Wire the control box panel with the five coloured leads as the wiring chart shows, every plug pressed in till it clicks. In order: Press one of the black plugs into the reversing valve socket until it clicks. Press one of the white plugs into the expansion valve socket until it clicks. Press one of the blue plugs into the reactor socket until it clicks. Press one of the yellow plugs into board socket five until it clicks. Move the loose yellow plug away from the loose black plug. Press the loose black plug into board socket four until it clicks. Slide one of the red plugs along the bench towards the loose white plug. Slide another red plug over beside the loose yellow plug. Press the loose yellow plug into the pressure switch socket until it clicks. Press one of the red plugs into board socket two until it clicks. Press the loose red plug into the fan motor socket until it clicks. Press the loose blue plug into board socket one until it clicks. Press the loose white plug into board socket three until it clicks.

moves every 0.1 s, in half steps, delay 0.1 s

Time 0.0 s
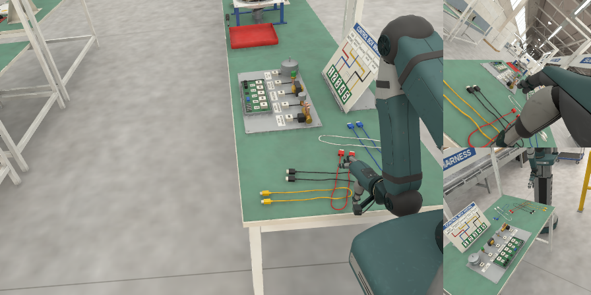C538 R575689441488588547487452587096t515488623i521606624m504606625e583573422

hold
B500500502
B501500507
B502500515
B502500523
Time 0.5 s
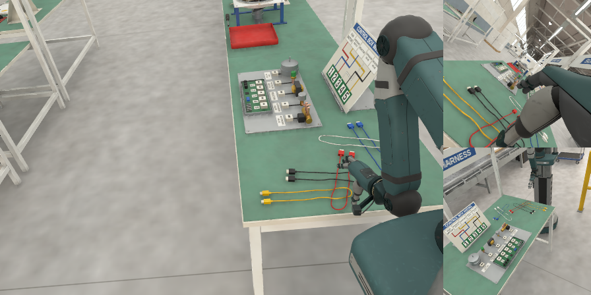C538 R574689441488588546486452587096t515488623i521606624m504606625e583573422

B503500531
B504500538
R498500500 B504500544
B504500550
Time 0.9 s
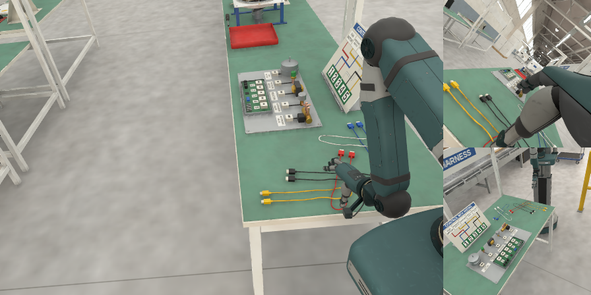C538 R563689440483588545478452585096t515488623i521606624m504606625e575573421

B505500556
B507500562
B507500567
B507500572
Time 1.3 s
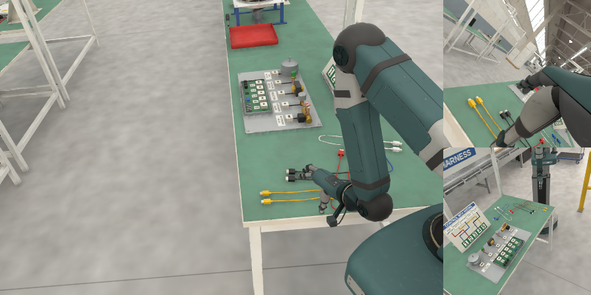C538 R545689434476588541464452580096t515488623i521606624m504606625e560573418

B507501576
B508501579
R498500499 B508501581
B508501583
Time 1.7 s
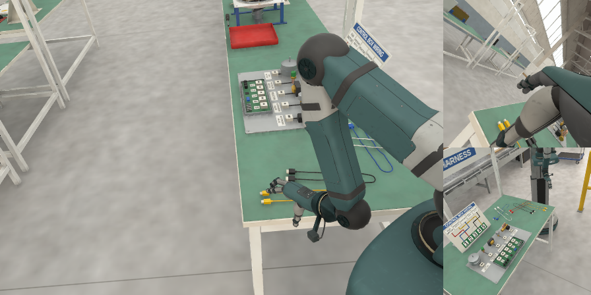C538 R522689422467588535447452570096t515488623i521606624m504606625e540573410

R501500498500500500500 B509501585
B509501586
R500500500 B508501586
B508501585
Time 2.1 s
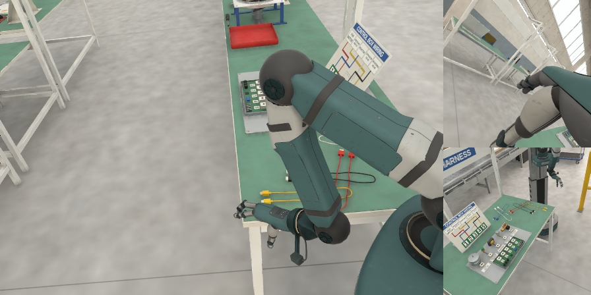C538 R500689403459588525431452554096t515488623i521606624m504606625e521574396

B508501583
B508501581
B508501578
B508501575
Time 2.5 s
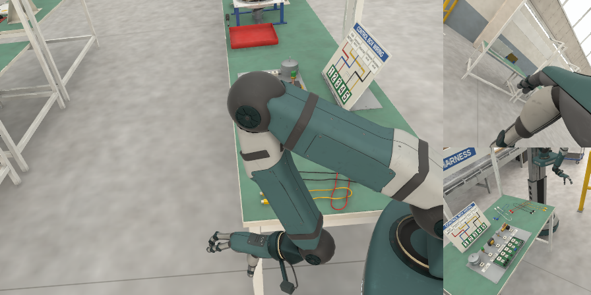C538 R485689379454588515420452535096t515488623i521606624m504606625e507574378

B507501570
B506501566
B506501562
B505501556
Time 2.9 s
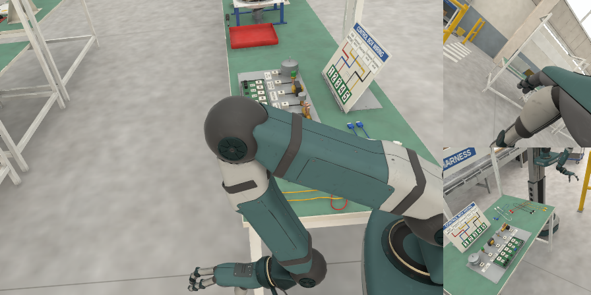C538 R477689358452588505414452518096t515488623i521606624m504606625e498574360

B505500550
B504500543
R501500502 B503500537
B503500530
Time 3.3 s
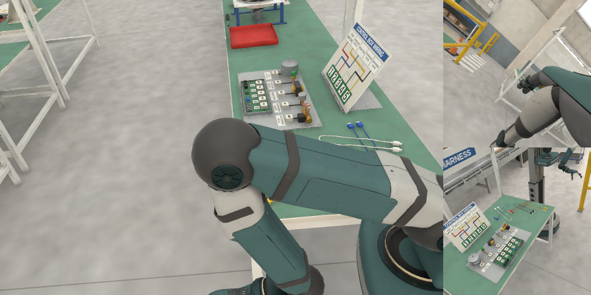C538 R474689342452588498412452506096t515488623i521606624m504606625e494574347

B502500522
B501500514
R500500502 B501500507
R500498502 B503500503
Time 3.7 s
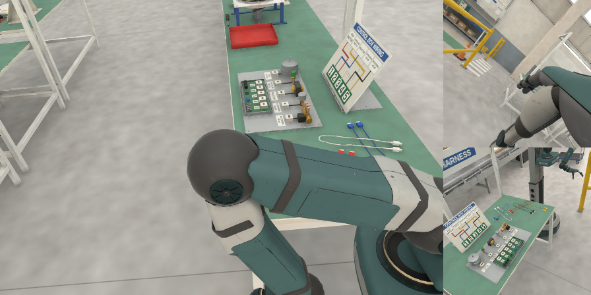C538 R473689335452588496412452501096t515488623i521606624m504606625e493574340

B508500500
B515500499
B523500499
B530500499
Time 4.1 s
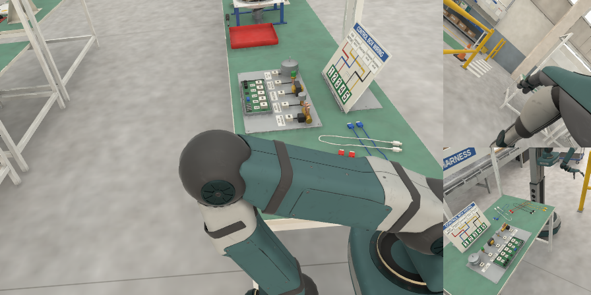C538 R469689335452588495412452500096t515488623i521606624m504606625e490573340

B537500498
B544500498
B550500499
B555500499
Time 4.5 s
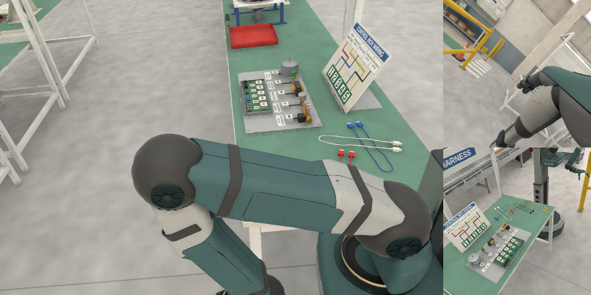C538 R452689335452588496412452500096t515488623i521606624m504606625e475573340

B560500499
B564500499
B567500500
B570500500
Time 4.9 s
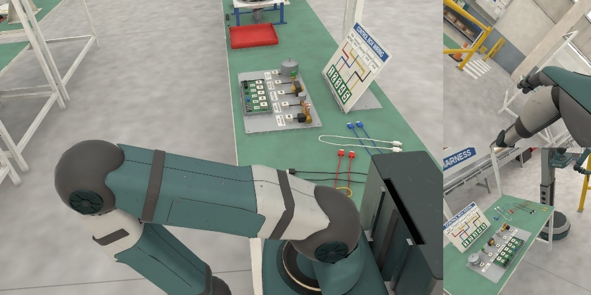C538 R426689335452588496412452501096t515488623i521606624m504606625e450573340

B572500500
B573500500
B574500500
B574500500
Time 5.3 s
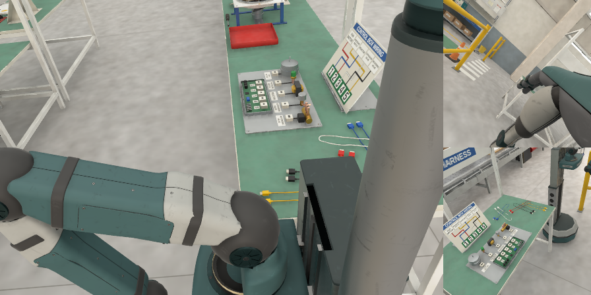C538 R395689335452588496412452501096t515488623i521606624m504606625e419573340

B572500500
B569500500
B566500500
B563500500
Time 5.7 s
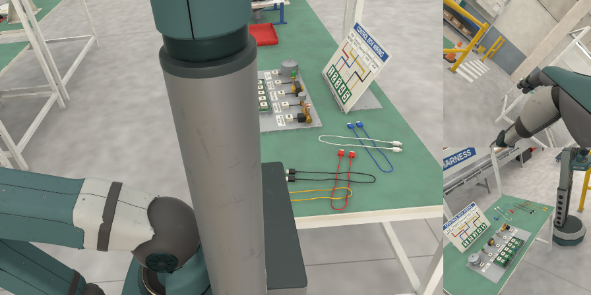C538 R365689335452588496412452501096t515488623i521606624m504606625e389573340

B559500500
B555500500
B549500500
B543500500
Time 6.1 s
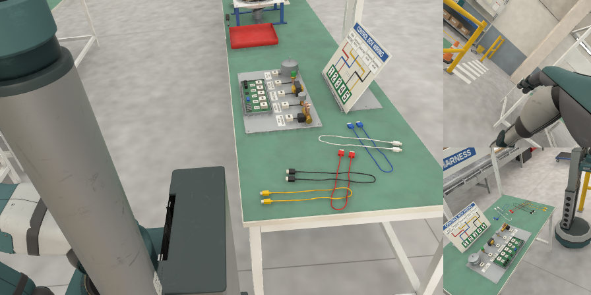C538 R340689335452588496412452501096t515488623i521606624m504606625e363573340

B536500500
B529500500
B522500500
B514500500
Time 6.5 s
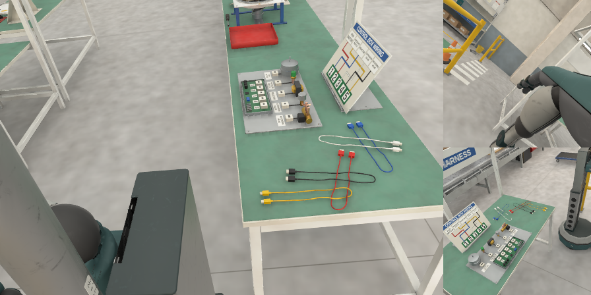C538 R325689335452588496412452501096t515488623i521606624m504606625e347573340

B507500500
hold
hold
hold
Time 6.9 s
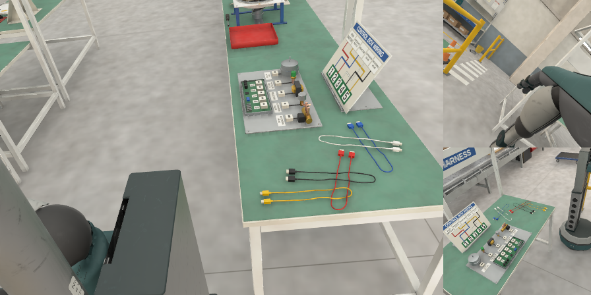C538 R323689335452588496412452501096t515488623i521606624m504606625e343573340

hold
B500500499
B501500497
B503500493
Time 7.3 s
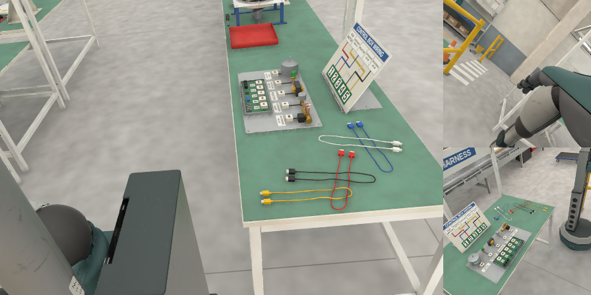C538 R323689335452588496412452501096t515488623i521606624m504606625e343573340

B504500488
B506500483
B508500479
R500500502500500500500 B509500474
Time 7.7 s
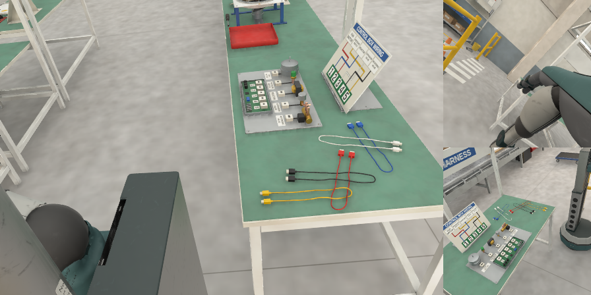C538 R320689340452588498412452504096t515488623i521606624m504606625e341573343

B511500470
B512500465
B514499461
B515499457
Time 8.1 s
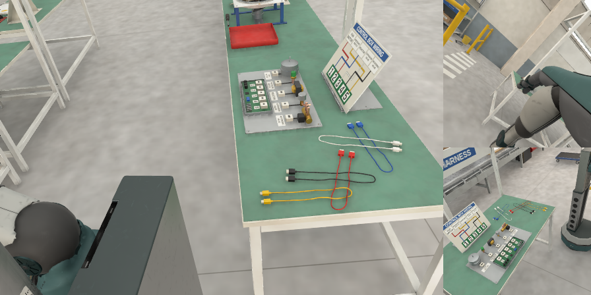C538 R316689351452588502413452512096t515488623i521606624m504606625e337573351

B517499454
B518499451
B520499446
B521499443
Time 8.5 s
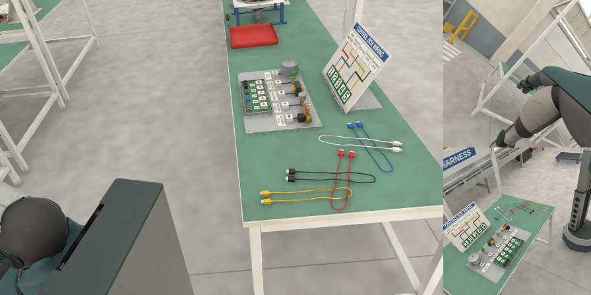C538 R311689368453588509416452524096t515488623i521606624m504606625e332573365

B523499439
B523499436
B524498432
R501500502 B525498429
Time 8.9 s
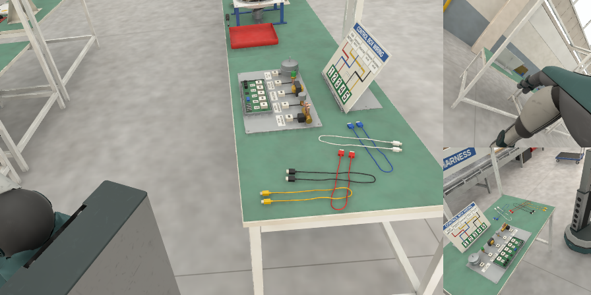C538 R308689391455588517422452540096t515488623i521606624m504606625e328573384

B527498428
R500500503 B528498426
B529498423
B529498420
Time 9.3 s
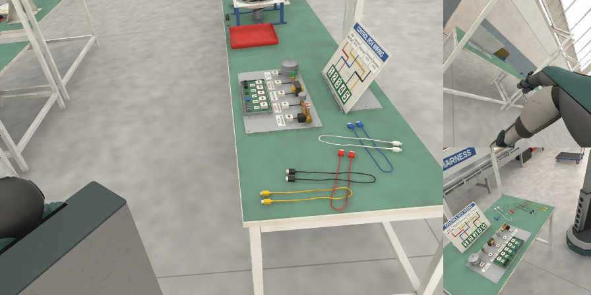C538 R310689420460588527432452556096t515488623i521606624m504606625e329573408

B529498418
B530497417
B531497415
B532497415
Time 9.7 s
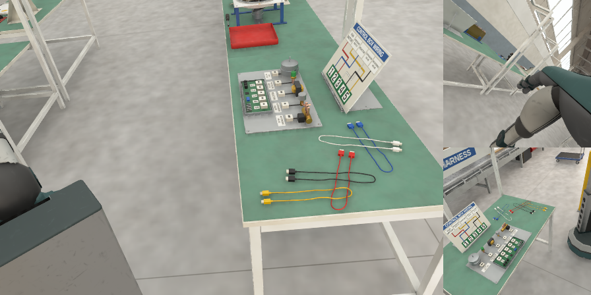C538 R320689450468588536448452571096t515488623i521606624m504606625e335573433

B532497415
B532497413
B532497413
B532497413
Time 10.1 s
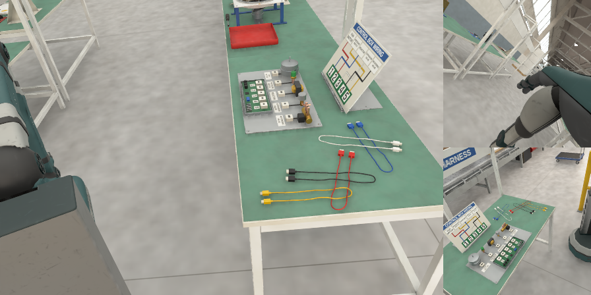C538 R338689478478588543468452582096t515488623i521606624m504606625e348573458

B532497412
B532497412
B532497412
B532497413
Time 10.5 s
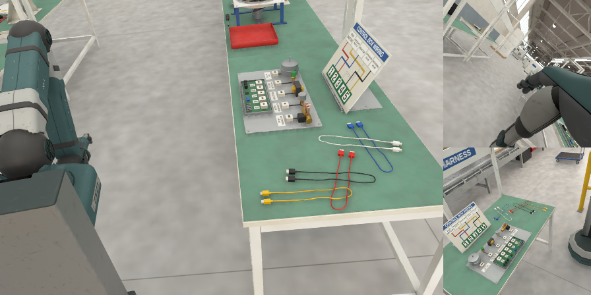C538 R363689500490588547490452587096t515488623i521606624m504606625e368573478

B532497414
B531497416
B530497417
B530497419
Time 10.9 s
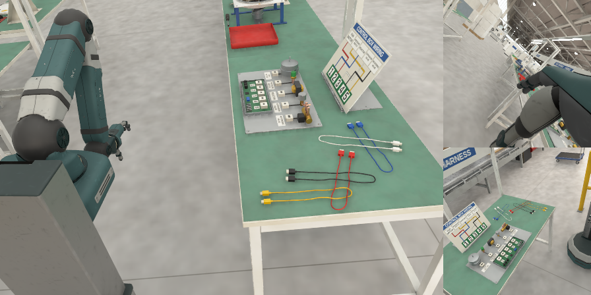C538 R393689515503588548513452587096t515488623i521606624m504606625e391573493

B529497421
B528497423
B528497425
B527497427
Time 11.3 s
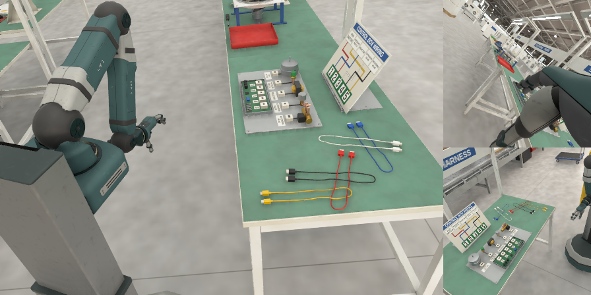C538 R423689522514588546534452581096t515488623i521606624m504606625e416573501

B526497430
B525497433
B523498438
B522498441
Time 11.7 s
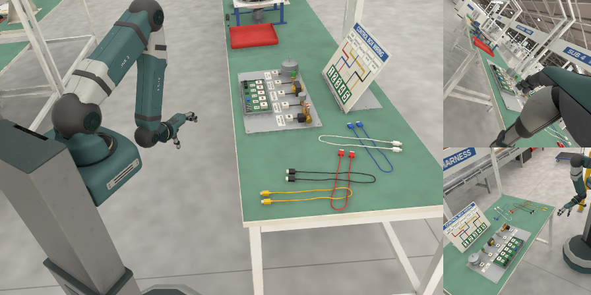C538 R450689522524588542550452572096t515488623i521606624m504606625e440573502

B521498443
B520498446
R500500500 B519498451
B517498454
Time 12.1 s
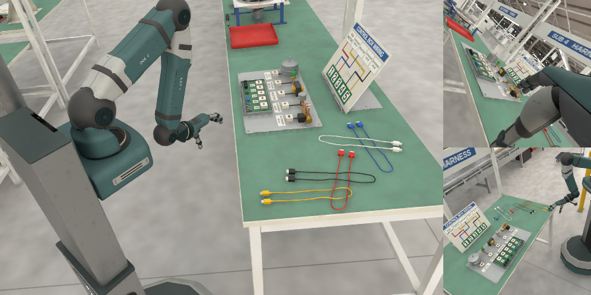C538 R472689517530588537562452562096t515488623i521606624m504606625e459573500

B516498458
B514498462
B513498466
B511498470
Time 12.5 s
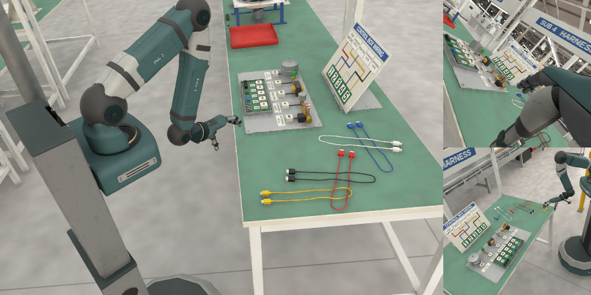C538 R487689512535588533569452554096t515488623i521606624m504606625e473573496

B510499474
B508499478
B507499482
R499500502 B505499486
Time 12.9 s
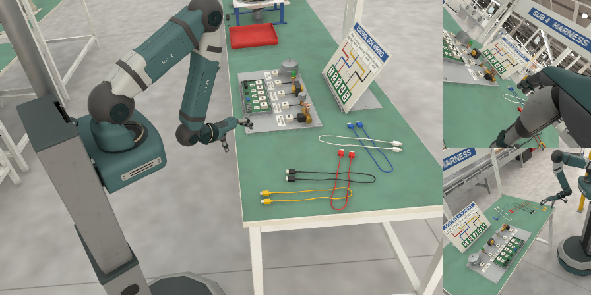C538 R496689508537588530573452548096t515488623i521606624m504606625e481573493

B503499490
B501499493
hold
hold
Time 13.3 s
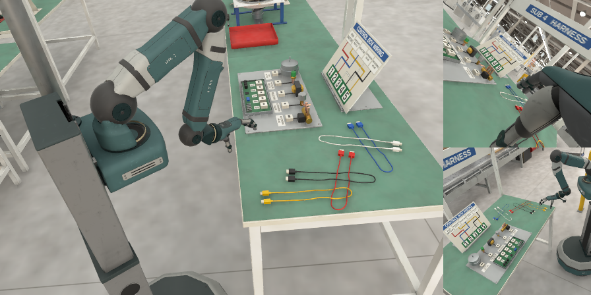C538 R499689507538588529574452547096t515488623i521606624m504606625e484573492

hold
hold
hold
hold
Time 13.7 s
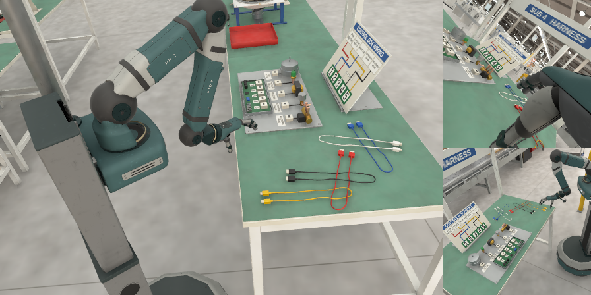C538 R499689506538588529574452547096t515488623i521606624m504606625e484573491

Rm500499500 B500500500
Ri498500500m500488501
Ri496500500m500457488
Ri495500500m501442464
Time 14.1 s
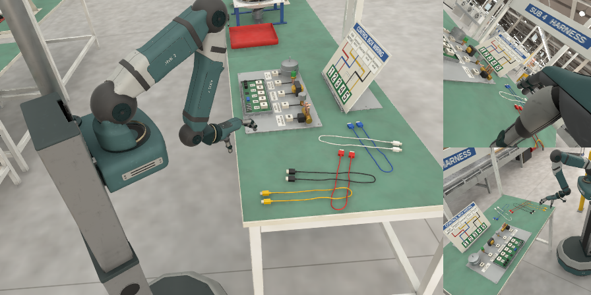C538 R499689506538588529575452547096t515488623i520606624m504599626e484573491

Rm502456455
Ri498500500m502480465
hold
Rm500498493
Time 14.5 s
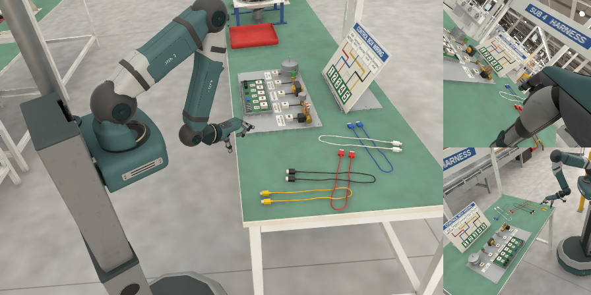C538 R499689506538588529574452547072t515488623i516604624m506545580e484573491

Rm500499495
R505488513501500507500t500510501i499490501
R518464545503500519500t500512501i499489501
R524442567504500528500t500514501i500486501
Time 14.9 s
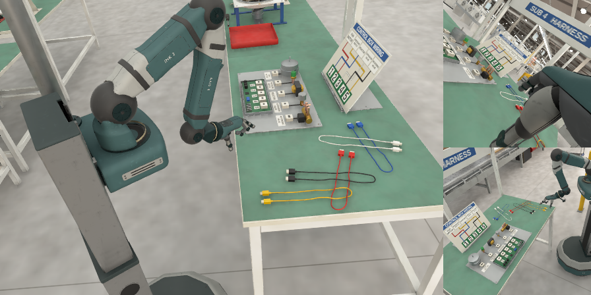C538 R500688508535589530576455546063t515493624i515599625m506543575e483571491

R521434569505502530500t500512500i500487500
R519434569504504532500t500513500i500487500
R522434572502506531500t500513500i500488500
R524436573502506531500t500512500i500488500
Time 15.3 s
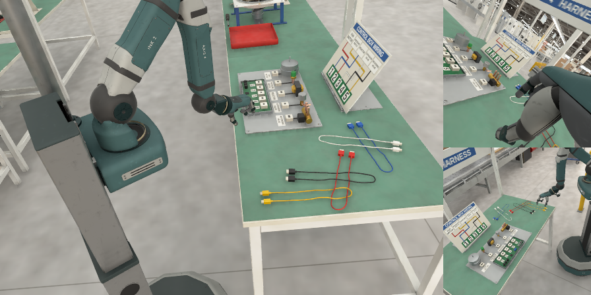C538 R504674524515593532585471543039t515509624i515583625m506543574e467549485

R523438575500508530500t500510500i500493500
R523440575499508532500t500508500i500495500
R524442577498510532500t500500499i500496500
R525446580498512532500t501510498i502484497m500500498
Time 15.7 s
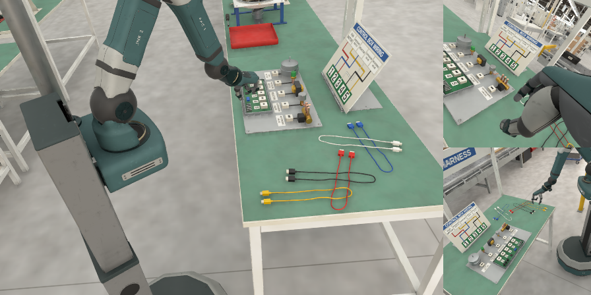C538 R508661540495595532592492538023t515521624i515574625m506543574e456538480

R525450580496514531500t500502500i500497500m500501500
R524452582494516530500t501513498i501489497m500500498
R525456584494516530500t500497501i499507501m500500501
R525458584492518529500t499497501
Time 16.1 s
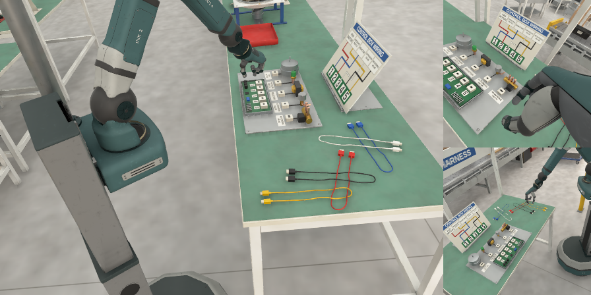C538 R513650557477592530595514528010t516528623i516563624m506544573e454538482

R527460585490520528500t499494501
R526462587488520528500
R526462587488520528500
R520468571489518521500
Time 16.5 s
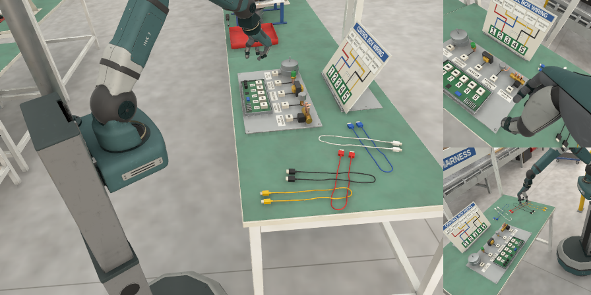C538 R518642575462588528592536512019t515523624i515571625m506543574e458546492

R509484536
R501494509
hold
hold
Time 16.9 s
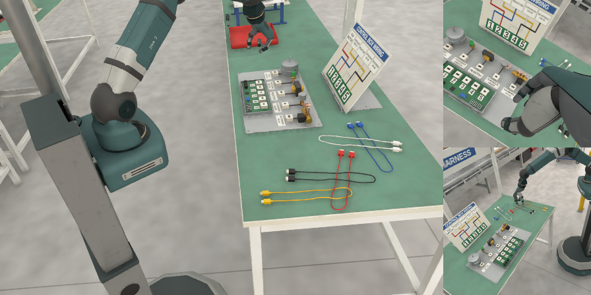C538 R519639582457586527590543505019t515523624i515571625m506543574e462554498

R502504501
R502510501500502500500e500508500
R500518500e500518500
R498528499500500500500e498530499
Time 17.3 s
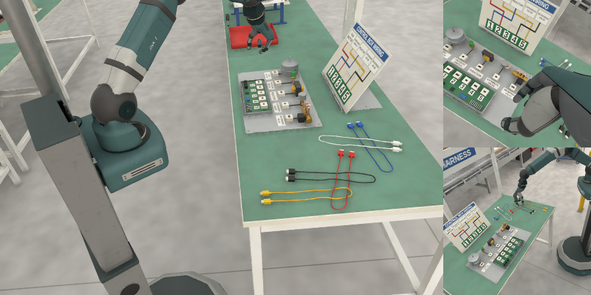C538 R520640582457586527590543505020t515523624i515571625m506543574e462555498

R500538500e498538499
R500546500e500544500
R500554500e502546501
R501550498e502544501
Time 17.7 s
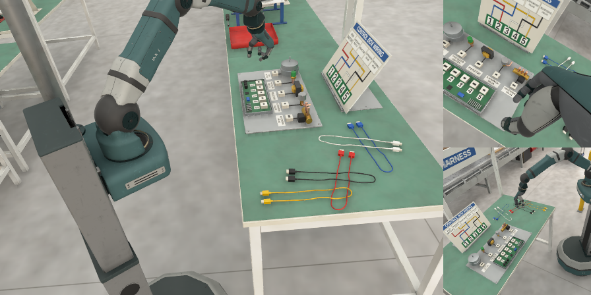C538 R519649582457586527590543505020t515523624i515571625m506543574e462563498

R500542500e500542500
R500540500e500542500
R500542500e500542500
R500540500e500540500
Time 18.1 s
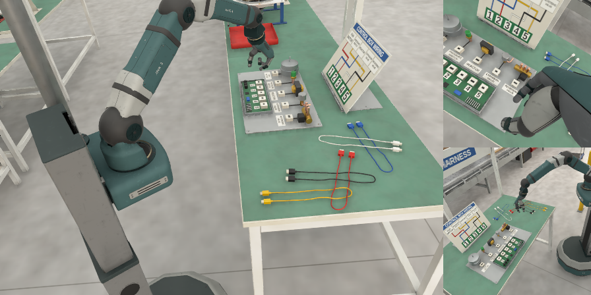C538 R519659582457586527590543505020t515523624i515571625m506543574e462572498

R500540500e500540500
R500538500e500540500
R501538498e500540500
R501540498e500540500
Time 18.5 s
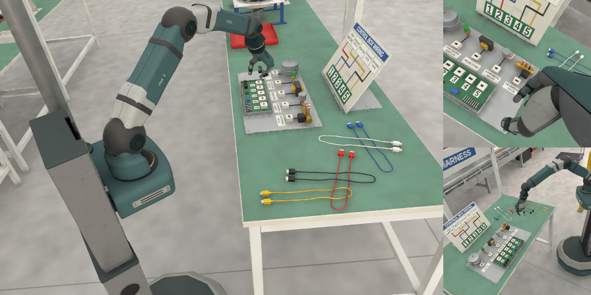C538 R519668582457586527590543505020t515523624i515571625m506543574e462581498

R500540500e500540500
R500540500e500540500
R500538500e500540500
R500538500e500540500
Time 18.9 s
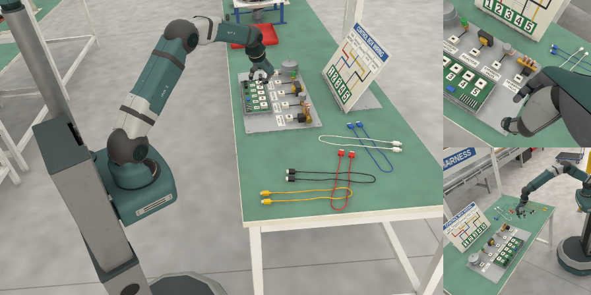C538 R519676582457586527590543505020t515523624i515571625m506543574e462589498

R500538500e500540500
R500540500e500540500
R500540500e500540500
R500540500e500540500
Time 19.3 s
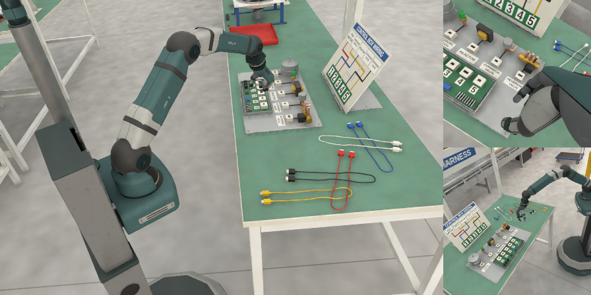C538 R519685582457586527590543505020t515523624i515571625m506543574e462598498

R500538500e500540500
R500536500e498540499
R501528498e497538497
R501518498e499526497
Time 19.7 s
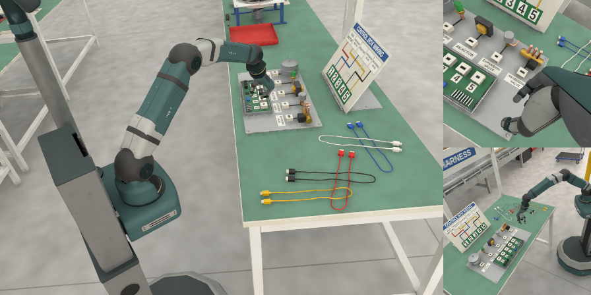C538 R519693582457586527590543505020t515523624i515571625m506543574e462606498

R500508500
hold
hold
hold
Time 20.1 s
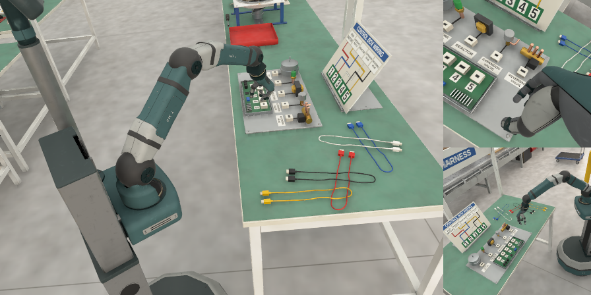C538 R519694582457586527590543505020t515523624i515571625m506543574e462610498

hold
R532490476500506500500
R565478454500514500500
R581472443500516500500
R580474445500514500500
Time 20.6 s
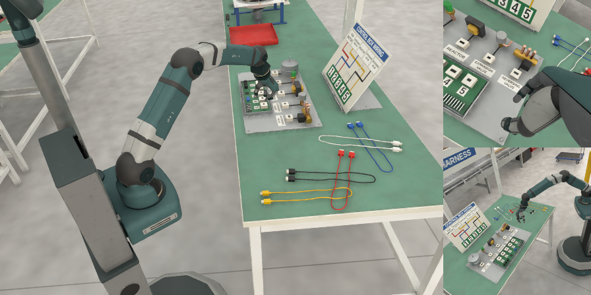C538 R526692578459586529590543500020t515523624i515571625m506543574e464610496

R579474446500514500500
R580474445500516500500
R581472443500516500500
R581472443500514500500
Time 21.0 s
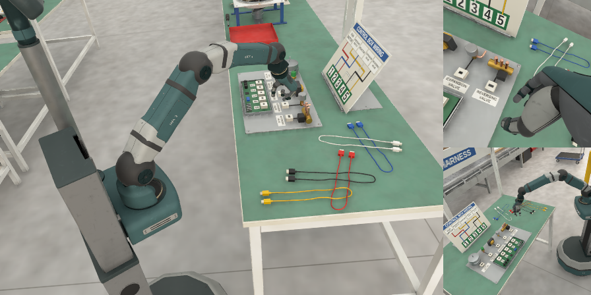C538 R543686567462586534590543490020t515523624i515571625m506543574e471611491

R580474445500514500500
R580474445500514500500
R580474445500514500500
R575476447500512500500
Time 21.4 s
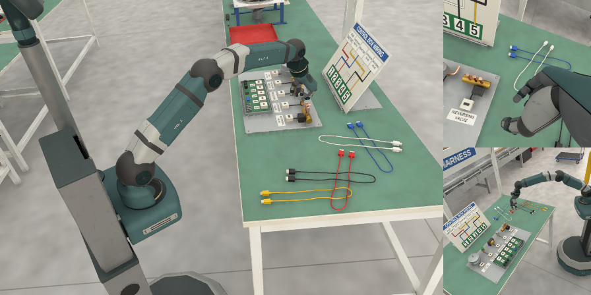C538 R560680555466586537588543480020t515523624i515571625m506543574e478616488

R546486467
R516496487
hold
hold
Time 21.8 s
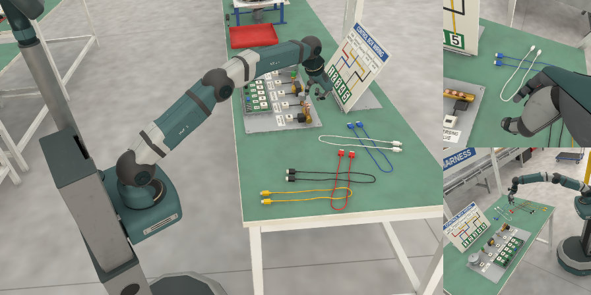C538 R570677548468587539587543475020t515523624i515571625m506543574e484623486

R490518483498480488500t500503500i500497500
R478538465494458478500t500507499i500495499
R468544456490450472500t500502500i500498500
R468546456487450473500t501507499i501494499m500500499
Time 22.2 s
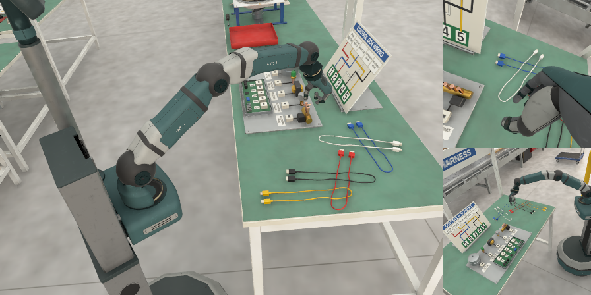C538 R568681544470590532593535488016t515525624i515569625m506543574e480615483

R470546457486450472500t500498501i500502501m500500501
R471546455485452470500t500506499i500494499m500500499
R469546455485452470500t500496501i499502501m500500501
R468548456482452471500
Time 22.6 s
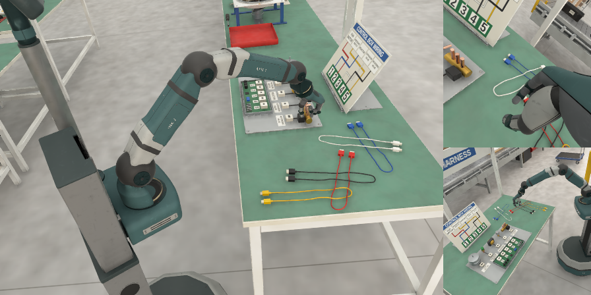C538 R562691535481597514596515521012t515528624i516567625m506543574e473604477

R468548456480454470500
R467548456478454469500
R467548456476456468500
R468548458475458466500
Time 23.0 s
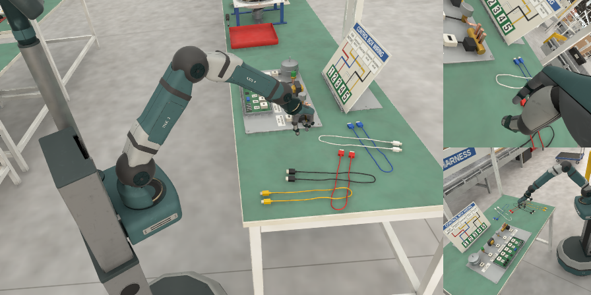C538 R556702524502600497585500552015t515525625i515568626m506543574e468599473

R466550457475458466500
R467550456473460467500
R467552454471462466500
R467554454469462465500
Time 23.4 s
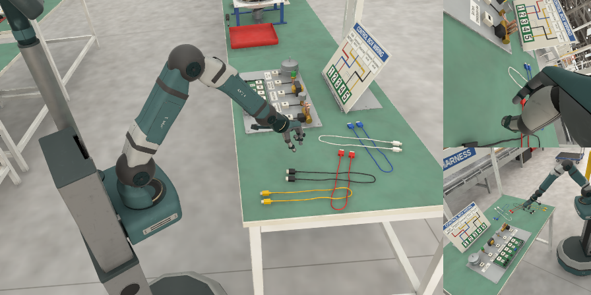C538 R550712515531594484564492576016t515525625i515568626m506543574e467597472

R467552454467464464500
R470548457469468465500
R481532473481480479500
hold
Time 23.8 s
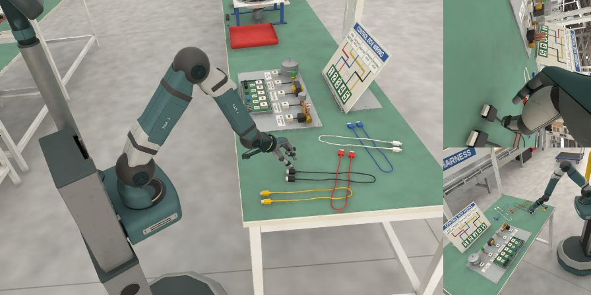C538 R544722505559577476540498592016t516525625i515568626m506543574e470600473

hold
R501498498500500500500
hold
R500502500
R502516501
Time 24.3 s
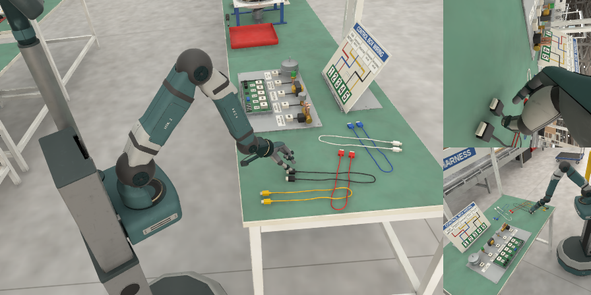C538 R544723504562574475537500593016t516525625i515568626m506543574e471601473

R503530499
R503532499
R500524500
R500512500
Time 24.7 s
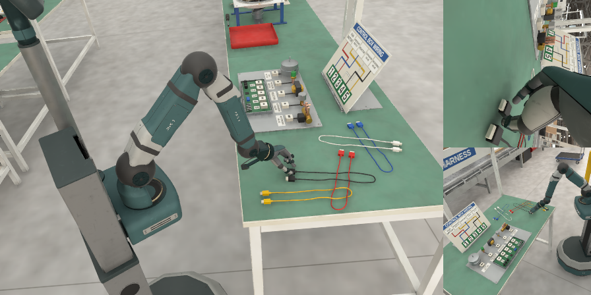C538 R544728503562574475538500593016t515525625i515568626m506543574e475604474

R500504500
hold
hold
Rt500506500i500494500
hold
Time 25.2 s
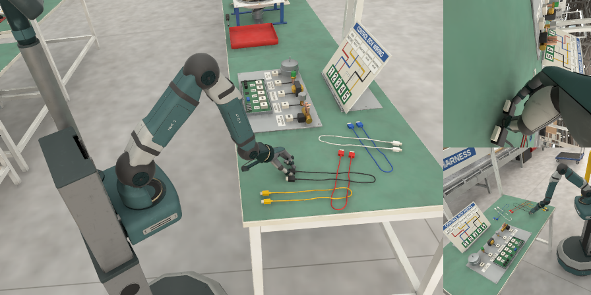C538 R544729503562574475538500593015t515525625i515568626m506543574e476605475

Rt501506500i501493500
hold
R500502500500500500500t501504499i501494498m500500499
Rt501508498i501490497m500500497
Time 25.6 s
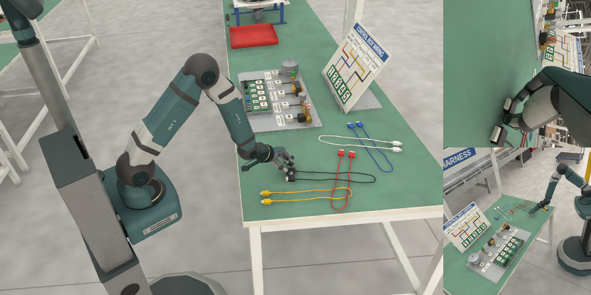C538 R544729504562574475538500593010t515529625i515564626m506543574e476605475

Rt501510497i501489496
Rt502511497m500500497
Rm500500497
Rm500500497
hold
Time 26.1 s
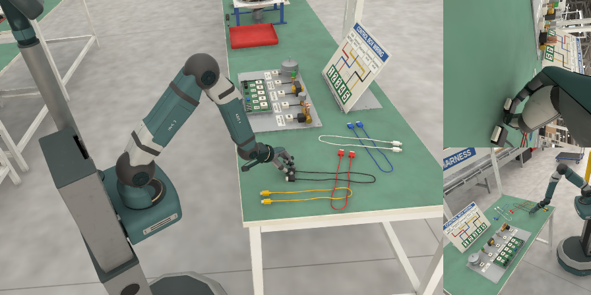C538 R544730503562574475538500593008t514530624i515563625m506544570e476605475

Rm500500497
R505490504502502501500
R511468511505504504500
R530458528510510513500t500508498i501491498m500500497
R554466551518518525500t500505499i501494499
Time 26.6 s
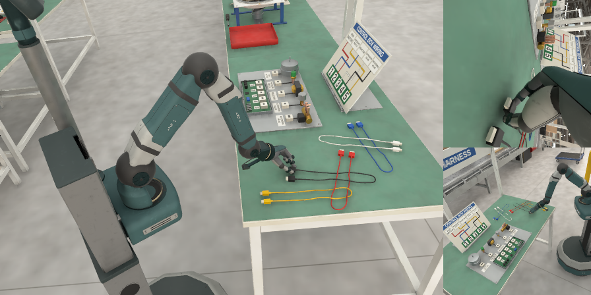C538 R545727505561575476539499592008t515530624i515563625m507544567e474604474

R573480568522524531500i501495499m500501499
R575494570521526533500i501494499m500500501
R570504566518526529500t500506498i501493498
R563512561517524527500t500507498i501492498
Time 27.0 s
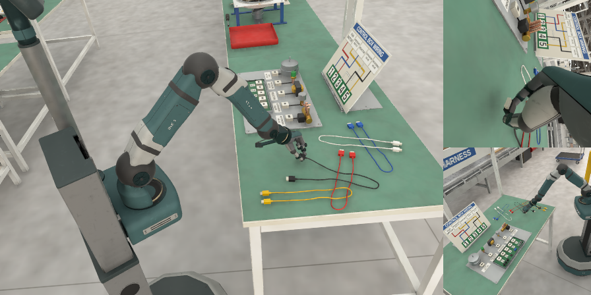C538 R558723517540589479554496584009t515530625i515564626m507544565e476606476

R548520557514518519500t500508498i501491497m500501499
R522528551509508510500t500509498i501490497
R502526542511510509500t500510497i502489497m500501498
R495516533520524515500t500509498i501491498
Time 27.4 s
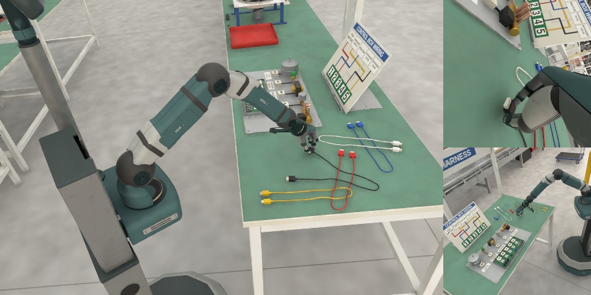C538 R567727529523596483565498576009t515530624i515563625m507545565e482617482

R494506524528538521500t500510498i501490498
R493502521531546524500i501490497m500500499
R491504520534548523500t503509498
R490504518536548517500
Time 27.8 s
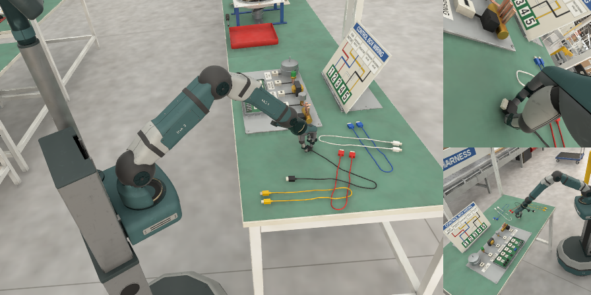C538 R566729535507600497582496557008t513531624i515563626m507545563e483620484

R489504517539548514500
R490504518542548513500
R492506514533536510500
R495506507517518505500
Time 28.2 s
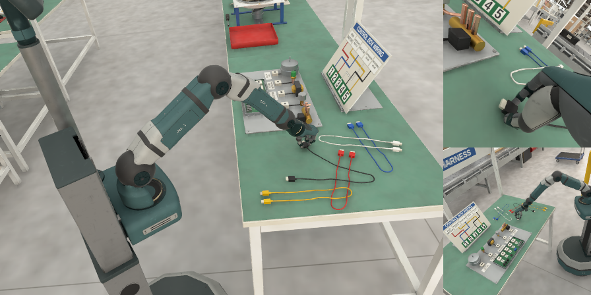C538 R564729540498597524597496524008t514531624i515563626m507545563e483619484

hold
R497504501
hold
hold
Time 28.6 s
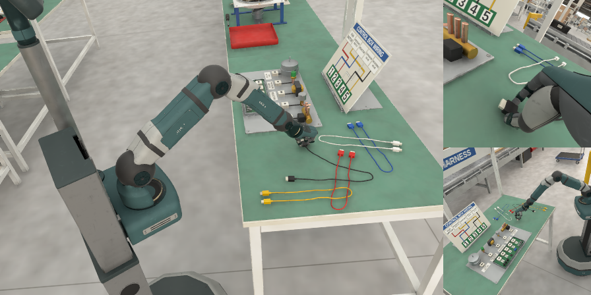C538 R563729541498595532599497516008t514531624i515563626m507545563e482619485

Rt501506499i501494499
Rt500501500i500499500
Rt500498500i500502500
Rt500496500i500503500
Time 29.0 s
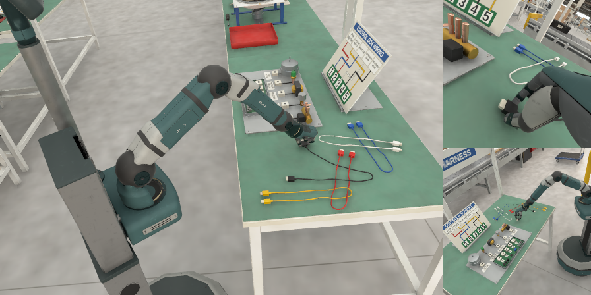C538 R563729541498595532599497516009t514531624i515564626m507545563e482619485

Rt500493500i500505499m500500502
Rt501492500
Rt501492500m500498507
Rt501493501i500501500m500498508
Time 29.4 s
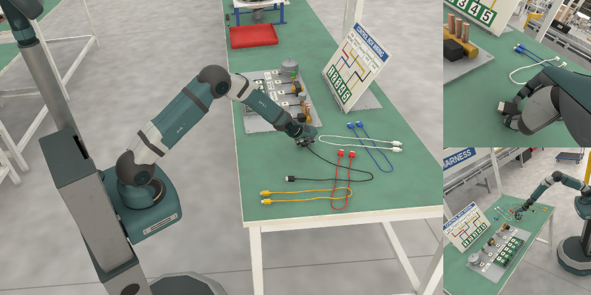C538 R563729541498595532599497516016t515527624i515569625m507545565e482619485

R499502497m500499507
Rt500495501i500499500m500500502
R499490497498498499500m499500502
R500460496496496498500m499500502
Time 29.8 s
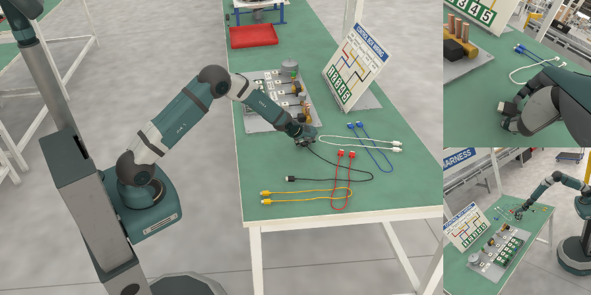C538 R563729541498595531599497516019t516522624i515570625m507543572e482619485

R504448491488488497500t500502500
R509472480474476494500t500504500m500501501
R512502477470470494500m500501501
R508508486482482497500
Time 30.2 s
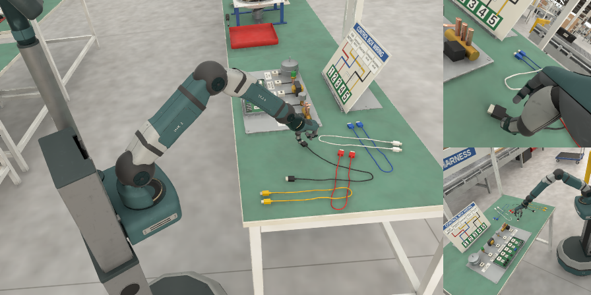C538 R564722538498598519596496528019t516523625i515569625m506543574e480615483

R502502494494494498500
hold
hold
R500512511499498502500
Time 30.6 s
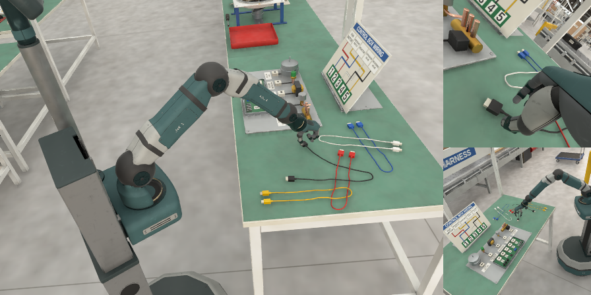C538 R565723536498599514594497534017t516524625i515569625m506543574e481616482

R499524519
R498526521500498500500
R495520517500498500500
R494516515500498500500
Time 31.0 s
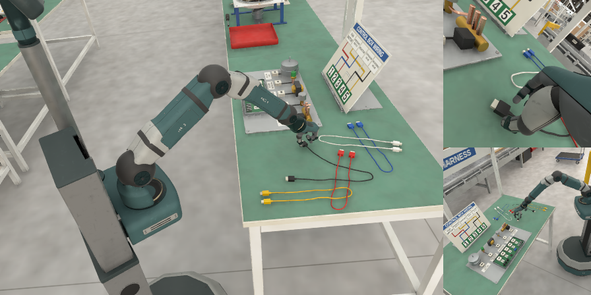C538 R565727540497599514594498535017t516524625i515569625m506543574e482619484

R495514513500498500500
R497510507
hold
R499506502
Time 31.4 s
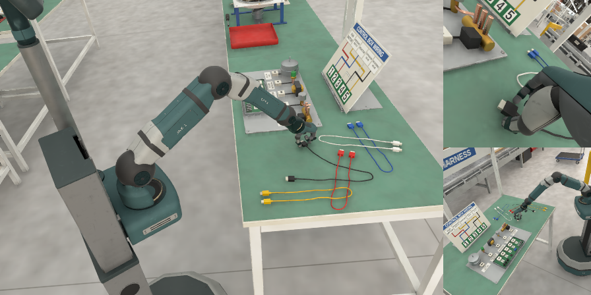C538 R564729542497599514593498536017t515524624i515569625m506543574e483621486

Rt501500500
Rt501505500i500495500
hold
Ri500495500
Rt501506500i500495500
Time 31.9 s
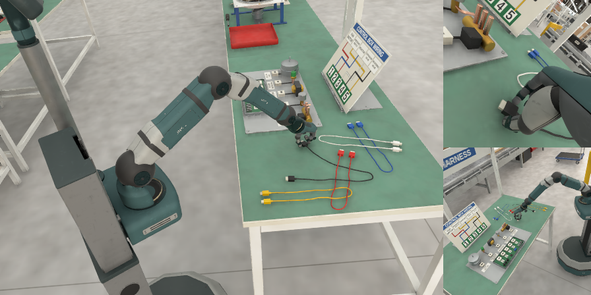C538 R564729542497599514593498536013t514526625i515566625m506543574e483621486

Rt501506500i500495500
Ri501495500
Rt501503499i501497499
R500506500t501507498i501494498m500500498
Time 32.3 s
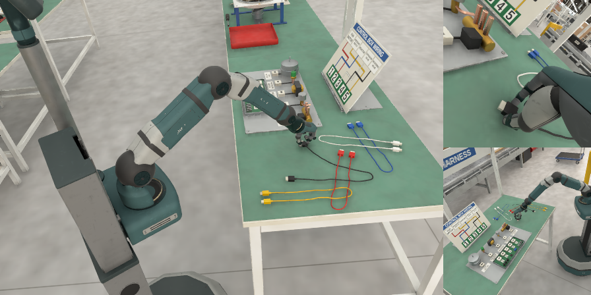C538 R564729542497599514593498536010t515528625i516562626m506544574e483621486

Rm500500497
Rt501508498
Rm500500497
Rm500500497
hold
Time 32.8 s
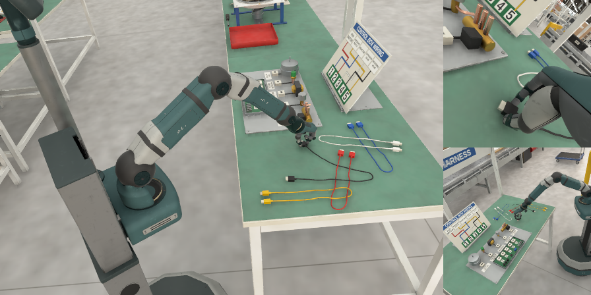C538 R563729542497599514593498536009t515529625i516562625m506544571e483621486

Rm500500497
R500504500503502499500
R499506502514516502500
R498506504528532505500i500494499m500500498
R498508506536538508500
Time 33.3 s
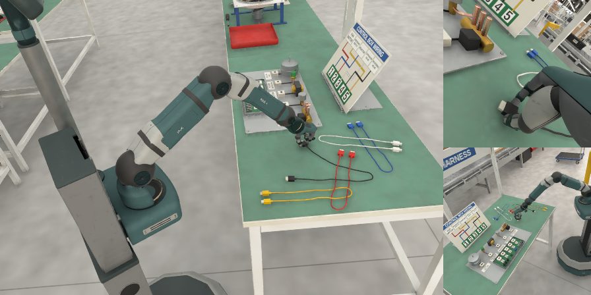C538 R563729542497598518595497532009t514529624i516562625m506544567e483621486

R498508506538538507500
R495510507540536504500
R495510507543534501500
R492512508546532498500
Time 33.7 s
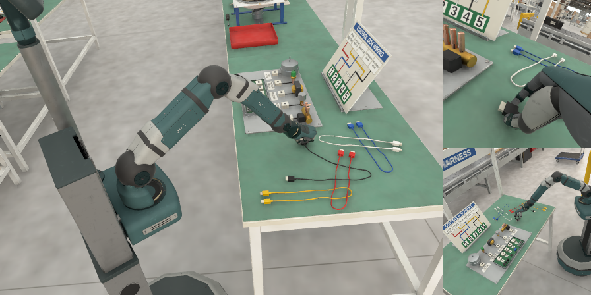C538 R563729545501590544600496504008t514530624i515563626m506544566e482620486

R494514508547528496500
R494514508548524494500
R494512508547520492500
R495510507530512495500
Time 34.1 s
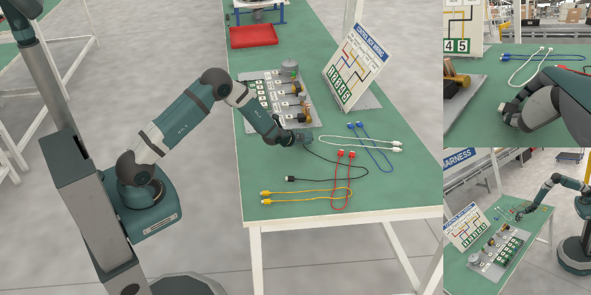C538 R562729548515570570598496482008t516530624i515563626m506544566e484623487

R497506503513504499500
hold
R500504500500500500500
Rt498505499
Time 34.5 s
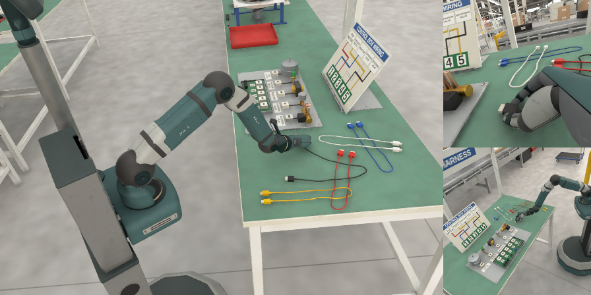C538 R562730549521559578597497476008t516530624i515563626m506544566e485626488

hold
hold
Rt498507499i502490497
Rt499512497i503485495
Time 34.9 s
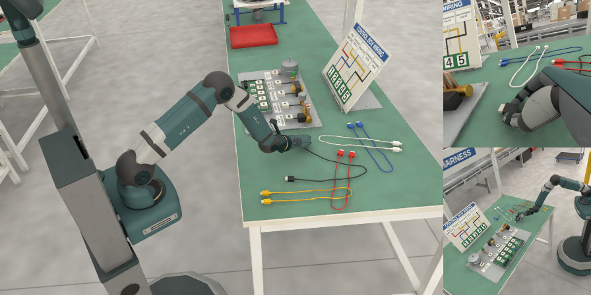C538 R562730549521559578597497476008t516530624i515562626m506544566e485626489

Rt499516495i503481493m500501499
R501504498t499517495m500501498
Ri503481493m500501498
R500500500m500500498
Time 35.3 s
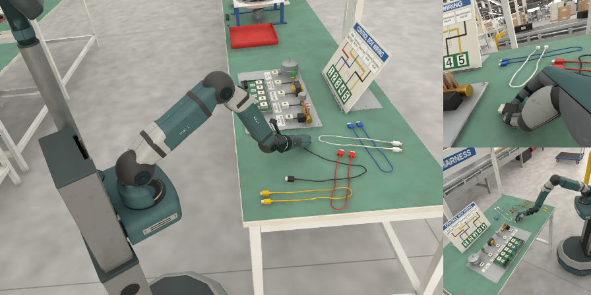C538 R562730549521559578597497476007t516531624i515561626m506545565e485626489

R500474504493496495500
R498446510487490490500
R494432524473480482500
R492432536459470474500t502513496i502486495
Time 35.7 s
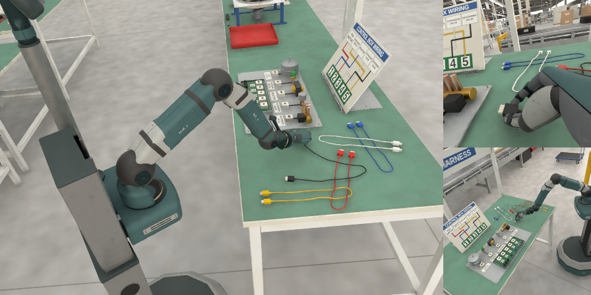C538 R562724550520562576598493480008t514530624i516561626m506545563e483622488

R491436542455466468500t502508498i501490497
R490436544454464465500
R490440544456464466500i501491497
R488446545456464466500i501491497
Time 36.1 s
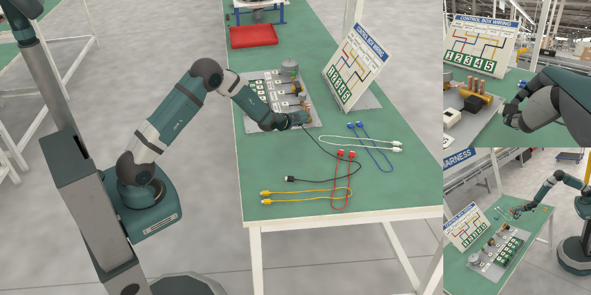C538 R560711557520579558595469509009t514529625i516561626m506545563e476614487

R488454545456464466500
R487464542456464466500
R486472544458464465500
R487482542459464463500
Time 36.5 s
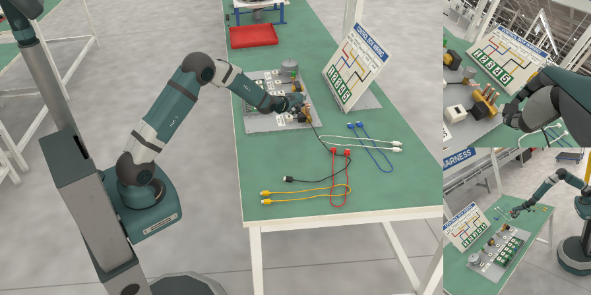C538 R558701565529588536578456545009t514529625i516561625m506545563e471610489

R487492542460464461500
R487502542460464461500t501511497i501490497
R485514541460464461500
R485520541460464461500
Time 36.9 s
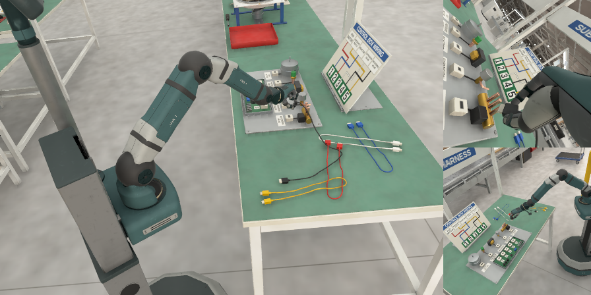C538 R556699573547586519549457576009t514529625i516561625m506545563e469611492

R485528541461464460500
R486532539463466458500
R484536539463466458500t501512497i502488496
R487536536463468458500t501510497i501490497
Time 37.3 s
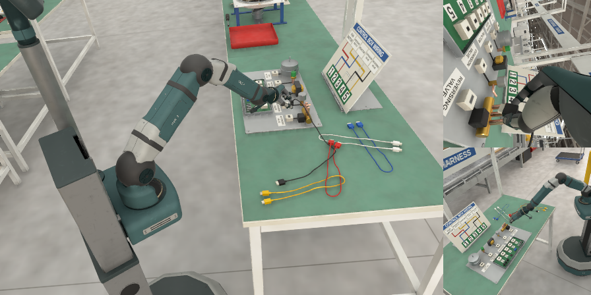C538 R554704581567573510516472595009t515529625i515561625m506545563e469616498

R490540528470474468500t501510498i501491498
R492546518481482479500i502490497
R493546510491490490500i502491497
R496540505
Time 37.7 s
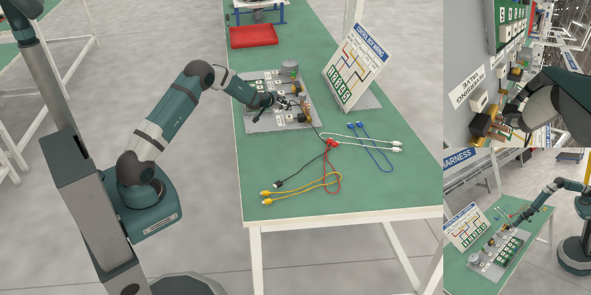C538 R553713587581557510493493599009t515529625i515562626m506545563e470624503

R500524500
R500508500500500500500
hold
hold
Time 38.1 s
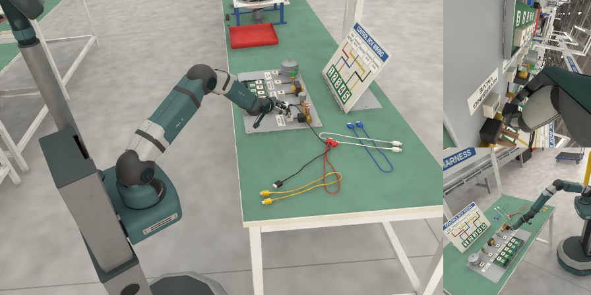C538 R552718588582556511491494599009t515529625i516561625m506545563e471627505

hold
hold
hold
hold
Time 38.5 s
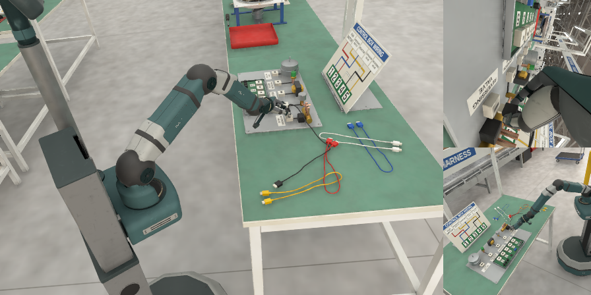C538 R552718588582556511491494599009t515529625i516561625m506545563e471627505

R504500500501506513500
R508500501501510524500
R510498502501514529500
R508498501501514529500
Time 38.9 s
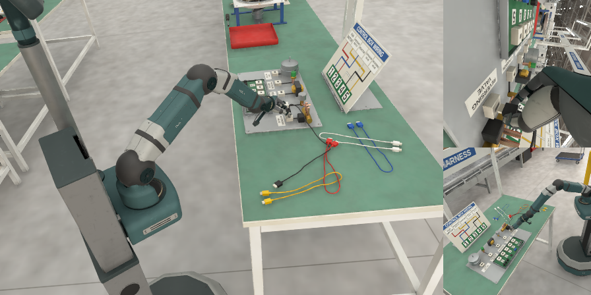C538 R553718588577563508496493600009t515529625i516561625m506545563e471627505

R504500502500510520500
R502504501
R502506501
R504504502
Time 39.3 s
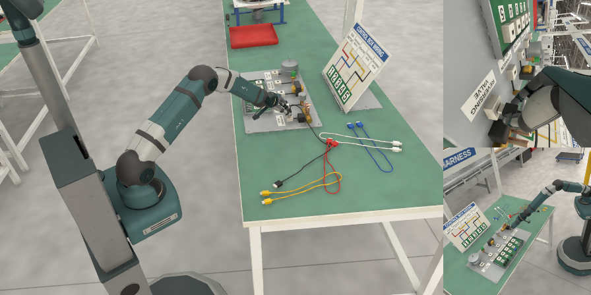C538 R554719588568573503504493600009t515529625i516561625m506545563e472628505

R498504499
R494504498499500502500
R498504499500502506500t502510497i501490497
R502504501500504511500t502512497i501488497
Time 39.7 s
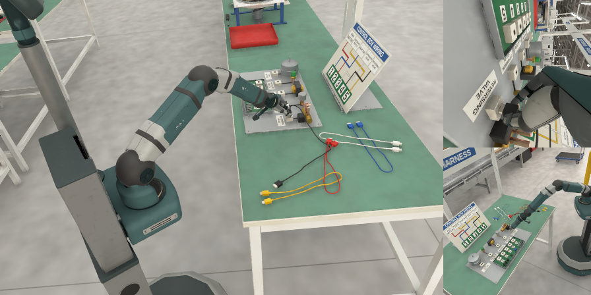C538 R553720588568574503504493600009t515530625i516562625m506545563e472628505

R500508500501502503500t502513496i501486496
R497510497500496494500t502515496i502484495
R495510496499496491500t503516495i503483494
Rt504517495i504481493
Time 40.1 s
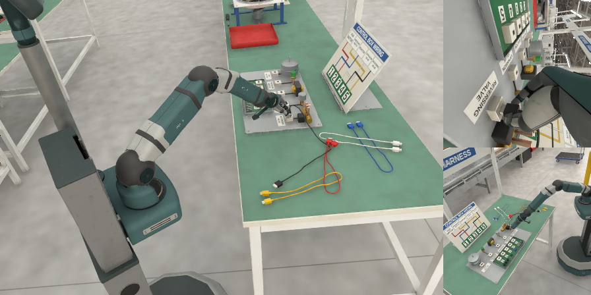C538 R553720588567574503504493600008t514531624i515562626m506545563e472629505

hold
Ri503481493
hold
Rt504522493i503477491
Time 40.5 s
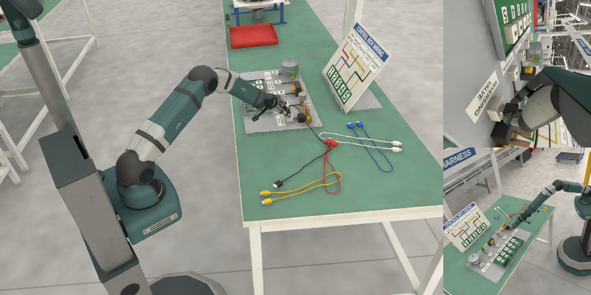C538 R553720588568573504503492600008t515531624i517562626m506545563e472628505

Rt505533486i506467483
Rt505534484i505465481
Ri503464480
R501508498t506534484i506465481
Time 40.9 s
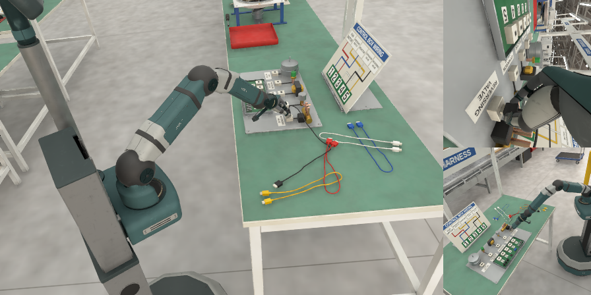C538 R553720588568573504503492600006t514532624i517562626m506545563e472628505

R502512496
R502514496
R500518494
R501520492
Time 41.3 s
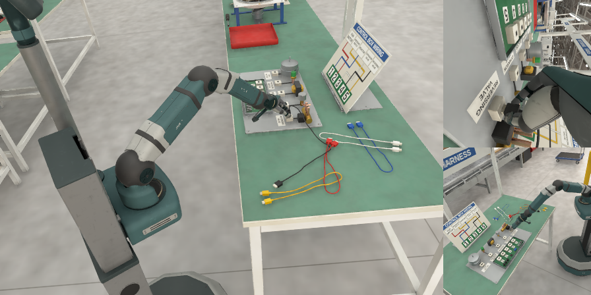C538 R553721588569573504503492600006t514532624i515562625m506545563e472629505

R501520492
R503522493t508533486
R503524493
hold
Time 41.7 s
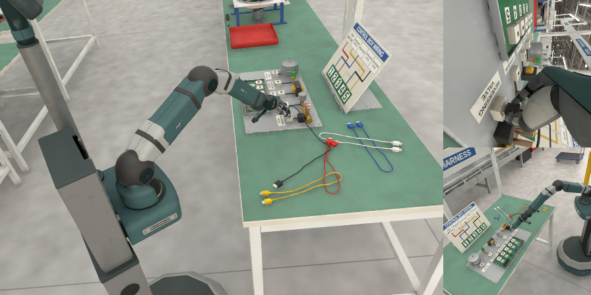C538 R553721588569572504503492600006t513533624i515563626m506545563e472629505

Rt506534484i507464482
R504522491
hold
R503518493
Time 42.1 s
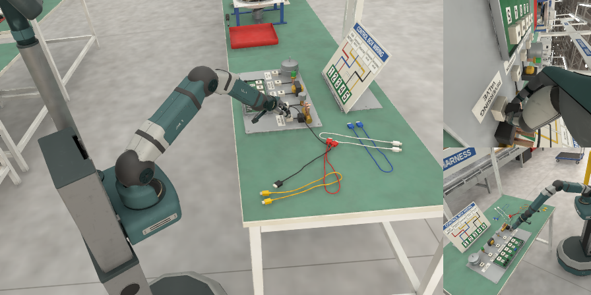C538 R553722588569572504503492600005t512534623i515563626m506545563e472629505

hold
hold
R502506496499500502500t505524491i505473489
R500500500500500500500t501507498i501492498
R500498500t500499500i500501500
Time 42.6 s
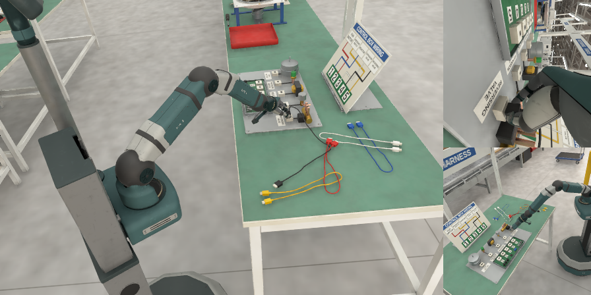C538 R553722588569573504503491600006t512533624i515563626m506545563e472629505

Rt500497500i500504500
R501498498t500495500i500505500m500500501
R496494500t502490500i501508499m500500502
R478484500500498500500i500505499m500499507
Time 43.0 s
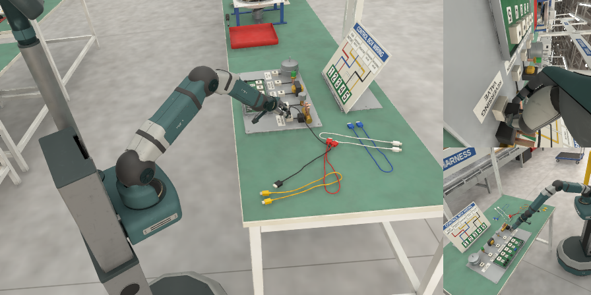C538 R553722587569572504503492600011t512530624i515567626m506545563e472629505

R460470498500496500500t502495501i500502500m500500506
R453448498500494500500m500500506
R458430497t501500500i500499500m500500505
R467418495m500500502
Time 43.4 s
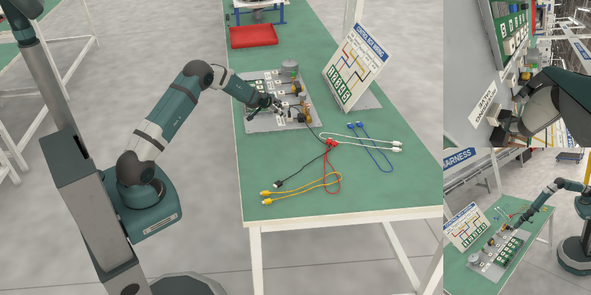C538 R545716587569572506500491600021t514522625i515572626m506544570e468621503

R476414490500500504500m500500502
R501422472506514518500m500500502
R529436451512530529500
R555458436517542537500
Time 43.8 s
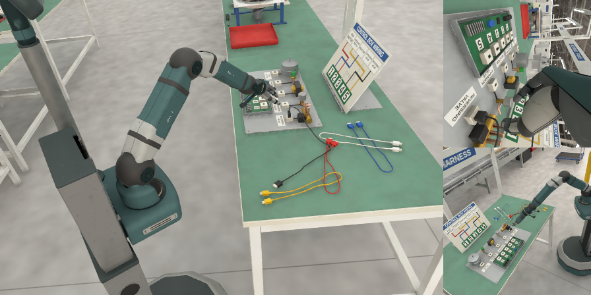C538 R541698584565576506504489599021t515522624i515571625m506544573e462609497

R570476427519548543500
R575484425519552543500
R576484423520552541500
R574486423521554537500
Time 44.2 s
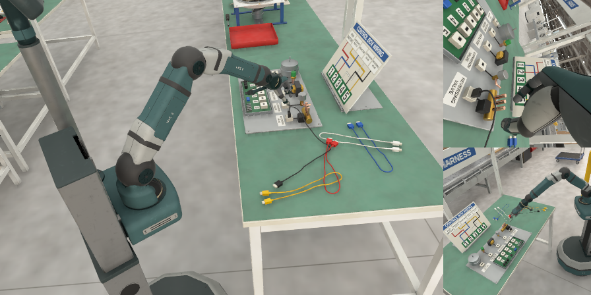C538 R553692570541591499541483590021t515522624i515571625m506544574e466606490

R574486423522554535500
R574486423522556535500
R575488421521556533500
R573488420522556531500
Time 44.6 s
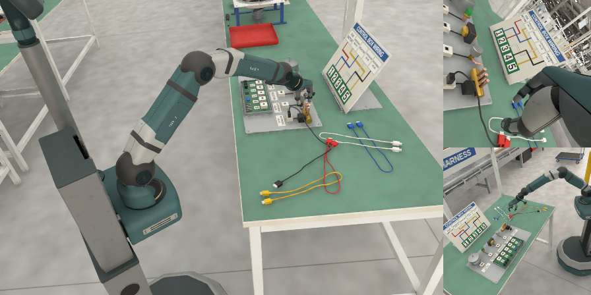C538 R567690555514599503576487563021t515522624i515571625m506544574e473609485

R573488420522558531500
R571488419523558529500
R571490419521558528500
R569490418521560526500
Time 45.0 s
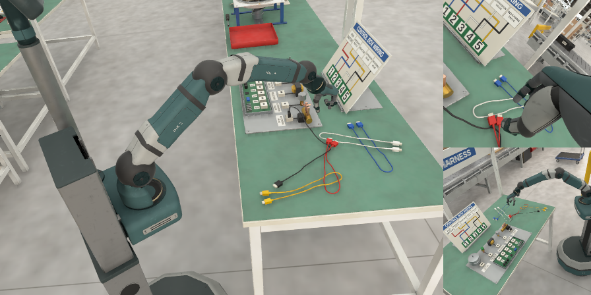C538 R582687539495598517597501524021t515522624i515571625m506544574e481614479

R569490418522560525500
R569488418522560525500
R564490425519556523500
R540496452512536514500
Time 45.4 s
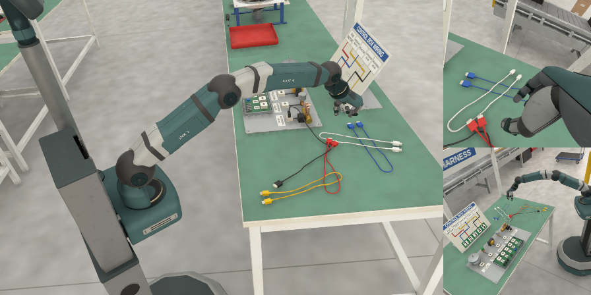C538 R596684523488592537596520482021t515522624i515571625m506544574e491625474

hold
hold
hold
R501500498500500500500
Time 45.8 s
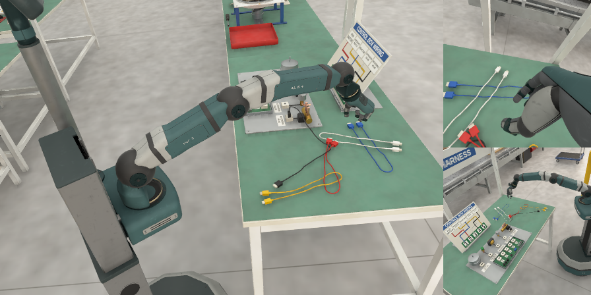C538 R601684517489589543591527468021t515522624i515571625m506544574e495631472

B500500504
R500498500 B500500512
B500500522
R499500502 B500500530
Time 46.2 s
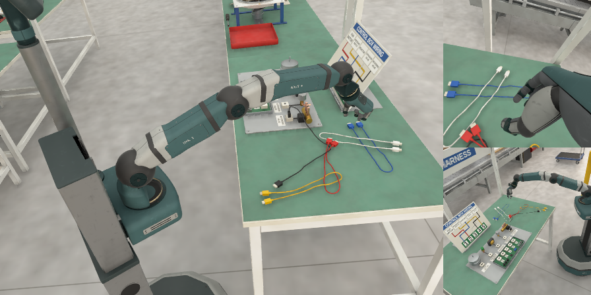C538 R600684520488589543591527469021t515522624i515571625m506544574e494631474

B500500538
R499500502 B500500545
R499500502 B500500552
B500500559
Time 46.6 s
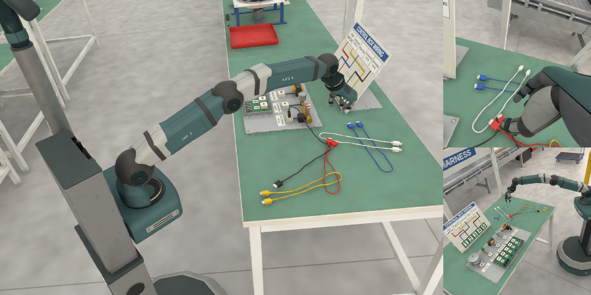C538 R590684540484589542594527479021t515522624i515571625m506544574e490631483

B500500565
B500500570
R499500502 B500500575
B500500578
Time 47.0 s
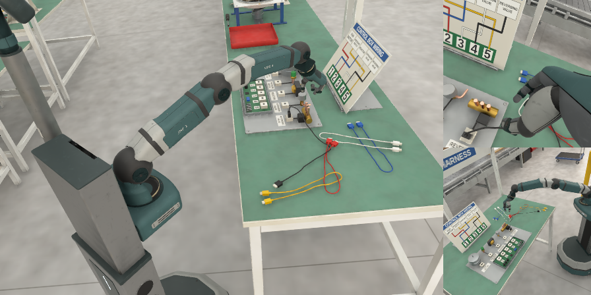C538 R568684573476589538596527497021t515522624i515571625m506544574e480631498

B500500581
B500500583
B500500585
B500500585
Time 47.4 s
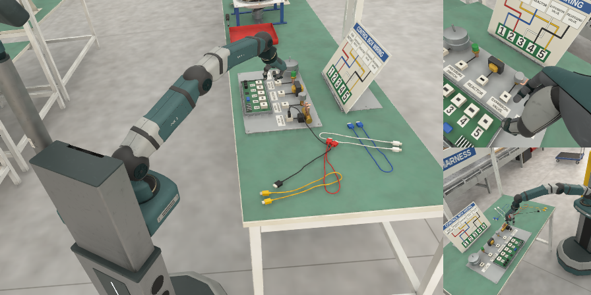C538 R531684607468589531594527520021t515522624i515571625m506544574e465631513

B500500584
B500500582
B500500579
B500500575
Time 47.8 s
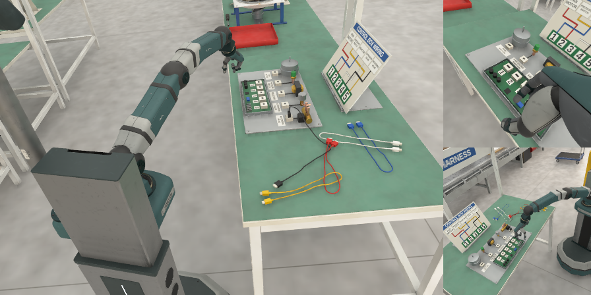C538 R486684633461589522586527543021t515522624i515571625m506544574e444631525

B500500572
B500500567
B500500561
B500500554
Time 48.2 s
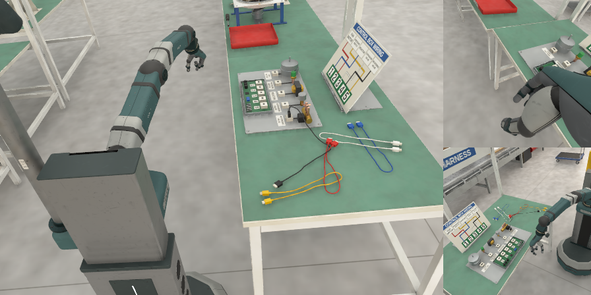C538 R443684645457589513575527560021t515522624i515571625m506544574e425631531

R502500500 B500500546
B500500539
R502500500 B500500531
B500500523
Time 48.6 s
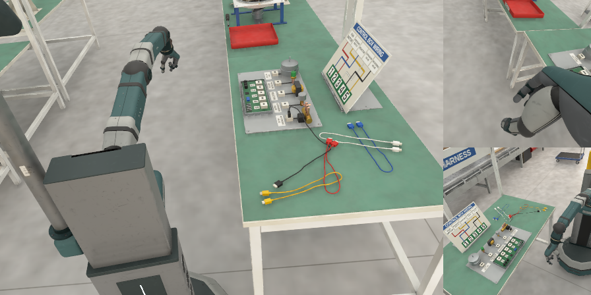C538 R413684648456589507566527570021t515522624i515571625m506544574e412631533

R502500500 B500500514
R504500500
B503500496
B508500486
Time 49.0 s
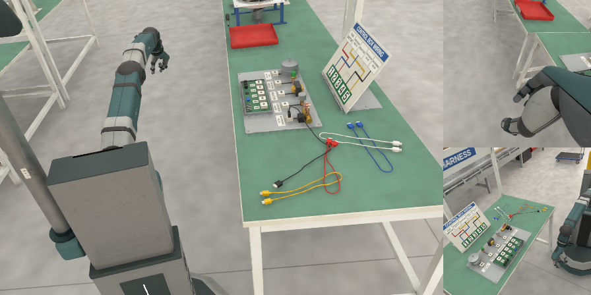C538 R404684648456589505562527573021t515522624i515571625m506544574e408631533

R498500502 B514500475
R500502502 B520499466
R502500500 B526499457
R504500502 B531499449
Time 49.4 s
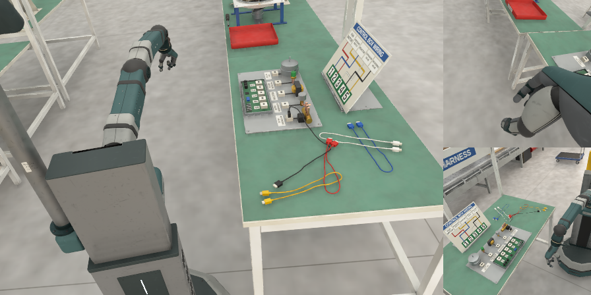C538 R417684653456589508567527569021t515522624i515571625m506544574e413631538

B535498442
B539498434
R502502500 B542497429
B545497424
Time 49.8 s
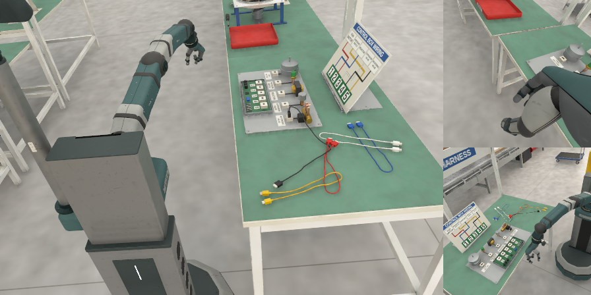C538 R451683663458589515578527557021t515522624i515571625m506544574e428632550

R502500499 B547496422
B549496420
B550496418
B549496420
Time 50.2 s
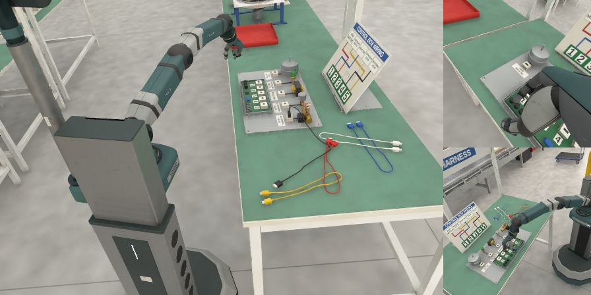C538 R501683666463590525589527537021t515522624i515571625m506544574e452631562

B548496420
B547496423
R502500499 B544497428
B541497433
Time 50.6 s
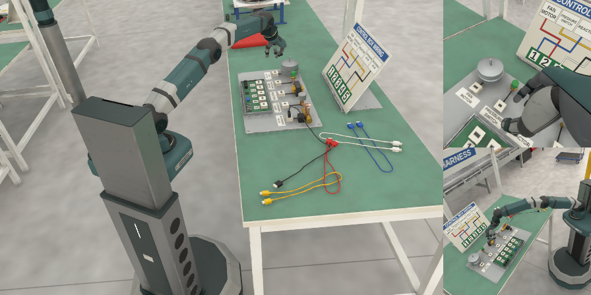C538 R550684658470589533595527515021t515522624i515571625m506544574e478631569

B537497438
B534498444
R500500500 B529498454
B524499462
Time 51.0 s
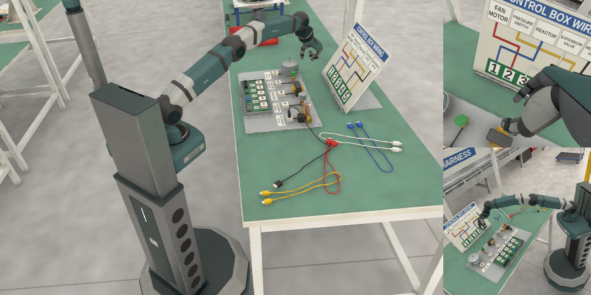C538 R588684643476589538596527497021t515522624i515571625m506544574e499632569

R497498500 B517499471
B512499480
B506499488
R499500502
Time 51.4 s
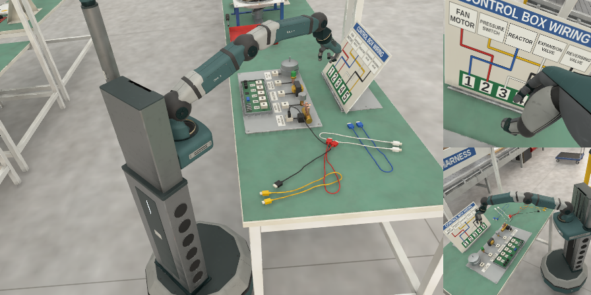C538 R604684635480589540596527488021t515522624i515571625m506544574e510631568

R497500500
hold
hold
hold
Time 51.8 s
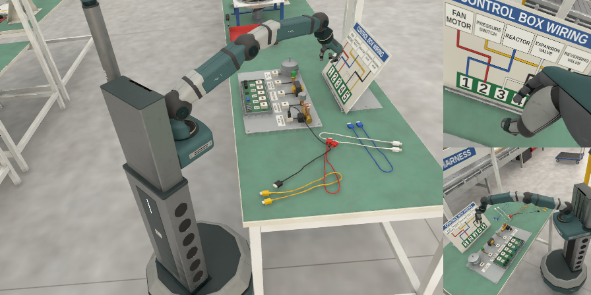C538 R605684634480589540596527487021t515522624i515571625m506544574e510631568

hold
hold
hold
R505510462494488491500i500499500
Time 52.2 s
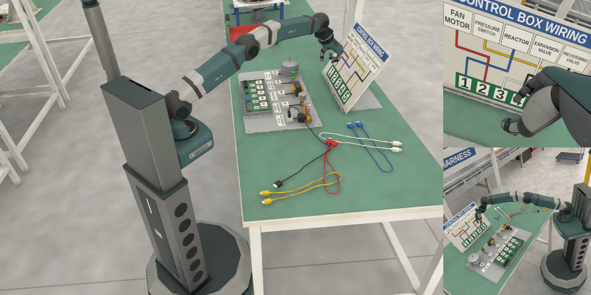C538 R605684634480589540595527487021t515522624i515571625m506544574e510631568

R510520422488476482500t501508499i501492499m500500499
R511520403483472479500t501503500i500497500m499500500
R513522404482472478500t501510498i501490498m500500499
R513526407479472478500t500498500i499501500m500500501
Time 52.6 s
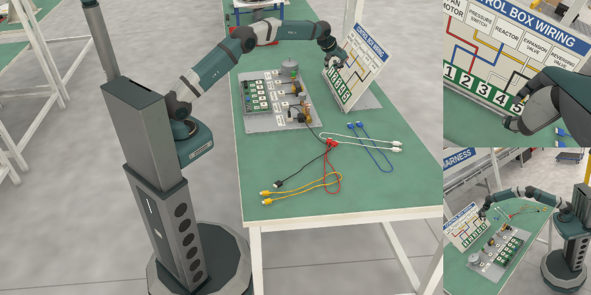C538 R607688618486595529599514501014t515526624i516567625m506544574e508621562

R514524405479472478500t501508498i501492498m500500499
R517524405478474480500t499496501i499504501m500500501
R522524405476474479500
R526526409475474480500
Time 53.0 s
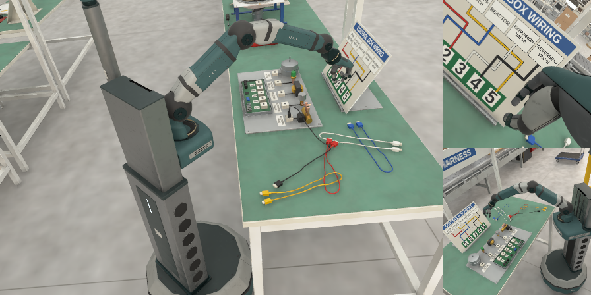C538 R611693598498599512598500520010t516529623i516564624m506544574e506614553

R533526411473476479500t500498501
R536526413472476481500
R542524415472476481500
R547526418470478480500
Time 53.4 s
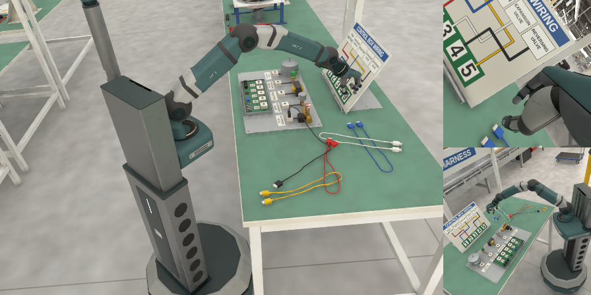C538 R619699579512599493592491539015t515526624i515567625m506544575e508613547

R550528420469478481500
R555526421468478483500
R558526423468480483500
R558526426468480483500
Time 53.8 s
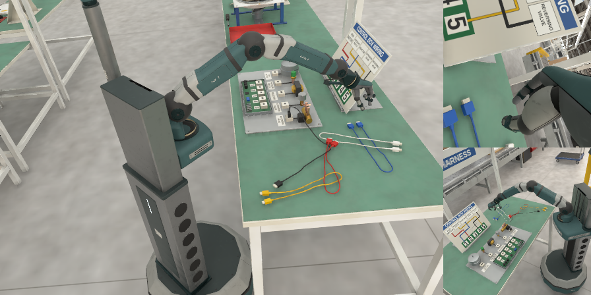C538 R630704562528593475583490556015t515526624i515567625m506544575e514619542

R558526426468480483500
R557528428469482486500
R555532431470484487500
R546542437476490489500
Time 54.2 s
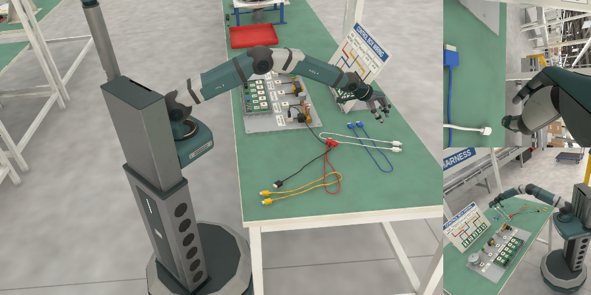C538 R644709546542581459573496568015t515526624i515567625m506544575e520631537

R538550446484494491500
R526558455491500496500
R518558464497504498500
R510536478
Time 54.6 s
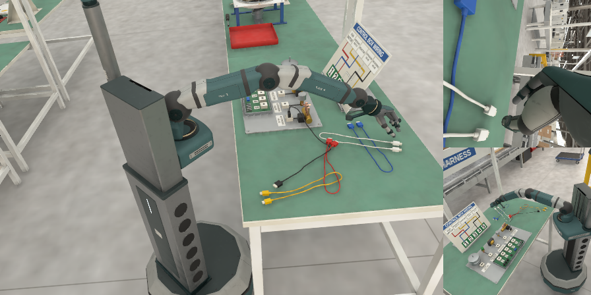C538 R651720535547574452571500570015t515526624i515567625m506544575e525645533

R503512492
R499500502500500500500
hold
hold
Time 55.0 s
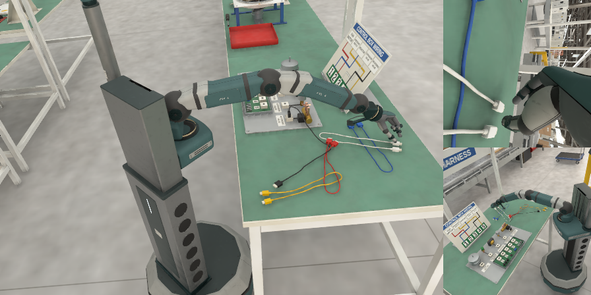C538 R652723533547574452572500570015t515526624i515567625m506544575e526650532

R502516501
R502528501
R502532501
R502524501501500498500
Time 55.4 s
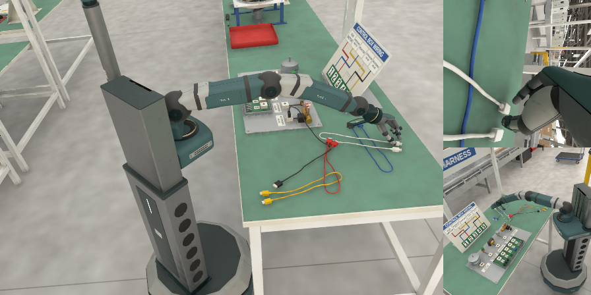C538 R652727533547574452572500570015t515526624i515567625m506544575e527653532

R500514500
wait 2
Rt501506500i500496500
hold
Rt501506500i500496500
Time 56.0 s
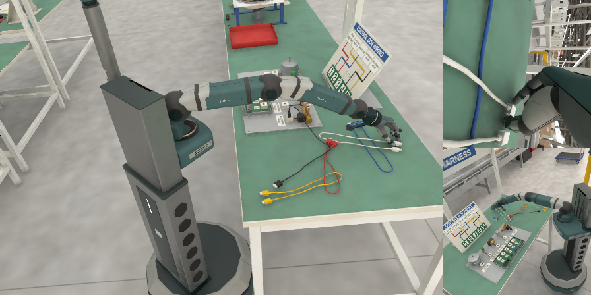C538 R652729533547574452572499570014t514526624i515567625m506544575e527655532

Rt501505500i500495500
Rt501505500
Rt501505500i501495500
Rt501503499i500497499m500500499
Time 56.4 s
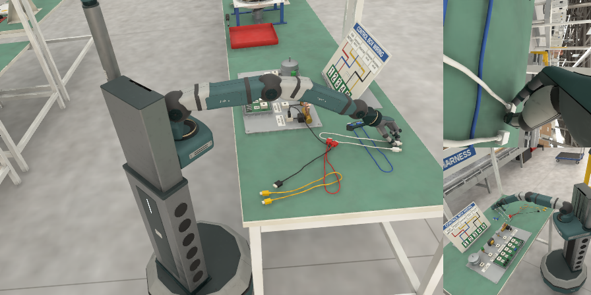C538 R652729533547574452572499570007t514532625i515563626m506544574e527655532

Rt501506498i501493498m500500497
Rt502508497i502491497
Rm500500497
Rt501509497i501490497m500500497
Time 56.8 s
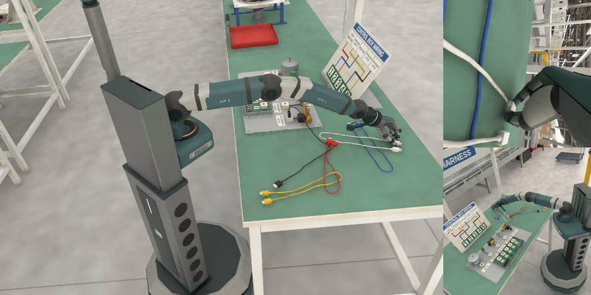C538 R652729533547574452572499570004t515534624i515562625m506544572e527655532

Rm500500497
Rm500500497
Rt501508498m500500497
hold
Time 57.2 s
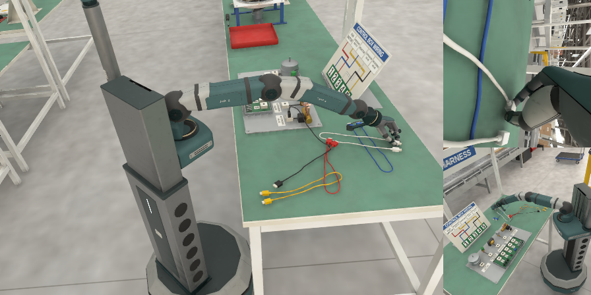C538 R652729533547574452572499570003t515535624i515561625m506544568e527655532

Rm500500497
R494492498502502501500
R485472494m500500497
R463462484505506503500t500507498i501492498m500500497
R431472469510512507500t500504499i501495499m500501499
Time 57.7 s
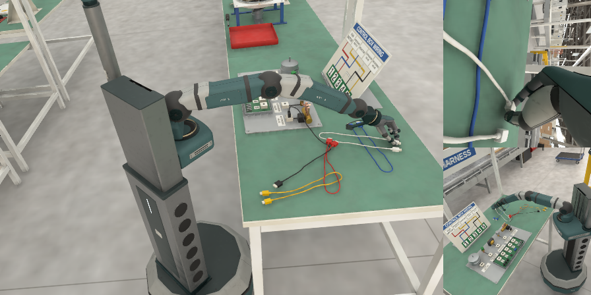C538 R651727533547575452572499569003t515534624i515561625m507544565e527651532

R411484460513516509500m500500501
R403490457516518509500i501494498m500500502
R403492457516520509500t500506499i501493498
R405492458513520509500t500507498i501492497
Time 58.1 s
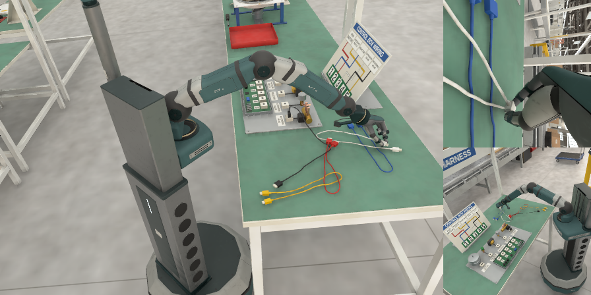C538 R634723526538581455579496561004t515534624i516561626m507544564e520629529

R409494456513518509500t500508498i501491498m500500499
R410498457513520509500t501509497i502491497
R412500459513520509500m500501498
R414502460513520509500
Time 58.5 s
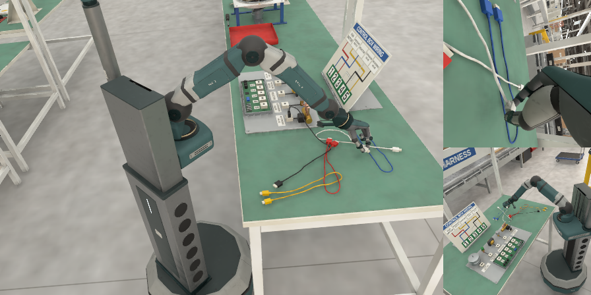C538 R614722518528587459587495549003t515534624i516561625m507544564e512615525

R415502461512520508500i501491497
R418504460513520506500
R420506461513520506500
R420508461511520505500
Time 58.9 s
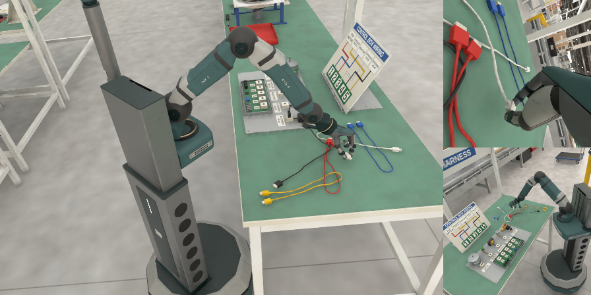C538 R595723510518591464593496536004t515535624i516561625m507545563e505606522

R421508463511522505500
R421508463511522505500t501507499i501492498
R427510462510520507500t501507498i501491497
R438514462508518506500t501508498
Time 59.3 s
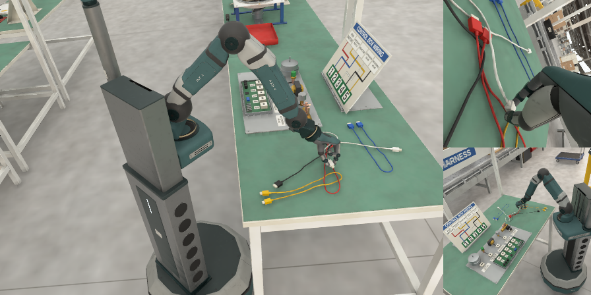C538 R578725503510595469598496520004t515534624i516561625m507545563e498601518

R454520461508518503500t500507498i501492498
R469522457509520501500t500504499i501495499
R479516454514528500500i500496499m500499502
R478508451522538500500t499503499m500499503
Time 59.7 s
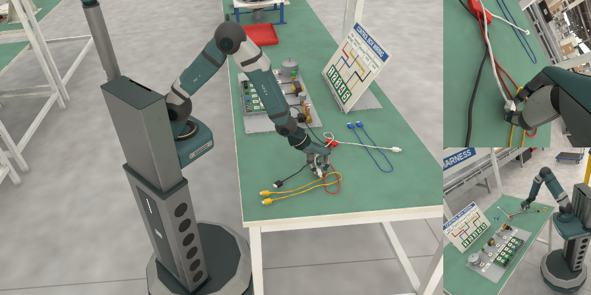C538 R568728495504597474600497506004t515534624i516561625m507545563e497600514

R481504460520534499500i500495498m500499503
R492504477510518500500t499503499i501493498
Rt500505499i501492498
Rt500506499m500500499
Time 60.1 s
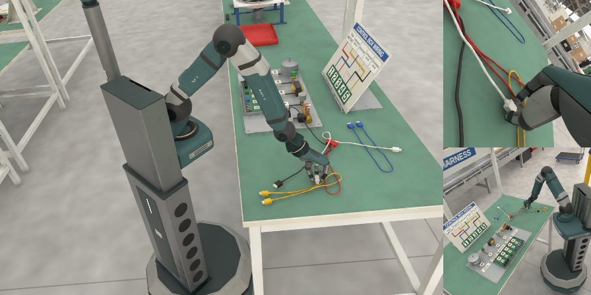C538 R565729488500599486599497484003t515534624i515561625m507544566e495600510

R498504499t500507498i501491497m500501498
Rt500503499i501496499m500500499
Rt500499500i500500499m500500501
R500502500t500497500i500502500
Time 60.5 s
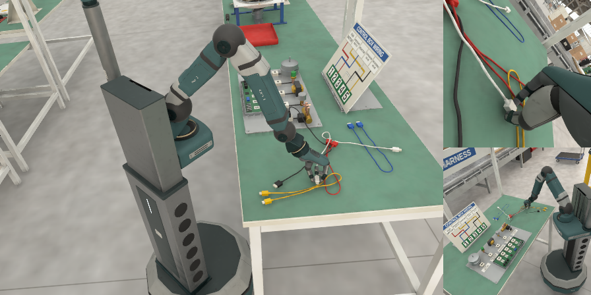C538 R565729488500599486599498484003t515535624i515561625m507545564e495600510

Rt500495500i500504500
Rt500495500i500504500
hold
Rt500496500i500502500
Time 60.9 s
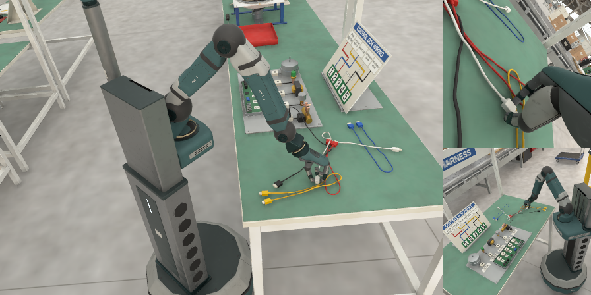C538 R564729488500599486599498484008t515532624i516565625m507544566e495600510

hold
Rt500497501
hold
R499490502t500498501i499500501
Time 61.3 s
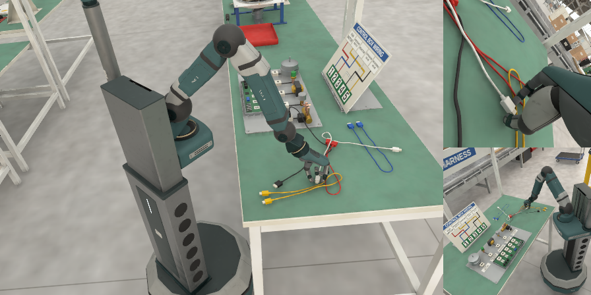C538 R564729488500599486599498484011t515529624i516566625m507544566e495600510

R500472500
R496466492500502500500m500500502
R489474478500506500500m500499505
R489486473500506500500
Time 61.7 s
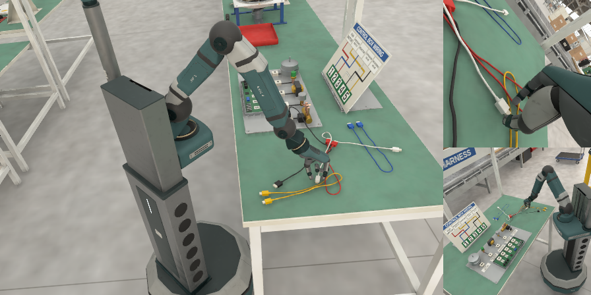C538 R564725487500599486599498484013t515528625i515567626m507544566e492597511

R494496484500504500500m499500505
Rm499500502
R498500499m500500502
Rm500500502
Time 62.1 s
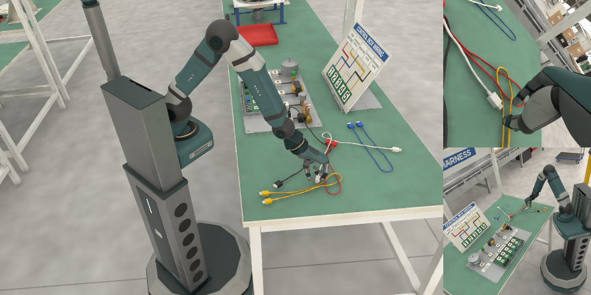C538 R563723484500599486598498481012t515527625i515566626m506543572e490596510

hold
R500494500t500496500i500504500
R500464500t500495500i500505500
R500432500
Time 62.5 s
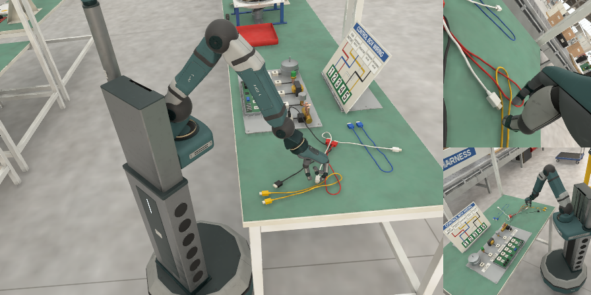C538 R562722484499599486598498481015t514526625i515568626m506543574e490596510

R500414500
R500418500t501499500
R500450500
hold
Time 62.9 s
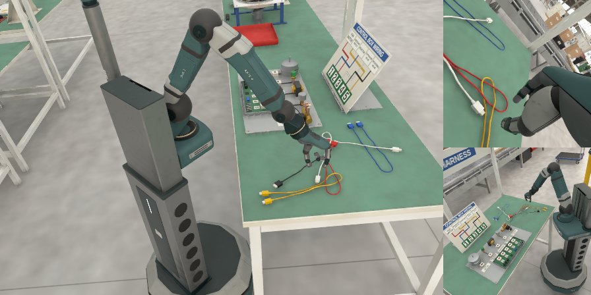C538 R562705484500599486598497481020t515523625i515571626m506543574e479589514

hold
hold
B499500499
B491500491
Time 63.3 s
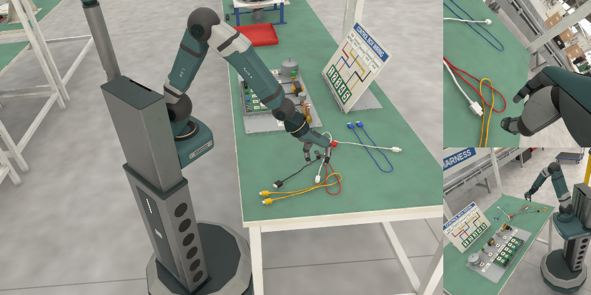C538 R562705484500599486598498481020t515523625i515571626m506543574e478588515

B477501474
R496498495 B462502450
B450504431
R499498497 B444505426
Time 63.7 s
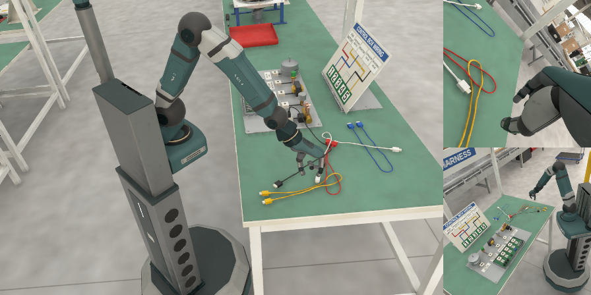C538 R551705467498599486597498474020t515522625i515571626m506543574e471588506

B444505426
B450505435
B459504447
B473503466
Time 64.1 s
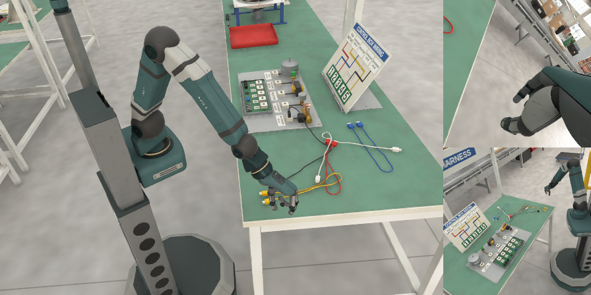C538 R523704431496599487590498456020t515522625i515571626m506543574e451588484

R501500503 B490503483
R503502503 B503503485
B512502474
B518502456
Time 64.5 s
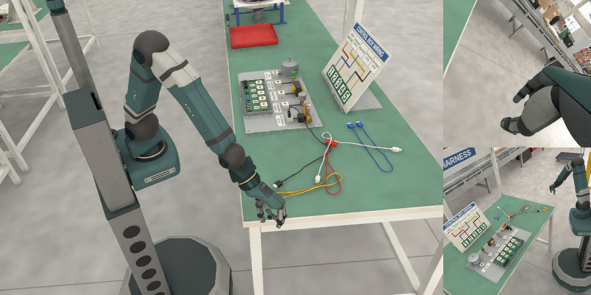C538 R516705422495599487587498451020t515522625i515571626m506543574e445588478

B522502443
B525501434
R500500500 B525501430
R498500498 B523501434
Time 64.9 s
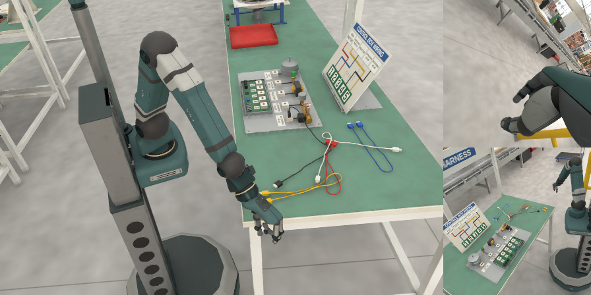C538 R511705408493599488578498437020t515522625i515571626m506543574e450588475

B519501444
B514502458
R500500502 B507502477
hold
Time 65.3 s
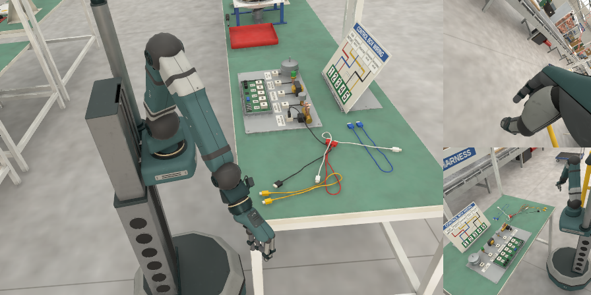C538 R505705397491599489569498427020t515522625i515571626m506543574e454588471

R500498502
hold
R502500500
hold
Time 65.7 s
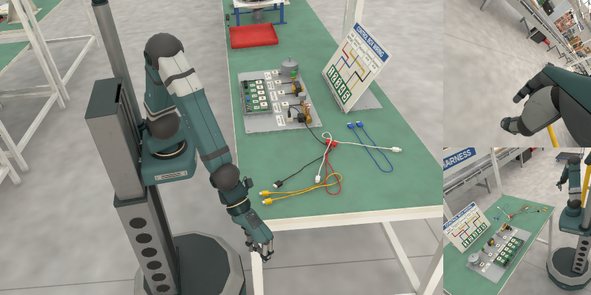C538 R504704397491599489568498427020t515522625i515571626m506543574e454588471

hold
hold
R519502526502478516500t500502499i500496499 B500500500
R537504549505454532500t500509498i501489497m500500499
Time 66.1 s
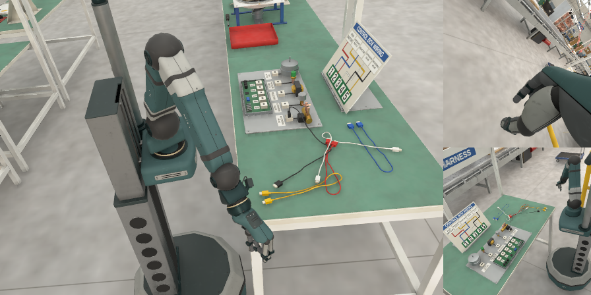C538 R504705397490599489570499428020t515523625i515571626m506543574e454588471

R545504561505444536500t500505500i500495500m500500501
R547504561505442534500t500508498i501492498m500500499
R545504561507440534500t502517495i503483494m500500497
R545506563507440532500t500501500i500497500m500501500
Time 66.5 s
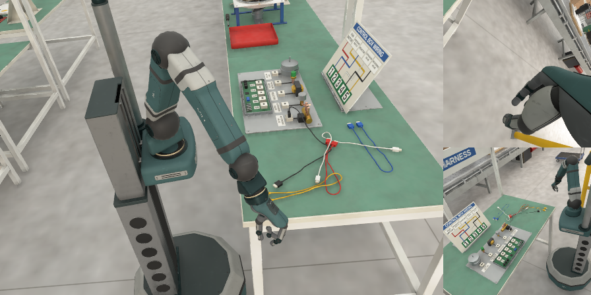C538 R513705409471594484590521462007t515531623i516562624m506543573e458588473

R545506563507440530500t500505499i500495499m500500499
R543504563507440530500t499489503i498513504m500500502
R543504563507438528500m500500502
R543506563509438528500
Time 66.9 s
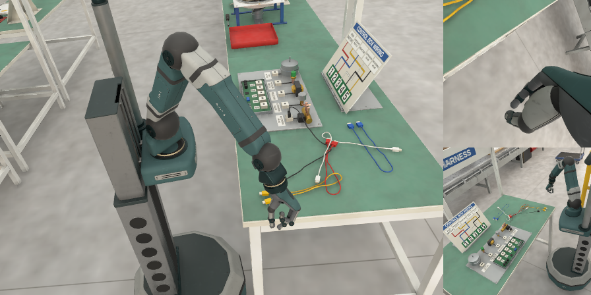C538 R521706422460587472590543506004t516533623i516560624m506543573e464590475

R541506563509438526500
R539506563509438526500
R539504561508438524500
R539504559510438524500
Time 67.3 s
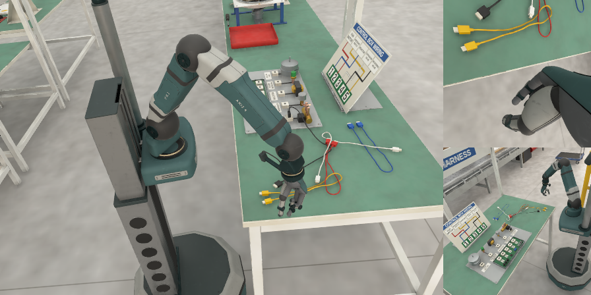C538 R529707434461582458568557546012t515527624i515566625m506544574e472593477

R537504559510438524500
R535504559512438522500
R535504559512438522500
R535504557514438522500
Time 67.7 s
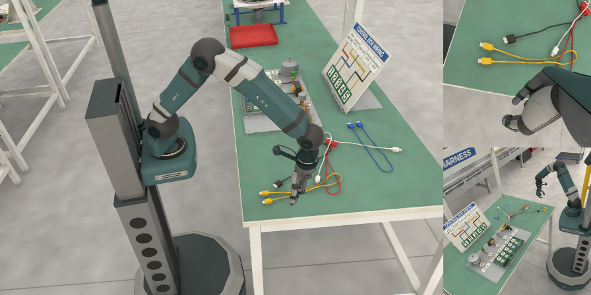C538 R537708447470580448529560574013t515527624i515566625m506544574e481597480

R537504555516438522500
R537504555516440522500
R537504557518440522500
R537504557520440522500
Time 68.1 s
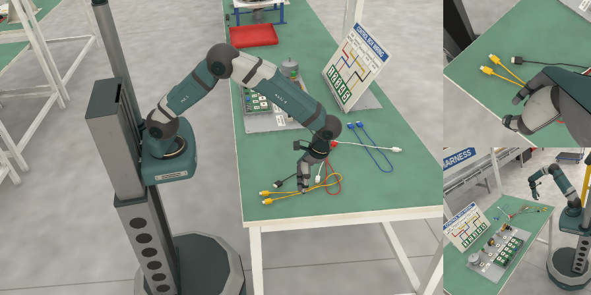C538 R546708459481582446483551584013t515527624i515566625m506544574e491604485

R537504555522440522500
R537504555524440522500
R539504557526442521500
R541504559526444523500
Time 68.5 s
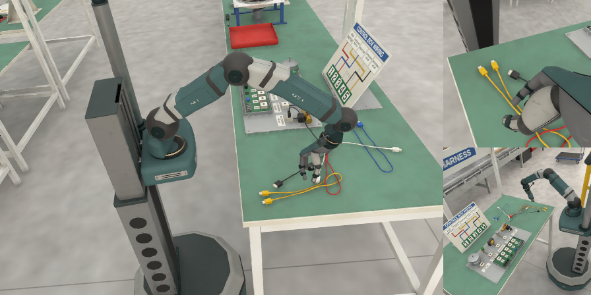C538 R554709472490589455440531573013t515527624i515566625m506544574e500613490

R543504559529444525500
R543508559530448523500
R543526557526456519500
R539544555518466514500
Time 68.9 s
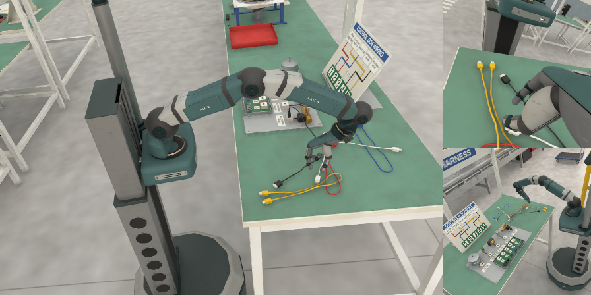C538 R563711485489595471412504547013t515527624i515566625m506544574e511629496

R531558545510478508500
R523560536504490502500
R512540518500496500500
R504514506
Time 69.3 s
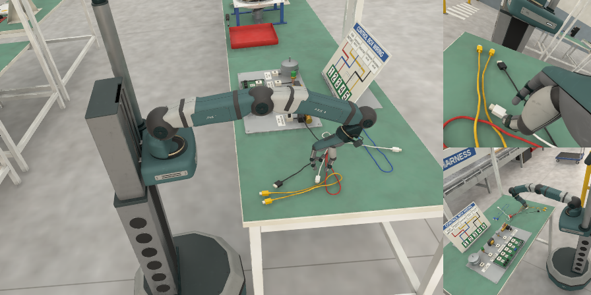C538 R569722495487596475406497534013t515527624i515566625m506544574e517649502

hold
hold
hold
hold
R492512494
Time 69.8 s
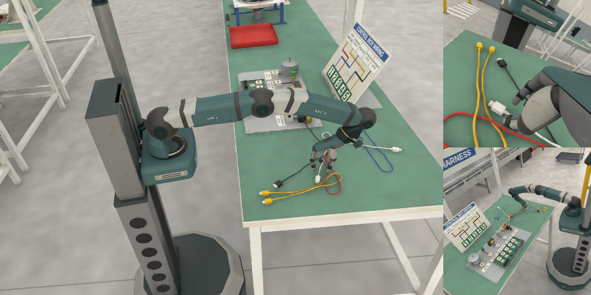C538 R569723495488596475406497534013t515527624i515566625m506544574e517652502

R486524490500502498500
R488526486500504498500
R492520486
R494516486500504500500
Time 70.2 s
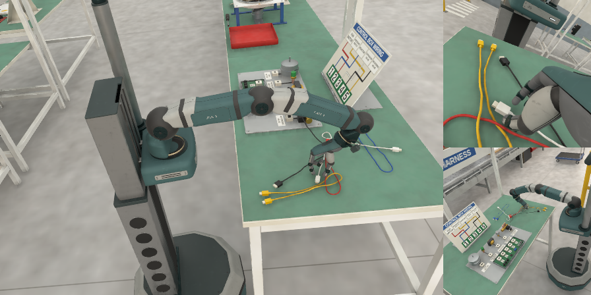C538 R567727493488596475407498535013t515527624i515566625m506544574e517649501

R494512488
R496508492
Rt500500501
hold
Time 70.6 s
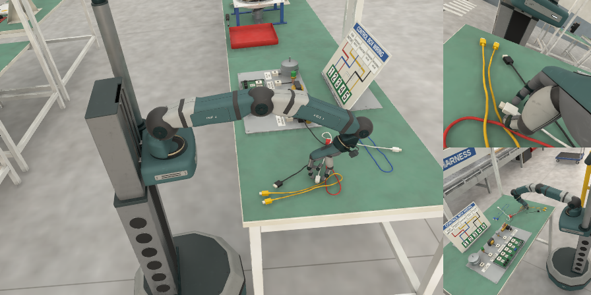C538 R566729491488596475407498537012t515527624i515566625m506544574e517649500

hold
Rt500505500i500495500
hold
Rt500505500i500495500
Rt500506500i500494500
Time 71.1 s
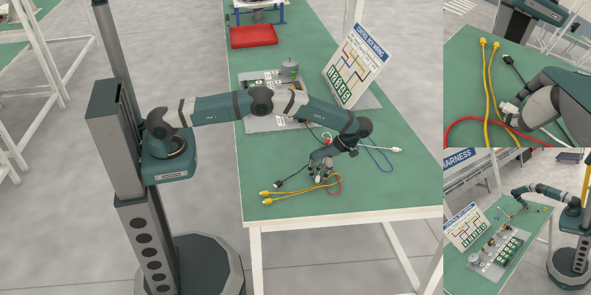C538 R566729491489596475407498537008t515530625i516562626m506544574e517649500

hold
Ri500499500
Rt500506498i501495498m500500499
Rt501511496i502490496m500500497
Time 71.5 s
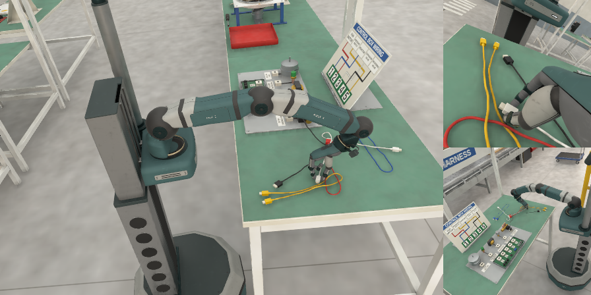C538 R566729491489596475407499537005t515531625i515560626m506544574e517648500

Rt501515495i502486495
Rm500500497
Rm500500497
Ri502488496m500500497
R498502500m500500497
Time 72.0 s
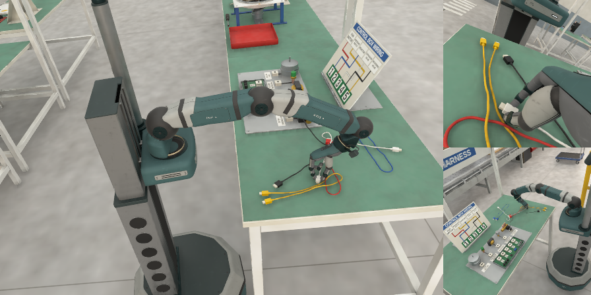C538 R566729491489596475407498537004t515532625i516558625m506544570e517649500

R498484500496504500500
R498466502492510496500m500500497
R498468502482522488500t501510497i501491497m500500497
R496484504472534481500t501507498i501495498m500500497
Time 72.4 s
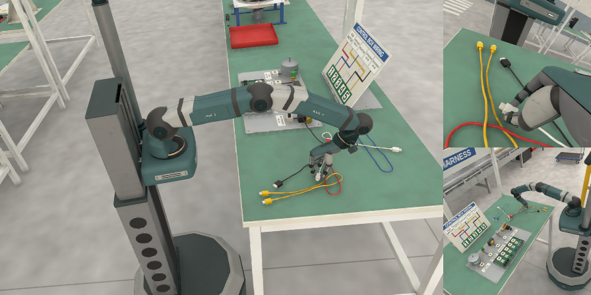C538 R566725491489595471409503542004t515533624i516558625m507544567e516645500

R498494504470542477500
R498494502470544477500i501494498
R498494500474546477500t501508498i501492498
R498494500476546476500t501510497i501490497m500501499
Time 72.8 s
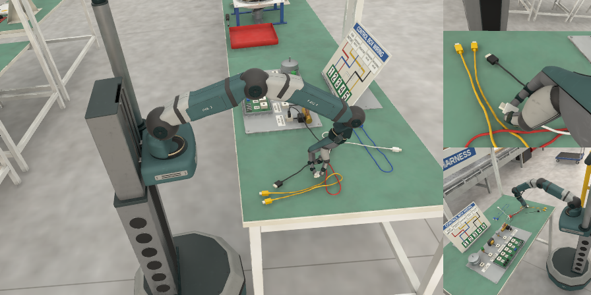C538 R566723491493588453429528564004t515533624i516559625m507544565e513633501

R500494500478548476500t501511497i502489496
R500494498480550476500t501512497i502488496m500501499
R500494498482550476500t502511497i502489497m500500499
R500494498484550476500t502512496i502488496
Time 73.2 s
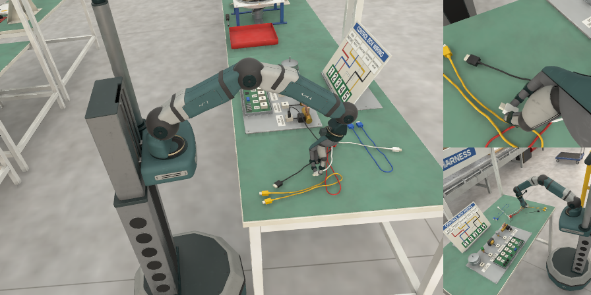C538 R565722491489581442461550578004t515533624i516559625m507545564e509624502

R500496498488550476500t502513496i502487495
R500496496490552476500
R500494496492552476500
R500496496494552476500
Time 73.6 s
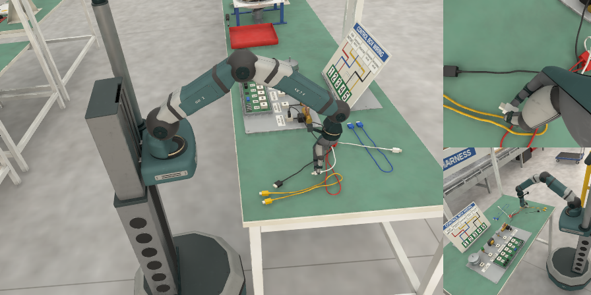C538 R565721491480578441502561579004t515533624i516559625m507545563e504617501

R500496496496552476500
R500498498498554476500
R500498498500554476500
R500498496502552478500
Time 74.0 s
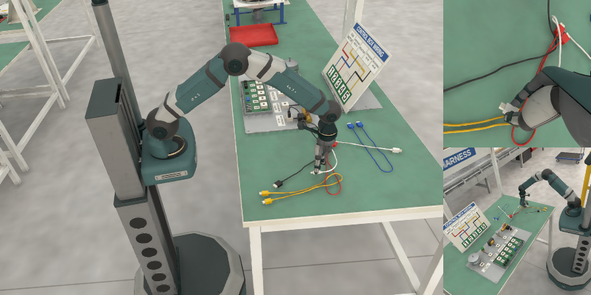C538 R565720491471581448542559569004t515533624i516559625m507545563e499610500

R500498496504552478500
R498498496506552476500
R498498496508552476500t502512496i502489496
R498500496510552476500t502513496i502487496
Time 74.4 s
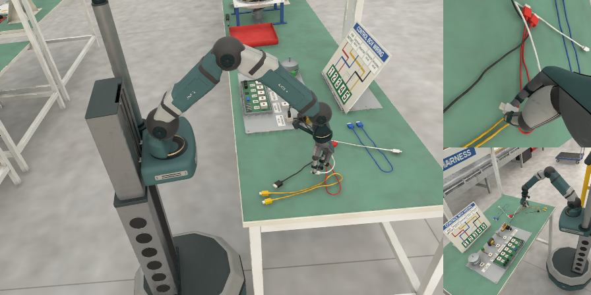C538 R565720490468587463575547547004t515533624i516559625m507545563e494605499

R498502496512552476500
R496500496514552476500t502512496i502488496
R494502496516550476500t501513496i502487495
R496502494515548474500t502512497i502488496
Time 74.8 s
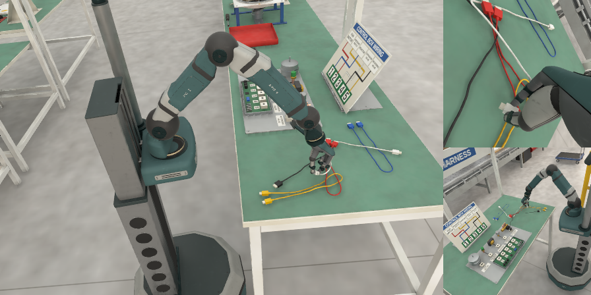C538 R564720490474595483594529517004t515533624i516559625m507545563e490601497

R496504494517548474500t501508498i501492498
R494504494519548474500t500507498i501493498
R492506494521548474500i501493498m500500501
R494508494523546474500
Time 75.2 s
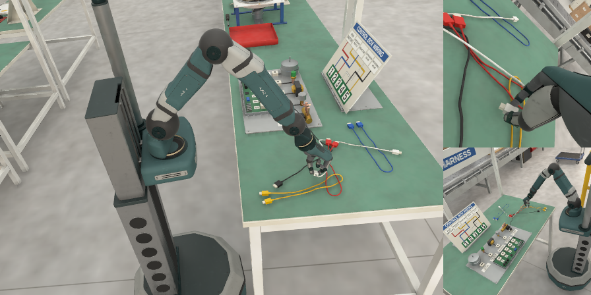C538 R564722490490599503598511485004t515533624i516559626m507545563e486598496

R494508496525544473500m500500502
R492508496527544473500
R492508496529542471500
R492510494529540471500
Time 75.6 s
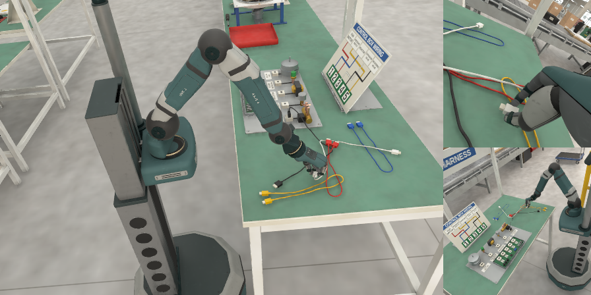C538 R563723490514597522589498454004t514533624i516559626m507545565e485597495

R492512494531538471500
R492512496533538469500
R492512496535536469500
R492516496533532471500
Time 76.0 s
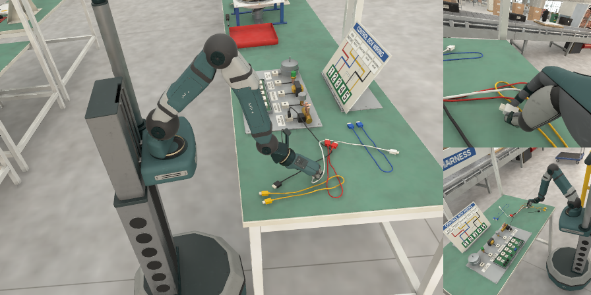C538 R563725490542583536571495430004t514533624i516559626m507545565e489600494

R496526498524520480500
R498534500512510490500
R500524500
hold
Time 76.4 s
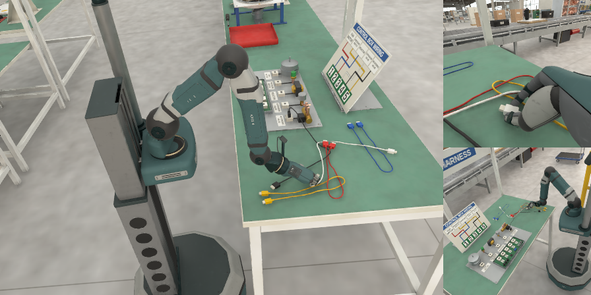C538 R563729490557571542561498421004t516533624i516559626m507545565e496608492

Rt500508498i502491497
Rt500509498i502490497m500500499
Rt500511497i502489496
R500504500500500498500i501488496m500500498
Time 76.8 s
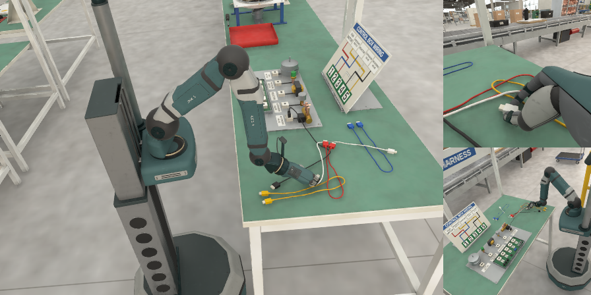C538 R563729490557571542561498421004t517533624i516559626m507545565e497609492

R498506500508506488500
R496508498516512478500t499510498i501490497
R496508498512510484500t500509498i502491497
R498506500506504494500t500508498
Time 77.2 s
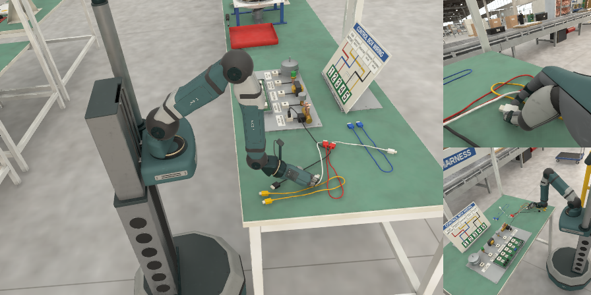C538 R562730489566561543556497417004t517533625i516559626m507545563e500612491

Ri501492498
Rt499507498m500500501
Rt499509497i501491497
Rt500513496i502486495
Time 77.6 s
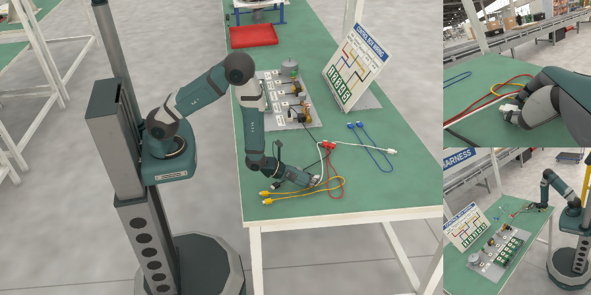C538 R562730490567560543555498417004t517533625i516560626m507545563e501614491

Rt500515495i503484494
Rt500516495m500500499
hold
hold
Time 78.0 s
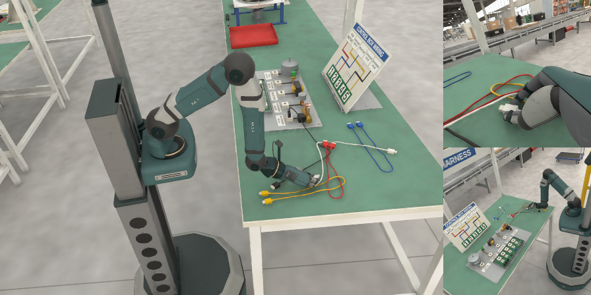C538 R562730490567560543555498417003t517534624i517559626m507545563e501614491

R500498502498498500500
R498476512492494502500
R495452528486486502500t500513496i501486495
R487444556474474505500t500509497i500490497
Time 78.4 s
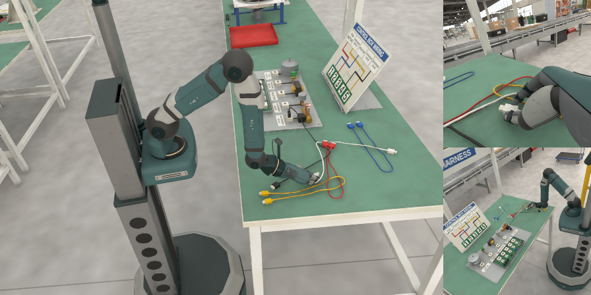C538 R562727491566562543558495419003t516534624i517559626m507545563e500612492

R480450580464464505500t500507498i500492498
R476454595458456505500t500509497i501490497
R476456599458454503500t501511497i502488496
R476456601458452501500t501512497i502487496
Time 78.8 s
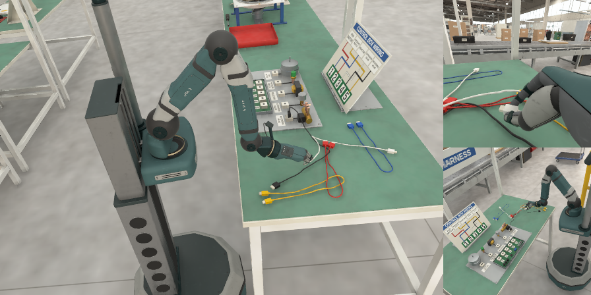C538 R557716507552575541578478441004t515533624i516559626m507545563e490600500

R474456603458452499500t501514496i502486495
R474456605458450497500t502515495i503485494
R472456605458450497500t502516495i503484494
R472458605458450495500
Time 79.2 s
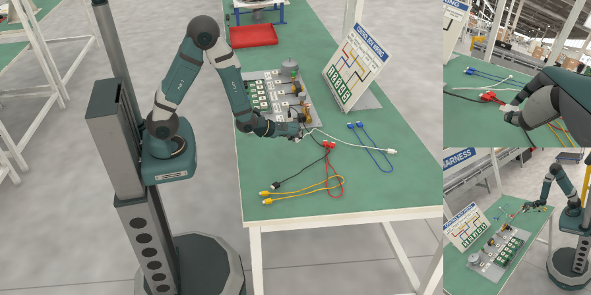C538 R551708527541586531591464480003t515533624i516559626m507545563e477591508

R472458605460450491500
R472458607460448489500
R474462609458448487500
R478468610458446485500
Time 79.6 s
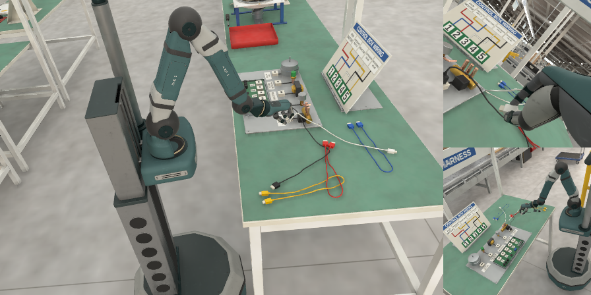C538 R545699547538591518587459525003t515533625i516559626m507545563e465586513

R482474612458446483500
R488480616460448481500
R494488616462448479500
R504498616462450477500
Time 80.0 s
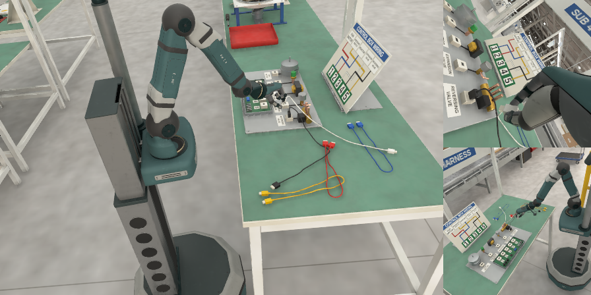C538 R543694569546589505564463567003t515533625i516559626m507545563e460584518

R512508614461452475500
R516518610463456473500
R516526606465458473500
R516534600469462475500
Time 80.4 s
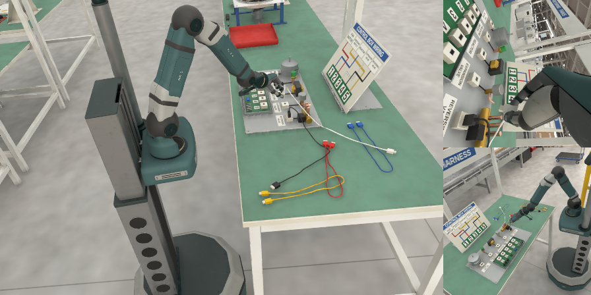C538 R547696591561579499531477592003t515533625i516559626m507545563e465589528

R516542592472466477500
R514552584476470477500
R512556574480472478500
R509556554484480484500
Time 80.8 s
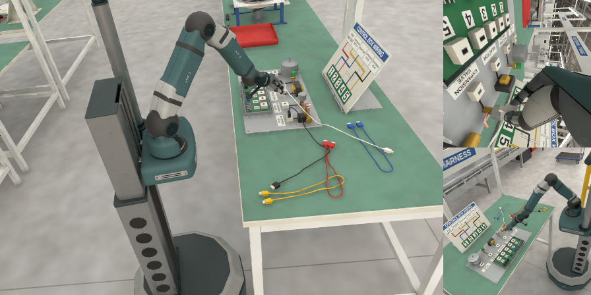C538 R551705609574567500506493600003t515533625i516559626m507545563e472598540

R505554534490488490500
R500550516496494494500
R498542506t501511497i501488497
R498524502t501508498i501492498
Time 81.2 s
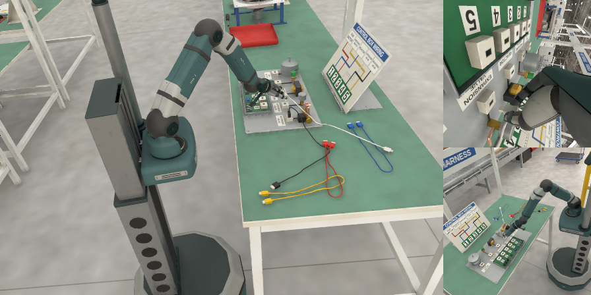C538 R552716615578562502497500600003t515533625i516559626m507545563e478608549

Rm500500501
hold
hold
hold
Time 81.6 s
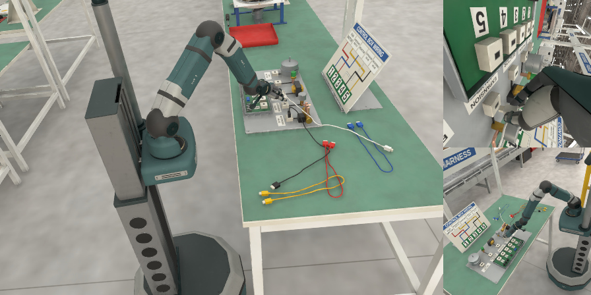C538 R552718616578562502497500600004t515533625i516559626m507545564e479610550

hold
R494506500510500492500
R490512500520500484500
R492514498514500488500i501491497
R498508500506500494500
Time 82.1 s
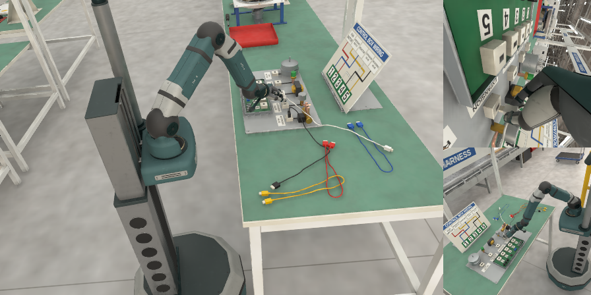C538 R551719616582557506497493600004t515533625i516559626m507545564e480612551

R500504500
R502504502
R498504500
R496504496
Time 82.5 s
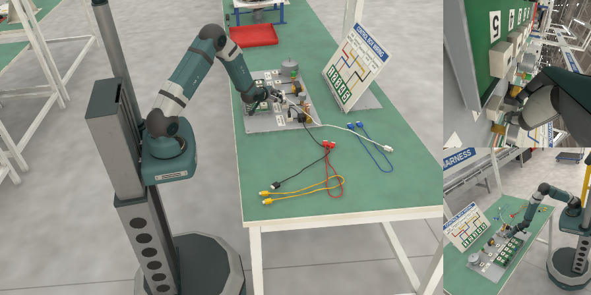C538 R551720616583555508497490599004t515533625i516559626m507545564e481613552

R500502498500502506500
R506504500500504508500
R506508498500498496500
R502512496498494480500
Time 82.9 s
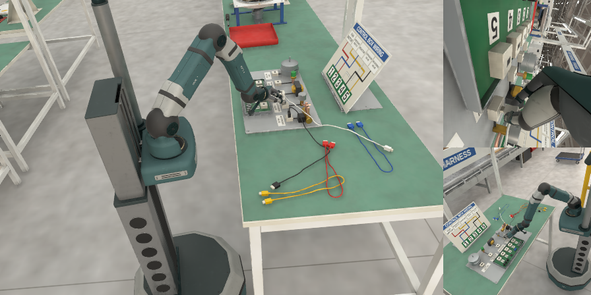C538 R551720616582557507498490599004t514533625i516559626m507545564e481613552

R500510498498494482500t502510497i502489496
Rt502512497i502488496
Rt502513496i502486495m500500499
Rt502515496i502485495
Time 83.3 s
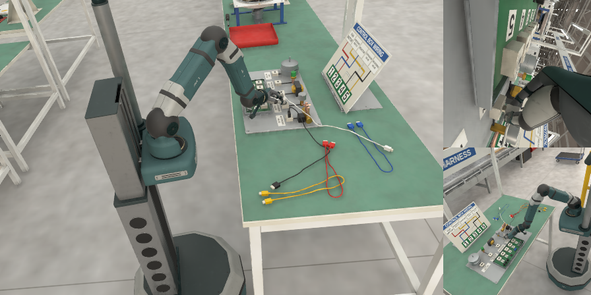C538 R551721615587549509494491599004t514533625i516559626m507545564e482616553

Rt503519493i503481492
R502502500t505530487i506471486m500500501
Rt505535483i507465481
R502504500t506535483m499500500
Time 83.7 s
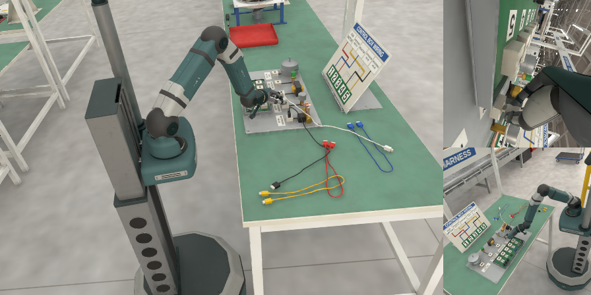C538 R551721615587549509494491599003t514534624i516559626m507545563e482616553

R502504498
R502506498m500500499
R502510496
R502512494
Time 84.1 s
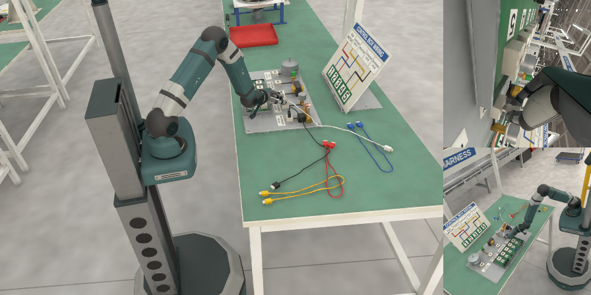C538 R552721615587549509494491599002t513535624i516559626m506545563e482616553

R502514494
R502514494
R504516496
R504516494
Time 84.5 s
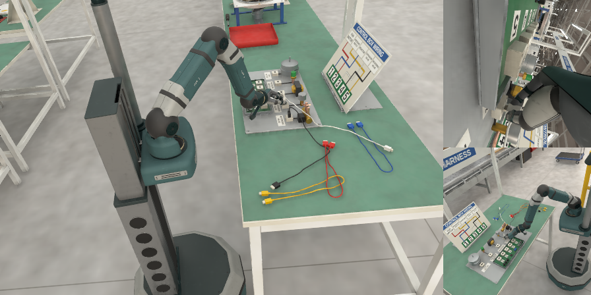C538 R551722615587548510494491599001t513536624i516560626m507545563e483617554

R502516494
R502514494498500502500
R502514494t508532485
hold
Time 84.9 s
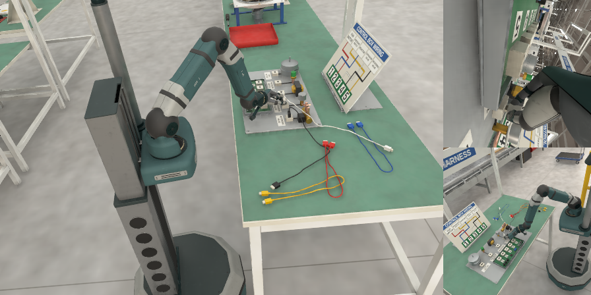C538 R551722615587548510494491599001t512537623i516560626m507545563e483617554

hold
R502506498t504517494i503480492
R500500500t500499500i500499500
R500500500t500498500i500502500
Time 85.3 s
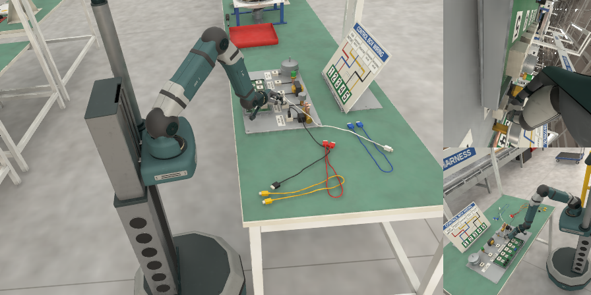C538 R551722615587548510494491599001t512536624i515560626m507545563e483617554

R500498500t500496500i500504500
R504486502t501494500i500505499m500500502
R506472504t502494500m500497504
R506468504i500502499m500499507
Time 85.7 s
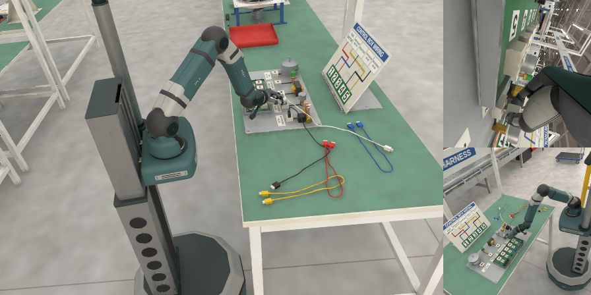C538 R552721615587549509494491599008t512532624i515565626m507545563e482616553

R504472504i500499500m500500504
R502484502t501500501m500500503
Rm500500502
hold
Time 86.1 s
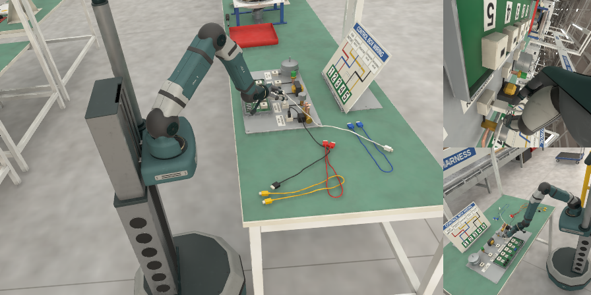C538 R552716616587549509494492599012t514528624i515566626m507543569e480612551

Rm499500502
Rt500506500i500493500m499500504
R500498500i500494500
R498498500t500506500i500493500
Rt501505499i501494499
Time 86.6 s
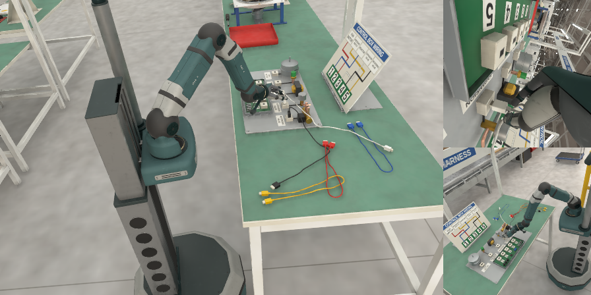C538 R552716616587549509494492599005t515532625i515562626m506543573e480612551

Rt501510497i502489496m500501498
R500502500t500501499i500499499m500501500
R500504500m500500501
R500508500
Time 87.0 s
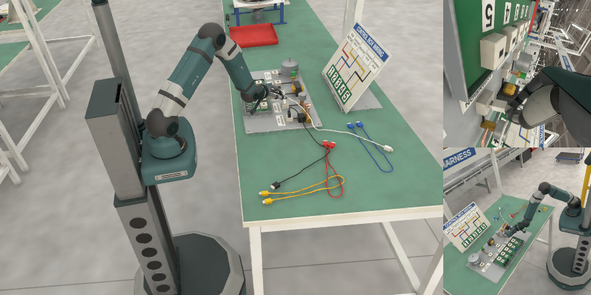C538 R552716616587549509494491599000t515538624i517555624m506544573e480612551

R502510498t501503499i501497499m500500499
R502510498t502508498i501493498m500500497
R502510498t503512497i502489496
R502512498t504513496i502488495m500500497
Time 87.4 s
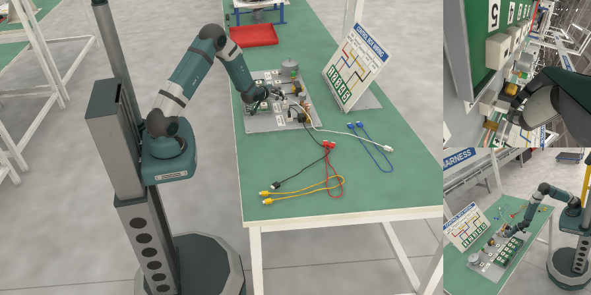C538 R553717616587549509494491599000t513537623i516556625m506544573e481613552

R502514498t504511497i502489496m500500497
R500516496t504509497i502490496m500500497
R500518496t504507498i502491497m500500497
R500520496t504506498i501492497m500500497
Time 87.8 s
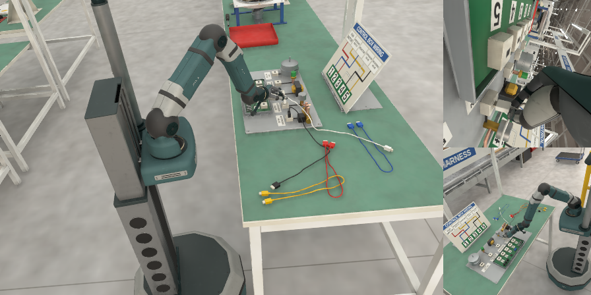C538 R553717616587548509494491599000t512540623i516556625m506544570e481614552

Rt504505499i501492498m500500497
R500518496t504504499m500500497
Rm500500497
Rt505503500i501492498m500500497
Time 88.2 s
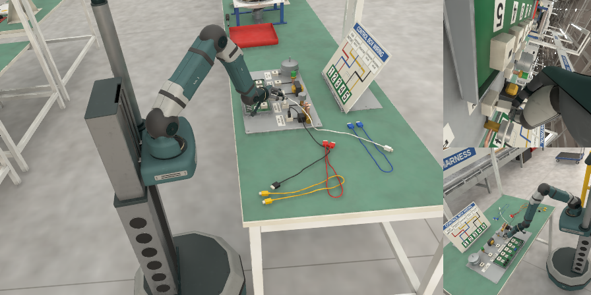C538 R553718616587548510494491599000t511540623i516558625m506544566e482614553

Rt505501500i501493498
Rt505499501i501495499m500500501
R500508496m500500503
R500496498t505499501i501496499m500500504
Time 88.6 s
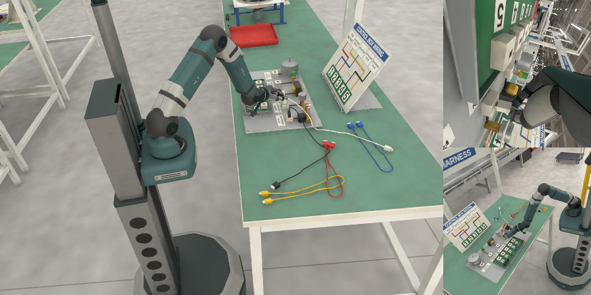C538 R553718616587548509494491599000t511539623i516558626m506544564e482615553

R498486500m500500504
R498482502i500498499m500499504
R498486502t501501500m500499503
Rm500500503
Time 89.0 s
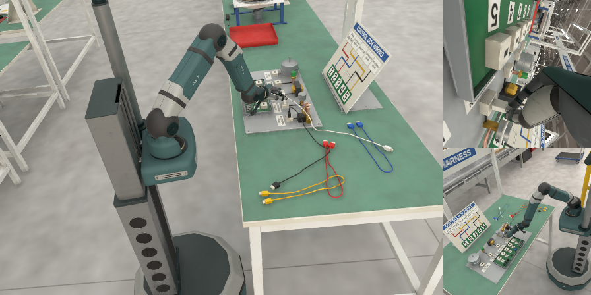C538 R553716616587549509494492599000t515537624i517555625m506544569e481613552

hold
Rt500501500m500500502
hold
R498506500
R498510500m500500501
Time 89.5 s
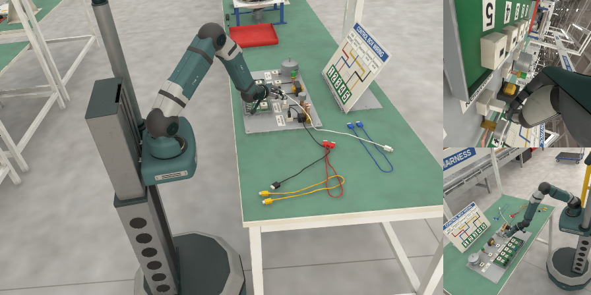C538 R552716616587549509494492599000t516536625i516556625m506543572e480612551

R500514498
R502512498
R502512498
R502512498
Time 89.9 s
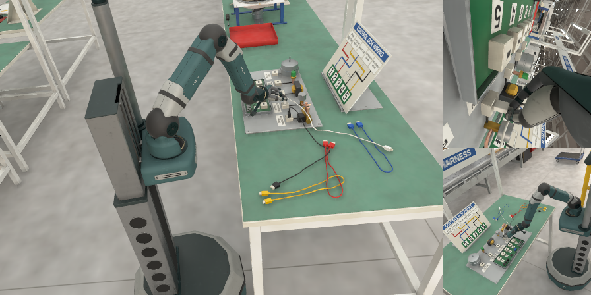C538 R552718616587549509494491599000t514537625i516556625m506543573e481614552

R502514498
R502516498
R500516496t503500500i500499500
R500518496
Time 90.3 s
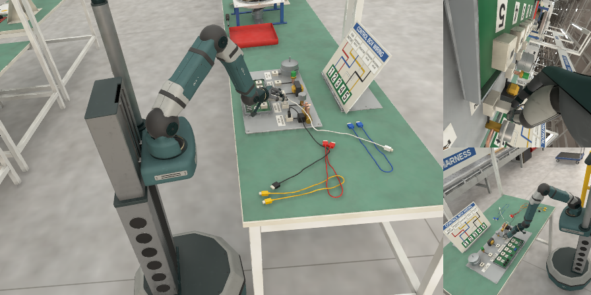C538 R553719616587548509494491599000t512537624i516557625m506543573e482615553

R500520496
R502516498
R502514498
hold
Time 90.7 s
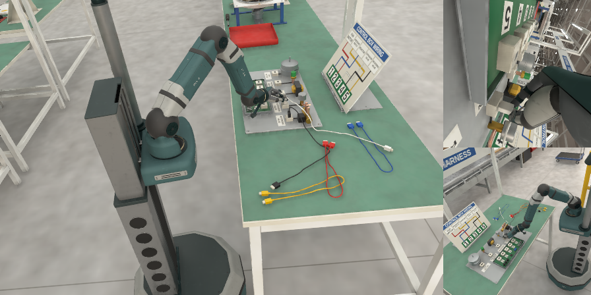C538 R553720615587548509494491599000t508538623i515560626m506543573e482615553

hold
hold
R500504500500500502500t508498501i501497499
R498498502500500500500t507493501i500503499
R498498502t507487501i500509499m500500501
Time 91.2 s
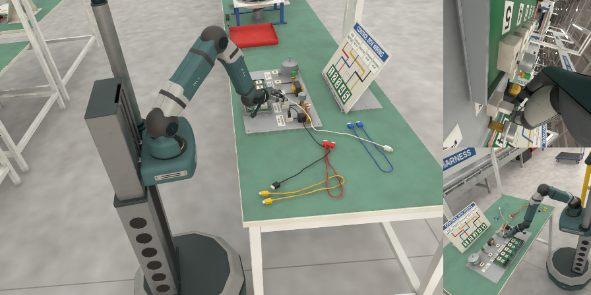C538 R553720615587548509494491599000t508538623i515560626m506543573e482615553

Rt506486501i499511500
R496496500t503489500
R488490500500498500500t501495500
R472478497
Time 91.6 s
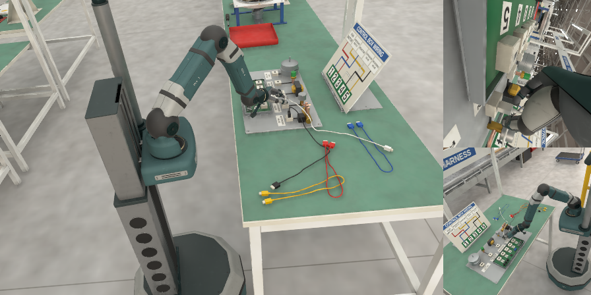C538 R552719616587548509494491599018t515524625i515570626m506543574e482615553

R458466495500496500500
R454444495500494500500
R462426495
R478414488500500504500
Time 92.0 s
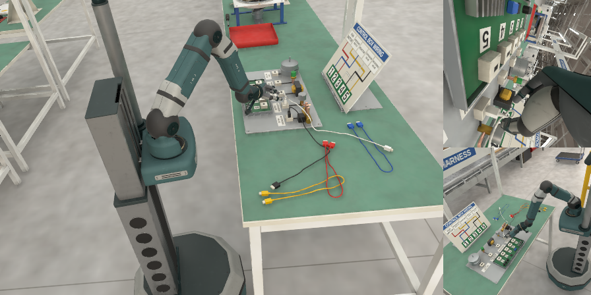C538 R545712615587548512491491599020t515522624i515571626m506543574e476607550

R500414482500506510500
R539434471500514520500
R575456460499524526500
R597472456501528530500
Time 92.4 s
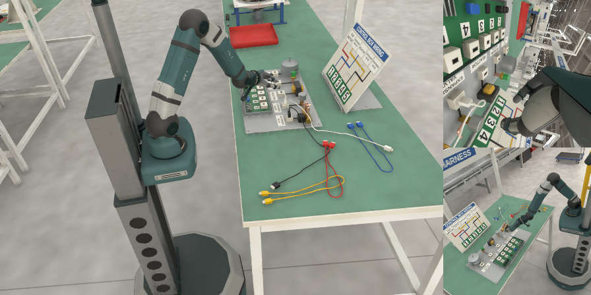C538 R544695611583554509496490599020t515522624i515571626m506543574e468595540

R599480454501530530500
R599480454501530528500
R601480454503530528500
R601482454503530528500
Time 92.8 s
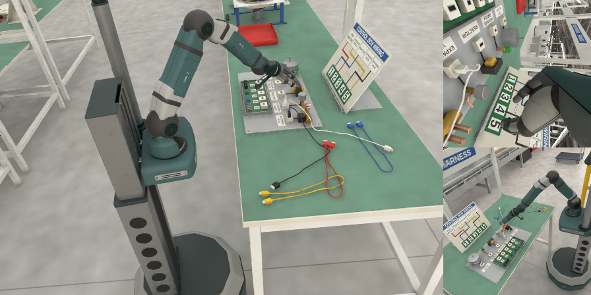C538 R564691602570571493519492598020t515522624i515571626m506543574e473596535

R601482452503530528500
R601482452503530526500
R601482454505530526500
R601482454505530526500
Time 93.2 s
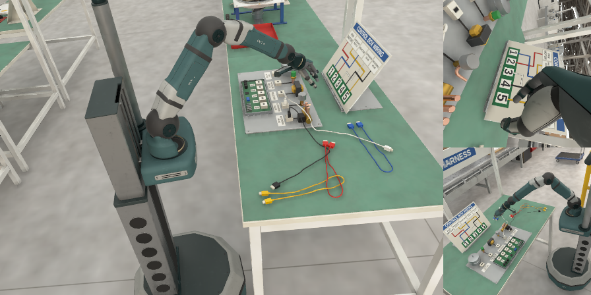C538 R585688592550584481541496591020t515522624i515571626m506543574e483602533

R599482452504530524500
R591484456504526522500
R583486460504524518500
R563488469502518514500
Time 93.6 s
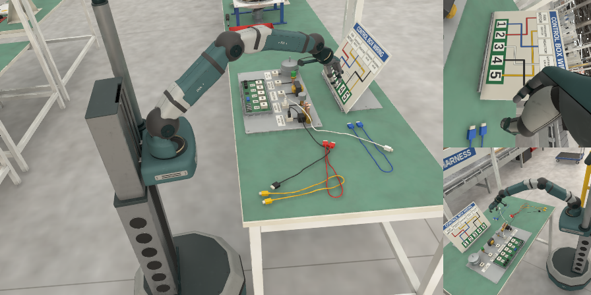C538 R605684582528592475560504580020t515522624i515571626m506543574e497616533

R534492481502510506500
hold
R500496498500500498500
hold
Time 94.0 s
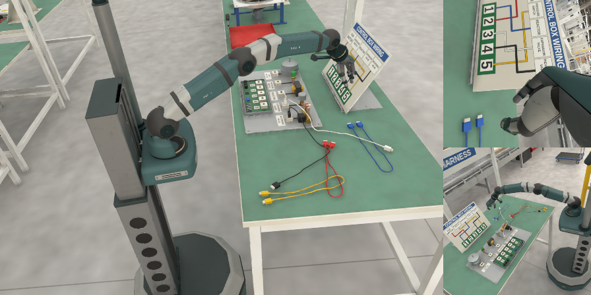C538 R613683578520594474567507574020t515522624i515571626m506543574e504628533

R502500500
hold
hold
R504526488508514504500t500503499i500496499
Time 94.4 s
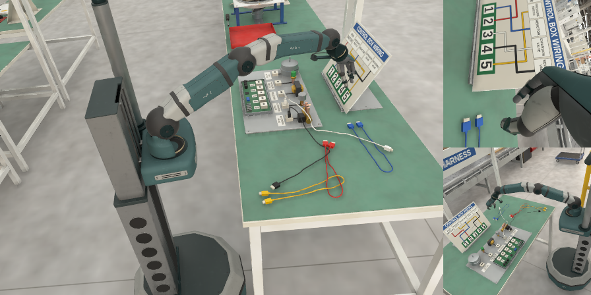C538 R613683578520594474566507575020t515522624i515571626m506543574e504628533

R508550476518530506500t500510498i501489498m500500498
R509562472522536506500t500505499i500495499m499500500
R509560472522536506500t501511498i502489497m500500498
R509562472522536506500t500499500i500500501m500500501
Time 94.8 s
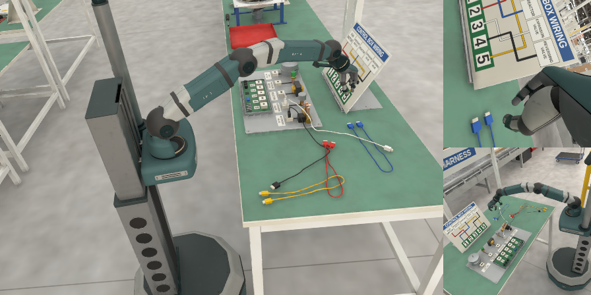C538 R614693574512598483580501560010t515528623i516564624m506543573e505628531

R509562472522536506500t501505499i501494499m500500498
R507562470522536506500t499494502i498507502m500500502
R507562468522534506500i499506501
R507562470522534506500
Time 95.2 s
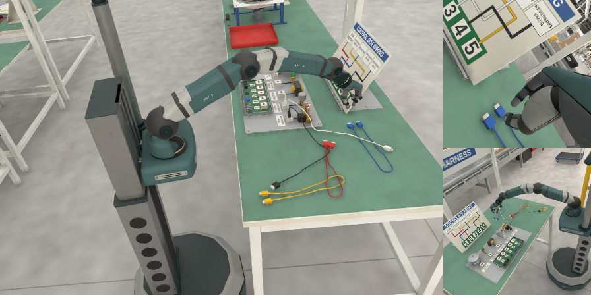C538 R616706568504600497593497537008t515530623i516563625m506543573e507630529

R509562470524534506500
R507562468524536506500
R505558472522532504500
R504536482514520502500
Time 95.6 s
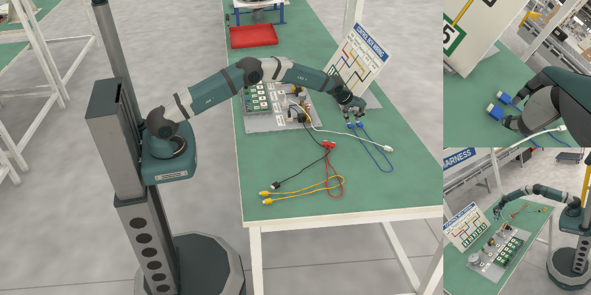C538 R617720563501599514599497511014t515526625i515567625m506543575e510635526

R502514492
hold
hold
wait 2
R502512508500498500500
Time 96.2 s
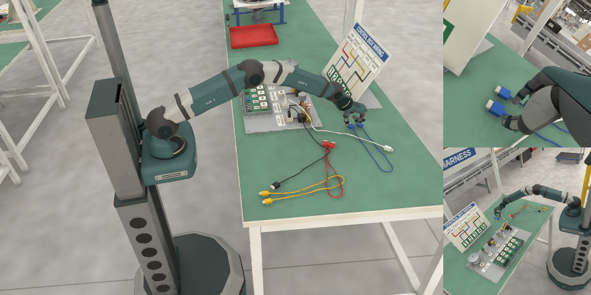C538 R618723561502598518600497505014t515526625i515567625m506543575e511636525

R502524514
R500526516500496500500
R500518514
R498514514500498500500
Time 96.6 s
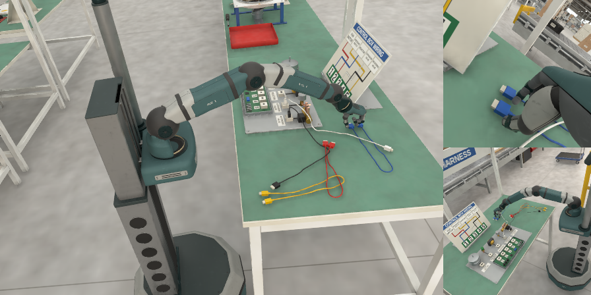C538 R618727564502598517600497507014t515526625i515567625m506543575e511640526

R498514512500498500500
R500508508
hold
R500504502
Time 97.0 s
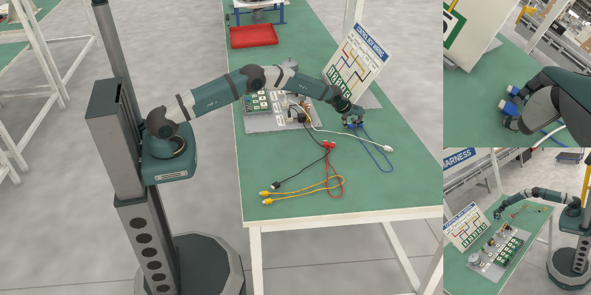C538 R618729566501598517600497508014t514526624i515567625m506543575e512642527

Rt501501500
Rt501506500i500495500
hold
Rt501506500i500495500
Rt501501500i500498500
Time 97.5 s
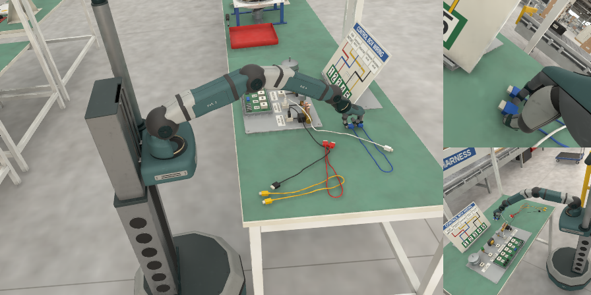C538 R618729566501598517600497508010t515529625i515564626m506543575e512642527

Rt501505498i501495498m500500498
Rt501506498i501494498m500500497
Rt501508498i501493498m500500497
Rt501507499m500500497
Rm500500497
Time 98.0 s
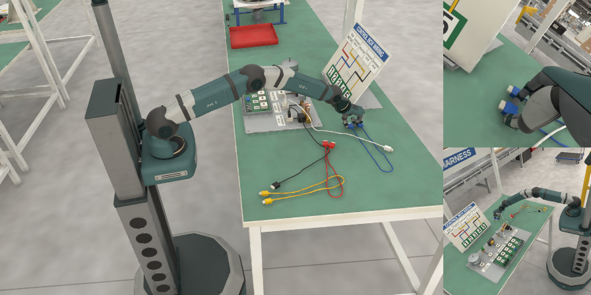C538 R618729566501598517600497508009t515529624i516562625m506544572e512642527

Rm500500497
hold
Rm500500497
R498504500502502500500
R498504502514516500500
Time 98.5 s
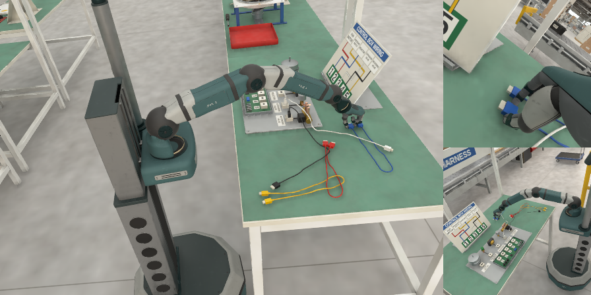C538 R618729566501598517600497508009t515529625i516562625m506544568e512642527

R496506504528530497500
R496506506534536497500
R494508508538536495500
R494508508540534493500
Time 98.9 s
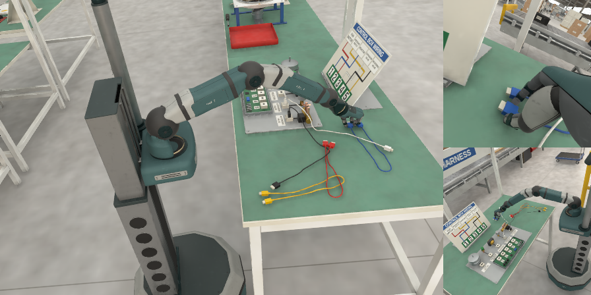C538 R617729568508593535599496487008t515530624i516562625m506544567e511639527

R492510508540532489500
R492510510542528485500
R492512510542526485500
R492512512544522483500
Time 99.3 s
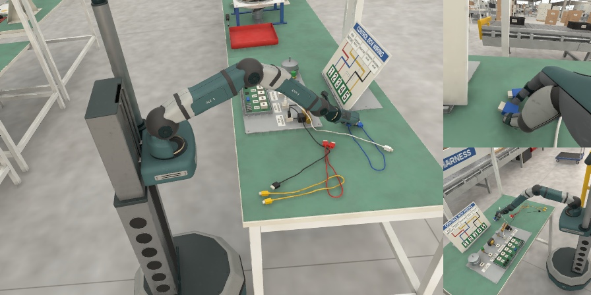C538 R617729571526578558593496464008t516530625i516563625m506544567e510636527

R492512510542518481500
R496508506528512487500
hold
R500502500
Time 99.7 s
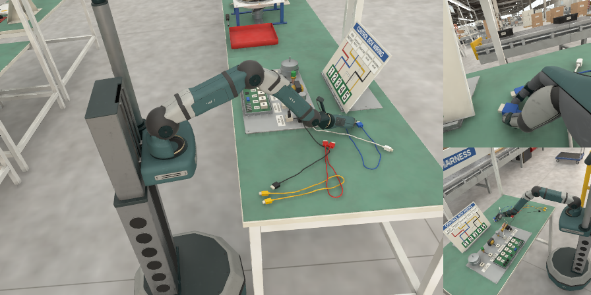C538 R616730573540559570588497453008t516530625i516562625m506544567e510639529

Rt498506498
hold
Rt498509498i501491498
Rt499515496i502486496m500501499
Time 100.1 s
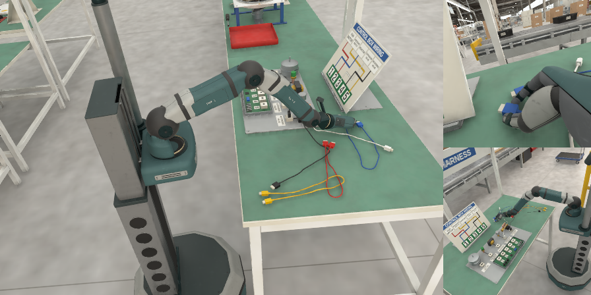C538 R616730573540559570588497453008t516530624i516562625m506544567e511639529

Rt500518495i503482494m500501498
Rm500501498
Rt499518494m500500498
Rm500500498
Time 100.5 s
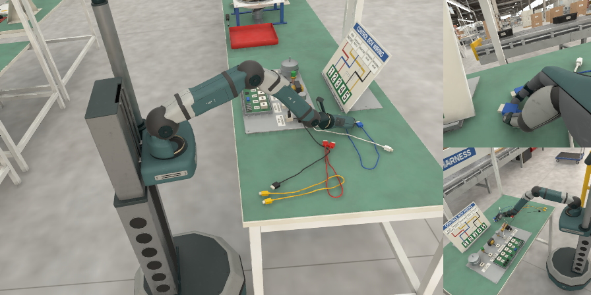C538 R616730573540559570588497453008t516531624i517562626m506545565e511639529

R496494498498500500500
R486472498494496498500
R468450497488492496500
R438442495478486492500t502514496i501485495
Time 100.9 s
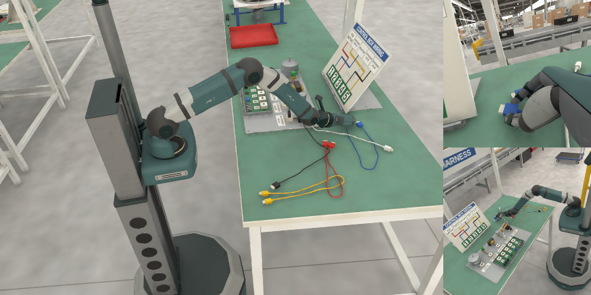C538 R614726573539561569589495455007t513531624i517562626m507545563e510636528

R414448494470480491500t503513496i501486495
R404452496468478491500t504515496i502484495
R400454498466478491500t504517495i503482494
R400456498466476491500
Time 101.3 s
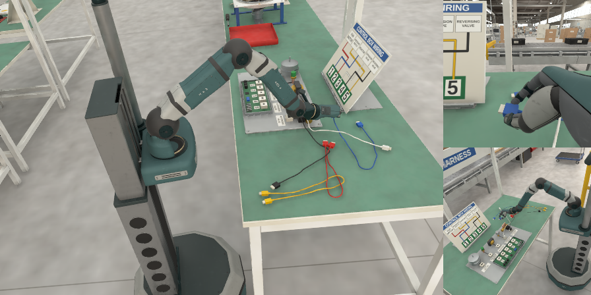C538 R596715570535572560593480470008t514531624i516562626m507545563e501618527

R400456498466476491500
R400456498466476491500
R400454500466474489500
R398456502464472489500
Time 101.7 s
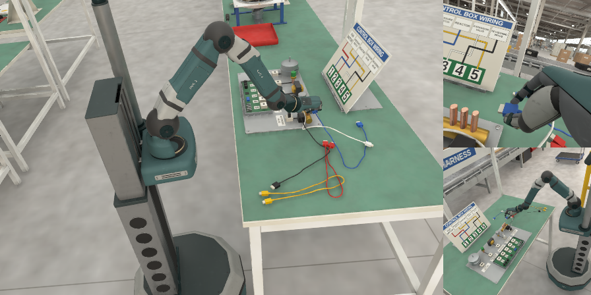C538 R575706568532582547594468493008t514531624i517562626m507545563e488602525

R400458510462468487500
R402458524460462485500
R411462540456458483500
R425470560456452481500
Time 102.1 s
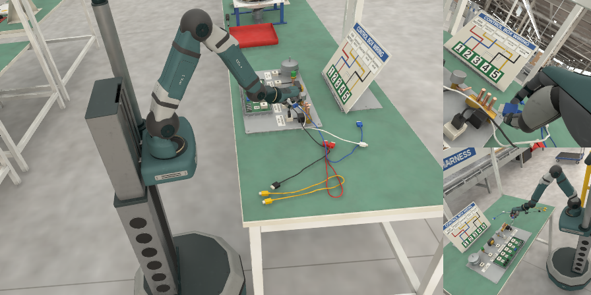C538 R554698570532590530588460526008t514531624i517562626m507545563e472590522

R444478577456450479500
R464488595458450477500t504518495
R480496606460450477500
R494504612464454477500
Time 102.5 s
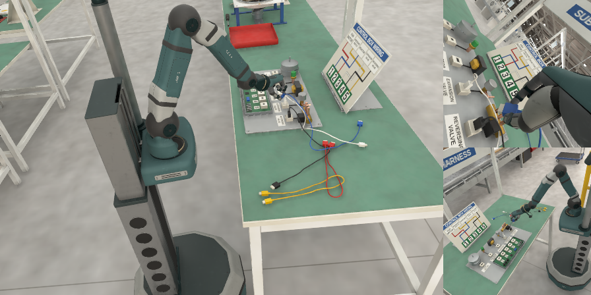C538 R545694585540591513564462566008t515531624i517562626m507545563e463587524

R504506614470458477500
R508510614472460477500
R508510614472462477500
R510514612474464477500
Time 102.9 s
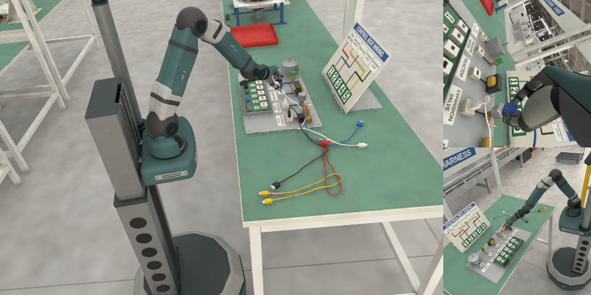C538 R547695608553585506535472590008t516531625i517562626m507545563e467592534

R510520606476466477500
R510530600478468476500
R508540594480470476500
R508550586482474478500
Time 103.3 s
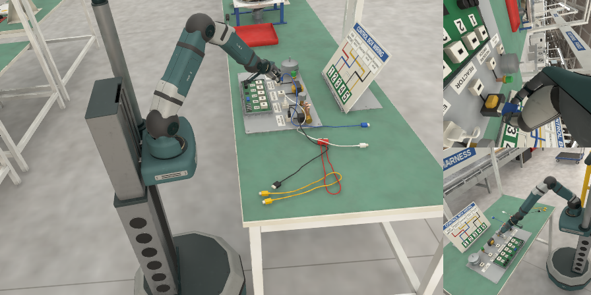C538 R550700629565576505508486599008t516531625i517562626m507545563e472602546

R505554572486478482500
R503556552490484486500
R501554532494490492500
R498548516t501517494i501483494
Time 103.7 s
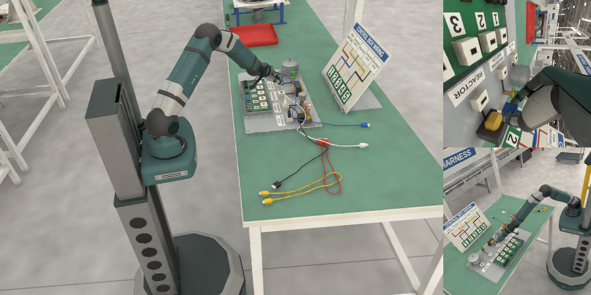C538 R552711642572569508493496600008t516531625i517562626m507545563e476614557

R498538506500498498500t500512496i500488496
R498520502t500508498i500492498
hold
Rt500509498
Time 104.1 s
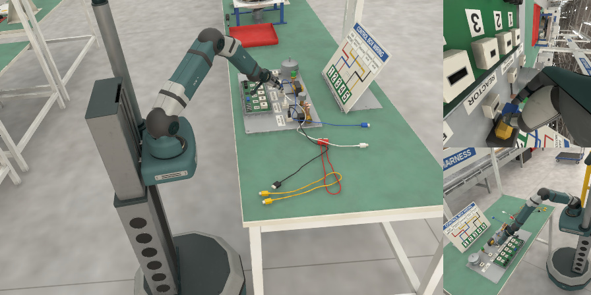C538 R552718643573568508492497600009t516530625i515562626m507545563e478619560

hold
R500500500
R500504500500502502500
R500506500500502504500
R500506500
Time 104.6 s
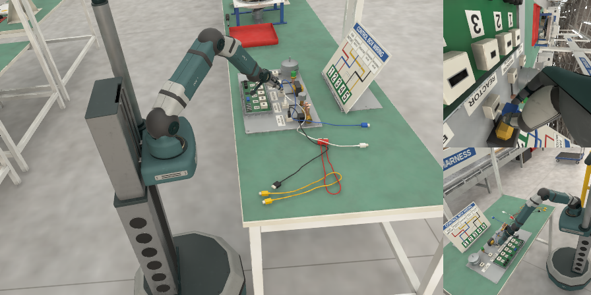C538 R552718643572569508492497600009t516530625i515562626m507545563e478620560

R502506500
R502506500
R502504500
R498502498
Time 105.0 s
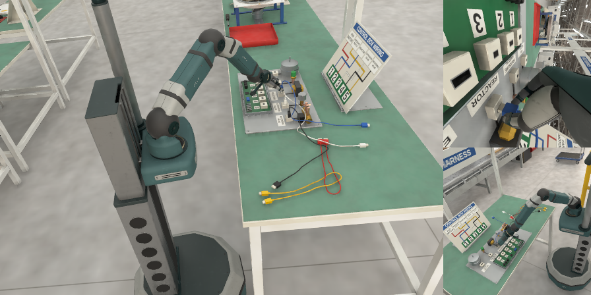C538 R552719643572569508493497600008t516530625i515562626m507545563e479621560

R496504496500502502500
R498504498500504508500
R502504500500504508500t499509498i502490497
R500508500500498498500
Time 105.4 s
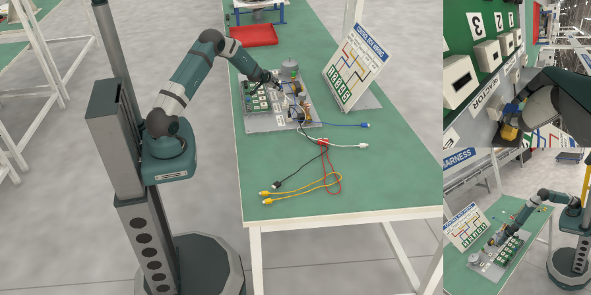C538 R551720643570572507495496600008t515530625i515563626m507545563e479621560

R496510498500494490500t500510497i502489496
Rt502512497i502488496
Rt502513496i502486495
Rt502514496i502484495
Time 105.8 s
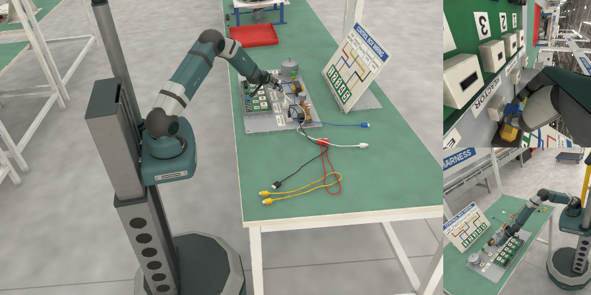C538 R551720643572569508492496600008t514531624i515563626m507545563e479621561

Rt503516495i503482494
Rt503522492i504476490
Rt505533485i507466483
R500506498t505534485i507465482
Ri507465482
R500506498
R502508498
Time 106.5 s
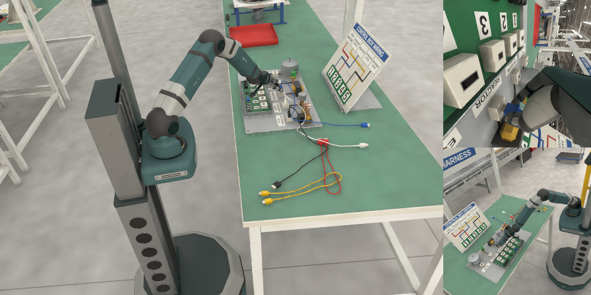C538 R551720643572568508492496600006t514532624i515562625m507545563e479621561

R502512496
R500514494
R500514492
R500516494
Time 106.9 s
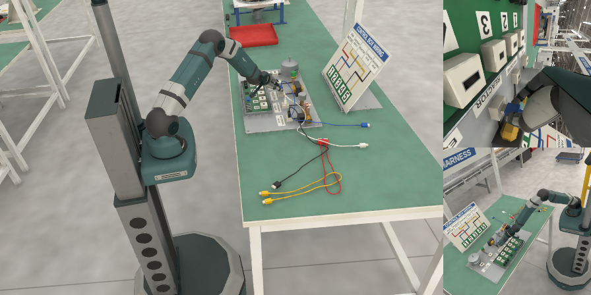C538 R551721643573568509492496600006t513533624i515563625m507545563e479621561

hold
R502518494498500502500
R502518492
Rt508531485
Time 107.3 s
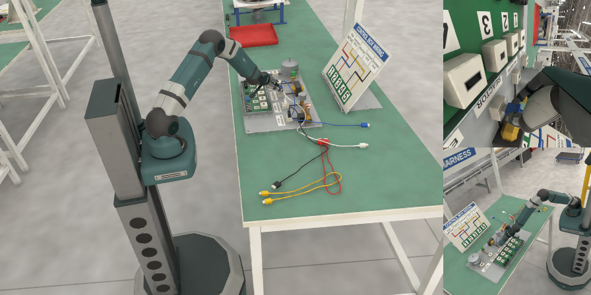C538 R551721643573568509492495600005t512534623i515563626m507545563e479621561

hold
hold
R500502500498502508500t508527488i507465484
R502488506496506514500t507523491i506469487
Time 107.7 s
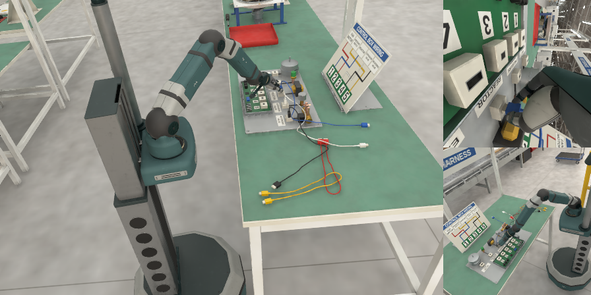C538 R551721642572568508493495600005t513534623i515564626m507545563e479621561

R504480506t505521493i505472489
R504478502t503519494i504477492
R502486500t501516495i503482494
Rt500510497i501490497m500501499
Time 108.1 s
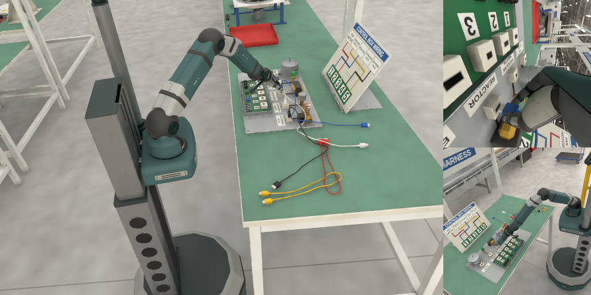C538 R552718643569572506495497600008t516530625i516561625m507545563e479620560

Rt500509497i501491497
hold
Rt500509498
Rm500500501
R500504500496500504500
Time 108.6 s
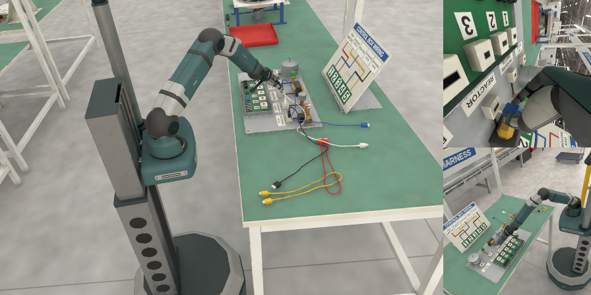C538 R552717643569572506495497600009t516530624i515562625m507546562e479619560

R500508502492500506500i501492498
R500508502
R500506500
R502506500
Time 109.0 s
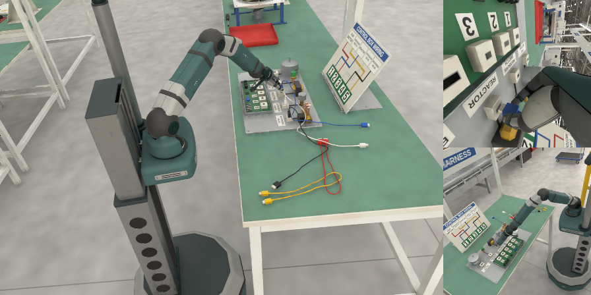C538 R552719643567574503495500600009t516530625i515562626m507545563e479620560

hold
R498504500
R494502496500500502500
R498504498498504506500
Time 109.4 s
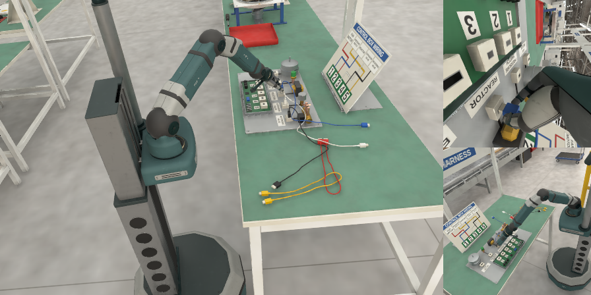C538 R552720643567574503495500600009t516530625i515562626m507545563e479621561

R502506500498504508500t499508498
R500508500500500500500
R496508498502496492500t501510498i502489497
R496506496500496492500t502512497i502487496
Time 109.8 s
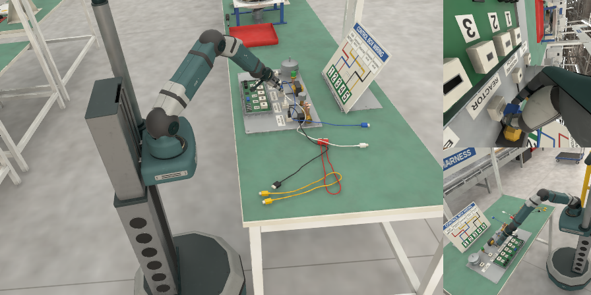C538 R552720643565576502497500600009t514530624i515562626m507545563e479621561

Rt503513496i503485495
Rt502515496i503484495
Rt502516495i503482494
Rt502517495i503481493
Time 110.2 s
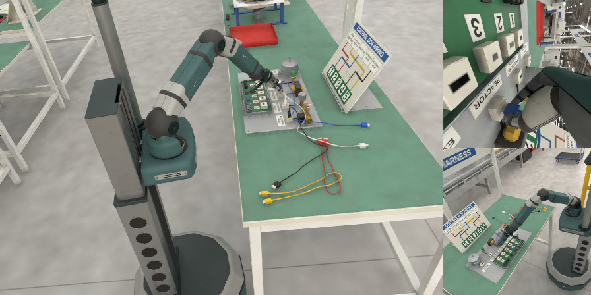C538 R551720643567574504495500600008t514531624i516562626m507545563e479621561

Rt503521493i504477491
Rt504532486i506467484m500499501
Rt505534485i506465482
R500508498i505464481
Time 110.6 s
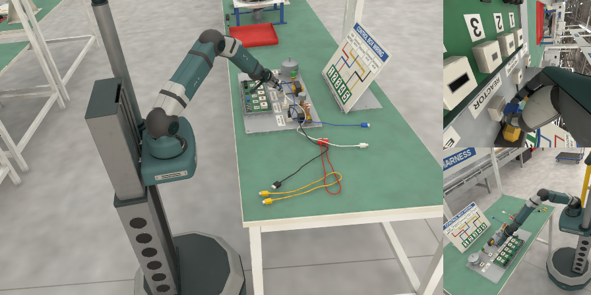C538 R551720643567574504495500600007t514532624i517562626m507545563e479621561

Rm500500499
R502510498
R502514496
R500518494
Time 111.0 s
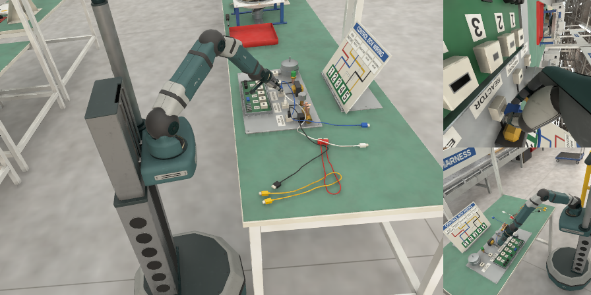C538 R551721643568574504495500600006t513532624i516562625m507545563e479621561

R500520492
R502520492
R504520494
R502522494
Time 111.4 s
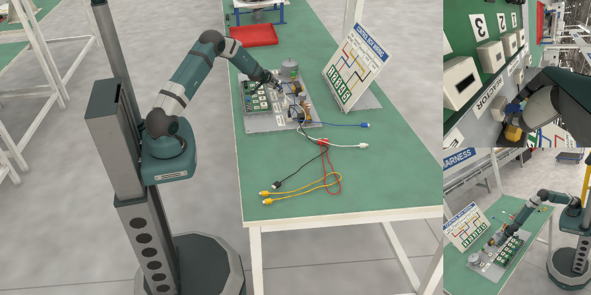C538 R551721643568573504495499600006t513533624i515562626m507545562e479622561

R502524492
Rt506534484i507465482
R502522492
hold
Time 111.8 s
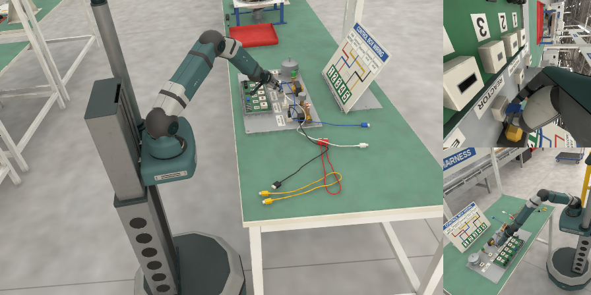C538 R551722643568573504495499600005t512534623i515563626m507545562e479622561

hold
R502518494t507530486i507465483
R500510496t503515495i503482494
R500500500t500499500i500499500
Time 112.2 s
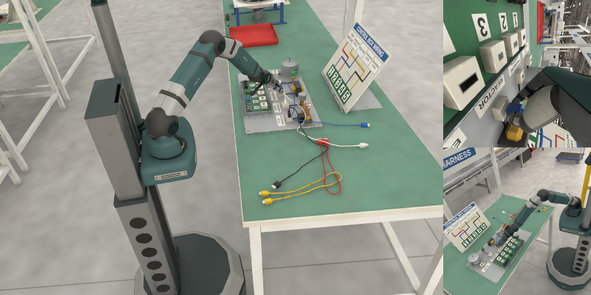C538 R551722642568573504495499600005t511535623i515564626m507545562e479622561

R500500500t500497500i500502500
R502498500t500496500i500503500
R504484502t501493500i500504499m500499503
R504470504t503493501m500499507
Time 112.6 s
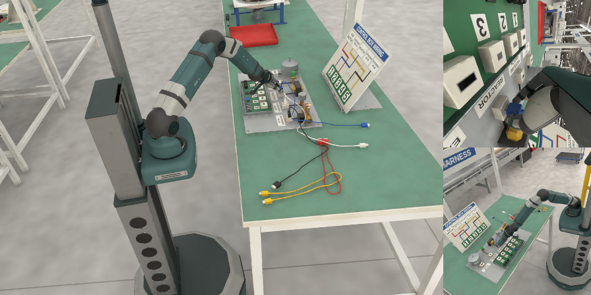C538 R551722642567574503495500600010t511531623i515568626m507545563e479621561

R504468502t503495501i500501500m500499509
R504474502i500499500
R504484502m500500502
Rt501500500m500500502
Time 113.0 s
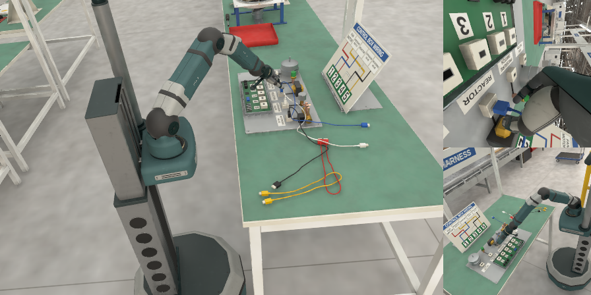C538 R552715643567574503495500600017t514525624i515570626m507543571e478619559

Rm500500502
hold
Rt500504500i500495500m499501502
R502502500
Rt500504500i500495500
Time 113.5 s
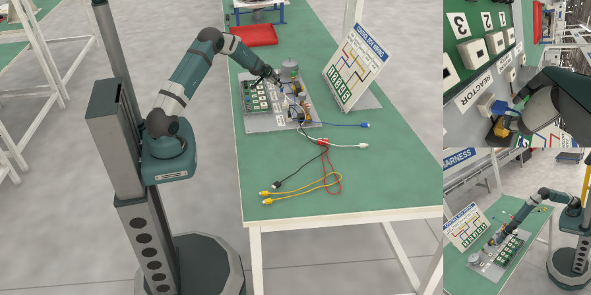C538 R552715643567574503495500600014t515527624i515567625m506543574e478618559

R502502500t500504500i500494500
hold
R500502500t500503500i500496500
R500504500t500501500
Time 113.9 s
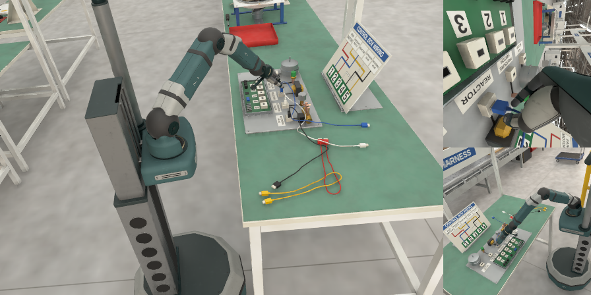C538 R553716643567574503495500600006t515531624i515561626m506544574e478619559

R500508500t501504499i501494498m500500499
R500510498t500502500i500500499m500499500
R498510496t500503499i500496499m500500499
R496512494t501507498i501493498m500500497
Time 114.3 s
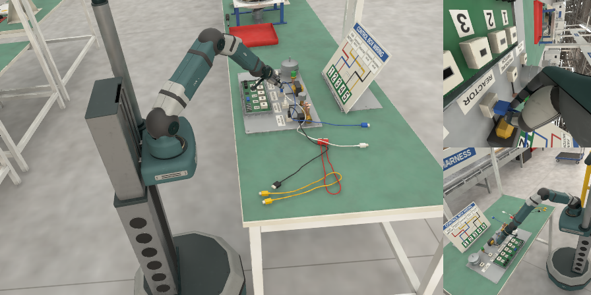C538 R553717643568574503495500600003t515533624i516558625m506544574e479620560

R498514496t502512497i502487496
R500518496t502510497m500500497
R500520494t502506498m500500497
R498522494t501504499i501491498m500500497
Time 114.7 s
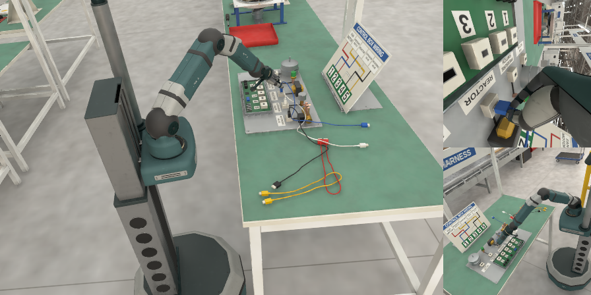C538 R552717643568573504495499600000t515538623i516557625m506544571e479620560

R500522496t501502499i501493498m500500497
R500520494t501501500i501495499m500500497
Rt501500500i501496499m500500497
Rt501499501i501497499m500500499
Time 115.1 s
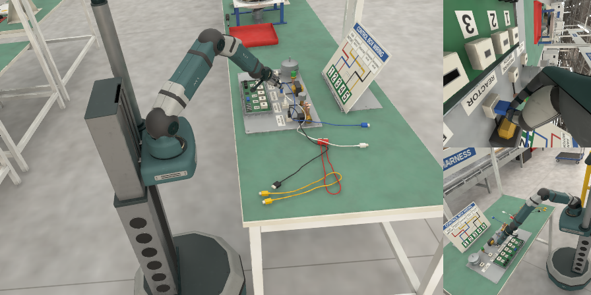C538 R552718643568573504495499600000t515537623i516556625m506544567e479620560

Rt501498501m500500501
Ri500498500m500499502
R500518496t501497501i500498500m500500502
R498508498498500502500t501495501i500502500m500500502
R498500502500500500500t501490501i500509500m500499504
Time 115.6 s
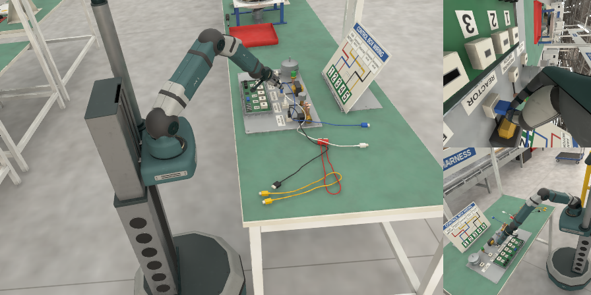C538 R552718643568573504495499600000t514536623i516557626m506544568e479620560

R498498502t500487501i499514500m500499504
Rt500489500i499514500m500499504
R500496500t500494500m500500502
R498494500i500503500m500501502
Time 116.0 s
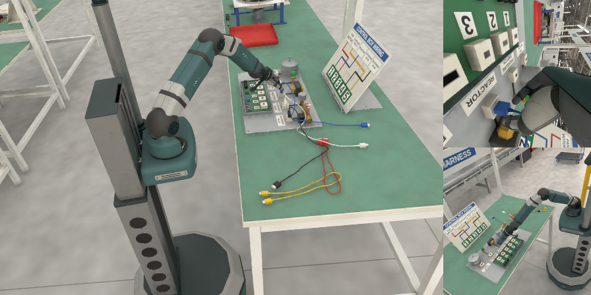C538 R552718643568573504495499600017t515524624i515569625m506543572e479620560

R484486498502498498500
R468476497502496498500
R456460495500494500500i500499500
R454444495
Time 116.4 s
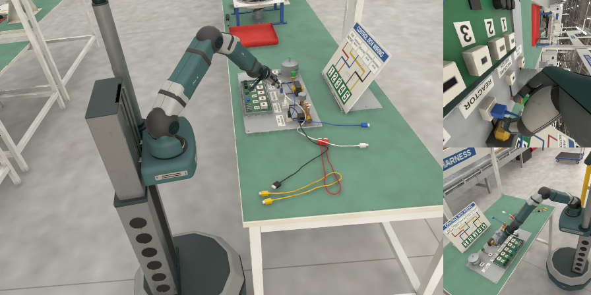C538 R549715643569572506493498600021t515522624i515572625m506544574e477616559

R456428491500496502500
R460420483500500506500
R465434455500510516500
R472454427503520526500
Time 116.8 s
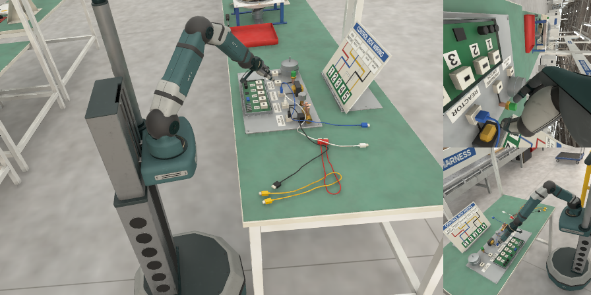C538 R539700641567574508491498600021t515522624i515572625m506544574e469605553

R478474408503528530500
R484486400503534534500
R486494396503538534500
R488494394505540534500
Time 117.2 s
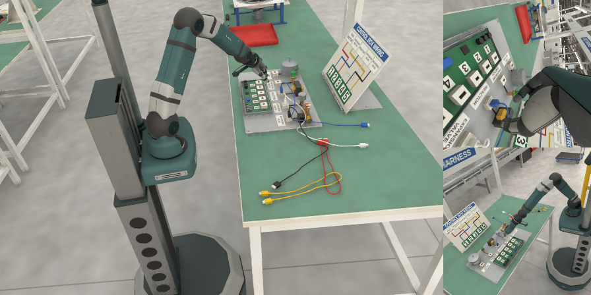C538 R533694623552586499510495599021t515522624i515572625m506544574e463594541

R488494392505542532500
R488494394503542532500
R488496394503544532500
R488496392505546530500
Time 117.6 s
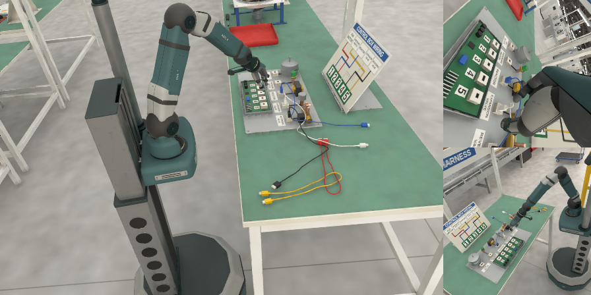C538 R529693601529595490539498592021t515522624i515572625m506544574e458587529

R490496390505548530500
R490494390505550530500
R490496390505552528500
R488496388505554528500
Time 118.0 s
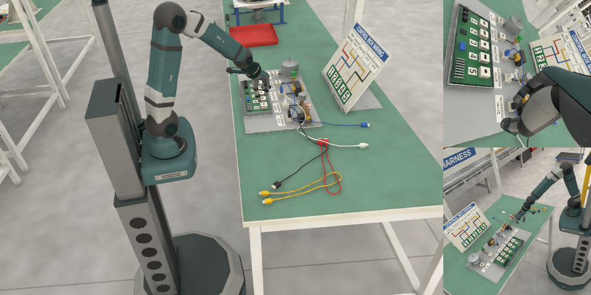C538 R524692579504599489568506573021t515522624i515572625m506544574e452582518

R488496386505556526500
R488496384505558526500
R488496384505562526500
R488496384504564524500
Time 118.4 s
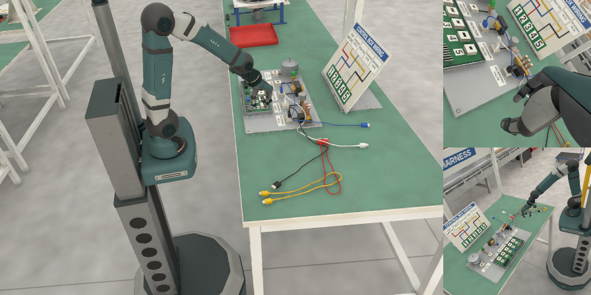C538 R520691557482598496589518541021t515522624i515572625m506544574e445580510

R488496384504564522500
R486498384504566522500
R486498384504566520500
R486498386504568520500
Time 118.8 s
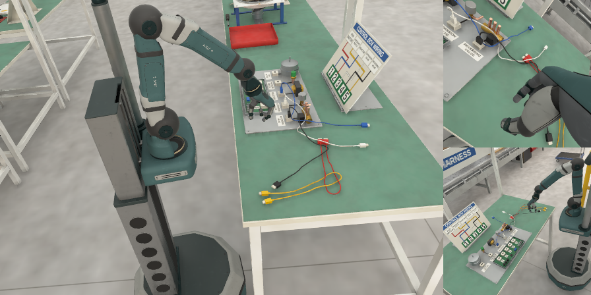C538 R516690535468594513594533498021t515522624i515572625m506544574e438579505

R484498388506568518500
R482498390506568518500
R482496392506566516500
R480498392506566516500
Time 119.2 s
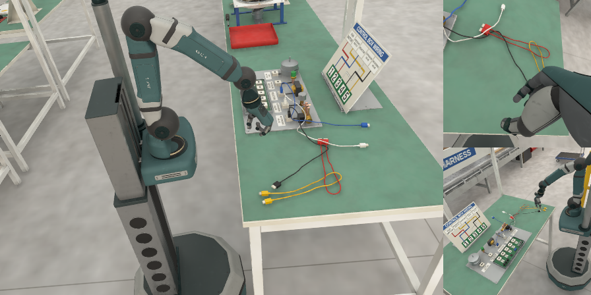C538 R512689515468588534578546456021t515522624i515572625m506544574e433579503

R480498394506568516500
R478498396506568516500
R478498396506568516500
R478498406506564514500
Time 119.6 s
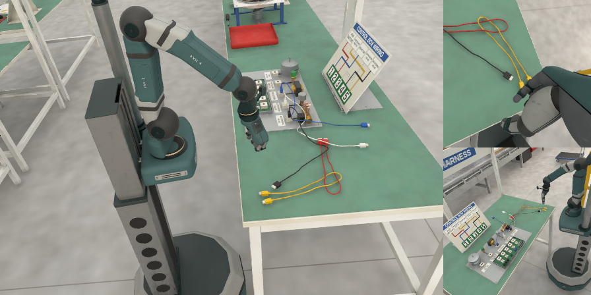C538 R509689495479583552543555428021t515522624i515572625m506544574e433579503

R485498440504540508500
R496500476
R500500494500502500500
hold
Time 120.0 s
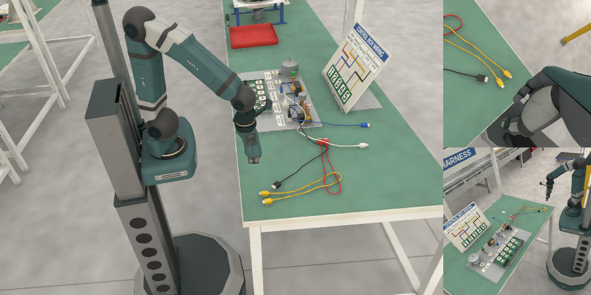C538 R506688483491581558516559421021t515522624i515572625m506544574e435579502

B499500501
B492500509
B478500525
B462499543
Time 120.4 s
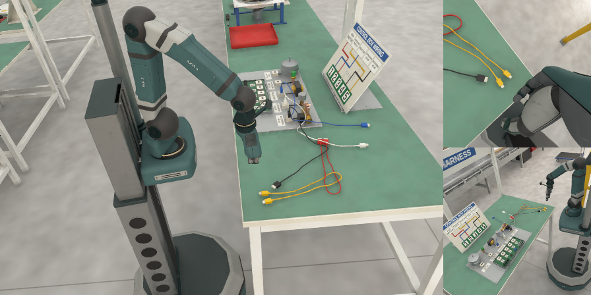C538 R506688483490581558517559421021t515522624i515572625m506544574e434579502

R494498502 B451497557
B445497563
B445497561
B450497555
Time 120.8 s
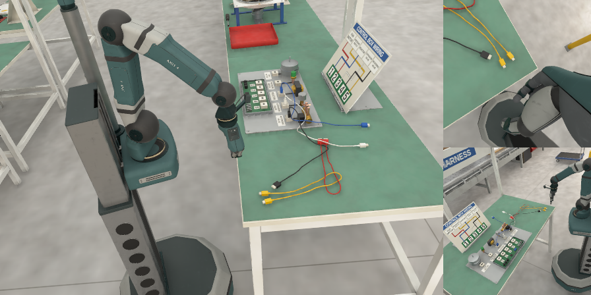C538 R488688493482581556529559425021t515522624i515572625m506544574e415579500

B461498545
B475499526
R506502500 B492500510
B508500504
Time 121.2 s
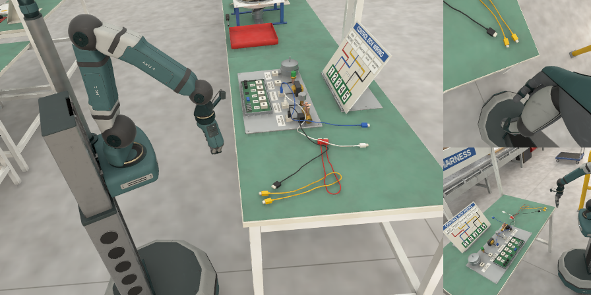C538 R471688499475581553539559429021t515522624i515572625m506544574e398579496

B524500507
B537500513
B548501518
R502500501 B556501521
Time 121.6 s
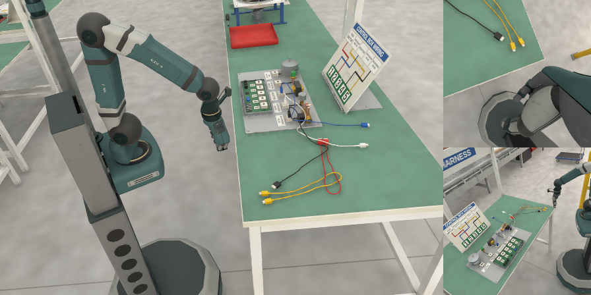C538 R479688504473581553540559430021t515522624i515572625m506544574e406579500

B561501521
B562501521
B558501521
B551501518
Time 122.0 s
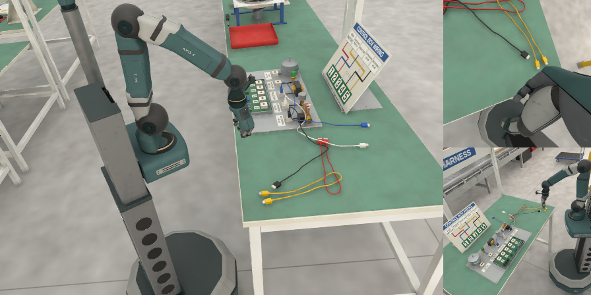C538 R501688521470581551544559432021t515522624i515572625m506544574e427579513

B542501515
B529500510
B515500504
hold
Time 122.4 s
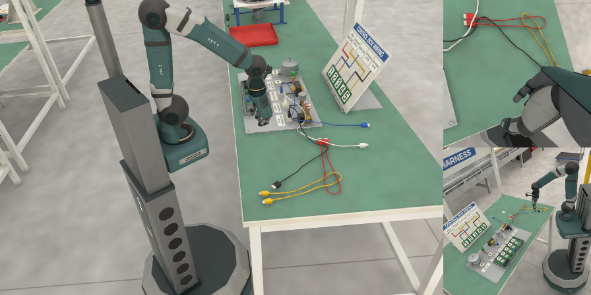C538 R516688535467581549547559434021t515522624i515572625m506544574e443579523

hold
hold
hold
R509510480500474511500t500505500i500495500
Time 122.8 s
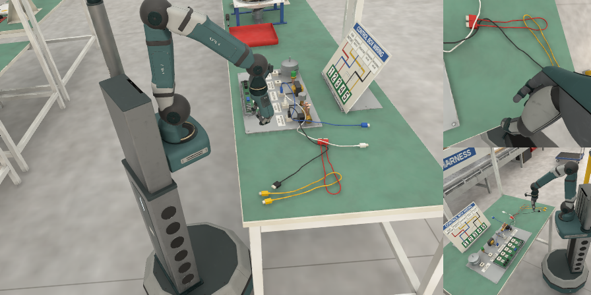C538 R516688535468581549547559435021t515522624i515572625m506544574e443579524

R515518459501448522500
R521524450505438528500t500505500i500495500
R518524453511438526500t500504499i500496499
R514522456513438525500t501511497i501489497m500500497
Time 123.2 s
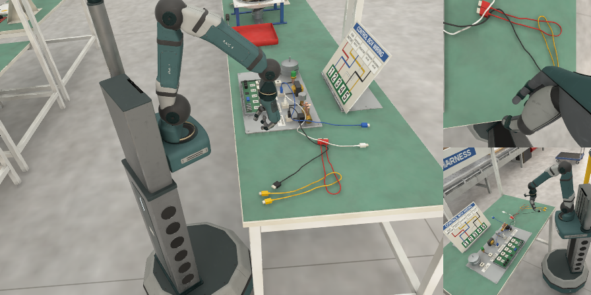C538 R518691528444574537556567451014t515527624i516567625m506544574e457580523

R514522458518440523500t500503499i500497499m500500499
R515522459521440522500t501506499i501493499m500500498
R513522460526440522500t499495502i499506502m500500502
R510522461528440521500
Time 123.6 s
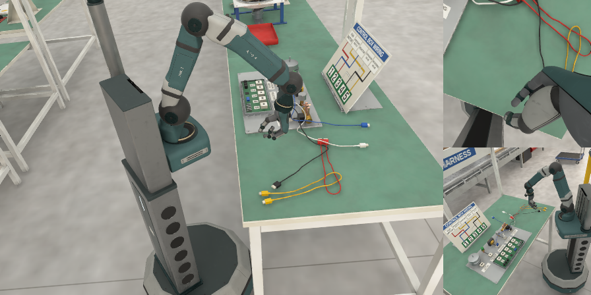C538 R520695517420559515557581487004t516533623i516561624m506544572e475586519

R510522461531442520500
R510520461533444519500
R509520463538446518500
R509520463540446517500
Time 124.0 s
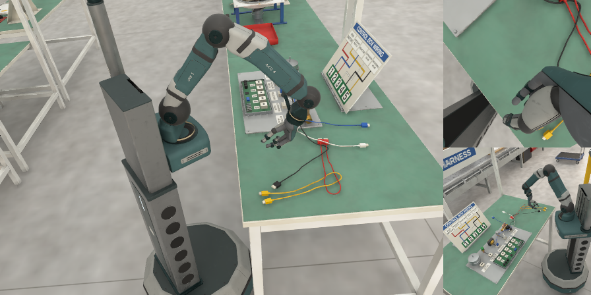C538 R522699508411545490541587528011t515529624i515565625m506544574e490595514

R508520460544448514500
R508518460545452513500
R508516460547454511500
R508518460550456510500
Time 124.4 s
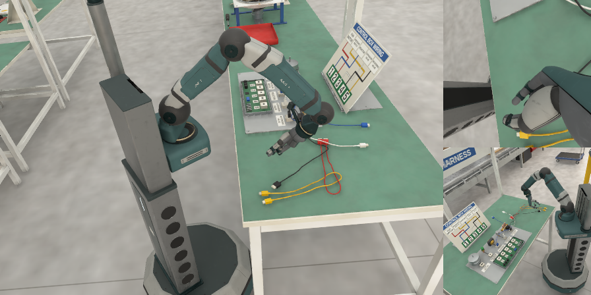C538 R524703498414542470514575565011t515528625i515566626m506544574e500604509

R507518457552458511500
R507516457554460510500
R507514457558464507500
R508516456559466505500
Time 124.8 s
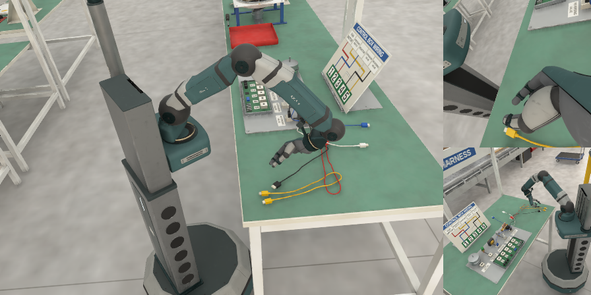C538 R526707488421549462485545588011t515528625i515566626m506544574e508615502

R510518456559470504500
R511534453549480501500
R510550450537490500500
R511562455520500500500
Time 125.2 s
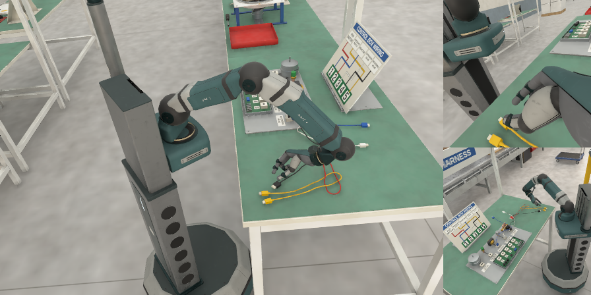C538 R528712478427562470466505594011t515528625i515566626m506544574e512627494

R509560465506504501500
R506538481500504500500
R502514496
R501502503
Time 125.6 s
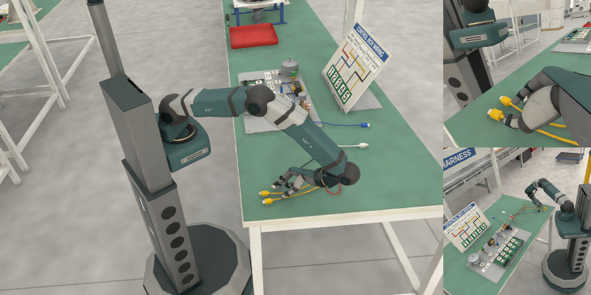C538 R530723470427564477467496594011t515528625i515566626m506544574e515641487

hold
R497502501
R480508496498504499500
R465516491498508499500
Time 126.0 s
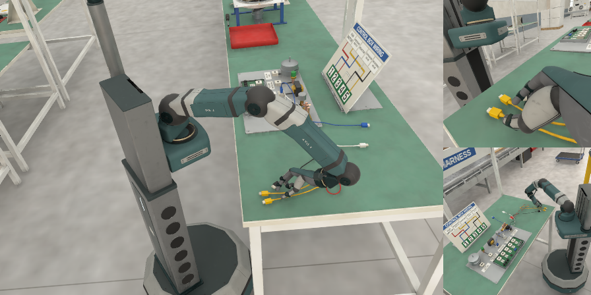C538 R530724470427564477467497594011t515528625i515566626m506544574e515641488

R461520490498508499500
R468520493500506500500
R476518496500504500500
R482518497500504500500
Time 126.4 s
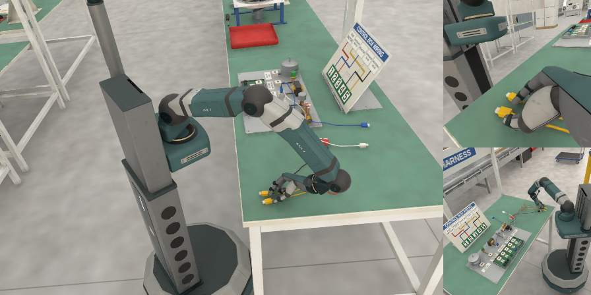C538 R522728468426564480472497596011t515528625i515566626m506544574e513639484

R490510498
R496506498
Rt498499500
hold
Rt498505500i500495500
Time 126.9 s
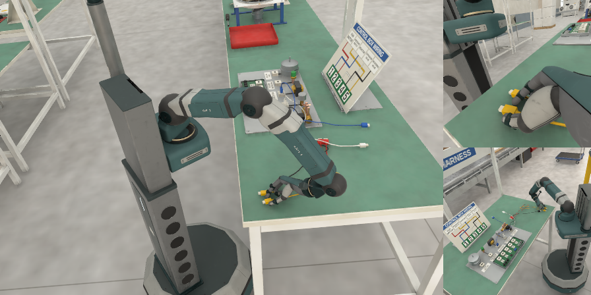C538 R520730468426564481474498596011t517529624i515566626m506544574e512639483

R498502499
Ri500494500
Rt498505500i500494500
Rt498501500i500497500
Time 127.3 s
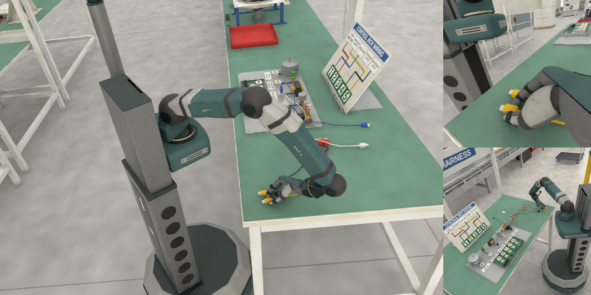C538 R520730468425564481474497596005t517532625i516562626m506544574e512639483

Rt499505498i501494498m500500499
Rt499510496i502489496m500500497
Rt499514495i502486495
Ri502488496m500500497
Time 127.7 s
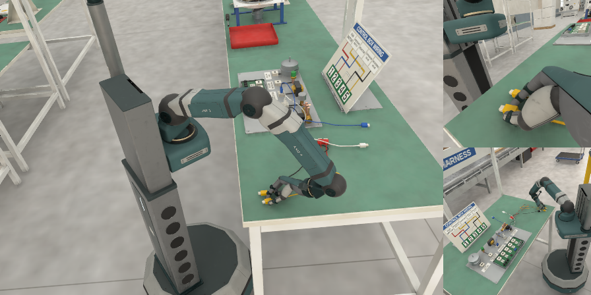C538 R520730468425564481474497596004t517533624i516559626m506544573e512639483

Ri502488496m500500497
Rm500500497
R500502500t499513496m500500497
R500498500
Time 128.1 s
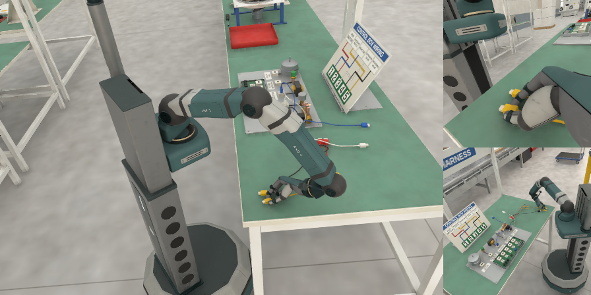C538 R520730468425564481474498596003t517534624i516559626m506544569e512639483

R502480501496502498500m500500497
R504462500488504497500t500511497i501489497m500500497
R511468500472512495500t500507498i500493498m500500497
R519484502459520494500t501506499i500494498m500501497
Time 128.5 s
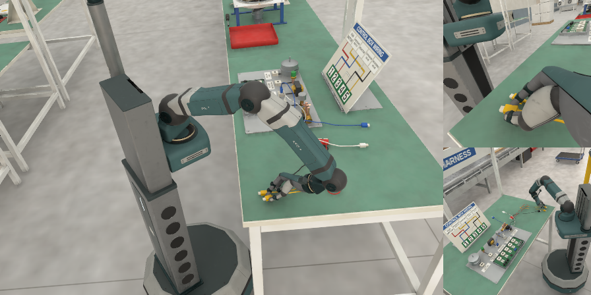C538 R520725468426564479476504597003t516534624i516560626m506544566e511635484

R522492500453526493500m500500499
R522494499452530490500
R520494498455532489500i501494498
R520492498457534488500t501508498i501493498
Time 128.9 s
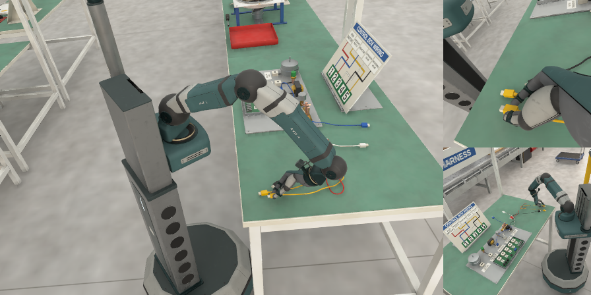C538 R525723468425560473497538592004t516533625i516560626m507544564e508627487

R521492496459536485500t501509497i501491497
R521492496461538484500t501510497i501490497m500501499
R519492495463540484500t501509497i501491497
R519494495466540483500t501510497i501490497
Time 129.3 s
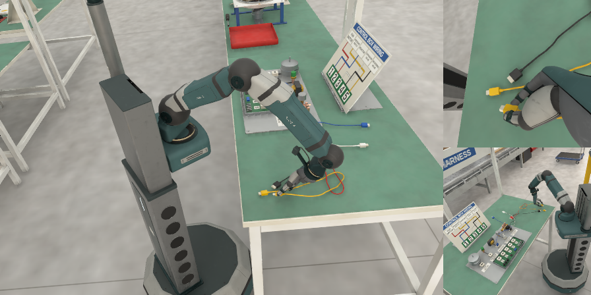C538 R530722468424560475525562574004t516534624i516560626m507545564e505619489

R519494495467542481500t501511496i502489496m500500499
R519494495469544480500t501512496i502487496
R519494495472544479500t501513496
R519494497474544478500
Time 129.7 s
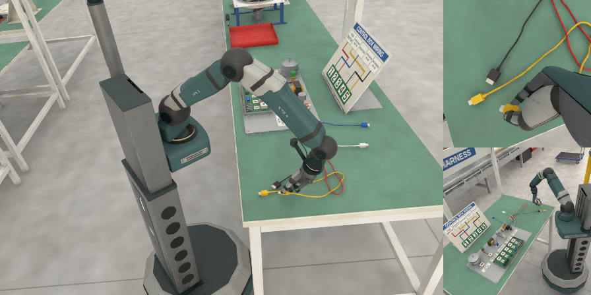C538 R534721468426565485553572545004t516534624i516560626m507545563e500611492

R517494496477546477500
R517494496479546478500i502487495
R518496494480546476500
R518498494483546473500
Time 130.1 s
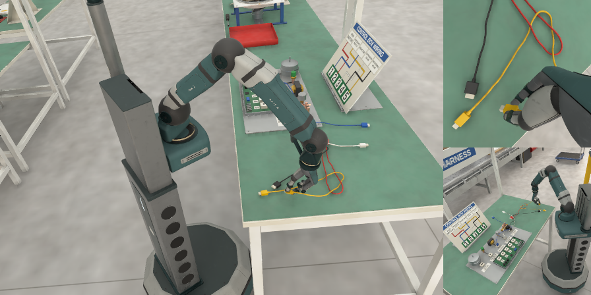C538 R539720467434575497574566511003t516534624i516560626m507545563e494604494

R517498496486546472500
R516498498487546470500
R516498498489548469500
R514500497492548468500
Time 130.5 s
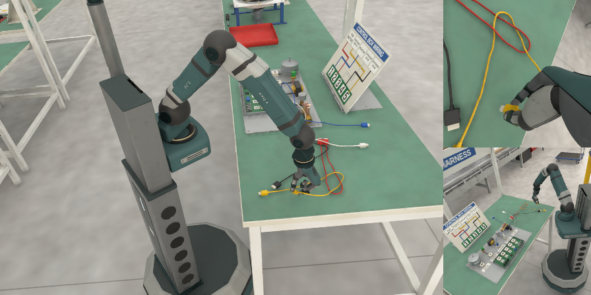C538 R543720467452587509584549477003t516534624i516560625m507545563e489599497

R514502497494546469500
R514502497496544468500
R516502498498544464500t502511496i502488496
R513504499499542462500t502510497i502490497
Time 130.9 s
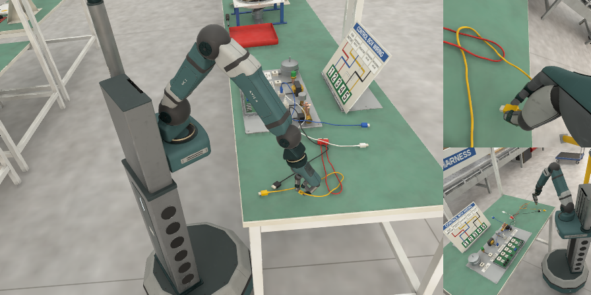C538 R547721467479596518580528447003t516534624i516560625m507545563e485595498

R513508499501540461500t502509497i502491497
R513508499504540460500t501508498i501492498
R513508499506540459500t500506498i500494498
R513510499509538458500t501508498i501492498
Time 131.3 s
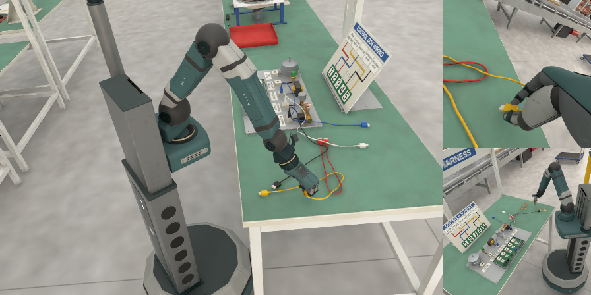C538 R552722467512597521565508424004t517534624i516560626m507545563e484594499

R513512499510536456500t501509498i502490497
R513512499510532456500t501510497i502489496
R515512500513530455500t501512497i502488496
R515512500516530452500t501513496i502487496
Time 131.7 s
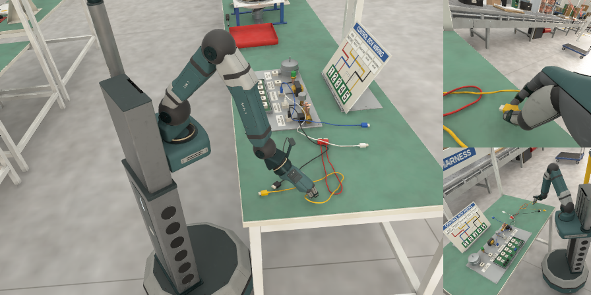C538 R556724467547586521544497410004t517534624i516560625m507545563e488598496

R515514500516528452500
R513518499517522455500
R510526498511514470500i501487495
R505532498504506484500
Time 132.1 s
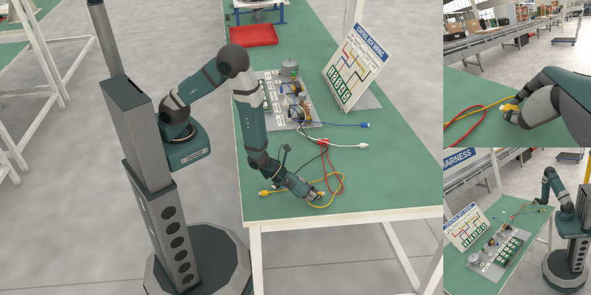C538 R560726467575563519526498403003t517534624i516560626m507545563e497608492

R500522500t501510497i501489496
R500510500t500507498i501493498
R500502500t500506498i501494498m500500501
hold
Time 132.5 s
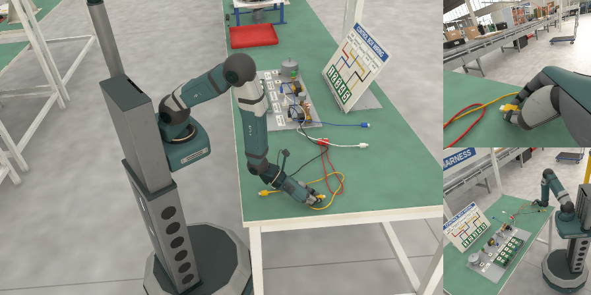C538 R561730466578560518525497403004t517534624i516560625m507545563e501614490

Rt501508498i501492498
Ri501493498
hold
hold
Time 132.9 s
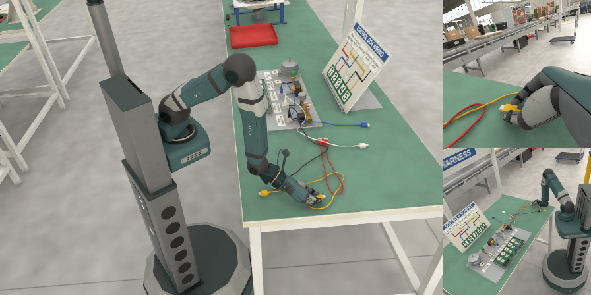C538 R561730467578560518525497403004t518534624i516560625m507545563e501614490

Rt501512496i502489496
Rt501515495i502486495
Rm500500499
Rt501513496i502487496
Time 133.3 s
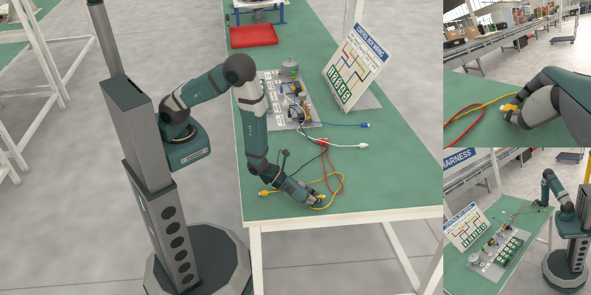C538 R561730466578560518525497403003t518534624i516560625m507545563e501614490

Rt500514495i502486495
R499498502
R497474512498496506500
R495448526493490510500t501512496i502488496
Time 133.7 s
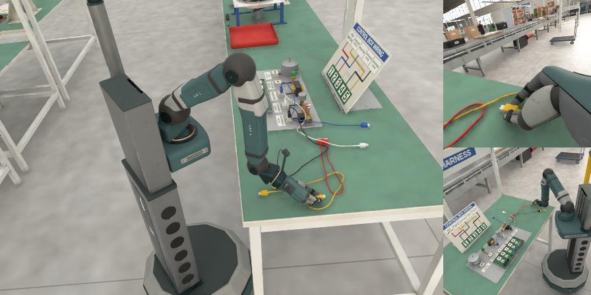C538 R560729467577561518525497403003t517534624i516560625m507545563e501614490

R492440555488478519500t500507498i501492498
R487444581482468527500i501493498
R487448592480462533500t500508498i501491498
R485448596478458532500t501510497i502489496
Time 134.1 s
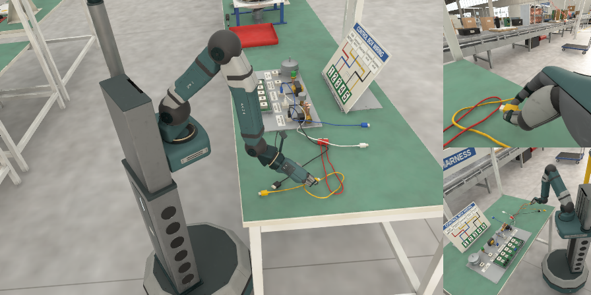C538 R558718479563574524542493410004t517534624i515560626m507545563e492600499

R484448598478454532500t501511497i502488496
R486450599477452529500t501513496i502487495
R487450601477450527500t500514495i502486495
R487452603477448527500
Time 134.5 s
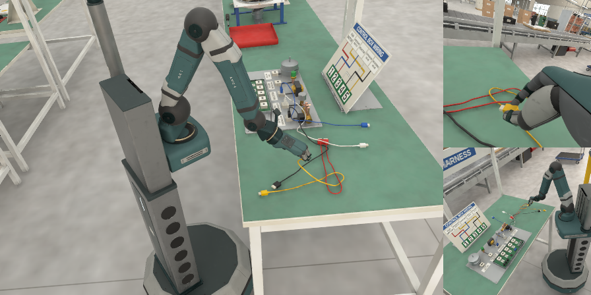C538 R553708499537589526571491430003t518534624i516559625m507545563e476587513

R485454607476444525500
R484456608476442520500
R485462611474440515500
R484466613473438512500
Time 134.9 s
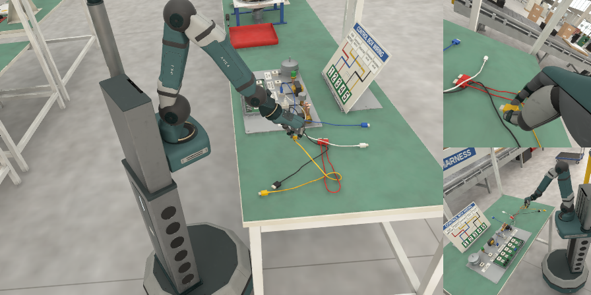C538 R548699519513598518594494465003t517534624i516559625m507545563e461581521

R482472614473436508500
R479478615474434504500
R477484616475434498500
R477488614475434493500
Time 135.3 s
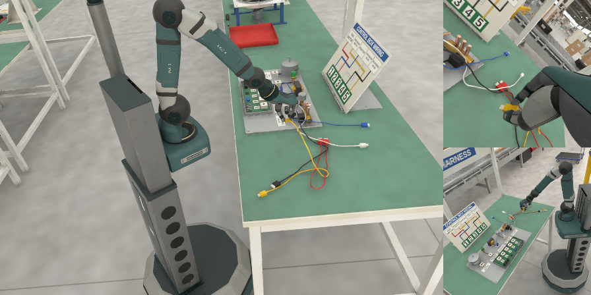C538 R544693541504600501599496512003t517534624i516559625m507545563e453580525

R476494613476434490500
R473500615478436486500
R471504614479436482500
R471506614479436478500
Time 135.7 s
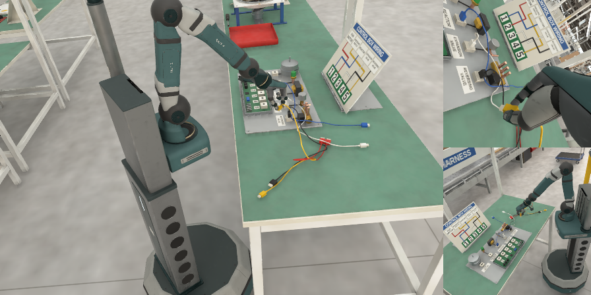C538 R539692562516598486582495557003t517534624i516559625m507545563e451579527

R468506615480436476500
R468506615480438476500
R467510612482440475500
R468516610483442473500
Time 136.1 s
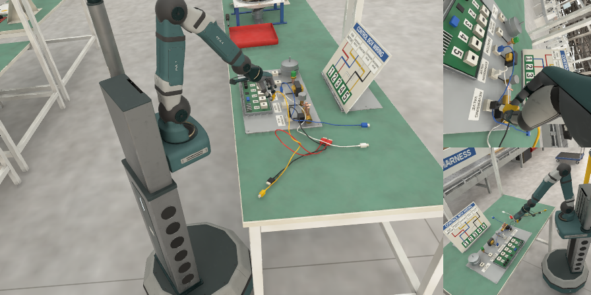C538 R534693584539590484547495588003t517534624i516559625m507545563e453580531

R469526604486446472500
R471538599488450473500
R473548589489456476500
R476554577490464478500
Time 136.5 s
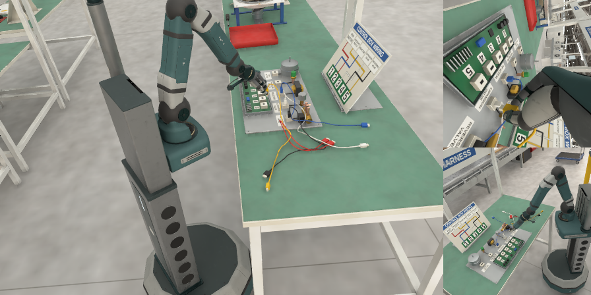C538 R530699604561579493511501599003t517534624i516559625m507545563e460583541

R480556557494474484500
R486556538497482488500
R491550520
R494542508t500510497i501490497
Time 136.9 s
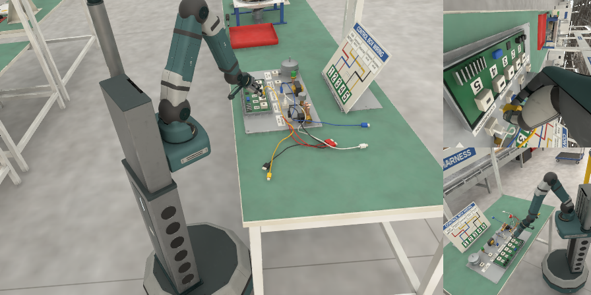C538 R527710614570572500494505600003t517534624i516559625m507545563e468589554

R497526503t500506498i501494498
Rm500500501
Rt500506499
hold
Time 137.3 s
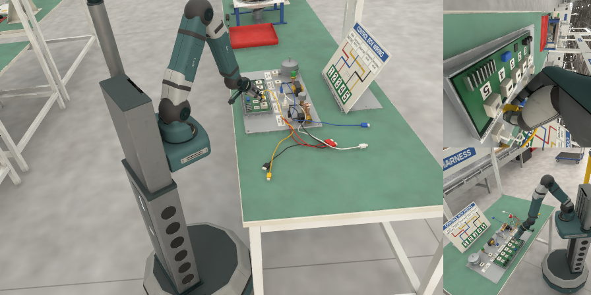C538 R527715615570572501494505600004t517534624i516560625m507545563e471592559

R501500498
hold
hold
hold
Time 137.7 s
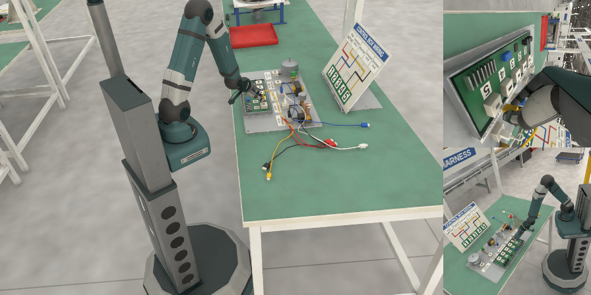C538 R527715615570572501494505600004t517533625i516560625m507545563e471592559

R499504502498498499500
R499508502
R502508501
R502506501
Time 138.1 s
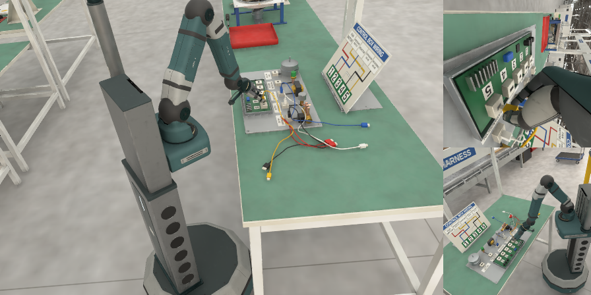C538 R527716615570571501493506600004t517533625i516560625m507545563e472593560

R501504503
R501504503
R498504499
R495504496
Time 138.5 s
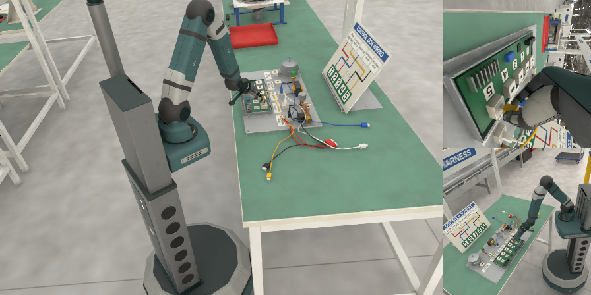C538 R527717615570571501493506600004t517533625i516560625m507545563e473594560

R499504497498502504500t500508498i501493498m500500501
R504504500499504506500t500509497i501491497
R504506500501500498500t500510497i502490497m499500500
R502510496499494491500t500511496i502488496m500500499
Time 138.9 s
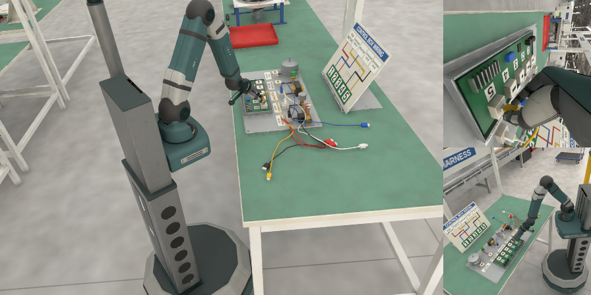C538 R527717615569573500495506600004t517534624i516560625m507545564e473594560

R499508497499494491500t501513496i502487496
Rt501514495i502485495
hold
hold
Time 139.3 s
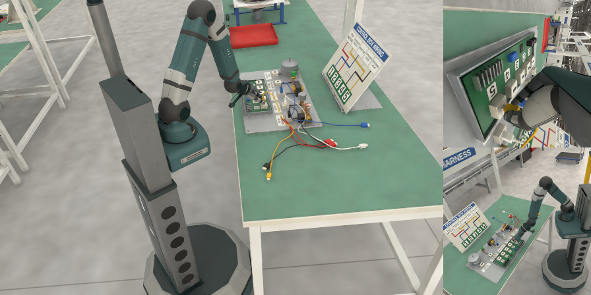C538 R527718615572569502492506599003t517535624i516560625m507545563e474595561

Rt502522492i504477491
R503506499t504532485i507467483
Rt504533484i507466482
R503506497
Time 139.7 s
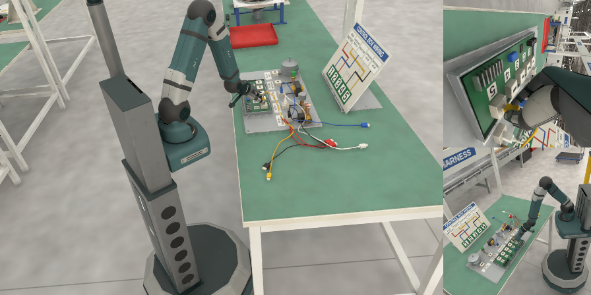C538 R527718615572569502492506599002t516535624i516560625m507545563e474595562

R503508497
R502510496
R502512494
R501514494
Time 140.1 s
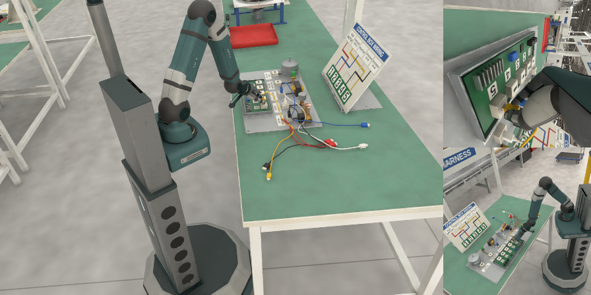C538 R527718615572569502492506600002t517536624i516560625m507545563e474595562

R502514494497500501500
R502514494
R502514494
R501516494
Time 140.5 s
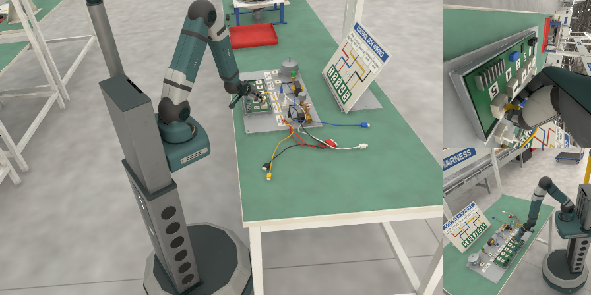C538 R527719615573569502492506600001t516536624i516560625m507545563e474595562

hold
hold
R503514493
hold
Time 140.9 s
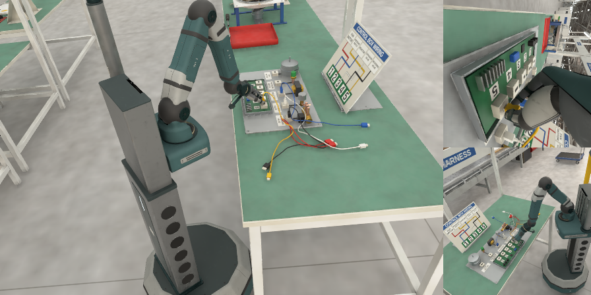C538 R527719614573569502492506600001t516537623i515560625m507545563e474595562

hold
hold
hold
R501502498499500502500t502521491i505476490
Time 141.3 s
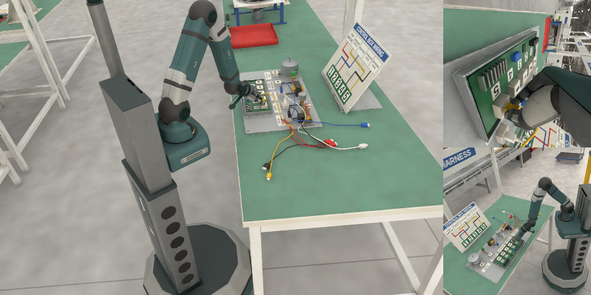C538 R527719614573569502492506600001t517537623i515561625m507545563e475596562

R500496500500500500500t500505498i501494498
R500496500t500499500i500502500
R499496502t500497500i500504500
R499496502t499493500i500506500m500500501
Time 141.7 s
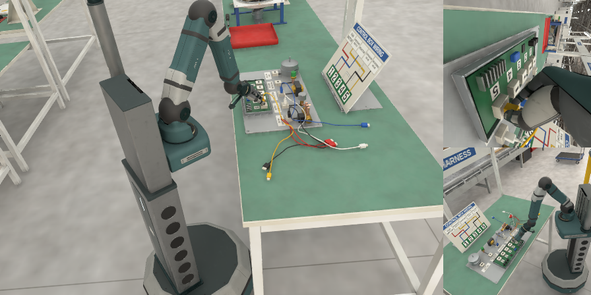C538 R527719614572569502492506600004t517534624i515563626m507545563e474595562

R494494499500498500500t499487500i500511500m500498504
R477484499500496500500t499488500i500507500m500497505
R461470499500494500500t499493501m500498507
R455450498500492500500m499500506
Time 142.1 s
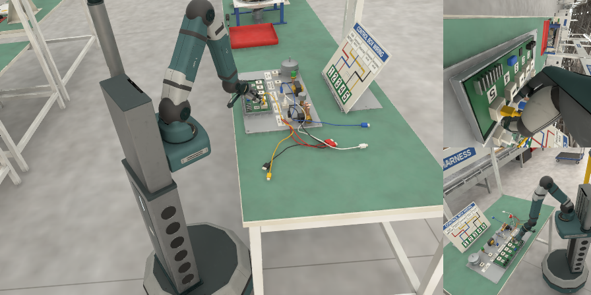C538 R524716615572569504490506599020t516522624i515572626m507542567e472594561

R458434497500492500500t500501500m499501505
R464422493501496503500t500501500m500501503
R473418486501502507500i500499500
R502432466507520520500m500501501
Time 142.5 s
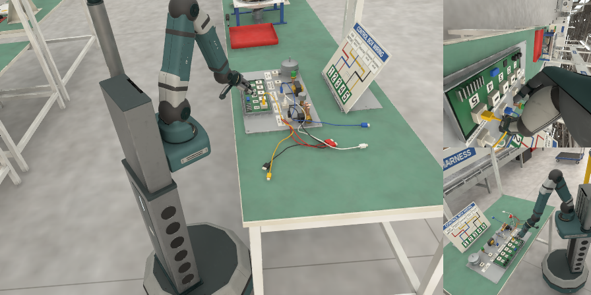C538 R515702614572570507486505599020t516522624i515572626m506543573e461585550

R530452445511540531500
R549470436513552536500m500500501
R555480432513554536500
R556486430514556534500
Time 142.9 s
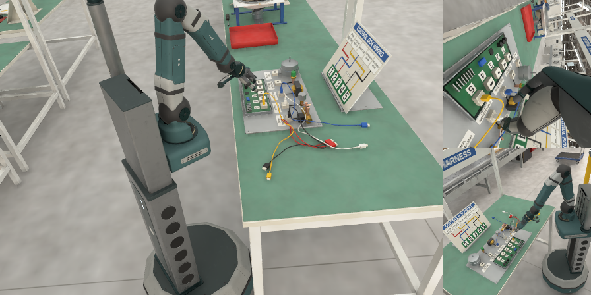C538 R520693602555584495514497599020t516522624i515571626m506543574e452580536

R558486429516558533500
R559488427517560531500
R558488425516560529500
R556488424516558529500
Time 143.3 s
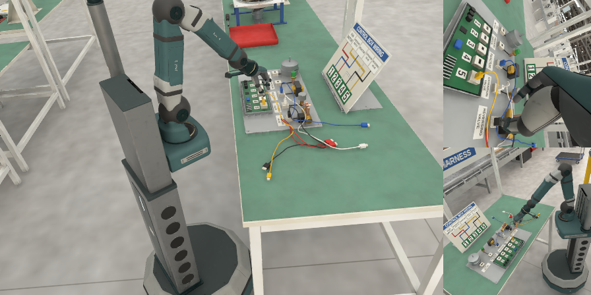C538 R530691588529595488555494583020t516522624i515571625m506543574e451580531

R558488425517560527500
R558490425518560525500
R556490424518560523500
R555490421519560521500
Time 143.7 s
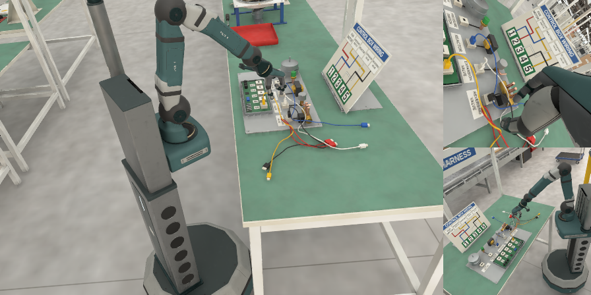C538 R540688574505600494585499552020t516522624i515571625m506543574e453580530

R556490420519562521500
R556490420519562521500
R553492421518562519500
R552492418519562517500
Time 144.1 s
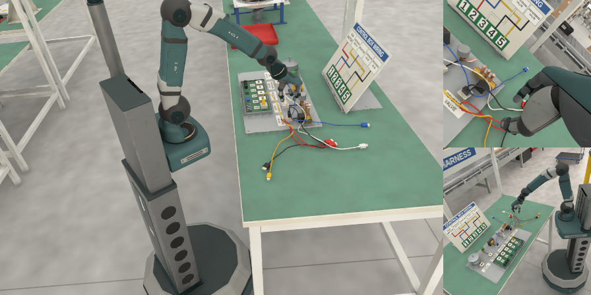C538 R551686559489599510599510510020t516522624i515571625m506543574e458581529

R552492418519562517500
R552492418519562517500
R553492416519562517500
R551492415518562514500
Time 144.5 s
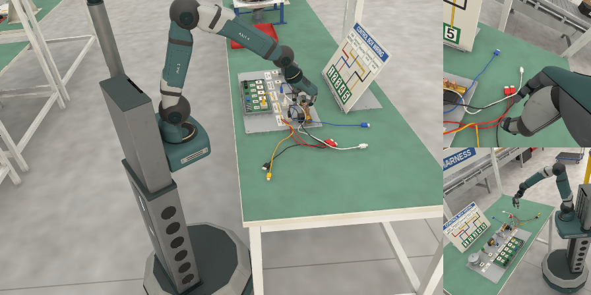C538 R561683545485594530592524468020t516522624i515571625m506543574e464582527

R551492415518564514500
R549492415518564514500
R547492420516558513500
R529496447509536508500
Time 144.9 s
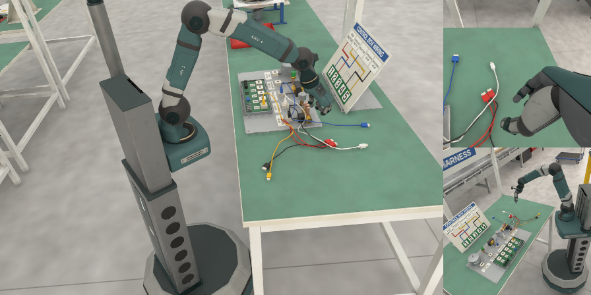C538 R572681529494588548565540435020t516522624i515571625m506543574e473585523

hold
R500500496501502498500
R499500497
R501500498500500500500
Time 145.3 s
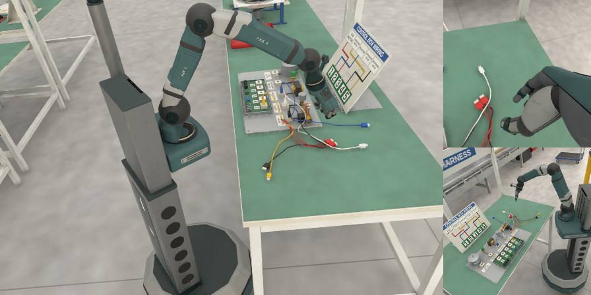C538 R574681525497586550557543430020t516522624i515571625m506543574e477587522

R501500498
hold
R494500498498496499500
R468496489492480503500
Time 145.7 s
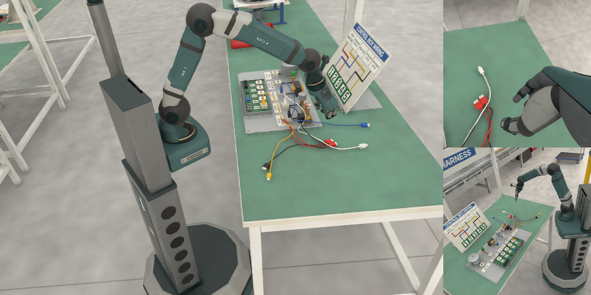C538 R575681524497586550557543430020t516522624i515571625m506543574e477587521

R439492476486462507500
R424492470483452510500
R422494469485450511500
R422494469485450511500
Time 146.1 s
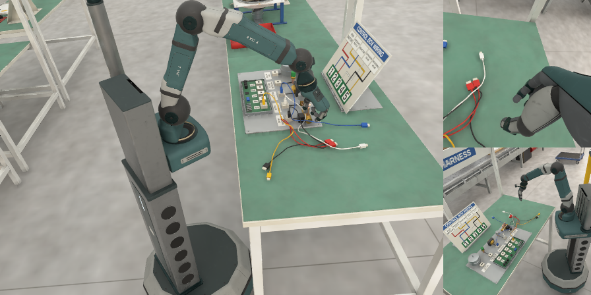C538 R561679519480590538573540444020t516522624i515571625m506543574e470584521

R422492469485450511500
R421494471486450512500
R426496470489452511500
R453496482492470508500
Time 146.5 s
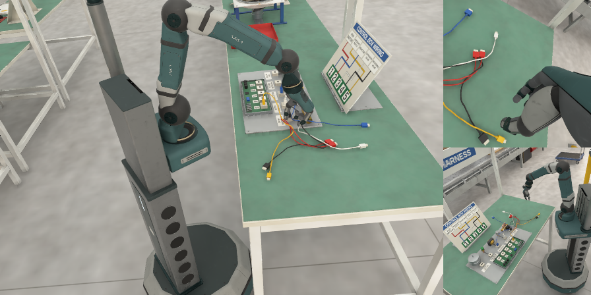C538 R544678512463591518586541469020t516522624i515571625m506543574e459581521

hold
R501500498
hold
hold
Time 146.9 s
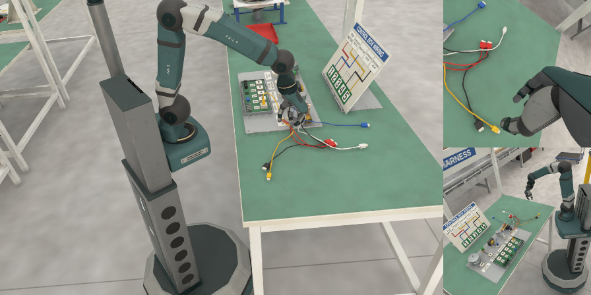C538 R540678510460591513587542476020t516522624i515571625m506543574e456580521

R500500500500500500500
R501500498 B496500501
B484500501
B471500500
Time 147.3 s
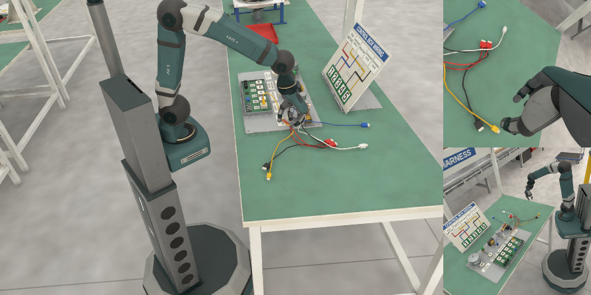C538 R539678510460591513587542476020t516522624i515571625m506543574e456580521

B467500498
B475500498
hold
hold
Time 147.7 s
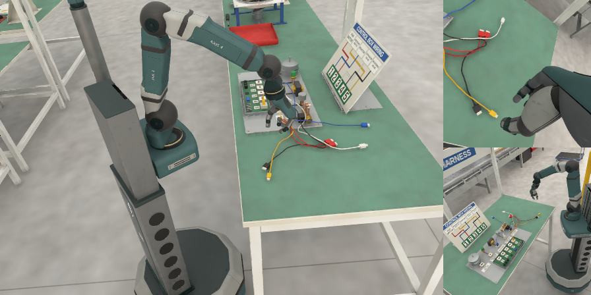C538 R529678502460591513588542476020t516522624i515571625m506543574e446580514

hold
hold
hold
hold
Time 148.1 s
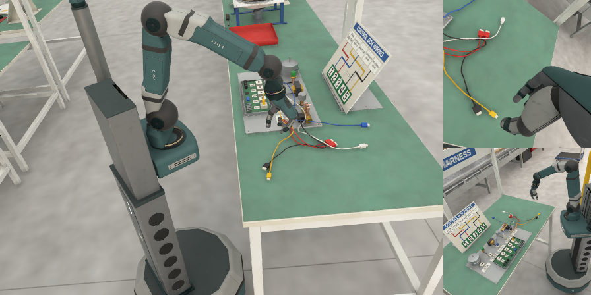C538 R529678503460591513587542476020t516522624i515571625m506543574e446580514

R501514503497474507500t500504500i500496500
R500526504495448517500t500505500i500495500
R499534506496438520500t500504499i500496499
R499534506497438518500t500513497i501487497m500500498
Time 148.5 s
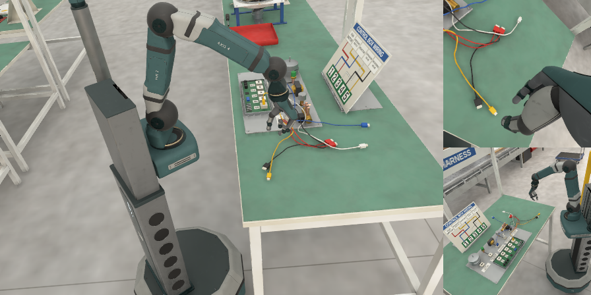C538 R529681503451587500587549496015t516526624i516568626m506543574e450581514

R497532507498438519500t500504499i500496499m500501500
R497532507499438517500t500509498i501490498m500500498
R498534506501438518500t499495502i499506502m500500501
R496532505503438519500
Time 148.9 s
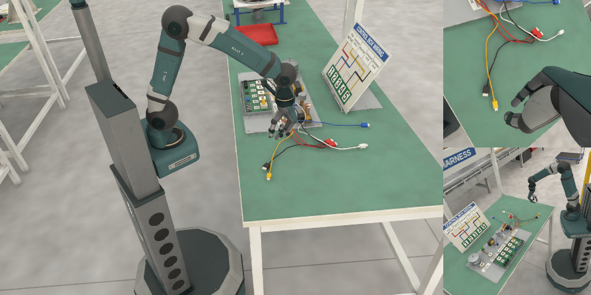C538 R528688503446580475573560534002t516534623i516559624m507544573e460584513

R496532505506438518500
R497532503506438516500
R494532504508438517500i500501500
R492530503510438517500
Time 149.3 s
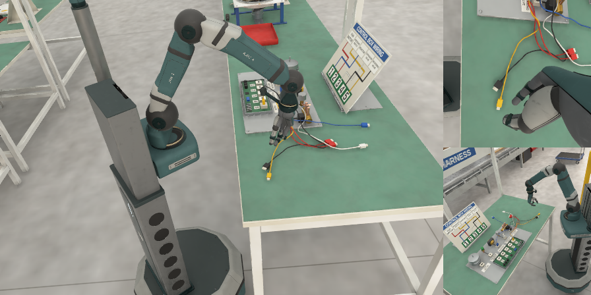C538 R528695504453575454542565563011t515528625i515566626m507543574e468588514

R492530503512438518500
R493532501514438519500
R493532501516440518500
R493532501519440517500
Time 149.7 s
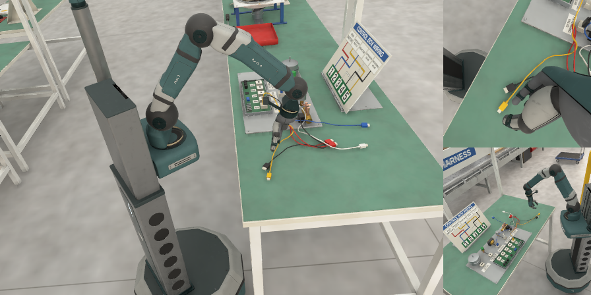C538 R526702504467575442500561579012t515528625i515566626m507543574e476592514

R493530501521440518500
R493530501523442518500
R494532499524442519500
R494532498527444518500
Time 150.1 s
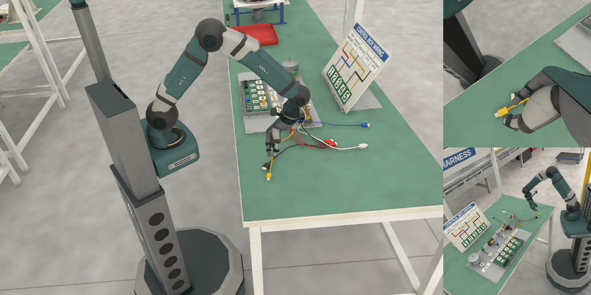C538 R526708504483580443457546578012t515528625i515566626m507543574e482596515

R494532498530444517500
R494532498532446518500
R496532498533448519500
R496532498536450518500
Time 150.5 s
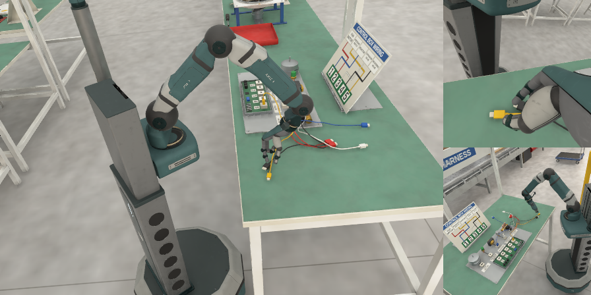C538 R525716504492590457424522561012t515528625i515566626m507543574e489601514

R497534497539450516500
R497532497539456516500
R498520499524472510500
hold
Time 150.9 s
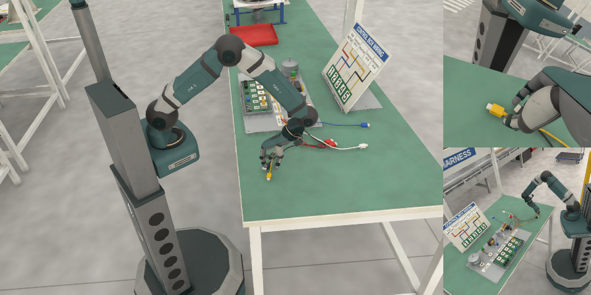C538 R524723504491598480406498534012t515528625i515566626m507543574e495608512

hold
hold
R495512491500504500500
R489524485500506500500
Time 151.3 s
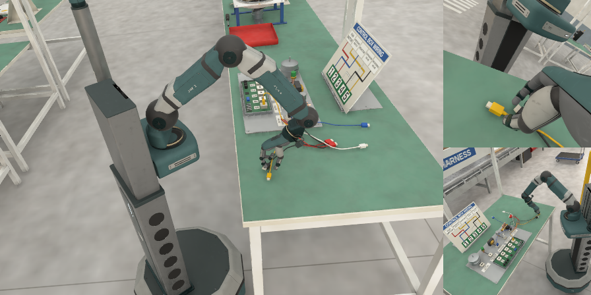C538 R524723504491598481405497533012t515528625i515566626m507543574e496609512

R489524485500506500500
R493520486500504500500
R497516488500504500500
R497512488500504500500
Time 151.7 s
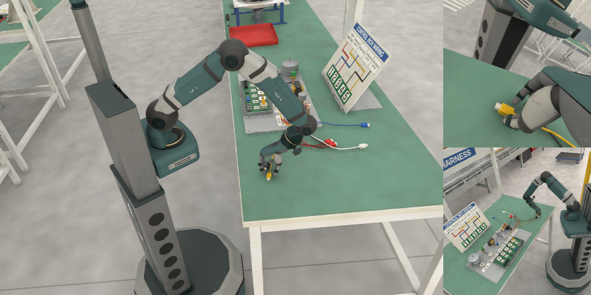C538 R522728500490598482407497536012t515528625i515566626m507543574e497611510

R499508493
Rt502499500
Rt502498500
Rt502498500
R498504499t502504500i500495500
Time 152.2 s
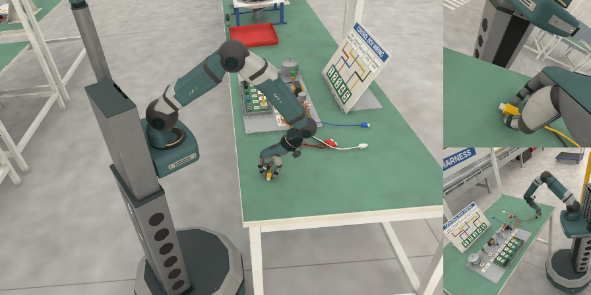C538 R522729499490598482407498537011t514529624i515566626m507543574e498612509

hold
Ri500494500
Rt501504500i501494500
Ri501494500
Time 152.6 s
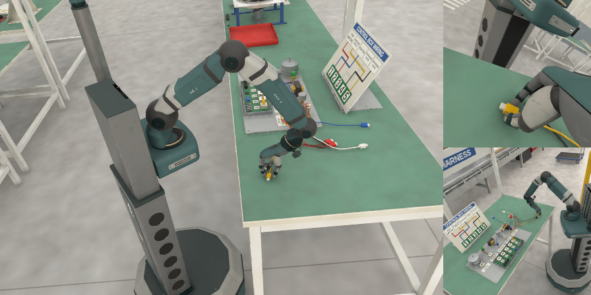C538 R522729499490598482407498538006t515531624i515561626m507543574e498612509

Rt501502500i501497499
Rt501507498i501493497m500500498
Rt502512496i502489495m500500497
Rt502514496i502488496m500500497
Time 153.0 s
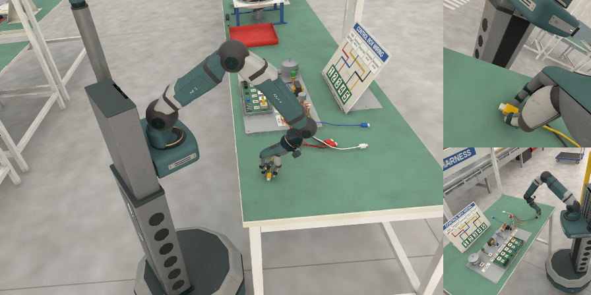C538 R522729499490598482407498538005t515531624i516558625m507544573e498612509

R499504502m500500497
Rm500500497
Ri501488496m500500497
R500500500m500500497
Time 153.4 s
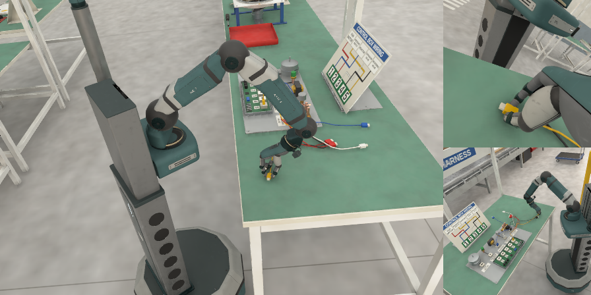C538 R522729499490598482407498538004t515532624i517558625m507544569e498612509

R500482500
R504464500t501511497i502490497m500500497
R526460496t500507498i501494498m500500497
R552472490500502500500t500505498i501495498
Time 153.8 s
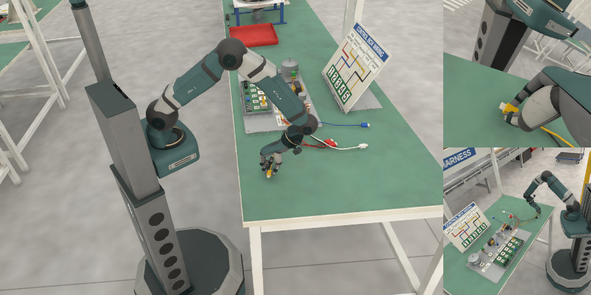C538 R523724499490598482407497537004t515532624i516558626m507544566e496610509

R570488484i501494498m500501499
R579496484500502500500t501507498i501492497m500501499
R581500484t501509498i501491497
R581500484500502500500t501511498i501490497m500500499
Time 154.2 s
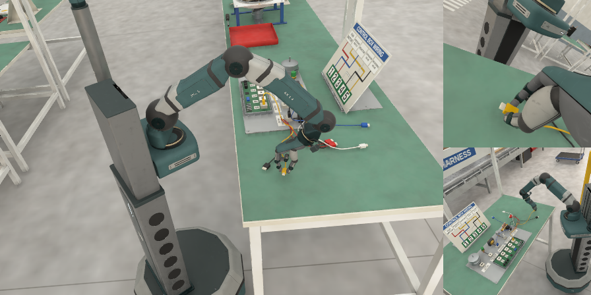C538 R538721496489598482408497539005t515532624i516558625m507545564e501616507

R580502482t501512497i502489497
R576504485t501513496i502488496m500500499
R559518488
R539530495i502487495
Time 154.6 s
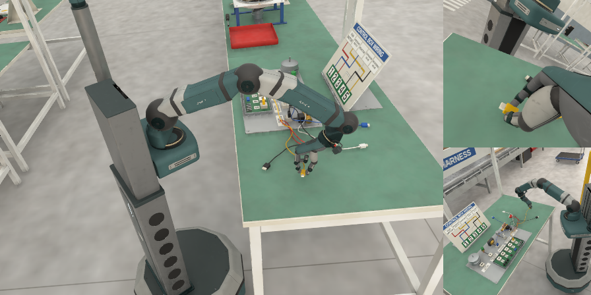C538 R554722492489598482408496539004t515533624i516558626m507545563e508631505

R519536497
R506534501t501510497i501490496
R502522501t501507498i501494498
R499508502t501505499i501495499
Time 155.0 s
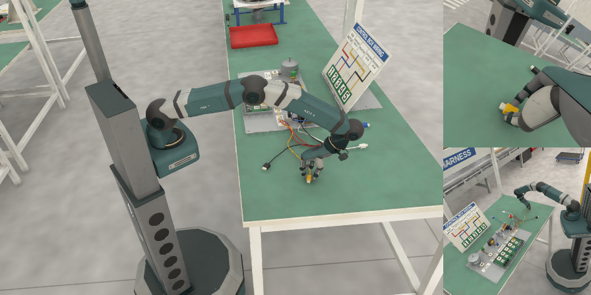C538 R558729492489598482408497539004t515532624i516558625m507545563e512641505

Ri501494498m500500501
Rt500507498i501492497
Rt500506498i501493498
Rt500502500i500498500m500500499
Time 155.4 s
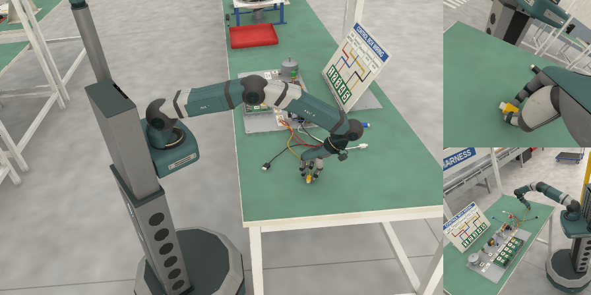C538 R558729492489598482408497539005t516532624i516559625m507545564e512641505

Rt500499500i500501500m500500499
Rt500496500i500503500
R500502500t500494500i500505500
Rt500490500i500510499m500498503
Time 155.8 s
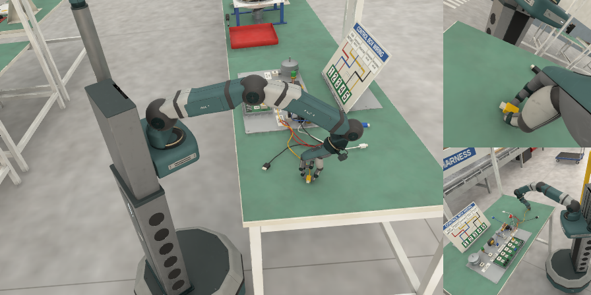C538 R558729492489598482408497539007t516532624i516562626m507545563e512641505

Rt499489501i499508500m500499507
Rt499490501i499504500m499501507
Rt499492500m499500506
R500500500t499493500i500499500m500500505
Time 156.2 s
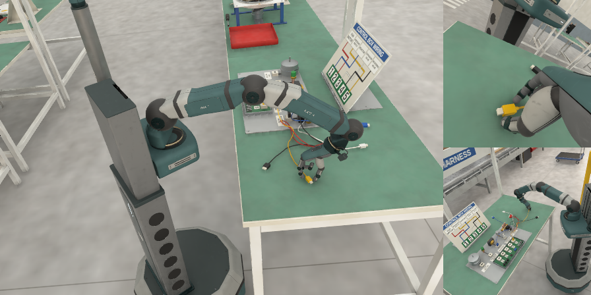C538 R558729492489598482408497539019t516523624i515570626m506544569e512641505

R498492499500502500500
R493466506497504503500t499497501m500500502
R485440515493506506500t500505501
R465434537486510512500t500507500
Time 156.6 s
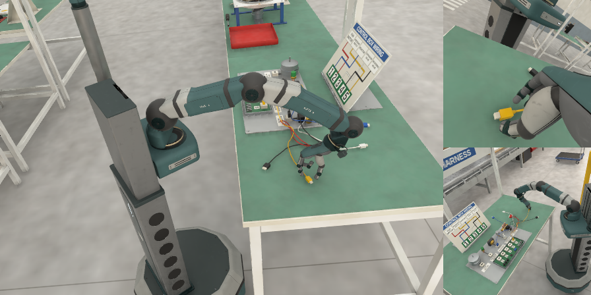C538 R557724493488597480409497541025t515517624i515569626m507543573e511638505

R447442553477514518500m500500501
R437454567471516522500
R434466568466516523500
R432484569465514522500t500501500
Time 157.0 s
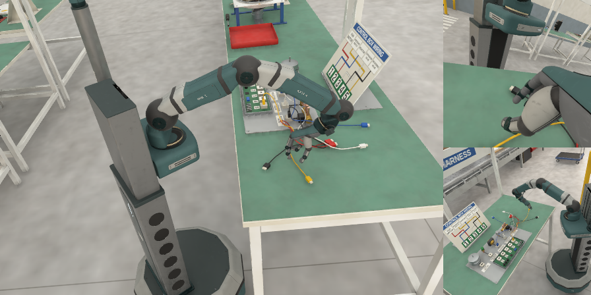C538 R545713504474590466414494551018t515524624i515569626m506543574e507627512

R430500566465510520500
R436522558471504516500
R445542548480500511500
R456558536489496506500
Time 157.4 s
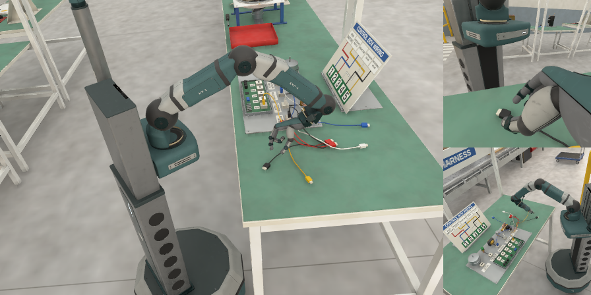C538 R531714517461576448418497557017t515524624i515569626m506543574e505623523

R467558525497494501500
R482538512500496500500
hold
hold
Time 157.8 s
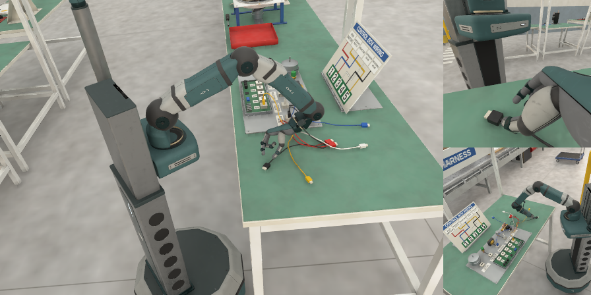C538 R525723522462574444416497554017t515524624i515569626m506543574e506626528

hold
R500500500
hold
R499506493
R495516476503506499500
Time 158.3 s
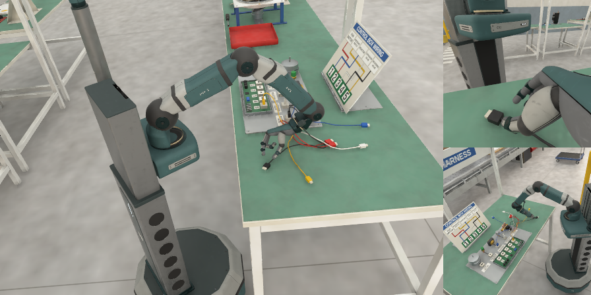C538 R525723522462574444416497554017t515524624i515569626m506543574e507627528

R494522469503508499500
R492522473500508500500
R490518483500506500500
R490518487500504500500
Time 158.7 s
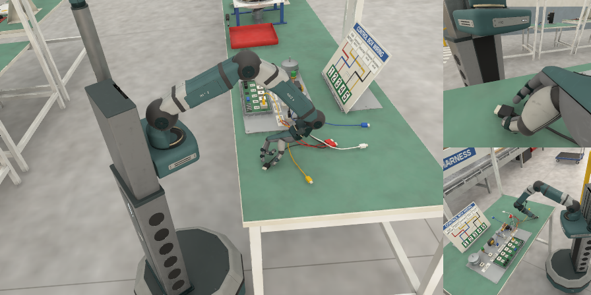C538 R523728516459574447419497558017t515524624i515569626m506543574e508628524

R493512491
R498506495
R499504497
hold
hold
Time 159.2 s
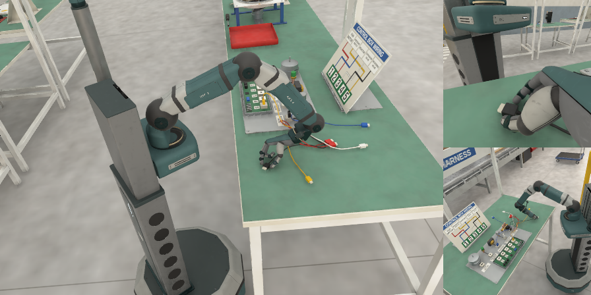C538 R522729515459574448420497559016t517525624i515569626m506543574e508629523

Rt498503500i500494500
hold
Rt498504500i500494500
Rt498504500i500493500
Rt498504500i501493500
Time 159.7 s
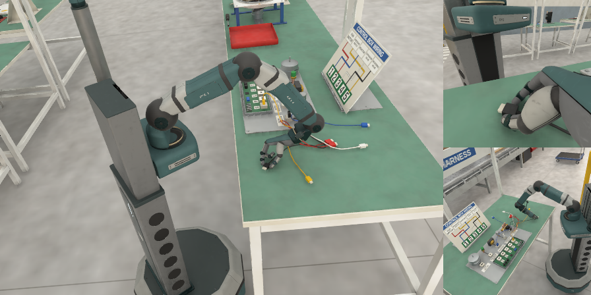C538 R522729515459574448420497559011t517527624i515564626m506543574e508629523

R498504499500500500500t498504500i501492499
Rt499503499i501494498
Rt499508497i501490496m500500497
Rt499514496i502486495
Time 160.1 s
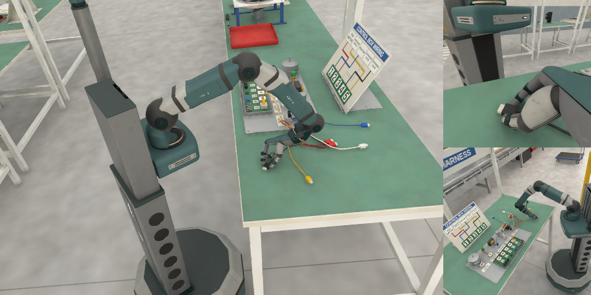C538 R522729515459574448420497559009t517528625i516561626m506543574e508628523

Rm500500497
Ri502488496m500500497
Rm500500497
Rm500500497
hold
R500492500498502499500m500500497
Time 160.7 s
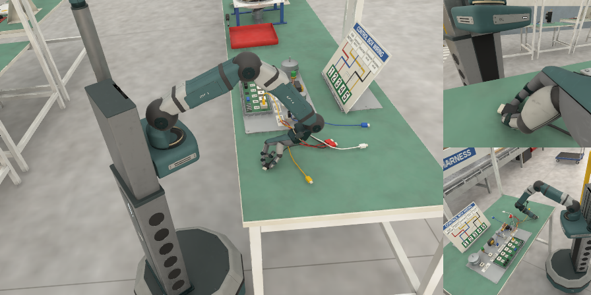C538 R522729515459574448420497560009t517528624i516560625m507544569e508628523

R503470499495504496500
R508462501486510487500t500512497i502490497m500500497
R514476504473522476500t500508498i501494498m500500497
R520490504468530469500t500507499i500495499
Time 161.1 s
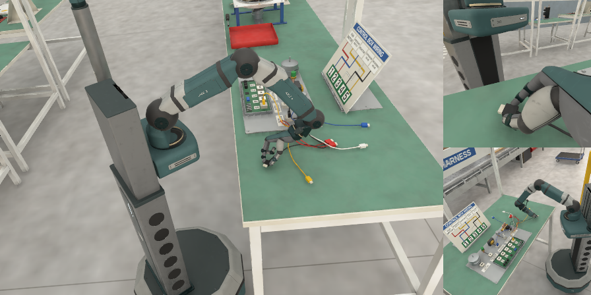C538 R523725515460574446422504563009t516528624i516560626m507544566e506624523

R523494503467534466500m500501499
R523494503468538467500t501508498i501492498
R521494502472538469500t501506498
R522494500475540467500t501508498i501491497
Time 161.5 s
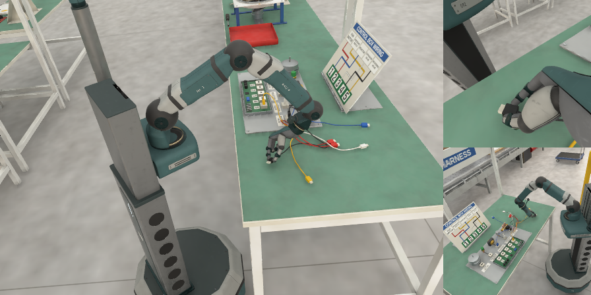C538 R527723516462568438444537574009t516529625i515562626m507544564e502617523

R522494500477542468500t501506499i501493498
R523494501478544469500i501493498
R522494500481546468500i501494498
R522494499483546469500t501507498i501493498m500500501
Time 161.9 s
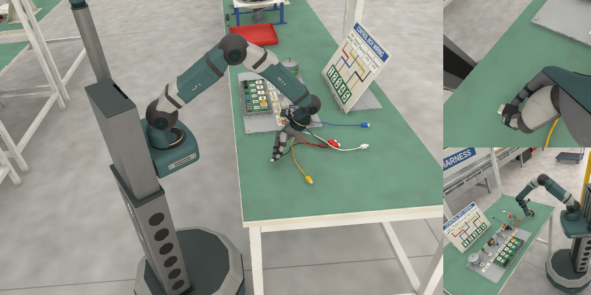C538 R532722516458566438479560577010t516528625i515561626m507545564e498611522

R522492499486546468500t501509498i501492498
R522494499487548469500t501507498i501493498m500500499
R520494498491550470500m500500499
R520496498493550471500t501508498i501491497
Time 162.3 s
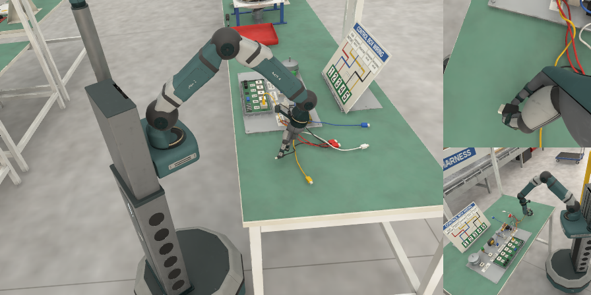C538 R536720517453570446521568570009t516529624i515562626m507545564e493605520

R520496498495548470500t501509498i501490497
R520496498497550471500t501511497i502489497
R518496499500550470500t501512497i502488497m500500499
R518498499502550470500t501514496i502487496
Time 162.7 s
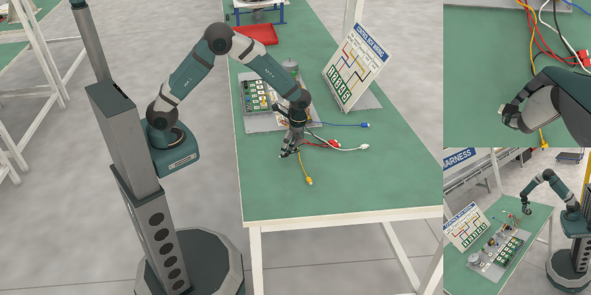C538 R541720517451578461558562552009t517529624i515561626m507545564e487600518

R519498497504550471500
R519498497506550470500
R518500499509548469500
R518502499511548470500
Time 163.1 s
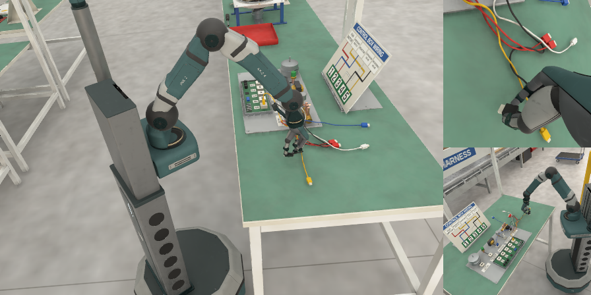C538 R545720517458589480585546526009t517529624i515561626m507545563e482596517

R518502499513548471500
R516502498515548470500
R514504497518546468500
R514506497520544469500
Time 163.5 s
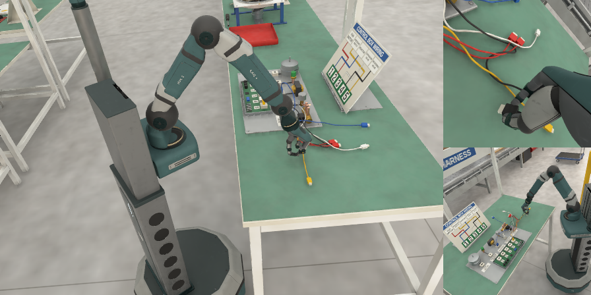C538 R550721518476597502597524496009t517529624i515561626m507545563e479594516

R513508499522544468500
R513508499526542470500
R514508497527542468500
R514510497529540467500t502511497i502489496
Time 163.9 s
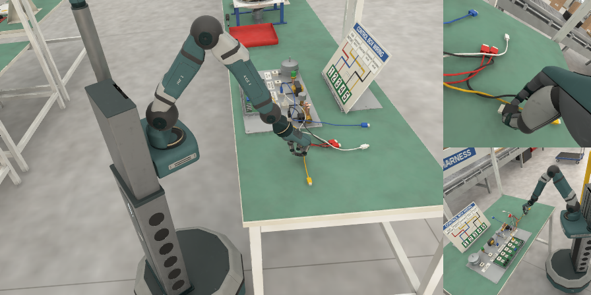C538 R554722519502598522594506467009t517529624i515561626m507545563e480594515

R514512497531538468500t502512497i502488496
R513512499533534468500t500513496i503485495
R515512500536532467500
R515514500538530466500i502485495
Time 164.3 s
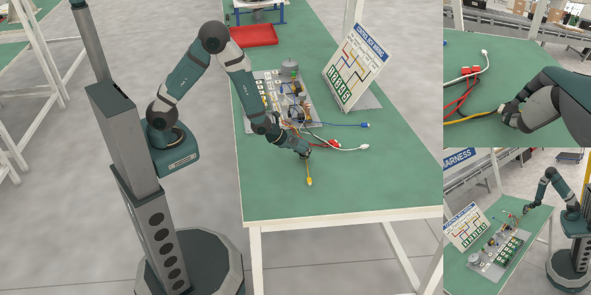C538 R558724519532586539582496442009t517529624i516561626m507545563e485599514

R515516500539528464500
R513522499531522472500
R507532499520512484500
R503530499508504492500t500512497i502487496
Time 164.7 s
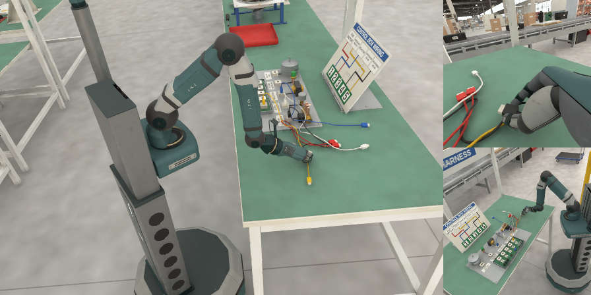C538 R562726520558564550567496426009t516529624i515560626m507545563e496609514

Rt499508499i501491498
R498506499500500500500t499507499i501492498m500500501
Rt499509498i502490497
Rt499511497i502488496
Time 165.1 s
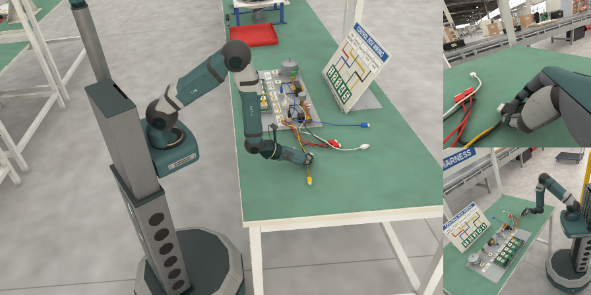C538 R562730520562560551566497425009t517528625i515561626m507545563e500614514

Rt499512497i502487496
R500504500i502488496m500500499
Rt499511497
Rt498510498i501490497
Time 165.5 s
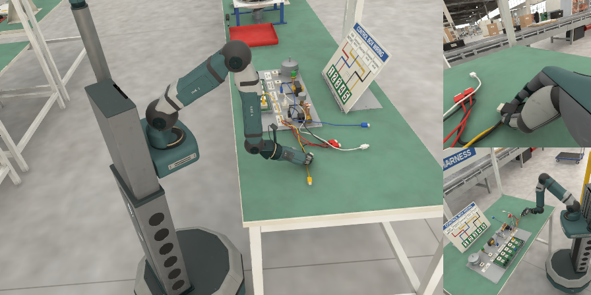C538 R562730519562560551566497425009t517528625i516560626m507545563e500614513

hold
Rt499509498i501491497
Rt498508498m500500501
Ri501492498
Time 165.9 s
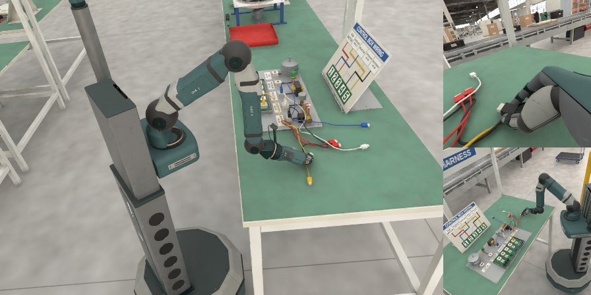C538 R562730519562560551566497425009t517528625i516560626m507545562e500614513

Rm500500502
hold
hold
Rt499509498i502490497m499500501
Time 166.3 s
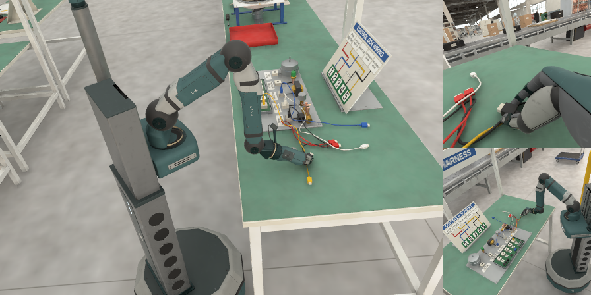C538 R562730520562560551566497425009t517528625i516560626m507544564e500614513

R501504498t499515496i502485495
Rt500519494i503481493
Rm500500499
hold
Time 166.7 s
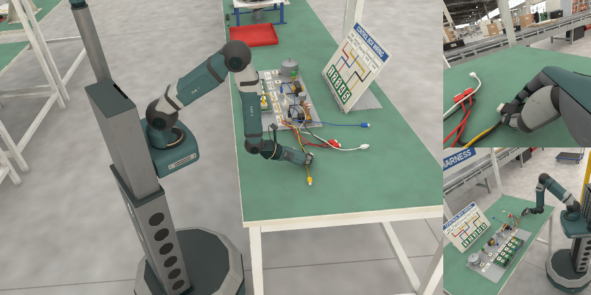C538 R563730519562560551566497425009t517528625i516560626m506544565e500614513

R499500502m500501498
R494476508494496504500
R487450520487488505500
R473436543475476507500t500514496i502486495
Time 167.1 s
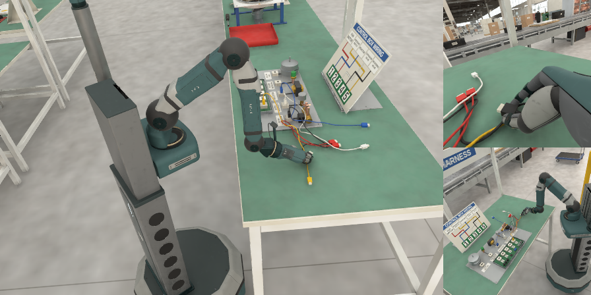C538 R562726521560562551567496426009t516529624i516560626m506545563e498612514

R460440563464466508500t499509498i501491497
R453442575459458511500t500510498i502490497
R450444581457454510500t500512497i502488496
R449442583457452508500t501514496i502486495
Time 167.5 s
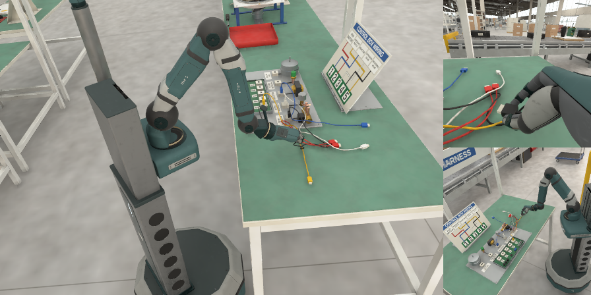C538 R553714533543578545584484448010t515528625i516560626m506545563e483597519

R449444583458450506500t501516496i502484495
R451444584459448504500t502518495i503483494
R452448586458446502500t502519494i503482493
R454452587460444498500
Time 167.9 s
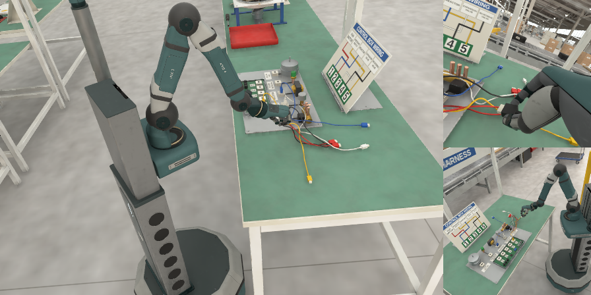C538 R542703548527591531596476488009t515528625i516560626m506545563e463585523

R457458590460444496500
R463466593462444492500
R468474595463442489500
R472480597465442485500
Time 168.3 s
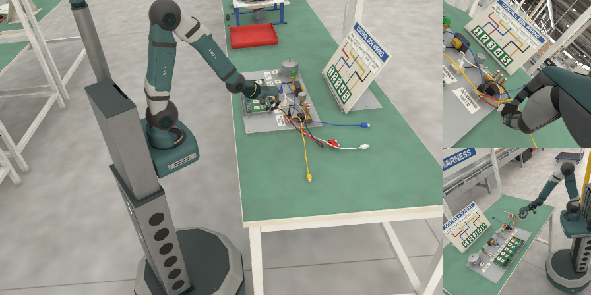C538 R533695565522597513591475534009t515529624i516560626m506545563e449581524

R475486598467442481500
R480492598468444478500
R483500601470444474500
R486504603471446472500
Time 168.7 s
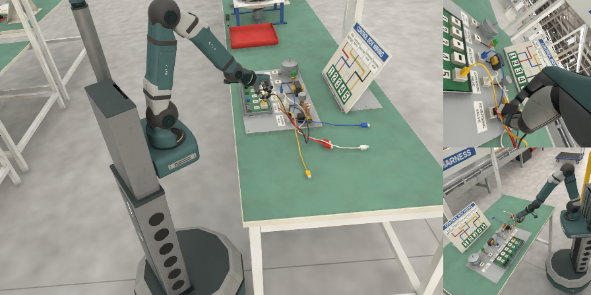C538 R529693584534594500564477573009t515529624i516560626m506545563e448581528

R488508606472446469500
R488512606473446467500
R488516606474448465500
R488528599476452466500
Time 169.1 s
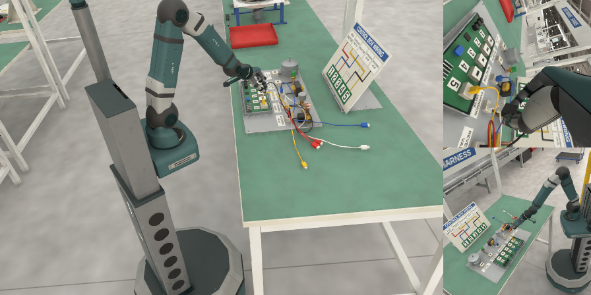C538 R528694604555583498526484595009t515528624i516560626m506545563e453584537

R489540593479456467500
R490550585481462468500
R490556574484466471500
R490556554489476480500
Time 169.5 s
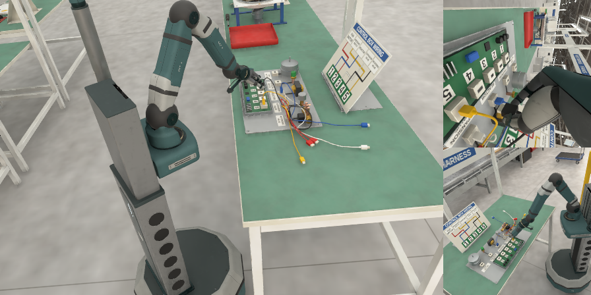C538 R528702623573568506495498600009t515528624i516560626m506545563e460591550

R492552534494486489500
R495548517498492495500t502516496i503484495
R497540507t502511498i502489497
R497524501t501509498i501491497
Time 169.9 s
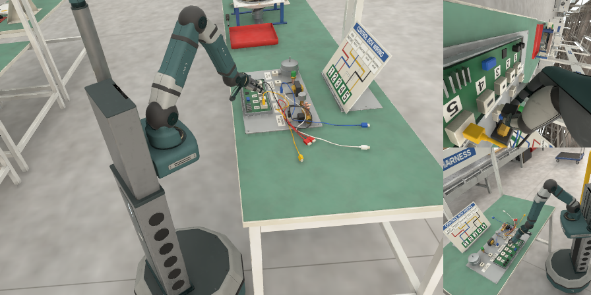C538 R527713629578562510485503599009t515528625i516560626m506545563e465599560

hold
R498500499t500510497
R500500500500500500500
hold
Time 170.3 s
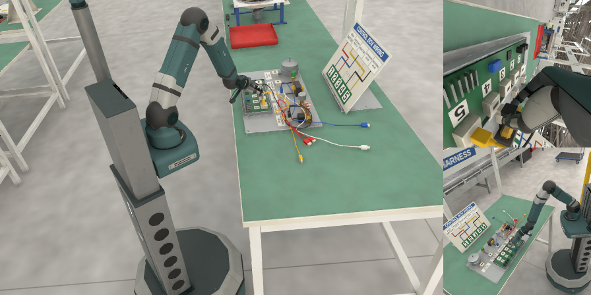C538 R527715629578562510485503599010t516528625i516560626m506545563e466601562

hold
hold
R502504501501506509500
R504506502501510518500
R502506501502508516500
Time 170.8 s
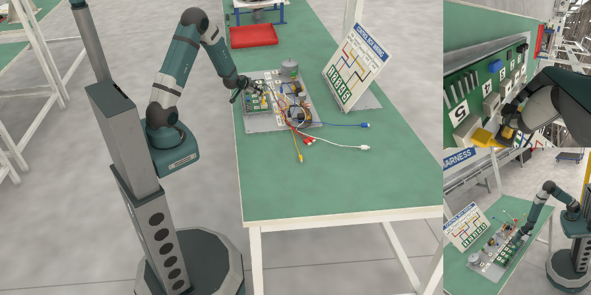C538 R527715629576564509487502599010t516528624i516560626m506545563e466601562

R500506500501504507500
R502506501
hold
R498504499
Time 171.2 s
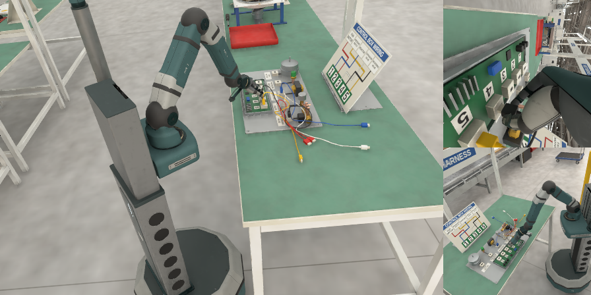C538 R527717629572569506491501600010t515528624i515560626m506545563e467602562

R495504496
R499504497500502504500t501511498i502490497
R502506501499504508500t502512497i502487496
R503510499500500500500t502514497i502485496
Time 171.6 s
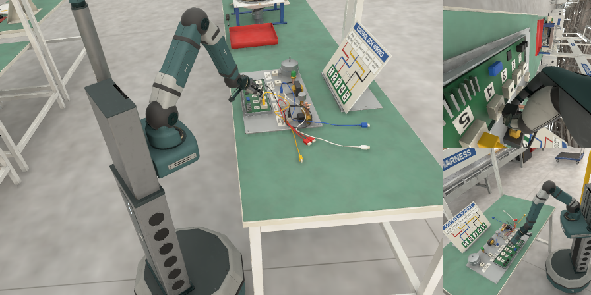C538 R527717629571570506491500600010t515528624i515561626m506545563e467601562

R499512497499494491500t503515496i503484495
Rt503516496i503482494
R500508496499498497500t504517495i504479492
R500508496
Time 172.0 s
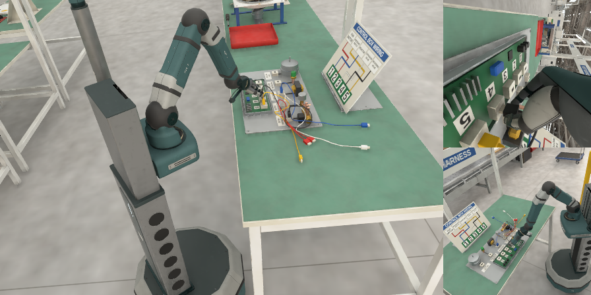C538 R527718629573568507490501599008t513530624i516561626m506545563e467602563

Ri503480492
hold
hold
hold
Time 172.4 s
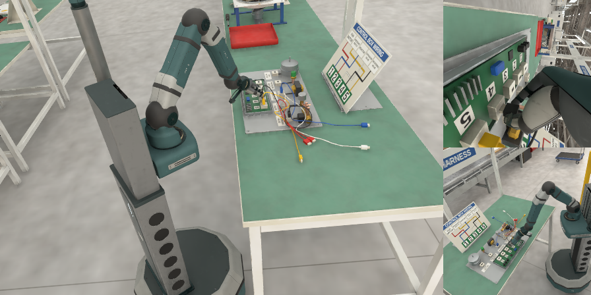C538 R527718629573567507489500599008t514530624i515561626m506545563e467602563

Rt506525491i506471487
R500508496t507533486i508463481
Rt507534485i508463480
R500510496
R501512494i508463481
R501514494
R499514493
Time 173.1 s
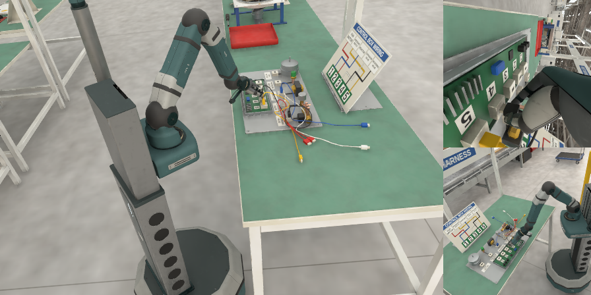C538 R527718629574567508490500599007t514532624i515561626m506545563e467602563

R499514493
R501514494
R501516492
Rt508531486i508462480
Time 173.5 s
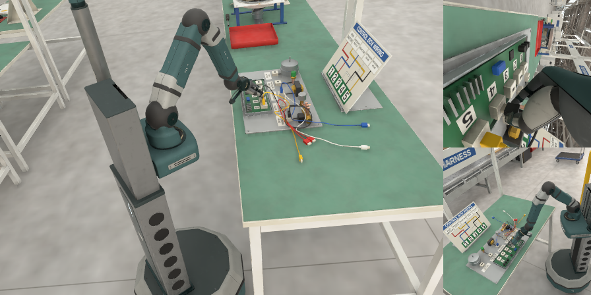C538 R527718629574567508490500599006t513532623i515562626m506545563e468603563

R499516491
hold
hold
hold
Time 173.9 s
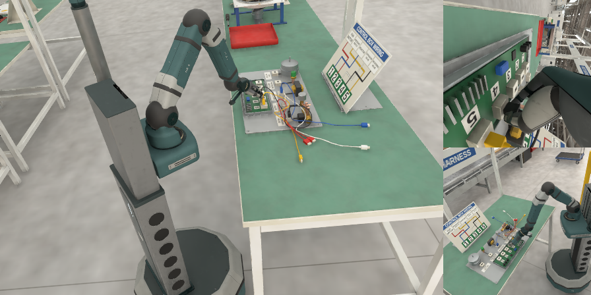C538 R527719628574567507490500599007t515532624i515562626m506545563e468603564

hold
R500506496
R500508496
hold
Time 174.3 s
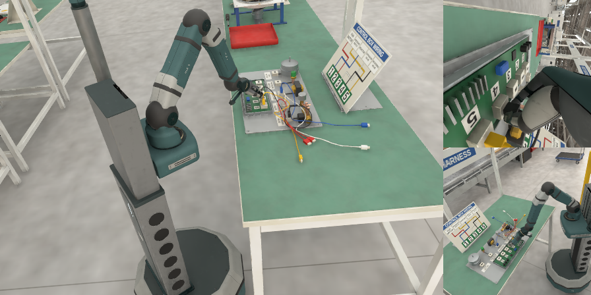C538 R527719628574567507490500599007t515532624i515562626m506545563e468603564

R501510494
R501512494
R501514492
R500514489
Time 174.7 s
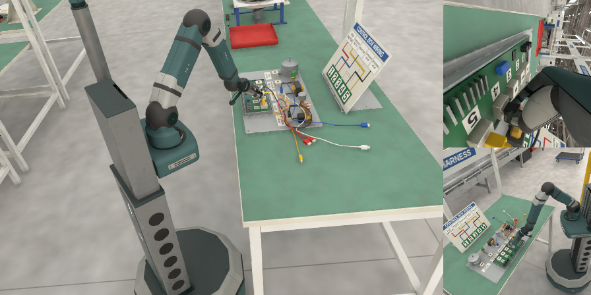C538 R527720628574567508490500599007t515532624i515562626m506545563e468603564

R500516489
R502516490497502501500
R502516490
R501518487t505532486
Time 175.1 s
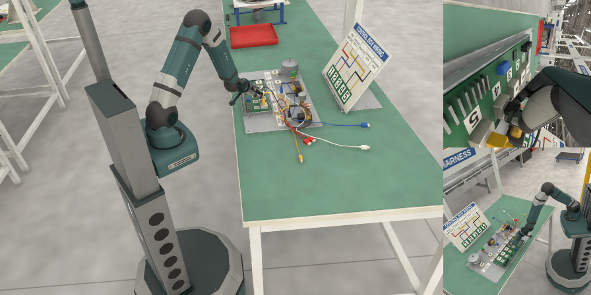C538 R527720628574567508490500599006t515533623i515563626m506545563e468604564

hold
hold
hold
R500508496497500501500t503516495i504478493
R500500500500500500500t500499500i500499500
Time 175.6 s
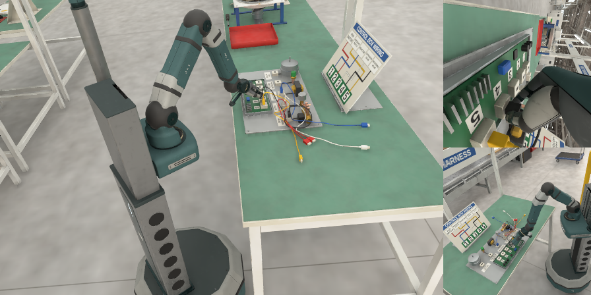C538 R527720628574567508490500600005t513535623i515564627m506545563e469604564

R500500500t500498500i500502500
R500500500t500497500i499504500
Rt500490500i500509499m500500502
R497496501t501488500i500508498m500498506
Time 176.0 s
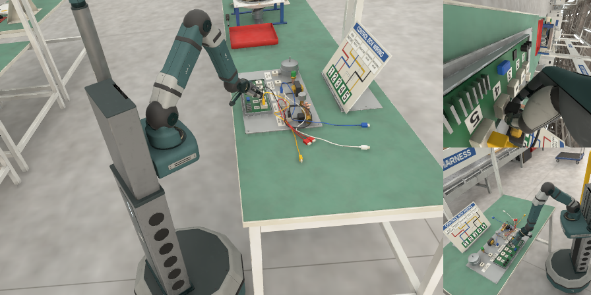C538 R527720628574567508490499599010t513531623i515567627m506545563e468604564

R481484498500496500500t501493501i500504499m500499504
R463470495500494500500t501498501i500499500m500499508
R455452494500494500500
R455436494500494500500m500500505
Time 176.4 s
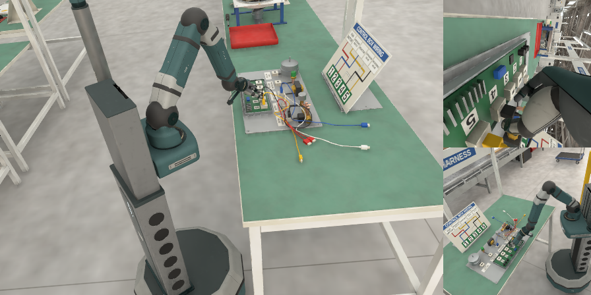C538 R523717628574567509488500599022t514522624i515574626m506544568e465601562

R461422490499494502500t501500500
R470414483m500500502
R489422460495504507500i500499499
R509438434493512510500
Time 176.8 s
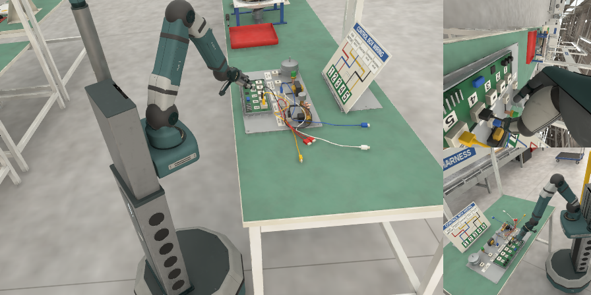C538 R515701625573567512484500599021t515522624i515572626m506544573e455590551

R527454416492520514500
R537466407491524516500
R541472404491526516500
R542472403491526516500
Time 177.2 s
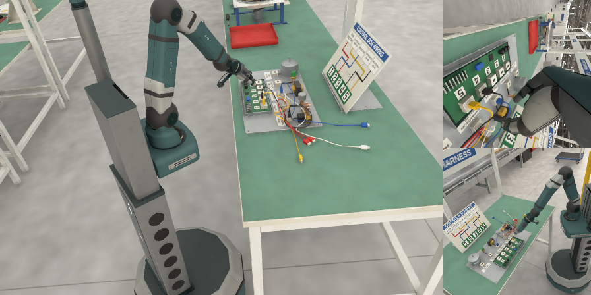C538 R518690609568574499496504600020t515522624i515571625m506543574e447583536

R542472401491528516500
R543472399491530516500
R545474400493530517500
R545474400493532517500
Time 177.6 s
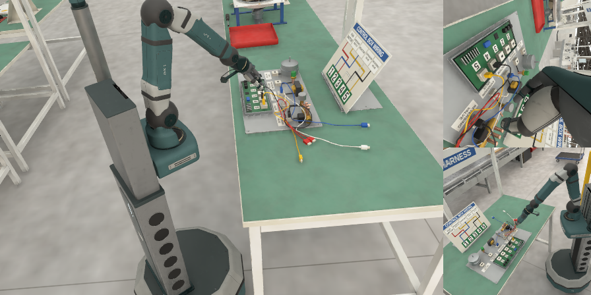C538 R525685589557580483515511598020t515522624i515571625m506543574e442580526

R546472398493532517500
R544472397495532517500
R544472397495534517500
R542474403496532516500
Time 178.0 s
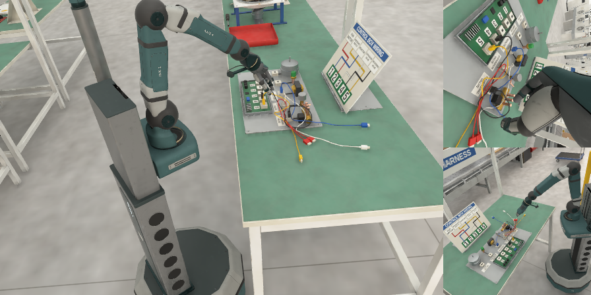C538 R533679568541585468535518592020t515522624i515571625m506543574e439579522

R530484435496520509500
R515494470
hold
hold
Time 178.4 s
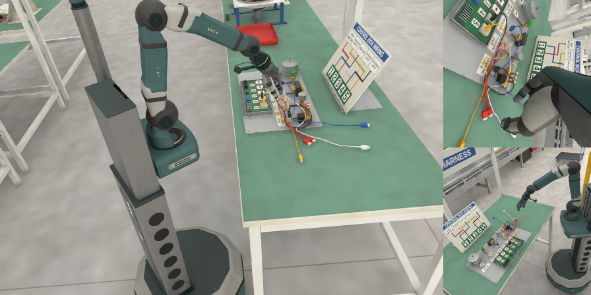C538 R538675556530587461546522586020t515522624i515571625m506543574e440579521

hold
hold
R518528494503506499500t500490500i500510500
R534554491506512496500
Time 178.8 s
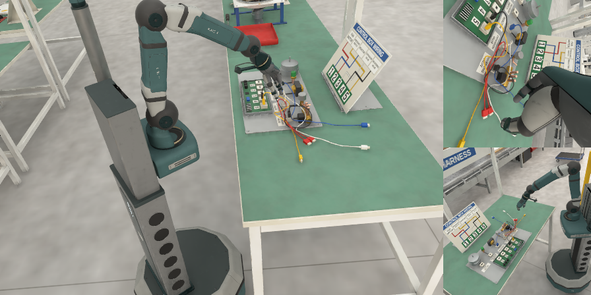C538 R538675555530587461547522586020t515522624i515571625m506543574e440579521

R543566490509516495500
R541564489509516495500
R537562490509514495500
R539562490509514495500
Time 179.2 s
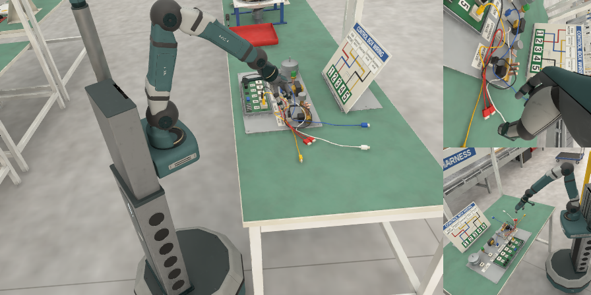C538 R546688553528589463556517581035t515513624i515581625m506543574e452582524

R541562489509514495500
R541564489507512494500
R540562489508512492500
R540564489509512493500
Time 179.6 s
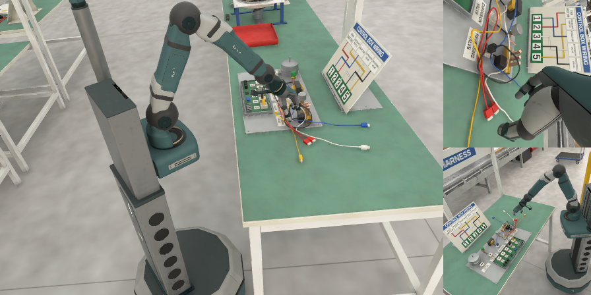C538 R554701551527590465564510576035t515512624i515581625m506543574e465587527

R541564489509514495500
R541562489509512495500
R540562489509512493500
R537558490508512492500
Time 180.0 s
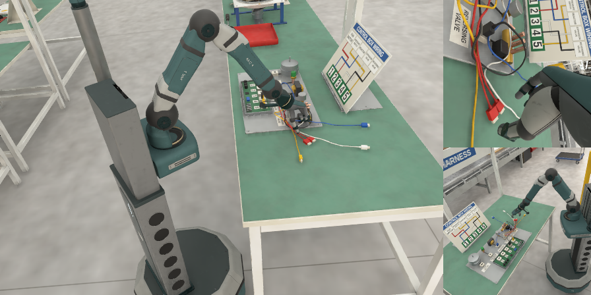C538 R563715549527591468571503570035t515512624i515581625m506543574e479595530

R524536495
R508514497501502498500
hold
R497498501
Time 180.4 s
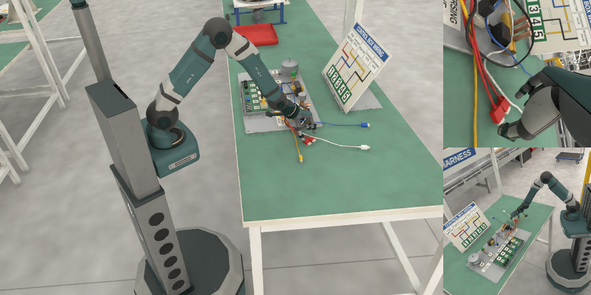C538 R568723548528591470575499566035t515512624i515581625m506543574e487601530

R501500498t500502500i500499500
R511506485500504500500t500506500i500495500m500500499
R518512473500506500500t500501500i500499500m500501500
R518518473500506500500i500499500m500501500
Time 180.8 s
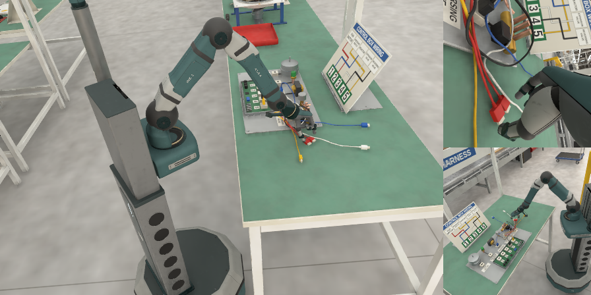C538 R569724546528591470576499565032t515514624i515580625m506543574e487601530

R513522479500504500500m500500501
R507520490t500499500
R500518500m500499500
R495512511500498500500
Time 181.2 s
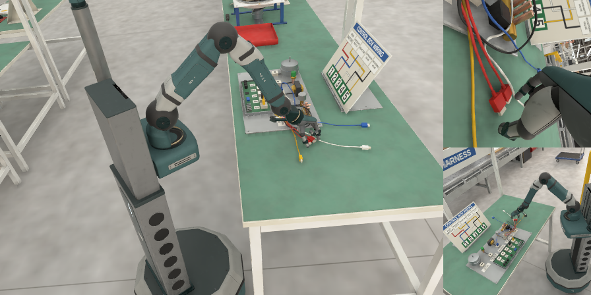C538 R572728542526591469578499563033t515514624i515579625m506544575e491605529

R493504517500496500500
R490504519500496500500
R490504519500496500500i501501501
R486502518500496500500t501501500
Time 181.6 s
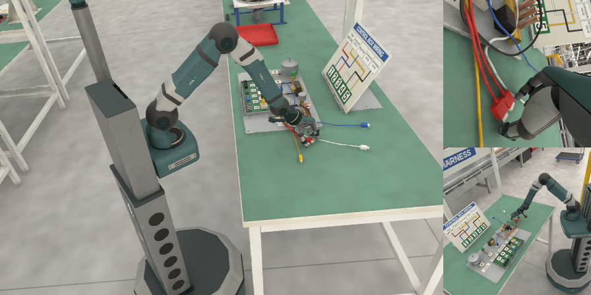C538 R571729545528591470577498564032t514514624i514579625m506543574e491605530

R487502516499496502500t502501500
R491502511
Ri502499500
hold
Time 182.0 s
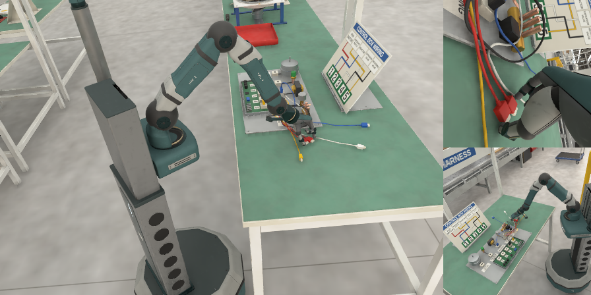C538 R569729548528591470575498566033t515514624i514580626m506543574e490605531

hold
Rt500501500i501498500
Rt500505500i500495500
hold
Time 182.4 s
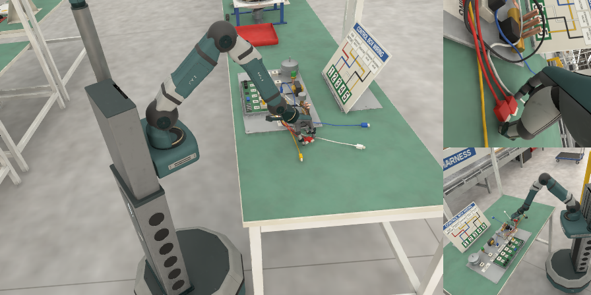C538 R569729548528591471575498566032t515514624i515580626m506543574e490604531

Ri500495500
Rt500504500i501494500
Rt500504500i501494500
R499504497t500504500i501493500
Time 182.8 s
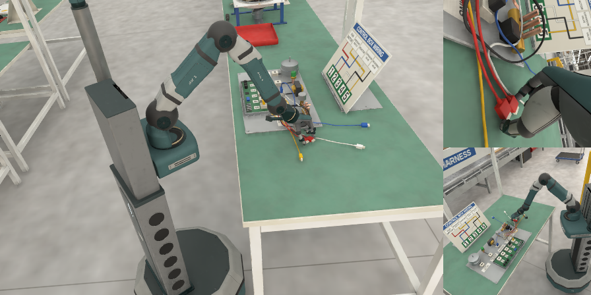C538 R569729548528591471575498566026t515519624i514577626m506543574e490604531

Rt500504500
Rt500499500i500493500
Rt500503499i501494499
Rt501508499i502489498m500500497
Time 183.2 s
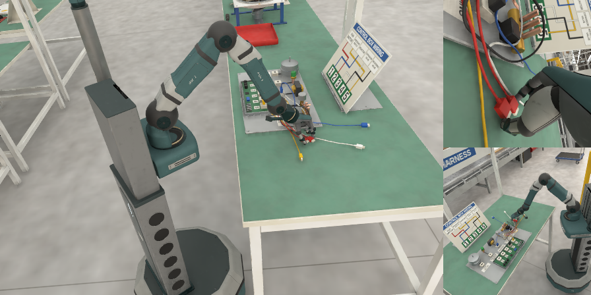C538 R569729548528591471575498566024t515520625i514575626m506543574e490604531

R499504497t501510499i502489498
Rt501508499m500500497
Rm500500497
Rt500507498i501490498m500500497
Rm500500497
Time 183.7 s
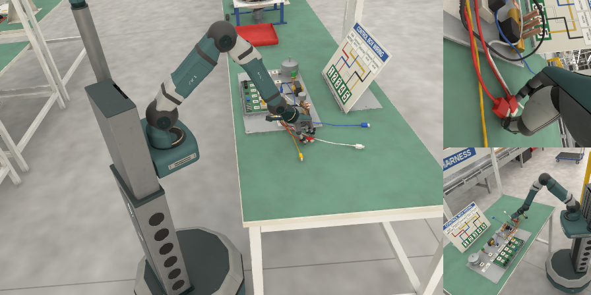C538 R569729548528591471575498566019t515524624i515572625m506543570e490605531

R498504499m500500497
Rt501507499m500500497
Rm500500497
Ri501496500m500500497
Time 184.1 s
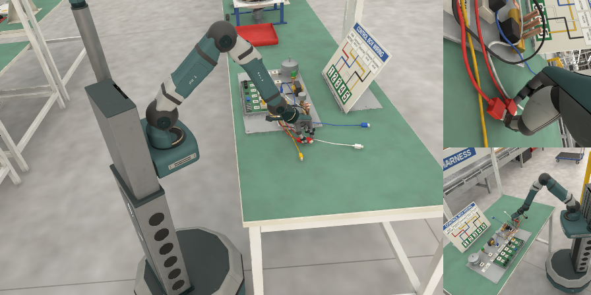C538 R569729548528591471575498566010t515530623i515566624m506543566e490605531

Rt500502500m500501498
Rt500503500i501495500
Rt501504499i501495499m500501499
Ri501494499m500501499
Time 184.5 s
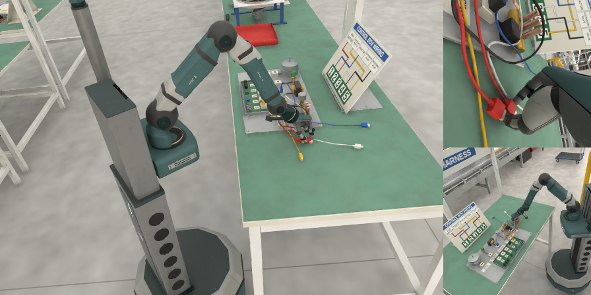C538 R569729548528591471575498566009t515530623i515565625m506544564e490605531

Rt501505499
R504504491500502500500i501494499
R511502479500504500500
R516502468499506502500
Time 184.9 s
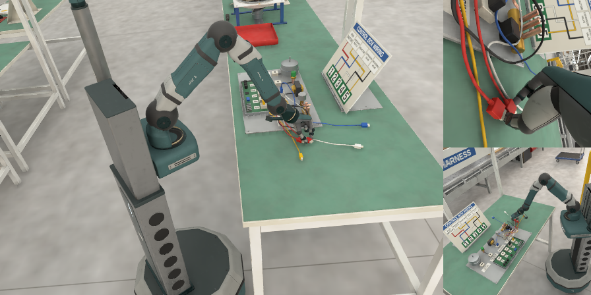C538 R569729548528591471575498566009t516531623i515564625m506545563e490605531

R519502467499508502500t500505499i501494499
R519502467500508500500
R519502467500506500500
R519500467499506502500
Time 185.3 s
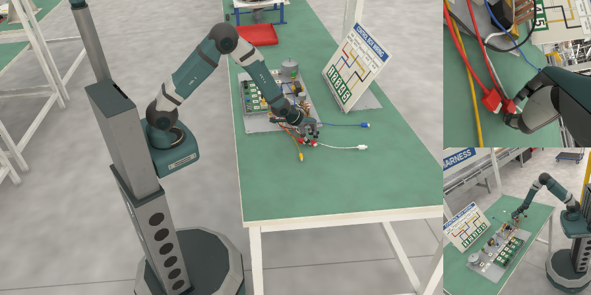C538 R572729542527591469578498562009t516530624i516563625m506545563e492605529

R519500467499506502500
R515500474500506500500
hold
R502500494
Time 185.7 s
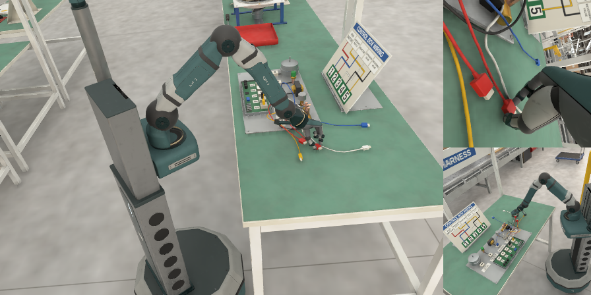C538 R576729536525592468581499559009t516530624i516563625m506545563e493606526

R501500498
hold
hold
hold
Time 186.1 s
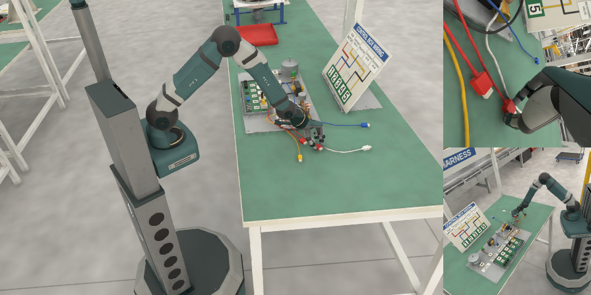C538 R576729536525592468581498558009t516530624i516564625m506545563e493606526

hold
hold
R511496485500502500500
R520490467500506500500t501508498i501491497
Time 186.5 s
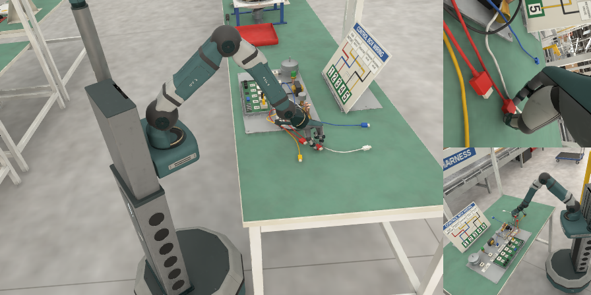C538 R576729536525591468581498558009t516530624i516564625m506545563e493606526

R527490457500508500500
R528494455500508500500t501509498
R529498453500510500500
R529500452500510500500t500509498
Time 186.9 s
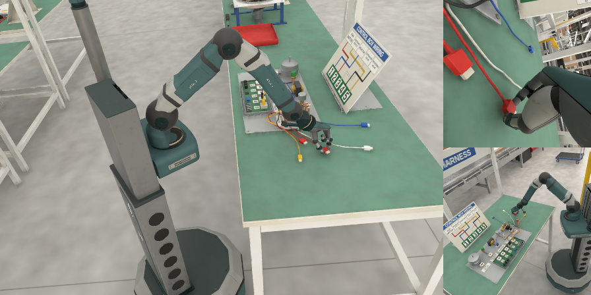C538 R582727527523591466585499553008t516531624i516563625m506545563e494607522

R530502450500508500500
R529500452498508499500
R528502455500508500500
R525506456500508500500
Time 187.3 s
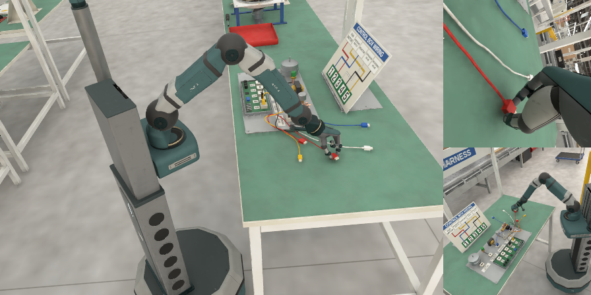C538 R588727517520591465588499548008t515531624i516563625m506545563e497610518

R521510461500506500500
R518510468499506497500
R510506482
R502502494
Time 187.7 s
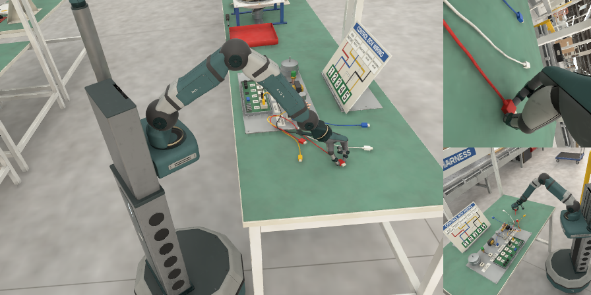C538 R592729510519591464590498544008t515531624i516563625m506545563e499614515

hold
R501502498
R501502498499500502500t501507498i500494498
R500502500t500502500i500498500
Rt500499500i500501500
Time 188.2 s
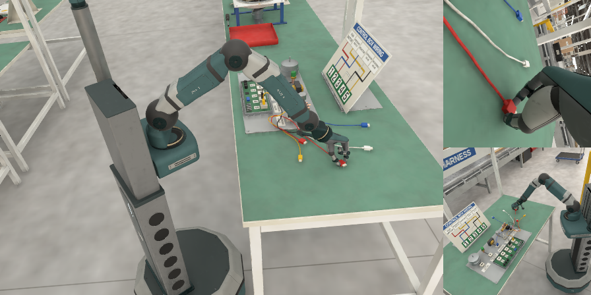C538 R592729509519591464590498544008t515531624i516563625m506545563e500614515

R500500500t500496500i501503500
hold
Ri500502500
Rt500498500m500499503
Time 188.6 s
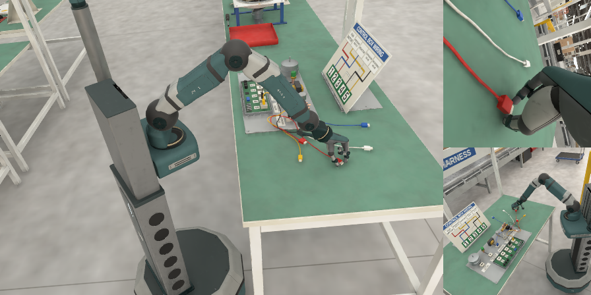C538 R592729509519591464590499544013t515527624i516566625m506545563e500614515

R501496503m500499504
R498490504t500498500i499501500m500500506
R494464508500500500500i499502501m500500506
R485438520502498501500m500500506
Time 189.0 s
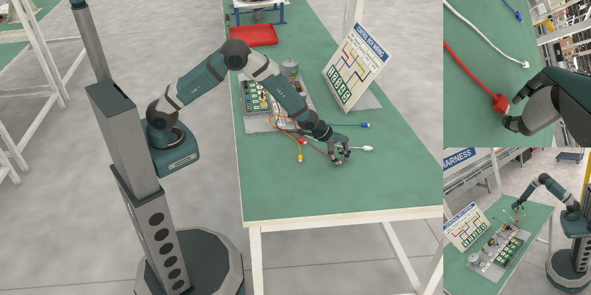C538 R592727510519591464590499544015t515526624i515567625m506544568e499613515

R467432540504498502500m500500505
R454442561506496502500m500500503
R445454572507494503500m500500502
R441464577507494505500
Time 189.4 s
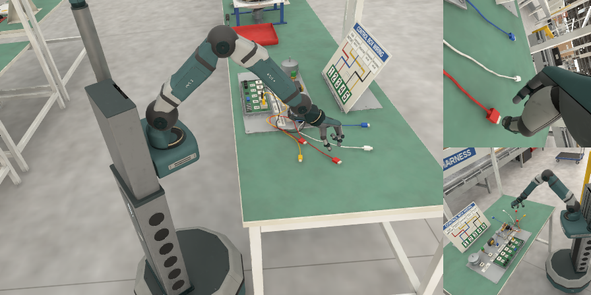C538 R585714520519593467589498546016t515525624i515569626m507544573e490603518

R440480579507494505500
R440498579507492505500
R447520573505492504500
R454538561505492504500
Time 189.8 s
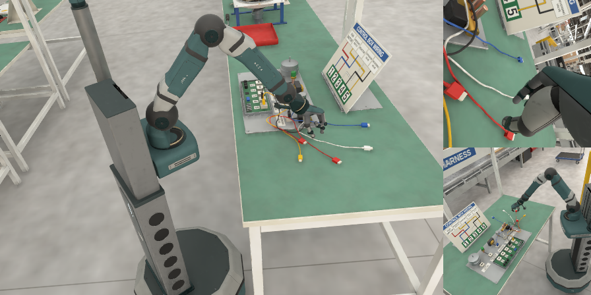C538 R572711536518595473586498551016t515525624i515569626m507544574e482596523

R466554549504492502500
R473558538502492501500
R483540523
R493514510500498500500
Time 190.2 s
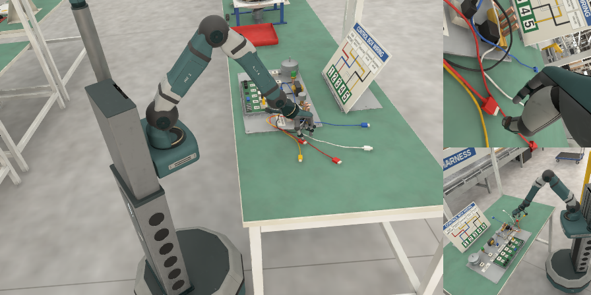C538 R565722545518595475583498556016t515525624i515569626m507544574e484598528

hold
hold
R493512510500498500500t500499501i500498500
R486524518500496500500t501503500i501494499
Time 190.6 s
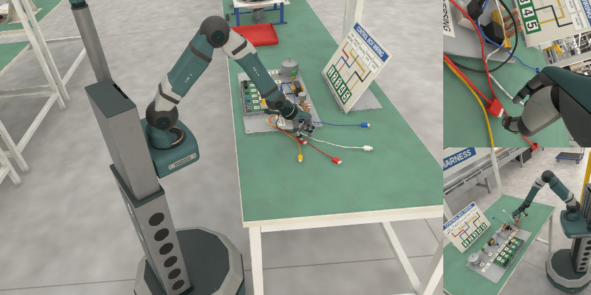C538 R565723546519595475583498556016t515525624i515569626m507544574e485599529

R487528514t500502501i500499500
R493524506
R498514499
hold
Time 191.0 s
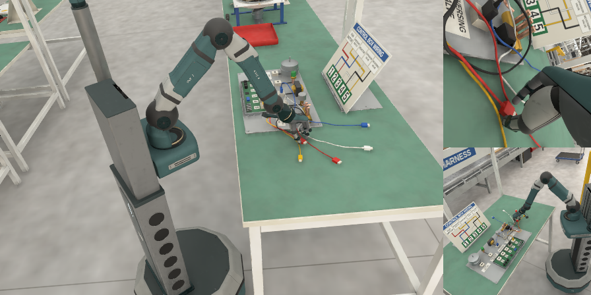C538 R563728548519595476582498558014t515526625i515567626m507544574e487602530

R500502500
hold
Rt501499499
Rt500506500i500493500
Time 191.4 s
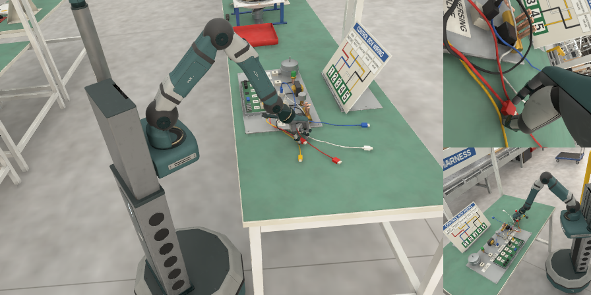C538 R563728548519595476582498558014t515527625i515567626m507544574e488602530

hold
Rt500505500i500493500
Rt501500499i501492499
Rt501507498i501493498
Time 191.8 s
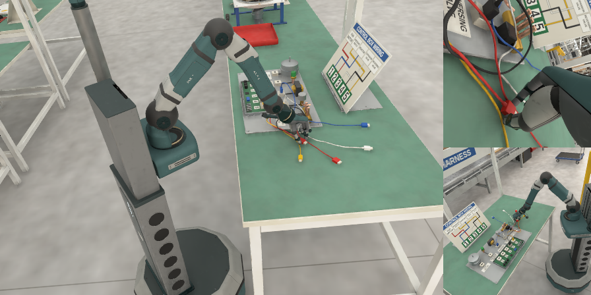C538 R562728548519595476582498558010t514529625i515563627m507544574e488602530

Rt502512497i502489496m500500498
Rt502517496i503486495m500500497
Rm500500497
Rm500500497
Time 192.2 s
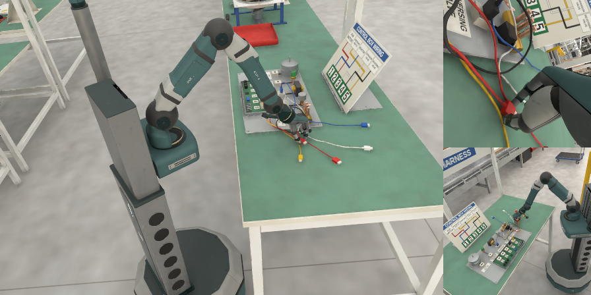C538 R562728548519595476582498558008t514529625i516561626m507544572e488602530

Rm500500497
Rm500500497
hold
Rm500500497
hold
R500500500
R504494491500502500500m500500497
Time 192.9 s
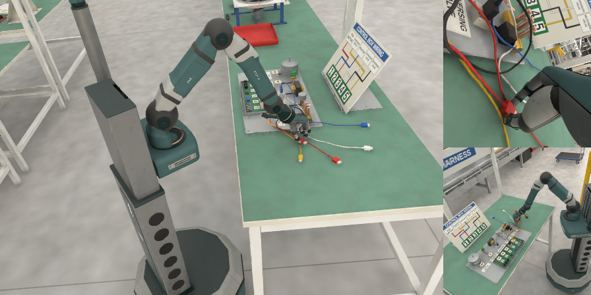C538 R562728548519595476582498558008t514529625i517561626m507544566e488602530

R507488479500504500500
R509486465500508500500
R510490456500510500500m500501499
R513494449500512500500
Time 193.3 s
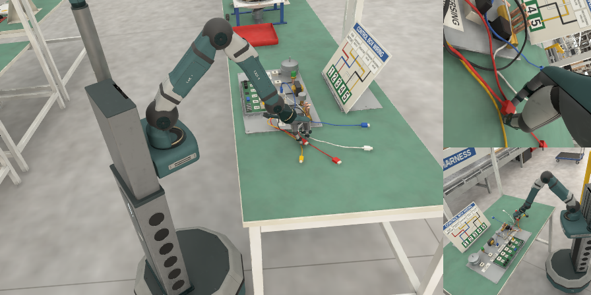C538 R564727544518595475584498555008t514529625i517561626m507544564e487601528

R515498445500512500500
R516498442498512499500
R515500439498512499500
R514500441500512500500
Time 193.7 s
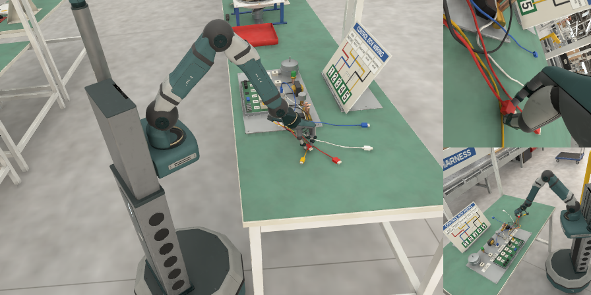C538 R566726533516595474588498548009t515529625i517561626m507545563e488601524

R514500441500512500500
R514500441498512499500
R514500441498512499500
R513504445500512500500
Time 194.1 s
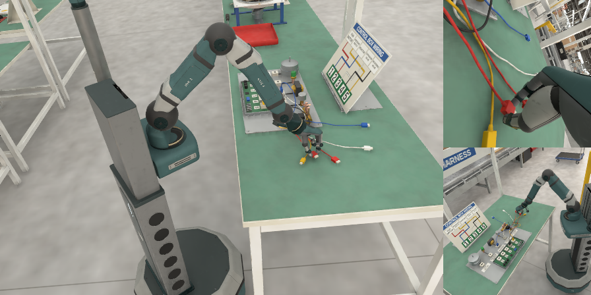C538 R570726520514595472592498540009t515529625i517561626m507545563e489602519

R512508451500510500500
R510512461498508499500
R507512468498506499500
R503508482
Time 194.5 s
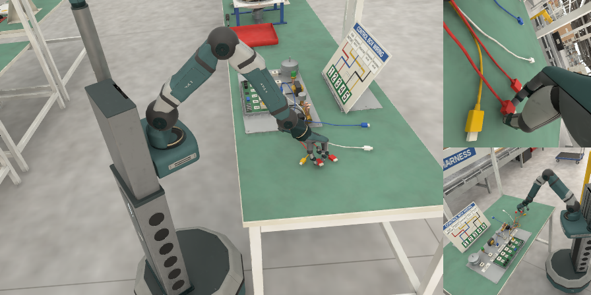C538 R572727511512595472594498533009t515529625i517561626m507545563e491604514

R501504492
hold
hold
R500500500t501512497i501489497
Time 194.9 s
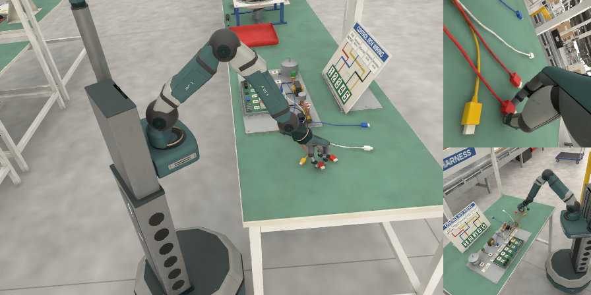C538 R573729508512595471595498532009t515529625i517561626m507545563e492605513

Rt500504499i500496499
R500500500t500499500i500501500
Rt500497500i500503500
Rt500495500i500505500
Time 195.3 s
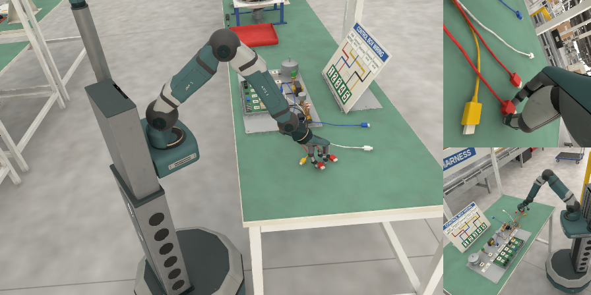C538 R573729508512595471595498532010t515529625i516562626m507545563e492604513

Rt500491499i499510499m500499505
Rt500495499i499508499m500500506
R499498502500500500500t500498500i499504500m500500506
Rm499500506
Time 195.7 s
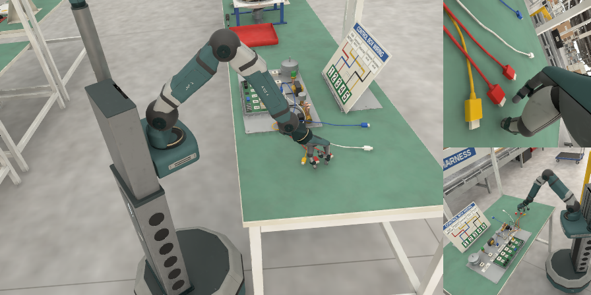C538 R573729508512595471595498532021t515521624i516571625m507544567e492605513

hold
R500494500m500499504
R498466499501500503500m500500502
R493436497499500506500
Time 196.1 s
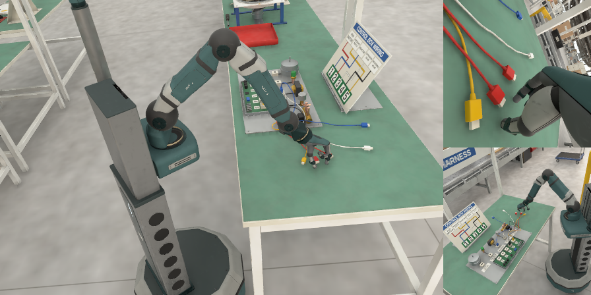C538 R572728508512595471595498532021t515522625i515572626m506544573e491604514

R476418494500500515500m500500501
R461414490501502524500
R455414487501502529500
R453414487502502531500
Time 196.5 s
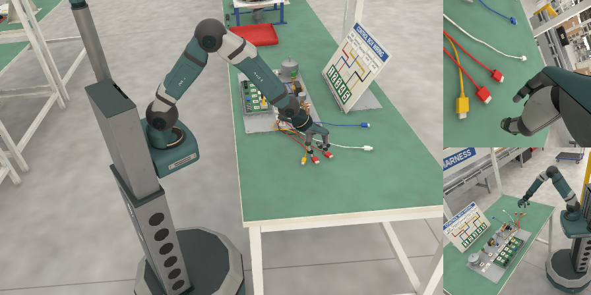C538 R568712507502596471595507531021t515522625i515572626m506543574e480595514

R453414487501502533500
R453412487502500531500
R454412485502502531500
R456420486503502529500
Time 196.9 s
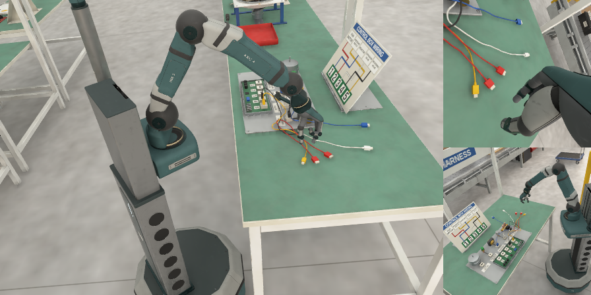C538 R557694505481594472591527531021t515522625i515571626m506543574e468588514

R472450490502502520500
R491482496
hold
R501500498
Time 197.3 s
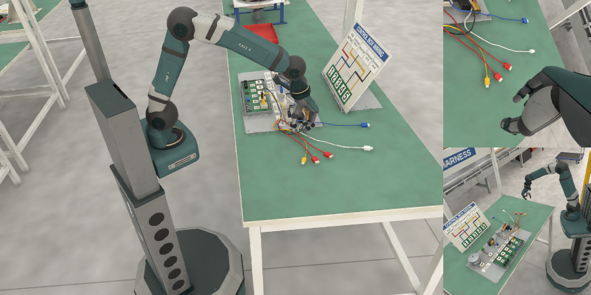C538 R550683503468591474587539530021t515522625i515571626m506543574e464585513

hold
hold
B497500504
B488500517
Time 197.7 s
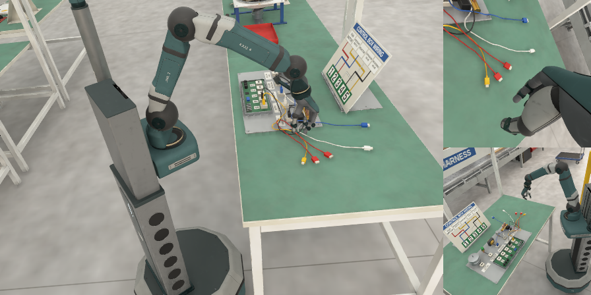C538 R550683503468591474587540530021t515522625i515571626m506543574e464586513

B475499535
R496498500500498500500 B464498551
R495498502 B458498560
B456498563
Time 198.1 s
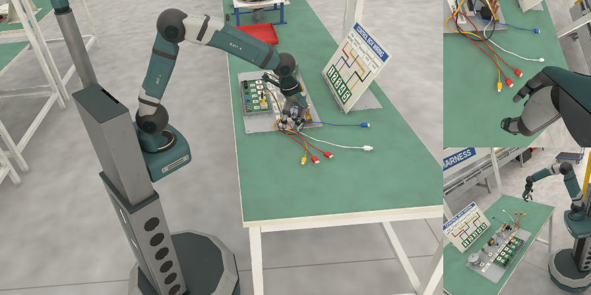C538 R541683512471591470582540541021t515522625i515571626m506543574e456586512

B458498561
B463498552
B473499538
B487500518
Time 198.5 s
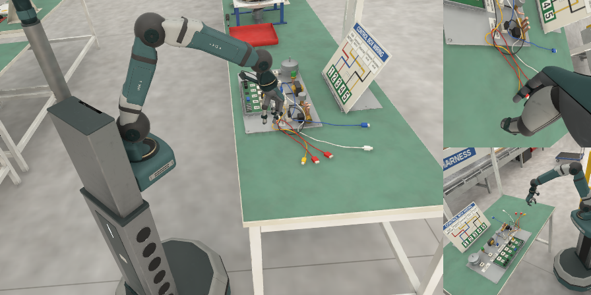C538 R525683522477591465574540554021t515522625i515571626m506543574e441586508

R504502501 B503500507
B519500507
B535500514
R503502503 B547501520
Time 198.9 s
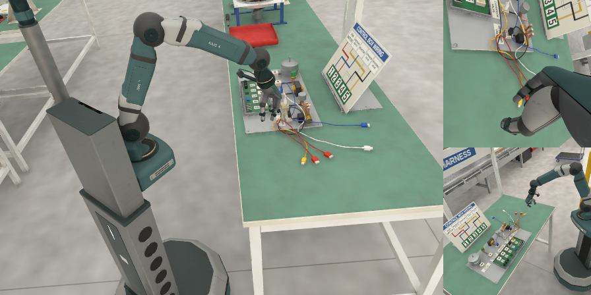C538 R526683528478591465573540556021t515522625i515571626m506543574e440586510

R503502503 B554501523
B554501523
B548501520
B538500516
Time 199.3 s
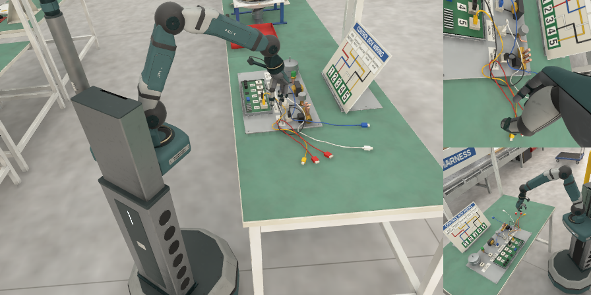C538 R537683554480591463569540561021t515522625i515571626m506543574e452586529

B523500509
hold
hold
hold
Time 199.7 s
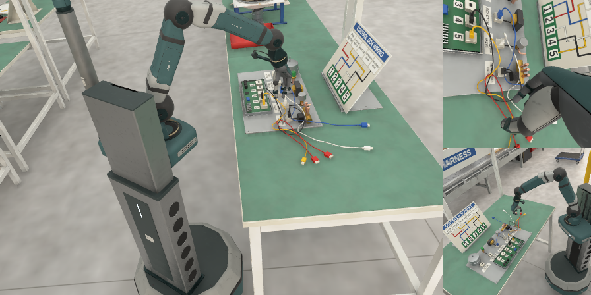C538 R541683564481591462567540562021t515522625i515571626m506543574e457586539

hold
hold
hold
R507518485490476510500t501505500i500495500
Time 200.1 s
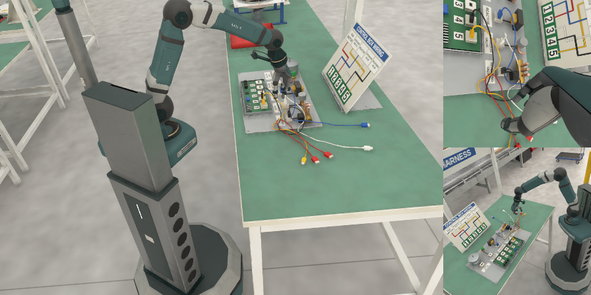C538 R541683564481591463567540562021t515522625i515571626m506543574e457586539

R516536471483454519500t501508498i501491498m500500499
R522544462482444525500t500504500i500496500m499500500
R519542459485442525500t500508498i500491498m500500499
R516542459490442527500t499498500i499501500m500500501
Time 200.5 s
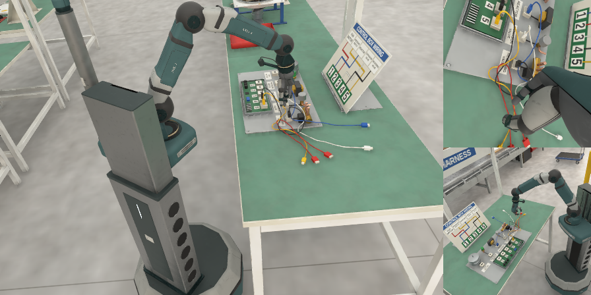C538 R544690557483583447538555574012t515528624i516565625m506543574e466590541

R518542461494442528500t500499500
R519542459495442530500
R518542458501444530500i500502501
R518542458504444530500
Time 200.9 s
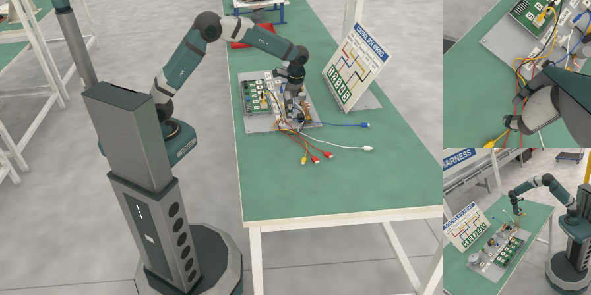C538 R548698547492578438492562578012t515528624i515565625m506543575e479599541

R518542458508444531500i500501500
R518542458512444533500
R518542458516446531500
R518540458521448530500
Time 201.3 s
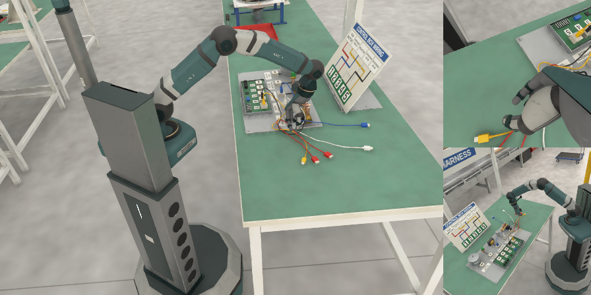C538 R552707538498581442447549570013t515527624i515566625m506543575e491611539

R519540457525450532500
R522542457528452532500
R522542457530454532500
R521542458535456530500
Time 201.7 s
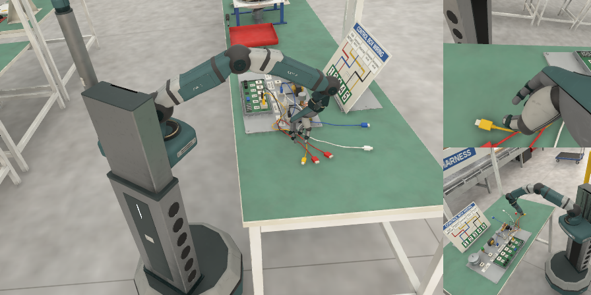C538 R557717528497591458417521551013t515527624i515566625m506543575e502627535

R521538461535462528500
R513526476522476517500
R504510496508492506500
hold
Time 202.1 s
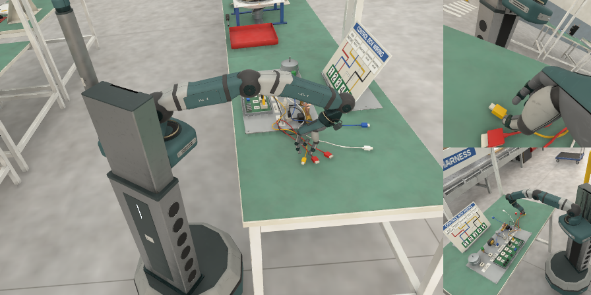C538 R560723521488596476406497533013t515527624i515566625m506543575e509647529

hold
hold
hold
hold
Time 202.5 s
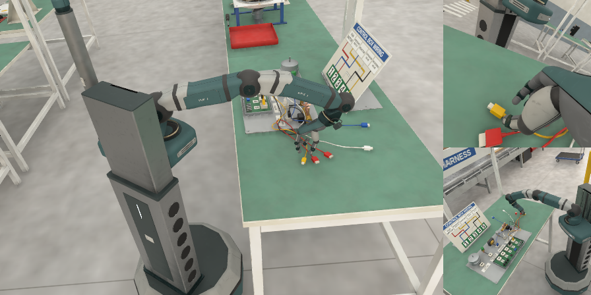C538 R560723522488596475406497533013t515527624i515566625m506543575e509648529

hold
hold
R500512494500502500500t500502500i500498500m500500499
R497524489500504500500t501506499i501494499m500500497
R496526484t500501500i500499500m500500499
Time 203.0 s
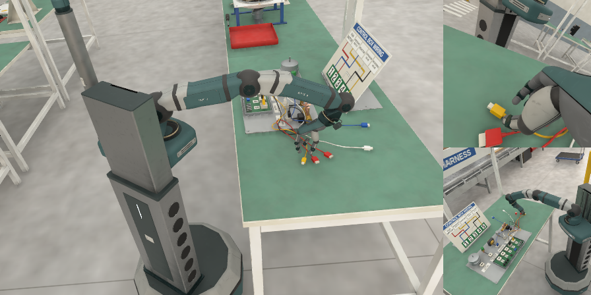C538 R560724522488596475406497533012t515528624i515566625m506543575e509648529

R495518486500504500500t500498500i500502500m500500501
R493514487i499503501
R495512489500502500500m500500501
R499508493500502500500
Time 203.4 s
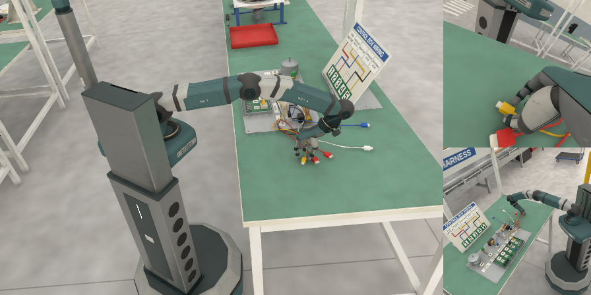C538 R559729519488596475407497536011t515528624i516565625m506543574e509650527

Rt500499501
hold
hold
Rt500503501i500494500
hold
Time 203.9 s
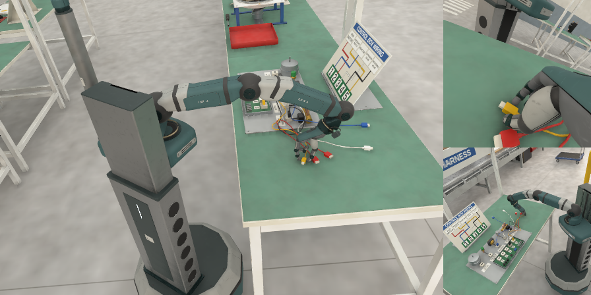C538 R559729518488596475407498536011t515529624i515566626m506543574e509650527

Rt500504500i500493500
Rt500506500i501493500
Rt500507500i501493500
Rt500504499i501496499
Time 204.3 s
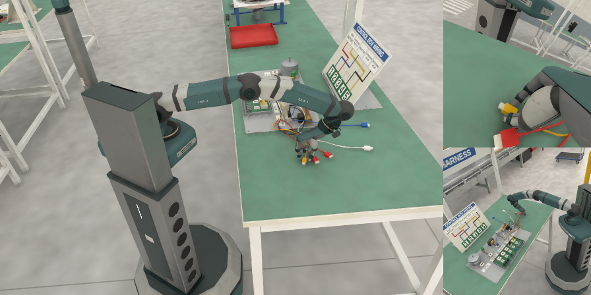C538 R559729518488596475407498537006t515531625i515559626m506543574e509650527

Rt501509497i502491497m500500498
Rt501514495i502487494m500500497
Rt501515495i502487494m500500497
Rt501517495i502486495m500500497
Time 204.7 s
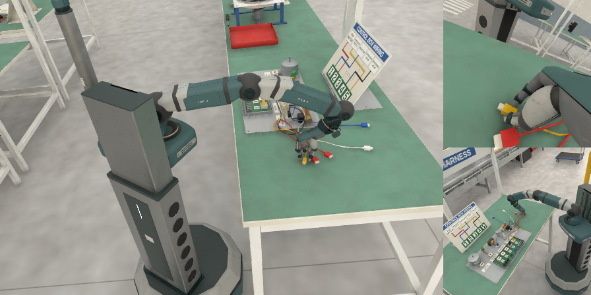C538 R559729518488596475407498537004t515531625i516557626m506544573e509650527

Rm500500497
Rm500500497
R497502500m500500497
R497484500497504500500
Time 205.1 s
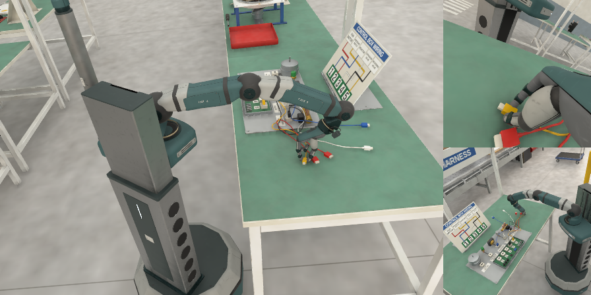C538 R559729518488596475407498537004t515531625i516557626m506544569e509650527

R499466501490510496500t502516495m500500497
R497468503480522488500t502512497i502490497m500500497
R498482504472534480500t502508498i501493498m500500497
R498492504469540477500m500501498
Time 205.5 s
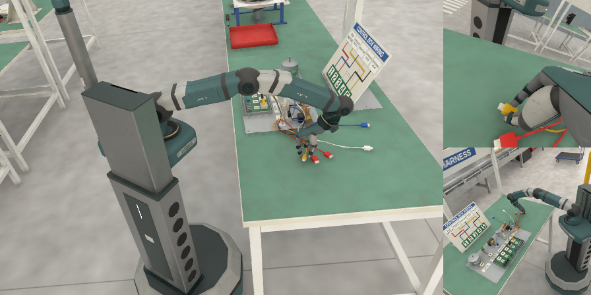C538 R558724518490595469410505544004t515532625i516557626m506544566e508643527

R499494501469544477500t502509498i501491497
R500496500472546477500t502511497i502489496
R500494500475546477500t502512497i502488496m500500499
R500494500476548475500t502514496i502487495
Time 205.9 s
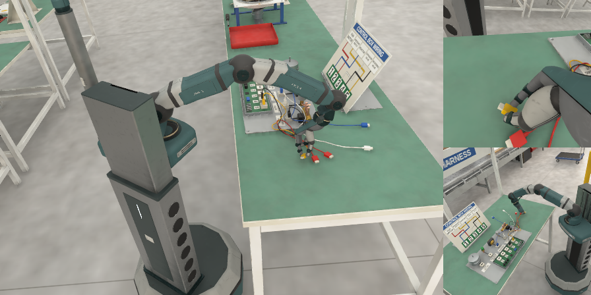C538 R558723518493587451431531566005t515532625i516558626m506545564e504632528

R500494500479548476500t502515495i502486495
R501496499482548476500t502514496i502487496
R502496496485550476500t502515496i502486495
R502494496486552477500t502513496i501487495
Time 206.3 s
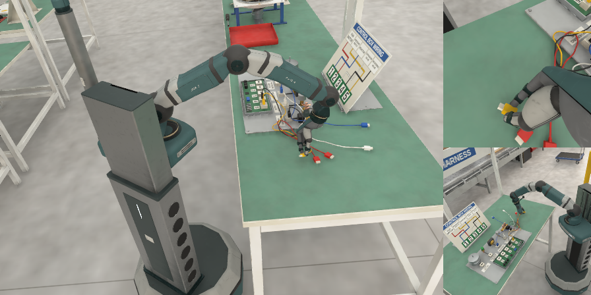C538 R558721518488580442465552578004t515532625i516558626m506545563e500623528

R500494497489552477500t502512497i501488496
R501496499491552476500t502510497i501490496
R501496499493552476500t502509498i501491497
R502496496495552477500
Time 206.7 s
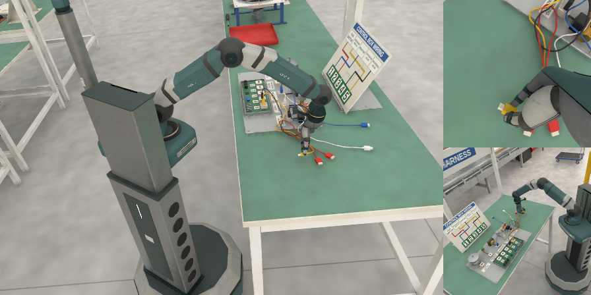C538 R558720518479578441506561579004t515532625i516558626m507545563e496616528

R502496496496552476500m500500501
R500498497499554476500t502508498i501492498
R500498497502554476500t502509498
R500498497503552477500t502510497i502490497
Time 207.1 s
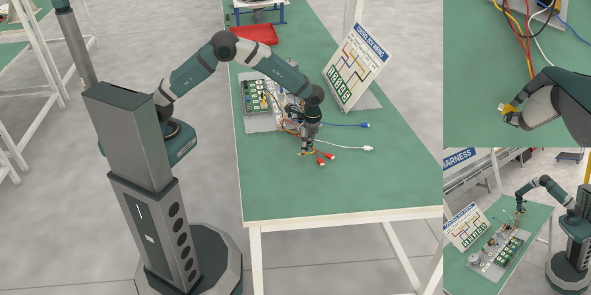C538 R558720518471581449546558567005t515532625i516558626m507545564e491610526

R500498497505552476500t502509498i502491497
R500500497506552475500t502508498i501491497
R500500497509552475500
R499500496510552476500t502510497i501490497
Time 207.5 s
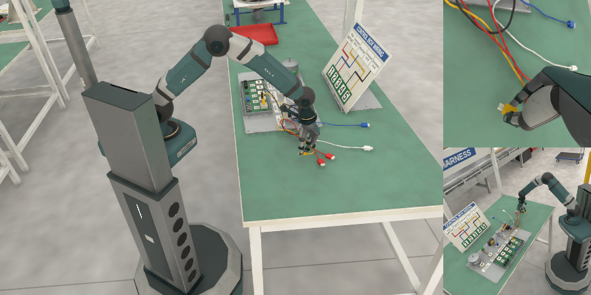C538 R558720518468588465577546544005t515532625i516558626m507545564e486605525

R497502494513552476500t501509497i501491497
R497502494515550475500t502510497i502490497
R496502496516548473500t500509498
R496504496519548474500t500508498i501491497
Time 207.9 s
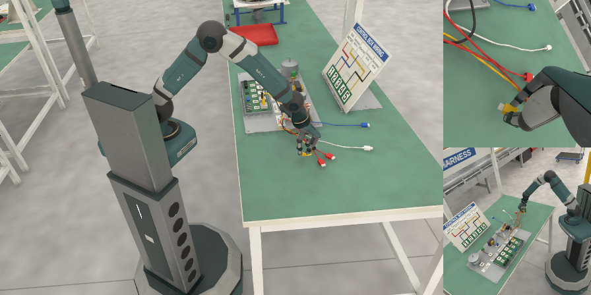C538 R558721517475596485595527514004t515532625i516558626m507545564e482600524

R496506496520548475500m500500501
R496506496522548474500
R494506494523546472500
R494506494526544472500
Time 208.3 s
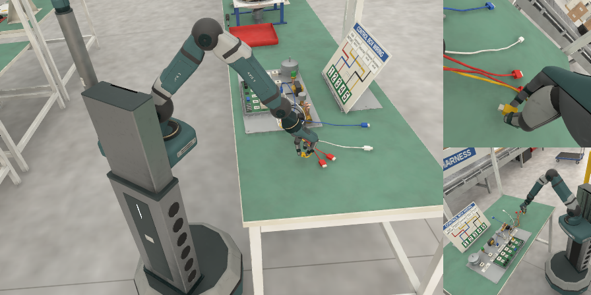C538 R558722518492600506598509482005t514532625i516558626m507545565e479598523

R494508494526542472500
R493510496529542472500
R493510496530540471500
R493510496533538471500
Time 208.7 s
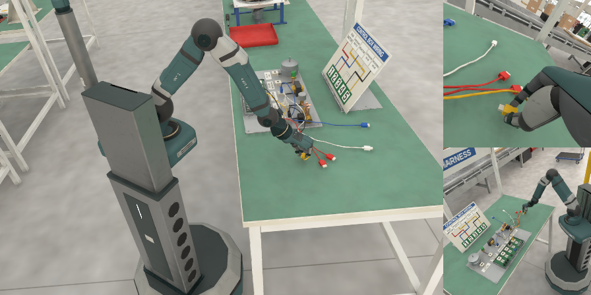C538 R558723517517595524588496452005t514531625i516558626m507545565e479598522

R493512496535538470500
R493514496535534470500
R493516496533530471500t502510497i502491497
R496524498524520479500t502509498i501492498m500500499
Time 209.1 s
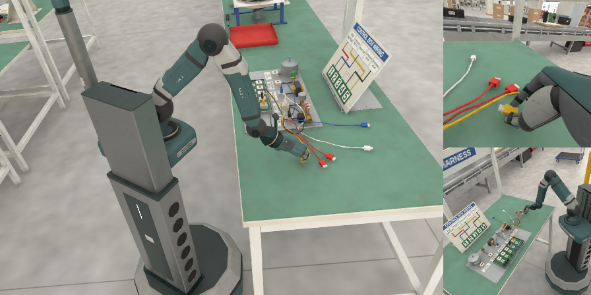C538 R557725517545581538570494429005t514531625i516558626m507545565e484603520

R499534499513510490500
R500524500
Rm500500501
Rt500510498i502490497
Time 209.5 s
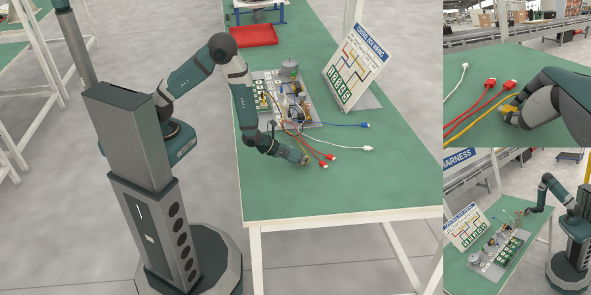C538 R557729517557571542562497422004t516532625i516558626m507545564e490609519

Rt499511497i502488496m500500499
Rt499512497i502487496
R500504500501500499500t499513496i502486495
R499506499509506489500t499512496
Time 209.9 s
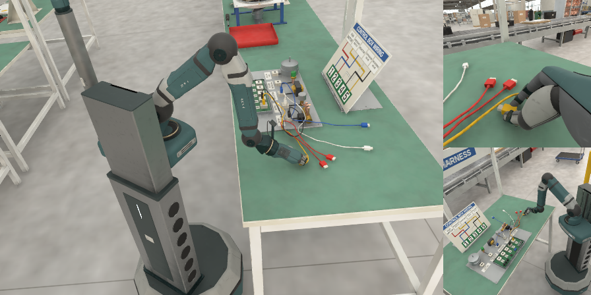C538 R557729517557571542562497422003t517533625i516557626m507545564e490609519

R496508498516512479500t500511497i502489496
R497508497513510482500t500510497
R499506499i502490497
Rt499510497
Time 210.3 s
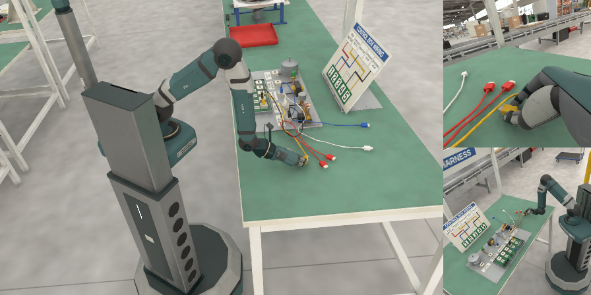C538 R557730517567560544557497418004t516532625i516558626m507545563e493614518

Rt499510498i501490497
Rt499511497i501489496m500500501
Rt500515495i502484494
Rt500517494i503482493
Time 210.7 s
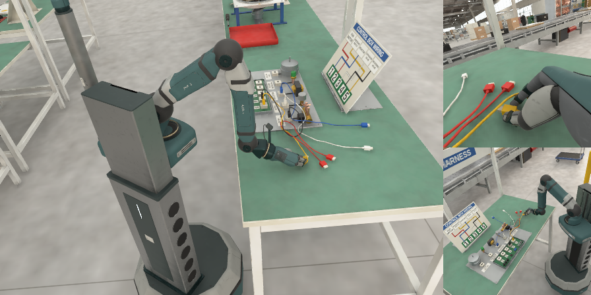C538 R557730517567559544557497418004t516532625i516558626m507545563e494614518

Rt500518494m500500499
hold
hold
R499498501499498501500
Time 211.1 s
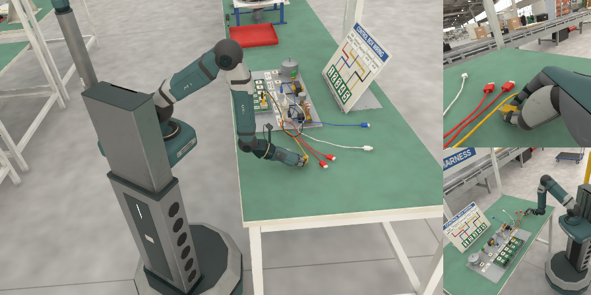C538 R557730517567559544557497418004t517533625i516558626m507545563e494614518

R496476510496496504500
R490450521491490508500
R476436545483480514500t501513497i502487496
R466438566477472519500t501511497i502488496
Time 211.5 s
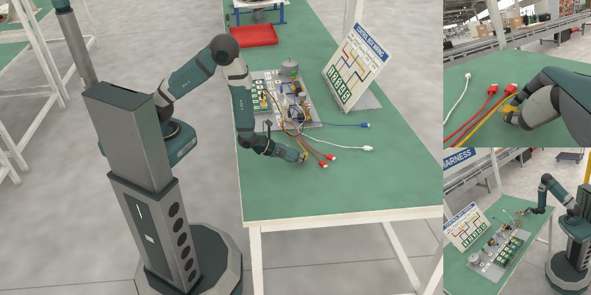C538 R556725519564563544559496420004t515533625i516558626m507545563e489609520

R462442578474466522500t501510498i502489497
R461442581473462521500t501512497i502488496
R461440584473460521500t501513496i502486495
R461442587473456521500t501515495i502485494
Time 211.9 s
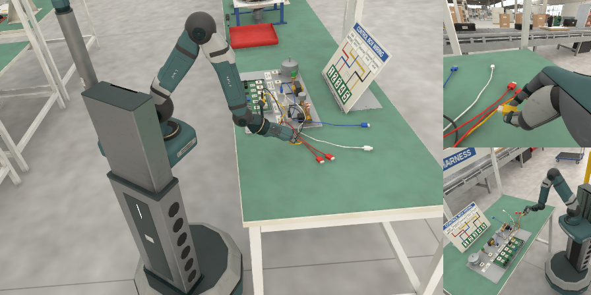C538 R547713533544579544577492437004t515532625i517558627m507545563e472593528

R464446593471454516500t501516495i502484494
R467450595471450514500t501518494i502482493
R472454601470446512500t502518494
R478460607470444506500
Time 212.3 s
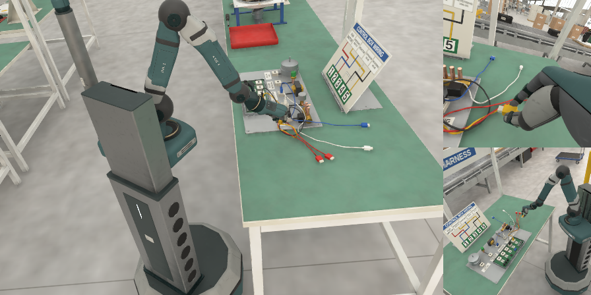C538 R539702551521591536594492467004t515532625i516557626m507545563e453584533

R485466611470442501500
R489472616472442497500
R495480619473442492500
R499486617475442488500
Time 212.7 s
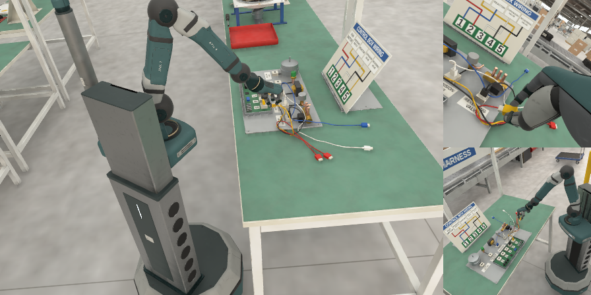C538 R535695571508598520599490509004t515532625i516558626m507545563e446582536

R506494616476444484500
R510500618478446480500
R513504618481450477500
R515506613482452476500
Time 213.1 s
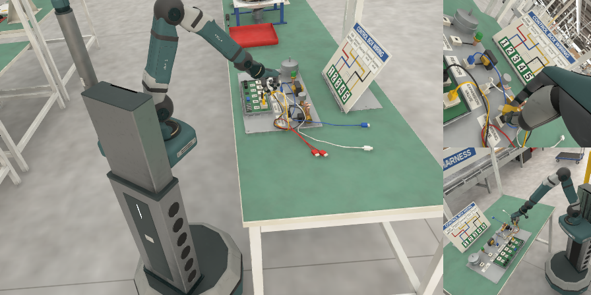C538 R536693594514599505586485549004t515532625i516558626m507545563e451584543

R515506613481454474500
R515508613482456473500
R516508612484456471500
R515508611484458471500
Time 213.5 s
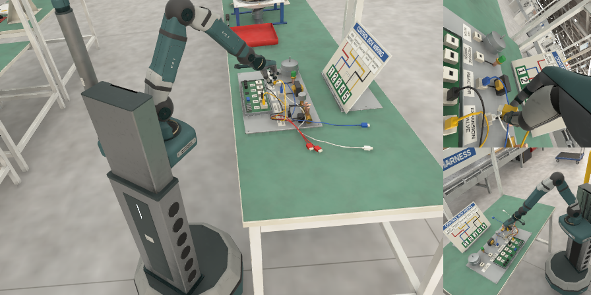C538 R541694616531595499561481577004t515532625i516558626m507545563e458589554

R515508611484460471500
R513510609484462469500t500517494
R513512606484462469500
R515518602485466470500
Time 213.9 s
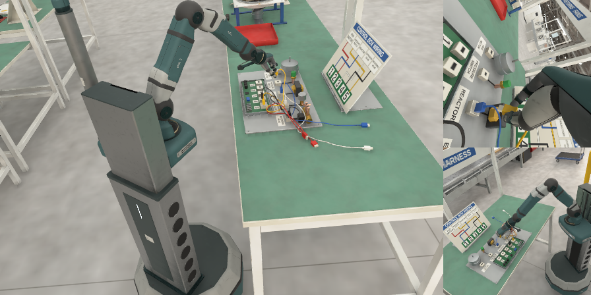C538 R545696638550586499532482593004t515532625i516557626m507545563e463597565

R513528598488468470500
R512540591488472470500
R512548582489474474500
R510554571492478477500
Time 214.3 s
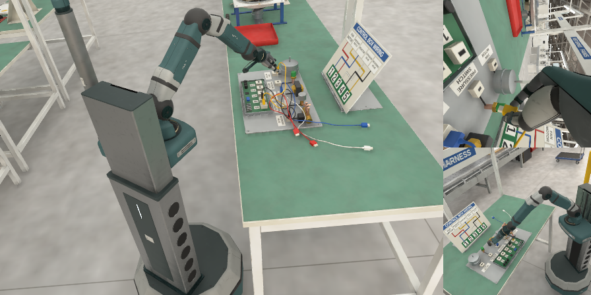C538 R549701659567574504506489599004t514532625i516557626m507545563e468608577

R506556552495484483500
R502554534497490489500
R500548517t501515496i503484495
R498542507500498497500t501511497i502489496
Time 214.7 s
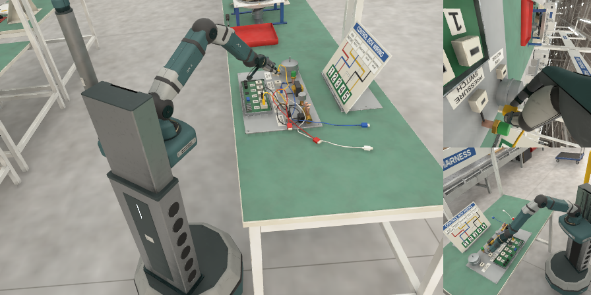C538 R551712670575565508494494600004t514532625i516557626m507545563e472620585

R499526501t501509498i502490497
hold
Rt500510498m500500501
hold
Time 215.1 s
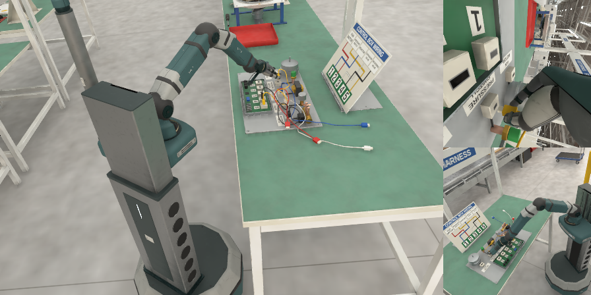C538 R551717671576564509493494600005t514532625i516558626m507545563e473624587

hold
hold
hold
R499500501
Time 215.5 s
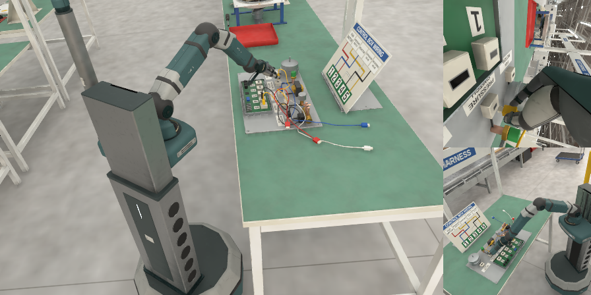C538 R551717671576564509493494600005t514532625i516558626m507545564e473624587

hold
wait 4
R500504500505506511500
R503506500508512520500
R503506500507510516500t502510497
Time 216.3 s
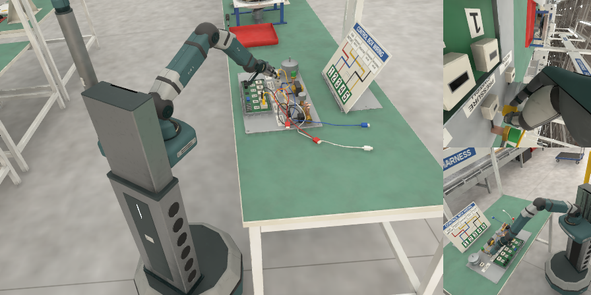C538 R551718671574567509495492600005t514532625i516558626m507545564e473624587

R500506500
R501506501
hold
R499504499
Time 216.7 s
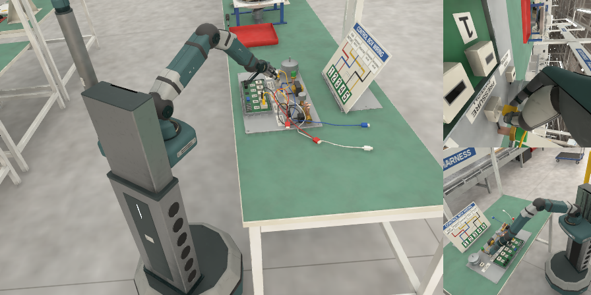C538 R551719671570571508500489599005t514532625i516558626m507545564e474625587

R494504497
R499506499500502506500t501511497i501488496
R501506501500504511500t502513497i502487496m500500499
R500510500500500503500t502514496i502485495
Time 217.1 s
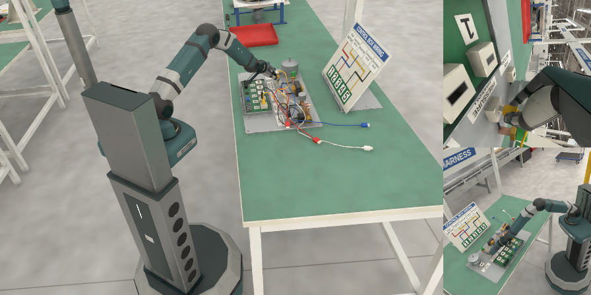C538 R551719671569572507501489599004t514532625i516558626m507545564e474625587

R497512497500496492500t503516495i503484494
R497512497500496492500t504517495i503483494
R499508499499498496500t505517495i503482493
R499508499
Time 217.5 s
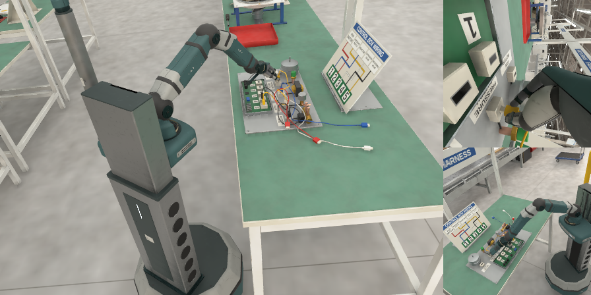C538 R551720671570571508500488599003t512533625i516558626m507545563e474625587

hold
hold
hold
hold
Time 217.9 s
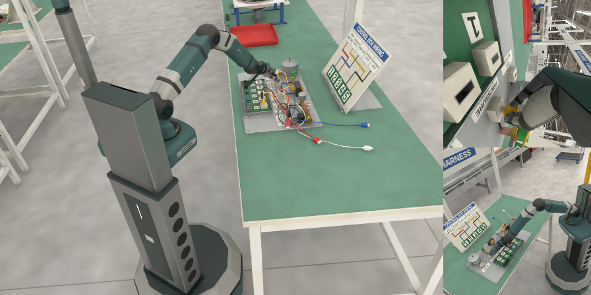C538 R551720671571570508499489599004t514532625i516557626m507545563e474625587

Rt505526490i505474488
R497506500t507537483i508464480
Rt507538482i508464479
R499508499i508464479
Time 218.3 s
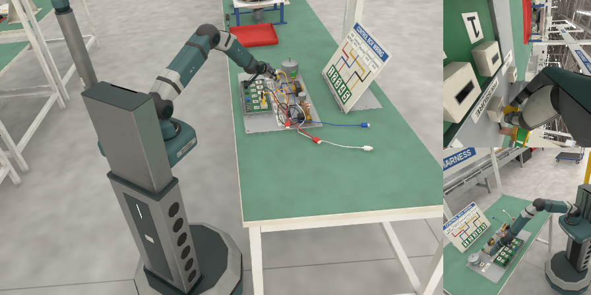C538 R551720671571570508499489599003t514533625i516557626m507545563e474625587

R500510497
R499512496
R499514496
R500512494
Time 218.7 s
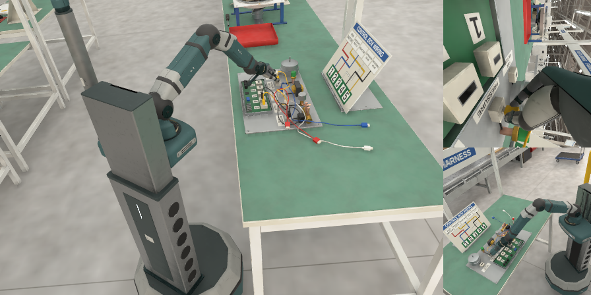C538 R550721671571570508499489599003t514533625i516557626m507545563e474625587

R502514496
hold
R500514494
hold
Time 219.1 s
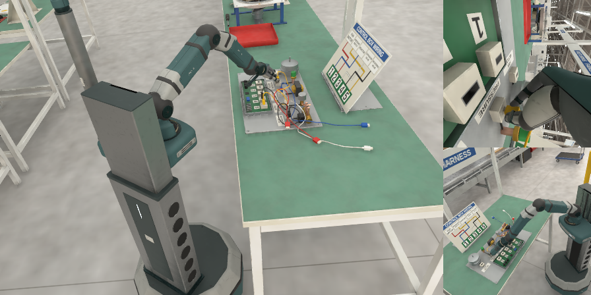C538 R550721671571570509499488599002t513534625i516557626m507545563e474626588

R500514494
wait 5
R500516494
R502518493
R502520493
R500520492
R500522489
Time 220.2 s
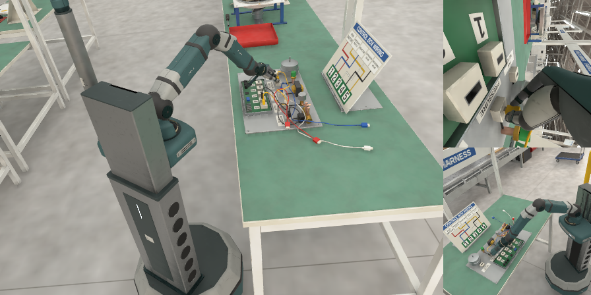C538 R550721670571569509499488599002t513535624i516558626m507545563e474626588

R502522490t508534483
R503522492
R503522492
R503524492t507534483
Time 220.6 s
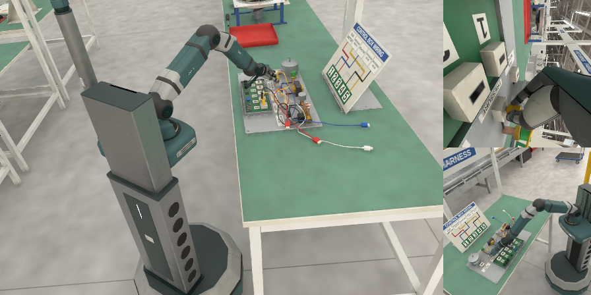C538 R550722670572569509499488599001t512536624i515560627m507545563e474626588

hold
R502522490
hold
R503520492
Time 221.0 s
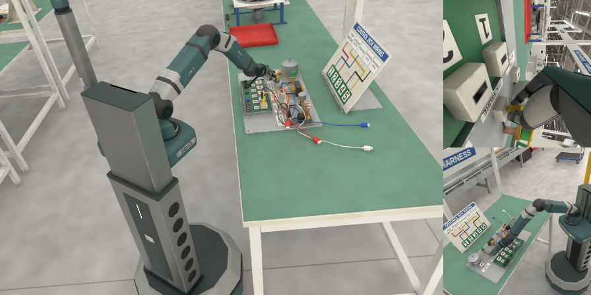C538 R550722670572569509499488599000t510538623i515561627m507545563e474626588

hold
hold
R502508496t504517494i504478492
R499498499t499500500i500499500
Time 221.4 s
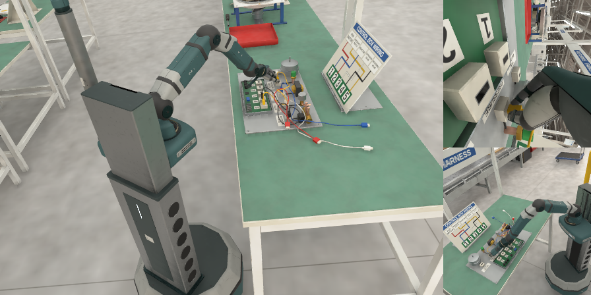C538 R550723670571570509500488599000t510538623i515561627m507545563e475626588

R500496500t500498500i500502500
R500494500t500496500i499504500
R503482503t501492500i499507499m500500502
R504470504t503492500i499505498m500499505
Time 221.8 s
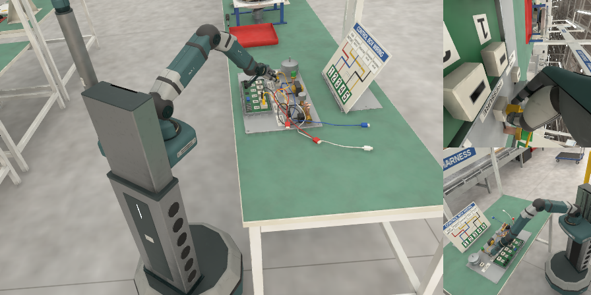C538 R550722670571570508500489599006t510534624i515565627m507545563e474626587

R506468506t504495501i500501499m500499504
R504472504m499499507
R503484503t502500501i501498500
Rt501501500i500498500m500500505
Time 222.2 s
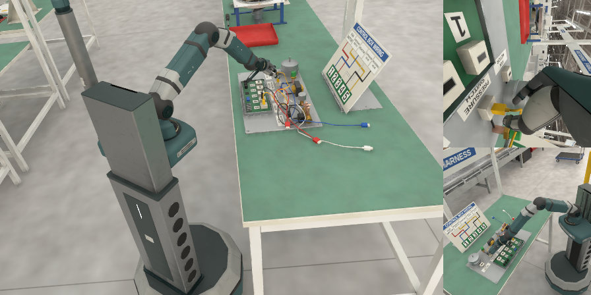C538 R551716671571570508499489599013t514527624i515567626m506543570e473623586

R501500499
Rm500500502
hold
R501500499
Rm500501501
R501502499
hold
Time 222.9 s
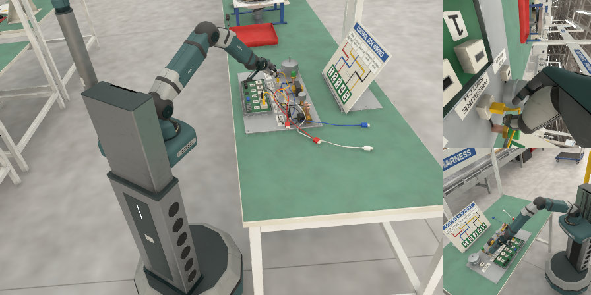C538 R551715671571570508500489599011t515529624i515566626m506543574e473622586

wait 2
R501502499t501504500i501493499
R501506499
Rt500504500
Rt500504500i500497500
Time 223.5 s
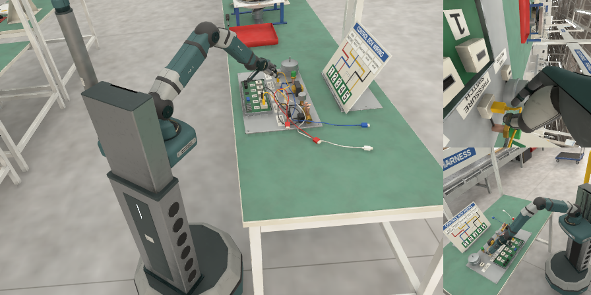C538 R552716670571570508500489599006t515531624i516561625m506544574e474623586

R500502500t499500500i500501500
R500506500t501508498i501493498m500500499
R500508500t500502500i500499500m500499500
R501510499t501508498i501493498m500500499
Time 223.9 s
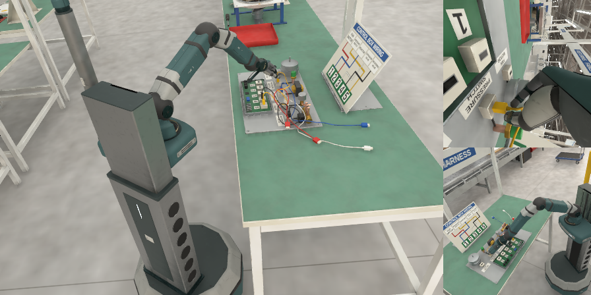C538 R552717671571570508500489599002t515534624i516558625m506544574e474623586

R501512499t502514495i502488495m500500497
R501512499t503516494i503484494m500500497
R501514499t503514495i503486495m500500497
R501518499t503512496i502487495m500500497
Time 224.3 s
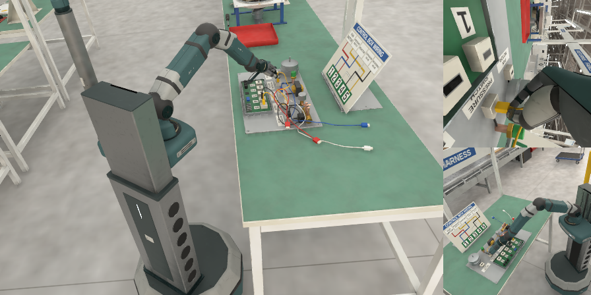C538 R552718670571570508500489599000t514539623i517555624m506544572e474624587

R500520497t502511496i501488495m500500497
R499522496t502509497i501489496m500500497
R499522496t503507498i502491497m500500497
R500524497497500503500t503506498i501492497m500500497
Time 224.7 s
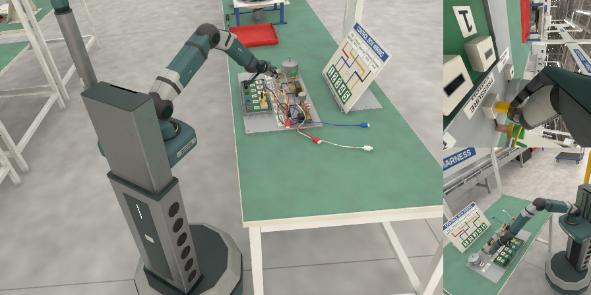C538 R552718670572569508500488599000t513540623i516555624m506544568e474625587

Rt503505499i501493498m500500497
Rt503504499i501494498m500500497
hold
Rt503503499m500501498
R500522497i501495498
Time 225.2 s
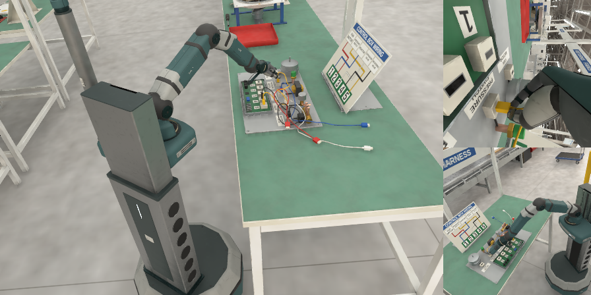C538 R552718670572569508500488599000t513540623i516556625m507544564e474625587

R500512497499500501500t503498500i500499499m500500502
R499504499t502489502i499508501m500497504
R500500500500500500500t502484502i499514501m500499509
R500498500t502484502i499515501m500500508
hold
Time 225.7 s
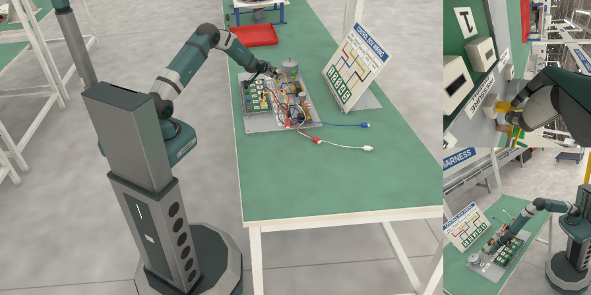C538 R552718670571570508500488599007t514531624i515563625m507543568e474624587

R497494500t500496500i500503500
R487490498500498500500m499500502
R475480497
R462466495500496500500
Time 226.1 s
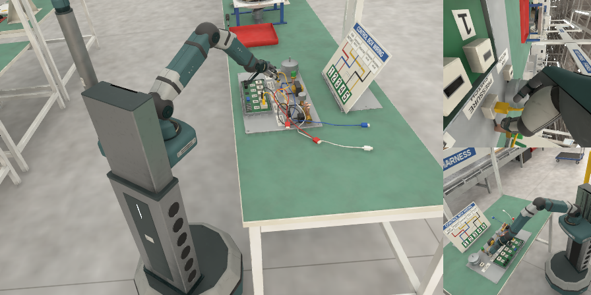C538 R551717670571569509499488599020t515522625i515572625m507544573e473623586

R456452495500494500500
R456436495
R465424489500498503500
R481428466501508513500
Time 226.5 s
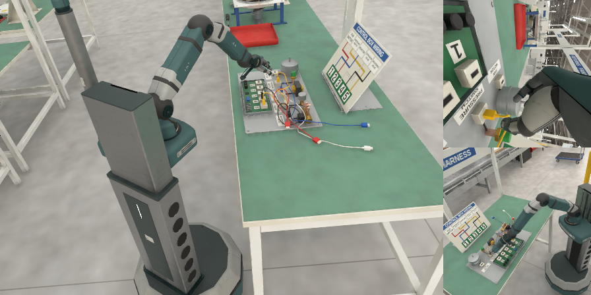C538 R542707669571569511496488599020t515522624i515572625m506543574e468613583

R500442439502518523500
R519464418502528531500
R532484409503534535500
R539496405506538535500
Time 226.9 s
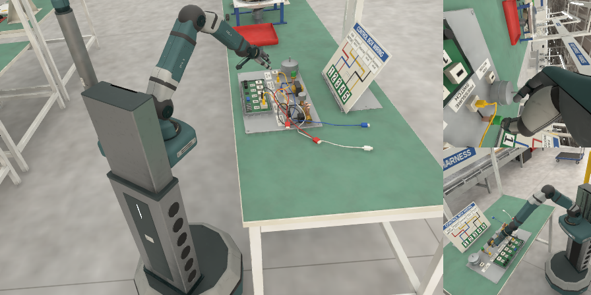C538 R541695658562579505509487599020t515522624i515572625m506543574e463602573

R543498403506540535500
R543498400506542535500
R543498400506544533500
R542498399508544531500
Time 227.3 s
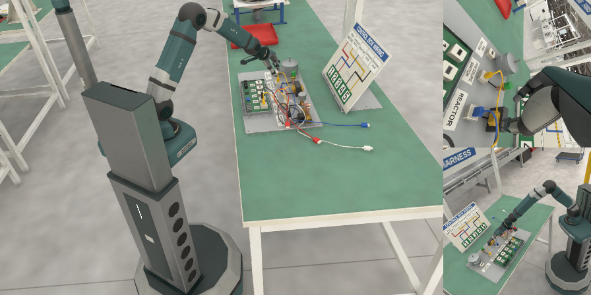C538 R548695637539592494541489591020t515522624i515572625m506543574e465598565

R542498399508546531500
R542498399508548531500
R542498399508548528500
R543498398509548527500
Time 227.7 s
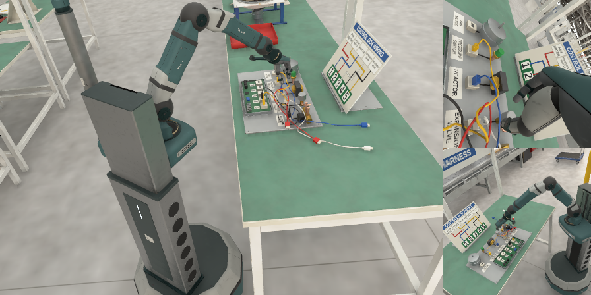C538 R555695617514599491571497571020t515522624i515572625m506543574e468596558

R542500396508550526500
R540500398508550526500
R539500396508552526500
R540500395508552526500
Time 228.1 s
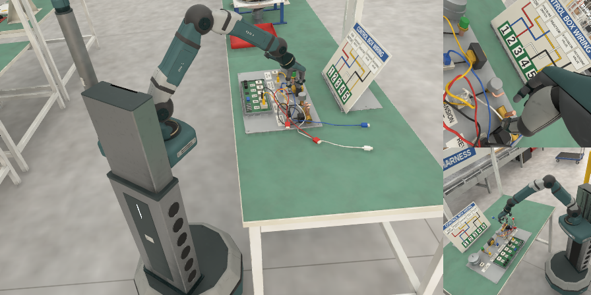C538 R563695596491600497591509541020t515522624i515572625m506543574e472596551

R539500393509552524500
R538500395508554523500
R538502395508554523500
R538502395507554521500
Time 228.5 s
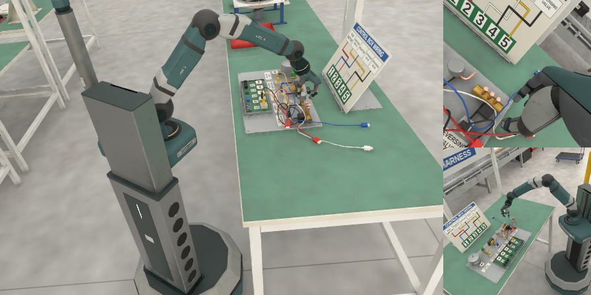C538 R570695575475596510597525504020t515522624i515572625m506543574e478599544

R535502395508554520500
R535500395508554520500
R535500395505554520500
R533502396505554520500
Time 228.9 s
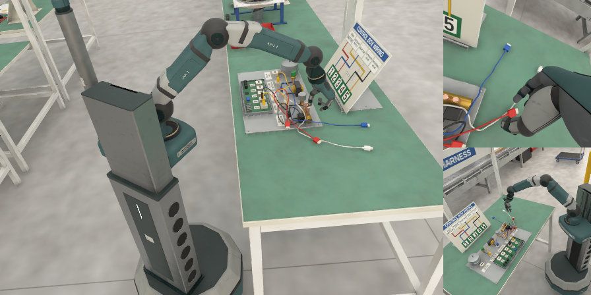C538 R577695554467590528585541468020t515522624i515572625m506543574e486605536

R529502403505550517500
R518500438503530511500
R506500477501510504500
hold
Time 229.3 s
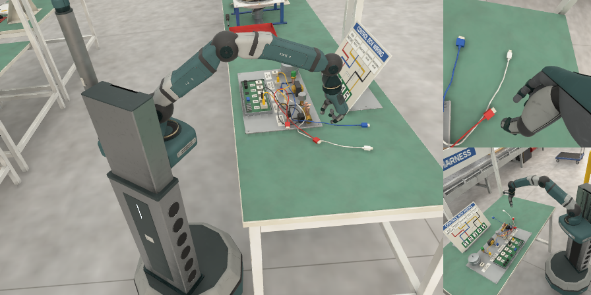C538 R583695536468585542565552444020t515522624i515572625m506543574e493612529

hold
R470504526499488484500
R439510555498478469500
R421510568497474462500
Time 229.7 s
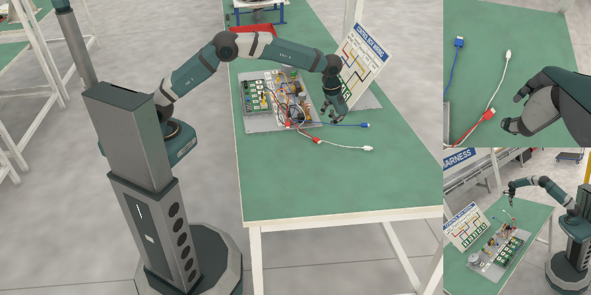C538 R582695538470586541568549446020t515522624i515572625m506543574e490609529

R422514563498474463500
R429522559498474466500
R432526559496474467500
R434528558498476469500
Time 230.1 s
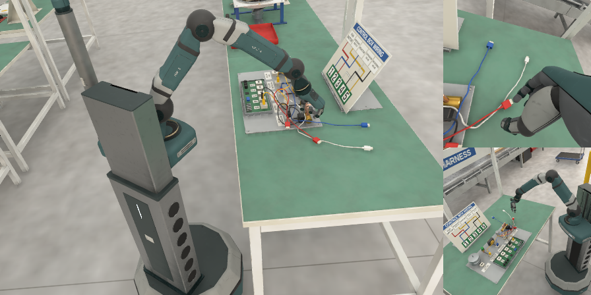C538 R566699551487593535588527460020t515522624i515572625m506543574e473594534

R438532557498478469500
R441538554499478470500
R445540550499480473500
R464544535500486483500
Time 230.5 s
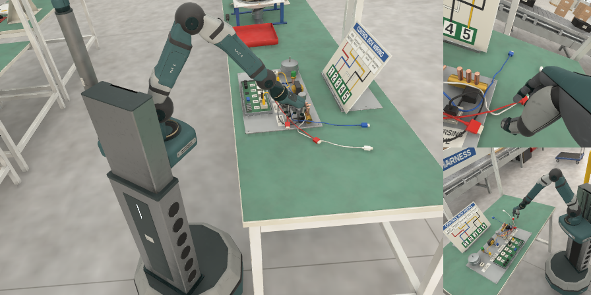C538 R553706562503594533597505476020t515522624i515572625m506543574e466590537

R483548519500494492500
R494534508
hold
hold
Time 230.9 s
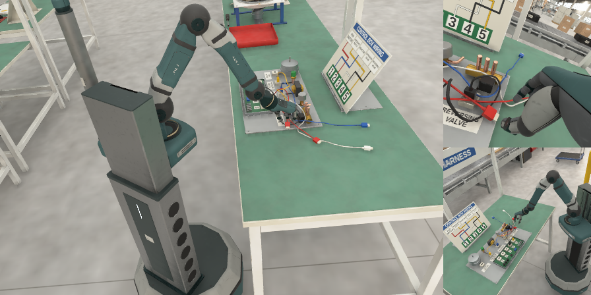C538 R549714566509594533598496482020t515522624i515572625m506543574e470592540

hold
R507518510500498500500t500505500i500495500
R512536519
R512542521500496503500t500504499i500497499
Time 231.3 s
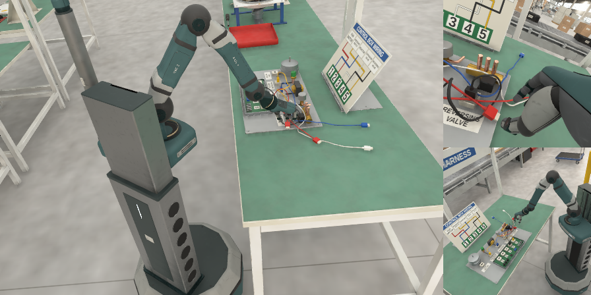C538 R549716567509594533598496483019t515523625i515571625m506543574e471593541

R509540521t501512497i501489497m500500498
R505534517500498500500t500504499i500496499m500500499
R504528513500498500500t501509498i501491498m500500497
R503520514500498500500t501511497i501489497m500500497
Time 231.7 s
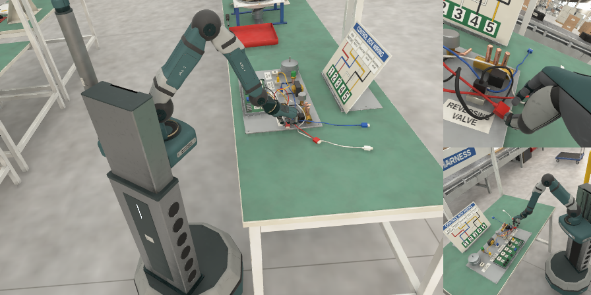C538 R551724571507594533599498485005t516533623i516562624m506543573e478599544

R502514517500496500500t499493502i499505502m500500502
R504516513t499490503i498509503m500500502
Rt500487503i499511503
R498518504t499487503m500500501
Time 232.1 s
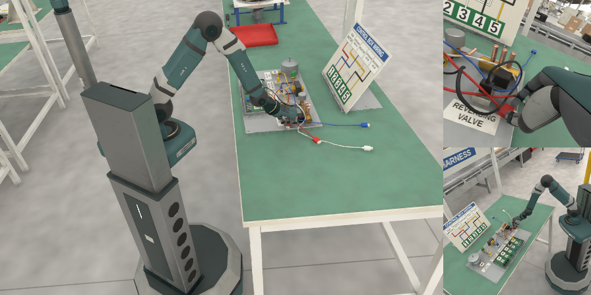C538 R551725574507594534599497487004t516534622i515563625m506543573e479600545

Rt498486503i500501500m500500501
Rt498489502
Rt499506500i500493499
Rt499507500
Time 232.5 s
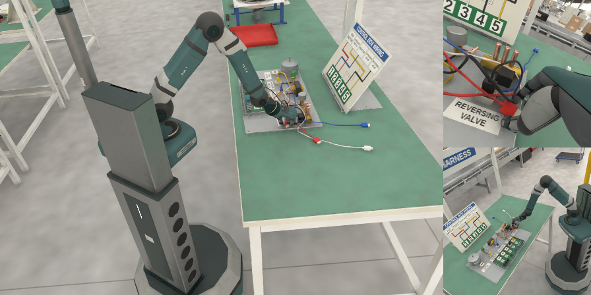C538 R551727575506594534599498487017t516524625i515568626m506543574e480601546

R500506497t499508500i500494500
R503506497t499508499i500495500
Rt499509499i500495500
Rt499505499i501494500
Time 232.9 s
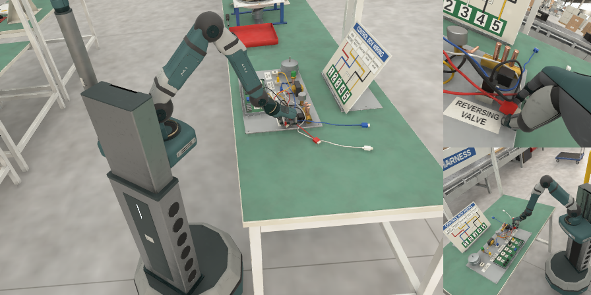C538 R551727575506594534599498487010t516527626i515561626m506543574e480601546

Ri501495500
Rt498505498i500498499
Rt499510498i501494498m500500499
Rt499515496i501490496m500500497
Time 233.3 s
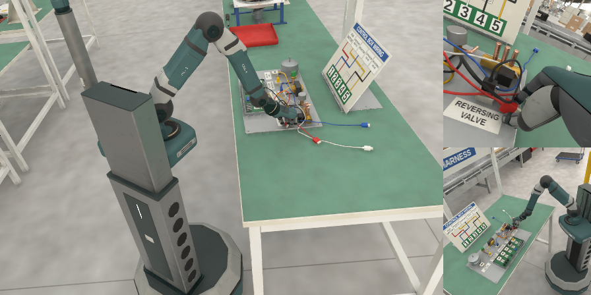C538 R551727575506594534599498487005t517530625i516557626m506543574e480601546

Rt499515496i502489496
Ri502489496m500500497
Rm500500497
Rm500500497
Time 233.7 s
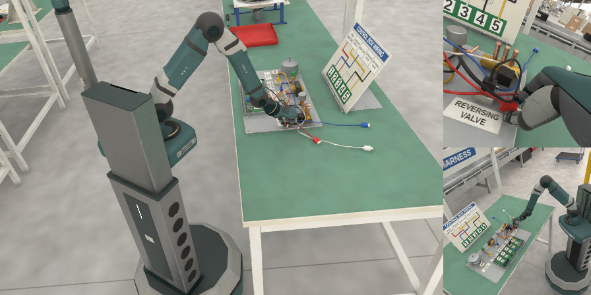C538 R551727574506594534599498487002t517533625i516555625m506544571e480601546

Rm500500497
hold
R502502496m500500497
R499498484500502500500
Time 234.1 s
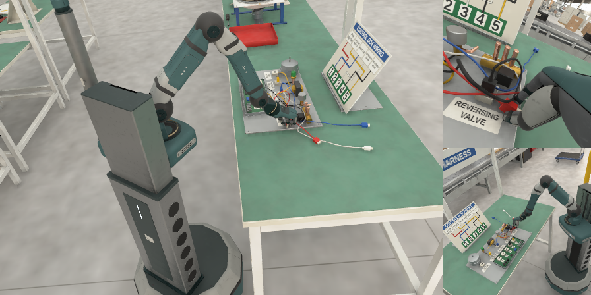C538 R551727574506594534599498487002t517533625i516555625m506544568e480601546

R496494470500506500500m500500497
R495490463501508499500t499512497i501491497m500500497
R495488460500508497500t500508498i501495498
R491492453500508500500t500507498i501496499m500501499
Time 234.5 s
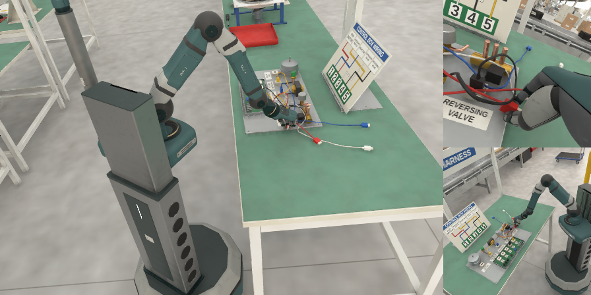C538 R550726569508594534598497483002t516533625i516556625m506544564e479600543

R491494445499510501500m500501501
R490498438500512500500
R490502435500514500500m500500502
R489504433500514500500
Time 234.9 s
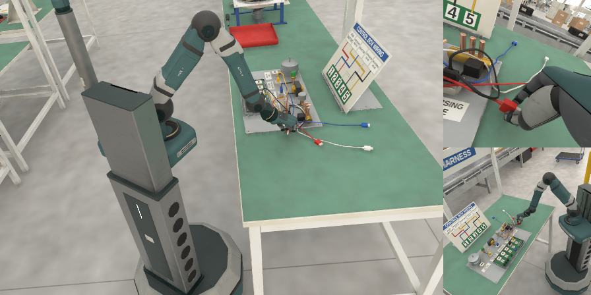C538 R549725557511594533597497475002t516534624i517557626m506545565e478598539

R492502433500514500500
R492502433500514500500i500496499
R490502435500514500500t500503500i500497499m500500499
R489502433500516500500t499500501i499499501m500499508
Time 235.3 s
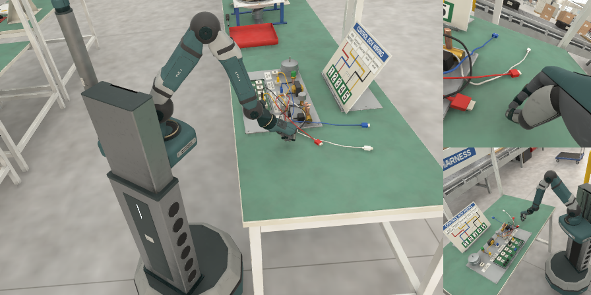C538 R547725544515594531594497465000t516539623i517552624m506545566e477597533

R489502433500516500500t499501501i500499501
R489502433499514501500t499502501
R489504436499514501500t500504501m500500503
R491506450500512500500t500502500m500500501
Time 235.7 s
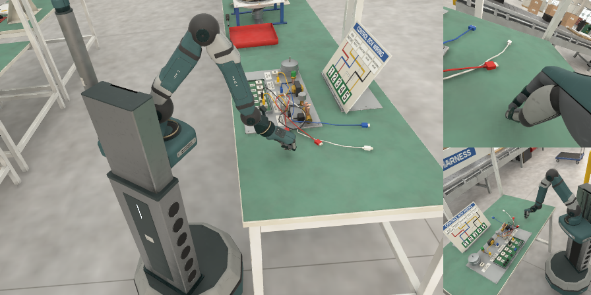C538 R545726530518594529589498455000t515539625i517552626m506543574e477596527

R498504474t501506498i501493498m500500499
R500502492t501505498i501494498m500500497
Rm500500497
R500500500i501496499m500500497
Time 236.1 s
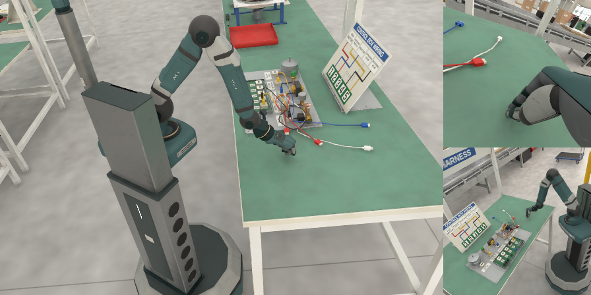C538 R544726525519594529587498451000t515540625i517550625m506543572e477596524

Rt500504499i500501500m500500499
Rt500503499m500500501
Rt500504499i500499500m500500502
Rt500503499i500501500m500500502
Rt500504499i500500499
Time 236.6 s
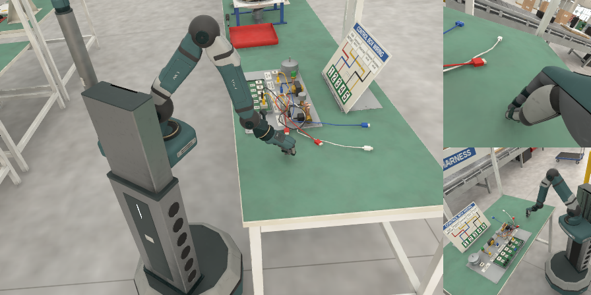C538 R544726525519594529587497451000t515539625i517551625m506543572e477596524

R500498500t501506498i501496498m500500499
R500478500t500502499i500499500m500500499
R500452503500498500500t500492500i499509501m500500501
R507442524496488504500t500484500i498517500m500500502
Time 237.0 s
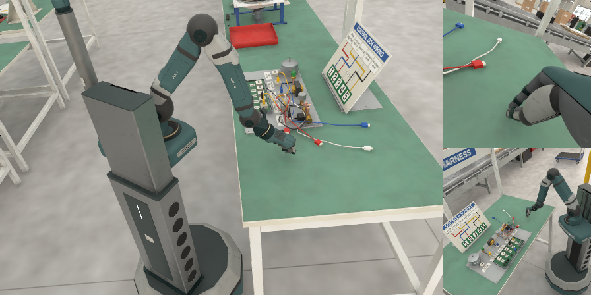C538 R544723525519594529587497451000t515540624i517553626m506543572e475595525

R516444548490476510500t500484500i498517500m500500502
R525454570486464514500
R526462585481456515500t500496500
R529466594481454515500
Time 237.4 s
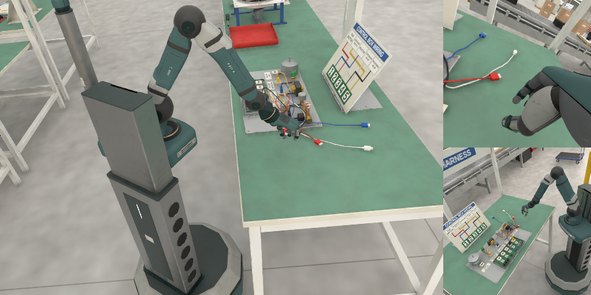C538 R547713536507597523595501469017t515524624i515570626m506543574e466589529

R529468597481454515500
R529468597481452515500
R528468598481452515500
R526468600483454514500
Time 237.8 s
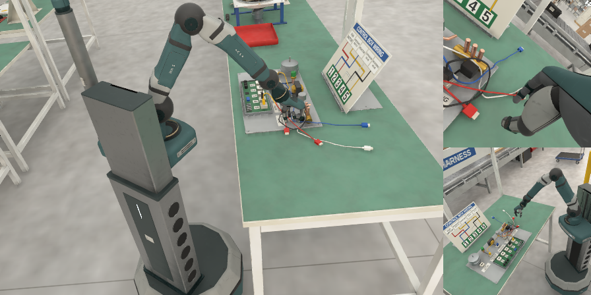C538 R553706555490599508599510503018t515524624i515570626m506543574e466590535

R526468600483454511500
R526470600483454511500
R526470600483454511500
R525468598483454511500
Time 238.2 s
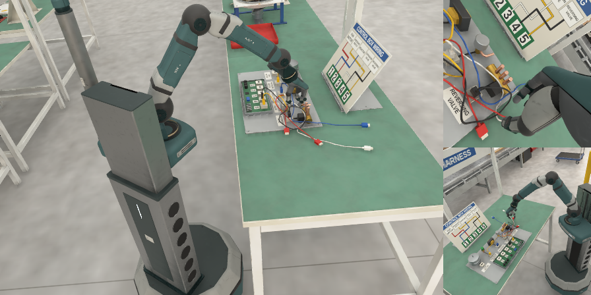C538 R558699574482598490591521535018t515524624i515570626m506543574e471593543

R523470594484456510500
R516480565490472507500
R505492528497490503500
R500498506500498500500
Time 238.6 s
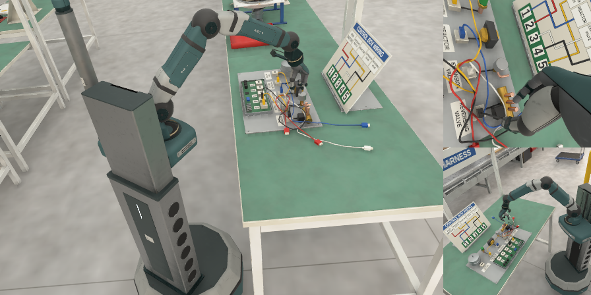C538 R562694589480595475578531554018t515524624i515570626m506543574e477600551

hold
hold
B505500493
B516500477
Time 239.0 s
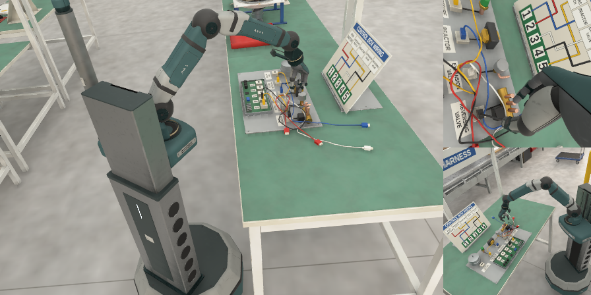C538 R562694590480595475578531555018t515524624i515570626m506543574e477600552

R503502500 B528499460
R504504501 B538498448
B543498441
R501500498 B544498440
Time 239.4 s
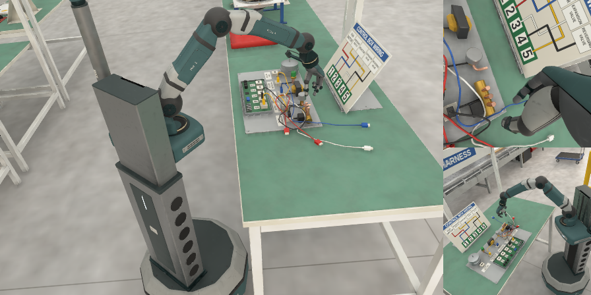C538 R578694579477595478585531544018t515524624i515570626m506543574e487600553

B541498443
B533499452
B522499468
R496496500 B509500485
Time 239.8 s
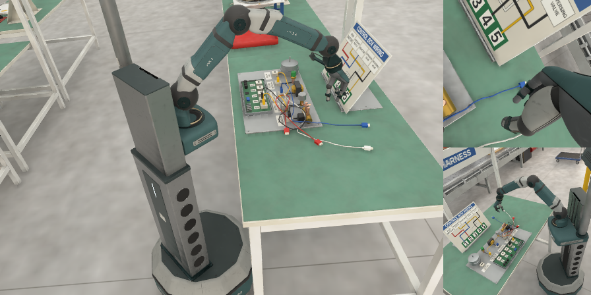C538 R597694566474595482590531530018t515524624i515570626m506543574e503600554

B501500489
R497498501 B498500478
R501500498 B497500461
B496500448
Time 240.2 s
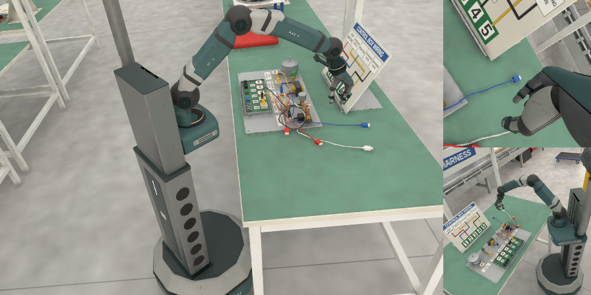C538 R598693559473595483592530525018t515524624i515570626m506543574e505600552

R499500497 B496500438
B495500431
R501500498 B495500426
B494500425
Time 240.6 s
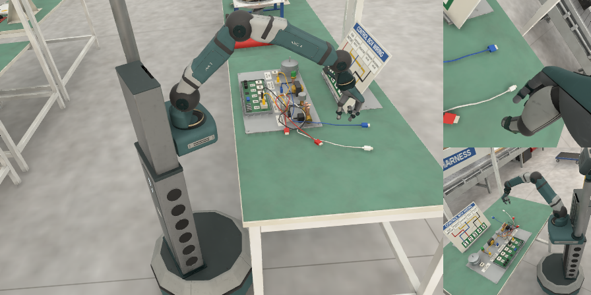C538 R597694527470595489595531508018t515524624i515570626m506543574e505600539

B495500429
B495500435
B496500445
R500500502 B497500456
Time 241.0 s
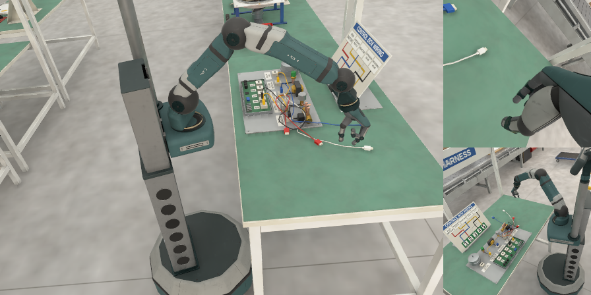C538 R590694494469595495595531489018t515524624i515570626m506543574e502600524

B498500471
B499500487
R502500504
hold
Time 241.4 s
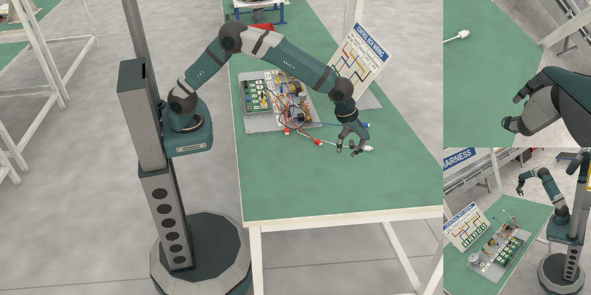C538 R586694483468595497593531482018t515524624i515570626m506543574e499600517

R500500500
hold
hold
hold
R498506516512524506500i500499500
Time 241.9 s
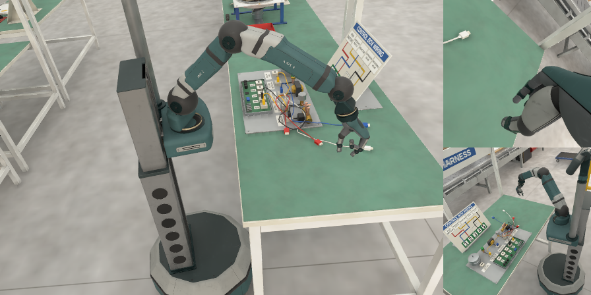C538 R586694483468595497593531482018t515524624i515570626m506543574e500600518

R498512532524548514500
R498516540526560518500t500501500
R498518540524562520500
R494516540520560522500
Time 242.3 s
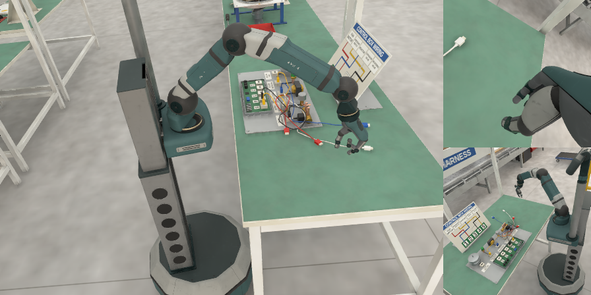C538 R585696490463591519582542461017t515524624i515570626m506543574e503603518

R494516542516560524500
R496516542514562526500
R494518542510562526500
R494518544506562528500
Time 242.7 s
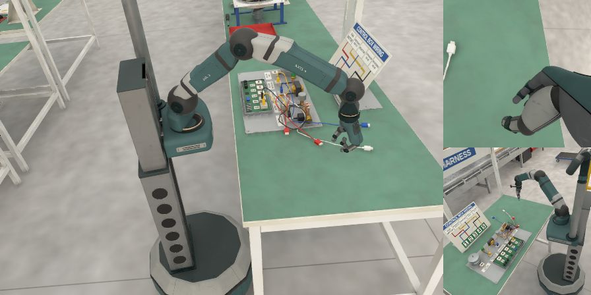C538 R584699499463580547550560437017t515525624i515570626m506543574e508608518

R492516546502562530500
R492516546498560532500
R494516548494558532500
R494516548490558532500
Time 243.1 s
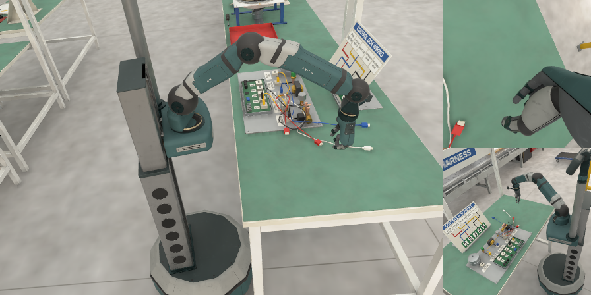C538 R583702510473572563504567425017t515525624i515570626m506543574e513612521

R492516550486556534500
R492514550482554536500
R494514552476554536500
R494514552472550536500
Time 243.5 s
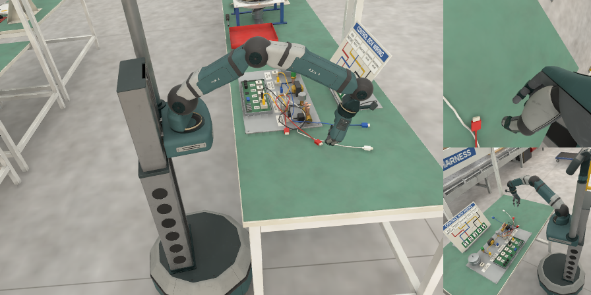C538 R581705521482574565457554427017t515525624i515570626m506543574e518618525

R494514552468548536500
R496514552464546536500
R496518554462540534500
R496532556466528526500
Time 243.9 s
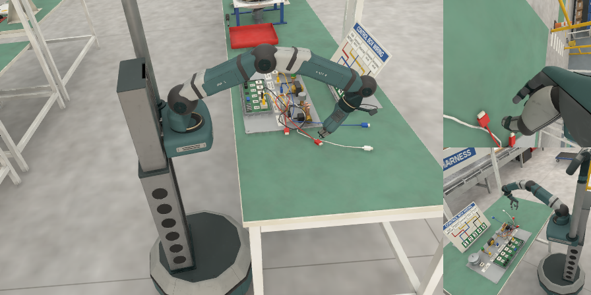C538 R580709532483584552422521441017t515525624i515570626m506543574e525628532

R496550554474516518500
R494560548486504510500
R496560538496496504500
R498538520
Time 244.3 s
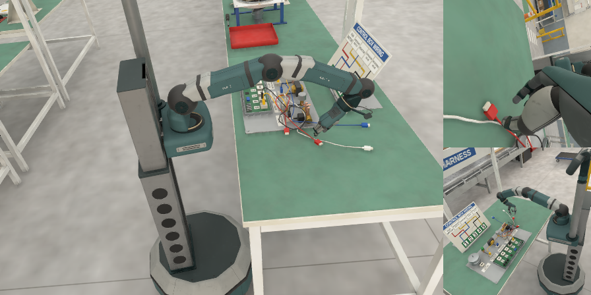C538 R579718543477590537414499450017t515525624i515570626m506543574e529641540

hold
R500502498
hold
hold
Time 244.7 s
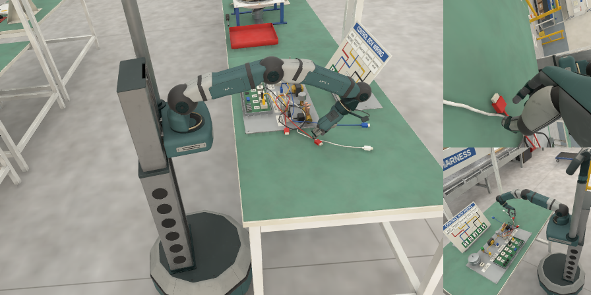C538 R578723546476590537415498448017t515525624i515570626m506543574e530644542

hold
R500498498
hold
hold
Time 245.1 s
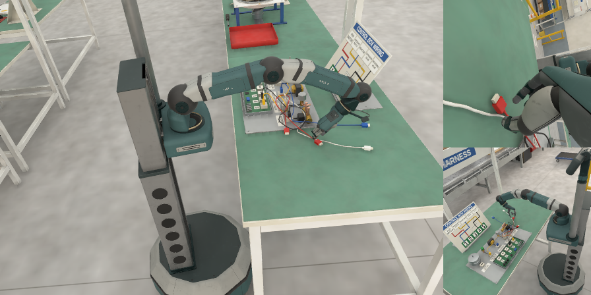C538 R579723545476590537415498448017t515525624i515570626m506543574e530644542

hold
R500510484500502500500t500501500i500498500
R502520472500506500500
R502524472500506500500
R502524484
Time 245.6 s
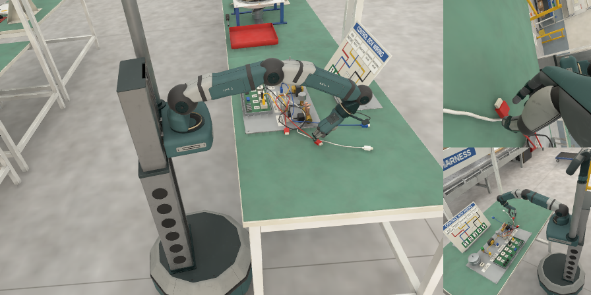C538 R579725542477590537413499450015t515526624i515568626m506543574e531645540

R498520498
R496514508500498498500
R492506514
R492504518500496500500
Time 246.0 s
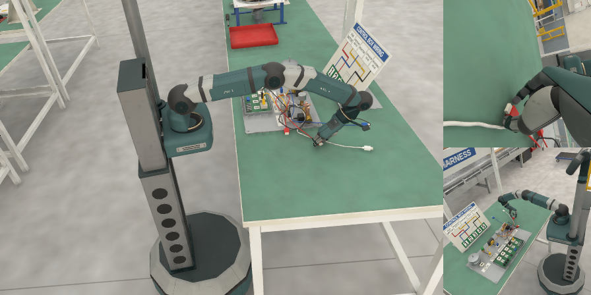C538 R579729541478590538413499451015t515526624i515568626m506543574e531647539

R494504512i500500499
Rt501500500
hold
hold
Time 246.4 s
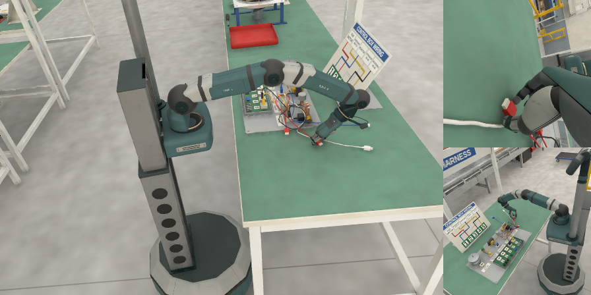C538 R577729543477590537414499449014t514526624i515567625m506543574e531645540

Rt501505500i500497500
hold
Ri500497500
Rt501505500i500496500
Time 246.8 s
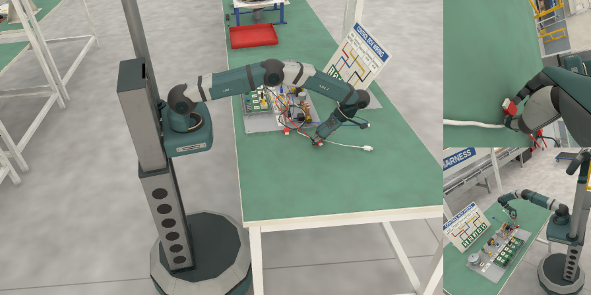C538 R577729543477590538414499449011t514528624i515565625m506543574e531645540

Rt501505500
Rt501502500i500498500
Rt502505499i501496499
Rt502509497i501491497m500500497
Rt503513496i502488496
Rm500500497
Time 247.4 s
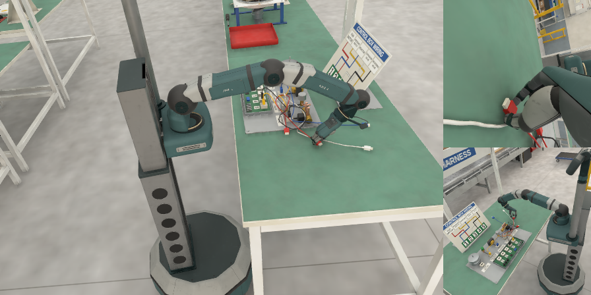C538 R577729543477590537414499449008t514530624i515563625m506544572e531645540

Rt503514496i502489497m500500497
Rm500500497
R500500502m500500497
R500482502502496498500
R500462502508492492500t501511497i501490497m500500497
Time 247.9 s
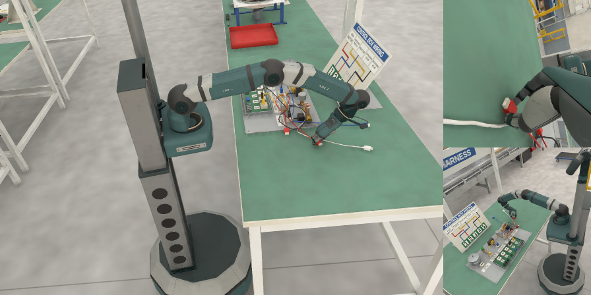C538 R577729543477590537414499449007t514531624i516563625m507544568e531645540

R502464504518480482500t501506498i501494498m500500497
R502480506528468474500t500505499i500495499m500500497
R502490506530462472500i501494499m500501498
R504492506528460470500t501508498i501493498
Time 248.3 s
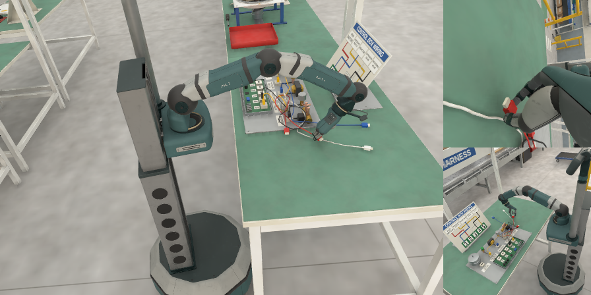C538 R578723544481587546423516439008t515531624i516564625m507544565e527633540

R504492508524458468500t501509498i501491498m500501499
R504492508522458470500t501510497i501490497
R504492508520456470500t501512497i501489497
R506492508518454470500t501513496i502487496m500500499
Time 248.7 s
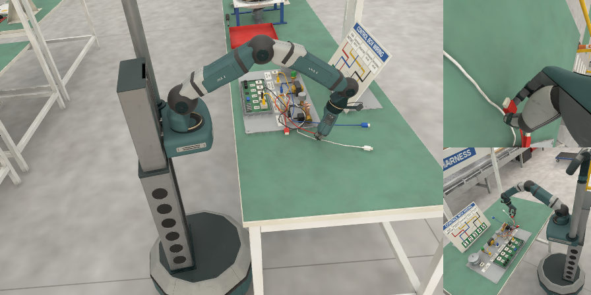C538 R579721546484581557451543425008t515531624i515563625m507545563e521621539

R506492508514454470500
R504494510512452470500
R504496510510452470500
R504498510506452470500
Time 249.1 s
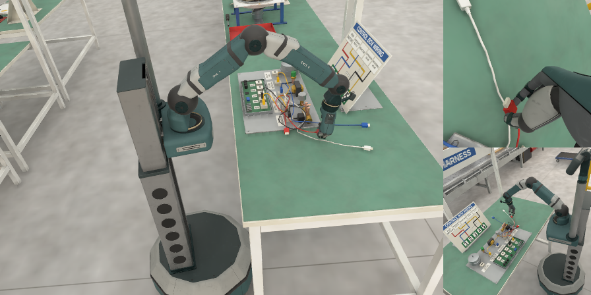C538 R580720548480577560490559420007t515532624i515563625m507545563e515612540

R506498510504452470500
R506500510502450470500
R504500510500450470500
R504502510498452470500
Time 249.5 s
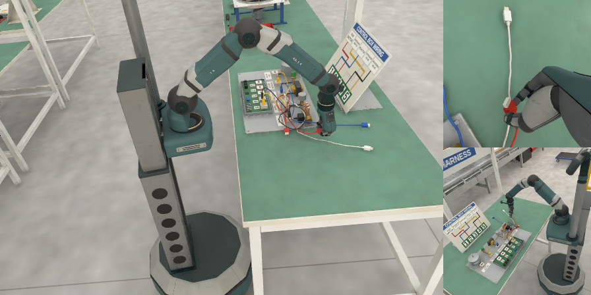C538 R581720550476580555532560427007t515532624i515563625m507545563e510607540

R504502512494452472500
R504504512492450472500
R504506512490452470500
R502506512488452470500
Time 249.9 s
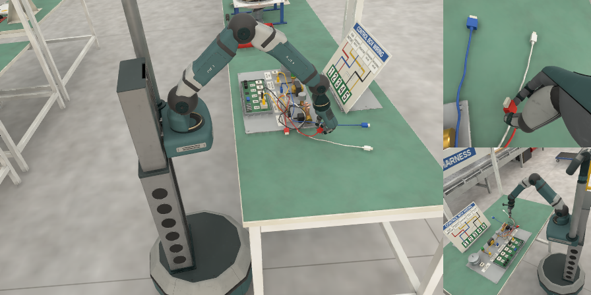C538 R581721552475587543568547444007t515532624i515563625m507545563e507603541

R502508512486452470500
R502508514484454472500
R502508514482454472500
R500508514480456470500t500510498i502489497
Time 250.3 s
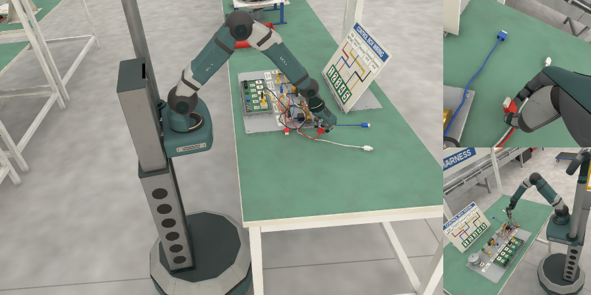C538 R582723554483595526591525469007t515532624i515563625m507545563e505601543

R500510514478456470500t499505499i501493498
R500512514478460472500t499504499i501494498m500500501
R500524510484474480500m500500502
R500532504492488490500
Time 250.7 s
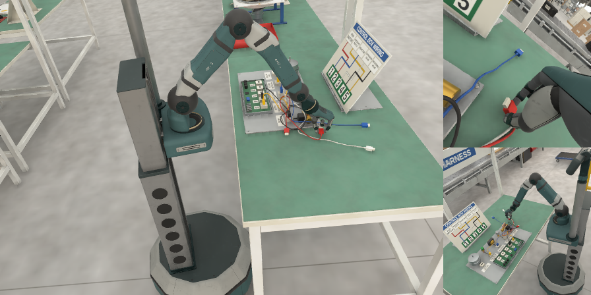C538 R583725556498600508600502498009t514531624i515563625m507545563e504601544

R500524502t500506499i501495499
hold
Rt501507498i501494499
R500504500t501508498i501492498
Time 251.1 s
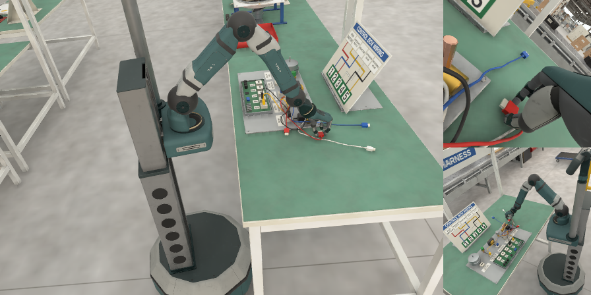C538 R583729556502600504600497504009t514530624i516563625m507545564e507603545

Rt501509497i501491497m500500499
R500504500502504500500t501510497i501490497
R500504498514518498500
R498504496526534496500t501509498i501492498m500500499
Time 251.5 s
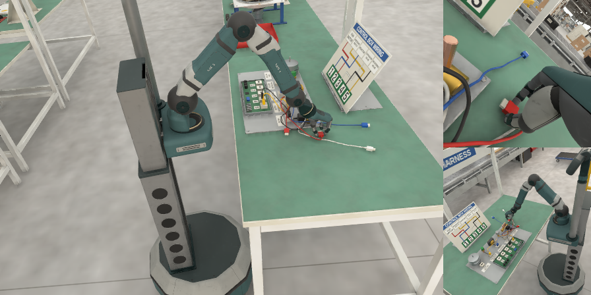C538 R583729556503600505600497503008t514531624i515563625m507545564e507603545

R498504494532542496500t502508498i501493498
R496504494534542494500t502507499i501493498
R496506494534540490500t503506499i501494498
R494508494536538488500t502505499m500500501
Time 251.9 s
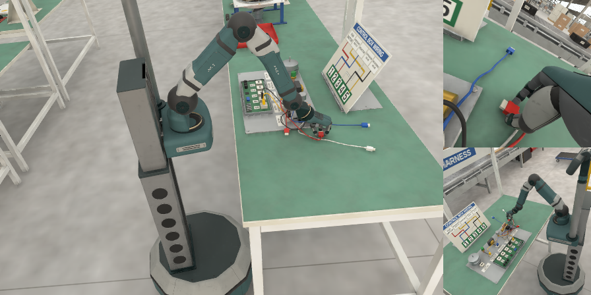C538 R583729556510597524597496476008t513531624i515564625m507545563e507603544

R494510496536538484500
R494510496538536482500t501504499i501494499m500500502
R494510496538532478500
R494512496538530474500
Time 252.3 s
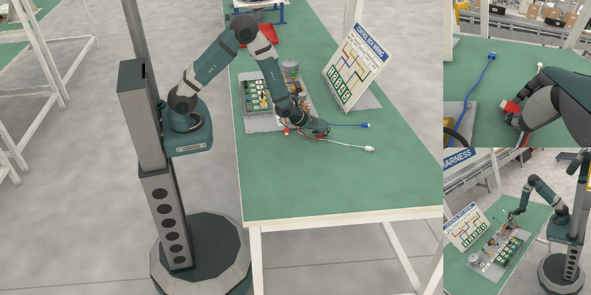C538 R583729556529586543587496450008t514532624i515565625m507545564e509605543

R494512496538526472500
R494512496536522472500
R496508496524514482500t498503499m500500501
hold
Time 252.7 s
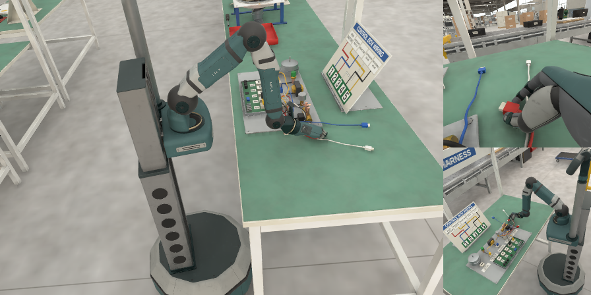C538 R582729556553564556575496434008t516532624i515565625m507545565e515613543

R500504498i501493498
hold
Rt497505499i501491498
Rt498511497i502487496
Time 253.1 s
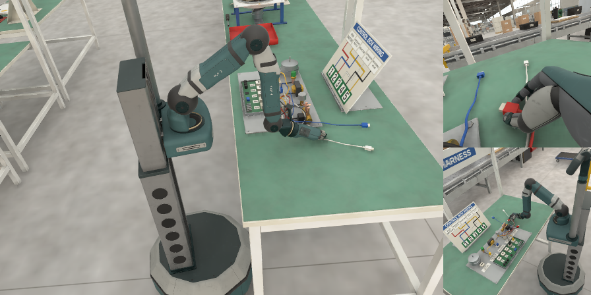C538 R582730556556560557573497432008t516531624i516564625m507545565e517614543

Rt498515496i502483494m500500499
Rm500500498
Rt498515495i503483494
hold
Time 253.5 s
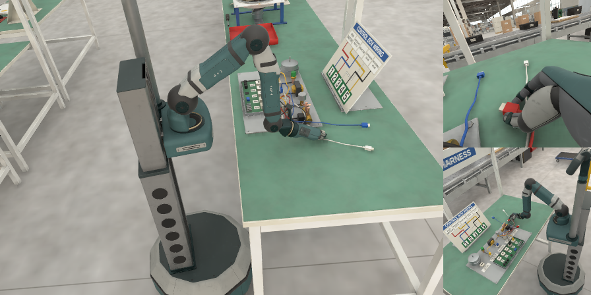C538 R582730556556560557573497432007t516532624i515563625m507545565e517614543

R500500500500500500500
R498478502494496500500
R496456506486490500500
R490450516468480500500t500510498i501488497m500501499
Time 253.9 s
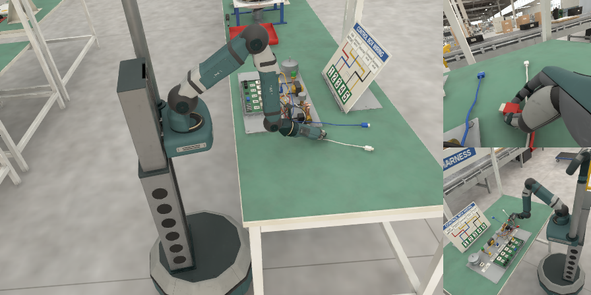C538 R582728556555561557574496433007t513532624i516563625m507545564e515613543

R484460524452470500500t501506499i500493498
R482466528444464498500t502506499i501493498
R480468532444462498500
R478468532444462498500t502508498
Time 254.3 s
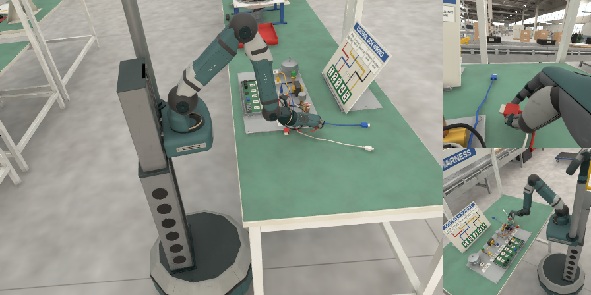C538 R579720559546577545585477453009t512530624i515563625m507546563e507603545

R478470532444460496500
R480470534446460496500
R478470534446460496500
R478470532446458494500
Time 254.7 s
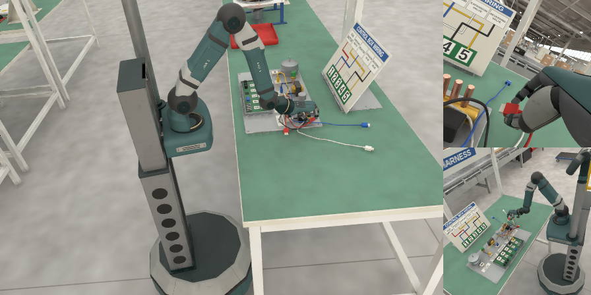C538 R574714565539589522592462492009t513530624i516563625m507546563e497595547

R478472532448458492500
R476472532448458492500
R476472532448458492500
R476474532448458490500
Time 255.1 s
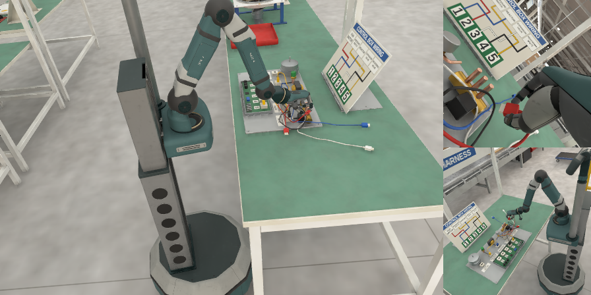C538 R569708570541591498586462535009t513530624i516563625m507546563e488590549

R476476530450458490500t502508498
R474476530450458488500
R474474530450456488500i500493498
R474476528450456486500
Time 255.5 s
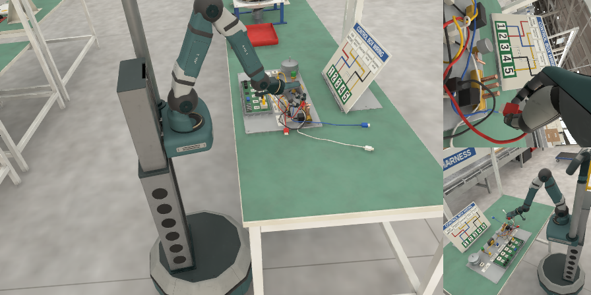C538 R564702575552583479566476571009t514530624i516563625m507546563e480586550

R476478526454460486500
R486486516472474492500
R496494508490490498500
R500500502
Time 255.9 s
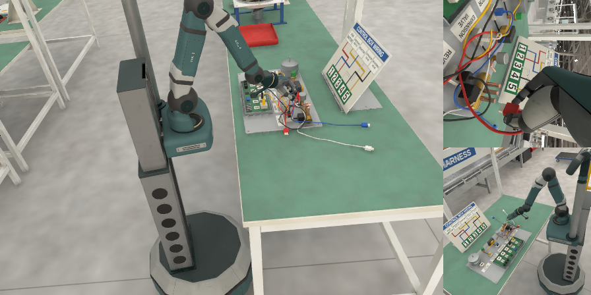C538 R560697579566569471543497590009t514530624i515563625m507546563e473583550

hold
B499500499
B490500490
B475501474
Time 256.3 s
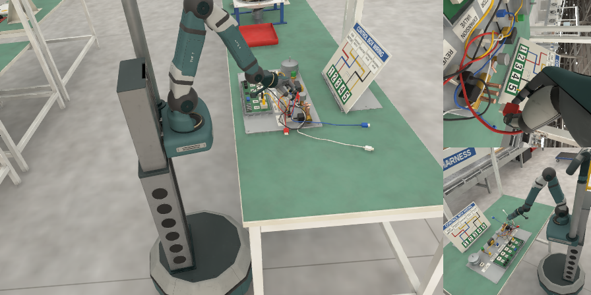C538 R560697580566569471542497591009t514530624i515563625m507546563e473583550

B461501458
R494496496 B455502453
B458502456
R502500500500500500500 B469501467
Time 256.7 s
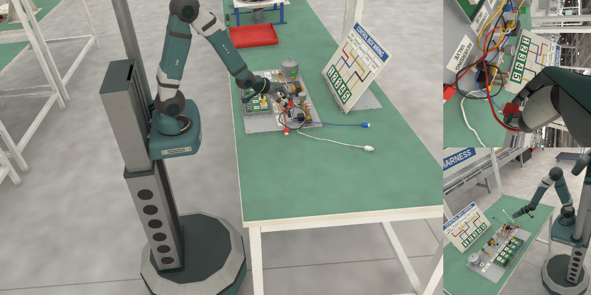C538 R550697564563569465551497586009t514530624i515563625m507546563e460583544

B485500486
R504502501
hold
hold
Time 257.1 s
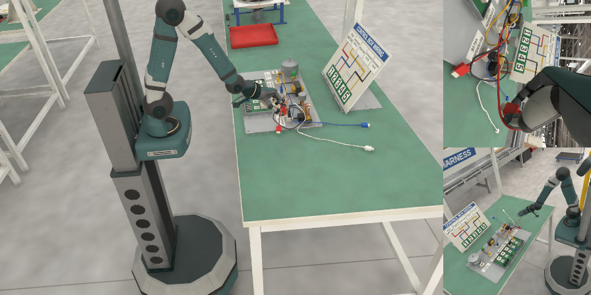C538 R543697556561569461556497583009t515530624i515563625m507546563e452583541

hold
hold
hold
hold
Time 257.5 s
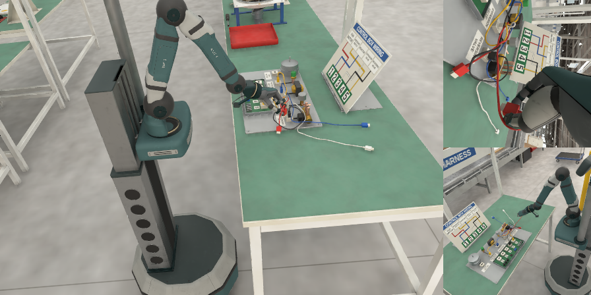C538 R543697557561569461556497583009t515530624i515563625m507546563e452583541

hold
hold
R494496539500490500500
R486490579500480500500
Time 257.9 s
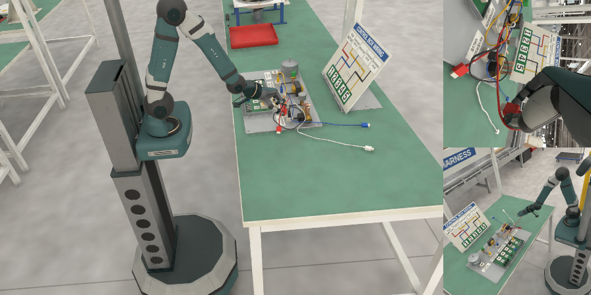C538 R543697557561569461556497583009t515530624i515563625m507546563e452583541

R483488596500476500500t501509498
R481488598500476500500t501511497i501491497
R481490600500476500500t502513497i502489497
R482490602500476500500t502514496i502487496
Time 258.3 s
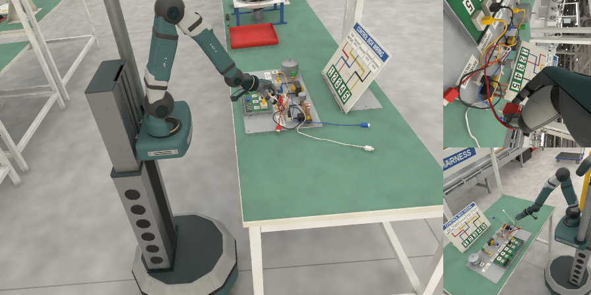C538 R540695574566569471543497590009t515531624i515563625m507546563e450583545

R480492602502478500500t502516495i502486495
R480494602502478502500t502517495i503484495
R480496602500478502500
R480500602500478500500
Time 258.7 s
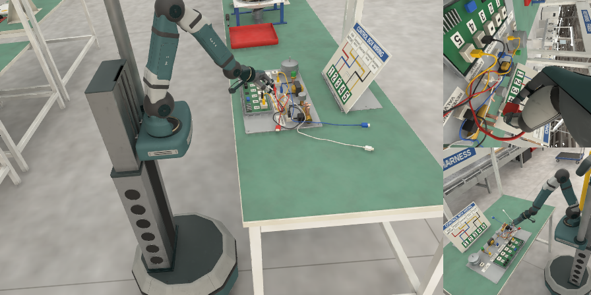C538 R537693595570569482528497596008t515531624i515563625m507546563e450584549

R480502602502480500500
R480504602502480500500
R480506602500480500500
R480508602500482500500
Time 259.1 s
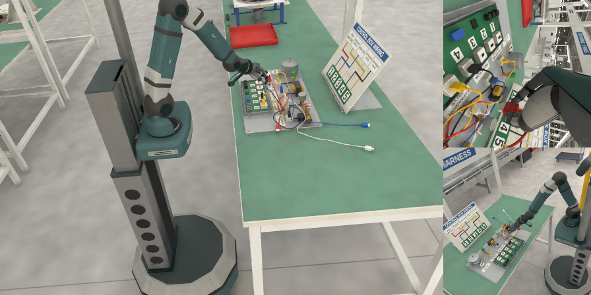C538 R534693616572569492514497599008t515532624i516563625m507546563e452586556

R479514598500482500500
R480520594500484500500
R481530588502486500500
R483538584502488500500
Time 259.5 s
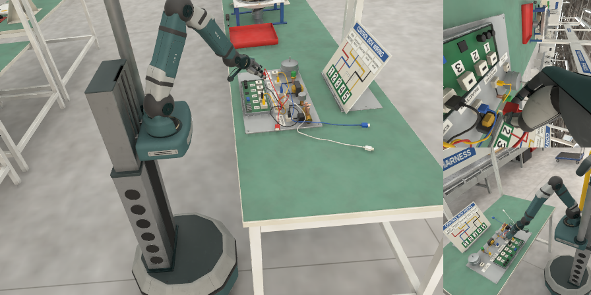C538 R530696636572569501501498600008t515532624i516563625m507546563e455590566

R483546573500488500500
R486550563500490500500
R489550544
R492546528502496500500
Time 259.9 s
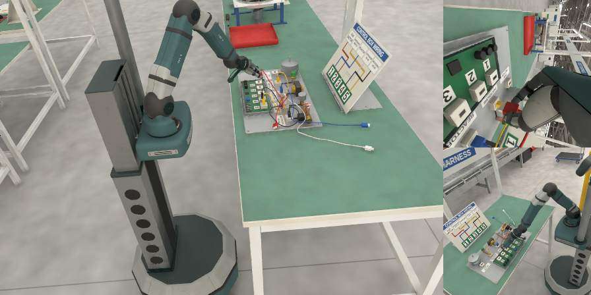C538 R527705652572569507493498600008t515532624i516563625m507546563e459598577

R494542513t502514496i501486496
R497536505t502508498i500491498
R498524500t502507498i500493498
hold
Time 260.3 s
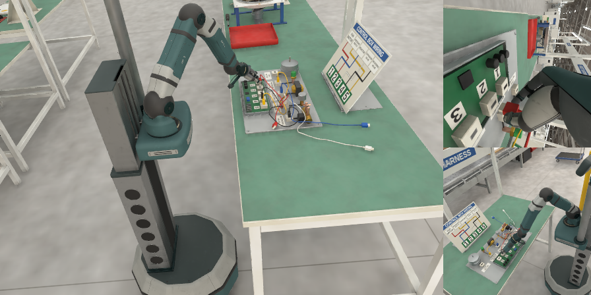C538 R527714656572569508491497600008t515532624i516563625m507546563e463604583

Rt500507498
hold
R500500500498500502500
R502500502495502509500
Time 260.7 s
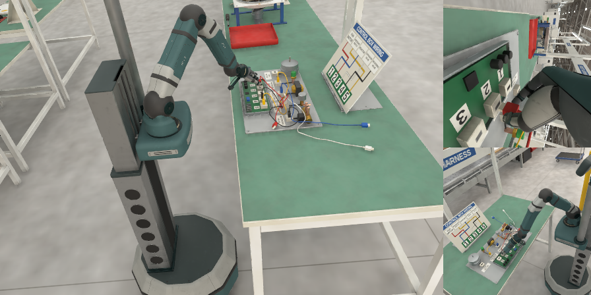C538 R526715656572569509491497600009t516531624i515564625m507546563e463605583

R505502503492504515500
R505504503494504513500
R502506502
hold
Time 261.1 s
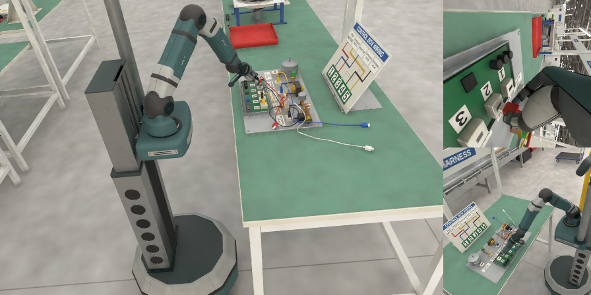C538 R527716656567574504494501600009t516531624i515564625m507546563e463605583

R500502500500500500500
R498504498
R495504497500500502500
R498504498499504506500
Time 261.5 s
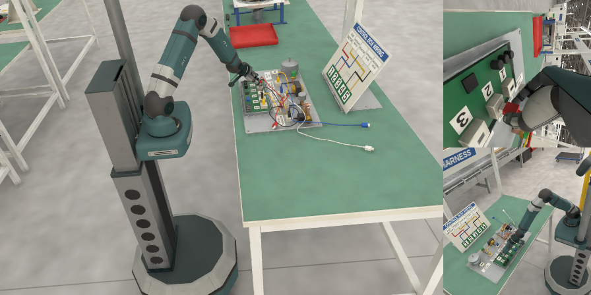C538 R527717656566575503494501600008t515531624i515564625m507546563e463605584

R500504500499506508500
R500506500498500502500t501509497i502490497
R495508497499496494500t501511497i502489497
Rt502512496i502487496
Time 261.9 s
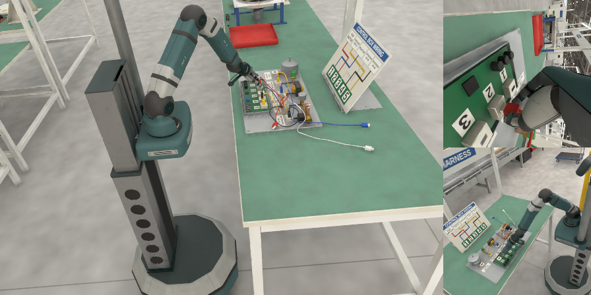C538 R526718656564577502496501600008t515531624i515564625m507546563e463605584

R498506498500498498500t502514496i502486495
Rt503515496i503484495
Rt503516495i503483494
Rt503519494i503480493
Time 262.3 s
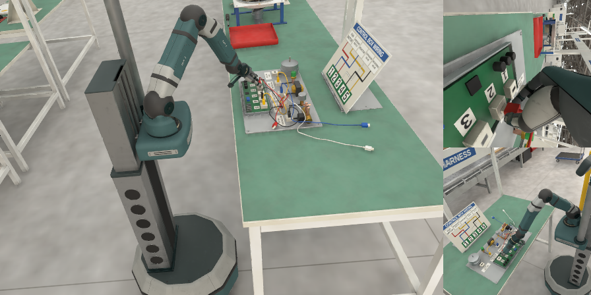C538 R526718656566575503494501600008t514532624i515563625m507546563e463605584

Rt505530487i506470486m500499501
Rt505533485i506467484
R500506498i507467484
hold
R499510496i506466483m500501499
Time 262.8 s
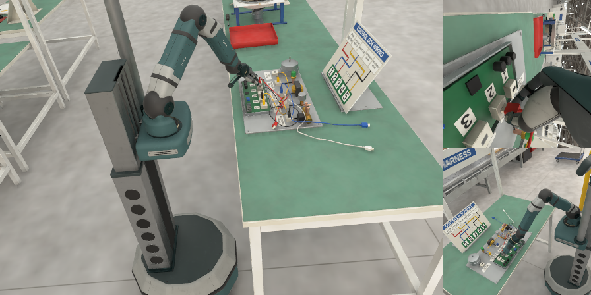C538 R526718656566575503494501600006t514533624i515563625m507545563e463605584

R501512496
R499514494
R499516492
R499518492
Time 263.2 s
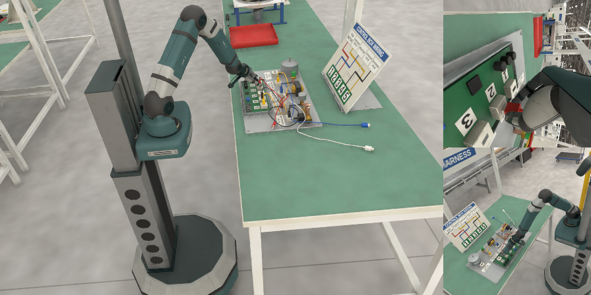C538 R526718656566575504494500600006t514534623i516564625m507545562e464606584

R501520494
R501520494498500502500
R501520492
hold
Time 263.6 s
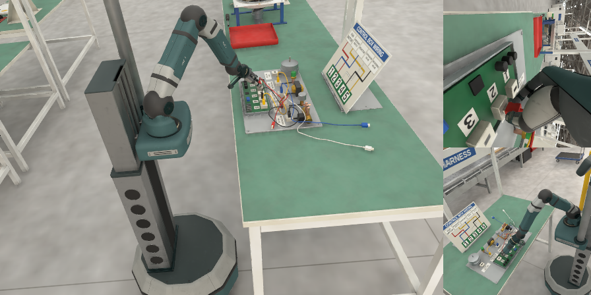C538 R526719656567575504494500600006t513534623i516564625m507546562e464606584

hold
hold
R499508496t503516494i503481494
R500500500t501500500i500499500
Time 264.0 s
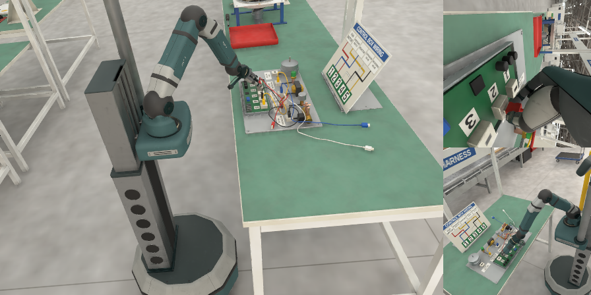C538 R526719656567574504494500600005t513535623i516565625m507546562e464606584

R500500500t500498500i500502500
R500498500t500496500i500503500
R502486502i500502500
R503472504
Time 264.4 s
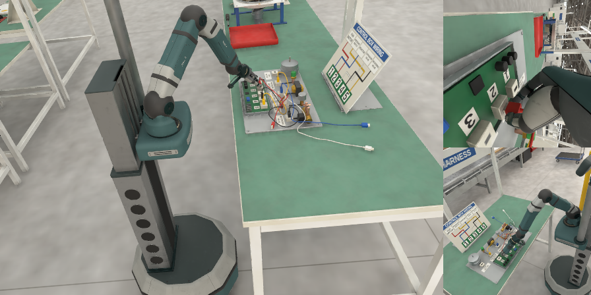C538 R526719655566575503494501600010t513532623i515568626m507546562e464606584

R503468504t500496501m500499503
R502474502t501496501i500499500m500498507
R502488502t502496501m500498507
R502496500m499499507
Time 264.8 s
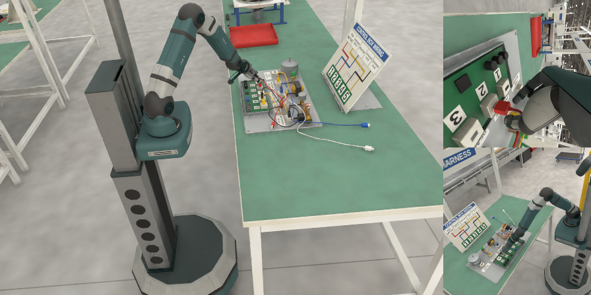C538 R526713656566575503494501600013t513528624i515569626m507544565e462603582

Rm499500505
Rm500500502
Rt500499500m500500502
R500500500t501505500i500494500m500500502
R500500502
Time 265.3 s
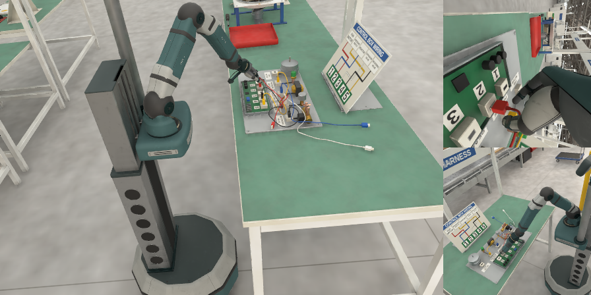C538 R527713656566575503494501600014t515526624i516568626m506543572e462603582

R503500504t500504500i500494500
Rt500504500i500496500
R500502500t500499500i500498499
R500504498t500507498i501491497m500500499
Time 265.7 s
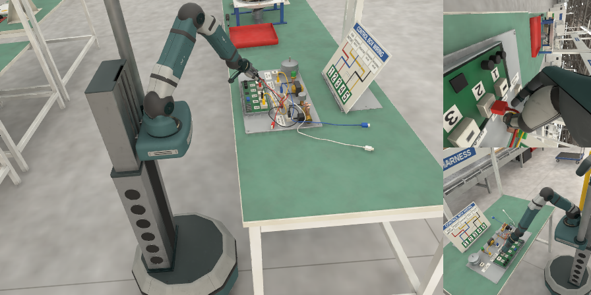C538 R527713657566575503494501600006t515531624i516562626m506543574e462603582

R500506498t500501500i500499500m500501500
R500506498t501506499i501494499m500500499
R500508498t501511497i502490497m500500497
R499510496t501515495i502485494
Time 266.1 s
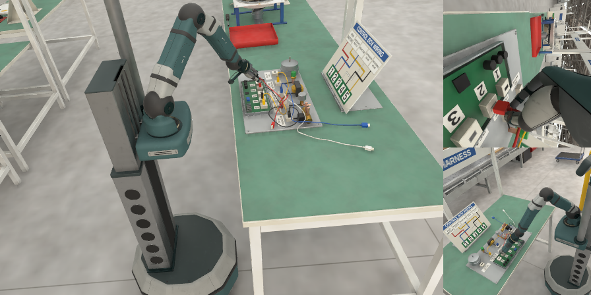C538 R527714657566575503494501600001t515535624i516557625m506544574e462603582

R497512496t499497501i499505501m500500501
R499514496i499506501
R499516496t500495502
R499516494t501494502i499505501m500500501
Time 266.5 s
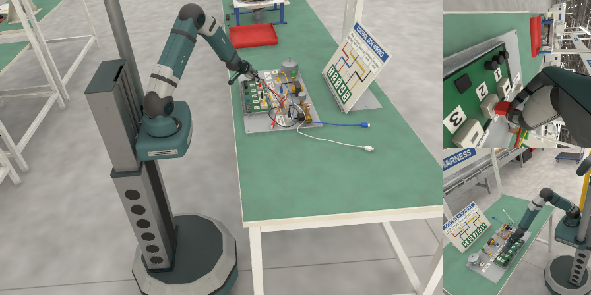C538 R527714656566575504494500600000t514537623i516558625m506543573e463604583

R499516494t502495502
R499514496t501499500i500499500
R501514496t500501500i500497500
Rt500502499
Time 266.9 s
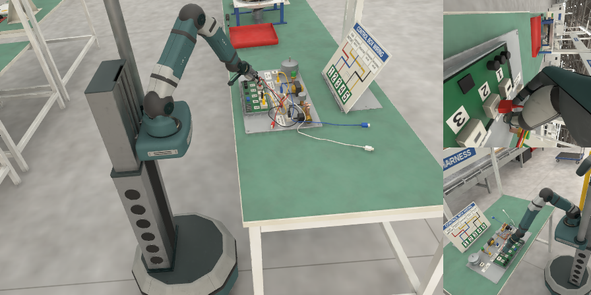C538 R526715656566575504494500600008t515531625i515565626m506543574e463604583

R501514496i501495499
Ri501494499
Ri501493499
Ri501492498
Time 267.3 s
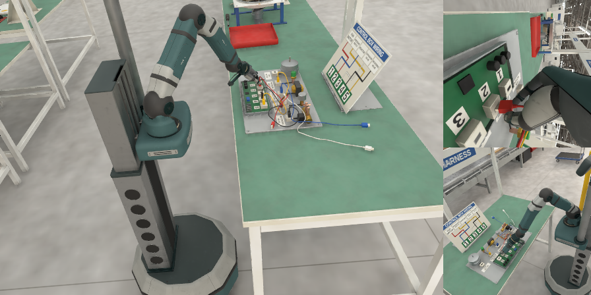C538 R526715656566575504494500600006t515533624i515565626m506543574e463604583

Ri501491498
hold
R501506496i502490498
R502498500
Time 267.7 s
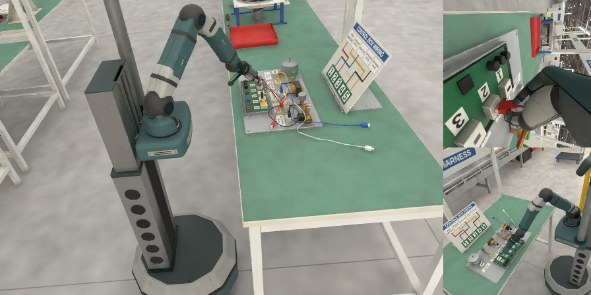C538 R526715657566575504494500600005t515534624i515564626m506543574e463604583

R502492502i502489497
R500486502
R500488502t500501500
R500494502
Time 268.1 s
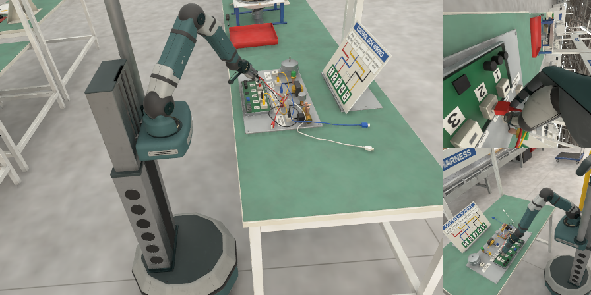C538 R527713657566575503494501600002t515532624i516556624m506543574e462603582

Ri499503501
Ri499506502
Ri499506502
hold
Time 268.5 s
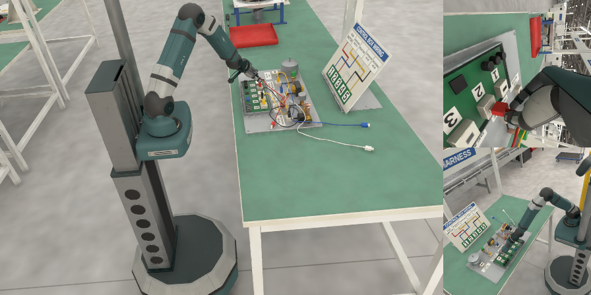C538 R527713657566575503494501600001t515533624i516556625m506543574e462603582

hold
R500500502
hold
hold
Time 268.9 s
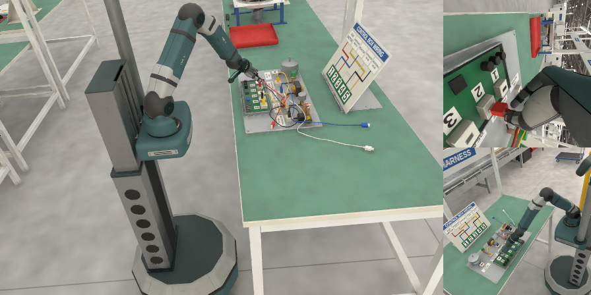C538 R527713658566575503494501600003t515534624i516559626m506543574e462603582

hold
R500502498
R499504496
R499506494
R499510496
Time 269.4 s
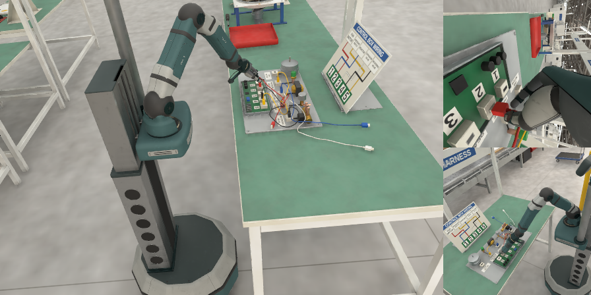C538 R527713657566575503494501600003t515534624i516559626m506543574e462603582

R499510496
R499512496i500501500
R499514496t502500500
R499516496
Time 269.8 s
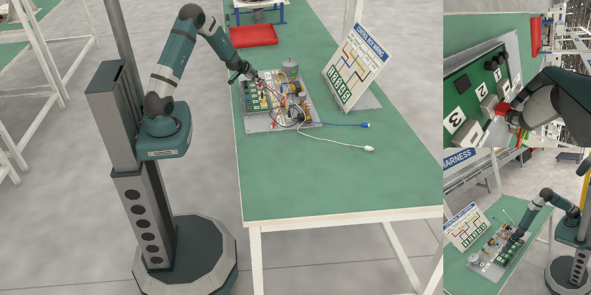C538 R527714657566575504494501600003t513534624i516560626m506543574e462604583

R500514498
R500512498t506502500
R500512500t507503500
R500514500t508504500
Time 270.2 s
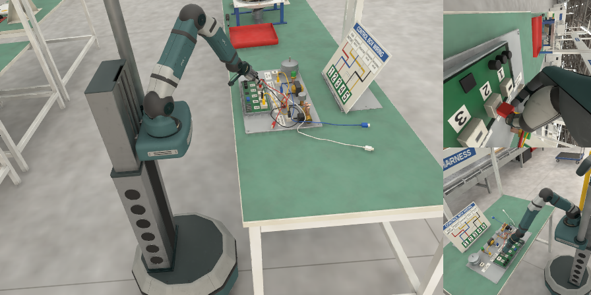C538 R527716656566575503494501600006t511531624i516560626m506543574e463604583

Rt509504500
R498512502t510505500
hold
Rt511505499i499498499
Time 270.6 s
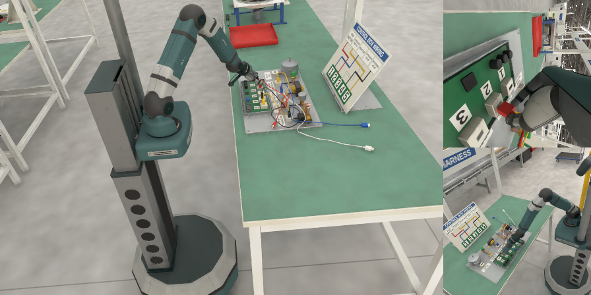C538 R527716656566575503494501600005t511532624i516561626m506543574e463604583

Rt512506499
Rt513506499
R498510502
R498502502t514507499
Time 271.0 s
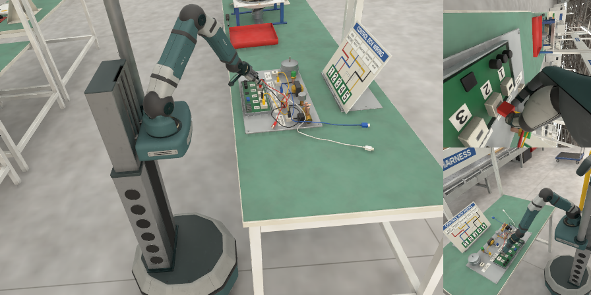C538 R527716656566575503494501600005t512532624i515560625m506543574e463604583

R500494502t514507499
R500488502i500498500
R500488502t509507498
R500492502t505507498
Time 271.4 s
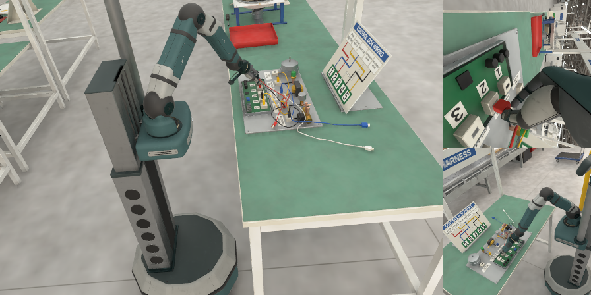C538 R527713655566575503494501600003t522534625i516559625m506543574e462603582

Rt502505499
Rt500502499i500501500
Rt499501500
Rt497499500
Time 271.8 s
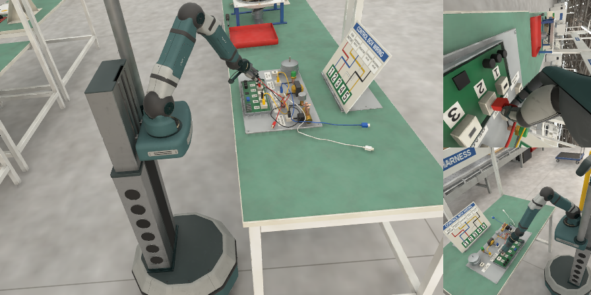C538 R527713656566575503494501600000t524538624i516559625m506543574e462603581

Rt496499500
Rt495498500
R494502503t495498500
R491504505t496497501
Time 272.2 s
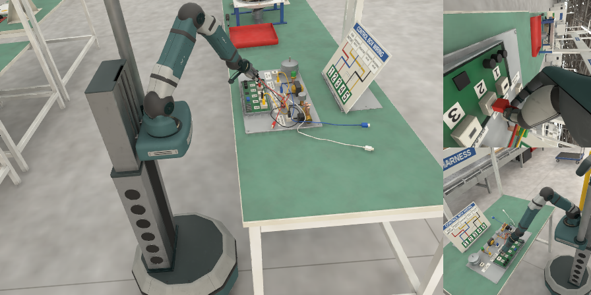C538 R527713656566575503494501600000t519537624i516559625m506543574e462603581

R492506503
R498510500
R502512500t499499500
R504512497i500501500
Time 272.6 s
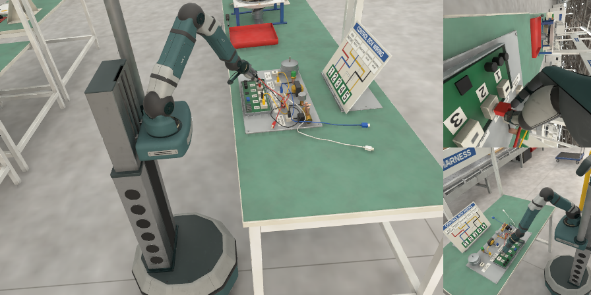C538 R526714656566575504494501600003t515534624i516560625m506543574e462603582

R504514497
R502514500t502501500
R500512500t504502500
R500512498
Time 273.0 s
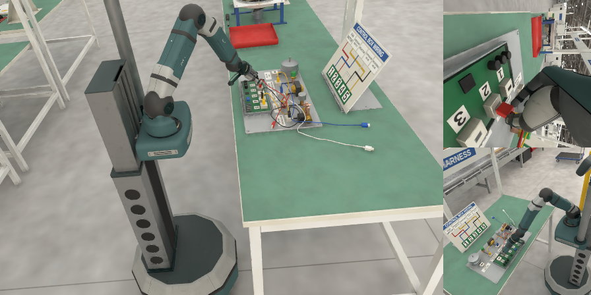C538 R527715656566575503494501600005t511531624i516560625m506543574e463604583

R500514498t507504500
R500514500t508504500i500499500
Rt509504500
Rt510504500
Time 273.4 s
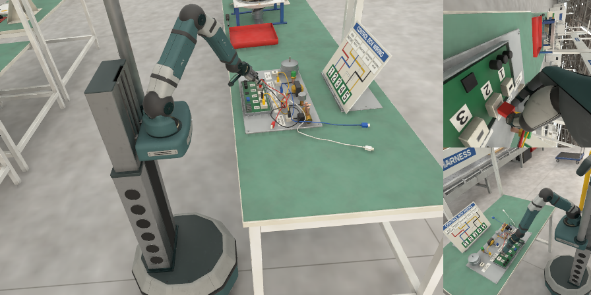C538 R527716656566575503494501600005t510532624i516561626m506543574e463604583

Rt511504500
hold
Rt512505499i500498500
R500506502t513505499
R500496502
R500488502t513506499
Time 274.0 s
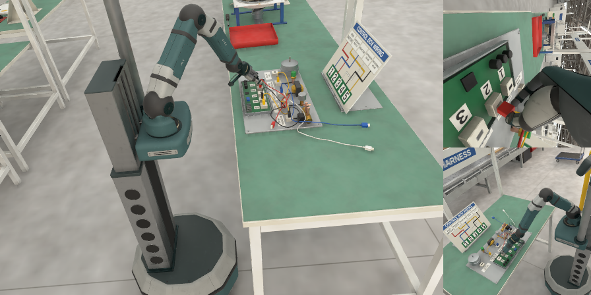C538 R527715655566575503494501600005t512533624i515561626m506543574e463604583

R500484502i500498499
R500488502t506506498
Rt502504498
R500500500t500502499i500501500
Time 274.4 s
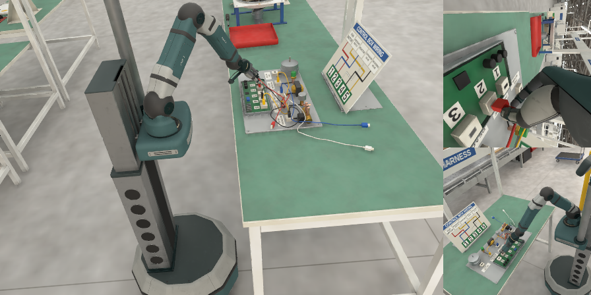C538 R527713656566575503494501600000t524536624i516558625m506543574e462603581

R500500500500500500500t498500500
Rt497499501
Rt495498501
Rt494497501
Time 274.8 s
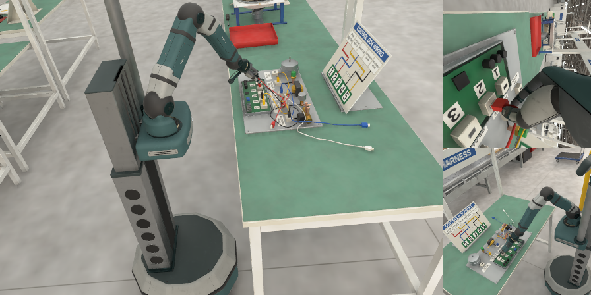C538 R527712656566575503494501600000t522537623i516559625m506543574e462602581

R496502503t495497500
R491506505500498500500t496498500
R493508505
R498510500
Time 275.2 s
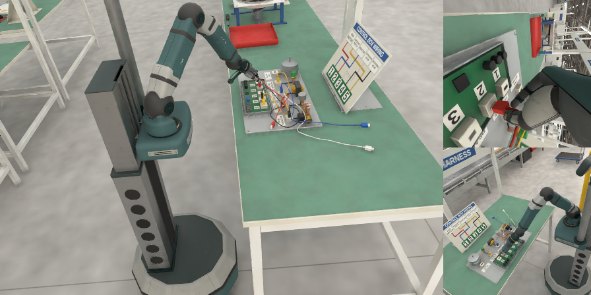C538 R526713656566575503494501600002t516534624i516559625m506543574e462603582

R502510498i500501500
R503512495500502500500
R504514497t501499501
R502514500
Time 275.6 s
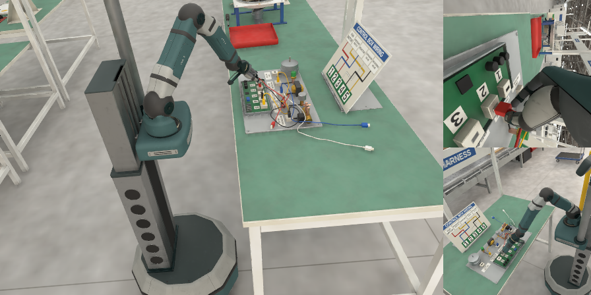C538 R526714656566575503494501600004t514533624i516560625m506543574e462604582

R500514498t503505499i500496499m500500499
R500514498t504511497i501492498m500500497
R500514498
R500514500t506509498i501493498m500500497
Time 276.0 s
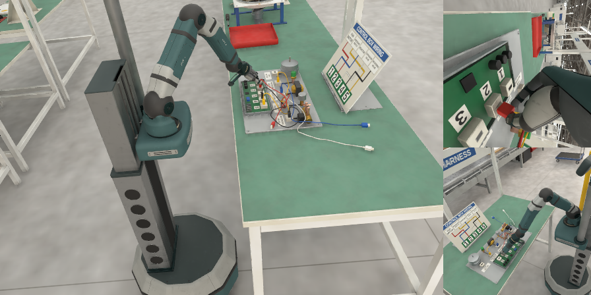C538 R527716656566575503494501600004t510532624i516559625m506544573e463604583

Ri501494498m500500497
Rt506507498m500500497
Rt506507499m500500497
Rt506508498m500500497
Rt506511497i501491497m500500497
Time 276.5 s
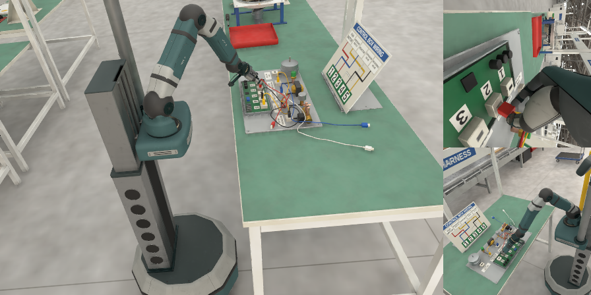C538 R527716656566575503494501600004t510533624i516560625m507544568e463604583

R500504500t506512497m500500497
R500496500i501490497m500500497
R500486502t506512497i502489497
R502480502t505510498i502491498m500501498
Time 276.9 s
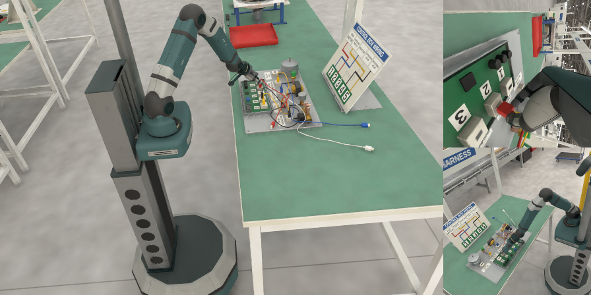C538 R527715656566575503494501600003t512533624i516559625m507544565e463604583

R502484500t503508498i501493498
Rt501506499i500495499
Rt501504499i500497499m500500501
Rt501505499m500499503
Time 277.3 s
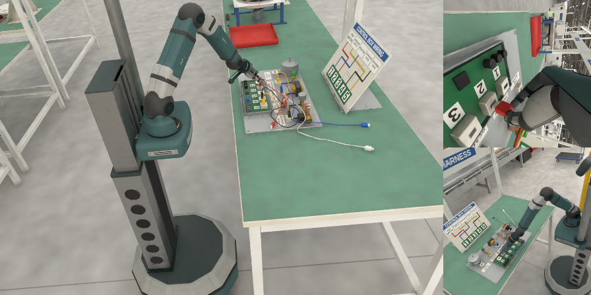C538 R527713656566575503494501600004t514533624i516560626m507545563e462603581

Rm500499504
R502500500t501504499i500497499m500499504
R502504500t501503499m500500503
R500508500m500500503
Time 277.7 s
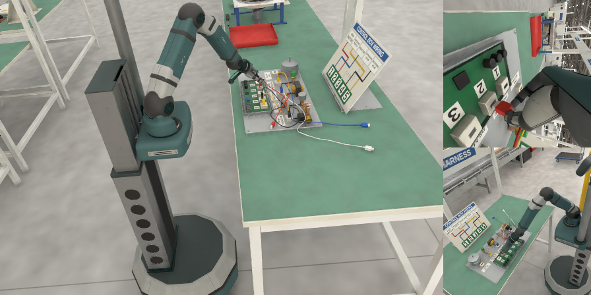C538 R527713656566575503494501600003t514534624i516560626m507544567e462603581

R498510500t501502500i501498500
R496512501t501503499i500497499m500500502
R494514501t502504499i501496499
R496516501
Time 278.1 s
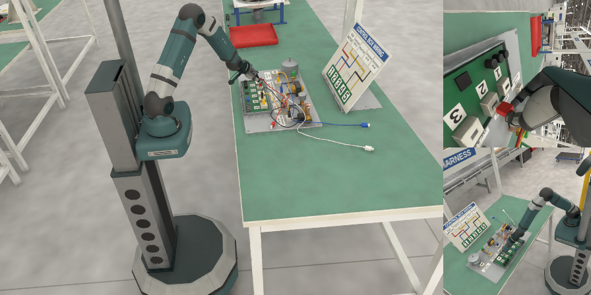C538 R527714656566575503494501600004t512534624i515561626m507544570e462603582

R498518500t504504500i501495499
R500520500t505505499i501494498m500500499
R498520498t505506499i501493498m500500498
R498520498i501494498m500500497
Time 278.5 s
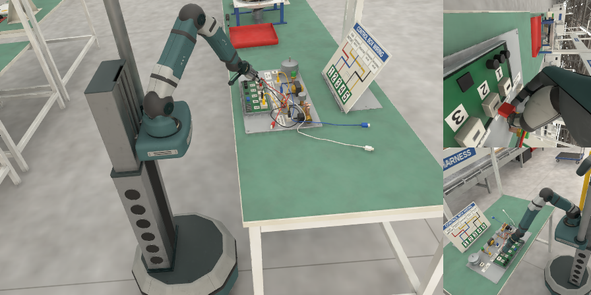C538 R527715656567575504494500600004t509534624i516561626m507544570e463604583

R498522500
Ri501493498
Rt508507499i501492498m500500498
Ri501491498
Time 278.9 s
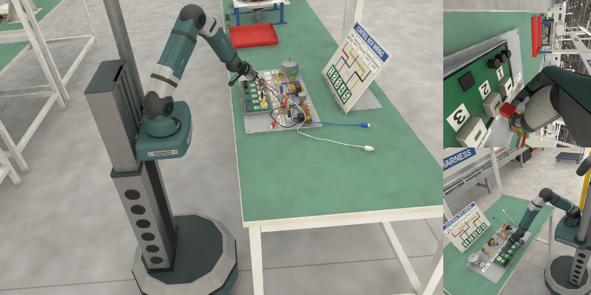C538 R527715656567574504494500600003t506534623i515561626m507544568e463604583

Rm500501498
Ri501492498
R498516500t509505500i501493498
R500514502t509504500i501494498m499500500
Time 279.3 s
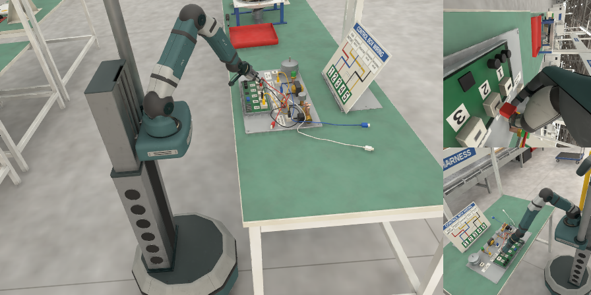C538 R527715656567574504494500600004t506534623i515561626m507545565e463604583

R502512502i501495499m499499502
R502510502t509503500m500499503
R501506504t509504500m500499503
R501506504
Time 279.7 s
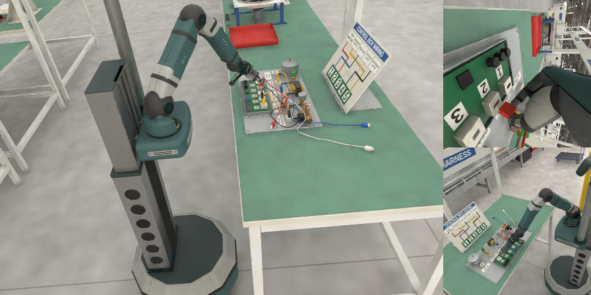C538 R528715656567575503494501600004t507533623i516561626m506544568e463604583

R500506502t508504500i500497499m500500502
Rt507503500m500500502
Rm500500502
R498506502m500500502
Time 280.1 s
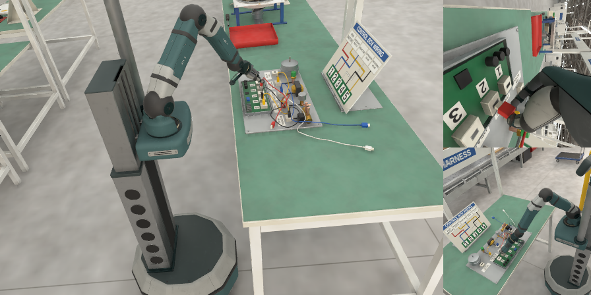C538 R528715656566575503494501600005t508532624i515560626m506543570e463604583

Rt507504500
R498508502
R501508504
R501508506
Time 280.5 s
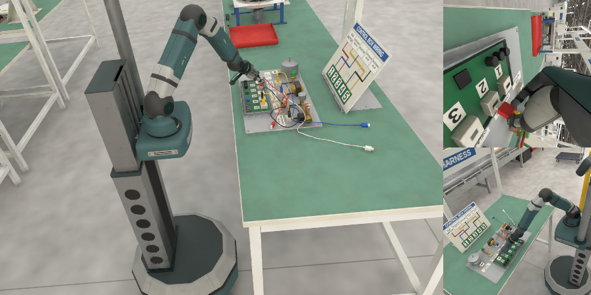C538 R529715657566575503494501600005t508532624i516560626m507543571e463605583

R501508506
R499508504
R499508504
Rt507503500i500499500
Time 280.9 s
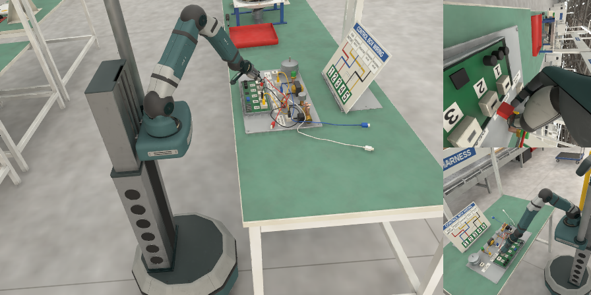C538 R529715657566575503494501600004t508532624i516560626m507543571e464605583

Rm500500501
hold
hold
R498510502
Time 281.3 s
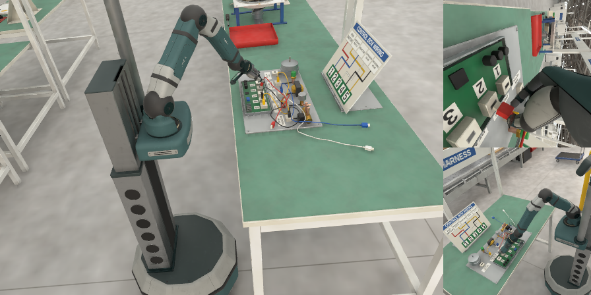C538 R529715658566575503494501600005t508532624i516560626m507543572e464605583

hold
R500510502
R500508502
R500508500
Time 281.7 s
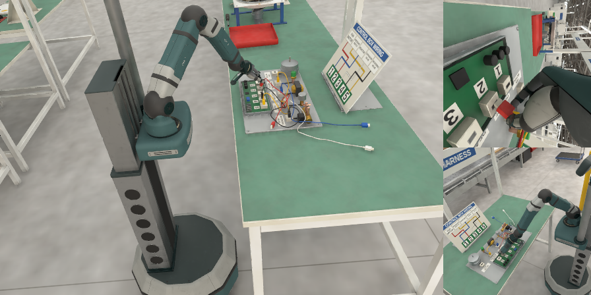C538 R530716658566575503495501600005t509531624i516560626m507543572e464606584

R500506500500502502500
R500506500m500500501
R500506500
hold
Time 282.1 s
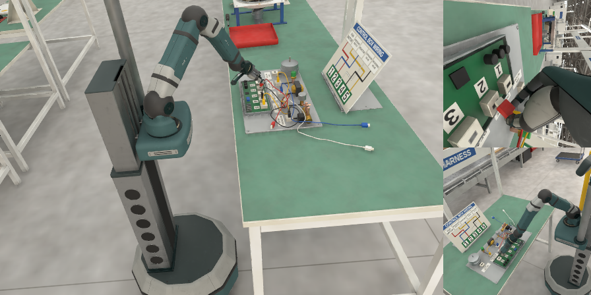C538 R530716658566575502495501600005t509531624i516560626m507543573e464606584

hold
hold
Rt506508499i501496499
Rt506512497i501491497m500500497
Rt507517495i502487495
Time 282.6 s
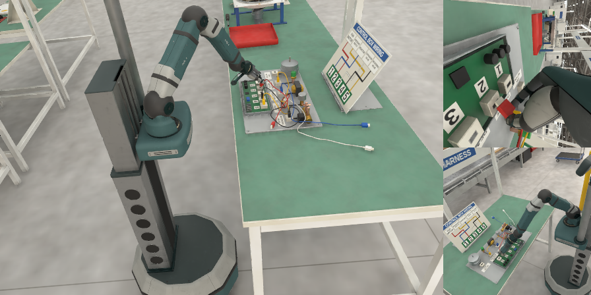C538 R530716658566575502495501600005t509531624i516559626m507543573e465606584

Rm500500497
Rm500500497
Rm500500497
R498504498m500500497
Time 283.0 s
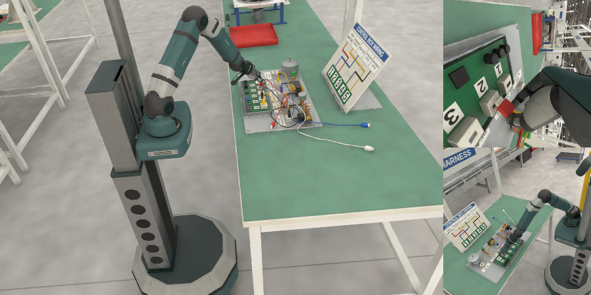C538 R530716658566575502495501600003t510533624i516558625m507544570e465606584

R498502498
R498502500m500500497
R498502500
hold
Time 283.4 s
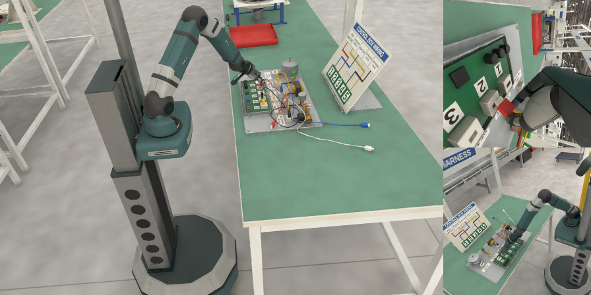C538 R530716658566575502495501600003t510533624i516559625m507544567e465606584

R498500500t506515496m500501498
hold
R500502500
Rt506514496i502489496m500501499
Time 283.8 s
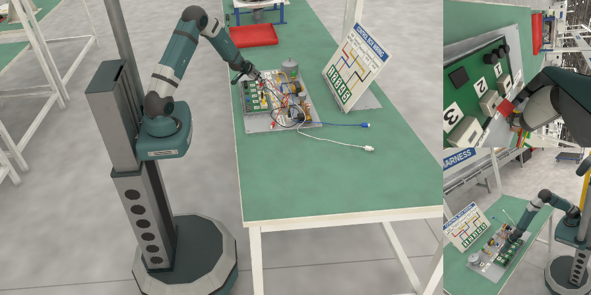C538 R530716658566575502495501600003t510533624i516559625m507545564e464606584

R496500499t506515496i502487496
R492498499
R488498500500498500500
R486498500
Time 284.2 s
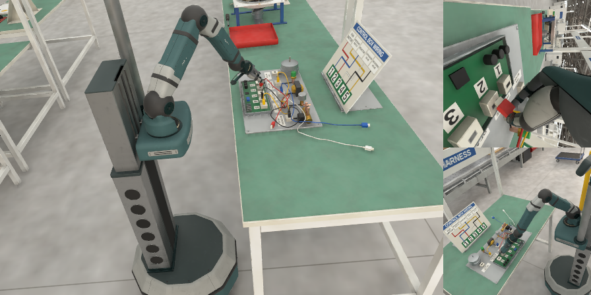C538 R530716658566575502495501600004t510534624i516559625m507546563e464606584

R486498498500498500500
R486500498
R488502500
hold
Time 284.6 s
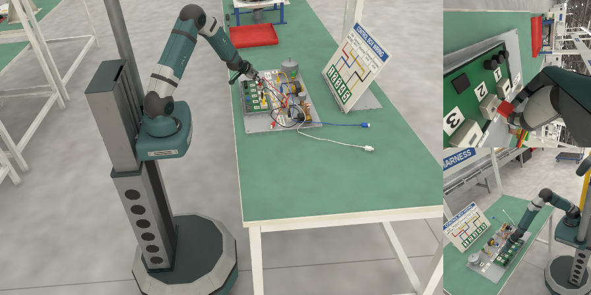C538 R527715658566575504494501600003t509534624i516559626m507546563e463604583

hold
hold
hold
hold
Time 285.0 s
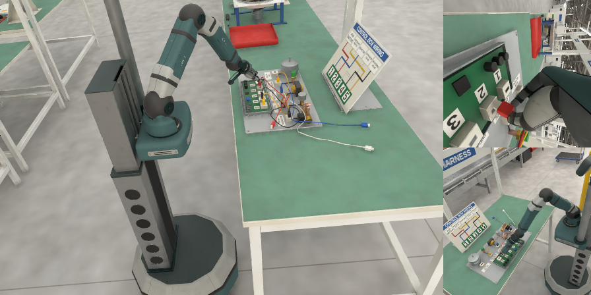C538 R527714658566575504494501600003t509535624i516559626m507546563e462604583

R498500500
R498498500
R498496500500500500500
R498496498
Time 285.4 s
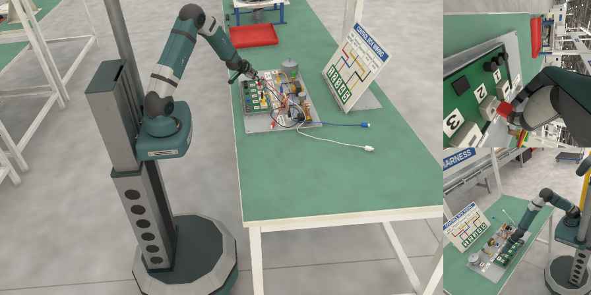C538 R526714658566575504494501600003t510535624i516559626m507546563e462604583

R501498496
R503498493t504510498i502490497
Rt503507498i501493498m500499500
Rm500499501
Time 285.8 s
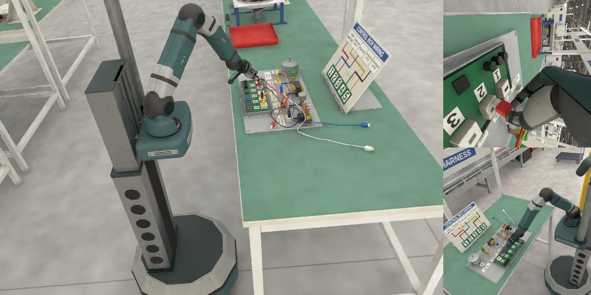C538 R527714657566575503494501600003t512534624i516559626m507546563e462603582

Rt503508498
Rm500500502
hold
R502498498498500500500
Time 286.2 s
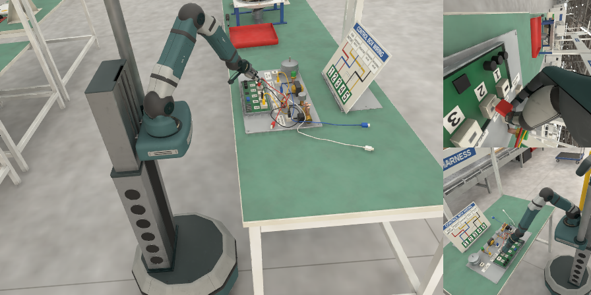C538 R527714657566575503494501600003t513534624i516559626m507545564e462603582

R502496498
R504494499496498501500
R506496499494498501500
R508498501492498499500
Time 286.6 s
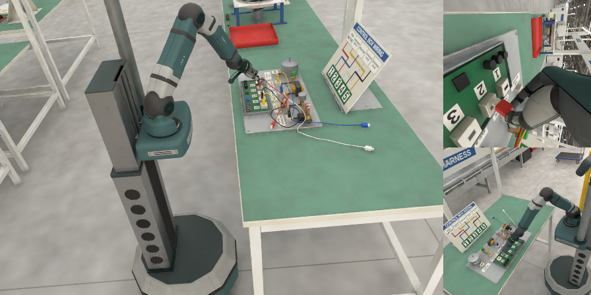C538 R527713657566575502493503600003t513534625i516559626m507545565e462603582

R508500501494498499500
R506502499496498501500
hold
hold
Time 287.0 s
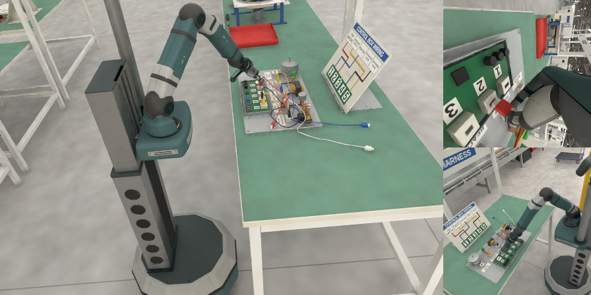C538 R529713656566575500492507599003t513534625i516559626m507545565e463603582

hold
R500502500
R500504500
R502506500500500500500
R502506498
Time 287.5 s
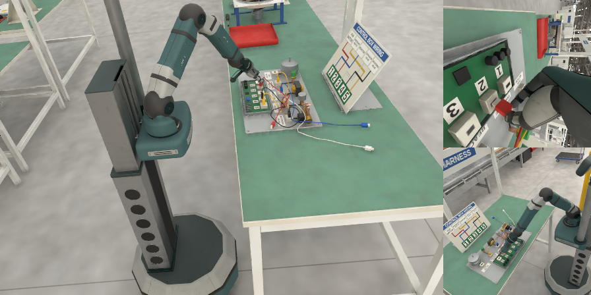C538 R529714657566575500492507599003t513534625i516559626m507545565e463604582

R500504498
R498504498
R496504501
R494504501
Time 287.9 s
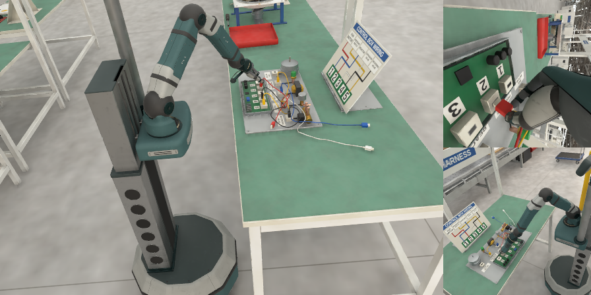C538 R529714656566575500492507599003t513534625i516559626m507545565e463604582

Rt503510497i502491497m500500499
Rt503511497i502489497
Rt504513497i502488496m500500498
Rt504514496i502486495
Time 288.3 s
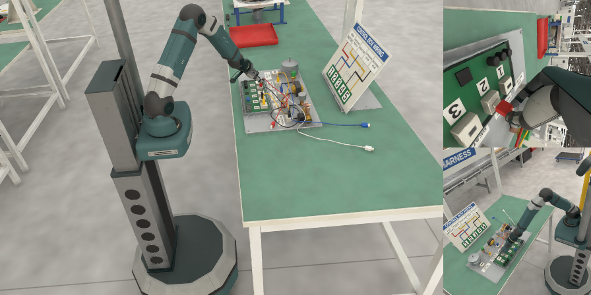C538 R528714656566575500492507599003t513535624i516560626m507545564e463604583

Rt504515496i502485495
R496502499t504515495
R491502497
R490502498500498500500
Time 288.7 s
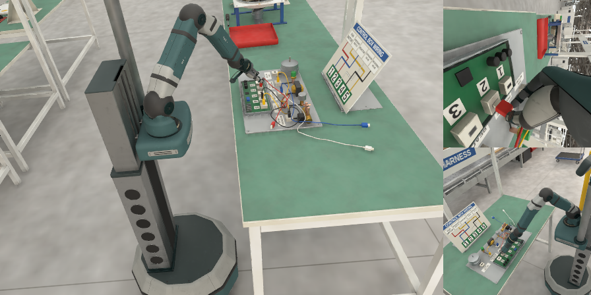C538 R528714656566575500491507599002t513535624i515560626m507545563e463604582

R490504498
R492504499
R492506501
hold
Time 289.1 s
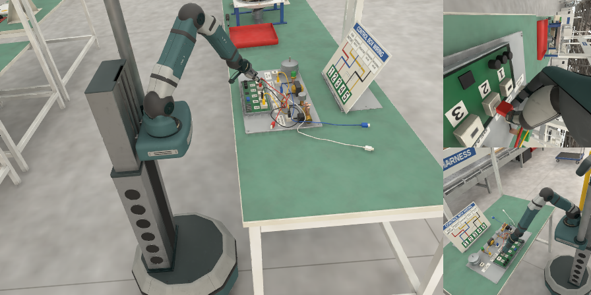C538 R527714656566575501491507599002t513536624i515560626m507545563e462603582

R494506501
hold
hold
hold
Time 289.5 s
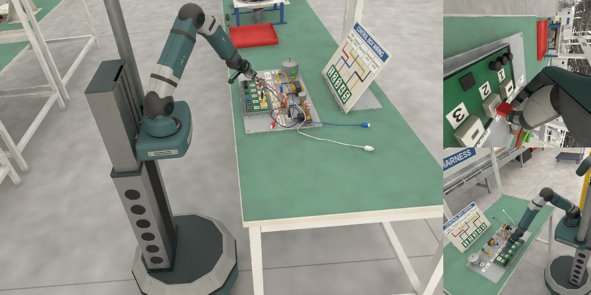C538 R526714656566575501491507599002t512536624i515560626m507545563e462603582

R496506501
Rt505519493i504479492
R494508503498498500500t505520493i504478491
R494510503
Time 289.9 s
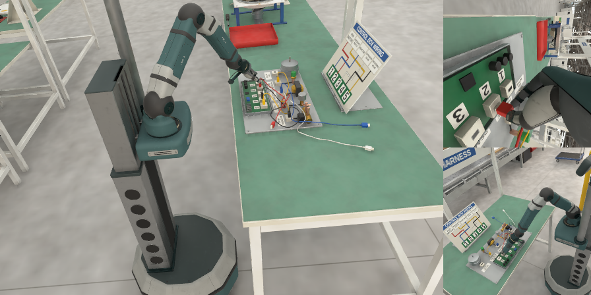C538 R526714656566575501490507599001t512536624i516560626m507545563e462603582

R496510501
R496510499
R496512501
hold
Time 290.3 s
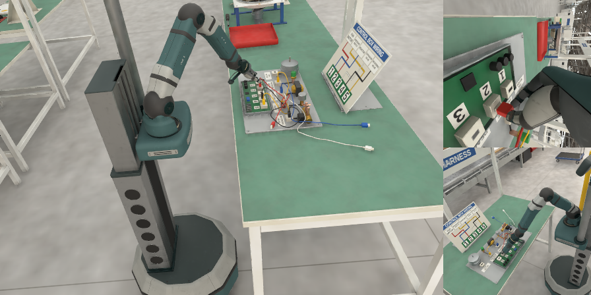C538 R526715656567575501490507599001t512536624i515560626m507545563e462603582

R494512501
hold
hold
hold
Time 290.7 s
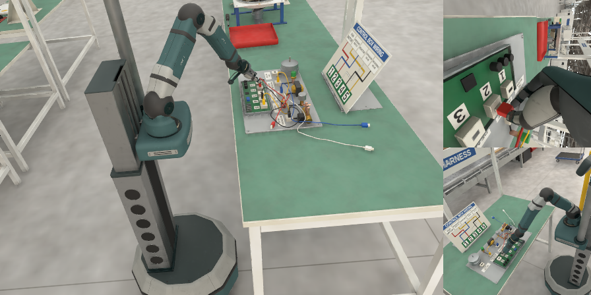C538 R526715656567575502490507599001t512536624i515560626m507545563e462603583

R496512503
R497512505
R497512505
R497512507
hold
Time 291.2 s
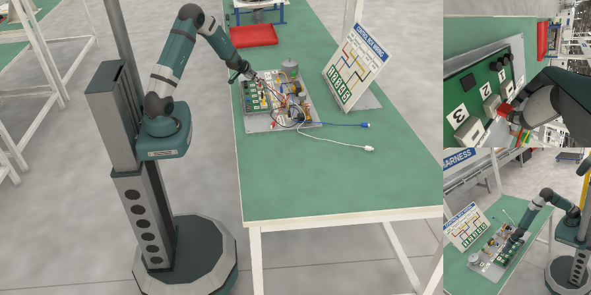C538 R526715656567575502490507599002t512536624i515560626m507545563e462604583

hold
R495514505
hold
hold
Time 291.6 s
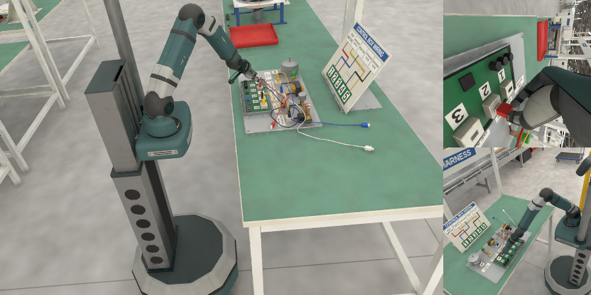C538 R526715657567575501490507599002t511536624i516560626m507545563e462604583

R494510501
R494506499
R494504499
R494502499
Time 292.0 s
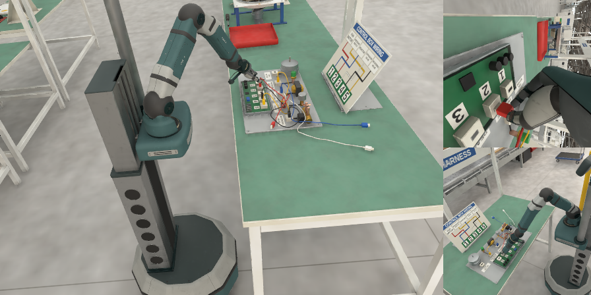C538 R526715656566575501490507599001t512536624i515560626m507545563e462604583

R496504499
R496504499
R496506499
R494508499
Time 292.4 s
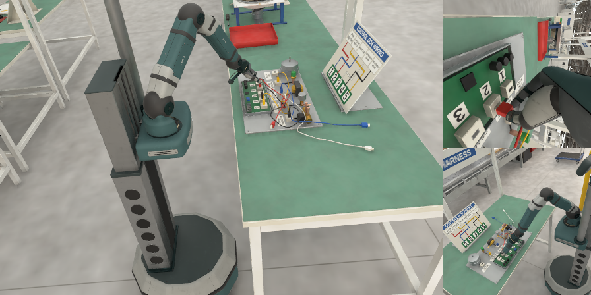C538 R526714656566575501490507599002t513536624i516560626m507545563e462603582

hold
R496510499
R496512499
hold
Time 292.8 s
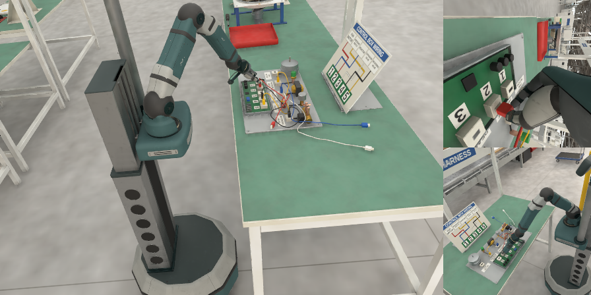C538 R525715656567575501490507599002t513536624i515560626m507545563e462603582

hold
R496512501
hold
hold
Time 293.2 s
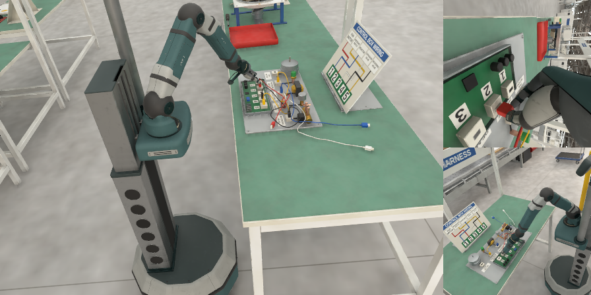C538 R525715656567575502490507599002t513536624i515560626m507545563e462603582

R496512503t505525490i505474489
R497512505t505526489i505473488
R497512507t505527489
R495512507
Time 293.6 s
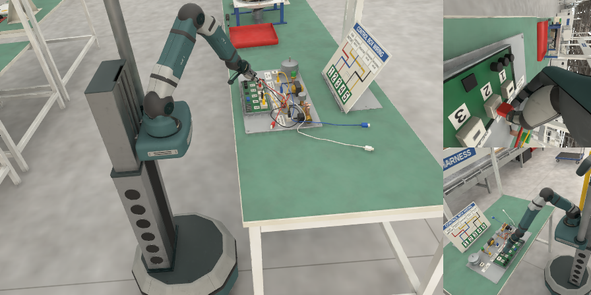C538 R525715656567575502490507599001t512536624i515560626m507545563e462603583

R493514507
hold
R493516505
R494516503
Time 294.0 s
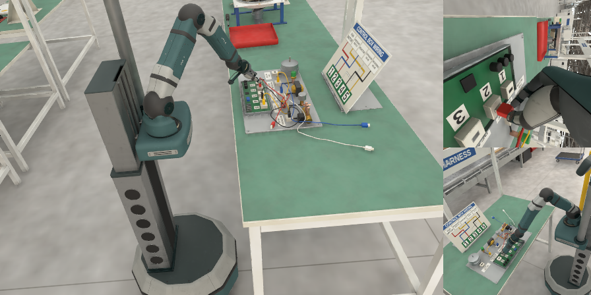C538 R526715657566575502490507599001t511536624i516560626m507545563e462604583

R493516505
R491516506498498502500
R491518506
hold
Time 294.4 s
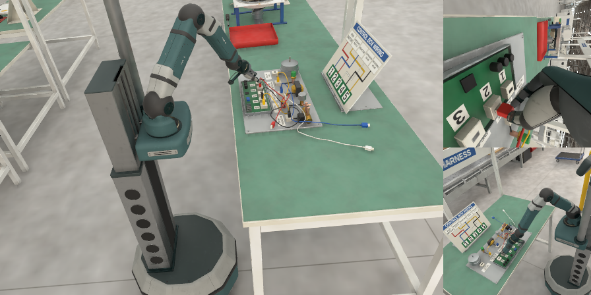C538 R526715657567575502490507599001t510536624i516560626m507545563e462604583

hold
R490518504t508528489i506471487
R490518502t508528488i506470486
R490520502t508529488
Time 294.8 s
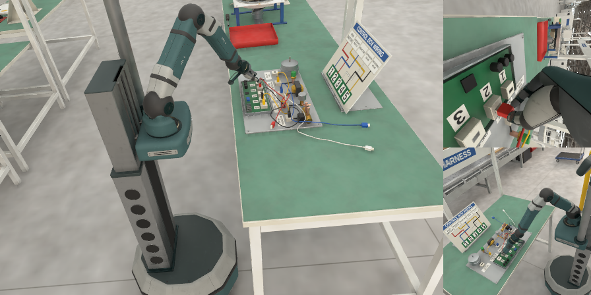C538 R526715657567575502490507599001t510536624i515560626m507545563e462604583

R490520502
R490520504
R491522505
R491522507
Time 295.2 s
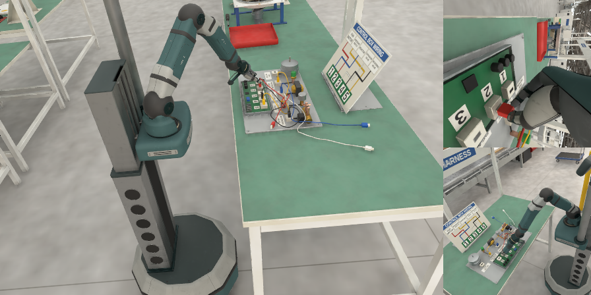C538 R525715656567574502490506599001t510536624i515560626m507545563e462604583

hold
R491522506
R490522504
hold
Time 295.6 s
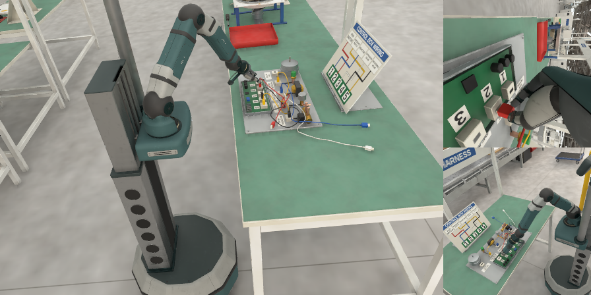C538 R525715657567574502490506599001t509536624i515560626m507545563e462604583

R491522506
hold
hold
R490524504t509530486i506468484
R488524502t509531486
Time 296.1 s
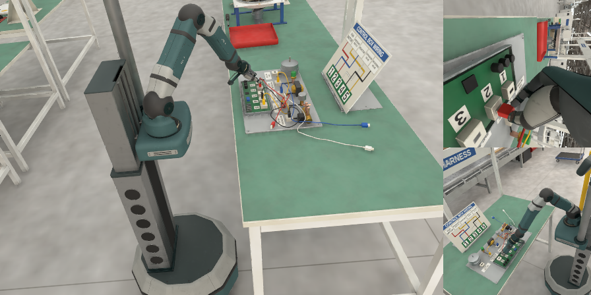C538 R525716657567574502490506599001t509537624i515560626m507545563e462604583

R488526502i506467484
hold
R488526504
R489526506
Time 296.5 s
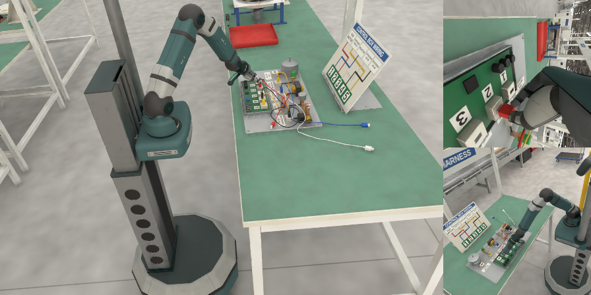C538 R525716656567574502490506599001t508537623i515560626m507545563e462604583

R489526506
hold
R490526504
hold
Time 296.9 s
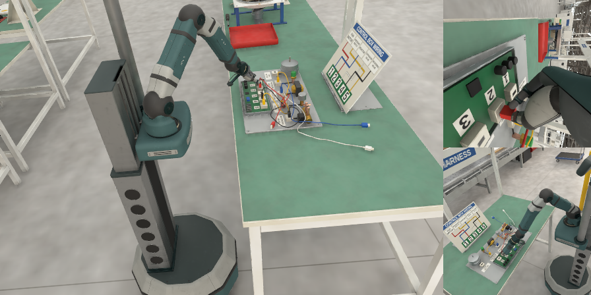C538 R524717657566575502489507599000t504539622i517555625m507545563e462605584

hold
hold
Rt513523491i504477489
R496516501t513519494i503481492
R496516499t512516496i502484494
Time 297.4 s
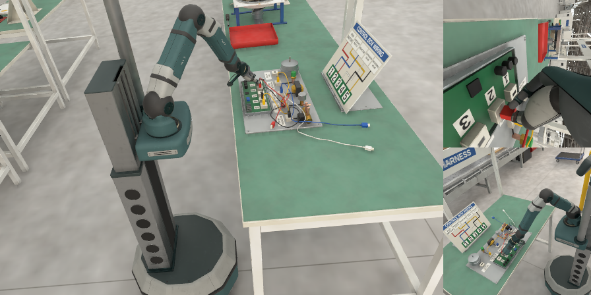C538 R524717657567575502489506599000t504539622i517555625m507545563e462605584

R498516498t513514497i503486495
R497516496t512512497i502487495
Rt512511498i502488496
Ri502489496
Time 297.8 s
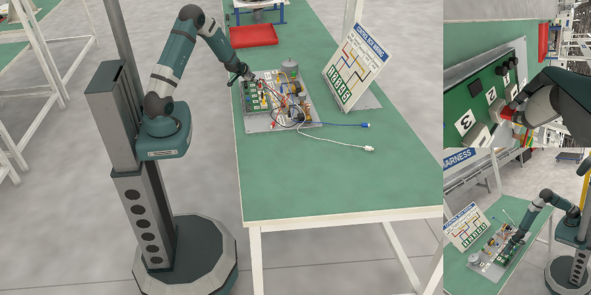C538 R524717656567574502489507599000t504539623i516556626m507545563e462605584

Rt512510498i502490496
hold
Ri501490497
Rt511509499i501491497
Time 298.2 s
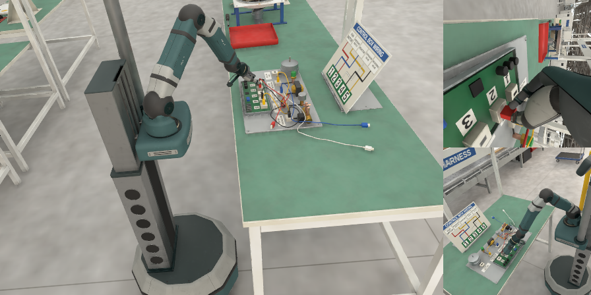C538 R524718656567574502489507599000t504538623i516556626m507545563e462605584

R498506502498500502500t511504500i500496499m499500502
R498498502500500500500t509493501i499507500m499500504
R498496502t508486501i499515500m500498508
Rt509485501i499517500m500499509
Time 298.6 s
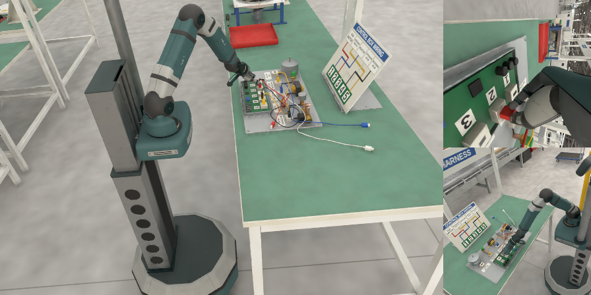C538 R524717656567574502489507599000t506537623i516556625m506545565e462604583

R498502500t509485501i500513500
R496498501t505492500i500505500m500500502
R482486501500498500500t501498500i500501500m500500501
R467476499500496500500t499502500i500499500m500500501
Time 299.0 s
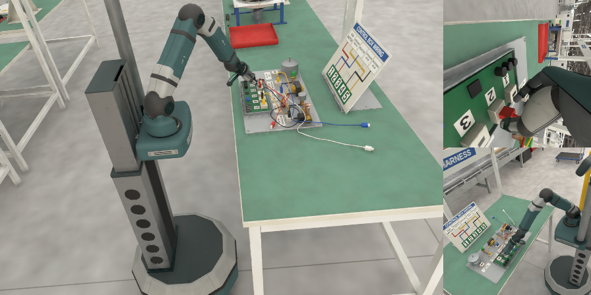C538 R523717657567575503489507599022t516521624i516572626m506543573e462604583

R457460497500494500500
R455446497500494500500
R459430494500494500500
R465422485498496502500
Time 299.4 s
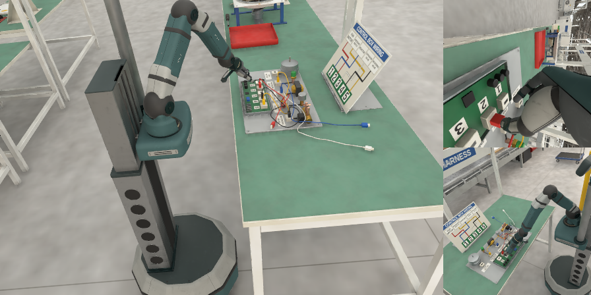C538 R515709656566575506485506599021t516522624i516572626m506543574e455597579

R480428463497502505500
R496440436495510507500
R511456417493516509500
R520466408494520511500
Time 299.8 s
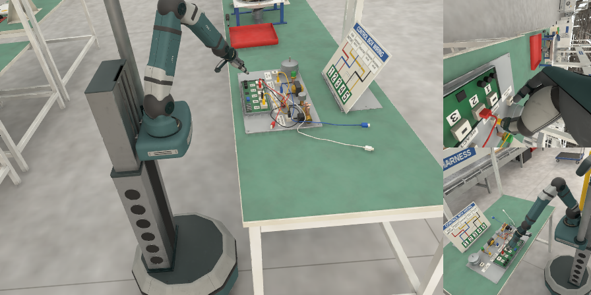C538 R510694648565576503486508599020t516522624i516572626m506543574e447588567

R526472405494522511500
R527474403492522511500
R527474403492522511500
R527474403494524511500
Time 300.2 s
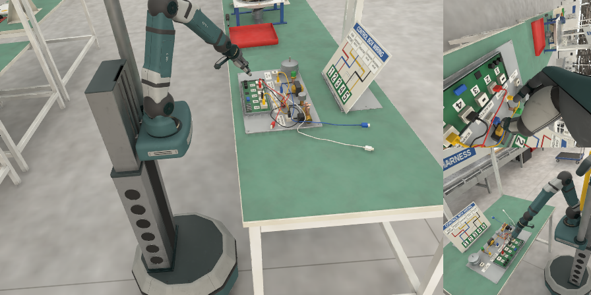C538 R514687629558581491500512599020t516522624i516572626m506543574e442583554

R529472400494526511500
R531472398494526511500
R531474398494528511500
R531474400496528511500
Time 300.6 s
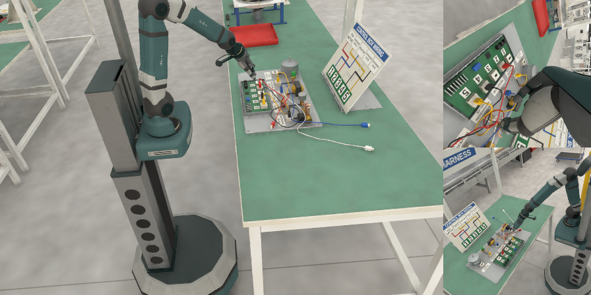C538 R519681609549585478516516597020t516522624i516572626m506543574e437580545

R531472398496528511500
R527474403496528511500
R520484436497518509500
R512494472
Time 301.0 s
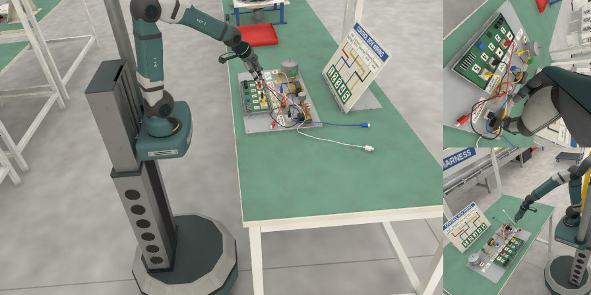C538 R523676589536587467533521592020t516522624i516572626m506543574e432579539

R507500491498502500500
hold
hold
hold
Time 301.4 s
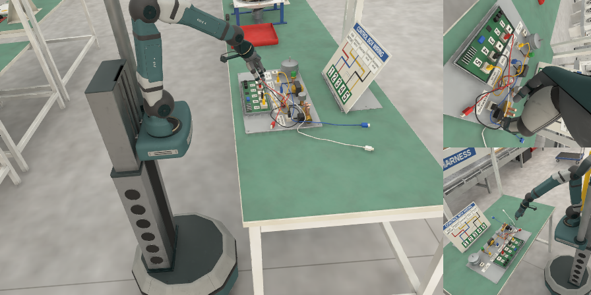C538 R524675585534587466536522591020t516522624i516572626m506543574e432579539

R504500497
hold
hold
hold
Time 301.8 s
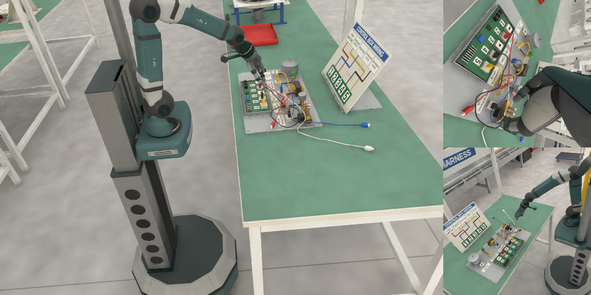C538 R525675585534587465536522591020t516522624i516572626m506543574e432579539

B496500505
B485500517
B469499534
R492498501 B455498548
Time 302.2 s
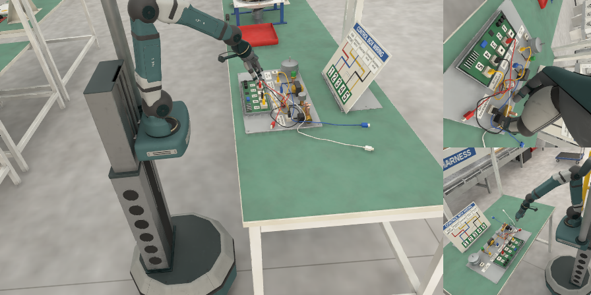C538 R519676589535588467532522592020t516522624i516572626m506543574e429579539

B447498557
B445497560
R500500500 B448498559
B455498550
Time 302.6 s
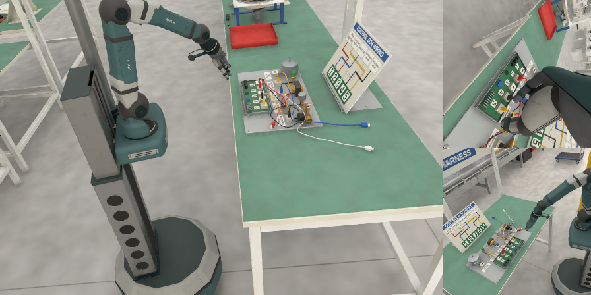C538 R485675605541587473516522596020t516522624i516572626m506543574e408579540

R502500500 B468499536
B485500518
R508502501 B500500509
R508504499 B512500516
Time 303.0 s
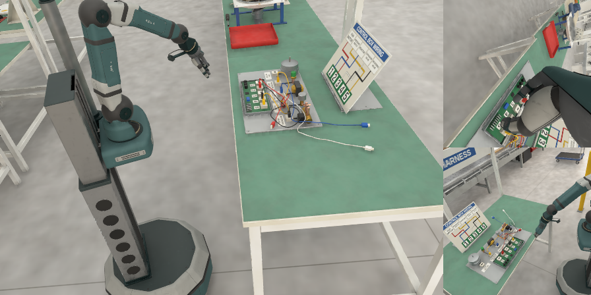C538 R467675610543587477508522597020t516522624i516572626m506543574e393579539

R500502500 B521501532
R498500502 B529501547
B537502557
B544503565
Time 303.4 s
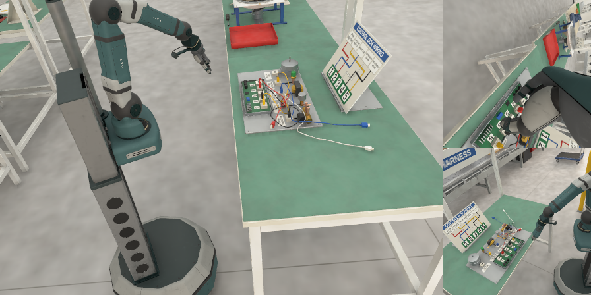C538 R469675622545587481499522598020t516522624i516572626m506543574e399579543

R501502502 B548504572
B552504575
B554504576
B553504576
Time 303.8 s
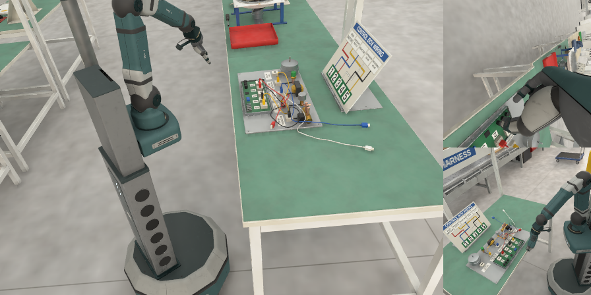C538 R466675649548587491478522595020t516522624i516572626m506543574e414579556

B551504575
B548504568
B543503561
B537502551
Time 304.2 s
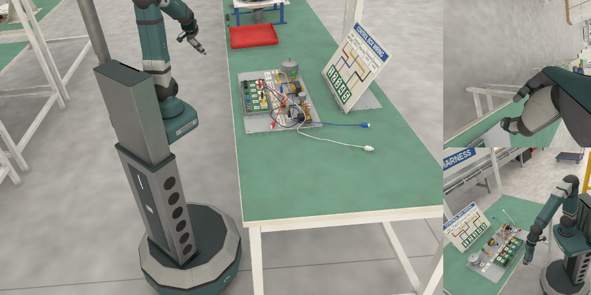C538 R457676675549587501458522588020t516522624i516572626m506543574e427579573

B529502540
R499498499 B520501528
R500498497 B511501514
hold
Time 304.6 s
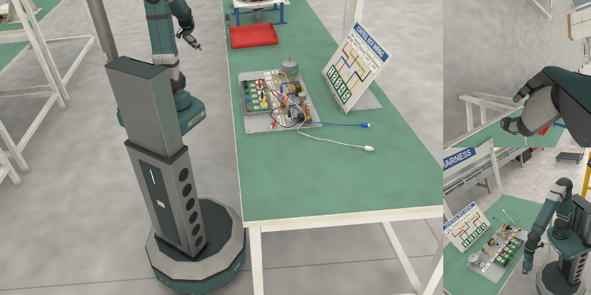C538 R452676687548587507448522583020t516522624i516572626m506543574e433579584

hold
hold
hold
hold
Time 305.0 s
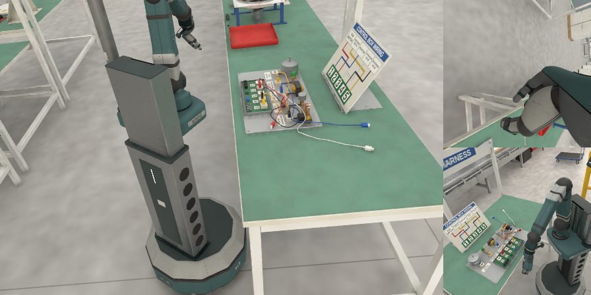C538 R452675687548587507448522583020t516522624i516572626m506543574e434579585

B500500500 E492497
E468487
E435474
E404461
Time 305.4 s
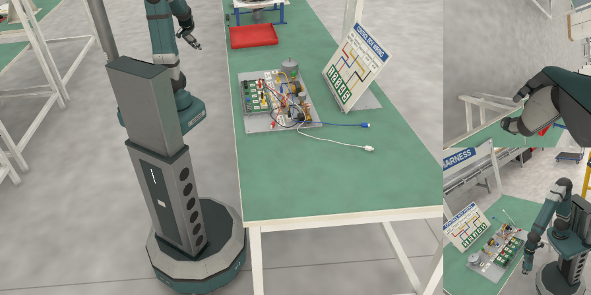C538 R452675687548587507448522583020t516522624i516572626m506543574e434579585

E386454
E387455
E408463
E442477
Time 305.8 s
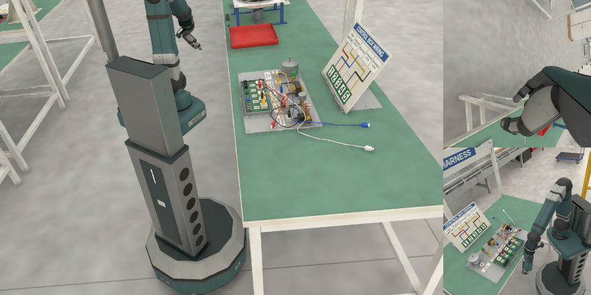C538 R452675687548587507448522583020t516522624i516572626m506543574e434579585

hold
hold
hold
hold
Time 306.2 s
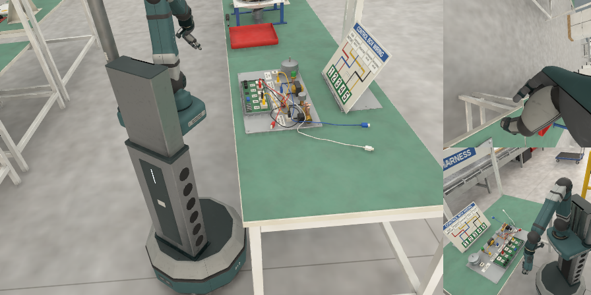C538 R452675687548587507448522583020t516522624i516572626m506543574e434579585

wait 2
R524506466485494494500t500497500i500503500
R548514431469488491500
R561516416463486490500
R563516416462488494500
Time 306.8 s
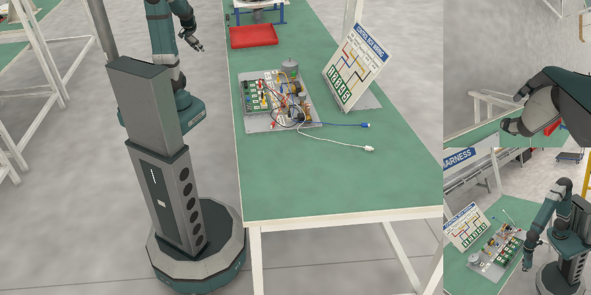C538 R456677680551586500446533578023t515521624i516574626m506543574e434579584

R565516416462488498500
R565516416462488500500
R567516415463490504500
R568516415465492508500
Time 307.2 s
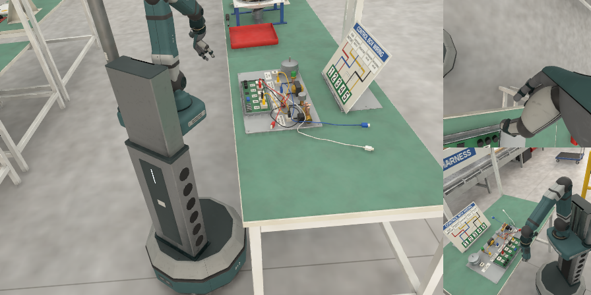C538 R469680662554582482440553561025t515520624i516575626m506543574e435579583

R569516415466492512500
R570516413468494517500
R568516413470496521500
R563516416471498525500
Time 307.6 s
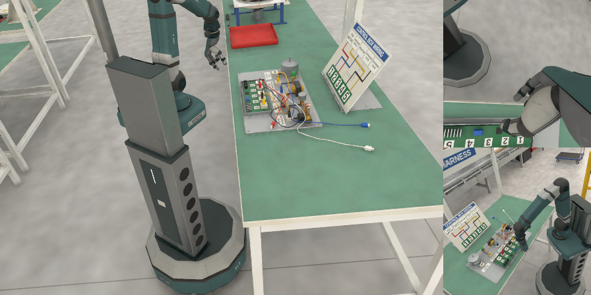C538 R483684643550580466433560543025t515520624i516575626m506543574e438579587

R561516418475500527500
R559516420481502530500
R559516420484504533500
R558516424486506535500
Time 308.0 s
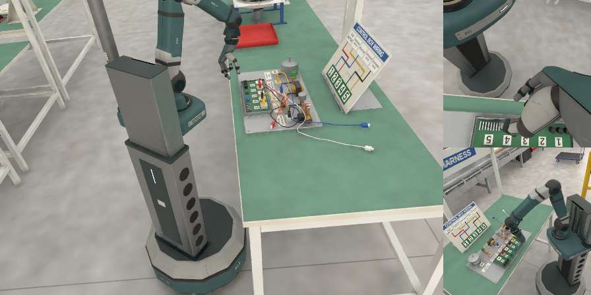C538 R497687624534581452421552532025t515520624i516575626m506543574e449582593

R560518424492506535500
R560518426496506536500
R562522428500504536500
R564528432505504533500
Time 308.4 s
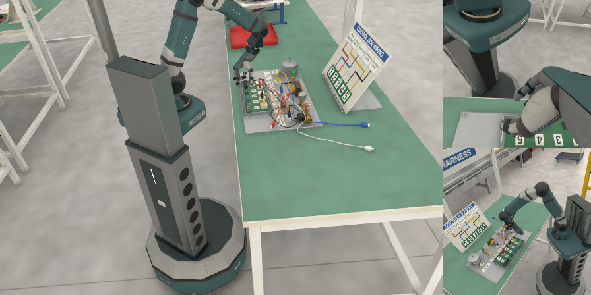C538 R509691606510584446411532533025t515520624i516575626m506543574e467588595

R565536439509504527500
R564542445512502523500
R563548453512500519500
R563554460512498515500
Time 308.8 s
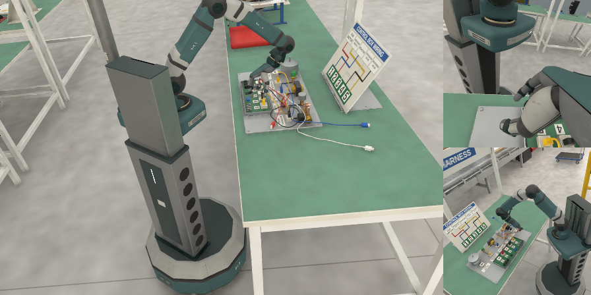C538 R523698591490587452408509537025t515520624i516575626m506543574e486599591

R552558469511498509500
R537562478510498505500
R521562490506498503500
R508558499
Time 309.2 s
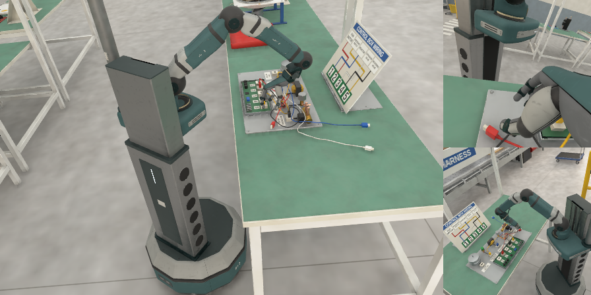C538 R533710584482590459407498537025t515520624i516575626m506543574e500612587

R502536502
hold
hold
hold
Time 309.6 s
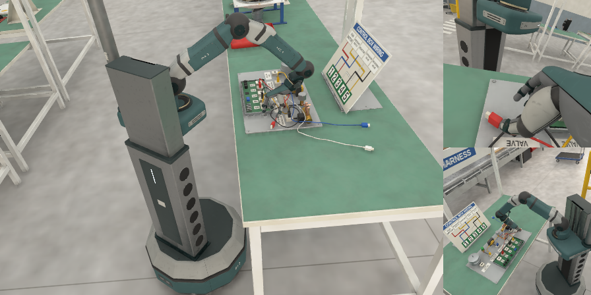C538 R534718584481590460407497536025t515520624i516575626m506543574e503617588

hold
hold
hold
R498498500
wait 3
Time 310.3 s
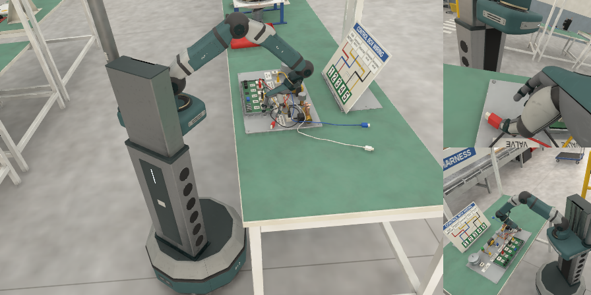C538 R534718584482590460407497536025t515520624i516575626m506543574e503617588

R498510484500504500500
R495518467500510500500
R497524470500508500500
R498528484500504500500
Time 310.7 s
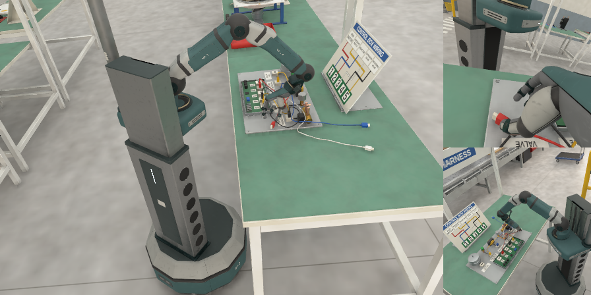C538 R533720579480590461408497540025t515520624i516575626m506543574e504618585

R496528498
R494524503
R491512505
R487502507500498500500
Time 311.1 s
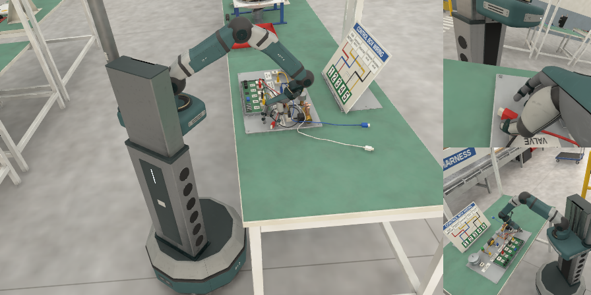C538 R533726579479590461409497541025t515520624i516575626m506543574e506620584

R485492506
R485490506500498498500
R485490508500496498500
R487492511500496500500
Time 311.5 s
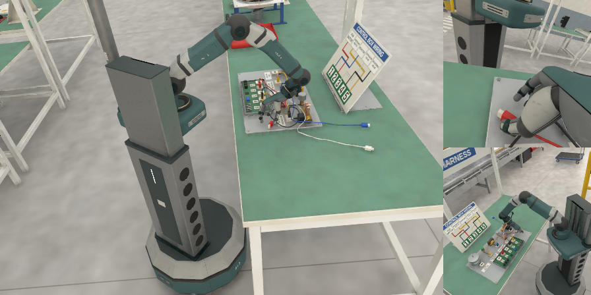C538 R530724580481590461408498539025t515519624i516575626m506543574e504618585

R502492514500496502500
R520492518500496502500
R530492521500494500500
R528494521
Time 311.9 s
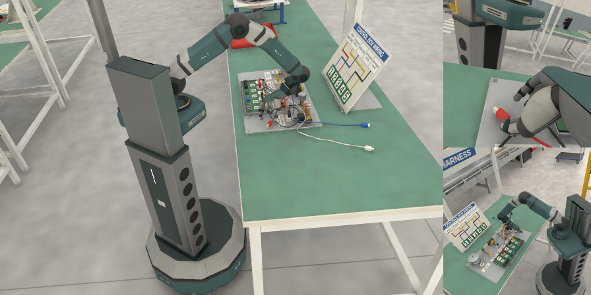C538 R531722584481590460407497536025t515519624i516575626m506543574e504618588

R517496512
R506498505500498500500
R500500500
hold
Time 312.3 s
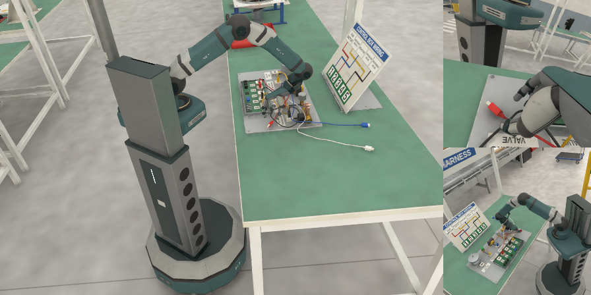C538 R534722586482590460406497534025t515519624i516575626m506543574e505619589

R500500500500500500500
hold
R500500498
R503502488500504500500
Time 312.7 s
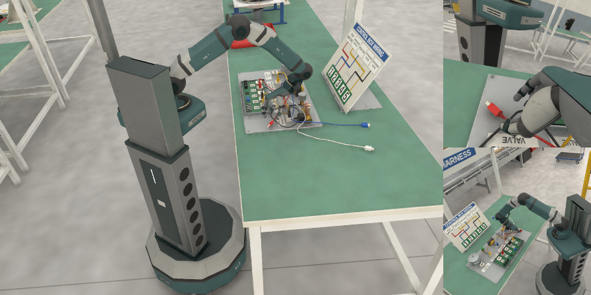C538 R534722586482590460406497534025t515519624i516575626m506543574e505619589

R505502474500508500500
R508504465500510500500
R508506465500510500500
R511508473500508500500
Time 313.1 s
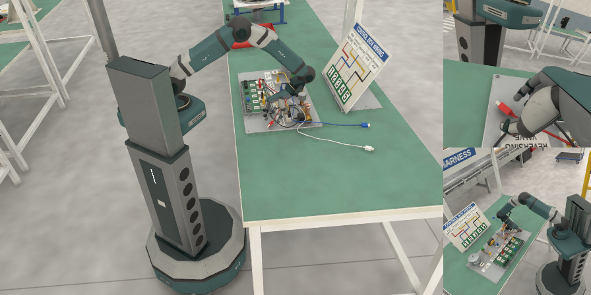C538 R535722580480590461408497540025t515519624i516575626m506543574e505620586

R512510481500506500500
R513506487500504500500
R513502489
R513502491500502500500
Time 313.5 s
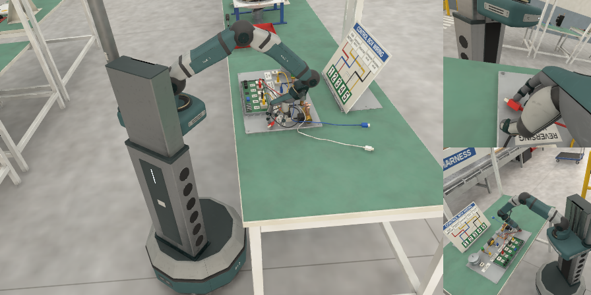C538 R538724576478590462410497543025t515519624i516575626m506543574e507623582

R513506491500504500500
R511508491
R509510491
R506506497500502498500i500497500
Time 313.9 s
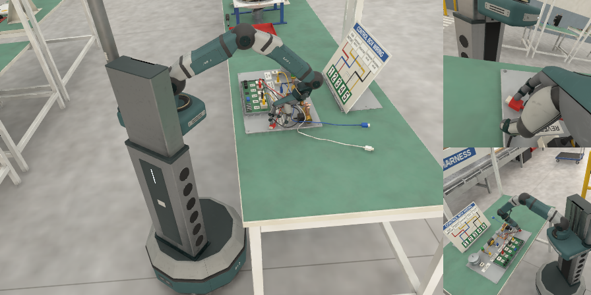C538 R540724574477590462411496545026t515519624i515577626m506543574e509626581

R502500502498500498500
R495494513498498498500i499494499
R489486525498494498500i499495499
R488486535500492500500i500499500
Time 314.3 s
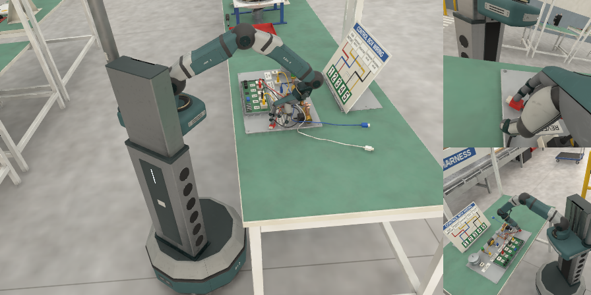C538 R540724575478590462411497545024t515519624i515573625m506543574e509625581

R488490539500490500500i500501500
R491496529500492500500
R495498513i500501500
hold
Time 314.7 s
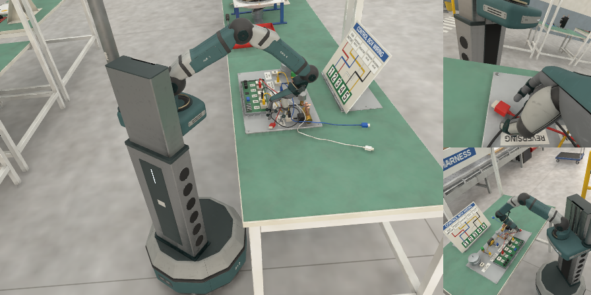C538 R538722582480590460408497539024t515519624i515574625m506543574e507622586

hold
R491508491500502500500t500502500i500498500
R481518486498504502500t500505500i500496500
R482522484498504502500i500496500
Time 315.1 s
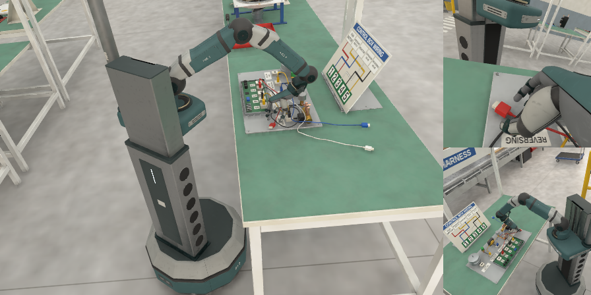C538 R537723581480590460408497540023t516520624i515573625m506543574e506622586

R489520489500504500500t500501500i500499500
R493518491500502500500t500508499i501492499m500500499
R495516493500502500500t500501500i500498500m499500500
Rt500507499i500493499m500500499
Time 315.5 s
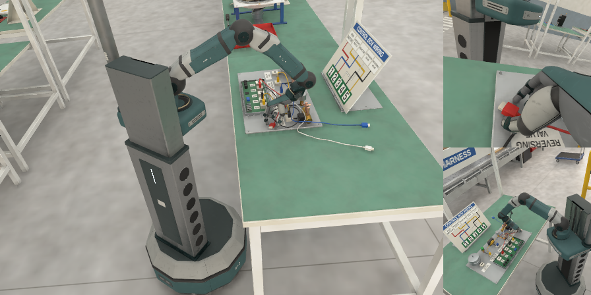C538 R534727578479589460409497542015t516526624i516568625m506543574e507623584

R498508500t498498500i499502500m500500501
hold
Rt497497501
Rt497502501i500497501
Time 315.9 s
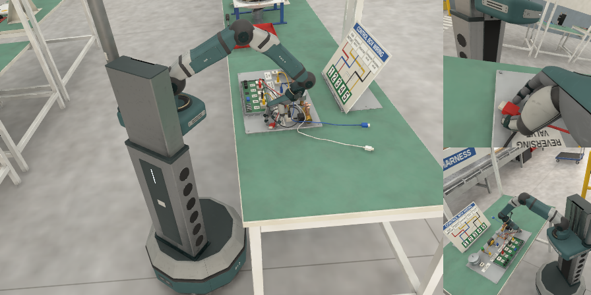C538 R534727578479589460409498542015t517526624i515568625m506543574e507623584

Rt498503501i500497501
Rt498504500i500496500
Rt498505500i501494500
Rt497506500i500494500
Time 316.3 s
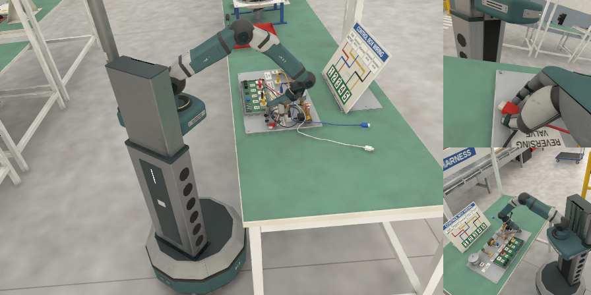C538 R535727578479589460409498542012t518527625i515565626m506543575e507623584

Ri500495500
Rt498504499i500497499
Rt498508497i501493497m500500498
Rt499513496i502489496m500500497
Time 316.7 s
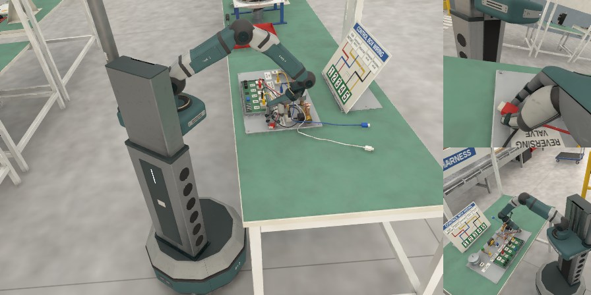C538 R535727578480589460409498542010t518528625i515562626m506543575e507623584

Rt498514496
Rm500500497
Rm500500497
Rm500500497
Rm500500497
R496508498
R486506500498500504500m500500497
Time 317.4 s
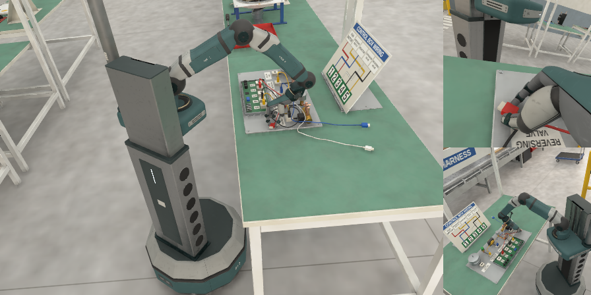C538 R535727578479589460409498542009t518528625i516560625m506544569e507623584

R473504507
R464504512493500505500m500500497
R458504514491502507500
R458504514489502507500m500501497
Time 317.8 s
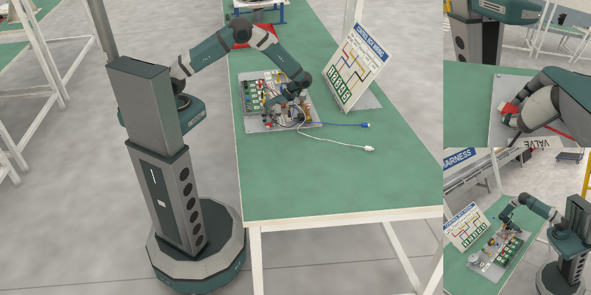C538 R530727580478588458410498543009t518528625i516560625m507544566e506621586

R458506514489502507500
R462506512491502507500
R469508511493500505500
R481508506496500504500
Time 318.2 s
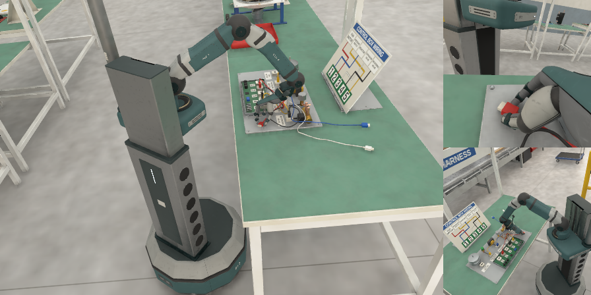C538 R522727583474583451410498544009t518528625i516560625m507545563e505619589

R492506499
hold
hold
hold
hold
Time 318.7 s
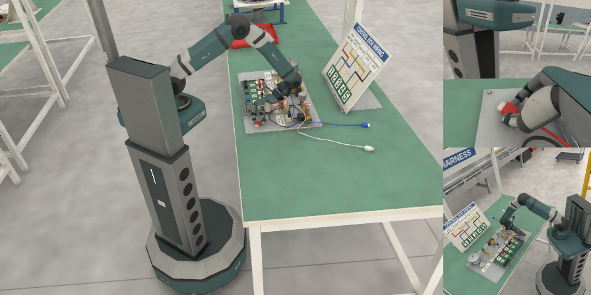C538 R519727584473582450410498544009t518528625i516560625m507545563e504619590

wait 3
R498508498498502502500t497512497i501492498
R498514498487510511500t497510497i501493498
R500520498474518519500t497509498i501494499
R502522500467520523500i501494498
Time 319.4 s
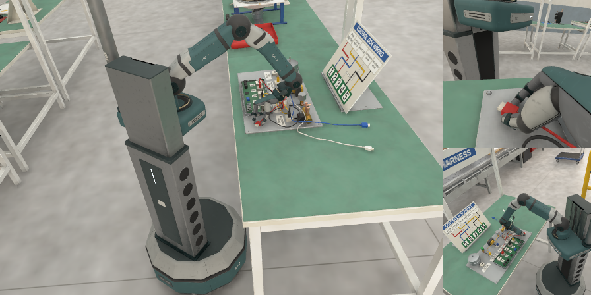C538 R519727584469579447412497547009t518529624i516560625m507545563e505621591

R500522500467518523500t497507498
R498518498478510514500i500494498m500500501
hold
Rt497507499i500495499m500500502
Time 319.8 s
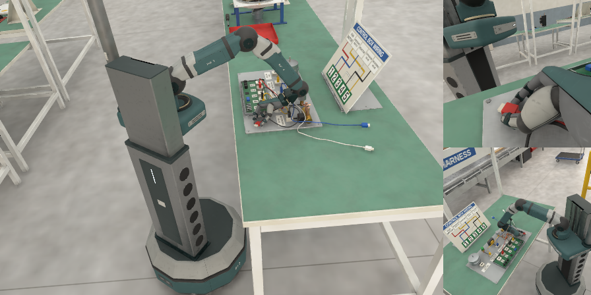C538 R520728584452561437418496558009t519529624i516561625m507545563e511633592

hold
R498514498500500500500t497507499
hold
hold
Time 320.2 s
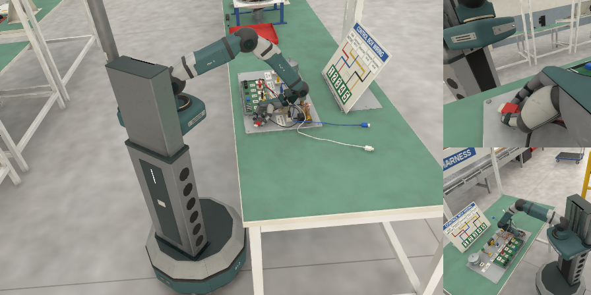C538 R520728584452560436419496558009t519529624i516561625m507545565e511634592

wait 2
Rt497511497i500491497m500499501
Rt498517495i502485495
Rt498519494i502483494m500500499
hold
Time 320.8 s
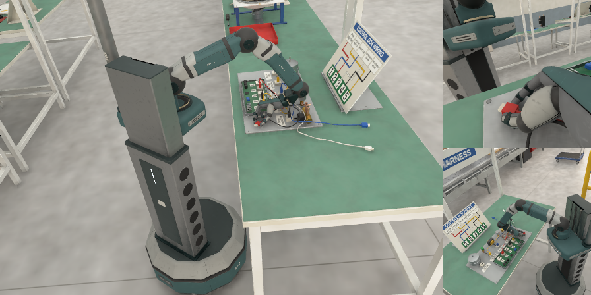C538 R520728584452560436419496558008t519530624i516561625m507544565e511634592

R496510500m500501498
R496492500i502483494
R500470500501500494500
R505444507496502481500t500516495i503485495m500500499
R512430515493504469500t501510497i502490497
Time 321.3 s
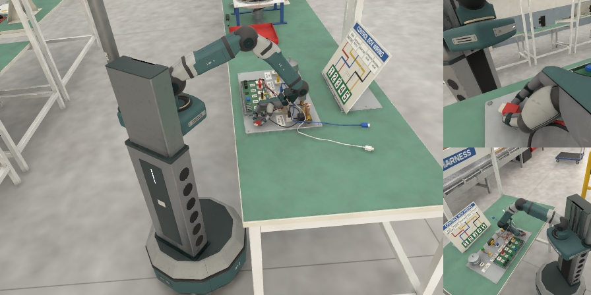C538 R519726584453561437419497558008t516530624i515561625m507545563e510631591

R516424520492506461500t501508498i501492498
R520424522493508457500
R522424522493510453500
R522424524495512453500
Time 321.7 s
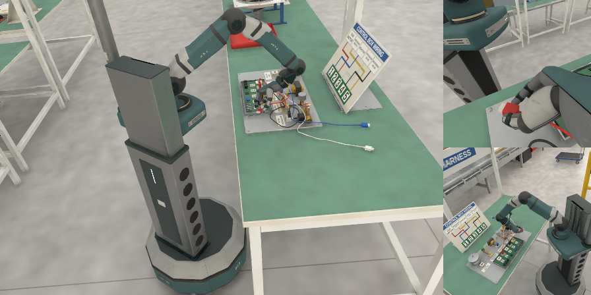C538 R523710588468569435424522561009t517529624i515562625m507545563e499612592

R523426527497512451500
R527428531501514450500
R530430535504514448500
R532434540506516448500
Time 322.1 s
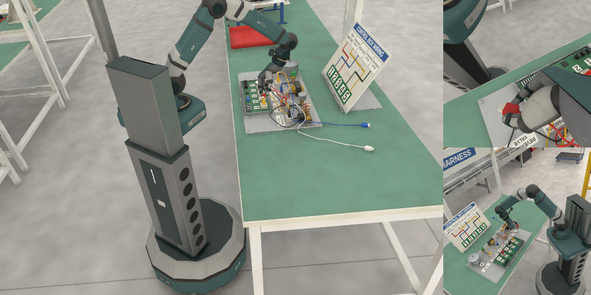C538 R529695594488575435443548566009t517529624i515562625m507545563e482596591

R534438544510516449500
R535438544512516449500t501509498i501490497
R534440544515518451500t502511497i502488496
R533442546517518452500t502513497i502487496
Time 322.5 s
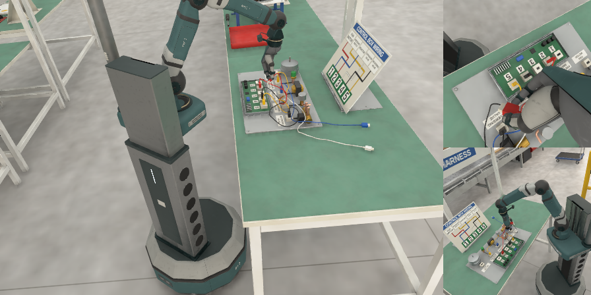C538 R537681604511579440472560575009t517530624i515562625m507545563e466586589

R529446551521516454500t502515496i503485495
R524450555523514456500t502517495i503484494
R520456558525510458500t502518494i503482493
R516462560524508462500
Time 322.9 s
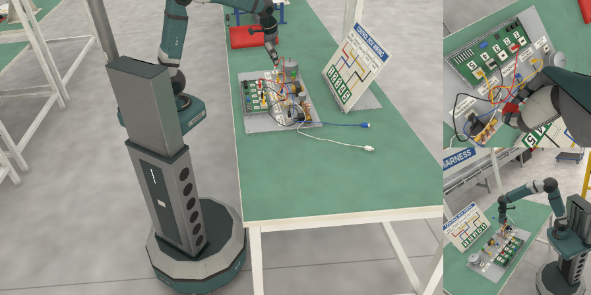C538 R544669614531580449502553585008t518530624i516561625m507545563e453582586

R513466562526506467500
R511466564528506467500i503482494
R511468566529506469500
R510470559529504471500
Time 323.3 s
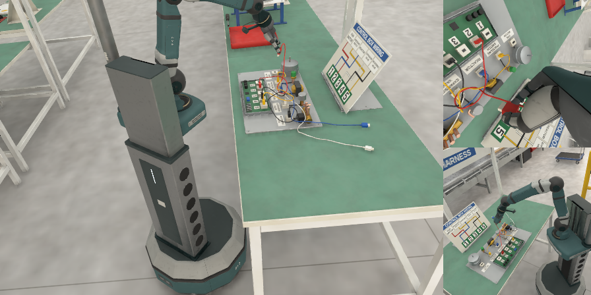C538 R548661627549578462519534592008t518530624i516561625m507545563e445580584

R506484539518502482500
R500496516
R497500506t500514496i502484495
Rt500509498i501489497
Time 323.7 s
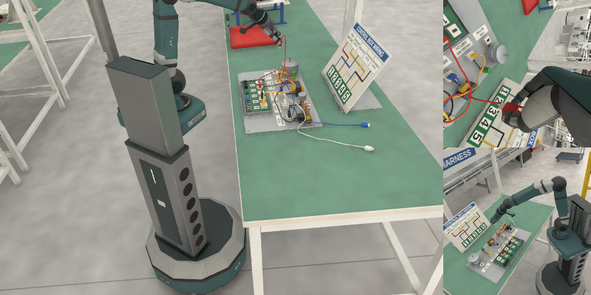C538 R550657636558576471525518595008t518530624i516562625m507545563e443580583

Rt500507498i501491497
hold
R500502500
hold
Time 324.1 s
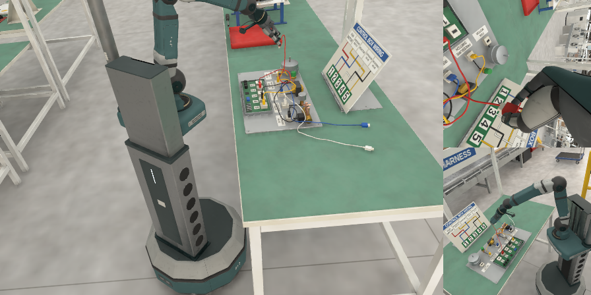C538 R550657636558576471524518595009t518529624i515561625m507545562e443580583

hold
hold
hold
hold
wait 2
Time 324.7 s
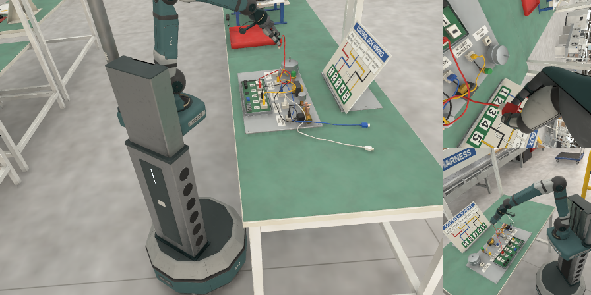C538 R550657636558576471524518595009t518529624i515561625m507545562e443580583

hold
R501508530501492494500
R502518561503486488500
R502522575503484486500
R500522574505484487500t501511497i502490497
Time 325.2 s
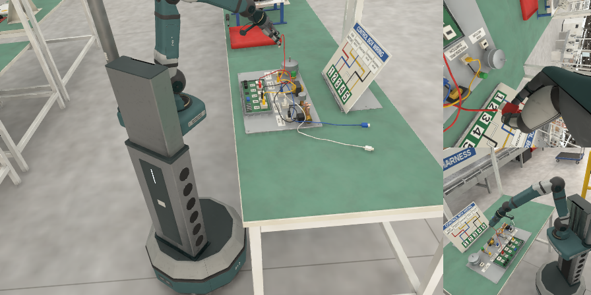C538 R550660644564573476519515597009t518529624i515561625m507545562e445580585

R498522572505484487500t501513497i502488497
R498526570505484487500t501514496i502487495
R499530568505486488500t501516496i502484495
R497532564505488492500t501517495i503483494
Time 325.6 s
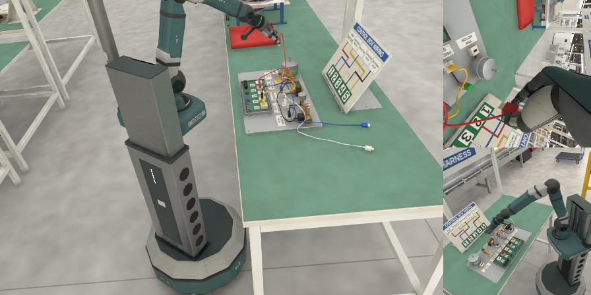C538 R551665659573567486509511599008t518530624i515561625m507545562e450581590

R498534560503490494500t501518494i503482493
R498538556503490494500t500515495i502484494
R496540552505492494500t500509498i501490497
R497540548504492496500t499508498i501492497
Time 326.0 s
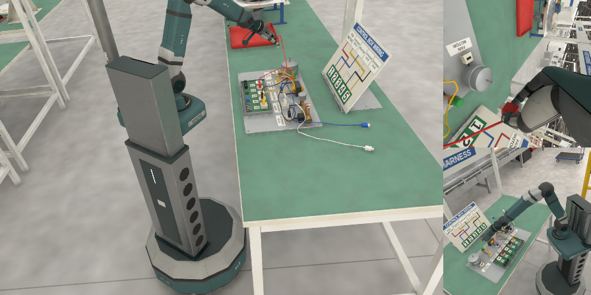C538 R551672671576564493502509600008t519530624i515561625m507545562e456585598

R497542544502492496500
R498544542t500509498i501492498
R498542542502494498500
R496542542502494498500
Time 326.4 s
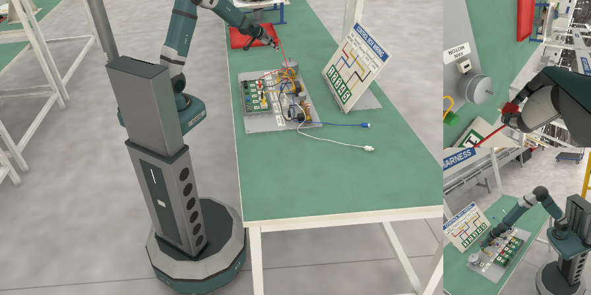C538 R551681681578563497498507600009t518529625i515561625m507545562e462589605

R496544542502494498500
R498540538502494498500
R497526526
hold
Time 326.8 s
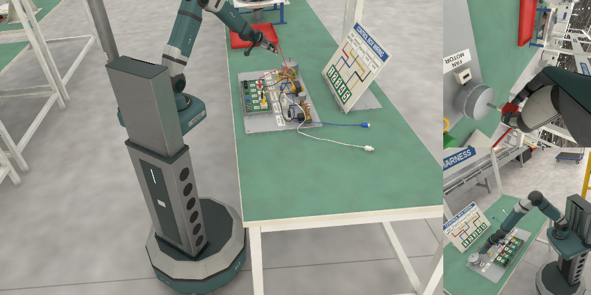C538 R551690689579562501494506600009t518529625i515562626m507545562e467594612

hold
hold
hold
R499524512500496498500
R497550524498494496500
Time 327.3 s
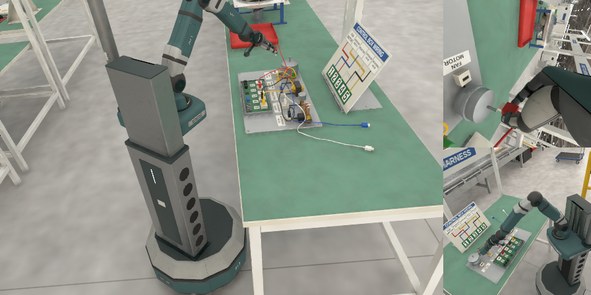C538 R550690689579562501494506600009t518529625i515562626m507545562e467595613

R499564530498494496500
R499562530498494496500t499507498
R495558526499494494500
R496556522498494496500
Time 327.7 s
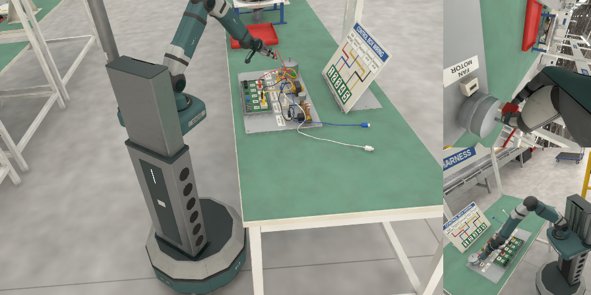C538 R550702695580559504490507599009t518529625i515562626m507545562e472602620

R496548516500496498500
R497542508500498498500
R498538504
R500534502
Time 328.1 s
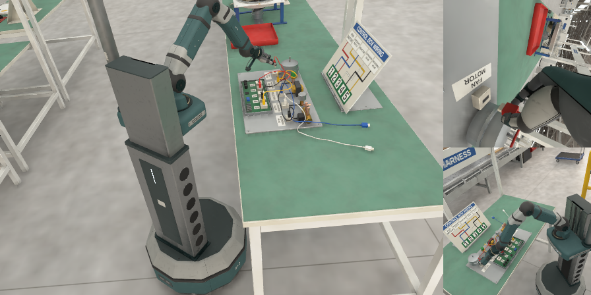C538 R550713698582558506488508599009t518529624i515561625m507545562e476608626

R500522502
hold
R498500500
hold
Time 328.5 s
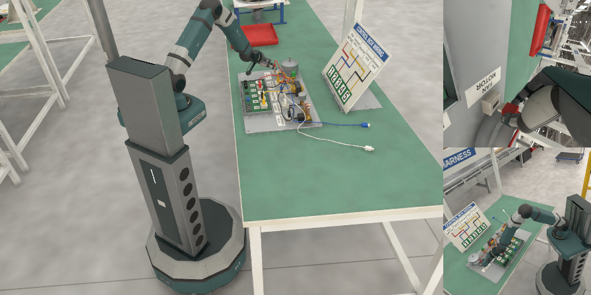C538 R550717698582557506487508599009t518529624i515561625m507545562e478611628

hold
R502506498502502502500
R502512498504504504500
R502512498504504504500
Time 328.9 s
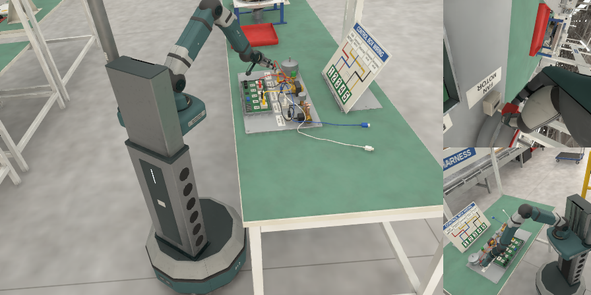C538 R550718698581558506488507599009t518529624i515561625m507545562e478612628

R502508500
R502506502
R502504502
R498504498
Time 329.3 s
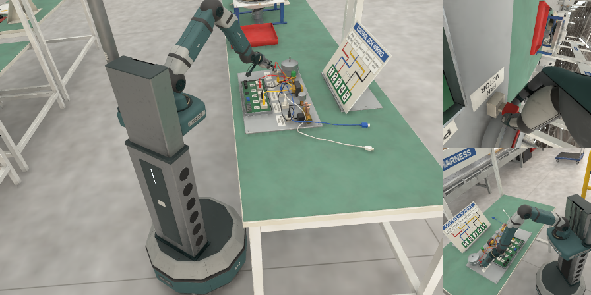C538 R550720698580559505489505599009t517529624i515561625m507545562e479613628

R496504496t501508498
R500504498500502504500t501509498i501490497
R504506500499504508500t501511498i502488496
R502510498498500498500t501512497i502486495
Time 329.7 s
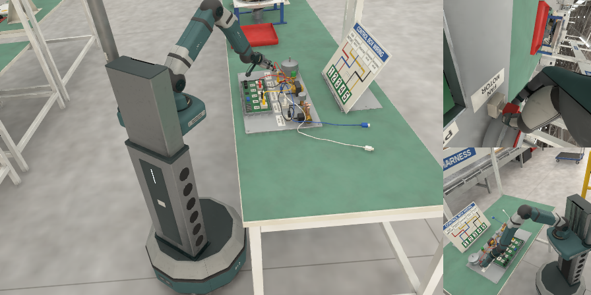C538 R550720698579560505490505599009t517529624i515561626m507545562e479613628

R500512496499494488500t502514496i502485494
R500512496499494488500t503516496i503483494
Rt503516495
Ri503482494
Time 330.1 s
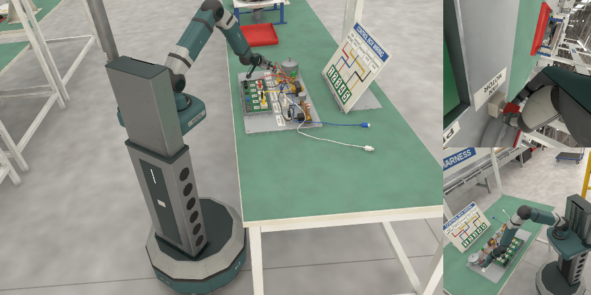C538 R550720698583555507488505599008t517530624i515562625m507545562e479614629

hold
Rt503519494i504478491
Rt504529488i506468484m500500501
Rt504532486i507465482
Rt505533486
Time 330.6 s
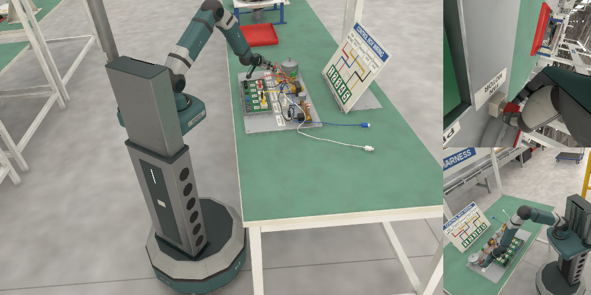C538 R550721698583555507488505599007t517531624i515562625m507545563e479614629

R500510496i507465482
R500512496
R500514496
R501516494
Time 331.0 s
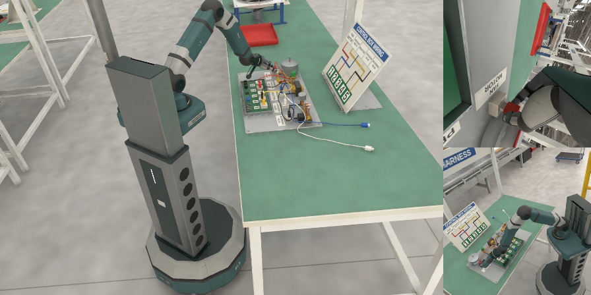C538 R550721698583555507488505599007t517532624i515562625m507545563e479614629

R501514494
R501514494498500502500
R502516496
R503516494
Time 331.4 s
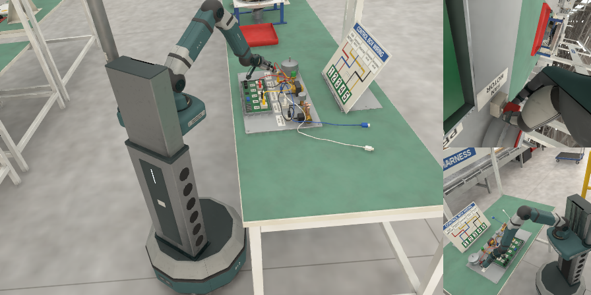C538 R550721698583555507488505599007t518532624i515562625m507545563e479615629

R501516494
R501516494
hold
hold
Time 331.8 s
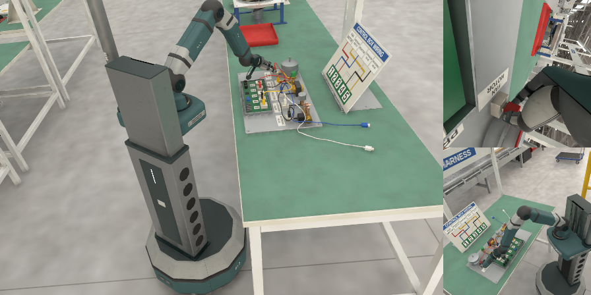C538 R550721698583555507488505599006t518532624i515562625m507545563e479615629

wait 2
R503516494
hold
R503518492
R503520492
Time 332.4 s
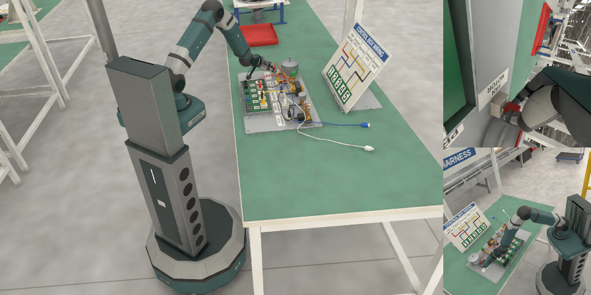C538 R550721698583555507488505599006t518532624i515562625m507545563e479615629

R503522490t502533484i507465482m500500499
R501522490498502504500
R503518490
R503516490
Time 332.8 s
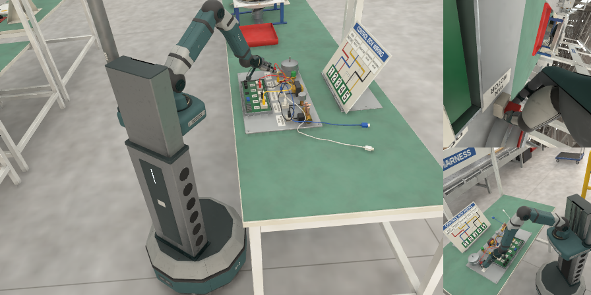C538 R550723697583555507488505599006t516534623i515564626m507545562e480615629

Rt503530486
R503518490
hold
R501516490
hold
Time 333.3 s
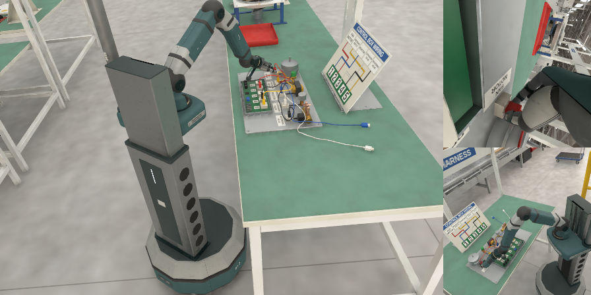C538 R550723697583555507489505599005t515534623i515564626m507545562e480616630

hold
R500508496498500502500t502516494i504480493
R498500500500500500500t501500500i500499500
R498498500t500498500i500502500
Rt499496500i499504500
Rt499491500i500508499m500500502
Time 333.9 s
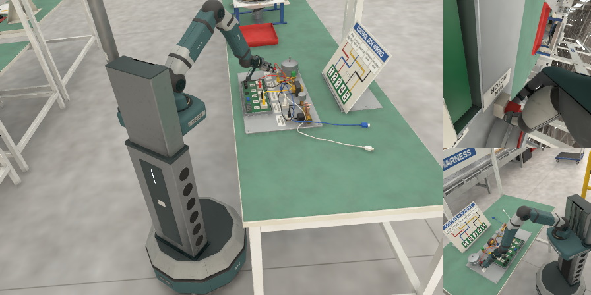C538 R550723697583555507488504599008t516532624i515566626m507545562e480615629

R498496500500500500500t499490500m500499507
R484486498500498500500t500493501i500503500m500499509
R468476497500496500500i500499500m500499507
R458460496500496500500m499500505
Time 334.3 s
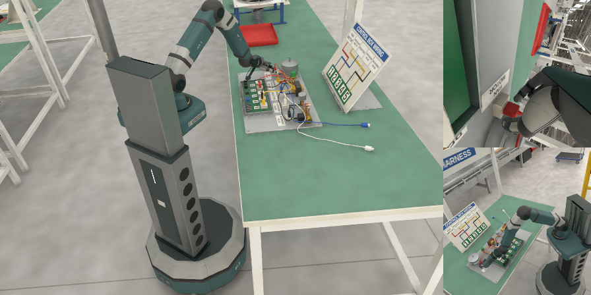C538 R549721697583555508488504599021t514523624i515573625m507544568e479614629

R458444498500494500500
R462428496m500500502
R467416492500496502500
R472412481499500506500m500500501
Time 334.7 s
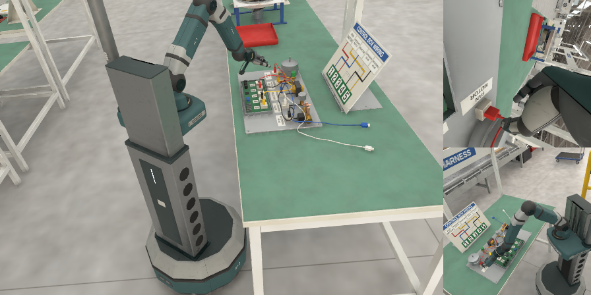C538 R540710696583555511484504599021t515522625i515572625m506543573e471604624

R476416465499506512500
R480428444496512520500
R484440426495518528500
R489448414495524530500
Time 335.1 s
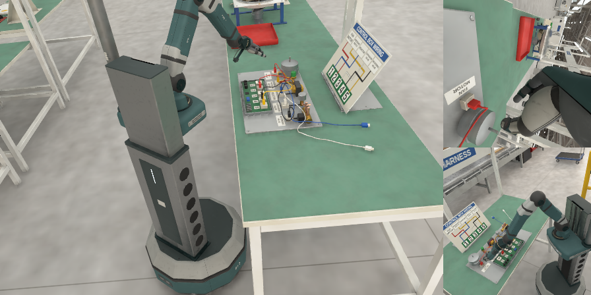C538 R534693689578562507487504599020t515522625i515572625m506543574e461591611

R494452409497528532500
R500456405496532534500
R506462404498538534500
R517470401503544532500
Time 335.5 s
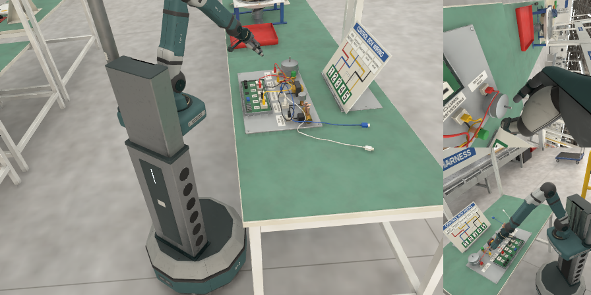C538 R531683670562578492505506600020t515522625i515572625m506543574e452583597

R527478398507550533500
R539490400509554531500
R547498400511558529500
R555506401513560526500
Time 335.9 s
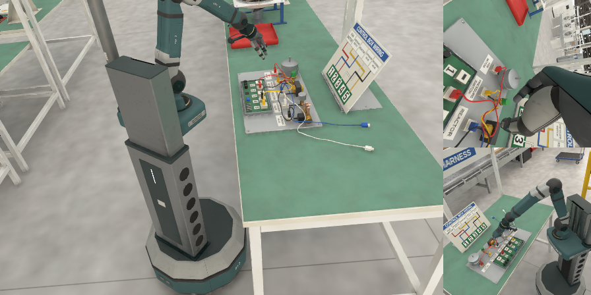C538 R534678650537590479537506593020t515522625i515572625m506543574e447581589

R559510402516562524500
R559514400518564522500
R559512400518564520500
R557514400518564518500
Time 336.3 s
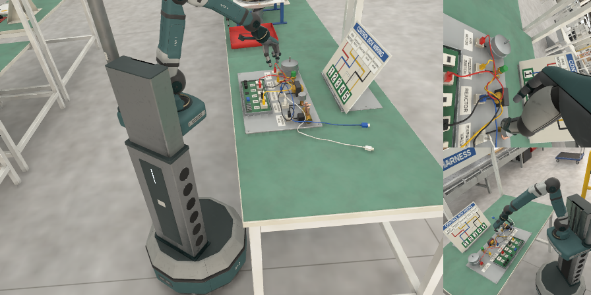C538 R544680631510597479573507568020t515522625i515572625m506543574e452581587

R557514400518562518500
R557516398516562518500
R556514395518564516500
R556514395519564514500
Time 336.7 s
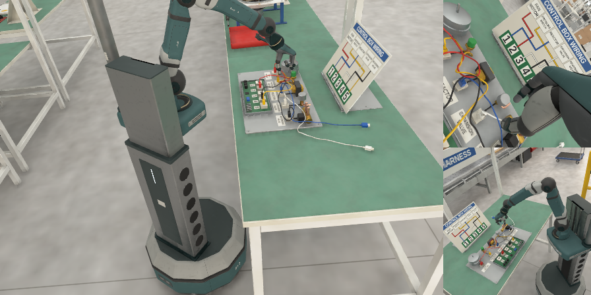C538 R554683612489599493594512531020t515522625i515572625m506543574e460583585

R554516395519564514500
R554518393517564512500
R552516393517564512500
R550516395517562512500
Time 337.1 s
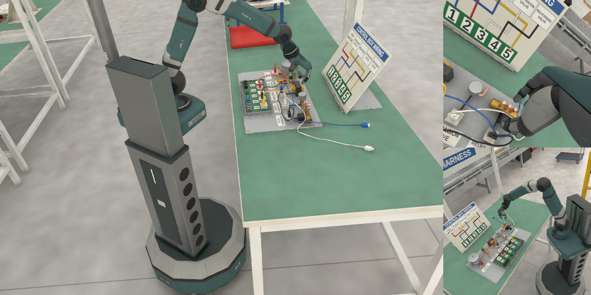C538 R565686593480597513597522487020t515522625i515572625m506543574e469587580

R549516397517562510500
R549518397515560510500
R547516396515560510500
R545516398515560510500
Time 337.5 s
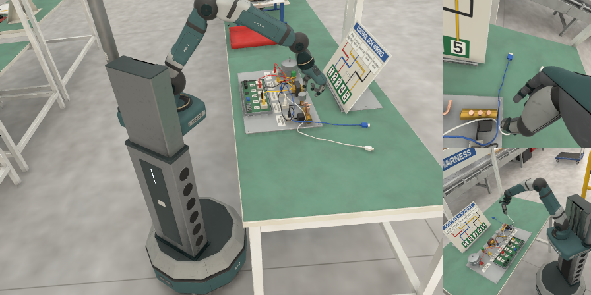C538 R576689573483592534580534450020t515522625i515572625m506543574e480593573

R542516406513556507500
R527510440508534503500
R509504477502512500500
hold
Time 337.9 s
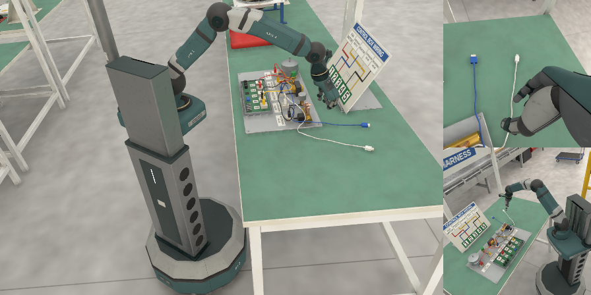C538 R585692556492588547554543428020t515522625i515572625m506543574e489601566

hold
hold
hold
B496500502
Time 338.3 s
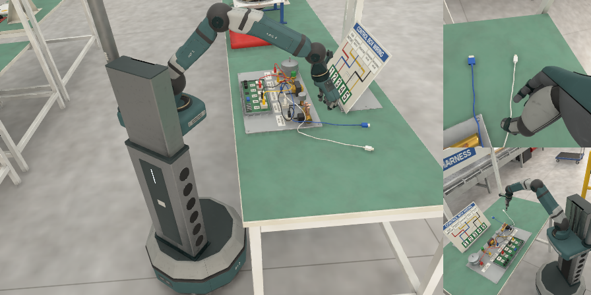C538 R585692555493588547554543428020t515522625i515572625m506543574e489601566

B484500508
B468500517
B455499524
B450499527
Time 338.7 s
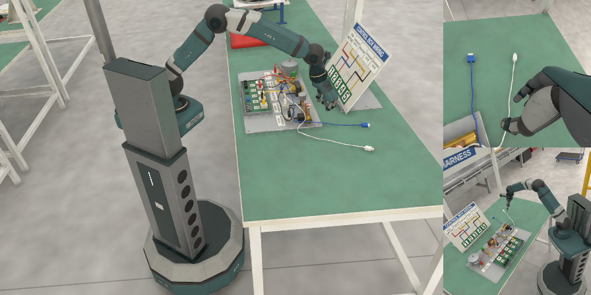C538 R581692554492588547556543429020t515522625i515572625m506543574e485601562

B454499525
B464499519
B480500511
hold
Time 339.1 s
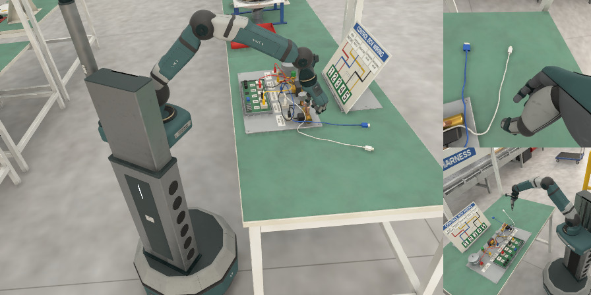C538 R571691549489588547561543433020t515522625i515572625m506543574e474601551

hold
hold
hold
hold
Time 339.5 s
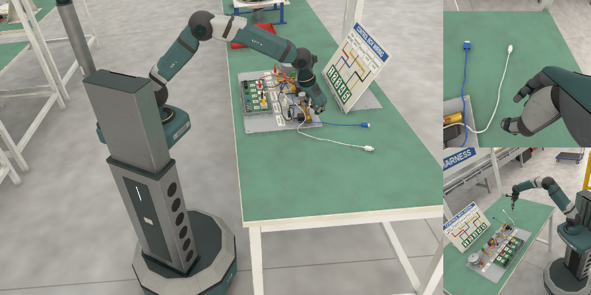C538 R570692549488588546561543434020t515522625i515572625m506543574e474601550

hold
R523508509491474492500
R546514516483450484500
R555518520477440481500
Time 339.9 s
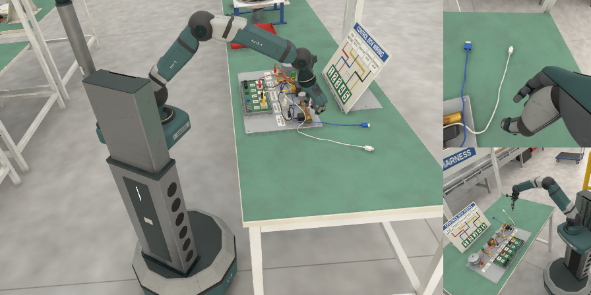C538 R572692549487589544567540437020t515522625i515572625m506543574e475602550

R555518522475440481500
R550516523474440478500
R550518523472442478500
R552518523470442479500
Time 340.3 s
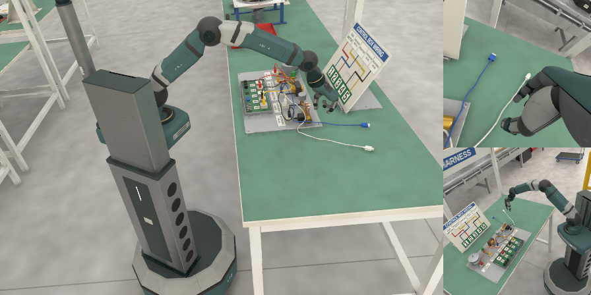C538 R583696553486597521593521468020t515522625i515572625m506543574e480607552

R552520523468444479500
R550520523466444478500
R548520522464446478500
R548520522464448478500
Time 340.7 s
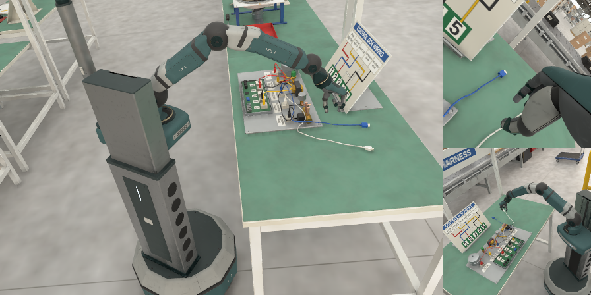C538 R595700556497600494600503507020t515522625i515572625m506543574e485614555

R548522522462450478500
R548522522460450475500
R548522522458452475500
R549522520456454474500
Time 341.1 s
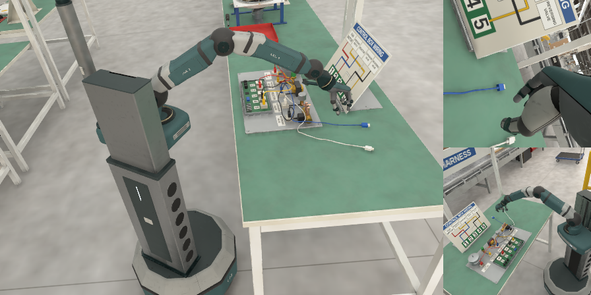C538 R606704560521593469589495544020t515522625i515572625m506543574e490620558

R549524520454456476500
R549526520452458476500
R549530519452462474500
R549542519462470478500
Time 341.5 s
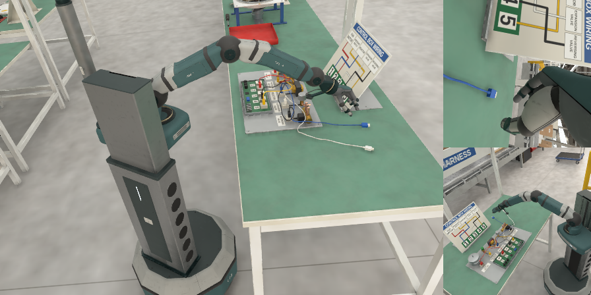C538 R618709563549573452569501572020t515522625i515572625m506543574e495630561

R551556519471478484500
R548564516484488490500
R538562512
R521540506
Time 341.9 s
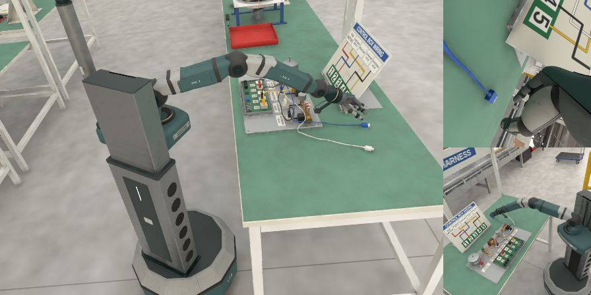C538 R629719567565555448557510582020t515522625i515572625m506543574e500648563

R507514504500500500500
hold
hold
hold
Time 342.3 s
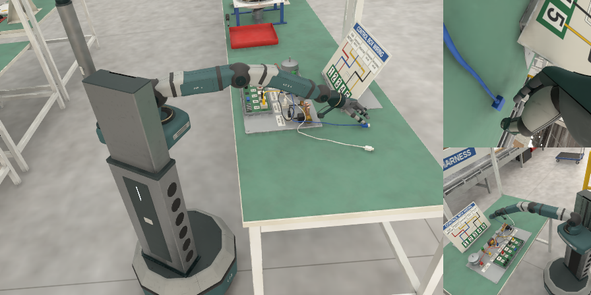C538 R632724568565555448557510582020t515522625i515572625m506543574e501657563

hold
hold
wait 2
R498514502
R496528501500500498500
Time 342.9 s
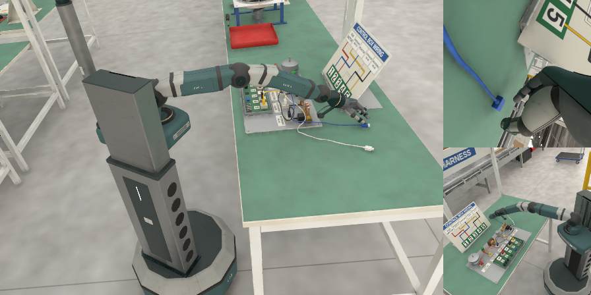C538 R632724568565555448557510582020t515522625i515572625m506543574e501656563

R498530500
R500522500
R500512500
hold
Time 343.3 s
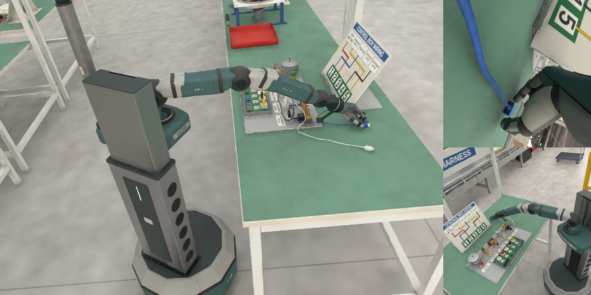C538 R632730568566554448557510582020t515522625i515572625m506543574e502660563

R498502500
hold
hold
Rt500506500i501495500
hold
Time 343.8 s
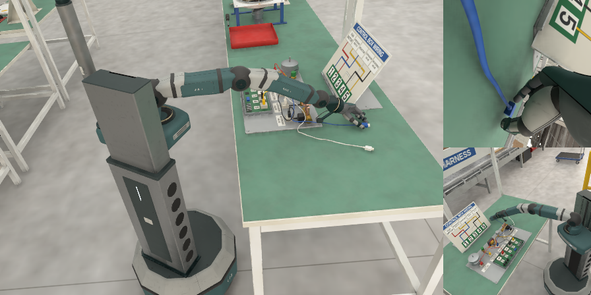C538 R631730568566554448557509582021t515522625i515572625m506543574e502660563

Ri500494500
Rt500505500i500494500
Rt500505500i500494500
Ri501493500
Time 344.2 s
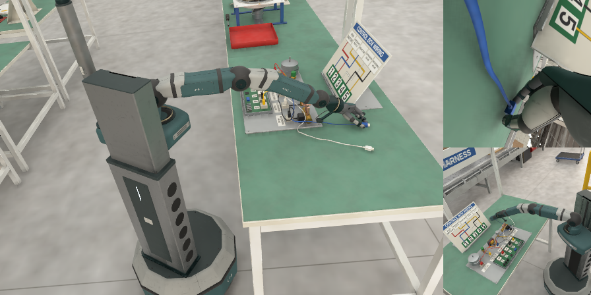C538 R631730568566554448557509582012t515528625i515568626m506543574e502660563

Rt500501499i501496499
Rt500505498i501492498m500500499
Rt501509497i502489496m500500497
Ri502490497
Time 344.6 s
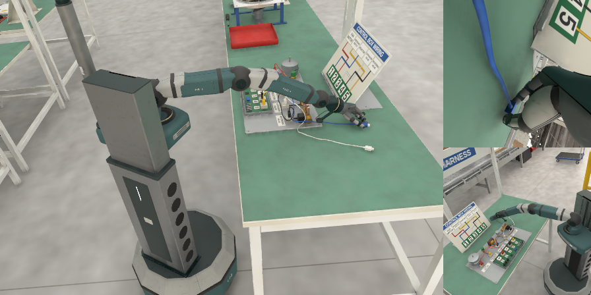C538 R631730568566554448557509582010t515529624i515565626m506543574e502660563

Rt501509498m500500497
Rm500500497
Rm500500497
Rm500500497
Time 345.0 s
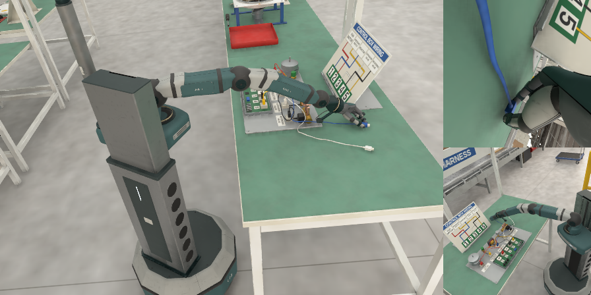C538 R631730568566554448557509582008t515531624i515564625m506543570e502660563

hold
Rm500500497
R500498500
R500476500m500500497
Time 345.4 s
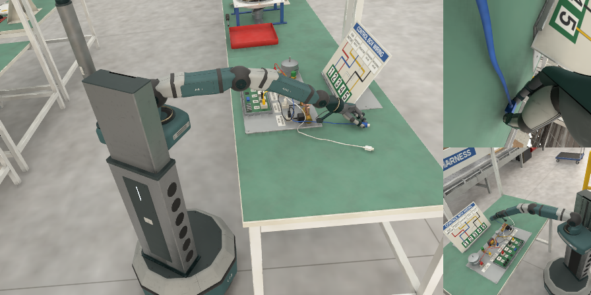C538 R631730568566554448557509582008t515531624i515564625m506543566e502660563

R500450500t501507498i501492498m500501498
R500422500504502499500
R500408500507504497500t500504499i500496499m500501500
R502402498509506498500m500500502
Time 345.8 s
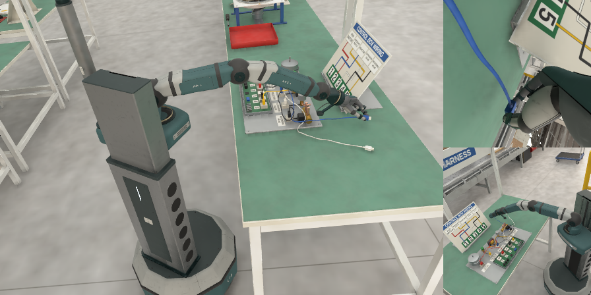C538 R631718568566555448558508581009t516530624i515565625m506544564e501652563

R500400498509506498500m500500503
R500400500509504498500t500504499i501495499
R500398500509504498500
R495402497509506498500
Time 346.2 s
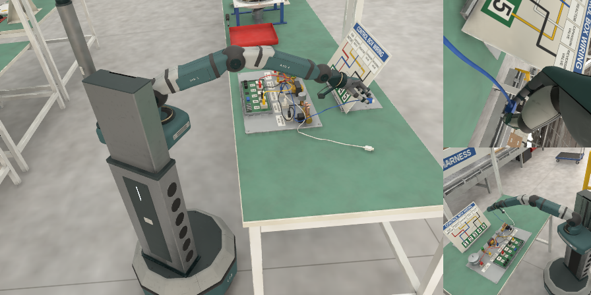C538 R631697568565557450560501580009t516530624i515565626m506544566e498639563

R488402491509506498500
R468408485510508500500
R451420480511508504500
R431442469511510506500i500494499m500500501
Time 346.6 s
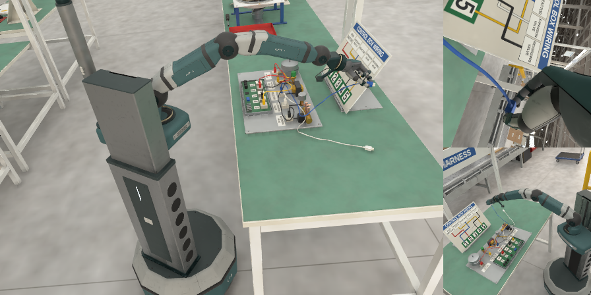C538 R627677566563560451564495577009t516530624i515565626m506544567e492625562

R418464464511510508500t500505499i500493498
R408484460508510510500t500506499i501492498m500500499
R407498458508510512500t500507499i501491498m500500498
R407506458508512512500t500508498m500500497
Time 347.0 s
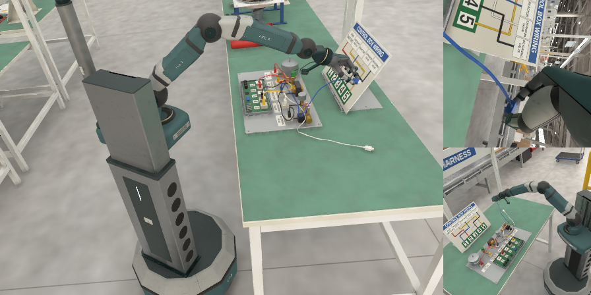C538 R609670559556566451570494571009t516530624i515565625m507544566e480606559

R407508458508512512500t500509498i501490498
R405508458508512510500m500501498
R405508458508512510500
R405508458508514512500
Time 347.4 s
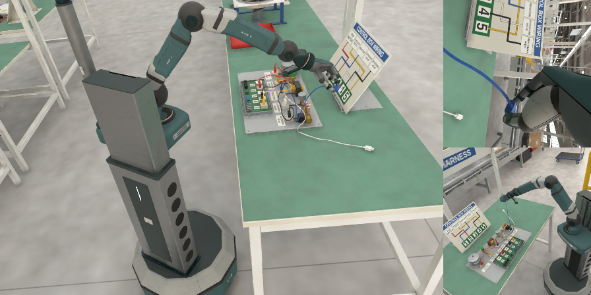C538 R588672550548573451576494565009t515531624i515564626m507545564e466594556

R407508456508514512500
R407512458508514512500
R408516460508514510500
R416530464508514510500
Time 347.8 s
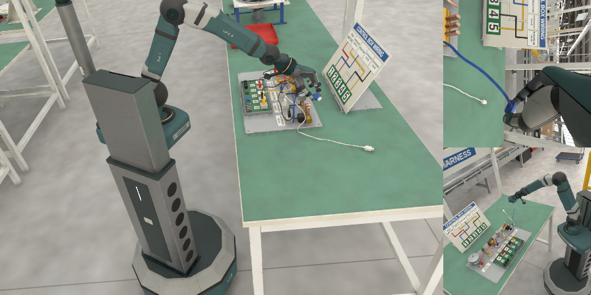C538 R568674542537579451582497557009t515531624i515564626m507545563e453587554

R424548472508514510500
R442566484508512510500
R460576494507508508500t500507498i501492497
R477582503505504505500t500504499i501495498
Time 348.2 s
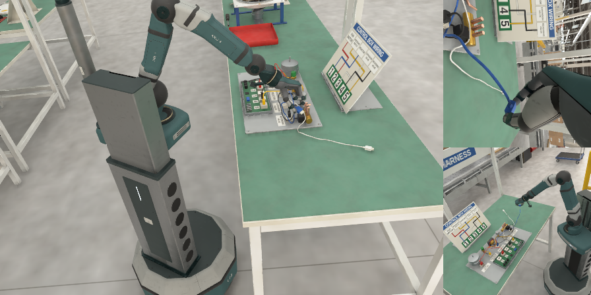C538 R553685538528584453587498549009t515531624i515564626m507545563e446584553

R490584510505502503500i501496499m500499502
R499584516505502503500t500504499m500499503
R502584519505500503500m500499503
R502584521504500503500m500500502
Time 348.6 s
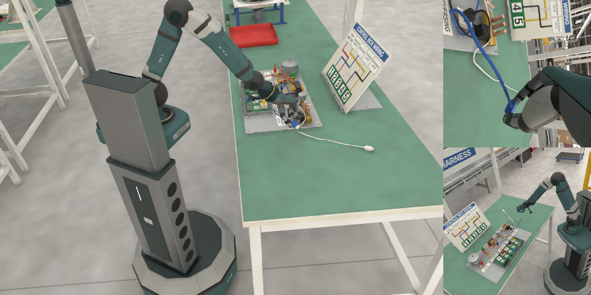C538 R551703540525586456588499548009t515530624i515565626m507544565e456588552

R502582521504500503500
R503580517504500501500
R501576513504500501500
R500564498502504500500
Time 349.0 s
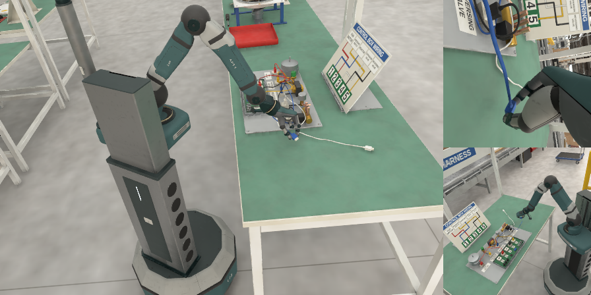C538 R552721544524588458588499547009t515530624i515565626m507544567e469596552

R500548482504508501500
R499526473515522505500
R500510471527534508500
R500502471533544509500t501503499i500495498m500500501
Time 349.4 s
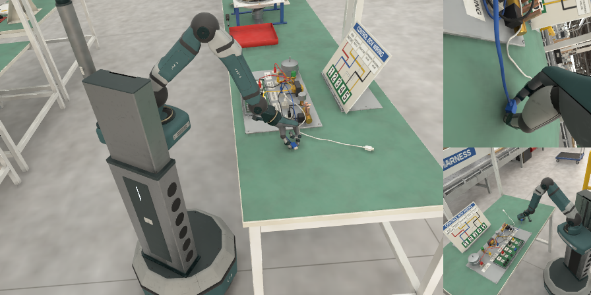C538 R552729540517591463593498537008t515531624i515565626m507544567e476603550

R500502469537548508500t502504499i501493498
R500502469538550506500i501492498m500500499
R498502469536552502500t501505499i501491498m500500498
R496502471535552497500t500506499i501491498m500500497
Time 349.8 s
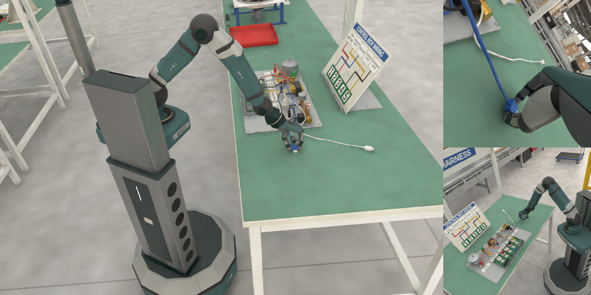C538 R551729535503599485600497502008t516532624i515565625m507544567e475602547

R496502471534552495500t500507498i501490497
R496504473535552491500m500501498
R494504472531548490500
R495502483520530494500i501492498
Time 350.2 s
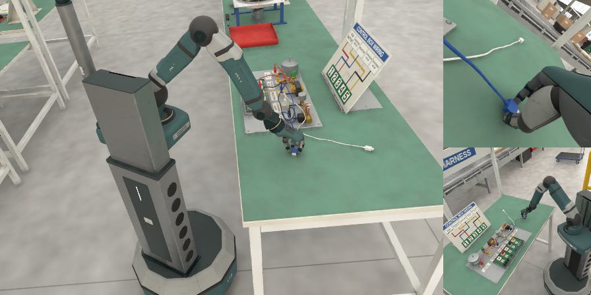C538 R551729530507599509593497464008t517531624i515563625m507545564e475603543

R498502491509512498500
R498502498
hold
hold
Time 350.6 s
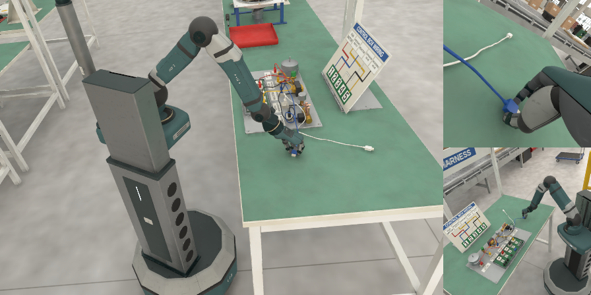C538 R551729529510598515589497455008t517531624i515563625m507545563e475603542

hold
hold
Rt499507498i501493498m500500499
Rt499503499i500497499
Rt500499500i500501500m500500501
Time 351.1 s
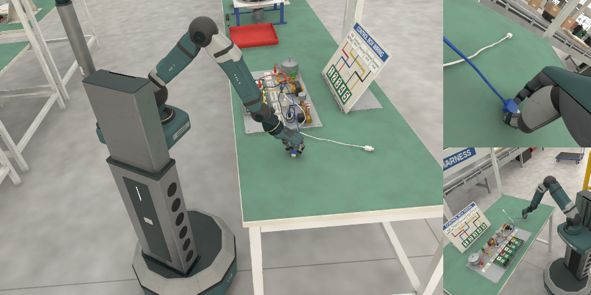C538 R551729529510598515589497455008t517531624i515563625m507545563e475603542

Rt500497500i500503500m500500501
Rt500495500i500504500
Rt499493501i500505500m500498503
Rt499492501m500498507
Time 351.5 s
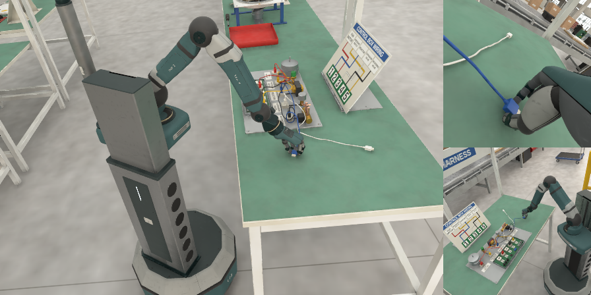C538 R551729529510598515589497455012t517529623i515567625m507545564e475603542

Rt498492501m500498507
Rt498492501m499500506
R498500500t498493501m499501504
Rt498493501m500500502
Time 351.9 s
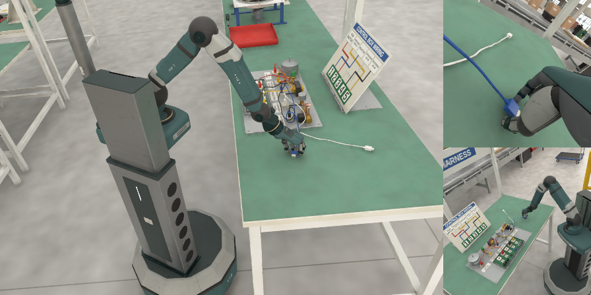C538 R551729529510598515589497455018t516524624i515571625m506543572e474603542

R498486500m500500502
R498468500
R488466489500502500500t500502500
R476478479500506500500t501504499
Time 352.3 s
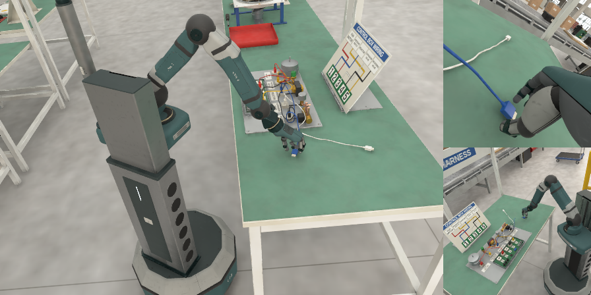C538 R550725529510598514589497455024t514518625i515571625m506543574e472601542

R479490481t501505499
hold
R498500498
R500502498500500500500
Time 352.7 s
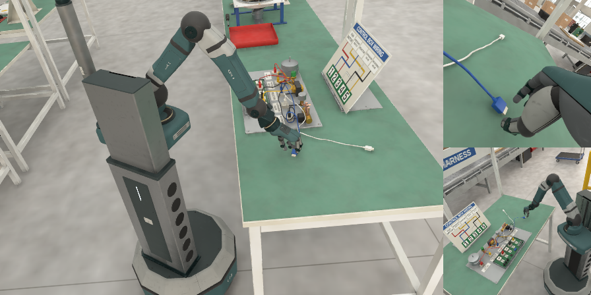C538 R547723526510598514588497453019t515523624i515571625m506543574e469598541

R500500498t500502500i500498500
R503494505492484511500t500503500i500496500
R508488510481462525500t500501500i500499500
R510484510475450532500t500504499i500495499
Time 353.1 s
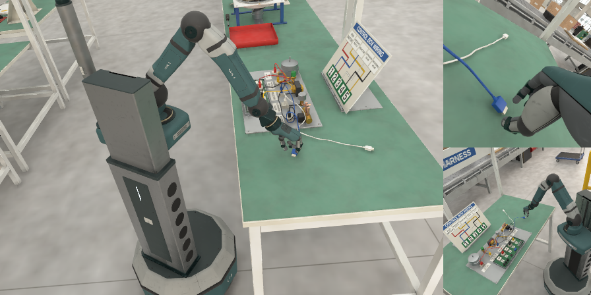C538 R547722526504599510592500460016t515525624i515569625m506543574e469598541

R510482510477446534500t500499500i500501500
R508482512479446532500
R508484512481444533500t500498501
R508486512483442531500
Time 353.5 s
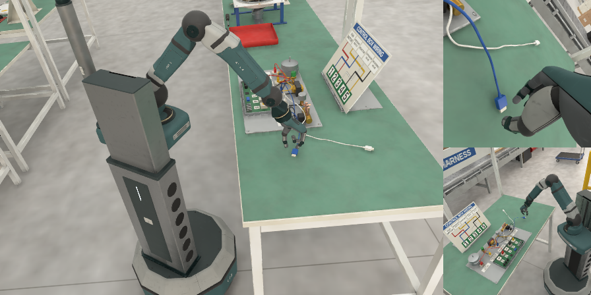C538 R548719527480597490598520497016t515525624i515569625m506543574e470598543

R508486512486442530500
R508486512488442530500
R506488511490442529500
R504492511492440527500
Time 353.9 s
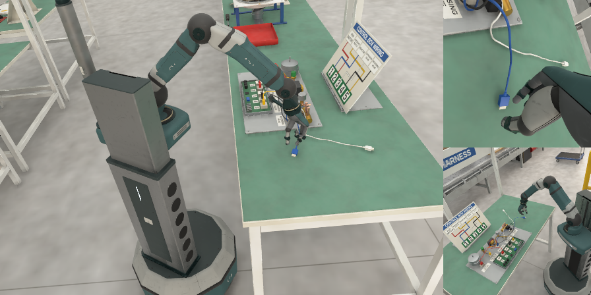C538 R549715529468589468584542534017t515524625i515569625m506543574e474601545

R504494511494438527500
R502494509496438528500
R502496509500440529500
R502500509502440527500
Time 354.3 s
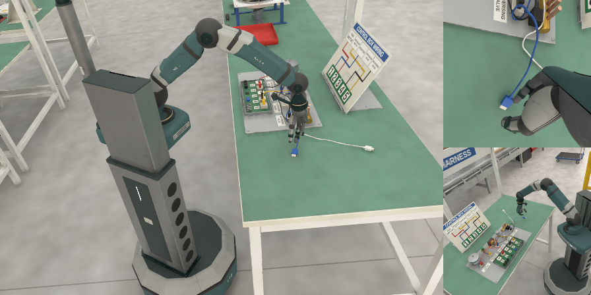C538 R550714530470582450551558564017t515524625i515569625m506543574e479606546

R502502509505440526500
R503504507507438526500
R501504506511438527500
R501506506513440527500
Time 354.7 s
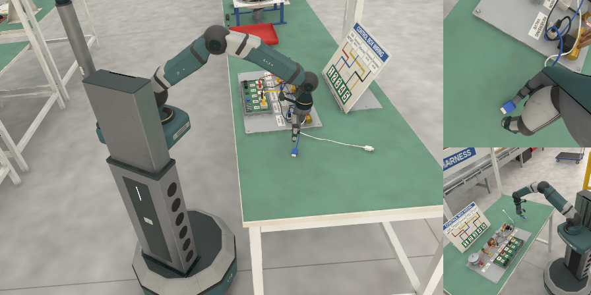C538 R551714531479579442506560580017t515524625i515569625m506543574e485613547

R501508506515442526500
R503512507519442526500
R503514505521442525500
R503514505525442526500
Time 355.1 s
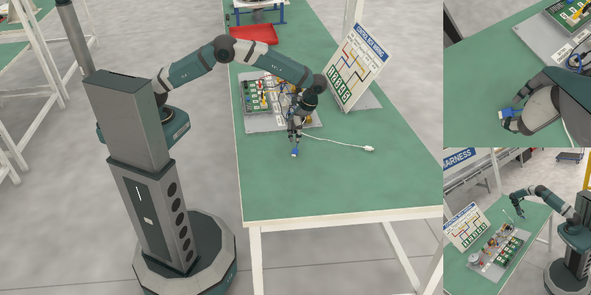C538 R551716533489583445459547579017t515524625i515569625m506543574e491622548

R503514505527444526500
R503514505530446525500
R503516505533448525500
R505516503535450526500
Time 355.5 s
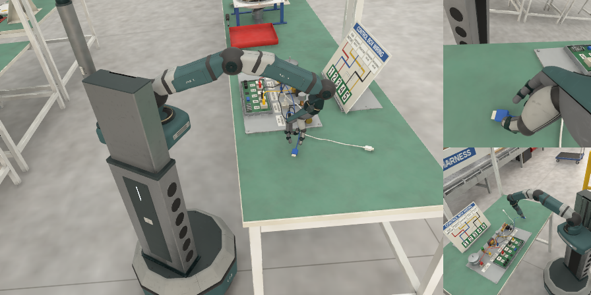C538 R552719534493592460424520561017t515524625i515569625m506543574e496634548

R505516503538454524500
R503512505527470516500
R499506504511488506500
R500500502
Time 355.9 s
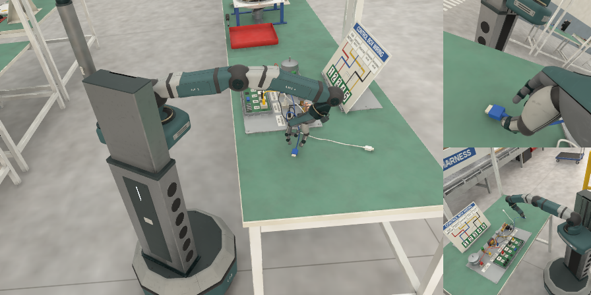C538 R553722535487597479408497539017t515524625i515569625m506543574e501651547

hold
hold
hold
hold
R499512494503498496500t500501500
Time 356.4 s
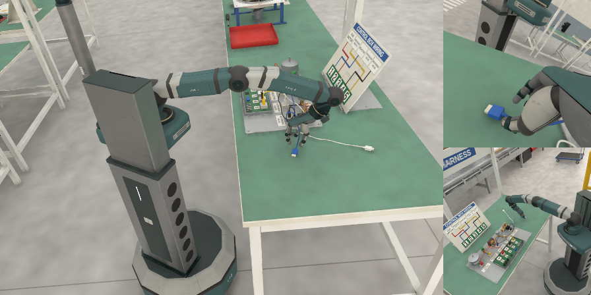C538 R553722535487597479408497539017t515524625i515569625m506543574e501652547

R497524485505496495500
R493526482505498497500
R495520487
R494516489
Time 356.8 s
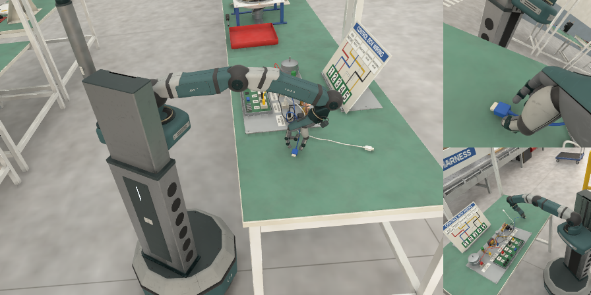C538 R552726533490598481408498538016t515525625i515569625m506543574e500651545

R494512489500502500500
R497508493
hold
R500500500
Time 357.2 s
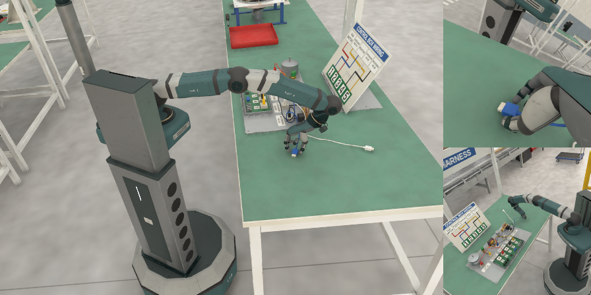C538 R551729530490598482408498539016t515525625i515569625m506543574e500651544

hold
Rt500505500i500495500
hold
Rt500505500i500495500
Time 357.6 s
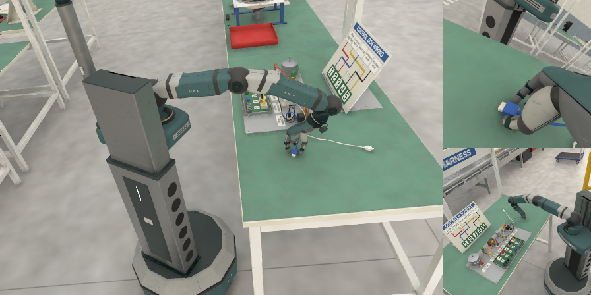C538 R551729530490598482408498539013t515527625i515567625m506543574e500651544

Rt500505500i500495500
Rt500502500i500495500
Rt500503499i500497499
Rt500505498i501495498m500500497
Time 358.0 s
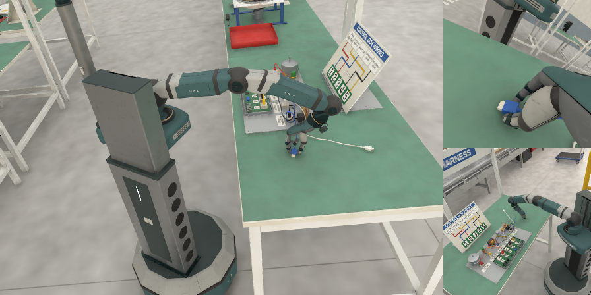C538 R551729530490598482408498539009t515530625i515564626m506543574e500651544

hold
Rt500508498i501493498m500500497
Rm500500497
Rm500500497
hold
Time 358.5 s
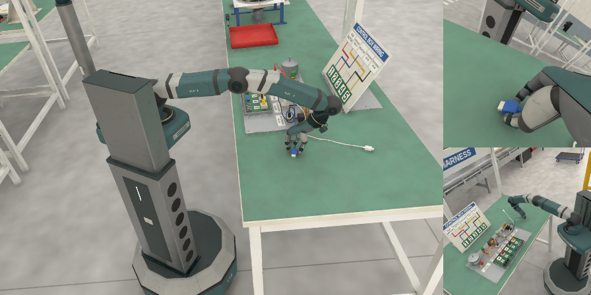C538 R551729530490598482408498539008t515531624i516563625m506543571e500651544

R498500502m500500497
R484500507493508505500
R467502513484516507500
R460502516482518508500
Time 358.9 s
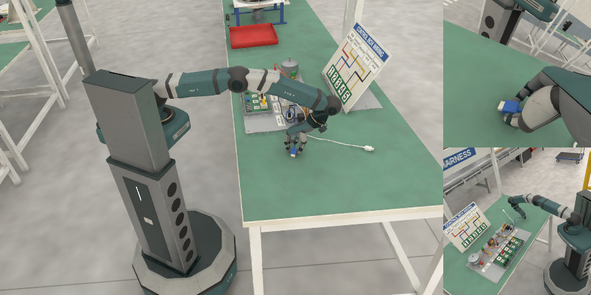C538 R550729531488597480409497541008t515531624i516563625m506543567e500650544

R458504516481518510500
R458504516481518512500
R458506516483516513500
R458506514485516513500
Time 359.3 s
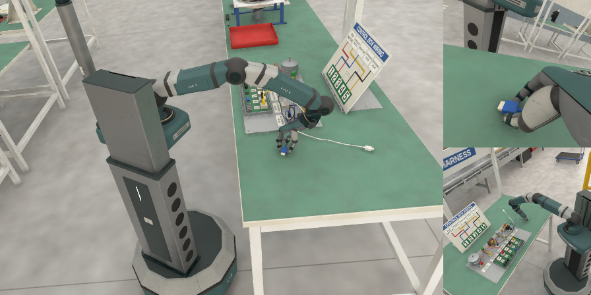C538 R541729534478593469415498553008t515531624i515563625m506543567e499643547

R459506512485514515500
R459508512485514515500
R458508514485514515500
R458508514485512515500
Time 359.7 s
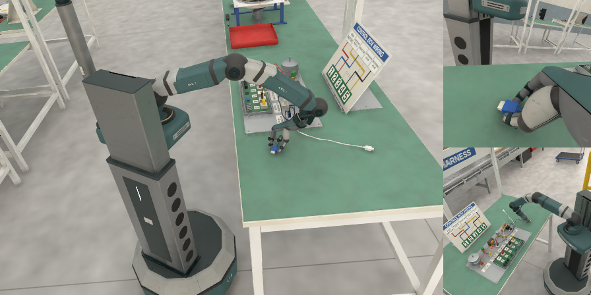C538 R532729537466586461422498562008t516530624i515563625m506543566e498640549

R459508512485510515500
R457508511487510516500
R457508511484510517500
R461508510481512523500
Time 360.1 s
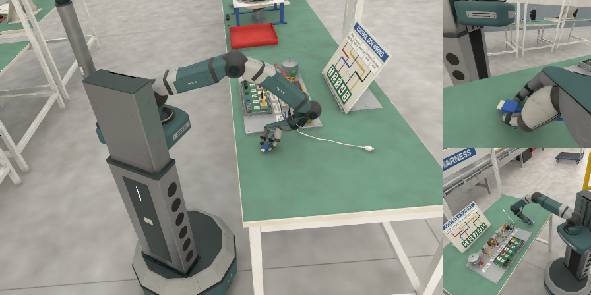C538 R523729540455577454427498569008t517530624i516563625m506543566e498639551

R467508510476514528500
R481508504484510519500
Rt497507499i501494499m500501499
hold
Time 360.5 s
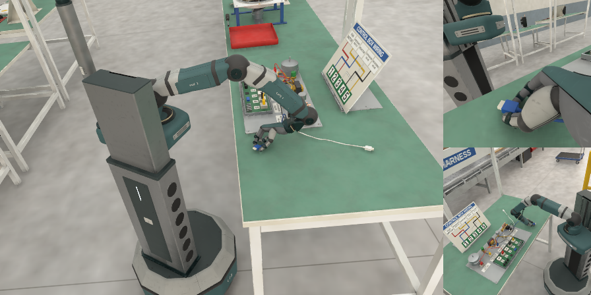C538 R516730542440561448433498575008t517530624i516563625m506543566e499644552

hold
hold
R496506499494504507500
R494508499491506512500
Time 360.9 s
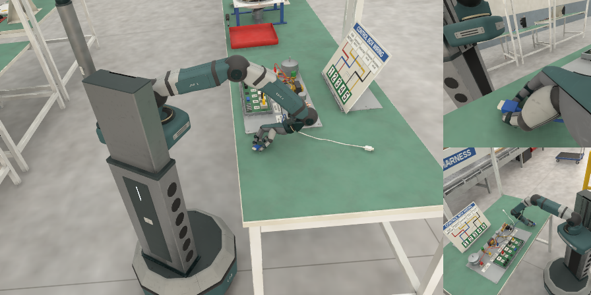C538 R515730542440561448434498575008t517531625i516564626m506544566e500644552

R496508499494504511500
R496506497
hold
hold
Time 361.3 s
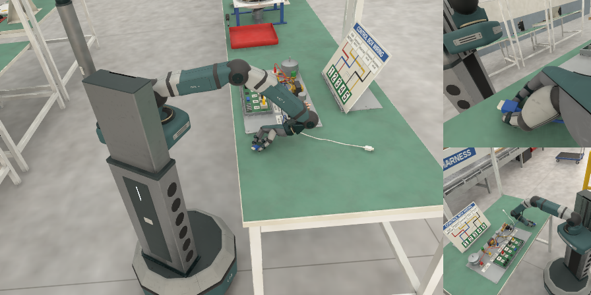C538 R515730542435554447436498577008t517531625i516563626m506544566e500648552

Rt496507498
hold
Rt497505499i501495499
Rt499502500i500498500
Rt500499500i500501500
Rt500496500i500503500
Rt500495500i500505500
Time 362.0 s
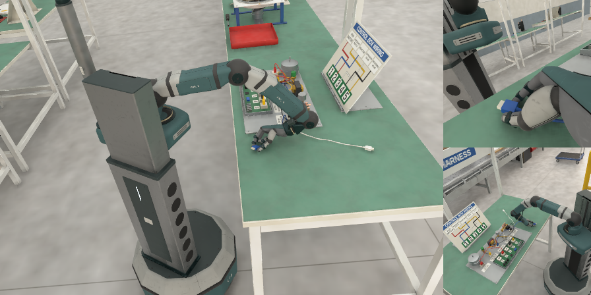C538 R514730542435554447436498577009t518530625i516564626m506544566e500648552

Rt498493500i499507500m500500502
Rt497494499i499508500
Rt495495499i498507500m500499507
Rt495496499m500500506
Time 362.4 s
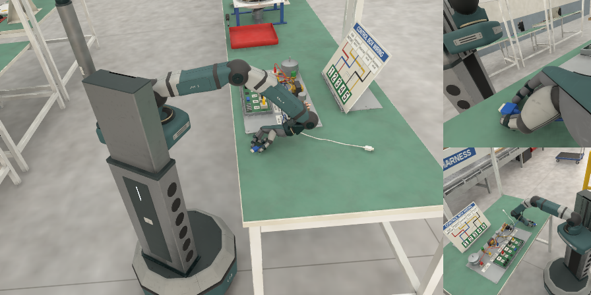C538 R514730542435554447436497577016t518525625i516568625m506544567e500648552

Ri498504500m500500505
Rt497501500i499499500m500500503
Rt499508499i501492499m500499500
Rt499516497i502484497m500500497
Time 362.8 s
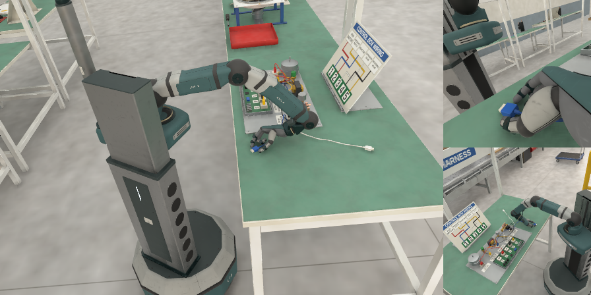C538 R514730542434554447436497577019t517523624i515571625m506544573e500648552

Rt500522494i503479494m500500497
Rt499514496i501488496m500500497
Rt498506499i500495499m500500497
R500502500502498498500t498497501i499503501m500500497
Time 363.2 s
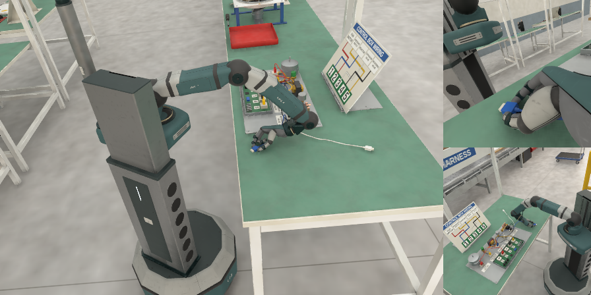C538 R514730542435554447436497577007t518531623i516563624m507543571e500648552

R500500500513494488500t498496501i499504501m500500497
R498496500521488478500m500501500
R498496500526484475500m500500503
R498496500528482475500t497496500i499503500m500500504
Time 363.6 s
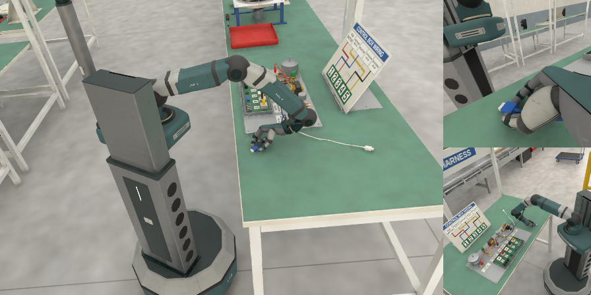C538 R514730542441563449432497574011t518529624i516565625m507544567e499642552

R498496498526482475500m500500504
R498496498524482474500
R500498498515488485500
Rt497500500i500500501
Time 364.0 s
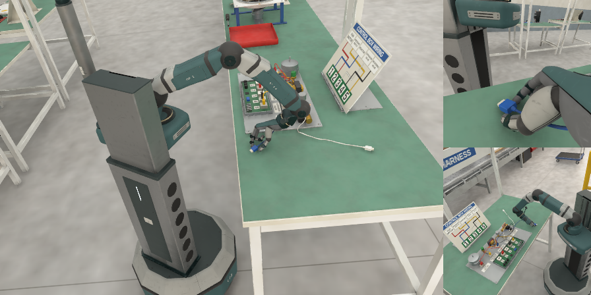C538 R514729543461581456423497564014t518527624i515568625m507544572e494629552

Rt498498501i500501501m499500502
Rt497497501
Rm500500502
Rt497496501m500500501
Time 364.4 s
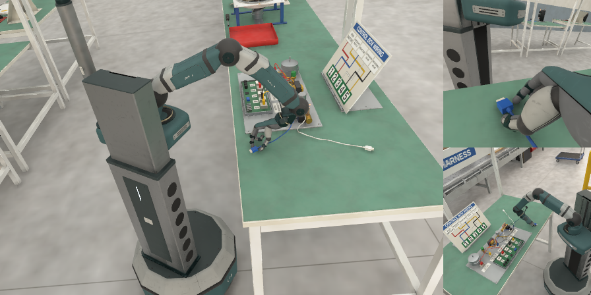C538 R515729542463583458422497562015t517527624i515569626m506544573e494627552

Rt496496501
hold
R498502498t496495501
R498504489502502498500t495495501
R500506480502504498500t495495500
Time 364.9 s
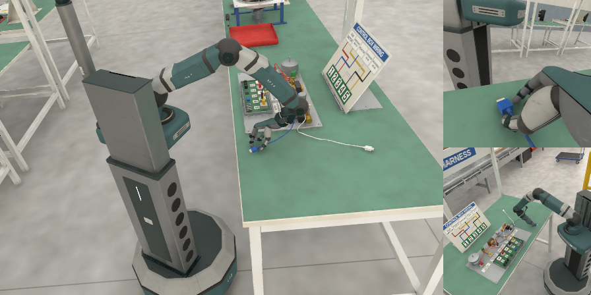C538 R514729542463583458422497562015t516526624i515569626m506543574e494627552

R506508471502506498500t496494500
R515508466502506498500
R520508465504506499500t496491501
R521506468504506499500
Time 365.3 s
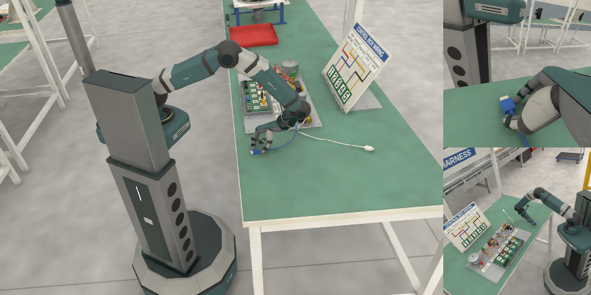C538 R516729537464584460424498565014t516528623i515569626m506543574e494628549

R523506470t496490501i500500499
R524506472504504499500
R526506475505502497500t495490502
R527506477
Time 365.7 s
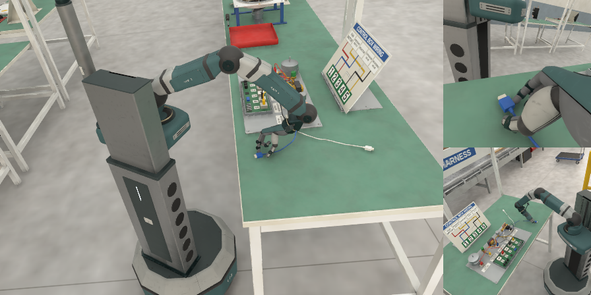C538 R521729531464586463426497567016t516526624i515569625m506544574e495631544

R528506481505500497500t495490501
R526508483
R519506490502498498500t494491500
R510506500
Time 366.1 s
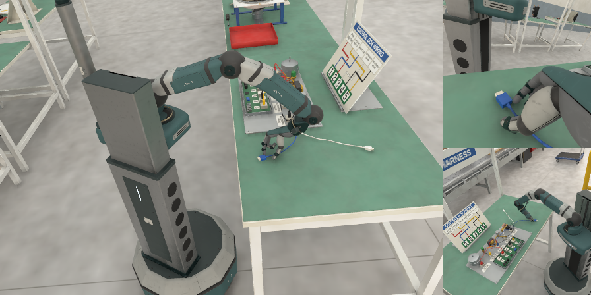C538 R526729528465587465426498567018t516523624i515569625m506544574e496635542

R504506503502498500500t494493501
R502506500502498500500t493495501
Rt493497500
Rt492497500
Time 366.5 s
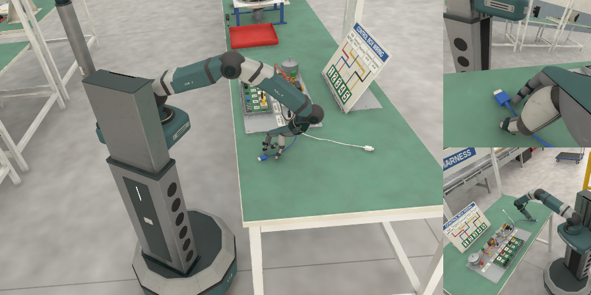C538 R527729528466588465426498567021t517521625i515569625m506544574e496635542

R500506498500500502500t492496499i500502500
R498506500496504507500
R496508499493508513500t492496499
R494510499491510514500
R491510496489512514500t494499500
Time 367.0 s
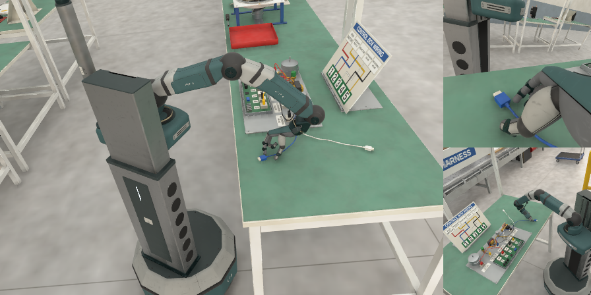C538 R527729528462585464428497569024t514519625i516571625m506544574e497637542

R489512496488512516500t495501500
R487514493490512516500t497503500
R485516493490512516500t497505500
R484516490490512518500t497506500
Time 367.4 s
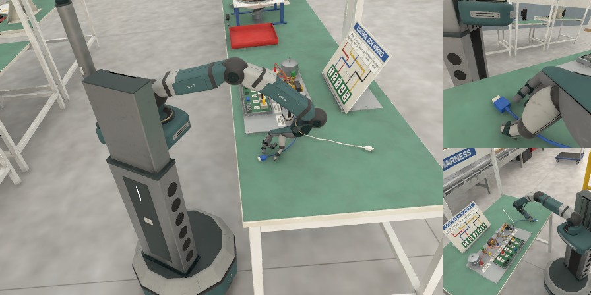C538 R525729529452578460434498575026t513517625i516571625m506544574e498642542

R484514490492512519500t497506499
R484514488492510519500t496505499
R484514488492510517500t495505499
R486514489492510517500
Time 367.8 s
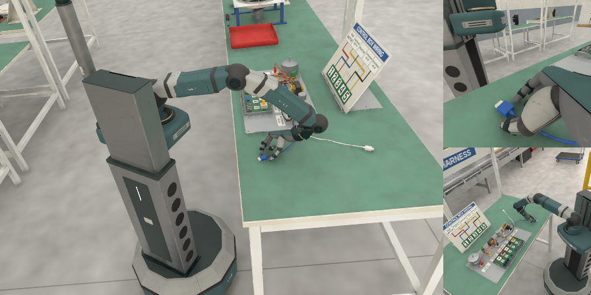C538 R522729528441569458440497580021t516522624i516571625m506544574e499648541

R491512486496508511500
R497512483499506506500
R499510485t492498500
R498508491502502502500t492495500
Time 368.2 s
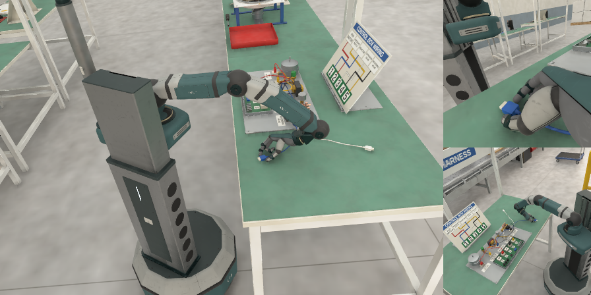C538 R521730526434562458445497583015t517528624i516571625m506544574e500653540

Rt491493501i499500501
Rt491491501
Rt491489501
R493508494502500498500t491488501
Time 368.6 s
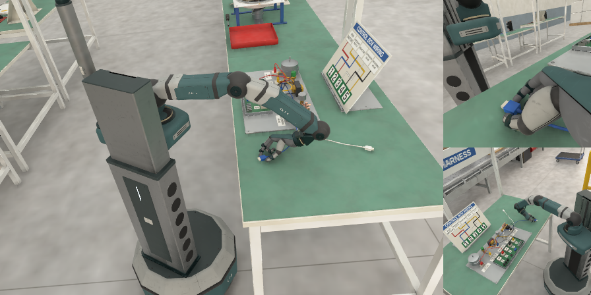C538 R521730525433562459445497584013t516529623i515571626m506544574e500654539

R489508494t491487502
R494508491502500498500t491487501
R499510487502502500500t491487501i500500499
R501510488502502500500t491487501
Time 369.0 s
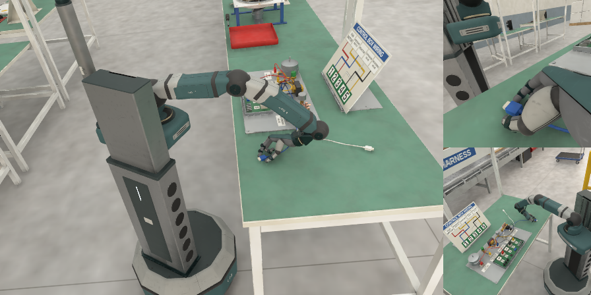C538 R520730525434563459446497584017t516526624i515572626m506544574e499652539

R502512492t490487501
Rt489487500
Rt489487500
Rt488486500
Rt487487500
Rt495498500i500498500
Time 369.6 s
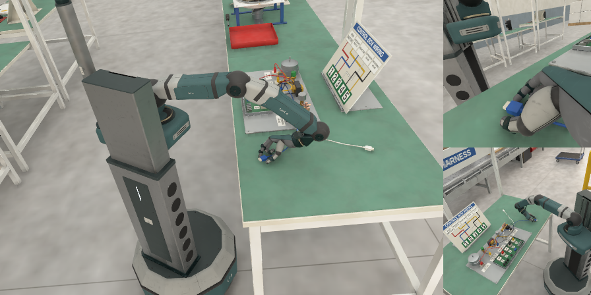C538 R521730524433563459446497584019t517523624i515571625m506544574e499653538

Rt498506499i501494499m500500498
Rt498511498i501489498m500500497
Rt498512498i501488498m500500497
Rt497510498i500491498m500500497
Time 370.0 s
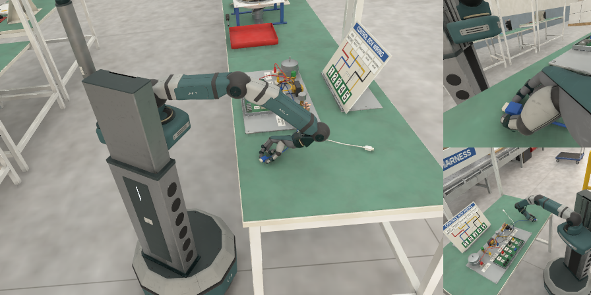C538 R521730524433563460446497584011t519529623i517565624m506544572e499653538

Rt497508498i500492498m500500497
Rm500500497
hold
Rt498508498i501491498m500500497
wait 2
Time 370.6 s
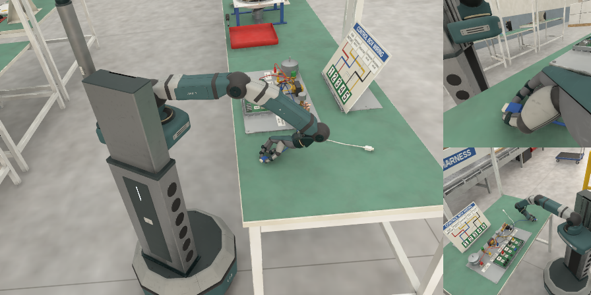C538 R521730524433563460446496584008t519531623i516564624m506544568e499653538

Rm500500497
hold
hold
R498506500502498498500t499504499i500495499
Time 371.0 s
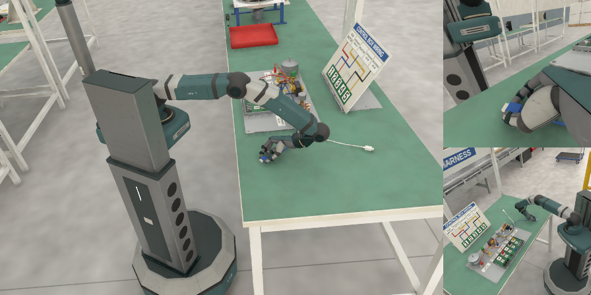C538 R521730524433563460446496584007t519532623i517564624m506544564e499653538

R500504500503498496500t500499500i500499500m500500502
R502504500t500499500i500501500
R505504503t500501500i500501500
R505506503i500499500
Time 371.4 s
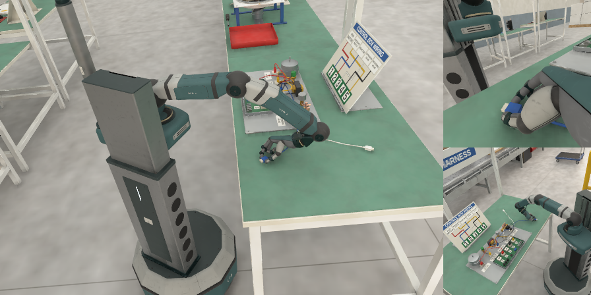C538 R521730524434564460445496584009t520530623i517565624m506544565e499652538

R505506503t499501500i499499500
R504506501i499499500
Rt498502500
hold
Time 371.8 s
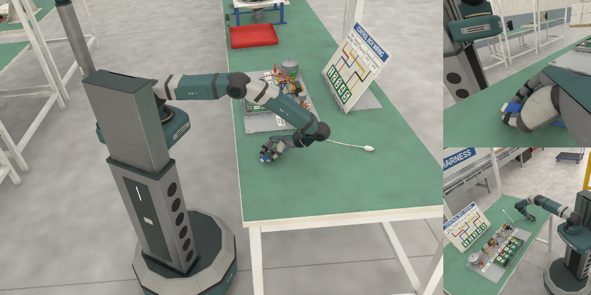C538 R522730524434564460445496584009t520530624i517565624m506544566e500654538

Rt498502499
Rt495500500i498502500m500500509
Rt496505499i499496499m500500507
Rt497511497i500491497m500500502
Rt497513496i500488497m500500497
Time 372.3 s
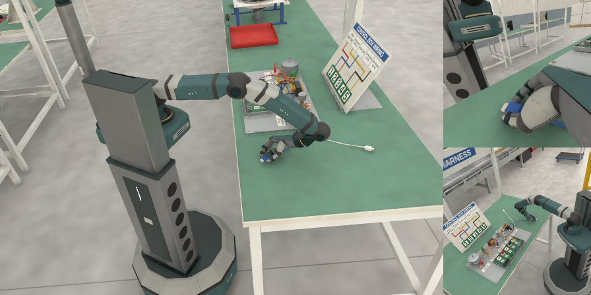C538 R522730524434564460445496584009t520531624i517565624m506543572e500654538

hold
Ri500489497m500500497
Rt498511497m500500497
hold
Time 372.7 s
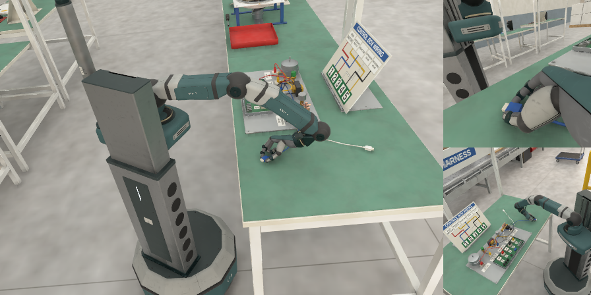C538 R522730524434564460445496584006t519533623i516565624m506543569e500654538

Ri501488497m500500497
hold
hold
Rt499506499i500494499
R500506500t500500499i500500499m500500501
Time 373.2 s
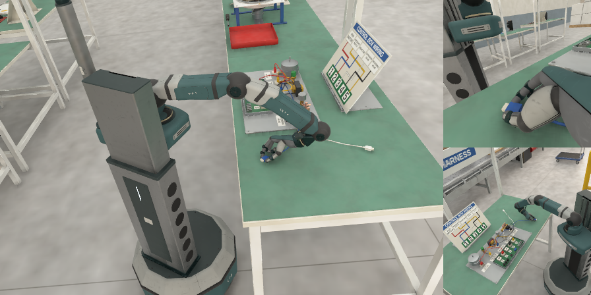C538 R522730524434564460445496584006t519533623i517565625m506543565e500654538

Rt500498500i500502500
R500506502t500496500i500504500
R503504505500498500500
R507504508
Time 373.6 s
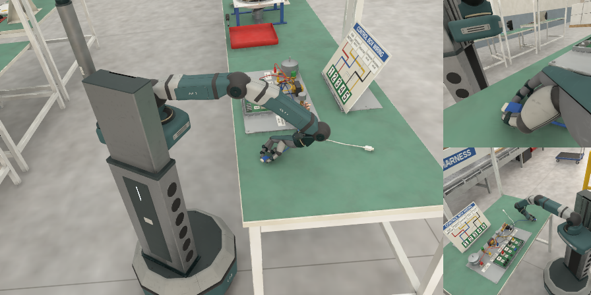C538 R522730524435564460445496584009t520530623i517565624m506543566e500653538

Ri499504501
Rt498499500
R502506500i499504501
hold
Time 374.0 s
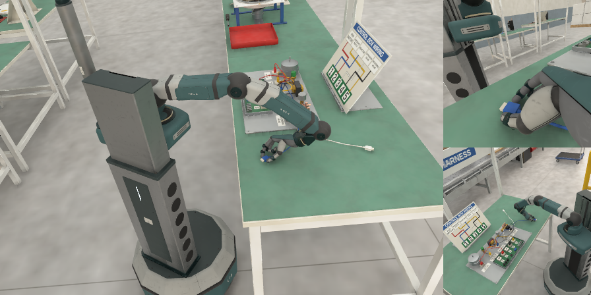C538 R522730525435564459444496583011t520529623i517567624m506543566e500654539

R500506500500500498500t497498500i498505500
hold
hold
R502502502500498498500t494500501i497503501m500500509
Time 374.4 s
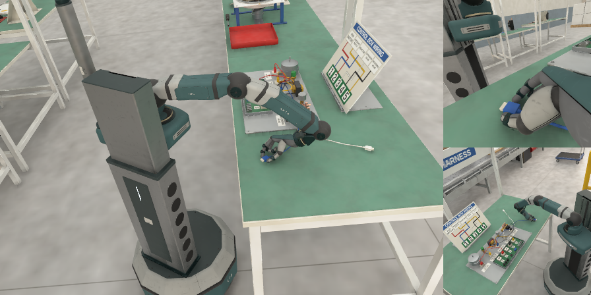C538 R523730525435564459444496583012t520529623i517568624m506543566e500654539

R503500505501498496500t495500501i498502501
Rt496501501i499500501
Rt496503500i499499501
Ri499498501
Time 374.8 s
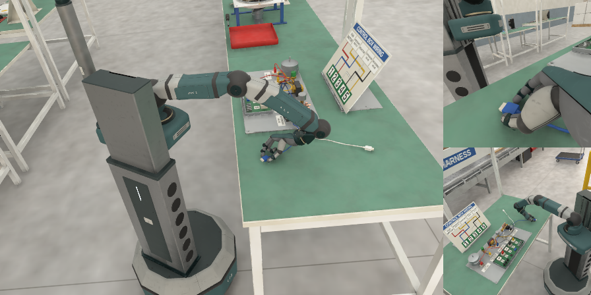C538 R523730525436565459443497582013t519528624i516569625m506543574e500653539

Rt496504500i499497500
Rt497503500i499495500
Rt498503500
Rt497504500i500494500
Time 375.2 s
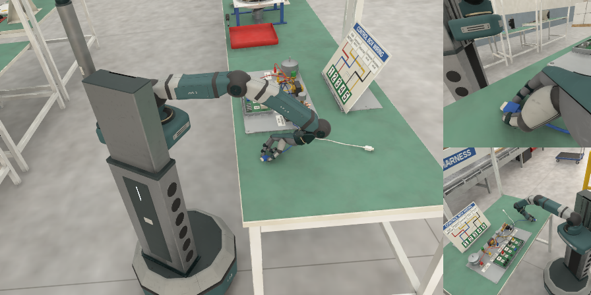C538 R523730525436565459443497582010t518531625i515568626m506543574e500653539

R500508500t498500499i500497499
Rt499506498i501492498m500500499
Rt499511496i502486496m500500497
Rt499516495i502483495
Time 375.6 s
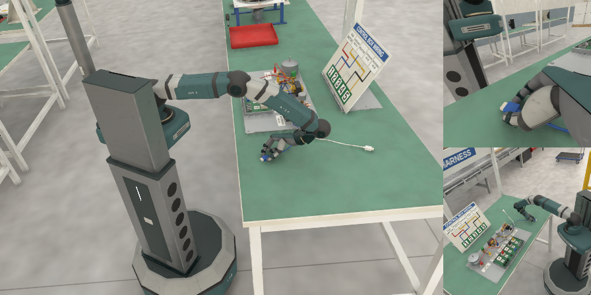C538 R523730525436565459443497582008t518532624i516566626m506543574e500653539

Rm500500497
Rm500500497
Rt499515495i502483495m500500497
Rm500500497
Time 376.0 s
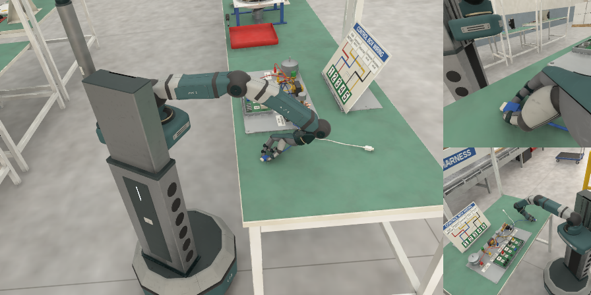C538 R523730525436565459443497582006t518533624i516565625m506544570e500653539

hold
R500502500m500500497
R500480500499500494500
R503454505497500487500m500500497
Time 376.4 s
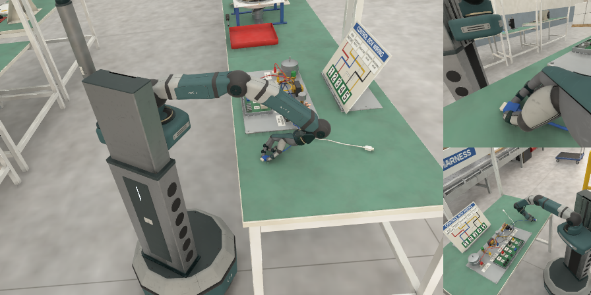C538 R523730525437566459443497582006t517533624i516565626m507544567e500653539

R514432519490500480500
R525424536483500474500t501510497i501488496m500501498
R533420546478500467500t501505499i500493498m500501498
R535420548479502465500
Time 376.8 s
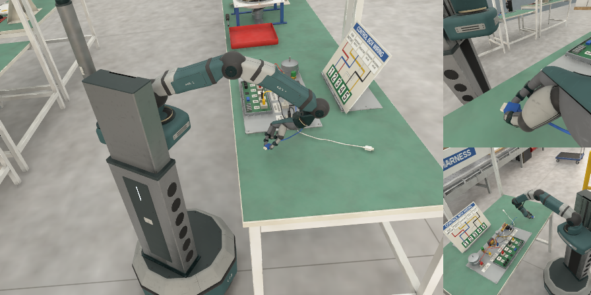C538 R527716531448571452444514581007t516533624i516565626m507544564e496636543

R537420549481504463500t501507498i501492498
R538422551483506464500t501507498i501493498
R539428555485506462500
R543434560488504461500
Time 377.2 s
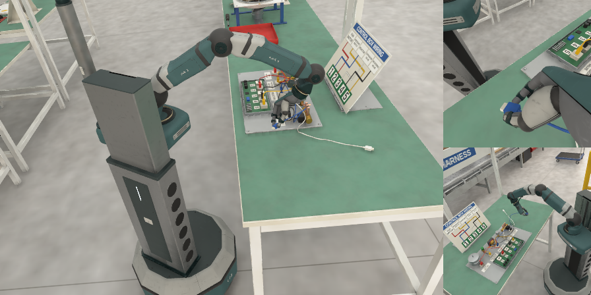C538 R536699542467575443454540579008t517532624i515565625m507545563e488618552

R545440567492504461500
R546446571494504462500t501508498i501492498
R548452573496504462500t501507498i501493498
R549454576498504461500t501509498i501491498
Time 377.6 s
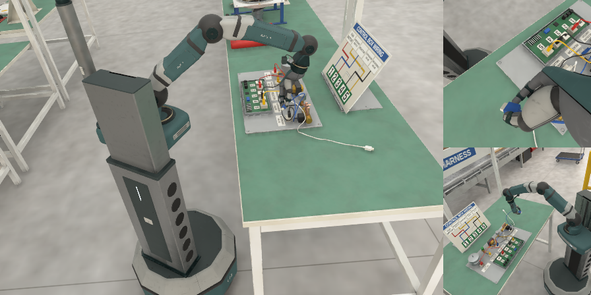C538 R546687557487578439470556577007t517532624i515565625m507545563e481608560

R549456578502504462500t501510497i501489497
R547458579503504464500t501512497i502488497
R542462582505504464500t501513496i502486496
R537466587507504465500t502515495i503484495
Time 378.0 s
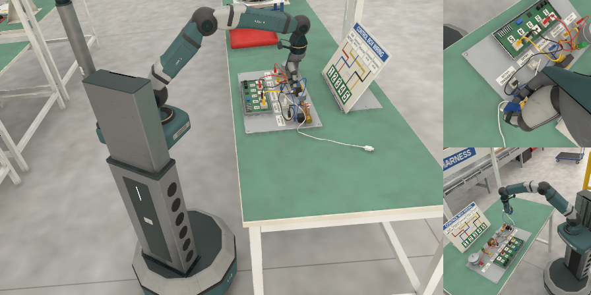C538 R557678574507580440488560579007t517533624i515565625m507545563e475603566

R532472592509502465500
R525478597511500468500
R517484602512500470500t501515495
R511490604514498472500
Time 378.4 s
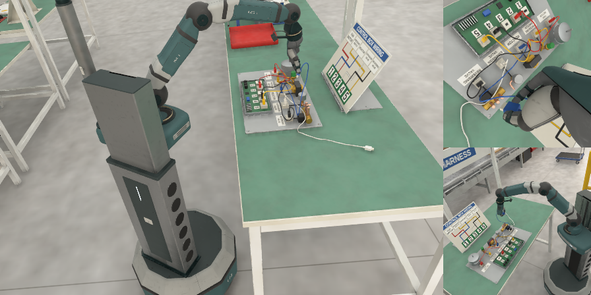C538 R564672594525580446504555583006t518534624i516565625m507545563e470600572

R505496605513496476500
R500500606515494479500
R496506607514494481500
R492508607514494481500
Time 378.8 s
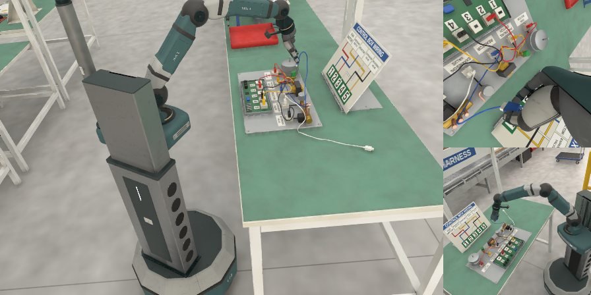C538 R566671616540580455510545589006t517534624i516565625m507545563e467598578

R488510606516494483500
R482514605516494483500
R473518601515492485500
R463524597515492487500
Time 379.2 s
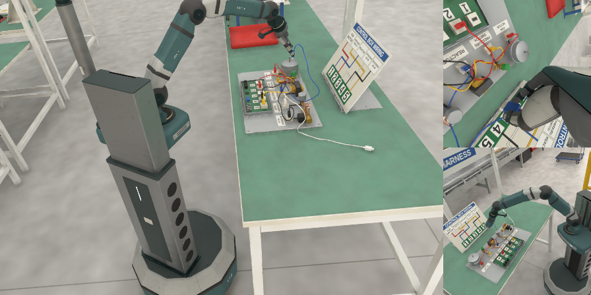C538 R564673638551579466511533594006t517534624i516565625m507545563e464599584

R452528590515490489500
R444534582515490489500
R436538572512490492500t501512496i501486496
R429542565509488494500t501514495i502484495
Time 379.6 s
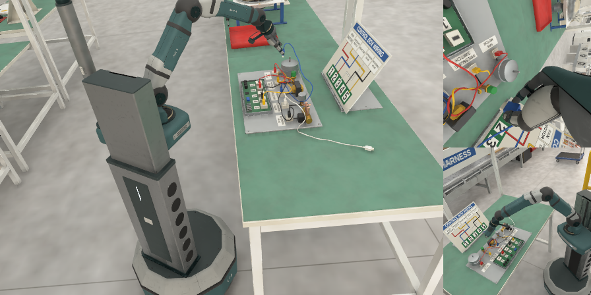C538 R554679657559577478507522597006t517534624i516565625m507545563e460598589

R426546558509488496500t501512496i502486496
R426550550509490496500t500507498i501491498
R431558539507490497500t500505498i501493498
R435566527504490499500t500506498i501492498
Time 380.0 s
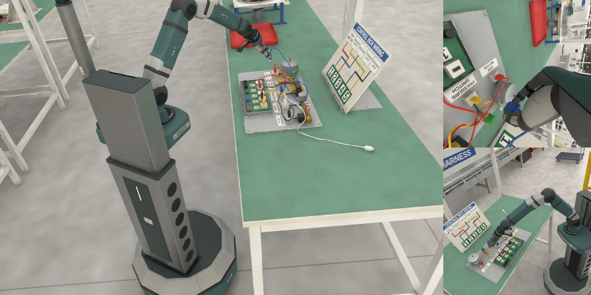C538 R539689668563576488500516599007t518533624i515565625m507545563e455597592

R444574515502492498500i501493498
R454576505502494500500t500508498i501492498
R465570501500496500500t501509498i502491498
R478562499t500508498i501492498
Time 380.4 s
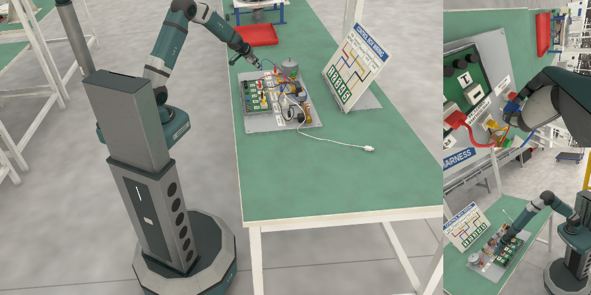C538 R528704670564576492495514599007t517532624i515565625m507545563e454599597

R488552499500498500500t500507498i501493498
R494542501
R498524502
hold
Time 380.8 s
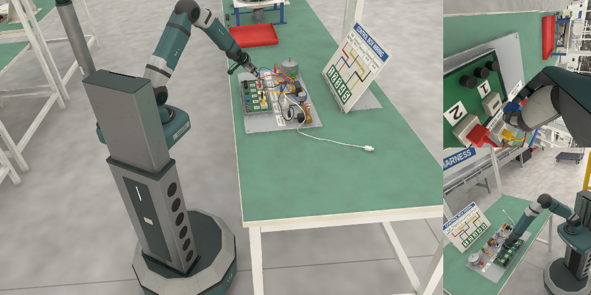C538 R526715670564576493494514599007t518533624i515565625m507545563e457603601

R500500500
hold
hold
hold
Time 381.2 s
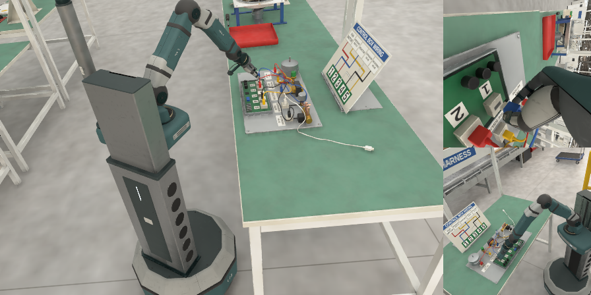C538 R526715670565576493494514599007t518533624i515565625m507545563e457604601

hold
R501506496500502502500
R501512494
R501512496
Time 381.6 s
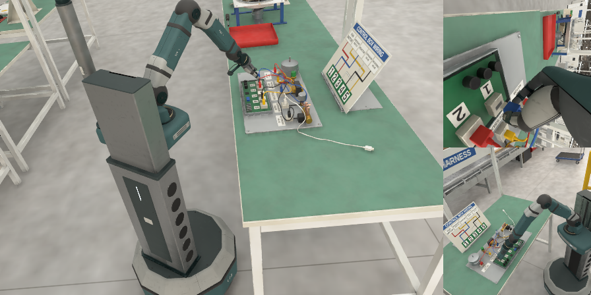C538 R526716670564577492494515599007t518533624i515565625m507545563e457604601

R500506498
R502504500
R504504503
R500504500500500502500
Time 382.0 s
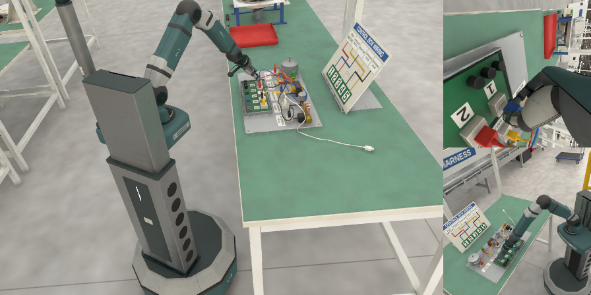C538 R527717670564577492495515599007t517532624i515565625m507545563e458605602

R495504497
R496504497499502506500i501492498
R502504500498504508500t501509498i502490498
R502508500500500502500t501511497i502488497
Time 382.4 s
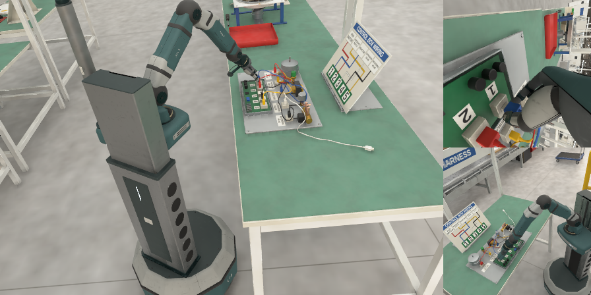C538 R526718670562578491496515599007t517533624i515565625m507545563e458605602

R498510498501496494500t501513496i502487496
R497508495501496494500t501514496i502486496
Rt502516495i502484495
R500506498
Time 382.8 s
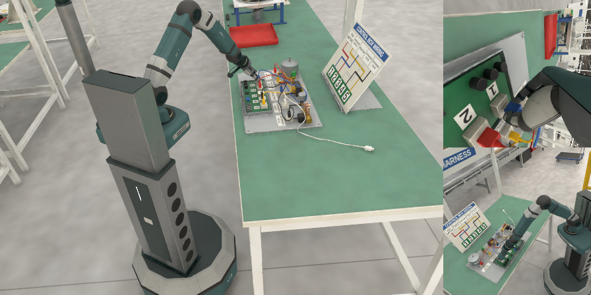C538 R526718670564577492495514599007t516533624i515565625m507545563e458605602

Rt502515495
Rt503519493i504480493
Rt504529487i506470487m500500501
R500506498t504532485i506467485
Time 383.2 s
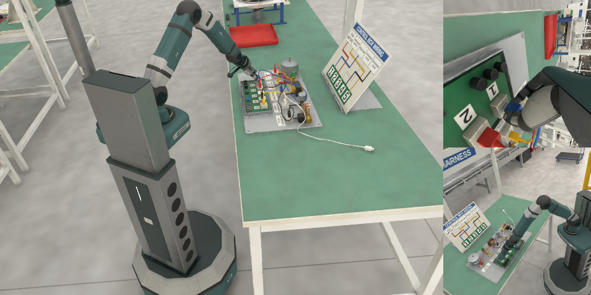C538 R526718670564577492495514599006t517534624i515565625m507545563e458605602

R500508498t504532485
Rm500501500
R501510496i506466484
R501514494
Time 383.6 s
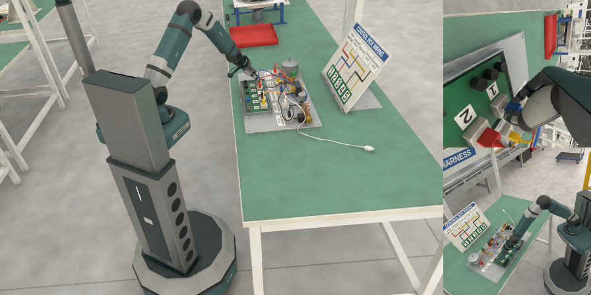C538 R526718670564576493495514599005t517535623i516565625m507545563e458605602

R499516494
R500516492
R502518492498500502500
R502520492
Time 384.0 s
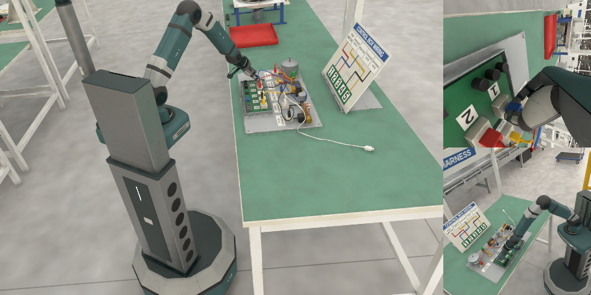C538 R526719669564576493495514599005t516535623i515565625m507545563e458606602

R502520492
R502520490
R502520490t504531485
hold
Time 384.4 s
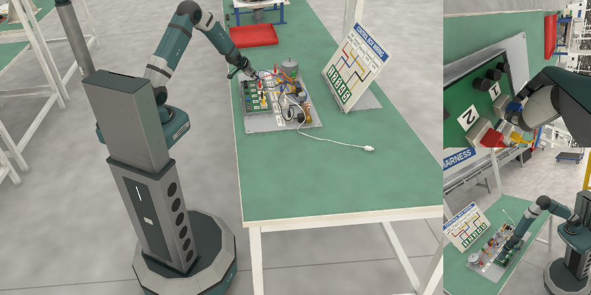C538 R526719669565576493495514599005t516535623i515565625m507545563e458606602

hold
hold
R499506496500500502500t503524490i505473490
R498498500t501508498i502490498
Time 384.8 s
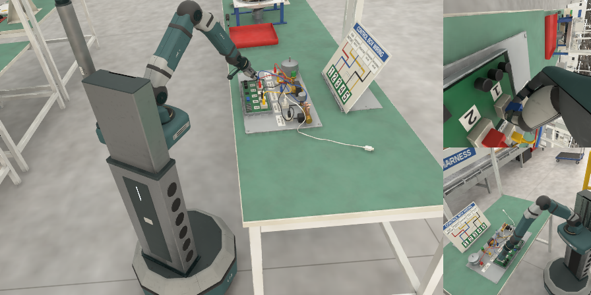C538 R526720669564576493495514599005t516535623i515565625m507545563e459606602

R498498500t500499500i499501500
Rt498497500i498503500
Rt499496499i499505499
R498496500
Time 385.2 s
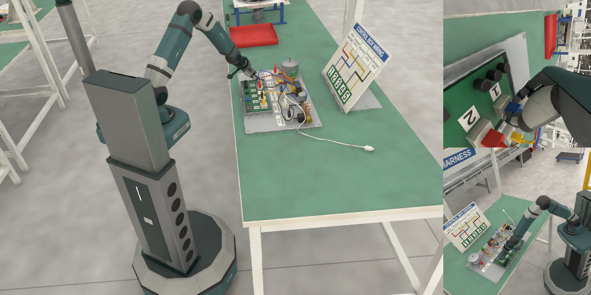C538 R525719669564577493495514599010t516532624i516568626m507545563e458606602

R483486503500496498500
R465472503500494498500t499495501i499499501m500499505
R456454505500494500500m500500506
R456440505500494502500t500496501i500498500m500500506
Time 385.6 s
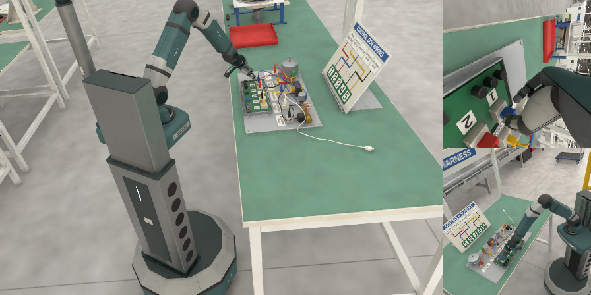C538 R520715670565576495492514599015t516528623i515571626m507545566e456603601

R460426504500494502500
R467414501500496502500t500498500m500500502
R480408498499500506500m500500502
R493404494498506510500
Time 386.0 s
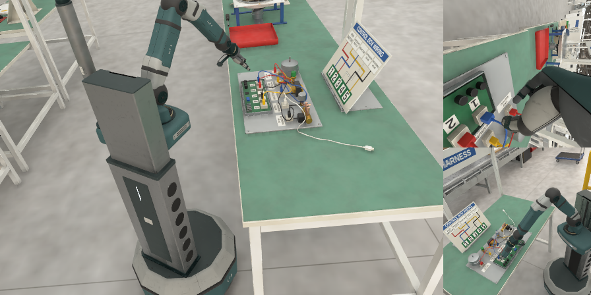C538 R513699670564577497488514598017t515525624i515569625m507545570e447594594

R506404489495512515500m499500502
R515410485494514517500
R515444489496510511500
R507480495m500499501
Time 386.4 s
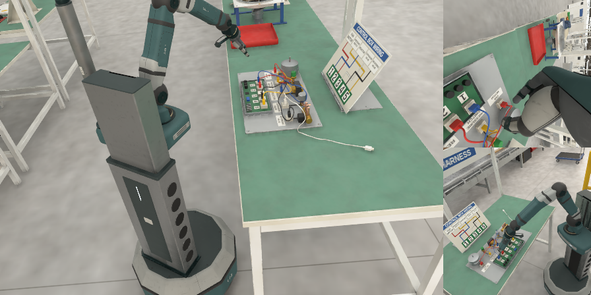C538 R514679668556582490495516599018t515524624i515569625m506545572e441588586

hold
Rm500499501
Rm500500501
Rm500500501
hold
R502502500
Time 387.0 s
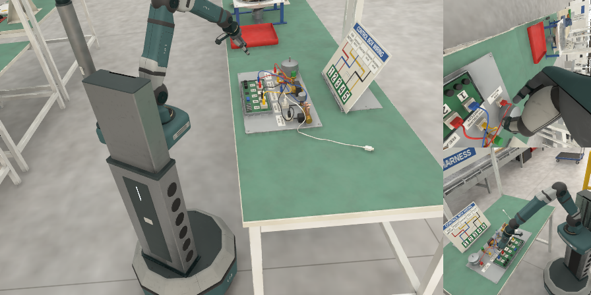C538 R514679668555583489495517598017t515524624i515569625m506544574e440587585

hold
hold
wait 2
B500500495
B500500487
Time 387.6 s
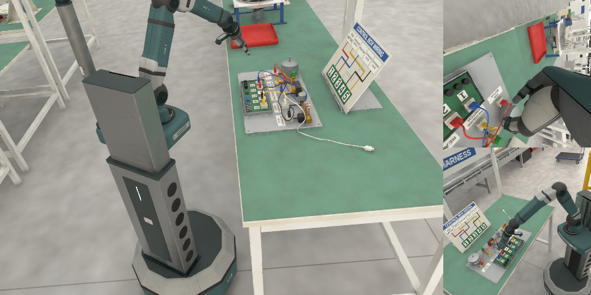C538 R514679668555583489495517598017t515524624i515569625m506544574e441588585

B501500476
R502500498 B502500466
R502500498500502500500 B502500457
B502500449
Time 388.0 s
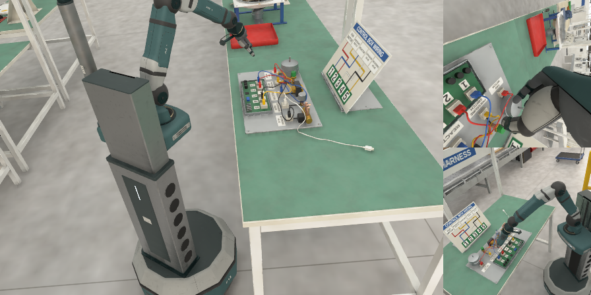C538 R522679661554583485501517599017t515524624i515569625m506544574e443588583

B502500441
R500500500 B503500434
B503500429
R502500498 B504500425
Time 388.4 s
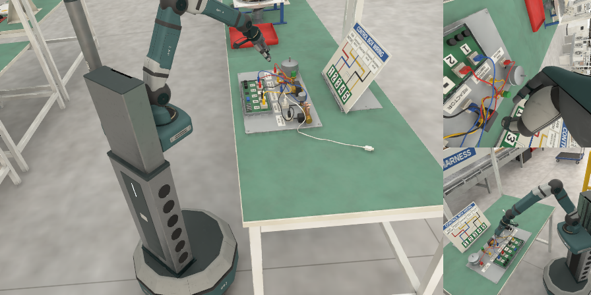C538 R541679641550583476519516597017t515524624i515569625m506544574e450588578

B504500421
B504500418
B503500417
B503500416
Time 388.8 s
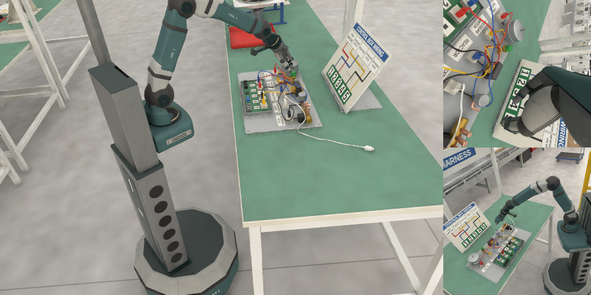C538 R561679609544583465540517590017t515524624i515569625m506544574e458588568

B504500417
B504500420
B504500424
B503500429
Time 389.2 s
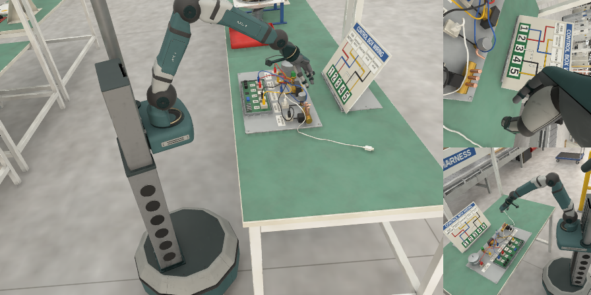C538 R573679572534583456561517578017t515524624i515569625m506544574e464588557

B503500435
R500500500 B503500442
B503500450
R498500501 B502500458
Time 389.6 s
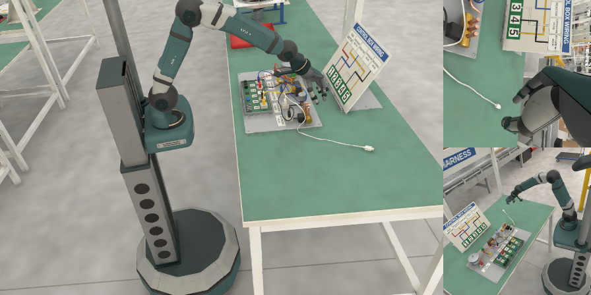C538 R576679540525583450575516564017t515524624i515569625m506544574e466588547

R499500501 B502500467
B501500477
R501500501500500500500 B501500487
R500500503
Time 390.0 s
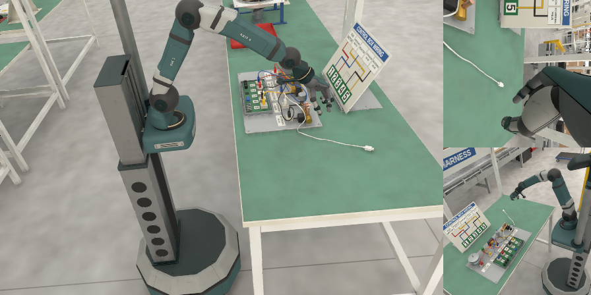C538 R575679524519583448581516556017t515524624i515569625m506544574e466588542

hold
hold
hold
B500500500
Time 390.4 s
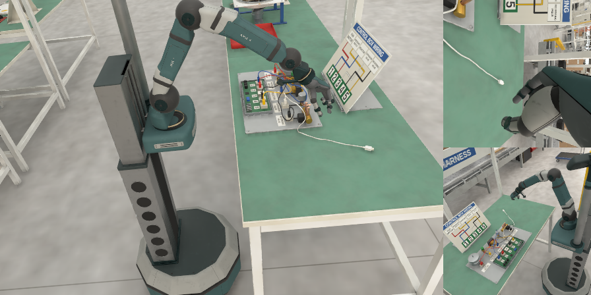C538 R575679523519583448581516556017t515524624i515569625m506544574e467588541

E512500
E538500
E572500
E605500
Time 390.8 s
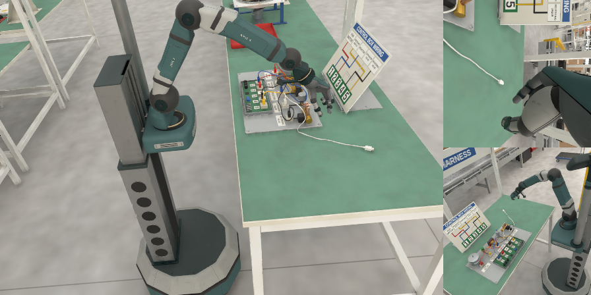C538 R575679523519583448581516556017t515524624i515569625m506544574e467588541

E629500
E641500
E639500
E624500
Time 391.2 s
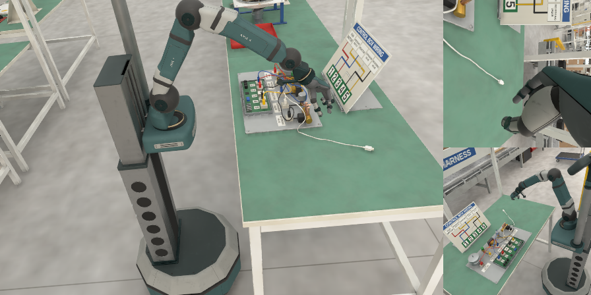C538 R575679523519583448581516556017t515524624i515569625m506544574e467588541

E596500
E560500
hold
hold
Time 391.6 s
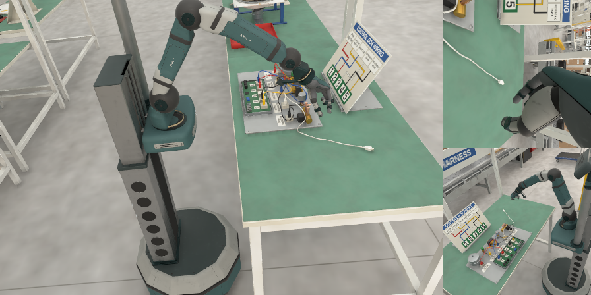C538 R575679523519583448581516556017t515524624i515569625m506544574e467588541

hold
hold
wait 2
R522522503499498496500t500499500i500501500
R546544507497496493500t500504499i500496499
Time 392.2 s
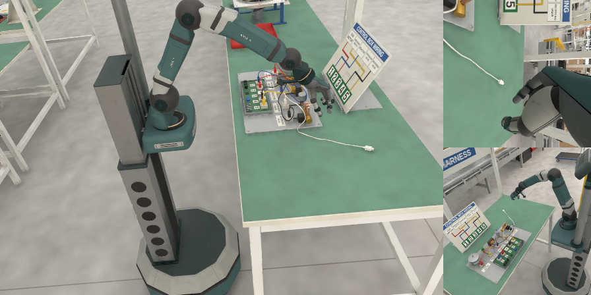C538 R575679523519583448581516556017t515524624i515569625m506544574e467588541

R558554507497496493500t500499500i500501500
R555554509498496491500t500506499i500494499m500500499
R552552508498496489500t501512497i502488497m500500497
R553552508498496489500t501518496i502482495
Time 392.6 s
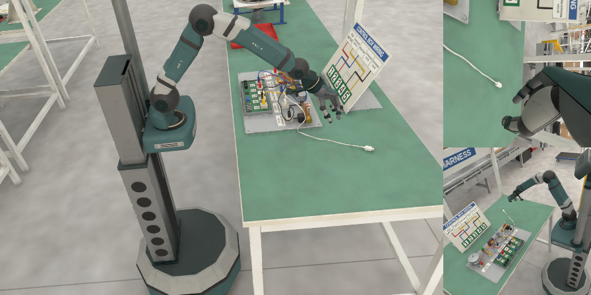C538 R586689524525581447581513558015t515526624i515568625m506544574e478594541

R555552509498496491500t499495501i499504501m500500502
R555552509498496491500t499490503i498511503m500500502
R553552510498496489500t499488503m500500502
R553552510498496489500m500500501
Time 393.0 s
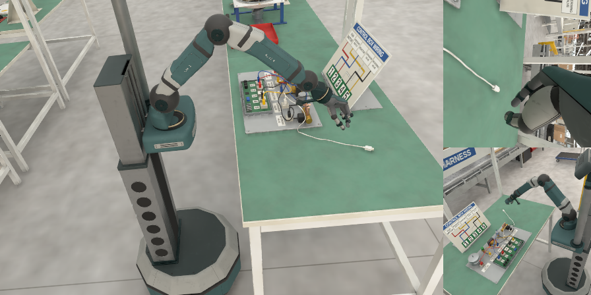C538 R598700525531579447580509560008t515530623i516564624m506543573e489603541

R555552509498496489500
R555552509498496489500
R553554508498496491500
R553552508498496491500
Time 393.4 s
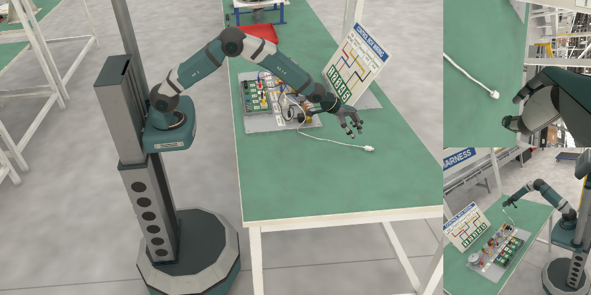C538 R610711527537576446579504561015t515525624i515568625m506544574e499615541

R555552509498496489500
R551548510498498489500
R531532507499498494500
R511510505
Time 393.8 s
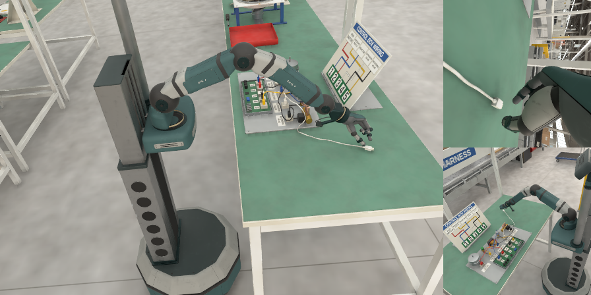C538 R622722529543573446578501563016t515525624i515568625m506544574e507630541

hold
hold
hold
hold
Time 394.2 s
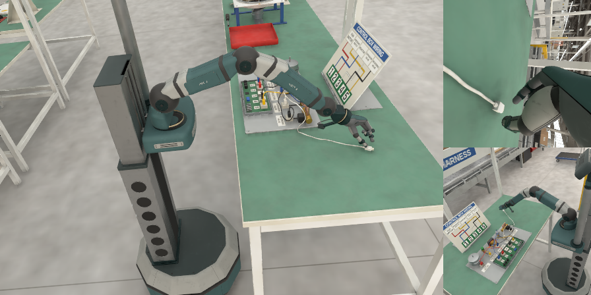C538 R623723529544572446578500563016t515525624i515568625m506544574e508632541

hold
R500498500
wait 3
R500516500
R500532498
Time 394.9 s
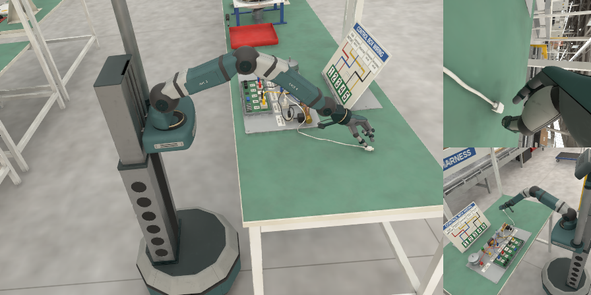C538 R623723529544572446578500563016t515525624i515568625m506544574e508631541

R500534498
R500526498
R500512500
hold
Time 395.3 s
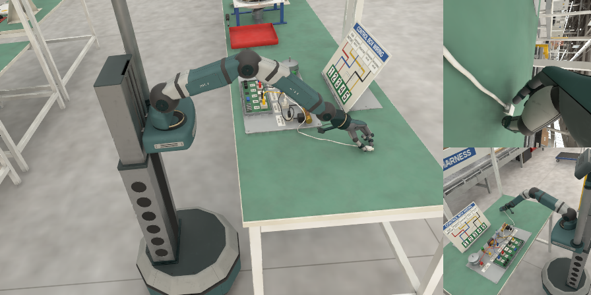C538 R623729529544572446578500563016t515525624i515568625m506544574e509636541

hold
Rt501500500
Rt501505500i500496500
hold
Ri500495500
Rt501504500i501495500
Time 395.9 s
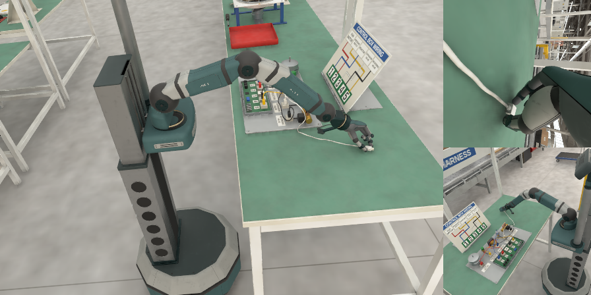C538 R623730529544572446578500563011t514529624i515566625m506543574e510636541

Rt501504500i501495500
Rt501504500i501494500
R500504500500500500500t501504500i501494500
Rt500501500i500497499
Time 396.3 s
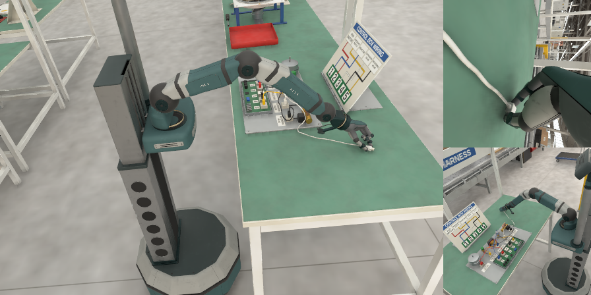C538 R623729529544572446578500563006t515532624i515563626m506543574e510636541

Rt501504499i501494498m500500499
Rt501508497i502490496m500500497
Rt502509497
Rt501510497i501490497m500500497
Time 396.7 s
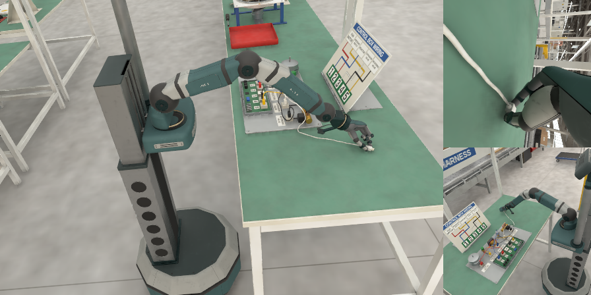C538 R623730529544572446578499563004t515533624i516561625m506544573e510636541

Rt501509498m500500497
Rm500500497
Rm500500497
hold
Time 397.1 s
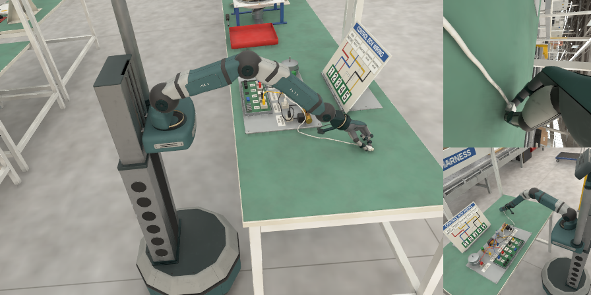C538 R623730529544572446578499563004t515534624i515561625m506544569e510636541

R499500498m500500497
R496482493502502500500
R488462483501504502500
R465462459505510503500t500505498i501493498m500500497
R443476435511518507500t500503499i501495499m500501498
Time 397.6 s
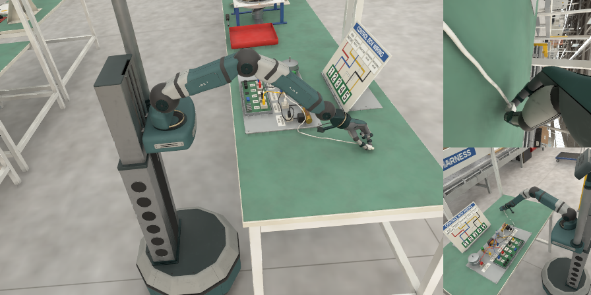C538 R622726527543572446579500562004t515534624i515561625m506544566e508632541

R432486424513522507500m500501500
R425490427513522507500t501505499m500500502
R417492435513522507500t501506499i501493498
R411494442515524508500t501507499m500499500
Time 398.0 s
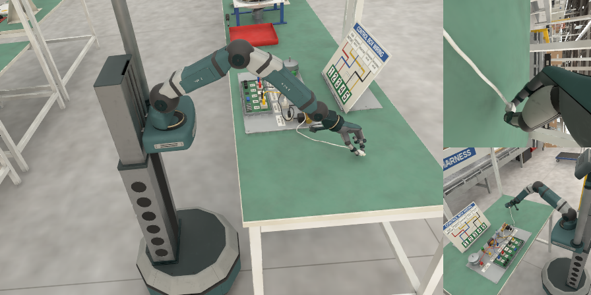C538 R608722514532578447587498550005t515533624i516561626m507545565e502621535

R409496452515524508500t500508498i501491497m500500499
R405498459515522508500m500501498
R403500467515522506500t500509497i501490497m500501498
R404502473515522506500
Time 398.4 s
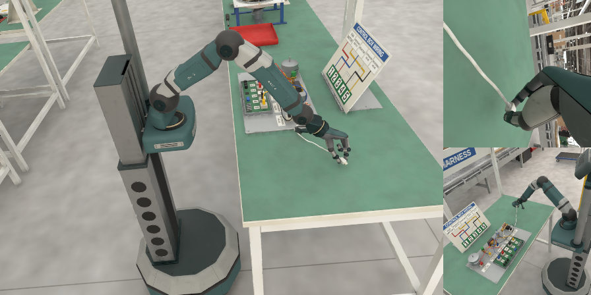C538 R588722504520585451594498535004t515533624i515560626m507544565e494611530

R407504478513520505500m500500499
R411506483513520505500
R419510493514518503500
R426512499512516503500
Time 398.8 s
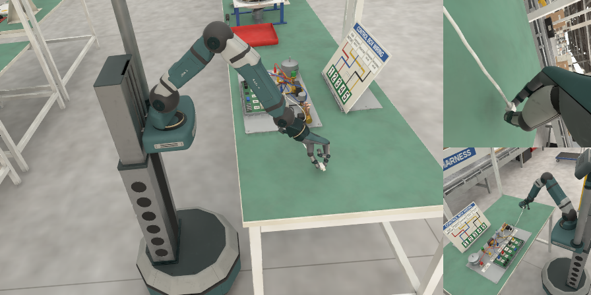C538 R568723500511590458598498520004t515534624i515561626m507545563e486603528

R431512504510514502500t500507498i501492497m500500499
R439512508510512502500t500506499i501493498
R444512511508510502500t500503499i501495499m500500501
R448512512508510502500m500499503
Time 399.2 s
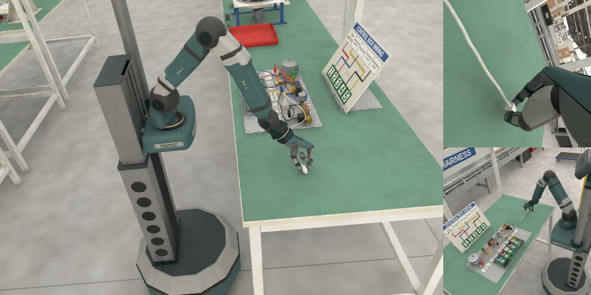C538 R553725502506593465600497510004t515533624i515561625m507545563e481599528

R450514513508510502500m500499504
R450514513508510502500
R452512513510514500500
R454510512516520500500
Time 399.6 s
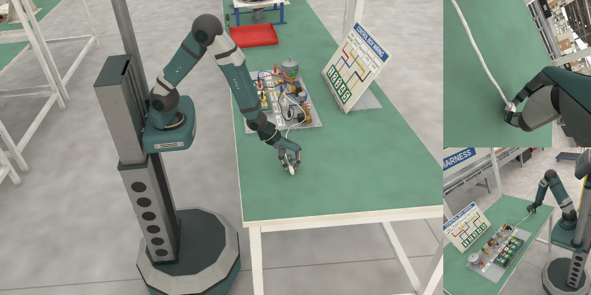C538 R542728505503595470600498502005t515533624i516561626m507544566e479597528

R459506507523530497500
R464504504530540495500m500500501
R467504502533546491500t501505499i501494498
R467504502533548489500t501505499i501493498m500500499
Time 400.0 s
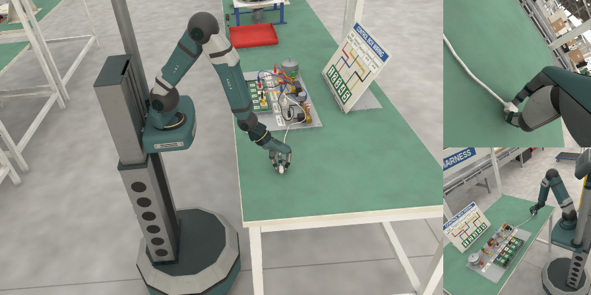C538 R534729507501599485598496481004t514534624i516561626m507544567e476595528

R467504502533548489500t501506499i501492498
R469504503529546488500i501490497m500500497
R479504501518528492500t501507498
R490502500507510496500t502508498m500501498
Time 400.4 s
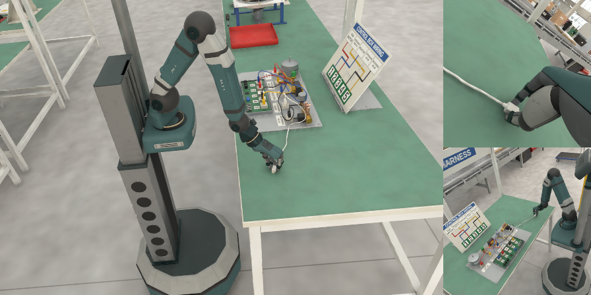C538 R527729509508599508585497448003t514534624i516561626m507544566e473594527

Rm500501498
R500502498500500500500
hold
Rt501505499i501493498
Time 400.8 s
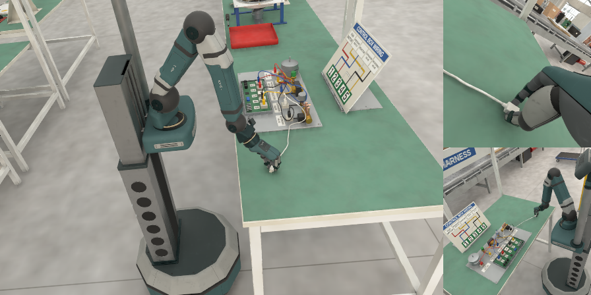C538 R526729509511599510583497444004t515534624i515560626m507545563e473594526

R500502500t500502500i500498500
Rt500499500i500501500
Rt500497500i500503500
Rt500494500i500505500m500500501
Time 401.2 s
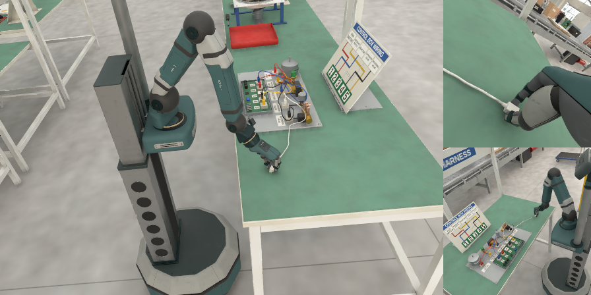C538 R526729509510599510583497444005t515534624i515562626m507545563e473594526

Rt500492500i500505499m500500502
Rt500492500m500499507
Rt500492501i500501500m500499504
R500500500m499499507
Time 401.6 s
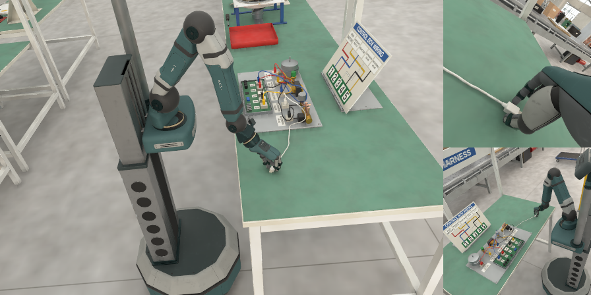C538 R526729509510599510583497444012t515529624i515567625m507545565e473594526

R500498500t500495501i500499500m499500505
R500490500500498502500m499500505
R502466500496492507500m500500502
R505448503492482515500t500503500m500500502
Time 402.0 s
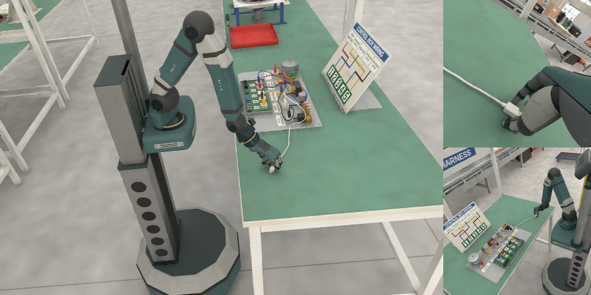C538 R526728509510599510583498444017t515523625i515567625m506544573e472593527

R507456506488466524500t500504500
R511474507484452533500
R510484509483446537500
R508484508485444536500
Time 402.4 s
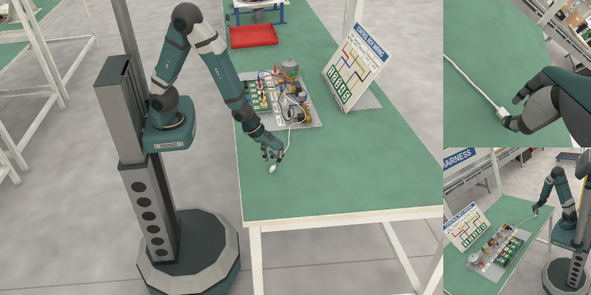C538 R527720509492600501593508465014t515526625i515567625m506543574e464588531

R508484510488444534500
R508484510490442535500
R508486510492442533500
R506488510495440532500
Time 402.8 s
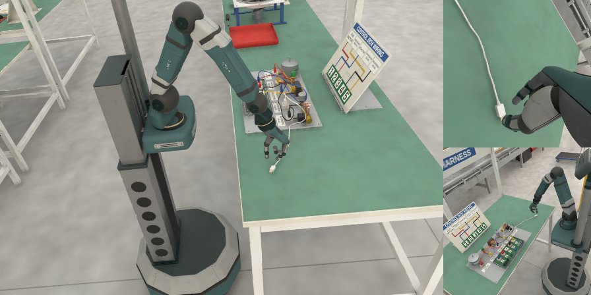C538 R527716510470594483595531503013t515527625i515567625m506543574e465588533

R506492510497440530500
R506494508499440531500
R504496507501438529500
R503496507504438528500
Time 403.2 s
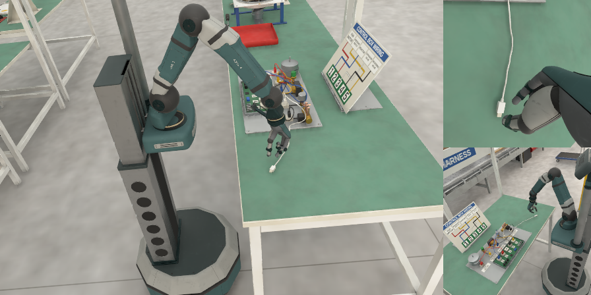C538 R528714511461585464575552541013t515527625i515567625m506543574e470590533

R502498509506438528500
R501502506508440527500
R501504504510440527500
R501506504514438526500
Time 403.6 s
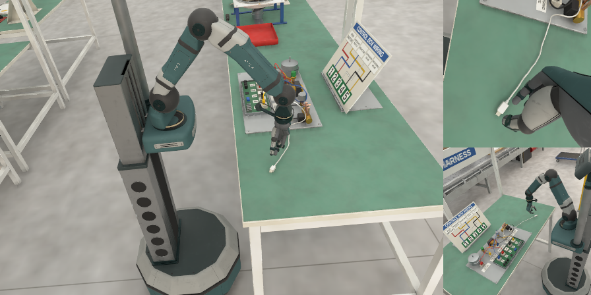C538 R529713512465579449538561569013t515527625i515567625m506543574e477594533

R501508504516438526500
R501512504519440525500
R501514504523442524500
R501514504525442524500
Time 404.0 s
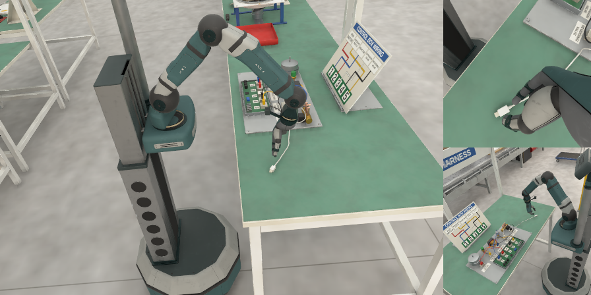C538 R529715513474579445491555583013t515527625i515567625m506543574e484600533

R503516503529444523500
R503518503531446524500
R501518502536448523500
R504516501538448521500
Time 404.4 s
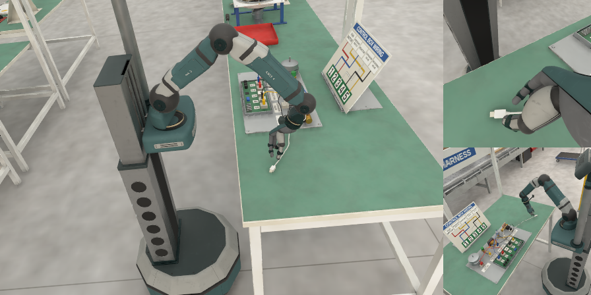C538 R530719514481586453448532579013t515527625i515567625m506543574e492608532

R504518501541450520500
R504518501539458519500
R501510502524476512500
R501504502509492504500
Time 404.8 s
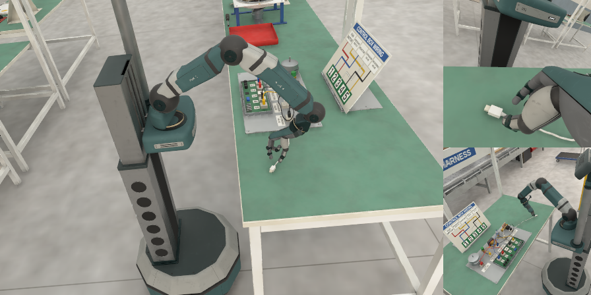C538 R530723514481594473420501560013t515527625i515567625m506543574e499617530

R500500502
hold
R499502498500500498500t500502500i500499500
R490512489508494494500t500501500
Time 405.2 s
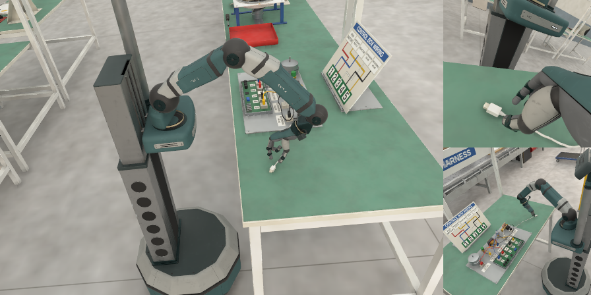C538 R531723515480595476418497557013t515527625i515567625m506543574e500619530

R484520480512492491500
R485522478510496492500
R488520483
R491516488
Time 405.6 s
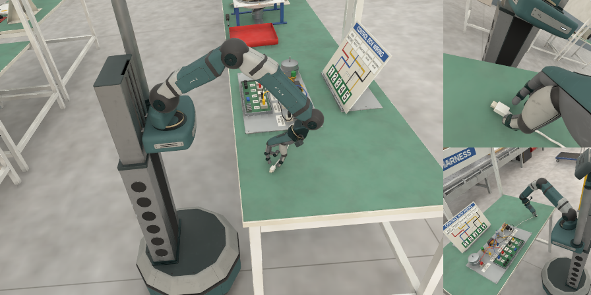C538 R528727512485597482416497553012t515528625i516566625m506543574e498618527

R494514490500504500500
R495508495
Rt501499500
hold
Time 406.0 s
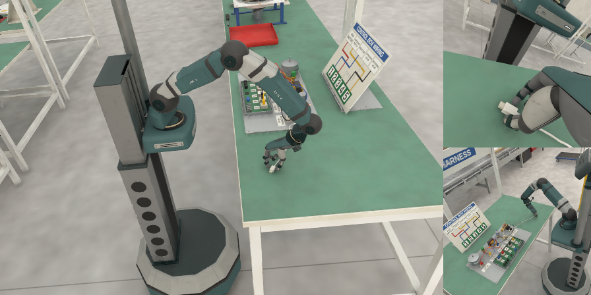C538 R527729509486597482416498555011t514528624i516566625m506543574e498619525

Rt502499500
Rt502504500i500495500
hold
Rt501504500i500495500
Rt501504500i500495500
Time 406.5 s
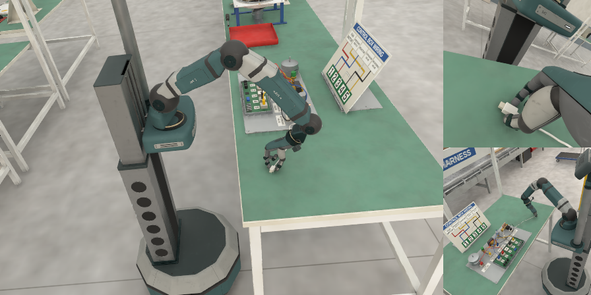C538 R527729509486597482416498555008t515530624i516562626m506544574e498619525

Rt500504500i500495500
Rt501505500i501494500
Rt501503499i501497499
R498506500t501506498i501494497m500500497
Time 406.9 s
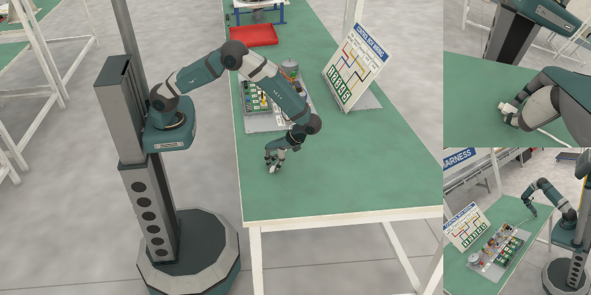C538 R527729509486597482416498555005t515531625i516559626m506544574e498618525

hold
Rt501508498i501493498m500500497
Ri501494499m500500497
hold
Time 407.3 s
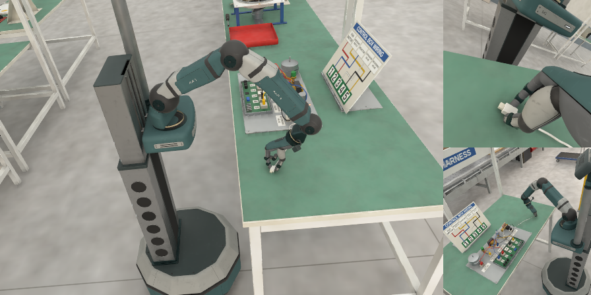C538 R527729509486597482416498555005t514531624i516558625m506544571e498619525

Rm500500497
hold
R498504501497504503500m500500497
R493506504487518513500
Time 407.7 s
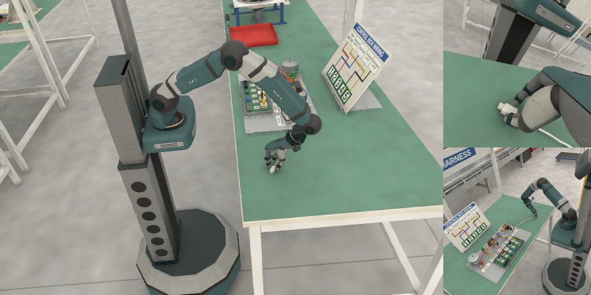C538 R527729509486597482417498555005t514531624i516557626m506544568e498619525

R490506506474532523500
R488508505468538530500
R486510505469536534500
R486510505470534538500
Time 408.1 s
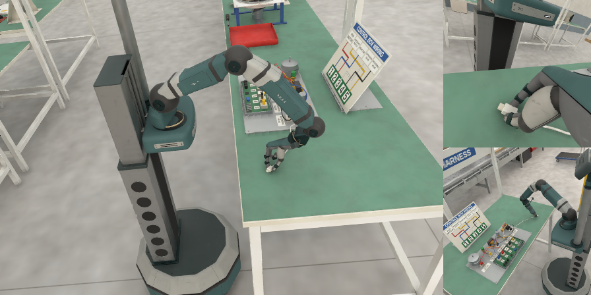C538 R524729510465589470431498573005t515531624i516558626m506544567e501623525

R487512503470532540500
R489512504471528543500
R491512502476522542500
R496508501485514527500
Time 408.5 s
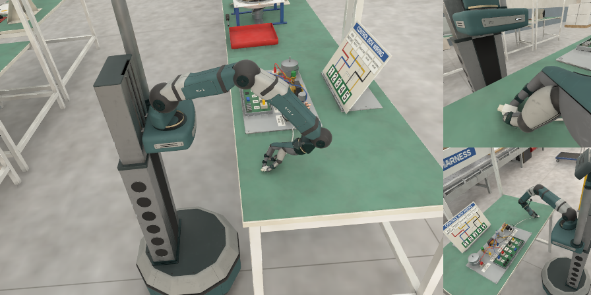C538 R521729511435567464449497586005t516531624i516558626m506544567e507636524

hold
hold
hold
Rt498509498i501492497
Rt499513497i502487496m500500499
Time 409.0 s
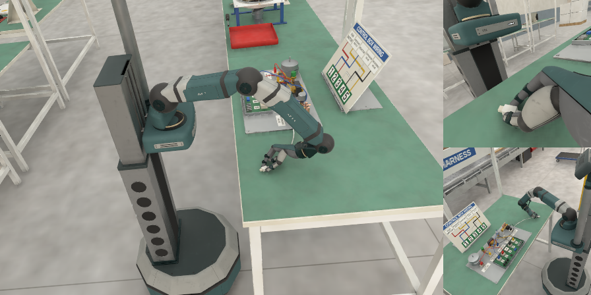C538 R520730511429560464453497588004t517532624i516558626m506544567e509643524

Rt499516495i502484494m500501498
R498498500500500500500m500501497
R500480500497500495500
R503456505495500488500t499513496i502487495m500500498
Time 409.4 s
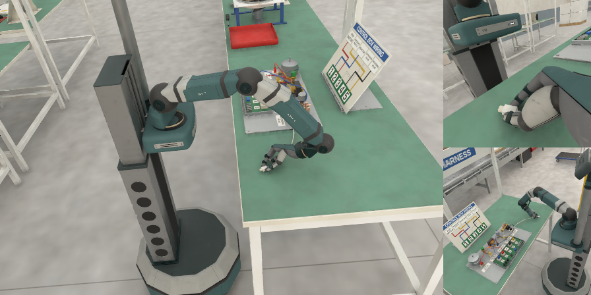C538 R520730511429560464453497588004t516532624i516557626m506545565e509642524

R511436523488496481500t500509498i502491497
R519428541483494475500t500507498i501492497
R528428554478494470500m500500501
R531430559479496466500t501508498i501492498
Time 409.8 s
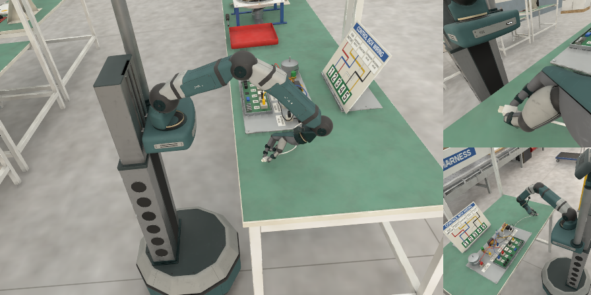C538 R523718515438566457451511587005t514532624i516558626m506545563e504627529

R531428559482496465500
R529428558484498463500
R527432560484498461500
R526434564487500460500
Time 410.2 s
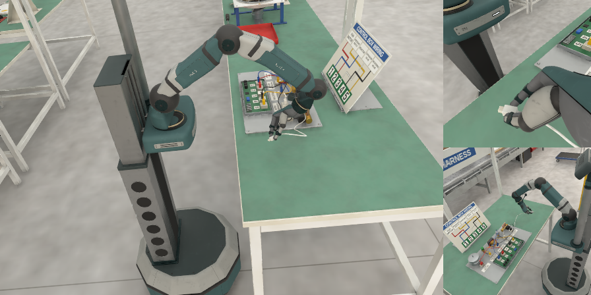C538 R530703528458572445455536582005t514532624i516558626m506545564e494609541

R523438569489500458500
R519444574492500455500
R512450579497500452500t501510498i502490497
R509454584499500451500t501511497i502489496m500500499
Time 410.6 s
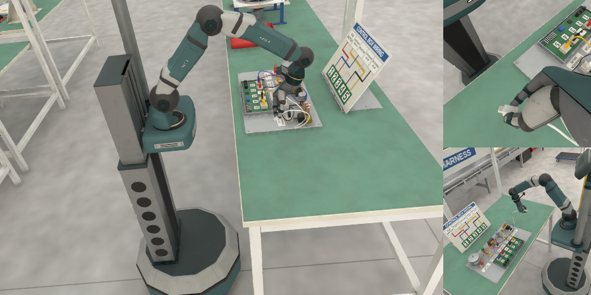C538 R536690544482577439469555578005t515532624i516558626m506545564e479595549

R507458586503500451500t501513496i502487495
R507460586507500452500t501514496i502486495
R506464588511500451500t502515495i503485494
R503468591515500454500t502516495
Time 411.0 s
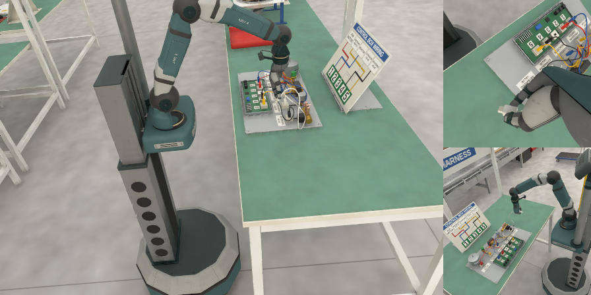C538 R539681563510580441490560579004t514532624i516557626m506545563e461585553

R498476596518500457500
R495486600522498460500
R491496601523496462500
R487504600525496465500
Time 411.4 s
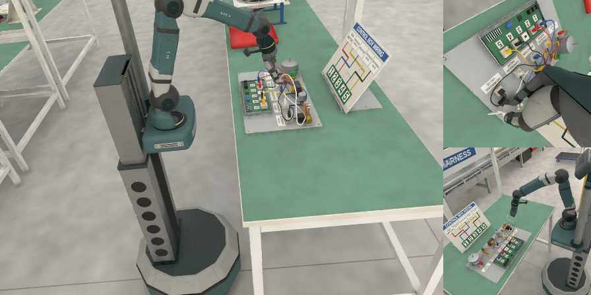C538 R540676583536580451508549587004t514532624i518557626m506545563e448581554

R483512599526494469500
R481516598527494473500
R481520598528492476500
R479522598528492476500t504515495
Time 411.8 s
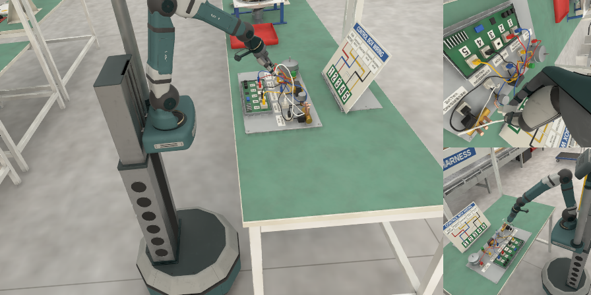C538 R538677603555577468514530594004t514532624i518557626m506545563e443580554

R479526596530492478500
R478532591529492482500
R478544585524490487500
R476556575517490490500
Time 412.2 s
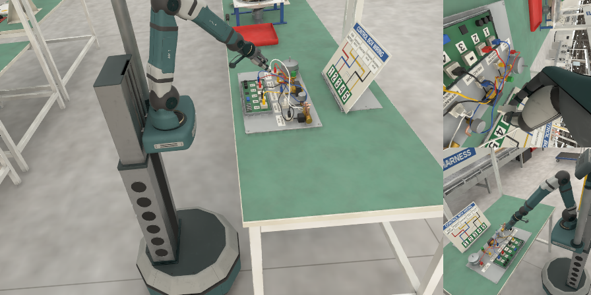C538 R535682623568572486512508599004t515532624i518558626m506545563e446582560

R475568564512490495500
R475574554505490497500
R475576545502490499500
R479574538500490500500
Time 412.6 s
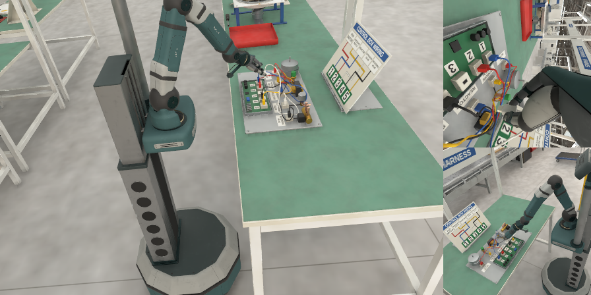C538 R530695637572570498505498600004t516532624i518558626m506545563e455587571

R483566529t503513496i500487495
R488558518500496500500t502509498i499491497m500500499
R492548508t502507498i499492497m501500500
R497540503i501493498m500500501
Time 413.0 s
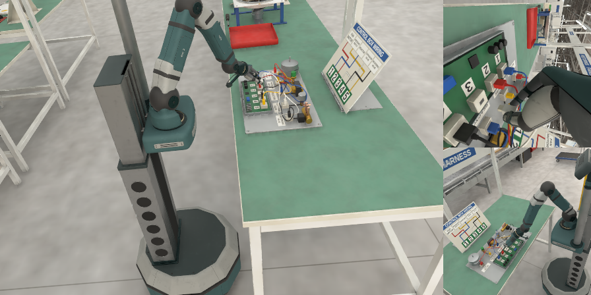C538 R527709643572569501500498600004t517532624i516558626m506545563e462593581

R498524500t500508498
hold
R498500500
hold
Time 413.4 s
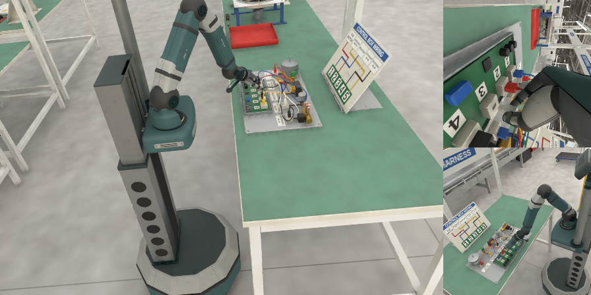C538 R527714643572569502500498600005t517532624i516558626m506545564e465597584

hold
hold
hold
R499504498498496491500
R495508497497490485500
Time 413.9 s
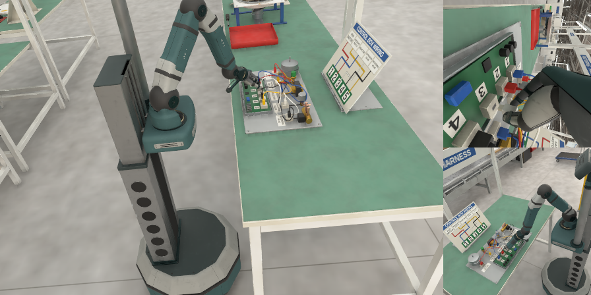C538 R527714643572569502499498600005t517532624i516558626m506545564e465597584

R492510498496490483500
R492510498496490483500
R497510497t499507498i501491497
R499508498499498496500
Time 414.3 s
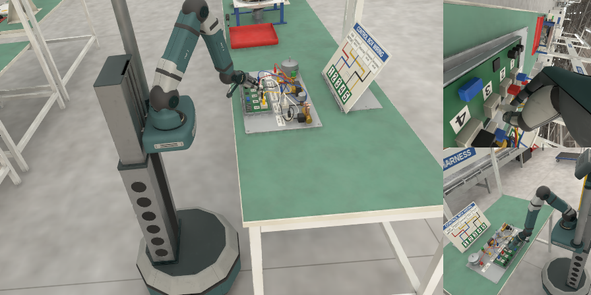C538 R525716643580560506492502600005t517532624i516558626m506545564e466599587

R502504500
hold
R498502500
R497504497
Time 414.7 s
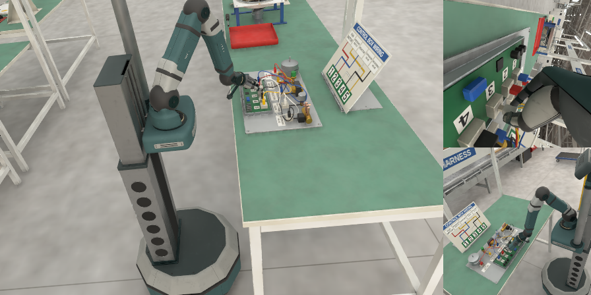C538 R526717643580559506491502600005t516531624i516558626m506545564e467600588

R500504498501502504500
R504504499501504506500
R502508499499500498500t500509498i502490497
R501510496499494487500t500511497i502489496
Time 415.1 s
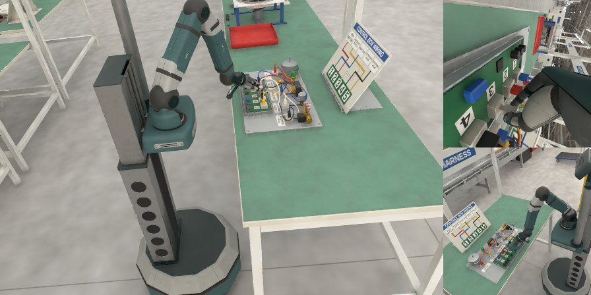C538 R526717643579561505492501600005t515532624i516558626m506545564e467600588

R500510498499494487500t501512497i502487496m500500499
R500506498t502513497i502485495
Rt503514496i503484494
Rt503514496i503483494
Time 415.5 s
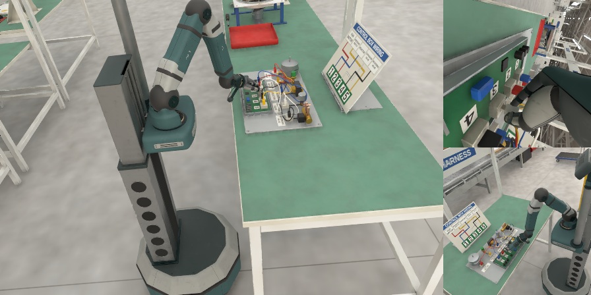C538 R526718643583555508490502599004t514533624i516559626m506545563e468602589

Rt504518494i504479492
Rt505528488i506469485m500500501
R499504498t506534484i507464480
Ri505463478
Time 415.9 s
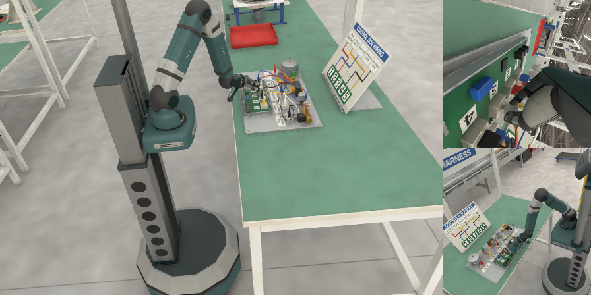C538 R526718643583555508490502599003t514534624i517559626m506545563e468602589

R499504496i508463479m500500499
R501508496
R501510494
R499512494
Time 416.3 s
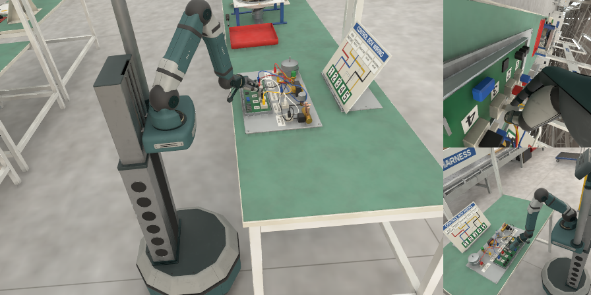C538 R526718642583555508490502599002t514534624i516558626m507545563e468602589

R500514492
R502516492
hold
R502518492t506533484i508463480
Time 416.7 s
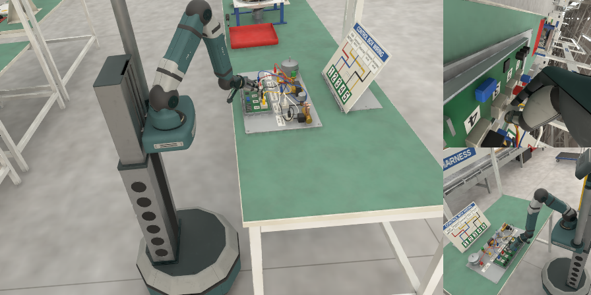C538 R525719642584554508490501599002t514535624i515559626m507545563e469602590

R502518492
R502516492497502503500
hold
hold
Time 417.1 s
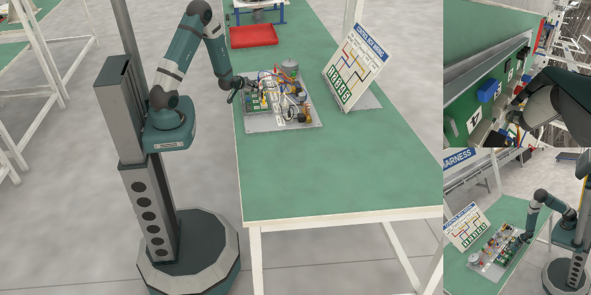C538 R525719642583555508490501599001t513536623i515560627m507545563e469603590

R501508496498500501500t503517494i504479492
R500500498t500499500i500499500
R502500500t500498500i500502500
R502498500498500501500t500496500i499503499
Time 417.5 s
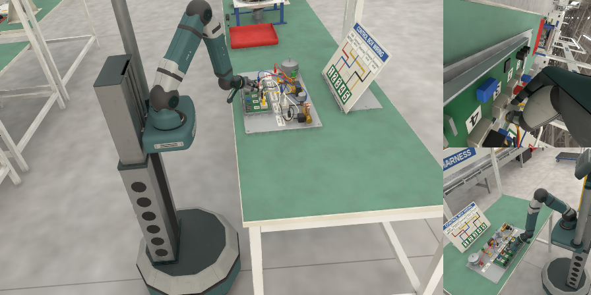C538 R525719642583555508490501599003t513535623i515562627m507545563e469602590

R504486501t501493500i500506499m500500502
R506472501t502492501i500505499m500497504
R505470503t502496501i500502499m500500505
R503474503m500500504
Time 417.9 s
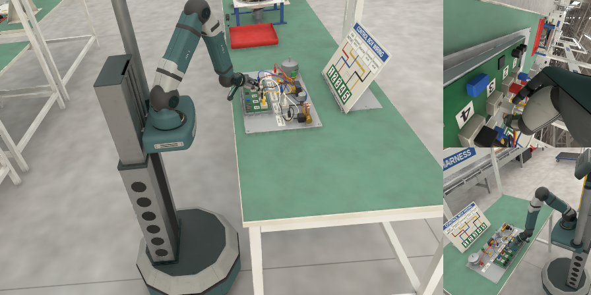C538 R526715642583555507490502599013t514528624i515567626m507543565e467600588

Ri500498500m500500507
R502496500
Rm500500505
R500500500
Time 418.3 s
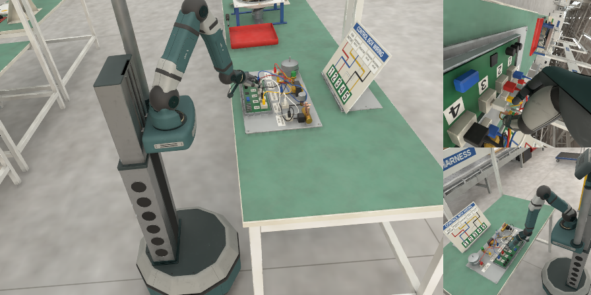C538 R527713643583555507490502599012t514528624i515566626m507543572e466598586

hold
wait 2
R498500500
hold
hold
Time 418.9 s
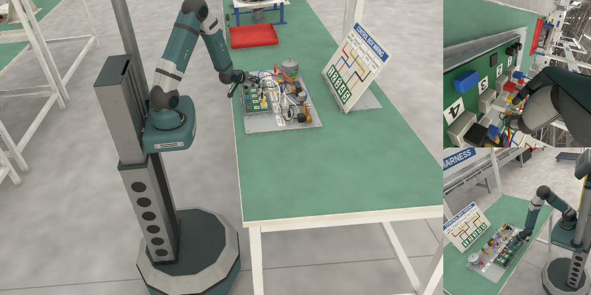C538 R526713643583555507490502599012t515528624i515566626m507544574e466598586

hold
Rt500505500i500494500
R500500502
Ri500494500
Rt500504500i500496500
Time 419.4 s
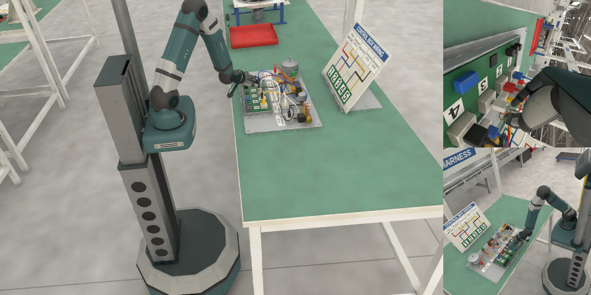C538 R526713643583555507490502599006t515532624i515561626m507544574e466598586

R498502500t501503499i501495499
R500504498t501510497i502489496m500500498
R500508498t500502500i500500499m499500500
R502510499i500503501
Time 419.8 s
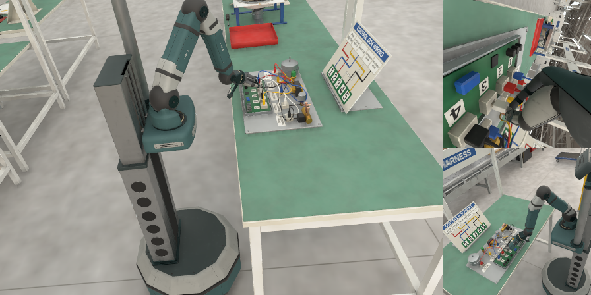C538 R526713643583555507490502599000t515537623i517554624m507544573e466598586

R502510499t501500500i500499500m500500501
R502510499t501506498i501492498m500500498
R502510499t502510497i502487496m500500497
R503512497t502508498i502490497m500500497
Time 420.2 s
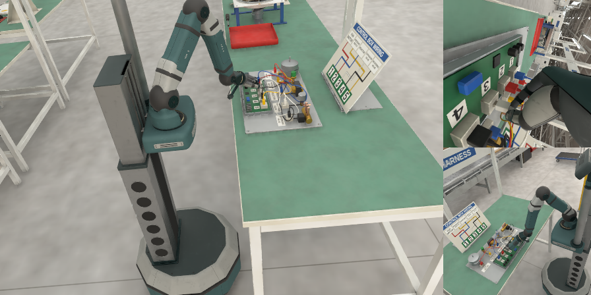C538 R527714643583555508490502599000t514537623i516556625m506544573e467599587

R501514496t502506498m500500497
R499516494t501504499i501494498m500500497
R499518494t502502500i501495499m500500497
Rt502501500i501496499m500500497
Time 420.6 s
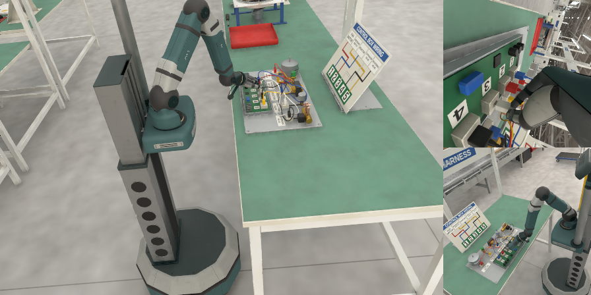C538 R527715643583555508490501599000t514538623i516556625m506544569e467600587

R503514497t501500500i500497499
Rm500500501
Rt501500500i500498500
Rm500500503
R500510498t501499501
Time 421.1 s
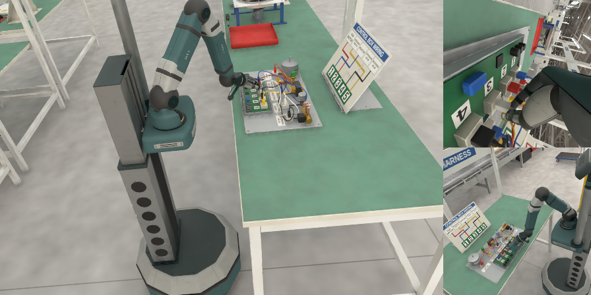C538 R527716643583555507490501600000t514537624i516556625m506544568e468600588

R500506500500500500500t501495501i500503500m500500502
R498500501t501488501i499512500m500500502
R498498500500500500500t501484500i499518500m500500502
Ri499517500m500500502
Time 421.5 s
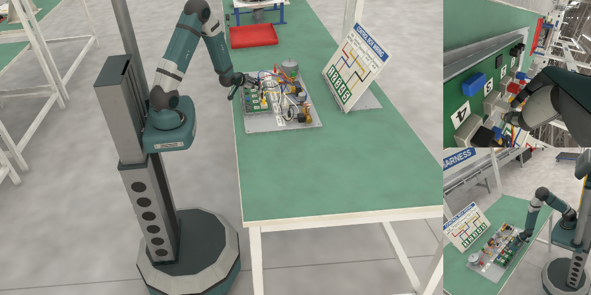C538 R526715643583555508490501599008t515530625i516562626m506544571e467600588

R500496500i500509500m500500502
R496494499t500497500m500500502
R478484499500496500500
R462472497500494500500
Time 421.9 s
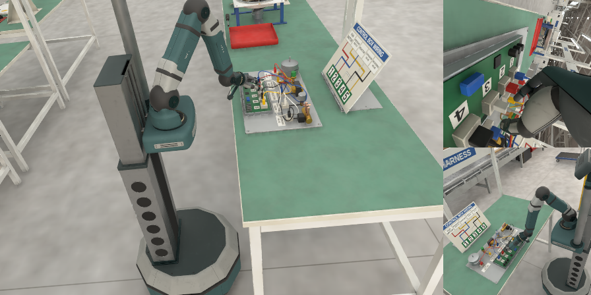C538 R526714643583555508490501599024t515520624i515574626m506544574e467600587

R454454495500494500500
R454440493500494500500
R462428485501498504500
R474424471500504508500
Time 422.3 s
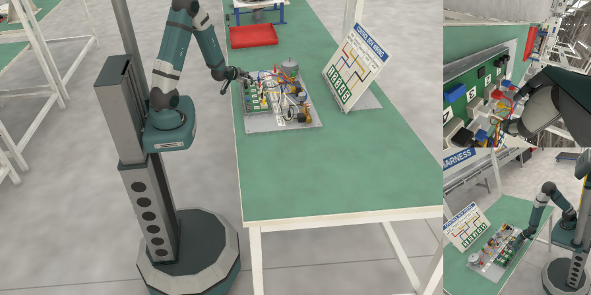C538 R516704641583555512485501599025t515519625i515574626m506544574e458592581

R497434450502514517500
R520448431503526523500
R538458418506534528500
R543462414506538528500
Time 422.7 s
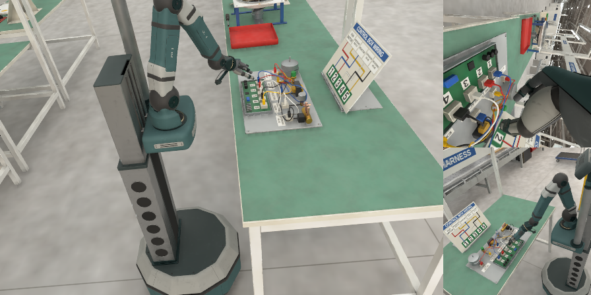C538 R516691630576565503498498600025t515519625i515574626m506544574e446583565

R545464412506540528500
R545464412508542527500
R546464410508544527500
R545468414507542524500
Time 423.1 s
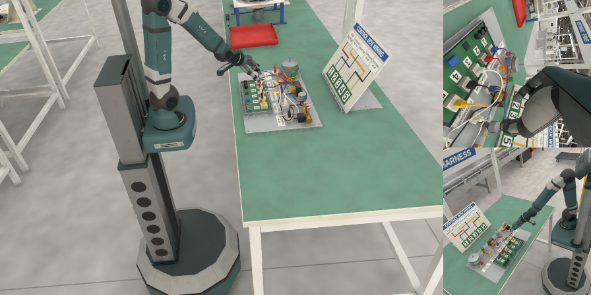C538 R524684612559579487528495596025t515519625i515574626m506544574e439580553

R532480444505526515500
R514492475
hold
R503500495
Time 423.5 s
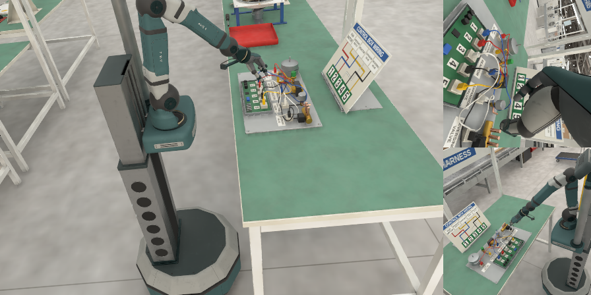C538 R528681602549585481543495590025t515519625i515574626m506544574e435579550

hold
R502500499500500500500
R502500499
R504502499
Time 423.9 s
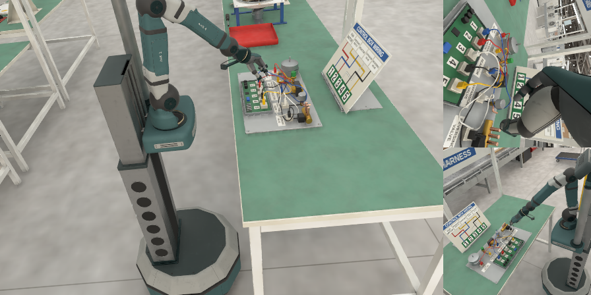C538 R529681602549585481543496590025t515519625i515574626m506544574e435579550

hold
hold
hold
hold
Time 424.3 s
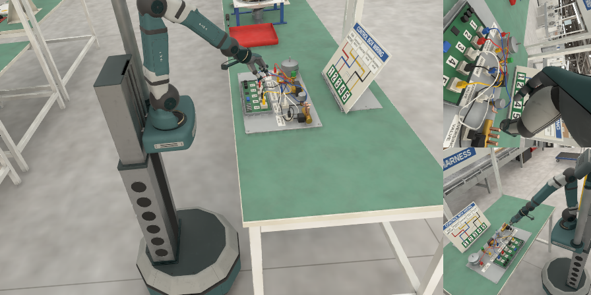C538 R529681602549585481543496590025t515519625i515574626m506544574e436579550

hold
hold
hold
hold
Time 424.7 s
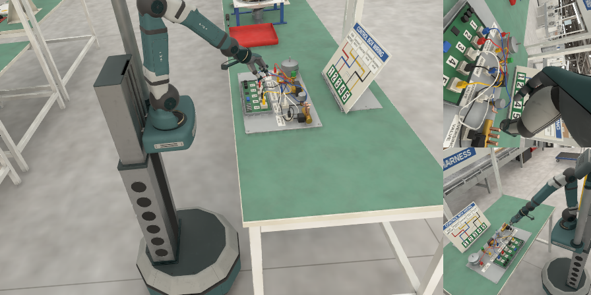C538 R529681602549585481543496590025t515519625i515574626m506544574e436579550

hold
hold
hold
hold
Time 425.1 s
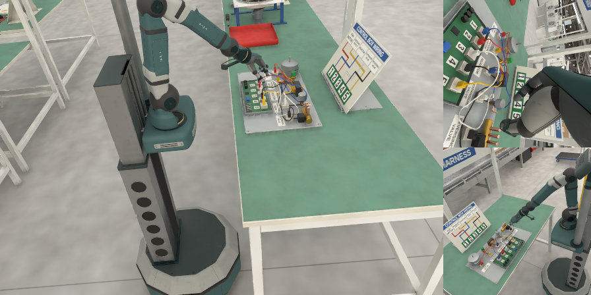C538 R529681602549585481543496590025t515519625i515574626m506544574e436579550

done
